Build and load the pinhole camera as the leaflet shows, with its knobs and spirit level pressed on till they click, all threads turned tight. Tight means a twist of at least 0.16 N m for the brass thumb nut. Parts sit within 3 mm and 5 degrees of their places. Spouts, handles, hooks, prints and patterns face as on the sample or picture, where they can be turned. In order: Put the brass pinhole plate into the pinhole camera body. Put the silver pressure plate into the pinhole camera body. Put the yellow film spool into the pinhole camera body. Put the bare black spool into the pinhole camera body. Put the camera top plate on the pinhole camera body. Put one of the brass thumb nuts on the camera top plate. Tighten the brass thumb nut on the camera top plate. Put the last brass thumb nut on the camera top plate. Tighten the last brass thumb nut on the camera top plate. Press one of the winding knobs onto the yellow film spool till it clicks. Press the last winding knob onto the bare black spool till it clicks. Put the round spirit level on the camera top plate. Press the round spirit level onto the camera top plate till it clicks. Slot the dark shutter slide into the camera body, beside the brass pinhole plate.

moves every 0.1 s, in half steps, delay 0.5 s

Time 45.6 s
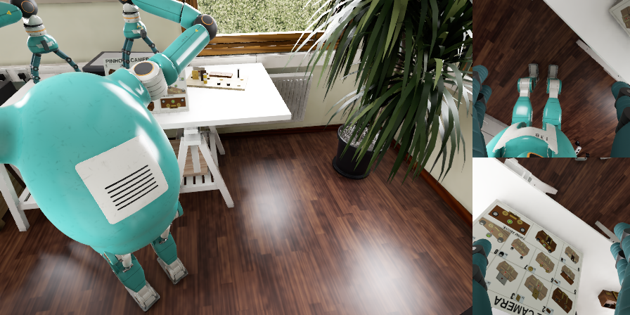C541 R406595520499600500429499429126t500425646i512574647m488574647e474564517 L330598491500600500570500572126t500575645i512426647m488426647e289554429

hold
B500499498
B502498493
B503496486
B505494479
B506492471
B507490465
B509489458
B510487452
B511485446
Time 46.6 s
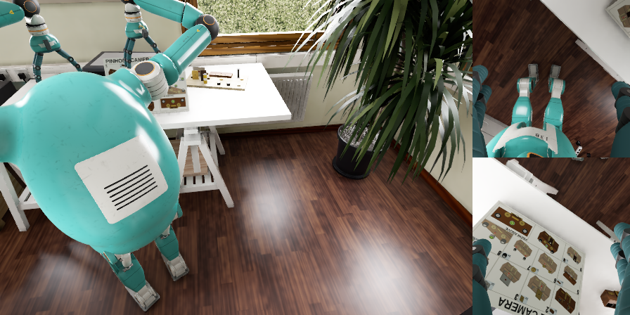C541 R408595521499600500428499431126t500425646i512574647m488574647e477564516 L332598493500600500571500570126t500575645i512426647m488426647e290554432

B512483441
B514482436
B514480431
B515479428
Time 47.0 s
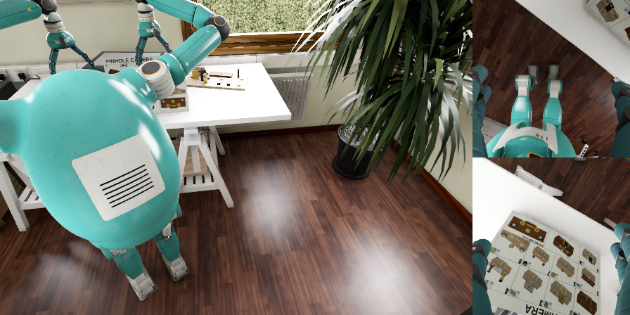C541 R421595524499600500421499438126t500425646i512574647m488574647e489564512 L342598504500600500578500563126t500575645i512426647m488426647e294554448

B515478424
B516478421
B516477418
B517476416
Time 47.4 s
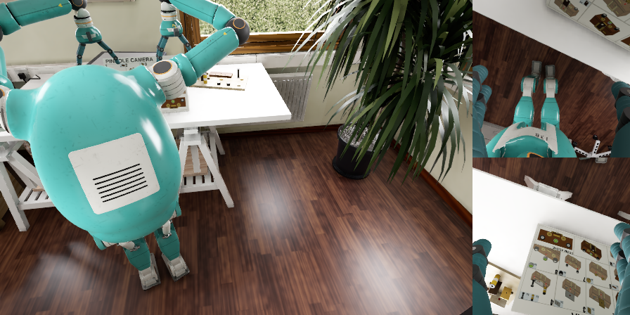C541 R443595526499600500412499453126t500425646i512574647m488574647e508564503 L362598521500600500588500548126t500575645i512426647m488426647e305554474

B517475415
B517475415
B517476416
B517476416
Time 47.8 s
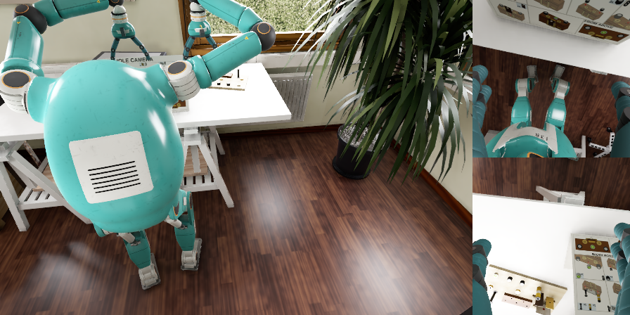C541 R472595524499600500403499474126t500425646i512574647m488574647e530564487 L392598536500600500596500527126t500575645i512426647m488426647e326554504

B516476417
B516477419
B516478422
B515478425
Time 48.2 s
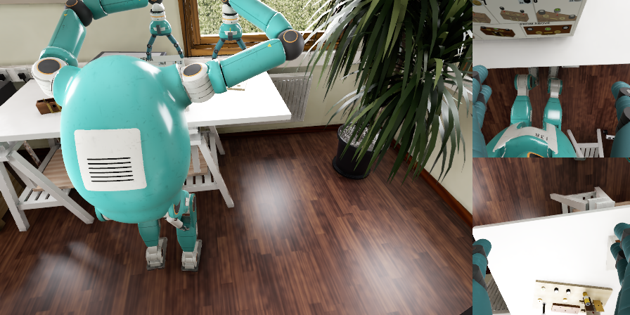C541 R503595514499600500400499499126t500425646i512574647m488574647e550564463 L429599546500600500600500502126t500575645i512426647m488426647e356554530

B514479428
B514481432
B513483437
B512484442
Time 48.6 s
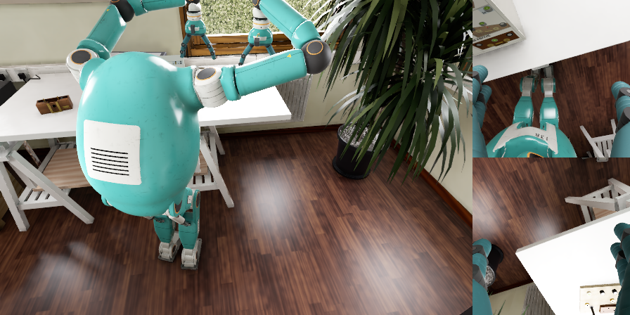C541 R530595496499600501403499524126t500425646i512574647m488574647e562564435 L466598546500600500597500477126t500575645i512426647m488426647e392554549

B511485447
B510487453
B509489460
B507490466
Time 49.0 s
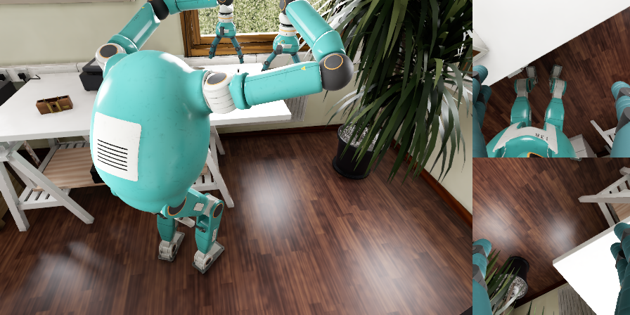C541 R549595475499600501410499544126t500425646i512574647m488574647e568564409 L497598538500600501590500457126t500575645i512426647m488426647e426554557

B506492473
B504495480
B503497487
B501498494
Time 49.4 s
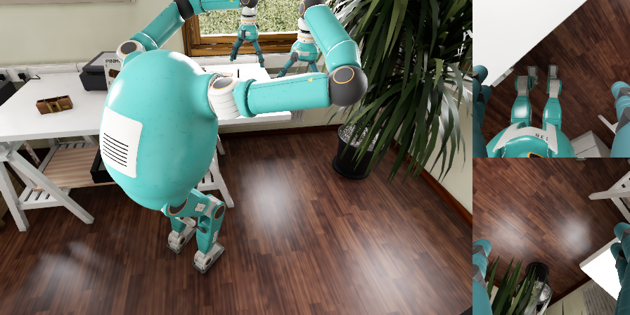C541 R560595458500600501419499558126t500425646i512574647m488574647e568564389 L519598528500600501582500443126t500575645i512426647m488426647e452554558

hold
hold
hold
hold
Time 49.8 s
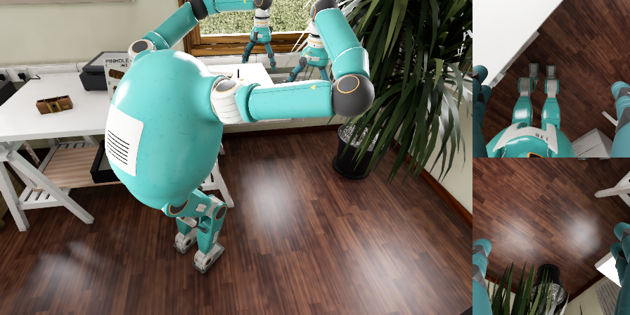C541 R565595448500600501424499565126t500425646i512574647m488574647e567564379 L530598521500600501577500436126t500575645i512426647m488426647e465554557

hold
hold
E504500
E521502
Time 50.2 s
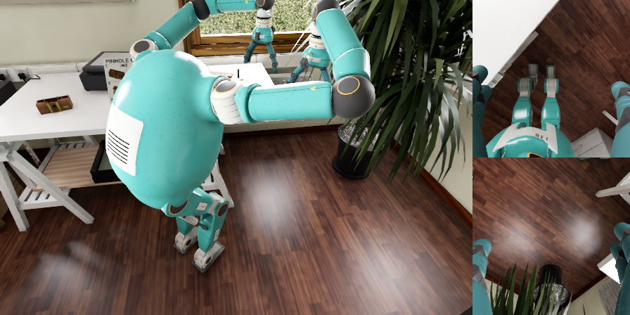C541 R565595446500600501425499566126t500425646i512574647m488574647e566564378 L531598520500600501576500435126t500575645i512426647m488426647e467554557

E548506
E580510
E610513
E635516
E651517
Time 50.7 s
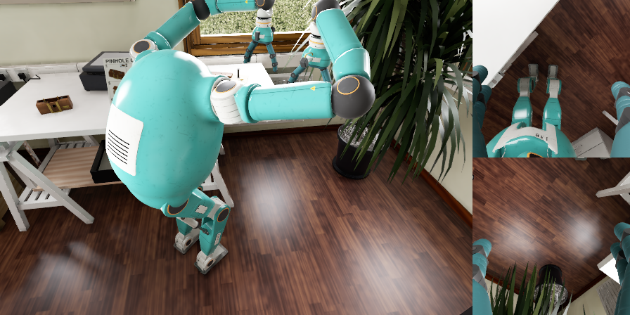C541 R565595446500600501425499566126t500425646i512574647m488574647e566564378 L531598520500600500576500435126t500575645i512426647m488426647e467554557

E658518
E655518
E642517
E620514
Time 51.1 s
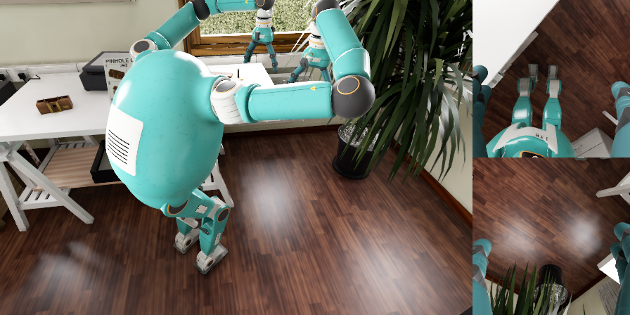C541 R565595446500600501425499566126t500425646i512574647m488574647e566564378 L531598520500600500576500435126t500575645i512426647m488426647e467554557

E591511
E557506
hold
hold
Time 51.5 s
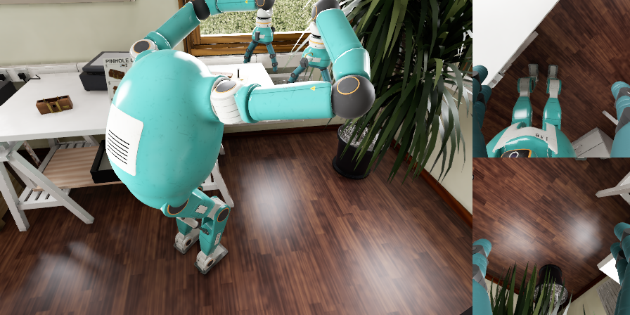C541 R565595446500600501425499566126t500425646i512574647m488574647e566564378 L531598520500600500576500435126t500575645i512426647m488426647e467554557

hold
hold
hold
hold
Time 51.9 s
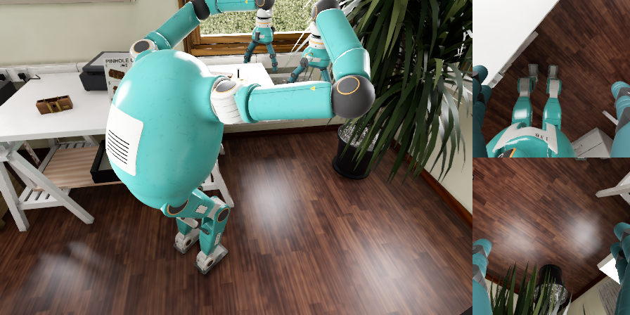C541 R565595446500600501425499566126t500425646i512574647m488574647e566564378 L531598520500600500576500435126t500575645i512426647m488426647e467554557

L491504511500494500500t500497500i500503500m500503500
L480508527500486500500t500489500i500511500m500511500
L464512547500476500500t500488500i500512500m500512500
L451516567500468500500t500489500i500511500m500511500
L442522580500462500500t500492500i500511500m500511500
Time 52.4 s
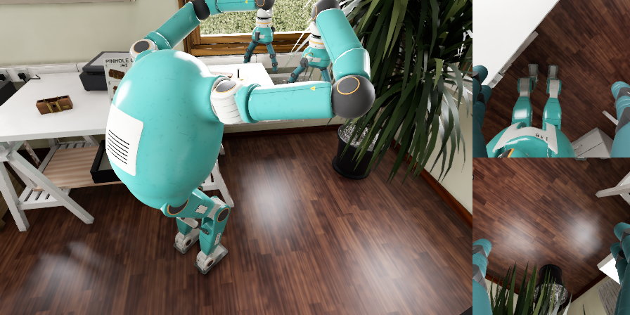C541 R565595446500600501425499566126t500425646i512574647m488574647e566564378 L531598520500600500576500435126t500575645i512426647m488426647e467554557

L437524586500458500500t500494500i500511500m500511500
L435524587500456502500t500495500i500511500m500511500
L433524589500454502500t500494500i500511500m500511500e413510538
L433524589500454502500t500493500i500511500m500511500e411510532
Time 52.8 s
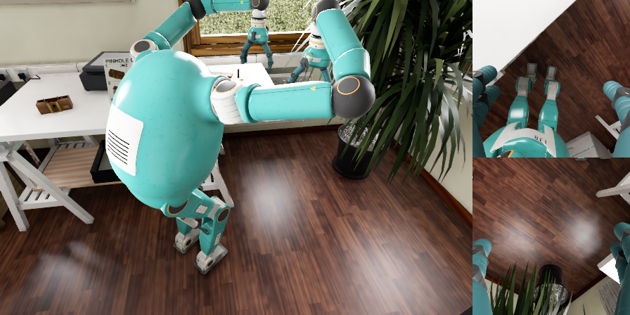C541 R565595446500600501425499566126t500425646i512574647m488574647e566564378 L526600527501600500584500446110t500564646i512437647m488437647e462555561

L433524587500456500500t500492500i500511500m500511500e416510524
L435524587502456500500t500492500i500511500m500511500e418510518
L435522587502456500500t500491500i500512500m500512500
L435524589500456502500t500491500i500512500m500512500
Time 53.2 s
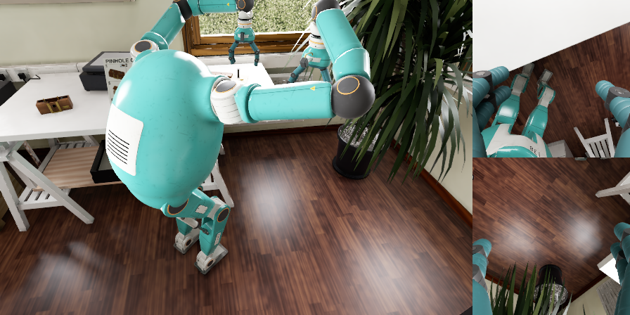C541 R565595446500600501425499566126t500425646i512574647m488574647e566564378 L512605546500600500597500475090t500557646i512449647m488449647e445558572

L433526589500456502500t500491500i500512500m500512500
L435524587500456500500t500490500i500513500m500513500
L435524587502456500500t500489500i500512500m500512500
L435524587502456502500t500488500i500506500m500506500
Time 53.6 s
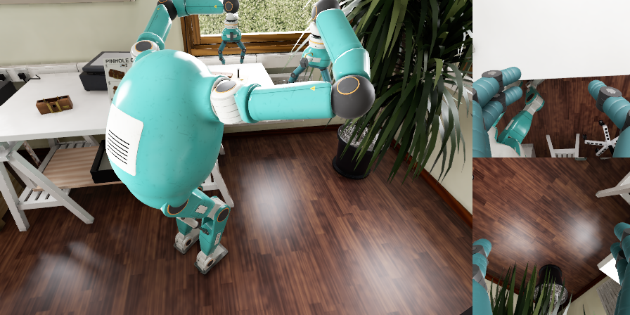C541 R565595446500600501425499566126t500425646i512574647m488574647e566564378 L498610565501600500600499508069t500548646i512462647m488462647e426560578

L435524589500456502500t500487499i500504499m500504499e454508495
L435522587500456500500t500490499e458504493
L435522587502456500500t500492498i500508498m500508498
L435524587502456500500t500497500i500501500m500501500
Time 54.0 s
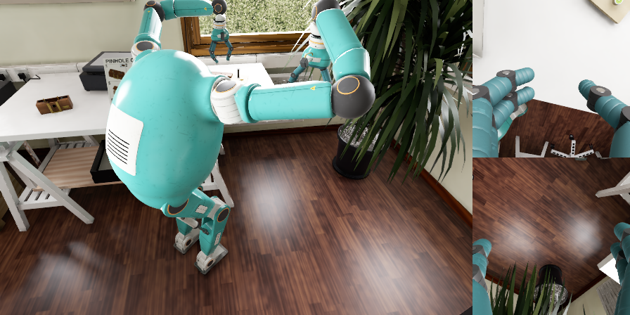C541 R565595446500600501425499566126t500425646i512574647m488574647e566564378 L484616584501600500592500540044t500537646i512476647m488476647e411564579

L435524587502456500500t500494498i500504499m500504499
L435524589502456502500t500483494i500511496m500511496
L435524589500456502500t500499500i500501500m500501500
L435524587500456500500t500494498i500504498m500504498
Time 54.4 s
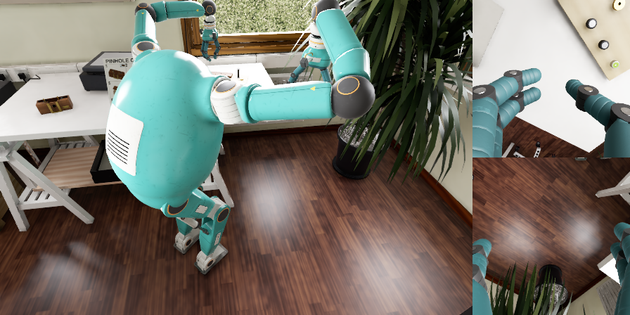C541 R565595446500600501425499566126t500425646i512574647m488574647e566565378 L470621603500600500574500568024t500523645i512482646m488482646e400566578

L435524585502456500500t500508504i500492503m500492503
L442522578502460500500
L451518567502468500500
L466512548502480500500t500502501
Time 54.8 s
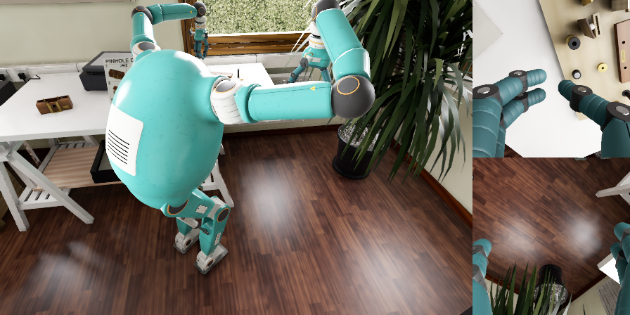C541 R565595446500600501425499566126t500425646i512574647m488574647e566564378 L456626623500600500548500588006t500512642i512490644m488490644e396569578

L482508527
L491504511500498502500
Le508494499
hold
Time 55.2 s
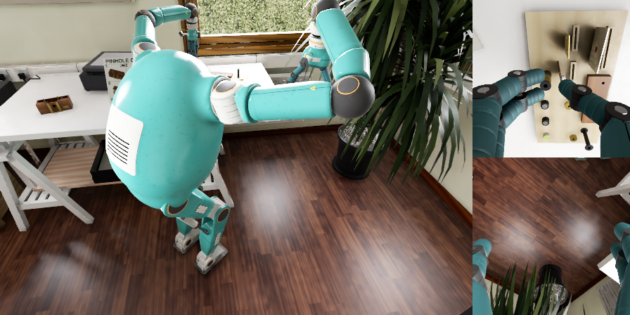C541 R565595446500600501425499566126t500425646i512574647m488574647e566564378 L443631640500600499518501598016t500518645i512484646m488484646e398573580

hold
L504514504
L505532508
L504558506
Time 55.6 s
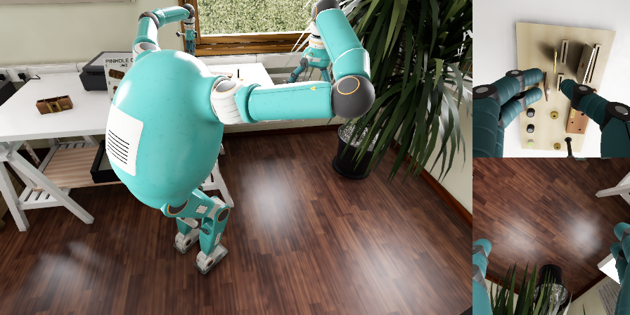C541 R565595446500600501425499566126t500425646i512574647m488574647e566564378 L439632645500600499512501599019t500519646i512483647m488483647e401575581

L502574502502500498500
L500566500
L498546500
L500524498
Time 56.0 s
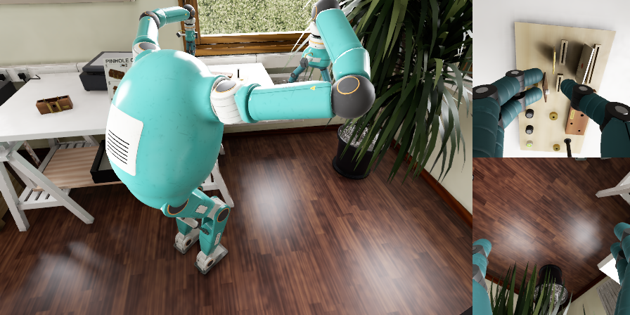C541 R565595446500600501425499566126t500425646i512574647m488574647e566564378 L439634646500600500512500599019t500519646i512483647m488483647e402575581

hold
hold
hold
hold
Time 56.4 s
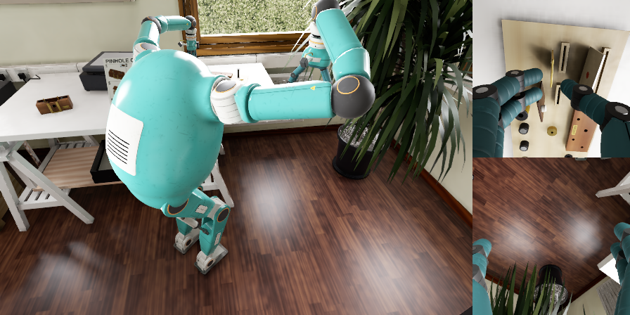C541 R565595446500600501425499566126t500425646i512574647m488574647e566564378 L440647647500600500512500599019t500519646i512483647m488483647e403580582

L502508502
L504518502
L504526502
L502528500
L500526500
L500520500
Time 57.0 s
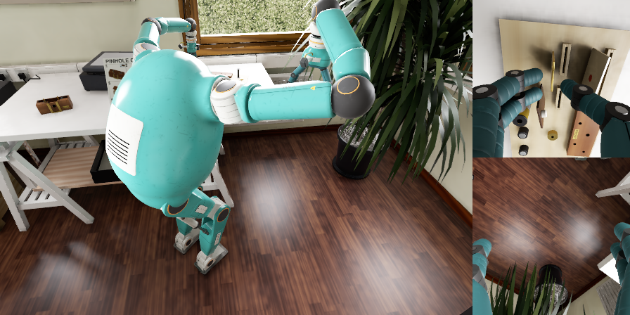C541 R565595446500600501425499566126t500425646i512574647m488574647e566564378 L440650647500600501512499599019t500519646i512483647m488483647e403581582

L500510500
hold
hold
Lt500495500i500505500m500505500
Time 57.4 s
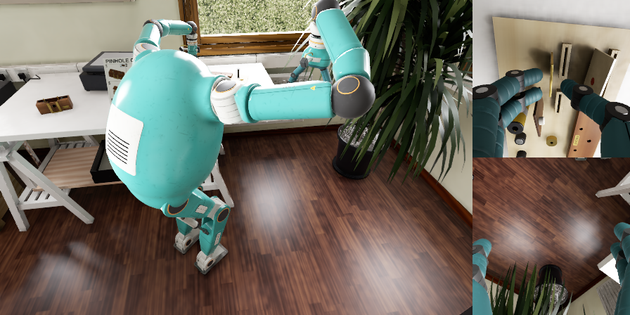C541 R565595446500600501425499566126t500425646i512574647m488574647e566564378 L440654647500600501512499599019t500519646i512483647m488483647e404584582

hold
Lt500495500i500506500m500506500
Lt500495500i500506500m500506500
Lt500495500i500506500m500506500
Lt500495500i500506500m500506500
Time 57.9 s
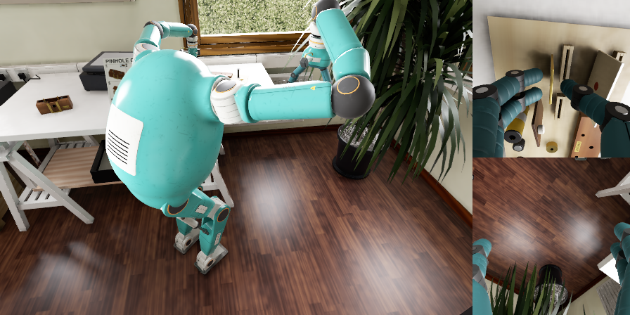C541 R565595446500600501425499566126t500425646i512574647m488574647e566564378 L440657647500600501512499599019t500519646i512483647m488483647e404585582

Lt500495500i500506500m500506500
Lt500498499i500502499m500502499
Lt500494497i500504498m500504498
Lt500490495i500507496m500507496
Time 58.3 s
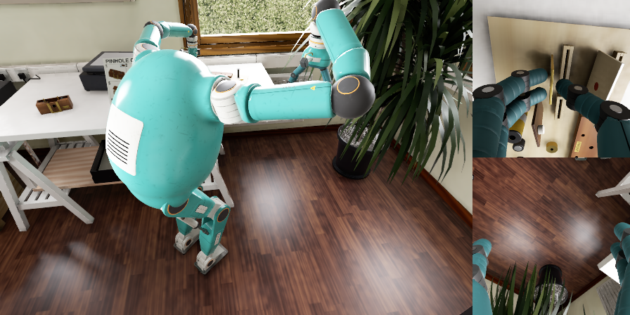C541 R565595446500600501425499566126t500425646i512574647m488574647e566564378 L440657647500600501512499599007t500513646i512489647m488489647e404585582

Lt500489495i500508496m500508496
L500498500t500489495i500509496m500509496
L500486500
L500472500
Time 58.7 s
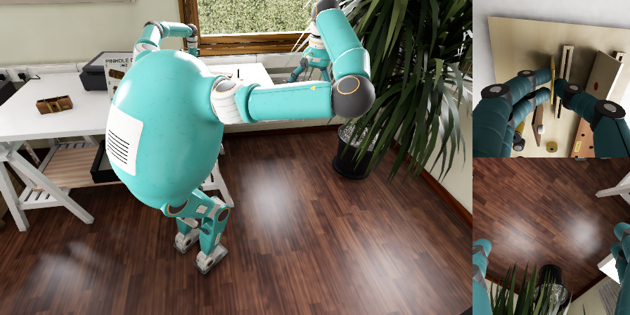C541 R565595446500600501425499566126t500425646i512574647m488574647e566564378 L440657647500600501512499599000t500510646i512493648m488493648e404585582

L500450500
L502430500500502500500
L505412492500506500500
L507402482500512500500
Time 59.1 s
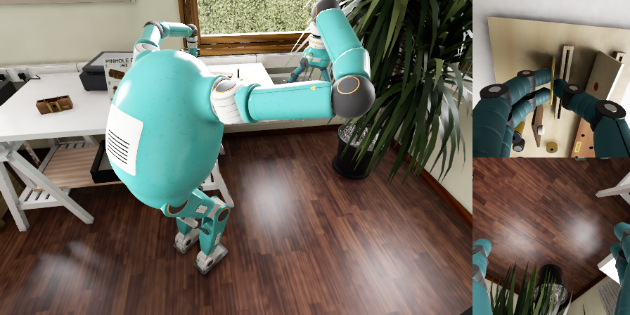C541 R565595446500600501425499566126t500425646i512574647m488574647e566564378 L440657647500600501512499599000t500509645i512493647m488493647e404585582

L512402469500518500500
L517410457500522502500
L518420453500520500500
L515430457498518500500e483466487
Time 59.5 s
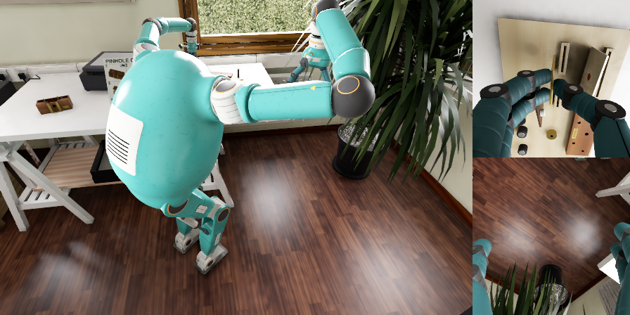C541 R565595446500600501425499566126t500425646i512574647m488574647e566564378 L440647647500600501512499599000t500509645i512493647m488493647e403581582

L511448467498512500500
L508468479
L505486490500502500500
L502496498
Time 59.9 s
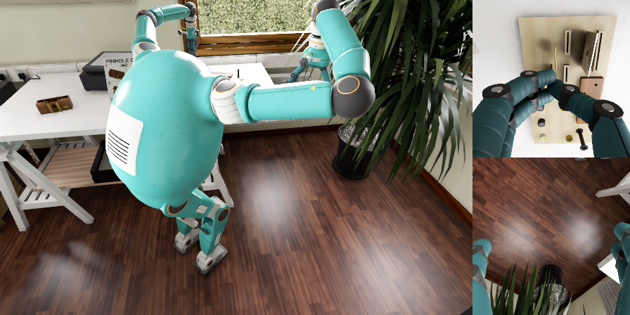C541 R565595446500600501425499566126t500425646i512574647m488574647e566564378 L443627641500600501524499597000t500504644i512497645m488497645e398572579

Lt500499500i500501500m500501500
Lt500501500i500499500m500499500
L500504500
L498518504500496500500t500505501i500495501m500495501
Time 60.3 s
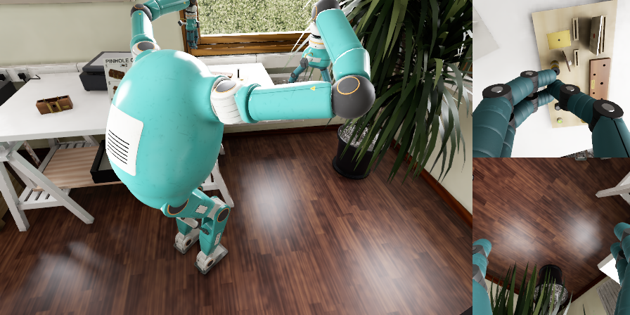C541 R565595446500600501425499566126t500425646i512574647m488574647e566564378 L445615633501600501533499594000t500504644i512497645m488497645e395567577

L495536510500494500500t500512501i500488501m500488501
L491562517498490500500t500517501i500483501m500483501
L488584521498486500500t500514501i500485501m500485501
L488602523500484500500i500490500m500490500
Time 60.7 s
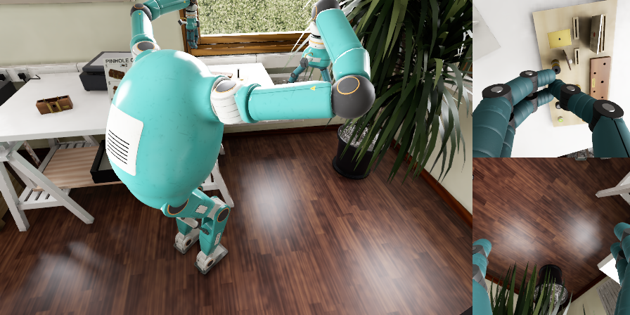C541 R565595446500600501425499566126t500425646i512574647m488574647e566564378 L445615633500600501534499594000t500506644i512496646m488496646e395566577

L488608521500484500500
L491610515500482500500
L495608508500482500500t500501500
L498598502500488500500
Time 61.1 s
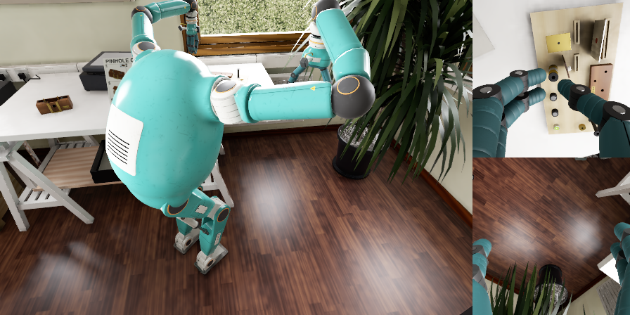C541 R565595446500600501425499566126t500425646i512574647m488574647e566564378 L444625636500600500528500596017t500518645i512484647m488484647e395569578

L498582500e512526505
L500556500
L500532500
L500518498
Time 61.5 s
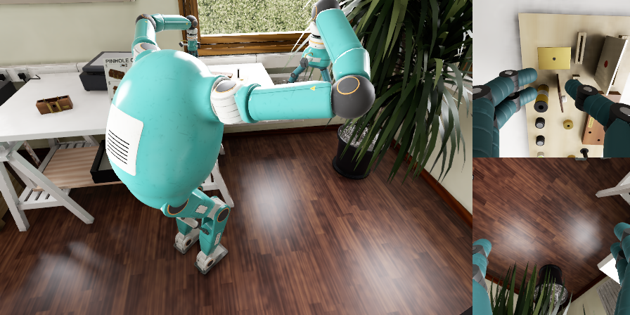C541 R565595446500600501425499566126t500425646i512574647m488574647e566564378 L442648640500600499516501599029t500524646i512477647m488477647e397577580

hold
hold
hold
L500500502500498500500
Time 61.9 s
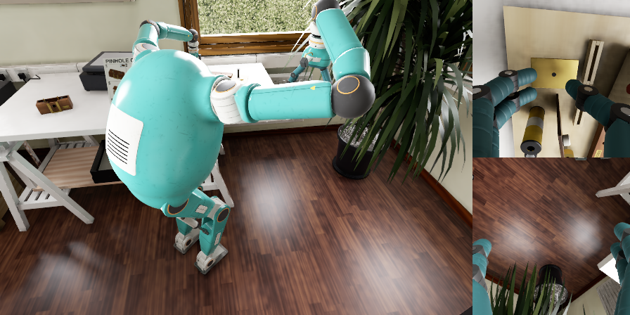C541 R565595446500600501425499566126t500425646i512574647m488574647e566564378 L442663640500600499512501599030t500524646i512477646m488477646e400584582

L498504506
L498508506500498500500
L498510504502498500500
L498510502502496500500
L498512500500496500500
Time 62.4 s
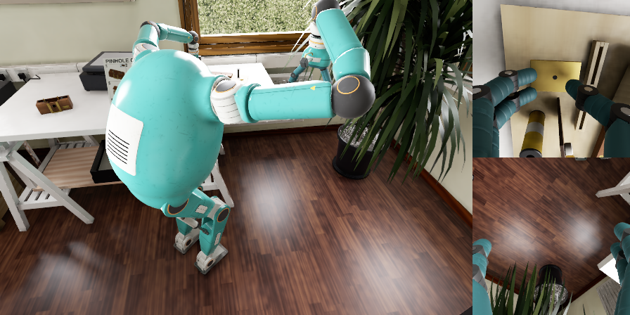C541 R565595446500600501425499566126t500425646i512574647m488574647e566564378 L442665640500600500512500599030t500524646i512477646m488477646e400585582

L500510500
hold
L500500500
hold
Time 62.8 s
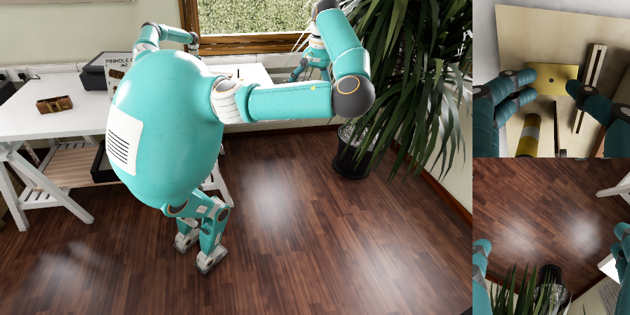C541 R565595446500600501425499566126t500425646i512574647m488574647e566564378 L442666641500600500510500599030t500524646i512477646m488477646e401586582

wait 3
Lt500501500
hold
L500502500
L500502498
L498502494
L499502492
L497502490
L497502490
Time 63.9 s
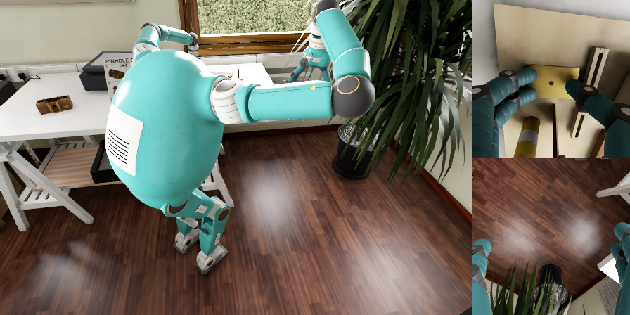C541 R565595446500600501425499566126t500425646i512574647m488574647e566564378 L441667641500600500509500600030t500524645i512477646m488477646e401586582

L497502490
L498498494
L498492498
L500490500
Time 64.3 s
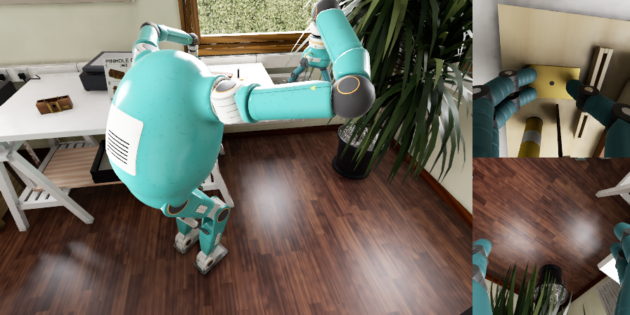C541 R565595446500600501425499566126t500425646i512574647m488574647e566564378 L441667640500600500509500600031t500525645i512477646m488477646e400586582

hold
Lt500499500
hold
hold
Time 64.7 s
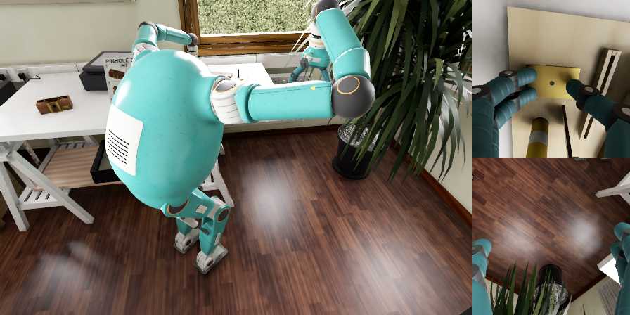C541 R565595446500600501425499566126t500425646i512574647m488574647e566564378 L441667638500600500509500600031t500525645i512477646m488477646e398585581

L502502500500502500500t500509500i500491500m500491500
L504504502t500511500i500489500m500489500
L504504502500502500500
hold
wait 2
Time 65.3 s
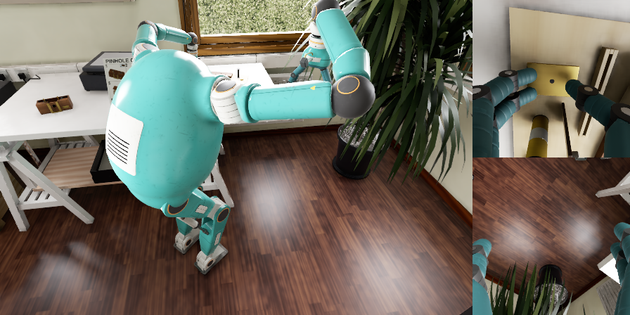C541 R565595446500600501425499566126t500425646i512574647m488574647e566564378 L441666638500600500509500600030t500524645i512477646m488477646e398584581

hold
L500502500
L500506500
L500512500
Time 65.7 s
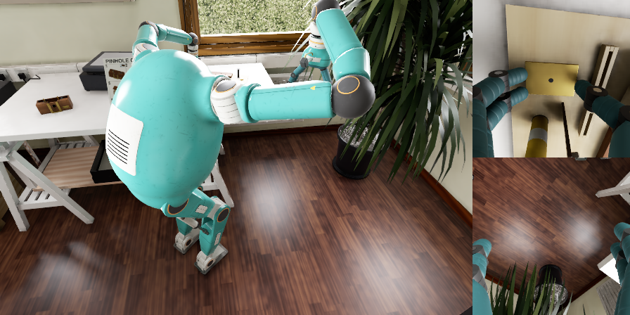C541 R565595446500600501425499566126t500425646i512574647m488574647e566564378 L441667638500600500510500599051t500535645i512466647m488466646e399585581

L500512500
L500510500
L500500500
hold
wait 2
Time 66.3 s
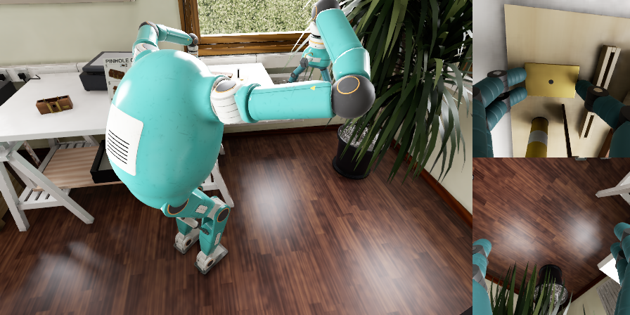C541 R565595446500600501425499566126t500425646i512574647m488574647e566564378 L441668638500600500510500599052t500535645i512466647m488466646e399585581

hold
hold
Lt500495500i500505500m500505500
L500502500
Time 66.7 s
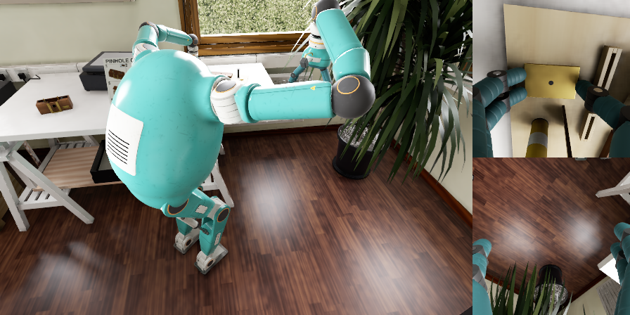C541 R565595446500600501425499566126t500425646i512574647m488574647e566564378 L441668638500600500510500599052t500535645i512466646m488466646e399586581

hold
L500504500t500502500i500505500m500505500
Li500505500m500505500
Li500505500
L498504500i500505500m500505500
Li500505500
L500502500i500505500m500504500
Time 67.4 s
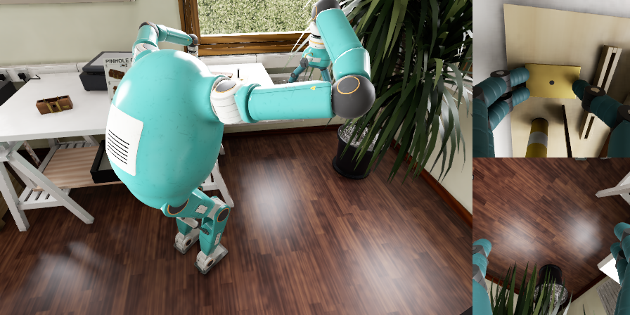C541 R565595446500600501425499566126t500425646i512574647m488574647e566564378 L441668638500600500510500599045t500531645i512469646m488469646e399585581

Li500505500m500504500
L500504500i500499500m500504500
Lm500504500
Li500501500m500500501
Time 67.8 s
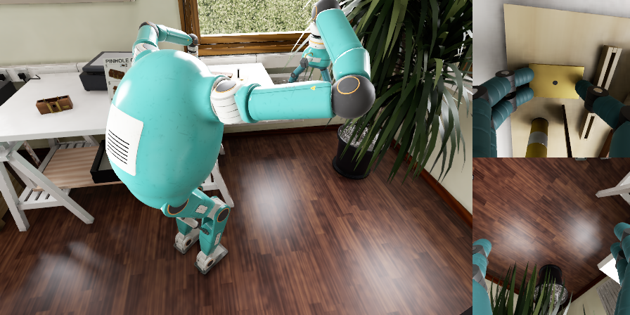C541 R565595446500600501425499566126t500425646i512574647m488574647e566564378 L441668638500600500510500599043t500535645i512474646m488474646e399585581

L500502500t500496499i500504499m500502499
Lt500492499i500507499m500505499
Lt500490498i500507498m500506498
hold
hold
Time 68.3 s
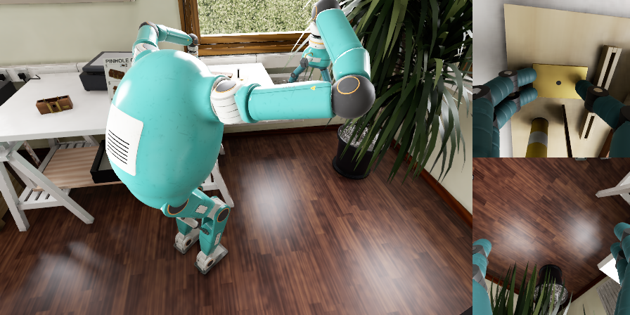C541 R565595446500600501425499566126t500425646i512574647m488574647e566564378 L441668638500600500510500599040t500535645i512477646m488478647e399585581

L500504500
hold
hold
L500502500
hold
hold
L498496500
L496490500
L496484502
L498482502
L498482500
L498484500
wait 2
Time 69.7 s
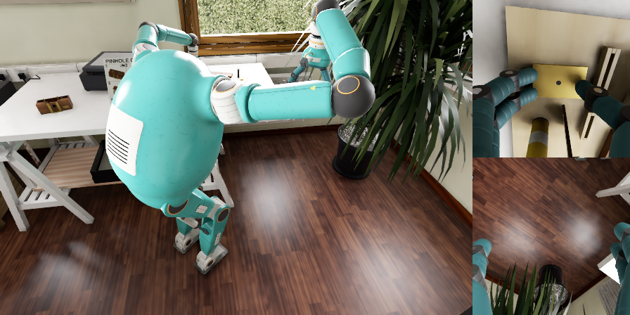C541 R565595446500600501425499566126t500425646i512574647m488574647e566564378 L441667638500600500510500599040t500535645i512478646m488478646e398585581

L498500500
hold
L500498500
L500486500
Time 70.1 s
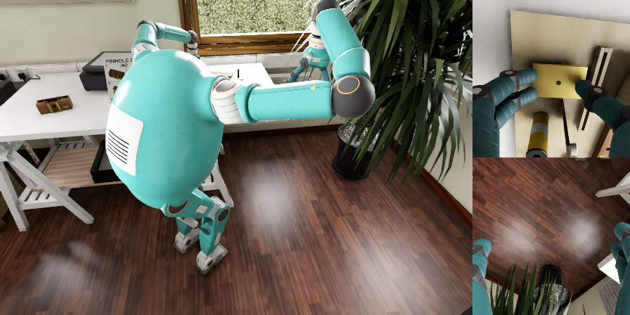C541 R565595446500600501425499566126t500425646i512574647m488574647e566564378 L440664638500600500510500599040t500535645i512478646m488478646e397583581

L502470500
L506448498500506500500
L515434493500518500500
L535436483500542500500
L556450472498566500500
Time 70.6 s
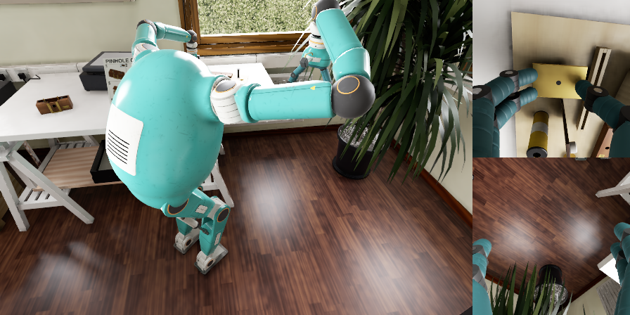C541 R565595446500600501425499566126t500425646i512574647m488574647e566564378 L440663638500600500510500599040t500535645i512478646m488478646e397583581

L571472465498576500500
L577490464500576500500
L577506462500576500500
L579510460498578500500e542502507
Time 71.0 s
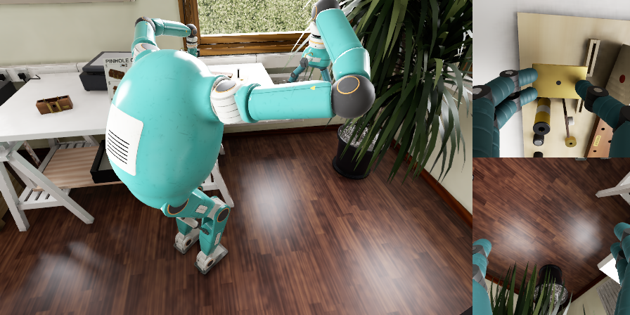C541 R565595446500600501425499566126t500425646i512574647m488574647e566564378 L442653638500600500516500599040t500535645i512478646m488478646e396579580

L579514460498578500500e548504508
L579514462500576498500e544506505
L577516462500576498500
L577514462500578498500
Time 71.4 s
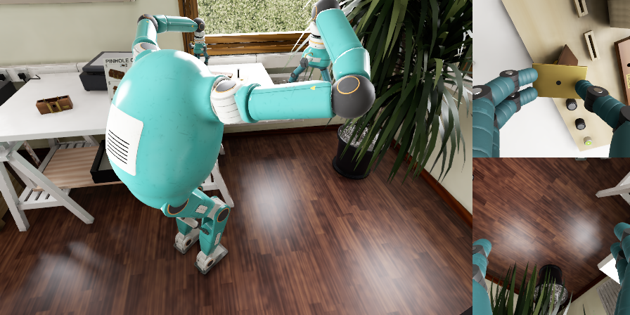C541 R565595446500600501425499566126t500425646i512574647m488574647e566564378 L455646631500600500563500578040t500535645i512478646m488478646e400578581

L577518460498578500500
L579516462498576500500
L579516462500576498500
L577514462500576498500
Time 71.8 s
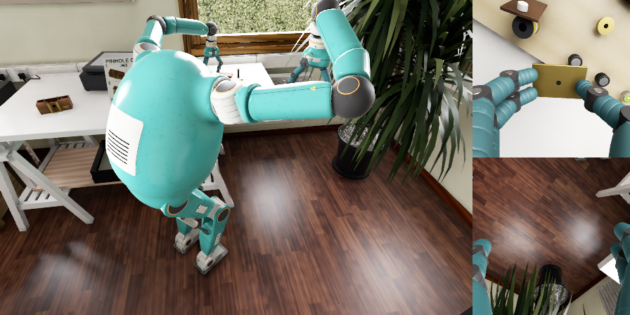C541 R565595446500600501425499566126t500425646i512574647m488574647e566564378 L472649622500600500595500531040t500534645i512478646m488478646e410579583

L577514460500578498500
L577516462500578498500
L577516462500578500500
L577516462500576500500
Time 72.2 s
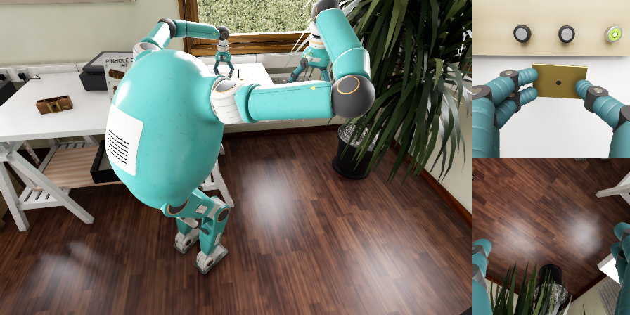C541 R565595446500600501425499566126t500425646i512574647m488574647e566564378 L489652614500600500596500474040t500534645i512478646m488478646e422582583

L573522463500574498500
L563530469500568498500
L540532479500546500500
L521526490500522500500
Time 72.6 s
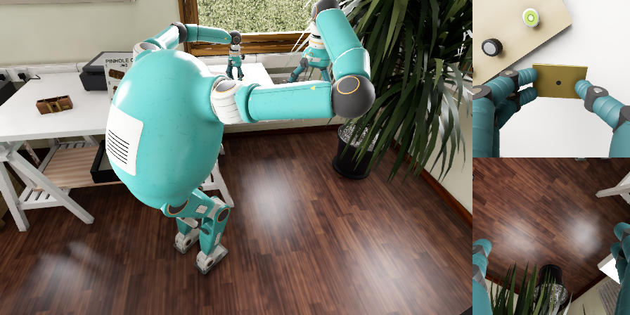C541 R565595446500600501425499566126t500425646i512574647m488574647e566564378 L506656605500600500567500425040t500534645i512478646m488478646e435586581

L506516498500508498500
hold
L498500500500500500500
hold
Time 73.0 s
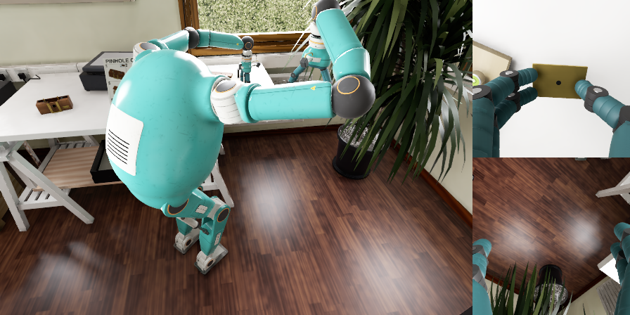C541 R565595446500600501425499566126t500425646i512574647m488574647e566564378 L521661598500600500518500402040t500534645i512478646m488478646e450591577

hold
B494499501
B483496502
B471494504
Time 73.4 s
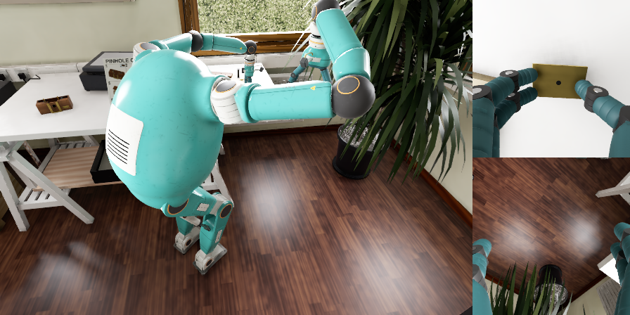C541 R565595446500600501425499566126t500425646i512574647m488574647e566564378 L524664596501600500508500400040t500534645i512478646m488478646e453594575

B460492505
B451490506
B444488507
B439486508
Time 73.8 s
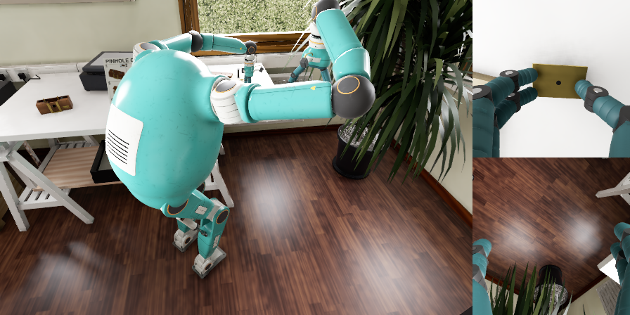C541 R565595446500600501425499566126t500425646i512574647m488574647e566564377 L524665596500600500508500400040t500534645i512478646m488478646e452594574

B436486509
B436486509
B439487508
B444488507
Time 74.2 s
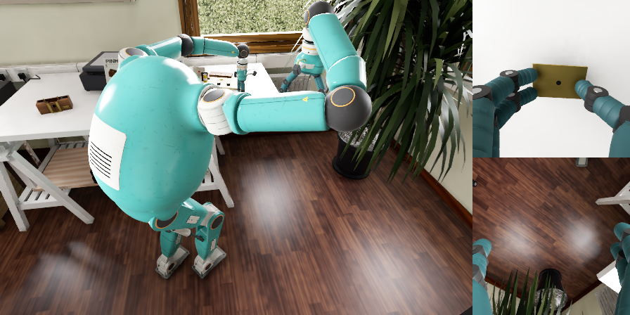C541 R556595431500600500424499564126t500425646i512574647m488574647e559564365 L512665580500600500510500400040t500534645i512478646m488478646e443594560

B451489506
B459491506
B469493504
B481496503
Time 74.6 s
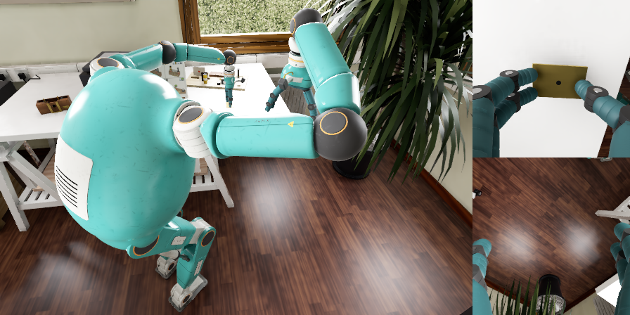C541 R543595409500600501422499562126t500425646i512574647m488574647e548564343 L495664557501600500512500401040t500534645i512478646m488478646e427594536

B492499501
hold
hold
hold
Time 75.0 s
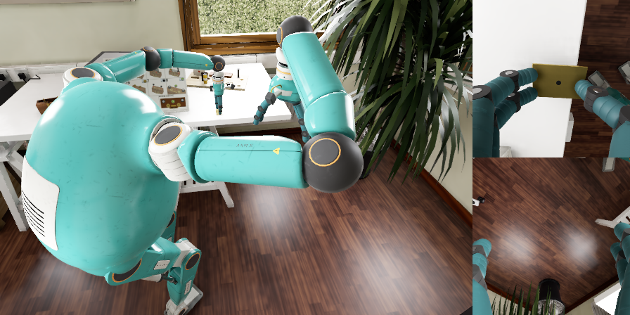C541 R533595392500600501421499561126t500425646i512574647m488574647e540564325 L483664539501600501514500401040t500534645i512478646m488478646e414594516

hold
hold
hold
hold
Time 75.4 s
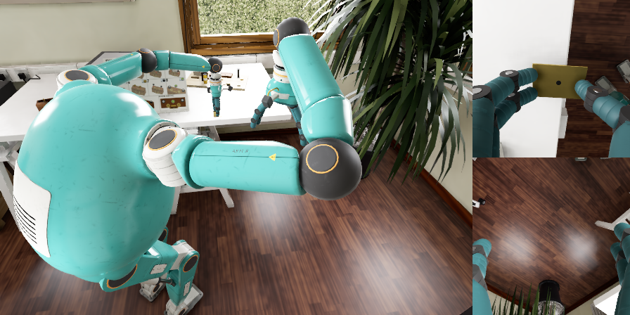C541 R532595390500600501421499561126t500425646i512574647m488574647e538564321 L481664537501600500514500401040t500534645i512478646m488478646e411594511

L500508498
L501518496
L501524496500500502500
L503524496
L503524496
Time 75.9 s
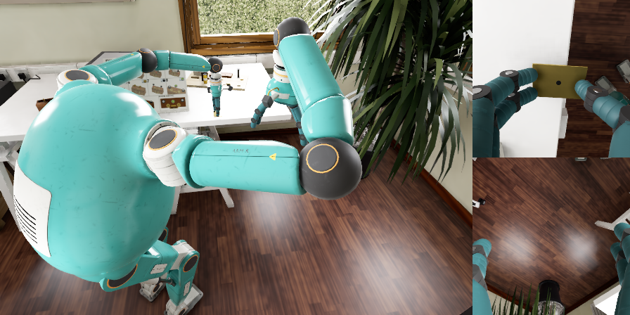C541 R532595390500600501421499561126t500425646i512574647m488574647e538564321 L481664537501600500514500401040t500534645i512478646m488478646e411594511

L500522498
L500512500
hold
hold
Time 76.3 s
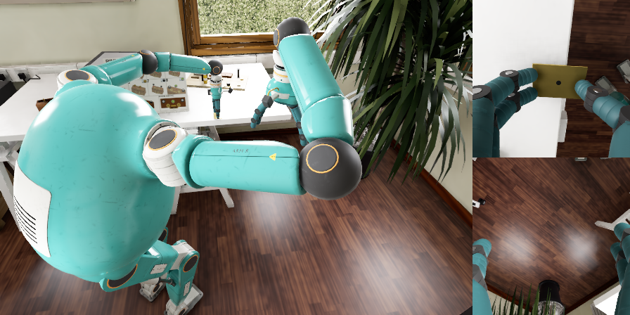C541 R532595390500600501421499561126t500425646i512574647m488574647e538564321 L481668536500600500514500401040t500534645i512478646m488478646e412595511

hold
L498500500t500494499i500502499m500501499
Lt500499500i500493500m500492500
L500498500t500503500i500487500m500487500
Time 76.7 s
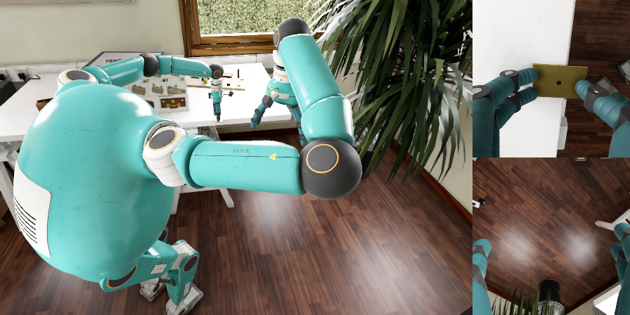C541 R532595390500600501421499561126t500425646i512574647m488574647e538564321 L482671536500600500514501401040t500535645i512478646m488478646e413597510

Li500486500m500486500
L500496500m500491500
Li500495500
L500498500
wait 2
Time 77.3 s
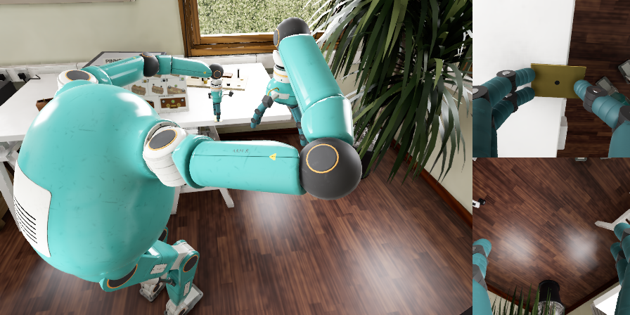C541 R532595390500600501421499561126t500425646i512574647m488574647e538564321 L481671536500600500514500401044t500534645i512473646m488472646e413597510

L500482500
L500464500
L500456500
L502462500
L502476500
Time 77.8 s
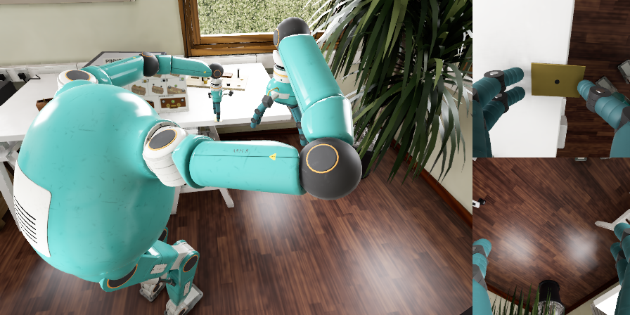C541 R532595390500600501421499561126t500425646i512574647m488574647e538564321 L482671536500600500514500401057t500537645i512463646m488464646e413597510

hold
hold
hold
L502502488522500505500t500492500i500508500m500508500
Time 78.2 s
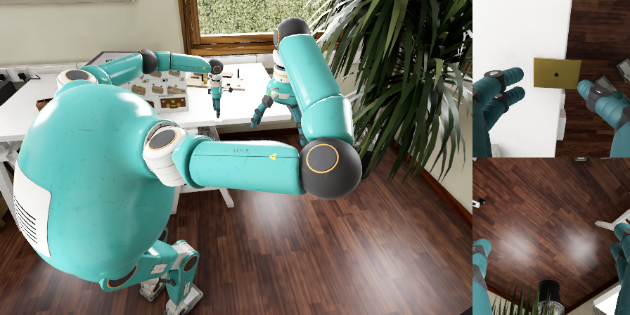C541 R532595390500600501421499561126t500425646i512574647m488574647e538564321 L481665536500600500514500401057t500537645i512463646m488464646e412594511

L504504472544500506500t500488500i500512500m500512500
L505504462554502506500t500488500i500512500m500512500
L503504462555502508500t500488500i500512500m500512500
L505506462555500508500t500499500i500501500m500501500
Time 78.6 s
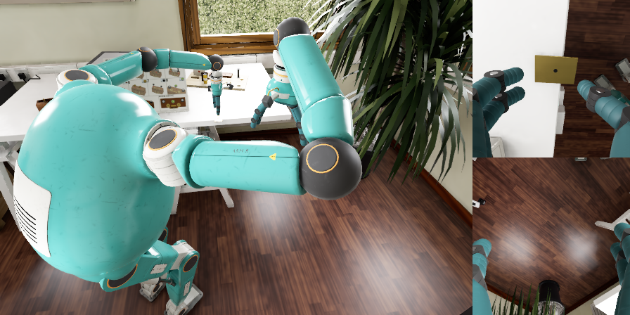C541 R532595390500600501421499561126t500425646i512574647m488574647e538564321 L482662536500600500514500401057t500537645i512463646m488464646e412592511

L505508462556500506500t500496499i500503499m500503499
L505510464555500508500t500497500i500503500m500503500
L505512466555500508500
L504518468555500508500t500497501i500504501m500503501
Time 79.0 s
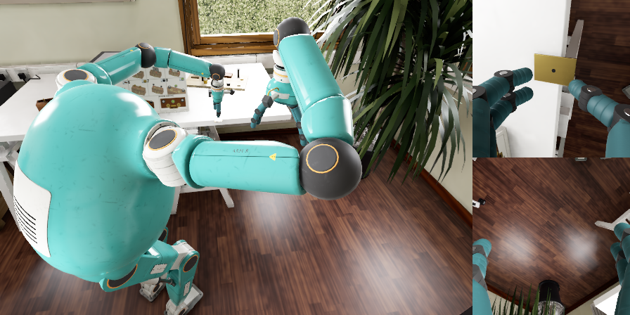C541 R532595390500600501421499561126t500425646i512574647m488574647e538564321 L482662531495595531513531406035t500526645i512474646m488474646e412588511

L502524472555500508500t500501500i500499500m500499500
L501530478557500508500t500496499i500503499m500503499
L500536484557500510500t500499500i500502500m500503500e570560421
L499538492557500508500t500497500i500503500m500503500e558570415
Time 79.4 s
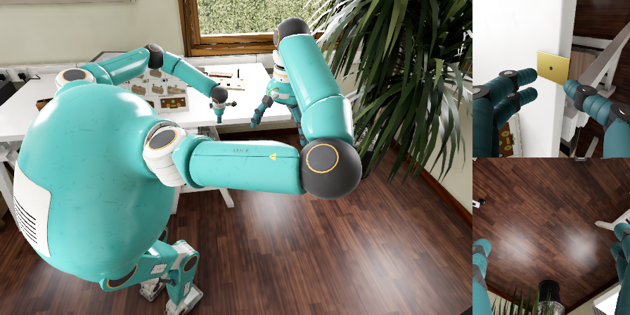C541 R532595390500600501421499561126t500425646i512574647m488574647e538564321 L483664524490574567510567427026t500521645i512478646m488478646e422588506

L499536496553500507500t500495498i500504499m500504499
L498534498542502506500t500501500i500501500m500501500
L498530500530502504500
L500518500516500502500m500499501
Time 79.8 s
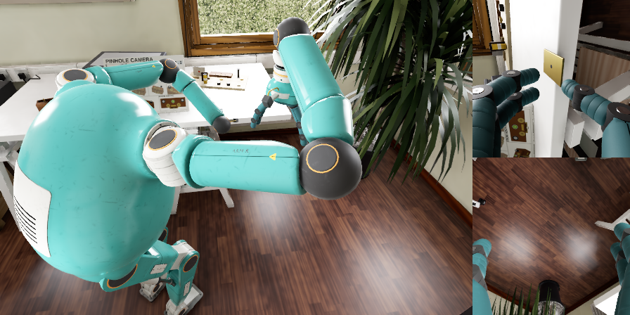C541 R532595390500600501421499561126t500425646i512574647m488574647e538564321 L483668519487539591505592461021t500519645i512480646m488481646e437597494

Lt500501501
hold
hold
L498496512
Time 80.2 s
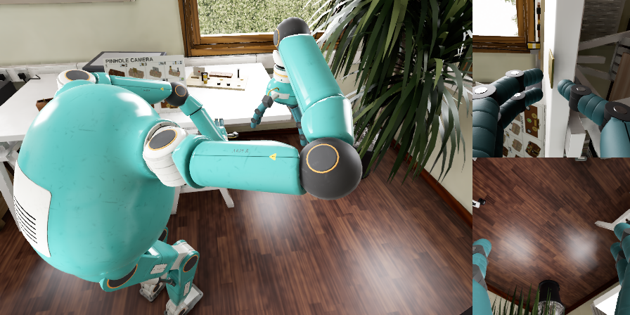C541 R532595390500600501421499561126t500425646i512574647m488574647e538564321 L483674519486504599501600496016t500516644i512483646m488484646e446614477

L497494520
L498494526
L496498528
L496500528
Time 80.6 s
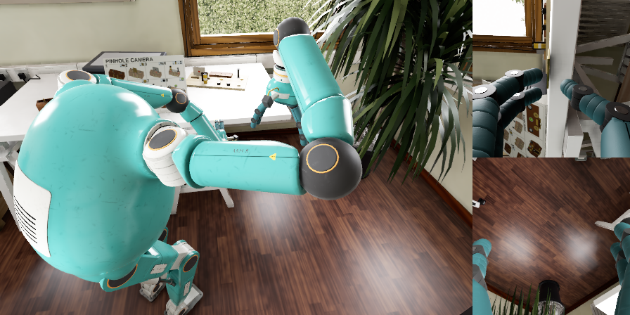C541 R532595390500600501421499561126t500425646i512574647m488574647e538564321 L484676519486500599500600500019t500519646i512483646m488483647e446619474

L497500522
L498500512
L499500506
hold
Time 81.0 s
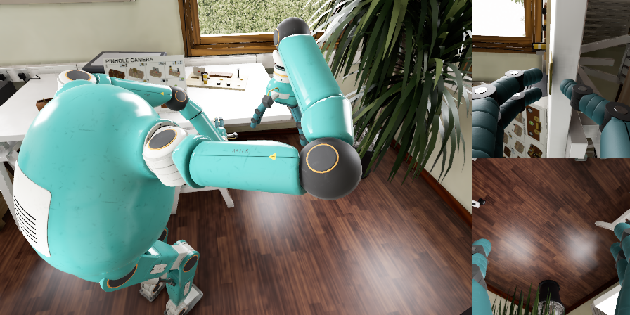C541 R532595390500600501421499561126t500425646i512574647m488574647e538564321 L483675523486500599500600500019t500518646i512483646m488483647e445618476

hold
Lt500495500i500503500m500504500
Li500504500m500505500
Lt500495500i500504500m500505500
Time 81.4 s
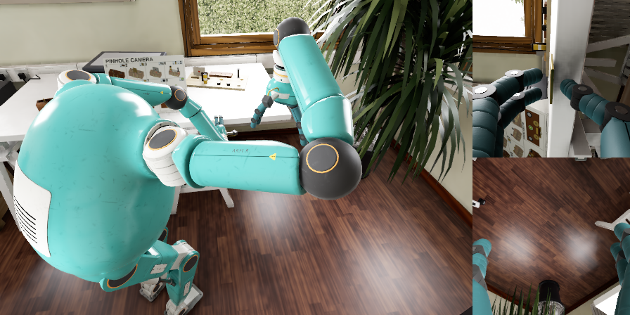C541 R532595390500600501421499561126t500425646i512574647m488574647e538564321 L483674527486500599500600500019t500518646i512483646m488483647e444617477

Lt500495500i500504500m500505500
Lt500495500i500504500m500505500
Lt500495500i500504500m500505500
Lt500495500i500504500m500506500
Lt500499500i500504500m500505500
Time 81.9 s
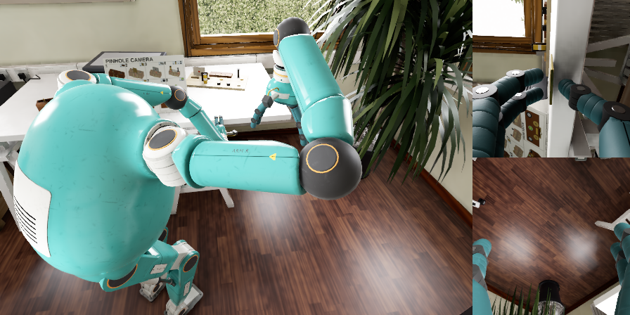C541 R532595390500600501421499561126t500425646i512574647m488574647e538564321 L483675527486500599500600500013t500515646i512485646m488485647e444617478

Li500504500m500501499
Li500505500
Lt500494498i500502499m500505498
Lt500486494i500507496m500511496
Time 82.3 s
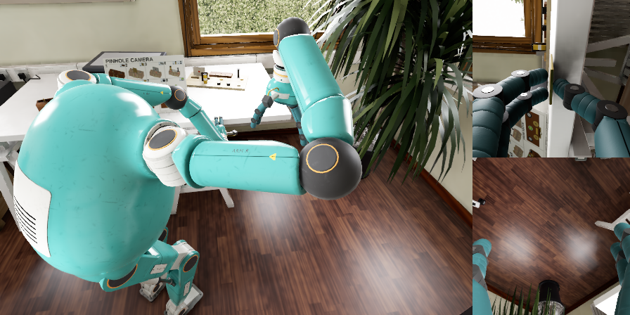C541 R532595390500600501421499561126t500425646i512574647m488574647e538564321 L483675527486500599500600500003t500510646i512489646m488491647e444617478

Lt500480490i500512494m500516494
Lt500480489i500514493m500517493
hold
Lm500516492
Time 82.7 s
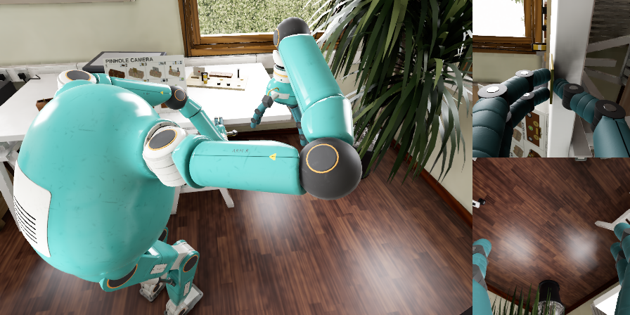C541 R532595390500600501421499561126t500425646i512574647m488574647e538564321 L483674527486500599500600500001t500510646i512492647m488492647e444617478

hold
hold
L500494500
L500486500
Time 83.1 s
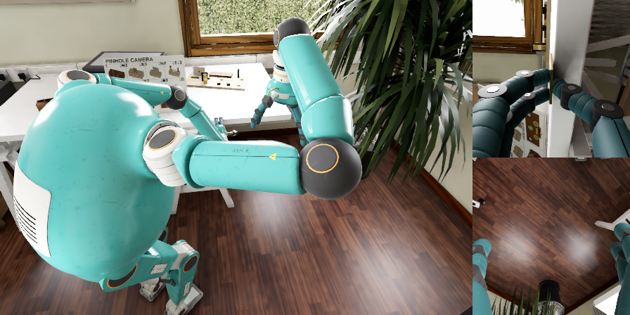C541 R532595390500600501421499561126t500425646i512574647m488574647e538564321 L483675527486500599500600500000t500507646i512493646m488493647e444617478

L500482500
L502482500500500500500
hold
L500496500
hold
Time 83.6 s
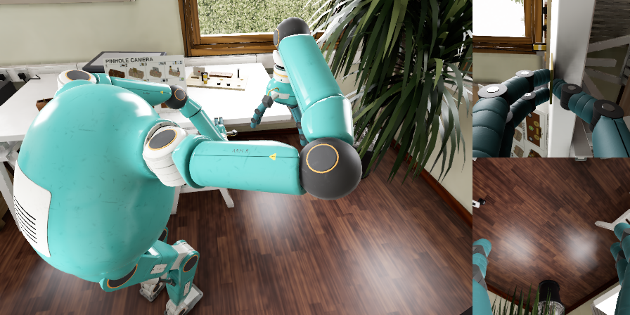C541 R532595390500600501421499561126t500425646i512574647m488574647e538564321 L483674527486500599500600500000t500507645i512493646m488494647e444617478

hold
L494484501491500489500
L488466500484498473500
L480448501477494462500
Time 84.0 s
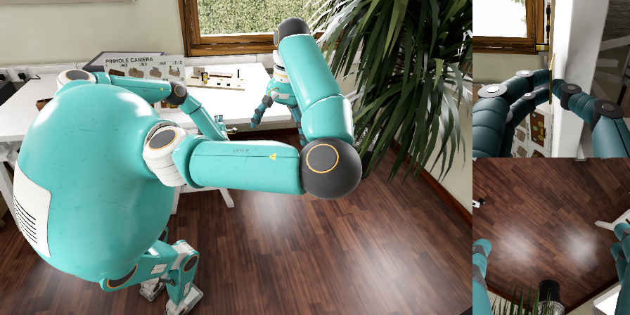C541 R532595390500600501421499561126t500425646i512574647m488574647e538564321 L483671527486500599500600500000t500507645i512493646m488494647e444614479

L472444500474492458500
L465442501472488454500e453402562
L460446500470486453500e448408555
L454452500472482456500
L448458499472480458500
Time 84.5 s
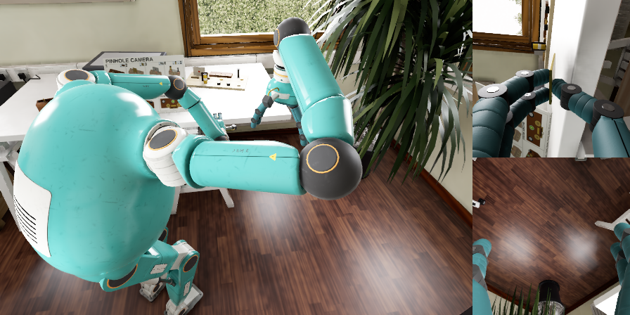C541 R532595390500600501421499561126t500425646i512574647m488574647e538564321 L481668527486507599509599494000t500507645i512493646m488494647e443607484

L445462500472478458500
L443466500471476460500
L441472502471472462500
L439476502471470464500
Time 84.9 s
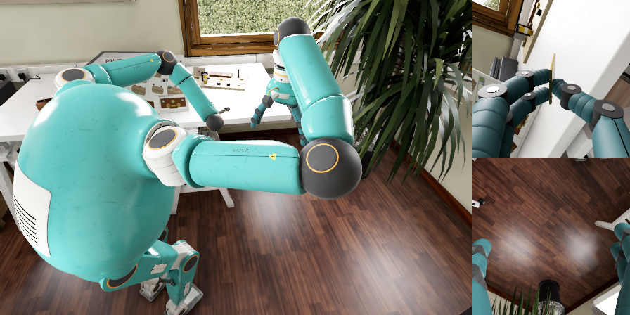C541 R532595390500600501421499561126t500425646i512574647m488574647e538564321 L474657527486532594542588476000t500507645i512493646m488494647e434587497

L439478502470468466500
L439478502470468468500
L439476502470466470500
L439476502470464472500
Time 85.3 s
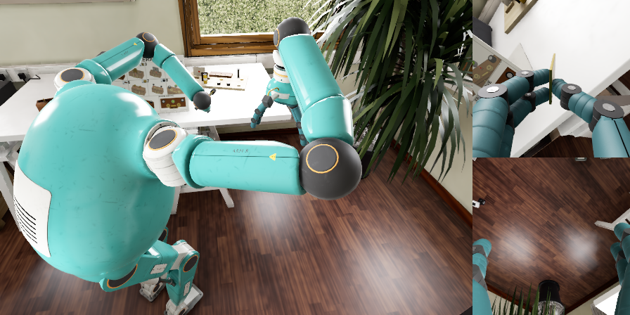C541 R532595390500600501421499561126t500425646i512574647m488574647e538564321 L462650526487556582571563468000t500507645i512493646m488494647e415577509

L439478504469460475500
L439478504469460477500
L439478502469460479500
L439480502468458483500
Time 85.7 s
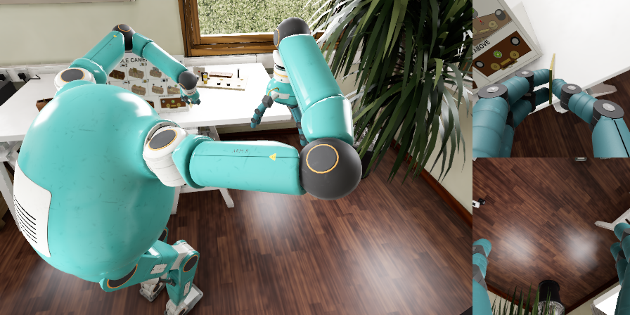C541 R532595390500600501421499561126t500425646i512574647m488574647e538564321 L449645526488576564591535475000t500507645i512493646m488494647e392572515

L439480504468456485500
L439480502469456488500
L439478502469456492500
L441480502468458496500
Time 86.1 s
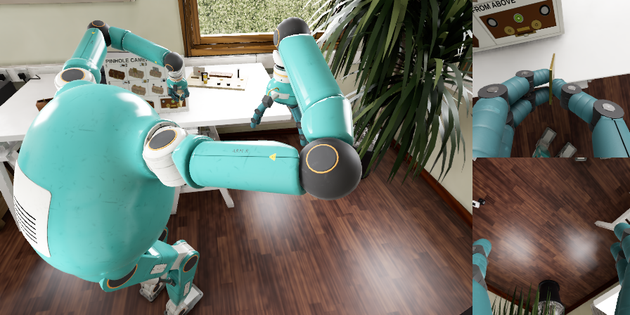C541 R532595390500600501421499561126t500425646i512574647m488574647e538564321 L436641526490591541599512497000t500507645i512493646m488494647e370569514

L451484501474464496500
L464488501480474499500
L482494501490486501500
L494498501
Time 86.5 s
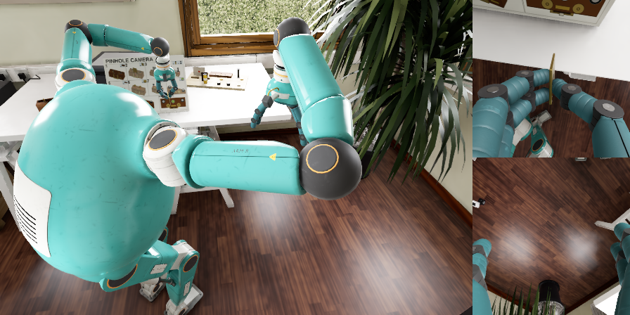C541 R532595390500600501421499561126t500425646i512574647m488574647e538564321 L423637525493598516596502527000t500507645i512493646m488494647e353568509

hold
hold
hold
B502503506
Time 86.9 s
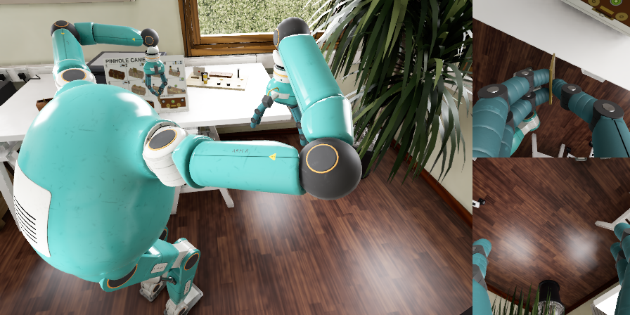C541 R532595390500600501421499561126t500425646i512574647m488574647e538564321 L412633525495600494586507551000t500507645i512493646m488494647e344568505

B505508516
B508514527
B511519538
B514525548
B516529556
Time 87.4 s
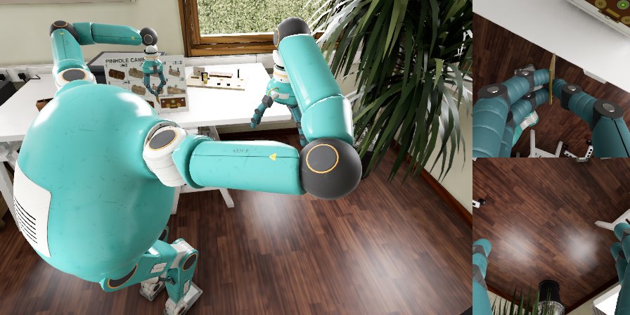C541 R532595390500600501420499561126t500425646i512574647m488574647e538564321 L411633525495600493585508552000t500507645i512493646m488494647e344568505

B518532563
L499502502498500499500 B518535568
L500500500i500515493 B519537572
B520538574
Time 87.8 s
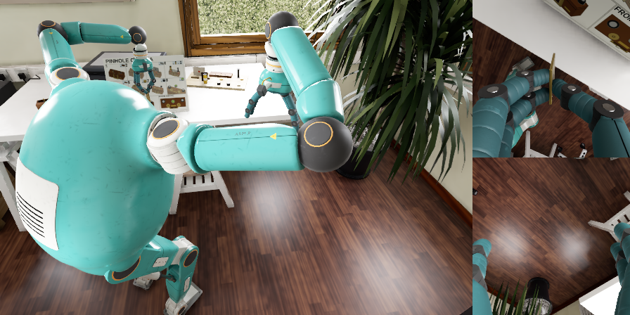C541 R528595407499600501415499553126t500425646i512574647m488574647e540564336 L396633531495600493580508560000t500507645i512493646m488494647e333568505

B520538574
B519537572
B518535568
B517531562
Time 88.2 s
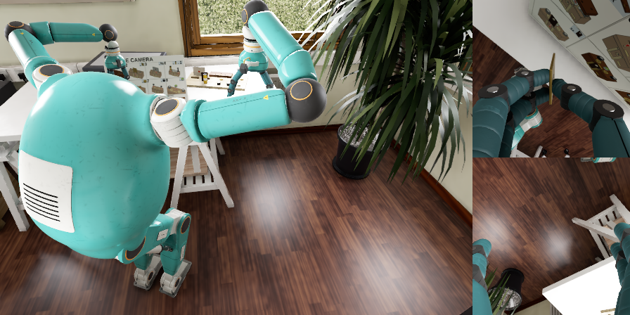C541 R514595443499600500407499536126t500425646i512574647m488574647e539564374 L361633539497600492567508574000t500507645i512493646m488494647e305568502

B515528555
B513523546
B511518536
B508513527
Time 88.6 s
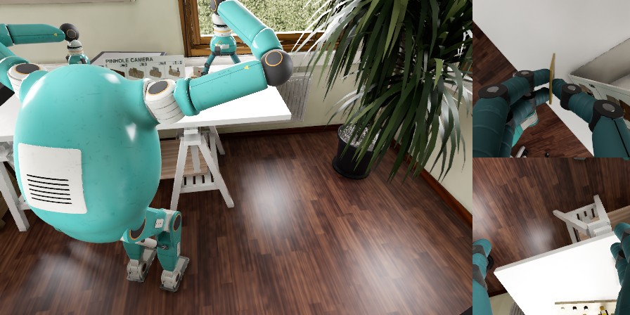C541 R490595480499600500401499515126t500425646i512574647m488574647e530564418 L319633540499600491549508587000t500507645i512493646m488494647e273568491

B504508516
hold
hold
hold
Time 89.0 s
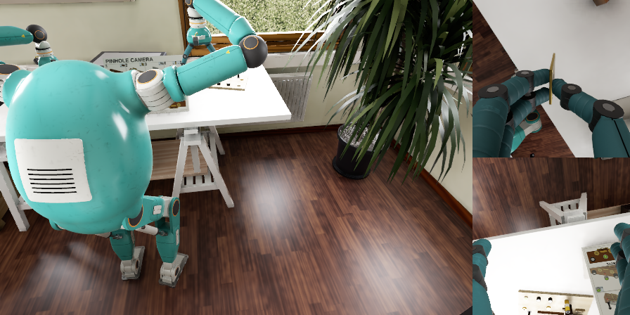C541 R468595502500600500400500499126t500425646i512574647m488574647e517564449 L290633535501600491535508593000t500507645i512493646m488494647e251568479

hold
hold
hold
hold
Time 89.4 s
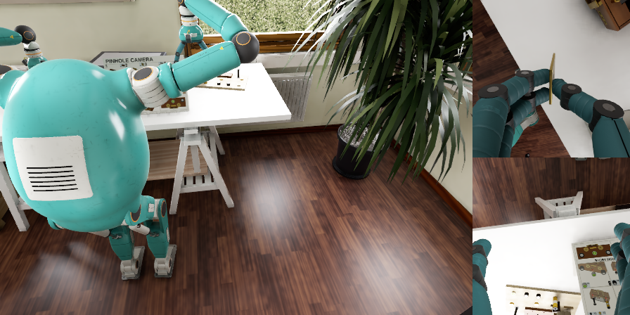C541 R462595507499600500400500495126t500425646i512574647m488574647e511564459 L283633532501600491531508595000t500507645i512493646m488494647e244568474

L490502509500490500500
L475504523501478501500t500482490i500515492
L457510539501462501500
L443512551501450501500
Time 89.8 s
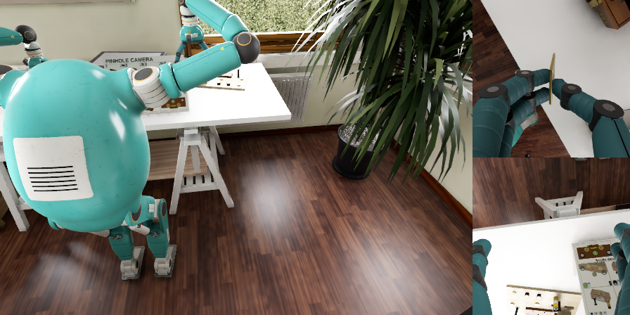C541 R463595507499600500400499495126t500425646i512574647m488574647e511564458 L284633533501600491531508595000t500507645i512493646m488494647e245568474

L433514560501440501500
L431516561501436501500
L440522553501444501500
L455526540501460501500
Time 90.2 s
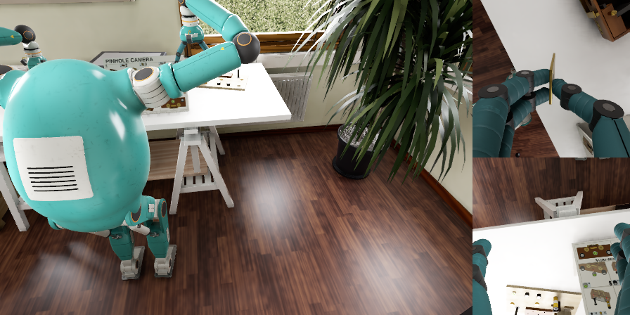C541 R463595507499600500400499495126t500425646i512574647m488574647e511564458 L280634536501600492521508598000t500507645i512493646m488494647e245568474

L475526523501478501500
L491522508
L499514501
hold
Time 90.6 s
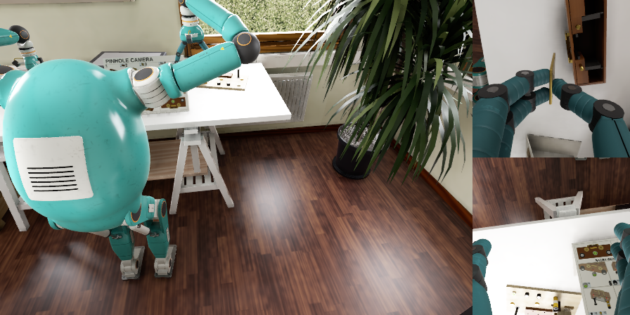C541 R463595507499600500400499495126t500425646i512574647m488574647e511564458 L266637548505600493477508597000t500507645i512493646m488494647e246571479

hold
hold
L500500500
L499506501501498499500
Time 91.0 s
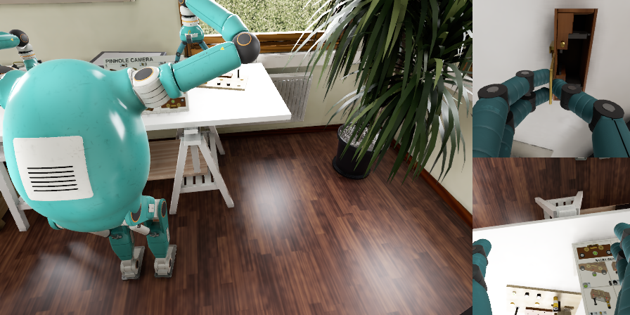C541 R463595507499600500400499495126t500425646i512574647m488574647e511564458 L261642553505600494463507593000t500507645i512493646m488494647e247573483

L497510503
L497510503501498499500
L498510504501498499500
L498510504501498499500
L500510503501498499500
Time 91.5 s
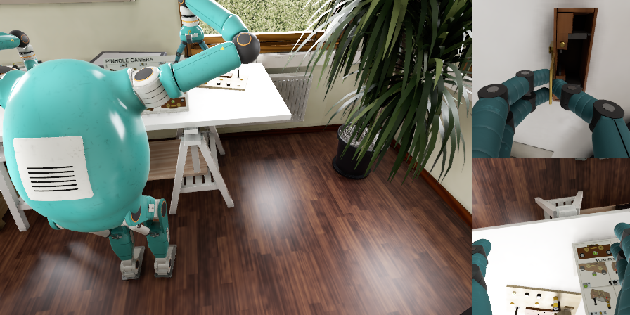C541 R463595507499600500400499495126t500425646i512574647m488574647e511564458 L261643553505600495463507593000t500507645i512493646m488494647e247573483

L500512500
L500512500
L500512500
L500510500
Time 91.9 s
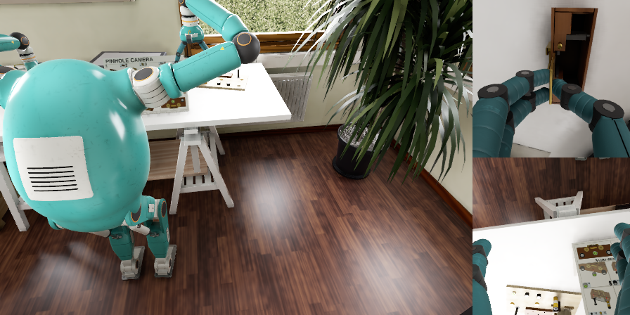C541 R463595507499600500400499495126t500425646i512574647m488574647e511564458 L261645554506600496462506592000t500507645i512493646m488494647e247574483

L500510500e504494504
L500510500e503494503
L500510500e501502504
L500512500
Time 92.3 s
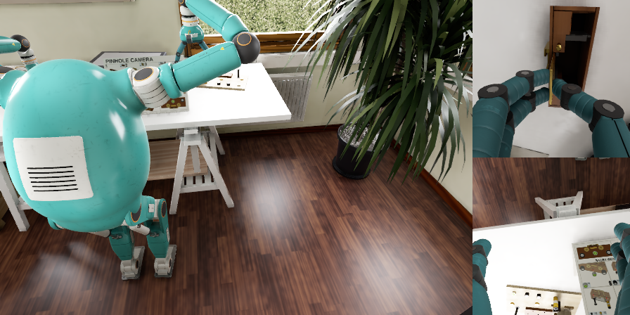C541 R463595507499600500400499495126t500425646i512574647m488574647e511564458 L261648554507600496461506592000t500507645i512493646m488494647e247575483

L500512500
L500510500
L500510500
L500510500
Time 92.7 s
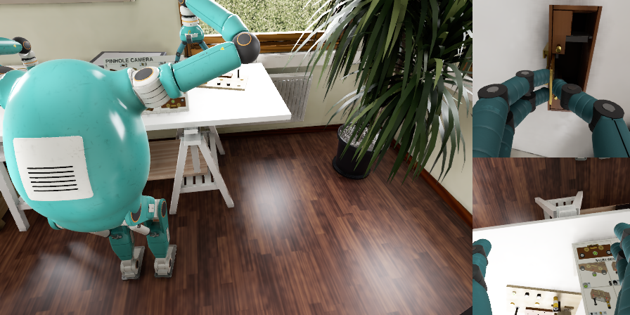C541 R463595507499600500400499495126t500425646i512574647m488574647e511564458 L261650554507600496461506592000t500507645i512493646m488494647e247575484

L500512500
L500512500
L500512500
L500510500
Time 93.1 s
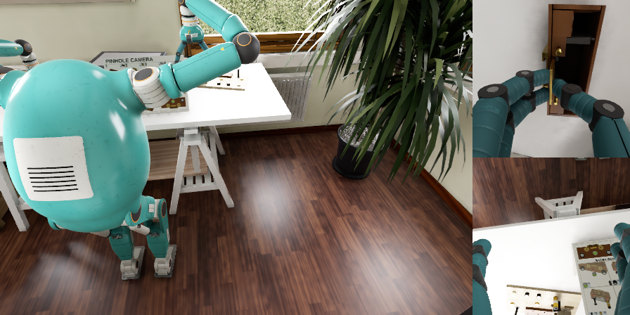C541 R463595507499600500400499495126t500425646i512574647m488574647e511565458 L261653554507600496461506592000t500507645i512493646m488494647e247576484

L500510500
L500508500
hold
hold
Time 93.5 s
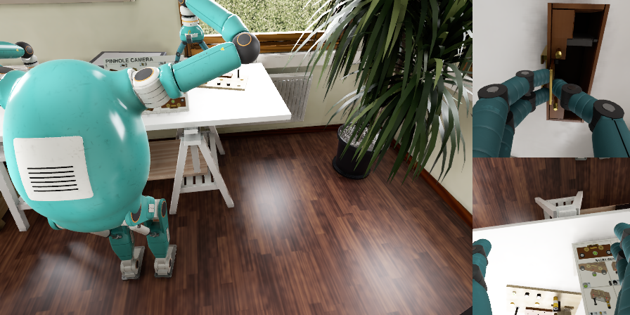C541 R463595507499600500400499495126t500425646i512574647m488574647e511565458 L261655554507600496461506592000t500507645i512493646m488494647e247577484

Lt500484492i500514493m500514494
Lt500493496i500506497m500506497
Lt500501500i500499500m500499500
Lt500502500i500498500m500498500
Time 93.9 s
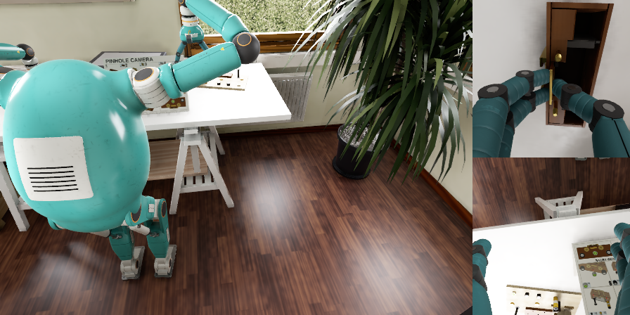C541 R463595507499600500400499495126t500425646i512574647m488574647e511565458 L261657554507600496461506592000t500507645i512493646m488494647e248578485

Lt500502500i500497500m500497500
Lt500503500i500496500m500497500
Lt500509499i500491500m500491499
Lt500508500i500493501
hold
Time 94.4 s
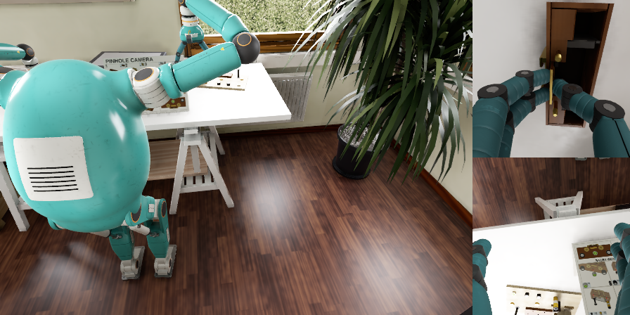C541 R463595507499600500400499495126t500425646i512574647m488574647e511565458 L261657554507600496461506592000t500508646i512492646m488493647e248578485

Li500498500m500497500
hold
hold
hold
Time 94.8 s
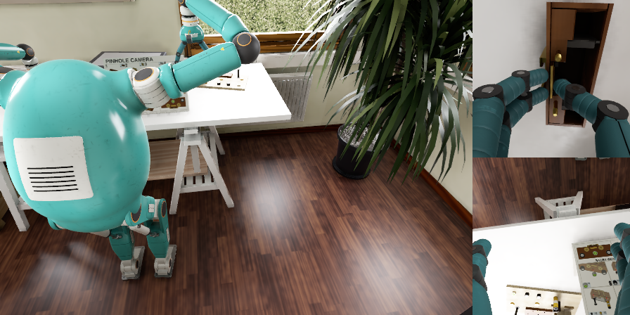C541 R463595507499600500400499495126t500425646i512574647m488574647e511565458 L261657554507600496461506592007t500513646i512488646m488489647e248578485

hold
L500488500
L500474500
L497456500
L490442498500496500500
L466434492500486503500
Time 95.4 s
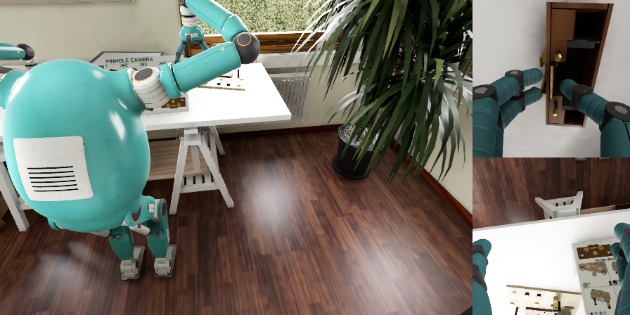C541 R463595507499600500400499495126t500425646i512574647m488574647e511565458 L261657554507600496461506592018t500518646i512483646m488483646e248578485

L445434487501478507500
L429436483501474507500
L427440482503474506500
L432448483503476506500
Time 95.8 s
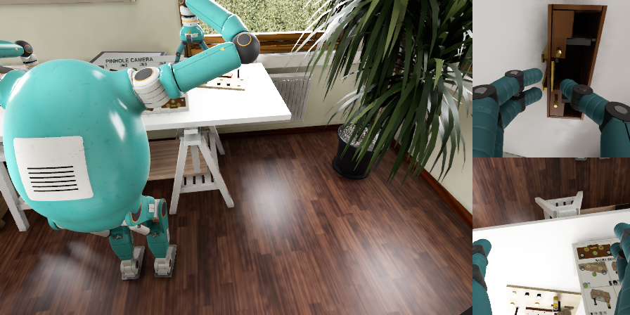C541 R463595507499600500400499495126t500425646i512574647m488574647e511565458 L261652554507600496461506592019t500518646i512483646m488483646e247576484

L443454487503480506500
L458468489501486504500
L473480494
L487490498
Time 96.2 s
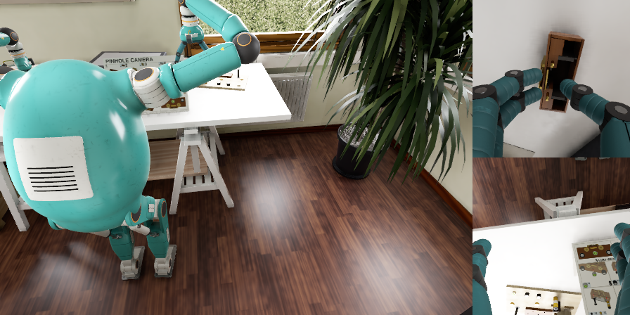C541 R463595507499600500400499495126t500425646i512574647m488574647e511565458 L250638551504600498449504586019t500518646i512483646m488483646e245572478

hold
hold
hold
B501497494
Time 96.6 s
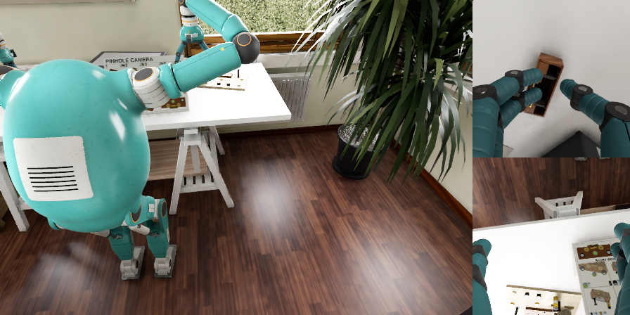C541 R463595507499600500400499495126t500425646i512574647m488574647e511565458 L238628548501600500436500577019t500518646i512483646m488483646e244570473

B504491485
B507485474
B510479465
B512474456
B514470448
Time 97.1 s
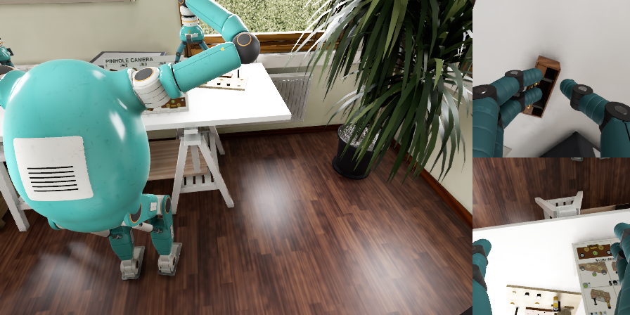C541 R463595507499600500400499495126t500425646i512574647m488574647e511565458 L236627548500600500436500577019t500518646i512483646m488483646e244569473

B515467442
B516465439
B516463437
B516463437
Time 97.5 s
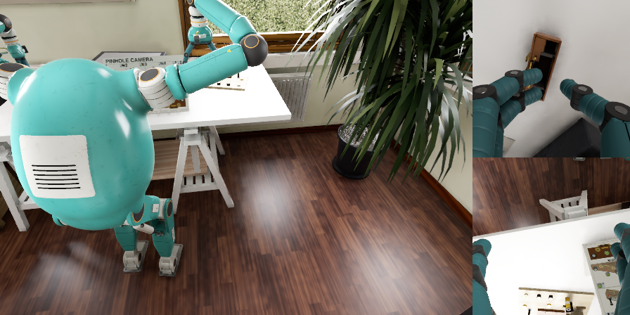C541 R474595504499600500400499502126t500425646i512574647m488574647e519565452 L250627560501600500442500581019t500518646i512483646m488483646e253569485

B515465439
B514467442
B513470448
B512474455
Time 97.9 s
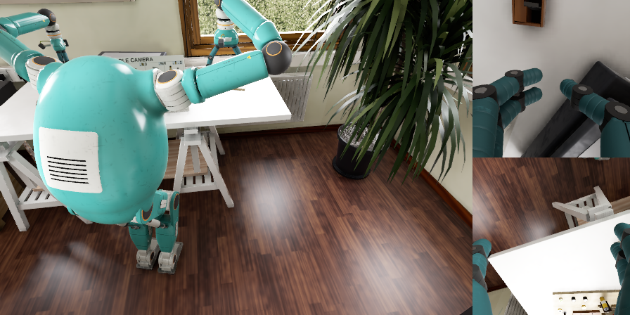C541 R499595493499600501402499519126t500425646i512574647m488574647e535565434 L288627586500600500456500590019t500518646i512483646m488483646e278570512

B510479463
B508485473
B505491483
B503496492
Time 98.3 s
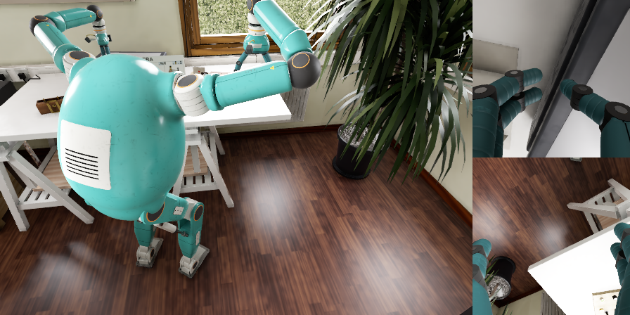C541 R524595477499600501407499536126t500425646i512574647m488574647e549565412 L334627607500600500473500596019t500518646i512483646m488483646e311570536

B507497489
B516495475
B527491458
B537486444
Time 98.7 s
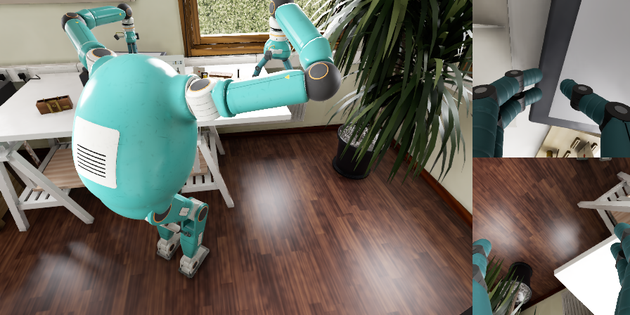C541 R539595464499600501412499547126t500425646i512574647m488574647e555565397 L365627615500600500484500599019t500518646i512483646m488483646e333569547

B543483435
B544483432
B542484435
B538486441
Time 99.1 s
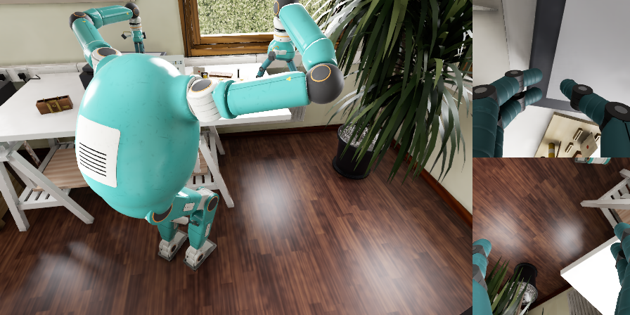C541 R542595460500600501414499551126t500425646i512574647m488574647e556565394 L375627619501600500489500599019t500518646i512483646m488483646e341569553

B530489453
B520493469
B508497486
hold
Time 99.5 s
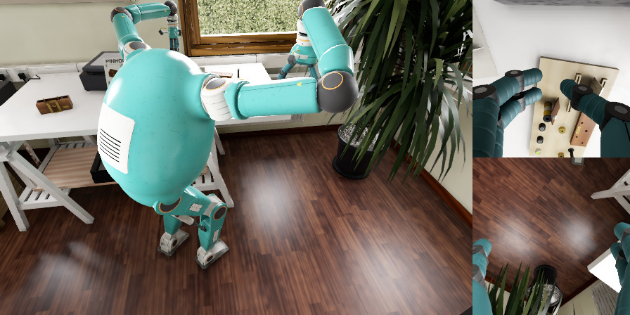C541 R559595451500600501425499566126t500425646i512574647m488574647e560565382 L424627637500600500507500600019t500518646i512483646m488483646e378570578

hold
hold
hold
hold
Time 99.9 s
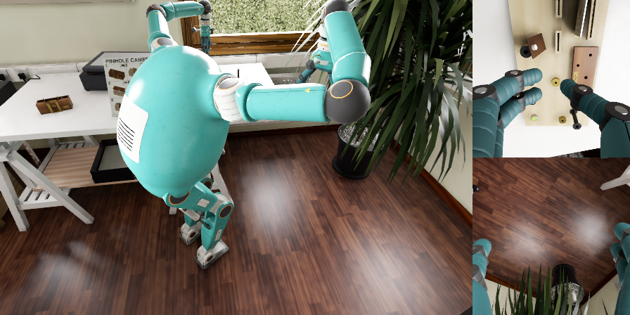C541 R571595441499600501435499576126t500425646i512574647m488574647e562565372 L464627645500600500522501598019t500518646i512483646m488483646e410570593

hold
hold
L492510507
L481520515
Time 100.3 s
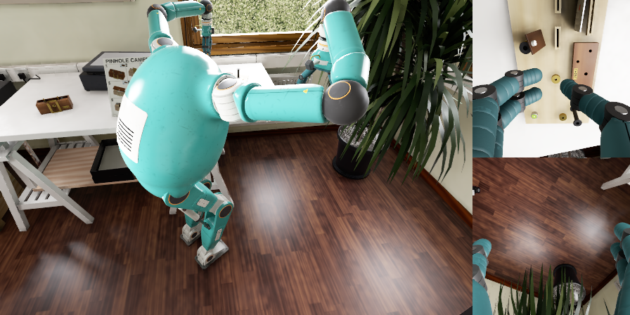C541 R570595440500600501435499576126t500425646i512574647m488574647e561565372 L464627644500600500522500598019t500518646i512483646m488483646e410569593

L466536527
L455548537
L447558544
L445562546
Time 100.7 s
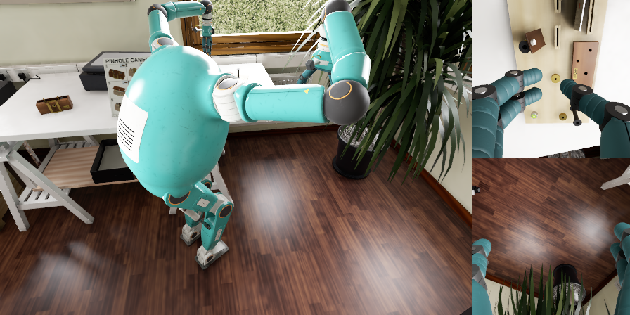C541 R570595440500600501435499576126t500425646i512574647m488574647e561565372 L464627644500600500522500598019t500518646i512483646m488483646e410569593

L447558544
L455550539
L466536529
L479524518
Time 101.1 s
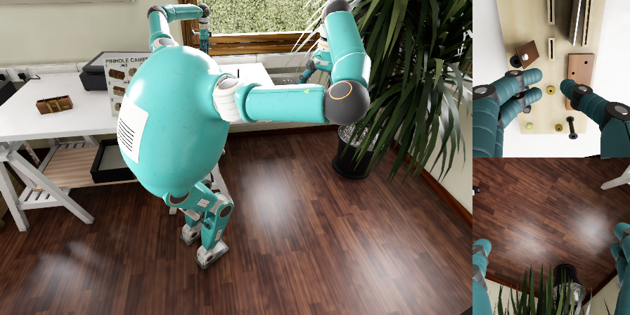C541 R570595440500600501435499576126t500425646i512574647m488574647e561565372 L458634650500600500522500598019t500518646i512483646m488483646e409572593

L491512509
hold
hold
hold
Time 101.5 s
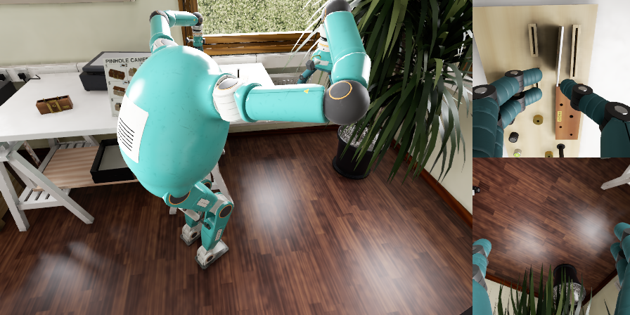C541 R570595440500600501435499576126t500425646i512574647m488574647e561565372 L447646659500600500522500598019t500518646i512483646m488483646e411577595

L500508500
L502518500
L502526500
L502528500
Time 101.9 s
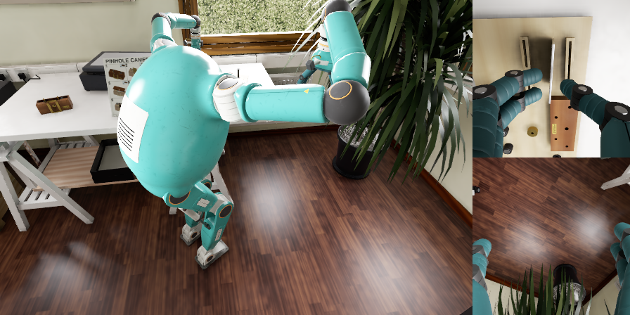C541 R570595440500600501435499576126t500425646i512574647m488574647e561565372 L444649662500600500522500598019t500518646i512483646m488483646e412579595

L502526500
L500520498
L500510500
L500504500
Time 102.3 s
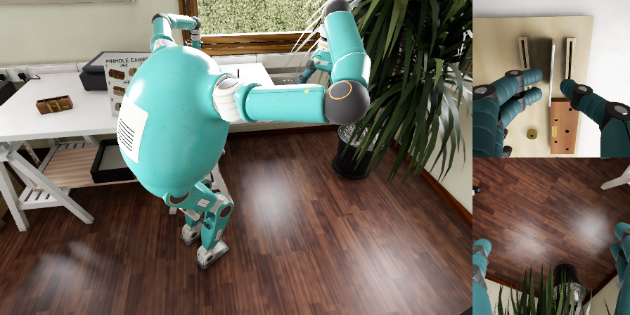C541 R570595440500600501435499576126t500425646i512574647m488574647e561565372 L445652662500600500522500598019t500518646i512483646m488483646e412579595

hold
hold
Lt500496500i500504500m500504500
Lt500495500
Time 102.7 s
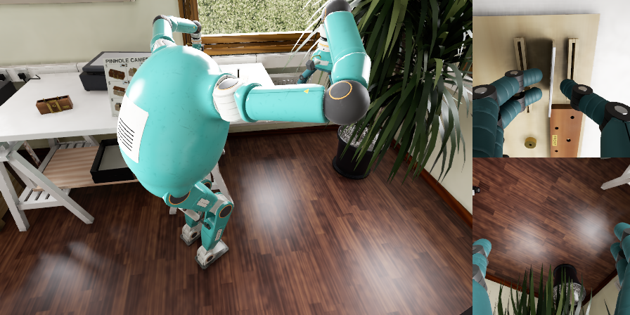C541 R570595440500600501435499576126t500425646i512574647m488574647e561565372 L445657662500600500522500598019t500518646i512483646m488483646e413581596

Lt500495500i500504500m500505500
Lt500495500i500504500m500505500
Lt500495500i500504500m500505500
Lt500495500i500504500m500505500
Lt500495500i500505500m500505500
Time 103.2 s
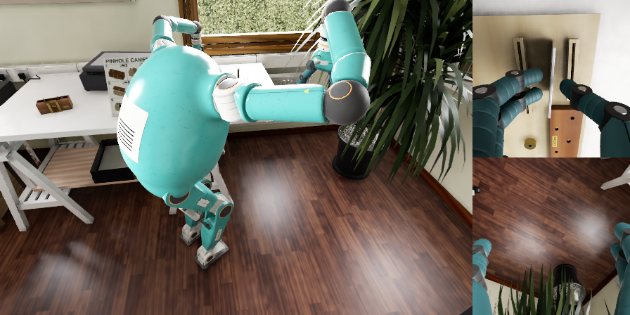C541 R570595440500600501435499576126t500425646i512574647m488574647e561565372 L445657662500600500522500598016t500517646i512484646m488484646e413582596

Lt500495500i500505500m500505500
Lt500499500i500502500m500501500
Lt500496497i500502498m500503498
Lt500491495i500505497m500506497
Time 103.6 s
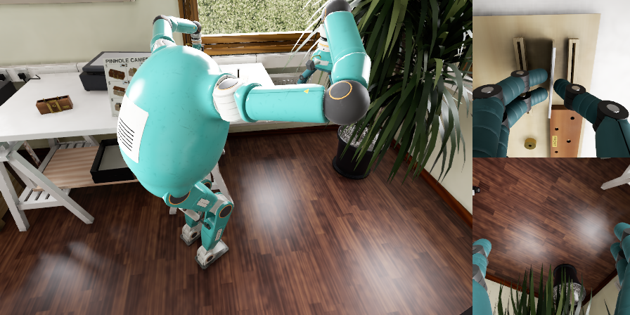C541 R570595440500600501435499576126t500425646i512574647m488574647e561565372 L445657662500600500522500598004t500511646i512488646m488490647e413582596

Lt500488494i500507496m500508496
hold
Lt500490495i500507497
hold
hold
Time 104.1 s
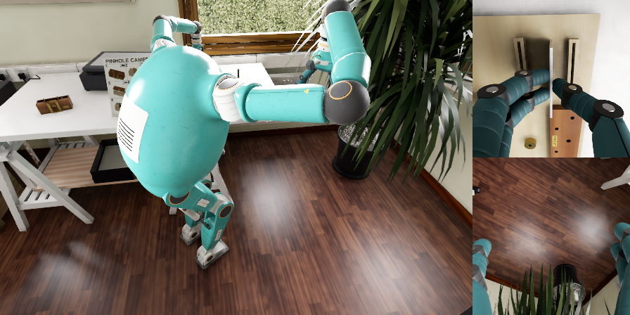C541 R570595440500600501435499576126t500425646i512574647m488574647e561565372 L445657662500600500522500598000t500509646i512491647m488492647e413581596

L500484500
L500466500
L500440502
L504420500500502500500
L519406491500508500500
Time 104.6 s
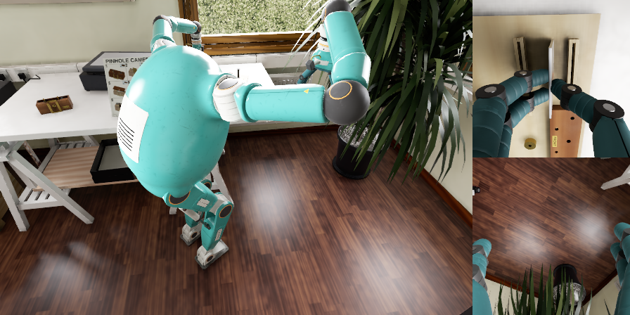C541 R570595440500600501435499576126t500425646i512574647m488574647e561565372 L445657662500600500522500598000t500507645i512491646m488492646e413582596

L539404481500516500500
L558408472500522500500e514466499
L570418465500524502500e520470499
L571428463500522500500e522476500
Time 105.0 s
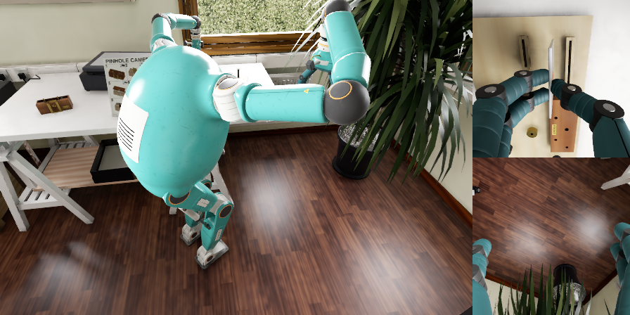C541 R570595440500600501435499576126t500425646i512574647m488574647e561565372 L445648662500600500522500598000t500507645i512491646m488492646e412579595

L564438467498520500500e526482500
L548452476498514500500
L531470486
L514486493500502500500
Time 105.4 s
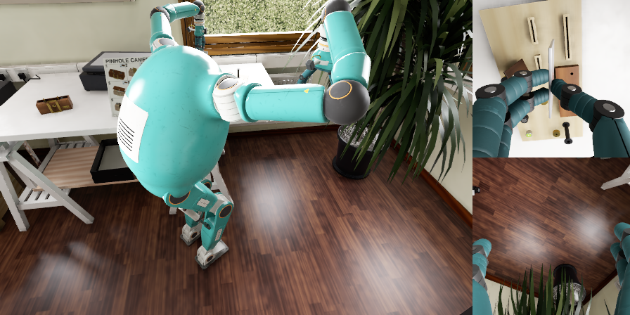C541 R570595440500600501435499576126t500425646i512574647m488574647e561564372 L454628657500600500534499594000t500507645i512491646m488492646e412572594

L504496498
hold
hold
B499500501
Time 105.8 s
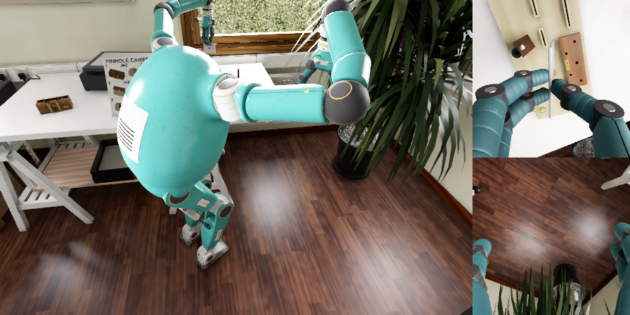C541 R570595440500600501435499576126t500425646i512574647m488574647e561565372 L466616650500600500546500589000t500507645i512491646m488492646e417568594

B494502509
B484506525
B472509542
B463511555
Lt500491496m500509496 B457513564
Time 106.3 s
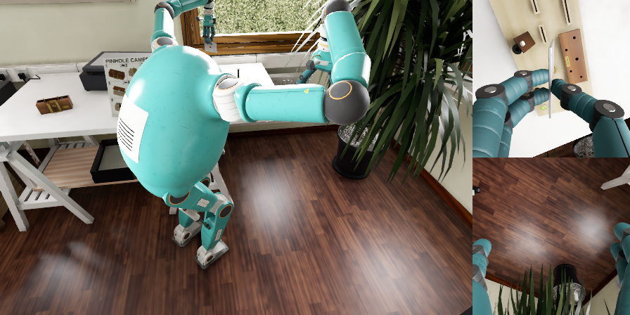C541 R570595440500600501435499576126t500425646i512574647m488574647e561565372 L467615650500600500546500589000t500507645i512491646m488492646e418567594

B455513568
B456513566
B461511558
B469509546
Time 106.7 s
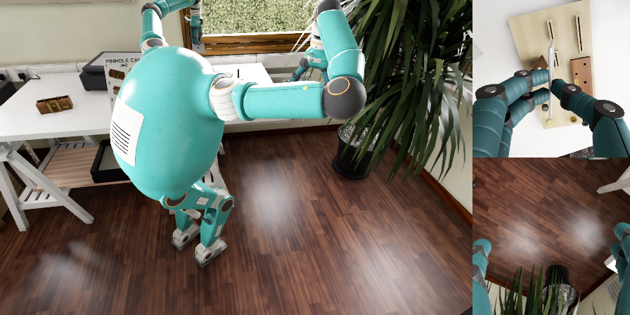C541 R564595447499600501429499570126t500425646i512574647m488574647e561565377 L442615647500600500538500592000t500507645i512491646m488492646e403567589

B480506531
B492503515
B498503508
B497508512
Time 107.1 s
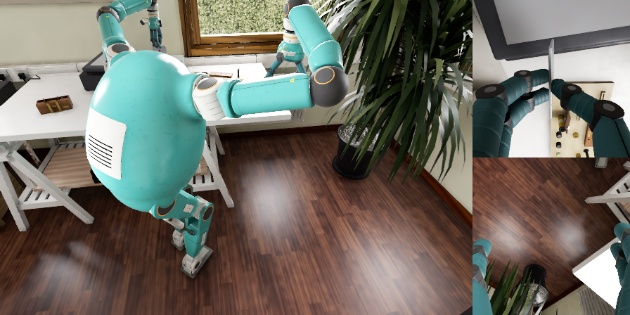C541 R546595460500600501416499555126t500425646i512574647m488574647e557565390 L387615632500600500519500598000t500507645i512491646m488492646e361567568

B493514524
B488520536
B484525545
B482529553
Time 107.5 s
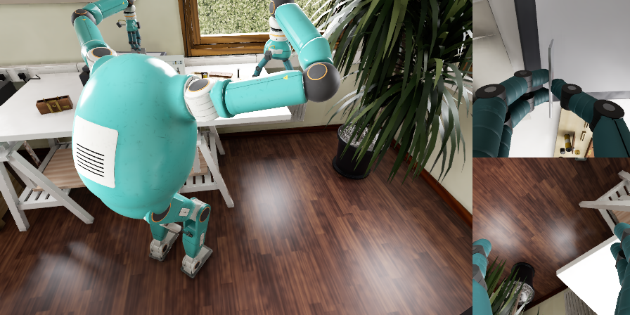C541 R538595464500600501412499548126t500425646i512574647m488574647e555565397 L366615623501600500511500599000t500507645i512491646m488493646e341567553

B480531559
B478533563
B477535565
B478535564
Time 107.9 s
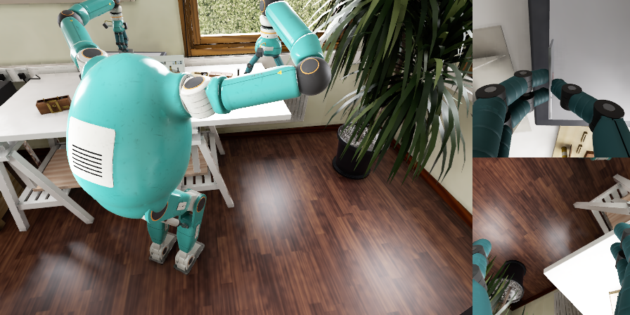C541 R529595473499600501409499541126t500425646i512574647m488574647e551565406 L345615618500600500503500600000t500507645i512491646m488493646e328567548

B479533562
B481531558
B483528552
B485524545
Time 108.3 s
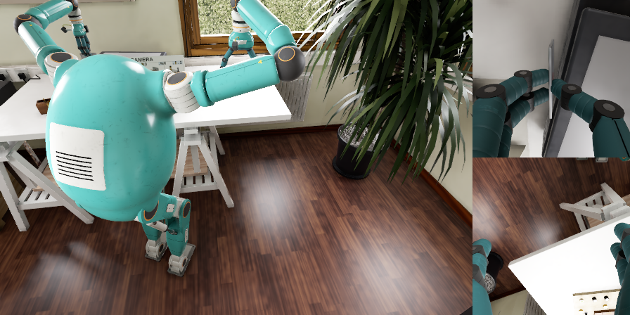C541 R509595488499600500403499526126t500425646i512574647m488574647e540565426 L305615602500600500488500599000t500507645i512491646m488493646e296567528

B488519536
B491514526
B495508515
hold
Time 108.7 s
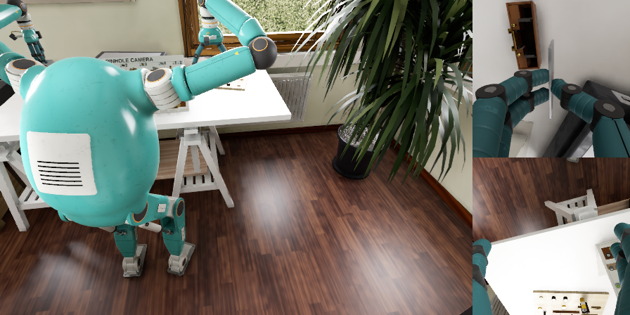C541 R478595502499600500400499506126t500425646i512574647m488574647e523565447 L255615572500600500468500595000t500507645i512491646m488493646e265567501

hold
hold
hold
hold
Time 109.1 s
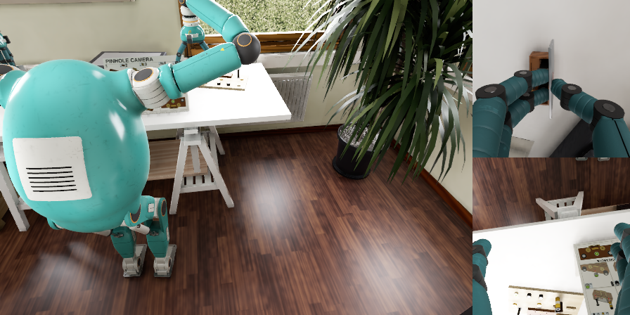C541 R463595506500600500400500496126t500425646i512574647m488574647e512565457 L234615554500600500458500591000t500507645i512491646m488493646e249567482

hold
hold
L512512505
L526528511499502499500
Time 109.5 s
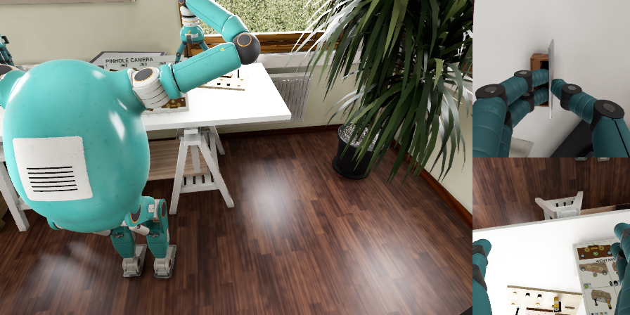C541 R463595507499600500400499495126t500425646i512574647m488574647e511565458 L234615554500600500458500591000t500507645i512491646m488493646e248567481

L543548521496504498500
L559564527496506498500
L569574532496506498500
L571578531494504497500
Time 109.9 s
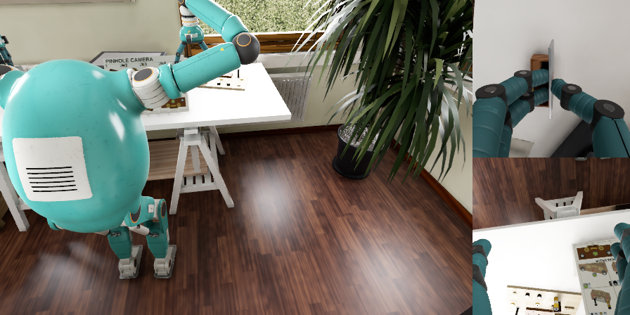C541 R463595506499600500400499495126t500425646i512574647m488574647e511565458 L234615554500600500458500591000t500507645i512491646m488493646e248567481

L561574526494504497500
L546564521497504497500
L526548511
L508532503
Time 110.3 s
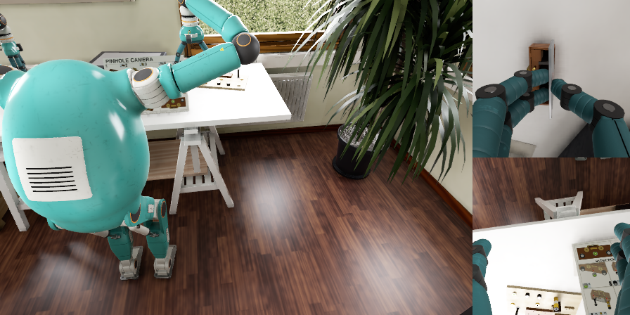C541 R463595506499600500400499495126t500425646i512574647m488574647e511565458 L244626558501600498461503592000t500507645i512491646m488493646e249570484

L500516500
hold
hold
hold
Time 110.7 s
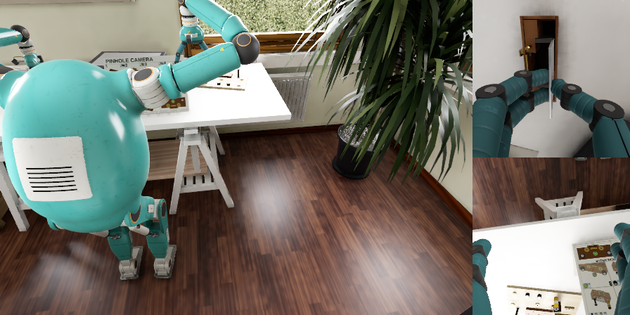C541 R463595506499600500400499495126t500425646i512574647m488574647e511565458 L256641564502600494464506593000t500507645i512491646m488493646e252576492

L499502499
L500506497
L500510497501500499500
L500512500
L500512500
L500512500
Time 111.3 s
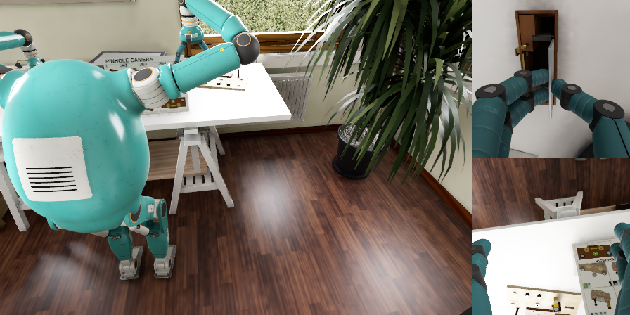C541 R463595506499600500400499495126t500425646i512574647m488574647e511565458 L256644564503600495464506593000t500507645i512491646m488493646e253578493

L500510500
L500510500
L500512500
L500512500
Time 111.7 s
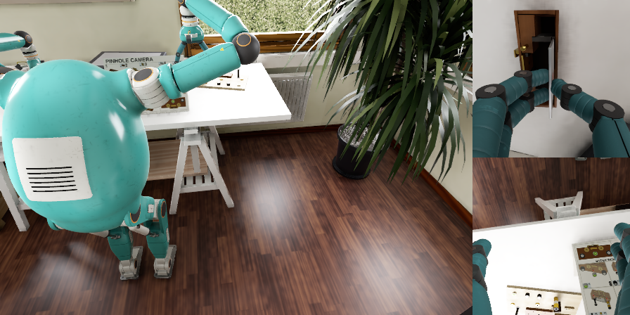C541 R463595506499600500400499495126t500425646i512574647m488574647e511565458 L256646564503600495464506593000t500507645i512491646m488493646e252578492

L500512500
L500512500
L500510500
L500510500
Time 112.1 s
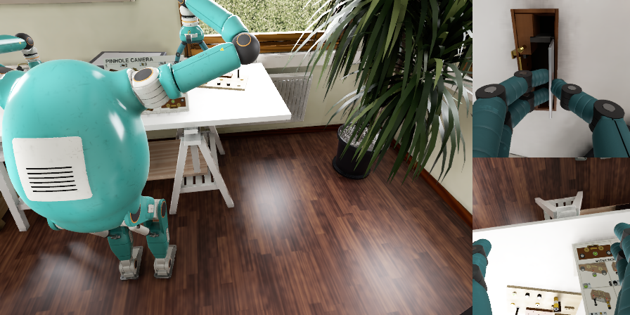C541 R463595506499600500400499495126t500425646i512574647m488574647e511565458 L256648564503600495464506593000t500507645i512491646m488493646e252579492

L500510500
L500512500
L500512500
L500512500
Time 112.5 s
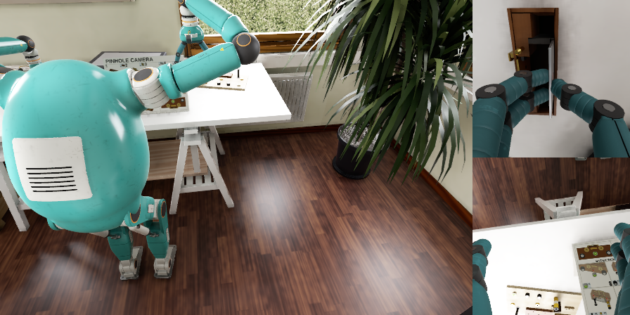C541 R463595506499600500400499495126t500425646i512574647m488574647e511565458 L256651564503600495464506593000t500507645i512491646m488493646e252580493

L500512500
L501512501
L501510501
L500508500
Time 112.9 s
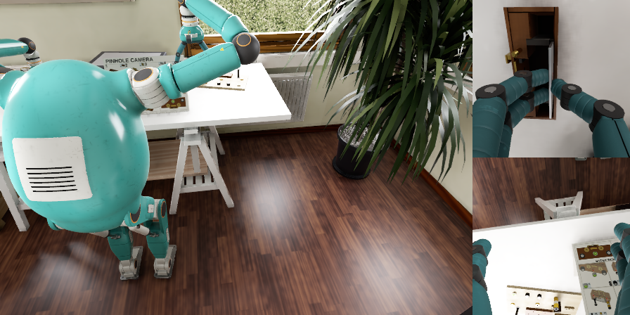C541 R463595506499600500400499495126t500425646i512574647m488574647e511565458 L256653564503600495464506593000t500507645i512491646m488493646e252581493

hold
hold
hold
Lt500495498i500504499m500505498
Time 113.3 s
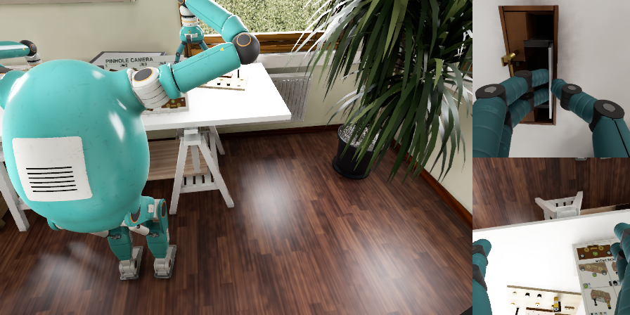C541 R463595506499600500400499495126t500425646i512574647m488574647e511565458 L256656564503600495464506593000t500507645i512491646m488493646e252583493

Lt500499500i500501500m500501500
Lt500501500i500499500m500499500
Lt500503500i500497500m500497500
Lt500504499i500496499m500496499
Lt500508500i500493500m500493500
Lt500508500m500493500
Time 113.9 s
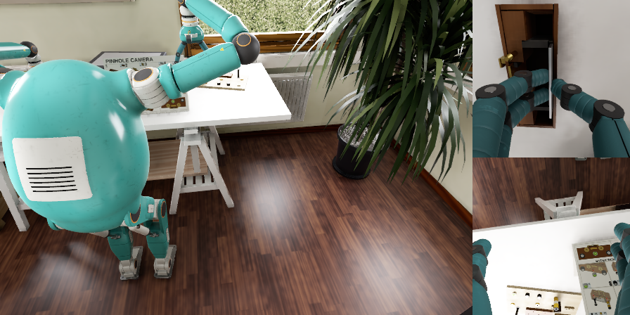C541 R463595506499600500400499495126t500425646i512574647m488574647e511565458 L256657564503600495464505593000t500507645i512491646m488493646e252583493

hold
Lm500497500
hold
Lt500501500
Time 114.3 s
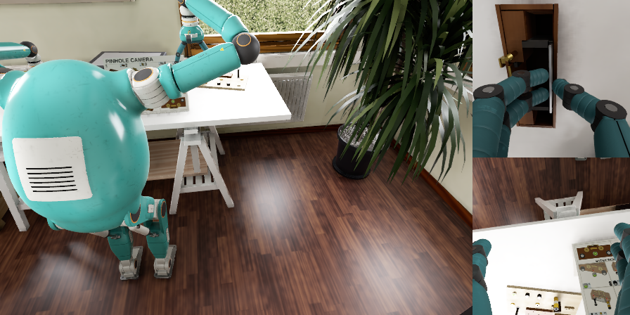C541 R463595506499600500400499495126t500425646i512574647m488574647e511565458 L256657564503600495464505593004t500510645i512489646m488490646e252583493

hold
hold
hold
L500486500e501486499
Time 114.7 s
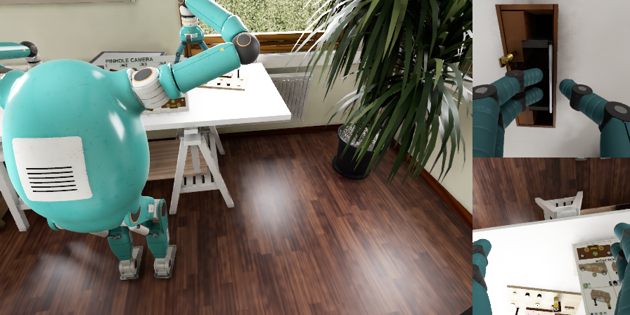C541 R463595506499600500400499495126t500425646i512574647m488574647e511565458 L256657564503600495464505593018t500518645i512483646m488483646e252583493

L500468500
L501448501
L500440500500504500500
L500444500500522500500
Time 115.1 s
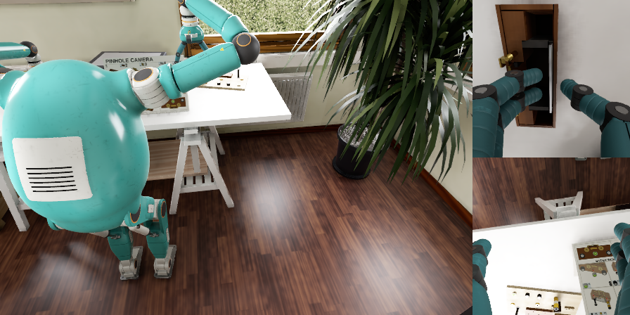C541 R463595506499600500400499495126t500425646i512574647m488574647e511565458 L256657564503600495464505593019t500519645i512483646m488483646e252583493

L499456499501542499500
L496464498503560497500
L494466497504572499500
L493468495504576499500
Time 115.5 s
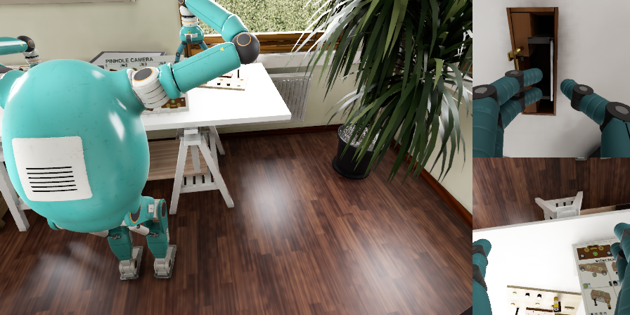C541 R463595506499600500400499495126t500425646i512574647m488574647e511564458 L256649564503600496464505593019t500519645i512483646m488483646e252580493

L490470492503576500500
L488472489501576499500
L485472489501578499500
L484472488503578500500
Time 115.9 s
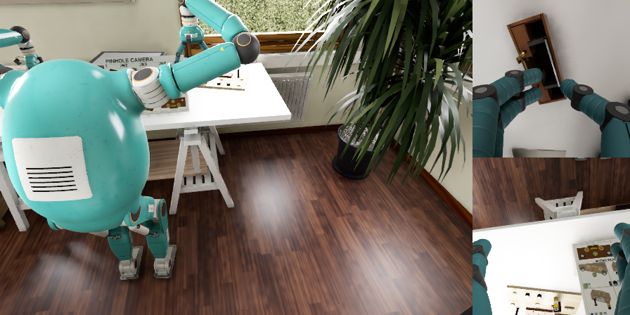C541 R463595506499600500400499495126t500425646i512574647m488574647e511564458 L256640564502600496498504600019t500519645i512483646m488483646e252576491

L485474489503574500500e494486484
L485476489501554499500
L489478491500532500500
L492484494500514500500
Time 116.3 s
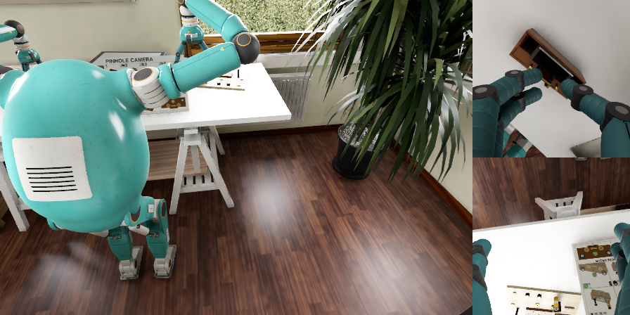C541 R463595506499600500400499495126t500425646i512574647m488574647e511564457 L253633562501600498552501585019t500519645i512483646m488483646e250574488

L496496498500504500500
hold
hold
hold
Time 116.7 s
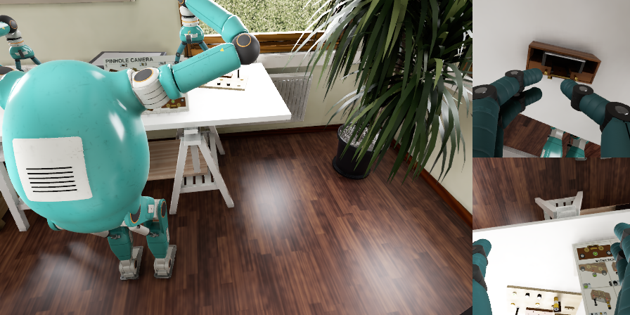C541 R463595506499600500400499495126t500425646i512574647m488574647e511565458 L250628559500600500585500553019t500519645i512483646m488483646e249572485

hold
B501498498
B503494490
B507488480
B510482469
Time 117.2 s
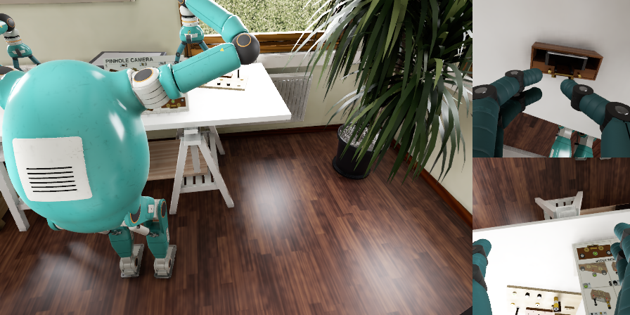C541 R463595506499600500400499495126t500425646i512574647m488574647e511565458 L249627559500600500587500550019t500519645i512483646m488483646e248572484

B513476461
B515471453
B517467447
B518465443
B518464440
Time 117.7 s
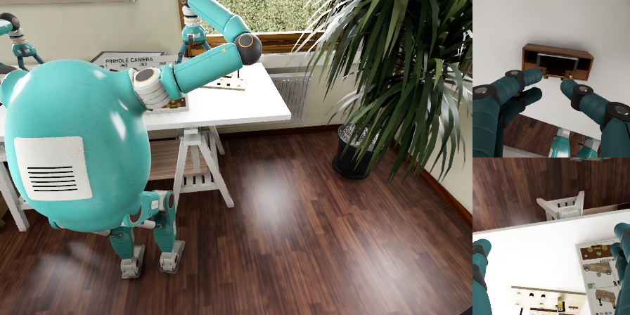C541 R467595505500600500400500498126t500425646i512574647m488574647e514565455 L255627564500600500588500548019t500519645i512483646m488483646e252572489

B518464440
B518465442
B517467446
B515470452
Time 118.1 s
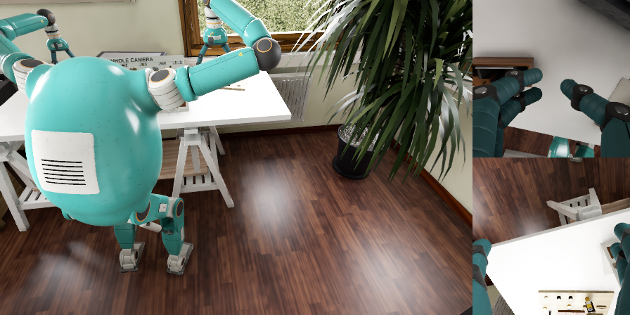C541 R489595499499600500401499512126t500425646i512574647m488574647e528565443 L287627586500600500594500535019t500519645i512483646m488483646e274572512

B513475459
B510481468
B507487477
B504493488
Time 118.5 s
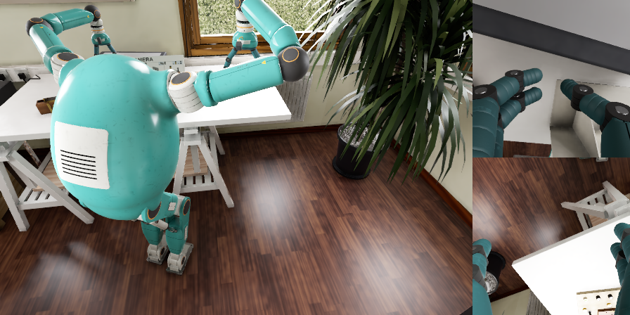C541 R515595486499600501404499529126t500425646i512574647m488574647e544565424 L332627607500600500598500518019t500519645i512483646m488483646e306572537

B504496492
B509494484
B517487467
B525480451
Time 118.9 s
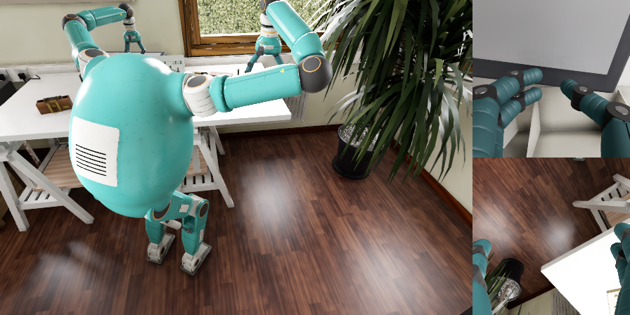C541 R533595474499600501409499541126t500425646i512574647m488574647e554565409 L367627617500600500600500505019t500519645i512483646m488483646e331572551

L510500501 B531475439
B534472434
B533473435
B529476442
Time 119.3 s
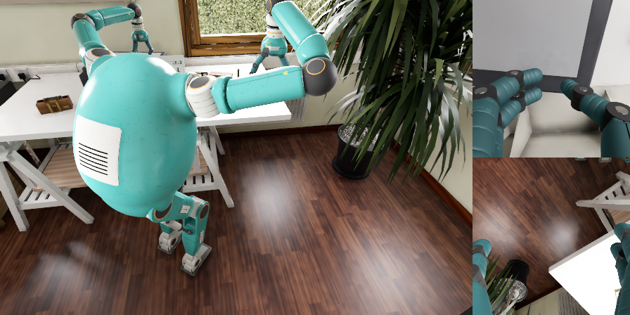C541 R536595471500600501410499544126t500425646i512574647m488574647e556565404 L374627619500600500600500503019t500519645i512483646m488483646e339572556

B523481454
B515488470
B506496488
hold
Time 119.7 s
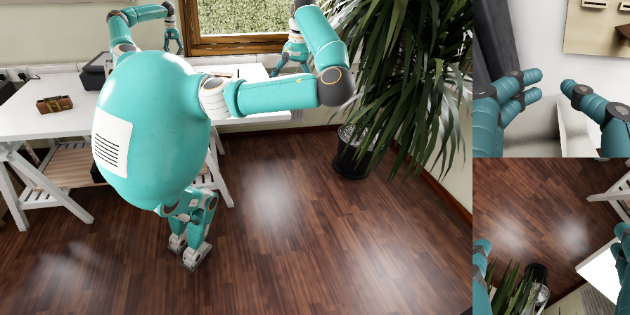C541 R555595457500600501419499559126t500425646i512574647m488574647e562565389 L422627632500600500599500485019t500519645i512483646m488483646e374572574

hold
hold
hold
hold
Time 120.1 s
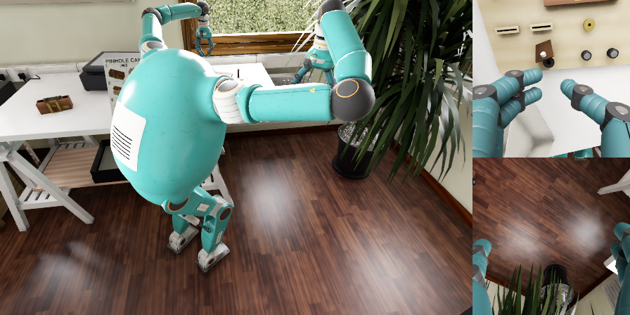C541 R569595443499600501429499570126t500425646i512574647m488574647e565565375 L462627635499600500596501471019t500519645i512483646m488483646e406572585

hold
hold
L490512502500524500500
L480526502500550500500
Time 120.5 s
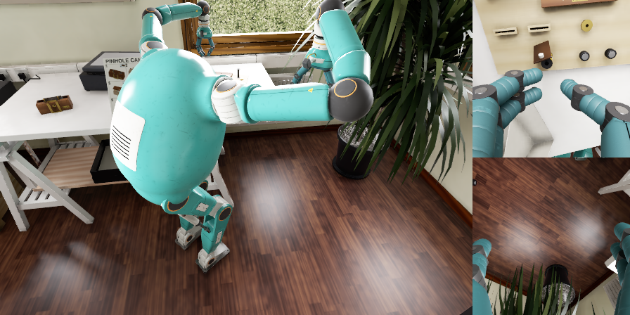C541 R567595443500600501429499570126t500425646i512574647m488574647e565565375 L461627635500600500596500471019t500519645i512483646m488483646e405572585

L472534504500564500500
L470536506498572500500
L474540504498576498500
L478544502498576498500
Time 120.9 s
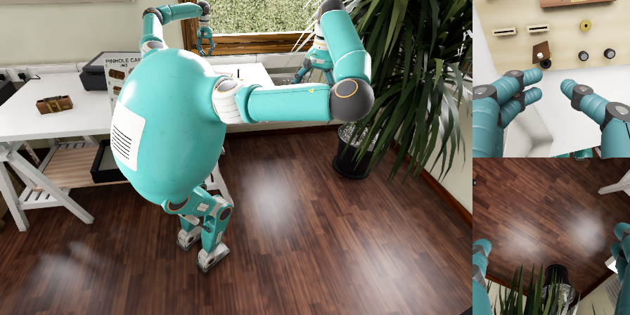C541 R568595443500600501429499570126t500425646i512574647m488574647e565565375 L461627635500600500596500471019t500519645i512483646m488483646e406572585

L484546502500576500500
L490546502500572500500
L496542500500556500500
L498536500500534500500
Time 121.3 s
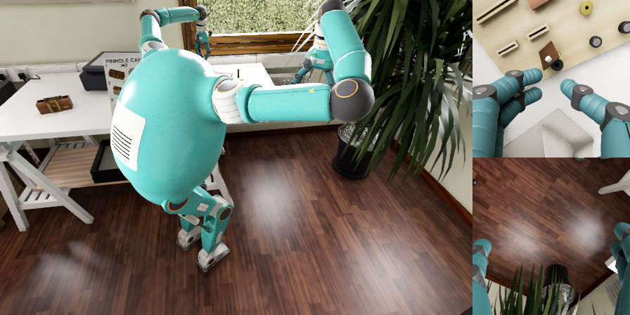C541 R568595443500600501429499570126t500425646i512574647m488574647e565565375 L456633636500600500574500433019t500519645i512483646m488483646e402574585

L500520500500516500500
hold
hold
L500510500
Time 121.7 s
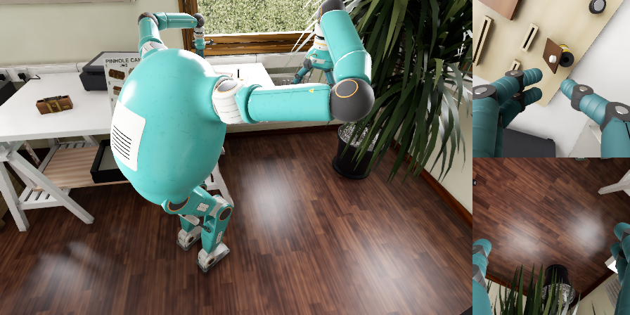C541 R568595443500600501429499570126t500425646i512574647m488574647e565565375 L452643637500600500527500404019t500519645i512483646m488483646e399577585

L498520498500498498500e500500500
L498522498e502500502
L500518500
L500518500
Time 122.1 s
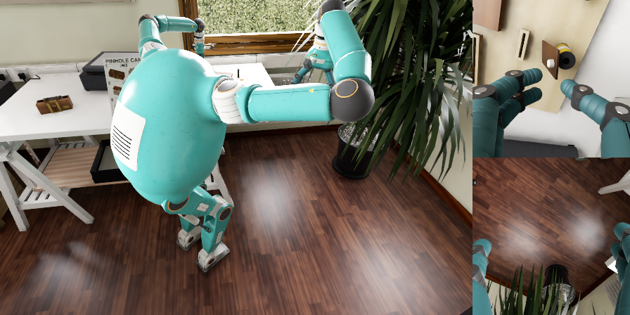C541 R568595443500600501429499570126t500425646i512574647m488574647e565565375 L452648637500600500511500401019t500519645i512483646m488483646e399579585

L498516502
L498510506
L498504510
L500500512
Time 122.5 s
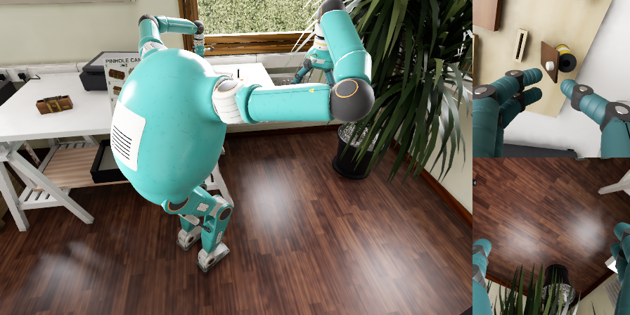C541 R568595443500600501429499570126t500425646i512574647m488574647e565565375 L452651637501600500512500401019t500519645i512483646m488483646e399579585

L500500514
L502500514
L504498514
L508498510
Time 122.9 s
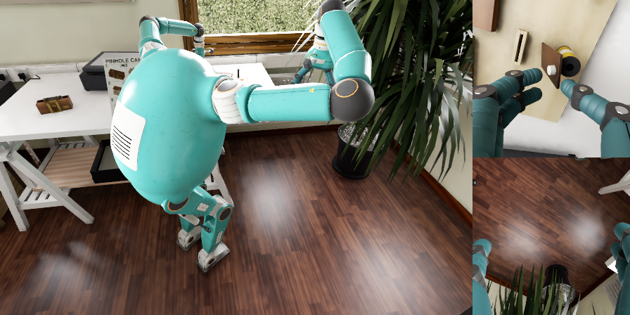C541 R568595443500600501429499570126t500425646i512574647m488574647e565565375 L452654637501600500512500401019t500519645i512483646m488483646e400580585

L512500504
L514500502
L514500502
hold
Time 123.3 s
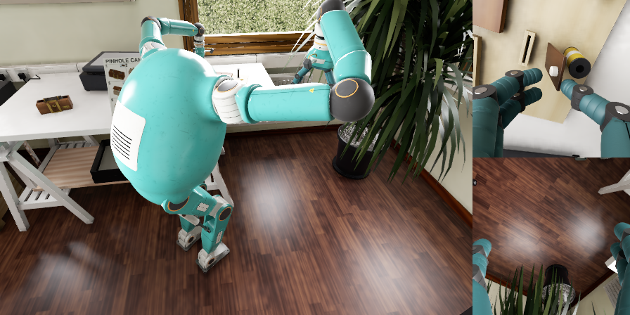C541 R568595443500600501429499570126t500425646i512574647m488574647e565565375 L452654640501600500512500401019t500519645i512483646m488483646e402581586

L504500500
L500500500
hold
hold
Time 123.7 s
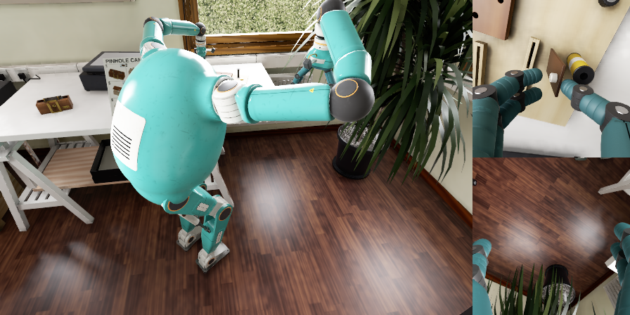C541 R568595443500600501429499570126t500425646i512574647m488574647e565565375 L454654641501600500512500401019t500519645i512483646m488483646e404582587

hold
hold
L498500500
hold
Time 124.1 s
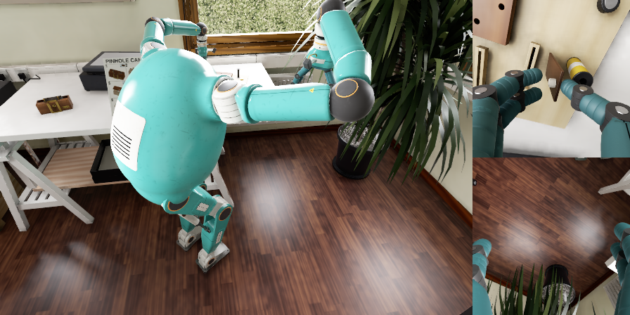C541 R568595443500600501429499570126t500425646i512574647m488574647e565565375 L455654641501600500512500401019t500519645i512483646m488483646e405582587

hold
hold
hold
hold
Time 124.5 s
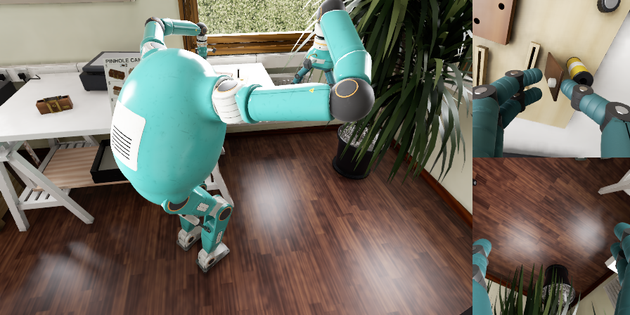C541 R568595443500600501429499570126t500425646i512574647m488574647e565565375 L455654641501600500512500401019t500519645i512483646m488483646e405582587

hold
hold
hold
hold
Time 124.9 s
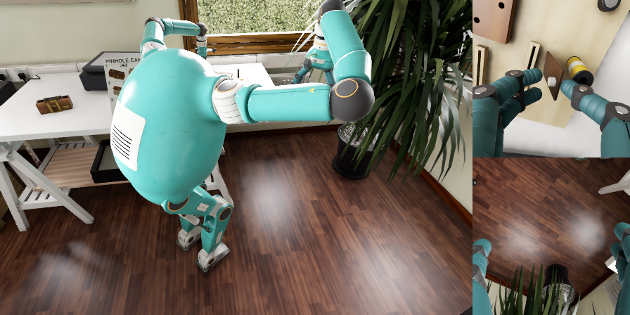C541 R568595443500600501429499570126t500425646i512574647m488574647e565565375 L455654642501600500512500401019t500519645i512483646m488483646e405582587

hold
hold
hold
hold
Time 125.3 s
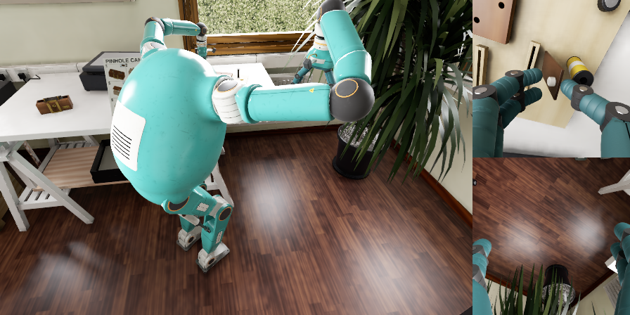C541 R568595443500600501429499570126t500425646i512574647m488574647e565565375 L455654642501600500512500401019t500519645i512483646m488483646e405582587

hold
hold
hold
hold
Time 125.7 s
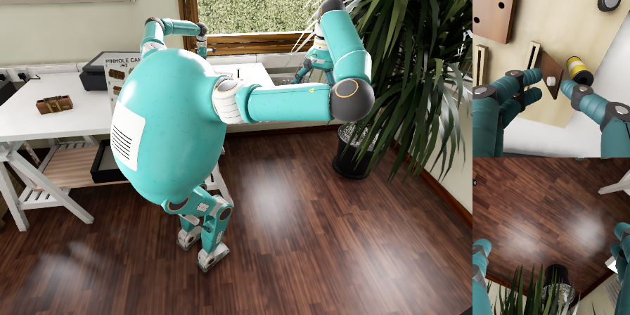C541 R568595443500600501429499570126t500425646i512574647m488574647e565565375 L455654642501600500512500401019t500519645i512483646m488483646e405582587

hold
L500498504
L500496508
L500496510
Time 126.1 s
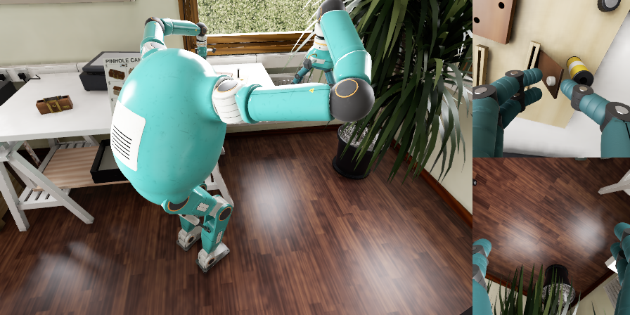C541 R568595443500600501429499570126t500425646i512574647m488574647e565565375 L455654641501600500512500401019t500519645i512483646m488483646e405582587

L500496512
L502496514
L502496514
L500498512
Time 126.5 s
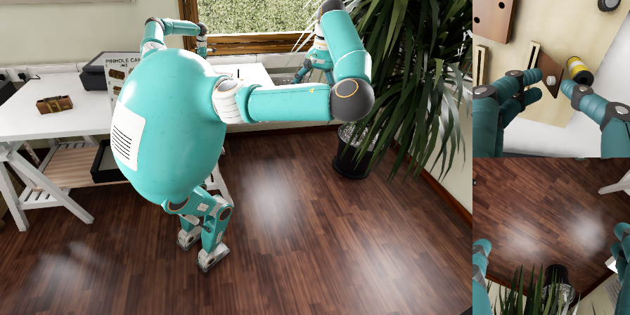C541 R568595443500600501429499570126t500425646i512574647m488574647e565565375 L455654642501600500512500401019t500519645i512483646m488483646e405582587

L500498512
L500498512
L502498510
L500500508
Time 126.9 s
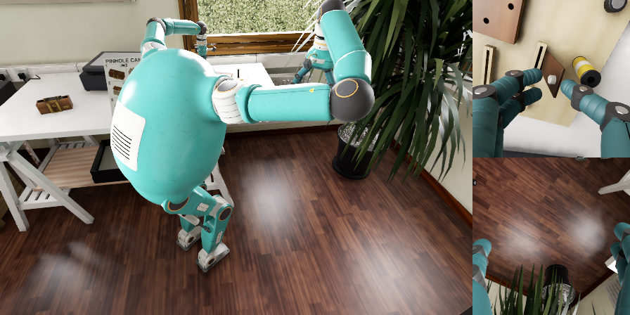C541 R568595443500600501429499570126t500425646i512574647m488574647e565565375 L455653644501600500512500401019t500519645i512483646m488483646e407582587

L500500508
hold
hold
hold
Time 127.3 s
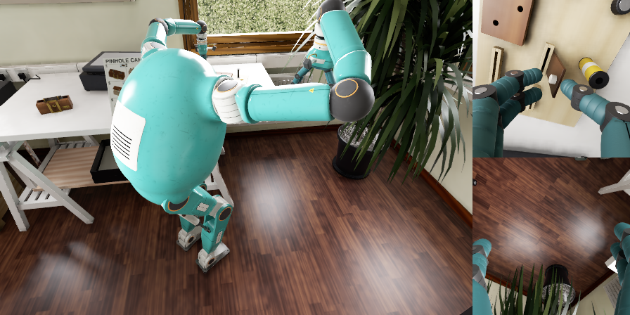C541 R568595443500600501429499570126t500425646i512574647m488574647e565565375 L455653647501600500512500401019t500519645i512483646m488483646e410583588

hold
hold
hold
hold
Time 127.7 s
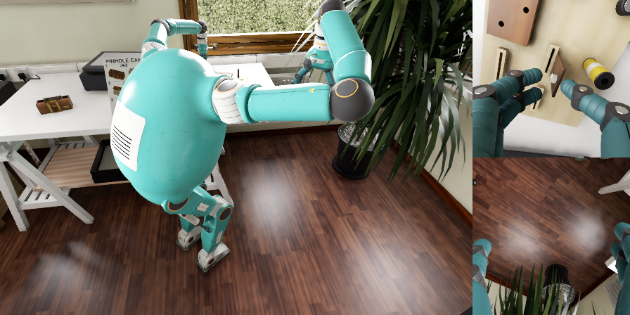C541 R568595443500600501429499570126t500425646i512574647m488574647e565565375 L455653648501600500512500401019t500519645i512483646m488483646e411584588

hold
hold
hold
hold
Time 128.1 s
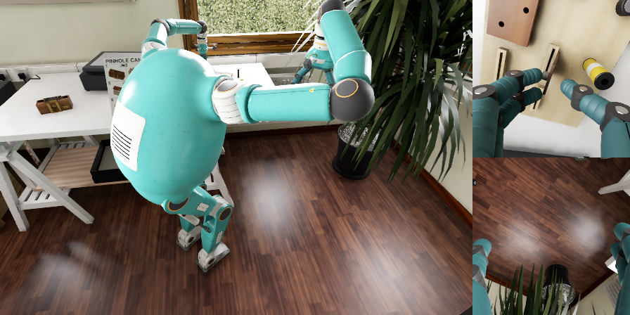C541 R568595443500600501429499570126t500425646i512574647m488574647e565565375 L455653648501600500512500401019t500519645i512483646m488483646e411584588

hold
hold
hold
hold
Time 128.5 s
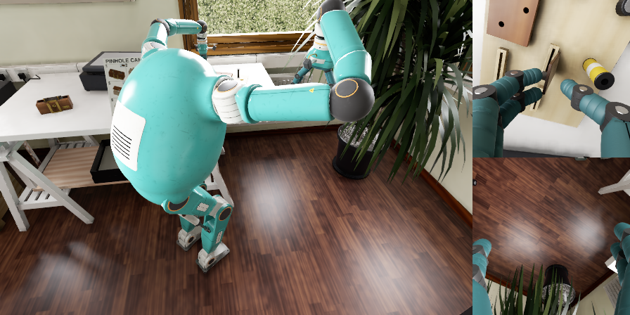C541 R568595443500600501429499570126t500425646i512574647m488574647e565565375 L455653648501600500512500401019t500519645i512483646m488483646e411584588

L500498498
L500498494
L500498492
L502498490
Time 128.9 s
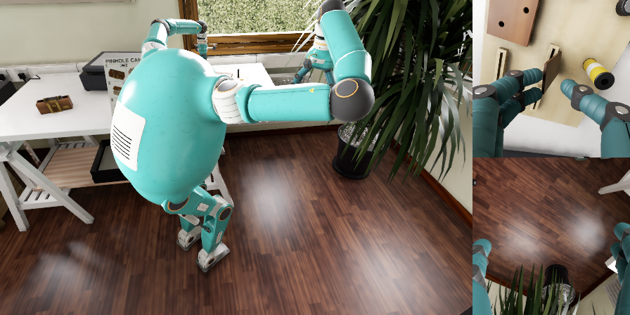C541 R568595443500600501429499570126t500425646i512574647m488574647e565565375 L455653648501600500512500401019t500519645i512483646m488483646e411584588

L502498492
L502498492
L500498492
L500498490
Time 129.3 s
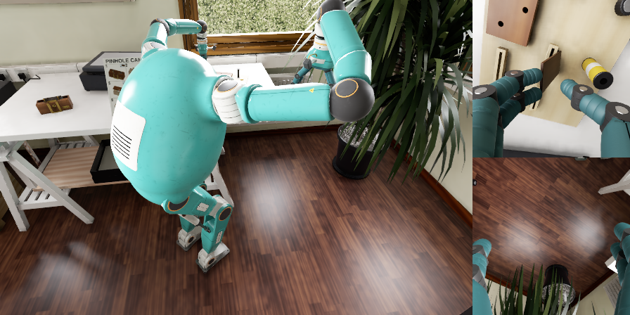C541 R568595443500600501429499570126t500425646i512574647m488574647e565565375 L455652648501600500512500401019t500519645i512483646m488483646e411583588

hold
hold
hold
hold
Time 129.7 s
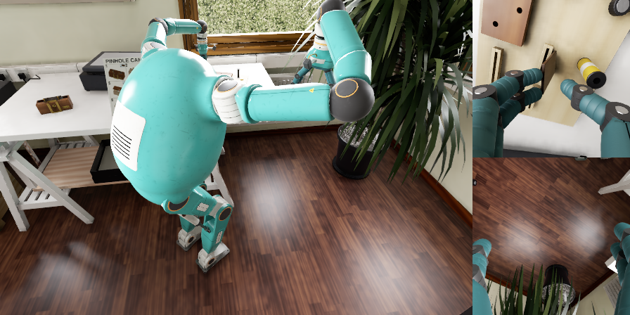C541 R568595443500600501429499570126t500425646i512574647m488574647e565565375 L455652646501600500512500401019t500519645i512483646m488483646e409583588

hold
hold
hold
hold
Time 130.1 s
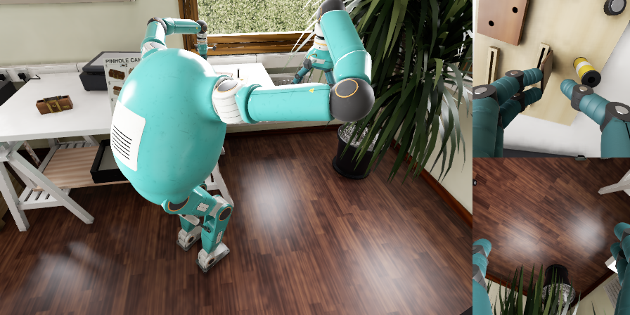C541 R568595443500600501429499570126t500425646i512574647m488574647e565565375 L456652645501600500512500401019t500519645i512483646m488483646e408582588

hold
hold
Lt500495500i500504500m500505500
L500498500
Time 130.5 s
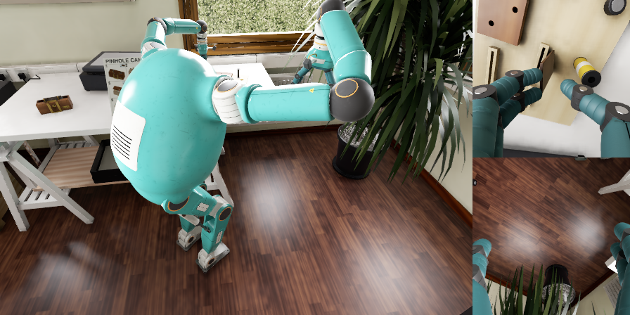C541 R568595443500600501429499570126t500425646i512574647m488574647e565565375 L455652645501600500512500401019t500519645i512483646m488483646e408582588

Lt500495500i500504500
Lt500495500i500505500m500505500
Lt500495500m500505500
Lt500495500i500505500
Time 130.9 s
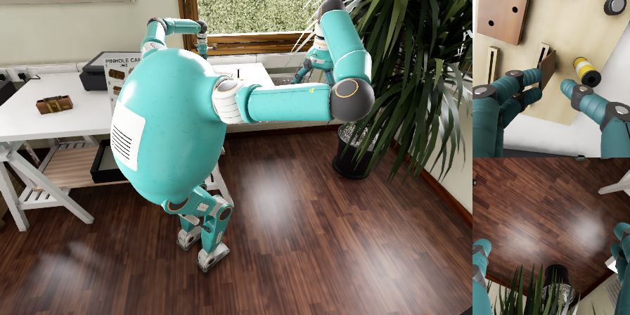C541 R568595443500600501429499570126t500425646i512574647m488574647e565565375 L455652645501600500512500401019t500519645i512483646m488483646e408582588

Lt500495500i500505500m500505500
Lt500495500i500505500m500504500
Li500505500m500504500
Lt500498499i500502499m500501500
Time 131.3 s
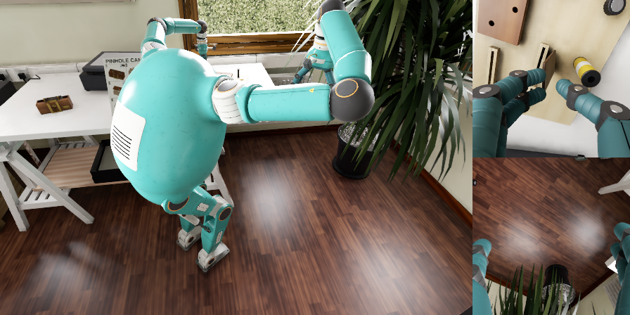C541 R568595443500600501429499570126t500425646i512574647m488574647e565565375 L455651645501600500512500401009t500513645i512487646m488488646e408582588

L500500498t500494497i500504498m500504498
Lt500490495i500507497m500507497
L500500498t500489495i500508497m500508497
Lt500491496i500507497
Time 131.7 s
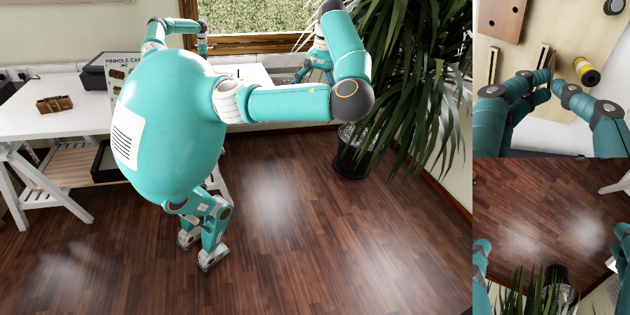C541 R568595443500600501429499570126t500425646i512574647m488574647e565565375 L455651645501600500512500401000t500507645i512492647m488494646e408582588

hold
hold
hold
L500500498
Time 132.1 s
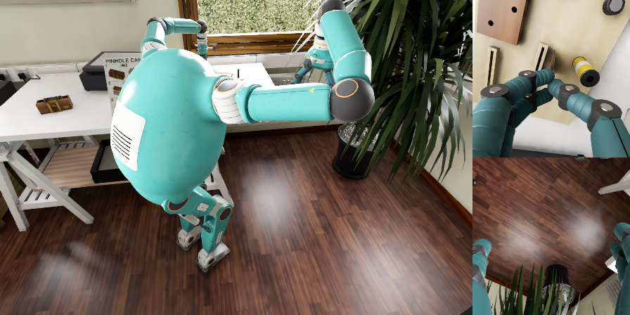C541 R568595443500600501429499570126t500425646i512574647m488574647e565565375 L455651644501600500512500401000t500504644i512495646m488496646e408582587

L500500496
hold
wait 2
L502498500
L502496500
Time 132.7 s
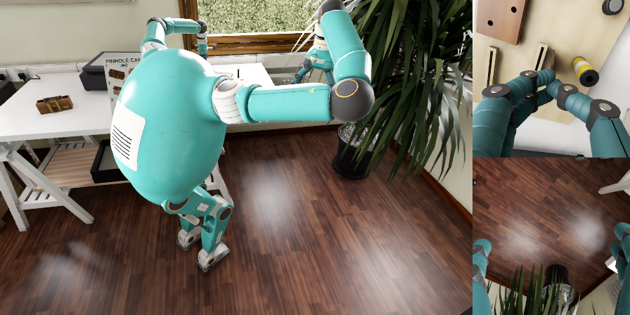C541 R568595443500600501429499570126t500425646i512574647m488574647e565565375 L456651644501600500512500401000t500503644i512496646m488497646e407582587

L500490500
L500484500
L500476500t500494497i500504498m500504498
L500472500t500499500i500501500m500501500
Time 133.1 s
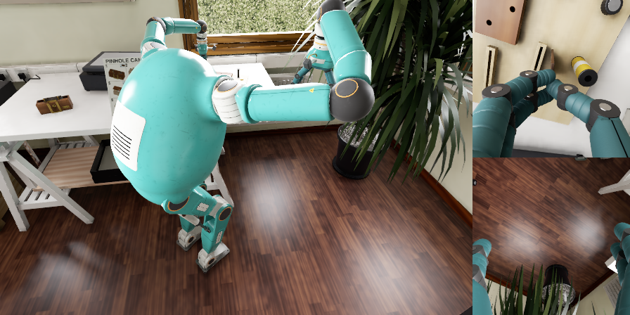C541 R568595443500600501429499570126t500425646i512574647m488574647e565565375 L455651644501600500512500401000t500503644i512496646m488497646e407582587

L500480500
Li500501500
Lm500501499
Lt500498499
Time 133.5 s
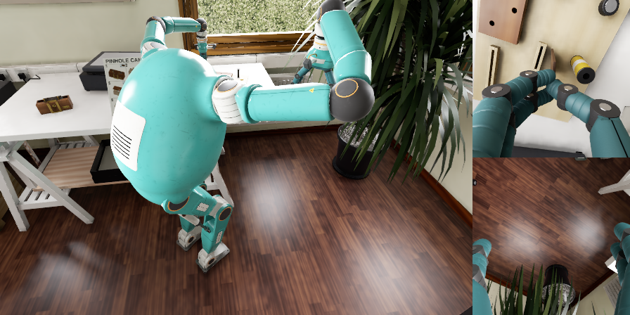C541 R568595443500600501429499570126t500425646i512574647m488574647e565565375 L456649644501600500512500401000t500503644i512496646m488497646e407581587

hold
hold
Lm500502499
hold
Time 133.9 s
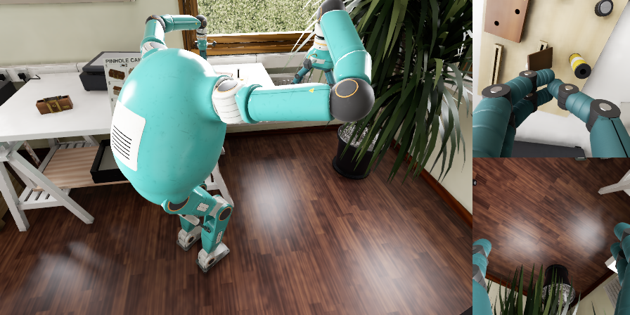C541 R568595443500600501429499570126t500425646i512574647m488574647e565565375 L456645644501600500512500401000t500504645i512495646m488496647e407580587

hold
hold
hold
hold
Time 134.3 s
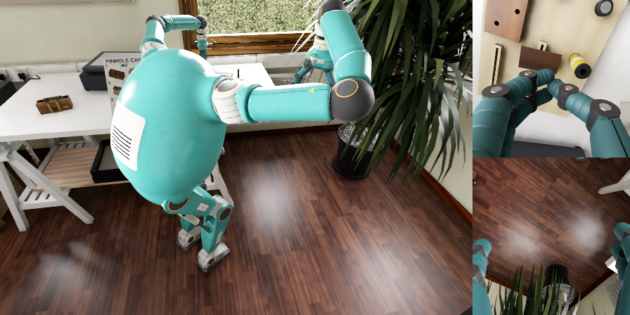C541 R568595443500600501429499570126t500425646i512574647m488574647e565565375 L456645644501600500512500401000t500504645i512495646m488495646e407580587

hold
Lm500502500
hold
hold
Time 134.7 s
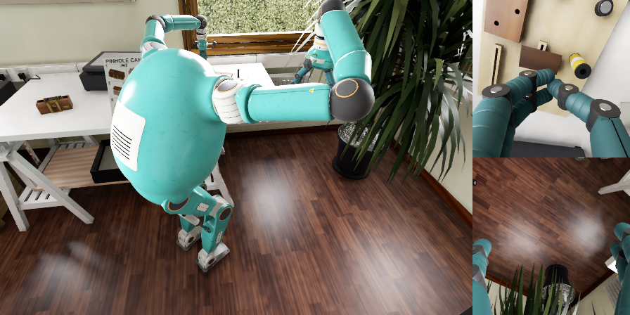C541 R568595443500600501429499570126t500425646i512574647m488574647e565565375 L456645644501600500512500401000t500504645i512495646m488495646e407580587

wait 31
L500502494500468502500t500500499i500500499m500500499
L502504488500438502500t500508500i500493500m500493500
L502504486500426500500t500517501i500484501m500484501
L502506486502426500500t500520501i500481501m500481501e492490498
Re496494498 L502506486502424500500e494488498
Re502504502 L504504488500424500500
L502506486500426500500
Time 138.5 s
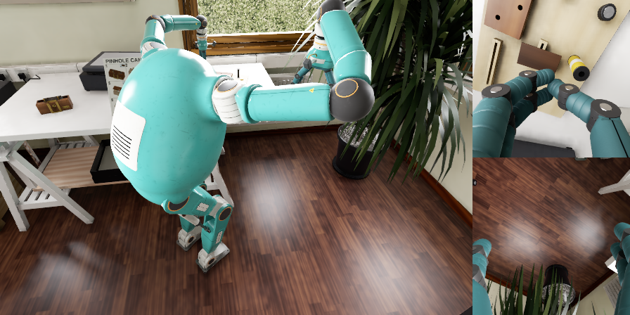C541 R568595443500600501429499570126t500425646i512574647m488574647e565565375 L456646643500600500527500404000t500505645i512495646m488495646e407580587

L504502486502426500500
L502504486500424500500
L502506486500424500500
L502506488500426500500
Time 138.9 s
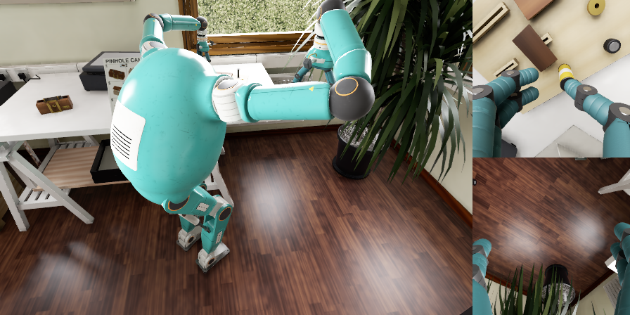C541 R568595443500600501429499570126t500425646i512574647m488574647e565564374 L456647640500600500574500432030t500524646i512477647m488478647e405578586

L502506486500430502500
L504506484500450502500
L504506482500474500500
L502504488500490500500
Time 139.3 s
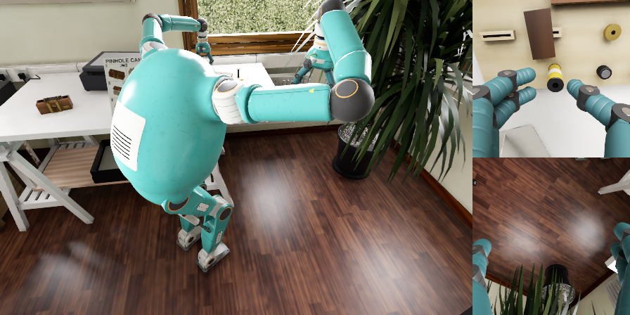C541 R568595443500600501429499570126t500425646i512574647m488574647e565565375 L457648637500600500598500482033t500526646i512475647m488476647e404578586

hold
hold
hold
hold
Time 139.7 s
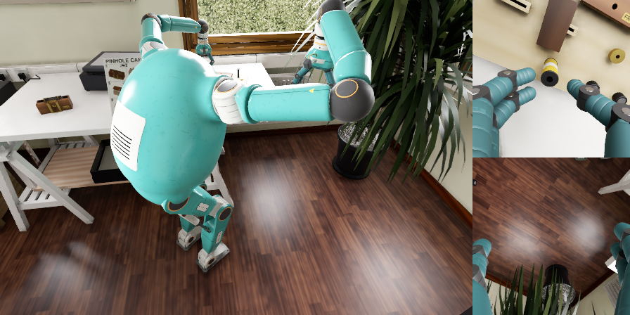C541 R568595443500600501429499570126t500425646i512574647m488574647e565565375 L458649634499600500597501524033t500526646i512475647m488476647e402578586

hold
hold
L500498502
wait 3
L500510500
L502520498
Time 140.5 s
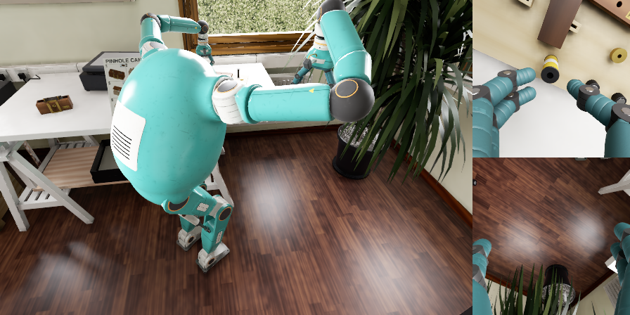C541 R568595443500600501429499570126t500425646i512574647m488574647e565565375 L458649633499600499596501526033t500526646i512475647m488476647e402577585

L500526498
L500528500
L500526500
L500520500e502500502
L500512500e502498502
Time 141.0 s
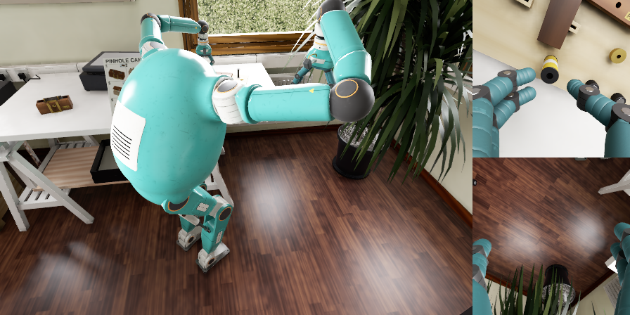C541 R568595443500600501429499570126t500425646i512574647m488574647e565565375 L458650633500600499596501526033t500526646i512475647m488476647e402578586

Le500498500
hold
hold
Lt500494500i500506500m500506500
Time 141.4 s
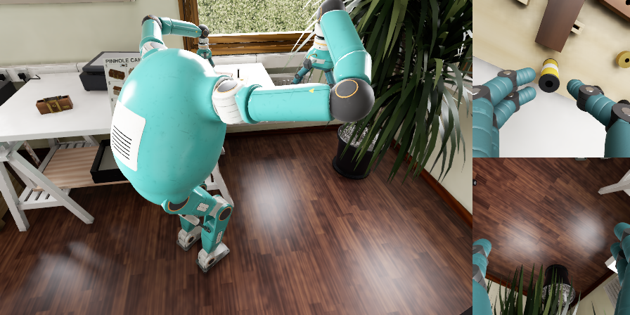C541 R568595443500600501429499570126t500425646i512574647m488574647e565565375 L458656633499600499596501526033t500526646i512475647m488476647e403580586

hold
Lt500494500m500506500
Lt500494500i500506500m500507500
Lt500494500i500506500m500506500
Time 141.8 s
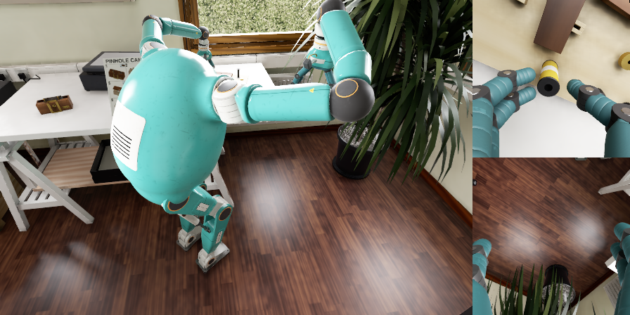C541 R568595443500600501429499570126t500425646i512574647m488574647e565565375 L458657633499600500596501526033t500526646i512475647m488476647e403579586

Lt500494500i500506500m500507500
Lt500499499i500503499m500504499
Lt500496498m500504498
Lt500492496i500505497m500506497
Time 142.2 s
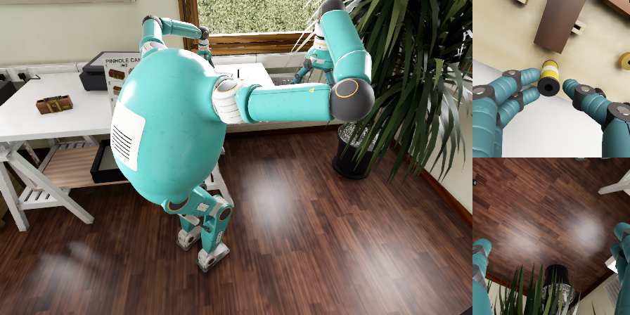C541 R568595443500600501429499570126t500425646i512574647m488574647e565565375 L458657633499600500596501526023t500520646i512480647m488481647e403579586

Lt500489496i500506498m500506497
Li500506498
Lt500491497m500507498
Li500507498
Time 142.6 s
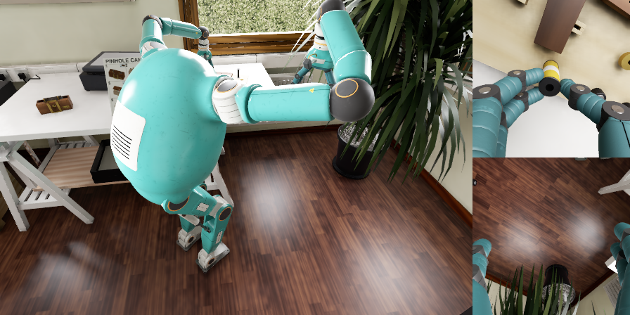C541 R568595443500600501429499570126t500425646i512574647m488574647e565565375 L458657633499600500596501526015t500517646i512484647m488486648e403579586

hold
hold
L500486500
L500470500
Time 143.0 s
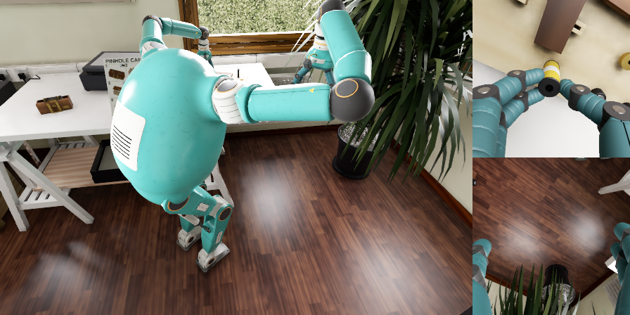C541 R568595443500600501429499570126t500425646i512574647m488574647e565565375 L458657633499600500596501526013t500515645i512485647m488486647e403579586

L500448500
L502432500502496500500
L502416502502484500500
L498412502500468500500
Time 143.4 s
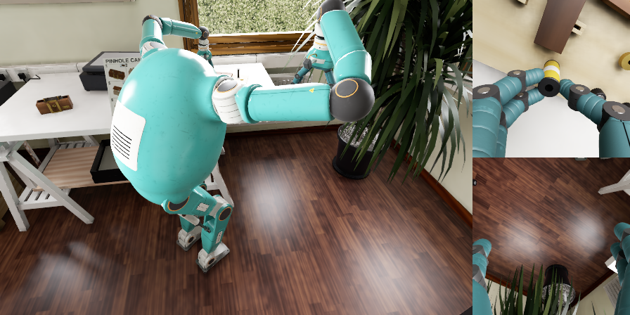C541 R568595443500600501429499570126t500425646i512574647m488574647e565565375 L458657633499600500596501526013t500515645i512485647m488486647e403579586

L498412504500448500500
L496416508500436500500
L496420510500432500500
L494426510500436500500e512476498
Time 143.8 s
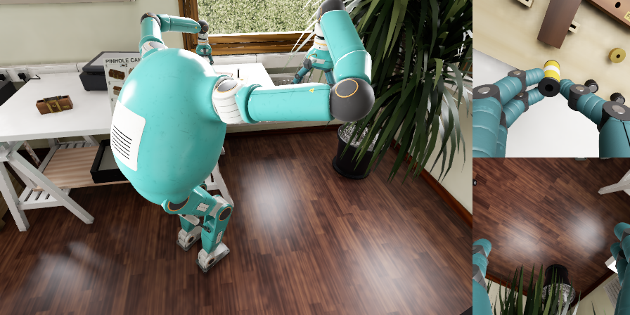C541 R568595443500600501429499570126t500425646i512574647m488574647e565565375 L458647633500600500596500527013t500515645i512485647m488486647e402576585

L496442508500456502500e512478496
L498460506500476502500
L500482502
hold
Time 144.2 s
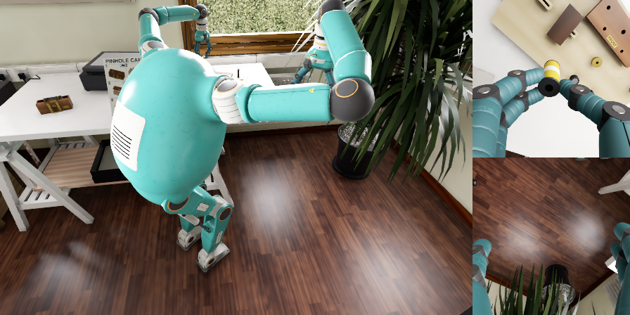C541 R568595443500600501429499570126t500425646i512574647m488574647e565565375 L457628634500600500581500558013t500515645i512485647m488486647e401571584

hold
hold
hold
hold
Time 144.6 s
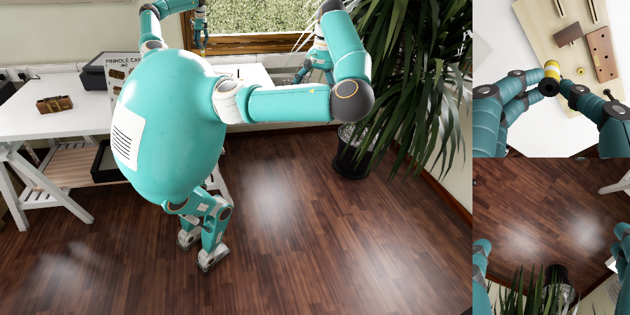C541 R568595443500600501429499570126t500425646i512574647m488574647e565565375 L456615635500600500557501582013t500515645i512485647m488486647e403567584

L500502500
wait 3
B497502504
B491506517
B481512534
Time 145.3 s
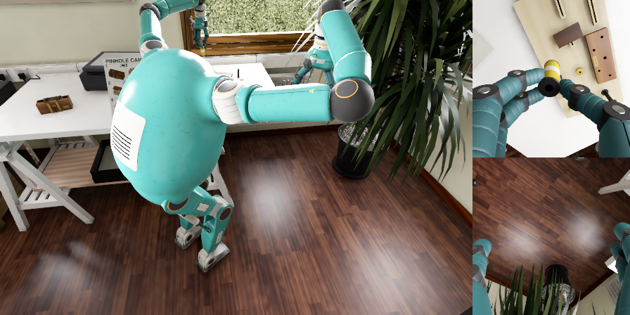C541 R568595443500600501429499570126t500425646i512574647m488574647e565565375 L456615635500600500556501583013t500515645i512485647m488486647e404567584

B472518550
B466521561
L494498497500500498500 B463523566
B464522565
B468520559
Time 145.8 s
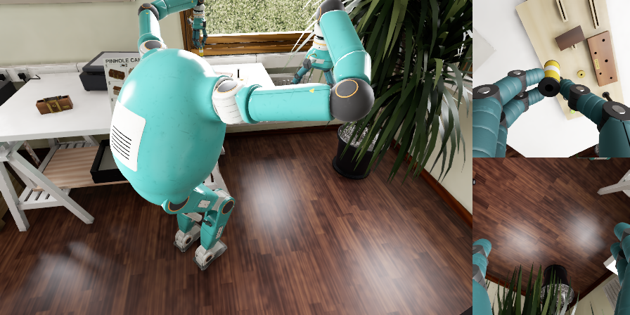C541 R567595445499600501427499569126t500425646i512574647m488574647e565565377 L452615635499600499555501584013t500515645i512485647m488486647e399567582

B474516547
B483510531
L506500502 B493504513
B498503507
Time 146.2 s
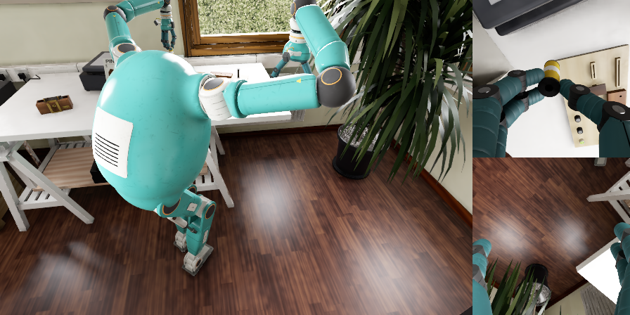C541 R550595461500600501417499555126t500425646i512574647m488574647e561565393 L405615628500600499540501592013t500515645i512485647m488486647e362567567

B496508514
B491515527
B486522538
B483527547
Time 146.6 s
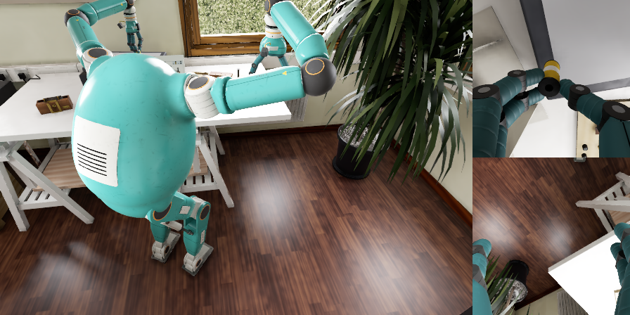C541 R534595471500600501410500543126t500425646i512574647m488574647e555565406 L366615616501600500526500596013t500515645i512485647m488486647e333567550

B480530554
B478532559
B477533561
B477534562
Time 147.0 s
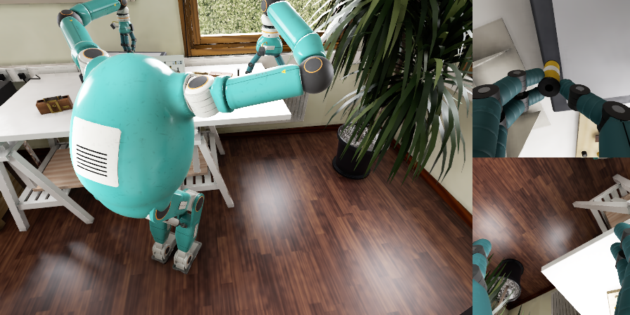C541 R531596476499600500408499539126t500425646i512574647m488574647e553565411 L356615613500600499522501598013t500515645i512485647m488486647e325567545

B478534562
B479531558
B481528552
B484524544
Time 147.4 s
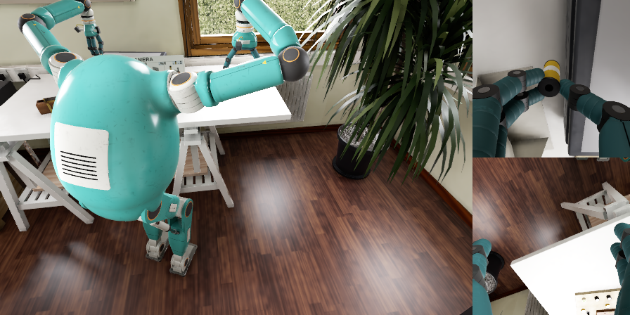C541 R509595490499600500403499524126t500425646i512574647m488574647e541565430 L315615598500600499507501600013t500515645i512485647m488486647e295567526

B488519534
B492513524
B496507513
hold
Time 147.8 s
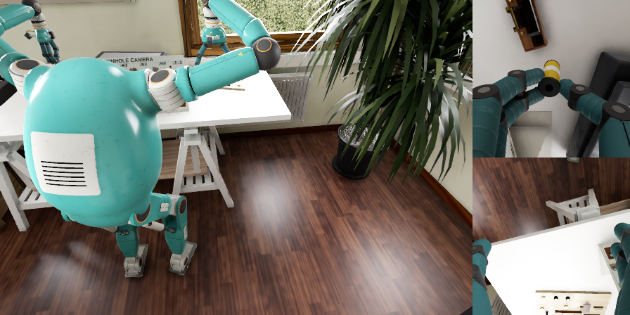C541 R481595502499600500400499506126t500425646i512574647m488574647e524565448 L270615572501600500488500599013t500515645i512485647m488486647e265567498

hold
L501500502
hold
hold
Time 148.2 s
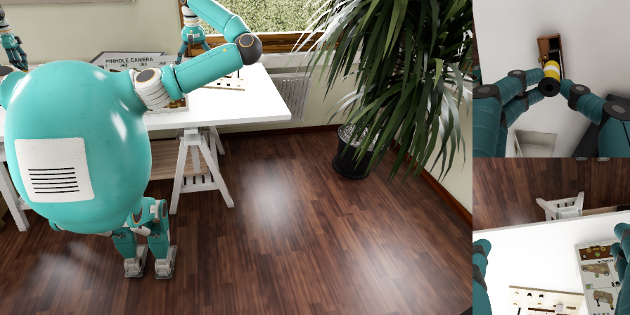C541 R464595506500600500400500495126t500425646i512574647m488574647e513565458 L247615553501600500478500597013t500515645i512485647m488486647e249567480

hold
hold
L497512505
L494526511t500492497m500508496
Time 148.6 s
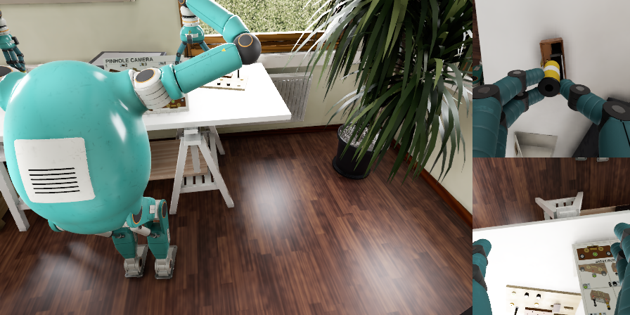C541 R463595506499600500400499494126t500425646i512574647m488574647e512565458 L246615553500600500477500597013t500515645i512485647m488486647e249567479

L493548514
L493564514
L495580510
L498586504500502500500
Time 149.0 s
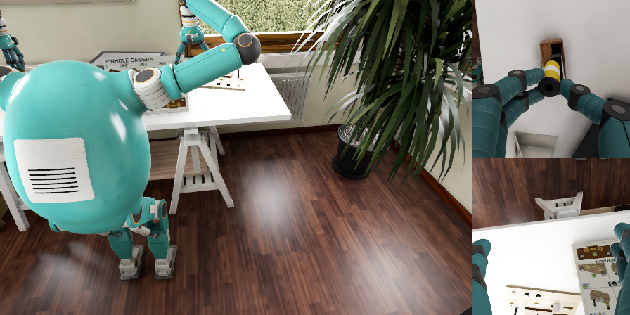C541 R463595506499600500400499494126t500425646i512574647m488574647e512565458 L246615552500600500477500597013t500515645i512485647m488486647e249567479

L500576500
L500558500
L500540500
L500526500
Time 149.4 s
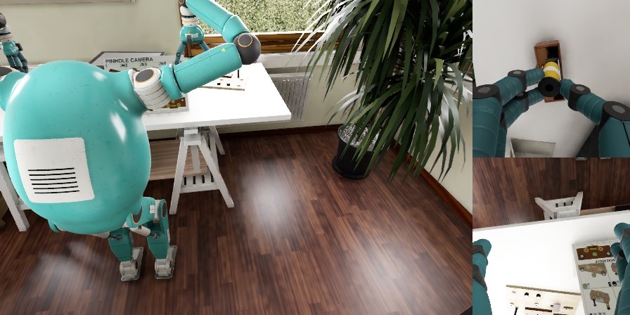C541 R463595506499600500400499494126t500425646i512574647m488574647e512565458 L245624555500600499477501597013t500516645i512485647m488486646e249570481

L500512500
hold
hold
Li500507497m500507498
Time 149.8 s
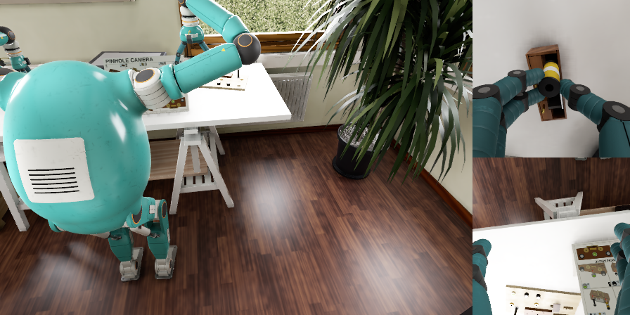C541 R463595506499600500400499494126t500425646i512574647m488574647e512565458 L244640556500600499478501597013t500516645i512485647m488486646e248575482

hold
hold
L500498500
hold
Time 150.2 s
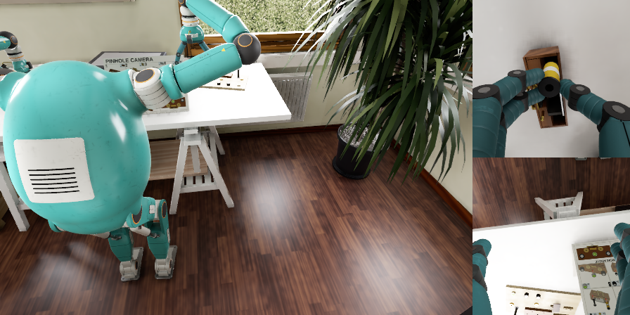C541 R463595506499600500400499494126t500425646i512574647m488574647e512565458 L244644556500600499478501597013t500516645i512485647m488486646e248577482

hold
hold
L500502500
L500506500499500498500
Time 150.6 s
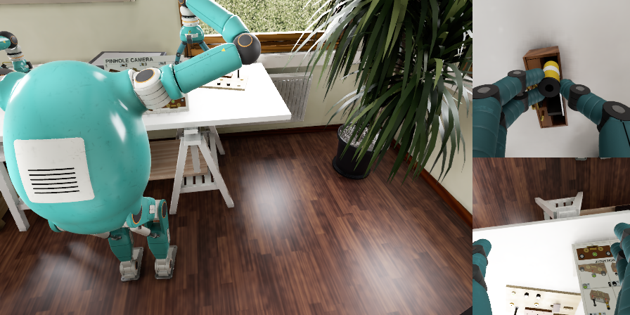C541 R463595506499600500400499494126t500425646i512574647m488574647e512565458 L244644556500600499478501597013t500516645i512485646m488486647e248577482

L500510500
L499510498499500498500
L499510498
L502510499
L502512499
L500512500
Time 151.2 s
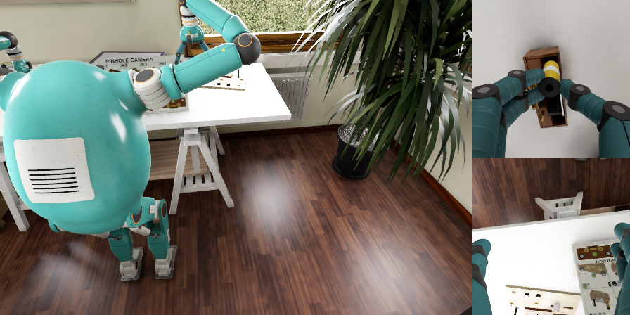C541 R463595506499600500400499494126t500425646i512574647m488574647e512565458 L244644556501600499477501597013t500516645i512485646m488486647e248577482

L500512500
L500512500
L500512500
L500510500
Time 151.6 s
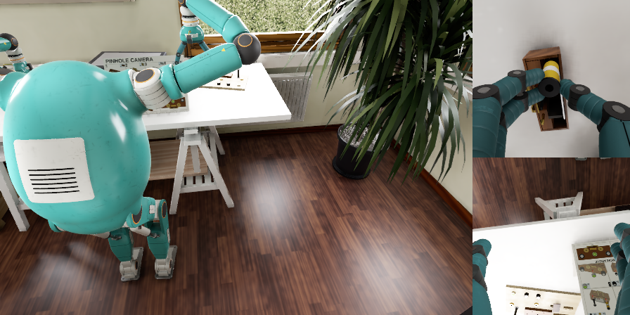C541 R463595506499600500400499494126t500425646i512574647m488574647e512565458 L244646556501600499477502597013t500516645i512485646m488486647e248578482

L500510500
L500512500
L500512500
L500512500
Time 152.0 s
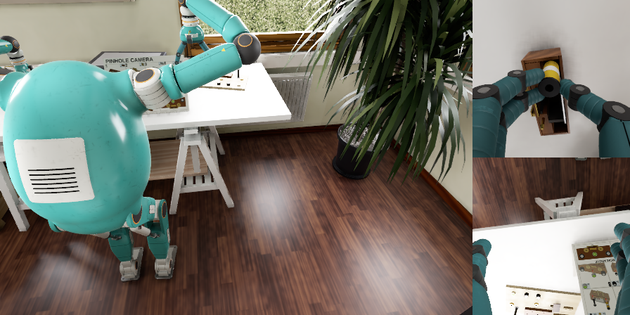C541 R463595506499600500400499494126t500425646i512574647m488574647e512565458 L244649556501600499477502597013t500516645i512485646m488486647e248578483

L500510500
L500510500
L500512500
L500512500
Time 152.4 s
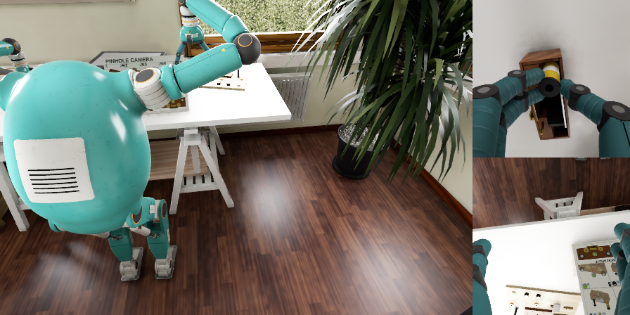C541 R463595506499600500400499494126t500425646i512574647m488574647e512565458 L244651556501600499477502597013t500516645i512485646m488486647e248579483

L500512500
L500512500
L500510500
hold
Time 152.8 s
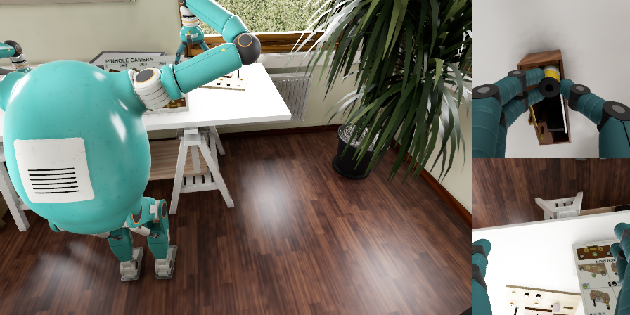C541 R463595506499600500400499494126t500425646i512574647m488574647e512565458 L244654556501600499477502597013t500516645i512485646m488486647e248580483

hold
hold
Lt500496499i500504499m500504499
Lt500499500i500501500m500501500
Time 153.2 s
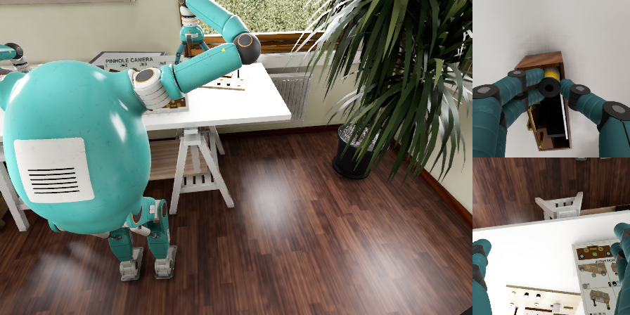C541 R463595506499600500400499494126t500425646i512574647m488574647e512565458 L244657556501600499477502597013t500516645i512485646m488486647e248581484

Lt500501500i500499500m500499500
Lt500502500i500497500m500497500
Lt500503500i500496500m500496500
Lt500506500i500493500m500492500
Lm500494500
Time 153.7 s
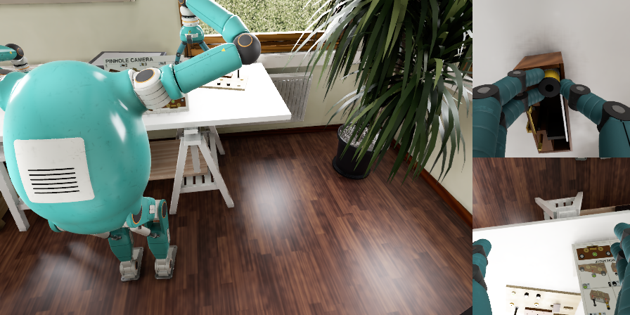C541 R463595506499600500400499494126t500425646i512574647m488574647e512565458 L244657556501600499477502597014t500516646i512485646m488486647e248582484

Li500497500
hold
hold
hold
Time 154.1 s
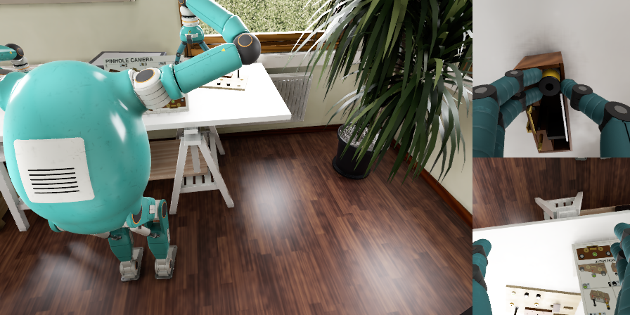C541 R463595506499600500400499494126t500425646i512574647m488574647e512565458 L244657556501600499477502597020t500519646i512482647m488483647e248582484

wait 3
L501486502t500502500i500498500m500498500e501490502
L501472502e502482499
L500450500
L494434500500498500500
L479420494500482500500
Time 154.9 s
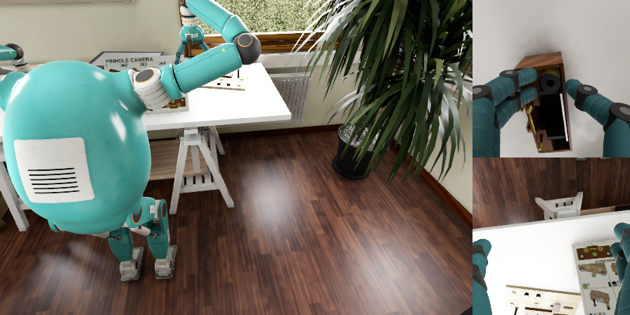C541 R463595506499600500400499494126t500425646i512574647m488574647e512565458 L244657556501600499477502597029t500523646i512477647m488478647e248582484

L465416491500466503500
L455422489500460503500
L454434487501464502500
L462452491501476502500
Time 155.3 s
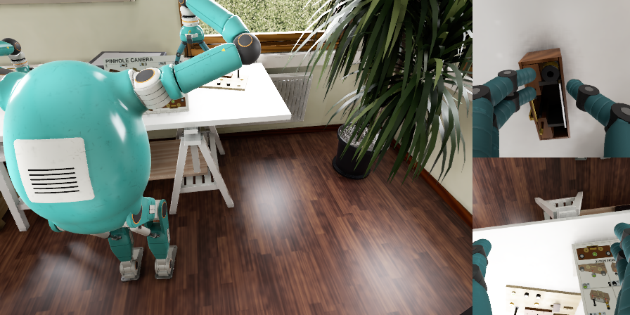C541 R463595506499600500400499494126t500425646i512574647m488574647e512565458 L244649556501600499477501597032t500525646i512476647m488476647e248579483

L476470494500488500500
L489486496
hold
hold
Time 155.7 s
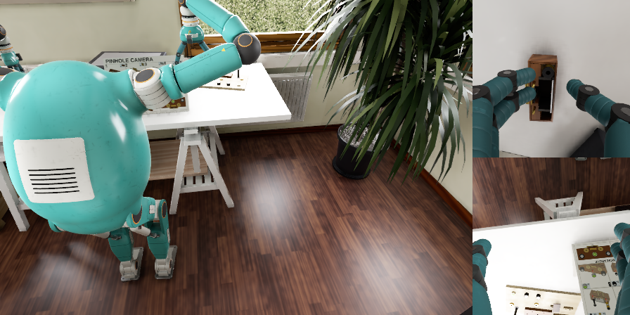C541 R463595506499600500400499494126t500425646i512574647m488574647e512565458 L238634554500600499459501591033t500525646i512476647m488476647e248573480

hold
B501498497
B504494488
L501500501 B508489476
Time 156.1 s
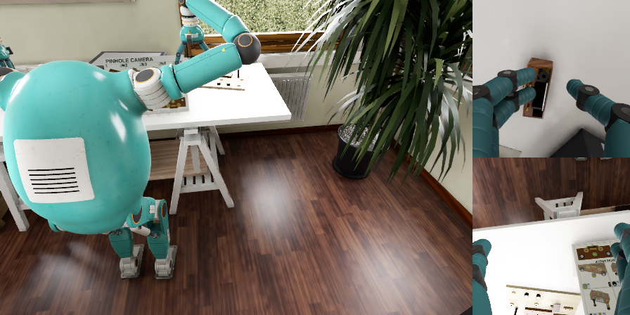C541 R463595506499600500400499494126t500425646i512574647m488574647e512565458 L232627552501600500448501585033t500525646i512476647m488476647e248572479

B512483463
B515477452
B518472443
B521468434
B522466428
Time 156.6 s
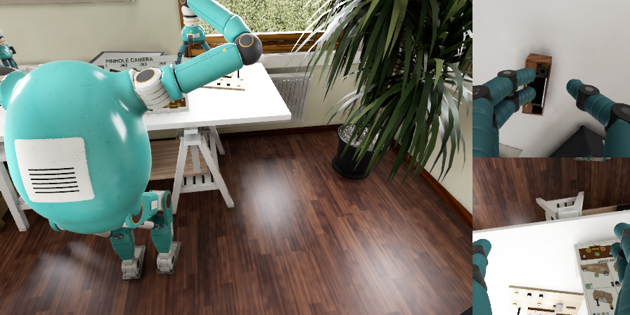C541 R466595505499600500400499497126t500425646i512574647m488574647e513565457 L236627557501600500450501587033t500525646i512476647m488476647e250572482

B523464425
B523463423
L501498498502500501500 B523463424
B522464427
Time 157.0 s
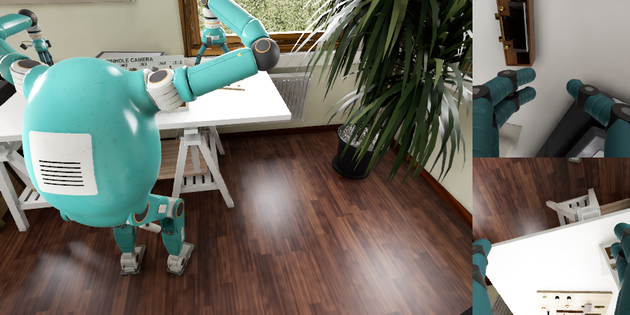C541 R484595500500600500400499509126t500425646i512574647m488574647e525565445 L263627580501600500462501592033t500525646i512476647m488476647e267572505

B521467432
L498500499 B519471439
B516476448
B513481459
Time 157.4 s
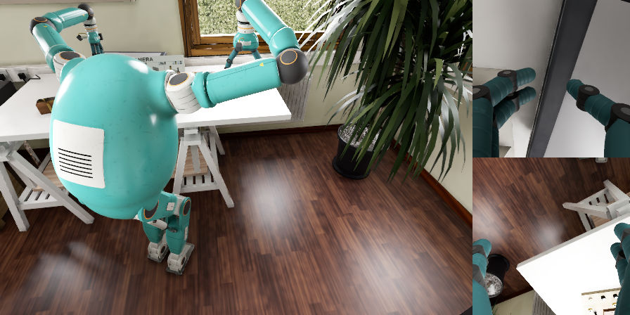C541 R517595482499600501406499534126t500425646i512574647m488574647e541565422 L323627615500600499486501599033t500525646i512476647m488476647e303572538

B509486470
B505492482
B503497492
B507498489
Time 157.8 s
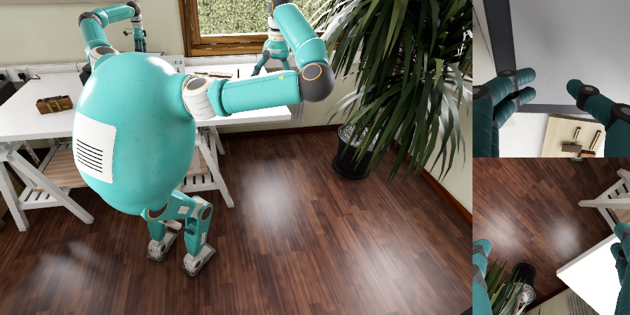C541 R539595463499600501414499552126t500425646i512574647m488574647e551565398 L375627631500600500506500600033t500525646i512476647m488476647e342572560

B514496475
B522493458
B530491445
B535488435
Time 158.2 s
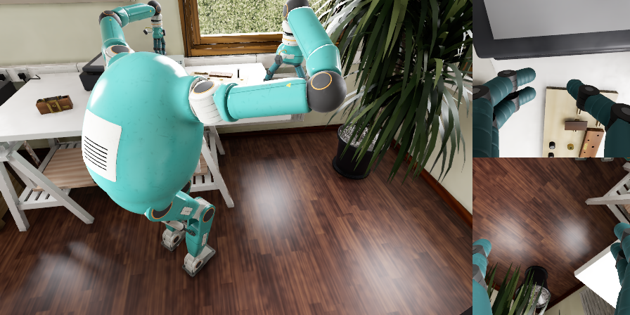C541 R546595453499600501419499558126t500425646i512574647m488574647e554565386 L396627634500600500514500599033t500525646i512476647m488476647e361572568

B537487430
B538487428
B537487430
B534488437
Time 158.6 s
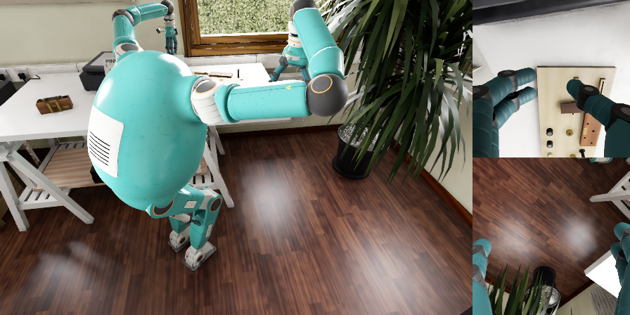C541 R552595447500600501424499565126t500425646i512574647m488574647e554565381 L418627641500600500522500598033t500525646i512476647m488476647e374572575

B529490446
B522493458
B514496472
B506498488
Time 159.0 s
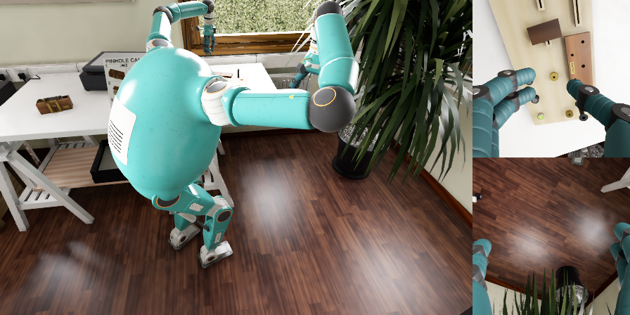C541 R564595431500600501439499580126t500425646i512574647m488574647e552565366 L474627648500600500542500591033t500525646i512476647m488476647e416572593

hold
hold
hold
hold
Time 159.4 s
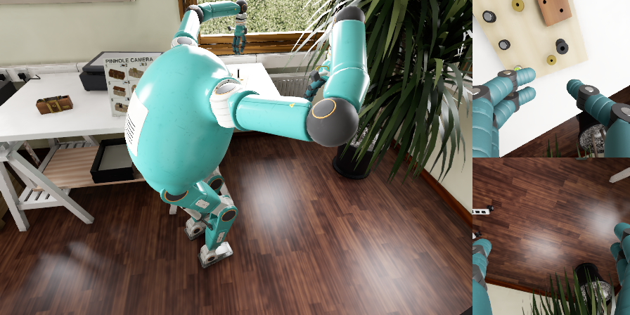C541 R571595418500600501452499588126t500425646i512574647m488574647e548565354 L514627646500600500555500583033t500525646i512476647m488476647e452572601

hold
hold
hold
L494512508
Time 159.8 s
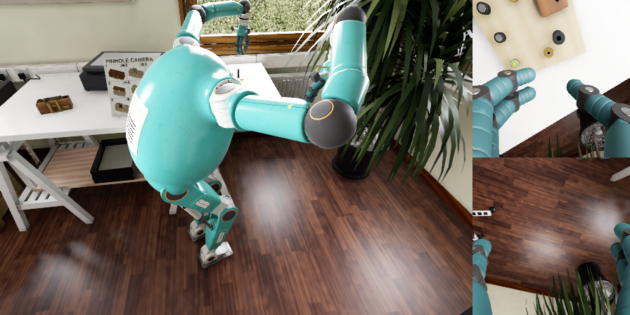C541 R571595417500600501453499588126t500425646i512574647m488574647e548565352 L516627646500600500556500583033t500525646i512476647m488476647e456572601

L486526517
L475546528
L469562536500502500500
L474574531
L485576519
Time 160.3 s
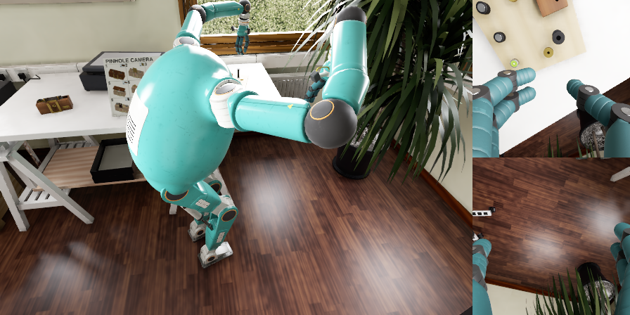C541 R571595417500600501453499588126t500425646i512574647m488574647e548565352 L516627646500600500556500583033t500525646i512476647m488476647e456572601

L494560508
L499540502
L500518500
L500506500
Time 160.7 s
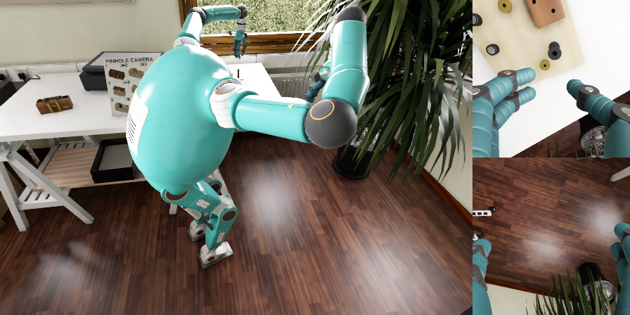C541 R571595417500600501453499588126t500425646i512574647m488574647e548565352 L512636651500600500556500583033t500525646i512476647m488476647e456575602

hold
hold
hold
hold
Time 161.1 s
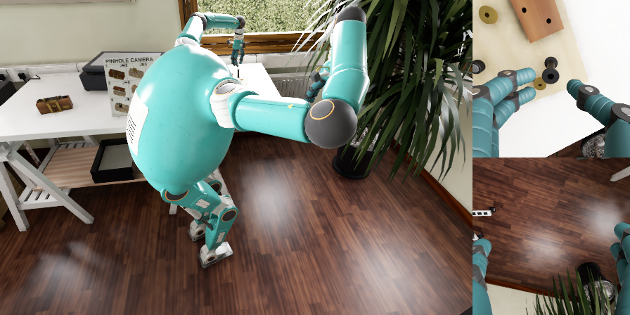C541 R571595417500600501453499588126t500425646i512574647m488574647e548565352 L510649654500600500557500582033t500525646i512476647m488476647e456580603

hold
L498500501
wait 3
L504510499
L506522498
L504532499
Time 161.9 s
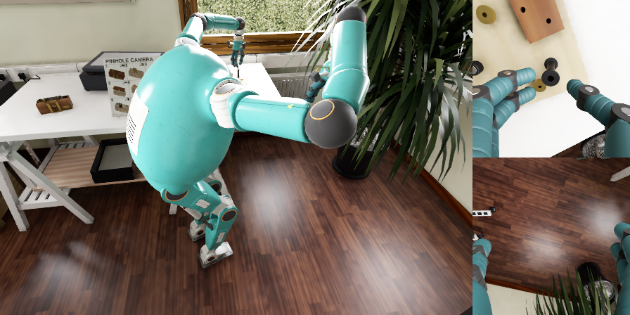C541 R571595417500600501453499588126t500425646i512574647m488574647e548565352 L510650654500600500557500582033t500525646i512476647m488476647e456580603

L502534499
L500530500
L499526498
L500514500
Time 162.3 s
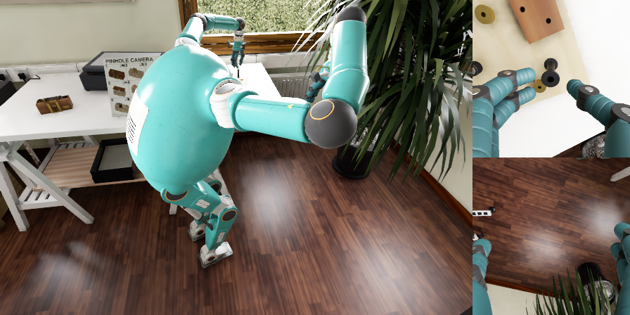C541 R571595417500600501453499588126t500425646i512574647m488574647e548565352 L510650654500600500557500582033t500525646i512476647m488476647e456580603

hold
L500500500
hold
Lt500495500i500505500m500505500
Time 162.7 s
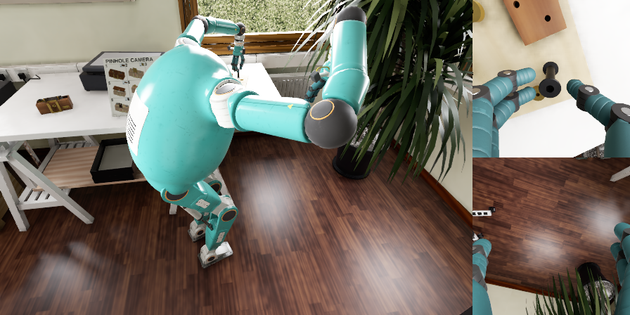C541 R571595417500600501453499588126t500425646i512574647m488574647e548565352 L510658654500600500557500582033t500525646i512476647m488476647e458583603

Lt500494500m500506500
Lt500494500i500505500m500506500
Lt500494500i500505500m500506500
Lt500494500i500505500m500506500
Lt500494500i500505500m500506500
Lt500494500i500505500m500506500
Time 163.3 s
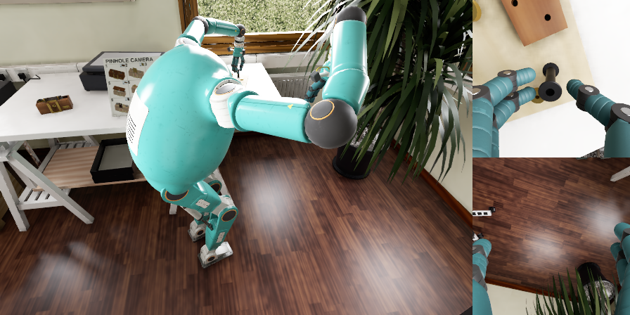C541 R571595417500600501453499588126t500425646i512574647m488574647e548565352 L510659654500600500557500582031t500525646i512476647m488476647e458584603

Lt500494500i500505500m500506500
Lt500494500i500505500m500506500
Lt500494500i500506500m500507500
Lt500498499i500501499m500504499
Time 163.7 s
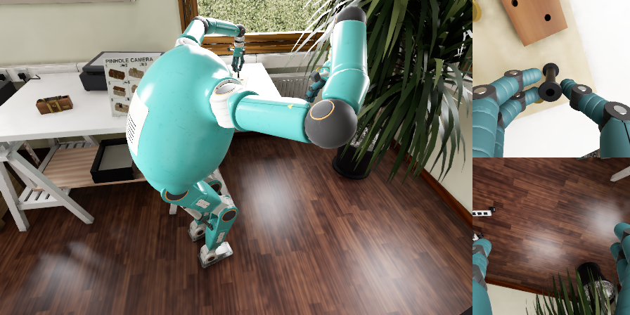C541 R571595417500600501453499588126t500425646i512574647m488574647e548565352 L510659654500600500557500582017t500517646i512482647m488484647e458584603

Lt500495497i500504498m500504498
Lt500491495i500507496m500506496
Lt500488494i500509496m500507496
hold
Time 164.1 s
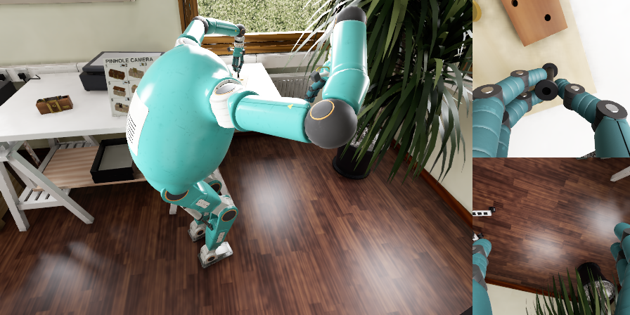C541 R571595417500600501453499588126t500425646i512574647m488574647e548565352 L510659654500600500557500582004t500510646i512488647m488490647e458584603

Li500509497
Lt500491496m500503499
Li500510496
hold
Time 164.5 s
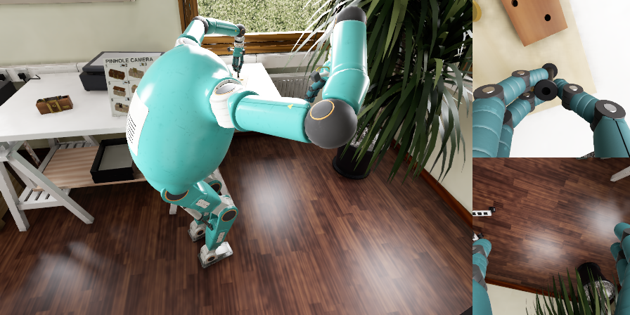C541 R571595417500600501453499588126t500425646i512574647m488574647e548565352 L510659654500600500557500582000t500508645i512489646m488493647e458584603

L500498500
L500488500
L500474500t500495497i500508497m500500501
L500456500
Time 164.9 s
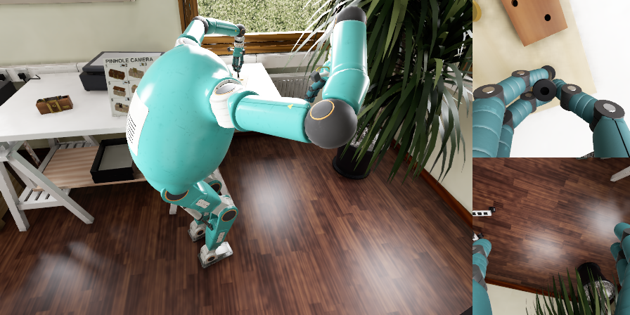C541 R571595417500600501453499588126t500425646i512574647m488574647e548565352 L510659654500600500557500582000t500507645i512489646m488496645e458584603

L504440499t500495498
L508424493500498500500
L516412485500496500500
L527412473500494500500
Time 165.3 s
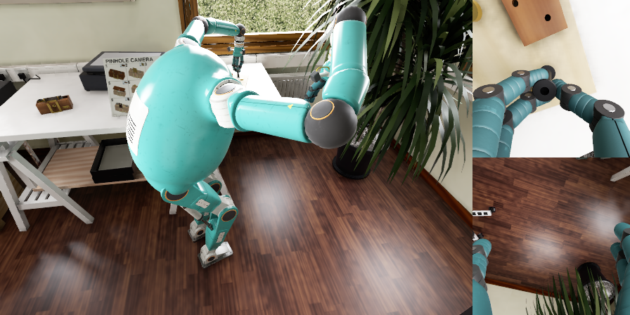C541 R571595417500600501453499588126t500425646i512574647m488574647e548565352 L510658654500600500557500582000t500507645i512489646m488495645e458584603

L538420459500492500500e511466495
L545426453501490502500e516464491
L546430451500490500500e521470494
L543438456500492500500e521480494
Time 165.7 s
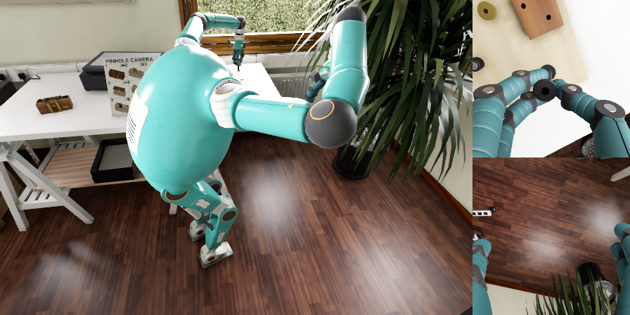C541 R571595417500600501453499588126t500425646i512574647m488574647e548565352 L511646653500600500556500583000t500507645i512489646m488495646e456579602

L537446462500492500500
L525462472
L516476483
L508488491
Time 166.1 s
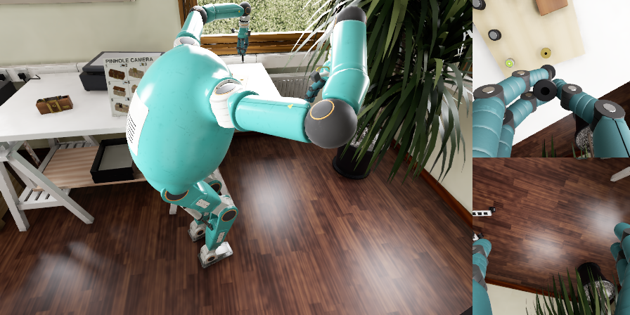C541 R571595417500600501453499588126t500425646i512574647m488574647e548565352 L518628645500600500552500586000t500507645i512489646m488495646e458572601

hold
L500500500
hold
B499500501
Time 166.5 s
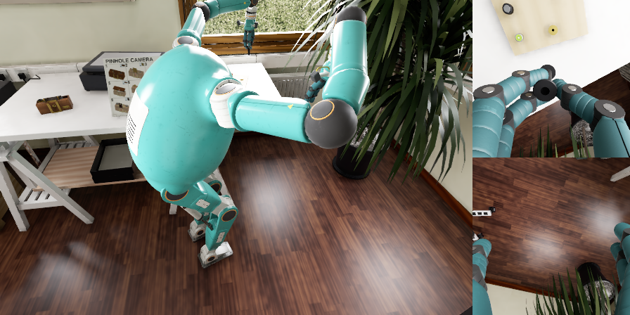C541 R571595417500600501453499588126t500425646i512574647m488574647e548565352 L526616637500600501547499588000t500507645i512489646m488495646e461568600

B495501508
B487503522
B478505538
B470506552
B464507563
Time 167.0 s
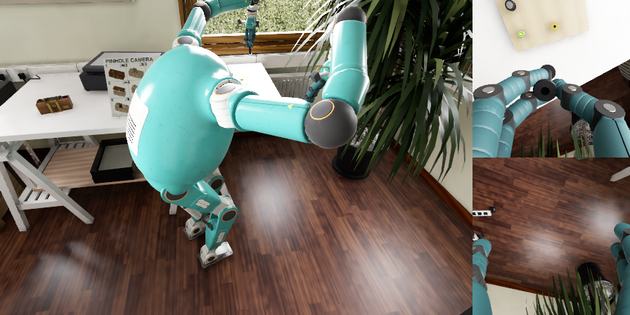C541 R571595417500600501453499588126t500425646i512574647m488574647e548565352 L527615636500600500547500588000t500507645i512489646m488495646e462568600

B460508569
B458508572
B459508570
B463507565
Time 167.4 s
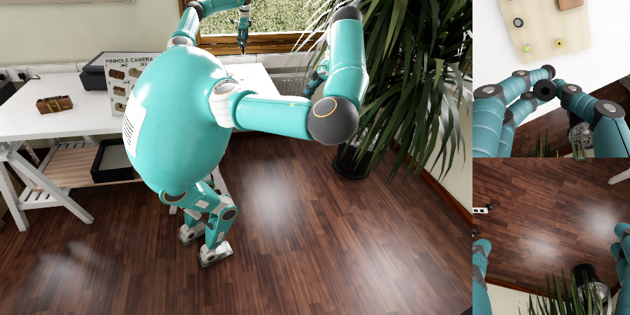C541 R569595422500600501448499585126t500425646i512574647m488574647e549565356 L512615638500600500542500591000t500507645i512489646m488495646e449568598

B468506556
B475505544
B483503530
B492502515
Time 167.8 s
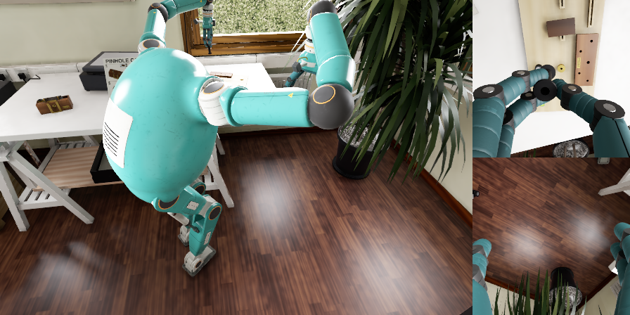C541 R560595437500600501434499575126t500425646i512574647m488574647e552565370 L466615639500600500525500597000t500507645i512489646m488495646e406568587

Li500509496m500499500 B497503508
B496507513
B491512526
B486518539
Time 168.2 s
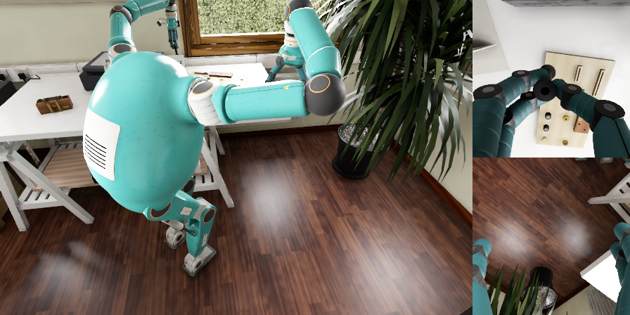C541 R546595450500600501420499560126t500425646i512574647m488574647e553565382 L415615631500600500506500600000t500507645i512489646m488495646e371568571

B481523550
B477528559
B475531566
B473533572
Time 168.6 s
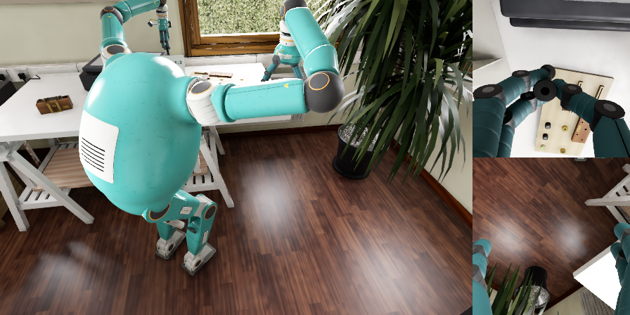C541 R544596454499600501418499557126t500425646i512574647m488574647e552565386 L405615629500600500502500600000t500507645i512489646m488495646e363568567

B472533575
B471534576
B472533574
B473532570
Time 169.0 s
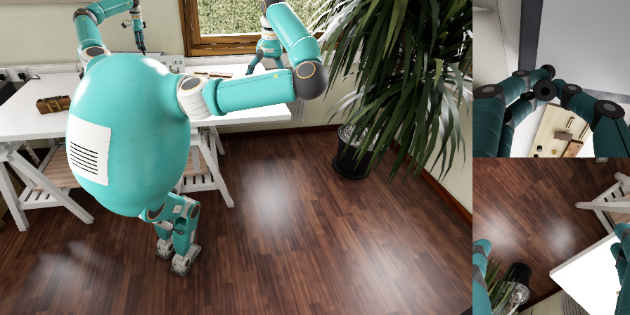C541 R529595469499600501411499545126t500425646i512574647m488574647e547565403 L367615623500600500487500599000t500507645i512489646m488495646e334568556

B476529565
B479526558
B482522549
B486518538
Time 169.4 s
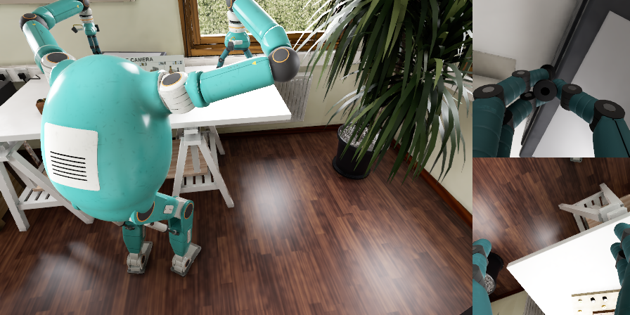C541 R502595489499600500403499524126t500425646i512574647m488574647e534565429 L310615603500600500466500594000t500507645i512489646m488495646e293568530

B490512526
B495507514
hold
L503500503
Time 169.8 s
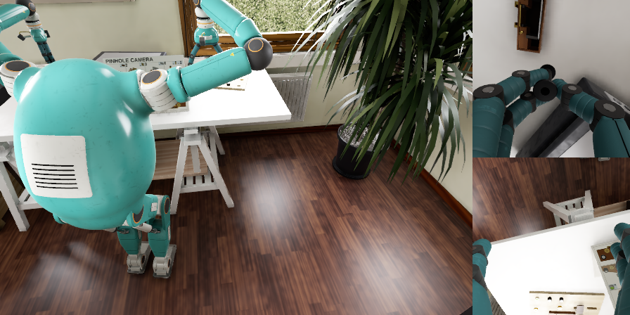C541 R474595501499600500400499504126t500425646i512574647m488574647e518565448 L263615574500600500448500585000t500507645i512489646m488495646e262568500

hold
hold
hold
hold
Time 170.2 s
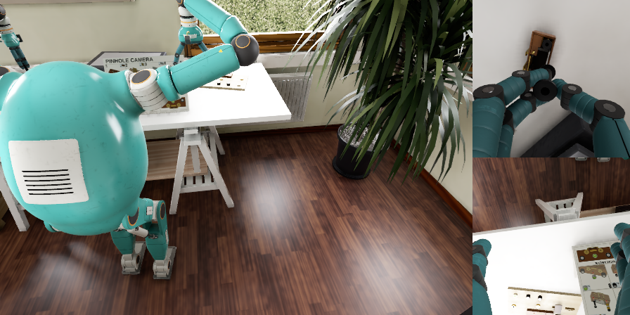C541 R462595503500600500400500496126t500425646i512574647m488574647e510565455 L246615559500600501441500581000t500507645i512489646m488495646e251568485

hold
L511508503
L522520507
L538536512
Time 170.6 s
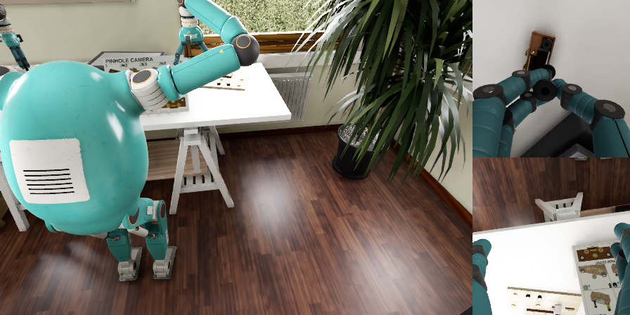C541 R462595504499600500400499496126t500425646i512574647m488574647e510565455 L246615560500600500441500581000t500507645i512489646m488495646e251568485

L552546518
L564556523
L567562523
L566566521500498500500
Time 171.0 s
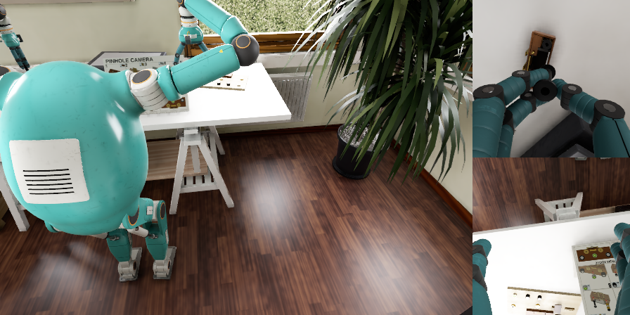C541 R462595504499600500400499496126t500425646i512574647m488574647e510565455 L247615560500600500441500581000t500507645i512489646m488495646e251568485

L560568518
L543564512
L524556508500500497500
L508542503
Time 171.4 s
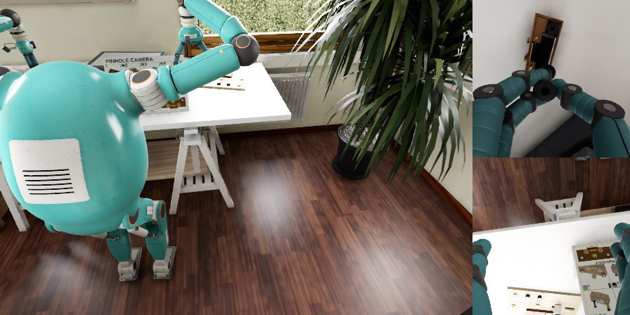C541 R462595504499600500400499496126t500425646i512574647m488574647e510565455 L257625563499600500441500581000t500507645i512489646m488495646e252571489

L503526500
L501512499
hold
hold
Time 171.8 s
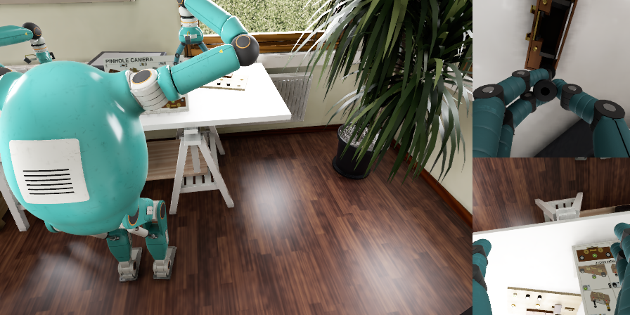C541 R462595504499600500400499496126t500425646i512574647m488574647e510565455 L269639567499600500440500580000t500507645i512489646m488495646e255576494

hold
L499502501500500503500
L497506503497500506500
L498510504494500505500
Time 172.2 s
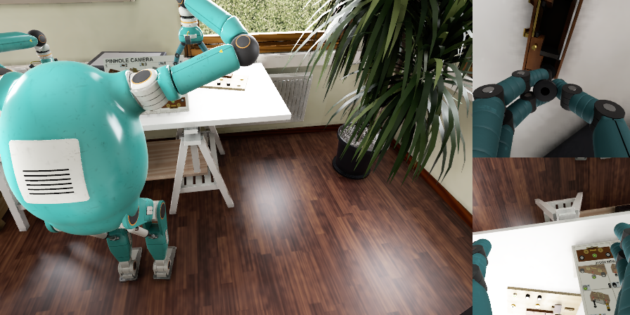C541 R462595504499600500400499496126t500425646i512574647m488574647e510565455 L270645568500600500440500580000t500507645i512489646m488495646e255578495

L498510504493500507500
L499512501494500508500
L499512501
L500512500
L500512500
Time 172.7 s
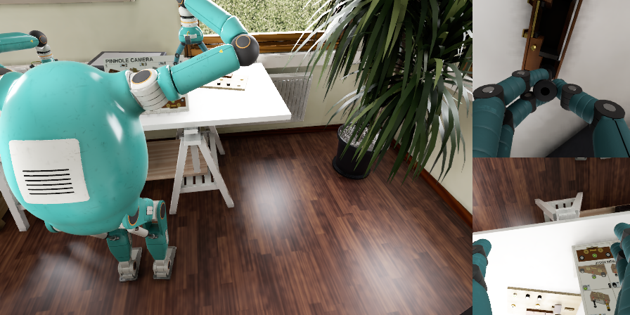C541 R462595504499600500400499496126t500425646i512574647m488574647e510565455 L270646568498600499440500580000t500507645i512489646m488495646e256578496

L500512500
L500512500
L500510500
L500510500
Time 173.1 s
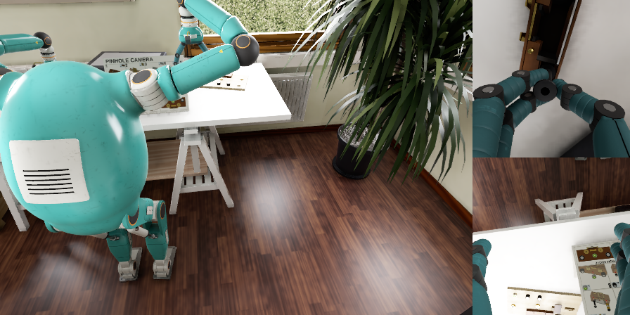C541 R462595504499600500400499496126t500425646i512574647m488574647e510565455 L270648568494600495440500580000t500507645i512489646m488495646e258580499

L500512500e503498503
L500512500
L500510500
L500512500
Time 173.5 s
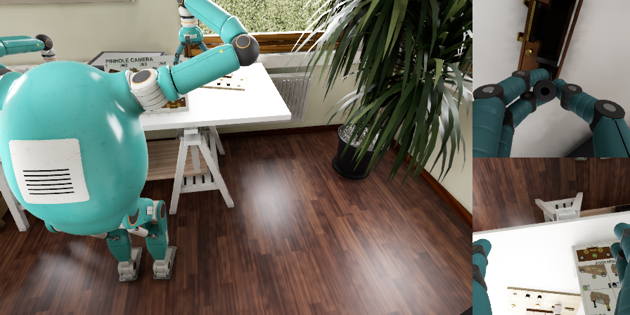C541 R462595504499600500400499496126t500425646i512574647m488574647e510565455 L270651568494600495440500580000t500507645i512489646m488495646e258581499

L500512500
L500512500
L501512499
hold
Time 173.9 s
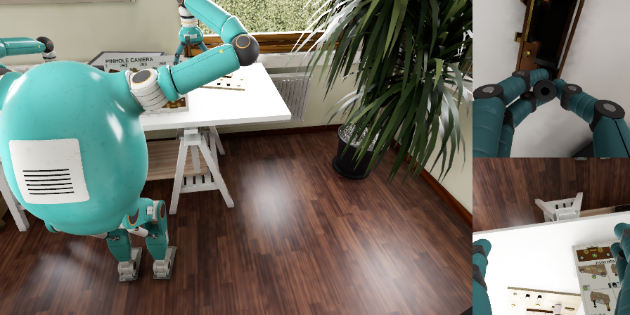C541 R462595504499600500400499496126t500425646i512574647m488574647e510565455 L270653569494600495440500580000t500507645i512489646m488495646e258581499

hold
L500500500
hold
hold
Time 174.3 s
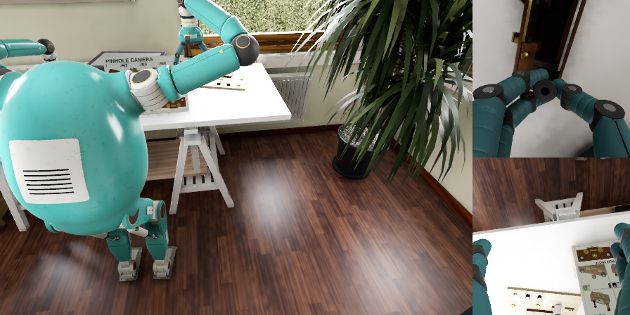C541 R462595504499600500400499496126t500425646i512574647m488574647e510565455 L270656568494600495440500580000t500507645i512489646m488495646e259582499

hold
hold
L501502501
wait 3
Lt500496498i500505498
Lt500499500i500501500
Lt500501500i500499500m500499500
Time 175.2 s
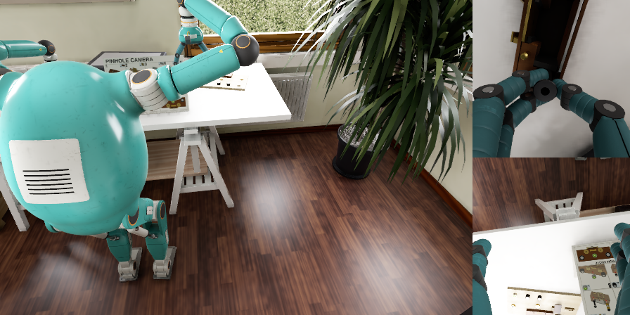C541 R462595504499600500400499496126t500425646i512574647m488574647e510565455 L270657568494600495440500580000t500507645i512489646m488495646e259583500

Lt500503500i500498500m500497500
Lt500504500i500497500m500495500
Lt500508500i500494500m500490501
Lt500513500i500486500m500482501
Li500485499m500481500
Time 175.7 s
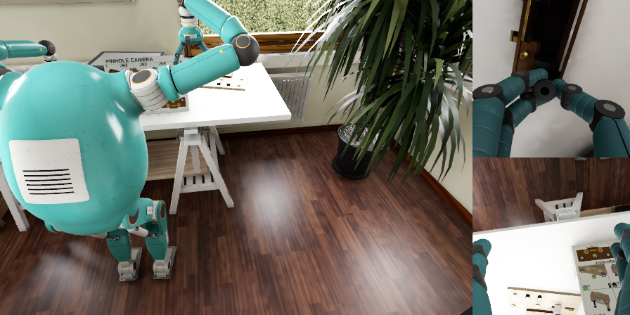C541 R462595504499600500400499496126t500425646i512574647m488574647e510565455 L270657569494600495440500580000t500508645i512488646m488495646e259583500

Lt500508500i500488499m500484500
Li500499500m500496500
Li500505501m500502501
L500498500
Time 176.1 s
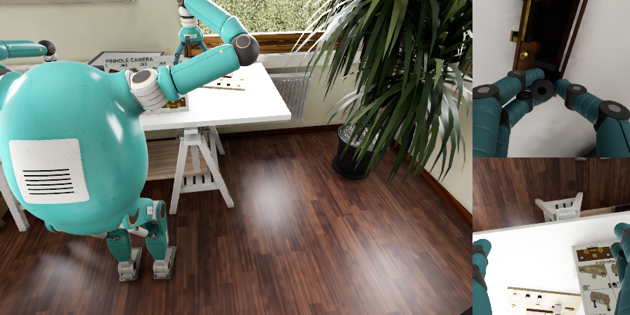C541 R462595504499600500400499496126t500425646i512574647m488574647e510565455 L270657569494600495440500580010t500513645i512483647m488490646e259583500

hold
Li500502500
hold
hold
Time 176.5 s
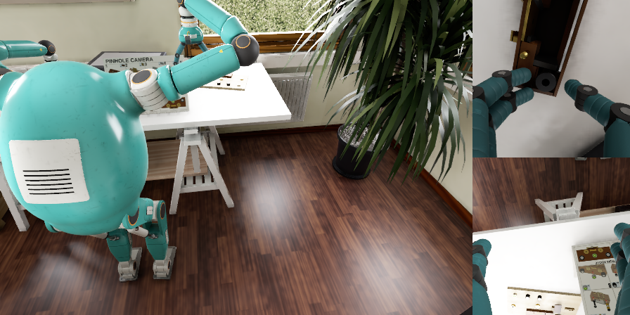C541 R462595504499600500400499496126t500425646i512574647m488574647e510565455 L270657569494600495440500580033t500523645i512472646m488474646e259583500

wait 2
L500486500t500507500i500493500m500493500
L497470500t500515500i500485500m500485500
L492448497501496499500t500520500i500480500m500480500
L478432490501492499500
L452430476503486497500t500509500
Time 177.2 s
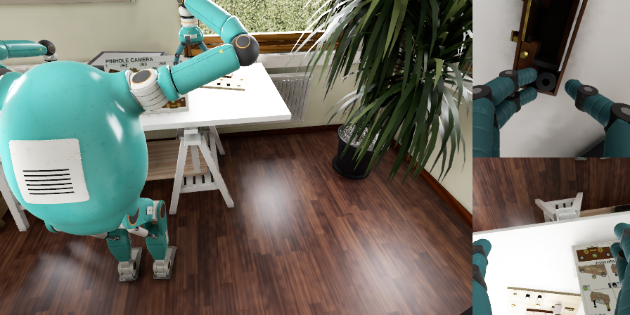C541 R462595504499600500400499496126t500425646i512574647m488574647e510565455 L270657569494600495440500580029t500523645i512477647m488477647e259583500

L428440463504482496500
L413446455504480496500
L413446455504478496500
L421450458503478497500
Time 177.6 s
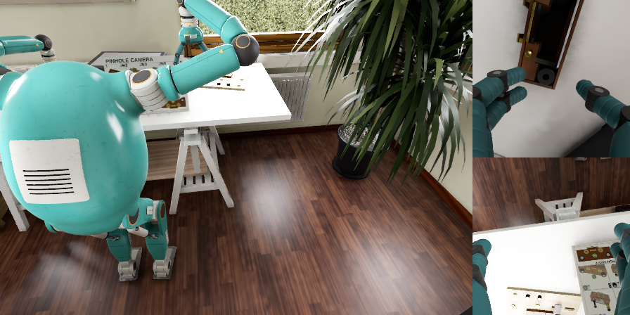C541 R462595504499600500400499496126t500425646i512574647m488574647e510565455 L269649568494600496439500579059t500539645i512462647m488463647e258580498

L429456464503482497500
L447468475501488499500
L465480483
L485490492
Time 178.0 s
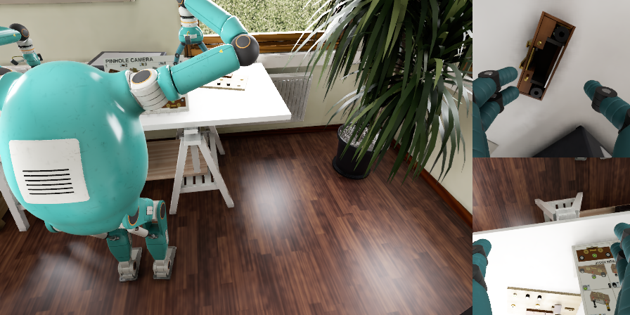C541 R462595504499600500400499496126t500425646i512574647m488574647e510565455 L253636560498600498429500570071t500544645i512457647m488457647e250574488

L496498498500500500500
L500500500
hold
B500499499
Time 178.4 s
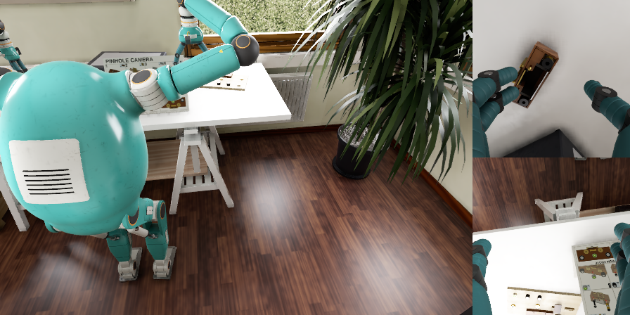C541 R462595504499600500400499496126t500425646i512574647m488574647e510565455 L240628553500600500421500561071t500544645i512457647m488457647e246571479

B502497493
B506492482
B510485469
B514479457
L506500503 B517474446
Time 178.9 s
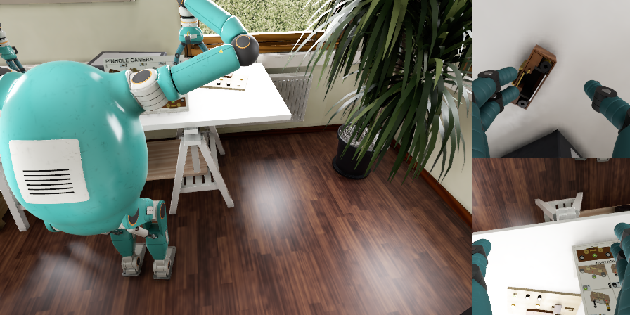C541 R462595504499600500400499496126t500425646i512574647m488574647e510565455 L239627552500600500421500561071t500544645i512457647m488457647e245571478

B520469437
B522466430
B523464426
B523462423
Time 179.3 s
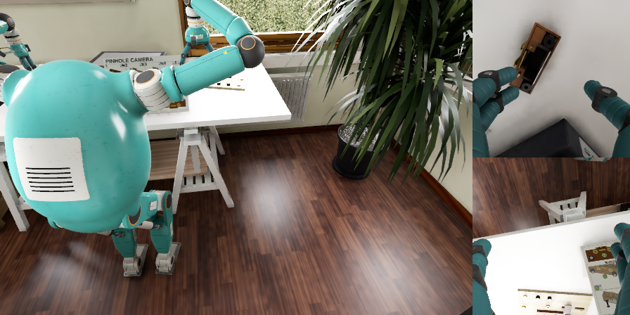C541 R471595501500600500400500503126t500425646i512574647m488574647e515565451 L251627564500600500425500566071t500544645i512457647m488457647e251571486

B522462424
B522464426
B521466430
B519470437
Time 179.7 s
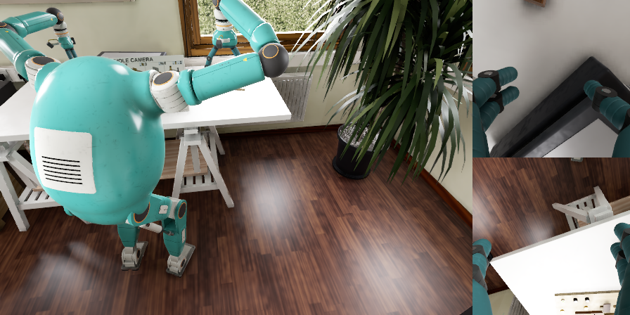C541 R498595490499600501402499522126t500425646i512574647m488574647e530565434 L295627595500600500439500580071t500544645i512457647m488457647e277571516

B517474446
B514479457
B510485469
B506491481
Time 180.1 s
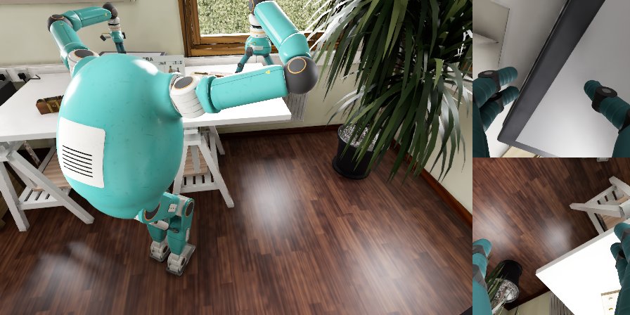C541 R523595473499600501409499541126t500425646i512574647m488574647e544565408 L344627616500600500456500590071t500544645i512457647m488457647e317571546

B503497491
B506498489
B515497475
B525493458
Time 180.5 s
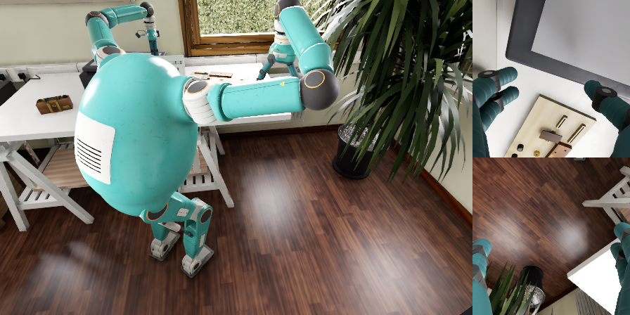C541 R542595454499600501417499556126t500425646i512574647m488574647e551565388 L391627626500600500473500596071t500544645i512457647m488457647e349571562

B534490445
B539488436
B542487431
B542487430
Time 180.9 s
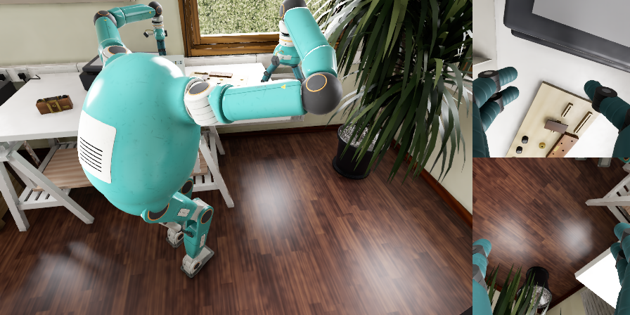C541 R544595450500600501420499560126t500425646i512574647m488574647e551565383 L401627628500600500477500597071t500544645i512457647m488457647e358571566

B540488433
B535489440
B529491451
B521494465
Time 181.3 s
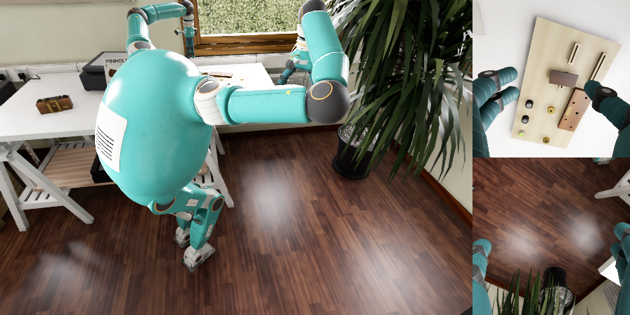C541 R557595440500600501431499572126t500425646i512574647m488574647e552565373 L446627639500600500494500600071t500544645i512457647m488457647e388571583

B511497481
hold
hold
hold
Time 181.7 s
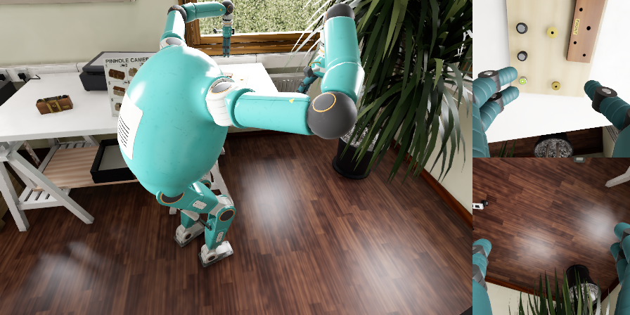C541 R568595425500600501446499584126t500425646i512574647m488574647e550565360 L498627642500600500513500599071t500544645i512457647m488457647e432571598

hold
hold
hold
hold
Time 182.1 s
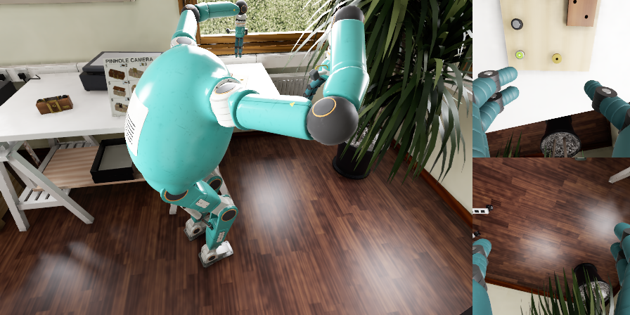C541 R570595420500600501450499587126t500425646i512574647m488574647e549565355 L511627641500600500518500598071t500544645i512457647m488457647e448571601

L487510507
L476522517
L456538528
L441550536
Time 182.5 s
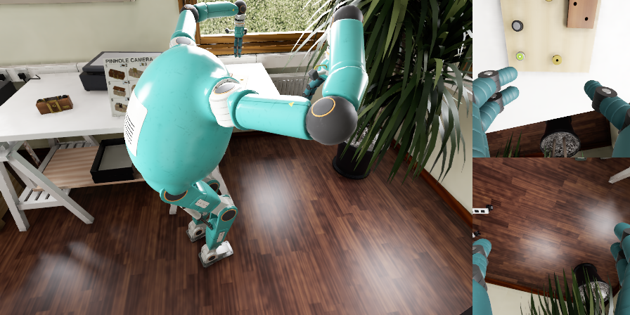C541 R570595420500600501450499587126t500425646i512574647m488574647e549565355 L510627641500600500518500598071t500544645i512457647m488457647e447571601

L431558543500498500500
L427562546
L426564547
L427564546500498500500
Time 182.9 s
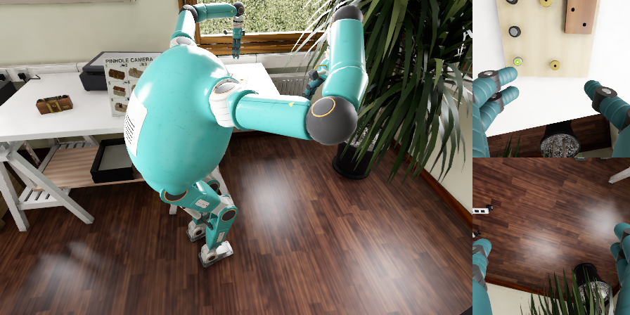C541 R570595420500600501450499587126t500425646i512574647m488574647e549565355 L507630643500600500518500598071t500544645i512457647m488457647e445572601

L435564542
L447564533
L466552521500500500500
L484536510
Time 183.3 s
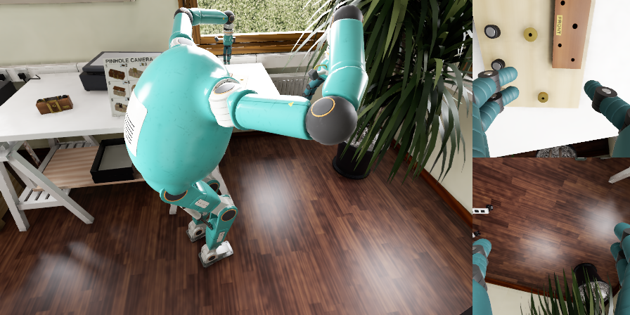C541 R570595420500600501450499587126t500425646i512574647m488574647e549565355 L492643653500600500517500599071t500544645i512457647m488457647e439575601

L497518503
hold
hold
L500500500
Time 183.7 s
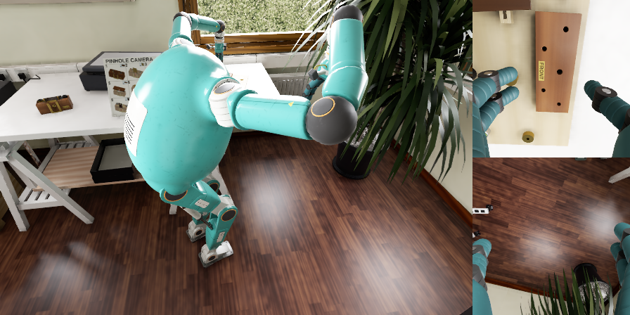C541 R570595420500600501450499587126t500425646i512574647m488574647e549565355 L479657661500600500516500599071t500544645i512457647m488457647e437579602

hold
hold
hold
L498500501
hold
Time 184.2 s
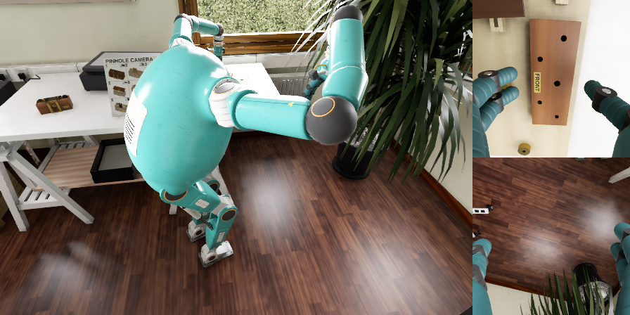C541 R570595420500600501450499587126t500425646i512574647m488574647e549565355 L478660662500600500516500599071t500544645i512457647m488457647e438581602

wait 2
L504508499
L506518500500498500500
L506526500
L502528501
L500526500
L500520500
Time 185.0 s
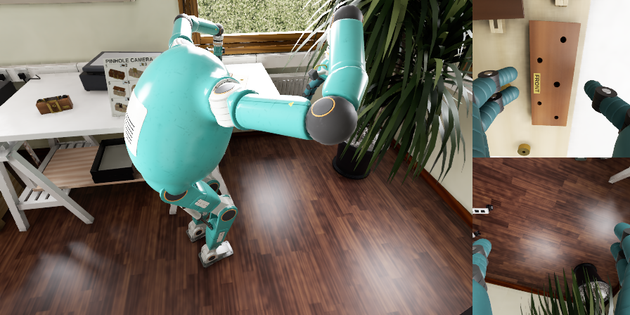C541 R570595420500600501450499587126t500425646i512574647m488574647e549565355 L478660662500600500516500599071t500544645i512457647m488457647e438581602

L500512500
L500504500
hold
hold
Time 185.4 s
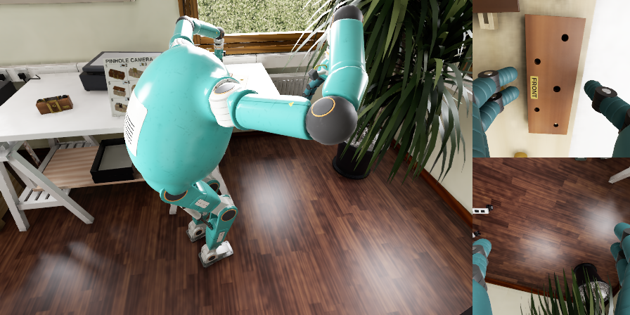C541 R570595420500600501450499587126t500425646i512574647m488574647e549565355 L479666662500600500515500599071t500544645i512457647m488457647e440584603

Lt500495500i500505500m500505500
hold
Lt500495500m500505500
Lt500495500i500505500m500505500
Lt500495500i500505500m500505500
Lt500495500i500505500m500505500
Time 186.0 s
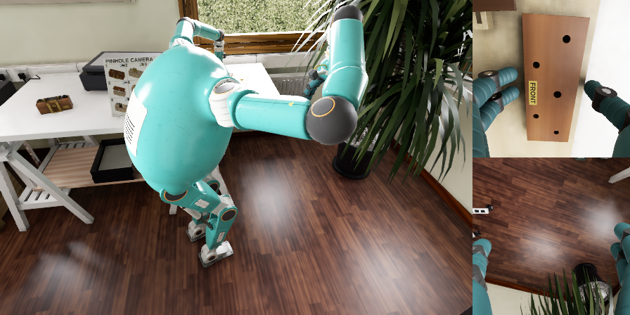C541 R570595420500600501450499587126t500425646i512574647m488574647e549565355 L479668662500600500515500599071t500544645i512457647m488457647e440585603

Lt500495500i500505500m500505500
Lt500499500i500505500m500501500
Lt500496499i500503499m500503499
Lt500487497i500509498m500509498
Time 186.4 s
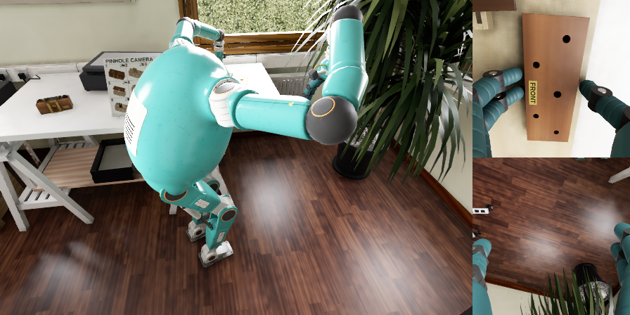C541 R570595420500600501450499587126t500425646i512574647m488574647e549565355 L479668662500600500515500599059t500538645i512462647m488463647e440585603

Lt500479495i500514497m500515497
Lt500477493i500517496m500517496
Lt500477494i500518496m500518496
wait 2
L500486500
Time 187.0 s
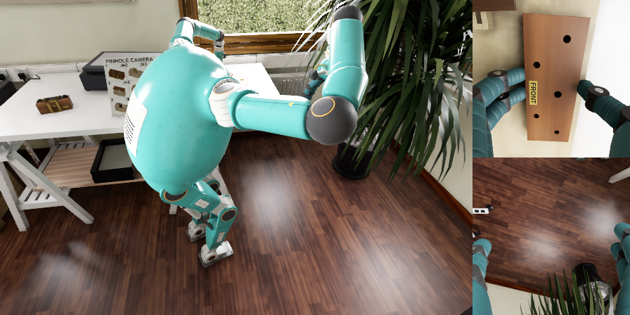C541 R570595420500600501450499587126t500425646i512574647m488574647e549565355 L479668662500600500515500599052t500535645i512466647m488466646e440585603

L500466500
L503442497
L511424493500504500500
L528412480500520500500
L545410465500536500500
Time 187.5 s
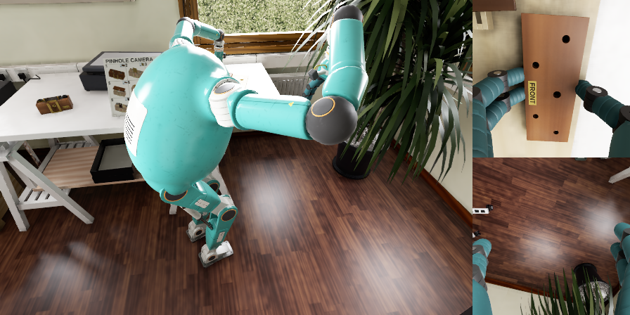C541 R570595420500600501450499587126t500425646i512574647m488574647e549565355 L479668662500600500515500599050t500533645i512466646m488466646e440585603

L556414454500544500500e496466493
L561420451498544501500
L559426451498542501500
L553434457500538500500
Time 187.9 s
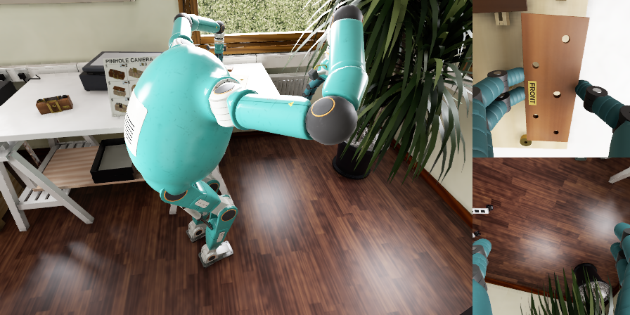C541 R570595420500600501450499587126t500425646i512574647m488574647e549565355 L481654661500600500518500598050t500533645i512466646m488466646e438580602

L537452469500524500500
L525470479500512500500
L512486491
hold
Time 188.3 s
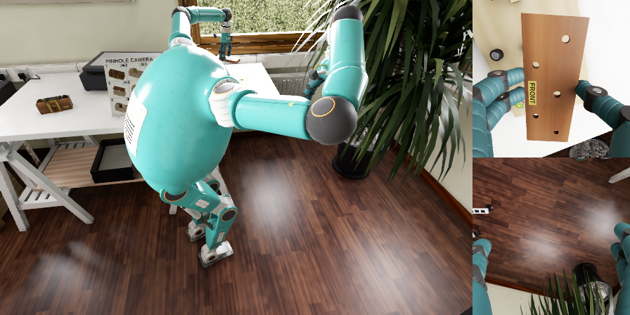C541 R570595420500600501450499587126t500425646i512574647m488574647e549565355 L492636651500600500548500588050t500533645i512466646m488466646e437573601

hold
hold
B498501504
B491502515
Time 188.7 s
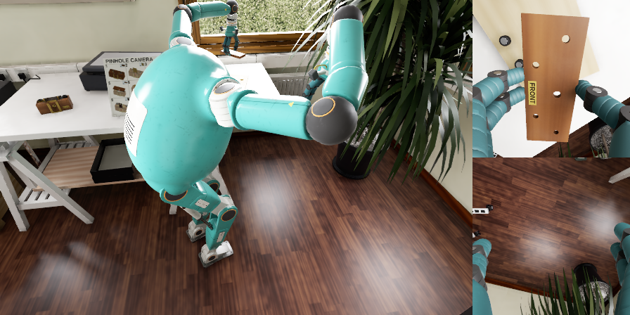C541 R570595420500600501450499587126t500425646i512574647m488574647e549565355 L500627645500600501561499579050t500533645i512466646m488466646e439571600

B482504531
L496498499500500498500 B473506546
B466508558
B462508566
B460508570
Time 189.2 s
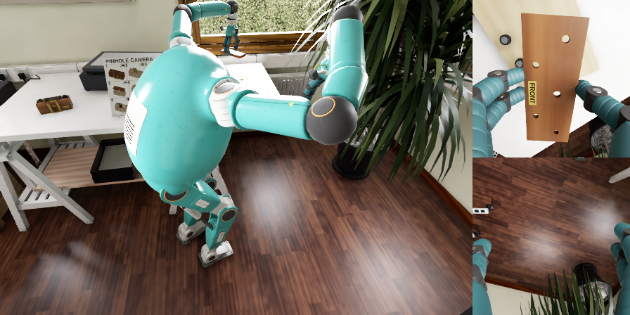C541 R570595421500600501450499587126t500425646i512574647m488574647e549565356 L499627645500600501561500579050t500533645i512466646m488466646e438571600

L500498498 B460508569
B462508565
B467507557
B474506545
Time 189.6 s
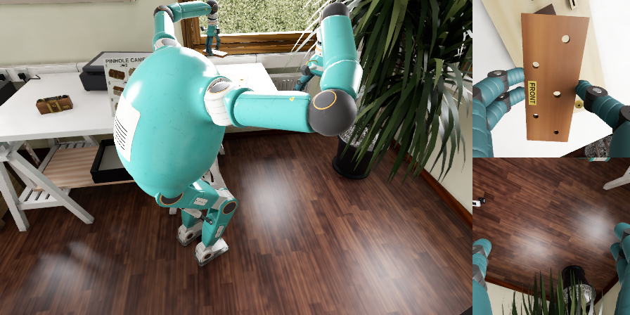C541 R564595432500600501440499580126t500425646i512574647m488574647e551565364 L465627645500600500551500586050t500533645i512466646m488466646e411571593

B483504531
B492502514
B497502507
B496506513
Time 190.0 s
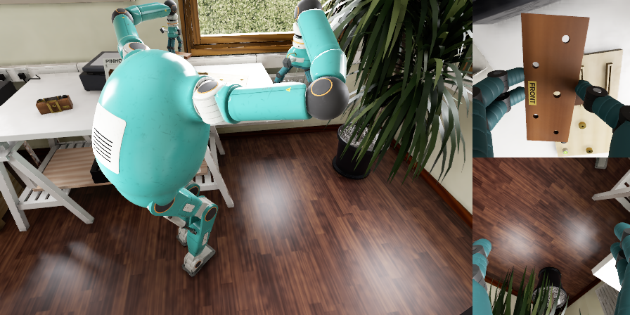C541 R551595447500600501425499566126t500425646i512574647m488574647e553565379 L411627636501600500532499595050t500533645i512466646m488466646e368571574

B492513527
B487519540
B482524551
B478528560
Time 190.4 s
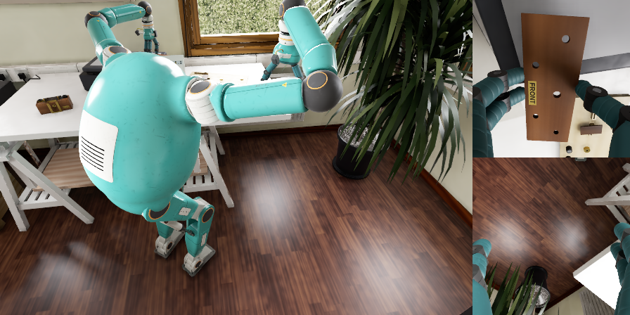C541 R544595454500600501418499558126t500425646i512574647m488574647e552565386 L385626627501600501522499597050t500533645i512466646m488466646e349571562

B476531567
B474533572
B474534574
B473534575
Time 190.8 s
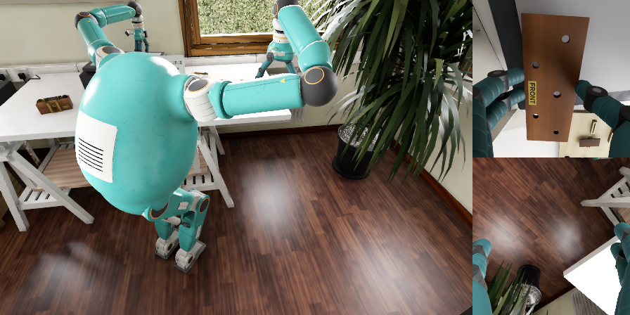C541 R538595462499600501415499552126t500425646i512574647m488574647e551565395 L368627624500600500515500599050t500533645i512466646m488466646e336571556

B474533574
B475531570
B478529563
B481526555
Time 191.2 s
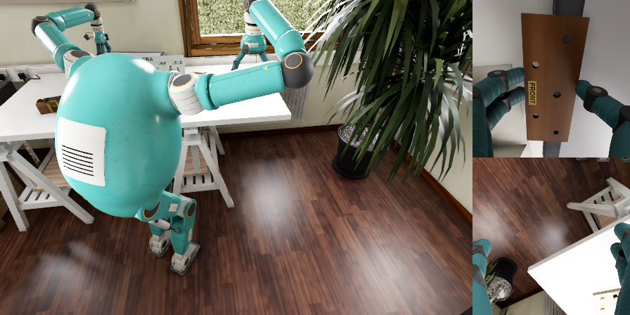C541 R516595482499600500406499534126t500425646i512574647m488574647e542565419 L317627608500600500496500600050t500533645i512466646m488466646e299571535

B485521545
L503500500499500501500 B488515534
L504498501 B493510522
B497505510
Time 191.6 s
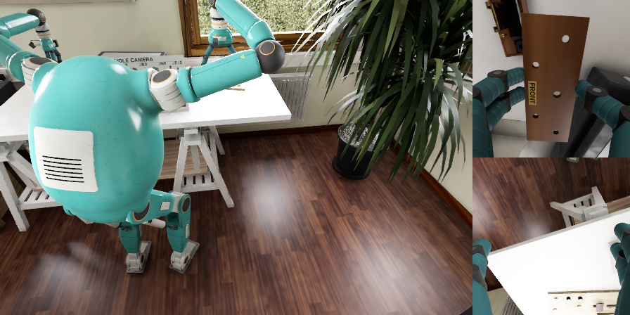C541 R487595499499600500401499513126t500425646i512574647m488574647e526565443 L266627578500600501474499597050t500533645i512466646m488466646e264571503

hold
hold
hold
hold
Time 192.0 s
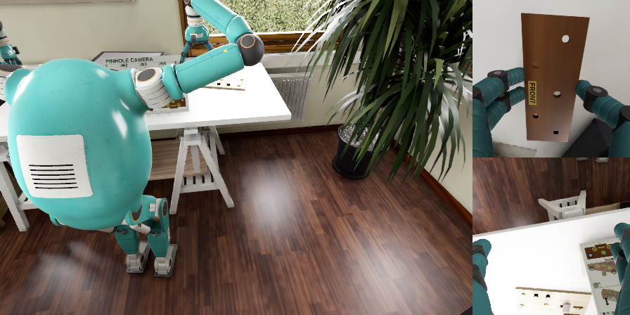C541 R467595506500600500400500499126t500425646i512574647m488574647e514565456 L236627553500600501461500592050t500533645i512466646m488466646e246571479

hold
hold
hold
L511508503
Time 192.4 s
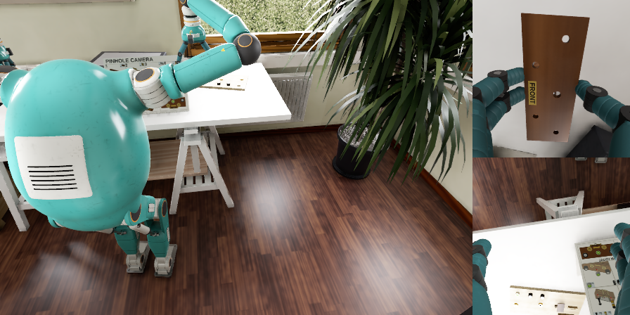C541 R465595507499600500400499497126t500425646i512574647m488574647e512565457 L234627551500600500459500591050t500533645i512466646m488466646e244571476

L527520508
L546536514
L560546518500498500500
L570554522
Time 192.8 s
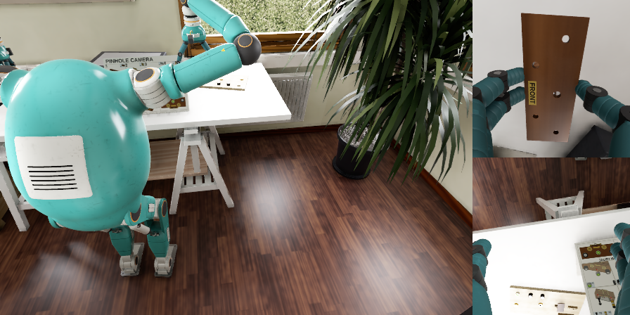C541 R465595507499600500400499497126t500425646i512574647m488574647e512565457 L234627550500600500459500591050t500533645i512466646m488466646e244571476

L573558522
L562558519
L546552514
L524538508501498499500
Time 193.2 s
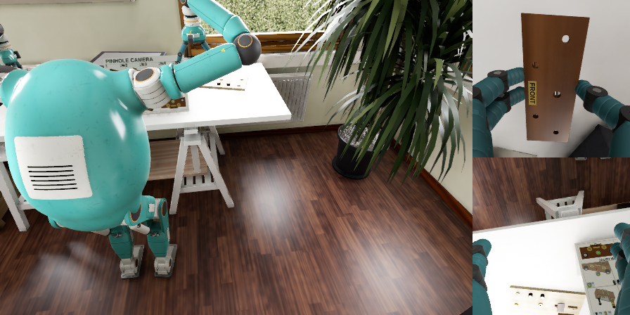C541 R465595507499600500400499497126t500425646i512574647m488574647e512565457 L241632553500600500459500591050t500533645i512466646m488466646e244572477

L508528500
hold
L500504500
hold
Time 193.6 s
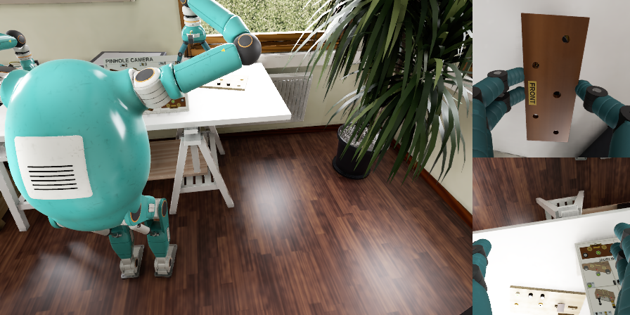C541 R465595507499600500400499497126t500425646i512574647m488574647e512565457 L255644557499600500458500591050t500533645i512466646m488466646e246576483

hold
hold
hold
L500502500
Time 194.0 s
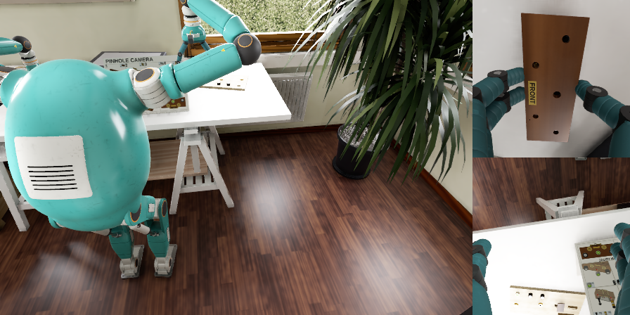C541 R465595507499600500400499497126t500425646i512574647m488574647e512565457 L257649558500600500458500591050t500533645i512466646m488466646e246578484

L499504501
L499506501499502499500
L497508500
L499510501
L500510500
L500510500
L500510500
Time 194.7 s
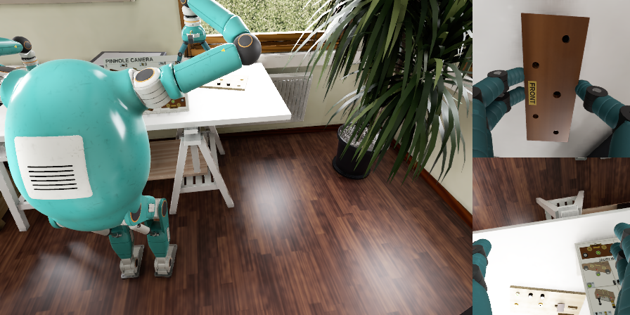C541 R465595507499600500400499497126t500425646i512574647m488574647e512565457 L257650558500600500458500591050t500533645i512466646m488466646e246578484

L500512500
L500512500
L500512500
L500512500
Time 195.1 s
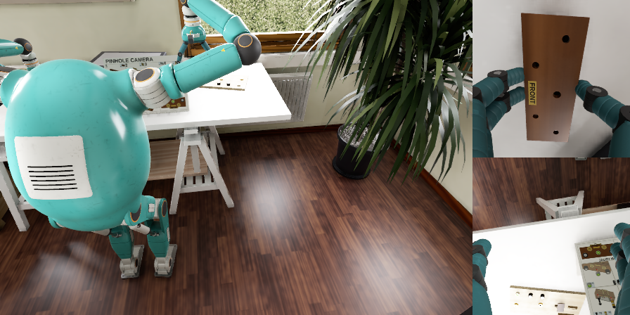C541 R465595507499600500400499497126t500425646i512574647m488574647e512565457 L256652558501600500459500591050t500533645i512466646m488466646e247579485

L500510500
L500510500
L500510500
hold
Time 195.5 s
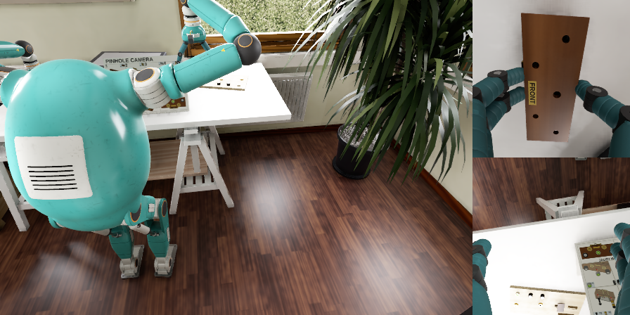C541 R465595507499600500400499497126t500425646i512574647m488574647e512565457 L256654558500600500458500591050t500533645i512466646m488466646e247580485

L500502500
hold
hold
hold
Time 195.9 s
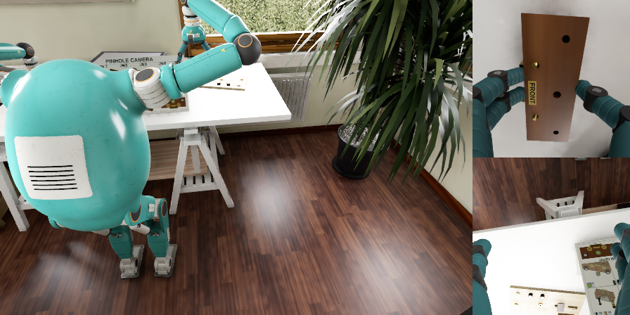C541 R465595507499600500400499497126t500425646i512574647m488574647e512565457 L256657558500600500458500591050t500533645i512466646m488466646e247580486

hold
hold
L501500501
hold
hold
Lt500479495
Lt500490498i500509499m500509499
Lt500501500i500500501m500500501
Lt500502500i500498500m500498500
Lt500503500i500497500m500497500
Lt500503500i500496500m500496500
Lt500509500i500492500m500492500
Lt500509500i500492500m500492500
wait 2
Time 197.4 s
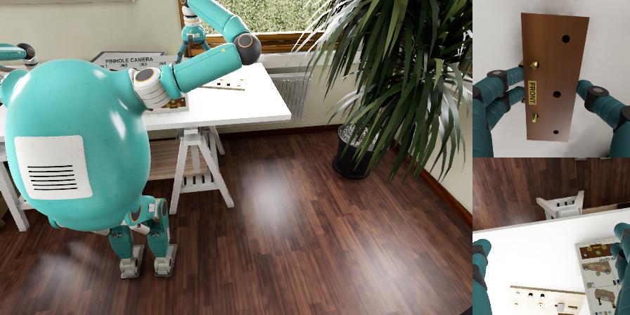C541 R465595507499600500400499497126t500425646i512574647m488574647e512565457 L257657558500600500458500591053t500535645i512465647m488465647e247581486

hold
hold
hold
hold
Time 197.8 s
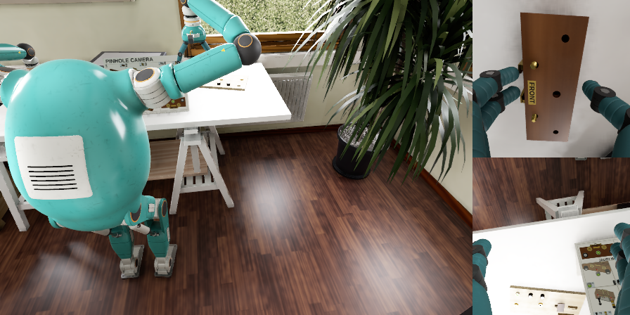C541 R465595507499600500400499497126t500425646i512574647m488574647e512565457 L257657558500600500458500591070t500544645i512457647m488457647e247581486

L500486500
L500468500
L499446501e502474490
L499428501500496500500
L493420504500472500500
L486422505500446500500
L473428509500432503500
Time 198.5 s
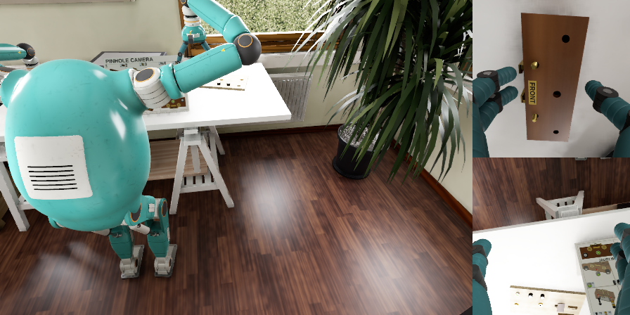C541 R465595507499600500400499497126t500425646i512574647m488574647e512565457 L257656558500600500458500591073t500546645i512456647m488455647e247580486

L463436513500432503500
L466452513500452500500
L476468509500476500500
L487484504500490500500
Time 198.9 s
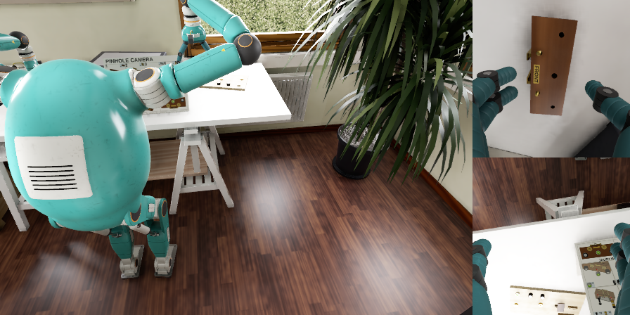C541 R465595507499600500400499497126t500425646i512574647m488574647e512565457 L256642558501600500451500587073t500546645i512456647m488455647e247575484

hold
hold
hold
B501498497
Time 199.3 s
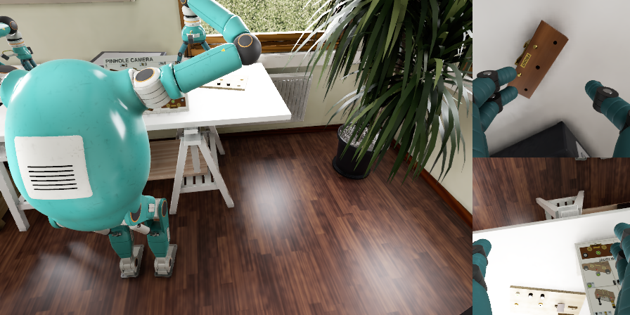C541 R465595507499600500400499497126t500425646i512574647m488574647e512565457 L249629561500600500418500557073t500546645i512456647m488455647e248572485

B504494488
B507489476
L506500503 B511482464
B515476452
B517472442
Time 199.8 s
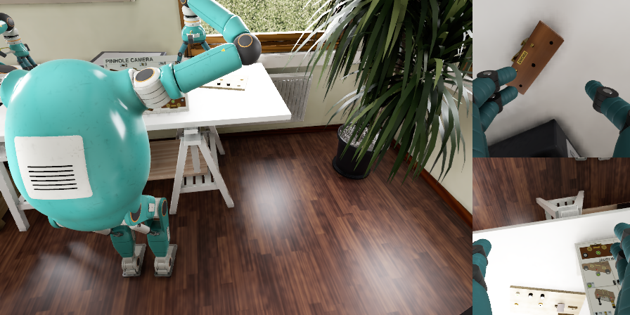C541 R465595507499600500400499497126t500425646i512574647m488574647e512565457 L248627561500600500416500554073t500546645i512456647m488455647e249572486

B519468435
B521465430
B521463426
B521462424
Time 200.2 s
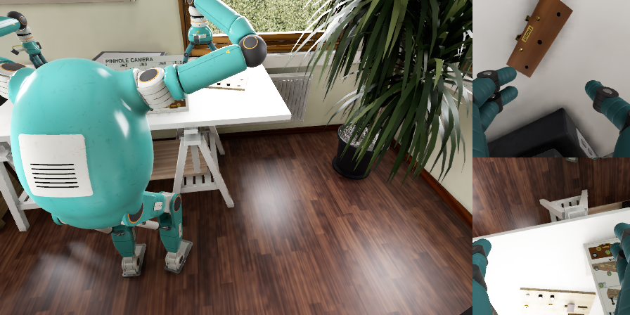C541 R473595504500600500400500504126t500425646i512574647m488574647e518565451 L261627572501600500419500559073t500546645i512456647m488455647e257572497

B521463426
B520465429
B519468435
B517472442
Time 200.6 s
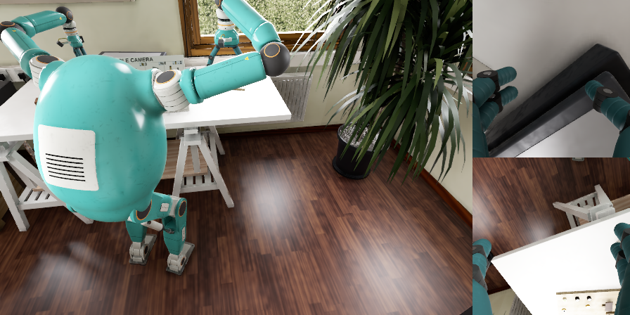C541 R499595492500600501403499522126t500425646i512574647m488574647e533565433 L303627599501600500432500573073t500546645i512456647m488455647e285572526

B514477453
B511482463
B507488475
B504495488
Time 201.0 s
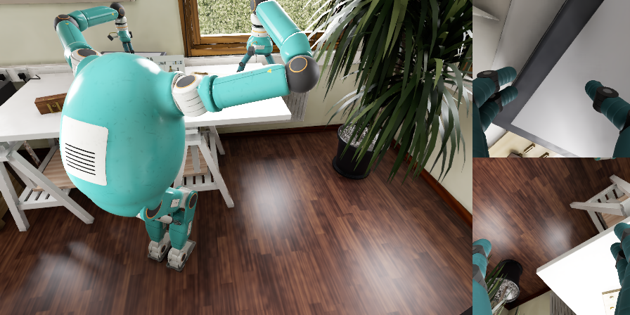C541 R527595472499600501410499543126t500425646i512574647m488574647e546565407 L359627620500600500450500586073t500546645i512456647m488455647e325572553

B504498492
L496502501500500500500 B510497483
B520494466
B529491451
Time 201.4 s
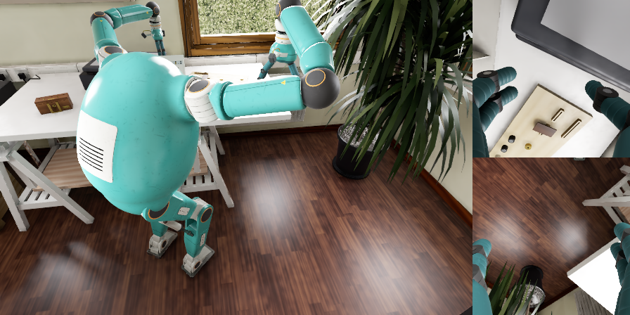C541 R543595456499600501417499556126t500425646i512574647m488574647e552565388 L399627627500600500463500593073t500546645i512456647m488455647e355572566

B536488440
B539486433
B540485430
B539485432
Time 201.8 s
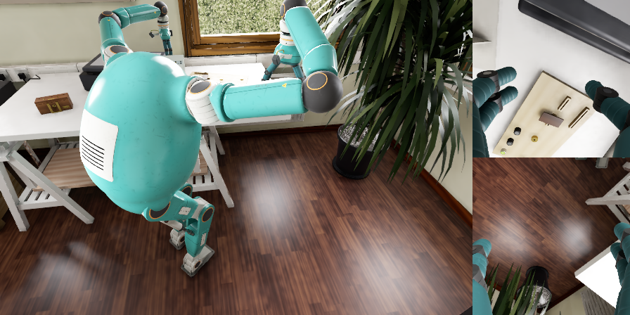C541 R545595452500600501420499560126t500425646i512574647m488574647e552565384 L408627629501600500467500594073t500546645i512456647m488455647e363572570

B536487437
B530490447
B523492460
B514495476
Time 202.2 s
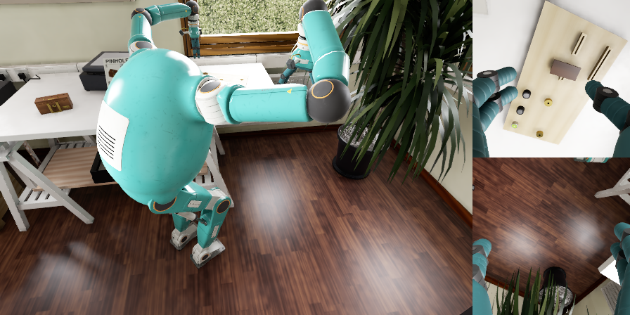C541 R558595441500600501431499572126t500425646i512574647m488574647e553565372 L453627638500600500484500599073t500546645i512456647m488455647e398572587

hold
hold
hold
hold
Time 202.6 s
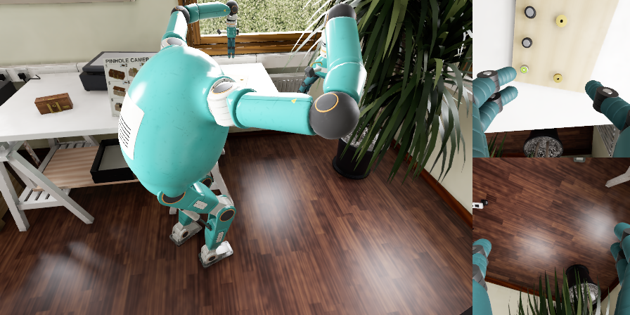C541 R569595425500600501446499584126t500425646i512574647m488574647e551565359 L504627639500600500502500600073t500546645i512456647m488455647e439572599

hold
hold
hold
L500512506500498500500t500498501i500501500m500501500
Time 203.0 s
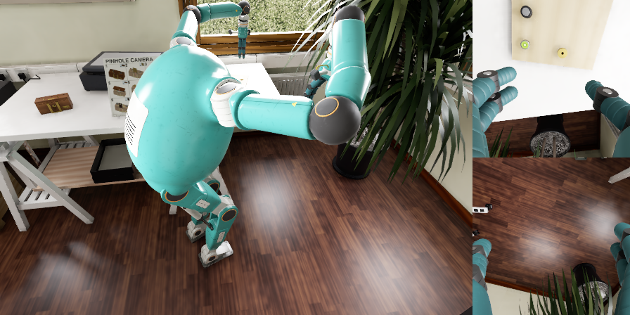C541 R571595421500600501450499586126t500425646i512574647m488574647e550565356 L514627637500600500507500600073t500546645i512456647m488455647e449572601

L502530514500496500500t500489501i500510500m500510500
L502552524500492500500t500488500i500512500m500512500
L503568528500490500500t500488500i500512500m500512500
L503584526500488500500t500488500i500512500m500512500
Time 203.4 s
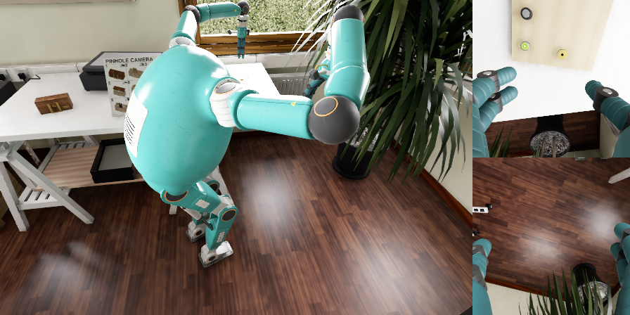C541 R571595421500600501449499586126t500425646i512574647m488574647e550565356 L514627637500600500507500600073t500546645i512456647m488455647e449572601

L501590520500486500500t500497499i500502499m500502499
L501588510500488500500t500490497i500508498m500508498
L501578504502490500500t500496500i500505500m500505500
L500558502502492500500t500492498i500507499m500506499
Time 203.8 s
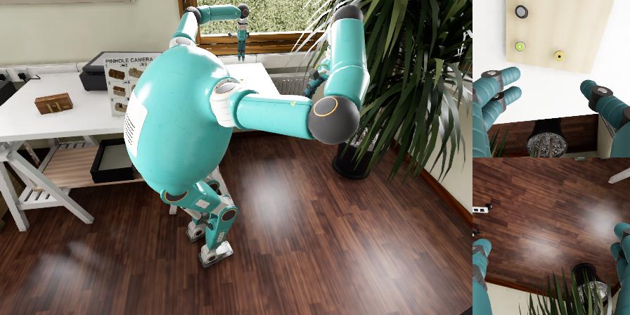C541 R571595421500600501449499586126t500425646i512574647m488574647e550565356 L514633640500600500503500600059t500538646i512462647m488462647e450574601

L500538500t500500501i500501501m500501501
L498518500t500496500i500503500m500503500
Lt500490497i500508498m500508498
Lt500502501i500500501m500501500
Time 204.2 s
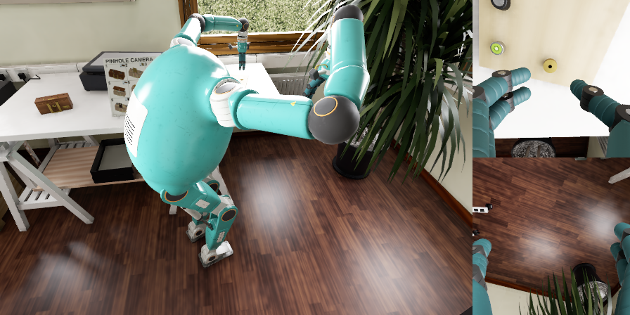C541 R571595421500600501449499586126t500425646i512574647m488574647e550565356 L515651645500600499494501600041t500529645i512471646m488471646e455582602

Li500498501m500498501
hold
Li500498500
hold
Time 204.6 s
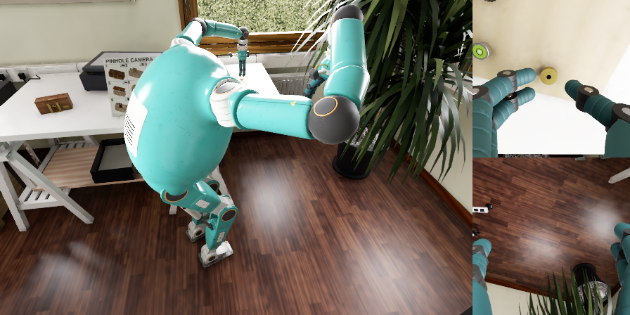C541 R571595421500600501449499586126t500425646i512574647m488574647e550565356 L515660645500600500490500600031t500523645i512476646m488475646e455586602

hold
hold
L502508500
L504518499
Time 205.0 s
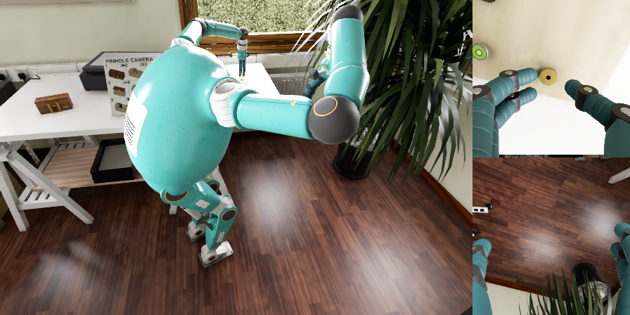C541 R571595421500600501449499586126t500425646i512574647m488574647e550565356 L515660645500600500490500600031t500524645i512477647m488476646e455586602

L503526497
L503526497
L502524500
L500520500
L500512500
hold
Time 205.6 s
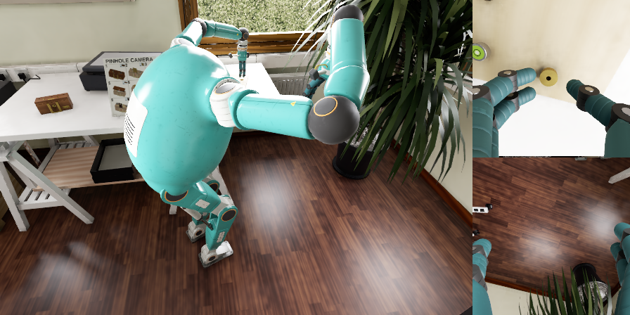C541 R571595421500600501449499586126t500425646i512574647m488574647e550565356 L515662645500600500490500600032t500525646i512476647m488476647e456587602

hold
Lt500496500i500504500m500505500
Lt500495500i500505500
Lt500495500i500505500m500505500
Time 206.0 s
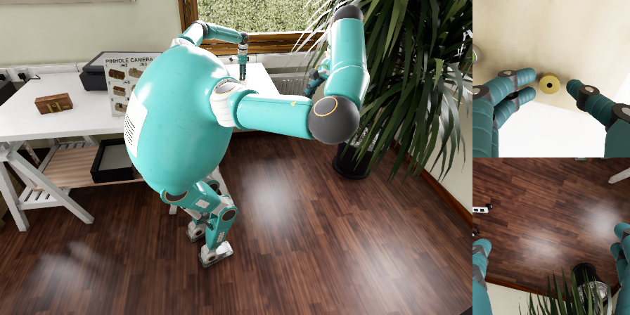C541 R571595421500600501449499586126t500425646i512574647m488574647e550565356 L515667645500600500491500600032t500525646i512476647m488476647e457589602

Lt500495500i500505500m500505500
Lt500495500i500505500m500505500
Lt500495500i500505500m500505500
Lt500499500i500505500m500501500
Li500505500
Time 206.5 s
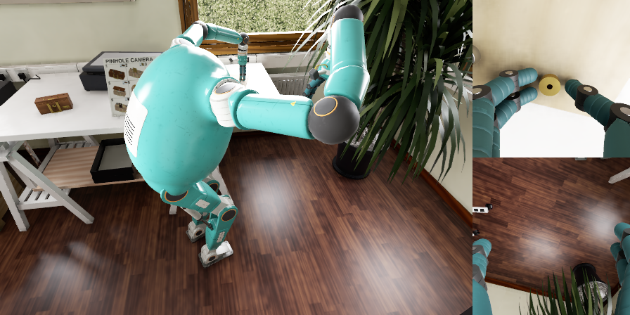C541 R571595421500600501449499586126t500425646i512574647m488574647e550565356 L516668645500600500491500600027t500522646i512478647m488479647e457589602

Lt500496498i500502499m500504498
Lt500491497i500503498m500507498
Lm500506498
Li500504498m500506498
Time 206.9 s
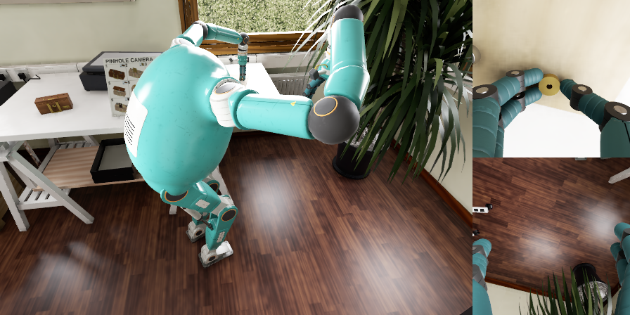C541 R571595421500600501449499586126t500425646i512574647m488574647e550565356 L516668645500600500491500600017t500518646i512484647m488483647e457589602

Lt500492497i500506498m500507498
hold
hold
L500488500t500492497m500508498
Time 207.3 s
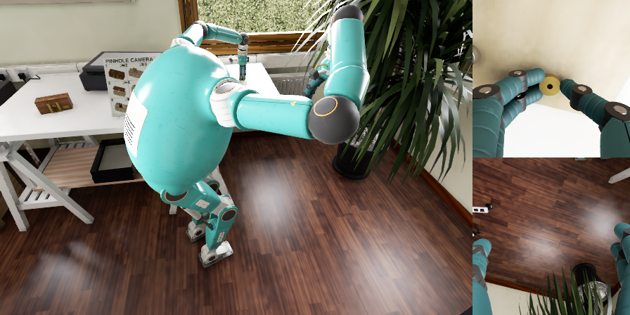C541 R571595421500600501449499586126t500425646i512574647m488574647e550565356 L516668645500600500491500600016t500517645i512485647m488484647e457589602

L500474500t500491497i500506498
L500454500m500508497
L500440498500498500500i500507498
L502424493500486500500
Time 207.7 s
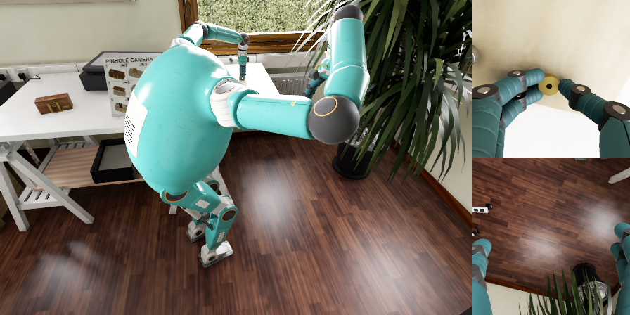C541 R571595421500600501449499586126t500425646i512574647m488574647e550565356 L516668645500600500490500600015t500516645i512485646m488484647e457589602

L502414485500468500500e485456498
L503416470500452500500t500490496e482456494
L500422459500440500500e474462496
L500428452500434500500e474464494
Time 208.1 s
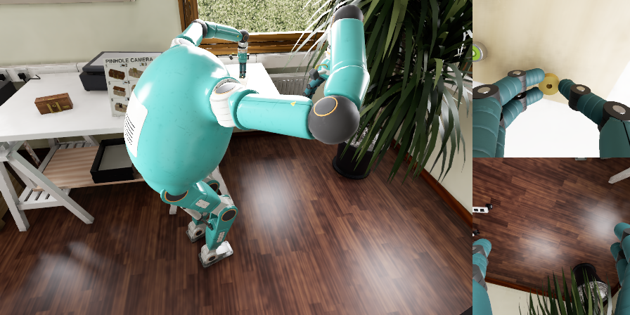C541 R571595421500600501449499586126t500425646i512574647m488574647e550565356 L515662645500600500490500600015t500516645i512485646m488484647e456587602

L502430450500432500500t500489495i500507497m500508497
L504434450500436500500t500489496
L503442456500444500500
L502458467498462500500
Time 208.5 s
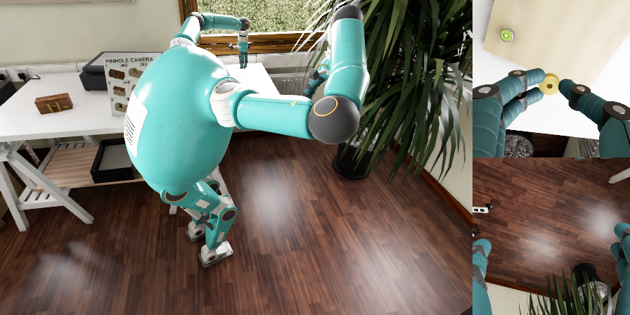C541 R571595421500600501449499586126t500425646i512574647m488574647e550565356 L516645641500600500470500595014t500516646i512486646m488484647e452578602

L501474479498482500500t500496499i500504499m500505499
L499488490t500504504i500497503m500498503
Lt500503504i500499503m500499503
Lt500501503i500500502m500500502
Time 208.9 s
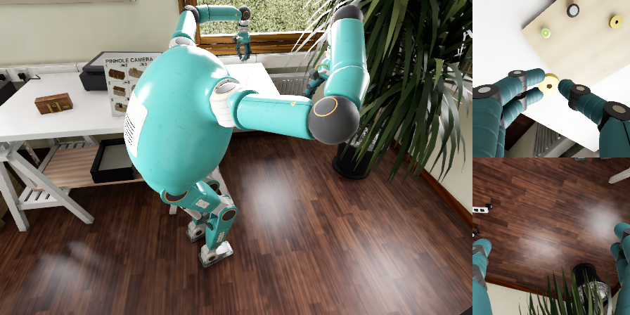C541 R571595421500600501449499586126t500425646i512574647m488574647e550565356 L516630630500600500429500570014t500516645i512485646m488484647e447572600

L500500500t500497501i500503501m500504501
Li500505500m500505500
Lt500499500i500502500m500502500
Lt500495498i500504498m500504498
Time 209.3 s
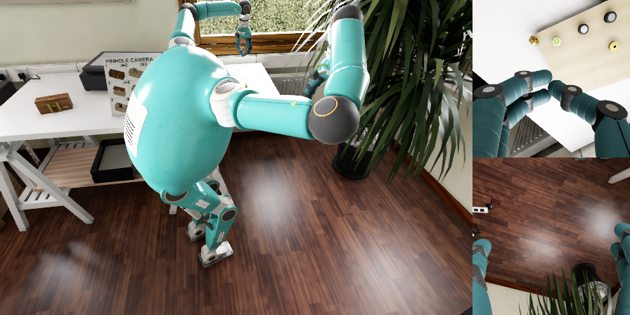C541 R571595421500600501449499586126t500425646i512574647m488574647e550565356 L516624625500600500418500557000t500506642i512492644m488493644e446569600

Lt500491496i500506497m500506497
Lt500489495i500508497m500508497
Lt500493497i500504498m500505498
Lt500499500i500501500m500501500
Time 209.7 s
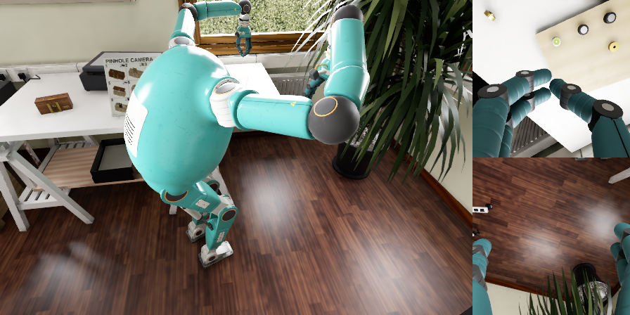C541 R571595421500600501449499586126t500425646i512574647m488574647e550565356 L516624625500600500418500557000t500506646i512493647m488493647e446569600

hold
Li500501500
hold
hold
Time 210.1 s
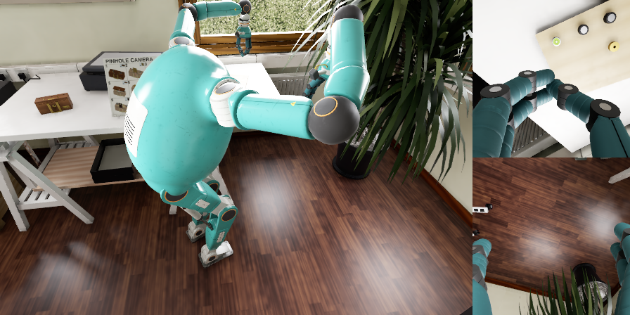C541 R571595421500600501449499586126t500425646i512574647m488574647e550565356 L516624625500600500418500557000t500503645i512496646m488496646e446569600

hold
hold
hold
hold
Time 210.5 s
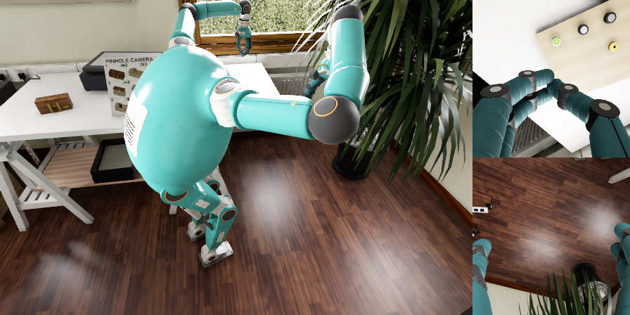C541 R571595421500600501449499586126t500425646i512574647m488574647e550565356 L516624625500600500418500557000t500504645i512495646m488495647e446569600

hold
hold
hold
hold
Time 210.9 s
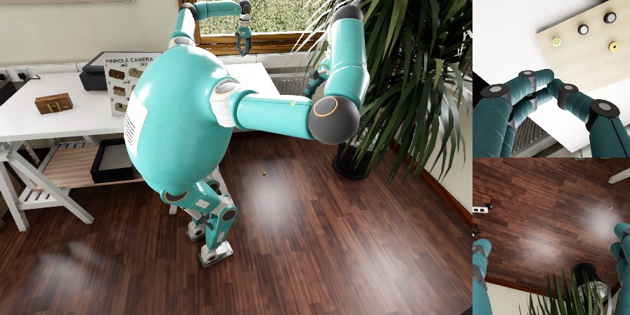C541 R571595421500600501449499586126t500425646i512574647m488574647e550565356 L516624625500600500418500557000t500504645i512495646m488495647e446569600

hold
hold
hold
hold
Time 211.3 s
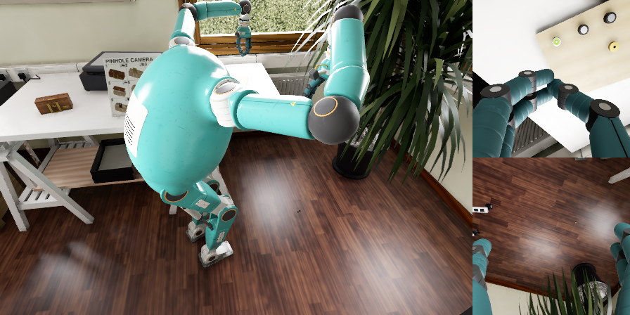C541 R571595421500600501449499586126t500425646i512574647m488574647e550565356 L516624625500600500418500557000t500504645i512495646m488495647e446569600

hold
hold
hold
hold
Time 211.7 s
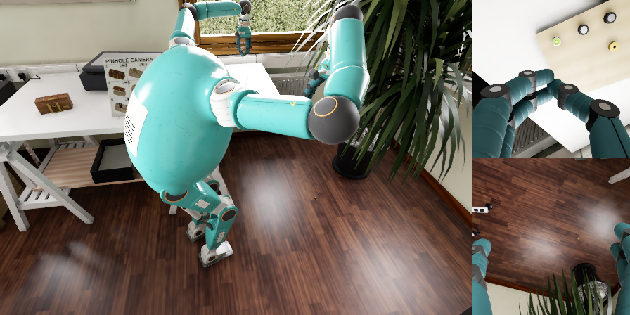C541 R571595421500600501449499586126t500425646i512574647m488574647e550565356 L516624625500600500418500557000t500504645i512495646m488495647e446569600

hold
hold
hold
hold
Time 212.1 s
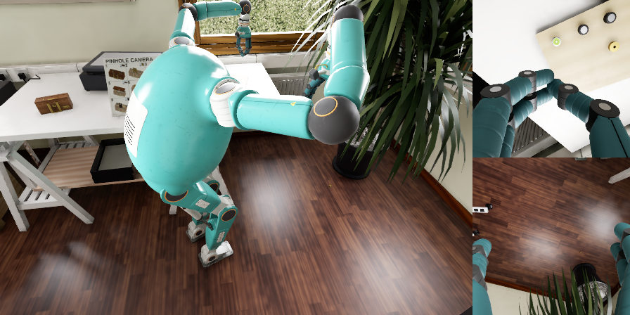C541 R571595421500600501449499586126t500425646i512574647m488574647e550565356 L516624625500600500418500557000t500504645i512495646m488495647e446569600

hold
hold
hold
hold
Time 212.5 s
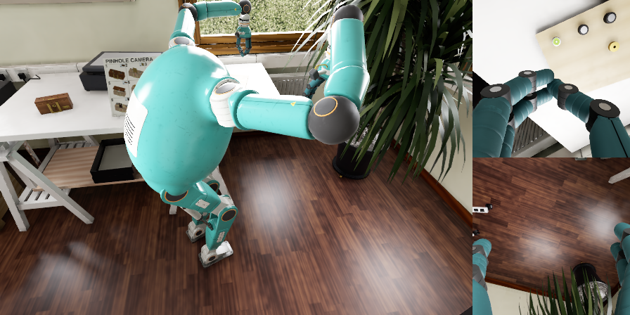C541 R571595421500600501449499586126t500425646i512574647m488574647e550565356 L516624625500600500418500557000t500504645i512495646m488495647e446569600

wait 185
L505500488500502500500t500500499i500499500m500500499
L512502472500504500500t500508500i500493500m500494500
L520504448500508500500t500515500i500487500m500487500
L527506427500512500500t500517500i500486500m500485500
L535506411500516500500t500512500
L539506401500518498500
L540508399500518498500
L540508399498518500500e545496497
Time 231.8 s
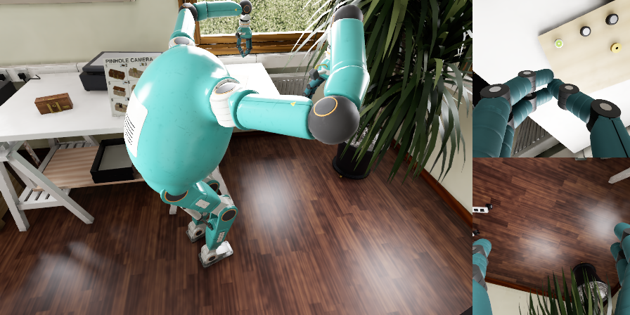C541 R571595421500600501449499586126t500425646i512574647m488574647e550565356 L517624622500600500419500558000t500505645i512493646m488494646e446569600

L538508399498518500500e548492494
L538508399500518500500
L540508397500518500500
L540506397498518499500
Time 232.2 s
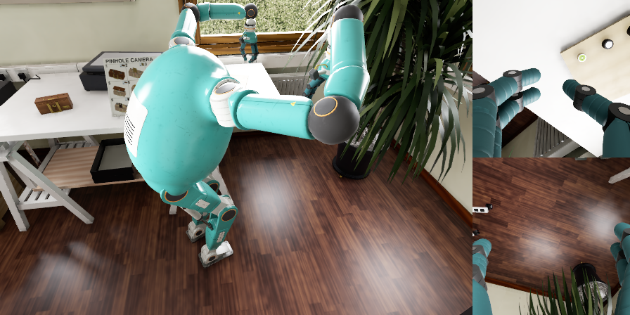C541 R571595421500600501449499586126t500425646i512574647m488574647e550565356 L524625604500600500425500567024t500522645i512480646m488480646e449569600

L540508397498518499500
L538508399498518500500
L538510399498518500500
L538514399500518498500e578500466
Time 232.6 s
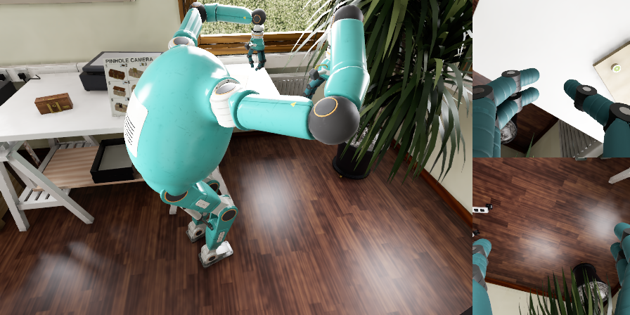C541 R571595421500600501449499586126t500425646i512574647m488574647e550565356 L532627582500600500435500576026t500522645i512480646m488479646e459569599

L536524398500518498500e577502462
L531532401498518500500
L525546405498518500500
L519556411500518498500
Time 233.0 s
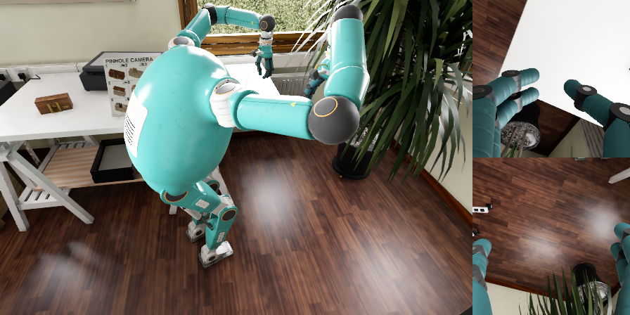C541 R571595421500600501449499586126t500425646i512574647m488574647e550565356 L541629560500600500446500584026t500522645i512480646m488479646e475569595

L510568417500518498500
L505578424498518500500
L500586436498518500500
L496594445500518498500
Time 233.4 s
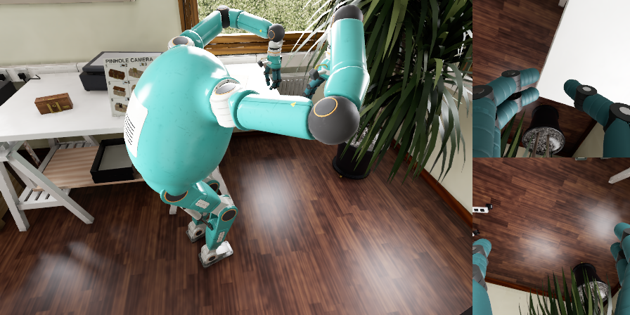C541 R571595421500600501449499586126t500425646i512574647m488574647e550565356 L549633538500600500458500591026t500522645i512480646m488479646e492570587

L494598454500518498500
L494600460498518500500e527556468
L495604466498518500500
L497604472500518498500
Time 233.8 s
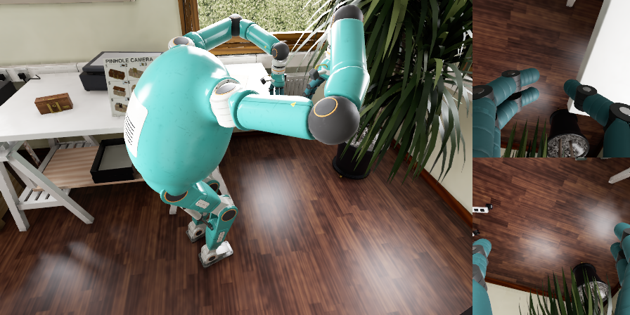C541 R571595421500600501449499586126t500425646i512574647m488574647e550565356 L552648520500600500470500596026t500522645i512480646m488479646e505578578

L497606478500518498500
L498608484500518498500
L498610490500518498500e501564473
L499610496500518500500e499562473
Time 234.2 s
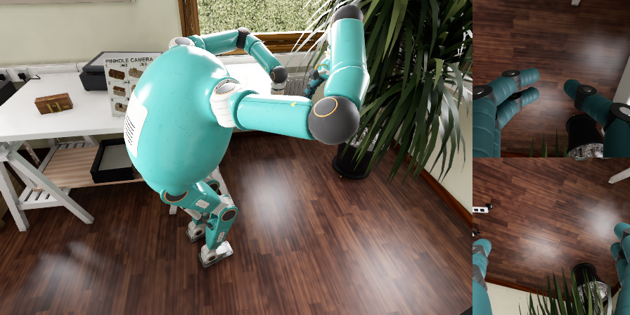C541 R571595421500600501449499586126t500425646i512574647m488574647e550565356 L551669510499600500484500599026t500522645i512480646m488479646e512591571

L500608498500518500500e495564472
L498608499500518498500e493566471
L500592500500516498500
L498578500500512500500
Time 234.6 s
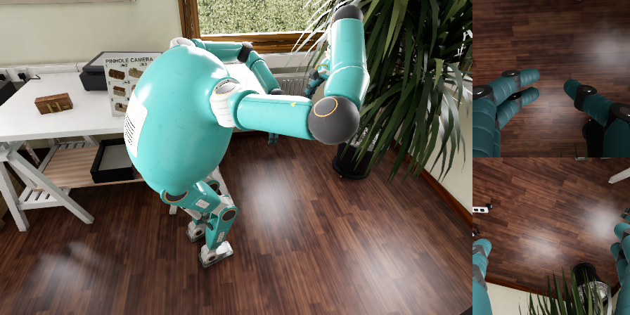C541 R571595421500600501449499586126t500425646i512574647m488574647e550565356 L550692505500600500497500600026t500522645i512480646m488479646e515605565

L500552500500508500500
L498530499
L500512500500502498500
hold
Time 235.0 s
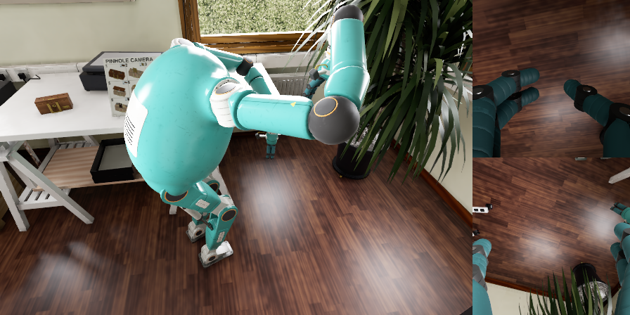C541 R571595421500600501449499586126t500425646i512574647m488574647e550565356 L550715505500600500511500599026t500522645i512480646m488479646e514619558

hold
hold
B502499498
B507495494
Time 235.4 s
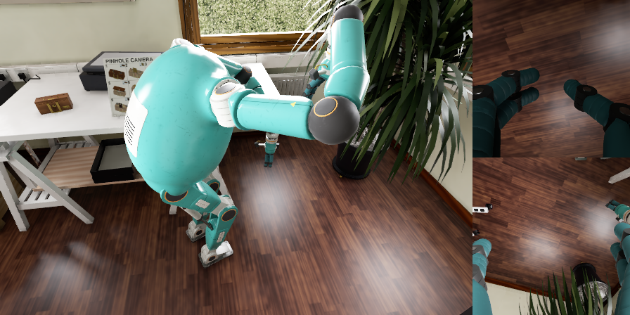C541 R571595421500600501449499586126t500425646i512574647m488574647e550565356 L550728505500600500517500598026t500522645i512480646m488479646e513627554

B515489487
B523483479
B530478472
B535473467
B540469462
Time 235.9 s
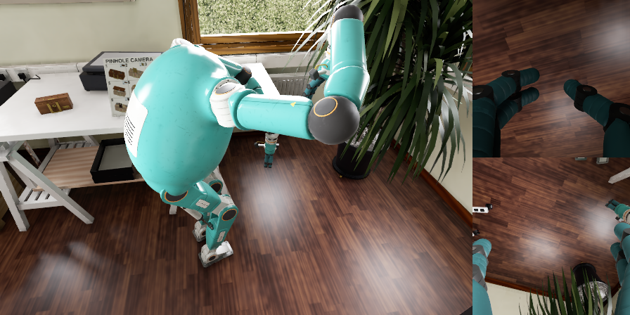C541 R571595421500600501450499586126t500425646i512574647m488574647e550565356 L550728505500600500518500598026t500522645i512480646m488479646e513627554

B544466458
B548463455
B550461453
B550461453
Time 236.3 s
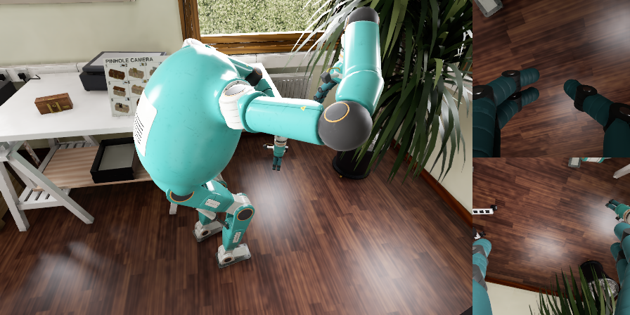C541 R579595413500600501455499589126t500425646i512574647m488574647e555565349 L564728498500600500524500597026t500522645i512480646m488479646e529627549

B549462453
B546464455
B544466458
B540469463
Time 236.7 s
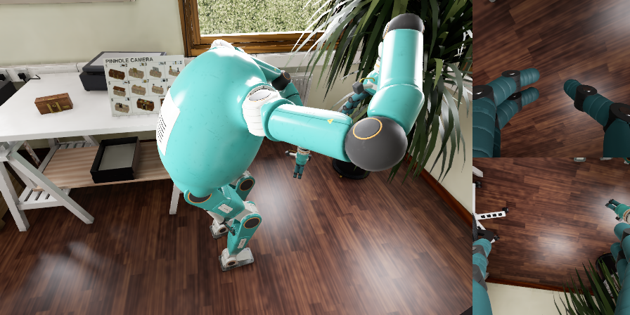C541 R596595396500600501466499594126t500425646i512574647m488574647e564565335 L591728482500600500535500593026t500522645i512480646m488479646e563627537

B535473468
B528479473
B521484480
B514490487
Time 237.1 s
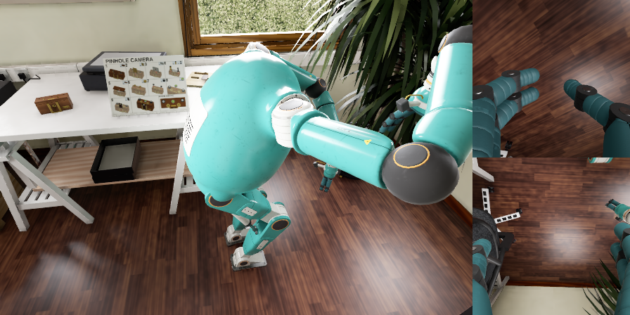C541 R612595373500600501479499598126t500425646i512574647m488574647e572565318 L620728459500600500548500588026t500522645i512480646m488479646e599627517

B507495494
hold
hold
hold
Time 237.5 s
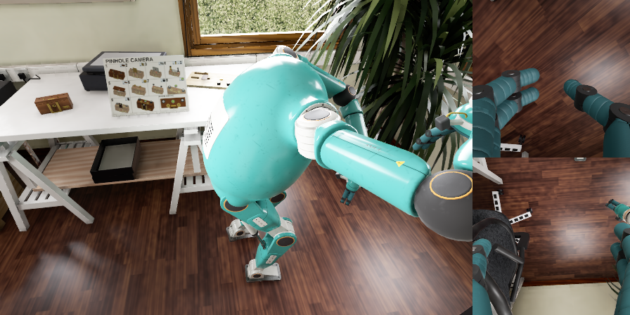C541 R622595355500600501489499599126t500425646i512574647m488574647e576565304 L638728440500600500557500582026t500522645i512480646m488479646e624627500

hold
hold
hold
hold
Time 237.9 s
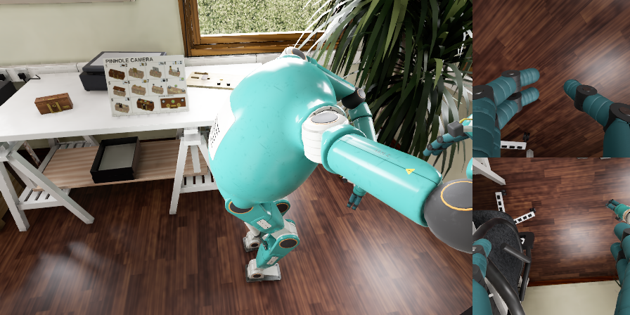C541 R624595351500600501492499600126t500425646i512574647m488574647e577565301 L642728435500600500559500581026t500522645i512480646m488479646e629627496

R500502500 L500502500
R500506500e503508500 L499506498e498512504
R500514500e507520499 L497514500e498526507
R502520499e510530499 L497522500e498536510
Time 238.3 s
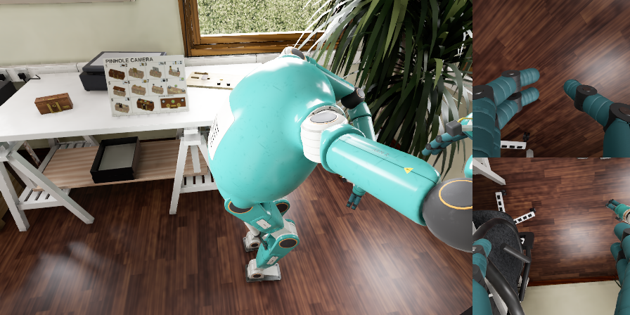C541 R624595351500600501492499600126t500425646i512574647m488574647e577565301 L642728435500600500559500581026t500522645i512480646m488479646e629627496

R502526499e510536499 L498528501e501542510
R500534500e510542499 L500534500e502548512
R500540500498500501500e512548498 L500538500e502554512
R500544500e512552498 L500542500500500500500e499558508
R500548500e507552496 L500550500e497562505
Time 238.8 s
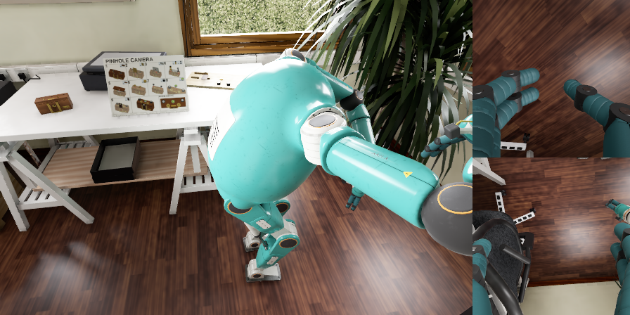C541 R624597351500600501492499600126t500425646i512574647m488574647e578567301 L641730435500600500559500581026t500522645i512480646m488479646e629630496

R500548500e505552496 L503550500e497560505
R500546500e506552498 L501546502e498556507
R500540500e506548498 L501540502e499550506
R500540500e506546498 L500540500e499548506
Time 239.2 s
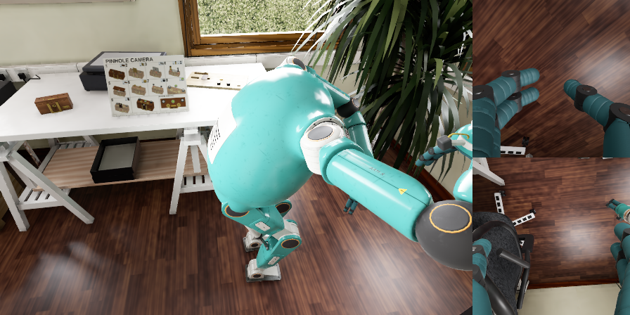C541 R624605351500600500492500600126t500425646i512574647m488574647e580576301 L641738435500600500559500581026t500522645i512480646m488479646e629641499

R500538500e507546499 L502538499e501548504
R500542500e506548498 L502542499e501552504
R500544500e506550498 L502544499e499552506
R500542500e507548499 L500542500e499552506
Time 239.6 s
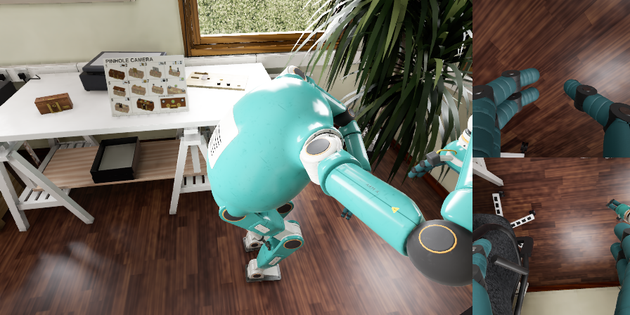C541 R624616351500600500491500600126t500425646i512574647m488574647e581588300 L641749435499600500559501581026t500522645i512480646m488479646e628653500

R502542499e506546498 L500542500e499550506
R500542500e504544499 L500542500e501548504
R500540500e504542499 L500540500e502548506
R500542500e502544499 L501542502e501552504
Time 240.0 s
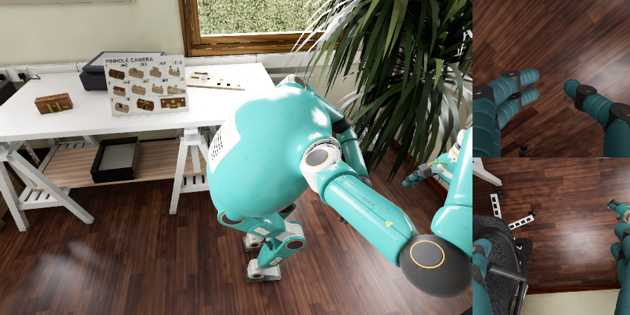C541 R624625351500600500491500600126t500425646i512574647m488574647e583598300 L641758435499600500559501581026t500522645i512480646m488479646e628664501

R501542502e502544499 L501544502e501552504
R501542502e503542500 L500542500e502552506
R502542499e503542500 L500540500e505552506
R502544499e502544499 L500542500e502554506
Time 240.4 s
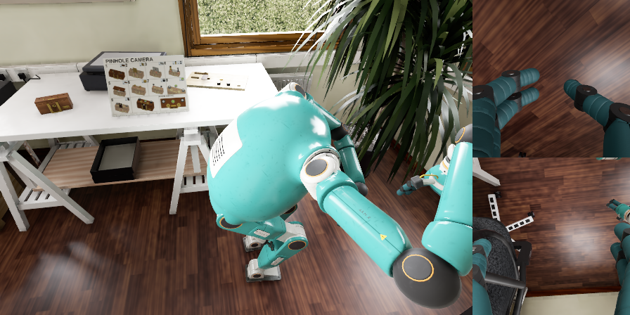C541 R624634351499600500491500600126t500425646i512574647m488574647e584608299 L641767435499600500559501581026t500522645i512480646m488479646e628675502

R500542500501500502500e502544499 L502542499e502554506
R500540500e502542499 L502540499e505554506
R500544500e502544499 L501544502e505556506
R501542502e502544499 L501542502e504556507
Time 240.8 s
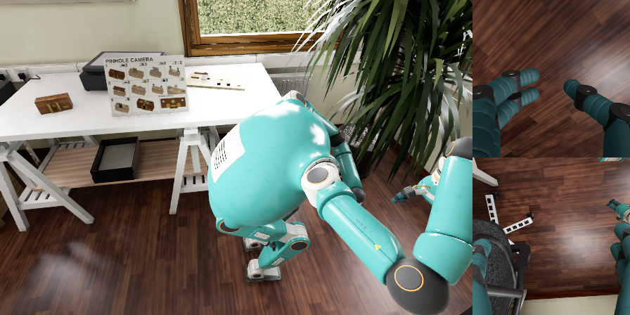C541 R624643351500600500492500600126t500425646i512574647m488574647e585617299 L641776435499600500559501581026t500522645i512480646m488479646e628686503

R501542502e500542500 L500542500e504556507
R500542500e499542498 L500542500e505556506
R500540500e500544500 L500540500e505556506
R500540500e502544499 L502538499e505556506
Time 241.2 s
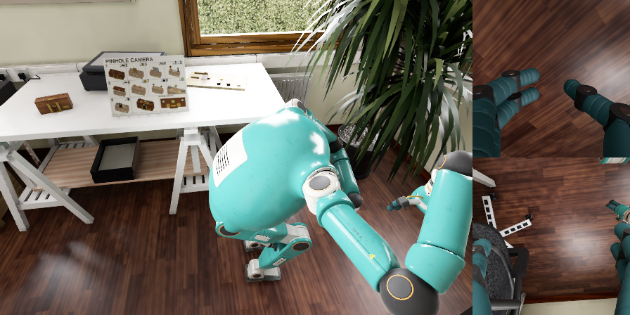C541 R625652351499600501492499600126t500425646i512574647m488574647e585626299 L641785435499600500559501581026t500522645i512480646m488479646e629698504

R500542500e499544498 L503540500e502558506
R500540500e497542500 L501540502e502558506
R500540500502500499500e500542500 L501540502e502556506
R500538500e500542500 L500538500e504554505
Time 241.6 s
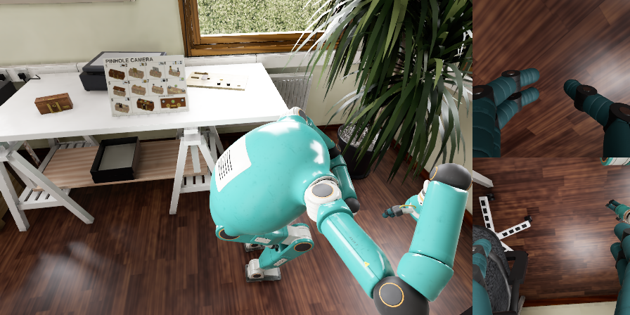C541 R625661351499600501492499600126t500425646i512574647m488574647e585635299 L641795435499600500559501581026t500522645i512480646m488479646e630710506

R499538498e500542500 L500538500e501556504
R499540498e500542500 L503538500e498556504
R499538498e500542500 L503540500e498554504
R498536501e503540500 L500538500e497554503
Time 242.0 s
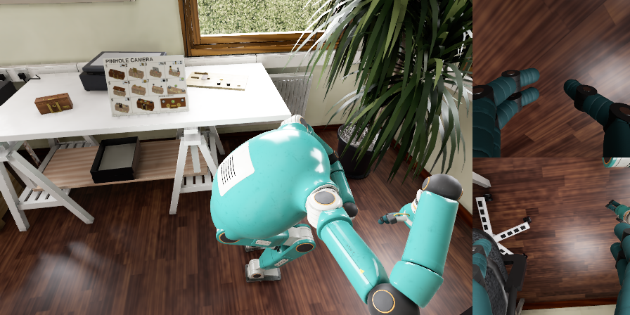C541 R625670351499600501492499600126t500425646i512574647m488574647e585644299 L641803435499600500559501581026t500522645i512480646m488479646e631723507

R498532501e507540499 L500532500500498497500e495552504
R499528498e507538499 L500526500e495544504
R499520498e504526499 L503520500e493534501
R500514500e502514499 L500514500e487524500
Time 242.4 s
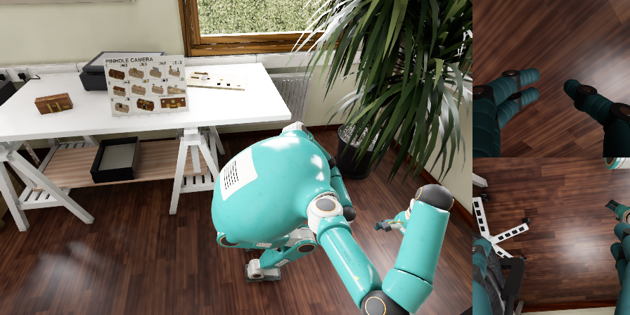C541 R624679351500600501492499600126t500425646i512574647m488574647e585654299 L642811435499600500559501581026t500522645i512480646m488479646e631734508

R500508500499500498500e500506500 L500508500e489514499
R500504500 Le492506499
hold
hold
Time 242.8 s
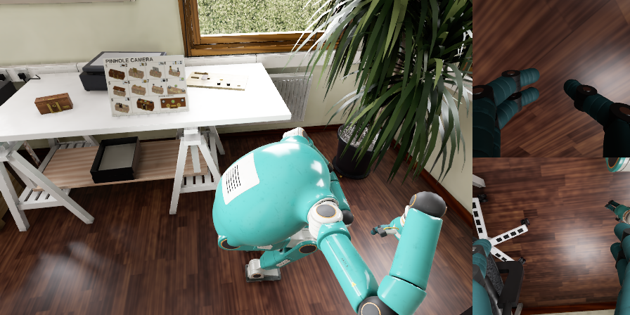C541 R624685351500600501492499600126t500425646i512574647m488574647e586662299 L642818435500600500558500581026t500522645i512480646m488479646e631745509

hold
E447535
hold
hold
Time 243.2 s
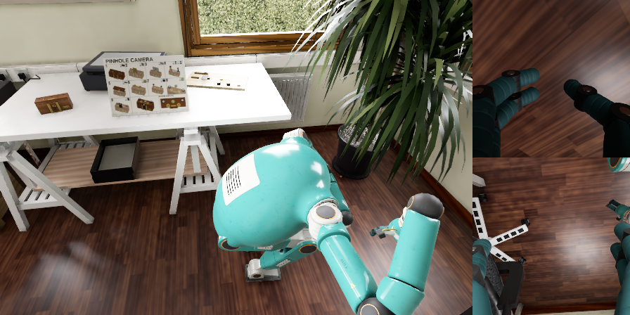C541 R624686351500600501492500600126t500425646i512574647m488574647e586664299 L642819435500600500558500581026t500522645i512480646m488479646e628749509

hold
hold
hold
L501502514501516498500
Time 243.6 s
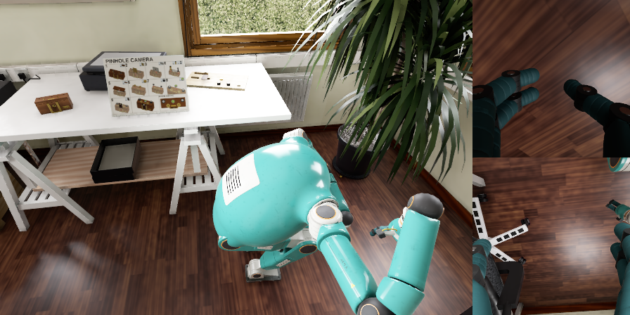C541 R624686351500600501492500600126t500425646i512574647m488574647e586664299 L642819435500600500558500581026t500522645i512480646m488479646e628749509

L501506530503532500500
L504510545504548498500
L505512553504558498500
L506512559504562498500
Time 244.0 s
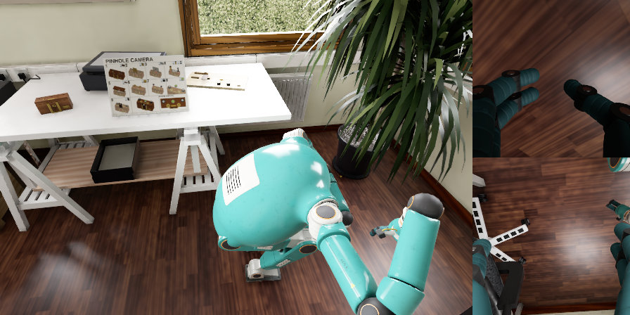C541 R624686351500600501492500600126t500425646i512574647m488574647e586664299 L642819435500600500558500581026t500522645i512480646m488479646e628749509

L504512561507562498500
L503514559507562498500e519468537
L504512558507562501500
L506512559507564501500
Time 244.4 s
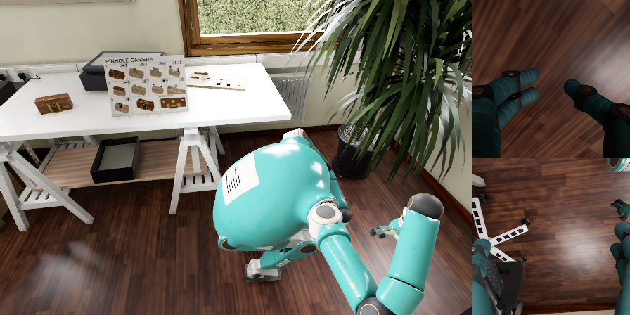C541 R624686351500600501492500600126t500425646i512574647m488574647e586664299 L643821443502600502578498563026t500522645i512480646m488479646e630746513

L506512559507564501500
L506512559509562502500
L506514559509562502500
L506514559509562502500e512466523
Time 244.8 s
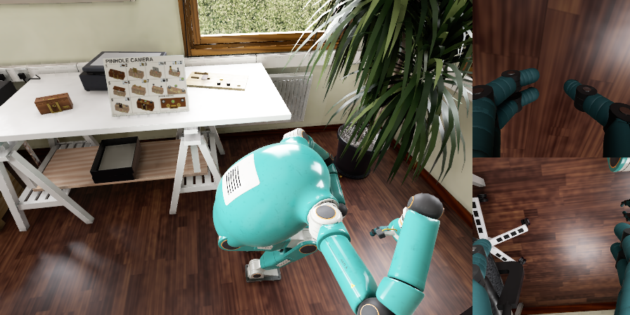C541 R624686351500600501492500600126t500425646i512574647m488574647e586664299 L644824456504600505598495521026t500522645i512480646m488479646e633740522

L504512561509562505500e513466521
L506510559509562505500e512468520
L504512561510562503500e509472518
L504514561510562503500
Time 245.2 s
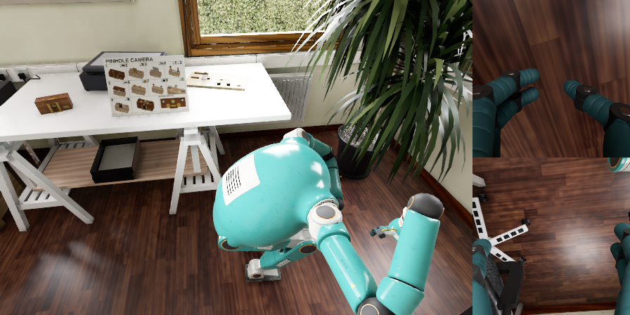C541 R624686351500600501492500600126t500425646i512574647m488574647e586664299 L645826469506599509597496475026t500522645i512480646m488479646e636734529

L506514559511562506500
L506512559512562507500
L504512558511562506500e509474508
L506514559511562506500
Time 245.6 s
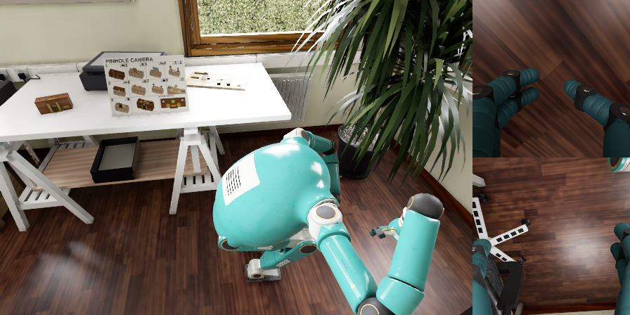C541 R624686351500600500492500600126t500425646i512574647m488574647e586664299 L647829482509599512575502434026t500522645i512480646m488479646e638727534

L506512559512562507500
L506512559514562509500
L506512559514560509500
L506512559512560510500e492492516
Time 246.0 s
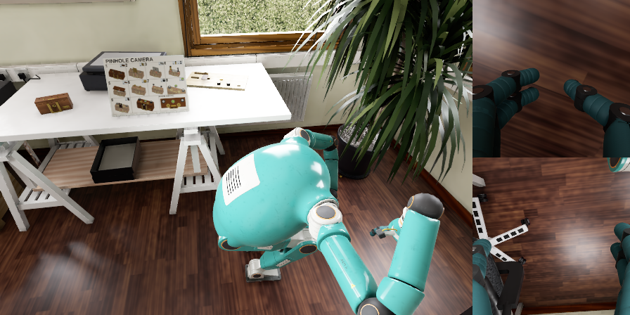C541 R624686351500600501492500600126t500425646i512574647m488574647e586664299 L648831495511598516538511408026t500522645i512480646m488479646e640721537

L504514561512560510500e479502529
L504514561514560509500e475506531
L507512560515562510500e477504528
L506512559514562511500e481500523
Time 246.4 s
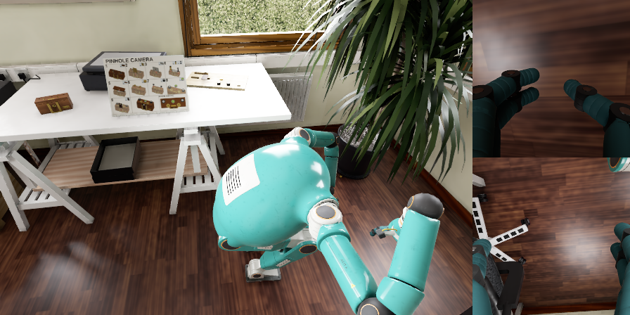C541 R624686351500600500492500600126t500425646i512574647m488574647e586664299 L649834508514597520492521403026t500522645i512480646m488479646e641717538

L506512559514560511500e481502520
L504512561515560513500e482502519
L506514559515560513500e484502516
L506512559515560513500e482504516
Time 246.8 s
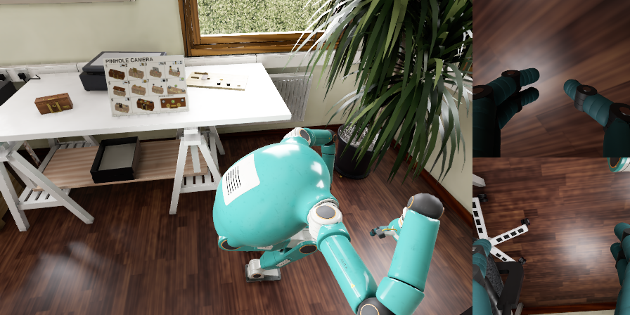C541 R624686351500600501492500600126t500425646i512574647m488574647e586664299 L651837521516596523449528418026t500522645i512480646m488479646e638716543

L504512561517558514500e478506518
L506512559517558514500e479508516
L504514561517560514500e484506513
L506512559519560515500e484508510
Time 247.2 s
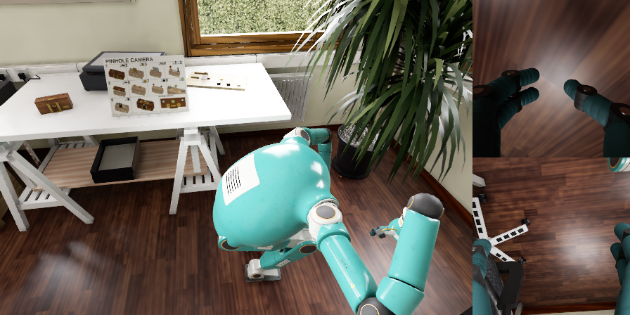C541 R624686351500600501492500600126t500425646i512574647m488574647e586664299 L652839534518595527417529452026t500522645i512480646m488479646e634716548

L506512559519558515500e485508509
L507512560517558517500e488508505
L506512559517556517500e486510507
L503510547514544514500e489510504
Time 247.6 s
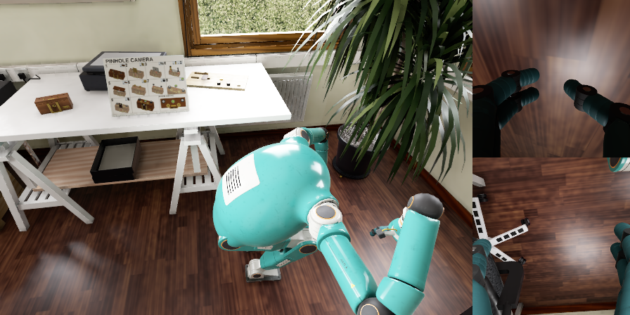C541 R624686351500600501492500600126t500425646i512574647m488574647e586664299 L653842547520593530403523496026t500522645i512480646m488479646e630717551

L500508531511530509500e490508502
L503502515505516504500
hold
hold
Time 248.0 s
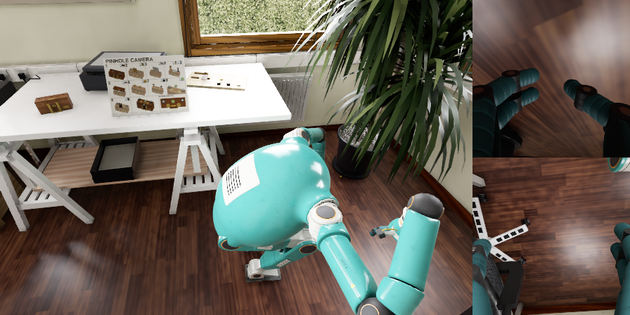C541 R624686351500600501492500600126t500425646i512574647m488574647e586664299 L655844560523591533409508540026t500522645i512480646m488479646e627719553

hold
Le495504503
Le480508512
L500500500e470512517
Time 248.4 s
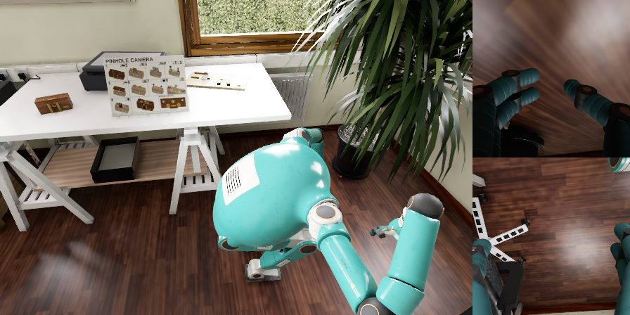C541 R624686351500600501492500600126t500425646i512574647m488574647e586664299 L655846566524591535418500557026t500522645i512480646m488479646e625720554

Le463514519
L503500500e463514516
L502498501501500498500e464514515
Le466516513
L502500501e464516512
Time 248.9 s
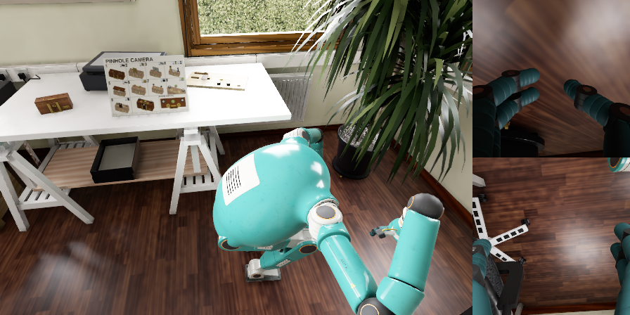C541 R624686351500600501492500600126t500425646i512574647m488574647e586664299 L655846566524591535417500556026t500522645i512480646m488479646e623721555

Le464516509
Le464518506
L500498500e464518506
L502498501e463520504
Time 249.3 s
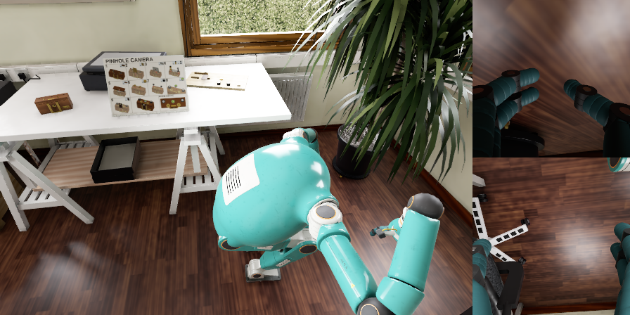C541 R624686351500600501492499600126t500425646i512574647m488574647e586664299 L655846566524591535417500556026t500522645i512480646m488479646e615724559

Le463522501
Le464524499
L500500500501500498500e463524498
Le463524495
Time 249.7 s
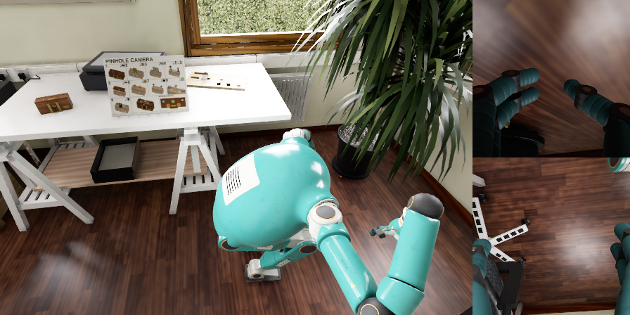C541 R624686351500600501492499600126t500425646i512574647m488574647e586664299 L655846566524591535417500556026t500522645i512480646m488479646e608727561

L502500501e465526492
Le465528489
Le465528486
L499498502
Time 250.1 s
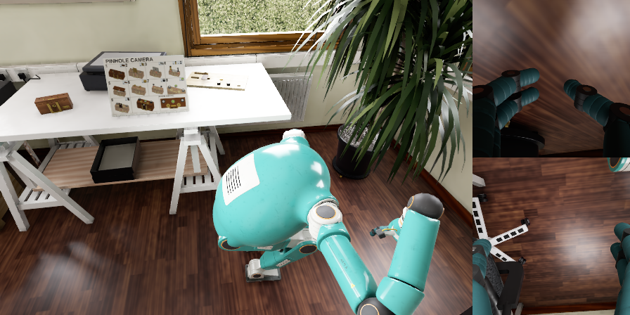C541 R624686351500600501492500600126t500425646i512574647m488574647e586664299 L655846566523591535417500556026t500522645i512480646m488479646e600732561

Le490508497
hold
hold
hold
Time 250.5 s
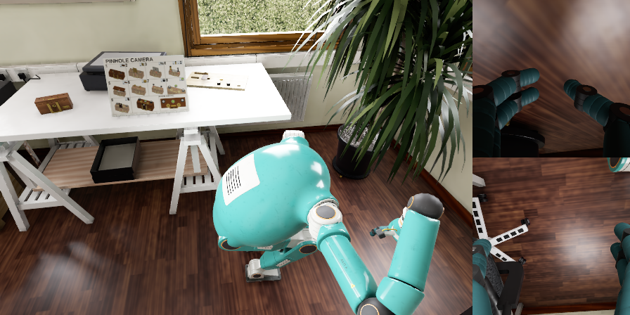C541 R624686351500600501492500600126t500425646i512574647m488574647e586664299 L655846566524591535417500556026t500522645i512480646m488479646e592737559

B501502499
B506507497
B513516493
B520523490
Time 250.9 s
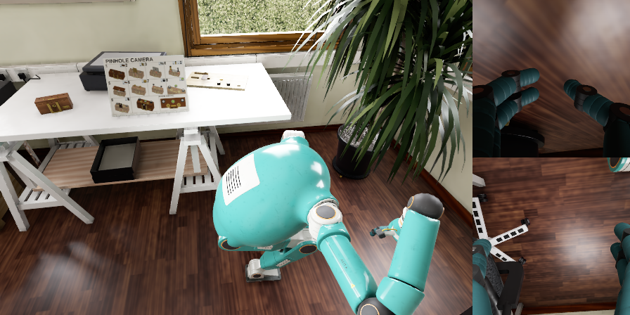C541 R624686351500600500492500600126t500425646i512574647m488574647e586664299 L655846566524591535417500556026t500522645i512480646m488479646e589739558

B523527488
B523526488
B518521490
L500500500 B511512495
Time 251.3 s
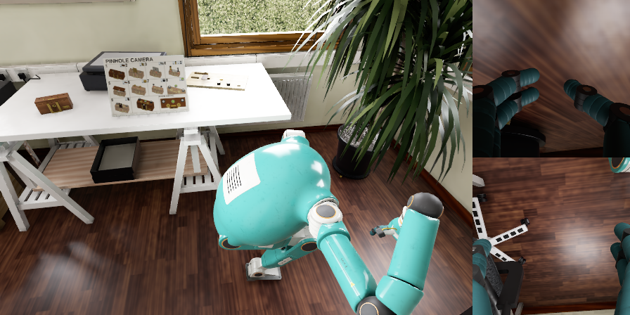C541 R625686352501600501492499600126t500425646i512574647m488574647e586664300 L657845567524591535418500557026t500522645i512480646m488479646e590739559

hold
hold
B500500499
B501502499
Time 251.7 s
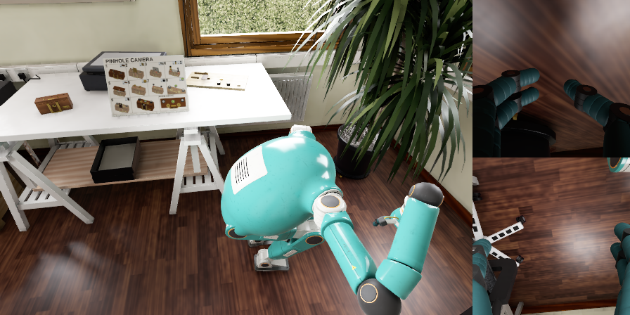C541 R630686361500600500495500600126t500425646i512574647m488574647e590664309 L669846574525591534419500559026t500522645i512480646m488479646e603739569

B502503499
B503503499
B504504498
B504505497
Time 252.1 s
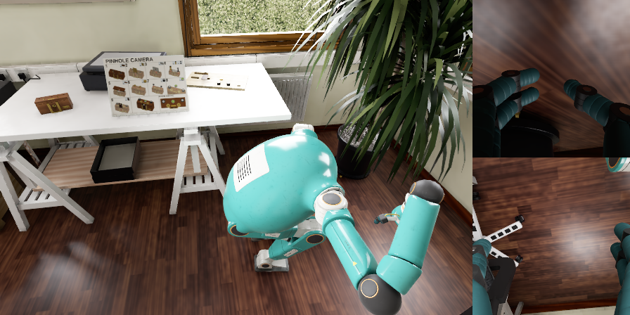C541 R632686363500600500496500600126t500425646i512574647m488574647e592664312 L673846576525591534420500560026t500522645i512480646m488479646e606739572

B505506497
B505506498
B506506498
B506507497
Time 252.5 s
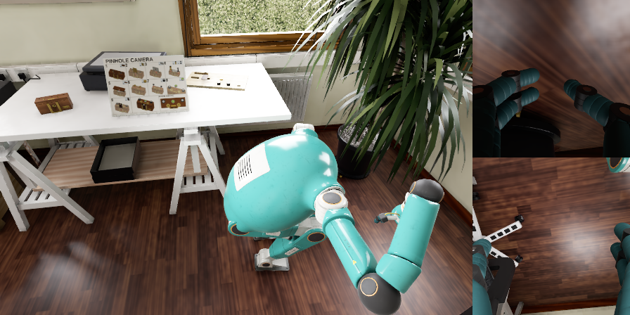C541 R632686364500600501497500600126t500425646i512574647m488574647e592664313 L674846577526591534420500560026t500522645i512480646m488479646e608739572

B506507496
B506508496
B506508497
B507508497
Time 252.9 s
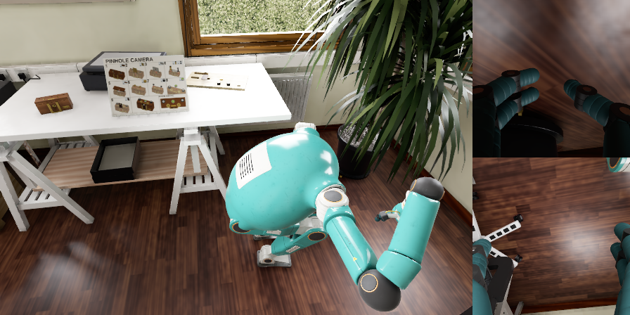C541 R634686366500600500497500600126t500425646i512574647m488574647e593664315 L677846578526591533421500561026t500522645i512480646m488479646e610739574

B507508496
B507508496
B507508496
B507508496
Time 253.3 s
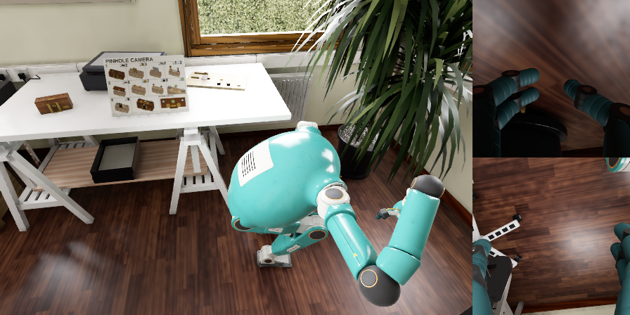C541 R635686368500600501498499600126t500425646i512574647m488574647e594664318 L681846580526591533421500562026t500522645i512480646m488479646e614739577

B507508496
B507508497
B507508497
B507508497
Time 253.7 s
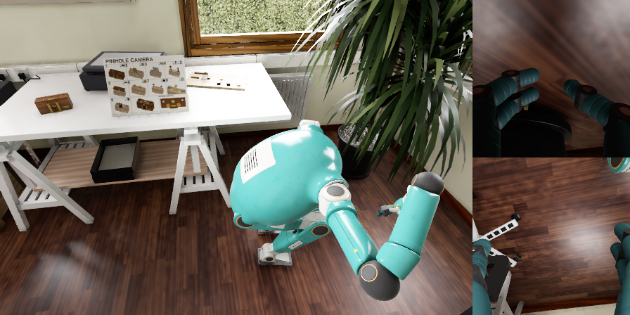C541 R637686371500600500500500600126t500425646i512574647m488574647e595664321 L685846583526591533422500563026t500522645i512480646m488479646e618739580

B506507497
B506507497
B505506497
B505506497
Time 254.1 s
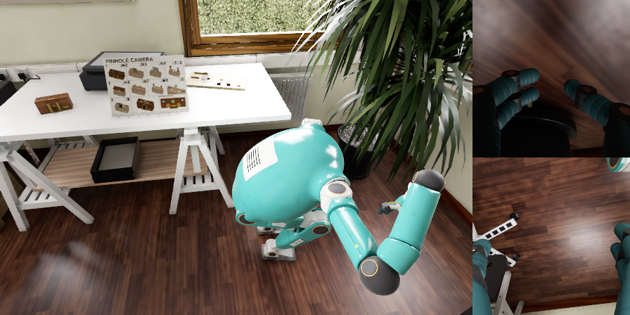C541 R639686374500600500501500600126t500425646i512574647m488574647e597664324 L689846585527591532423500563026t500522645i512480646m488479646e623739583

B504505497
B504505498
B504504498
B503503499
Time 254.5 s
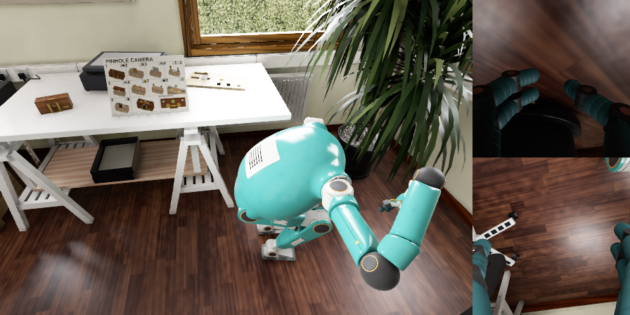C541 R641686376500600500502500600126t500425646i512574647m488574647e598664327 L693846587527591532423500564026t500522645i512480646m488479646e626739585

B502503499
B502502499
hold
hold
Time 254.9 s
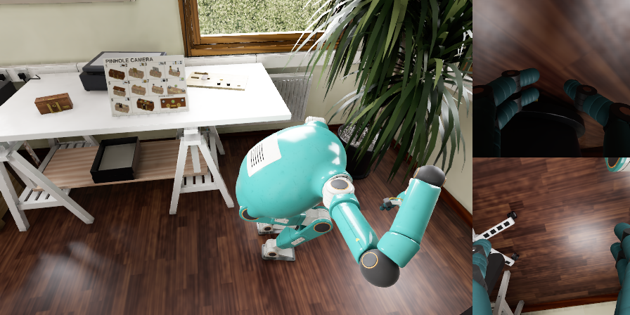C541 R642686378500600500502500600126t500425646i512574647m488574647e599664329 L696846588527591532424500565026t500522645i512480646m488479646e629739587

hold
hold
hold
hold
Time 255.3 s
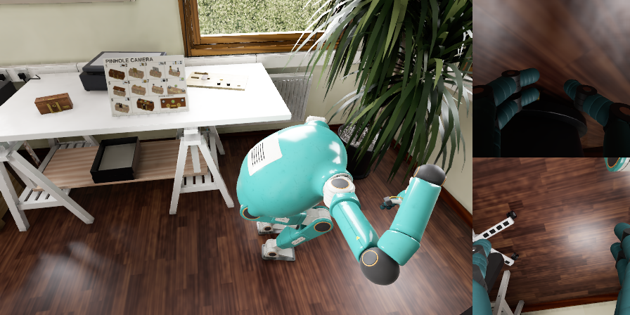C541 R643686379500600500503500600126t500425646i512574647m488574647e600664330 L697846588527591532424500565026t500522645i512480646m488479646e631739588

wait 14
B497497500
B490490499
B481482498
B474475498
B469471498
B467469497
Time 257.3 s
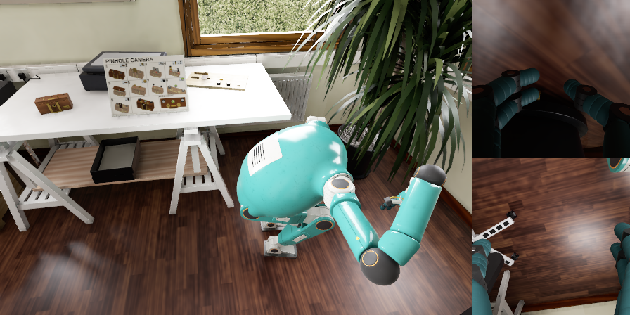C541 R643686378500600500503500600126t500425646i512574647m488574647e600664330 L697846588527591532424500565026t500522645i512480646m488479646e631739588

B467469497
B470471497
B475476498
B482483499
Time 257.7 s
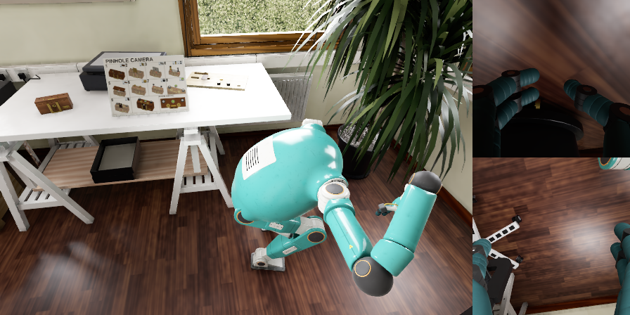C541 R634686370500600500503500600126t500425646i512574647m488574647e592664324 L689846580528591532424500565026t500522645i512480646m488479646e624739581

B491491500
hold
hold
hold
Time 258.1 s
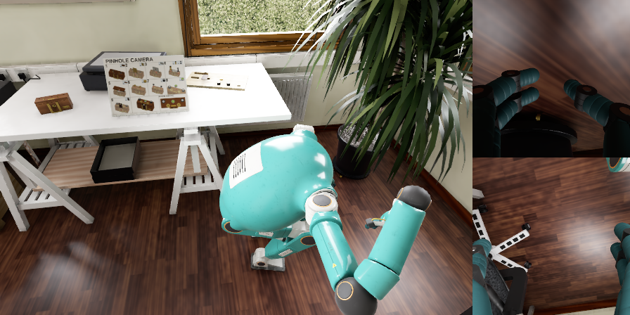C541 R619686357501600501504499600126t500425646i512574647m488574647e576664311 L676845566528591532425500566026t500522645i512480646m488479646e611739568

hold
hold
hold
L499500497498498499500
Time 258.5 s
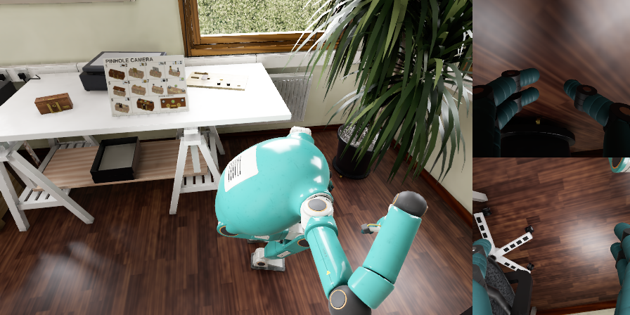C541 R615686353501600501504499600126t500425646i512574647m488574647e571664306 L673846562528591532425500566026t500522645i512480646m488479646e606739563

L499502494496494500500
L496506488491490499500
L496508481485484498500
L496510473479478496500
L497510467474472496500e499502497
L497512460470466495500e501502498
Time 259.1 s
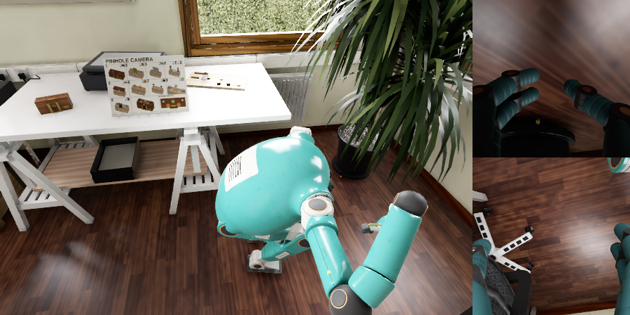C541 R615686353500600500504500600126t500425646i512574647m488574647e571664306 L673846563528591531425501566026t500522645i512480646m488479646e606739563

L498510454465460495500e499504497
L498510447463454495500e492508495
L501506442458448495500e492508495
L506502438454444494500e493508496
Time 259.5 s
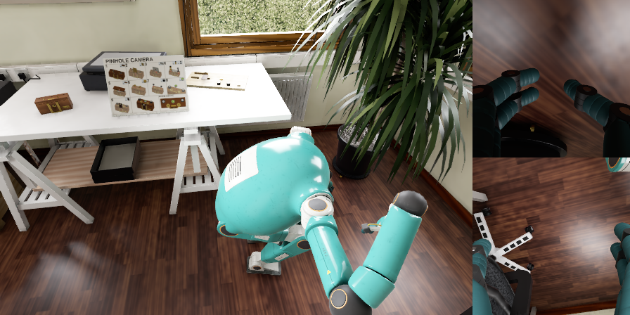C541 R615686353500600500504500600126t500425646i512574647m488574647e571664306 L672847558526593525418508556026t500522645i512480646m488479646e605740563

L512496436448436496500e493506496
L517492435444430498500e493508493
L524486437443426500500e491510492
L530478441441422500500e490512494
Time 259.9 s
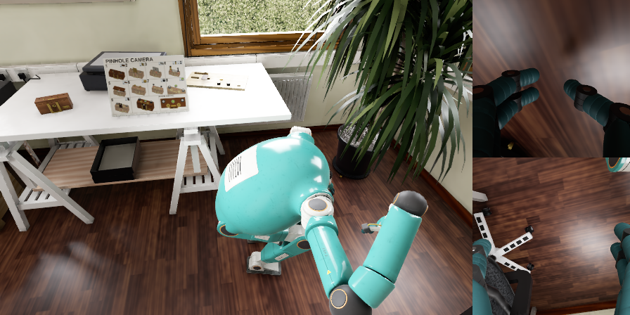C541 R615686353500600500504500600126t500425646i512574647m488574647e571664306 L671850548525596509406522526026t500522645i512480646m488479646e605741562

L538472448437416503500e488510493
L544466457433412505500e489512491
L549462467429408507500e489512491
L551462480428406509500e486512491
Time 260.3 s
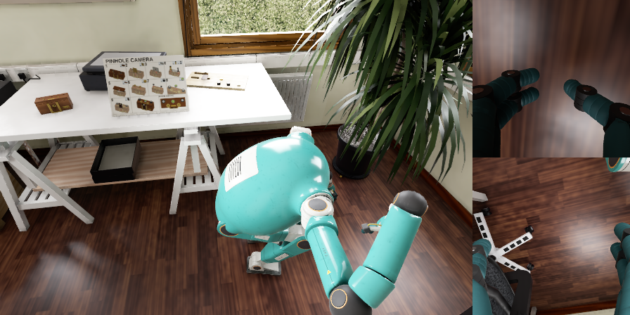C541 R615686353500600500504500600126t500425646i512574647m488574647e571664306 L674849534529594485407524472026t500522645i512480646m488479646e603743561

L553460495425404509500e488512490
L552460512421402512500e486512489
L549464527419400512500e486514489
L543472541419400512500
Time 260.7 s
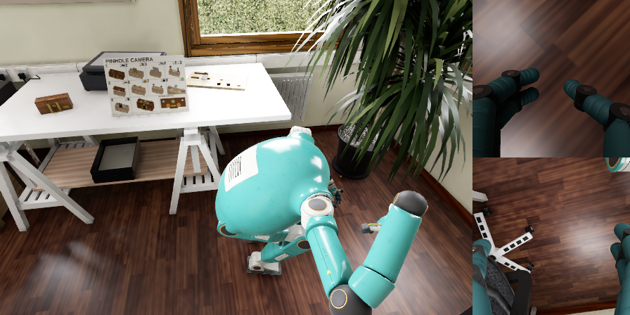C541 R615686353500600500504500600126t500425646i512574647m488574647e571664306 L682843522544583465443495418026t500522645i512480646m488479646e601746559

L534478555418400514500
L524488563416400513500
L513498570416400513500
L498510574416400513500
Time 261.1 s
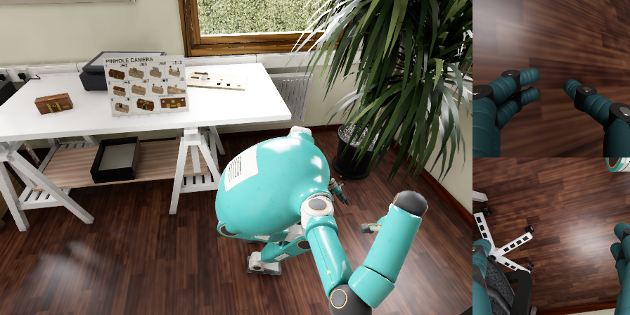C541 R615686353500600500504500600126t500425646i512574647m488574647e571664306 L694834520565566462510444418026t500522645i512480646m488479646e599748557

L486516574416400513500
L474528571417400511500
L461538572431404511500
L442552584459412519500
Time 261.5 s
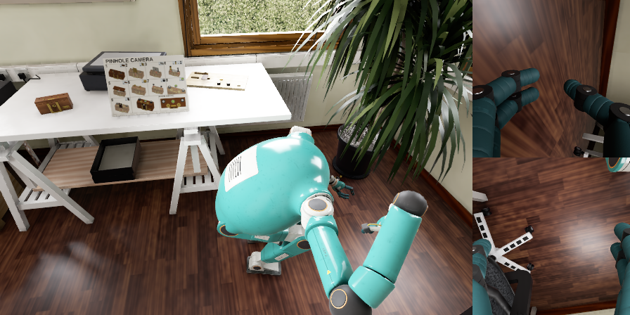C541 R615686353500600500504500600126t500425646i512574647m488574647e571664306 L702829532581555481555417491026t500522645i512480646m488479646e595751554

L420562589482418529500e494514480
L402566575489426536500e492518471
L387566551487432539500e494518472
L408546529485446538500e505510482
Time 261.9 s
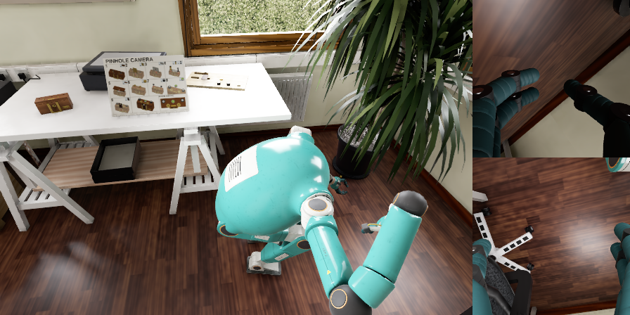C541 R615686353500600500504500600126t500425646i512574647m488574647e571664306 L700833548580559506535444575026t500522645i512480646m488479646e592753552

L444522510482464536500e519506488
L473506495478478531500e528502494
L480502483476484527500e527500496
L486500474474488526500e527500496
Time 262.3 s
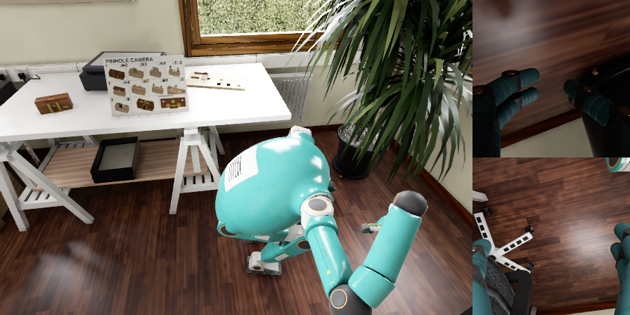C541 R615686353500600500504500600126t500425646i512574647m488574647e571664306 L682846566554576535489465593026t500522645i512480646m488479646e590756548

L488498466472492522500e524500496
L492494464472494518500e520498498
L492492464473496516500e517498496
L496490465475498513500
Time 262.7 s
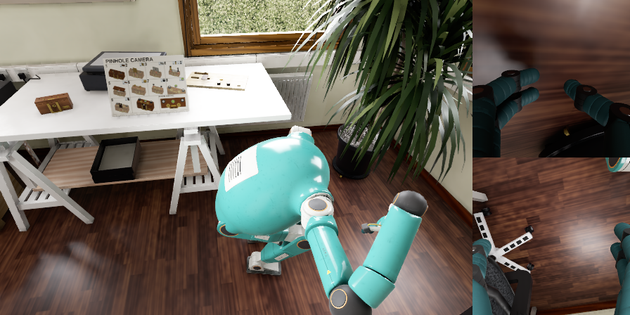C541 R615686353500600500504500600126t500425646i512574647m488574647e571664306 L667853569521591535470472591026t500522645i512480646m488479646e592757545

L498490466477500509500
L500490474481500507500
L501490479485500505500
L501492484489500502500
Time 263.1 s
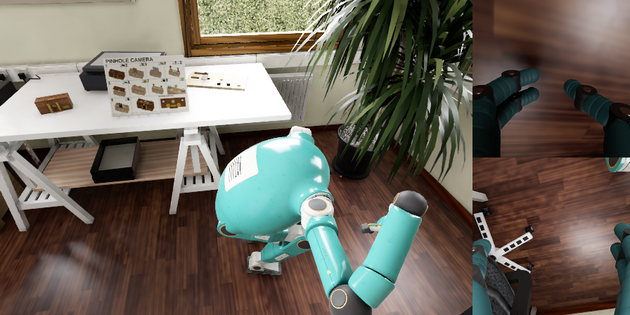C541 R615686353500600500504500600126t500425646i512574647m488574647e571664306 L664853562503599516467486593026t500522645i512480646m488479646e597757544

L501496491493500503500
hold
L500500500
hold
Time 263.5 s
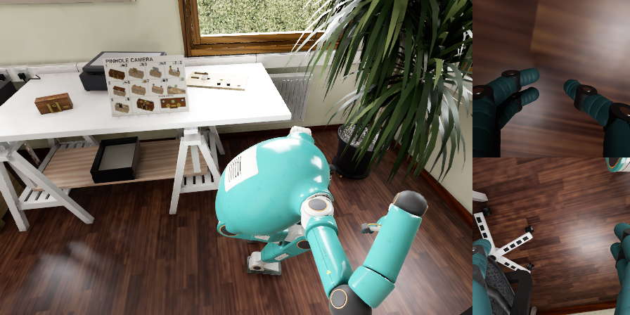C541 R615686353500600500504500600126t500425646i512574647m488574647e571664306 L663850554496600499467499595026t500522645i512480646m488479646e599757544

hold
B502502500
B508508500
B515515501
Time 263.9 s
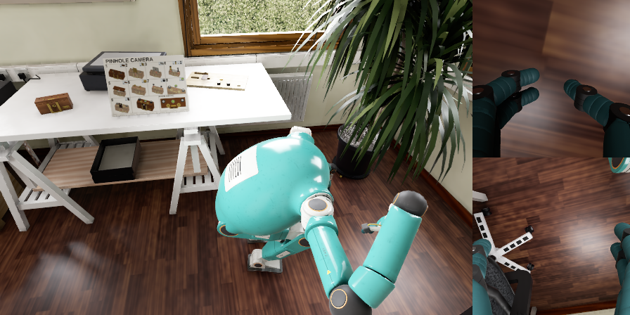C541 R615686353500600500504500600126t500425646i512574647m488574647e571664306 L664849552494600494468504595026t500522645i512480646m488479646e601757544

B520520501
B519519501
B512513500
hold
B500500500
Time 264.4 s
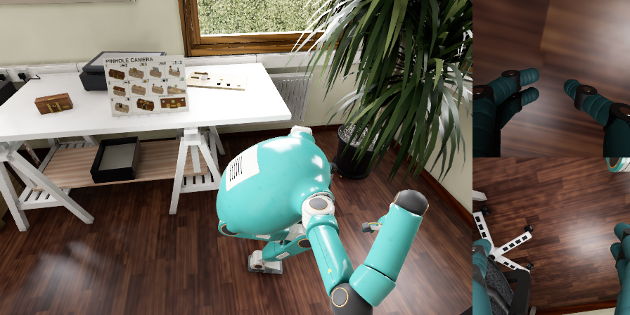C541 R617686355501600501504499600126t500425646i512574647m488574647e572664307 L665849554494600494467504594026t500522645i512480646m488479646e602757545

B500500500
B502501500
B503502500
B503503500
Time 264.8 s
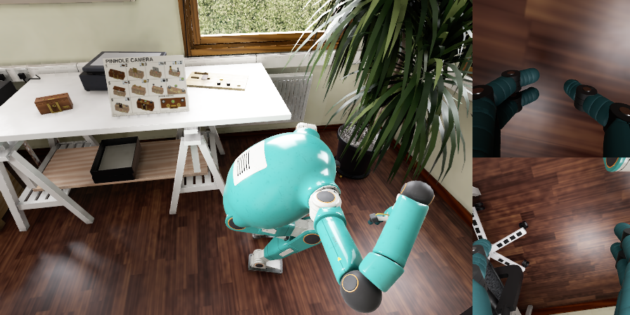C541 R625686362500600500504500600126t500425646i512574647m488574647e581664314 L672850561493600494467504594026t500522645i512480646m488479646e609757553

B504504500
B505505500
B505505500
B505506500
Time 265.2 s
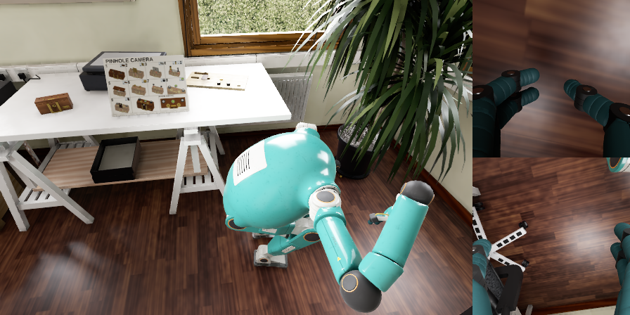C541 R625686362500600500504500600126t500425646i512574647m488574647e581664315 L673849561494600494467504594026t500522645i512480646m488479646e610757553

B506506501
B506506501
B507507500
B507507500
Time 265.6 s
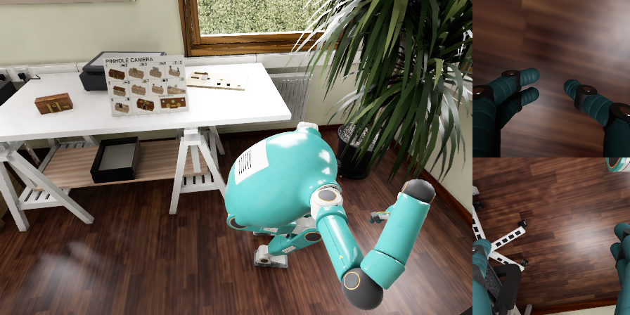C541 R627686364500600500504500600126t500425646i512574647m488574647e582664316 L674849563494600494467504594026t500522645i512480646m488479646e611757554

B507507500
B507507500
B508508500
B508508501
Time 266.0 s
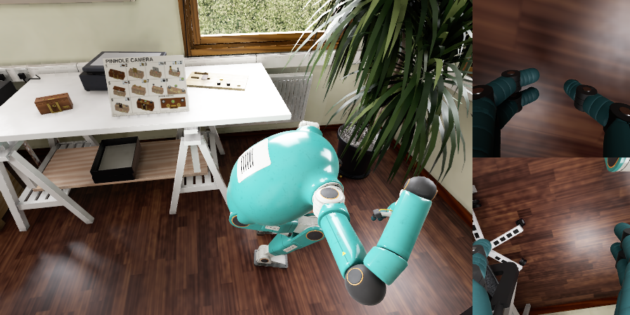C541 R629686367500600500504499600126t500425646i512574647m488574647e585664319 L677849565494600494467504594026t500522645i512480646m488479646e614757557

B508508501
B507508500
B507508500
B507507500
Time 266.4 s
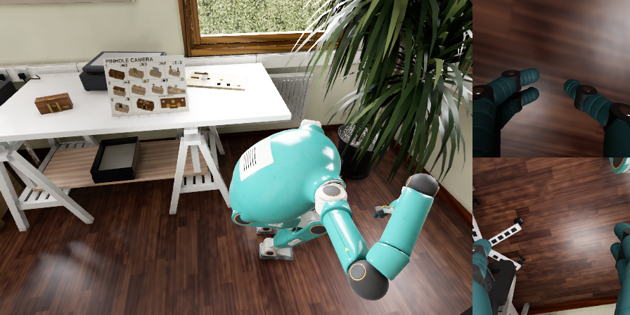C541 R633686370500600500504500600126t500425646i512574647m488574647e588664322 L680849568494600494467504594026t500522645i512480646m488479646e617757560

B508507500
B507507500
B507507500
B506506500
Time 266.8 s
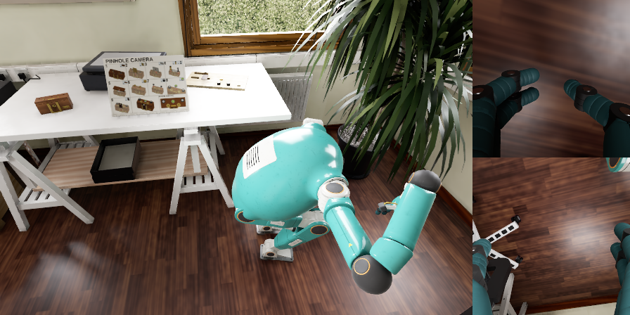C541 R636686373500600500504500600126t500425646i512574647m488574647e592664325 L683849572494600494467504594026t500522645i512480646m488479646e620757563

B506506500
B505505501
B505505501
B504504500
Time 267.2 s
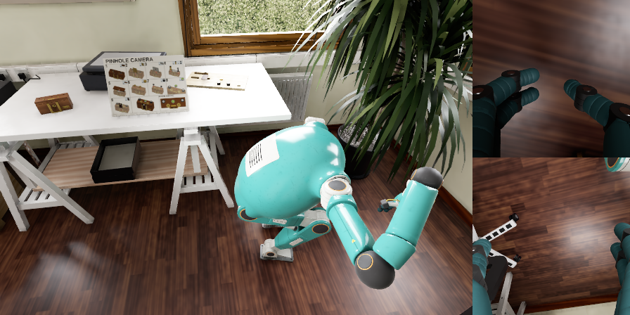C541 R640686376500600500504500600126t500425646i512574647m488574647e595664328 L686849575494600494467504594026t500522645i512480646m488479646e623757566

B504504500
B503503500
B503503500
hold
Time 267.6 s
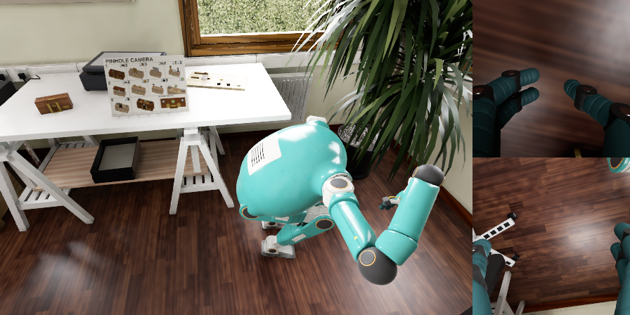C541 R642686379500600500503500600126t500425646i512574647m488574647e598664331 L689849577494600494467504594026t500522645i512480646m488479646e626757569

B501501500
hold
hold
hold
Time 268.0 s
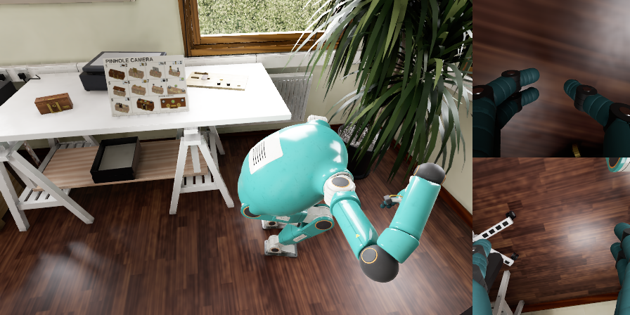C541 R644686380500600500503500600126t500425646i512574647m488574647e600664332 L690849579494600494467504594026t500522645i512480646m488479646e628757571

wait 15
B500501499
hold
hold
hold
hold
hold
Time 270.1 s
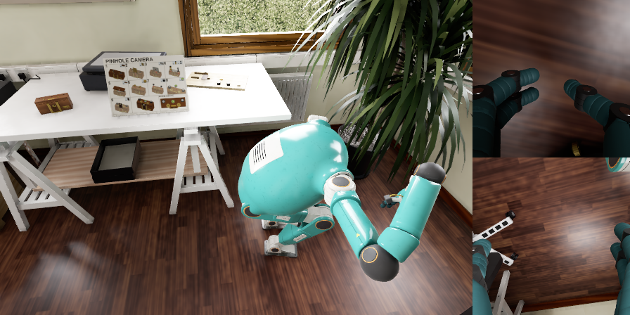C541 R644686380500600500503500600126t500425646i512574647m488574647e600664333 L691849579494600494467504594026t500522645i512480646m488479646e628757571

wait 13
L507500507506502494500t500496500i500503500m500503500
L516502512513502487500i500504500m500504500
L518504516515502484500t500496500
L518504516516502482500t500499500i500501500m500501500
L520502517518504483500t500495498i500503499m500503499
L521502516518504483500t500499500i500501500m500501500
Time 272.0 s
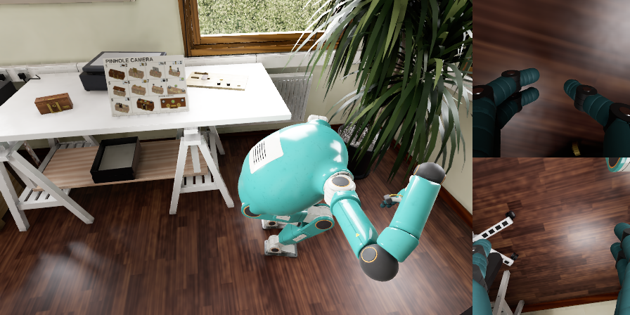C541 R644686381500600500504500600126t500425646i512574647m488574647e600664333 L691849579494600494467504594026t500522645i512480646m488479646e628757571

L521502518518502483500t500495499i500504499m500503499
L520504517518502483500t500493497i500506498m500506498
L520504517518502483500t500501501i500500501m500500501
L518504516518502483500i500498501
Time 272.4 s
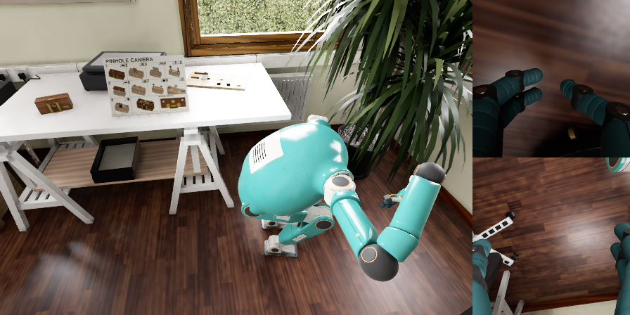C541 R644686381500600500504500600126t500425646i512574647m488574647e600664333 L695850583504600504468497595018t500518645i512483646m488483646e625757571

L520504517518504483500
L520504517518504483500
L520504517518502483500
L518506516518502483500
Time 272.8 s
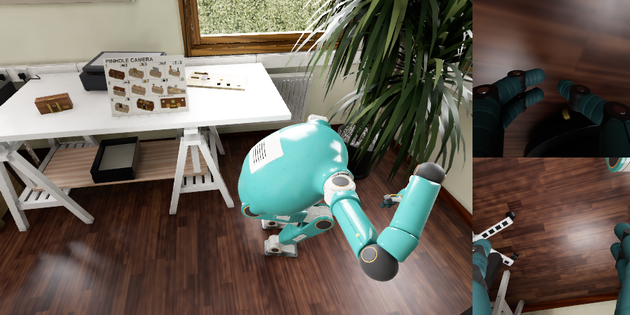C541 R644686381500600500504500600126t500425646i512574647m488574647e600664333 L700851587517597517469488595011t500514644i512486645m488486645e623758570

L518504516517502485500
L516502515514502485500
L509502508
L502502504504500498500
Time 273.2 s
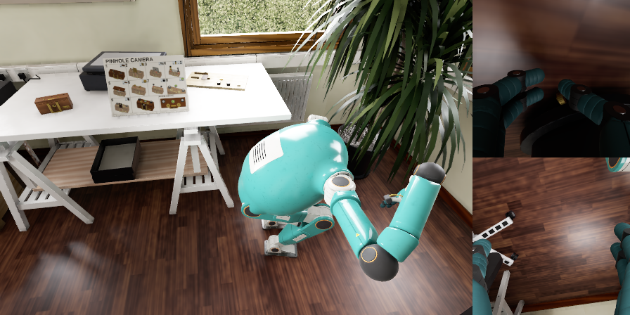C541 R644686381500600500504500600126t500425646i512574647m488574647e600664333 L704851591529591529470480593015t500516645i512485646m488485647e622759568

hold
hold
hold
L502502501499500502500
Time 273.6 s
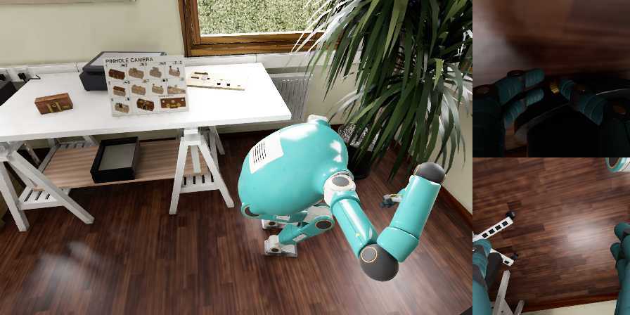C541 R644686381500600500504500600126t500425646i512574647m488574647e600664333 L708852595540583539468472591015t500517645i512485646m488484647e623761564

L505504503
L508504505496500502500
L507506504
L507506504498500503500
L505508503498500503500
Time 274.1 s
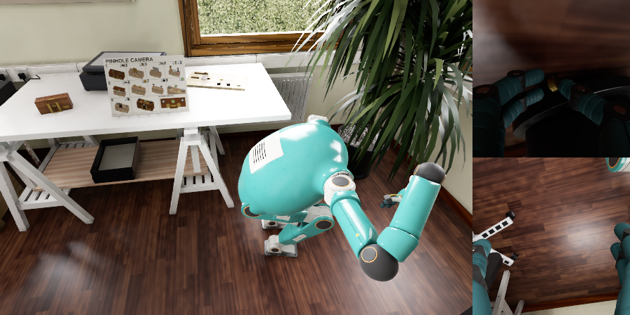C541 R644686381500600500504500600126t500425646i512574647m488574647e600664333 L709852595541582541468471590015t500517645i512485646m488484647e623761564

L507506504496500502500
L507506504496498502500
L507504507
L506504506498500503500
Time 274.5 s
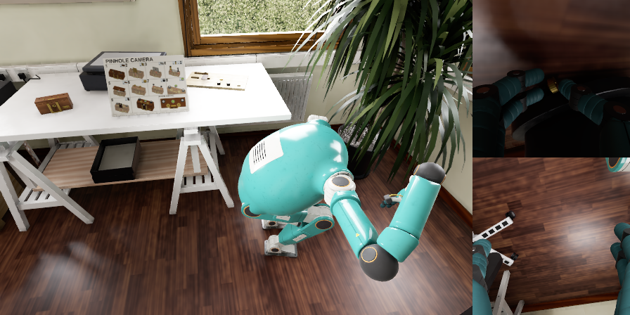C541 R644686381500600500504500600126t500425646i512574647m488574647e600664333 L710853596540583539468472591015t500517645i512485646m488484647e626761564

L506504506
L508502505
L506502506
L508500505
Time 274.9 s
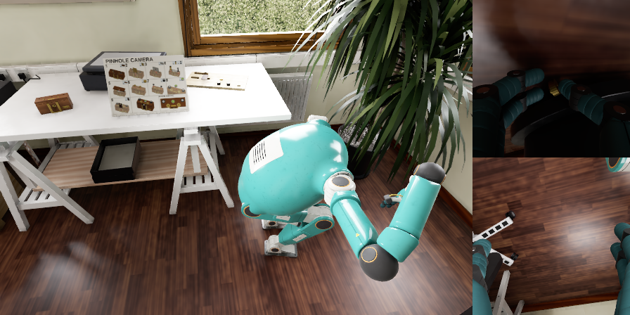C541 R644686381500600500504500600126t500425646i512574647m488574647e600664333 L711855597537585538468474591015t500517645i512485646m488484647e630760564

L506502506
L508500505
L500500500
hold
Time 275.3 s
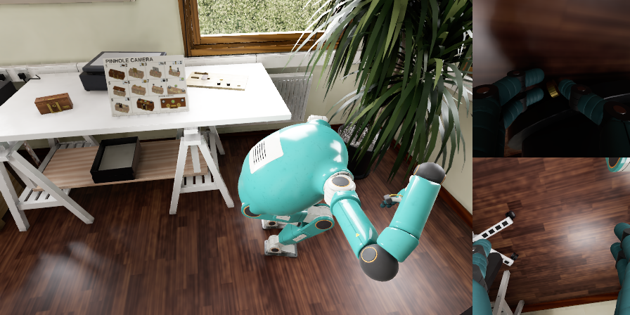C541 R644686381500600500504500600126t500425646i512574647m488574647e600664333 L713855598536586537469474591015t500517645i512485646m488484647e633759565

L501500498
L501500498
hold
L500502500
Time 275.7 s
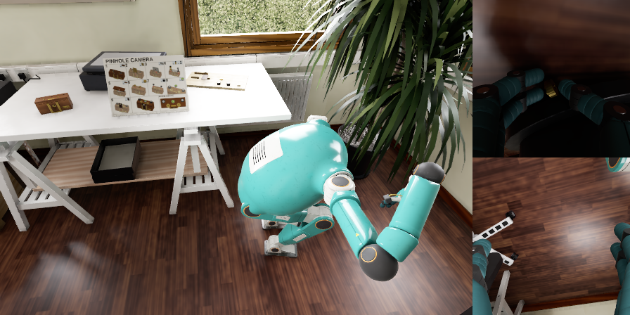C541 R644686381501600500504500600126t500425646i512574647m488574647e600664333 L713856599536586537468474591015t500517645i512485646m488484647e635758564

L494504498
L487506499
L483506496
L488502497
hold
Li500499501
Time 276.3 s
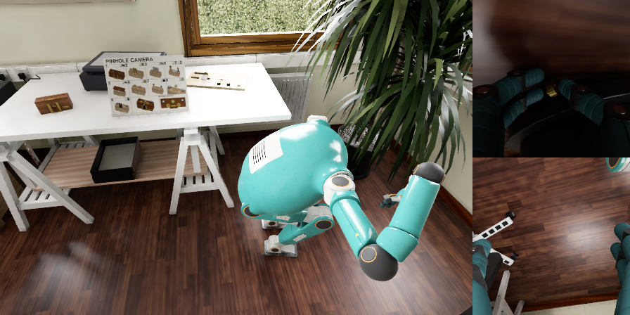C541 R644686381501600500504500600126t500425646i512574647m488574647e600664333 L713856599536586537468474591015t500517645i512485646m488484647e635758564

hold
L500500500i500498501
L496498495
L489492488501500498500
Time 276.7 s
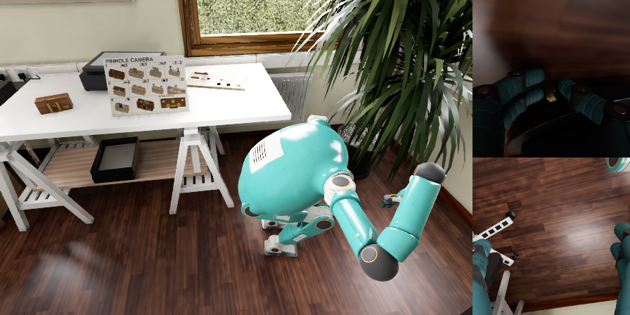C541 R644686381500600500504500600126t500425646i512574647m488574647e600664333 L711856598536586537469474591015t500517645i512485646m488484647e632759565

L487488480502498497500
L493486474504498498500
L499488471504500498500i500501500
L501492469502500497500
L503494469502498497500
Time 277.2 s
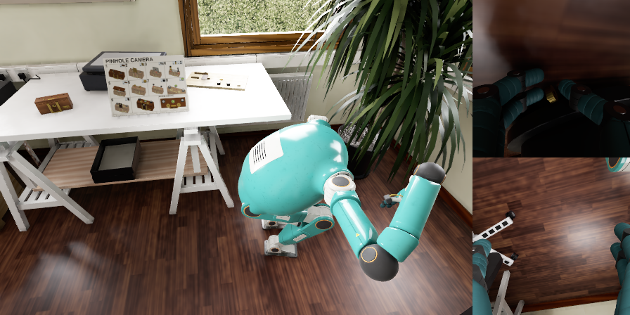C541 R644686381500600500504500600126t500425646i512574647m488574647e600664333 L710856598536586537469474591015t500517645i512484647m488484647e631759565

L505494470504498498500
L504494472504500498500
L504494472502500497500
L503496481502498497500
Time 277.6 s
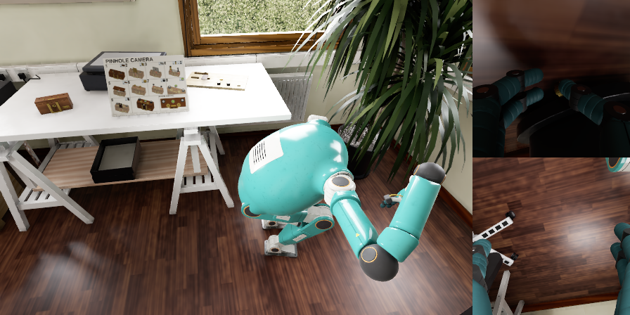C541 R644686381500600500504500600126t500425646i512574647m488574647e600664333 L708853592538584539467473591016t500517645i512484647m488484647e625761563

L503498492
L501500498500500500500
hold
hold
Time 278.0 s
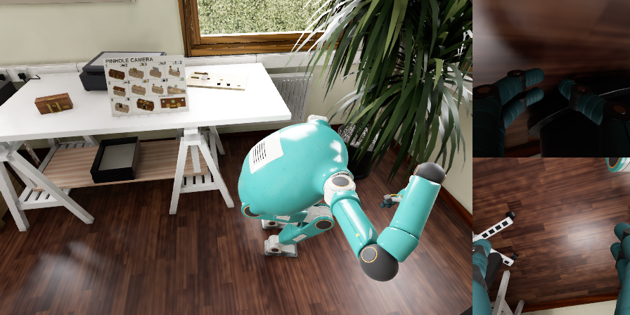C541 R644686381500600500504500600126t500425646i512574647m488574647e600664333 L709852586539582541466471590015t500517645i512484647m488484647e623763560

L499500497
L501500491 B501502501
L502502482500502500500 B501505503
L505502474 B501508505
L506500468500502500500 B501510507
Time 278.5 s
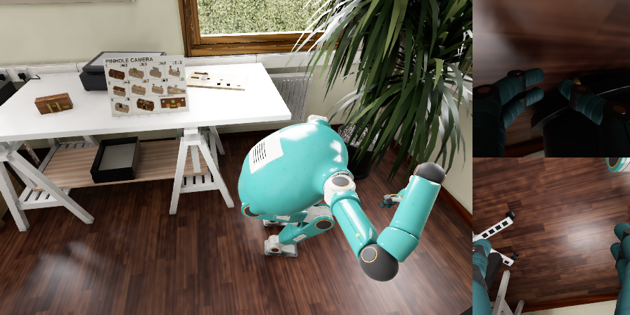C541 R644686381500600500504500600126t500425646i512574647m488574647e600664333 L710852584540582542465471589015t500517645i512484647m488484647e622764558

L510500463500504500500 B502511508
L509500458500504500500 B502513509
L510500453500504500500 B503514509
L509500451500504500500 B503515510
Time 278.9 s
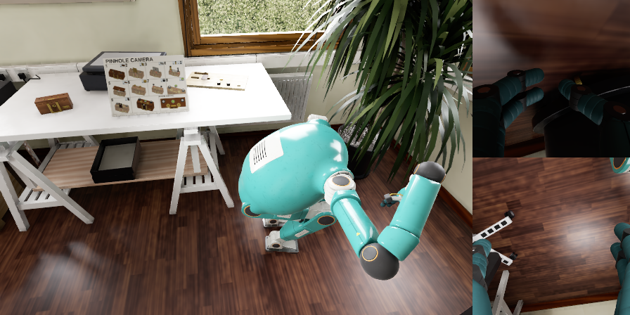C541 R645686382500600501503499600126t500425646i512574647m488574647e601664334 L710852583540582542466471589015t500517645i512484647m488484647e622764558

L509502448500504500500 B502515510
L508502450500504500500 B502515511
L509500453500504500500 B502515510
L510500453500504500500 B503514510
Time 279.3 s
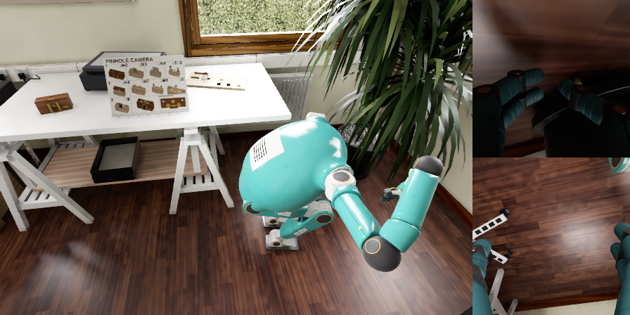C541 R648686389500600501501499600126t500425646i512574647m488574647e605664339 L710852583540582542465471589015t500517645i512484647m488484647e621765561

L510500456500504500500 B502513509
L507500460 B502512508
L504500468500502500500 B502510507
L505500474 B501508506
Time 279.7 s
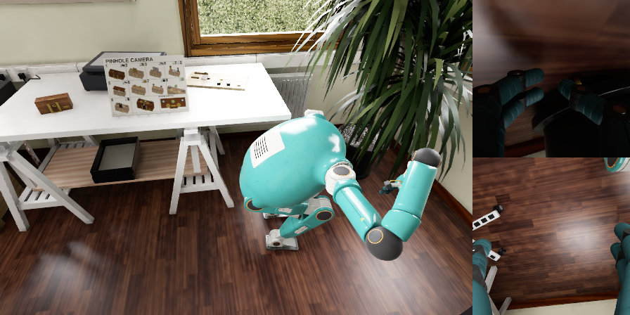C541 R652686398500600500497500600126t500425646i512574647m488574647e610664347 L709852583540582542465471589015t500517645i512484647m488484647e621766564

L505500481500502500500 B501506504
L503500490 B501504502
hold
hold
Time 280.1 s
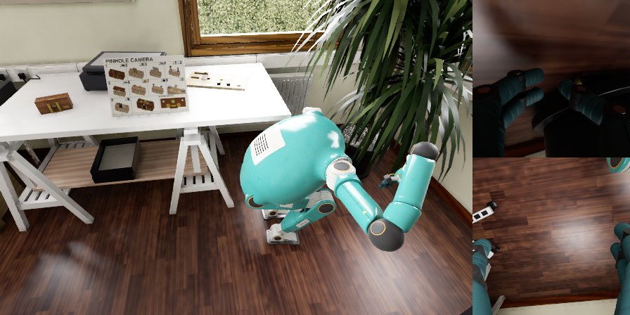C541 R654686405500600500495500600126t500425646i512574647m488574647e615664354 L710852583540582542465471589015t500517645i512484647m488484647e621767566

hold
hold
L501502508
L504504518499500502500
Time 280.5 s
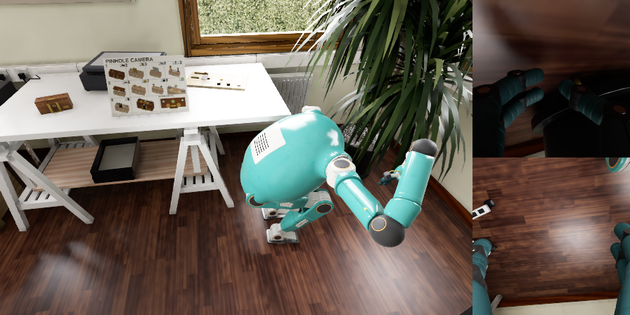C541 R656686409500600500494500600126t500425646i512574647m488574647e617664357 L710852584540582542465471589015t500517645i512484647m488484647e621767568

L504506524
L503506525
L501506524499500502500
L503506525
L504506524497500500500
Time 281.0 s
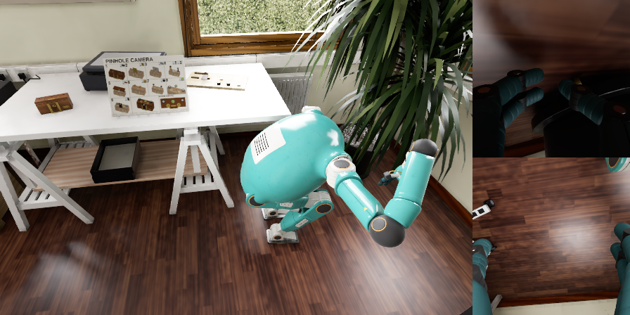C541 R656686409500600500494500600126t500425646i512574647m488574647e617664357 L710852583540582542465471589015t500517645i512484647m488484647e621767568

L503506522
L504506518499500502500
L503504515
L503502512499500502500
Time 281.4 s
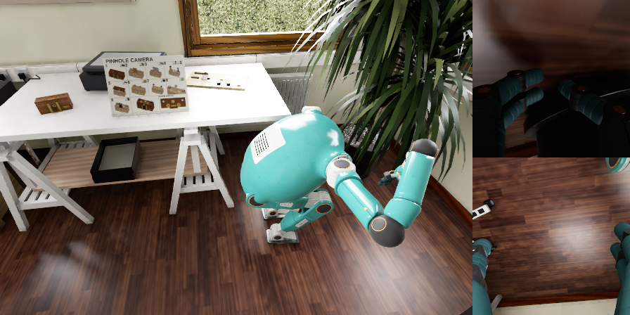C541 R656686409500600501494500600126t500425646i512574647m488574647e617664357 L711853589539582541466471589015t500517645i512484647m488484647e623766571

L500502510
L501504508
L501504508
hold
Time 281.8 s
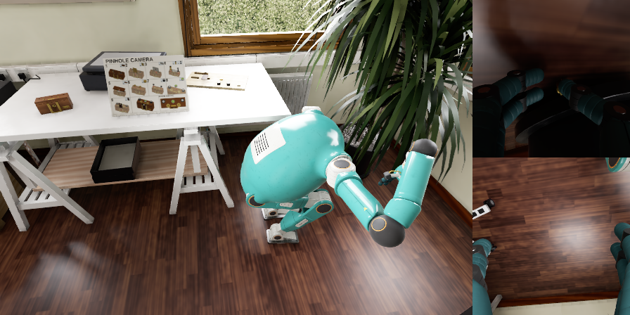C541 R656686409500600501494500600126t500425646i512574647m488574647e617664357 L711855594538583540466472590015t500517645i512484647m488484647e625765573

L500500503
hold
hold
hold
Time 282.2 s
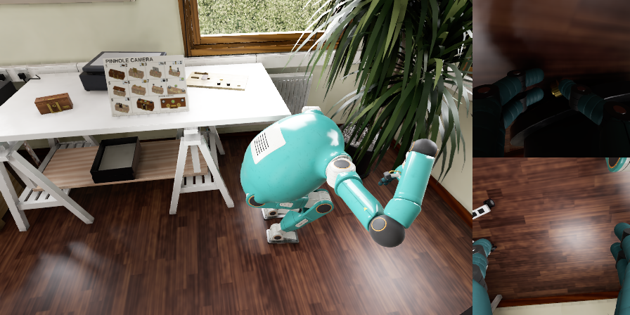C541 R656686409500600500494500600126t500425646i512574647m488574647e617664357 L712855596538584540466473590015t500517645i512484647m488484647e626765574

L502500501
L503500502
L505500504499500502500
L506500505
L505500507
L503502505500502500500
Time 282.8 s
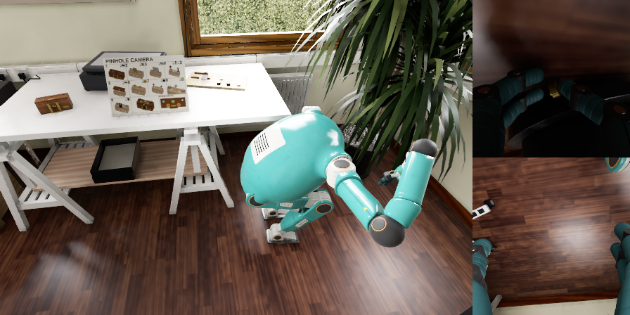C541 R656686409500600500494500600126t500425646i512574647m488574647e617664357 L712855597538584540466473590015t500517645i512484647m488484647e627765575

L503502502
L505500504
L505500504499500502500
L503500505
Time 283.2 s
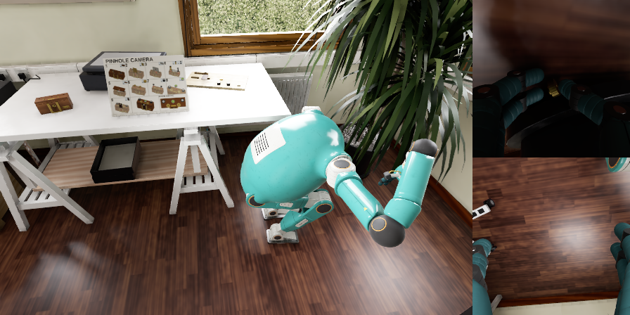C541 R656686409500600500494500600126t500425646i512574647m488574647e617664357 L713855598537584539466473590015t500517645i512484647m488484647e628764575

L503500505
L505500504
L505500504
L505500504
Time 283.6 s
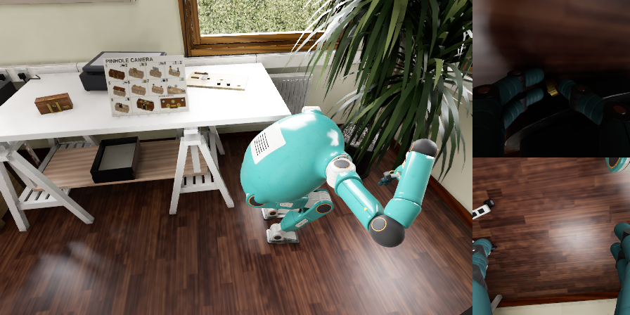C541 R656686409500600500494500600126t500425646i512574647m488574647e617664357 L714856599537584539467473590015t500517645i512484647m488484647e629764575

hold
L500502500499502502500
hold
L500500500500500500500
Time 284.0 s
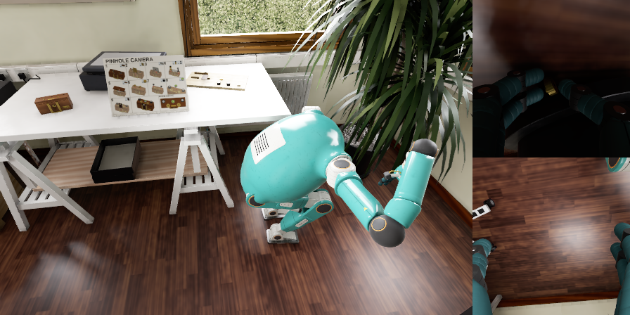C541 R656686409500600500494500600126t500425646i512574647m488574647e617664357 L715856600537585539467473590015t500517645i512484647m488484647e630764576

hold
hold
Lt500496500i500505500m500504500
Lt500495500i500506500m500505500
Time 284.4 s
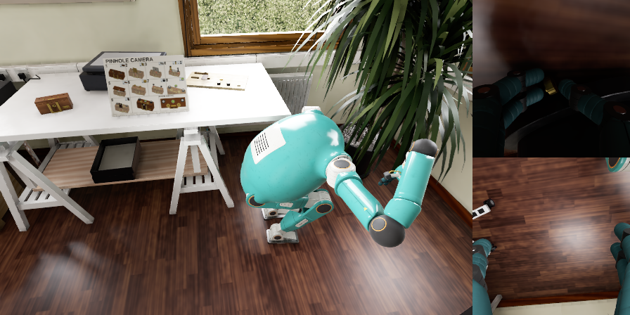C541 R656686409500600500494500600126t500425646i512574647m488574647e617664357 L715856600537585538468473591015t500517645i512484647m488484647e631763576

Lt500495500m500505500
Lt500495500i500506500m500505500
Lt500495500i500506500m500505500
Lt500495500i500506500m500505500
Lt500499499i500502499m500502499
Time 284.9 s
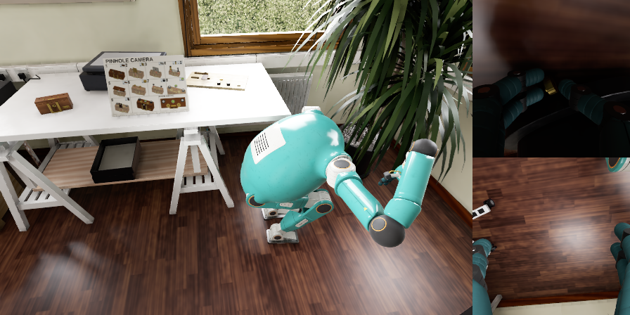C541 R656686409500600500494500600126t500425646i512574647m488574647e617664357 L715856600537585538468473591014t500516645i512485647m488485647e631763576

Lt500496498i500502498m500504498
Lt500493496i500504497m500506496
hold
Lt500493497m500508497
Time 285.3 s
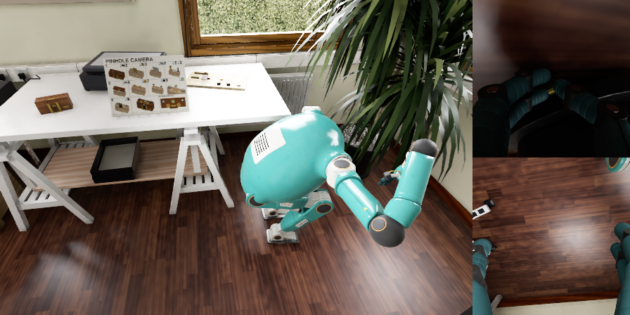C541 R656686409500600500494500600126t500425646i512574647m488574647e617664357 L715856600537585538468473591002t500510646i512492647m488490647e631763576

Lt500495498
L500500503
L500502503
hold
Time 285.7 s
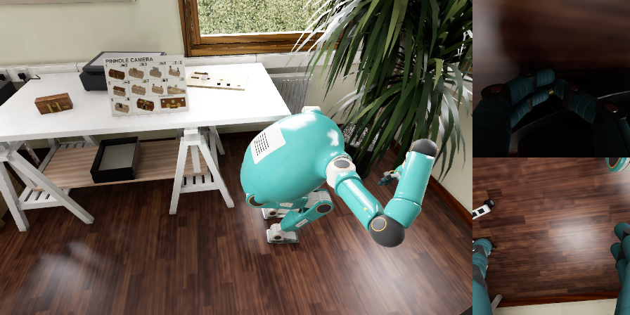C541 R656686409500600500494500600126t500425646i512574647m488574647e617664357 L715856600537585538468473591000t500509645i512496645m488490647e631763576

hold
hold
hold
hold
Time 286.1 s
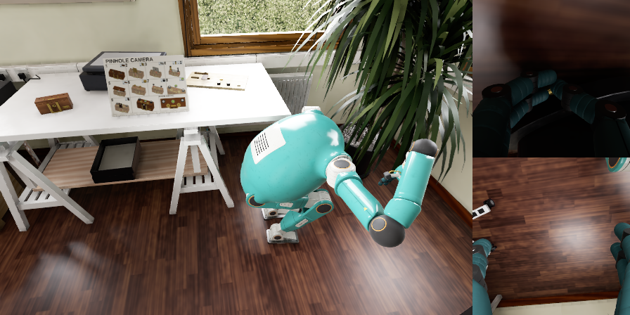C541 R656686409500600501494500600126t500425646i512574647m488574647e617664357 L715856600537585538468473591000t500508645i512497645m488490647e631763576

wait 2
L498502499
L495502496
L495500496
L495500496
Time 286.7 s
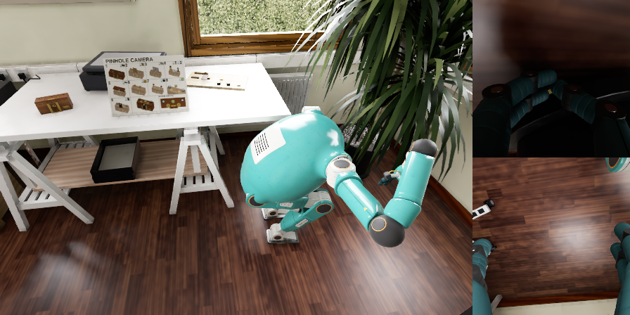C541 R656686409500600501494500600126t500425646i512574647m488574647e617664357 L715856600537585538468473591000t500508645i512497645m488490647e631763576

L497500495
L493500492
L490498490t500497499i500500501m500505497
L489500489t500497499i500501500m500501499
L490500487m500501500
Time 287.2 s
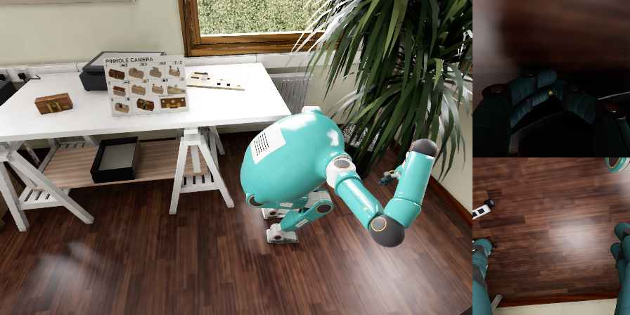C541 R656686409500600500494500600126t500425646i512574647m488574647e617664357 L715856600537585538468473591000t500508645i512497645m488491647e631763576

L489498489t500496498i500503499m500502500
L489498489t500496498
L489498489m500503499
L490500490t500496498i500503499
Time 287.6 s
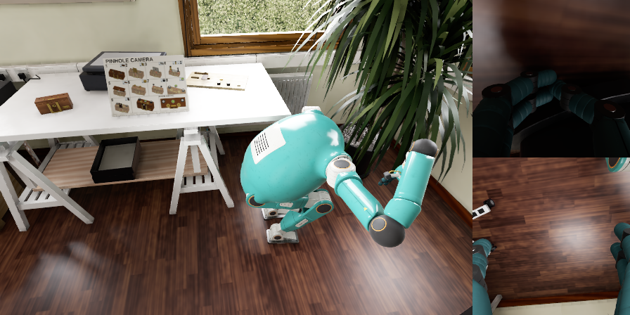C541 R656686409500600500494500600126t500425646i512574647m488574647e617664357 L713856598537585538468473591000t500506644i512497645m488496645e628764576

L495500493
hold
Lt500500501i500499500m500499500
hold
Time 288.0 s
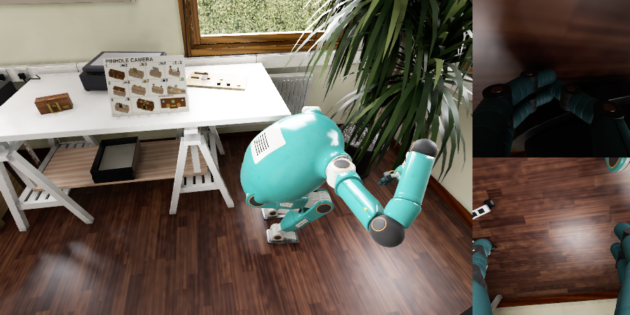C541 R656686409500600500494500600126t500425646i512574647m488574647e617664357 L711855596537585538468473591000t500506644i512497645m488495645e625765575

Li500500501
Lt500499499i500501500
Lt500497499i500503500m500502500
Lt500494497i500505498m500504499
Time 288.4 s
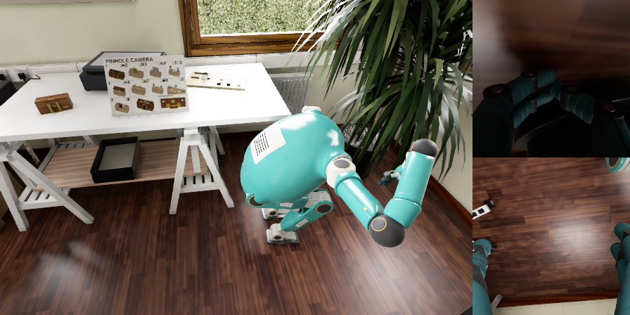C541 R656686409500600500494500600126t500425646i512574647m488574647e617664357 L709855594537585538468473591000t500505644i512497645m488496645e624765575

Lt500499499i500501499m500501500
Lt500499500i500501499m500501500
Lt500499500
hold
Lt500500499i500501500m500499500
Lt500505500i500495500m500495500
Lt500510501i500489501m500490501
Lt500511501i500488501m500489501
hold
Li500495500
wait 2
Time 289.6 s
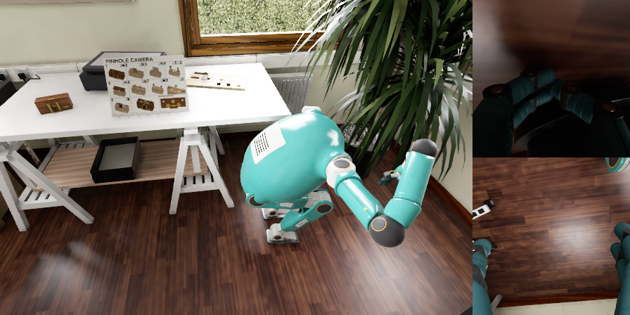C541 R656686409500600500494500600126t500425646i512574647m488574647e617664357 L709855594537585538468473591000t500507644i512496646m488494646e624765575

hold
hold
L503502502500504500500t500498499i500502499m500503499
L505502507500506500500t500495498i500504499m500505498
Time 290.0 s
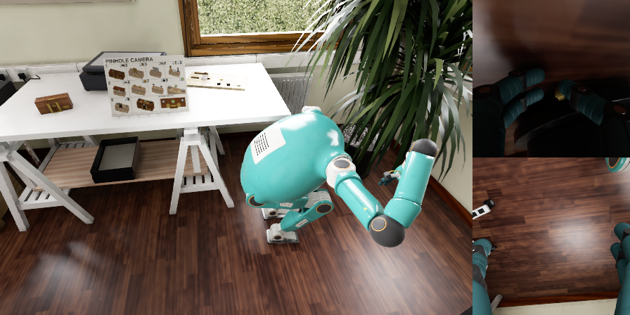C541 R656686409500600500494500600126t500425646i512574647m488574647e617664357 L709855594537585538468473591016t500517645i512484647m488484647e624765575

L505500509500508500500t500498500i500501500m500502500
L505500509498508499500t500497499i500502499m500503499
L504500508500508500500t500502501i500499501m500498501
L504500508500508500500
L505500509500508500500
L505502509500508500500
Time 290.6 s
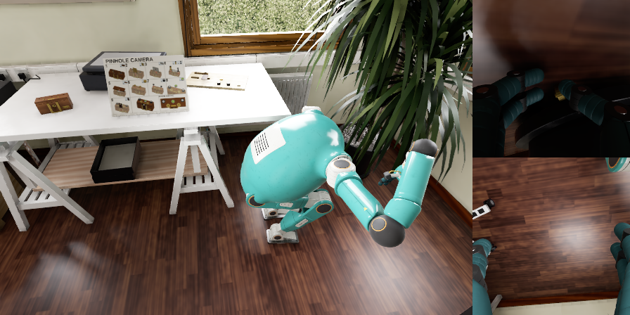C541 R656686409500600500494500600126t500425646i512574647m488574647e617664357 L710856595538585537470473591014t500516645i512485646m488485646e624765575

L507500508500508500500
L505500507500508500500
hold
L500500503
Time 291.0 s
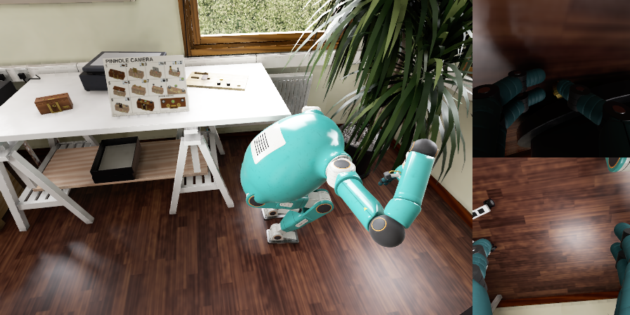C541 R656686409500600501494500600126t500425646i512574647m488574647e617664357 L711856597540585535475473593013t500515645i512485646m488486646e624764578

hold
hold
hold
L502500501
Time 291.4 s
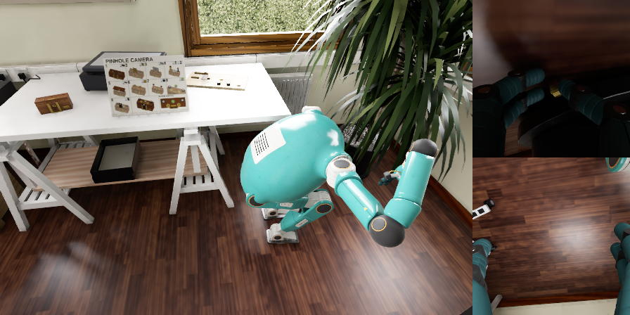C541 R656686409500600500494500600126t500425646i512574647m488574647e617664357 L712856599542585532481473594014t500516645i512485647m488485647e625764580

L503502502497498500500
L505502504
L506500505500498500500
L506500505500498500500
L506502502499498502500
L505502504499498502500
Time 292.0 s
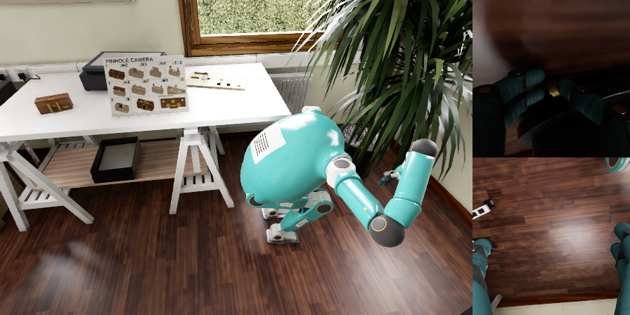C541 R656686409500600500494500600126t500425646i512574647m488574647e617664357 L712856599542585532481474595014t500516645i512485647m488485647e625763580

L503502505
L498500499
hold
hold
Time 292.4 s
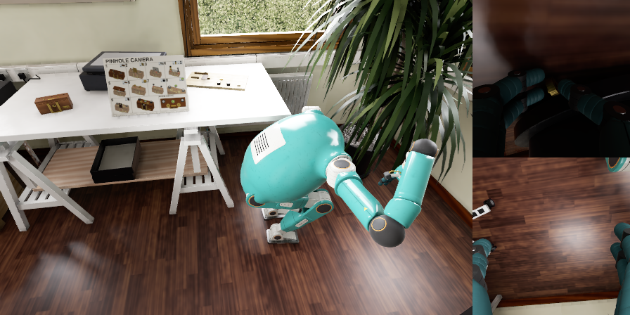C541 R656686409500600500494500600126t500425646i512574647m488574647e617664357 L714856600542585532480475595014t500516645i512485647m488485647e627763581

hold
hold
hold
L502500501500498500500i500499500
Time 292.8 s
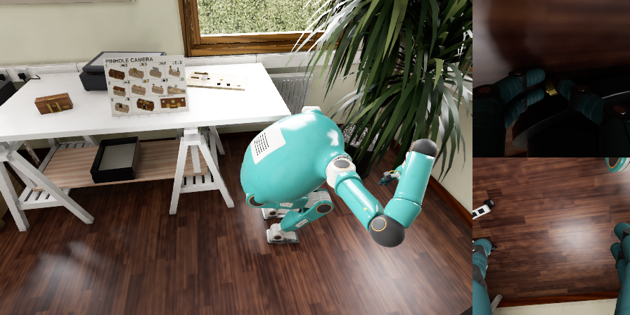C541 R656686409500600500494500600126t500425646i512574647m488574647e617664357 L714856600541586532479475594014t500516645i512485647m488485647e628763581

hold
L502500504
L503500505
L505500507
L505502504
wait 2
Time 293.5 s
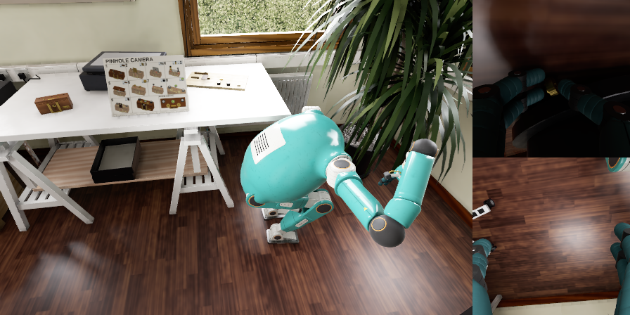C541 R656686409500600500494500600126t500425646i512574647m488574647e617664357 L714856600540586532478475594014t500516645i512485646m488485647e628763580

Lt500497500i500503500m500504500
Lt500496500i500504500m500505500
Lm500505500
Lt500496500i500504500m500505500
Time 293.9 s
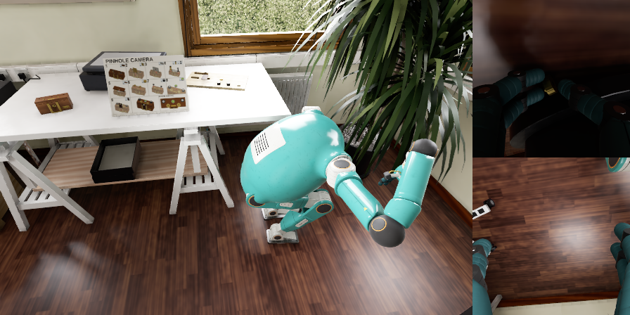C541 R656686409500600500494500600126t500425646i512574647m488574647e617664357 L715856601541586532478475594014t500516645i512485646m488485647e629763581

Lt500496500i500504500m500500499
Lt500501500i500504500m500500499
Li500504500
Li500504500
Lt500496499i500500499m500502499
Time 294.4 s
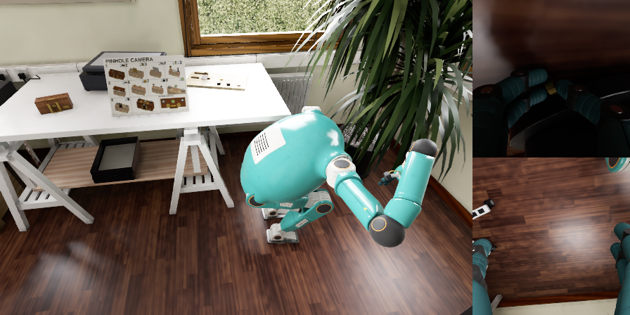C541 R656686409500600500494500600126t500425646i512574647m488574647e617664357 L715856601540586532478475594008t500513645i512488646m488489647e629763580

Lt500493498i500502499m500504499
Lt500493498
Lt500497499i500501500m500503499
L500502500t500497499i500501499m500504498
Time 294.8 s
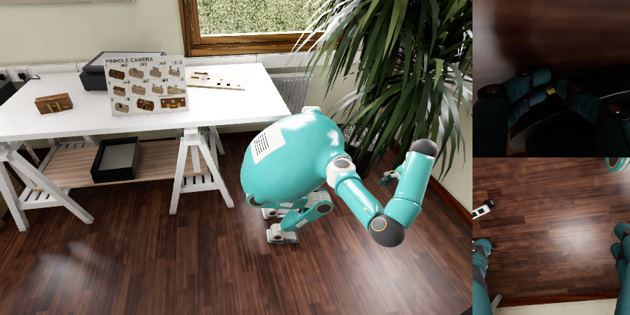C541 R656686409500600500494500600126t500425646i512574647m488574647e617664357 L715856601541586532478475594005t500513645i512492646m488488646e629763580

Li500502499m500505498
L502502501t500497499
Lt500496499
L500502500i500502499
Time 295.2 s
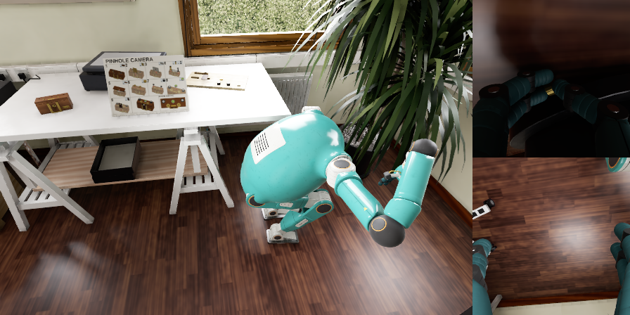C541 R656686409500600500494500600126t500425646i512574647m488574647e617664357 L715856601541586532478475594001t500509645i512494646m488489646e629763580

Lt500495498m500505498
Lt500494498i500503499m500506498
hold
Lm500507498
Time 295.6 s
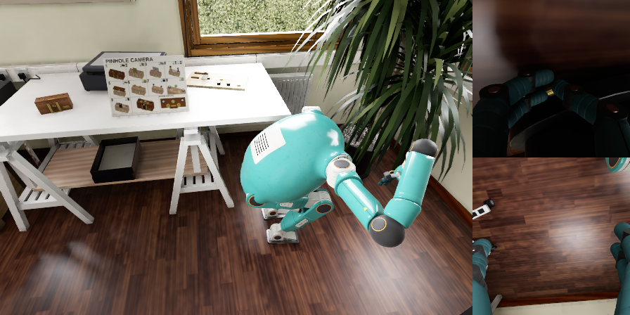C541 R656686409500600501494500600126t500425646i512574647m488574647e617664357 L715856601541586532478475594000t500509645i512495645m488490646e629762580

hold
hold
L496502499
L494502498
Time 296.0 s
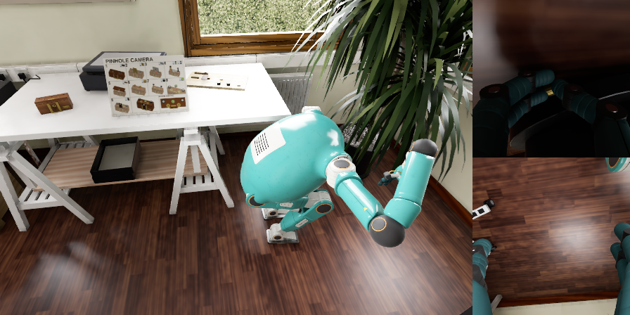C541 R656686409500600501494500600126t500425646i512574647m488574647e617664357 L715856601541586532478475594000t500508645i512495645m488490646e629762580

L494502495
L492502494
L491502493
L492500491
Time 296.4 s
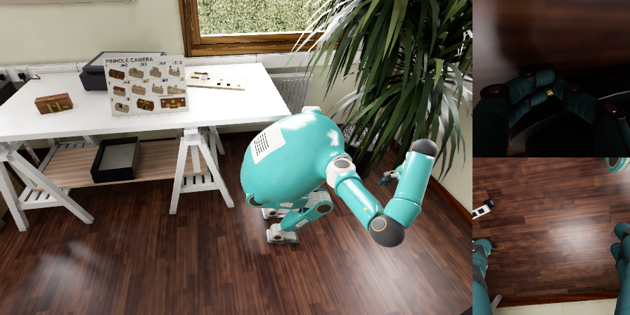C541 R656686409500600501494500600126t500425646i512574647m488574647e617664357 L715856601541585532478475594000t500508645i512495645m488490646e629763580

L490498490
L487498490
L489500491
L489500491
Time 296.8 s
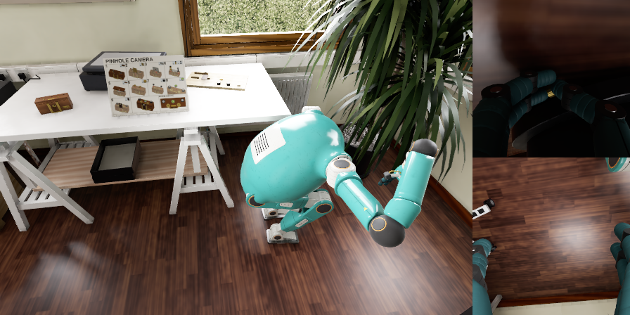C541 R656686409500600501494500600126t500425646i512574647m488574647e617664357 L713857600541586532478475594000t500508645i512497645m488490646e628763580

L487500490
L487500490
L489500491
L489500491i500502499m500508497
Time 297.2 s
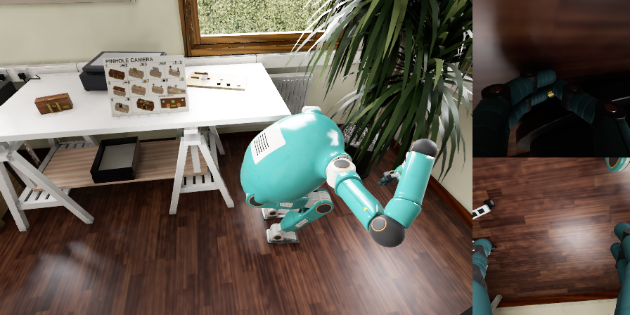C541 R656686409500600500494500600126t500425646i512574647m488574647e617664357 L711856598540586532478475594000t500508645i512497645m488490646e625764580

L492500494
hold
hold
hold
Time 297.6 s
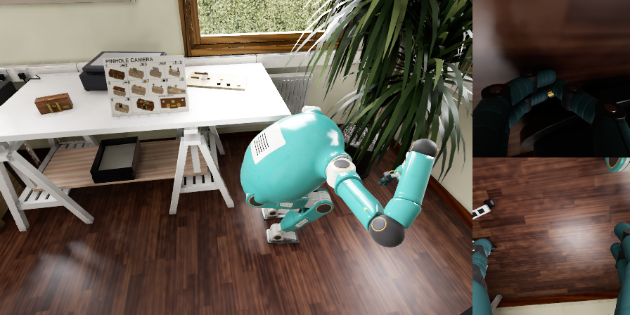C541 R656686409500600500494500600126t500425646i512574647m488574647e617664357 L709857596540586532478475594000t500508645i512497645m488490646e622764579

L498498499498498503500
L494498495496498505500
L489496491494500508500
L483496486491500511500
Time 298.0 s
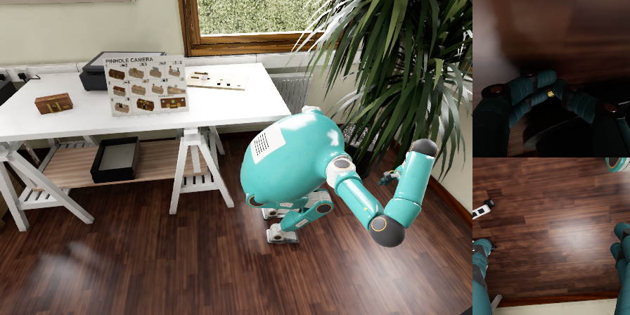C541 R656686409500600500494500600126t500425646i512574647m488574647e617664357 L707856595541586532478475594000t500508645i512497644m488490646e620765579

L478496483487500513500
L473496479486500517500
L472496478484500520500
L473498476484500520500
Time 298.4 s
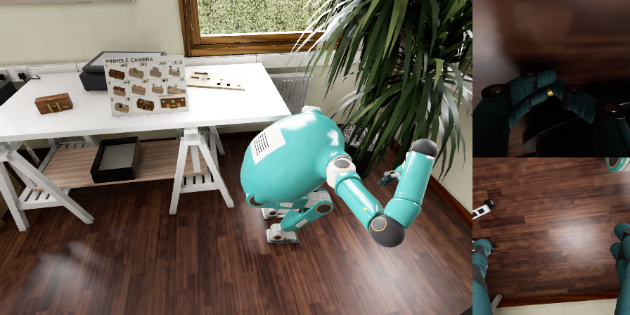C541 R656686409500600500494500600126t500425646i512574647m488574647e617664357 L707856594539587531478476594000t500508645i512497644m488490646e620765579

L470498476483500522500
L470498476483500522500
L473498479482500519500
L475498480485500519500
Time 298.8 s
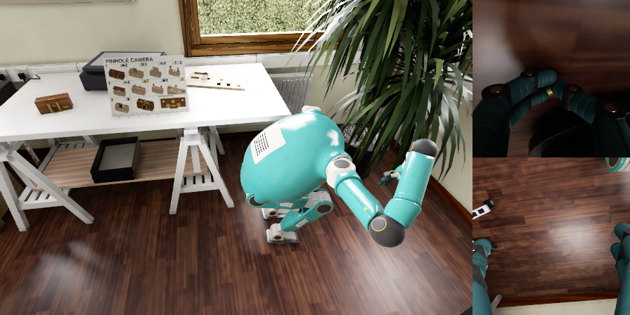C541 R656686409500600500494500600126t500425646i512574647m488574647e617664357 L701856591530592524480482596000t500508645i512497644m488490646e618764581

L476498481488500516500
L481500485490500513500
L486502489493500509500
L493502492495500506500
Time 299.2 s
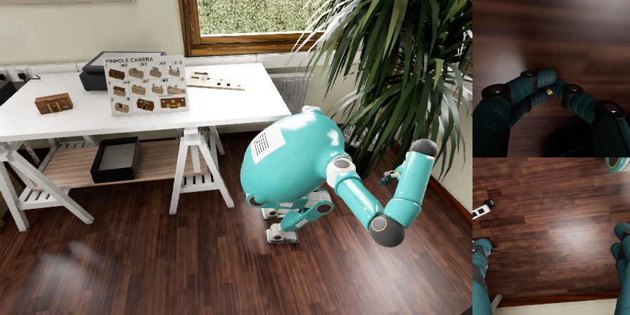C541 R656686409500600500494500600126t500425646i512574647m488574647e617664357 L695855585515598512483491598000t500508645i512497644m488490646e619763583

L495502496496500505500
hold
hold
L500500500
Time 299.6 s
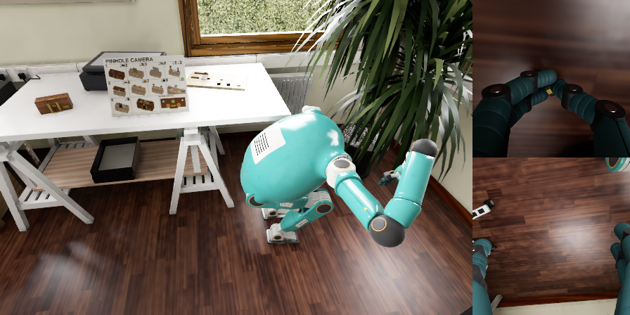C541 R656686409500600500494500600126t500425646i512574647m488574647e617664357 L689855581503600502483498599000t500508645i512497644m488490646e620763584

Lt500496499m500506498
L500500497t500499499i500501500m500502499
L501500496t500501500i500499500m500499500
L501500493t500502500i500497500m500498500
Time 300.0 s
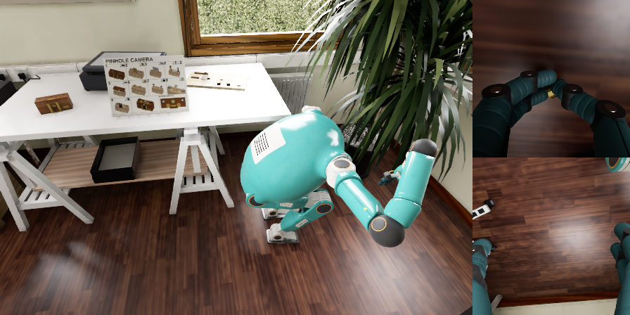C541 R656686409500600500494500600126t500425646i512574647m488574647e617664357 L688855580500600500483500599000t500508645i512497644m488490646e621763584

L502500491t500503500i500496500m500497500
L502500491t500504500i500495500m500496500
L502500494t500513500i500485501m500488500
L502500494t500515500i500481502m500487500
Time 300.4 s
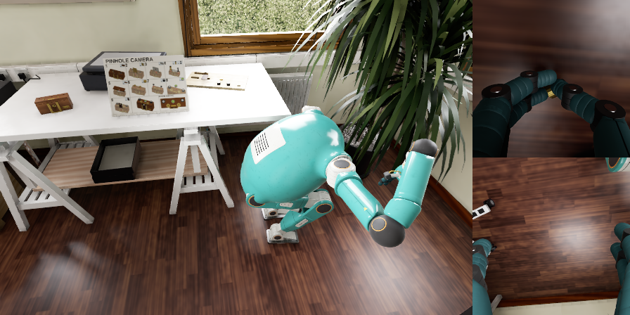C541 R656686409500600500494500600126t500425646i512574647m488574647e617664357 L688855580500600500483500599000t500508645i512497644m488490646e620763584

L501500493t500513500m500490500
L501500493i500490501
L502500494
L503500492
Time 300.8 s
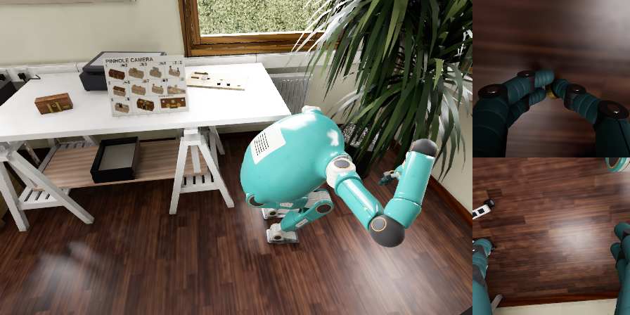C541 R656686409500600500494500600126t500425646i512574647m488574647e617664357 L689855578500600500484500599004t500511645i512494644m488487647e621763583

L503500492
L502500494i500499500
L504502495
L504502495
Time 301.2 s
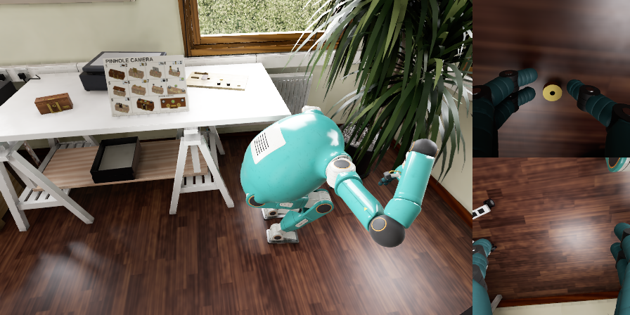C541 R656686409500600500494500600126t500425646i512574647m488574647e617664357 L689855577500600500484500599033t500526645i512477646m488475647e621763583

L504500495
hold
hold
hold
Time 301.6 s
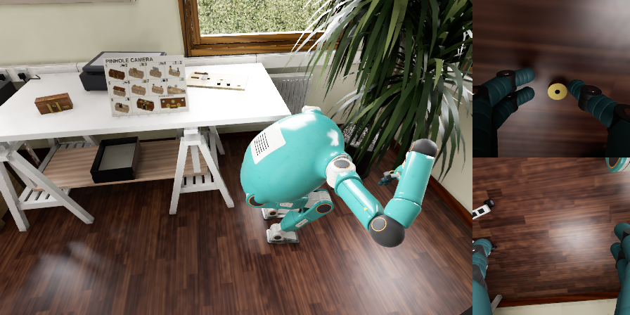C541 R656686409500600500494500600126t500425646i512574647m488574647e617664357 L690855575500600500484500599036t500527645i512475646m488474647e621763582

L504500508t500498500i500501500m500502500
L507502513t500495499i500504499m500504499
L511502519t500499500i500501500m500501500
L509504517t500496499i500504499m500504499
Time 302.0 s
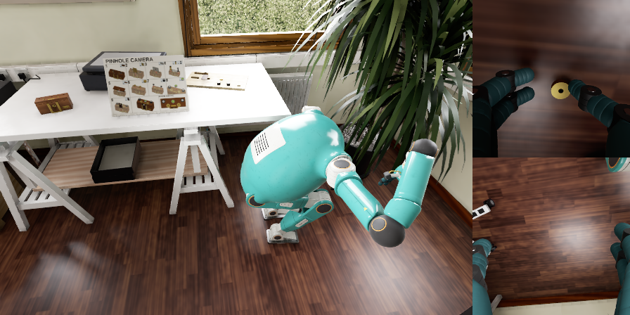C541 R656686409500600500494500600126t500425646i512574647m488574647e617664357 L690855574500600500484500599036t500527645i512474646m488474647e622764581

L506510512501500498500t500502501i500499501m500499501
L502514507
L502510501t500502501
L500504500m500499500
hold
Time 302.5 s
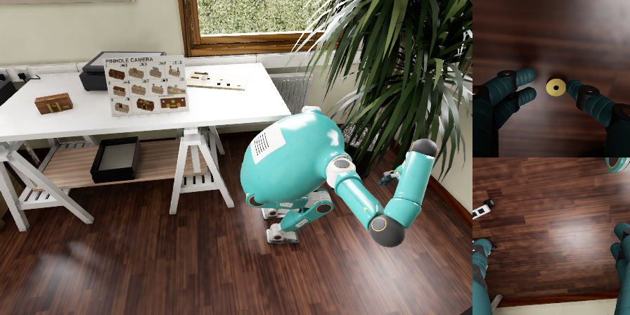C541 R656686409500600500494500600126t500425646i512574647m488574647e617664357 L691855577500600500484500599031t500524645i512476646m488477646e624763582

hold
hold
hold
L500502500
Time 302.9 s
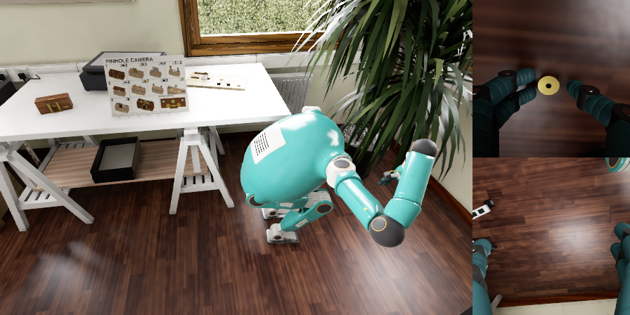C541 R656686409500600500494500600126t500425646i512574647m488574647e617664357 L692858579500600500484500599033t500525646i512475647m488476647e626763582

hold
hold
L500502500
L500504500
L500500500
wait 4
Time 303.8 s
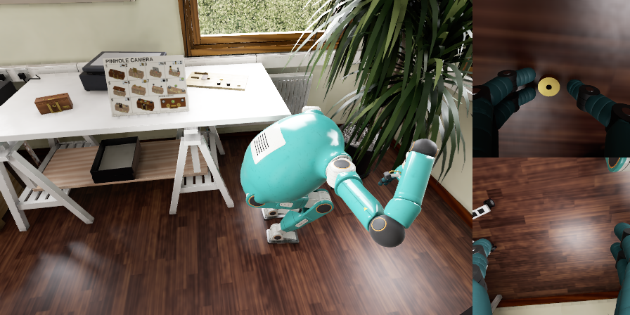C541 R656686409500600501494500600126t500425646i512574647m488574647e617664357 L692858578500600500484500599033t500526646i512476647m488476647e626763582

hold
L502500501497500500500t500497500i500503500m500503500
Lt500495500i500506500m500505500
Lt500495500m500505500
L500500500498500499500t500495500i500506500m500505500
Lt500495500i500506500m500505500
Lt500495500i500506500m500505500
Lt500495500i500506500m500505500
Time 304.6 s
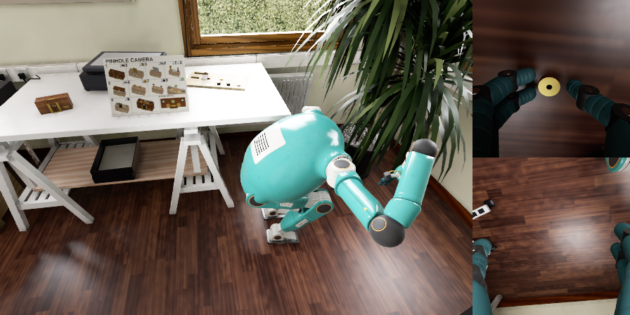C541 R656686409500600500494500600126t500425646i512574647m488574647e617664357 L692858579500600499484501599031t500524646i512476647m488477647e626763582

Lt500500499i500501500m500502500
Lt500494497i500504498m500504498
L500502500t500489496i500508497m500507497
Lt500485494i500511495m500510496
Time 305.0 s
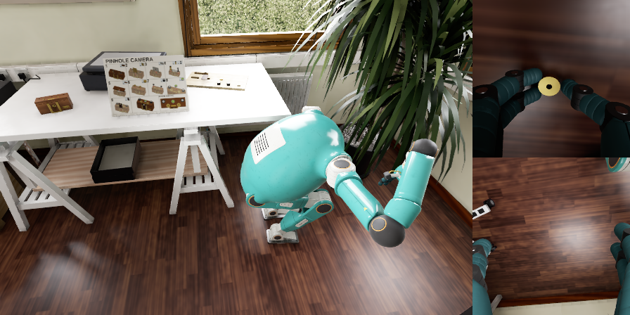C541 R656686409500600500494500600126t500425646i512574647m488574647e617664357 L692858579501600498484502599020t500519646i512482647m488482647e626763582

Lt500487495i500510496
hold
L500498500m500510496
L500494500
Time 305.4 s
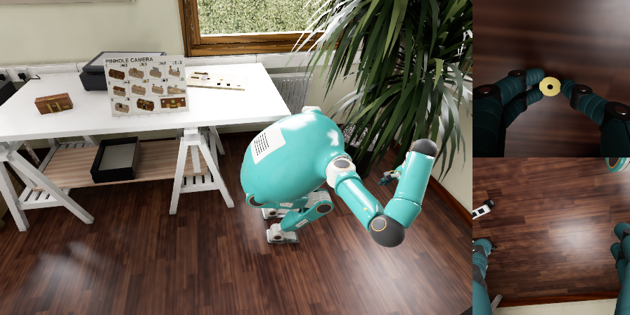C541 R656686409500600500494500600126t500425646i512574647m488574647e617664357 L692858579501600498484502599016t500517645i512485647m488484647e626763582

L500490500
L500486500
L500486500
L500486500
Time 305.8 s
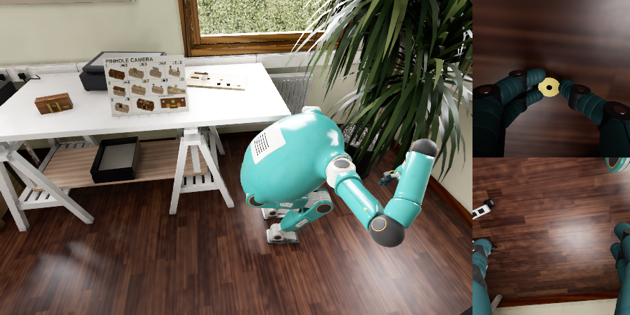C541 R656686409500600500494500600126t500425646i512574647m488574647e617664357 L693858579501600498484502599014t500516645i512486646m488485647e626763582

hold
hold
L500500500
hold
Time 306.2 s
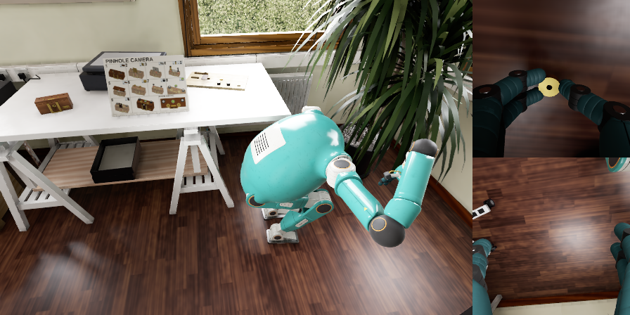C541 R656686409500600500494500600126t500425646i512574647m488574647e617664357 L693856579501600498484502599013t500516645i512486646m488485646e625763583

hold
B498495497
B496488492
B493479486
B491473482
B490470481
B490471481
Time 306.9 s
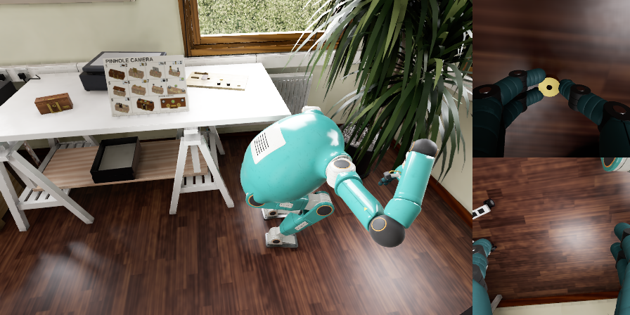C541 R656686409500600500494500600126t500425646i512574647m488574647e617664357 L692854579501600498484502599013t500516645i512486646m488485646e624763584

B491474483
B493479486
B495487491
hold
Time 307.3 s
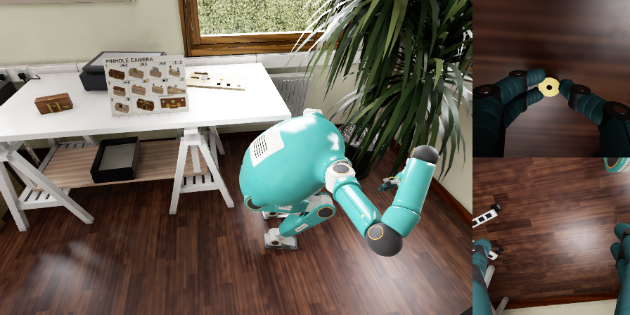C541 R651686398500600500497500600126t500425646i512574647m488574647e610664348 L693854566501600498487502599013t500516645i512486646m488485646e625763574

L500500500 B497497500
B493493502
B488487502
B483482502
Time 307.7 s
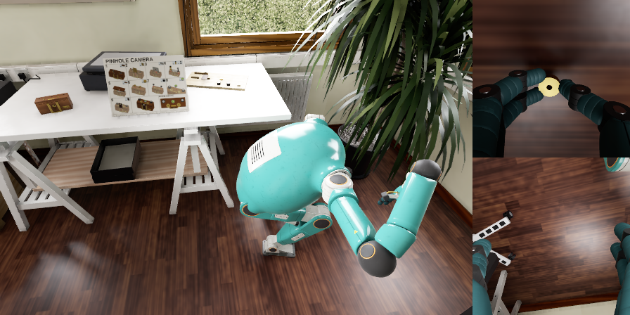C541 R642686383501600501503499600126t500425646i512574647m488574647e599664335 L694854549501600498492502600013t500516645i512486646m488485646e626763560

B479478503
B476474504
B473470504
B470467504
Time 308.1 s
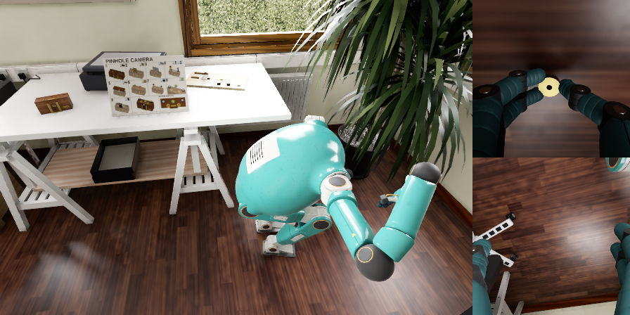C541 R640686380500600500503500600126t500425646i512574647m488574647e597664332 L692854546500600498493502600013t500516645i512486646m488485646e624763557

B468465504
B466463505
B466462505
B466463505
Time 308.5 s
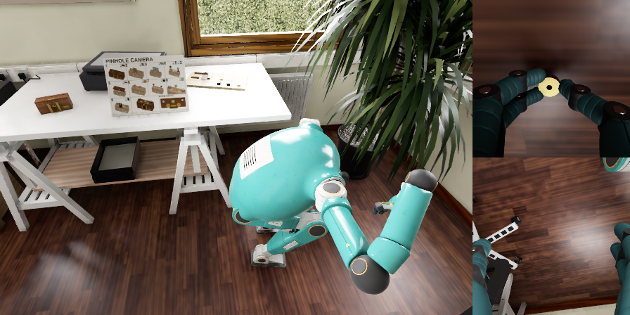C541 R632686372500600500502500600126t500425646i512574647m488574647e589664324 L683854538501600498492502600013t500516645i512486646m488485646e615763549

B466463505
B466464505
B468466504
B471468504
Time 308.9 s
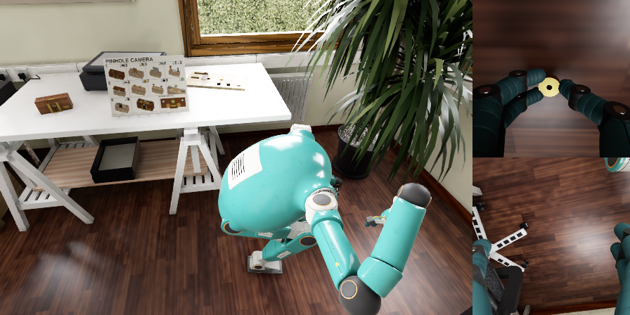C541 R620686358500600500501500600126t500425646i512574647m488574647e577664309 L668854525501600498491502600013t500516645i512486646m488485646e600763535

B474471504
B477475504
B480479503
B484483502
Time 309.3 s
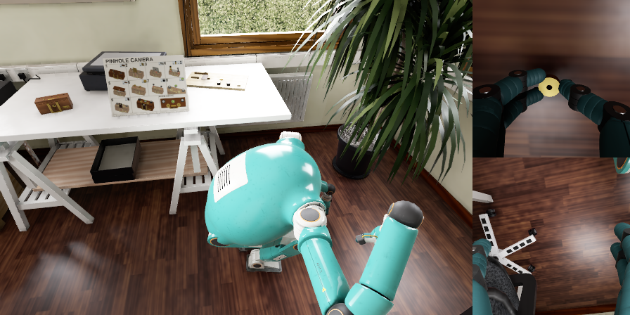C541 R606686343500600501499499600126t500425646i512574647m488574647e565664294 L652854511501600498489502599013t500516645i512486646m488485646e584763520

B489488501
B494493501
hold
hold
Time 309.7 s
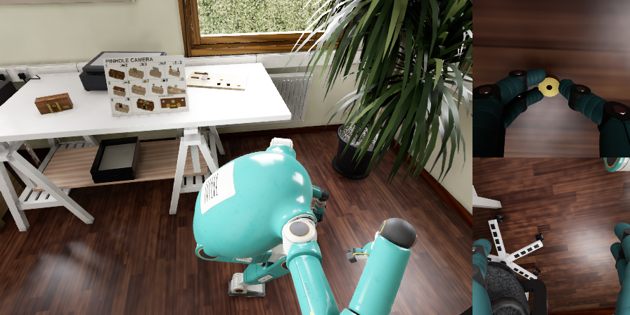C541 R596686331500600501498499600126t500425646i512574647m488574647e555664281 L640854499501600498488502599013t500516645i512486646m488485646e571763507

hold
hold
hold
B495500501
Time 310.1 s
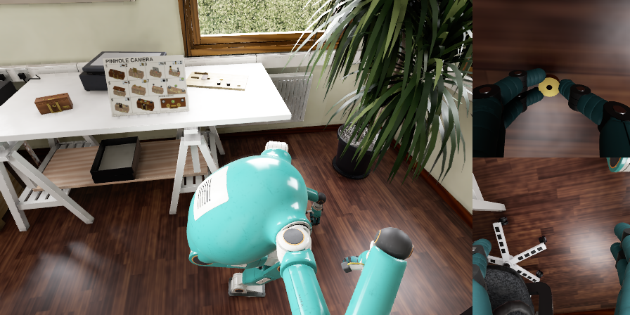C541 R591686326501600501498499600126t500425646i512574647m488574647e550664276 L634854494501600498487502599013t500516645i512486646m488485646e566763502

B484499503
B470498506
B457497509
B448496511
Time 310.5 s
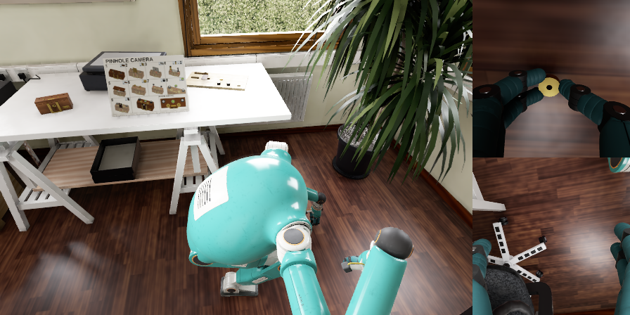C541 R591686326500600500498500600126t500425646i512574647m488574647e550664276 L634854494501600498487502599013t500516645i512486646m488485646e566763502

B441496513
B438496513
B439496513
B444496512
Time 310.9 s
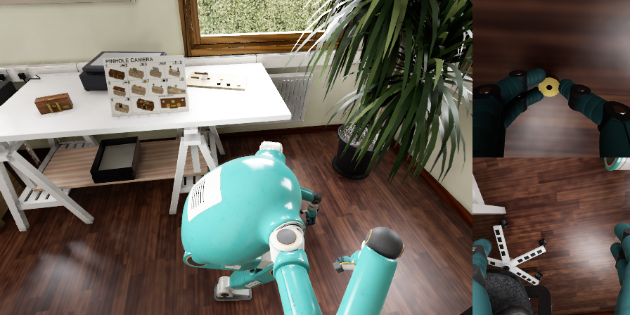C541 R584686326500600500496500600126t500425646i512574647m488574647e545664276 L625854495501600498486502599013t500516645i512486646m488485646e559763502

B452497510
B463498508
B476498505
B490499502
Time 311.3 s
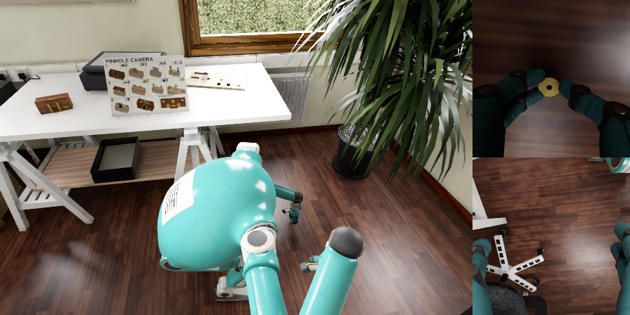C541 R562686326500600500493500600126t500425646i512574647m488574647e526664274 L596854496501600498482502598013t500516645i512486646m488485646e531763501

hold
hold
hold
hold
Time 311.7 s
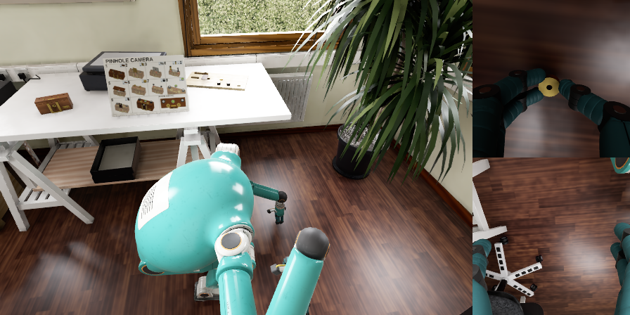C541 R545686326501600501490500599126t500425646i512574647m488574647e509664273 L575854497501600498480502598013t500516645i512486646m488485646e507763499

hold
L501490490500502500500
L504476477500506500500
L507458458500510500500
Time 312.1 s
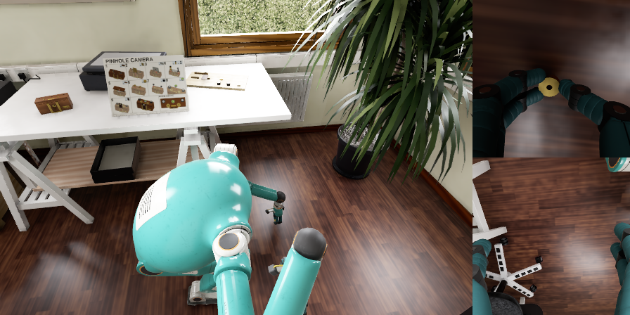C541 R544686326500600501490500599126t500425646i512574647m488574647e507664272 L573854497501600498480502598013t500516645i512486646m488485646e505763499

L508444441500514500500
L510434430500516500500
L511428425500518500500
L511426423500518500500
L511426423500518500500
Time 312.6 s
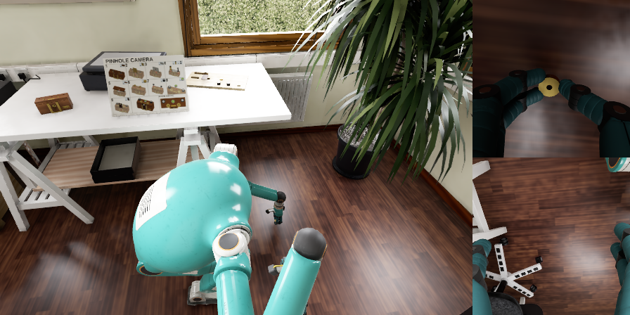C541 R544686326500600501490500599126t500425646i512574647m488574647e507664272 L574852495501600498481502598013t500516645i512486646m488485646e504763499

L513426424500518500500
L514424422499520502500
L510422424500520503500e533502471
L507420427502518501500
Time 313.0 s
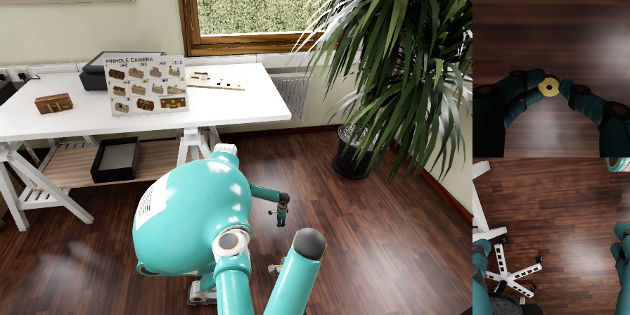C541 R544686326500600500490500599126t500425646i512574647m488574647e507664272 L576838480501600498493502600013t500516645i512486646m488485646e502763498

L505418433500518500500
L502416436500518500500
L500412439499518502500
L500408439499518502500e572474509
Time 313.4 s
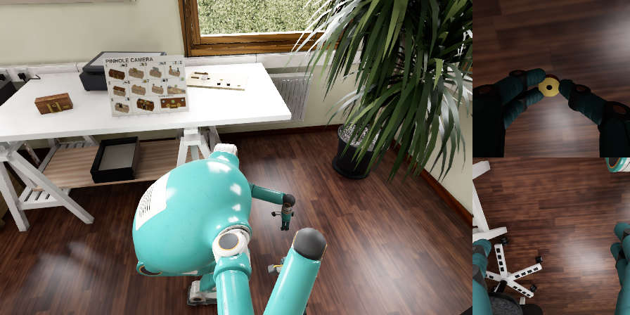C541 R544686326500600500490500599126t500425646i512574647m488574647e507664272 L578822464501600498507501600013t500516645i512486646m488485646e507764494

L496406444500520500500e605442553
L492404451500520500500e620420563
L487404457499518502500i500509497m500511496e616410547
L484402460497518503500e606408527
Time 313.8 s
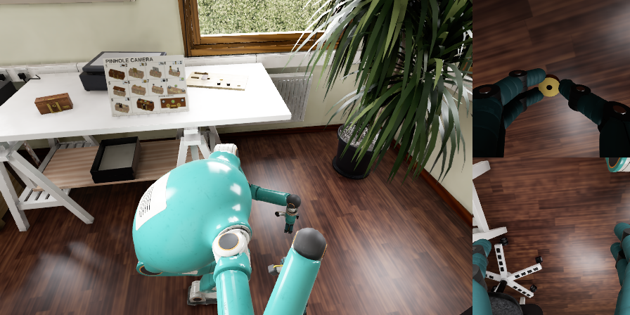C541 R544686326500600500490500599126t500425646i512574647m488574647e507664272 L579804449501600499521501598013t500516645i512486646m488485646e515763488

L482400466497518503500e595406513
L480398467500518503500e585406502
L479398469500520503500e577406490
L479398472499520502500e568406485
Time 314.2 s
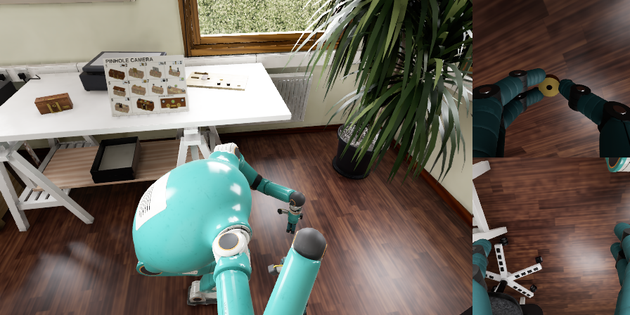C541 R544686326500600500490500599126t500425646i512574647m488574647e507664272 L578783437502600500535500594013t500516645i512486646m488485646e535753494

L479398472499518502500e562400482
L479398472499518502500e557388480
L479396472500520503500e550378482
L479400472500520503500e538372480
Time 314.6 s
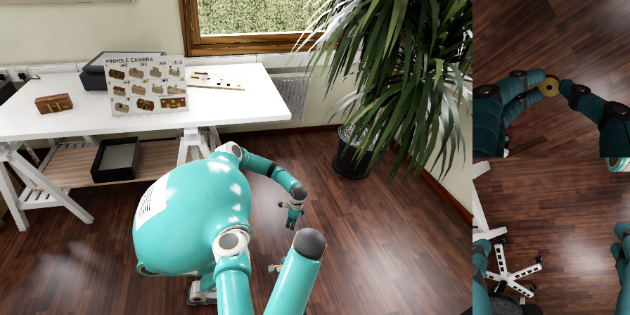C541 R544686326500600500490500599126t500425646i512574647m488574647e507664272 L574762430501600500547499588013t500516645i512486646m488485646e555733497

L481408476499516502500e524378484
L484420479499514502500e515394486
L489444485500510503500e506424490
L495468490500506500500e502458491
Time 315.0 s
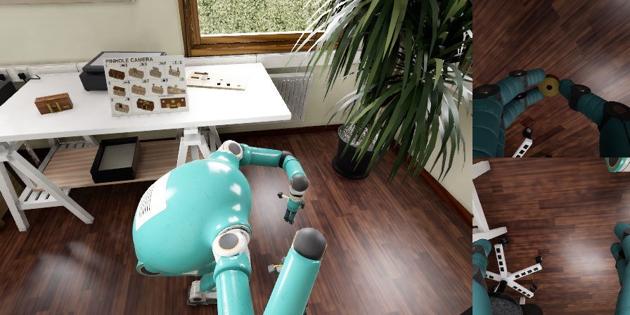C541 R544686326500600500490500599126t500425646i512574647m488574647e507664272 L569740424501600500559499580013t500516645i512486646m488485646e569711494

L497486497e500482497
L498496499e500494500
hold
hold
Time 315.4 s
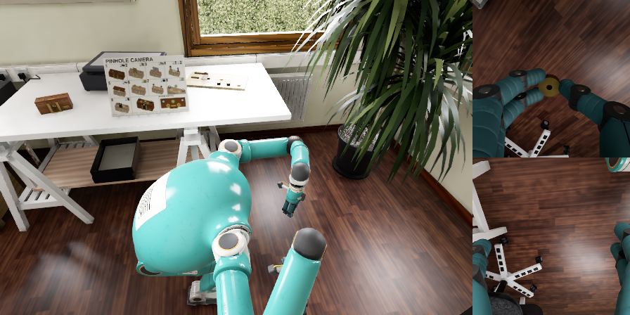C541 R544686326500600500490500599126t500425646i512574647m488574647e507664272 L565720419500600500569500572013t500516645i512486646m488485646e575686490

hold
hold
R500498500
R500494500e500494500 L500494500e500500497
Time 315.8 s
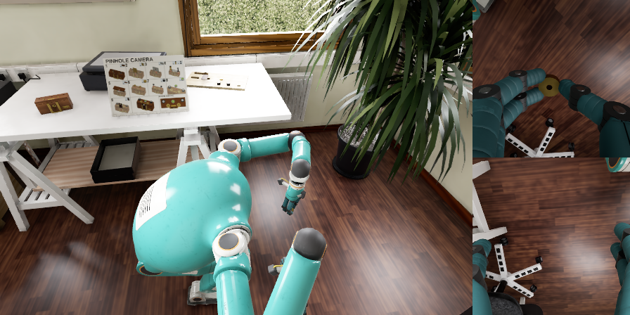C541 R544686326500600500490500599126t500425646i512574647m488574647e507664272 L564716418500600500571500571013t500516645i512486646m488485646e575680489

R500488500e497488500 L500486500e498496496
R500480500e497480500 L500480500e497490497
R500472500e497472500 L500474500e494484498
R497466500e497464500 L500464500e493474496
R497458500e497460500 L498456499e490464497
R500452500e502458501 L498452499e489460498
R500446500e503454503 L500446500e489456498
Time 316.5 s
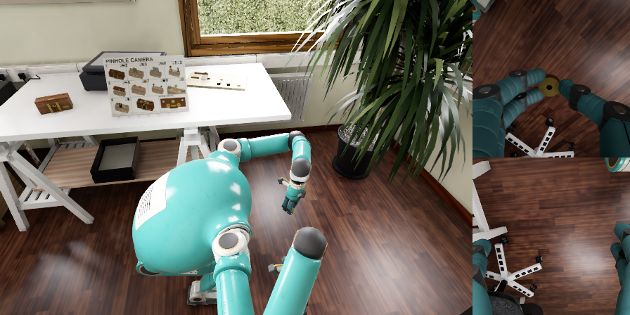C541 R544685326500600500490500599126t500425646i512574647m488574647e507663273 L564715418500600500571500571013t500516645i512486646m488485646e575679488

R497452500e500458500 L500450500e489458498
R497458500e498460499 L499458502e487460500
R500460500500500497500e498460499 L499462502e486460501
R500460500e498460499 L500460500501500498500e486456501
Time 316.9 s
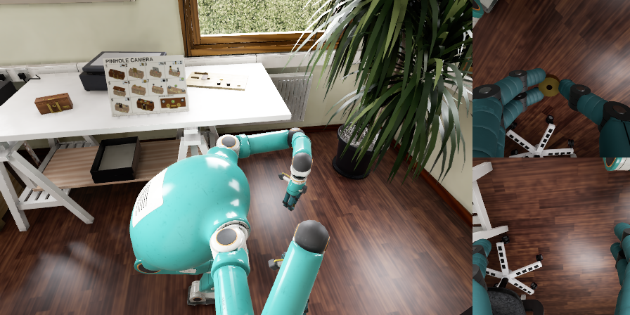C541 R543677326500600501490500599126t500425646i512574647m488574647e507656273 L563707418500600500571500571013t500516645i512486646m488485646e574674488

R500454500e497454500 L500454500e484452500
R500454500e499452502 L500454500e485452503
R500458500e497456500 L500458500e485456503
R500458500e497456500 L500458500e485458503
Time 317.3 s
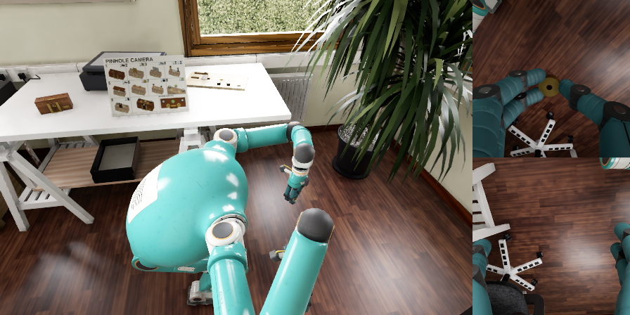C541 R543667326500600501490499599126t500425646i512574647m488574647e507646273 L563696417500600500571500571013t500516645i512486646m488485646e571665488

R500456500e497454500 L500456500e485454503
R500458500e494452500 L500458500e485454503
R500458500e494452500 L500458500e485454503
R500454500e496450502 L500454500e486454501
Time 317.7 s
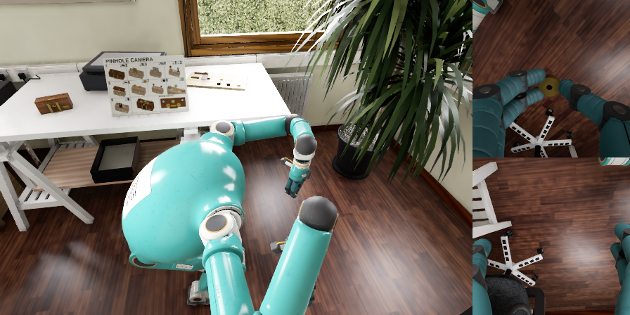C541 R543657326502600501490499599126t500425646i512574647m488574647e507637273 L563686418501600500571499570013t500516645i512486646m488485646e568655488

R502458501e496452502 L501456498e487456502
R502458501e499454502 L501456498e489456501
R500458500e497456500 L500460500e487458502
R500456500e496454502 L502458501e487456502
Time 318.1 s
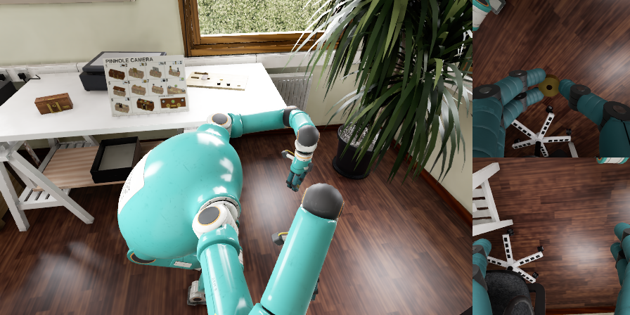C541 R543648326501600501490499599126t500425646i512574647m488574647e506627273 L563677418501600500571499571013t500516645i512486646m488485646e565645488

R500456500e497452503 L502456501e489456501
R500456500e499452502 L500454500e490454499
R500456500e499454502 L500454500e492454501
R500456500e500454503 L500456500e492456501
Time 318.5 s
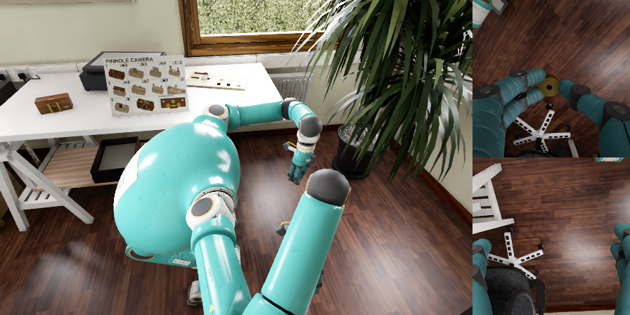C541 R543639326501600501490499599126t500425646i512574647m488574647e505617273 L563667417501600500571499570013t500516645i512486646m488485646e562635488

R500456500e500454503 L500458500e492458501
R501454498e500452503 L500454500e492456501
R501456498e499454502 L500456500e492456501
R500456500e499452502 L502456501e492456501
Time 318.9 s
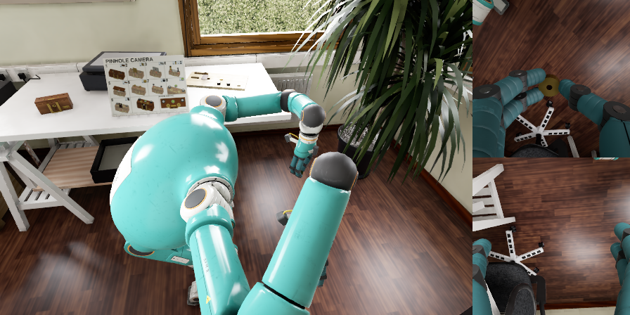C541 R543629326501600501489499599126t500425646i512574647m488574647e504607273 L563658418501600500571499570013t500516645i512486646m488485646e559625488

R500454500e500452503 L502454501e493456499
R500452500e500450503 L500452500e493454499
R500454500e497450503 L501454498e493456499
R500454500e497450503 L501454498e493456499
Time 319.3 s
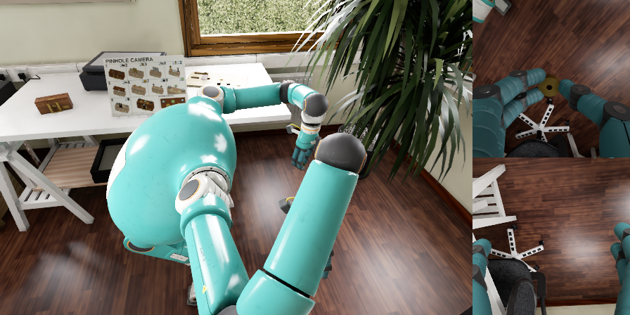C541 R544619326501600501489499599126t500425646i512574647m488574647e504597274 L563648418501600500571499570013t500516645i512486646m488485646e558616488

R500456500497500500500e497452503 L500456500e492456501
R500460500e497454503 L500460500e492460501
R500466500e494458500 L500466500e492464501
R501472498e490460499 L500472500e490468502
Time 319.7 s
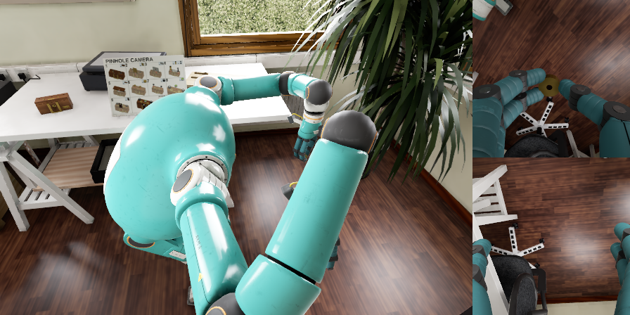C541 R544609326501600501489499599126t500425646i512574647m488574647e504587274 L564638418501600500571499570013t500516645i512486646m488485646e556606488

R501480498e491468498 L500482500499500502500e492478501
R500488500502502501500e497482500 L500490500e494490500
Le498500499
R500500500500500500500
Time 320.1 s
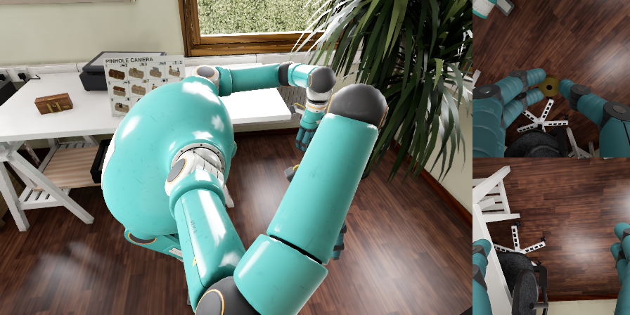C541 R544600326501600500489500599126t500425646i512574647m488574647e503577275 L564629418501600500571499570013t500516645i512486646m488485646e554597488

hold
R500496500
hold
hold
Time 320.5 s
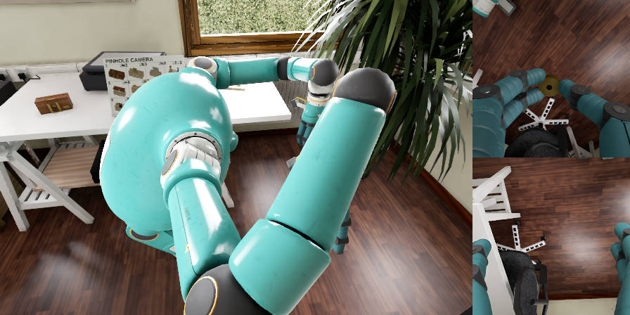C541 R544596326501600501490500599126t500425646i512574647m488574647e501570274 L564625418500600500571500570013t500516645i512486646m488485646e553592488

B499502506
B495507517
B489512531
L496498504500500500500 B484517544
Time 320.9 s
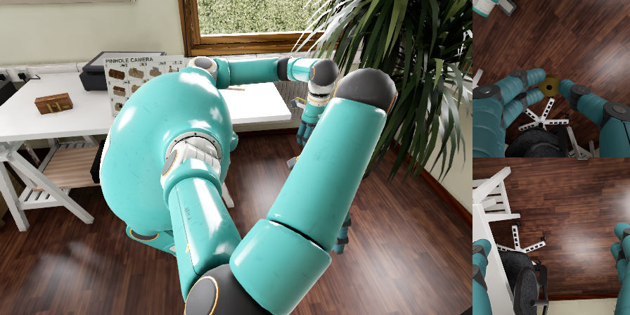C541 R544596326501600501490499599126t500425646i512574647m488574647e502570274 L564625418500600500571500570013t500516645i512486646m488485646e553593488

B480521555
B477524564
B474526571
B472527575
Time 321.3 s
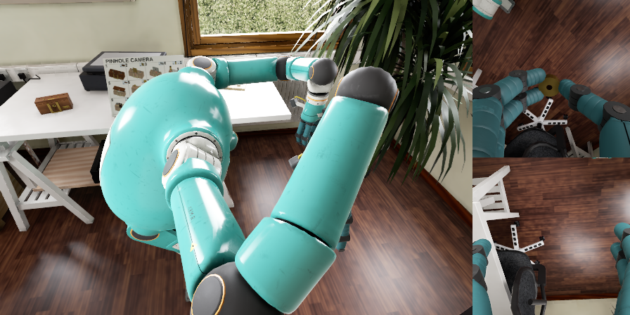C541 R545596328500600501487499599126t500425646i512574647m488574647e504570276 L563625420500600500569500572013t500516645i512486646m488485646e550593491

B472528576
B473528575
B474526571
B476524565
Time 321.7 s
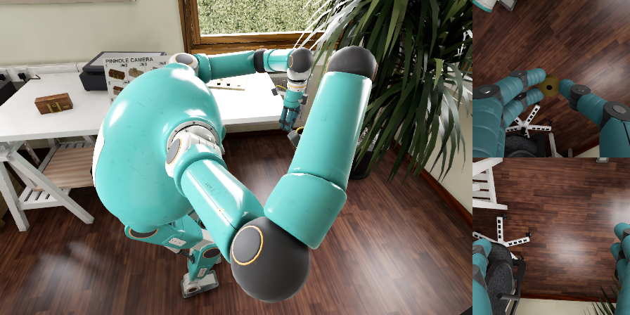C541 R547596350500600501472499596126t500425646i512574647m488574647e514570292 L550625444500600500557500582013t500516645i512486646m488485646e527593511

B479521557
B483517546
B488513534
L504500499 B493508521
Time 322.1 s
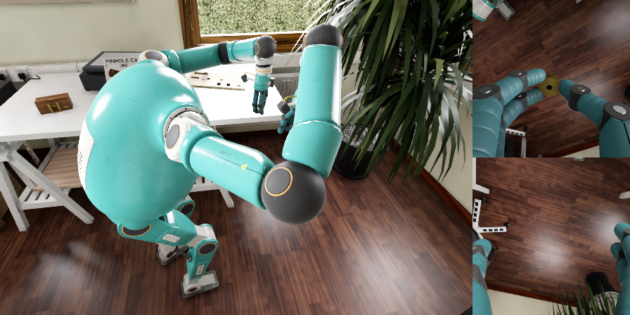C541 R544596381500600501451500587126t500425646i512574647m488574647e525570318 L526625474500600500537500593013t500516645i512486646m488485646e488593534

B498503509
B500503506
B499506514
B497512525
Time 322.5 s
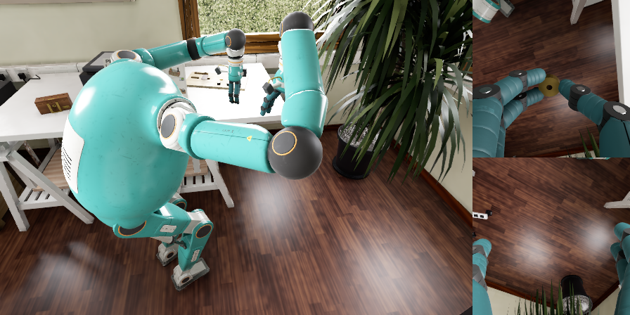C541 R537595402500600501438500578126t500425646i512574647m488574647e529570338 L504625491500600500522500597013t500516645i512486646m488485646e455593545

B496517535
B495521544
B494525553
B493528560
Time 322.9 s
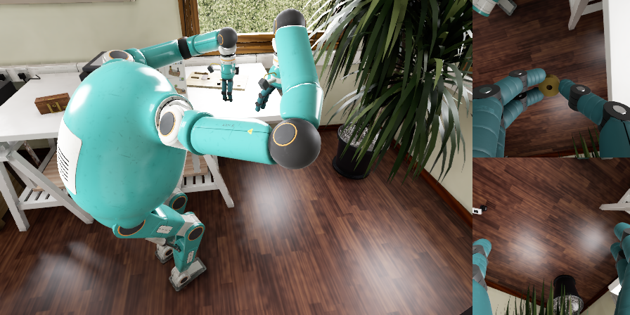C541 R535596410500600501433499575126t500425646i512574647m488574647e530570344 L497625496500600500517500599013t500516645i512486646m488485646e447593547

B493531566
B492533571
B491535575
Lt500488496m500512495 B490537579
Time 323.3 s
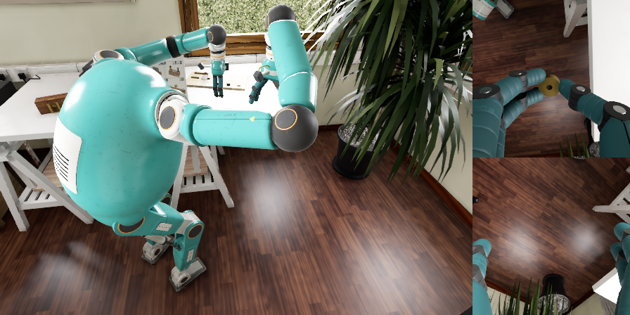C541 R530596425500600501426499568126t500425646i512574647m488574647e532570359 L484625507500600500507500600013t500516645i512486646m488485646e430593553

B490537580
B490537580
B491536578
B491535576
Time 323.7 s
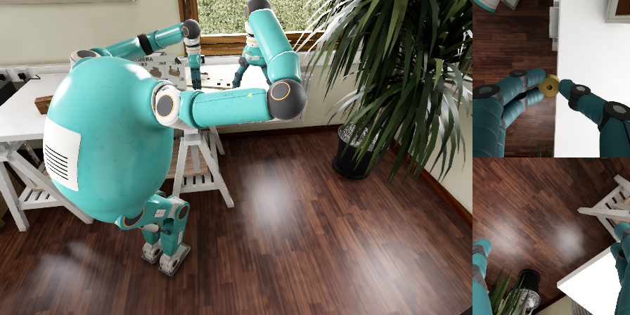C541 R517596454500600501415499552126t500425646i512574647m488574647e532570389 L456625526500600500487500599013t500516645i512486646m488485646e394593560

B492534573
B492531567
B493528561
B494525554
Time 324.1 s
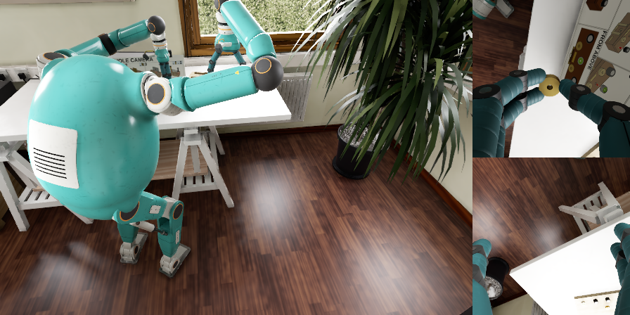C541 R493596485500600501405500531126t500425646i512574647m488574647e523570426 L417625540500600500464500593013t500516646i512486646m488485646e349593559

B495522546
B496518537
B497513527
B499508517
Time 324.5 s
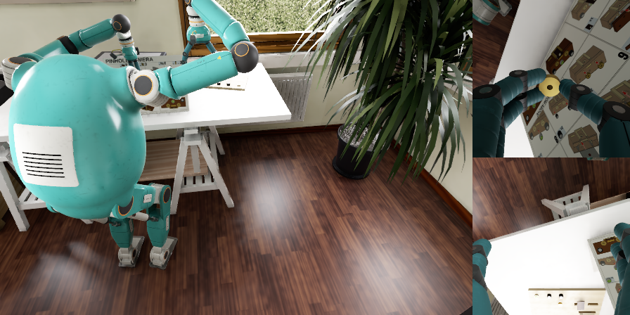C541 R466596508500600500400500509126t500425646i512574647m488574647e508570457 L380625546500600500445500583013t500516646i512486646m488485646e309593548

B500503508
hold
hold
hold
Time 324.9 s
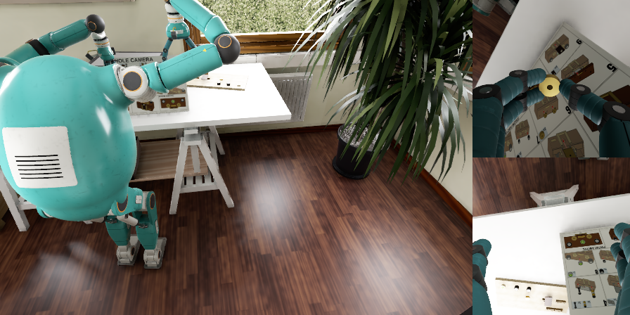C541 R446595519500600501400500495126t500425646i512574647m488574647e495570474 L355625544500600500434500575013t500516646i512486646m488485646e284593537

hold
hold
hold
E501499
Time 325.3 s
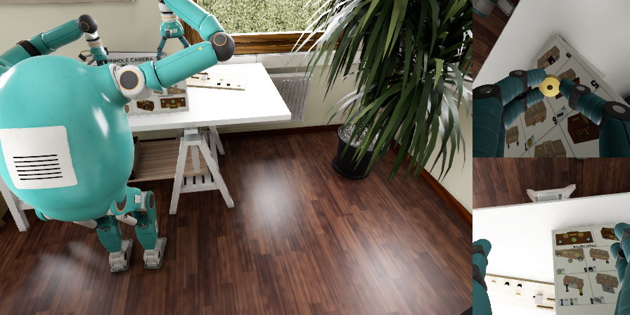C541 R441596522500600501400500492126t500425646i512574647m488574647e492570478 L350625544500600500431500573013t500516646i512486646m488485646e279593534

E513491
E532479
E545471
Lt500487495i500508497m500510496 E539474
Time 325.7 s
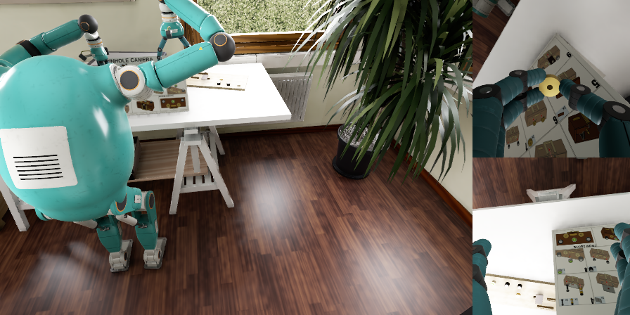C541 R441596522499600501400499492126t500425646i512574647m488574647e492570478 L350625543500600500431500573013t500516646i512486646m488485646e279593534

hold
hold
hold
hold
hold
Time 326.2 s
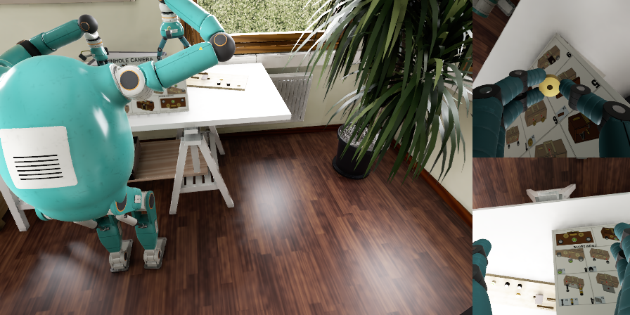C541 R441596522499600501400499492126t500425646i512574647m488574647e492570478 L350625543500600500431500573013t500516646i512486646m488485646e279593534

hold
L486502502500480500500e481480496
L470506502500460500500e456460488
L456510503500442500500e445446481
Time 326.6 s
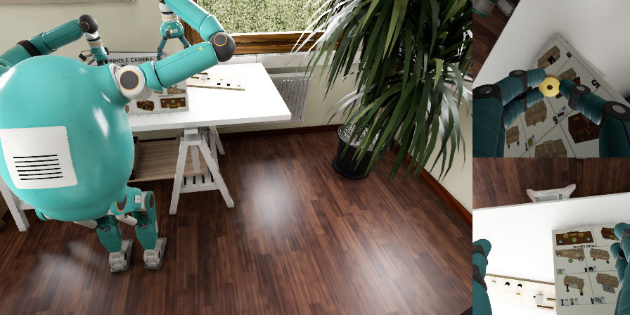C541 R441596522499600501400499492126t500425646i512574647m488574647e492570478 L350625543500600500431500573013t500516646i512486646m488485646e279593534

L449510504498430501500e441450477
L446510504498424501500e444474477
L446510504500426500500e449494477
L446514504500426500500e451500476
L444510505500424500500
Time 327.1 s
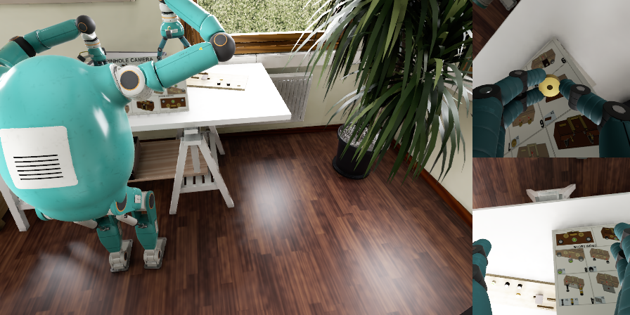C541 R441595522499600501400499492126t500425646i512574647m488574647e492570478 L346626544500600500418500558013t500516646i512486646m488485646e275589533

L444512505498424501500
L447512505498426501500
L447510505500426500500
L446510504501426502500
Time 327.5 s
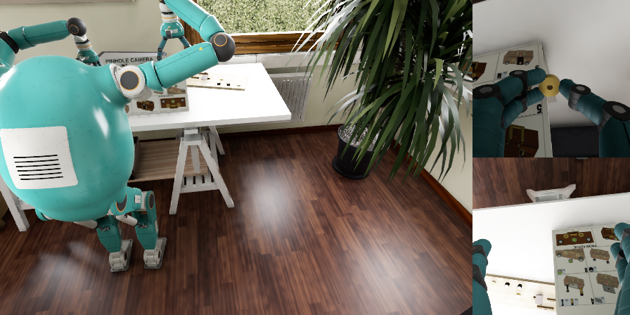C541 R441596522499600501400499492126t500425646i512574647m488574647e492570478 L334628545500600500400500507013t500516646i512486646m488485646e263582528

L446510504500424503500
L446512504498426501500e462490467
L446512507500424500500e463490466
L446510504501424502500
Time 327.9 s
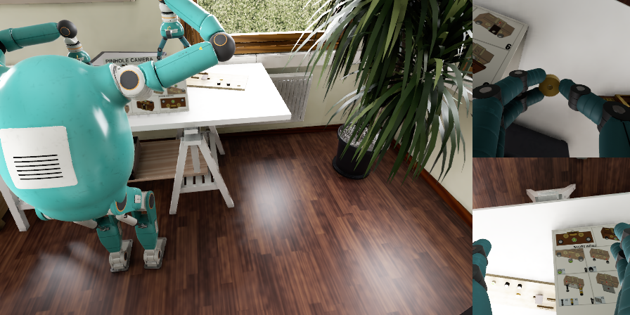C541 R441596522499600501400499492126t500425646i512574647m488574647e492570478 L322631546500600499412500452013t500516646i512486646m488485646e253582522

L446512504501426502500
L446512504501426502500
L446512504501426502500
L447510505501426502500
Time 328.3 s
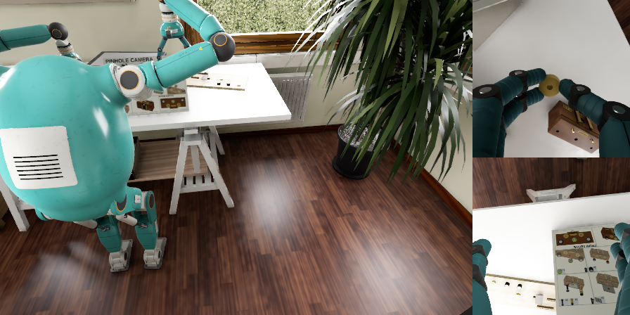C541 R441596522499600501400499492126t500425646i512574647m488574647e492570478 L310633547500600499451499413013t500516646i512486646m488485646e244582516

L446510507500424500500
L446510504500426500500
L446512504500426503500
L447512505500426503500
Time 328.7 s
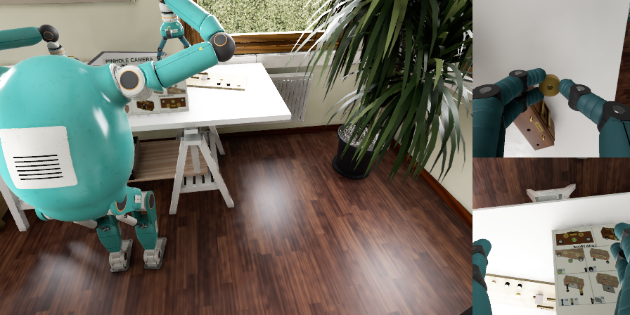C541 R441596522499600501400499492126t500425646i512574647m488574647e492570478 L299636548499600500505500400013t500516646i512486646m488485646e237581508

L447512505501426502500
L446512504501424502500
L446510504501426502500
L446510504501426502500
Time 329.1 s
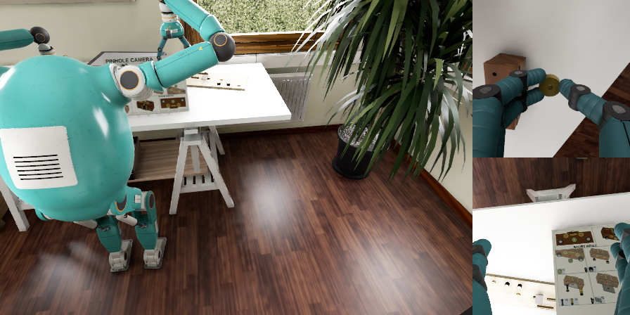C541 R441596522499600501400499492126t500425646i512574647m488574647e492570478 L287638549499600499557500418013t500516646i512486646m488485646e231581501

L447510505501426502500
L447512505501426502500
L444512505501424502500
L446514504501426502500e492492478
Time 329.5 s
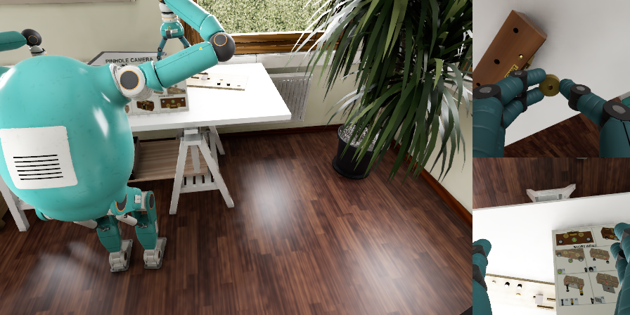C541 R441596522499600501400499492126t500425646i512574647m488574647e492570478 L277640550499600499589501454013t500516646i512486646m488485646e228581495

L451518504501432502500e494492484
L459524504501442502500
L476526502501466502500
L490522501
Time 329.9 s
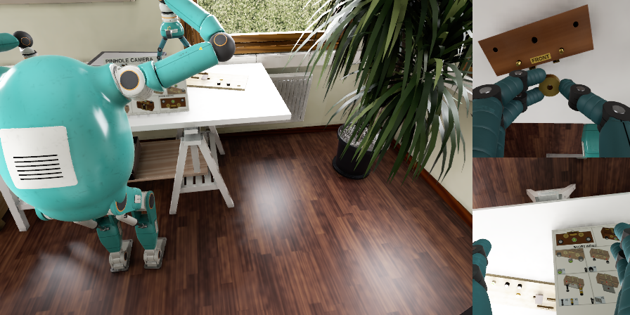C541 R441596522499600501400499492126t500425646i512574647m488574647e492570478 L264643551499600499599501515013t500516646i512486646m488485646e225580489

L500514500
hold
L503500500500500500500
L500498500
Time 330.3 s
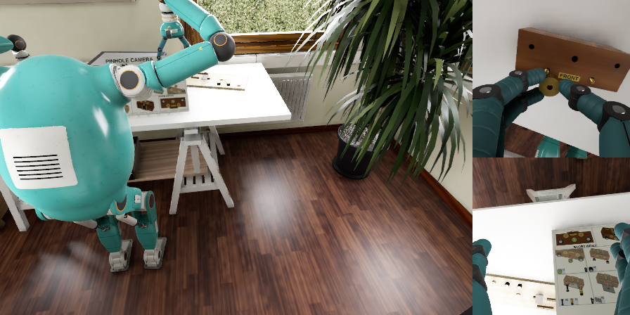C541 R441596522499600501400499492126t500425646i512574647m488574647e492570478 L254648552499600499581502558013t500516646i512486646m488485646e223580485

hold
hold
Lt500486494m500509497
L500498500
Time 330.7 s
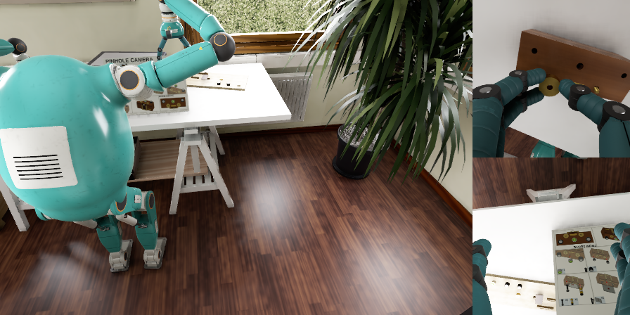C541 R441596522499600501400499492126t500425646i512574647m488574647e492570478 L253650552498600499580502560013t500516646i512486646m488485646e223581485

hold
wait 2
L500502500
L500506500502500499500
L500508500
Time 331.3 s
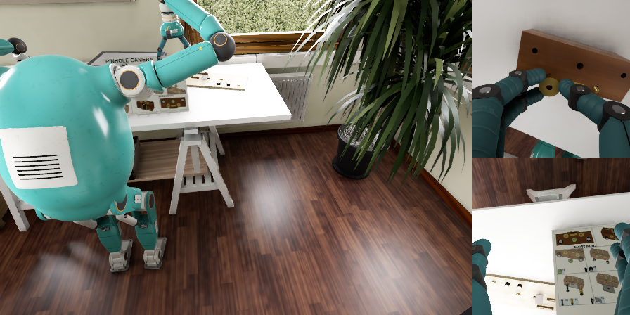C541 R441596522499600501400499492126t500425646i512574647m488574647e492570478 L253650552499600499580502560013t500516645i512486646m488485646e223581485

L499508498502500496500
L500508497
L499510498
L500510500
L501510502
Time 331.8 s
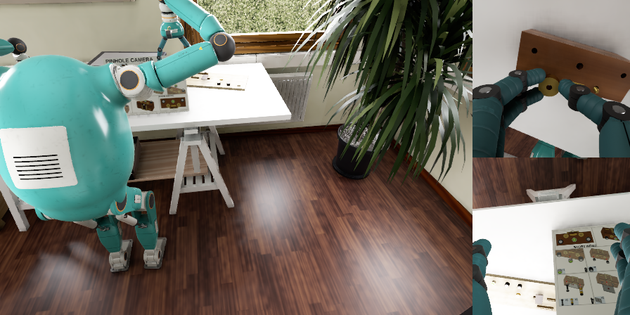C541 R441596522499600501400499492126t500425646i512574647m488574647e492570478 L253650552499600500580501560013t500516645i512486646m488485646e223581485

L501506502
hold
L500500500t500488495m500511496
hold
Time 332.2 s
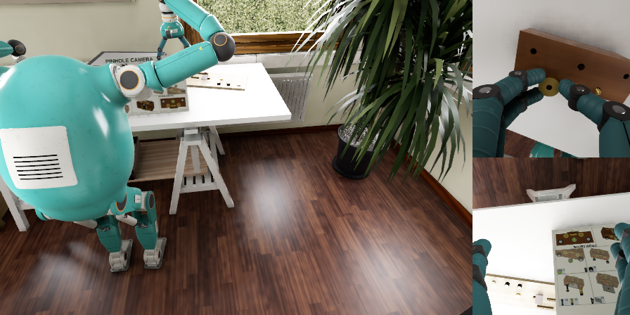C541 R441596522499600501400499492126t500425646i512574647m488574647e492570478 L253652552501600500580499560013t500516645i512486646m488485646e223581484

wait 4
L501502502500524500500
L503504500500550500500
L502504499502580499500
L502504499499604498500
L502504499499614498500
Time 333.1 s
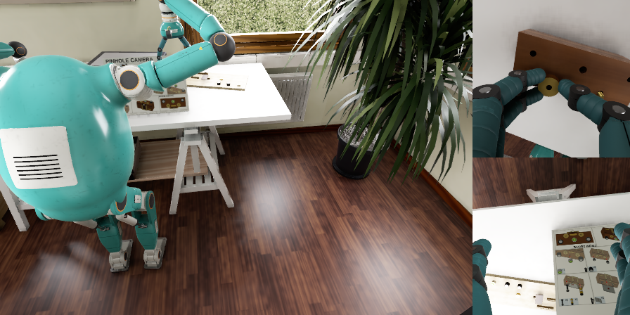C541 R441596522499600501400499492126t500425646i512574647m488574647e492570478 L253654552501600500580499560013t500515645i512486646m488484646e223582485

L502502499500616500500e500500500
L502502499500616500500
L502504499499618498500
L499504498499616498500
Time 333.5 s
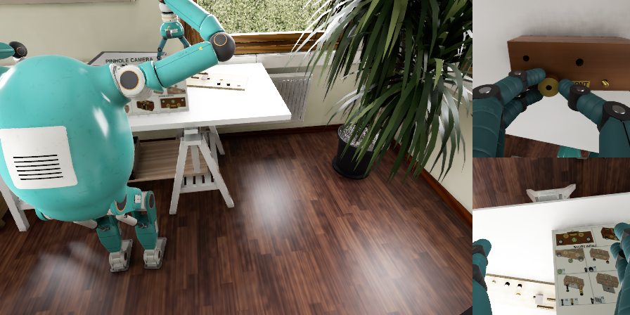C541 R441596522499600501400499492126t500425646i512574647m488574647e492570478 L253654552501600501596499529013t500515645i512486646m488484646e223582484

Re499500498 L499502498499616498500e500496500
L499502498500618500500
L500502500500616500500
L500504500499616498500
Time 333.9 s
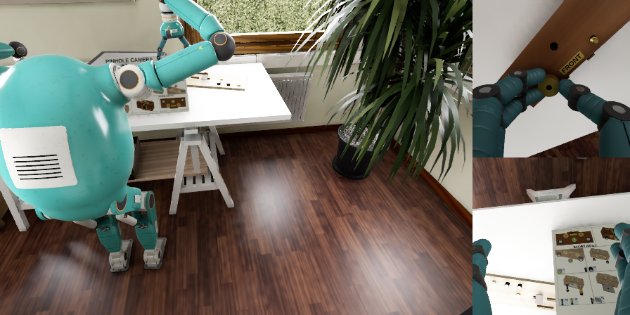C541 R441595522499600501400500492126t500425646i512574647m488574647e492569478 L254654552500600500585500448013t500515645i512486646m488484646e223582485

L498504501499618498500
L497504500499618498500
L498502501498616501500e500500503
L498504501498616501500
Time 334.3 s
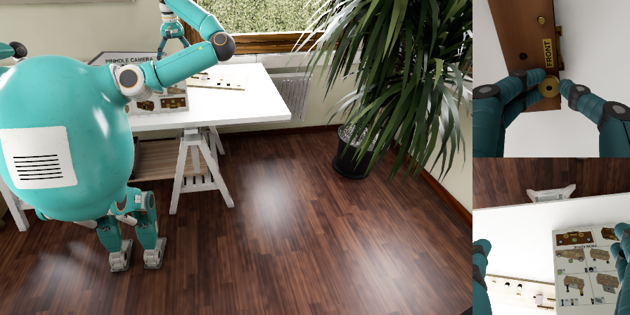C541 R442596522500600501400500492126t500425646i512574647m488574647e492569478 L253654551500600500516500401013t500516645i512486646m488485646e222582484

L500504500500616500500
L500502500499616498500
L498504501497616500500e500498503
Re501506504 L500504503498616501500
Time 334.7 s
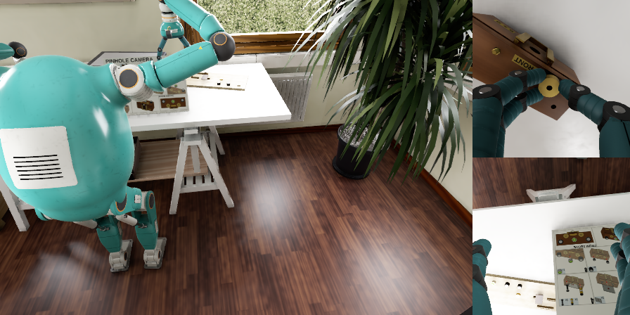C541 R441595522499600501400500492126t500425646i512574647m488574647e492569478 L253654551500600500436500424013t500516645i512486646m488485646e222583484

L501504502500618500500
L501502502499616498500
L501504502499616498500
L501504502500616500500
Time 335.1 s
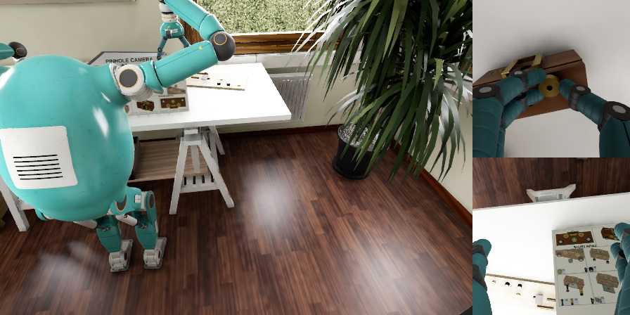C541 R441596522500600501400500492126t500425646i512574647m488574647e492569478 L253654552499600500400499499013t500516645i512486646m488485646e222583484

L501502502500612500500e500498503
L502502499500594500500
L502502499500572500500
L502502499500560500500
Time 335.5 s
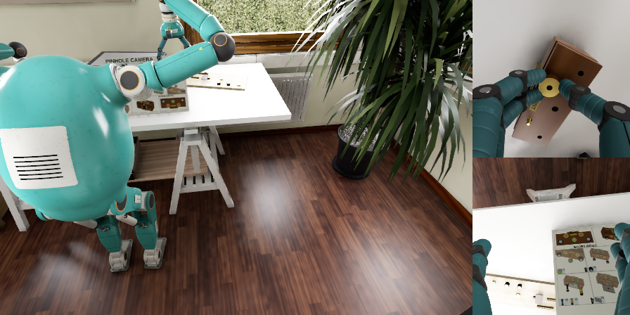C541 R441596522499600501400499492126t500425646i512574647m488574647e492570478 L253654552499600501434499575013t500516645i512486646m488485646e222583484

L500502500500546500500
Re500500500 L500502500500524500500e498514501
hold
hold
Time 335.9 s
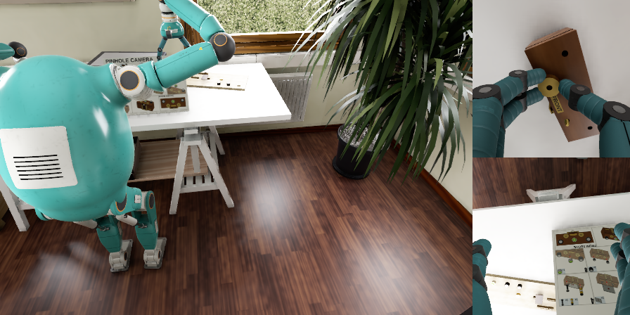C541 R441596522499600501400499492126t500425646i512574647m488574647e492570478 L253654552500600501507499600013t500516645i512486646m488485646e222583484

hold
L500500500498494501500t500490496i500505498m500508497
L500496500497480500500t500497499i500502500m500503500
L500486500500442500500t500501500i500499500m500499500
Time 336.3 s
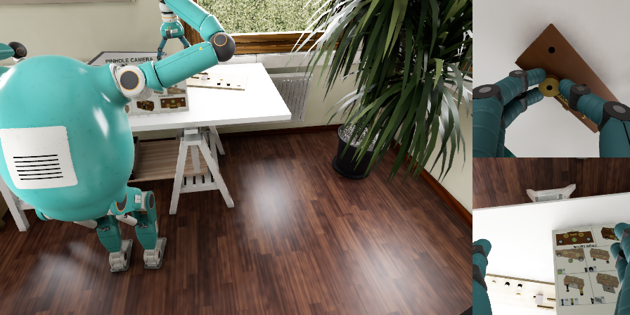C541 R441596522499600501400499492126t500425646i512574647m488574647e492570478 L253654552500600501539499592013t500516645i512486646m488485646e222585484

L500476500500402500500t500502500i500498500m500498500
L498480501501384502500t500503499i500497499m500498499
L498492501501380502500t500503500i500496500
L497500500500380500500m500498500e499494498
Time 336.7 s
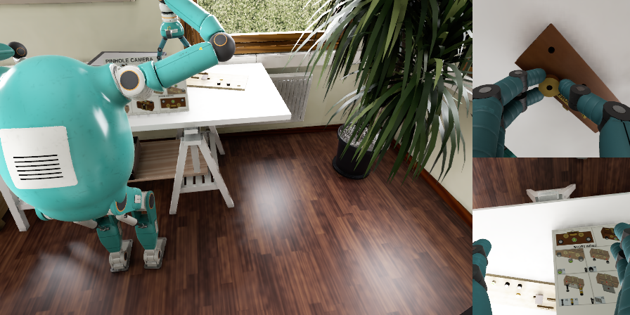C541 R441596522499600501400499492126t500425646i512574647m488574647e492570478 L253654552500600501538499593013t500516645i512486646m488485646e222585484

L499500498500388500500
L500498500500430500500
L500500500500474500500i500499500
Lt500501500
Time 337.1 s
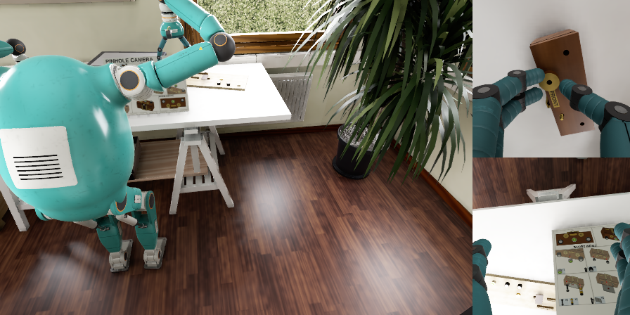C541 R441595522499600501400499492126t500425646i512574647m488574647e492570478 L253651552500600500478500598017t500518645i512484646m488483646e222585484

hold
L500500500500496500500t500496500i500504500m500503500
L497500500500478500500m500504500
L497500500500452500500i500505500
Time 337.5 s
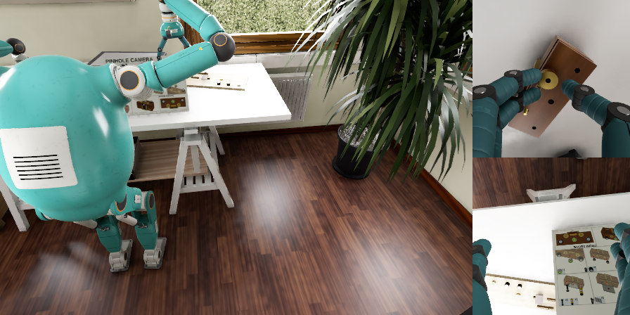C541 R441596522499600501400500492126t500425646i512574647m488574647e492570478 L253650552500600500420500560021t500520645i512482646m488481646e222584484

L496500498500420500500t500496500i500505500m500504500
L499500496501394502500t500496500i500505500m500504500
L500500494501382502500t500496500i500505500m500504500e497494497
L502500496500380500500t500496500i500503500m500504500
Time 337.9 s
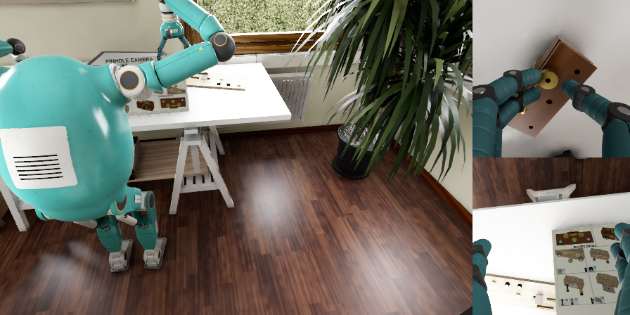C541 R441596522499600501400499492126t500425646i512574647m488574647e492570478 L253650552500600500416500554021t500520645i512482646m488482646e222584484

L503498497502380499500t500497499i500502499m500502499
L505500496501380502500t500499500i500501500m500502500
Re498500501 L505500496501380502500t500497499i500503499m500502499e502492499
L503500497500380500500t500493497i500506498m500505498
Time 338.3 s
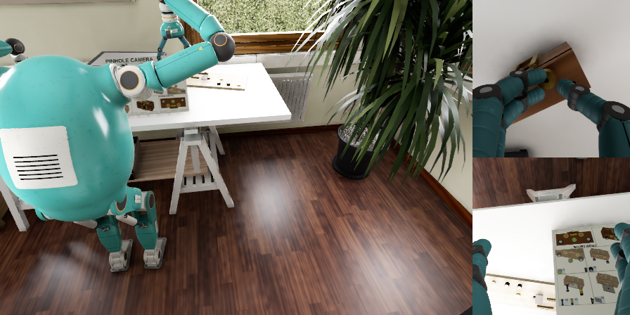C541 R441596522499600501400499492126t500425646i512574647m488574647e492570478 L252650552500600500400500503010t500514645i512487647m488486646e222584483

L504500499502380499500t500499500i500501500m500500501
L504500499500380500500t500496499i500503499m500503500
L504500502500380500500t500504503i500496502m500498502
L505500503501378502500t500503502i500497501
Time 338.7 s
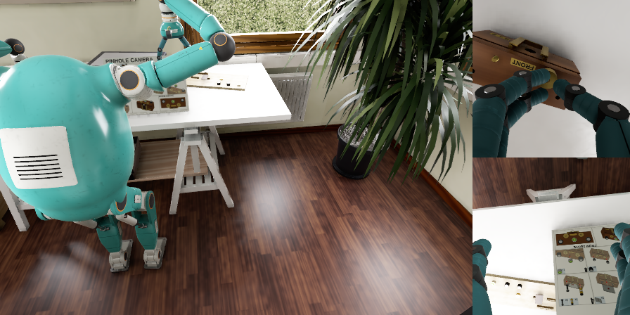C541 R441596522499600501400499492126t500425646i512574647m488574647e492570478 L253650551500600500435500424003t500511645i512491646m488490646e222583483

L505500503501378502500e501498504
L503500503501380502500t500502500
L501500504503380500500
L501502504500380500500
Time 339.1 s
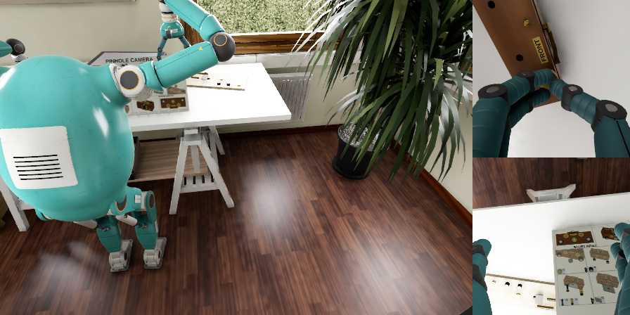C541 R441596522499600501400500492126t500425646i512574647m488574647e492570478 L254650551500600500517500401000t500507644i512494645m488492646e222583483

L500500506500380500500e501496504
L500500506500386500500
L500500503501424502500
L500502500500464500500
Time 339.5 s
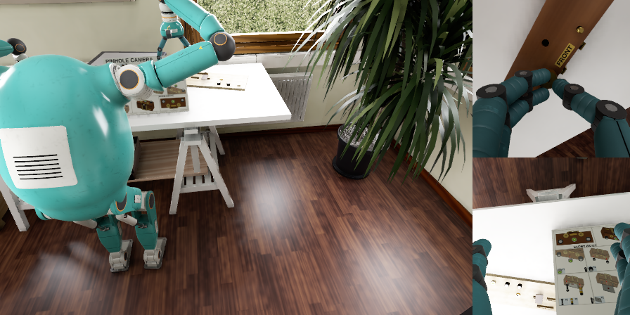C541 R441595522499600501400499492126t500425646i512574647m488574647e492569478 L254650551500600500588500452002t500510646i512491646m488491647e222583484

L500500500500486500500
L498500501500490500500
L500500500500492500500
L500500500500490500500
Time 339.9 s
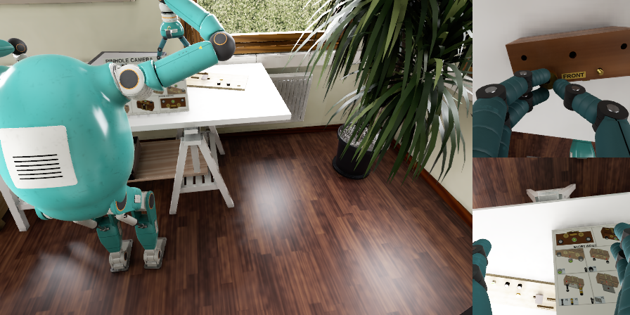C541 R441595522499600501400500492126t500425646i512574647m488574647e492569478 L254650552500600500593500536003t500511645i512491646m488491647e223583485

L500500500500490500500
L500500500500490500500
L500500500500490500500
L500500500500490500500
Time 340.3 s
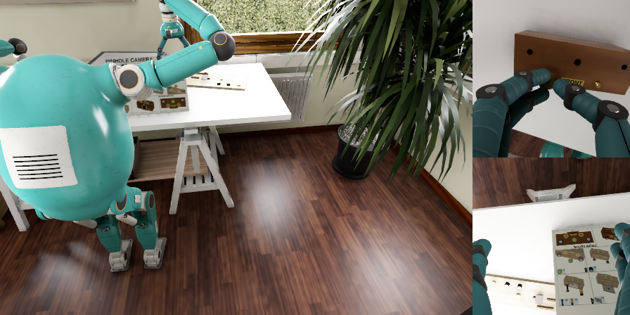C541 R441596522499600501400500492126t500425646i512574647m488574647e492569478 L254650553500600500585500553003t500511645i512491646m488491647e223583485

L500500500500490500500
L498500501500490500500
L498502501500490500500
L500502500500490500500
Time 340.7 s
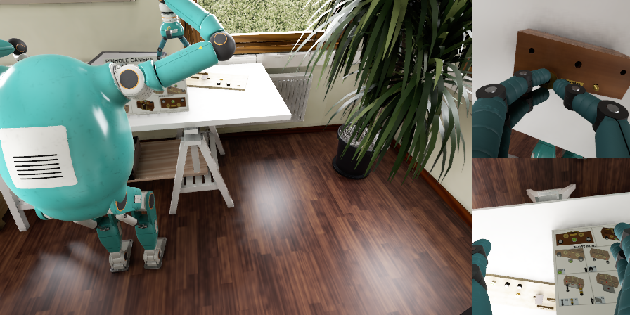C541 R441596522499600501400500492126t500425646i512574647m488574647e492569478 L254650553500600500581500559003t500511645i512491646m488491647e223583485

L500500500501490502500
L500500500501490502500
L500500500500490500500
L500500500500488500500
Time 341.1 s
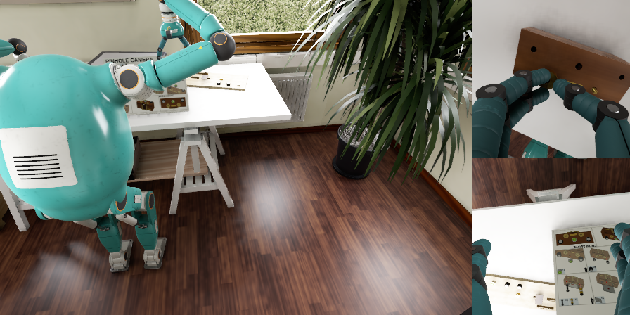C541 R441596522499600501400499492126t500425646i512574647m488574647e492569478 L254650553500600500576500565003t500511645i512491646m488491647e223583485

L500500500500488500500
Re499500498 L503502503500492500500e504486505
Re497500500 L505502503499492498500e509462511
L504500502500490500500e513448510
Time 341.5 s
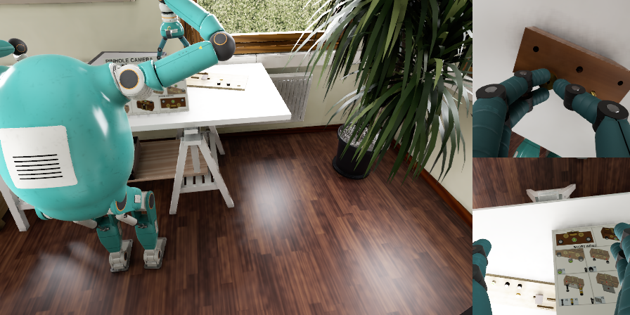C541 R441596522499600501400500492126t500425646i512574647m488574647e492569478 L254651553500600500571500570003t500511645i512491646m488491647e223583485

Re501506504 L497500500500490500500e513446502
L495500497500494500500e507466499
hold
L499500498
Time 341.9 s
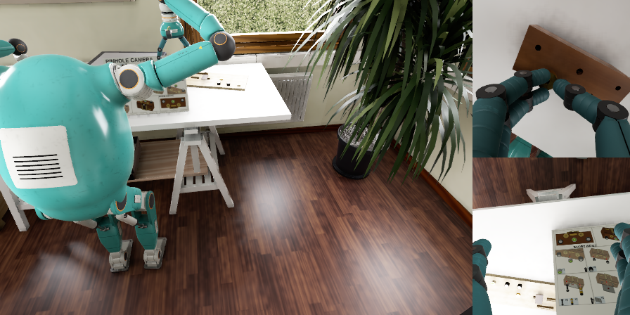C541 R441595522499600501400500492126t500425646i512574647m488574647e492569478 L254651553500600500565500576003t500511645i512491646m488491647e223582486

hold
L500502500500502500500
L500508500500508500500
L502514499500524500500
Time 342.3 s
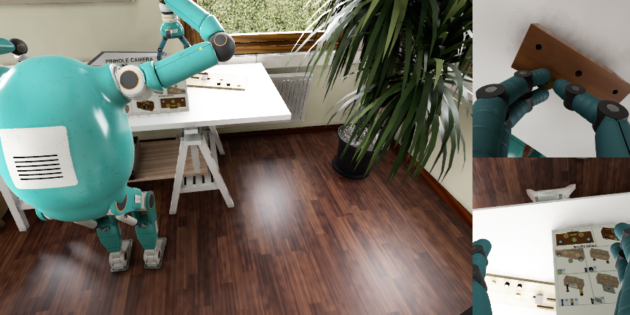C541 R441596522499600501400500492126t500425646i512574647m488574647e492570478 L254651553500600500560500580003t500511645i512491646m488490647e225573487

L502516499500564500500
L502516496499600498500
L502516496499618498500
L502516496499622498500i500499501e499502498
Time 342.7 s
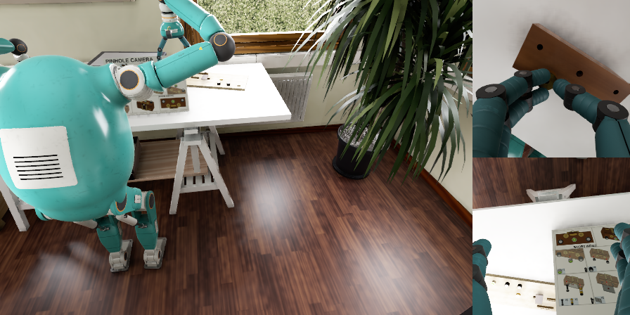C541 R441596522499600501400500492126t500425646i512574647m488574647e492570478 L254651553500600500561500580003t500511645i512491646m488490647e225573487

L502516496499622498500i500499502m500497502
L502516496499622498500i500498502
L500516494497622497500m500496502
L499516496497622497500i500497502e500502500
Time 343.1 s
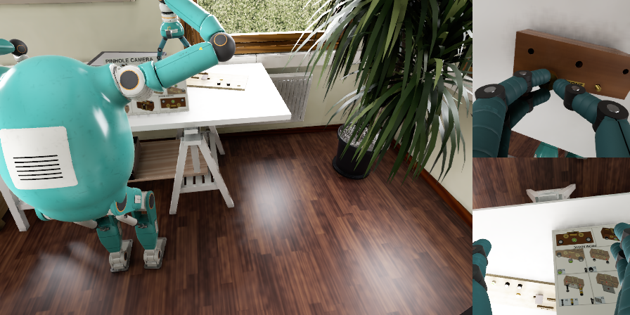C541 R441596521499600501400499492126t500425646i512574647m488574647e492570478 L254651552499600500588500547002t500511645i512491646m488492646e225573486

L499516496499622498500i500497503m500496503
L499516496497622500500m500495503
L497514497496622498500
L497516497496624498500i500495503m500494503
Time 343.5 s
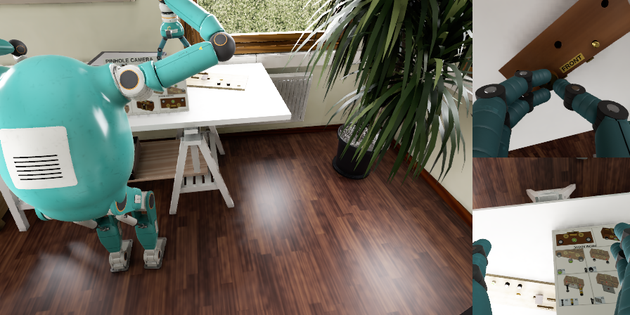C541 R441596521499600501400499492126t500425646i512574647m488574647e492569478 L254651551499600501592501462002t500511645i512492645m488492645e224573485

L496516498497622500500m500493503e501504504
L496516498497622500500e501502504
L494516500497622500500i500493504m500492504e501504504
L496516501497622500500e501504504
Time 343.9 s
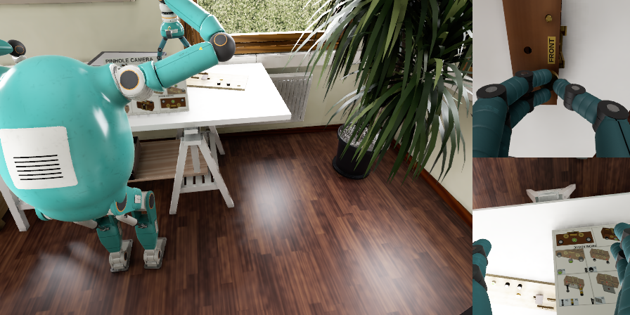C541 R442596521499600501400499492126t500425646i512574647m488574647e492570478 L253651551499600502529502404001t500511645i512492646m488493646e224574484

L496516501498622501500m500491504
L497516503498622501500i500492504
L498518504498622501500m500490503
L498518504497622500500m500490503
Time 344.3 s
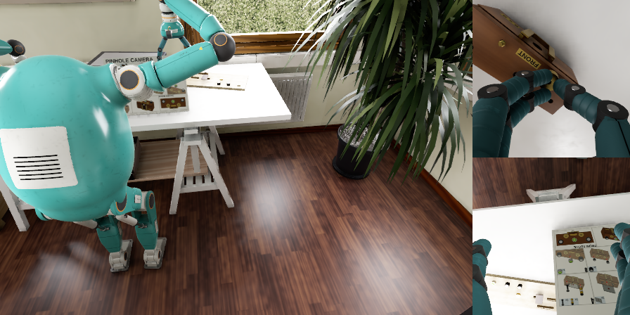C541 R442596521499600501400499492126t500425646i512574647m488574647e492570478 L253651551500600501443501418001t500511645i512493646m488493646e224574484

L501518504498622501500i500492503e503504510
L503518503498622501500e503504510
L504518502498622501500m500491503e503504510
L504518502497622500500i500493503
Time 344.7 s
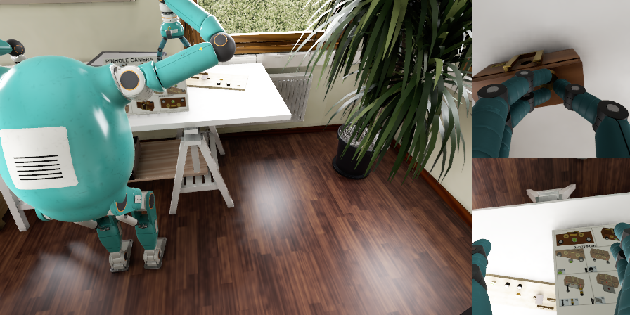C541 R442596521499600501400499492126t500425646i512574647m488574647e492570478 L252651552500600501400501492002t500511645i512492646m488492646e224574484

L506518500499622498500
L506516498499612498500
L503508497500576500500
L500500497500540500500
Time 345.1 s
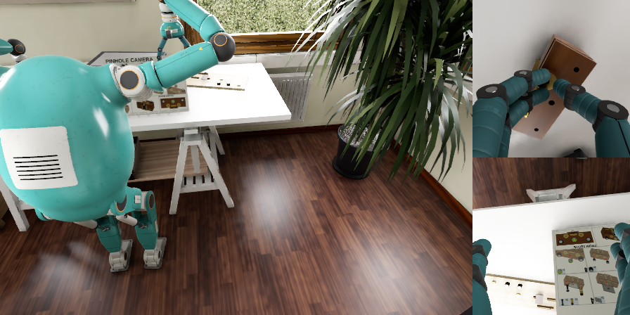C541 R441595521499600501400499492126t500425646i512574647m488574647e492570478 L252651553500600501431500572003t500511645i512491647m488491646e224575486

L499498496
Li500497501m500496501
Li500499500m500500501
L500502500i500501500m500506498
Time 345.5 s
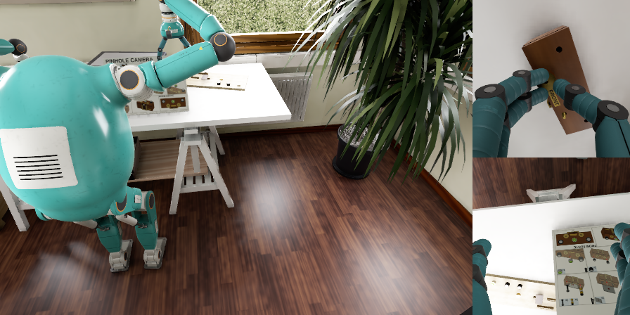C541 R442596521499600501400499492126t500425646i512574647m488574647e492570478 L254651553500600500510500600004t500511645i512489647m488490647e224576486

Lm500507498
Li500502499
L498500501500486500500i500503499
L500500503500464500500m500502499
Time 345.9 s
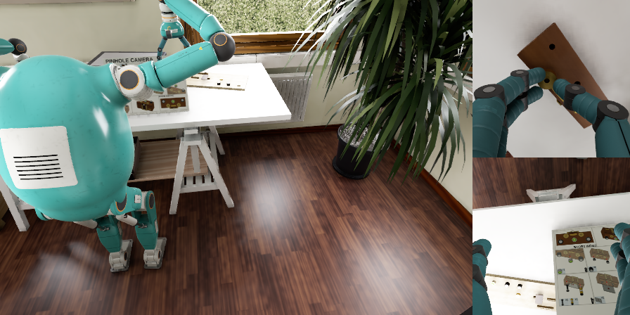C541 R441595522499600501400500492126t500425646i512574647m488574647e492570478 L254651553500600500527500596009t500511645i512486649m488483649e224576486

L498500501500434500500i500503499e503496503
L497500500500404500500i500502499
L494498500500386500500
L495500497500382500500e500494497
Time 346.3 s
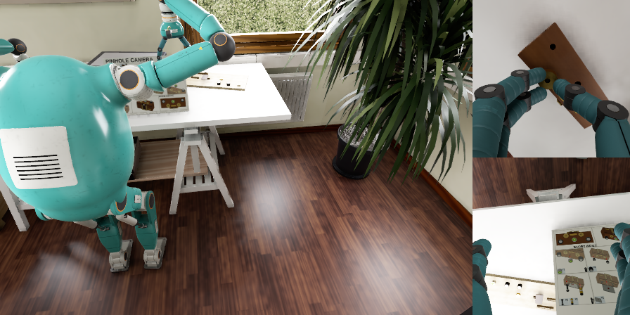C541 R441595522499600501400499492126t500425646i512574647m488574647e492570478 L254651553500600500527500596006t500511645i512486649m488489648e224576486

L496502495500382500500
L497500497501380502500
L497500497500380503500
L499500496500380500500
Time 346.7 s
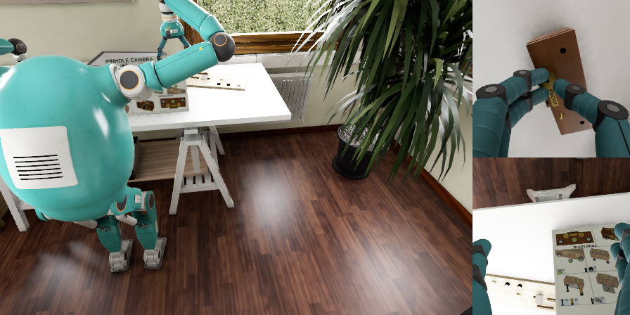C541 R441596522499600501400500492126t500425646i512574647m488574647e492570478 L253651553500600500481500598004t500511645i512490647m488490647e224575486

L500500494500380500500e502492499
L500500494500382500500
L503500497501382502500
L503502495500382500500
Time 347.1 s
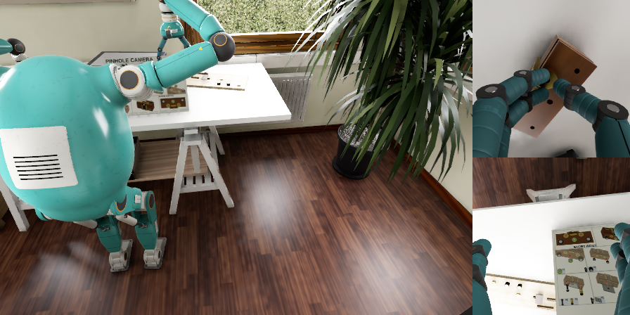C541 R441595522499600501400500492126t500425646i512574647m488574647e492570478 L252651552500600500412500548003t500511645i512490647m488490647e224575485

L505500496500382500500
L503500497500380500500e503496503
L504500499501380502500
L506500500501382502500
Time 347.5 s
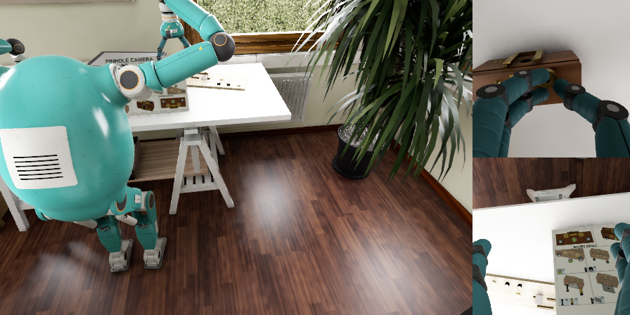C541 R441595522499600501400500492126t500425646i512574647m488574647e492570478 L252650552500600500407500463003t500511645i512490647m488490647e224574484

L506500500500382500500
L504500502500382500500e503494503
L504500502500380500500
L504500505501380502500
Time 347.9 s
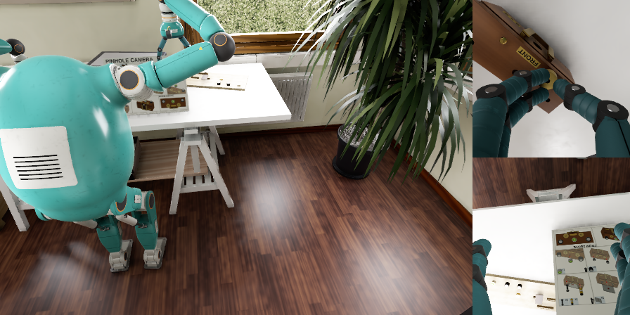C541 R441596522499600501400500492126t500425646i512574647m488574647e492570478 L253651551500600500469500405003t500511645i512490647m488490647e224574484

L504502505501382502500
L501502504500382500500e504498507
L500500506500380500500
L500498506501380502500
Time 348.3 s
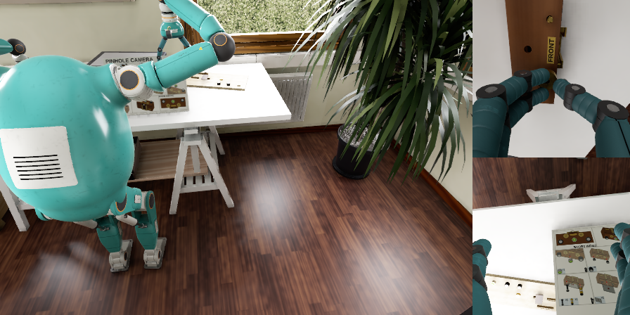C541 R441596522499600501400500492126t500425646i512574647m488574647e492570478 L254651551500600500553500415003t500511645i512490647m488490647e224573485

L498502504501382502500
L497504503500382500500e503496503
L497502503500410500500
L498500501500458500500
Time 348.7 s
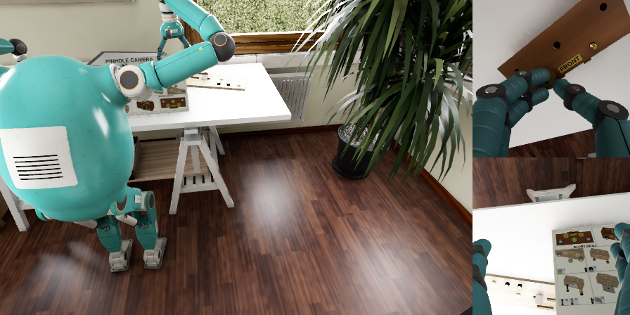C541 R441595522499600501400500492126t500425646i512574647m488574647e492570478 L255651552500600500599500486003t500511645i512490647m488490647e225573486

L500500500
hold
hold
L500506500500504500500
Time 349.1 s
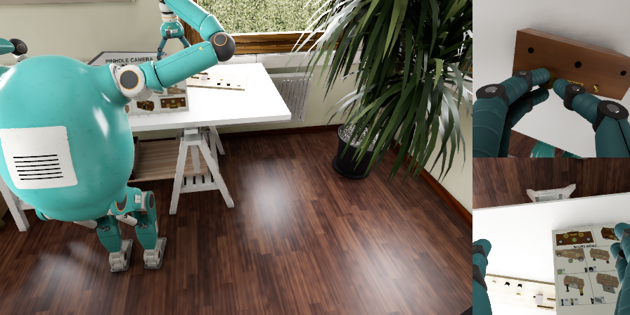C541 R441596522499600501400500492126t500425646i512574647m488574647e492570478 L254651553500600500574500567003t500511645i512490647m488490647e225573486

L502514499500512500500
L502516499500544500500
L503516497500586500500
L505516496499612498500m500499501
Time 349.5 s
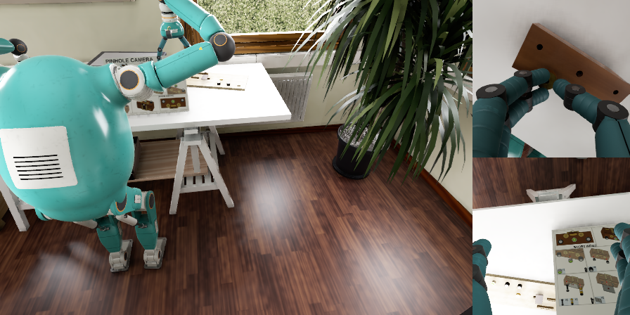C541 R441596522499600501400500492126t500425646i512574647m488574647e492570478 L254651553500600500560500580003t500511645i512490647m488490647e225572487

L503516495499620498500e500502500
L502516496499624498500
L502516496499624498500
L500516494497622497500m500498502
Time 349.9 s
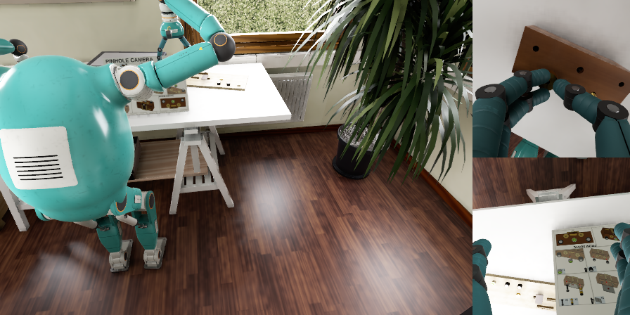C541 R441595521499600501400499492126t500425646i512574647m488574647e492570478 L254651553500600500576500564002t500511645i512491646m488491646e225573487

L499516496497622497500i500499502
L499516496497622497500i500498502m500497502e500500500
L499516496499624498500
L499516496497622500500m500495503
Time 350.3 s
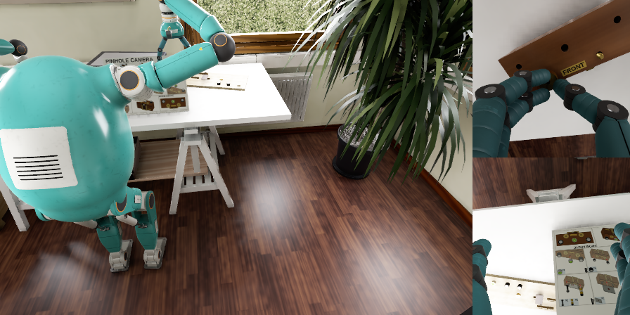C541 R442596521499600501400499492126t500425646i512574647m488574647e492570478 L254651552499600501599501483002t500511645i512491646m488492646e225573486

L497516497497624500500i500496503
L497516497496622498500m500494503
L497516497496622498500i500495503e501504504
L496516498497622500500i500494503m500493503e502500506
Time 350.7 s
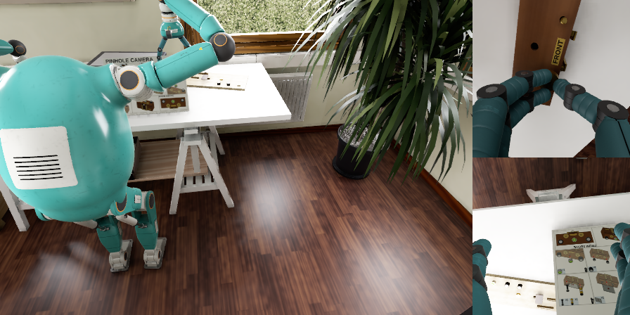C541 R441595521499600501400499492126t500425646i512574647m488574647e492570478 L254652551500600501549501413001t500511645i512492645m488493646e224573485

L497516500497622500500i500493503m500492503
L496516501497622500500
L496516501497622500500i500492504m500491504
L497516503498622501500m500491504
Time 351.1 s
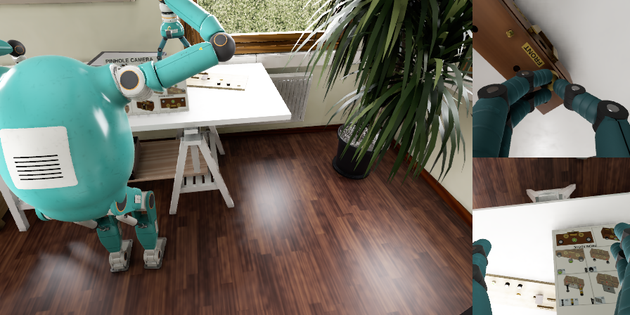C541 R442596521499600501400499492126t500425646i512574647m488574647e492570478 L253652551500600501463501407000t500511645i512493646m488493646e224574484

L498516504498622501500m500491504e503506510
L501518504498622501500i500493503e505502512
L503518503498622501500i500493503m500491503e503504510
L503518503497622500500m500490503e502506509
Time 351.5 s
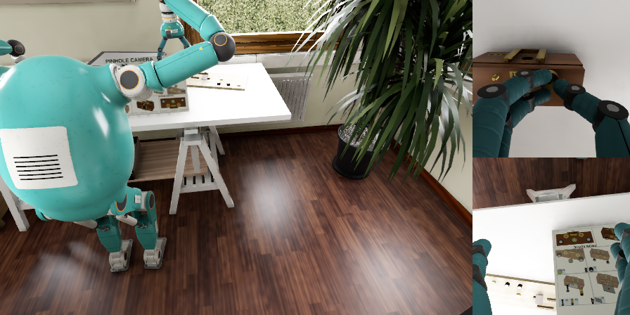C541 R442596521499600501400499492126t500425646i512574647m488574647e492570478 L253652552501600501404501470001t500511645i512492646m488493646e224574484

L504518502497622500500i500493503e501510507
L504518502499622498500e500506503
L506518500499622498500e501504504
L504512499500596500500
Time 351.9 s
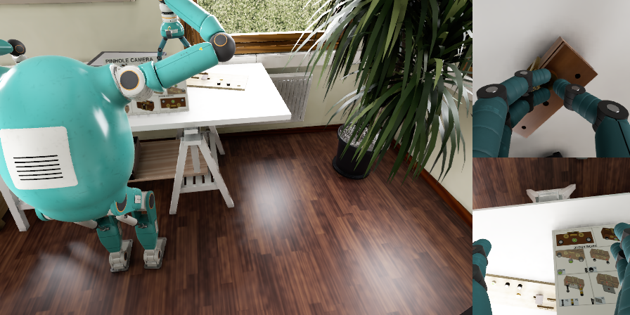C541 R442596521499600501400499492126t500425646i512574647m488574647e492570478 L252651553500600501417500555002t500511645i512491646m488492646e224575485

L503502497500556500500
L500498497499524498500i500495503m500493503
Li500496502
L500500497500502500500i500498501m500498501
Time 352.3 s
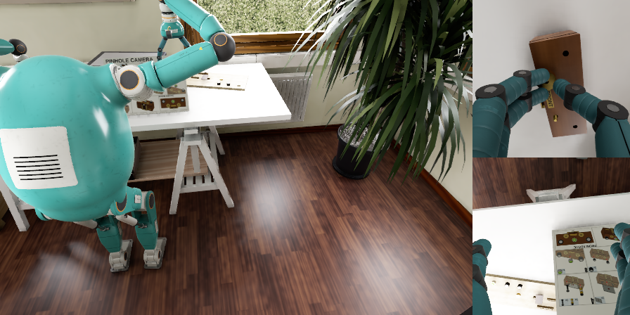C541 R442595521499600501400499492126t500425646i512574647m488574647e492570478 L253651553500600500490500600004t500511645i512490647m488490647e224575486

Li500499500m500504499
L500502500t500501500m500506498
L499502498500486500500t500509500i500491499m500498497
L496500495500464500500t500511500i500488499m500494498
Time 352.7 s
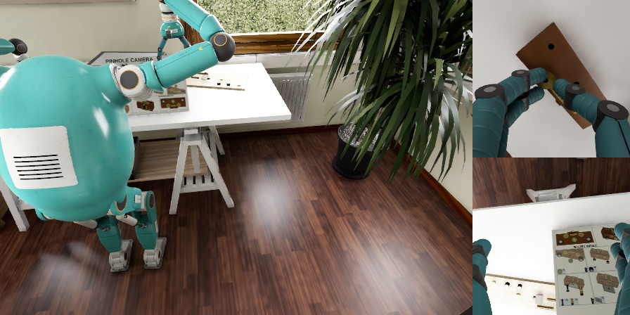C541 R441596522499600501400500492126t500425646i512574647m488574647e492570478 L254651553500600500527500596008t500511645i512487649m488484649e225575486

L496500495500432500500t500509500i500488498
L497500497501402502500i500497499
L499502498501388502500i500502499
L500502500500382500500i500504500e503496503
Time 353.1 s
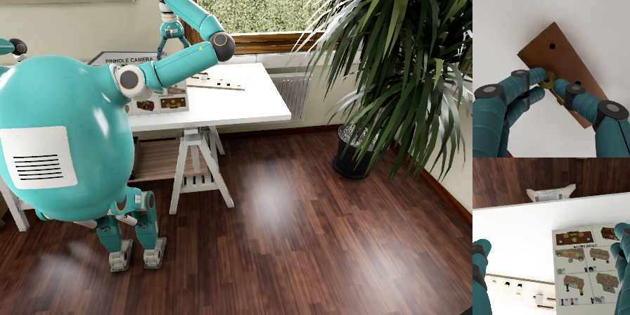C541 R441595522499600501400500492126t500425646i512574647m488574647e492570478 L254651553500600500526500597008t500511645i512486648m488487648e224575486

L500500500500380500500
L499500498501380502500
L497500497501382502500
L499500498500382500500e500494497
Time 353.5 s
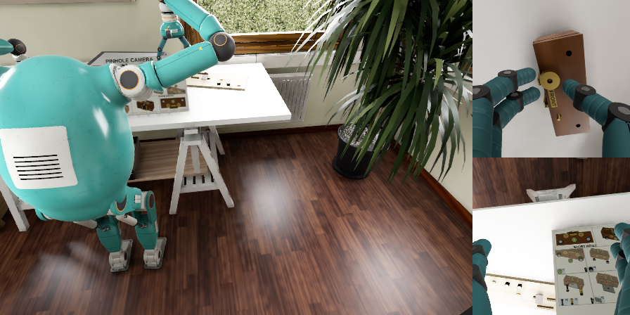C541 R441595522499600501400500492126t500425646i512574647m488574647e492570478 L253651552500600500470500595026t500521645i512476647m488480647e224575485

L502500499500380500500
L502500499500380500500
L500502497500380500500
L500500497500380500500e503494503
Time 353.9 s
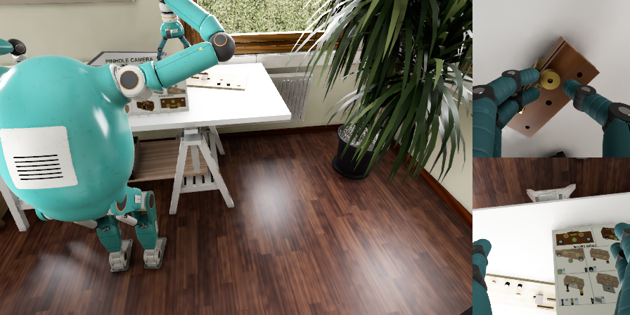C541 R441595522499600501400500492126t500425646i512574647m488574647e492570478 L253651552500600500408500538025t500521645i512479647m488480647e224575485

L502500499501382502500
L503500500501382502500
L502502499500380500500
L501500502500380500500
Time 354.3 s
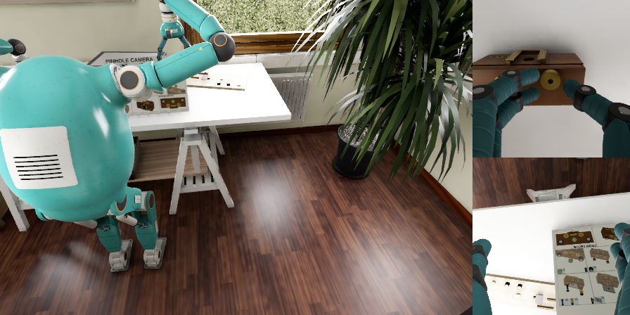C541 R441596522499600501400500492126t500425646i512574647m488574647e492570478 L253651552500600500412500453025t500521645i512480647m488480647e224574485

L501500502500382500500e503496503
L503500500501382502500
L501500502501380502500
L501500502500380500500
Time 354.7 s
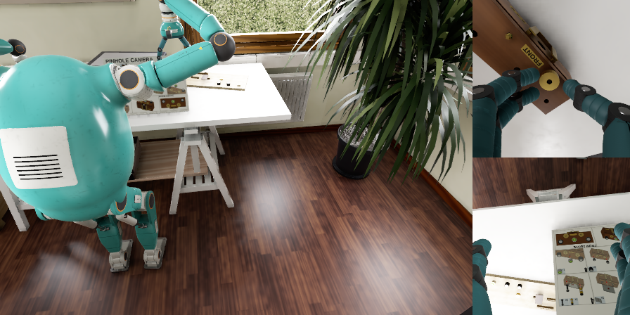C541 R441596522499600501400499492126t500425646i512574647m488574647e492570478 L253651551500600500469500405025t500521645i512480647m488480647e224574485

L501500502500380500500e503494503
L501500502501380502500
L500500503501382502500
L498502501500382500500
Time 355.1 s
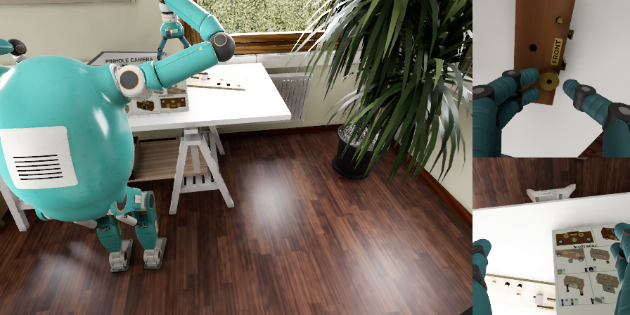C541 R441596522499600501400500492126t500425646i512574647m488574647e492570478 L254651552500600500562500421025t500521645i512480647m488480647e224573485

L498504501500396500500
L500508500500418500500e503496503
L500510500500434500500e504494505
L500510500500440500500e505490506
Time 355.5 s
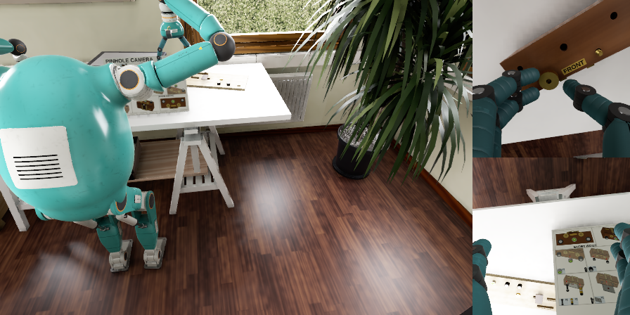C541 R441596522499600501400500492126t500425646i512574647m488574647e492570478 L254651552500600500600500498025t500521645i512480647m488480647e225573486

L500508500500458500500e505490506
L500502500500482500500
hold
hold
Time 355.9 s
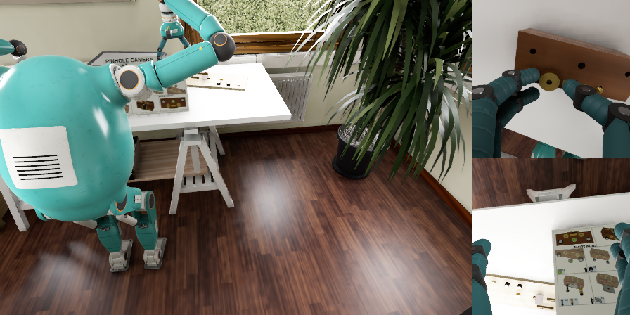C541 R441596522499600501400500492126t500425646i512574647m488574647e492570478 L254652552500600500578500563025t500521645i512480647m488480647e225573486

L498500501t500499500i500502500m500502500
Lt500495500i500506500m500505500
hold
Lt500495500i500506500m500505500
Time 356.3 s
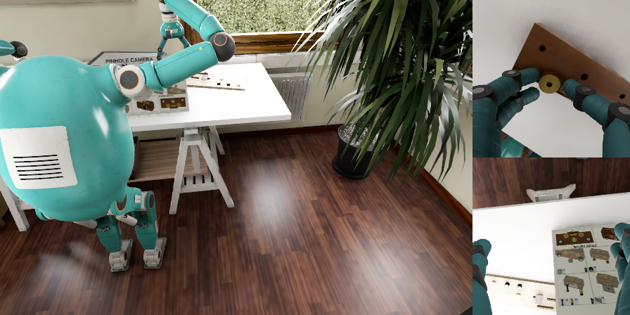C541 R441596522499600501400500492126t500425646i512574647m488574647e492570478 L254653552500600500560500580025t500521645i512480647m488480647e226571487

Lt500495500i500503500m500502500
L500502500t500494498i500506498m500505498
Lt500483492i500514494m500514494
L500504500t500473485i500523489m500522490
Lt500472483i500524488m500524489
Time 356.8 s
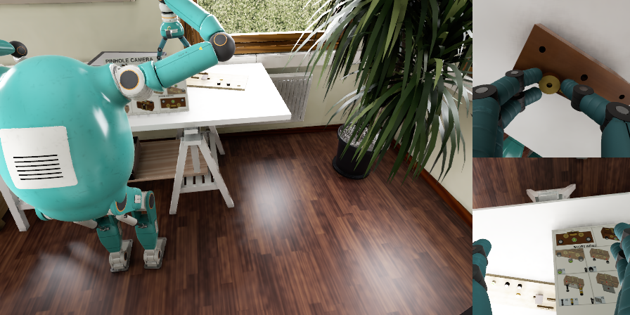C541 R441596522499600501400500492126t500425646i512574647m488574647e492570478 L253653552500600500560500580018t500518645i512483647m488483647e226571487

Lt500477487
L500506500498500501500t500479488i500521490m500520491
hold
Lt500478487m500521490
L500508500
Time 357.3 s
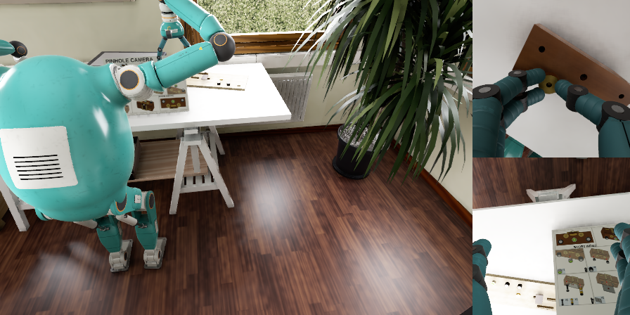C541 R441595522499600501400499492126t500425646i512574647m488574647e492570478 L253653552500600500560500580005t500509642i512488646m488488645e226571487

L500512500
L500518500500502500500
L502522499500522500500
L502526499500548500500
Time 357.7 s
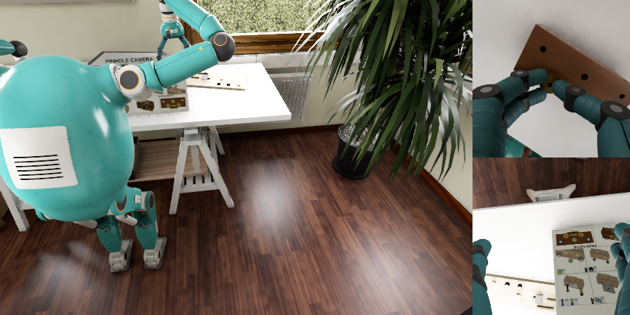C541 R441596522499600501400499492126t500425646i512574647m488574647e492570478 L253653552500600500560500580005t500509642i512488646m488488645e226571487

L502526499497580500500e502502506
L502526499497604500500
L500526497497614500500
L500526497499616498500
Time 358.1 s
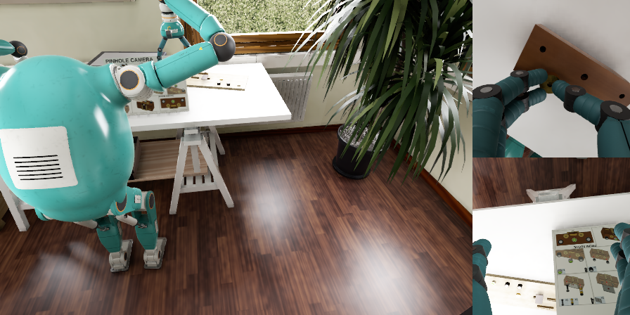C541 R442595521499600501400499492126t500425646i512574647m488574647e492570478 L253653552500600500560500580005t500509642i512488646m488488645e226571487

L500526497497616497500
L500526497497616500500e501502504
L500526497497618500500
L499526498497618500500
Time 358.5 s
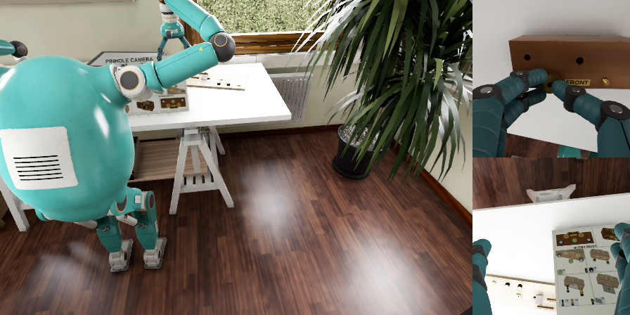C541 R442596521499600501400499492126t500425646i512574647m488574647e492570478 L254653552499600501596501529005t500509642i512488646m488487645e226571487

L497526497496616498500
L497526497496616498500
L497526497497618500500e501504504
L497526497499618498500
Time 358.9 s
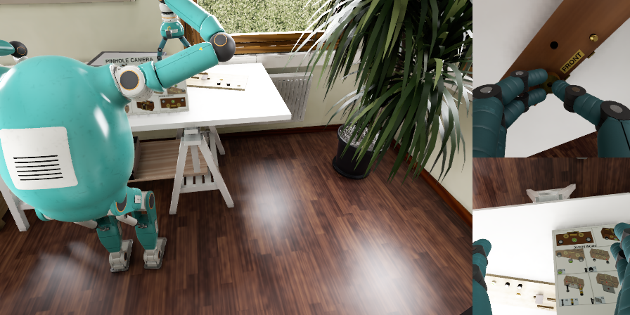C541 R442595521499600501400499492126t500425646i512574647m488574647e492570478 L254653552499600501585501447005t500509642i512488646m488487645e225572486

L497526497497616500500
L497526500497616500500
L497526500497616500500
L497526500497616500500e501504504
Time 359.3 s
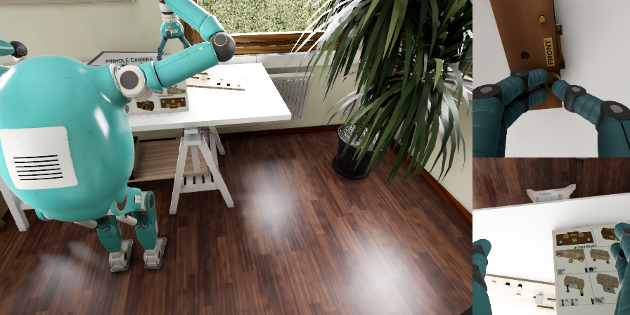C541 R442596521499600501400499492126t500425646i512574647m488574647e492570478 L253653552500600501517501401005t500510642i512488645m488488645e225573486

L497526500497616500500e501504504
L497526500497616500500e502508509
L496526501497618500500e501510507
L497526500497610500500e501510507
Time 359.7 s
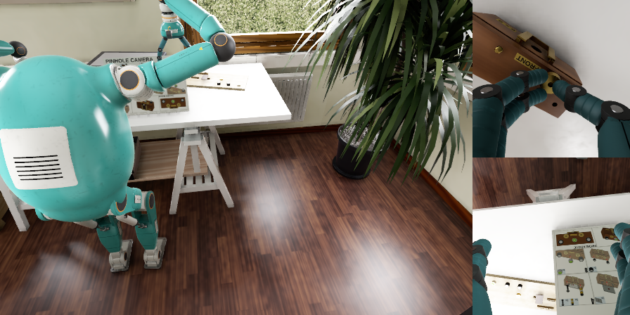C541 R442596521499600501400499492126t500425646i512574647m488574647e492570478 L253653552500600501437501423005t500510642i512488645m488488645e225573486

L497526500497568500500e501510507
L497526500497526500500e502508509
L497526500497506500500e501502504
Le501502504
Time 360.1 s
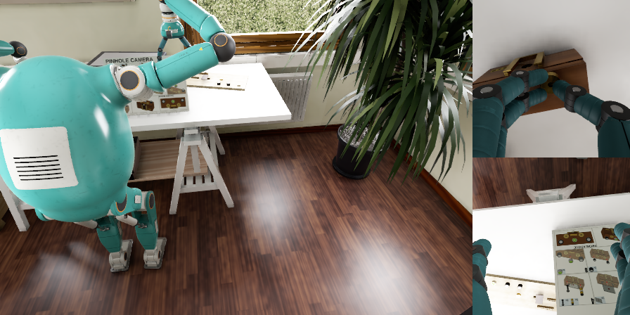C541 R442595521499600501400499492126t500425646i512574647m488574647e492570478 L253653552500600501400500496005t500510642i512489645m488488645e225573486

hold
L497526500497504500500
L497528500497524500500
L497530500497548500500
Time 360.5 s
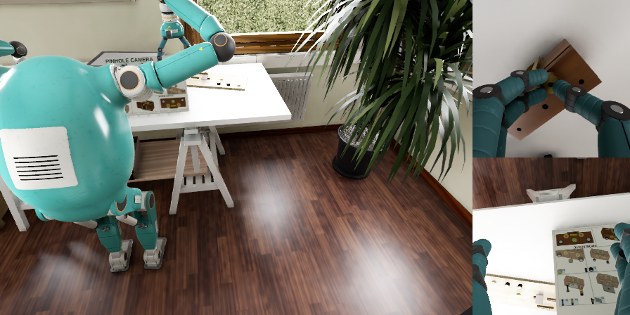C541 R442596521499600501400499492126t500425646i512574647m488574647e492570478 L253653552500600501407499537005t500510642i512488645m488488645e225573486

L497530500497578500500
L498530501497594500500
L498530501497566500500
L497530500497526500500
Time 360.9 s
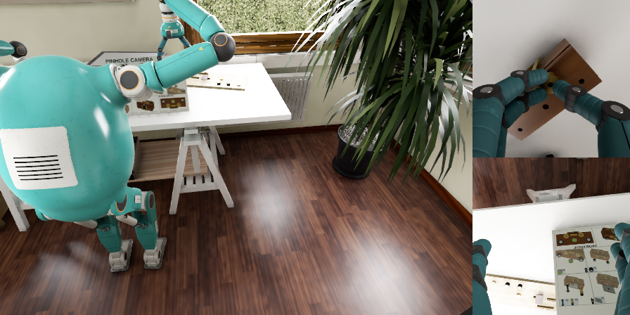C541 R442596521499600501400499492126t500425646i512574647m488574647e492570478 L253653552500600501408500540005t500510642i512488645m488488645e225573486

hold
hold
L498530501498524501500
L498530501498550501500
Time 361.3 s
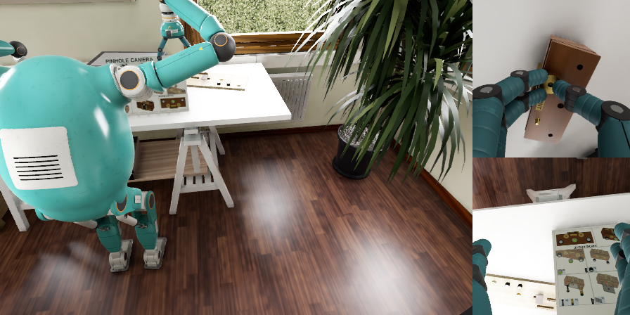C541 R442596521499600501400499492126t500425646i512574647m488574647e492570478 L253653552500600501442499582005t500510642i512488645m488488645e225574486

L500530500497566500500
L500530500497570500500e503506510
L500530500497548500500e502500506
hold
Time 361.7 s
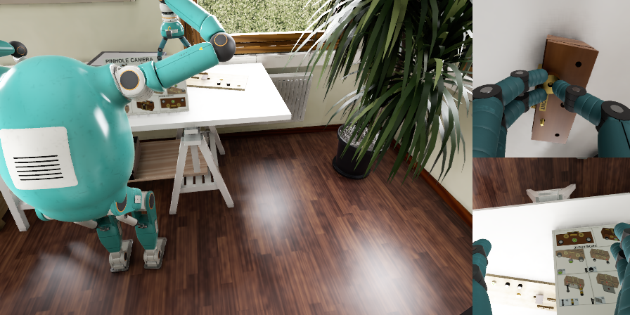C541 R442596521499600501400499492126t500425646i512574647m488574647e492570478 L253653552500600501448499585005t500510642i512488645m488488645e225574486

hold
hold
L500518500497500500500t500481490i500519492m500518492
L500508500497498500500t500493497i500507497m500507497
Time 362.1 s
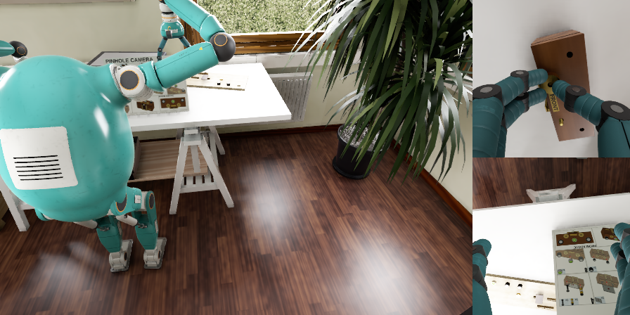C541 R442595521499600501400499492126t500425646i512574647m488574647e492570478 L253653552500600501489499599005t500510642i512488645m488488645e225574486

L500502500498498501500t500508502i500494500m500494500
L500498500t500514503i500489501m500489501
L498494501t500517504i500487502m500487502
L498492501t500515503m500491502
L500488500t500505501i500496501m500497501
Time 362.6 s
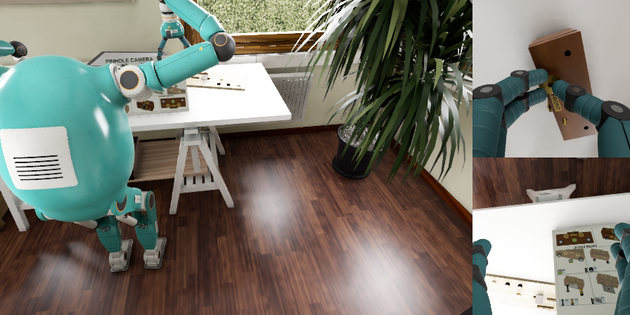C541 R442596521499600501400499492126t500425646i512574647m488574647e492570478 L253653552500600500491500600005t500510642i512488646m488488645e225574486

L500486500t500499500
Li500501500
L500498500
hold
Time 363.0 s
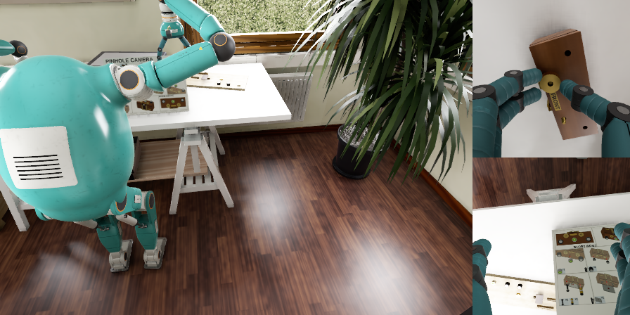C541 R441595522499600501400500492126t500425646i512574647m488574647e492570478 L253652552499600500490500600024t500521645i512480646m488480646e225574486

hold
L497486503500474500500t500501500i500499500m500499500
L494470505500448500500
L488462508500432500500
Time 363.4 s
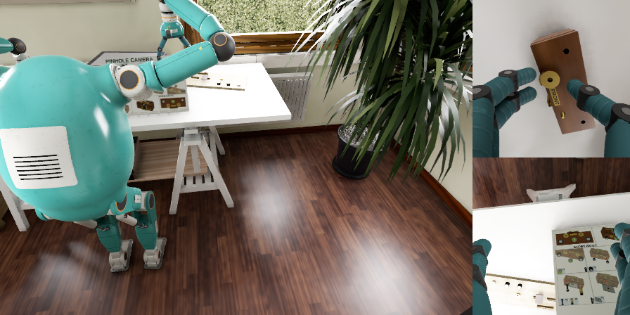C541 R441595522499600501400500492126t500425646i512574647m488574647e492570478 L253650553500600500490500600032t500525646i512476647m488477647e225573486

L485460510500426500500
L480462514501424502500
L476464515501422502500e504488502
L475466516500422500500e505486503
L474466519500422500500
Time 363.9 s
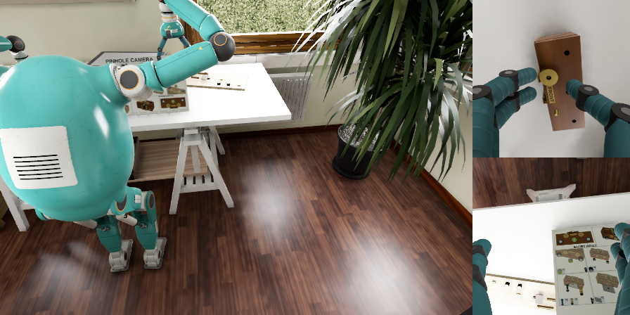C541 R441595522499600501400500492126t500425646i512574647m488574647e492570478 L253647553500600500472500596032t500525646i512476647m488476647e225572485

L474466519500422500500
L473466518501422502500
L475466516500422503500
L476466518498426501500
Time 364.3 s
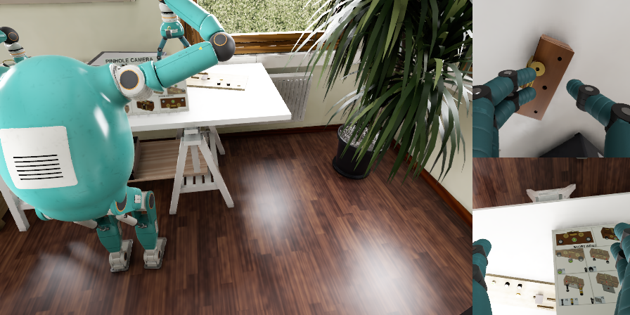C541 R441596522499600501400500492126t500425646i512574647m488574647e492570478 L249638555500600500425500566032t500525646i512476647m488476647e225570485

L479468515500444500500
L482474513501464502500
L488486508501484502500
L497496503500496500500
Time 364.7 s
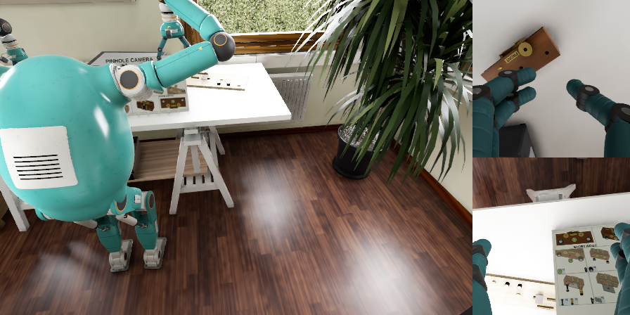C541 R441595522499600501400500492126t500425646i512574647m488574647e492570478 L243630559500600500401500514032t500525646i512476647m488476647e226569486

hold
L500502500
hold
hold
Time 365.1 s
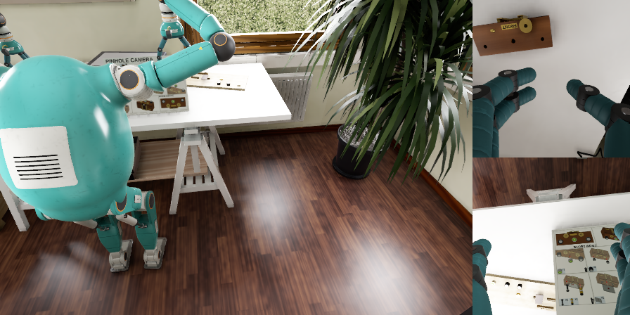C541 R441596522499600501400500492126t500425646i512574647m488574647e492570478 L238624562500600500404500472032t500525646i512476647m488476647e227568488

B500499498
B500495492
B500489484
B500483476
B500478468
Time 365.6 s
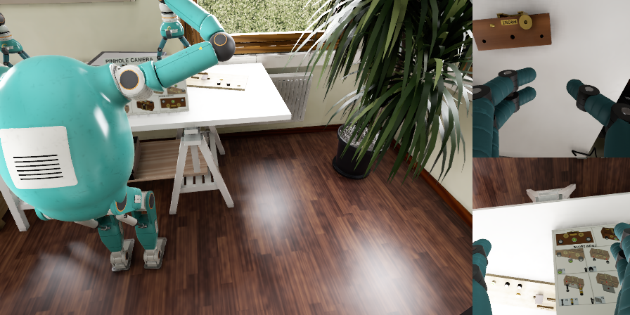C541 R441596522499600501400500492126t500425646i512574647m488574647e492570478 L238623563500600500404500470032t500525646i512476647m488476647e227568489

B500473461
B500469456
B500467452
B499465450
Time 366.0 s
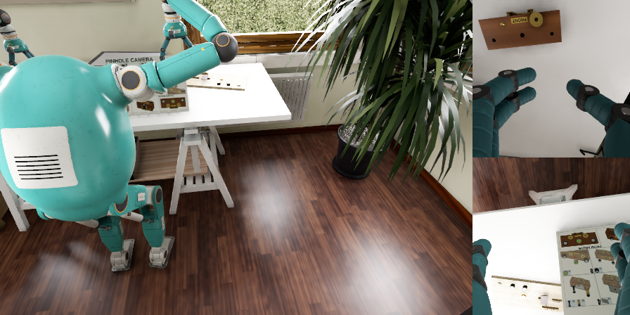C541 R447595519500600501400500495126t500425646i512574647m488574647e495570475 L244623567500600500404500474032t500525646i512476647m488476647e231568492

B499464448
B499464447
B500465448
B500467451
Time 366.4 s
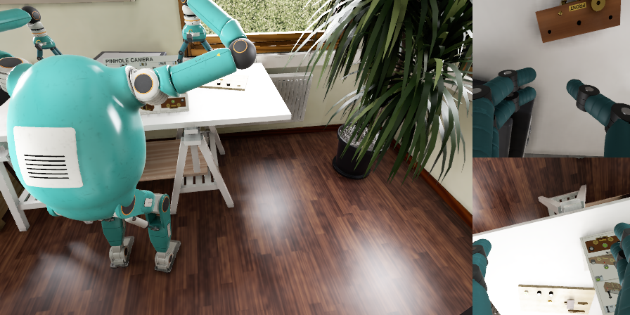C541 R468595509500600501400500507126t500425646i512574647m488574647e509570460 L273623580500600500401500485032t500525646i512476647m488476647e249568506

B500470456
B499474461
B499478468
B500483475
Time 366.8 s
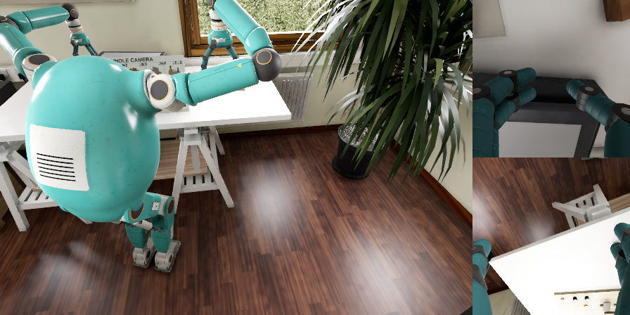C541 R493596491500600501403499523126t500425646i512574647m488574647e526570437 L312623592500600500400500501032t500525646i512476647m488476647e276568523

B501488483
B501494491
B503497493
B509495485
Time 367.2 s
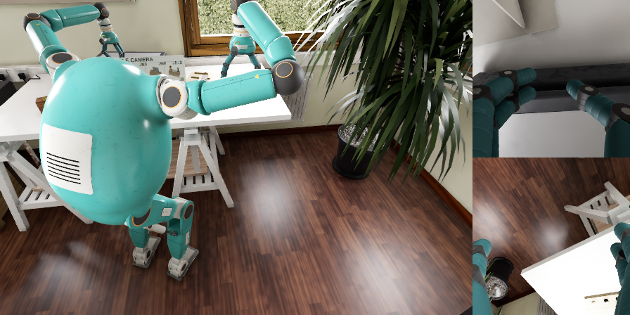C541 R511596474500600501406499535126t500425646i512574647m488574647e537570415 L344623598500600500401500514032t500525646i512476647m488476647e301568534

B519490470
B529484454
B536479442
B541476434
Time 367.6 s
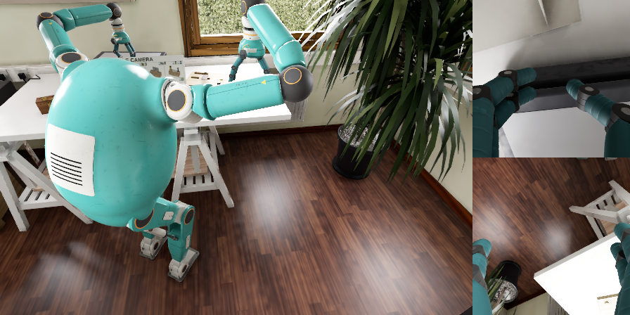C541 R517596468500600501408499539126t500425646i512574647m488574647e541570406 L356623599500600500402500518032t500525646i512476647m488476647e312568538

B544474429
B545474428
B543474430
B540477435
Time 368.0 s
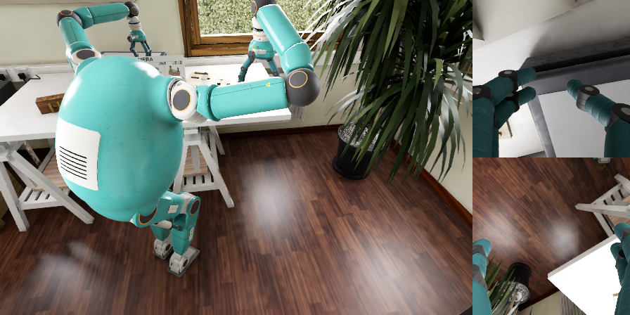C541 R525595463500600501411500546126t500425646i512574647m488574647e545570400 L375623607500600500403500526032t500525646i512476647m488476647e327568550

B534480445
B526485457
B517490471
B508496487
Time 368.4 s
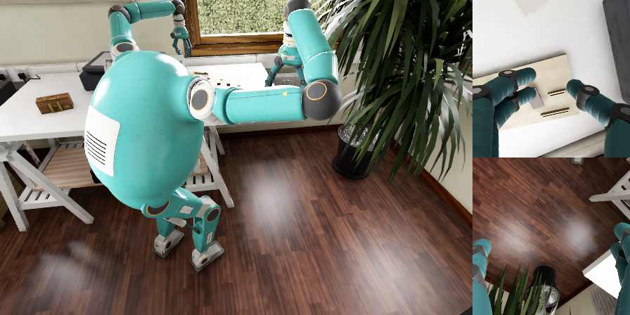C541 R550596448500600501424499566126t500425646i512574647m488574647e553570384 L437623623500600500412500548032t500525646i512476647m488476647e370568575

hold
hold
hold
hold
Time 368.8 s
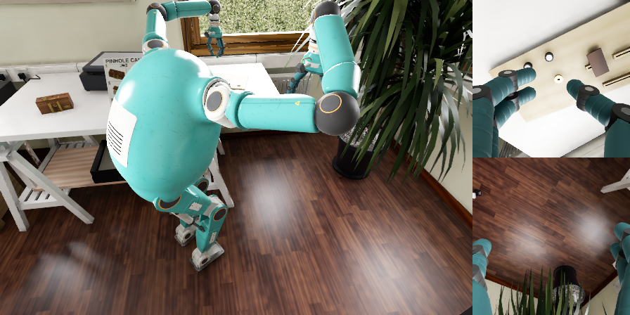C541 R564596435500600501435499576126t500425646i512574647m488574647e556570369 L479623624499600500421500561032t500525646i512476647m488476647e409568589

L502500500
hold
hold
L499510510500486500500
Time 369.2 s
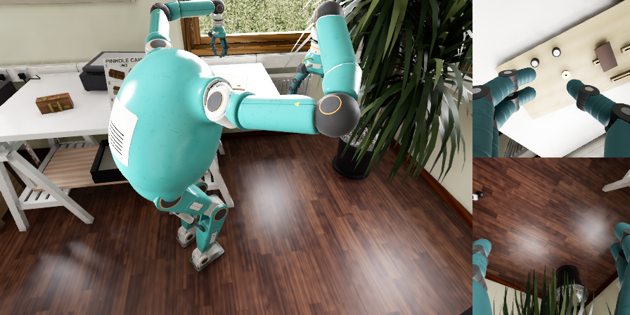C541 R563595434500600501436500577126t500425646i512574647m488574647e557570367 L481623624500600500421500562032t500525646i512476647m488476647e414568590

L500522522500468500500
L501536534500452500500
L500544542500440500500
L499550548502432500500
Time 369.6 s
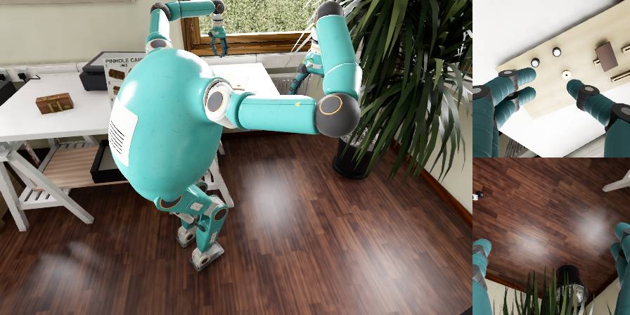C541 R564596434500600501436500577126t500425646i512574647m488574647e557570368 L481623624500600500421500562032t500525646i512476647m488476647e414568590

L499552548502430500500
L500554544502430500500e531518507
L500556538500432500500e529520505
L500560526500432500500e524520504
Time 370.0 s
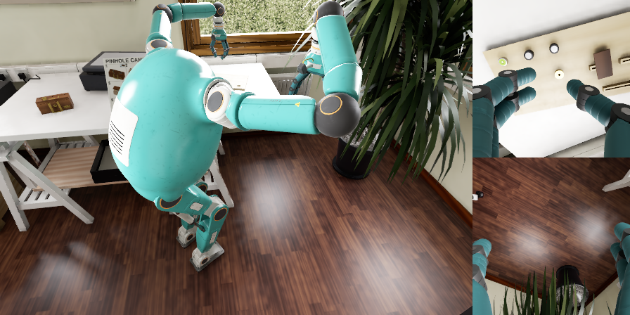C541 R564596434500600501436500577126t500425646i512574647m488574647e557570368 L481627629500600500410500544032t500525646i512476647m488476647e416569591

L500566516502430500500
L499566510502432500500
L499564506502436500500
L500550502500456500500
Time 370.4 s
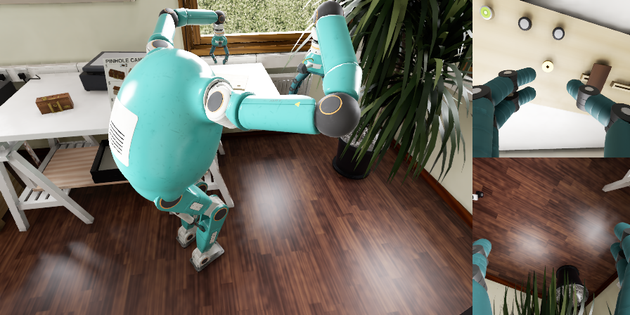C541 R564595434500600501436500577126t500425646i512574647m488574647e557570368 L481640640500600500401500487032t500525646i512476647m488476647e422574593

L500536500500478500500
L500518500500492500500
hold
hold
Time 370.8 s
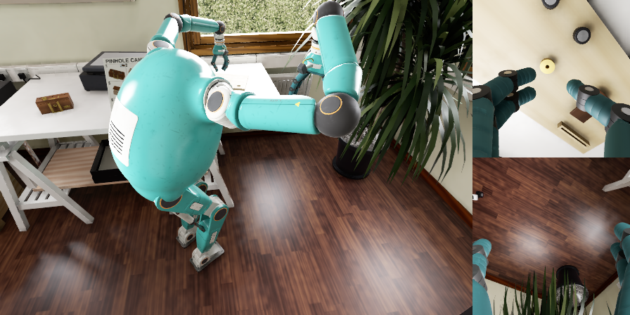C541 R564596434500600501436500577126t500425646i512574647m488574647e557570368 L481654643500600500419500441032t500525646i512476647m488476647e427579594

hold
hold
hold
L498498500
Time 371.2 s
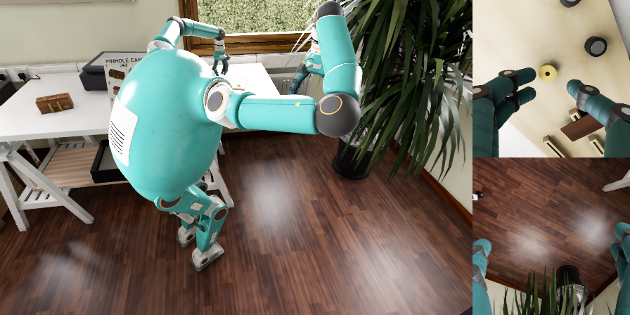C541 R564596434500600501436500577126t500425646i512574647m488574647e557570368 L481660644500600500430500428032t500525646i512476647m488476647e428583594

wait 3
L504510500
L506520501
L504526502
L502528500
L502526498
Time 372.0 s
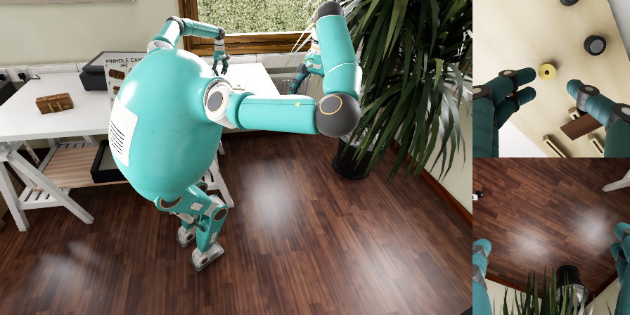C541 R564596434500600501436500577126t500425646i512574647m488574647e557570368 L481660644500600500430500429032t500525646i512476647m488476647e428583594

L500520500
L500512500
L500504500
hold
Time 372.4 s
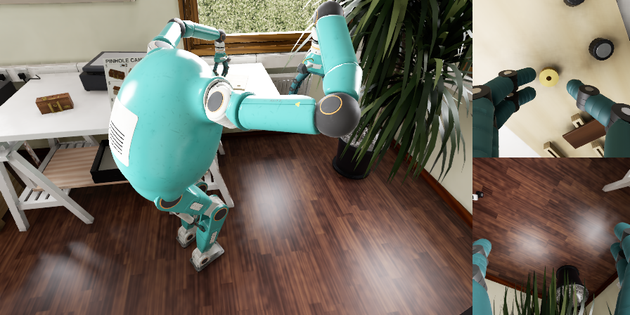C541 R564596434500600501436500577126t500425646i512574647m488574647e557570368 L482664644500600500430500429032t500525646i512476647m488476647e429585595

hold
hold
Li500499500
hold
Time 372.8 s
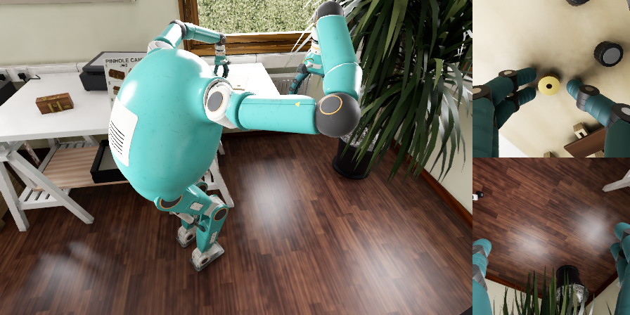C541 R564596434500600501436500577126t500425646i512574647m488574647e557570368 L482668644500600500430500429032t500525646i512476647m488476647e430587595

L500502500i500499499
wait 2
Lt500494500i500504500m500505500
L498502500
Lt500494500m500505500
L498502500500500500500t500494500i500504501m500505500
Lt500494500i500504501m500505500
Lt500494500i500505500m500505500
Lt500497500i500506500m500505500
Lt500498499i500502499m500501499
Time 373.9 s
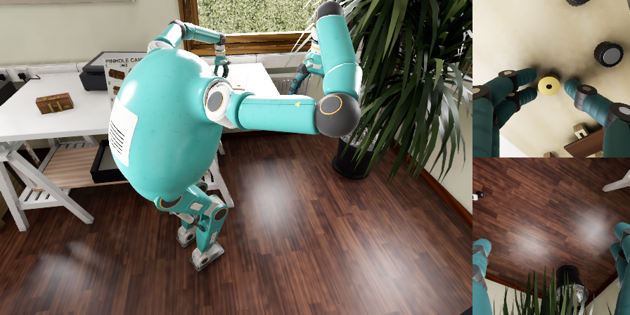C541 R564596434500600501436500577126t500425646i512574647m488574647e557570368 L482668644500600500430500429027t500521646i512478646m488478647e430587595

L500502500t500493497i500504498m500505498
Lt500488495i500508497m500508497
Lt500485493i500510496m500511496
Lt500487494i500510497
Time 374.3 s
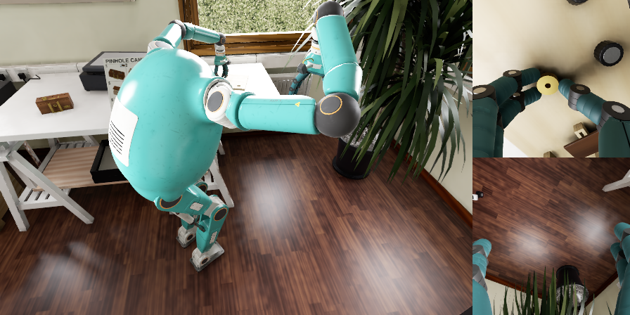C541 R564596434500600501436499577126t500425646i512574647m488574647e557570368 L482668644500600500430500429017t500516646i512481647m488482647e430587595

hold
Lt500488495
hold
hold
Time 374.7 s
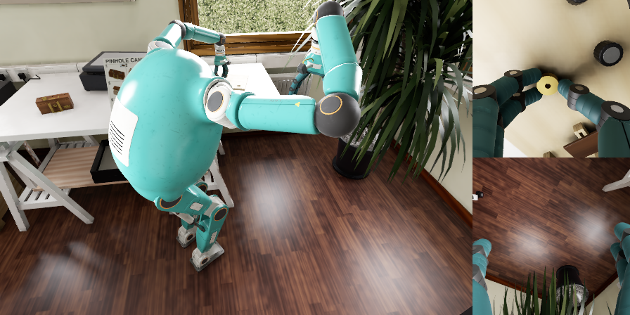C541 R564596434500600501436500577126t500425646i512574647m488574647e557570368 L482668644500600500430500429015t500515646i512482646m488483647e430587595

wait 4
L500494500
L500486500
L500482500
L500484500
hold
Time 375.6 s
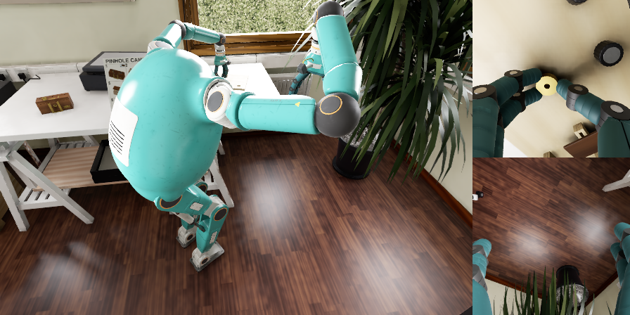C541 R564596434500600501436500577126t500425646i512574647m488574647e557570368 L482668644500600500430500429014t500513645i512482646m488483647e430587595

hold
L500500500
hold
L502498500
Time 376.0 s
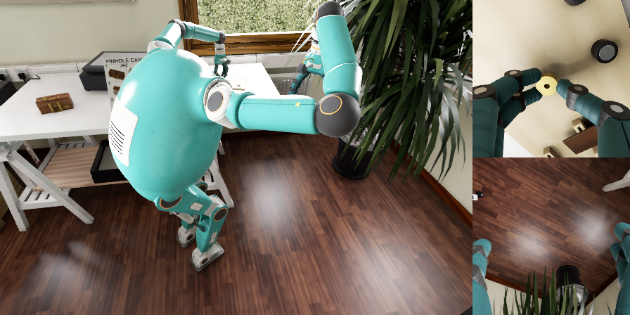C541 R564596434500600501436500577126t500425646i512574647m488574647e557570368 L482665644500600500430500429014t500513645i512482647m488483647e429586595

L502486500500492500500
L502470498502484500500e496476498
L502446496502472500500
L503426494502460500500
L507412485502452500500
L510408473502448500500
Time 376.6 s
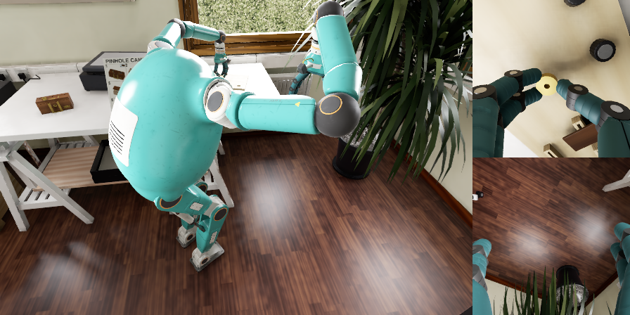C541 R564596434500600501436500577126t500425646i512574647m488574647e557570368 L482664644500600500430500428014t500513645i512482647m488483647e429585595

L514412460502446500500
L519418448500446500500e483460490
L521420444500446500500e489458489
L521422444502446500500
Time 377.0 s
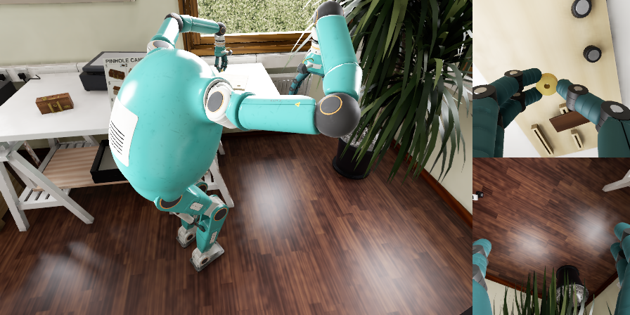C541 R564596434500600501436500577126t500425646i512574647m488574647e557570368 L482652643500600501449501414014t500513645i512482647m488483647e427579594

L519430448502450500500
L516442454500458500500
L513456467500474500500
L508472479500488500500
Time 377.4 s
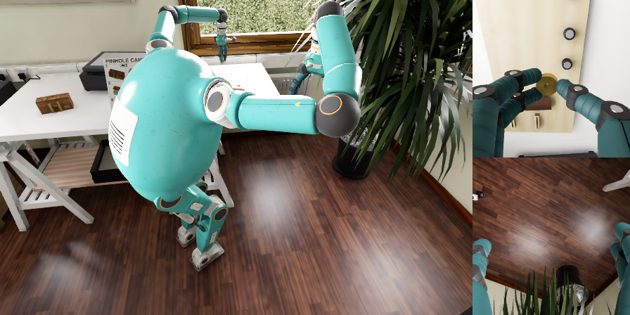C541 R564596434500600501436500577126t500425646i512574647m488574647e557570368 L485633633500600502486502401014t500513645i512482647m488483647e423570592

L505488489
L502496498
L500500500
hold
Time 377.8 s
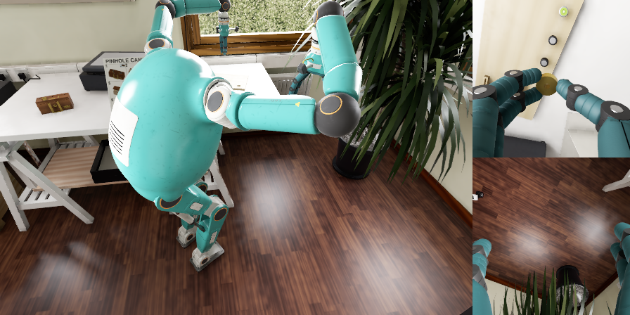C541 R564596434500600501436500577126t500425646i512574647m488574647e557570368 L489619623500600503520503402014t500513645i512482647m488483647e421564590

B499500501
B495502508
B487506522
Lt500489496m500512496 B478510537
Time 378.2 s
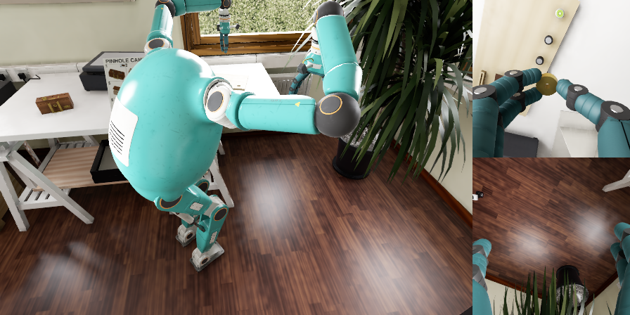C541 R564596434500600501436500577126t500425646i512574647m488574647e557570368 L490616621500600503522503403014t500513645i512482647m488483647e421562590

B469513551
B462516561
B458517568
B456517572
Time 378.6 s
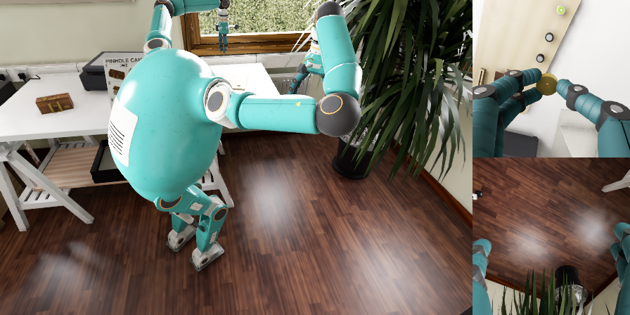C541 R563596435500600501435499576126t500425646i512574647m488574647e557570368 L486616621499600503524503403014t500513645i512482647m488483647e419563589

B457517572
B459516568
B464515560
B471512549
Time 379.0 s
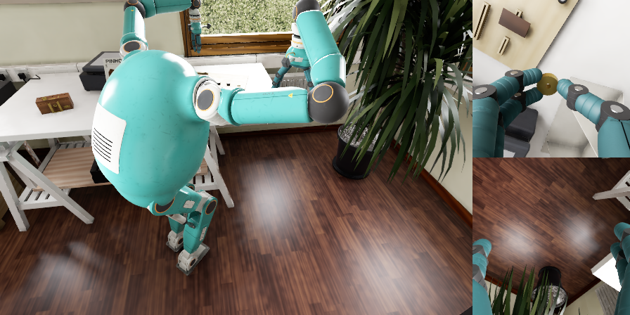C541 R550596449500600501424499565126t500425646i512574647m488574647e555570380 L445616620499600503539503408014t500514646i512483646m488484646e388563580

B479509535
B489505519
B497502507
B500504506
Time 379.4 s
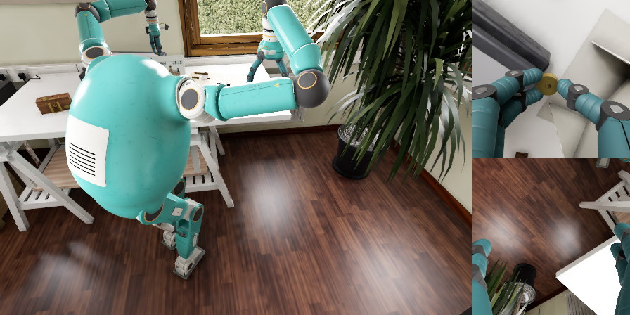C541 R530595463500600501412500548126t500425646i512574647m488574647e550569398 L392616609499600502557502418014t500514646i512483646m488484646e344563557

B500510512
B499516520
B497521527
B496525533
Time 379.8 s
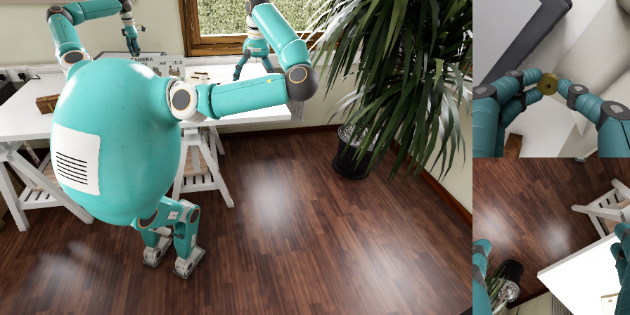C541 R521595468500600501408500539126t500425646i512574647m488574647e545569406 L370616600499600503564503424014t500514646i512483646m488484646e323563542

B496529539
B496532543
B496534546
B496536547
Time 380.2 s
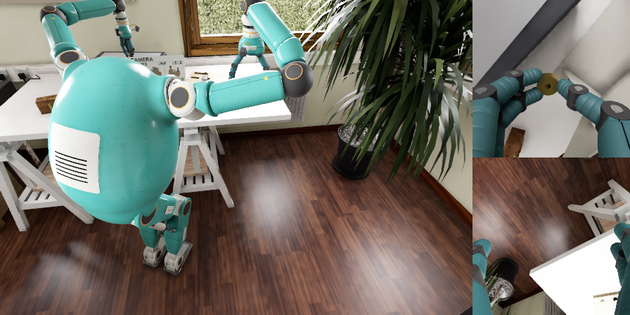C541 R516596475500600501406499535126t500425646i512574647m488574647e543570412 L359616600498600502568503426014t500514646i512483646m488484646e316563540

B495537549
B495536549
B495535547
B496533544
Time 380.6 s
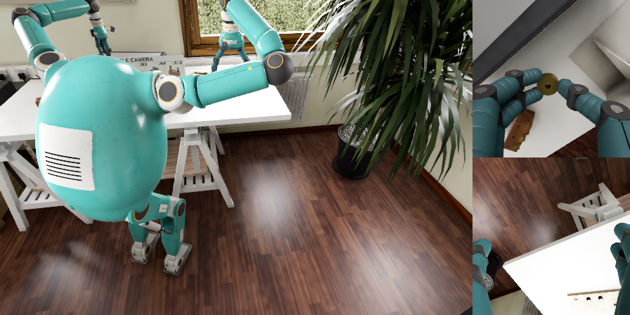C541 R497596491500600501403499524126t500425646i512574647m488574647e533570430 L327616596498600502576503435014t500514646i512483646m488484646e293563532

B496531541
B497527536
B497523531
B498518525
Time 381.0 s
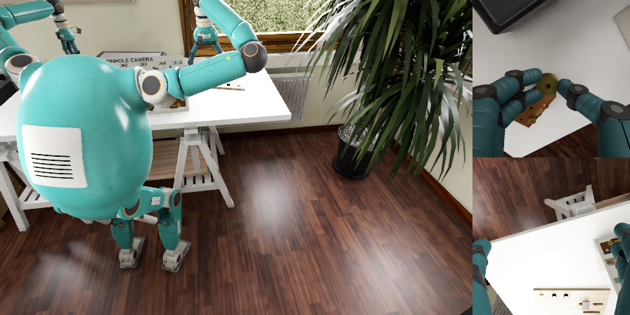C541 R473595507500600501400500510126t500425646i512574647m488574647e517570452 L289616587498600502585503447014t500514646i512483646m488484646e265563518

B499513518
B499508510
hold
hold
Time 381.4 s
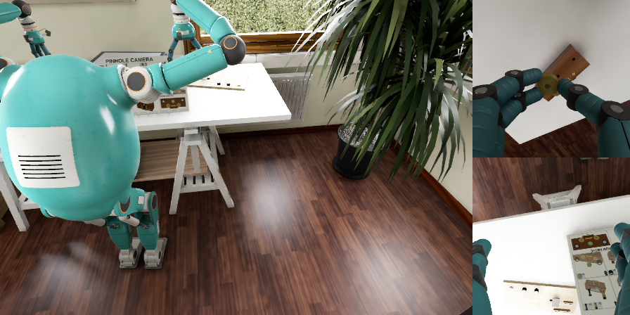C541 R451595517500600501400500498126t500425646i512574647m488574647e501569469 L259616575498600502590502457014t500514646i512483646m488484646e243563503

hold
hold
hold
hold
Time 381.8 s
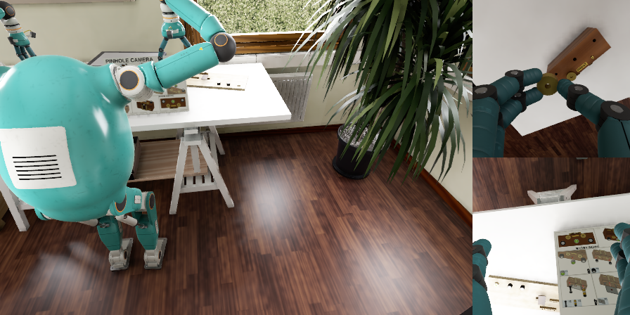C541 R443595520500600501400500493126t500425646i512574647m488574647e493569476 L248617569498600501592502461014t500514646i512483646m488484646e233563495

hold
L510510496500492500500
L519522491500480500500
L531538484500466500500
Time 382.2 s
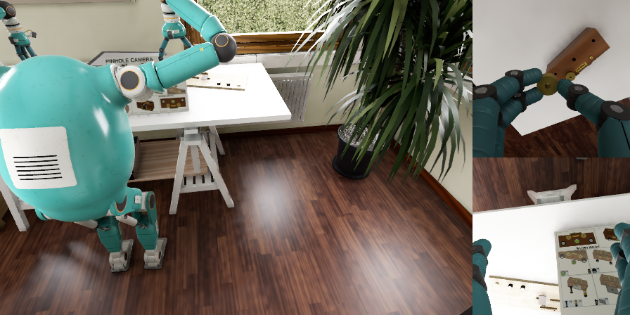C541 R443596520499600501400500493126t500425646i512574647m488574647e493570475 L249616569498600501592503461014t500514646i512483646m488484646e233563495

L543552479500454500500
L554562477500446500500
L560570474502440499500
L559574473502438499500
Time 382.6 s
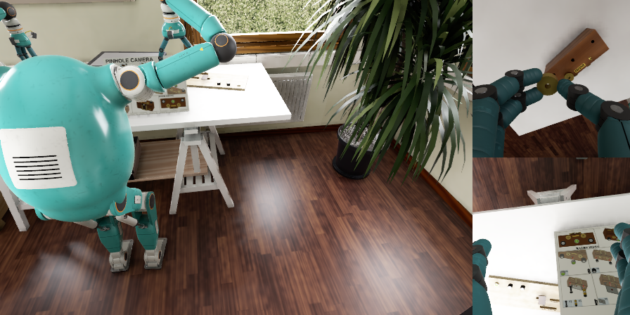C541 R443596520499600501400499493126t500425646i512574647m488574647e493570475 L250618569498600501594503465014t500514646i512483646m488484646e233563495

L550574475500440500500e505506512
L535566483500450500500
L519556491500464500500
L507542496499482498500
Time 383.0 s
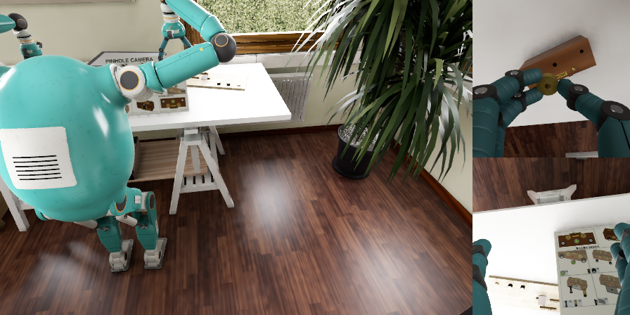C541 R443596520499600501400500493126t500425646i512574647m488574647e493570475 L259630564497600500600503500014t500514646i512483646m488484646e232565495

L503526497500494497500
L500512500
hold
hold
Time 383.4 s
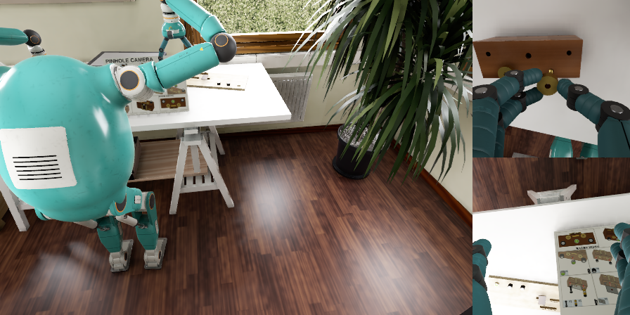C541 R443596520499600501400500493126t500425646i512574647m488574647e493570475 L269645560497600500592503538014t500514646i512483646m488484646e233567497

hold
hold
L500498500
L501498502
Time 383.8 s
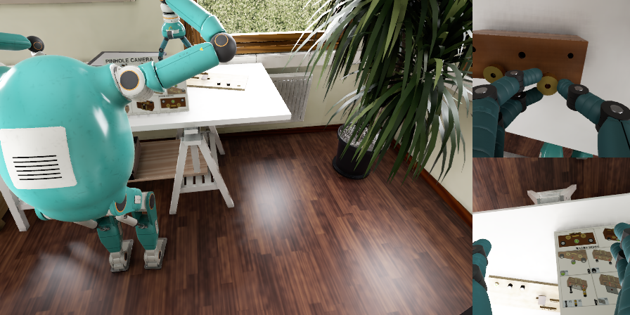C541 R443596520499600501400500493126t500425646i512574647m488574647e493570475 L269650559498600499590502543014t500514646i512483646m488484646e233569499

L501498502
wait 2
L500502500
L499504498
L497506497502500499500
L497508497
L497508497
L499510498
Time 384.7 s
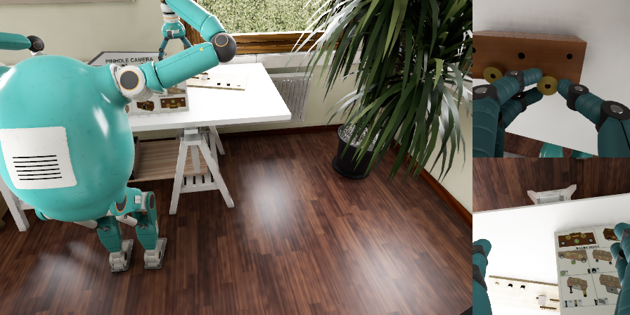C541 R443596520499600501400500493126t500425646i512574647m488574647e493570475 L269649560498600499590502543014t500514646i512483646m488484646e233569499

L500512500
L503512500
hold
L500500500
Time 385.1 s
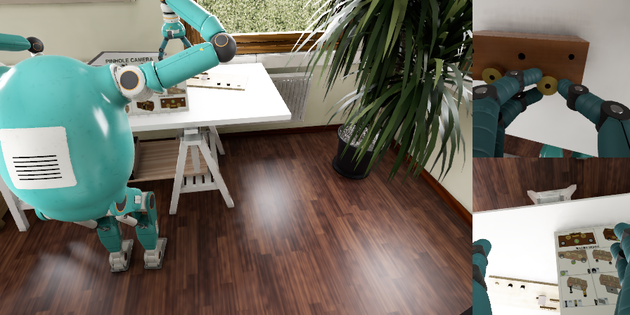C541 R443596520499600501400500493126t500425646i512574647m488574647e493570475 L269651559499600500590501543014t500514646i512483646m488484646e233569498

L500498500
hold
L500500500502506499500
L500500500502526499500
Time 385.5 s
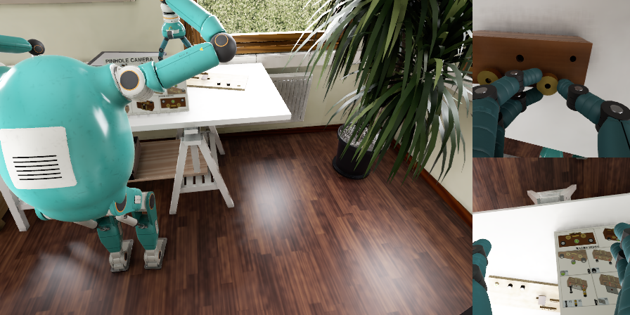C541 R443596520499600501400500493126t500425646i512574647m488574647e493570475 L269653559499600500590501543014t500514646i512483646m488484646e233570499

L502500499500550500500
L500502497500580500500e500500500
L499502496500604500500
L499500496500614500500
L497502497499614498500
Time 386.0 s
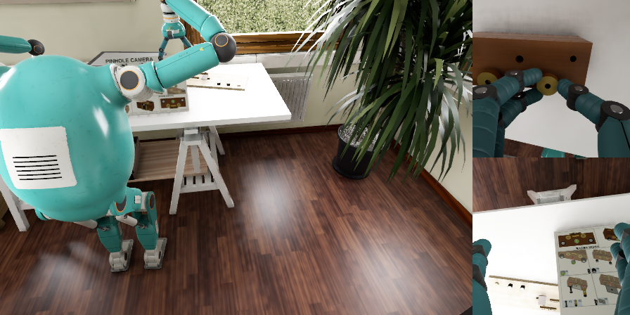C541 R443596520499600501400500493126t500425646i512574647m488574647e493570475 L269653559499600501592500539014t500514646i512483646m488484646e233570499

L497502497499614498500e500502500
L496500498500614500500
L496500498500616500500
L496502498500616500500
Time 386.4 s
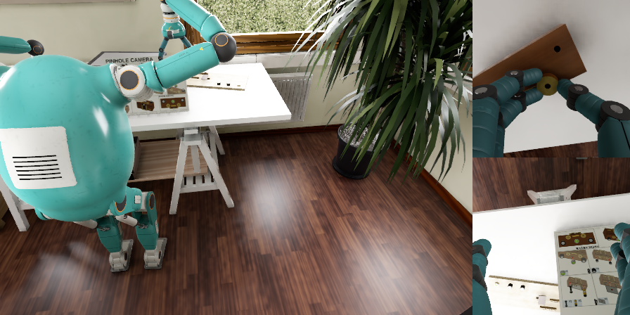C541 R443596520499600501400500493126t500425646i512574647m488574647e493569475 L269653559499600501597501477014t500514646i512483646m488484646e232571498

L496502501500614500500e499502498
L496500501499614498500
L497500503499616498500
L497502503500616500500e500500500
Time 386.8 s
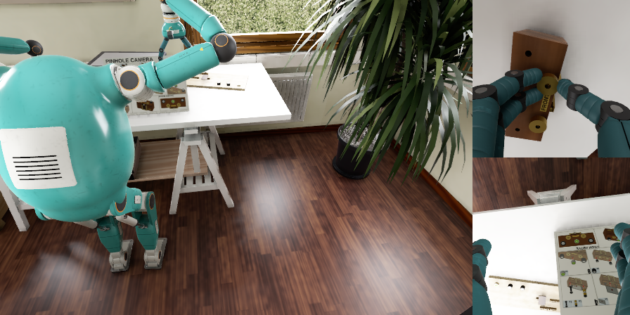C541 R443596520499600501400499493126t500425646i512574647m488574647e493570475 L268653558500600501548501412014t500514646i512483646m488484646e231572497

L497502503500616500500
L498502504500614500500
L498502504500614500500
L498500504500616500500e504504507
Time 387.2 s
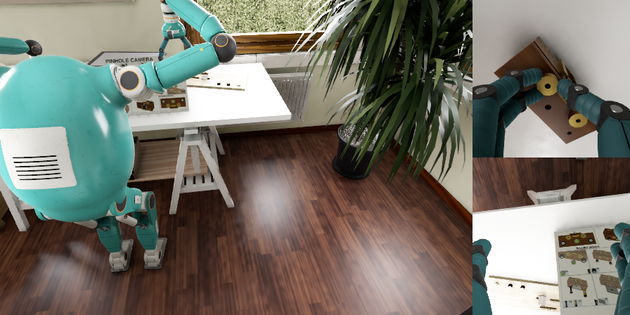C541 R443596520499600501400499493126t500425646i512574647m488574647e493570476 L268654558501600500466501406014t500514646i512483646m488484646e231573496

L501502504500616500500
L501502504500614500500
L501502504499616498500e504504507
L503502503499616498500
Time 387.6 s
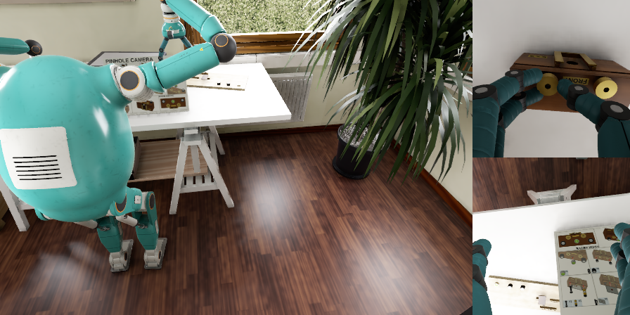C541 R443596520499600501400499493126t500425646i512574647m488574647e493570476 L267654559501600500407501464014t500514646i512483646m488484646e231574497

L503502503500614500500
L504502502500616500500e501500502
L504502502500616500500
L503502500500606500500
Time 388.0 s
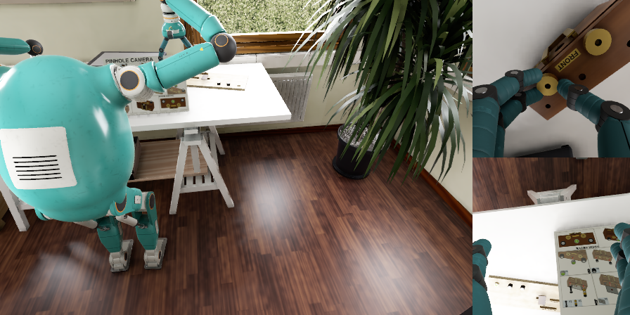C541 R443596520499600501400500493126t500425646i512574647m488574647e493570476 L267654560500600500411500546014t500514646i512483646m488484646e231575497

L503502500500576500500
L502502499500546500500
L500500500500532500500
L500502500500528500500
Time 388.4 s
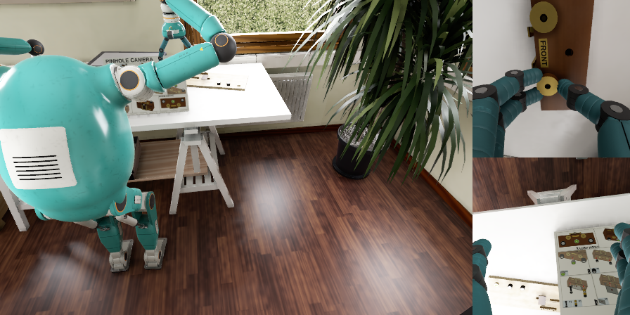C541 R443596520499600501400500493126t500425646i512574647m488574647e493570475 L268654560500600499477500597014t500514646i512483646m488484646e231575498

L500502500500528500500
L500502500500528500500
L502502499500526500500
L500500500500518500500e490524495
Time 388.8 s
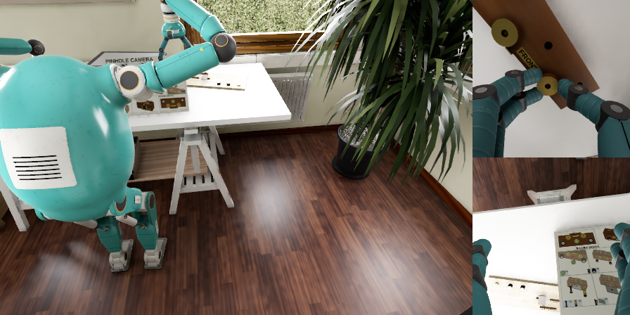C541 R443596520499600501400499493126t500425646i512574647m488574647e493570475 L269654560499600500526501596014t500514646i512483646m488484646e231576498

hold
hold
hold
hold
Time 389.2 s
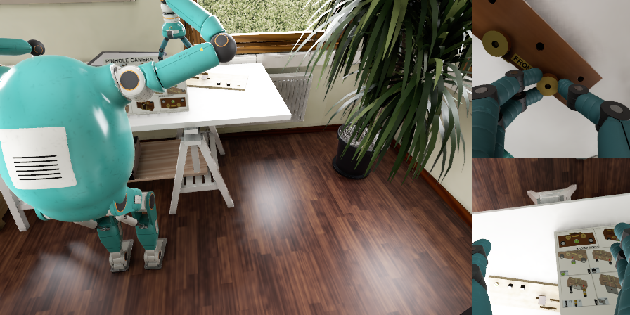C541 R443596520499600501400499493126t500425646i512574647m488574647e493570475 L269654560499600500546501589014t500514646i512483646m488484646e231576498

hold
Lt500488495i500508497m500510496
L497500500500494500500t500494498i500504499m500505498
L497496500500482497500t500501500i500499500m500499500
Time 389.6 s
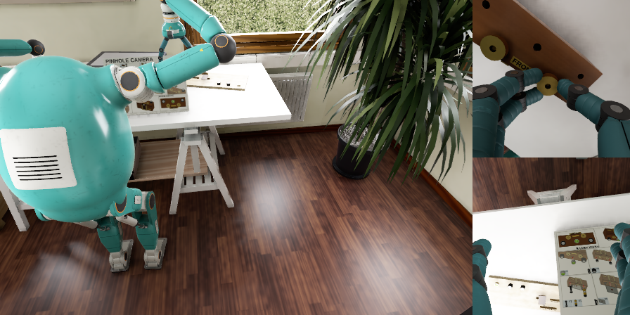C541 R443595520499600501400500493126t500425646i512574647m488574647e493570476 L269654560499600500551501586014t500514646i512483646m488484646e230580498

L496486498502442499500t500502500i500498500m500498500
L497476500500404500500t500503500i500497500m500497500
L500480500500386500500i500497500
L500492500500380500500t500504500i500499500m500499500
L497500500500380500500i500501500
L497500500500388500500e501496502
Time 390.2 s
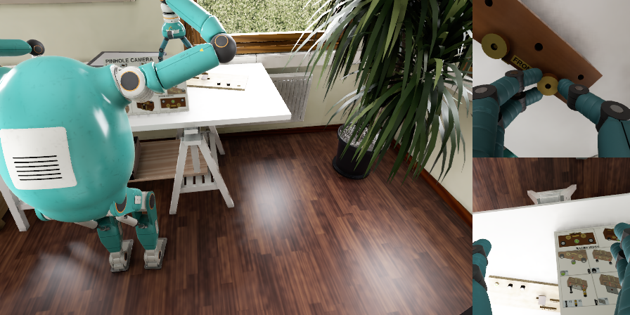C541 R443596520499600501400500493126t500425646i512574647m488574647e493570476 L269654560500600500546500589015t500515646i512482647m488483647e230579497

L499498498500428500500i500501500
hold
hold
hold
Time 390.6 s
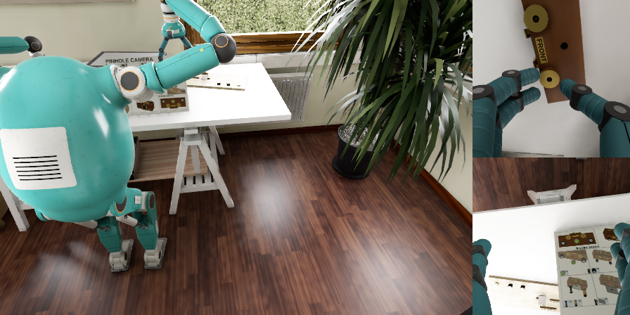C541 R443596520499600501400500493126t500425646i512574647m488574647e493570476 L268650559500600500470500595021t500518646i512480647m488481647e229579496

L496500501500478500500t500495499i500504500m500504500
L493500501500450503500t500494499i500505500m500505500
L494500500500418503500t500494500i500505500m500505500
L497500497500394500500t500495500i500505500m500505500e500496497
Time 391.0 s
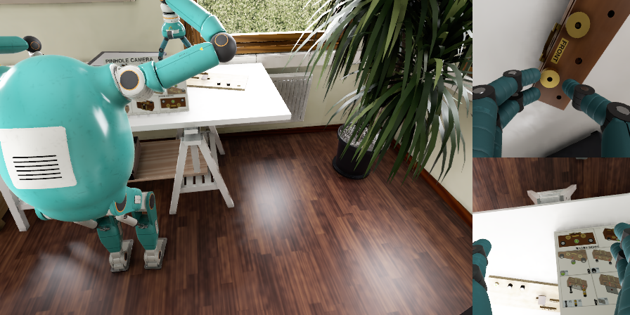C541 R443596520499600501400499493126t500425646i512574647m488574647e493569475 L268650559500600500425500566023t500521646i512481647m488481647e229578496

L499500496502382499500t500496500i500505500m500505500
L500500494501380502500t500499500i500501500m500501500
L502500496501380502500t500495499i500503499m500503499e502492499
L503500497500380500500t500498500i500502500m500502500
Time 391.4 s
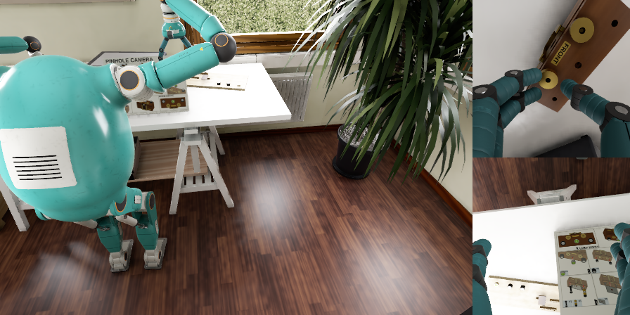C541 R443596520499600501400500493126t500425646i512574647m488574647e493569475 L267650559500600500415500552017t500517645i512483647m488483647e229578496

L505498496500378500500t500496499i500504499m500504499
L505500496500378500500t500493497i500507498m500507498
L504500499501380502500t500501500i500501500m500501500e503492500
L504500499501380502500i500499501m500499501
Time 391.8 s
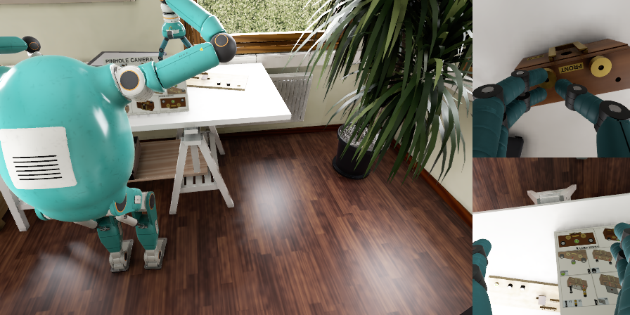C541 R443596520499600501400500493126t500425646i512574647m488574647e493570475 L267650559500600500404500473007t500512645i512488647m488488647e229578495

L506500500500378500500t500504502
L504500502500380500500
L505502503501380502500
L504500505501380502500e504494505
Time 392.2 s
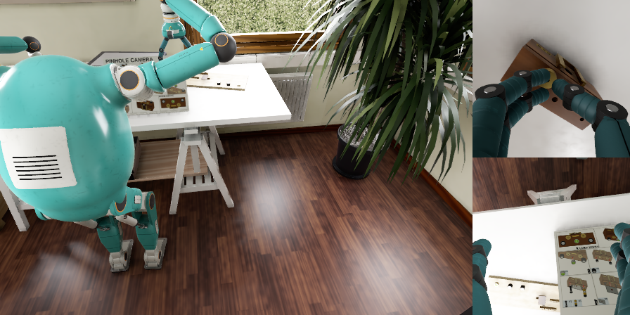C541 R443596520499600501400500493126t500425646i512574647m488574647e493569475 L267650558500600500461500408000t500508644i512492646m488492646e229577495

L504500505500380500500
L501498504500380500500
L500502503501380502500e503498503
L500500506501380502500
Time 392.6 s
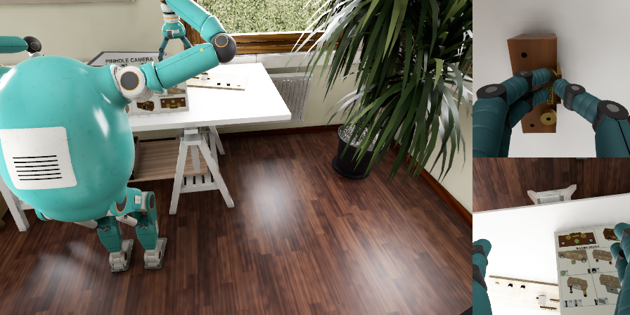C541 R443595520499600501400500493126t500425646i512574647m488574647e493570476 L268650558500600500547500412002t500510645i512491647m488491647e229576496

L500500506501380502500
L498502504500386500500e504496505
L498504501500428500500
L498502501500474500500
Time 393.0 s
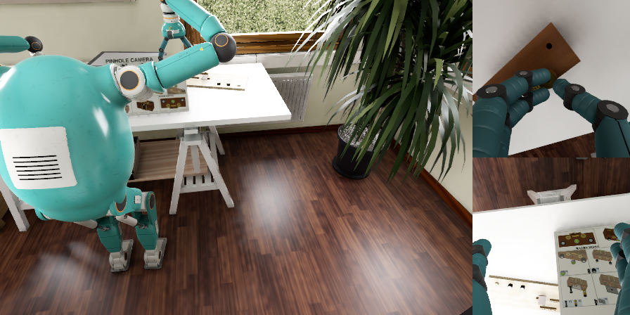C541 R443596520499600501400500493126t500425646i512574647m488574647e493570475 L269650559500600500598500480002t500510645i512491647m488491647e230576497

L500500500500496500500
hold
L502500499
L502508499500508500500
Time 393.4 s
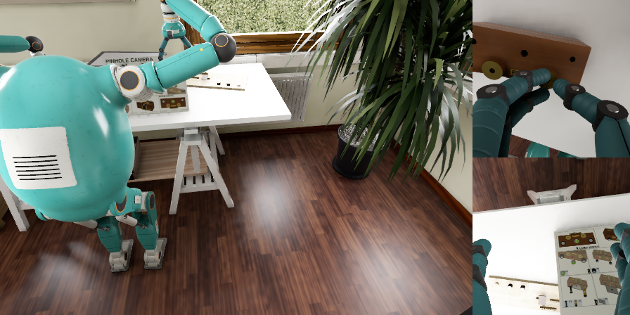C541 R443595520499600501400499493126t500425646i512574647m488574647e493570476 L269650560500600500579500562002t500510645i512491647m488491647e231575497

L502514499500522500500
L503512497500560500500
L503512497500598500500
L502512496499618498500m500498501e499504498
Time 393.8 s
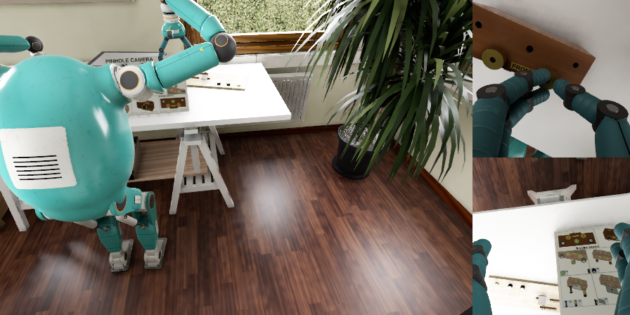C541 R443596520499600501400500493126t500425646i512574647m488574647e493570475 L269650560500600500571500571002t500510645i512491647m488491647e231575498

L502512496499622498500e499502498
L502512496499622498500i500499501e496504495
L499512496499622498500e497504497
L499512496499622498500m500498501
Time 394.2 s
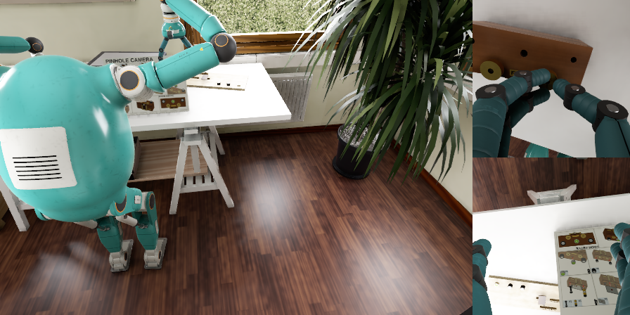C541 R443595520499600501400499493126t500425646i512574647m488574647e493569475 L269651559499600500589500546002t500510645i512491646m488492646e231576498

L499512496499622498500
L497512497499622498500m500497502
L497512497497622500500i500498502
L497512497497624500500m500496502e503502503
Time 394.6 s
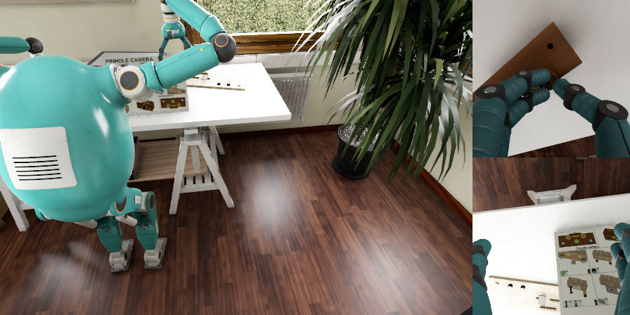C541 R443595520499600501400499493126t500425646i512574647m488574647e493570476 L269651558499600501592501461002t500511645i512491646m488491646e230576497

L496512498497622500500
L497512500497622500500m500495502
L496512501497622500500i500496502
L496512501497622500500i500496503m500494503
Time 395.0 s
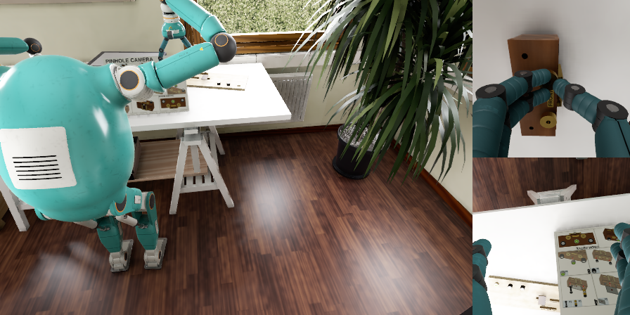C541 R443596520499600501400500493126t500425646i512574647m488574647e493569475 L268651558500600501528501404002t500511645i512492646m488492646e229577496

L496512501497622500500i500495503e504502505
L497512503498622501500m500493503
L498512504498622501500i500495503
L498512504498622501500i500495503
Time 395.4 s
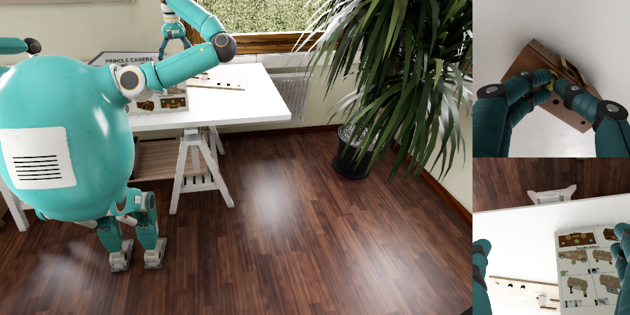C541 R443596520499600501400499493126t500425646i512574647m488574647e493570475 L268651558500600501452501412001t500511645i512492646m488492646e229577495

L501512504498622501500i500494503m500493503
L501512504498622501500m500493502e502506509
L503514503499622498500m500493502e504502507
L504514502499622498500m500493502e502502506
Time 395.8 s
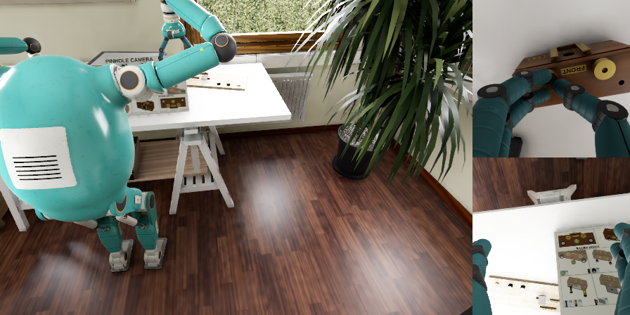C541 R443596520499600501400499493126t500425646i512574647m488574647e493569475 L267651559500600501400500493001t500511645i512492646m488492646e229577496

L504514502500622500500
L506514500500622500500i500494502
L504512499500616500500i500495502
L503504497500582500500
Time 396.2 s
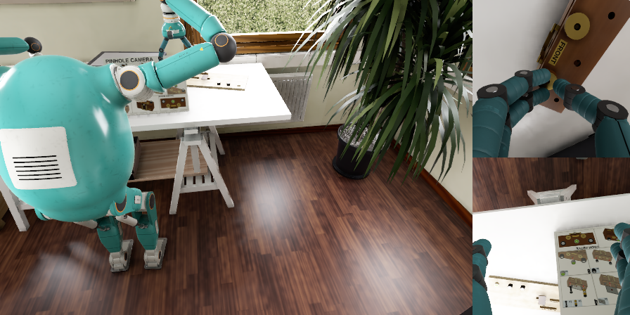C541 R443596520499600501400499493126t500425646i512574647m488574647e493569475 L267651560500600500432500573003t500511645i512491647m488491647e229579496

L500496497498542501500m500496502
L499494498500516500500
Li500499500m500501500
Li500503498m500504498
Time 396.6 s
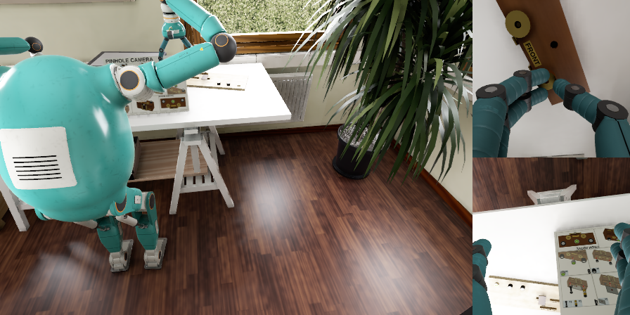C541 R443596520499600501400499493126t500425646i512574647m488574647e493569475 L268651560500600500513500599004t500511645i512490647m488489647e230579497

Li500504498m500505498
L500500500500496500500
L500500500498476501500
L498498501498452501500e501494504
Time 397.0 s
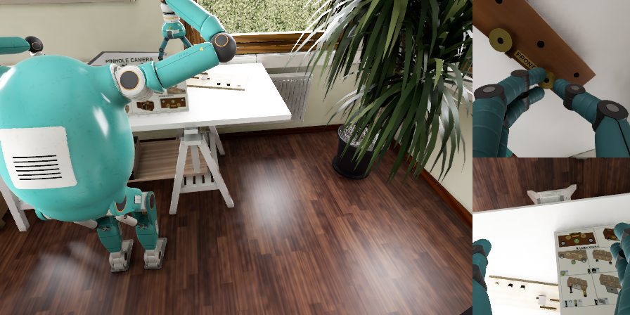C541 R443596520499600501400500493126t500425646i512574647m488574647e493569475 L269650560500600500541500591008t500511645i512486649m488485649e230580497

L497498500500420500500i500501500
L494500500500396500500
L496502498500384500500e499496498
L496500498500382500500
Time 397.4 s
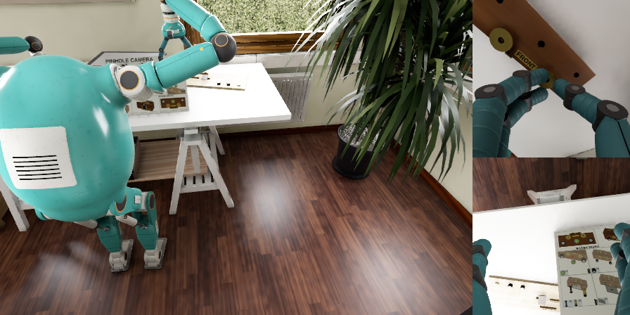C541 R443595520499600501400500493126t500425646i512574647m488574647e493569475 L269650560500600500538500593004t500511645i512489647m488490647e229580497

L497500497501380502500
Re499500498 L496502495501382502500e500494497
L497500497500380500500
L499498496500382500500
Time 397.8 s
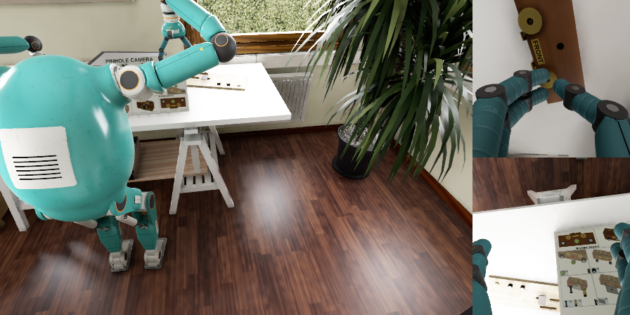C541 R443595520499600501400500493126t500425646i512574647m488574647e493569475 L268650560500600500476500597004t500511645i512490647m488490647e230579497

L499500496500380500500
L500502494501380502500e502494499
L500500494501382502500
L503498495500382500500
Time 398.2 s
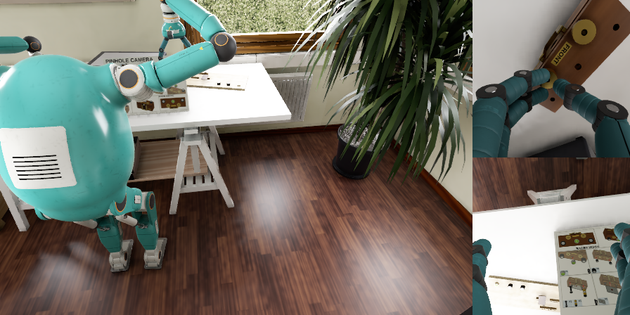C541 R443596520500600501400500494126t500425646i512574647m488574647e493569475 L267650559500600500410500543003t500511645i512490647m488490647e229578496

L505500496500380500500e503496503
Re501504504 L504502499500380500500
L506500500500382500500
L504502499500382500500
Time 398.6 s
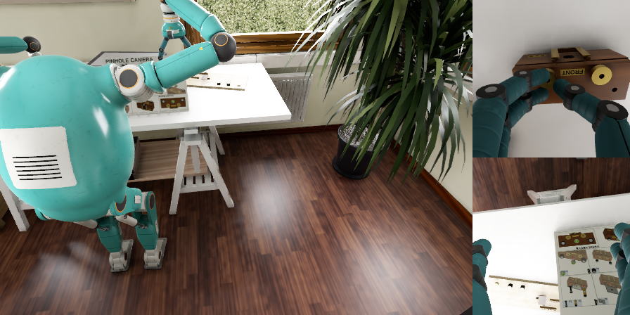C541 R443596520500600501400500493126t500425646i512574647m488574647e493569475 L267650558500600500409500458003t500511645i512490647m488490647e229577495

L506500500501380502500e504490502
L506500500501380502500
L504498502500382500500
L503500503500380500500
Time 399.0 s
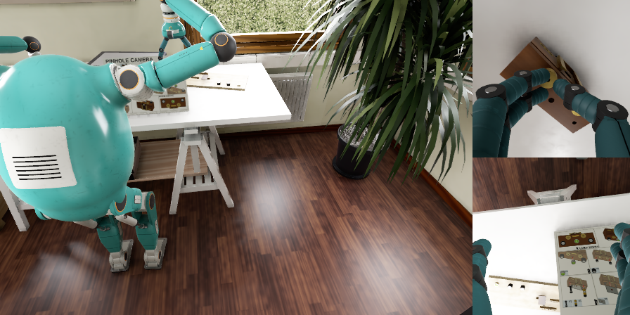C541 R443596520499600501400499493126t500425646i512574647m488574647e493569475 L268650558500600500475500403003t500511645i512490647m488490647e229576495

L501502504500380500500
L502500506501382502500e505494506
L501500504501382502500
L501500504500382500500
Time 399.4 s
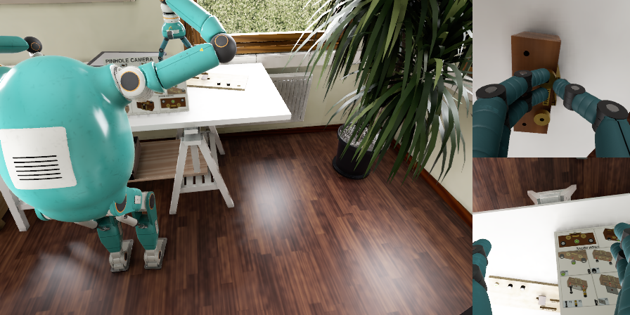C541 R443596520499600501400499493126t500425646i512574647m488574647e493570476 L269650558500600500558500418003t500511645i512490647m488490647e230575496

L498502504500380500500
L497502505500388500500e505494506
L498502504500430500500
L500500500500474500500
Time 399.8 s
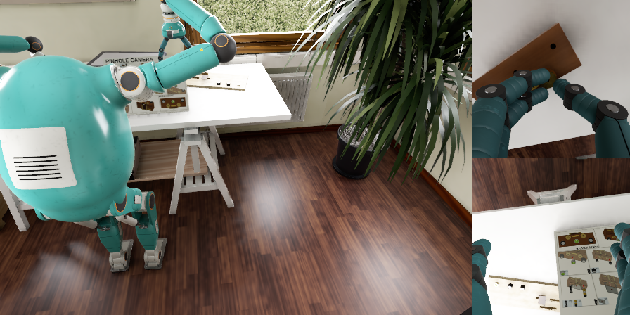C541 R443595520499600501400499493126t500425646i512574647m488574647e493570476 L269650559500600500600500493003t500511645i512490647m488490647e230575497

hold
L500500500
L500502500
L500508500500508500500
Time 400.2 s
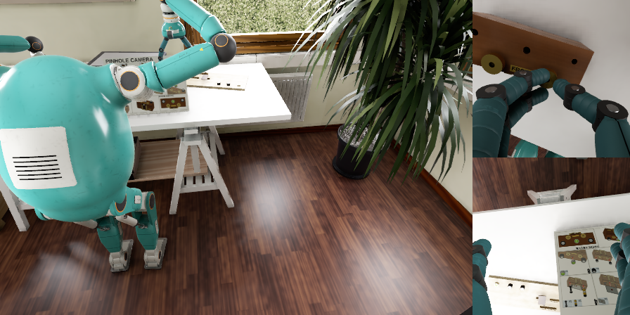C541 R443595520499600501400500493126t500425646i512574647m488574647e493570476 L269650560500600500573500568003t500511645i512490647m488490647e231575497

L500514500500522500500
L502514499500560500500
L502514496500598500500e500502500
L502514496499616498500e499502498
L502512496499622498500e499502498
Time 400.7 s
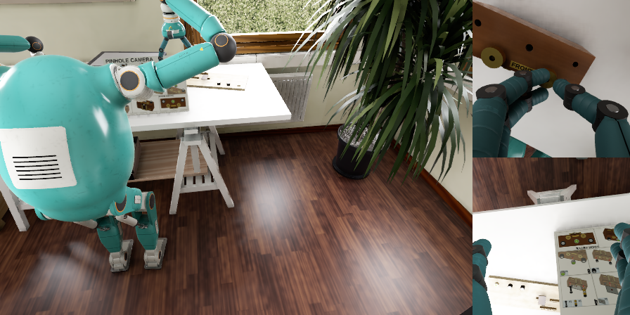C541 R443596520499600501400499493126t500425646i512574647m488574647e493570476 L269650560500600500570500571003t500511645i512490647m488490647e231574498

L502512496499624498500
L499512496499622498500
L499512496499622498500
L499512496499624498500m500499501
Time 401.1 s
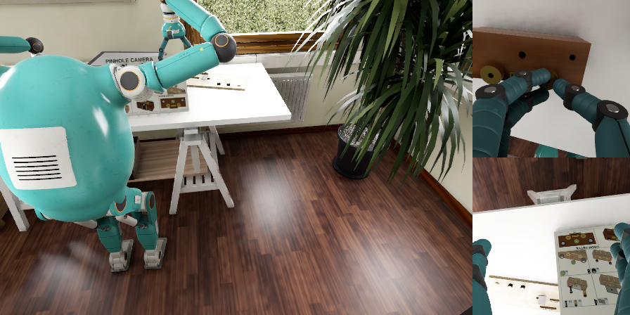C541 R443596520499600501400499493126t500425646i512574647m488574647e493570476 L269651559499600500593500537003t500511645i512491646m488491646e231575498

L499512496496624498500i500498502e499504498
L497512497496622498500m500499502
L497512497497622500500
L497512497497622500500i500497502m500498502e497504497
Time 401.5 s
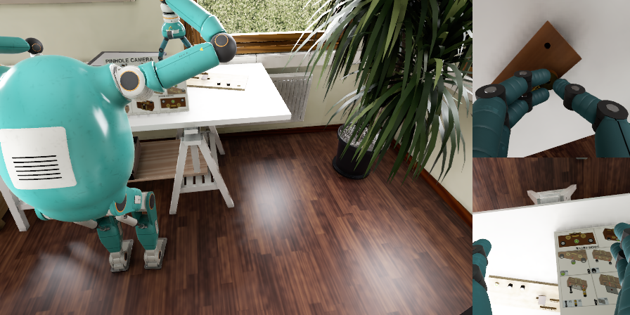C541 R443596520499600501400499493126t500425646i512574647m488574647e493570476 L269651558499600501588501452002t500511645i512491646m488491646e230575497

L497512497496622498500e500500500
L496512498496622498500m500497502
L497512500497622500500i500496502m500496502
L497514500497622500500
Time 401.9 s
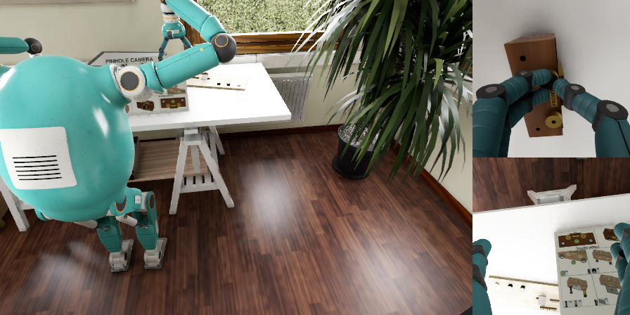C541 R443596520499600501400499493126t500425646i512574647m488574647e493570476 L268651558499600501517501402002t500511645i512492646m488492646e230576496

L497514500497622500500e502506506
L497514503497622500500m500495502e504504507
L497514503498622501500i500496502e502504506
L498514501498622501500i500495502m500494502e502506506
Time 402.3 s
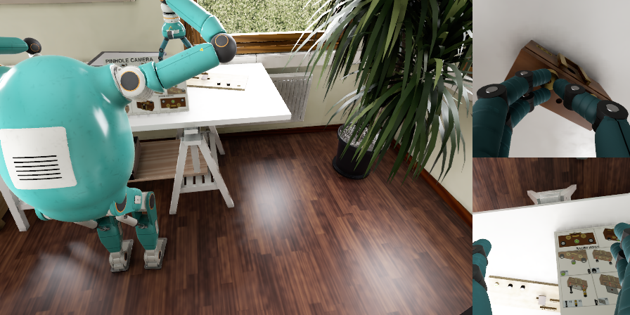C541 R443596520499600501400499493126t500425646i512574647m488574647e493570476 L267651559500600501434501425002t500511645i512492646m488492646e229576496

L500514503498624501500
L500514503498622501500m500494502
L501514502498622501500
L503514500498622501500
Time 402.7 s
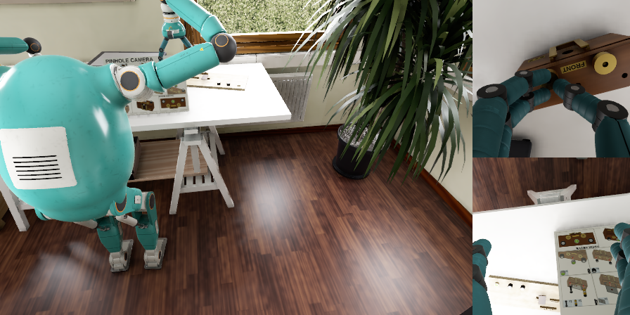C541 R443596520499600501400499493126t500425646i512574647m488574647e493570476 L267651559501600501400501503002t500511645i512491646m488492646e229577496

L503514500499622498500i500497502e500504506
L503512497499616498500e501500502
L502504499500580500500
L499496498500542500500
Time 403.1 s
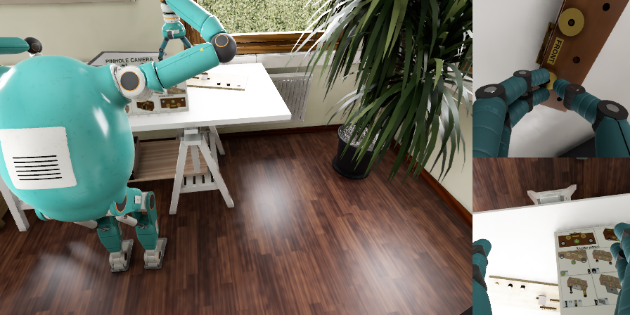C541 R443596520499600501400499493126t500425646i512574647m488574647e493570476 L268651560500600501440500580003t500511645i512490646m488491646e230578497

L499494498500516500500
Li500500501m500501500
Li500502499m500503499
Li500503498m500504498
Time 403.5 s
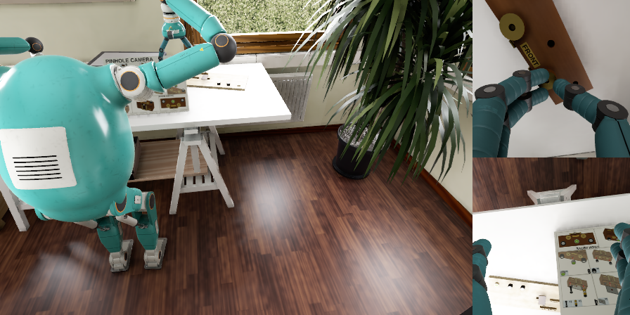C541 R443596520499600501400499493126t500425646i512574647m488574647e493570476 L269651560500600500522500598004t500511645i512490647m488490647e230578497

L498500501500496500500m500503499
L498500501500478500500
L498498501500452500500
L498500501500424500500
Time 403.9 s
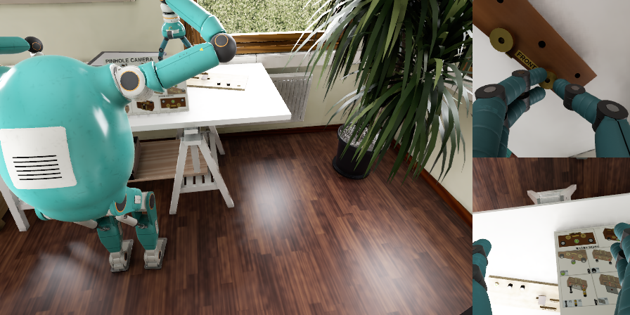C541 R443595520499600501400499493126t500425646i512574647m488574647e493570476 L269650560500600500540500592007t500511645i512487648m488486648e230578497

L497500500500404500500e503496500
L496500498500394500500
L496500498501392502500
L496502498498390501500e502494499
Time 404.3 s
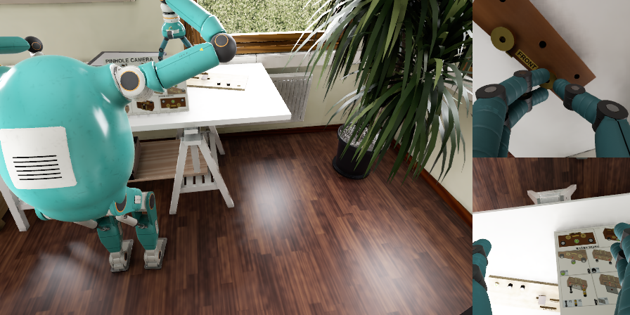C541 R443595520499600501400499493126t500425646i512574647m488574647e493570476 L268650560500600500533500594003t500511645i512490647m488490647e230578497

L496500498500392500500
L497500497501392502500
L498500494501390502500
L499500496500392500500e500494497
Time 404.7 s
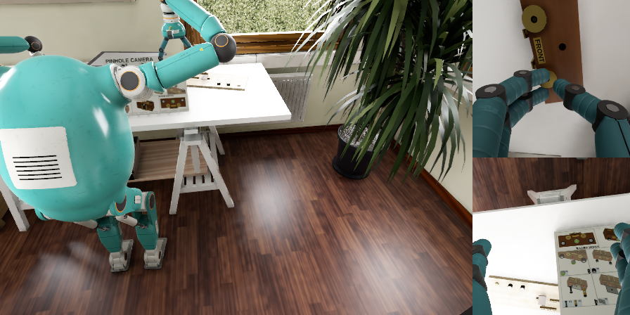C541 R443596520499600501400500493126t500425646i512574647m488574647e493570476 L268650560500600500469500595003t500511645i512490647m488490647e230578497

L499500496500392500500
L500500497500390500500
L502502496500390500500
L503502495500392500500e502492499
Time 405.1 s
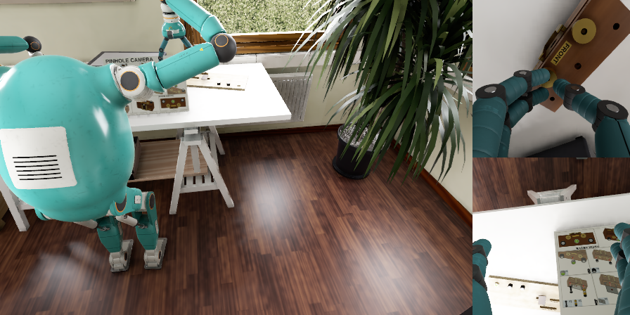C541 R443596520499600501400499493126t500425646i512574647m488574647e493570476 L267650560500600500410500544003t500511645i512490647m488490647e230577496

L503502497501400502500
L502502499500434500500
L502502499
L500500500500496500500
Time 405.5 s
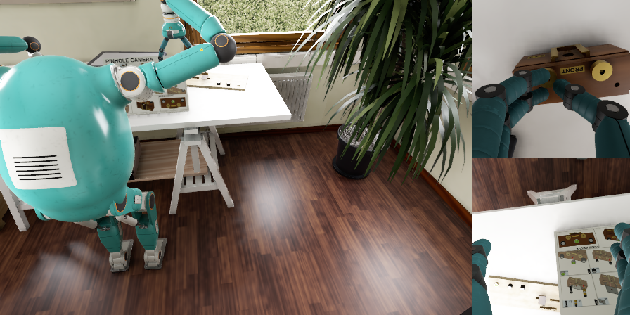C541 R443596520499600501400499493126t500425646i512574647m488574647e493570476 L267650559500600500406500466003t500511645i512490647m488490647e229576496

hold
hold
hold
hold
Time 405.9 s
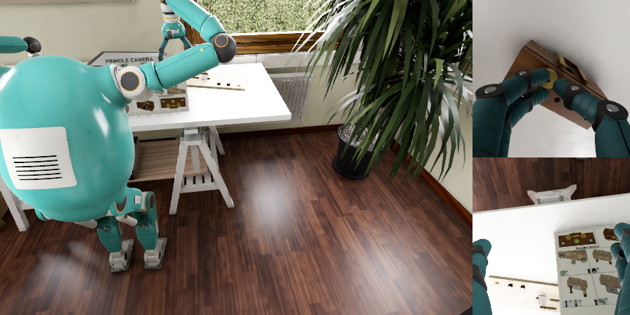C541 R443596520499600501400499493126t500425646i512574647m488574647e493570476 L267650558500600500448500415003t500511645i512490647m488490647e229575496

L502502499
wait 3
L497508500500508500500
L497516500500522500500
L496514501500556500500
L494514500497590500500
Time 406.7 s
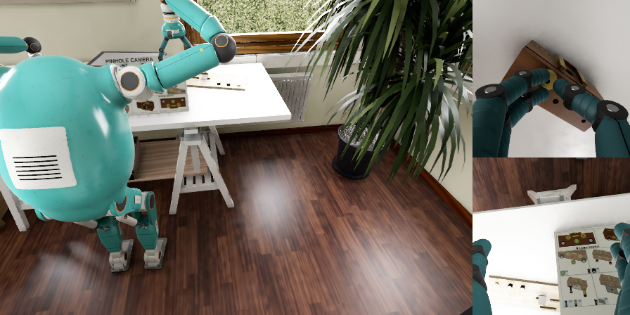C541 R443596520499600501400499493126t500425646i512574647m488574647e493570476 L268651558500600500449500414003t500511645i512490647m488490647e229575496

L493514501497608500500
L494514502498612501500m500497501e502506506
L494512502498614501500i500498502m500496502e502504506
L495512504498614501500e502504506
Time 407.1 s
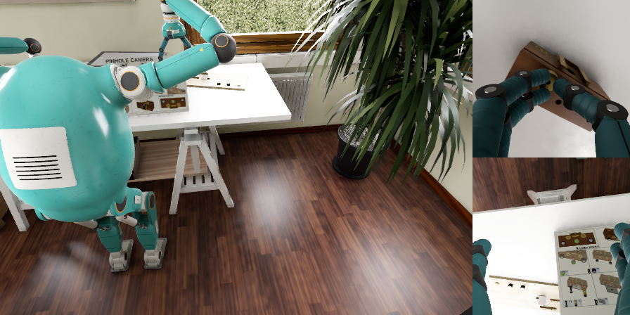C541 R443596520499600501400499493126t500425646i512574647m488574647e493570476 L268652558500600501439501421002t500511645i512491646m488492646e229576496

L495512504498612501500m500495502e502506506
L498514504498612501500e502506506
L498514504500612500500i500498502m500495502e502506506
L501514504500612500500m500495503
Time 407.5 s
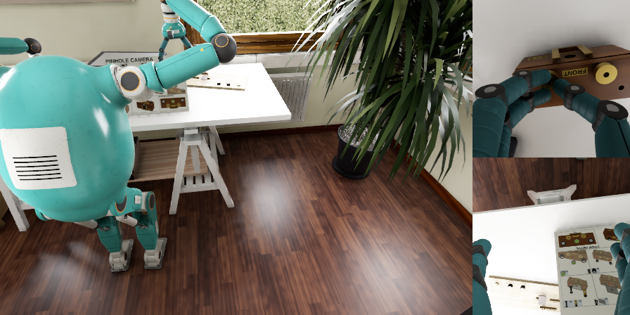C541 R443596520499600501400499493126t500425646i512574647m488574647e493570476 L267652559500600501401500486001t500511645i512491645m488493645e229577496

L501514504500612500500i500498503m500495503
L503514503500612500500m500495503
L503514500500614500500i500498502
L504514499500608500500i500498502m500495502e500504506
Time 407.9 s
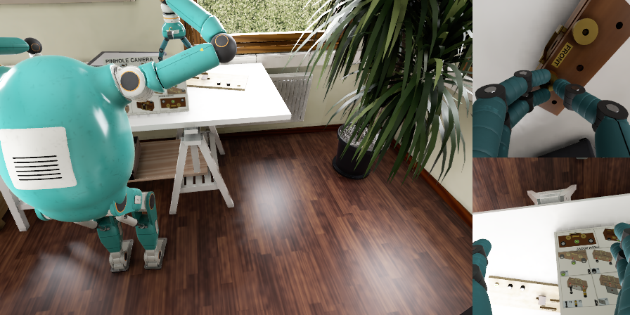C541 R443596520499600501400499493126t500425646i512574647m488574647e493570476 L267652559500600500423500564002t500511645i512491646m488492646e230577497

L503506500498576501500e504498502
L502498499499538498500
L500496500499516498500i500498501
Lm500499500
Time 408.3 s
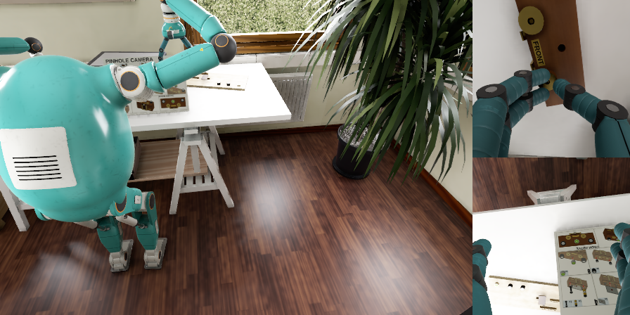C541 R443596520499600501400499493126t500425646i512574647m488574647e493570476 L268651560500600500493500600003t500511645i512491647m488491647e230578497

Li500500499m500503499
Li500501498
L500500500500496500500t500504500i500498499m500500499
L499498498501476502500t500511500i500490499m500491499
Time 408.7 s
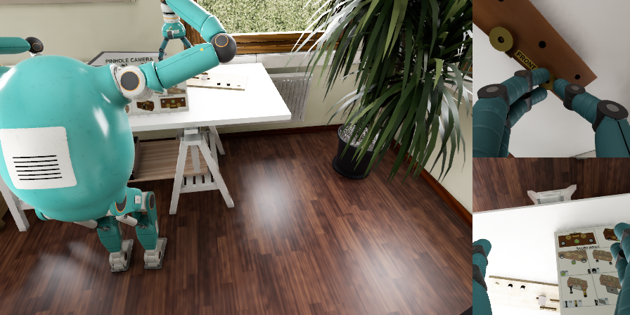C541 R443596520499600501400499493126t500425646i512574647m488574647e493570476 L268651560500600500539500592005t500511645i512490648m488487648e230578497

L499498496501452502500
L499500496500422500500
L497502497500398500500e500496497
L497502500500386500500
L498500501501386502500
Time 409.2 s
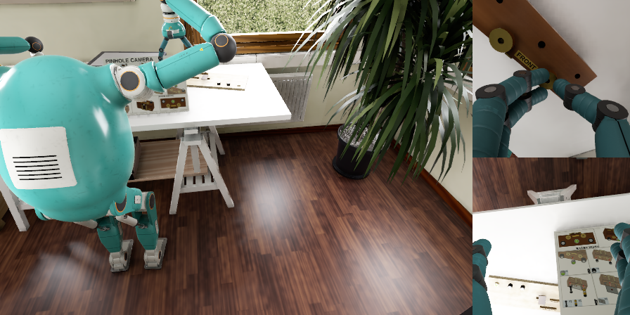C541 R443595520499600501400499493126t500425646i512574647m488574647e493570476 L268651560500600500539500592005t500511645i512489647m488489647e230578497

L499500498501386502500e500494497
L499500498500384500500
L499500498500386500500
L499502498500386500500
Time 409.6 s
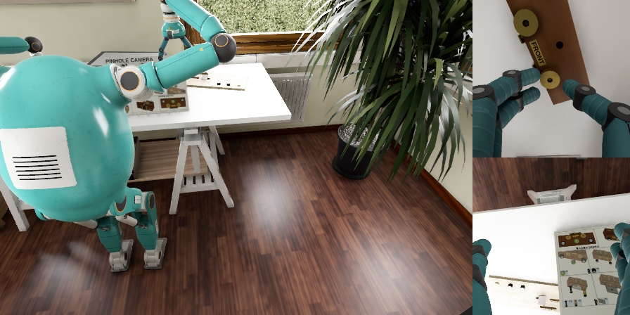C541 R443596520499600501400499493126t500425646i512574647m488574647e493570476 L268651559500600500487500599024t500521645i512480646m488480647e230578497

L499500498501386502500e502492499
L502500499501386502500
L502500499500384500500
L500502497500384500500
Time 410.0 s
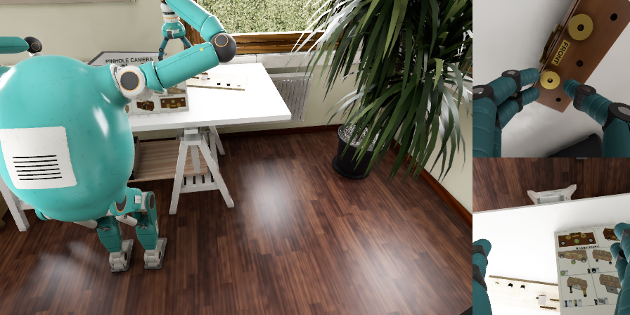C541 R443595520499600501400499493126t500425646i512574647m488574647e493570476 L268650559500600500417500555025t500521645i512480646m488480647e230577496

L500500500500386500500e500494497
L502500499500386500500
L502508499501384502500
L502516499501392502500
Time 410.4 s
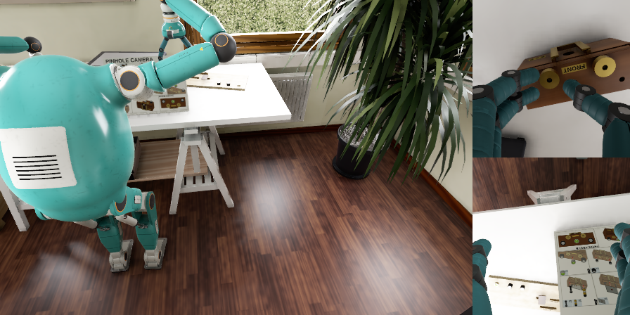C541 R443595520499600501400499493126t500425646i512574647m488574647e493569476 L268650559500600500403500475025t500521645i512480646m488480647e230576496

L503514500500434500500e503498503
L501504502500476500500
hold
L499500498500500500500
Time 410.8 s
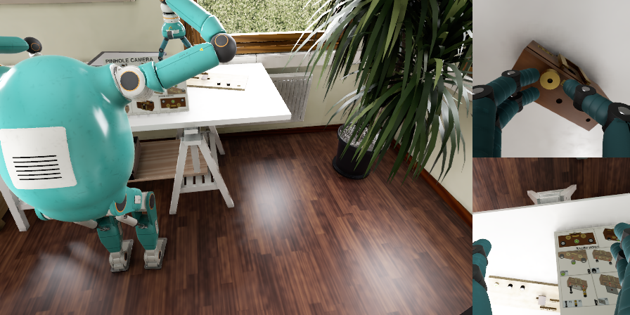C541 R443596520499600501400499493126t500425646i512574647m488574647e493570476 L268651559500600500455500411025t500521645i512480646m488480647e230576496

Lt500496500i500504500m500504500
Lt500495500m500505500
Lt500495500i500505500m500505500
Lt500495500i500505500m500505500
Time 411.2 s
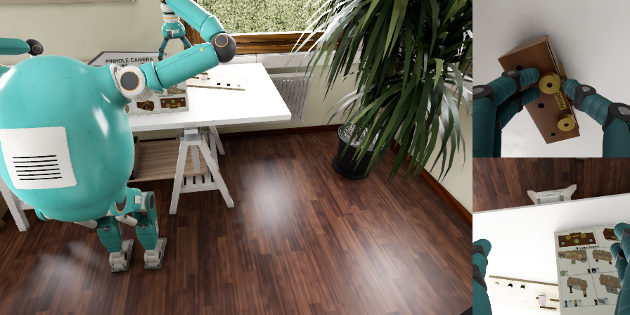C541 R443596520499600501400499493126t500425646i512574647m488574647e493570476 L268653559500600500505500400025t500521645i512480646m488480647e230576497

L499502498t500495500i500505500m500506500
Lt500500499i500505500m500501500
Lt500494498i500504499m500505498
Li500504498
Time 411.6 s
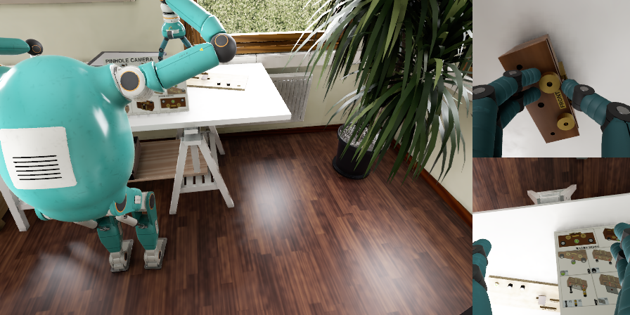C541 R443596520499600501400499493126t500425646i512574647m488574647e493570476 L268653559500600500505500400020t500519645i512482646m488482647e230576497

Lt500494498i500503498
L500504500
L500504500i500504498
hold
hold
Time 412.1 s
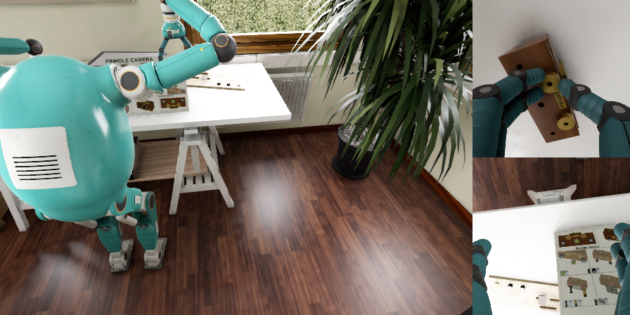C541 R443596520499600501400499493126t500425646i512574647m488574647e493570476 L268653559500600500505500400013t500516645i512486647m488485647e230576497

L500510500
L500518500500504500500
L500520500499524498500
L499522498499548498500
L500516500499578498500
L500514497497604500500t500491497i500505499m500502500
L499514498498616501500t500489496e503502503
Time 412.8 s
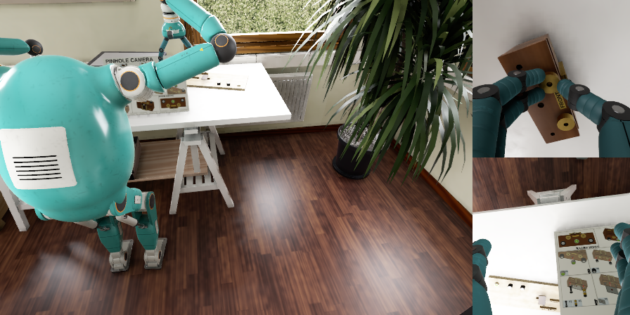C541 R443596520499600501400499493126t500425646i512574647m488574647e493570476 L268653559500600500505500400013t500515645i512486646m488486646e230576497

L498502501500496500500
Lt500486495i500505499m500505499
Lt500487495i500506499m500507499
Lt500486495i500507498m500508498
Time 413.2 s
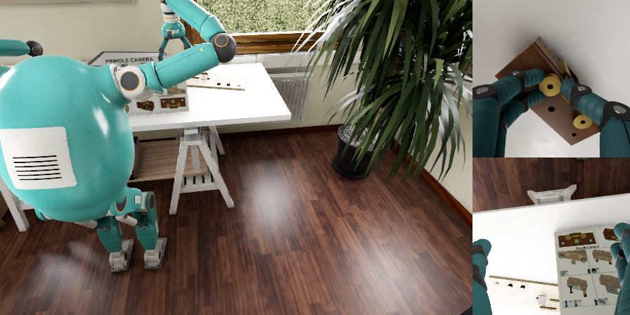C541 R443596520499600501400499493126t500425646i512574647m488574647e493570476 L268655559500600501462501407015t500518646i512486645m488487645e230577497

Lt500486494i500508497
Lt500485494i500509497m500509497
hold
L500506500497500500500t500484493i500510497m500510497
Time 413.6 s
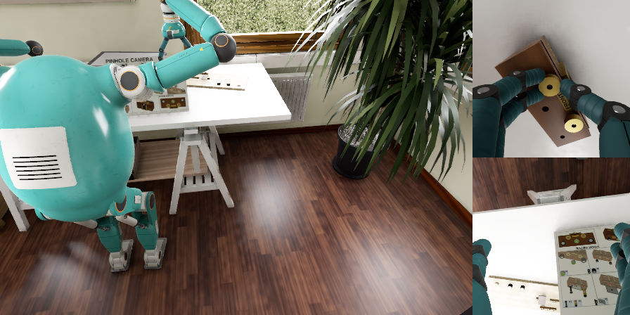C541 R443596520499600501400499493126t500425646i512574647m488574647e493570476 L268654559500600501454501411014t500517646i512485646m488485646e230577497

L499508498497506500500t500483492i500511496m500511496
L500512497497514500500
L500512497497514500500t500481491i500512495m500511496
L500512497
Lt500480490i500513495m500512496
hold
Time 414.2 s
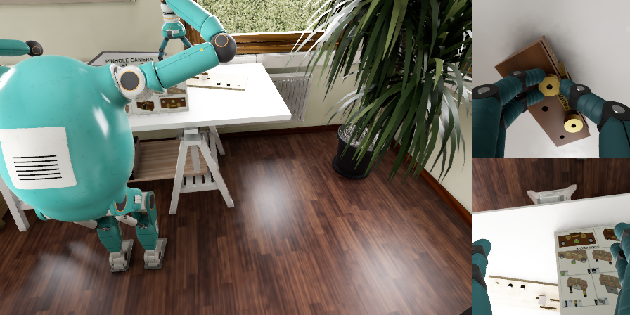C541 R443596520499600501400499493126t500425646i512574647m488574647e493570476 L268654559500600500454501411014t500516646i512486646m488486646e230577497

Lt500480491i500513496m500511497
L500510497t500491497i500506499m500505499
L500506497498496501500t500501500i500499500m500499500
L502504499t500502500i500498500m500498500
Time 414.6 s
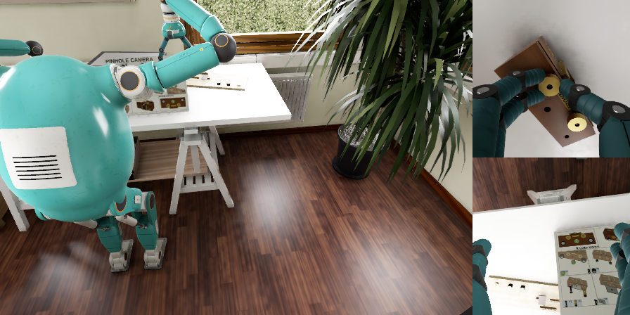C541 R443596520499600501400499493126t500425646i512574647m488574647e493570476 L268655559501600500448500415013t500516645i512486645m488487645e230577497

L502500499t500503500i500497500m500497500
L499494498t500503499i500496500m500496500
L500490500t500506500i500493501m500494501
L500482500i500492501m500493501
L500472500i500495501m500495501
L500474500i500499501m500498501
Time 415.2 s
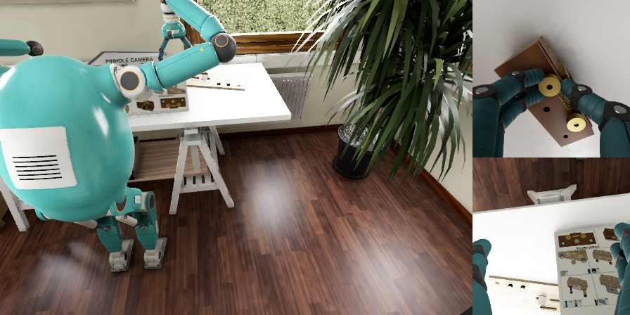C541 R443596520499600501400499493126t500425646i512574647m488574647e493570476 L268655559500600500449500414017t500518646i512484645m488485645e230577497

Li500501500
hold
hold
L500508500500494500500t500499500m500501500
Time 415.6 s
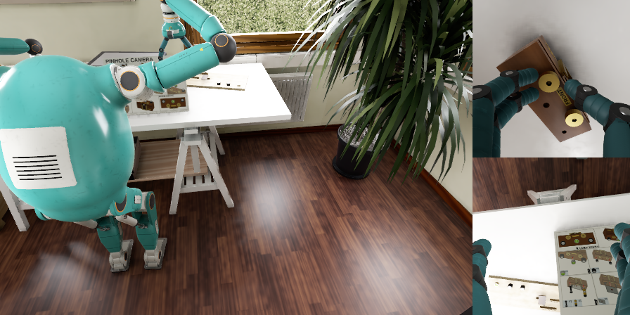C541 R443596520499600501400499493126t500425646i512574647m488574647e493570476 L268652558500600500449500414029t500523646i512477646m488478646e230577496

L500516500500482500500t500493498i500504499m500505498
L500520500500458500500t500497500i500503500m500502500
L502516499500434500500t500493498i500505499m500506499
L502508499500420500500t500501501i500500501m500500501
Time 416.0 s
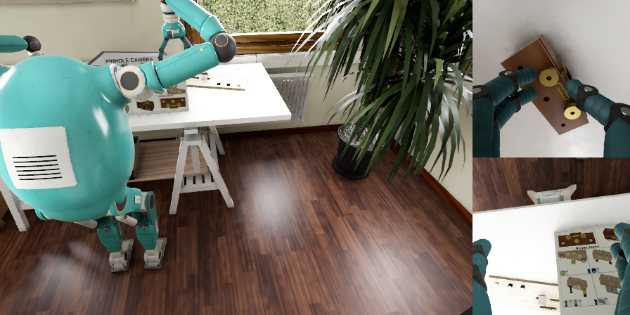C541 R443596520499600501400499493126t500425646i512574647m488574647e493570476 L268649558500600500449500414030t500524646i512477646m488477647e230575496

L501500502500424500500
L501498502500452500500t500503501
hold
Lm500499500
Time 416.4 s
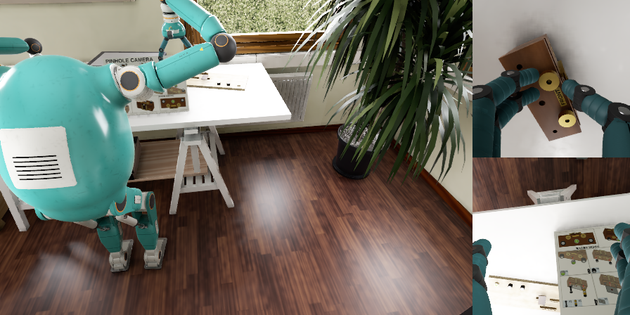C541 R443596520499600501400499493126t500425646i512574647m488574647e493570476 L268652558500600499469500405023t500520645i512480646m488480646e230576496

hold
Lt500496500i500505500m500505500
Lt500495500i500506500
L500500500501500502500t500495500m500506500
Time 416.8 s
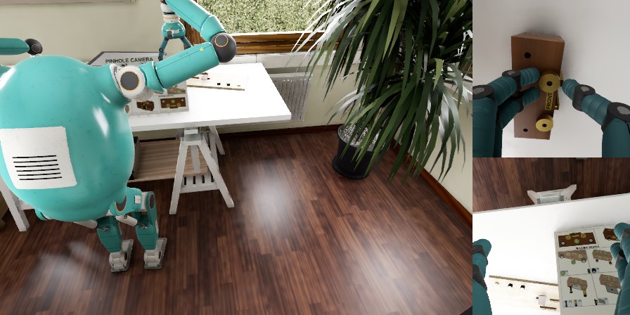C541 R443596520499600501400499493126t500425646i512574647m488574647e493570476 L268653558501600499513499401024t500521646i512480647m488481647e230577496

Lt500495500i500506500m500506500
Lt500495500i500506500m500506500
Lt500499500i500501500m500501500
Lt500494498i500504498m500505498
L499504498t500495497
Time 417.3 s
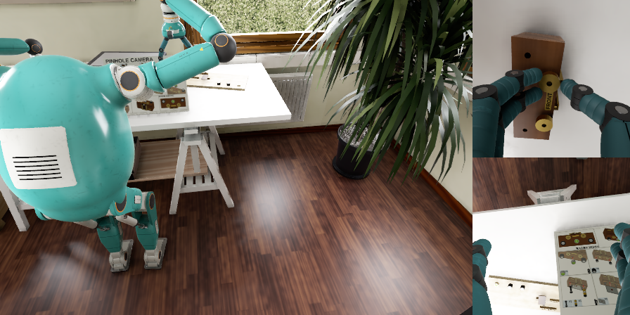C541 R443596520499600501400499493126t500425646i512574647m488574647e493570476 L268653558501600500512500401017t500518646i512483647m488484647e230577496

Lt500493498i500506498m500507498
Lt500494498m500506498
Li500506498m500506498
Lt500495498i500507497m500507497
Lt500495498m500507497
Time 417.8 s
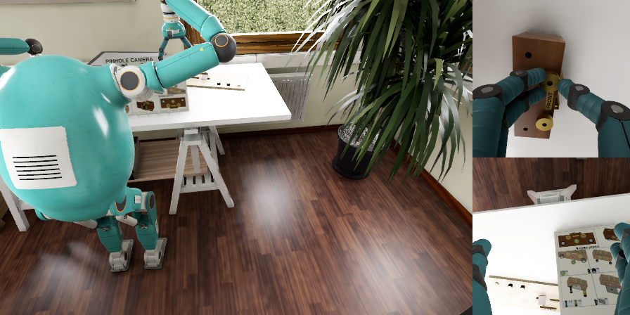C541 R443596520499600501400499493126t500425646i512574647m488574647e493570476 L268652559500600500512500401012t500515646i512486647m488487647e230577496

L500506497
L500512497t500493498i500508497m500509497
L500516497497504500500
L500520497497522500500t500492497i500510496m500510496
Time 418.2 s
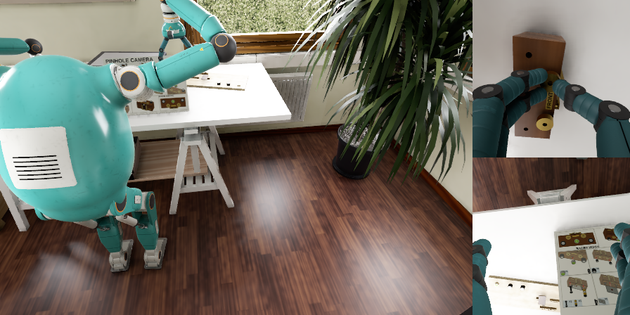C541 R443596520499600501400499493126t500425646i512574647m488574647e493570476 L268652559500600500512500401005t500510644i512488647m488488647e230577496

L499524498499546498500e503504503
L499526498499574498500t500490496i500511496m500511496e500506503
L497524497497594500500i500512495m500512495e500510503
L497524497497602500500t500489495e500510503
L499524498499604498500t500488495i500513495m500513495e500510503
L499524498499604498500e500508503
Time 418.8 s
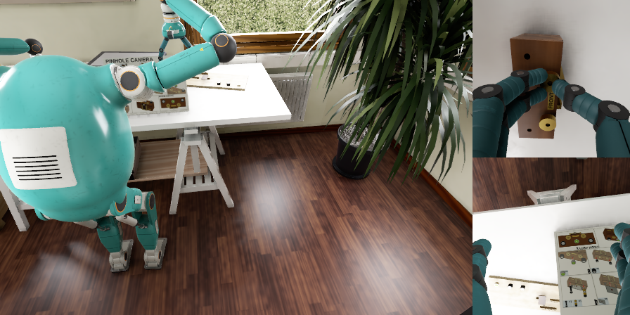C541 R443596520499600501400499493126t500425646i512574647m488574647e493570476 L268652559500600500502500400004t500509644i512488647m488488647e230577496

L497524500499604498500t500486494i500514494m500514494e500508503
L497524500497602500500e500510503
L497524500497602500500t500485493i500515494m500516494e500510503
L497524500497604500500e500510503
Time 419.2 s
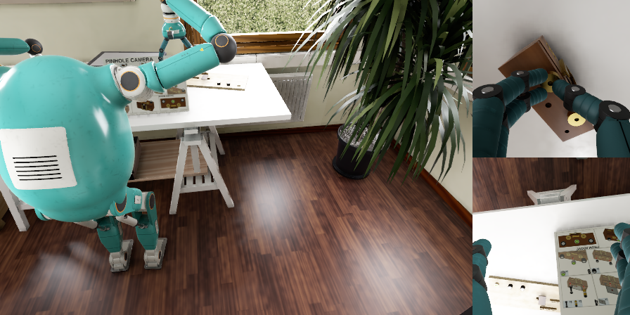C541 R443596520499600501400499493126t500425646i512574647m488574647e493570476 L268652559500600500439500421004t500510644i512488646m488488647e230577497

L497524500499598498500t500483492i500517493m500517493e500508503
L497524500499562498500
L497524500497524500500t500482491i500518492m500518492
Lt500481490m500519491
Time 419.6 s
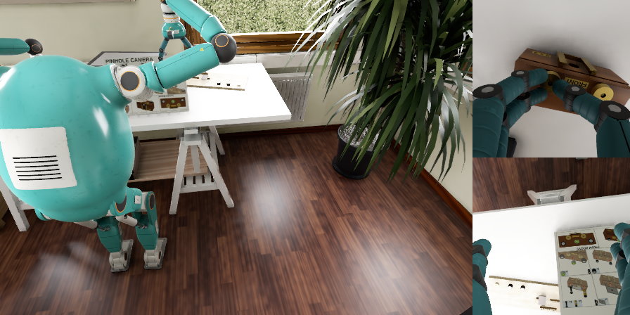C541 R443596520499600501400499493126t500425646i512574647m488574647e493570476 L268652559500600500401500483004t500510643i512488646m488489647e230578497

hold
L496524498498504501500t500480489i500520491m500520491
L497528500498524501500
L497530500497546500500t500478488i500521490m500521490
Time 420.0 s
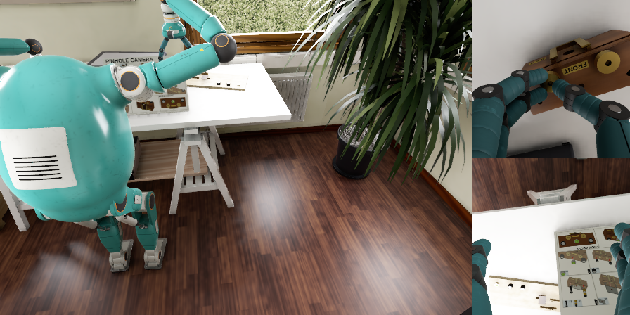C541 R443596520499600501400499493126t500425646i512574647m488574647e493570476 L268652559501600501407500537004t500510643i512488646m488489647e230578496

L497530500497562500500
L497530500497566500500t500477487i500522489m500522489
L497530500497544500500
L497530500498518501500t500475486i500523489m500523489
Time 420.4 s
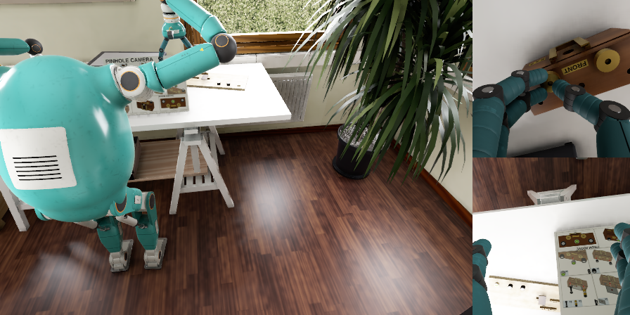C541 R443596520499600501400499493126t500425646i512574647m488574647e493570476 L268652559500600500408500539004t500510643i512488646m488489647e230578497

L499530498498506501500t500475485i500524488m500524488
hold
L497528500
L497518500497500500500t500483491i500516492m500516492
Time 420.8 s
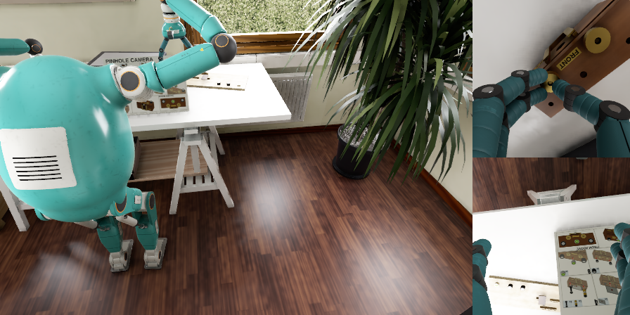C541 R443596519499600501400499493126t500425646i512574647m488574647e493570476 L268653559501600501432500574004t500510643i512488646m488488647e229579497

L497508500497498500500t500500499i500501498m500501498
L497502500t500513502i500490500m500490500
L499498498t500516502i500488500m500488500
L499492498t500518503i500488501m500487501
L500490500t500508501i500494500m500494500
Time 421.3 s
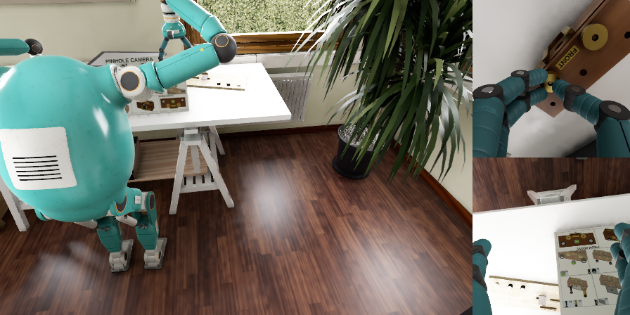C541 R443596520499600501400499493126t500425646i512574647m488574647e493570476 L268653559500600501434500575004t500510643i512488646m488489647e229579496

L501488502t500502500i500499500
L501488502t500498500m500501500
L500492500
hold
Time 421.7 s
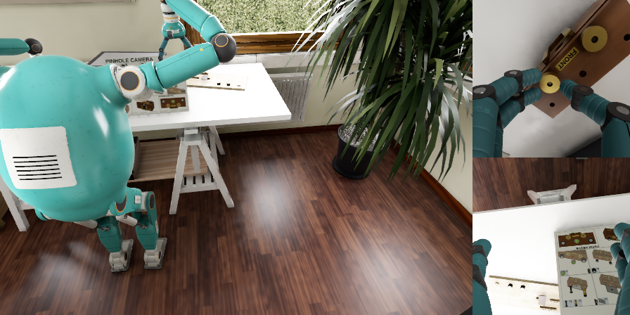C541 R443595520499600501400499493126t500425646i512574647m488574647e493570476 L268652559501600500434501575024t500521645i512480646m488480646e229579496

hold
hold
L497488503501490502500t500501500i500499500m500499500
L491472505501476502500
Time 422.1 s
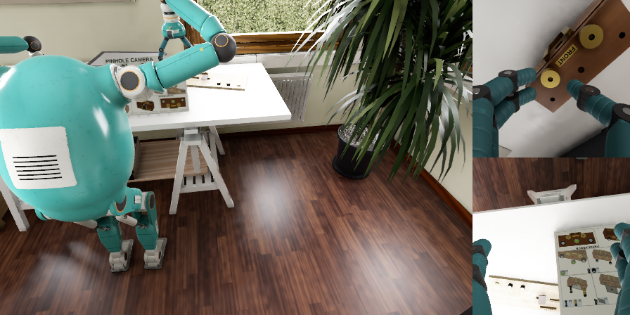C541 R443595520499600501400499493126t500425646i512574647m488574647e493570476 L268649559501600500434501575031t500525645i512477646m488477646e229578496

L478456511500462500500e502482496
L462448517498450501500e503480497
L449446523498440501500e502482496
L440446528500436500500e502484496
L441448530501440502500
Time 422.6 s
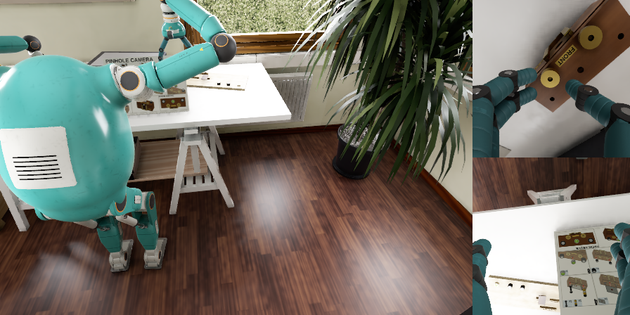C541 R443595520499600501400500493126t500425646i512574647m488574647e493570476 L268648559500600500432500573030t500524645i512477646m488477647e229578496

L449458523498448501500
L463468519500466500500
L476480513501484502500
L488490505501494502500
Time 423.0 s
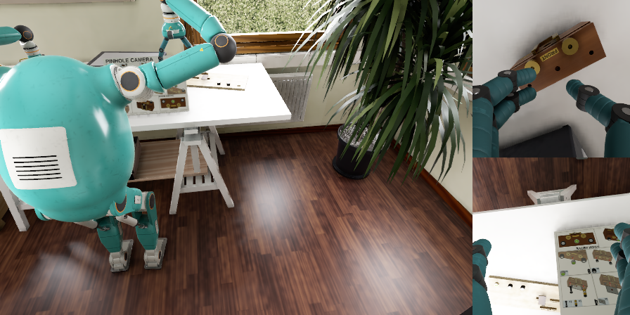C541 R443595520499600501400499493126t500425646i512574647m488574647e493570476 L260638563500600499411500545032t500525645i512476646m488476647e229574495

hold
L498500501
hold
hold
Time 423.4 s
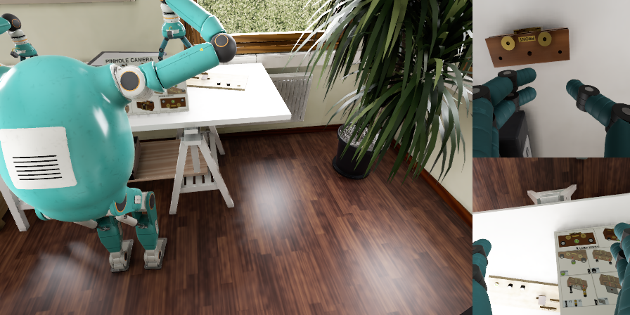C541 R443596520499600501400500493126t500425646i512574647m488574647e493570476 L249628568501600499400501509032t500525645i512476646m488476647e230572495

hold
B500497495
B501491488
B501484479
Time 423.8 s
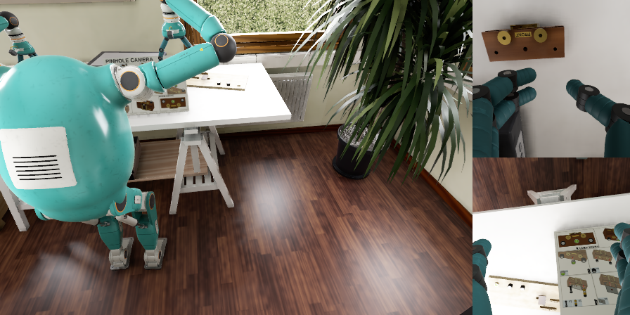C541 R443596520499600501400499493126t500425646i512574647m488574647e493570476 L248627569500600500400500506032t500525645i512476646m488476647e230571495

B502477471
B502472464
B502469459
B502467455
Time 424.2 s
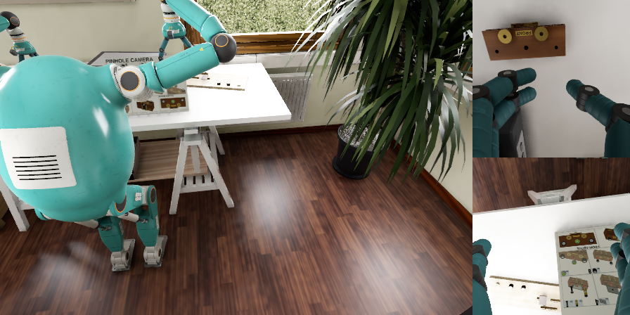C541 R444595519500600501400500494126t500425646i512574647m488574647e493570475 L249627570500600500400500507032t500525645i512476646m488476647e231571496

B502466454
B502465454
B502466456
B502469458
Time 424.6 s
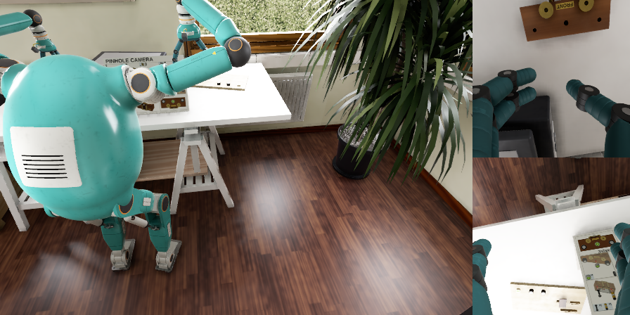C541 R462596512500600501400500503126t500425646i512574647m488574647e505570465 L272627581500600500401500516032t500525645i512476646m488476647e245571508

B502473464
B501478471
B501484479
B501491487
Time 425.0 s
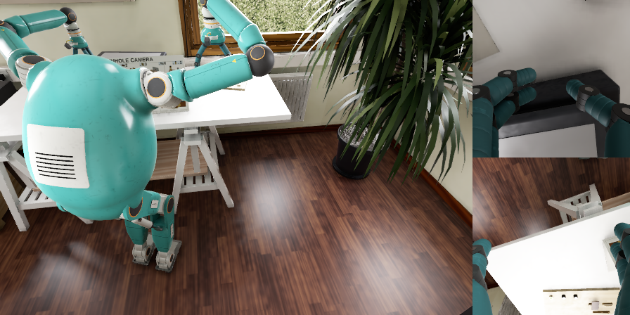C541 R486596499500600501401499517126t500425646i512574647m488574647e522570447 L308627593500600500405500530032t500525645i512476646m488476647e270571524

B501496494
B502496493
B506492486
B510485476
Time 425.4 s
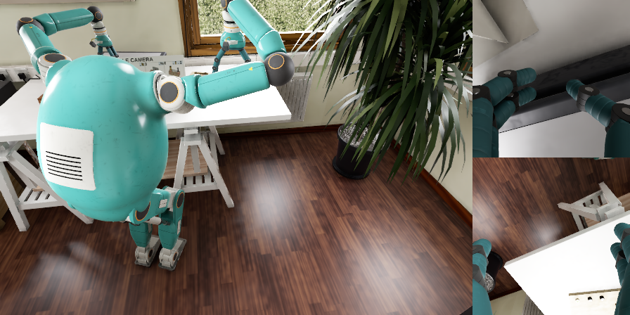C541 R503596487499600501404499527126t500425646i512574647m488574647e534570430 L335627598500600500408500539032t500525645i512476646m488476647e292571534

B513479466
B516473458
B518469452
B520466448
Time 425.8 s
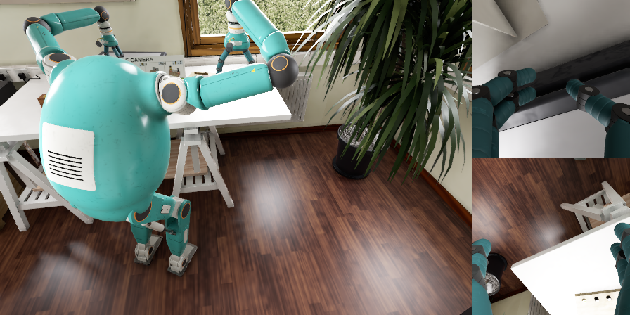C541 R505595484500600501404500529126t500425646i512574647m488574647e536570425 L340627599500600500409500541032t500525645i512476646m488476647e298571537

B521464443
B522463441
B522463441
B522464442
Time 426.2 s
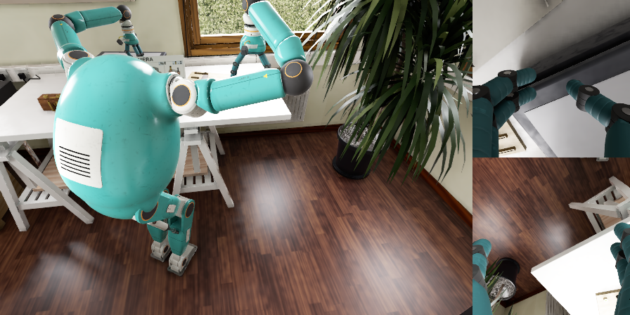C541 R521595475500600501408500540126t500425646i512574647m488574647e544570415 L370627608500600500414500551032t500525645i512476646m488476647e317571549

B521466445
B519468450
B516472456
B514477463
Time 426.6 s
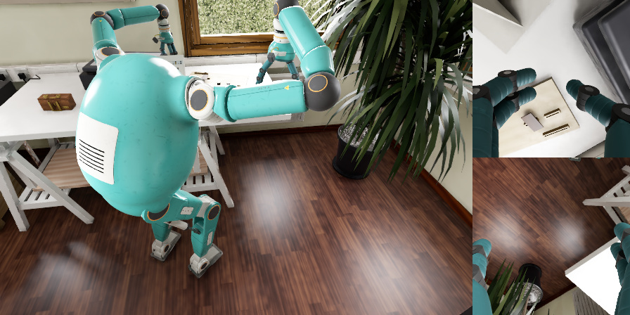C541 R543596457500600501416499555126t500425646i512574647m488574647e555570394 L417627614500600500424500565032t500525645i512476646m488476647e354571564

B511482470
B508487479
B504493489
hold
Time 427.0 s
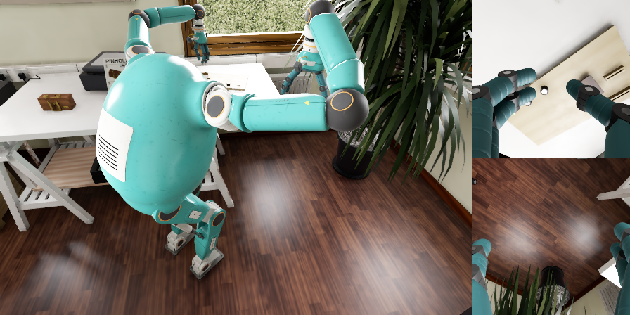C541 R561596437500600501426499567126t500425646i512574647m488574647e563570373 L461627612500600500435500576032t500525645i512476646m488476647e392571573

L496500500
hold
hold
hold
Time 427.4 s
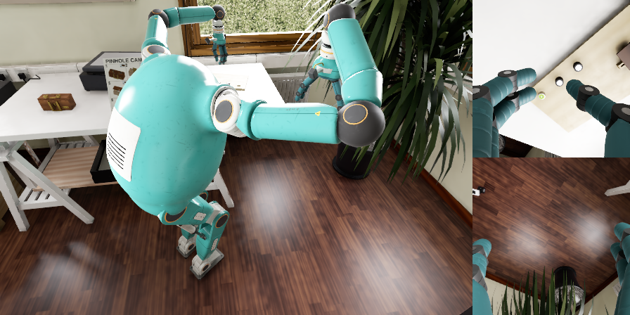C541 R569596426500600501432499573126t500425646i512574647m488574647e565570360 L483627608500600500442500581032t500525645i512476646m488476647e414571575

hold
hold
L496512510
L495528524
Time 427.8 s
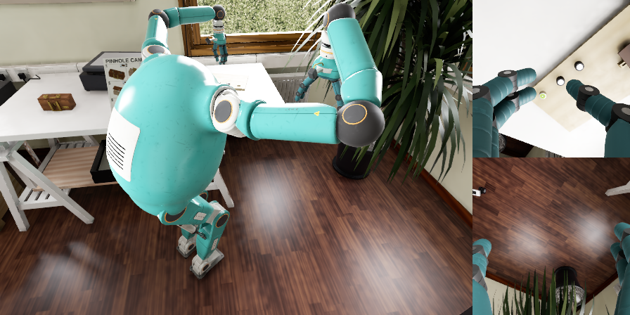C541 R568595426500600501432500573126t500425646i512574647m488574647e566570359 L483627608500600500442500581032t500525645i512476646m488476647e415571575

L489550542
L486564557
L482576565
L482582565
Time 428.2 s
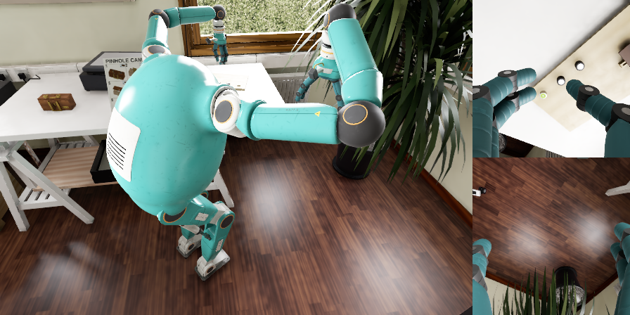C541 R569596426500600501432500573126t500425646i512574647m488574647e566570359 L483627608500600500442500581032t500525645i512476646m488476647e415571575

L486586551
L491582532
L497564516e516522503
L498542506500500500500
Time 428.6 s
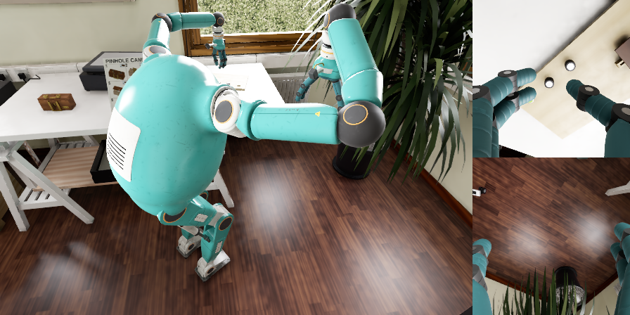C541 R569596426500600501432499573126t500425646i512574647m488574647e566570359 L481638618500600500442500581032t500525645i512476646m488476647e417575576

L500520500
hold
hold
hold
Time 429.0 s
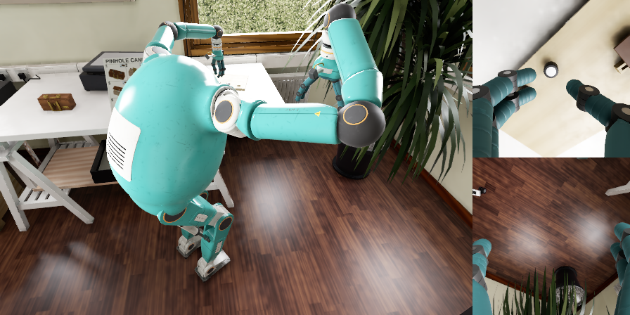C541 R569596426500600501432499573126t500425646i512574647m488574647e566570359 L478656628500600500442500581032t500525645i512476646m488476647e423584578

hold
L502508502
L504518502
L504524502
L502526500
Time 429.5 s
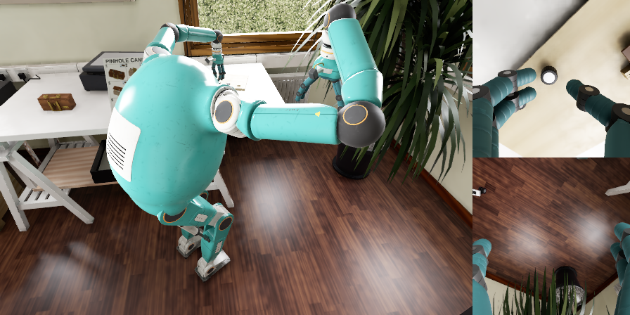C541 R569596426500600501432499573126t500425646i512574647m488574647e566570359 L478660628500600500442500581032t500525645i512476646m488476647e424586578

L498524500
L498520500
L500512500
hold
hold
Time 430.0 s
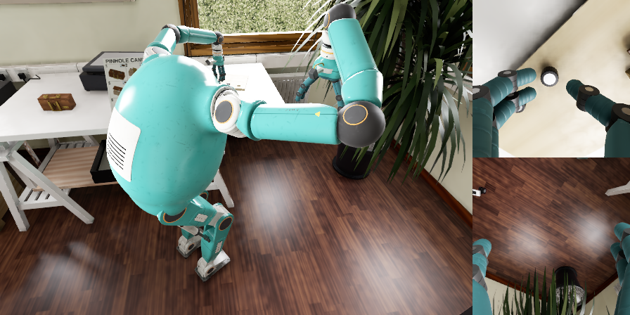C541 R569596426500600501432499573126t500425646i512574647m488574647e566570359 L479663628500600500442500581032t500525645i512476646m488476647e425588578

hold
Lt500495500i500504500m500505500
L500502500
Li500504500m500505500
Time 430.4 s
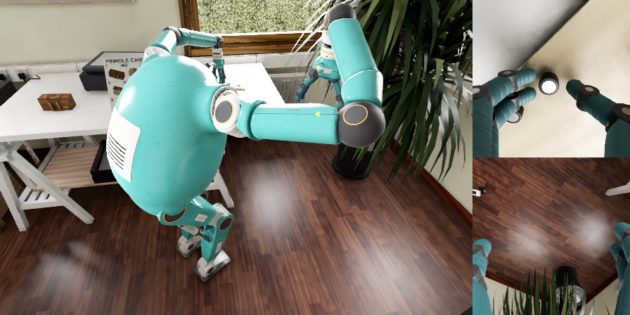C541 R569596426500600501432500573126t500425646i512574647m488574647e566570359 L479667628500600500442500581032t500525645i512476646m488476647e426590578

Lt500495500i500504500m500505500
Lt500495500i500504500m500505500
Li500504500m500505500
Lt500495500i500504500m500505500
Lt500501500i500504500m500500499
Lt500501500i500502500
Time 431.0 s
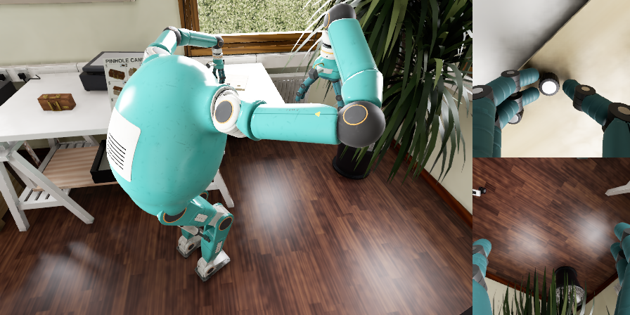C541 R569596426500600501432499573126t500425646i512574647m488574647e566570359 L479667628500600500442500581024t500520645i512479646m488480647e426590578

Lt500494498i500504499m500506498
Lt500486495i500507497m500510497
Lt500489496i500505498m500508498
L500498500t500488495i500507497m500509497
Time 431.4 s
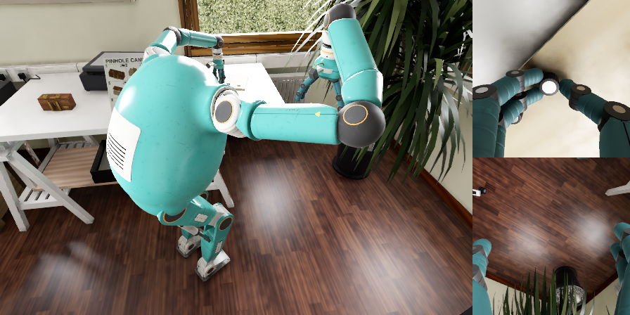C541 R569596426500600501432499573126t500425646i512574647m488574647e566570359 L479667628500600500442500581015t500516646i512484647m488484647e426590578

L500488500
L500474502t500489496m500510497
L500454502t500490496
L500436500
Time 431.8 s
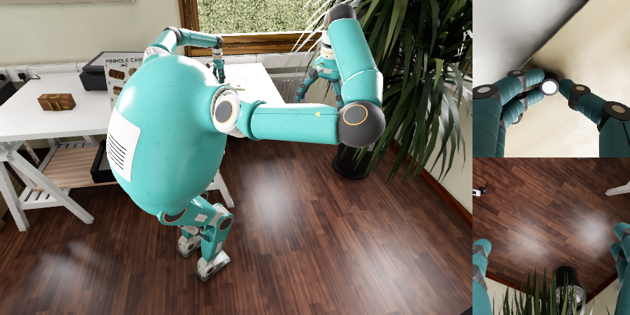C541 R569596426500600501432499573126t500425646i512574647m488574647e566570359 L479667628500600500442500581013t500515645i512485646m488485646e426590578

L500424500500492500500
L500422500500480500500
L498426500500458500500e496462496
L496428502500440500500
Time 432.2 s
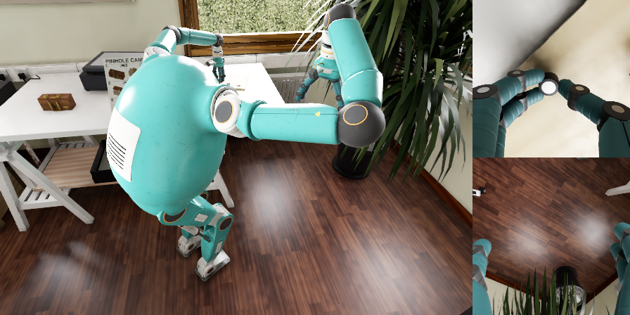C541 R569596426500600501432499573126t500425646i512574647m488574647e566570359 L478664628500600500442500581013t500515645i512485646m488485646e425589578

L494430502500432500500
L490432500500430502500
L490432500500432502500
L492436502500438500500
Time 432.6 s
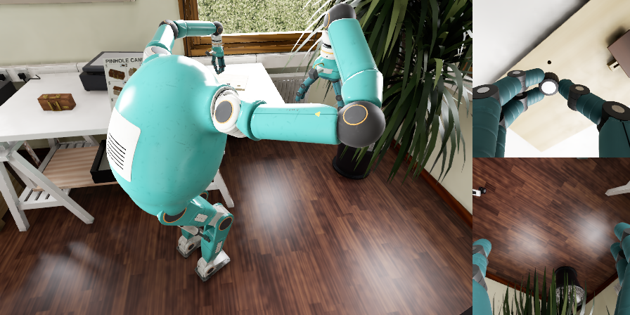C541 R569596426500600501432499573126t500425646i512574647m488574647e566570359 L478648628500600500434500575013t500515645i512485646m488485647e423583578

L494450502500456500500
L494466500500478500500
L496484500
hold
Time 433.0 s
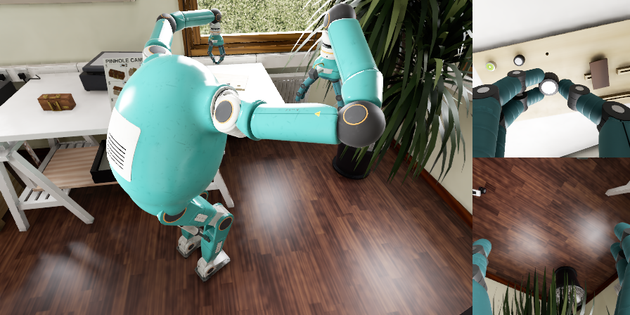C541 R569596426500600501432500573126t500425646i512574647m488574647e566570359 L477633628500600500406500533013t500515645i512485646m488485647e422576577

hold
hold
B499501502
B497504508
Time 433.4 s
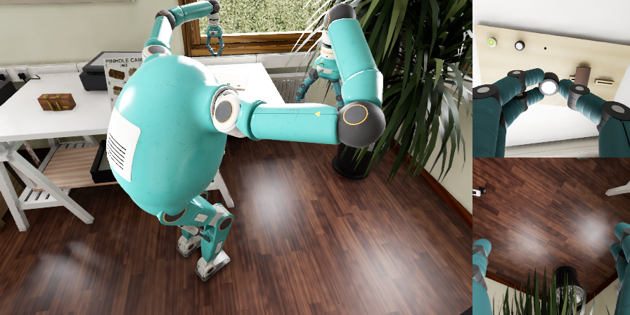C541 R569596426500600501432499573126t500425646i512574647m488574647e566570359 L475623629501600500400501507013t500515645i512485646m488485647e422573576

B495509516
L498500500500498500500 B492513524
B489518533
L498500500 B486521541
B483525547
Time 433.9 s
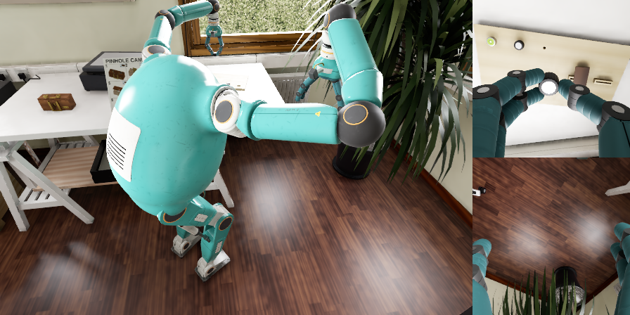C541 R569596426500600501432499573126t500425646i512574647m488574647e566570359 L474623629500600500400500507013t500515645i512485646m488485647e422572576

B481528553
B480531559
Lm500511496 B478533563
B476534566
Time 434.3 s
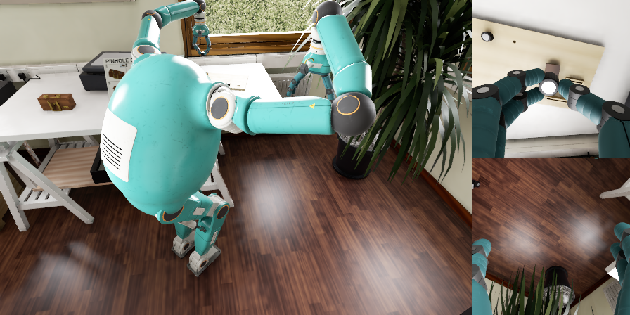C541 R562596438500600501426499567126t500425646i512574647m488574647e565570369 L452623632500600500400500498013t500515645i512485646m488485647e407572575

B475535569
B475536570
B475536571
B475536570
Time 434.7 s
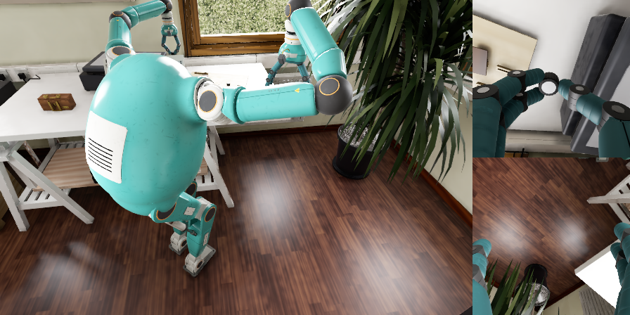C541 R549596456500600501417499556126t500425646i512574647m488574647e561570390 L412623632500600500401500484013t500515645i512485646m488485647e372572569

B476535568
B477534565
B478532562
B480530558
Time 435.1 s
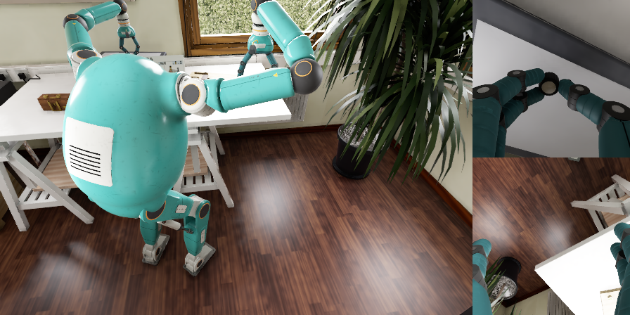C541 R522596481500600501406500535126t500425646i512574647m488574647e550570417 L348623621501600500408500462013t500515645i512485646m488485647e329572553

B482527552
B484523545
B487520538
B490516530
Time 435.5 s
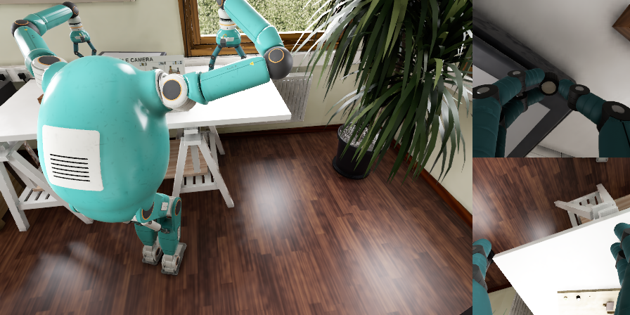C541 R494595497500600501401500516126t500425646i512574647m488574647e535570441 L296623600501600500417500444013t500515645i512485646m488485647e290572529

B493512522
B495507514
hold
hold
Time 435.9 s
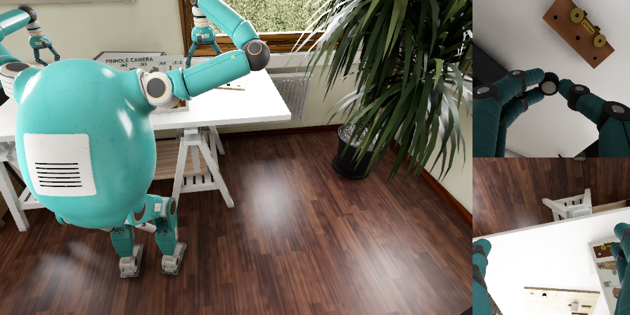C541 R472595506500600501400500501126t500425646i512574647m488574647e520570456 L260623577501600500427501432013t500515645i512485646m488485647e264572505

hold
hold
hold
hold
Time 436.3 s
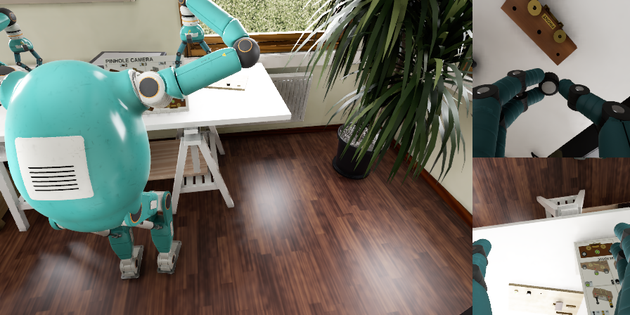C541 R463595508500600501400500495126t500425646i512574647m488574647e512570463 L247623567501600500431501428013t500515645i512485646m488485647e254572493

hold
hold
L496512496500488500500
L493526490500474500500
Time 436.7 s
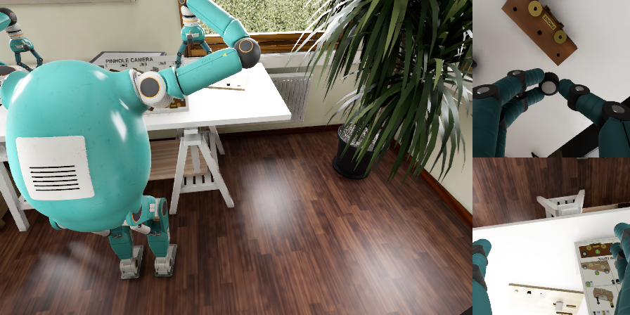C541 R463596508499600501400499495126t500425646i512574647m488574647e512570463 L248623568501600500431500428013t500515645i512485646m488485647e254572493

L489544485500458500500
L488556484500444500500i500506498m500512495
L492564488501438501500
L495568494501438501500
L497564497500446500500
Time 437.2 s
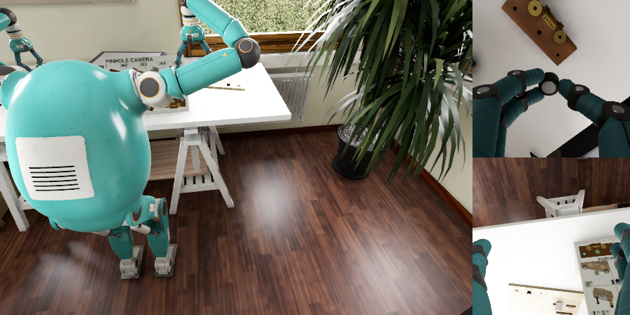C541 R463596508499600501400499495126t500425646i512574647m488574647e512570463 L248624567500600500433500426013t500515645i512485646m488485647e254573493

L500556500500458500500
L501540499500478500500e498506504
L501526499500492500500
L500510500i500507498m500512495
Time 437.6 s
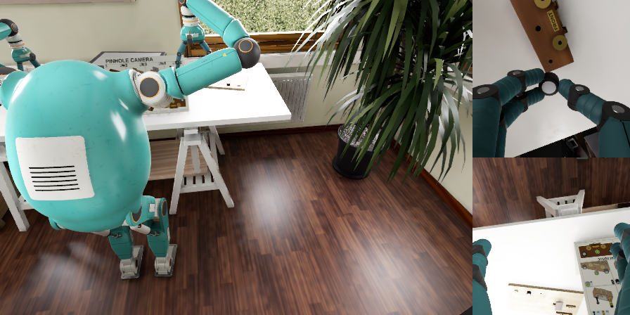C541 R463596508499600501400499495126t500425646i512574647m488574647e512570463 L246635564500600500465500406013t500515645i512485646m488486646e250576489

Lt500489496
Lm500513495
Lt500488495i500508497
Lm500513494
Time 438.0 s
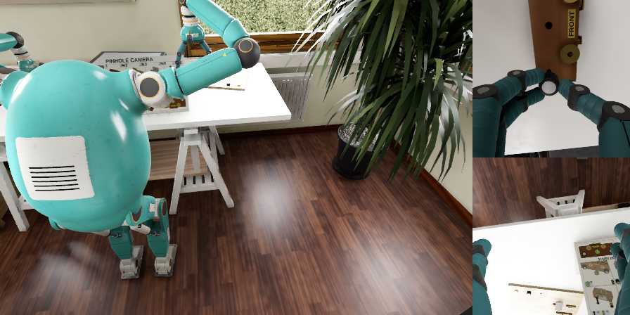C541 R463596508499600501400499495126t500425646i512574647m488574647e512570463 L246647564500600500495500400013t500515645i512485646m488486646e250580490

L500502500t500487495
L500506500503500500500
L500508500
L499506499
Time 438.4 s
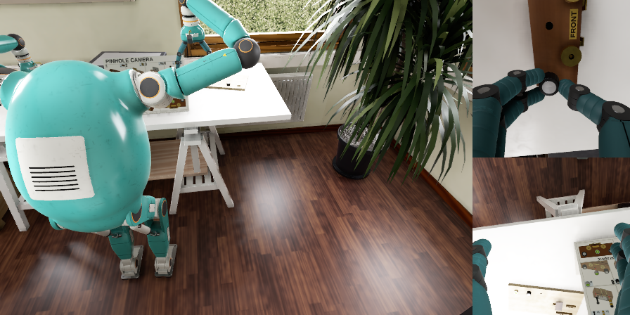C541 R463596508499600501400499495126t500425646i512574647m488574647e512570463 L246648564500600500496500400013t500515645i512485646m488486646e250580490

L500508500
L500510500
L500512500
L500512500t500486494i500508497m500514494
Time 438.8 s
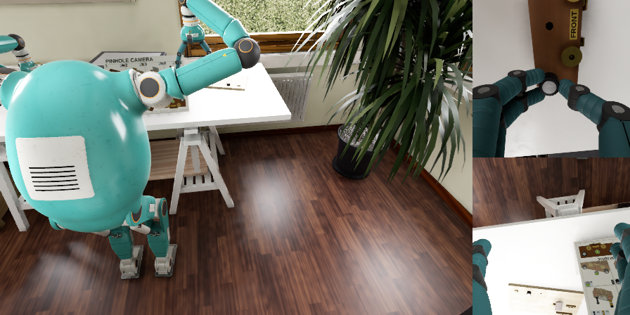C541 R463596508499600501400499495126t500425646i512574647m488574647e512570463 L246649564500600501496501400013t500515645i512485646m488486646e250580490

L500512500
L500512500
Li500509497
L500500500t500485494
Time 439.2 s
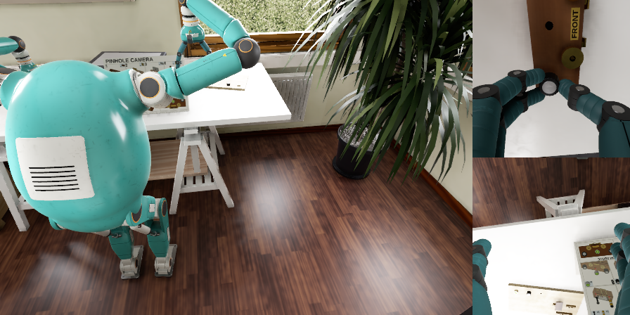C541 R463596508499600501400499495126t500425646i512574647m488574647e512570463 L245651564500600501496501400013t500515645i512485646m488486646e250581489

hold
hold
hold
hold
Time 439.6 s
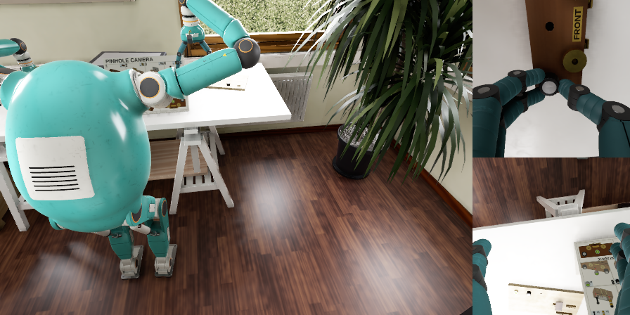C541 R463596508499600501400499495126t500425646i512574647m488574647e512570463 L245653564500600501496501400012t500515645i512486646m488486646e250582490

hold
L500502500
L500504500t500478489i500515494m500520491
L500508500t500472485i500520491m500525488
L500512500t500472484i500520491m500525487
L500514500t500472484
L500518500
L500520500
L500524500
L500524500499500499500t500471484i500521490m500523490
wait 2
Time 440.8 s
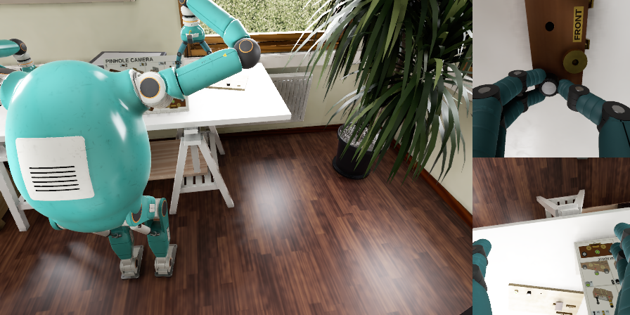C541 R464596508499600501400499495126t500425646i512574647m488574647e512570463 L245654564500600502496502400011t500514645i512486645m488487645e250582490

L501524499
L501526499
L500528500
L500530500
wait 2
L501530499
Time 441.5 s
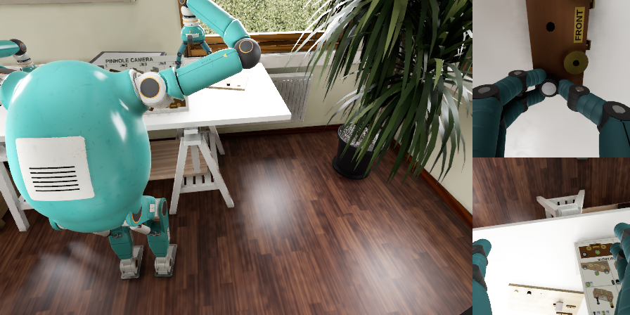C541 R464596508499600501400499495126t500425646i512574647m488574647e512570463 L246654564501600503497503400011t500514644i512487645m488487645e249582490

L501532499
L500534500
L500536500
hold
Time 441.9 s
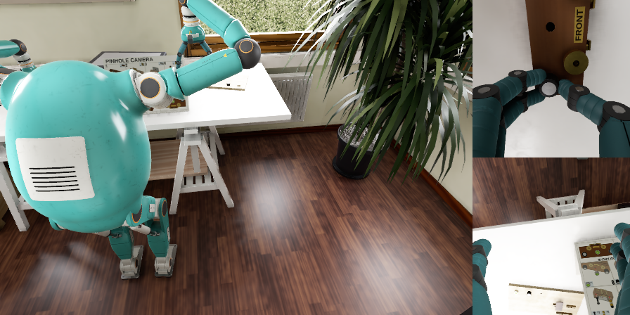C541 R464596507499600501400499495126t500425646i512574647m488574647e512570463 L246654564501600503497503400010t500514644i512487645m488487645e249582490

hold
L500530500
L500522500
L500514500
L500508500
L500504500
L500500500
L500500500
hold
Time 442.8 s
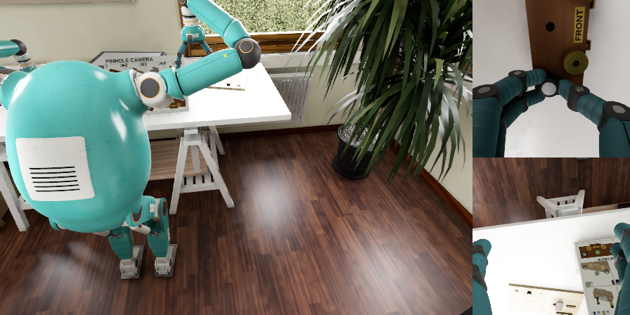C541 R464596507499600501400499495126t500425646i512574647m488574647e512570463 L246654564501600502497502400010t500514644i512487645m488487645e249582490

Lt500476488i500517493m500519492
Lt500479490i500514494m500517493
hold
L500500500t500479490
L500498500
hold
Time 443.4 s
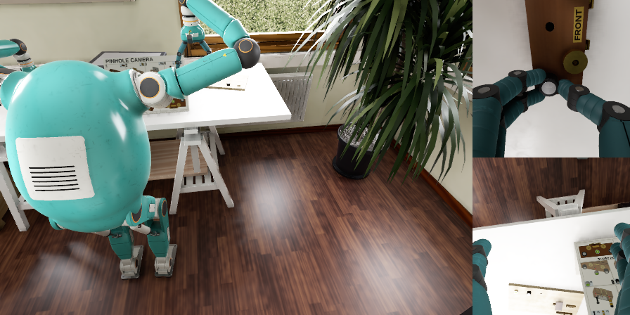C541 R463595508499600501400499495126t500425646i512574647m488574647e512570463 L246654564501600502496502400011t500515645i512486646m488486646e249582490

hold
Lt500489495i500508497m500509497
Lt500499500i500501500m500501500
Lt500501500i500499500m500499500
Lt500502500i500497500m500497500
Lt500503500i500496500m500496500
Lt500505500i500495500m500495500
Lt500505500i500495500m500495500
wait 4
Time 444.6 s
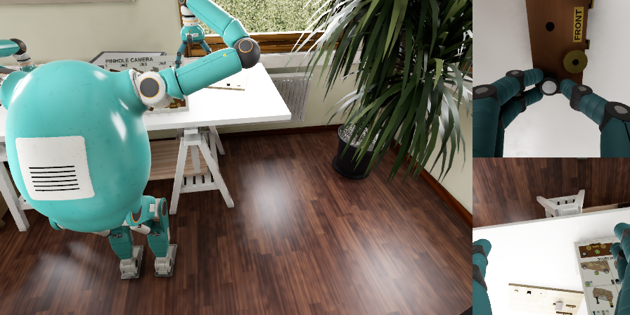C541 R463595508499600501400499495126t500425646i512574647m488574647e512570463 L245653564501600501497501400018t500518645i512483646m488483646e249582490

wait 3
L500486500t500502500i500498500m500498500
L500468500
L500442500
L500424500499496501500
L503412506499482501500
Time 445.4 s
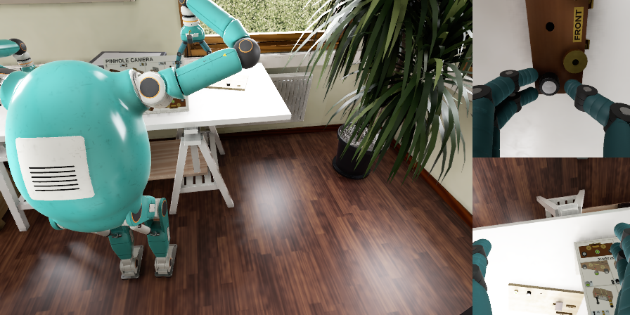C541 R463596508499600501400499495126t500425646i512574647m488574647e512570463 L246653564501600501496501400028t500523645i512478646m488478646e249582490

L505412512499470501500e515468511
L506432513499476501500
L505458512499486501500
L503482506
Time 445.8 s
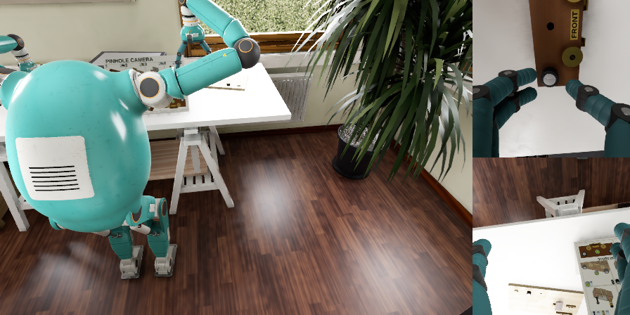C541 R463596508499600501400499495126t500425646i512574647m488574647e512570463 L246647564501600502496502400031t500524645i512477646m488477646e249580489

hold
hold
hold
B501499498
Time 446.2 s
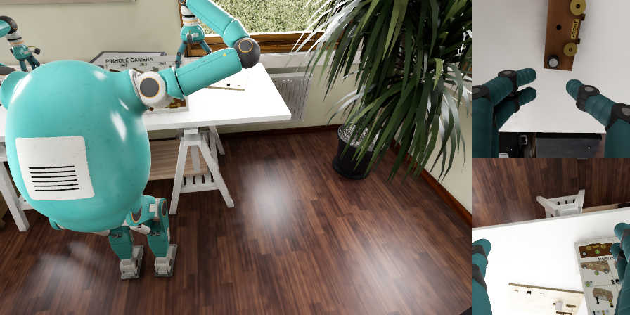C541 R463596508499600501400499495126t500425646i512574647m488574647e512570463 L247629566500600501512501401031t500525645i512476646m488477646e252574491

B502496493
L501500501 B504492486
B507487478
B510483470
B512479463
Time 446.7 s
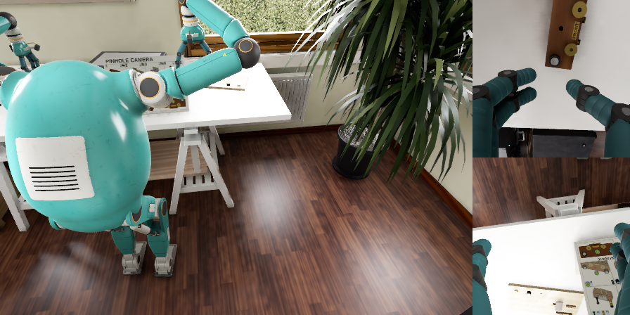C541 R463596508499600501400500495126t500425646i512574647m488574647e512570463 L247627566500600500515500401031t500525645i512476646m488477646e253573492

B514476457
B515472451
B516469446
B517466441
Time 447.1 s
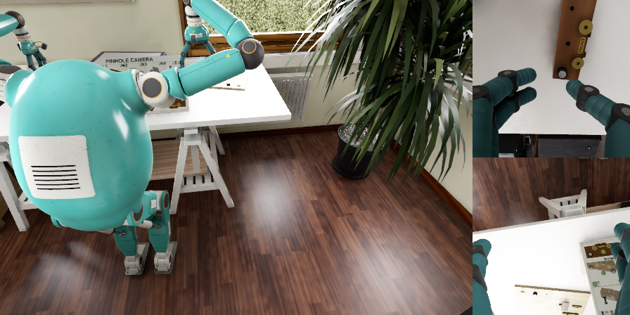C541 R469595506500600501400500499126t500425646i512574647m488574647e516570459 L255627573500600500511500401031t500525645i512476646m488477646e258573498

B519464437
B520462434
B520461432
B520461432
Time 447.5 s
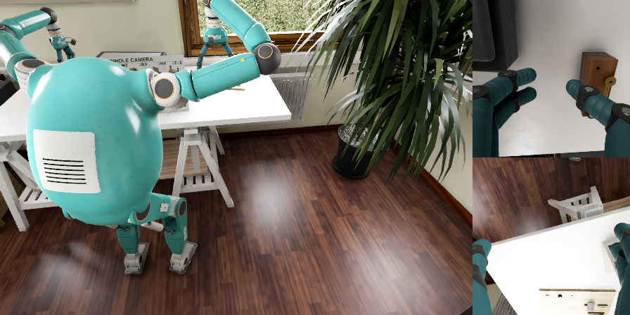C541 R488595500500600501401500512126t500425646i512574647m488574647e529570448 L285627594500600500498500400031t500525645i512476646m488477646e278573519

B520461431
B520461431
B520461432
B519462435
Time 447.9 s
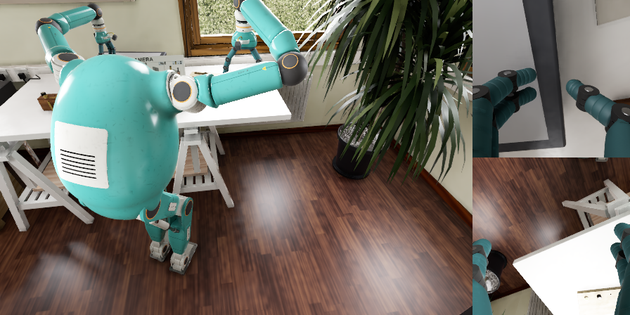C541 R512595489500600501404499527126t500425646i512574647m488574647e546570427 L325627613500600500482500402031t500525645i512476646m488477646e312573544

B519465439
B518467442
B516470447
B514473452
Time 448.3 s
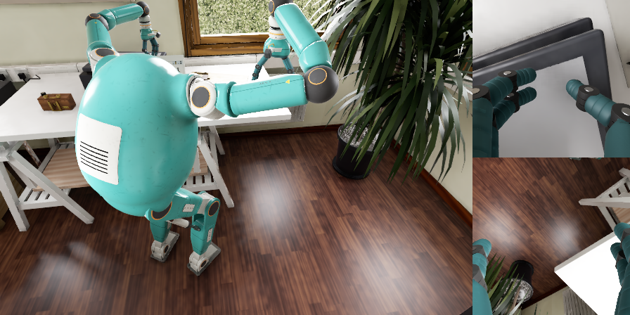C541 R541596466500600501413499549126t500425646i512574647m488574647e559570401 L389627630500600500460500408031t500525645i512476646m488477646e354573564

B513476458
B511480465
B509484472
B507488479
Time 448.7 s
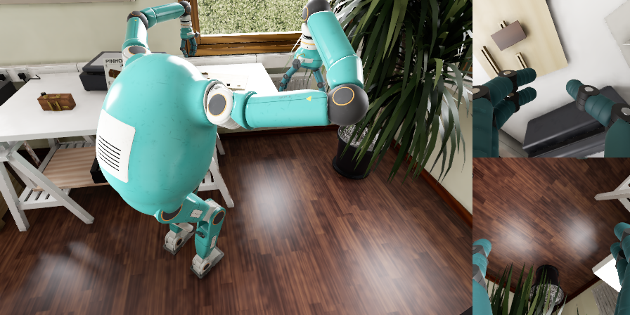C541 R561596443500600501423499564126t500425646i512574647m488574647e566570376 L442627633500600500443500418031t500525645i512476646m488477646e395573574

B504493487
B502497494
hold
hold
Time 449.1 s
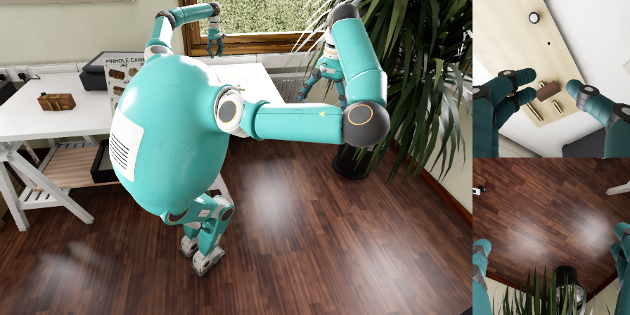C541 R572596425500600501432499574126t500425646i512574647m488574647e568570358 L478627628500600500433500426031t500525645i512476646m488477646e424573576

hold
hold
L504512498
L508530497
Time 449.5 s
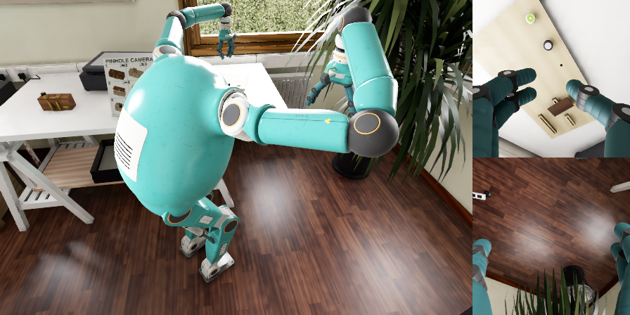C541 R575596418500600501436499577126t500425646i512574647m488574647e568570352 L491627626500600500430500429031t500525645i512476646m488477646e434573576

L512552495
L514568495
L508584495
L504592498
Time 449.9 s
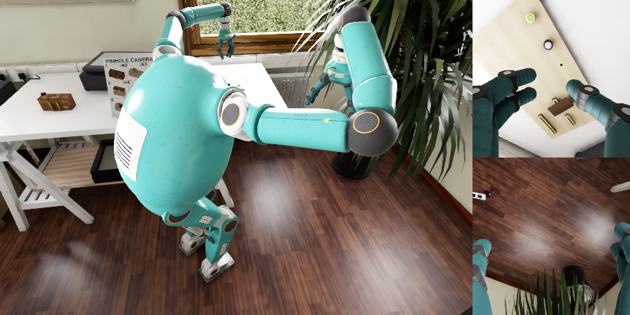C541 R575596418500600501436499577126t500425646i512574647m488574647e568570352 L490627626500600500430500429031t500525645i512476646m488477646e434573576

L500588498
L500574498e506524503
L500554500e506516501
L500534500e508512503
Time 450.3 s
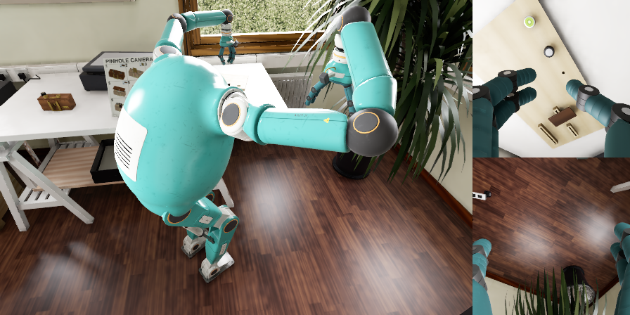C541 R575596418500600501436499577126t500425646i512574647m488574647e568570352 L493637625500600500430500429031t500525645i512476646m488477646e435577577

L498518500
hold
L500500500
L500498500498500500500
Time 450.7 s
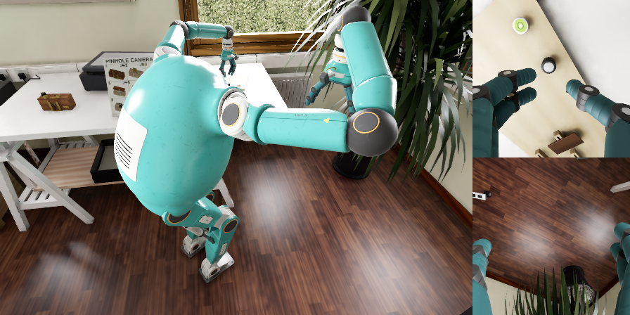C541 R575596418500600501436499577126t500425646i512574647m488574647e568570352 L493655625500600500430500429031t500525645i512476646m488476646e436584578

hold
hold
L502510500
L504520500
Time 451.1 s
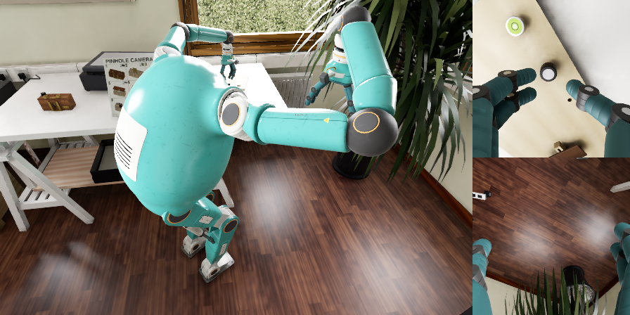C541 R575596418500600501436499577126t500425646i512574647m488574647e568570352 L493660625500600500430500429031t500525645i512476646m488476646e437585578

L504526500
L502526500
L500524498
L500520500
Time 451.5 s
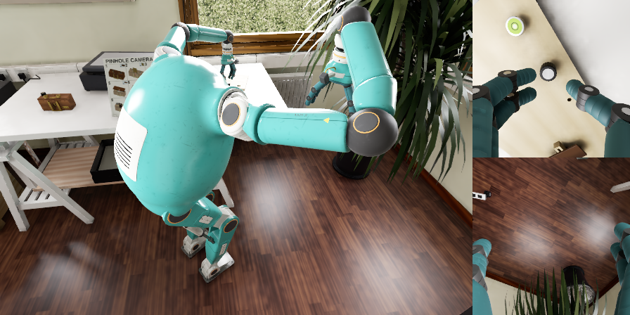C541 R575596418500600501436499577126t500425646i512574647m488574647e568570352 L493660625500600500430500429031t500525645i512476646m488476646e437586578

L500512500
hold
hold
hold
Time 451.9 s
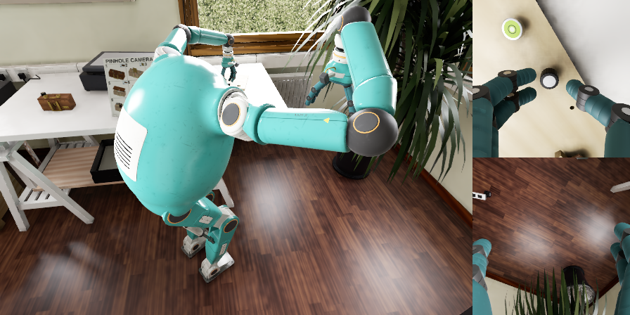C541 R575596418500600501436499577126t500425646i512574647m488574647e568570352 L494665625500600499430499429031t500525645i512476646m488476646e438588578

hold
hold
L498498500
hold
hold
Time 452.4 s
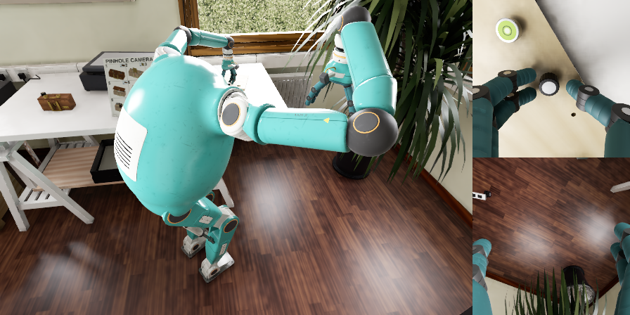C541 R575596418500600501436499577126t500425646i512574647m488574647e568570352 L494667625500600500430500429031t500525645i512476646m488476646e439589578

hold
L500502502t500495500i500504500m500504500
L500504502502502500500
Lm500504500
L500500500500500500500t500495500i500504500m500504500
Lt500495500i500504500m500504500
Li500504500m500504500
Lt500495500i500504500m500504500
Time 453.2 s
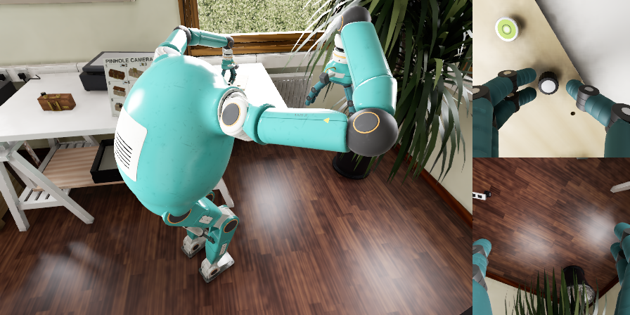C541 R575596418500600501436499577126t500425646i512574647m488574647e568570352 L494667625500600500430500429030t500524645i512477646m488477646e439589578

Lt500501500i500499500m500504500
Lt500499500i500500501m500499500
Lt500494497i500505498m500504498
Lt500487495i500509497m500508497
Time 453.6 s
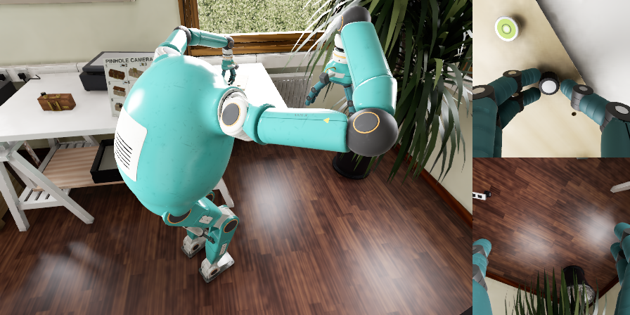C541 R575596418500600501436499577126t500425646i512574647m488574647e568570352 L494668625500600500430500429019t500518645i512482646m488482646e438589578

hold
L500498500
L500488500i500509497m500508497
L500472500m500509497
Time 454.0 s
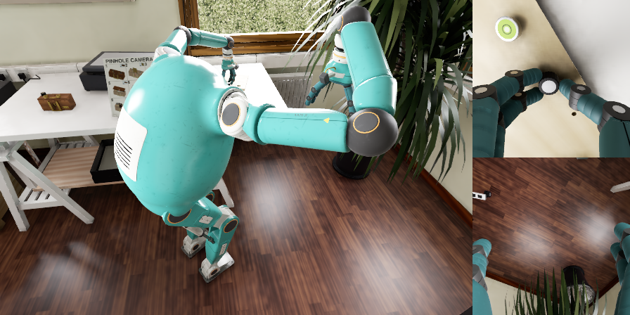C541 R575596418500600501436499577126t500425646i512574647m488574647e568570352 L494667625500600500430500429017t500517646i512482647m488484647e438589578

L500448500t500489496
L502428500
L505412494500502500500t500488495i500510497
L509402487500504500500m500510497e494454497
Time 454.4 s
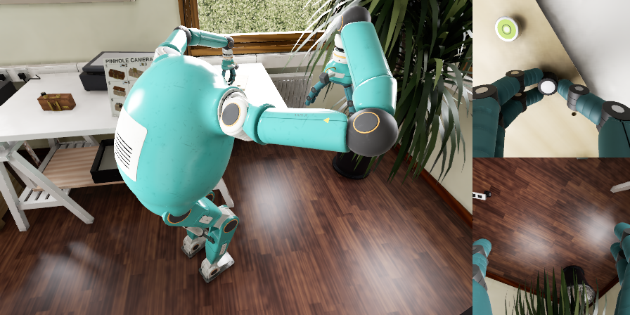C541 R575596418500600501436499577126t500425646i512574647m488574647e568570352 L494667625500600500430500429013t500514645i512483646m488485646e438589578

L518400476500506500500
L524402470500508500500i500510496m500510496
L523412468500508502500t500487494i500511496m500511496
L522422472500506500500t500486494
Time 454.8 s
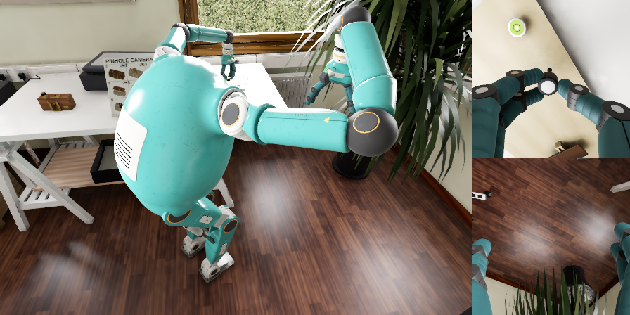C541 R575596418500600501436499577126t500425646i512574647m488574647e568570352 L494657625500600500430500429013t500514645i512483646m488485646e437585578

L516444479500504500500
L509464485i500512496
L505484494
hold
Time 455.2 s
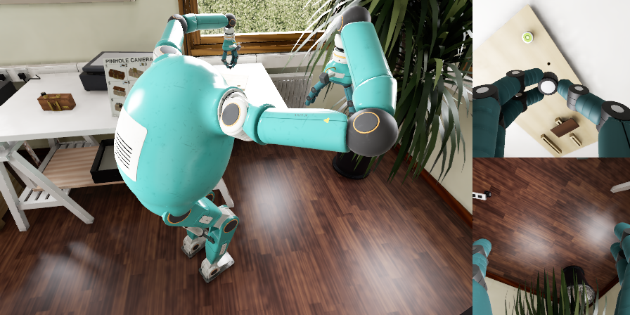C541 R575596418500600501436500577126t500425646i512574647m488574647e568570352 L497636620500600500427501432013t500514645i512484646m488485646e435576577

hold
hold
hold
hold
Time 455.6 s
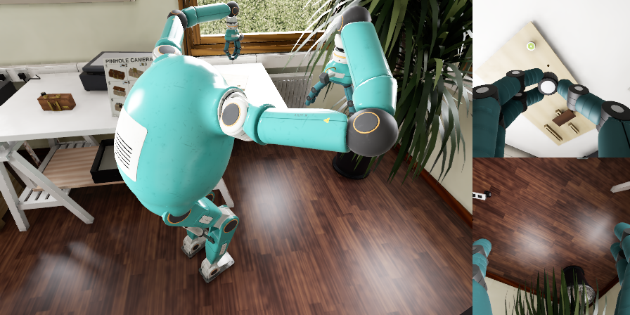C541 R575596418500600501436500577126t500425646i512574647m488574647e568570352 L500623615500600501425501434012t500514645i512484646m488485646e436572576

L500500500 B499502504
B496506511
L498500500 B493511519
B490515527
B488519534
B485522541
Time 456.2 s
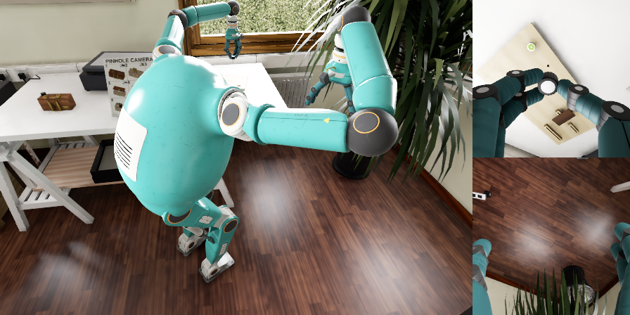C541 R575596418500600501436499577126t500425646i512574647m488574647e568570352 L501623615500600501425500434012t500514645i512484646m488485646e437572576

B483525547
B481528553
B479531558
B477533563
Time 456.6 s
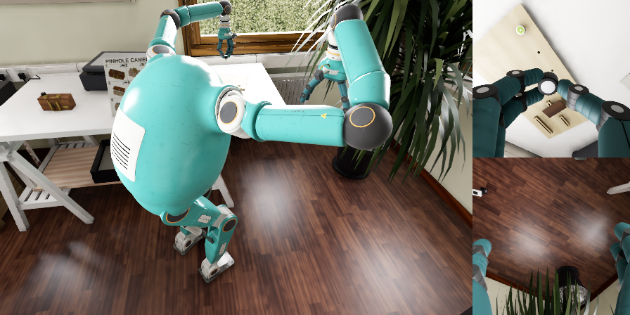C541 R571596426500600501432499573126t500425646i512574647m488574647e568570359 L487623618500600501428500431012t500514645i512484646m488485646e425572576

B475534566
B474535568
B474536569
B474537570
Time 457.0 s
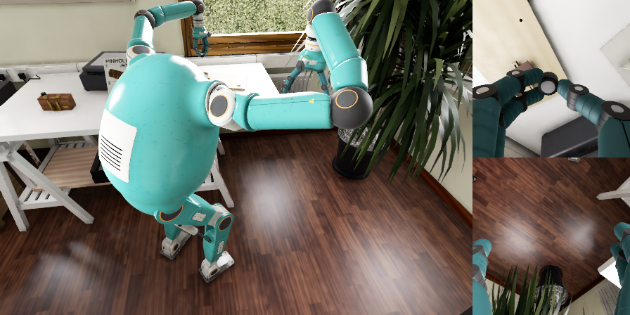C541 R560596444500600501422499563126t500425646i512574647m488574647e566570378 L450623624500600501438500421012t500514645i512484646m488485646e394572573

B474537570
B475536569
B475535567
B476533563
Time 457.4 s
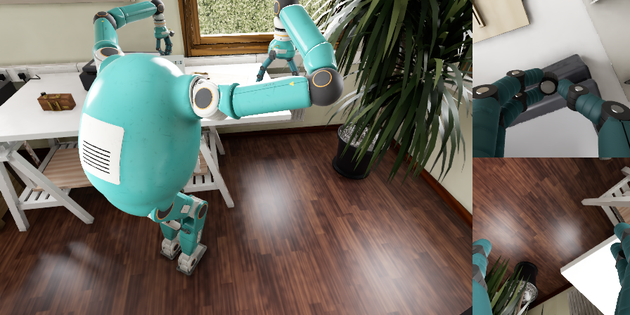C541 R539596468500600501412500547126t500425646i512574647m488574647e558570404 L396623622500600501455500411012t500514645i512484646m488485646e352572562

B478532560
B480529556
B482527550
Li500511496m500512495 B484524544
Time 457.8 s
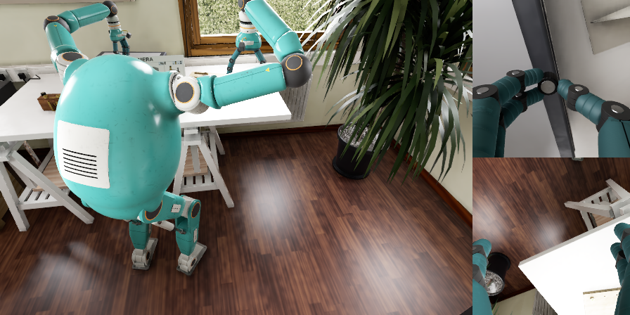C541 R512596488500600501404500527126t500425646i512574647m488574647e544570430 L340623609500600500474500403012t500514645i512484646m488485646e309572541

B487520537
B489516531
B492512523
B495508516
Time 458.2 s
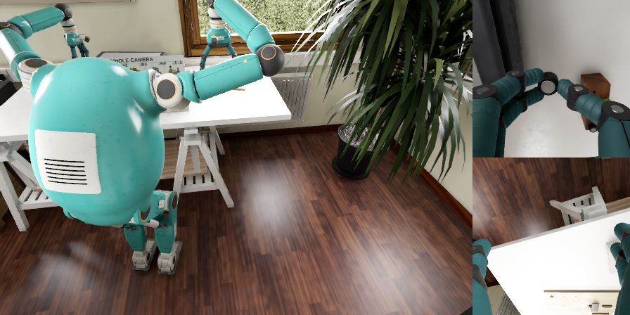C541 R485595500500600501400500509126t500425646i512574647m488574647e528570449 L295623588500600501492501400012t500514645i512484646m488485646e277572516

B497504508
hold
hold
hold
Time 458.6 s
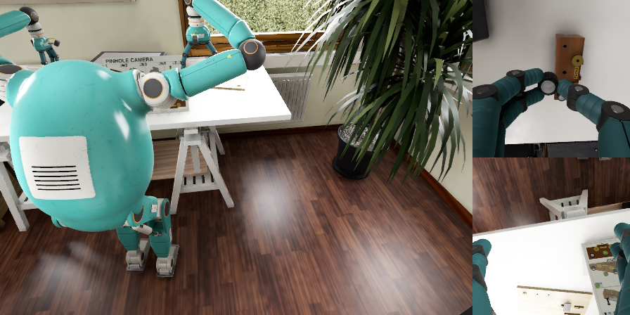C541 R469595505500600501400500499126t500425646i512574647m488574647e516570459 L270623573500600501503501400012t500514645i512484646m488485646e258572497

hold
hold
hold
hold
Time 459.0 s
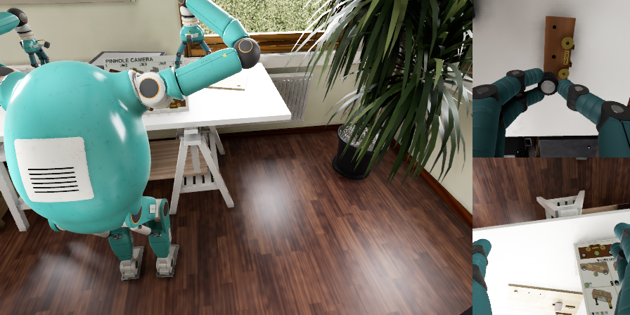C541 R463596507500600501400500495126t500425646i512574647m488574647e512570462 L261623566500600501507501400012t500514645i512484646m488485646e254572491

L510510499
L521522500
L537536499
L547548498
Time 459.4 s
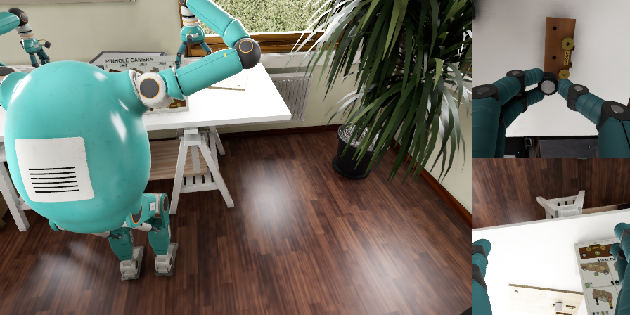C541 R463596507499600501400499495126t500425646i512574647m488574647e512570462 L262623566500600500507500400012t500514645i512484646m488485646e254572492

L545564500499502499500
L537574499
L523570498
L510558499
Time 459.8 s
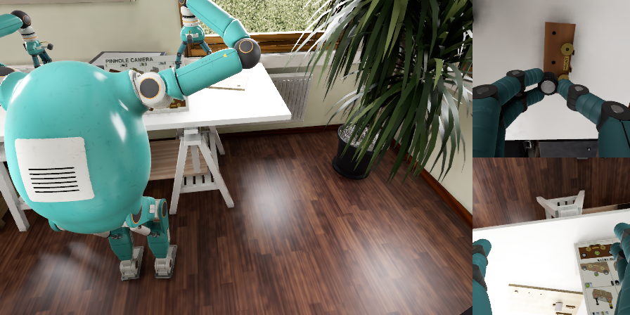C541 R463596507499600501400499495126t500425646i512574647m488574647e512570462 L265626566500600500507500400012t500514645i512484646m488485646e254572492

L503540500
L501526499
L500512500
hold
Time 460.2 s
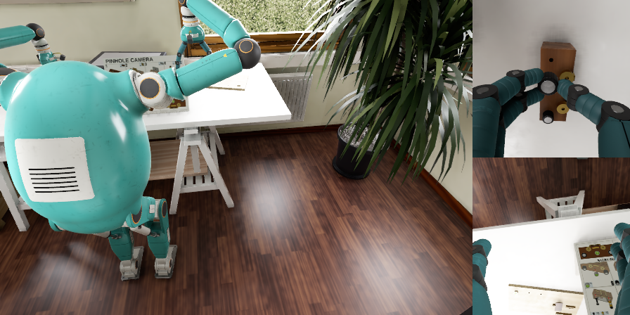C541 R463596507499600501400499495126t500425646i512574647m488574647e512570462 L274640566500600500506500400012t500514645i512484646m488485646e255577493

L500500500
hold
hold
hold
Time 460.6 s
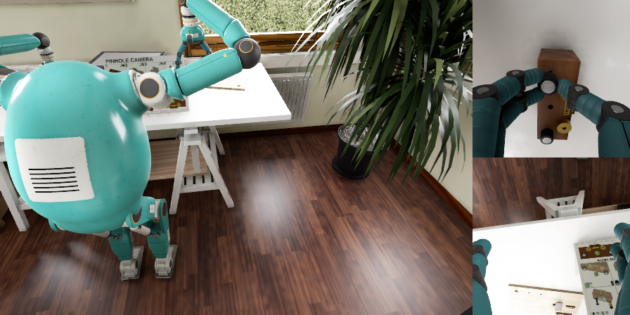C541 R463596507499600501400499495126t500425646i512574647m488574647e512570462 L274648566500600500506500400012t500514645i512484646m488485646e254581494

L499502499e499494496
L497504497503500500500e496490493
L499506496506500500500e492494488
L500508494506500500500
L500510497504500499500
L499510499
L500512500
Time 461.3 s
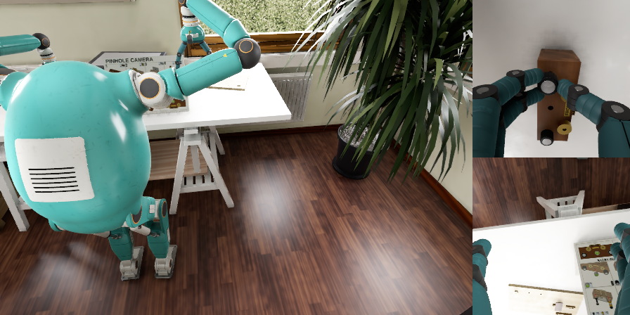C541 R463596507499600501400499495126t500425646i512574647m488574647e512570462 L274648566500600500506500400012t500514645i512484646m488485646e254581494

L501512501
L500512500
L500512500
L500510500
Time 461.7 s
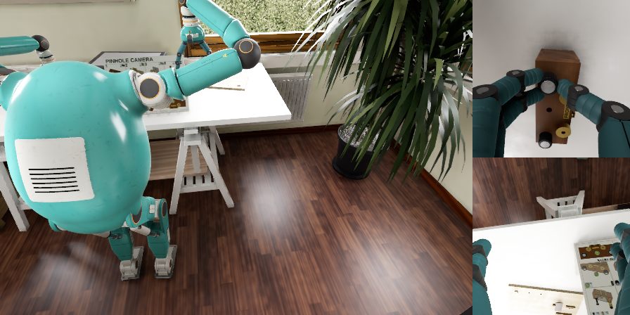C541 R463596507499600501400499495126t500425646i512574647m488574647e512570462 L274650565500600503506503400012t500514645i512484646m488485646e253580492

hold
L500500500
hold
hold
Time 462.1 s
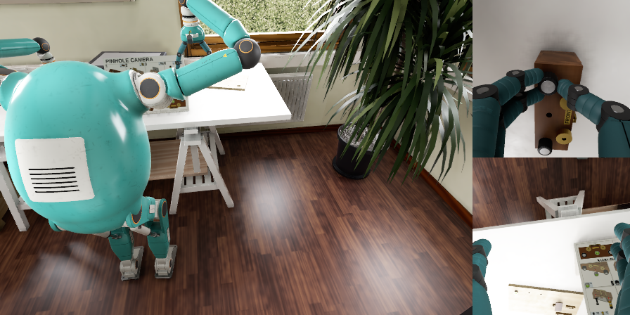C541 R463596507499600501400499495126t500425646i512574647m488574647e512570462 L274652565500600504506504400012t500514645i512484646m488485646e253581492

hold
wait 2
L500502500t500483492i500514494m500514494
L500504500t500474486i500521490m500521490
L500508500t500473484i500523489m500523489
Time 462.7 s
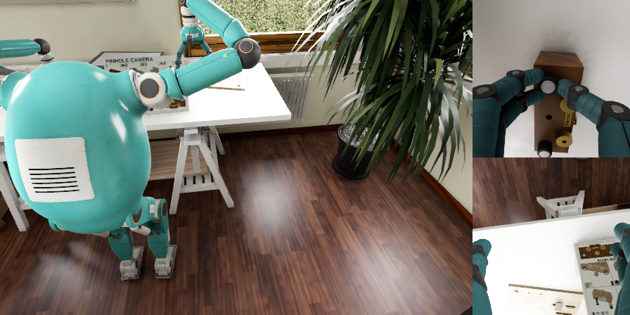C541 R463596507499600501400499495126t500425646i512574647m488574647e512570462 L274653565500600504506504400012t500514645i512484646m488485646e253581492

L500512500t500472484
L500514500
L500518500
L500520500
L500524500
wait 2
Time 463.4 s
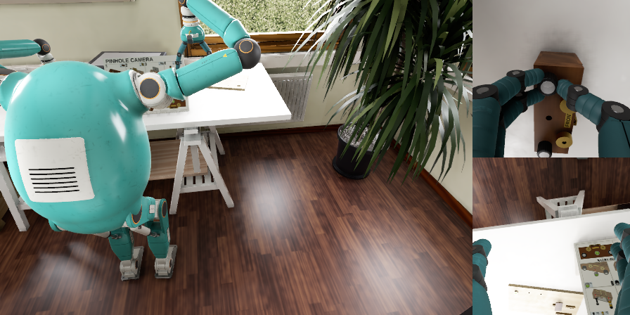C541 R464596507499600501400499495126t500425646i512574647m488574647e512570462 L274654565500600504506504400011t500513644i512485646m488486645e253582492

L500524500
L500526500
L500528500
L499530499
hold
L499530499
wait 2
L499532499
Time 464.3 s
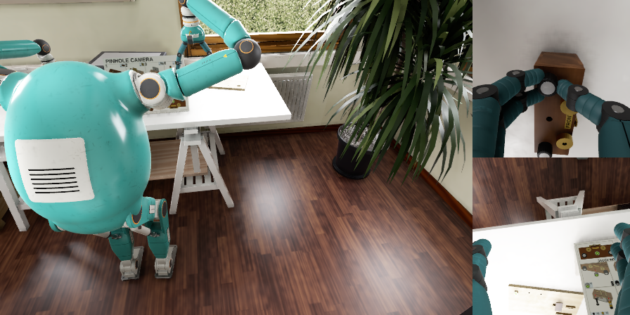C541 R464596506499600501400499495126t500425646i512574647m488574647e512570462 L274654565500600505506505400011t500513644i512485645m488486645e253582492

L499534499
L499536499
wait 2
L499530499
L499522499
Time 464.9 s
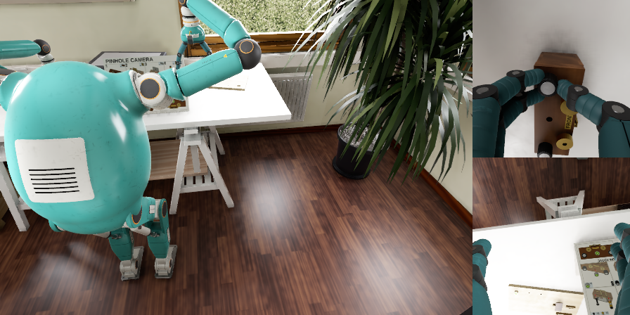C541 R464596506499600501400499495126t500425646i512574647m488574647e512570462 L274654565500600505506505400010t500513644i512485645m488486645e253582492

L499514499
L499508499
L499504499
L499500499
hold
L500500500
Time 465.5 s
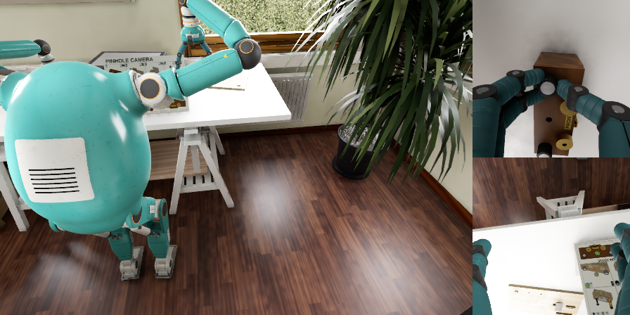C541 R464596506499600501400499495126t500425646i512574647m488574647e512570462 L274654565500600505506505400010t500513644i512485645m488486645e253582492

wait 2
Lt500485493i500512496m500511496
Lt500499500i500501500m500501500
Lt500501500i500499500m500499500
Lt500502500i500498500m500498500
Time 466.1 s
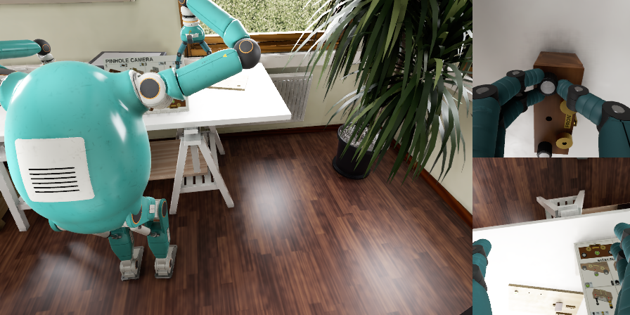C541 R463595507499600501400499495126t500425646i512574647m488574647e512570462 L274654565500600504506504400012t500514644i512484646m488486646e253582492

Lt500503499i500497499m500497499
Lt500503500i500497500m500497500
Lt500503500i500497500m500497500
hold
Lt500503500i500499500m500498500
L500500500t500503501m500498501
Lt500503501i500499501m500498501
hold
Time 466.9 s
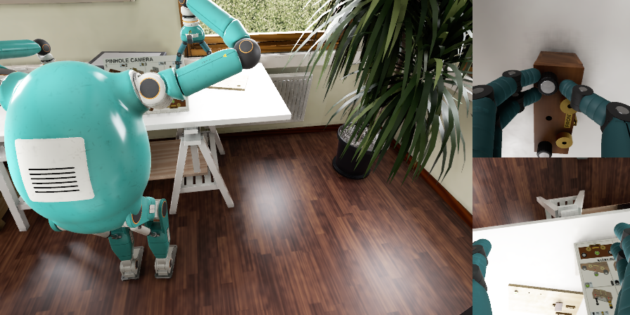C541 R463595507499600501400499495126t500425646i512574647m488574647e512570462 L274654565500600504506504400020t500518644i512480646m488482646e253582492

Lt500502500m500499500
hold
Lt500501500
L500494500t500501500i500499500m500499500
L500482500
L499466499m500499500
L497448500500496500500
L483434502497486500500
L462426502497470500500
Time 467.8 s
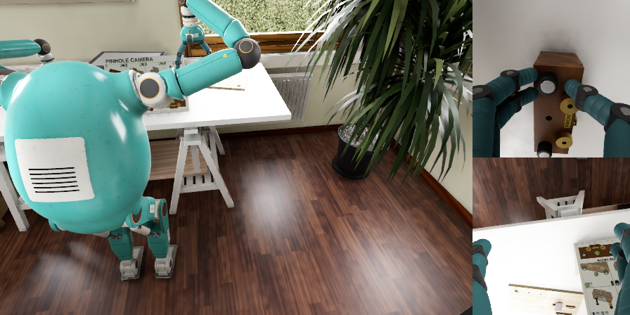C541 R463596507499600501400499495126t500425646i512574647m488574647e512570462 L274654565500600504506504400028t500523645i512478647m488478646e253582492

L446430500496460501500
L445436498496462501500e503474495
L456450499497472500500
L469466498497484500500
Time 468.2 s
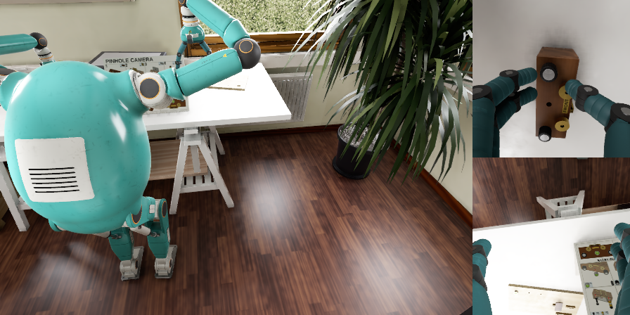C541 R463596507499600501400499495126t500425646i512574647m488574647e512570462 L274645565500600504508504400029t500524645i512477647m488477646e252580491

L483482499499494501500
L493494501500498500500
L499500501
hold
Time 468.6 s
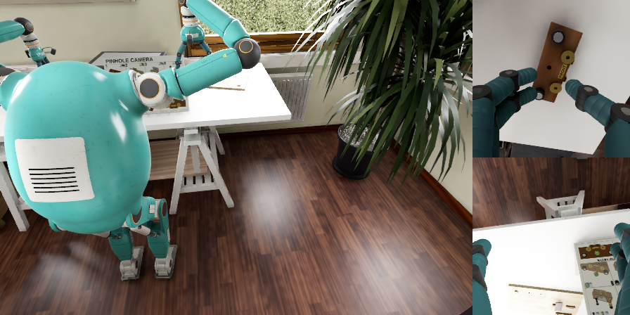C541 R463596507499600501400500495126t500425646i512574647m488574647e512570462 L263630565500600501534501406030t500524645i512477647m488477646e253575490

hold
hold
hold
L501502501
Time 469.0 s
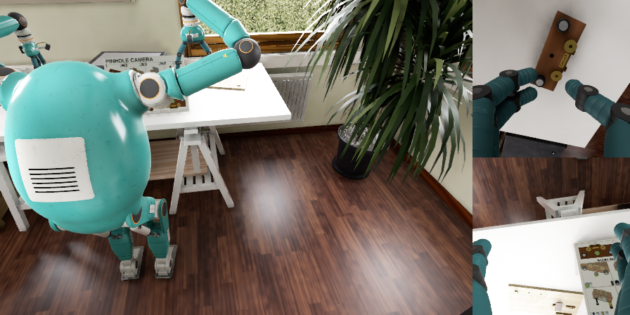C541 R463596507499600501400499495126t500425646i512574647m488574647e512570462 L260627565500600500539500408030t500524645i512477647m488477646e253573490

hold
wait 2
B501499498
B502496493
B504492486
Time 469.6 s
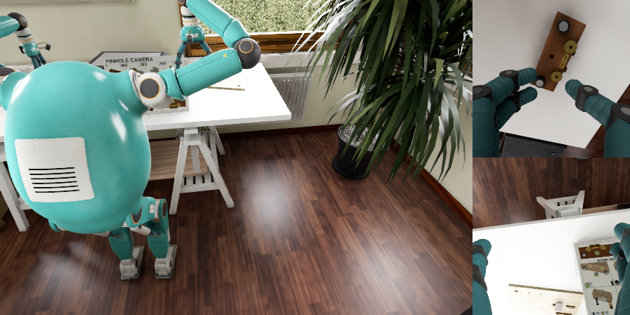C541 R463596507499600501400499495126t500425646i512574647m488574647e512570462 L260627565500600500538500408030t500524645i512477647m488477646e253573490

B507488478
B510484471
B512480463
B513476457
B515473451
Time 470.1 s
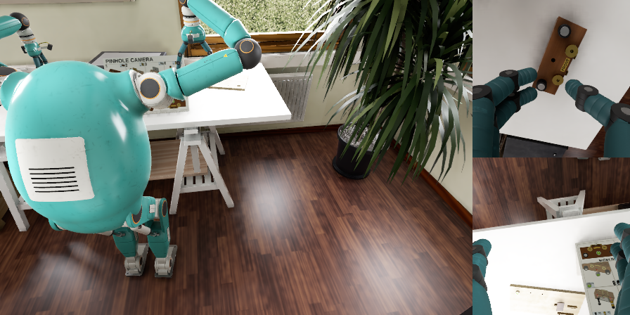C541 R465595506500600501400500496126t500425646i512574647m488574647e513570461 L262627567501600500537500407030t500524645i512477647m488477646e254573492

B517470446
B518467441
B519465437
B519463434
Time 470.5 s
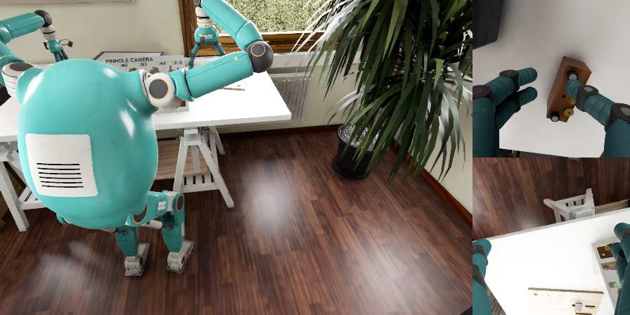C541 R480595502500600501400500506126t500425646i512574647m488574647e522570454 L284627582501600500528500404030t500524645i512477647m488477646e266573506

B520461431
B521461429
B521460428
B521460429
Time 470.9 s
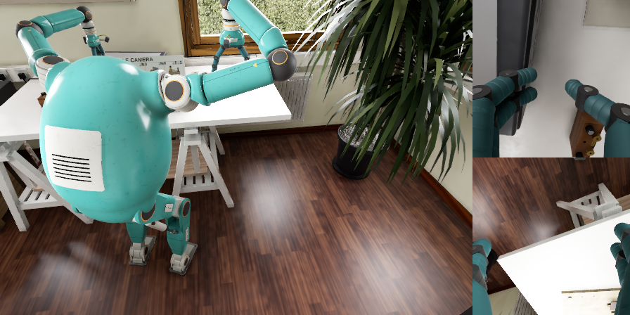C541 R504596492500600501402500522126t500425646i512574647m488574647e537570438 L324627603500600500512500401030t500524645i512477647m488477646e293573530

B521460430
B520461430
B520463432
B519465437
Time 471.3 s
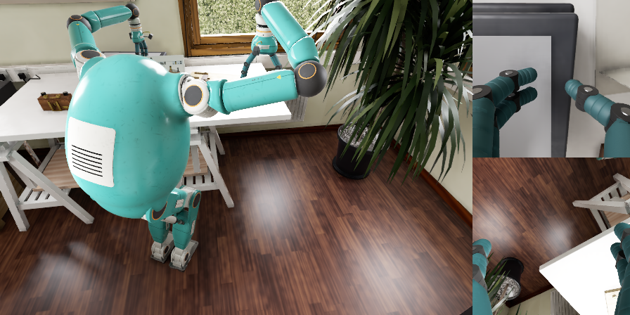C541 R532596473500600501409499542126t500425646i512574647m488574647e552570414 L379627619500600500491500400030t500524645i512477647m488477646e332573554

B518467441
B516470445
B515473450
B513476456
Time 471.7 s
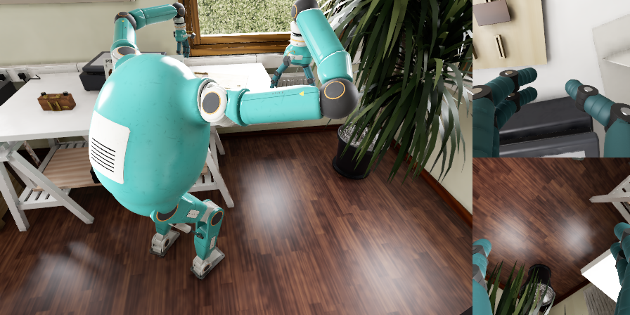C541 R555596449500600501420499560126t500425646i512574647m488574647e563570386 L436627624500600500470500405030t500524645i512477647m488477646e378573570

B512479463
B510483470
B507488478
B505492485
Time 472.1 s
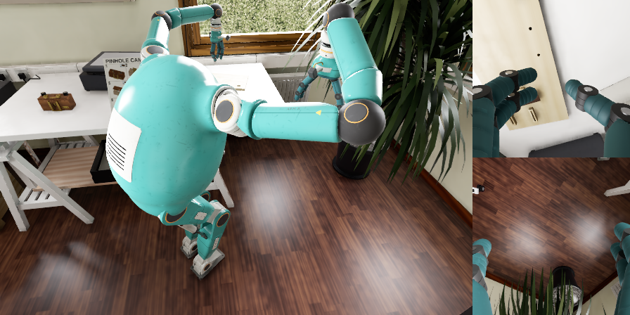C541 R570596425500600501432499573126t500425646i512574647m488574647e567570361 L483627618500600500454500411030t500524645i512477647m488477646e418573576

B503496492
hold
hold
hold
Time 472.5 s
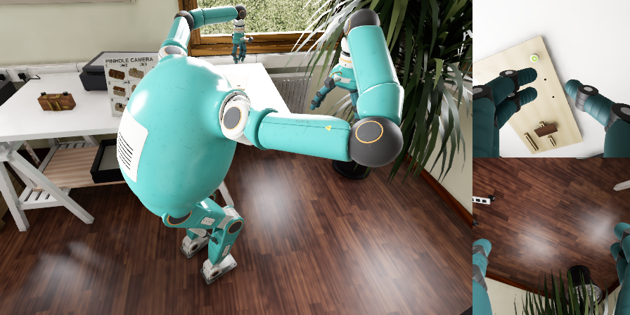C541 R577596410500600501440499580126t500425646i512574647m488574647e567570345 L511627611500600500445500416030t500524645i512477647m488477646e444573575

hold
hold
L495512509
L489526522
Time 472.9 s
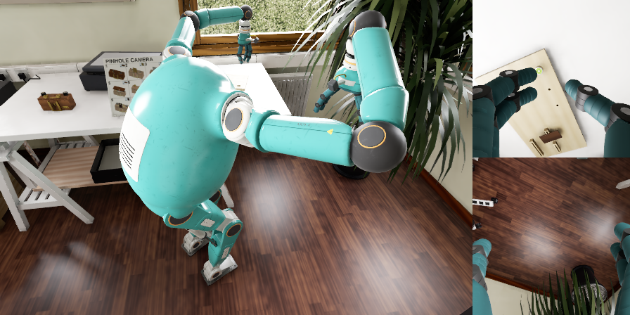C541 R578596407500600501442499581126t500425646i512574647m488574647e567570341 L517627610500600500443500418030t500524645i512477647m488477646e450573575

L480544538
L475560547
L475578545
L479588536
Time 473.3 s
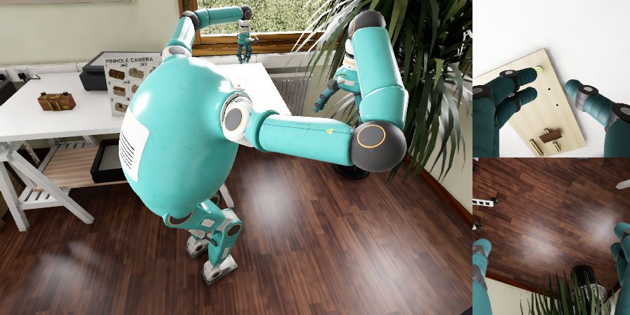C541 R578596407500600501442499581126t500425646i512574647m488574647e567570341 L516627610500600500443500418030t500524645i512477647m488477646e450573575

L487590522
L494584511
L496564503e509520503
L500542500
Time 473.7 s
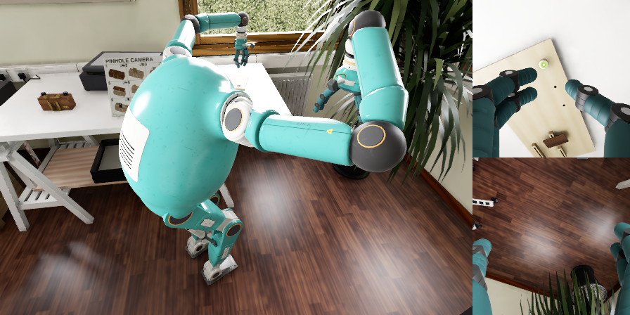C541 R578596407500600501442499581126t500425646i512574647m488574647e567570341 L512638618500600500443500418030t500524645i512477647m488477646e450577576

L500518500
hold
hold
hold
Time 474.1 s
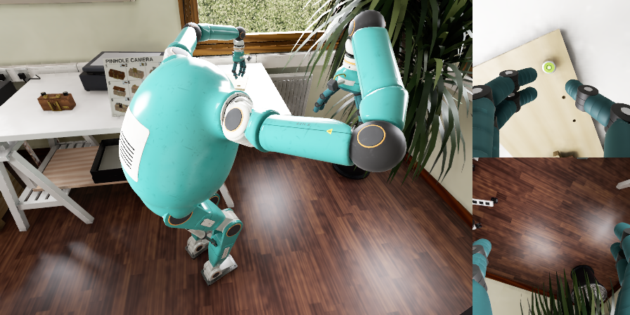C541 R578596407500600501442499581126t500425646i512574647m488574647e567570341 L510657622500600500443500418030t500524645i512477647m488477646e451585577

hold
hold
L500498500
hold
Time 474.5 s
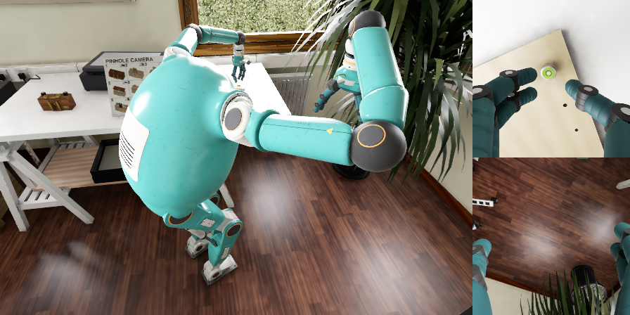C541 R578596407500600501442499581126t500425646i512574647m488574647e567570341 L510660622500600500443500418030t500524645i512477647m488477646e452587577

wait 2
L500508500
L502520500
L502528500
L502528500
L500526500
L500522500
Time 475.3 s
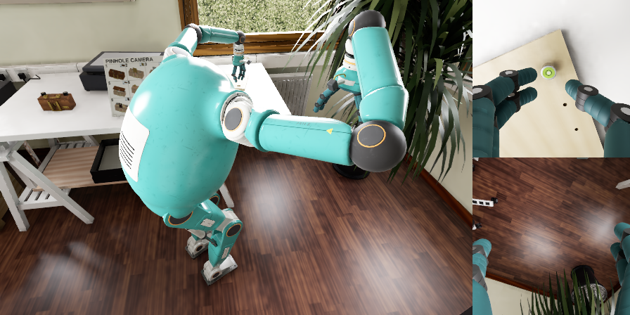C541 R578596407500600501442499581126t500425646i512574647m488574647e567570341 L510660622500600500443500418030t500524645i512477647m488477646e452587577

hold
L500504500
hold
hold
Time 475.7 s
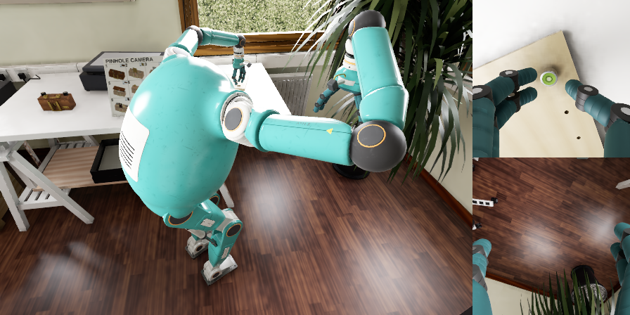C541 R578596407500600501442499581126t500425646i512574647m488574647e567570341 L510665622500600500443500418030t500524645i512477647m488477646e453589577

L500502500t500496500i500506500m500505500
hold
Lt500496500
Lt500496500i500506500m500505500
Lt500496500i500506500m500505500
Lt500496500m500505500
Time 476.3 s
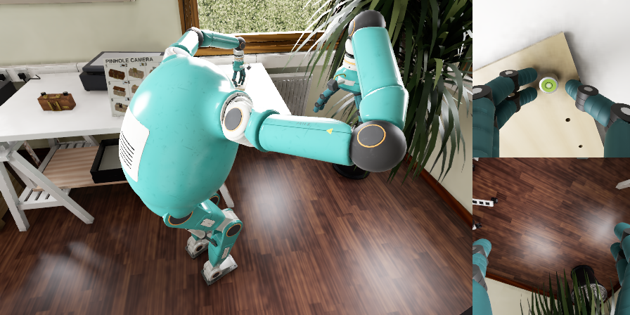C541 R578596407500600501442499581126t500425646i512574647m488574647e567570341 L510668622500600500443500418029t500524645i512477647m488477646e453591577

L500502500t500496500i500506500m500505500
Lt500501500i500501500m500505500
Lm500505500
Lt500496499i500504499m500502499
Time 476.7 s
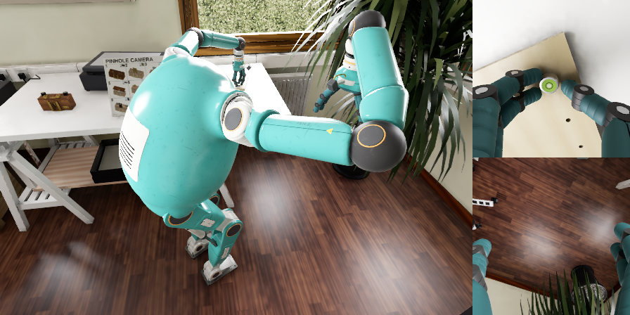C541 R578596407500600501442499581126t500425646i512574647m488574647e567570341 L510668622500600500443500418018t500519645i512483647m488483647e453591577

Lt500489497i500507498m500504498
Lt500485494i500510496m500506496
Lt500485494i500510496m500508496
Li500511495m500509496
Lt500487495i500511496
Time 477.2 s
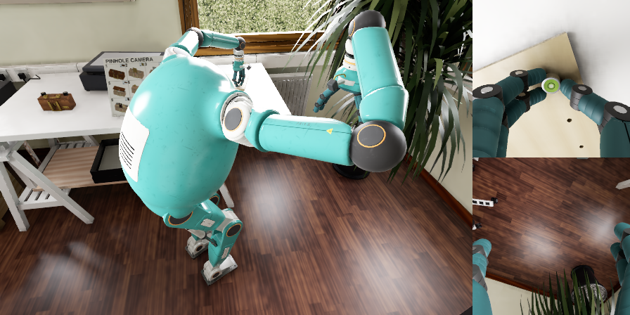C541 R578596407500600501442499581126t500425646i512574647m488574647e567570341 L510668622500600500443500418014t500518646i512486647m488488647e453591577

L500500500
L500498500
L500496500
L500494500
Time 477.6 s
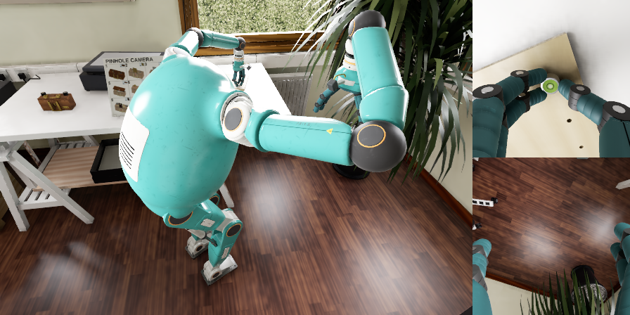C541 R578596407500600501442499581126t500425646i512574647m488574647e567570341 L510668622500600500443500418011t500515645i512487647m488488646e453591577

L500494500
hold
hold
hold
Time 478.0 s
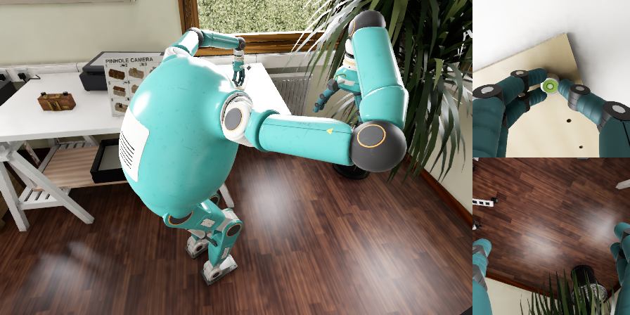C541 R578596407500600501442499581126t500425646i512574647m488574647e567570341 L510668622500600500443500418010t500515645i512487647m488488646e453591577

L500488500
L500472500
L502452502
L502436500500502502500
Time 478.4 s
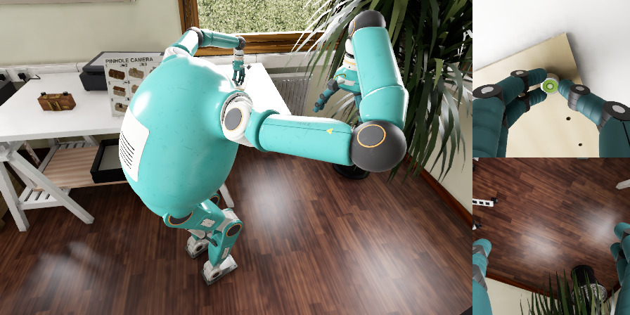C541 R578596407500600501442499581126t500425646i512574647m488574647e567570341 L510667622500600500443500418010t500515645i512487647m488488646e453590577

L502418498500508502500
L503404495502514500500
L506400487506524499500e481452497
L509402480508532499500e481452493
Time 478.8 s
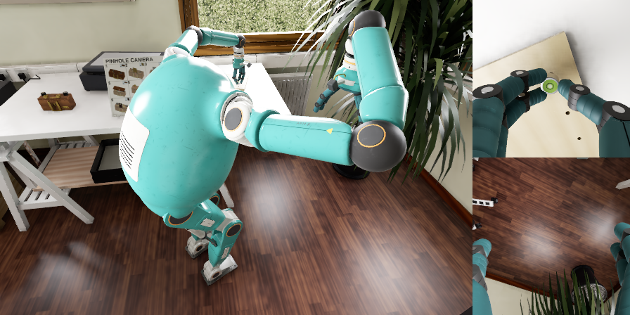C541 R578596407500600501442499581126t500425646i512574647m488574647e567570341 L510663622500600500443500418010t500515645i512487647m488488646e453589577

L510412476508534499500
L510424476506530501500
L507446481504518501500
L506466487502508500500
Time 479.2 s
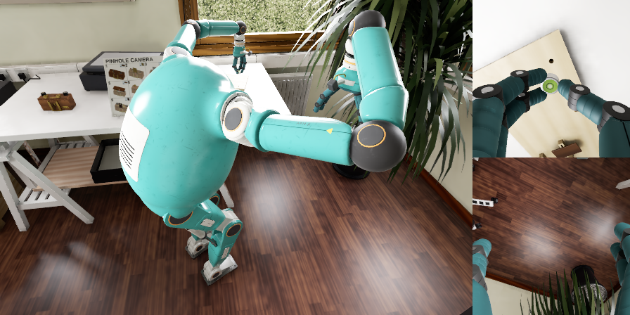C541 R578596407500600501442500581126t500425646i512574647m488574647e567570341 L510645622500600502437501422010t500515645i512487647m488488646e451582576

L501484496500504500500
hold
hold
hold
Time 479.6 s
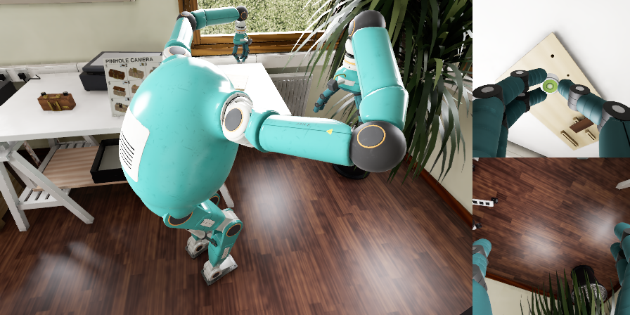C541 R578596407500600501442500581126t500425646i512574647m488574647e567570342 L512627617502600507421506439010t500515645i512487647m488488646e447574575

hold
hold
L500502500
hold
hold
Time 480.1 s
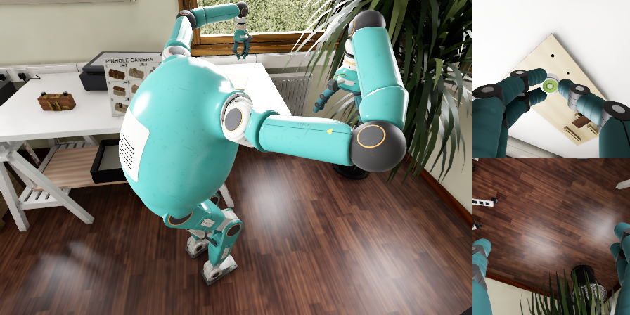C541 R578596407500600501442500581126t500425646i512574647m488574647e567570342 L513624616502600508420506441010t500515645i512487647m488488646e446572575

hold
B499501502
B498504507
B495508514
B492512522
B489516529
L498500500 B487520537
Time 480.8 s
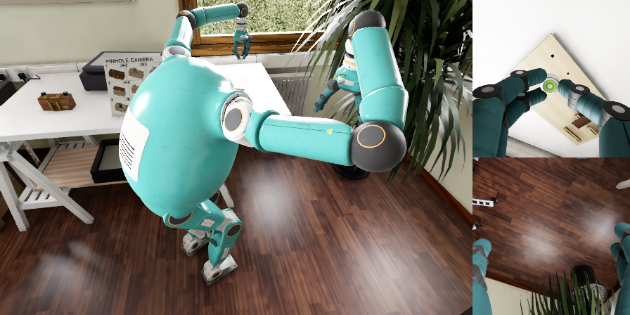C541 R578596407500600501441499581126t500425646i512574647m488574647e567570342 L513624616502600508420506441010t500515645i512487647m488488646e446572575

B485523543
B483526549
B481528554
B478531559
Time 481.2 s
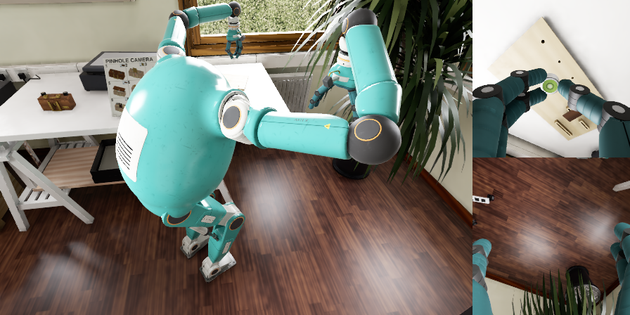C541 R575596414500600501438499578126t500425646i512574647m488574647e567570347 L499624619501600508423506437010t500515645i512487647m488488646e438572575

B476533563
B475534566
B475535568
B475536570
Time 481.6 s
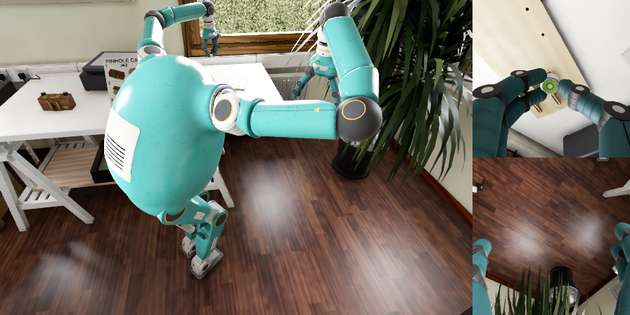C541 R565596434500600501428499569126t500425646i512574647m488574647e566570364 L463624627500600508432506427010t500515645i512487647m488488646e410573575

B474537571
B473537571
B474537570
B475536569
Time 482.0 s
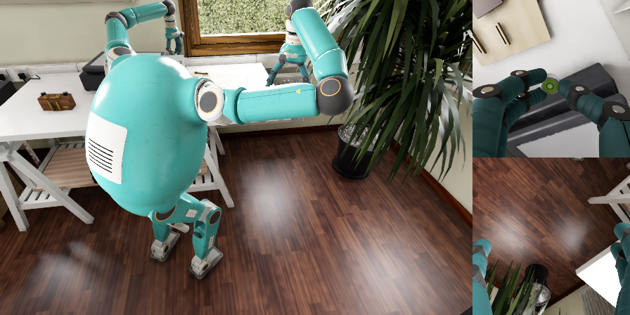C541 R547596458500600501416500554126t500425646i512574647m488574647e561570389 L409624628499600508447506415010t500515645i512487647m488488646e368573567

B476535567
B477533563
B478531558
B480528554
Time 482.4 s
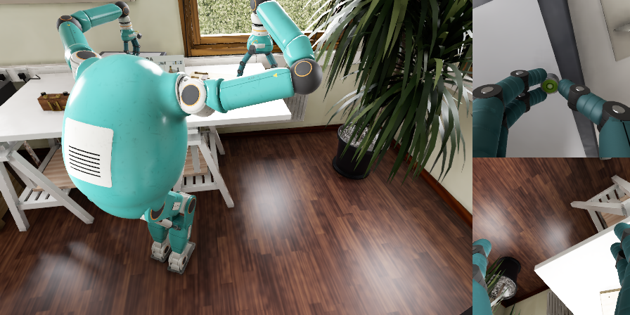C541 R521595480500600501406500535126t500425646i512574647m488574647e550570416 L351624618497600507466506406010t500515645i512487647m488488646e324573550

B482525549
B485522543
B487520536
B490516529
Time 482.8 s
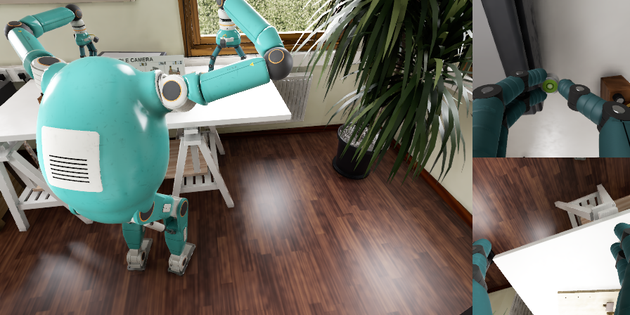C541 R494595496500600501401500516126t500425646i512574647m488574647e535570440 L301624597496600507485506401010t500515645i512487647m488488646e287573525

B492512523
B495508515
B498504507
hold
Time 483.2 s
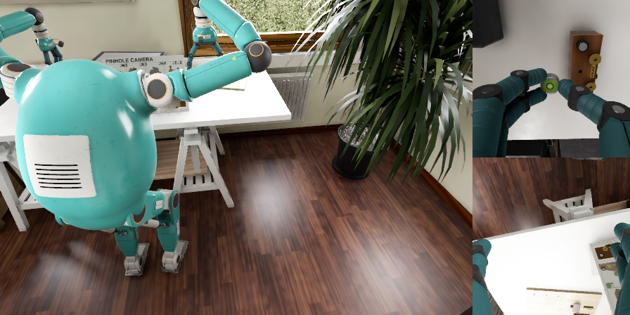C541 R473595504500600501400500502126t500425646i512574647m488574647e521570454 L267624577495600506499506400010t500515645i512487647m488488646e262573501

hold
hold
hold
hold
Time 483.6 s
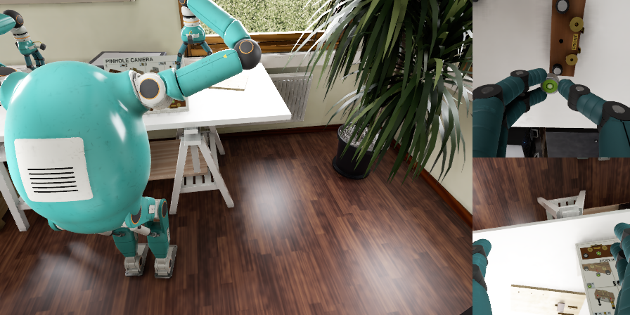C541 R464595506500600501400500496126t500425646i512574647m488574647e513570460 L254624566495600506505506400010t500515645i512487647m488488646e252573489

hold
hold
L510514493
L520532490
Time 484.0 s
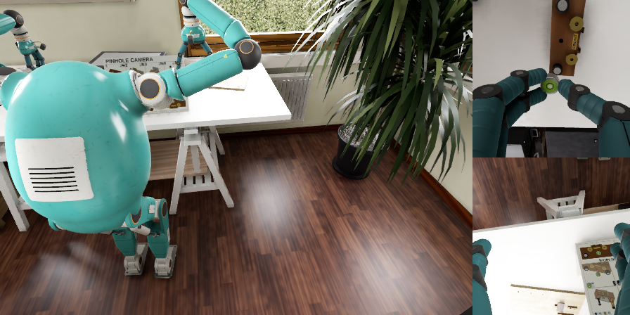C541 R464596506499600501400499496126t500425646i512574647m488574647e513570461 L254624567495600506505506400010t500515645i512487647m488488646e252573489

L526558487
L526580487501498499500
L517588489
L507580493
L503560497
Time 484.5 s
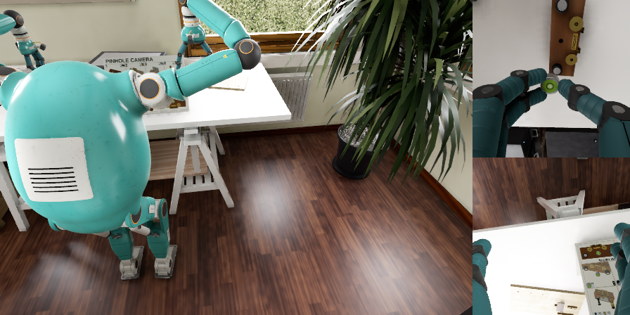C541 R464596506499600501400499496126t500425646i512574647m488574647e513570461 L255625566495600505505506400010t500515645i512487647m488488646e251573488

L501538499
L501516501
hold
hold
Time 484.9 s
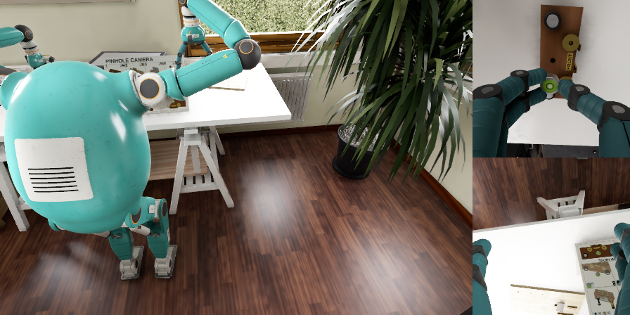C541 R464596506499600501400499496126t500425646i512574647m488574647e513570461 L260640564495600506506506400010t500515645i512487647m488488646e249577487

hold
Lt500488495i500512495m500509497
hold
L500498500
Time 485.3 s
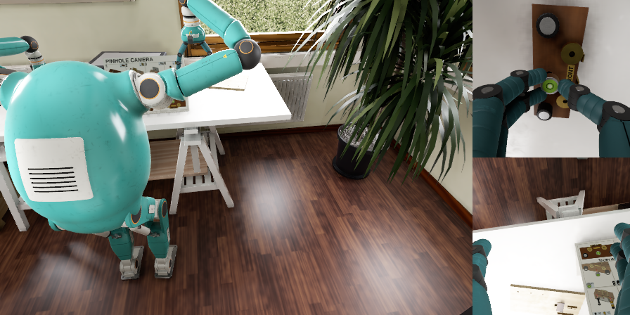C541 R464596506499600501400499496126t500425646i512574647m488574647e513570461 L260650563495600506506506400010t500515645i512487647m488488646e249580487

hold
hold
hold
L499502501
L500508503
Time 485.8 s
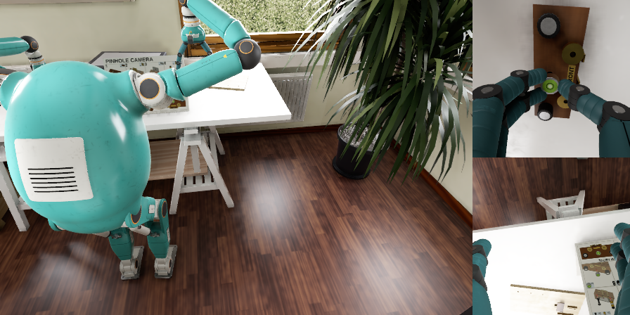C541 R464596506499600501400499496126t500425646i512574647m488574647e513570461 L260650564495600506506506400010t500515645i512487647m488488646e249580487

L500512503
L499512501
L499510501
L500512500e501494504
L500512500e504496504
L501510501
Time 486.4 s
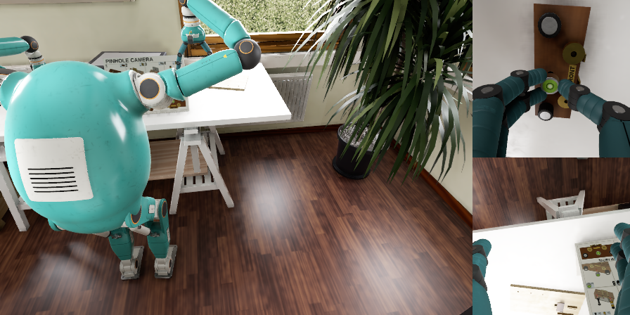C541 R464596506499600501400499496126t500425646i512574647m488574647e513570461 L260650564495600506506506400010t500515645i512487647m488488646e249580488

L500508500
hold
L500500500
hold
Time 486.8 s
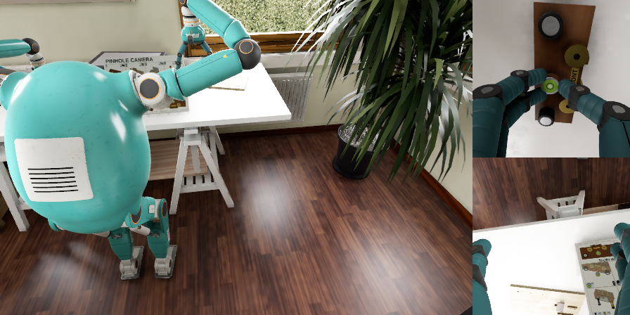C541 R464596506499600501400500496126t500425646i512574647m488574647e513570461 L260653564495600506506506400010t500515645i512487647m488488646e250581488

hold
hold
hold
hold
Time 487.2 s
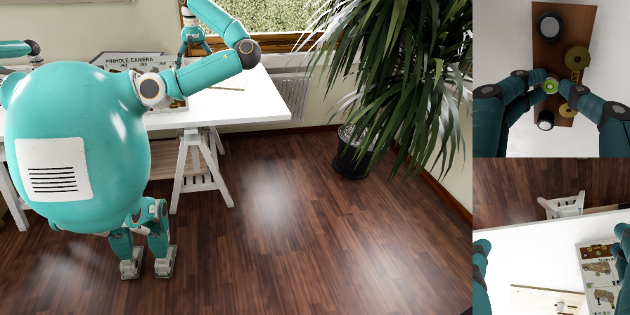C541 R464596506499600501400499496126t500425646i512574647m488574647e513570461 L260654564495600506506506400010t500515645i512488647m488488646e250581488

Lt500489496i500510496m500508497
Lt500496499i500504499m500503499
L500500500t500501500i500499500m500499500
Lt500502500i500498500m500498500
Lt500503500i500497500m500497500
Lt500504500i500496500m500496500
Lt500505500i500494500m500493500
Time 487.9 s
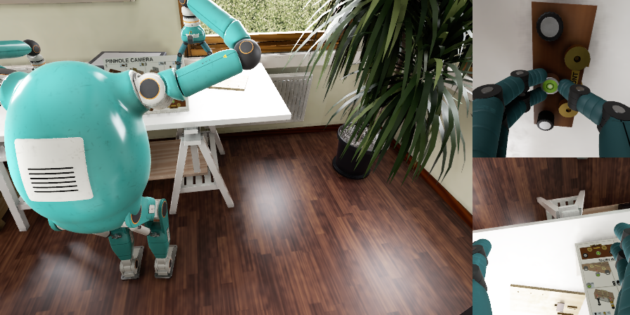C541 R464596506499600501400499496126t500425646i512574647m488574647e513570461 L260654564495600506506506400011t500515645i512487647m488488646e250581488

Lt500505500
Lt500505500i500497500m500496500
Lm500499500
hold
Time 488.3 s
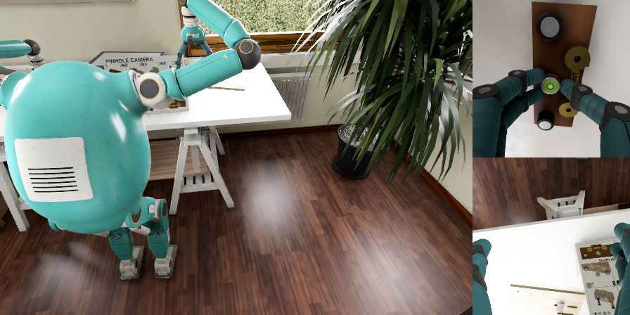C541 R464596506499600501400499496126t500425646i512574647m488574647e513570461 L260654564495600506506506400016t500518645i512485647m488486647e250581488

L500496500
L500492500
L500486500t500498500
L500482500t500497500
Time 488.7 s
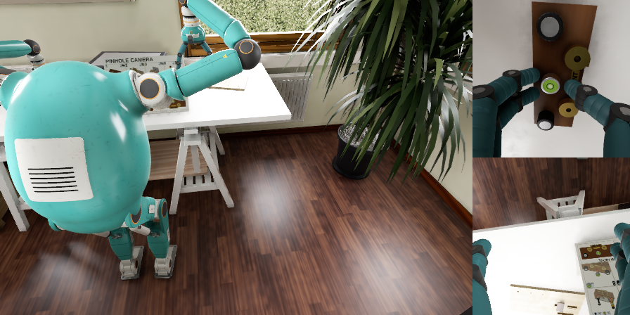C541 R464596506499600501400499496126t500425646i512574647m488574647e513570461 L260654564495600506506506400026t500523645i512480647m488480647e250581488

L500484500t500497500
hold
hold
hold
Lt500496500i500506500m500505500
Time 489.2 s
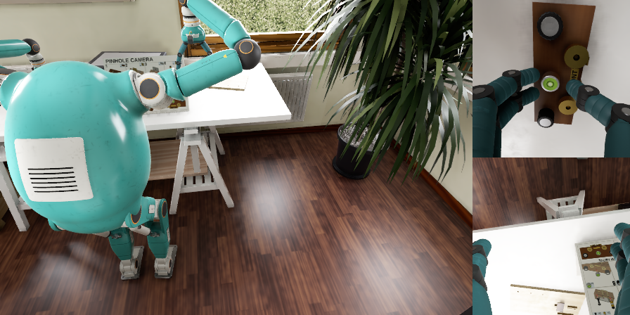C541 R464596506499600501400499496126t500425646i512574647m488574647e513570461 L260652564495600506506506400028t500525645i512480647m488480647e250580488

hold
Lt500496500m500505500
Lt500496500i500506500m500505500
Lt500496500i500506500m500505500
Lt500496500i500506500m500505500
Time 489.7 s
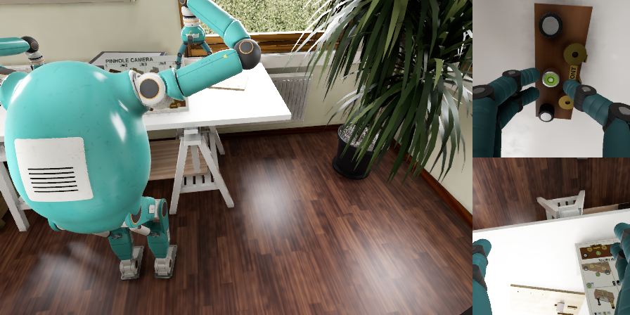C541 R464596506499600501400499496126t500425646i512574647m488574647e513570461 L260650564495600506506506400025t500522645i512480647m488480647e249580488

Lt500496501i500506500m500505500
Lt500496501i500506500m500505500
Lt500495500m500505500
Lt500494500m500505500
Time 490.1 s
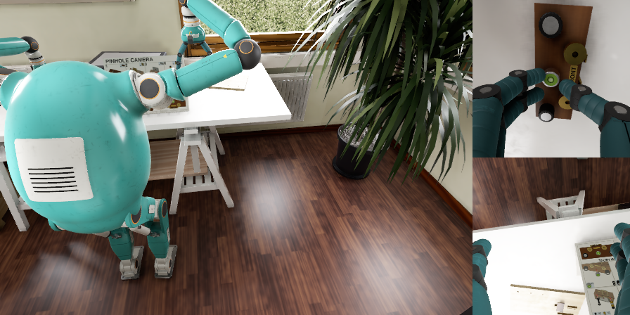C541 R464596506499600501400499496126t500425646i512574647m488574647e513570461 L260650564495600506506506400013t500516645i512487647m488486647e249580488

Lt500498499i500502499m500501499
Lt500495498i500504498m500504498
L500502500t500492496i500507497m500506497
Lt500489495i500508496m500508497
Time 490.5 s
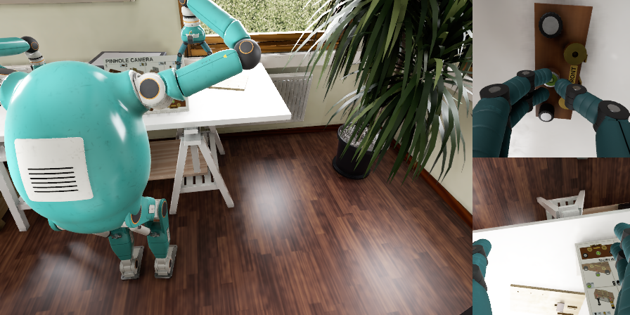C541 R464596506499600501400499496126t500425646i512574647m488574647e513570461 L260650564495600506506506400002t500512646i512494647m488491647e249580488

Lt500492496i500506497m500506498
Lt500499500i500501500m500500501
L500502500
hold
L500502500m500501499
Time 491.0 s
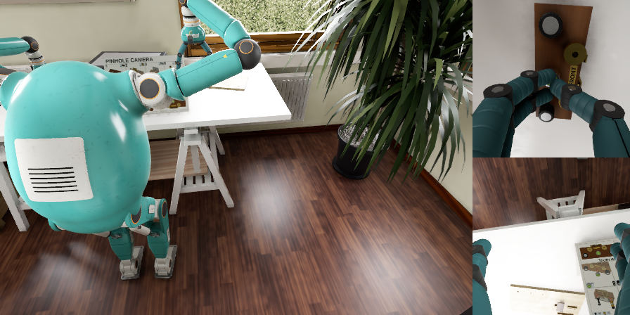C541 R464596506499600501400499496126t500425646i512574647m488574647e513570461 L260650564495600506506506400000t500506645i512497646m488496645e249580488

L500506500
L500508500
L500512500t500497499i500502499m500502499
L499514501t500494497i500505497m500505498
L499518501t500491495i500507496m500507497
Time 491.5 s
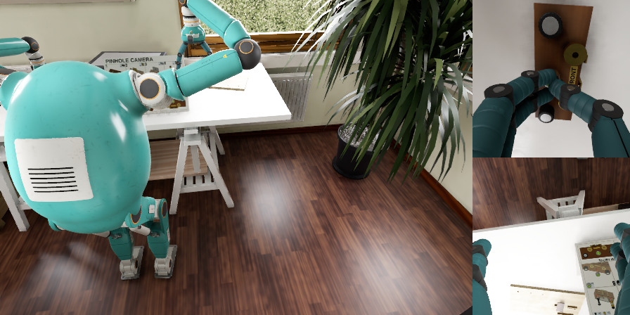C541 R464596506499600501400499496126t500425646i512574647m488574647e513570461 L260651564495600506506506400000t500506645i512497646m488496646e249580488

L499520501t500491496i500507497
L500522500
L500524500
hold
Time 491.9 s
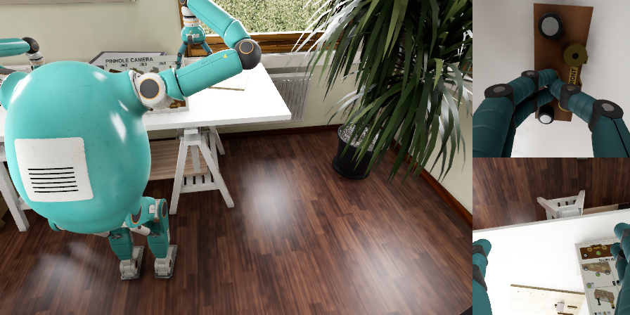C541 R464596506499600501400499496126t500425646i512574647m488574647e513570461 L260651564495600506506507400000t500506645i512497646m488496646e249580488

hold
L500510500t500493497i500505498m500505498
L500496500t500499499i500500499m500499499
L503488500t500507501i500492501m500492501
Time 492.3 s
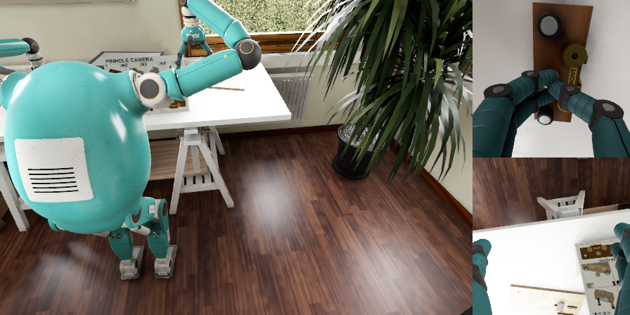C541 R464596506499600501400499496126t500425646i512574647m488574647e513570461 L260652564495600507506507400000t500505644i512498645m488498645e249580488

L501484499t500510501i500489501m500489501
L500488497t500509502
Lm500494501
hold
Lt500501500i500498500
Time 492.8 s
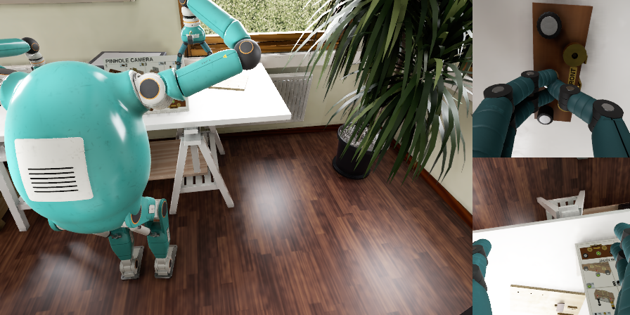C541 R464596506499600501400500496126t500425646i512574647m488574647e513570461 L260651564495600506506506400000t500505644i512497645m488497645e249580488

L501498501t500504500i500496500m500496500
L501486501t500512500i500488500m500488500
L499472501500498500500t500520500i500480500m500480500
L496456501500492500500t500525500i500474500m500474500
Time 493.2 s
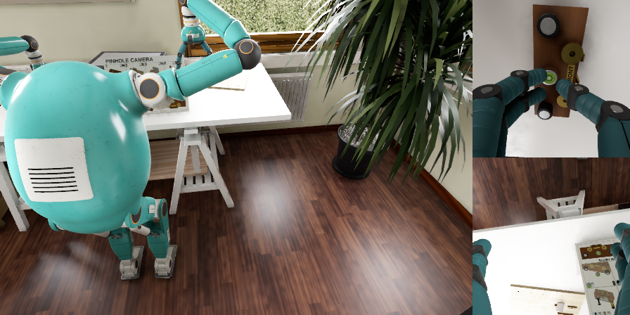C541 R464595506499600501400499496126t500425646i512574647m488574647e513570461 L260649564495600506506506400010t500514645i512487646m488487646e249580487

L493444501499482499500t500525500i500474500m500474500
L479444501497460497500
L464450503497438494500e508480506
L455456504496430493500e509484510
L455460504495432494500
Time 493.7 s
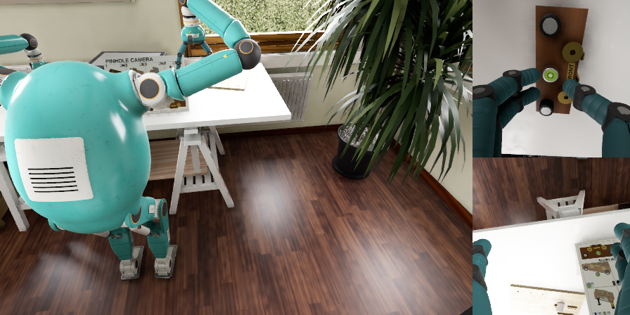C541 R464596506499600501400499496126t500425646i512574647m488574647e513570461 L260646564495600506507506400030t500525646i512477647m488477647e249579487

L462468503496450496500t500501500
L472478502499472499500
L484486501
hold
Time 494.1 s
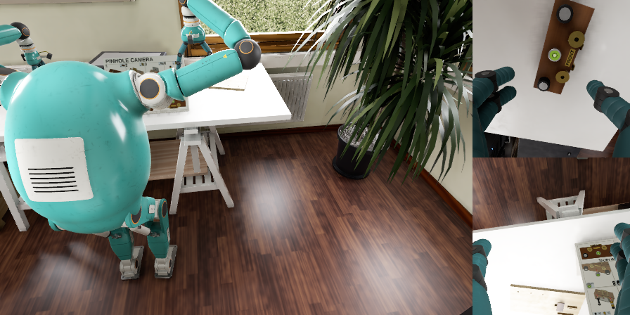C541 R464596506499600501400499496126t500425646i512574647m488574647e513570461 L257636564496600504528505404077t500548646i512454647m488454647e250575487

hold
hold
hold
hold
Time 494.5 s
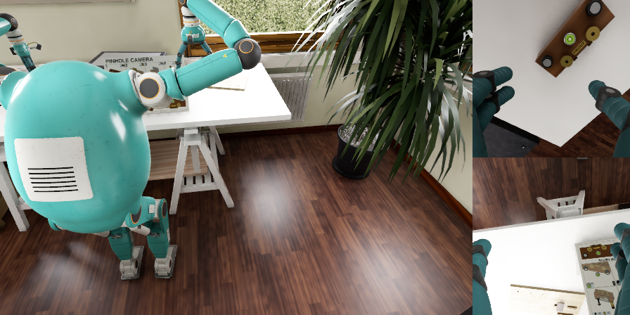C541 R464596506499600501400499496126t500425646i512574647m488574647e513570461 L248627565500600500566500425081t500550646i512452647m488452647e252574490

L500502500
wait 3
B501498497
B503492487
B506484474
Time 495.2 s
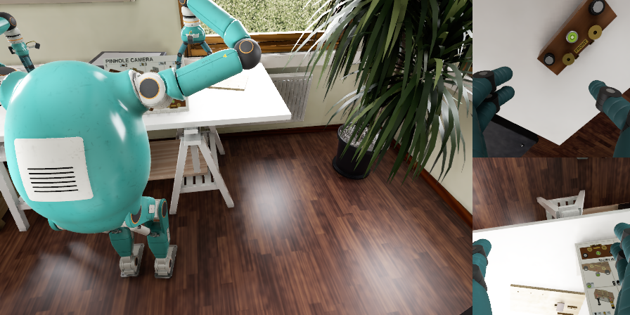C541 R464596506499600501400499496126t500425646i512574647m488574647e513570461 L247627565500600500567501426081t500550646i512452647m488452647e252574490

B508477463
B510471455
B510469451
B510469451
B509473457
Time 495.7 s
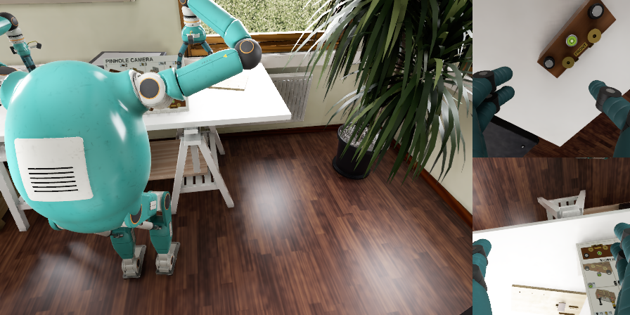C541 R466595505500600501400500497126t500425646i512574647m488574647e514570459 L250627567500600500566500425081t500550646i512452647m488452647e254574492

B508479466
B505487478
B502495490
B503496491
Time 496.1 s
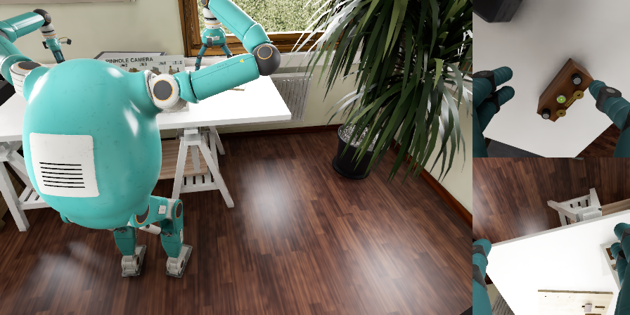C541 R487596498500600501401500510126t500425646i512574647m488574647e529570446 L281627586500600500555500417081t500550646i512452647m488452647e275574511

B509492481
B516484466
B523477452
B528471441
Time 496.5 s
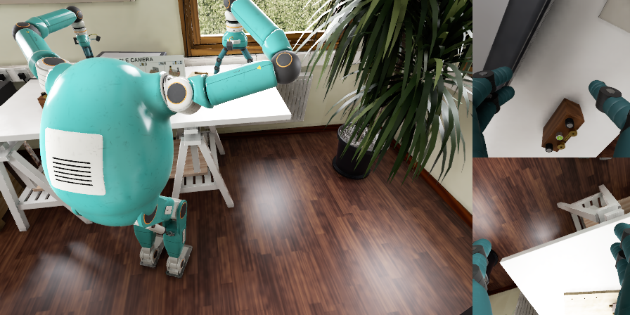C541 R503596490499600501402499520126t500425646i512574647m488574647e539570433 L307627599499600500547501412081t500550646i512452647m488452647e294574525

B530467433
B532464428
B533463425
B533463425
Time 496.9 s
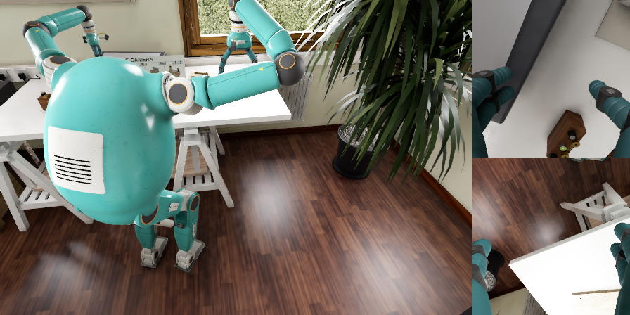C541 R510595486500600501403500526126t500425646i512574647m488574647e543570428 L320627606500600501541500409081t500550646i512452647m488452647e303574534

B532465429
B529468435
B525473443
B521478453
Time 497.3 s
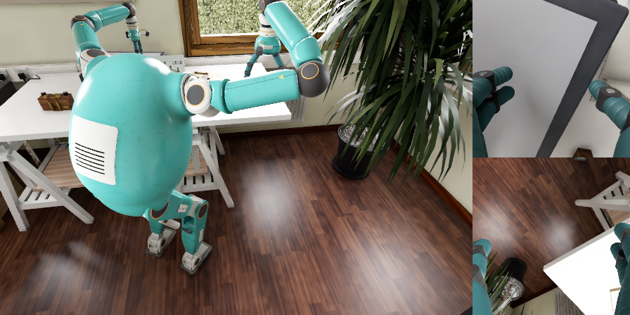C541 R535595473500600501410500544126t500425646i512574647m488574647e556570409 L372627628500600500523500403081t500550646i512452647m488452647e341574560

B516484465
B509490479
hold
hold
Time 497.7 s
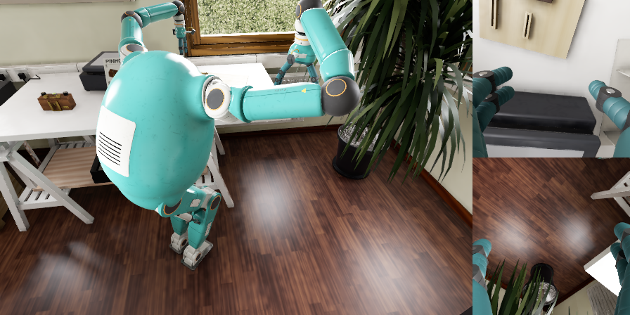C541 R559596453500600501422499562126t500425646i512574647m488574647e565570386 L433627639500600500502500400081t500550646i512452647m488452647e387574579

hold
L500502500
hold
hold
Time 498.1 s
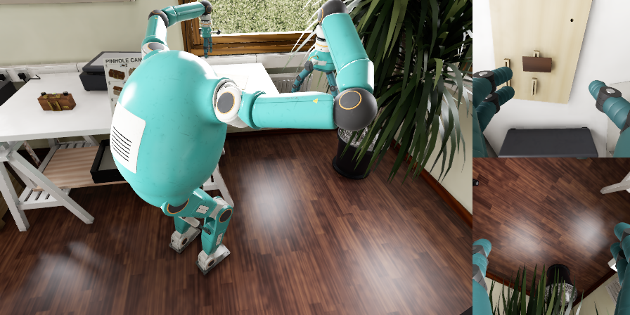C541 R569596440500600501429499571126t500425646i512574647m488574647e568570373 L465627639499600500491500400081t500550646i512452647m488452647e412574585

hold
hold
hold
L492510508
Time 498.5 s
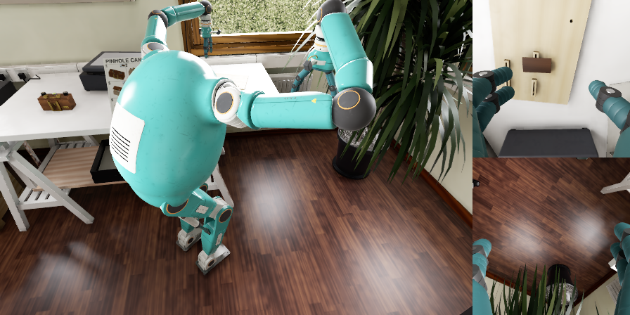C541 R568595440500600501429500571126t500425646i512574647m488574647e567570373 L463627639500600500491500400081t500550646i512452647m488452647e412574585

L484524516
L472540528
L464554536
L466572534
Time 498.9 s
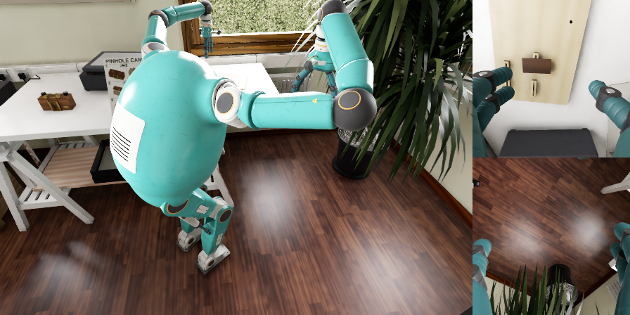C541 R568596440500600501429500571126t500425646i512574647m488574647e568570373 L464627639500600500491500400081t500550646i512452647m488452647e412574585

L472586526500498500500
L482588514
L492578506
L498558502500500500500
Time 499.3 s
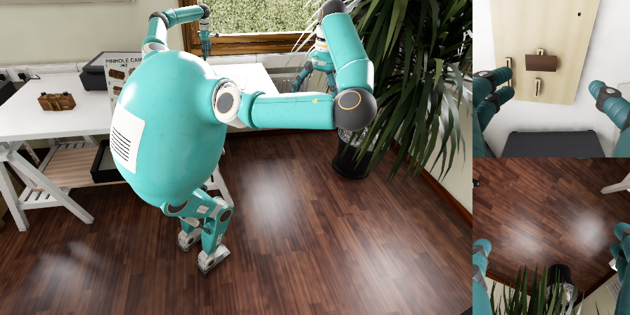C541 R568596440500600501429499571126t500425646i512574647m488574647e568570373 L459633643500600500491500400081t500550646i512452647m488452647e412576585

L500536500
L500516500
L500506500
hold
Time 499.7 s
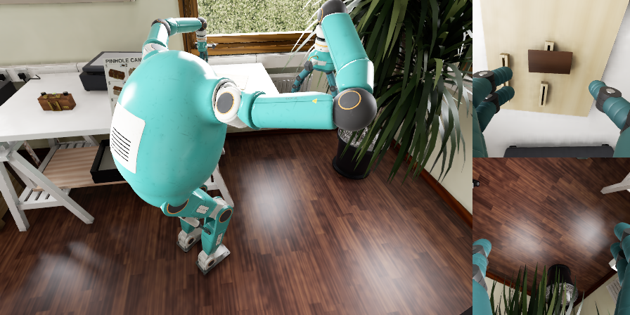C541 R568596440500600501429499571126t500425646i512574647m488574647e568570373 L454651648500600500492500400081t500550646i512452647m488452647e413584586

hold
L502510502
L504522504500498500500e514504502
L504532502
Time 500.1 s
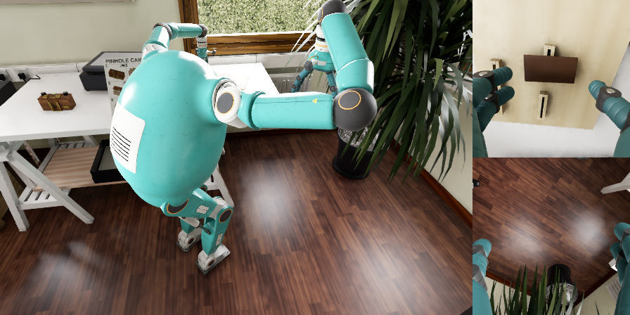C541 R568596440500600501429499571126t500425646i512574647m488574647e568570373 L454658648500600500492500400081t500550646i512452647m488452647e413588587

L502534500500498498500
L498532500
L500526500
L502516500
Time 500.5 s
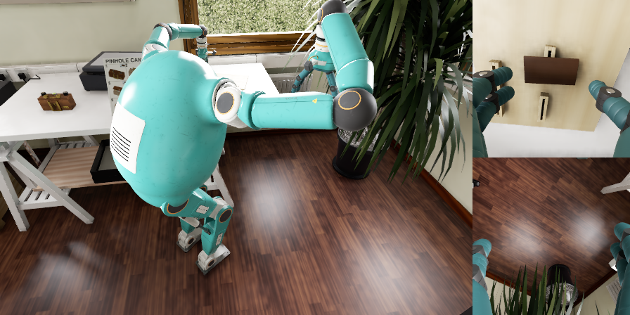C541 R568596440500600501429499571126t500425646i512574647m488574647e568570373 L454659648500600500492500400081t500550646i512452647m488452647e414588587

hold
hold
hold
hold
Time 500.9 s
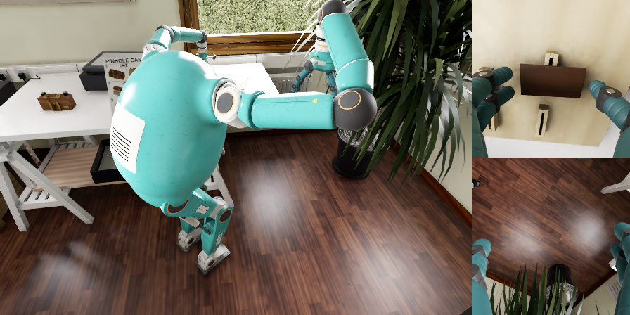C541 R568596440500600501429500571126t500425646i512574647m488574647e568570373 L455666649500600500493500400081t500550646i512452647m488452647e416591587

Lt500496500i500504500m500504500
Lt500495500i500505500m500505500
Li500505500
Li500505500m500505500
Li500505500m500505500
Lt500498500i500505500m500505500
Li500505500m500505500
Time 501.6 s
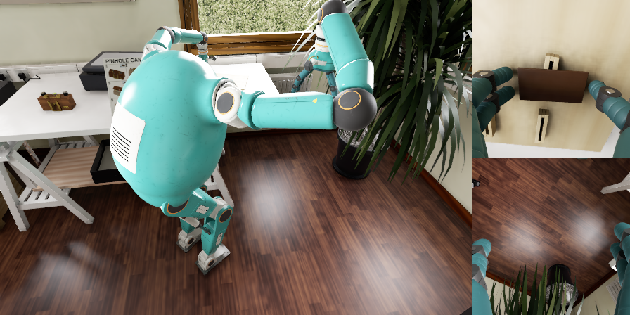C541 R568596440500600501429499571126t500425646i512574647m488574647e568570373 L455668649500600500493500400078t500548646i512453647m488453647e416592587

Lt500501500i500505500m500505500
Lt500499500i500501500m500501500
Lt500494500i500503500m500503500
Lt500489499i500505499m500505499
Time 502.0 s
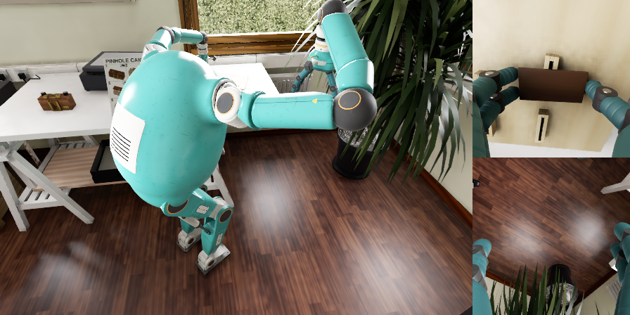C541 R568596440500600501429499571126t500425646i512574647m488574647e568570373 L455668649500600500493500400069t500545646i512459647m488459647e416592587

Lt500488499i500506499m500506499
Lt500488499i500508499m500508499
Li500509499m500509499
Lt500490499i500509499m500509499
Lt500491498i500509499m500509499
Lt500492498i500509499m500509499
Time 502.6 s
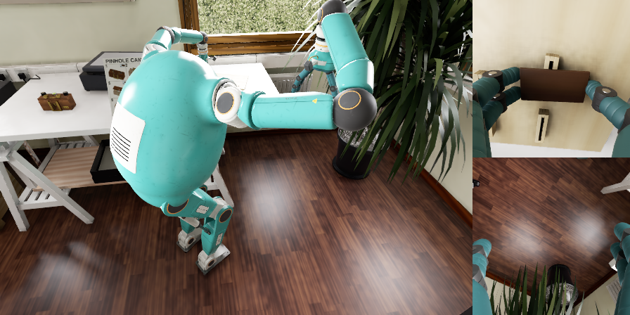C541 R568596440500600501429499571126t500425646i512574647m488574647e568570373 L455668649500600500493500400066t500544646i512461647m488461647e416592587

Lt500493499i500508500
Lt500494500i500507500m500507500
Lt500494500i500505500m500506500
L500500500t500497500m500503500
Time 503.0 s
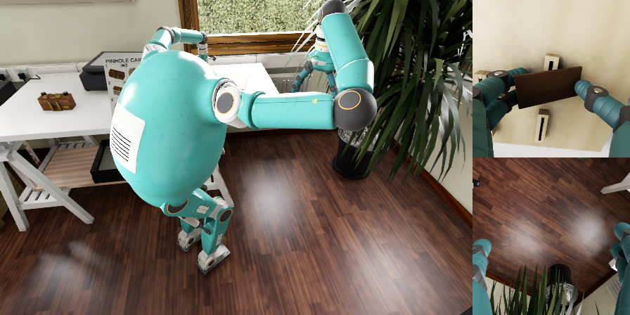C541 R568596440500600501429499571126t500425646i512574647m488574647e568570373 L455668649500600500493500400047t500533645i512469646m488469646e416592587

Li500502500m500502500
L500498500i500502500
L500494500t500499500m500502500
L500492498
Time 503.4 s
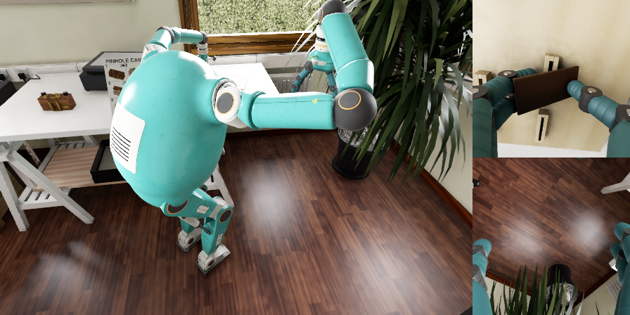C541 R568596440500600501429499571126t500425646i512574647m488574647e568570373 L455668649500600500493500400031t500525644i512478645m488477645e416592587

L500490494t500498500i500502500m500502500
L498488492t500498500
L498486492t500503502i500497502m500497502
Lt500500501i500500501m500500501
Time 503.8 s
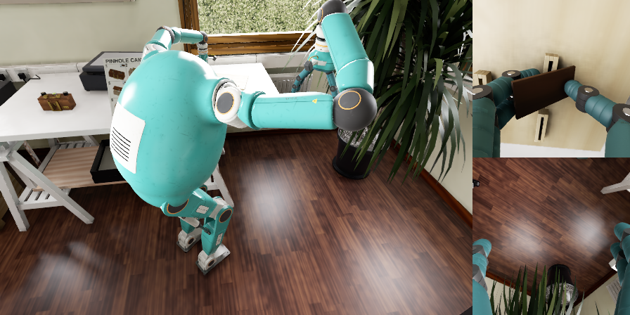C541 R568596440500600501429499571126t500425646i512574647m488574647e568570373 L455667649500600500493500400025t500523644i512481645m488481645e416592587

Lt500503501i500497501m500497501
L500500500t500498500i500501500m500501500
Lt500499500i500498500m500498500
hold
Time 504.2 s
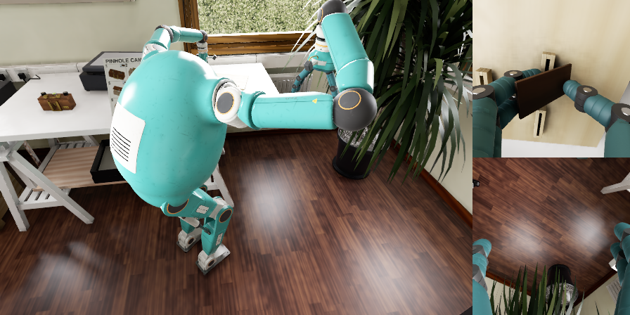C541 R568596440500600501429499571126t500425646i512574647m488574647e568570373 L455665648500600500493500400021t500521644i512483645m488483645e414590587

L500498500
L502496496t500500501
L502492494
L500490492
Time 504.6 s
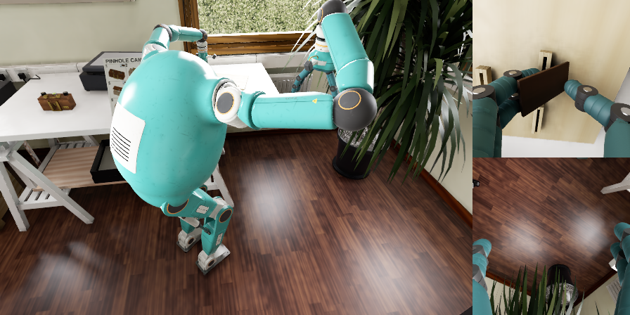C541 R568596440500600501429499571126t500425646i512574647m488574647e568570373 L455664647500600500493500400025t500523645i512481646m488481646e413589587

L498488490
L498486490
L500486492
L500486492
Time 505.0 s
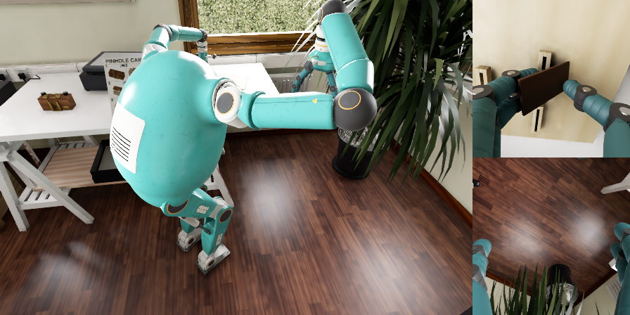C541 R568596440500600501429499571126t500425646i512574647m488574647e568570373 L455664647500600500493500400025t500522645i512480646m488479646e413589587

L500486492
L500488494
L500492496
L500496498
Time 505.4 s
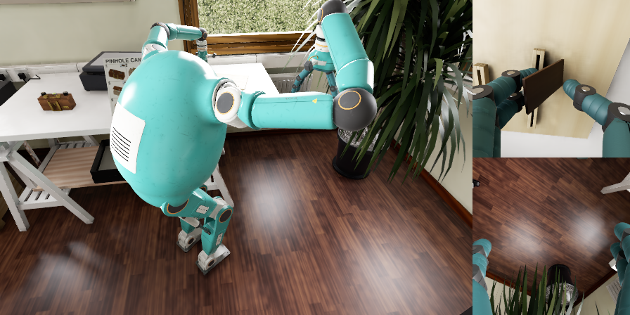C541 R568596440500600501429499571126t500425646i512574647m488574647e568570373 L455661645500600500493500400025t500522646i512480646m488479646e411587586

hold
hold
L500498498
L500496496
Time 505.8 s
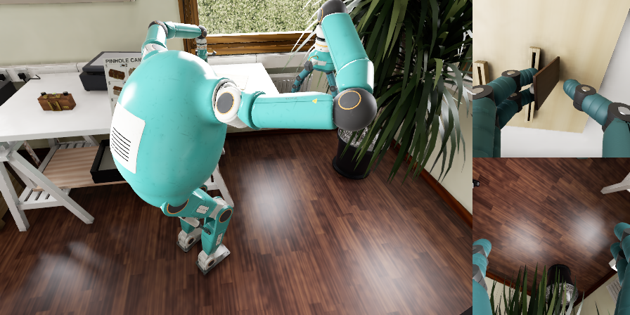C541 R568596440500600501429499571126t500425646i512574647m488574647e568570373 L455658643500600500493500400025t500522646i512480646m488479646e409585586

L500494494
L500492494
L500490494
L500490492
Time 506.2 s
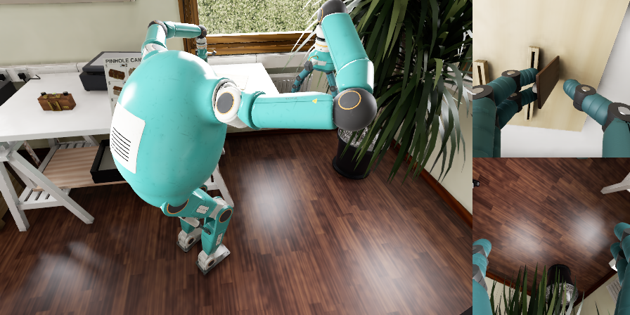C541 R568596440500600501429499571126t500425646i512574647m488574647e568570373 L455658643500600500493500400025t500522646i512480646m488479646e408585586

L500494494
L498496496
hold
hold
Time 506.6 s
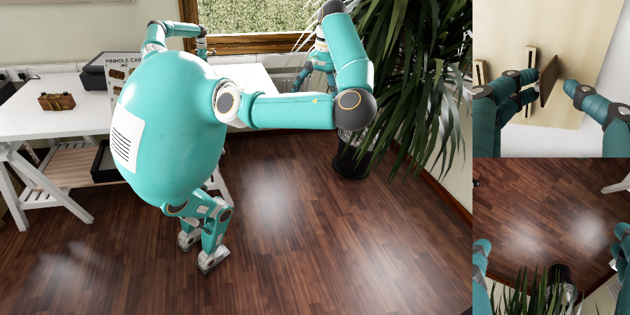C541 R568596440500600501429499571126t500425646i512574647m488574647e568570373 L455657642500600500493500400025t500522646i512480646m488479646e407584585

hold
hold
hold
hold
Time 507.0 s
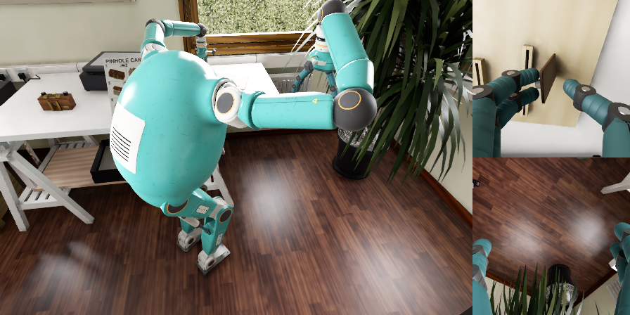C541 R568596440500600501429499571126t500425646i512574647m488574647e568570373 L455655641500600500493500400025t500522646i512480646m488479646e406583585

hold
hold
hold
hold
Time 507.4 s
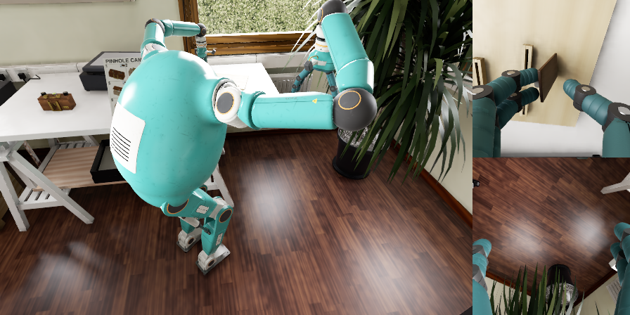C541 R568596440500600501429499571126t500425646i512574647m488574647e568570373 L454655641500600500493500400025t500522646i512480646m488479646e406583585

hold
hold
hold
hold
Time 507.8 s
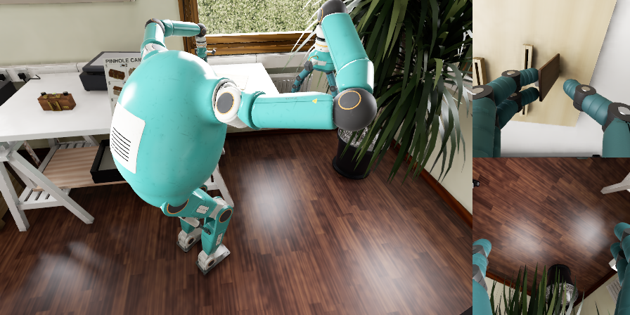C541 R568596440500600501429499571126t500425646i512574647m488574647e568570373 L454655641500600500493500400025t500522646i512480646m488479646e406583585

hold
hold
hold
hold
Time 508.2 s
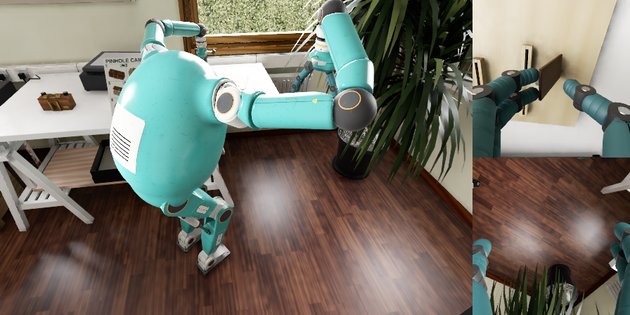C541 R568596440500600501429499571126t500425646i512574647m488574647e568570373 L454655641500600500493500400025t500522646i512480646m488479646e406583585

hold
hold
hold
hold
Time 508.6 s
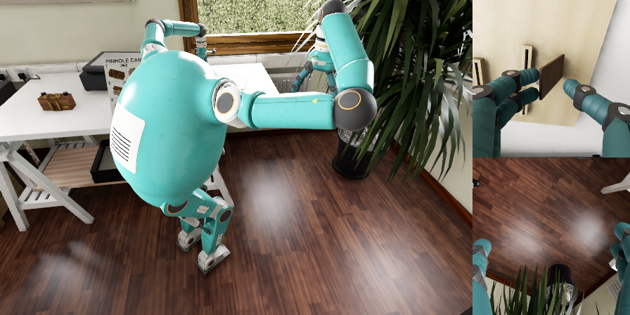C541 R568596440500600501429499571126t500425646i512574647m488574647e568570373 L454655641500600500493500400025t500522646i512480646m488479646e406583585

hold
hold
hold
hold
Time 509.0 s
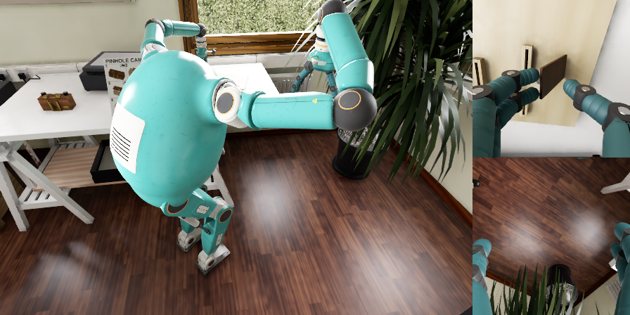C541 R568596440500600501429499571126t500425646i512574647m488574647e568570373 L454655641500600500493500400025t500522646i512480646m488479646e406583585

Lt500496500i500503500m500503500
Lt500494500i500504500m500504500
L500498498i500504500m500504500
Lt500499500i500501500m500500501
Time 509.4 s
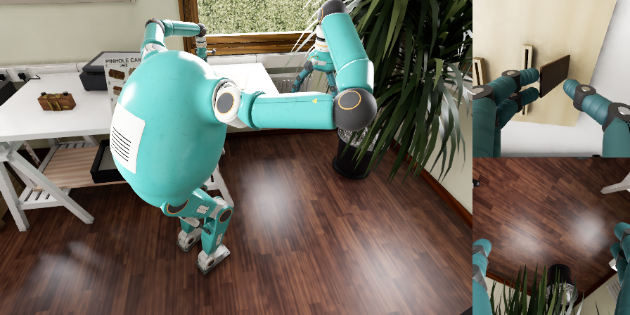C541 R568596440500600501429499571126t500425646i512574647m488574647e568570373 L454655641500600500493500400025t500522646i512480646m488479646e406583585

L500500500t500496498i500503499m500503499
Lt500499500i500502500m500502500
Lt500497499i500501500m500502499
L500500498t500496499i500503499m500503499
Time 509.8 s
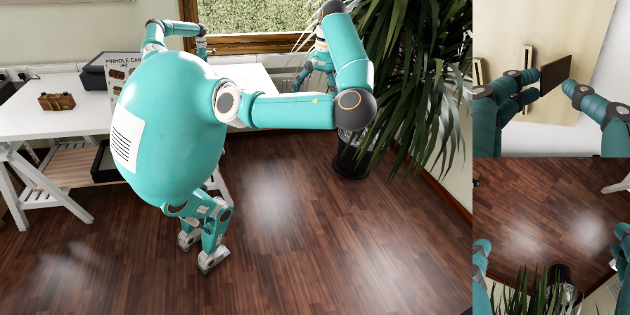C541 R568596440500600501429499571126t500425646i512574647m488574647e568570373 L454655641500600500493500400021t500519646i512481646m488481646e406583585

Lt500501500i500501500m500501500
L500500496t500502501
L500500494m500500501
L498500492
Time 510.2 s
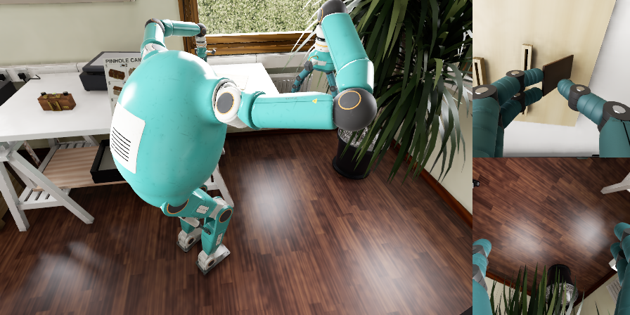C541 R568596440500600501429499571126t500425646i512574647m488574647e568570373 L454655640500600500493500400014t500515645i512484646m488484646e406583585

L498500492
hold
L500500496
hold
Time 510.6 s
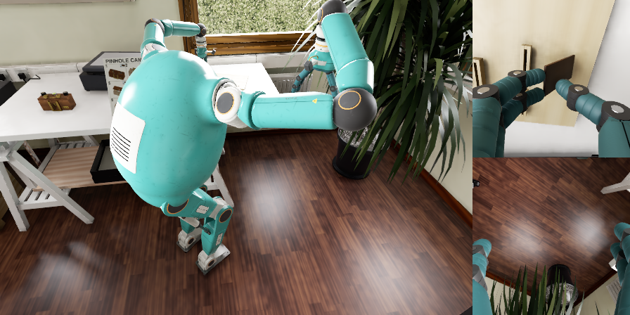C541 R568596440500600501429499571126t500425646i512574647m488574647e568570373 L455655640500600500493500400012t500514645i512485646m488485646e405583585

hold
hold
Lt500503501i500498501m500498501
Lt500512503i500485505m500485504
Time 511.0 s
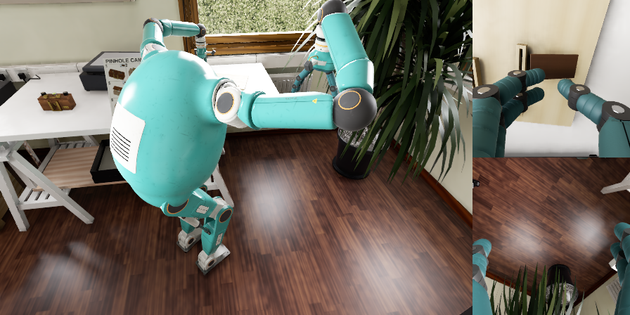C541 R568596440500600501429499571126t500425646i512574647m488574647e568570373 L454655639500600500493500400013t500515646i512485646m488485647e404582584

Lt500535506i500467505m500468505
Lt500545504i500453502m500453502
Lt500542498i500454496m500456497
Lt500527495i500473496
Lt500515495i500484496m500484495
Lt500509497
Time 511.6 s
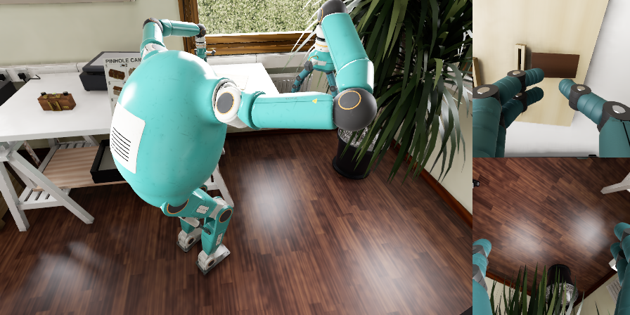C541 R568596440500600501429499571126t500425646i512574647m488574647e568570373 L454655638500600500493500400020t500519647i512482648m488482648e404582584

hold
L500500498502490500500t500495498i500506499m500506499
L500502496504470500500t500489499i500512499m500512500
L500506494504454500500m500512500
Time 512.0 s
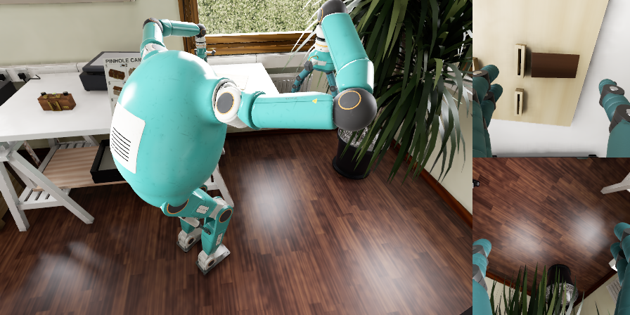C541 R568596440500600501429499571126t500425646i512574647m488574647e568570373 L454655638500600500493500400116t500566649i512433649m488434649e404582584

L500506492504448498500t500490499i500510499m500511499
L500506492504446498500t500493500i500511500m500511500
L498506492504446498500t500493500i500512500m500511500
L500506492506448498500t500494500i500512500m500512500e492490496
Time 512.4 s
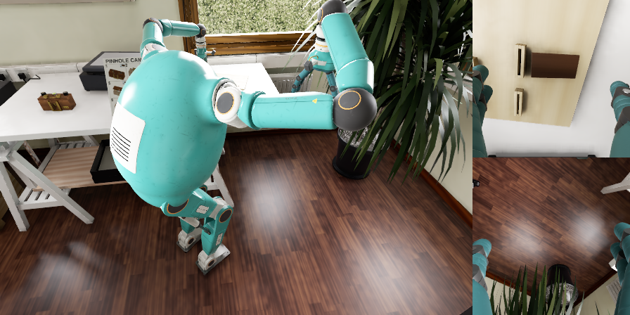C541 R568596440500600501429499571126t500425646i512574647m488574647e568570373 L454655638500600500496500400126t500573646i512428647m488428647e404582584

Re500500500 L500506492506448498500t500494500i500512497m500512496e494488496
L500506494504448496500t500493500i500512492m500512492
L500510492504448496500t500492500i500513487m500513485
L500502496506448494500t500491498i500510487m500508490
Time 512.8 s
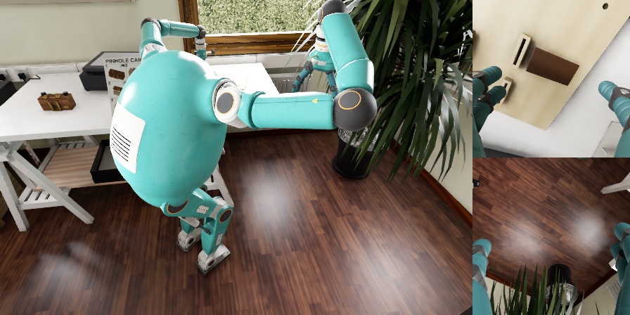C541 R568596440500600501429499571126t500425646i512574647m488574647e568570373 L454656637501600503532503405099t500559645i512442647m488444646e401582584

L500508494504448494500t500491494i500504493m500503493
L500508494504446494500t500491491i500502496m500502497
L500508494504448494500t500490487
L500508496504450494500t500496493
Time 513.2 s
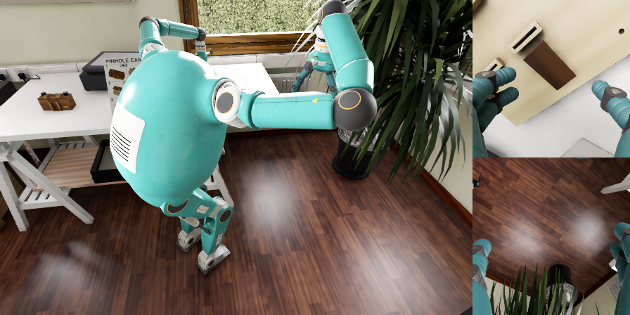C541 R568596440500600501429499571126t500425646i512574647m488574647e568570373 L454658635500600507566505425077t500552646i512458644m488459643e400580583

L500508498504452494500t500498495m500500499
L500512498502462496500t500498497
L500520498502480498500t500497499
L500526500t500498501i500503499m500502499
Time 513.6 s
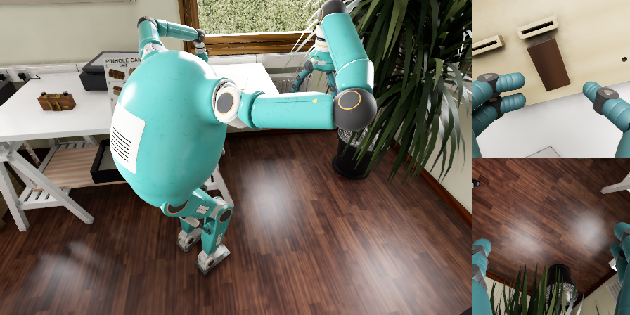C541 R568596440500600501429499571126t500425646i512574647m488574647e568570373 L454659634501599510590504456056t500541641i512467632m488467632e398580582

L500524502500500500500t500499499i500500499m500501500
L500518502m500500501
Li500499500m500499500
Lt500500499
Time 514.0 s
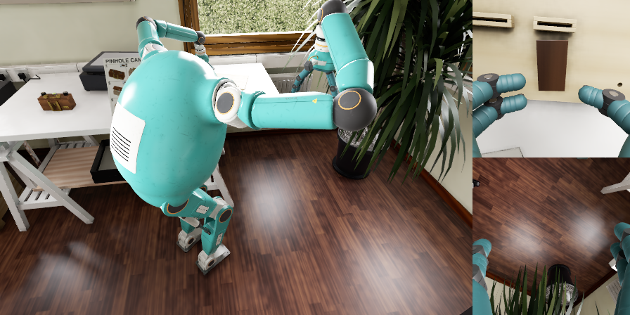C541 R568596440500600501429499571126t500425646i512574647m488574647e568570373 L454661633501599513599500489050t500535632i512468631m488468631e397580582

hold
hold
hold
hold
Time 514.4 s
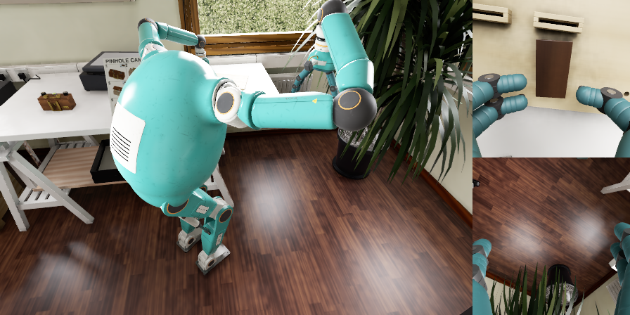C541 R568596440500600501429499571126t500425646i512574647m488574647e568570373 L454666634501599514600500491047t500533631i512469630m488469631e398582583

L502500502
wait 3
L500502500
L500506500
L498510502
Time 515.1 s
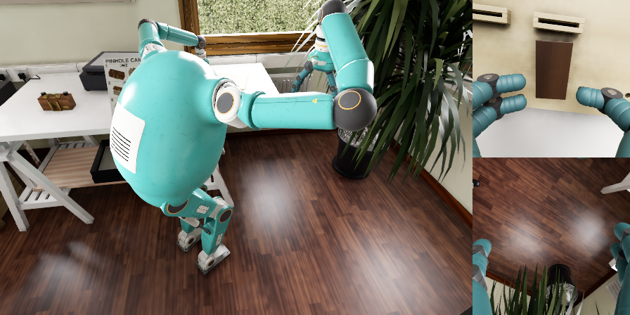C541 R568596440500600501429499571126t500425646i512574647m488574647e568570373 L454666634501599514600500491047t500533630i512469630m488468630e398582583

L500512502
L500512502
L500512500e504498502
L500510500
L500508502
L498510502
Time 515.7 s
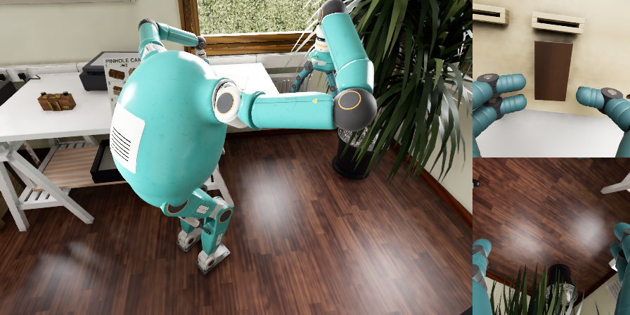C541 R568596440500600501429499571126t500425646i512574647m488574647e568570373 L454668634501599514600500491047t500533630i512469630m488468630e399583583

L500508502
L500506500
L500504500
L500504500
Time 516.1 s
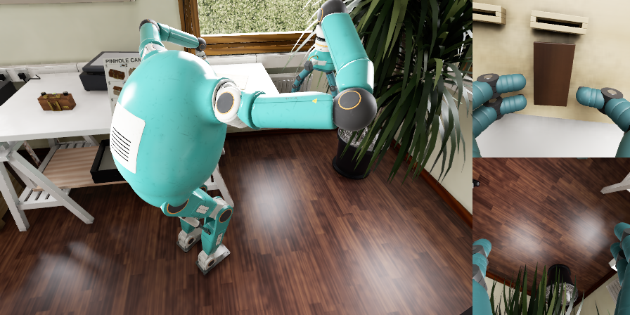C541 R568595440500600501429499571126t500425646i512574647m488574647e568570373 L455670634501599514600500491047t500533630i512469630m488468630e400583583

L500504500
L500504500
hold
L500504500m500500501
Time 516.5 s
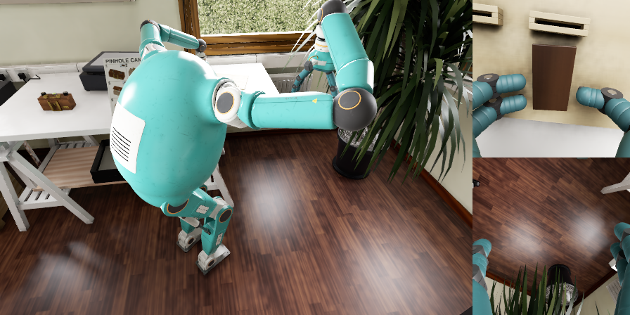C541 R568596440500600501429499571126t500425646i512574647m488574647e568570373 L454672635501599514600500491047t500533630i512469630m488468630e400584583

hold
L500500500
hold
hold
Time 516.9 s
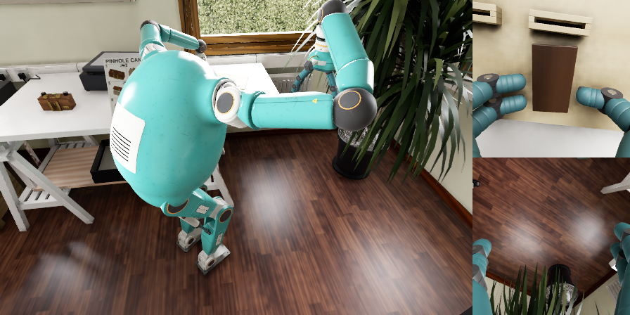C541 R568596440500600501429499571126t500425646i512574647m488574647e568570373 L454672635501599514600500491047t500533630i512469630m488469630e400584584

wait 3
L500500500t500497500i500504501m500504501
L500498500t500489500i500512501m500512501
Li500512500m500512500
Lt500488500i500512500m500512500
Lt500502499i500501499m500501499
Lt500500497i500501498m500501498
Lt500499497i500501498m500502498
Lt500496498i500503499m500503499
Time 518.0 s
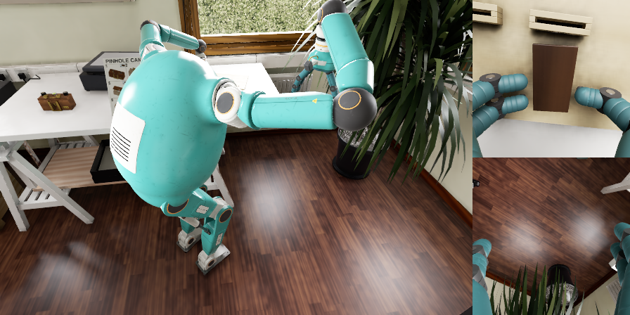C541 R568596440500600501429499571126t500425646i512574647m488574647e568570373 L454672635501599514600500491041t500530630i512472631m488472631e400584584

hold
hold
L500498500
L500496500t500495498i500504499m500504499
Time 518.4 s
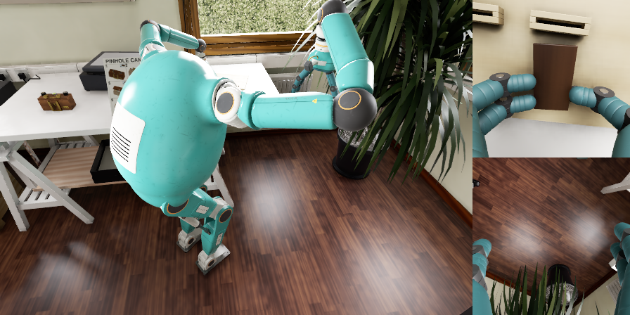C541 R568596440500600501429499571126t500425646i512574647m488574647e568570373 L454672635501599514600500491032t500526630i512478631m488478631e400584583

L500492502t500494499i500505499m500505499
L500488500
L500484500
L500482500
L500480502
L500482500
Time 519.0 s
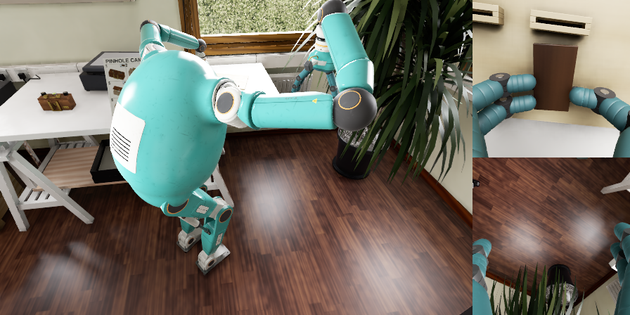C541 R568596440500600501429499571126t500425646i512574647m488574647e568570373 L454672635501599514600500491031t500526629i512478631m488478631e400584583

L500488500
hold
hold
hold
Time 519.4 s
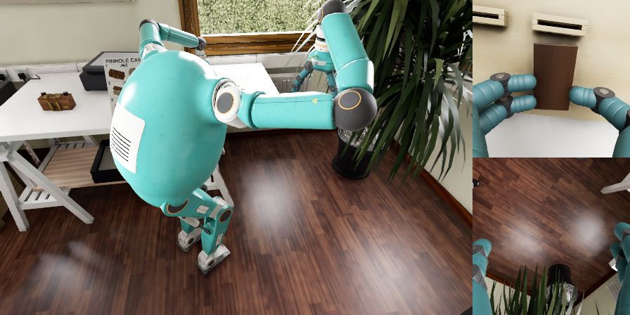C541 R568596440500600501429499571126t500425646i512574647m488574647e568570373 L454668635501599514600500491031t500526630i512478631m488478631e399583583

L502486500500502500500
L502468500500508500500
L504452498500534504500
L508446498498562508500
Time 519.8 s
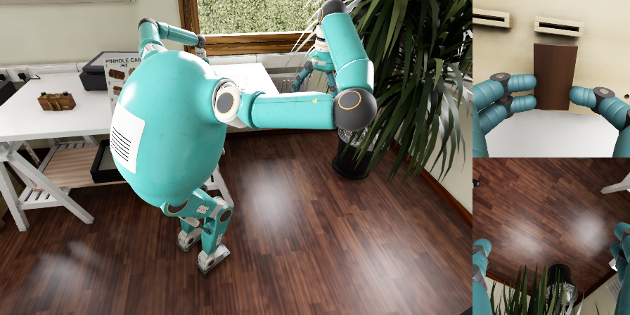C541 R568596440500600501429499571126t500425646i512574647m488574647e568570373 L454666635501599514600500491031t500526630i512478631m488478631e399582583

L514444496496574510500
L522446494496576510500t500494497m500505498
L528452490498576510500
L534454488498578510500e518486502
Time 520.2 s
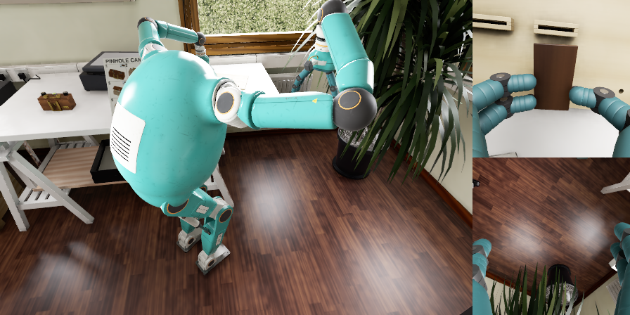C541 R568596440500600501429499571126t500425646i512574647m488574647e568570373 L455661635501599514599501486031t500526630i512478631m488478631e398581582

L538458488498578508500
L542462486496576508500
L544464486496576508500
L544464486498576508500
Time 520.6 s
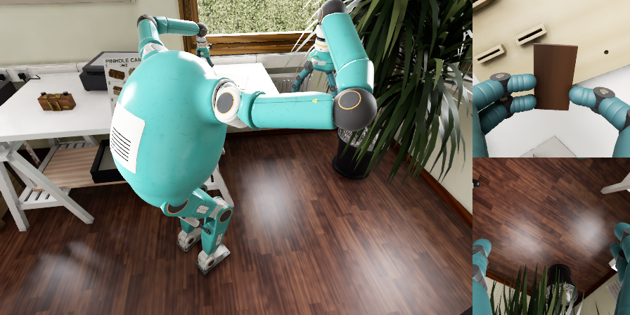C541 R568596440500600501429500571126t500425646i512574647m488574647e568570373 L458650633501599511577506437031t500526630i512478631m488478631e398578582

L544464484498576506500
L544464484496578506500
L544464486496578506500e538488504
L544464486496576506500
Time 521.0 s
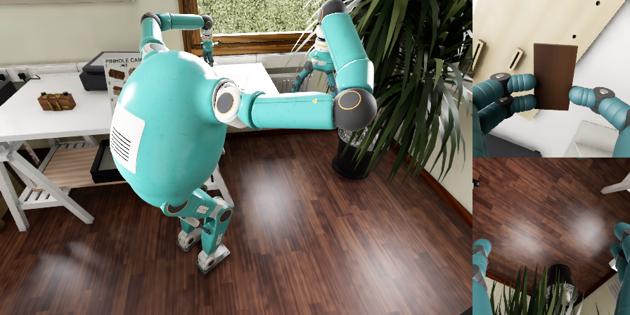C541 R568596440500600501429500571126t500425646i512574647m488574647e568570373 L467641630501600509530508405031t500526630i512478631m488478631e403576583

L544464486498576504500
L544466484498576504500
L542464486498578504500
L544464486496578504500
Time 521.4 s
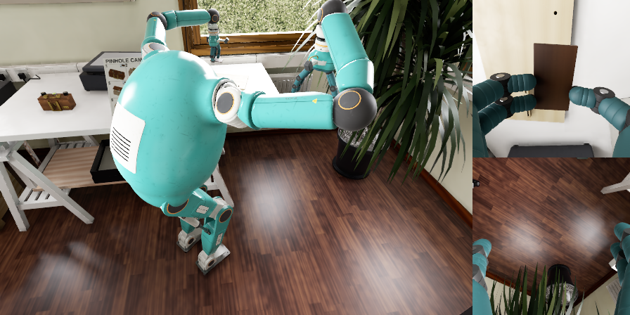C541 R568596440500600501429500571126t500425646i512574647m488574647e568570373 L476633627501600507473507404031t500526630i512478631m488478631e410576585

L544464484496578504500
L544464484498576502500e546486498
L542464486498576502500e542484494
L542464486496576502500e550486494
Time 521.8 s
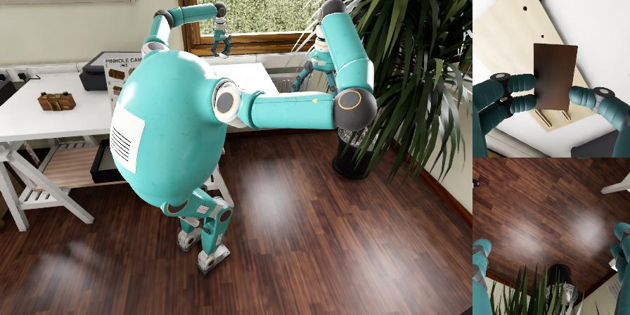C541 R568596440500600501429500571126t500425646i512574647m488574647e568570373 L485625623501600505425504434031t500526630i512478631m488478631e418574585

L544466484496578502500e550490492
L546462484498578500500e548488490
L544464484498576500500e550486488
L542464486498574502500
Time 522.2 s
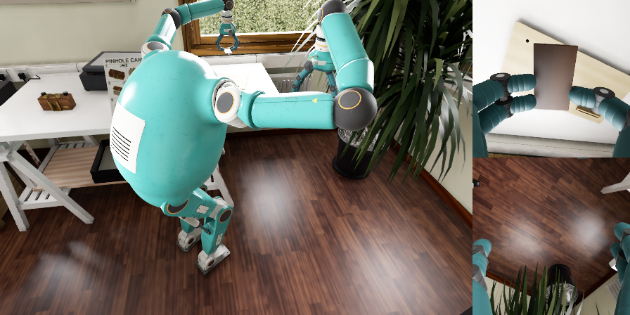C541 R568595440500600501429500571126t500425646i512574647m488574647e568570373 L495617620501600503401501485031t500526630i512478631m488478631e427572585

L534472488498562500500
L526482492498548500500
L514490496498526500500
L504496498500508500500
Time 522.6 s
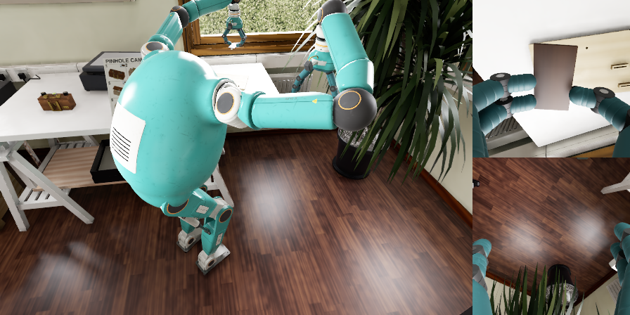C541 R568596440500600501429500571126t500425646i512574647m488574647e568570374 L504609617501600501409500541031t500526630i512478631m488478631e438570584

hold
hold
hold
B497501505
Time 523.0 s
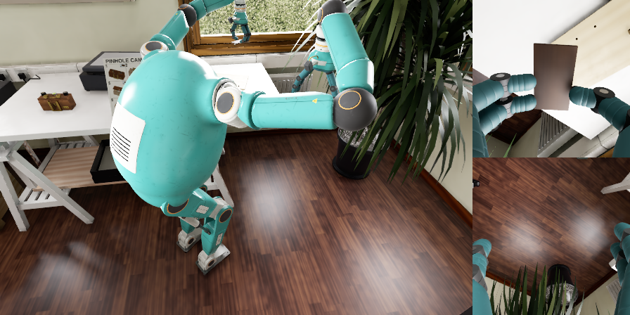C541 R568596440500600501429500571126t500425646i512574647m488574647e568570373 L511603614500600499433501575031t500526630i512478631m488478631e447567581

B493503513
B488505522
B482507531
B477508540
B473510548
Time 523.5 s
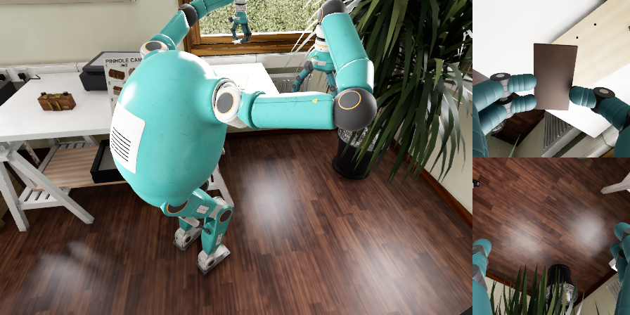C541 R568596440500600501429499571126t500425646i512574647m488574647e568570373 L511603614500600499434501575031t500526630i512478631m488478631e448567580

B469511555
B464512562
B461513568
B459514572
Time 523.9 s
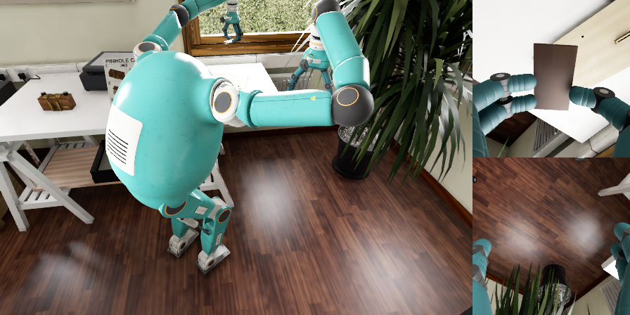C541 R564596445500600501425499566126t500425646i512574647m488574647e567570378 L497603616500600499430501571031t500526630i512478631m488478631e435567578

B456515577
B454515580
B453515581
B453515582
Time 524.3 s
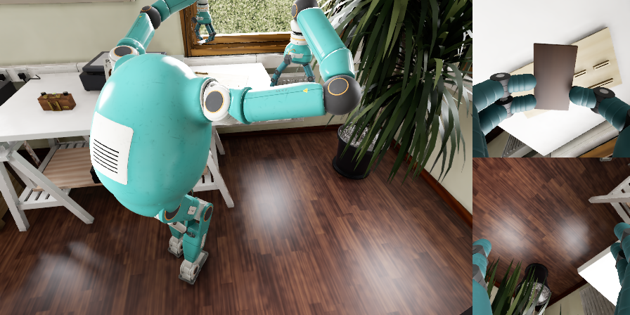C541 R553596455500600501417499555126t500425646i512574647m488574647e565570392 L463603615501600499421501561031t500526630i512478631m488478631e402567567

B453515583
B454515582
B455515578
B457514575
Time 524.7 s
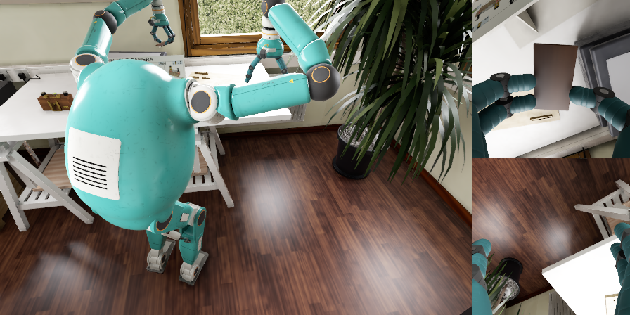C541 R529596470500600501405500533126t500425646i512574647m488574647e558570409 L402603602501600499408501539031t500526630i512478631m488478631e360567543

B459513571
B463513566
B466512560
B470511553
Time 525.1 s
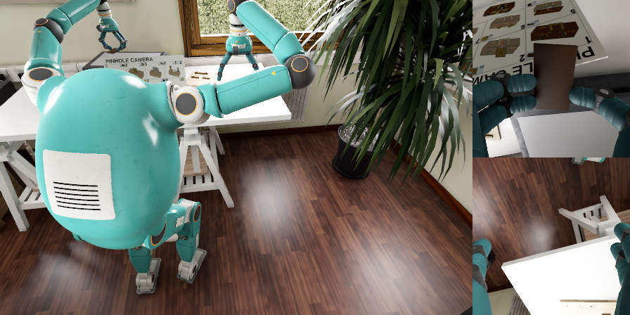C541 R504596478500600501400500508126t500425646i512574647m488574647e546570426 L348603574501600500401501515031t500526630i512478631m488478631e321567508

B474509546
B479508538
B484506529
B489504519
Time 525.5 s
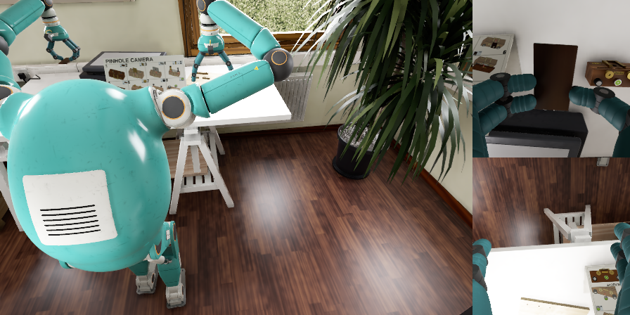C541 R480595479500600501401500487126t500425646i512574647m488574647e533570438 L308603540501600500400501494031t500526630i512478631m488478631e295567469

B494502510
hold
hold
hold
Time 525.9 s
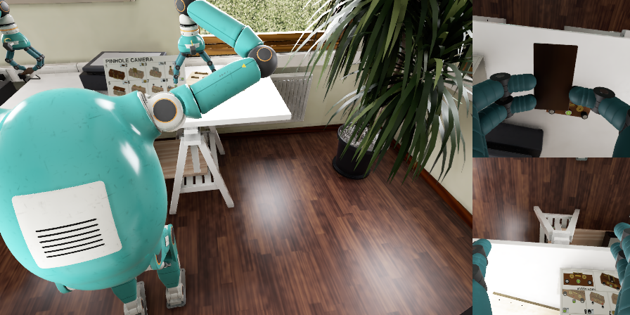C541 R465595477499600501404500473126t500425646i512574647m488574647e523570444 L285603513501600500402501480031t500526630i512478631m488478631e283567441

hold
hold
hold
hold
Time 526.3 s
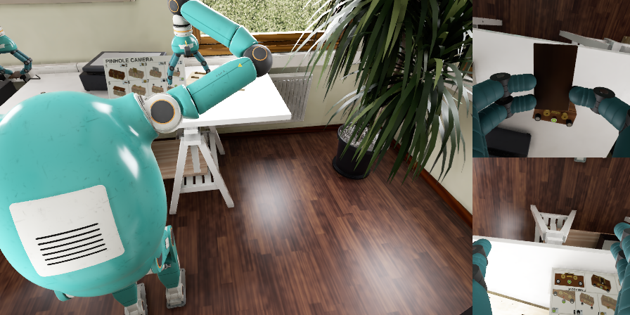C541 R461595476499600501405500469126t500425646i512574647m488574647e520570445 L280603505501600500403501476031t500526630i512478631m488478631e281567434

L503514501
L505532502500502500500
L511556503
L514576506500504500500
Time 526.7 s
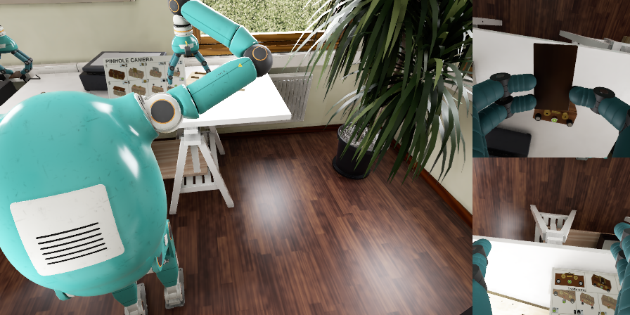C541 R461596476499600501405499469126t500425646i512574647m488574647e520570445 L280603506501600500403501476031t500526630i512478631m488478631e281567434

L517590507
L519596506500504500500
L521602505500506500500e493540504
L522602507
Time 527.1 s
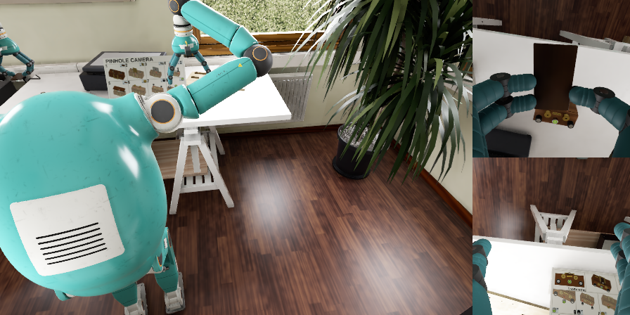C541 R461596476499600501405499469126t500425646i512574647m488574647e520570445 L281606506501600500403501477031t500526630i512478631m488478631e280569434

L522600507501504497500
L522602507499504498500
L519602506500506500500
L520600508e511544508
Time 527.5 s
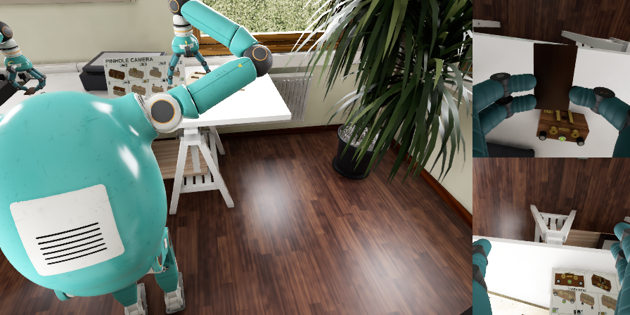C541 R461596476499600501405499469126t500425646i512574647m488574647e520570445 L284625508500600500402500479031t500526630i512478631m488478631e278578434

L519590506500504500500e514540509
L516578505500504500500t500493496e514536511
L511560503
L506536504502502499500
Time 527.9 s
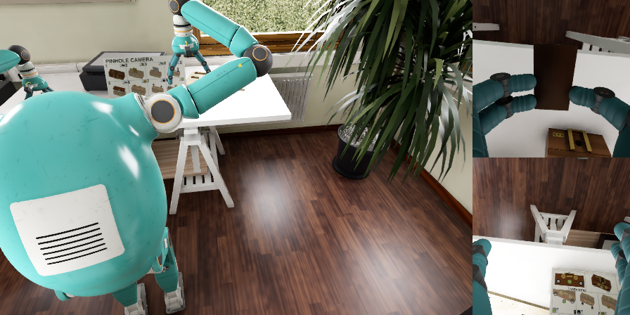C541 R461596476499600501405499469126t500425646i512574647m488574647e520570445 L289647509501600499402501482031t500526630i512478631m488478631e278587435

L503516501
hold
hold
L500498500
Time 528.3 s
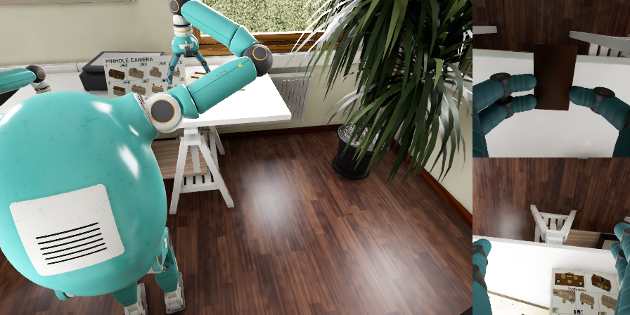C541 R461596476499600501405500469126t500425646i512574647m488574647e520570445 L293666511501600499401501486031t500526630i512478631m488478631e281597438

hold
L500502504
L499506507497500499500
L499510507496500497500
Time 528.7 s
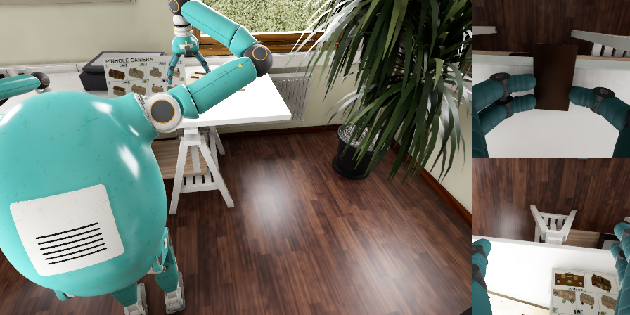C541 R461596476499600501405499469126t500425646i512574647m488574647e520570445 L294671511501600500401501487031t500526630i512478631m488478631e282599438

L500510504
L501510502
L500510500
L500510500
L500508500
L500506500
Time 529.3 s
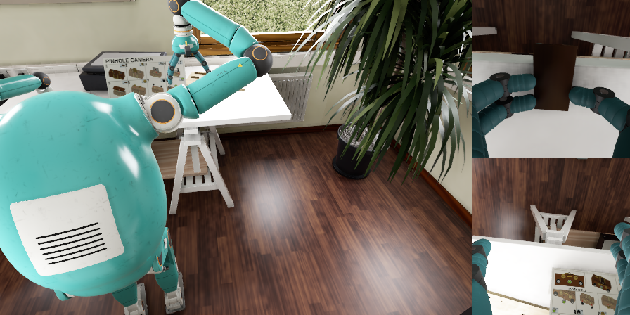C541 R461596476499600501405499469126t500425646i512574647m488574647e520570445 L293672512502600498401502487031t500526630i512478631m488478631e283600440

L500506500
hold
L500504500
hold
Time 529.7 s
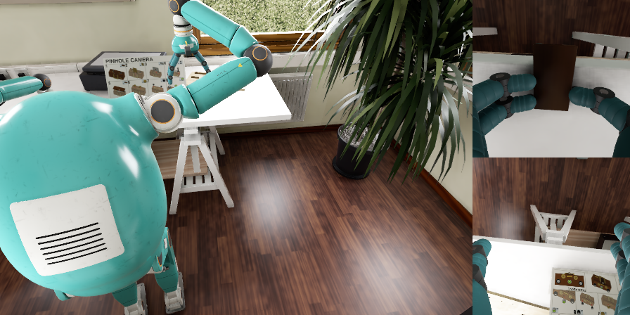C541 R461596476499600501405499469126t500425646i512574647m488574647e520570445 L293674512502600498401502487031t500526630i512478631m488478631e284602440

L500500500
hold
hold
hold
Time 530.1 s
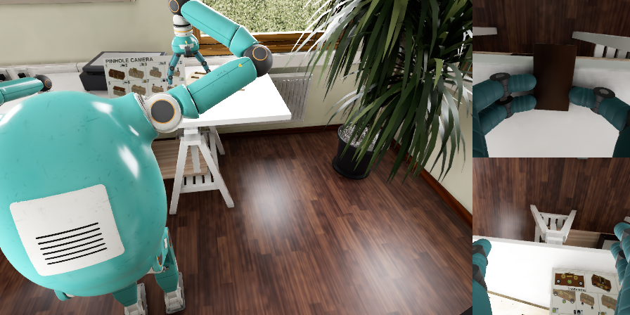C541 R461596476499600501405499469126t500425646i512574647m488574647e520570445 L293676512502600498401502487031t500526630i512478631m488478631e284602440

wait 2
Lt500495498i500504499m500504499
Lt500498499i500501499m500501499
L500502500t500501500i500499500m500499500
Lt500503500i500498500m500498500
Lt500504500i500496500m500496500
Lt500505500i500495500m500495500
Lt500506500i500492500m500492500
Lt500504500m500493500
Lt500502500i500496499
Lm500496499
hold
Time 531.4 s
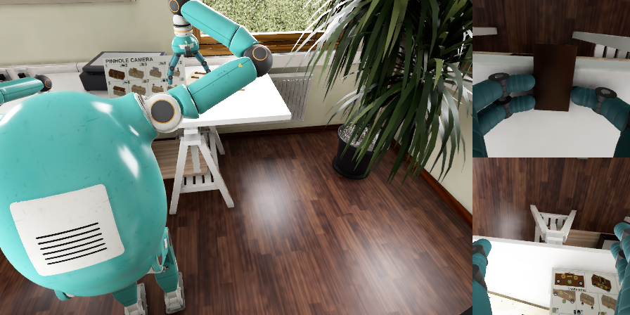C541 R461596476499600501405499469126t500425646i512574647m488574647e520570445 L293676512502600498401502487035t500528630i512476631m488476631e284602440

Lm500499500
L500498500m500501500
L500492500
L500486500
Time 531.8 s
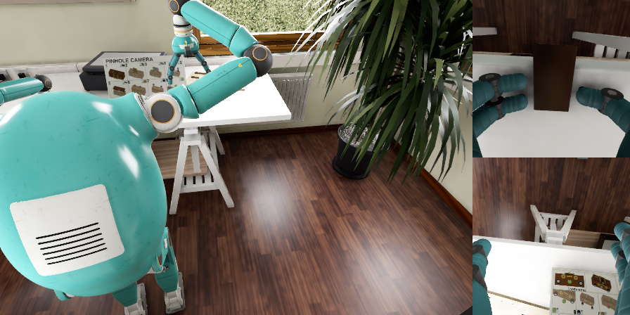C541 R461596476499600501405499469126t500425646i512574647m488574647e520570445 L293676512502600498401502487047t500533629i512469631m488469631e284602440

L500480500
L500476500
L500472500
L500472500
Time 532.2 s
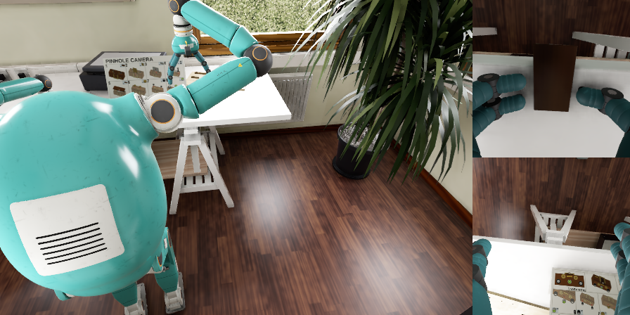C541 R461596476499600501405499469126t500425646i512574647m488574647e520570445 L293676512502600498401502487048t500533629i512469630m488467630e284602440

L500478500
L501484502
hold
L500498500
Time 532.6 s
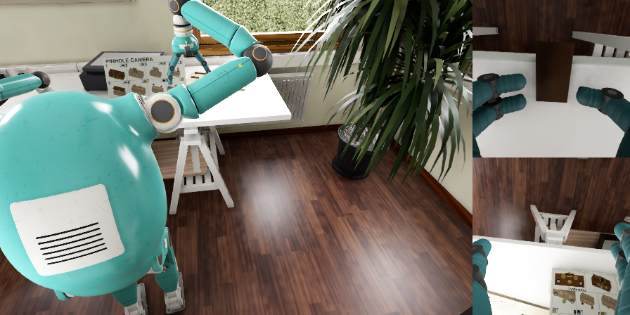C541 R461596476499600501405499469126t500425646i512574647m488574647e520570445 L294671512502600498401502487048t500533629i512469630m488468630e284600440

hold
hold
hold
hold
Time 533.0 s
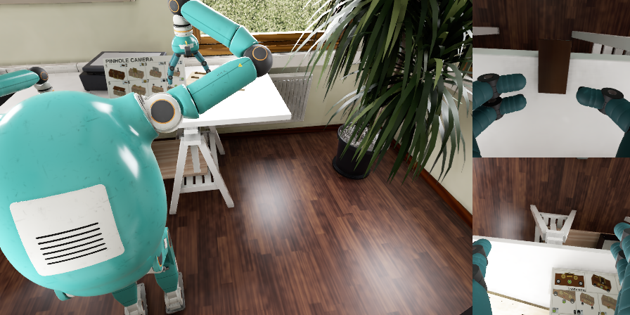C541 R461596476499600501405499469126t500425646i512574647m488574647e520570445 L294667513502600498401502487048t500533629i512469630m488468630e283598440

Lt500504506i500495506m500495506
Lt500513513i500482514m500482514
Lt500532516i500467516m500468516
Lt500533511i500464510m500465510
Lt500528504
Lt500515499m500488499
Lm500496500
Li500499500m500499500
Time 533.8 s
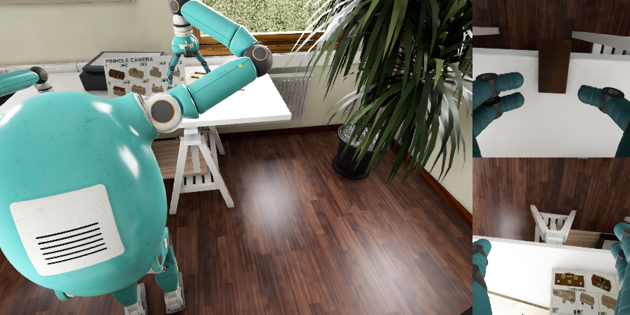C541 R461596476499600501405499469126t500425646i512574647m488574647e520570445 L294667512502600498401502487058t500537635i512463637m488462637e283598440

L500500500503502501500t500496500i500504500m500505500
L499498494513510503500t500487500i500512500m500513500
L500498487521520505500
L502498481525524505500t500490500i500511500m500511500
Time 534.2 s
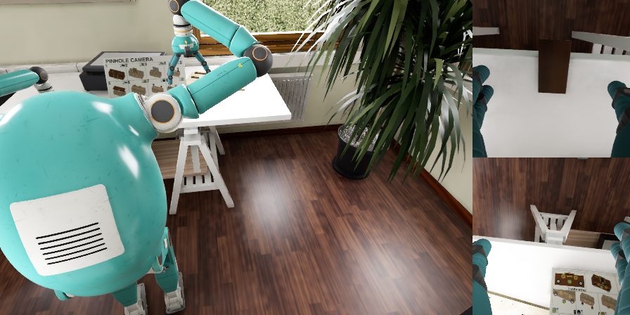C541 R461596476499600501405499469126t500425646i512574647m488574647e520570445 L294667512502600498401502487126t500574646i512427647m488427646e283598440

L504496482528526506500t500493500i500511500m500511500
L503498483527526509500t500495500i500511500m500512500
L503498485525526510500t500495500i500511500m500511500
L503500483525526510500t500494500i500511500m500511500e469488453
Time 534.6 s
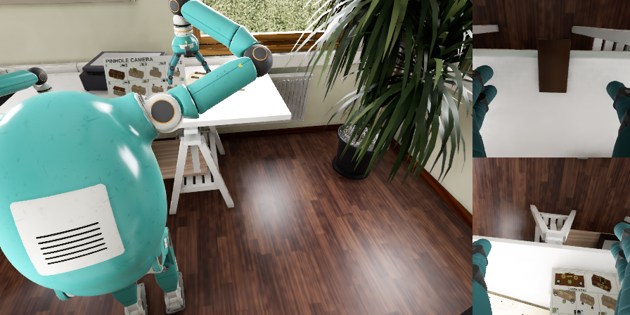C541 R461596477499600501405499469126t500425646i512574647m488574647e520570445 L294667512501600502401501490121t500570646i512431647m488432647e281598438

L503498483526526511500t500493500i500511500m500512500e473486456
L502498481524524512500t500492500i500511500m500512500
L503500483525522514500t500491500i500512500m500512500
L503500483525522514500t500491500i500512500m500512500
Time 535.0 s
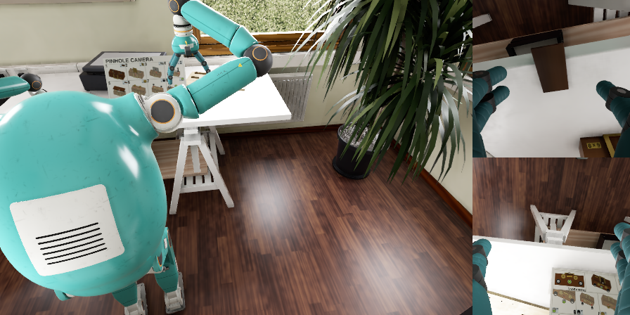C541 R461596476499600501405499469126t500425646i512574647m488574647e520570445 L294666508497597523401495511093t500558646i512447647m488448647e271596427

L503500483524522517500t500491500i500512500m500512500
L503502483524522517500t500492500i500512500m500512500
L503502485525522519500t500489500i500513500m500512500
L501502484523520519500t500488500i500506500m500506500
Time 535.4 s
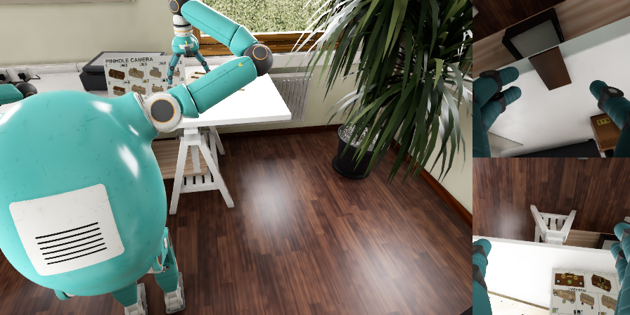C541 R461596476499600501405499469126t500425646i512574647m488574647e520569445 L294666505495591542405482527072t500550646i512460647m488461647e265594417

L501502484524520521500t500488500i500506500m500505500
L503504485524520521500t500487500
L503506485524518521500t500497499i500505499m500504499
L502506486524516524500t500495498i500506498m500505498
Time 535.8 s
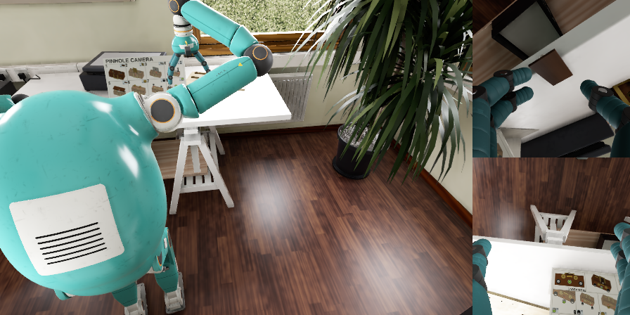C541 R461596476499600501405499469126t500425646i512574647m488574647e520569445 L295666502492581559414465537048t500539646i512473647m488475647e261594409

L503508487524516526500t500497499i500501499m500501499
L501510488524514526500t500494499i500502500m500502500
L503512487524514526500t500492498i500503499m500503499
L502510490524512526500t500492498i500504499m500505499
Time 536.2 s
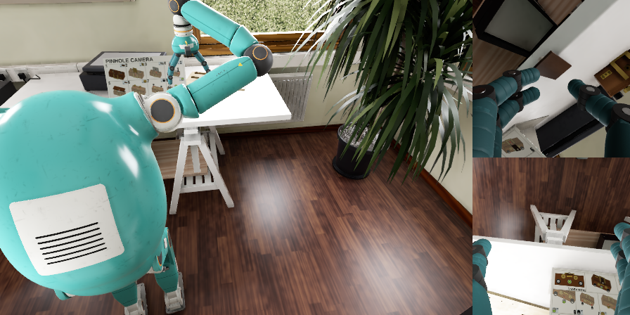C541 R461596476499600501405499469126t500425646i512574647m488574647e520569445 L295667499490568573427445541027t500525646i512480647m488481647e259597402

L500512491525512527500t500501501i500497501m500497501e503534489
L500514491524510528500
L503514492524508528500
L501514493524508528500
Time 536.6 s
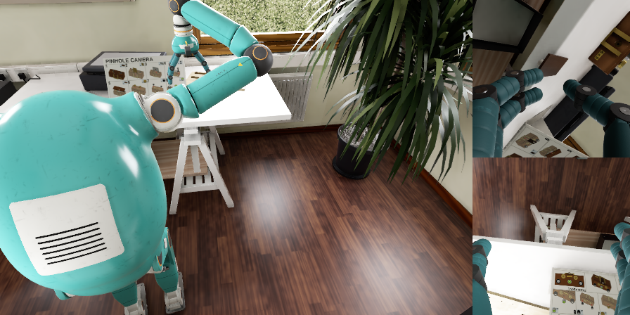C541 R461596476499600501405499469126t500425646i512574647m488574647e520569445 L295668496488552585443426537020t500521645i512484646m488483646e258604397

L501516493524508528500
L499516494524504528500
L500516496523502531500
L501516497523502531500
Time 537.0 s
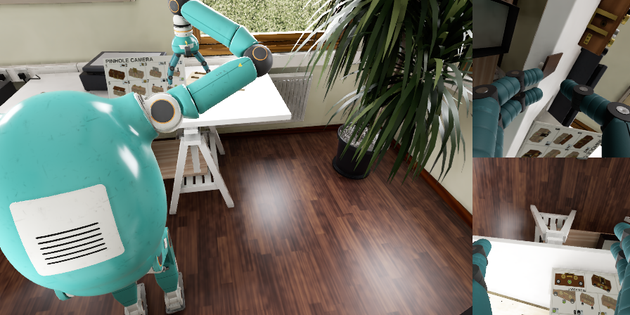C541 R461596476499600501405499469126t500425646i512574647m488574647e520570445 L296671494486534593463411527019t500519645i512483647m488483646e258611394

L501516497521502528500
L501510497513502516500
hold
hold
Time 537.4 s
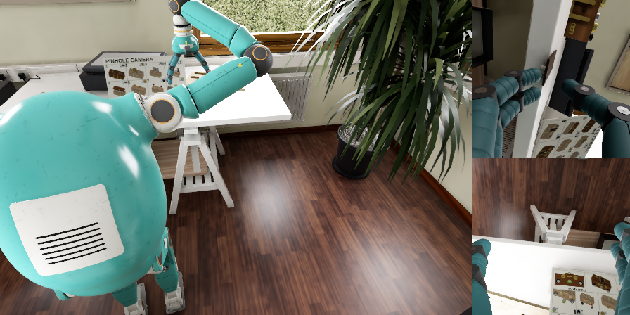C541 R461596476499600501405499469126t500425646i512574647m488574647e520569445 L296674493486514598484402512022t500520645i512482647m488481647e261620393

hold
L497502508
L497504515
L497504520
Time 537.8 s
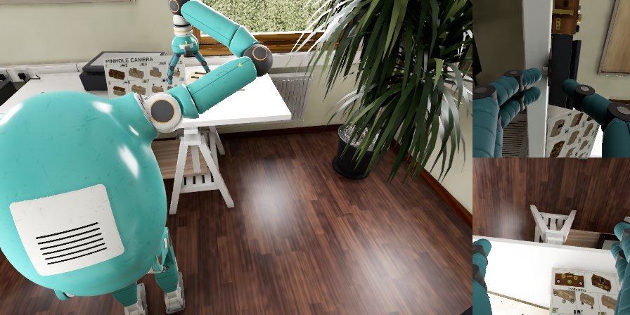C541 R461596476499600501405499469126t500425646i512574647m488574647e520570445 L296676493486500599500400500022t500520645i512482647m488481647e264628393

L498502521
L498502521
L498502521
L497500520
L496500518e504500516
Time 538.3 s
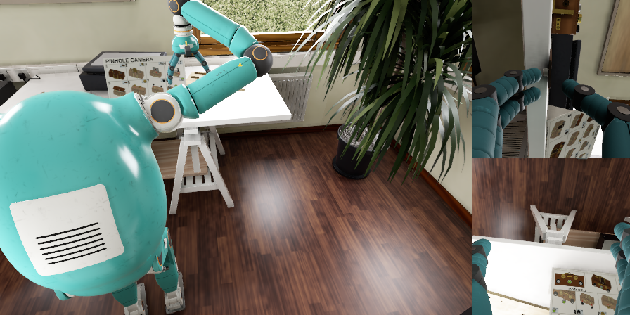C541 R461596476499600501405499469126t500425646i512574647m488574647e520569445 L296676494486500599500400500022t500520645i512482647m488481647e265628394

L499500512e502498513
hold
L500500500
hold
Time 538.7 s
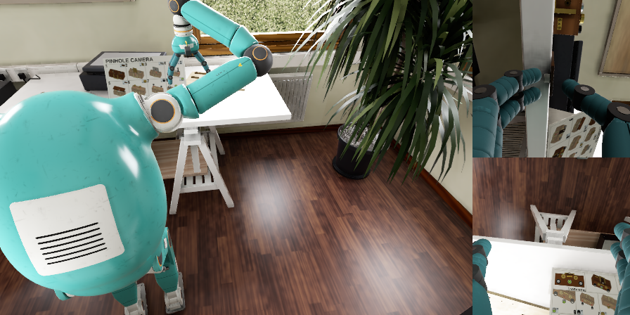C541 R461596476499600501405500469126t500425646i512574647m488574647e520569445 L295677499486500599500400500022t500520645i512482647m488481647e266629396

hold
hold
Lt500496500i500506500m500505500
hold
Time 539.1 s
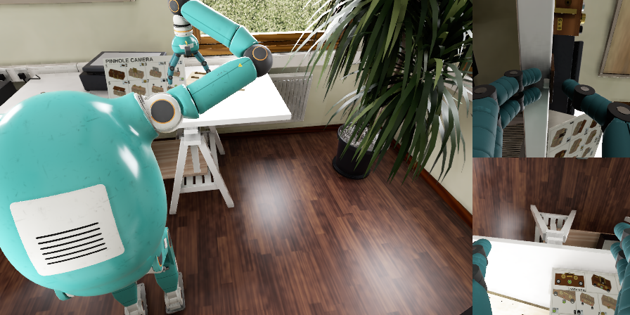C541 R461596476499600501405499469126t500425646i512574647m488574647e520570445 L295677501486500599500400500022t500520645i512482647m488481647e266629398

Lt500495500m500505500
Lt500496500i500506500m500505500
Lt500496500i500506500m500505500
Lt500496500i500506500m500505500
Lt500496501i500506500m500505500
Lt500495500m500506499
Lt500495498i500504498m500504498
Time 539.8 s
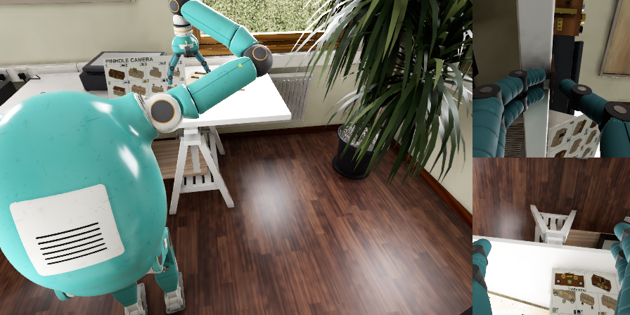C541 R461596476499600501405499469126t500425646i512574647m488574647e520570445 L295677501486500599500400500013t500516645i512486647m488486647e266629398

Lt500491495i500508496m500507497
Lt500487493i500511494m500509495
hold
Lt500487494i500511495m500510496
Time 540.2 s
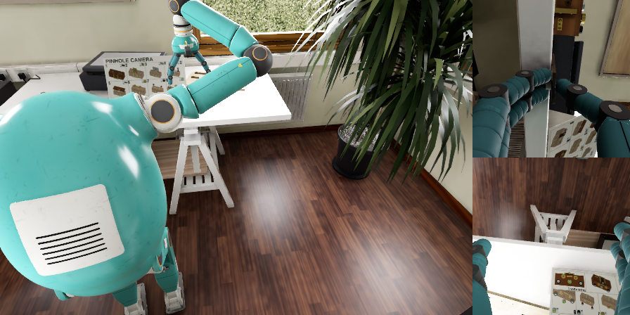C541 R461596476499600501405499469126t500425646i512574647m488574647e520570445 L295677501486500599500400500004t500512646i512492647m488490647e266629398

hold
hold
hold
hold
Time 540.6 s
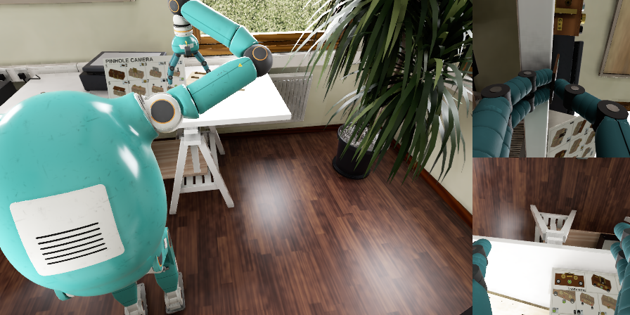C541 R461596476499600501405499469126t500425646i512574647m488574647e520570445 L295677501486500599500400500000t500510645i512495646m488493646e266629398

hold
hold
hold
L500496500
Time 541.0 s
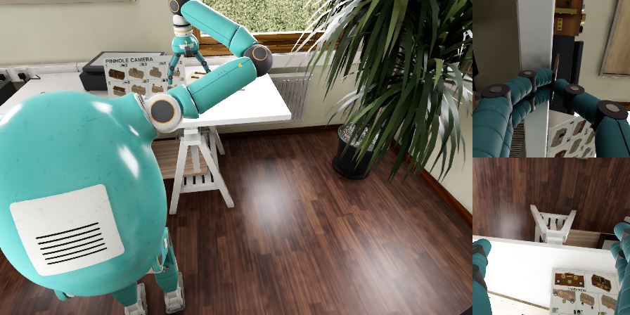C541 R461596476499600501405499469126t500425646i512574647m488574647e520570445 L295677501486500599500400500000t500509645i512495646m488493646e266629398

L500492500
L500488500
L500488500
L500486500
L500486500
hold
L500498500
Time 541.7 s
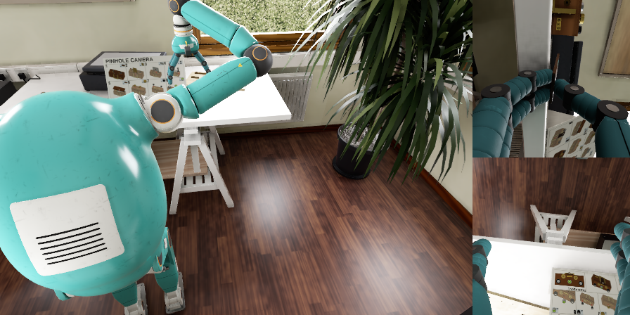C541 R461596476499600501405499469126t500425646i512574647m488574647e520570445 L295676501486500599500400500000t500509645i512495646m488493646e266629398

hold
hold
L498488505488498499500
L499474512476498497500
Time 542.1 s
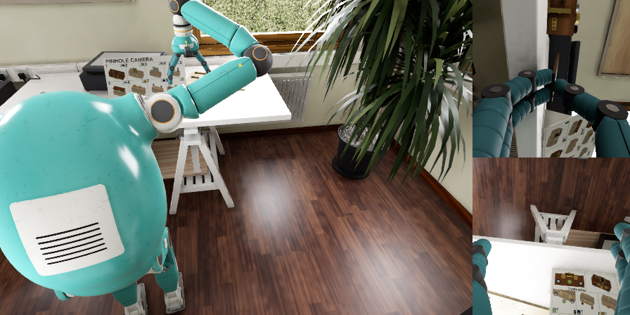C541 R461596476499600501405499469126t500425646i512574647m488574647e520570445 L295673501486500599500400500000t500509645i512495646m488493646e265627398

L498464514469500496500i500512495m500511495
L498462514465502493500
L498462514463500494500
L499464516463500494500
L499466516463500494500
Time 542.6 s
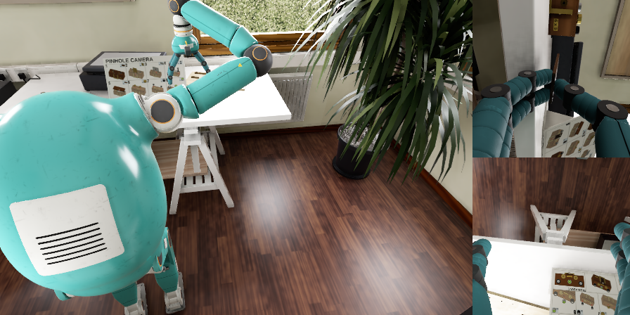C541 R461596476499600501405500469126t500425646i512574647m488574647e520570445 L294672502485504599500400504000t500509645i512495646m488493646e264625398

L498464514463500494500t500486493i500512494
L502466513463500494500t500485493m500512495
L503464514463500494500
L503464514463498494500
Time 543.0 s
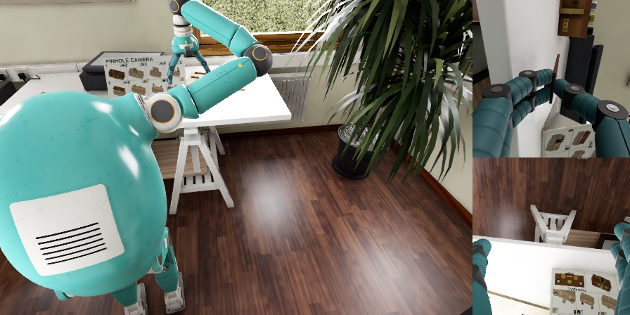C541 R461596476499600501405500469126t500425646i512574647m488574647e520570445 L294664505486531594495405531000t500510645i512495646m488494646e260611400

L505466511463498494500e515434533
L507466510461500495500
L507464510461500495500
L510464511462498492500
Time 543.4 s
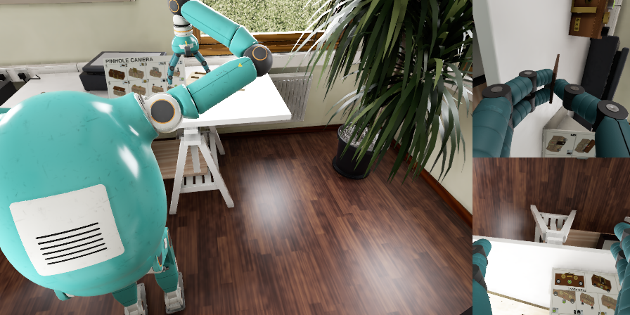C541 R461596476499600501405500469126t500425646i512574647m488574647e520570445 L294656508488555582491417555000t500510645i512495646m488494646e259596404

L512468510462498492500
L510466511463500494500
L512466510463500494500
L512466510461498495500
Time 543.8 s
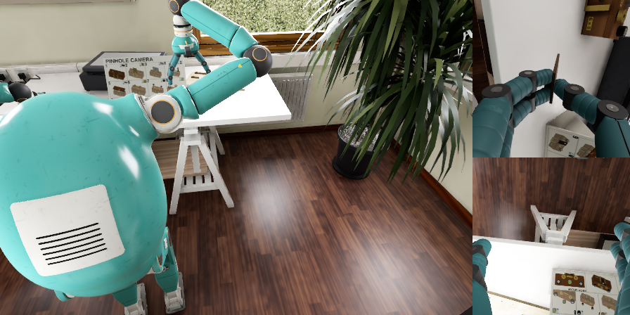C541 R461596476499600500405500470126t500425646i512574647m488574647e520570446 L295650510489573567489432572000t500510645i512495646m488494646e262582411

L512466510461498495500
L510466511464500496500
L510468511466500495500
L509470509469498496500
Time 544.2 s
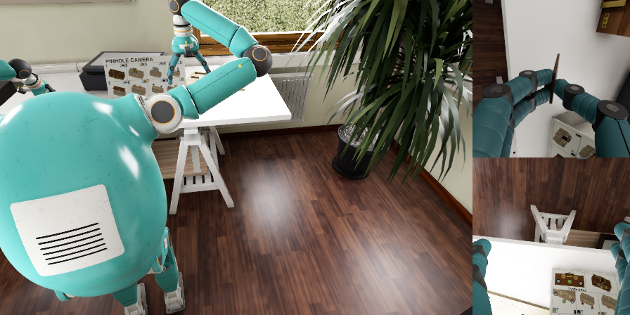C541 R461596476499600501405500469126t500425646i512574647m488574647e520570446 L298641512494590542485457589000t500510645i512495646m488494646e268575420

L508476507473498496500
L505486504483500497500
hold
hold
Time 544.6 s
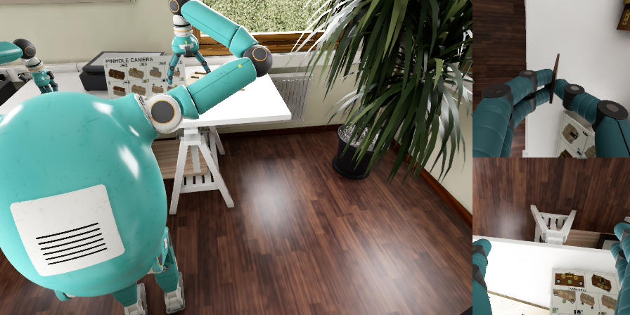C541 R461596476499600501405500469126t500425646i512574647m488574647e520570446 L300634513497599516484483597000t500510645i512495646m488494646e277573431

L500500500
hold
B505503499
B514509498
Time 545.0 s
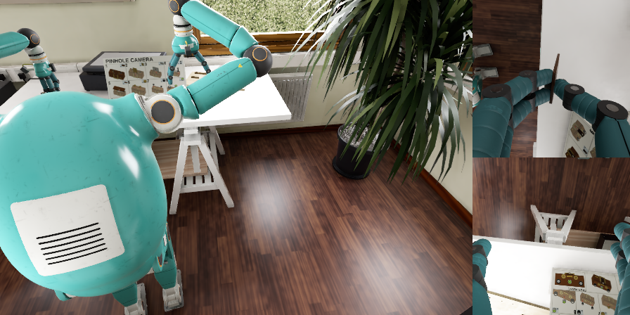C541 R461596477499600501405500469126t500425646i512574647m488574647e520570446 L302630514500600500483500599000t500510645i512495646m488494646e286573440

B524516496
B533522494
B540527493
B546531492
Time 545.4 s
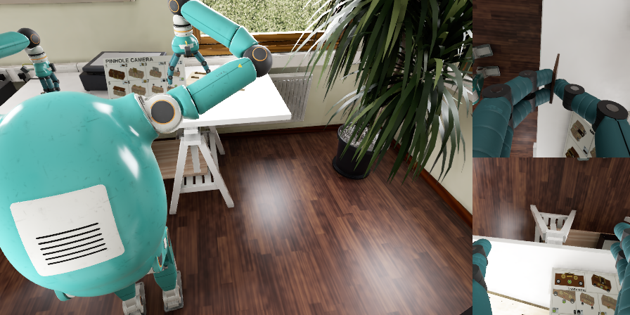C541 R461596476499600501405499469126t500425646i512574647m488574647e520570446 L302629514500600500483500599000t500510645i512495646m488494646e286573441

B550534491
B552534490
B551534491
B549533491
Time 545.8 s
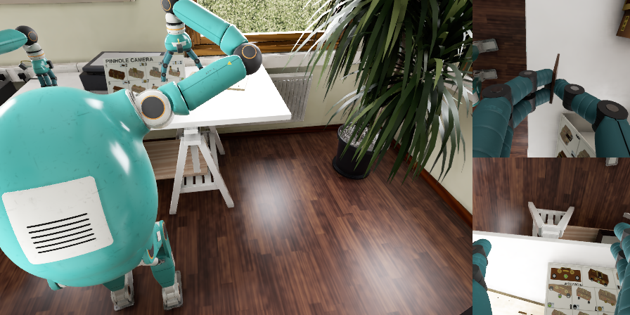C541 R452596484499600501404499471126t500425646i512574647m488574647e512570451 L294629524500600500484500599000t500510645i512495646m488494646e278573449

B545530492
B540526493
B532521494
B523516496
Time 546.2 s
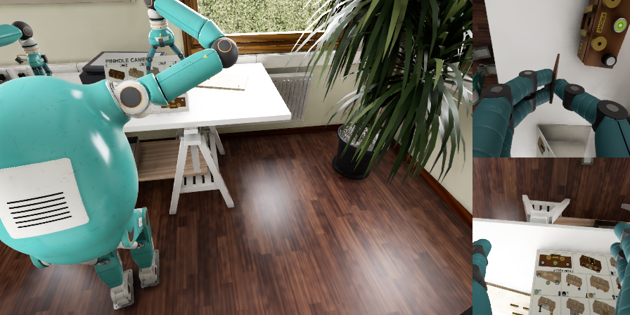C541 R434596499499600501404500473126t500425646i512574647m488574647e494570464 L277630543500600500487500599000t500510645i512495646m488494646e261573468

B514510498
hold
hold
hold
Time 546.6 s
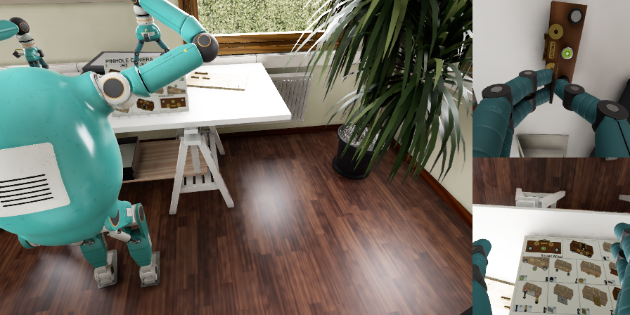C541 R419596512499600500403500476126t500425646i512574647m488574647e478570476 L263630560500600500489500599000t500510645i512495646m488494646e244573486

hold
hold
hold
hold
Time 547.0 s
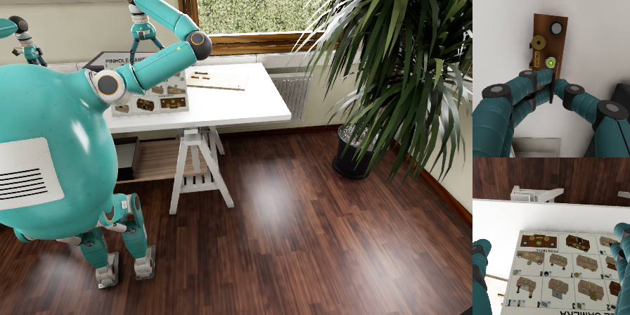C541 R415596516500600500403500476126t500425646i512574647m488574647e472570481 L259630565500600500490500599000t500510645i512495646m488494646e239573492

L501506486496500498500
L501512471493500497500
L502516464491500496500
L503518463488500496500
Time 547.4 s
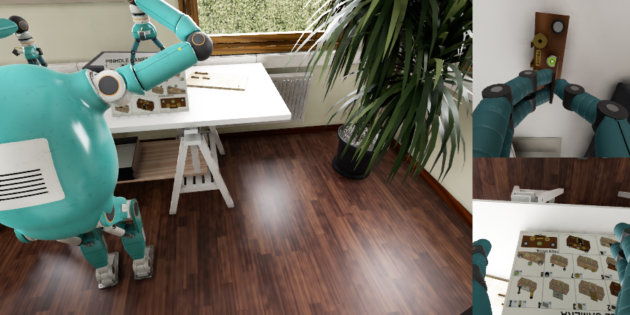C541 R416596516499600501403500476126t500425646i512574647m488574647e472570481 L260630564500600500490500599000t500510645i512495646m488494646e239573492

L501526471490500495500
L501528483492500495500
L500518493
L501506497497500499500
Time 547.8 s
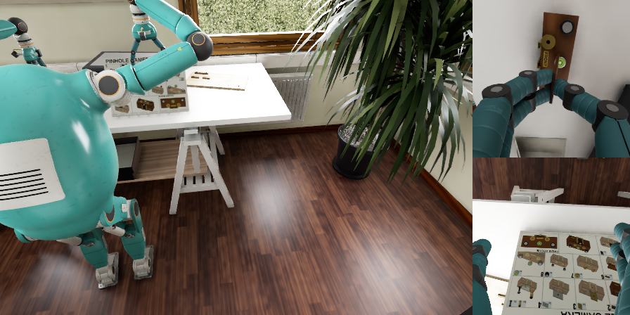C541 R416596516499600501403499476126t500425646i512574647m488574647e472570481 L260631560501600497490503599000t500510645i512495646m488494646e237573491

hold
hold
hold
L500504500
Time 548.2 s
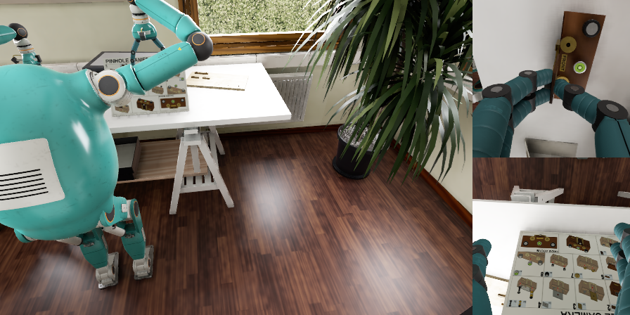C541 R416596516499600501403499476126t500425646i512574647m488574647e472570481 L260637555505599490490510599000t500510645i512495646m488494646e234576489

L500508500
L500512500
L500512500
L500512500t500486493m500512494
L500512500
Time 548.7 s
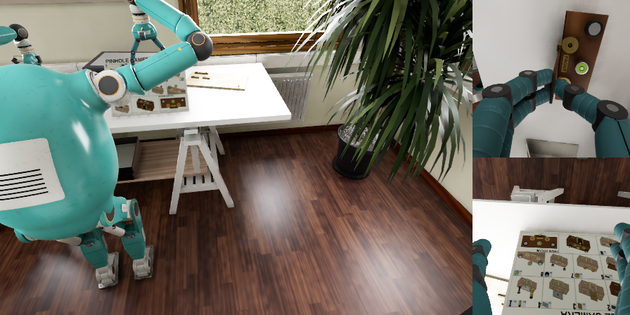C541 R416596516499600501403499476126t500425646i512574647m488574647e472570481 L260637555505599490490511599000t500510645i512495646m488494646e234576489

L500512500
L500512500
L500512500
L500512500
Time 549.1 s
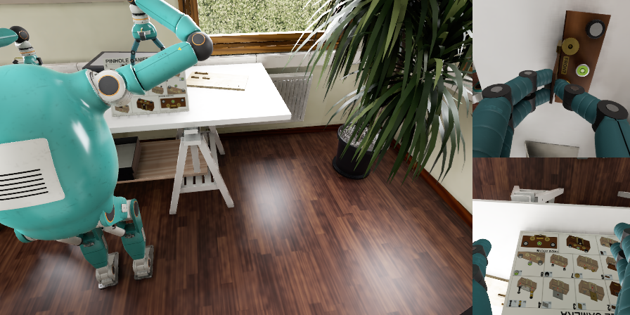C541 R416596516499600501403499476126t500425646i512574647m488574647e472570481 L260639555505599490490511599000t500510645i512495646m488494646e234577490

L500510500
L502510499e501500502
L502512499e501500502
L500512500e501502502
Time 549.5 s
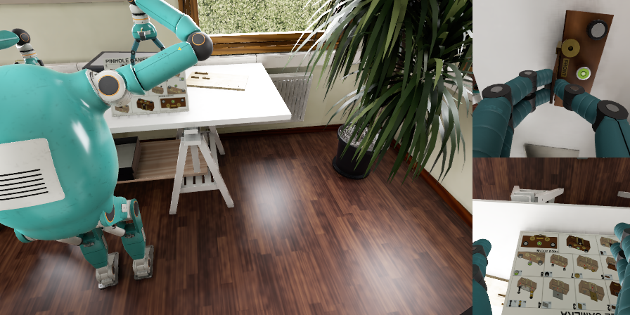C541 R416596516499600501403499476126t500425646i512574647m488574647e472570481 L260642555505599490490511599000t500510645i512495646m488494646e234579490

L500512500
L500512500
L500512500
L500510500
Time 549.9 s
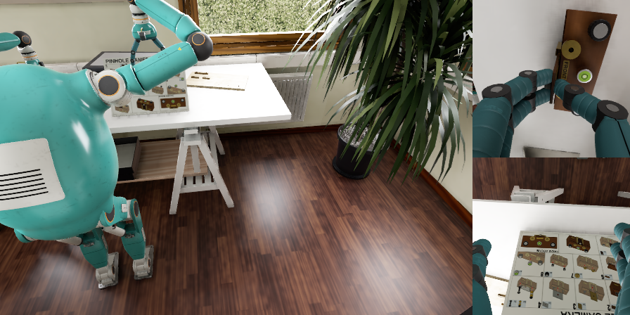C541 R416596516499600501403500476126t500425646i512574647m488574647e472570481 L260644555505599490490511599000t500510645i512495646m488494646e234580490

L500512500
L500512500
L500510500
L500510500
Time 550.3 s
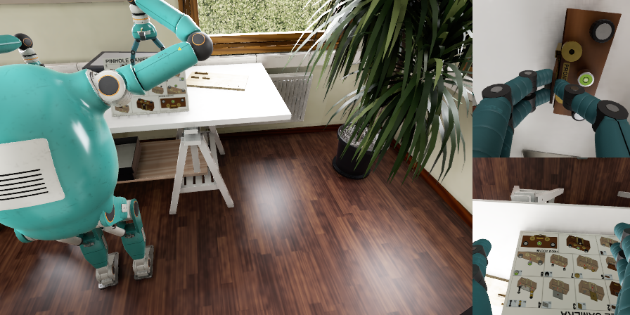C541 R416596516499600501403499476126t500425646i512574647m488574647e472570481 L260646555505599490490511599000t500510645i512495646m488494646e234580490

L500512500
L500512500
L500512500
L500510500
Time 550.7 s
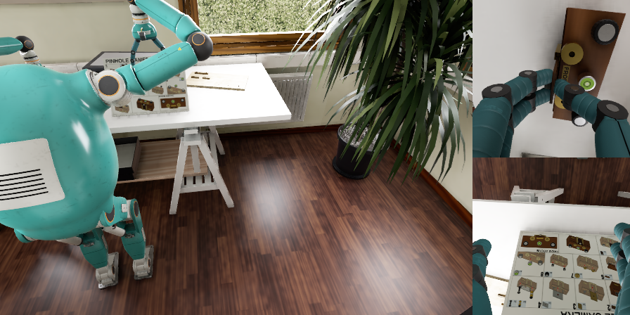C541 R416596516499600501403500476126t500425646i512574647m488574647e472570481 L260649555504599490490511599000t500510645i512495646m488494646e234582490

L500506500
hold
hold
L500500500t500489495i500510495m500510495
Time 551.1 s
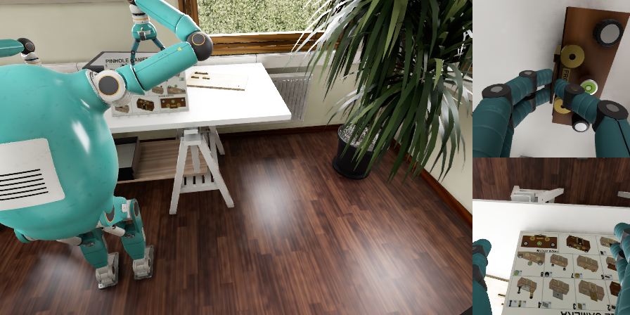C541 R416596516499600501403499476126t500425646i512574647m488574647e472570481 L260652555504599490490511599000t500510645i512495646m488494646e234583490

Lt500496498i500504498m500504498
Lt500501500i500499500m500499500
Lt500502500i500498500m500498500
Lt500503500i500497500m500497500
Lt500504500i500496500m500496500
Lt500506500i500490500m500492500
Lt500503500
Li500494500
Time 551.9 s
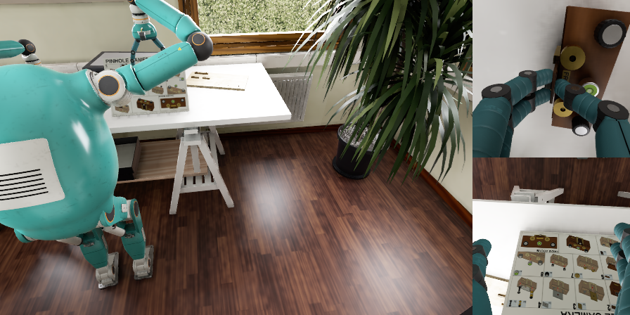C541 R416596516499600501403499476126t500425646i512574647m488574647e472570481 L260653555504599490490511599001t500511645i512494647m488493646e234584490

hold
hold
hold
hold
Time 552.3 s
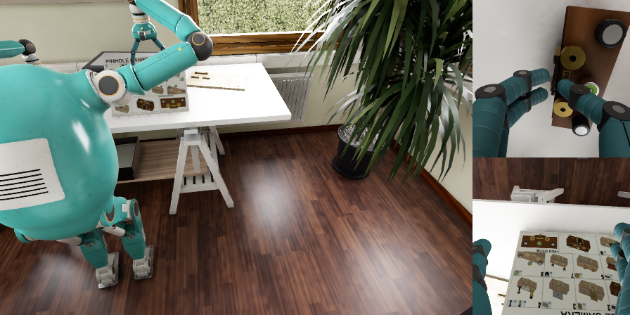C541 R416596516499600501403499476126t500425646i512574647m488574647e472570481 L260653555504599490490511599011t500516645i512488646m488488646e234584490

hold
L501500497
hold
L499500498
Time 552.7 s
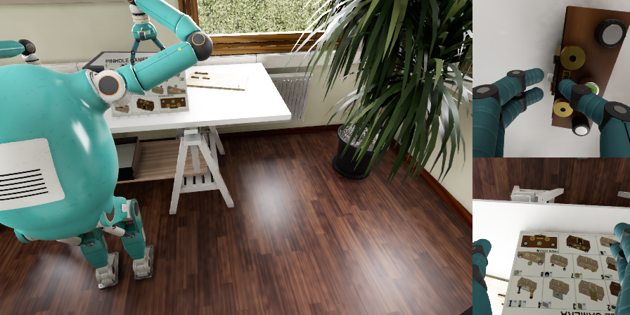C541 R416596516499600501403499476126t500425646i512574647m488574647e472570481 L260653555504599490490511599016t500517645i512484647m488484646e234584490

hold
hold
hold
hold
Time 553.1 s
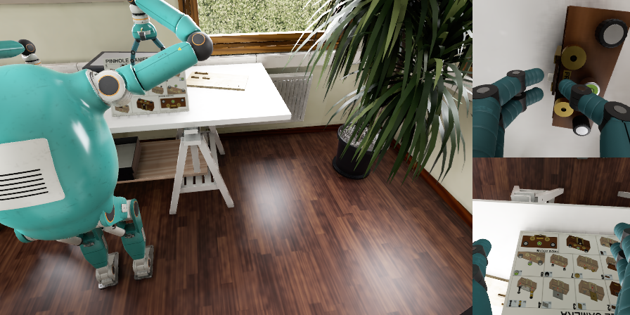C541 R416596516499600501403499476126t500425646i512574647m488574647e472570481 L260653554504599490490511599016t500517645i512484647m488484646e234584490

L500486500t500508500i500492500m500492500
L501468497t500517500i500484500m500484500
L504446488504500502500t500521500i500479500m500479500e488464484
L505432474508500505500t500516500e476450468
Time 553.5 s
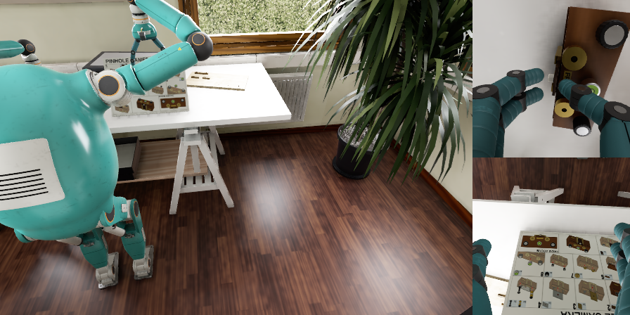C541 R416596516499600501403499476126t500425646i512574647m488574647e472570481 L260653554504599490490511599016t500517645i512484647m488484646e233584490

L507424458512500504500
L510428447515500505500m500496500
L509450453509500504500
L506464471504500502500
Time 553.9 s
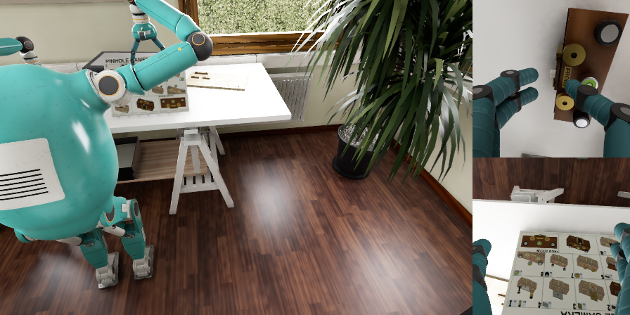C541 R416596516499600501403499476126t500425646i512574647m488574647e472570481 L260648554504599490490510599035t500527645i512475647m488475646e233582490

L503484486
hold
hold
hold
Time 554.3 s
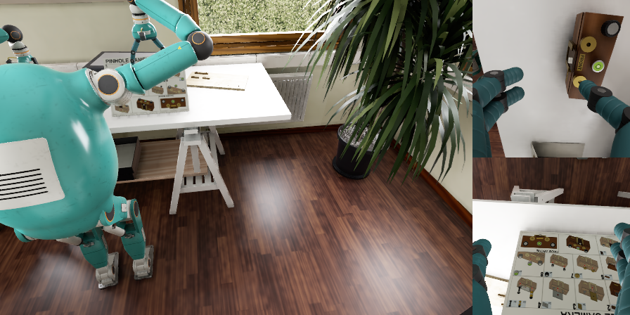C541 R416596516499600501403499476126t500425646i512574647m488574647e472569480 L262633544500600499490501599059t500539645i512463647m488463646e226572481

hold
hold
hold
hold
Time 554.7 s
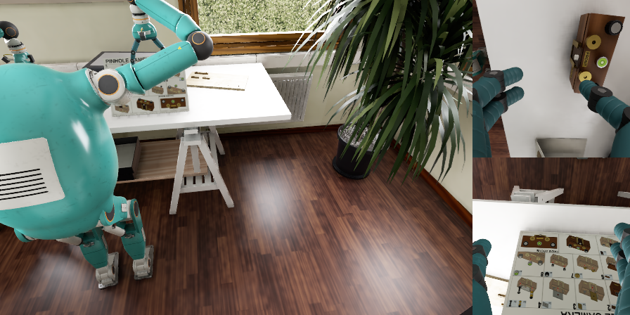C541 R416596516499600501403499476126t500425646i512574647m488574647e472569480 L263630542500600500490500599060t500539645i512462646m488462646e224569477

hold
hold
hold
hold
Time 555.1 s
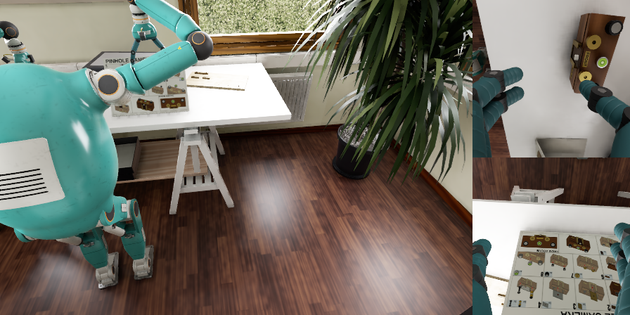C541 R416596516499600501403499476126t500425646i512574647m488574647e472569480 L263630542500600500490500599060t500539645i512462646m488462646e224570478

hold
hold
hold
hold
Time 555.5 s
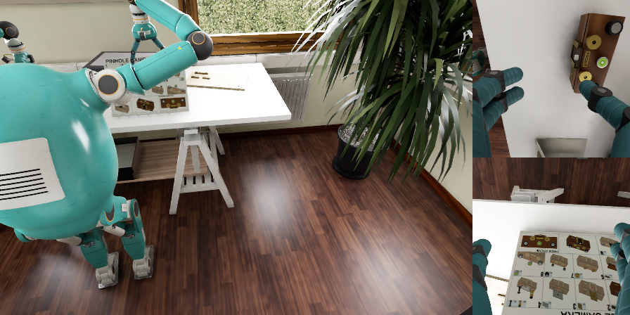C541 R416596516499600501403499476126t500425646i512574647m488574647e472569480 L263630542500600500490500599060t500539645i512462646m488462646e224570478

done
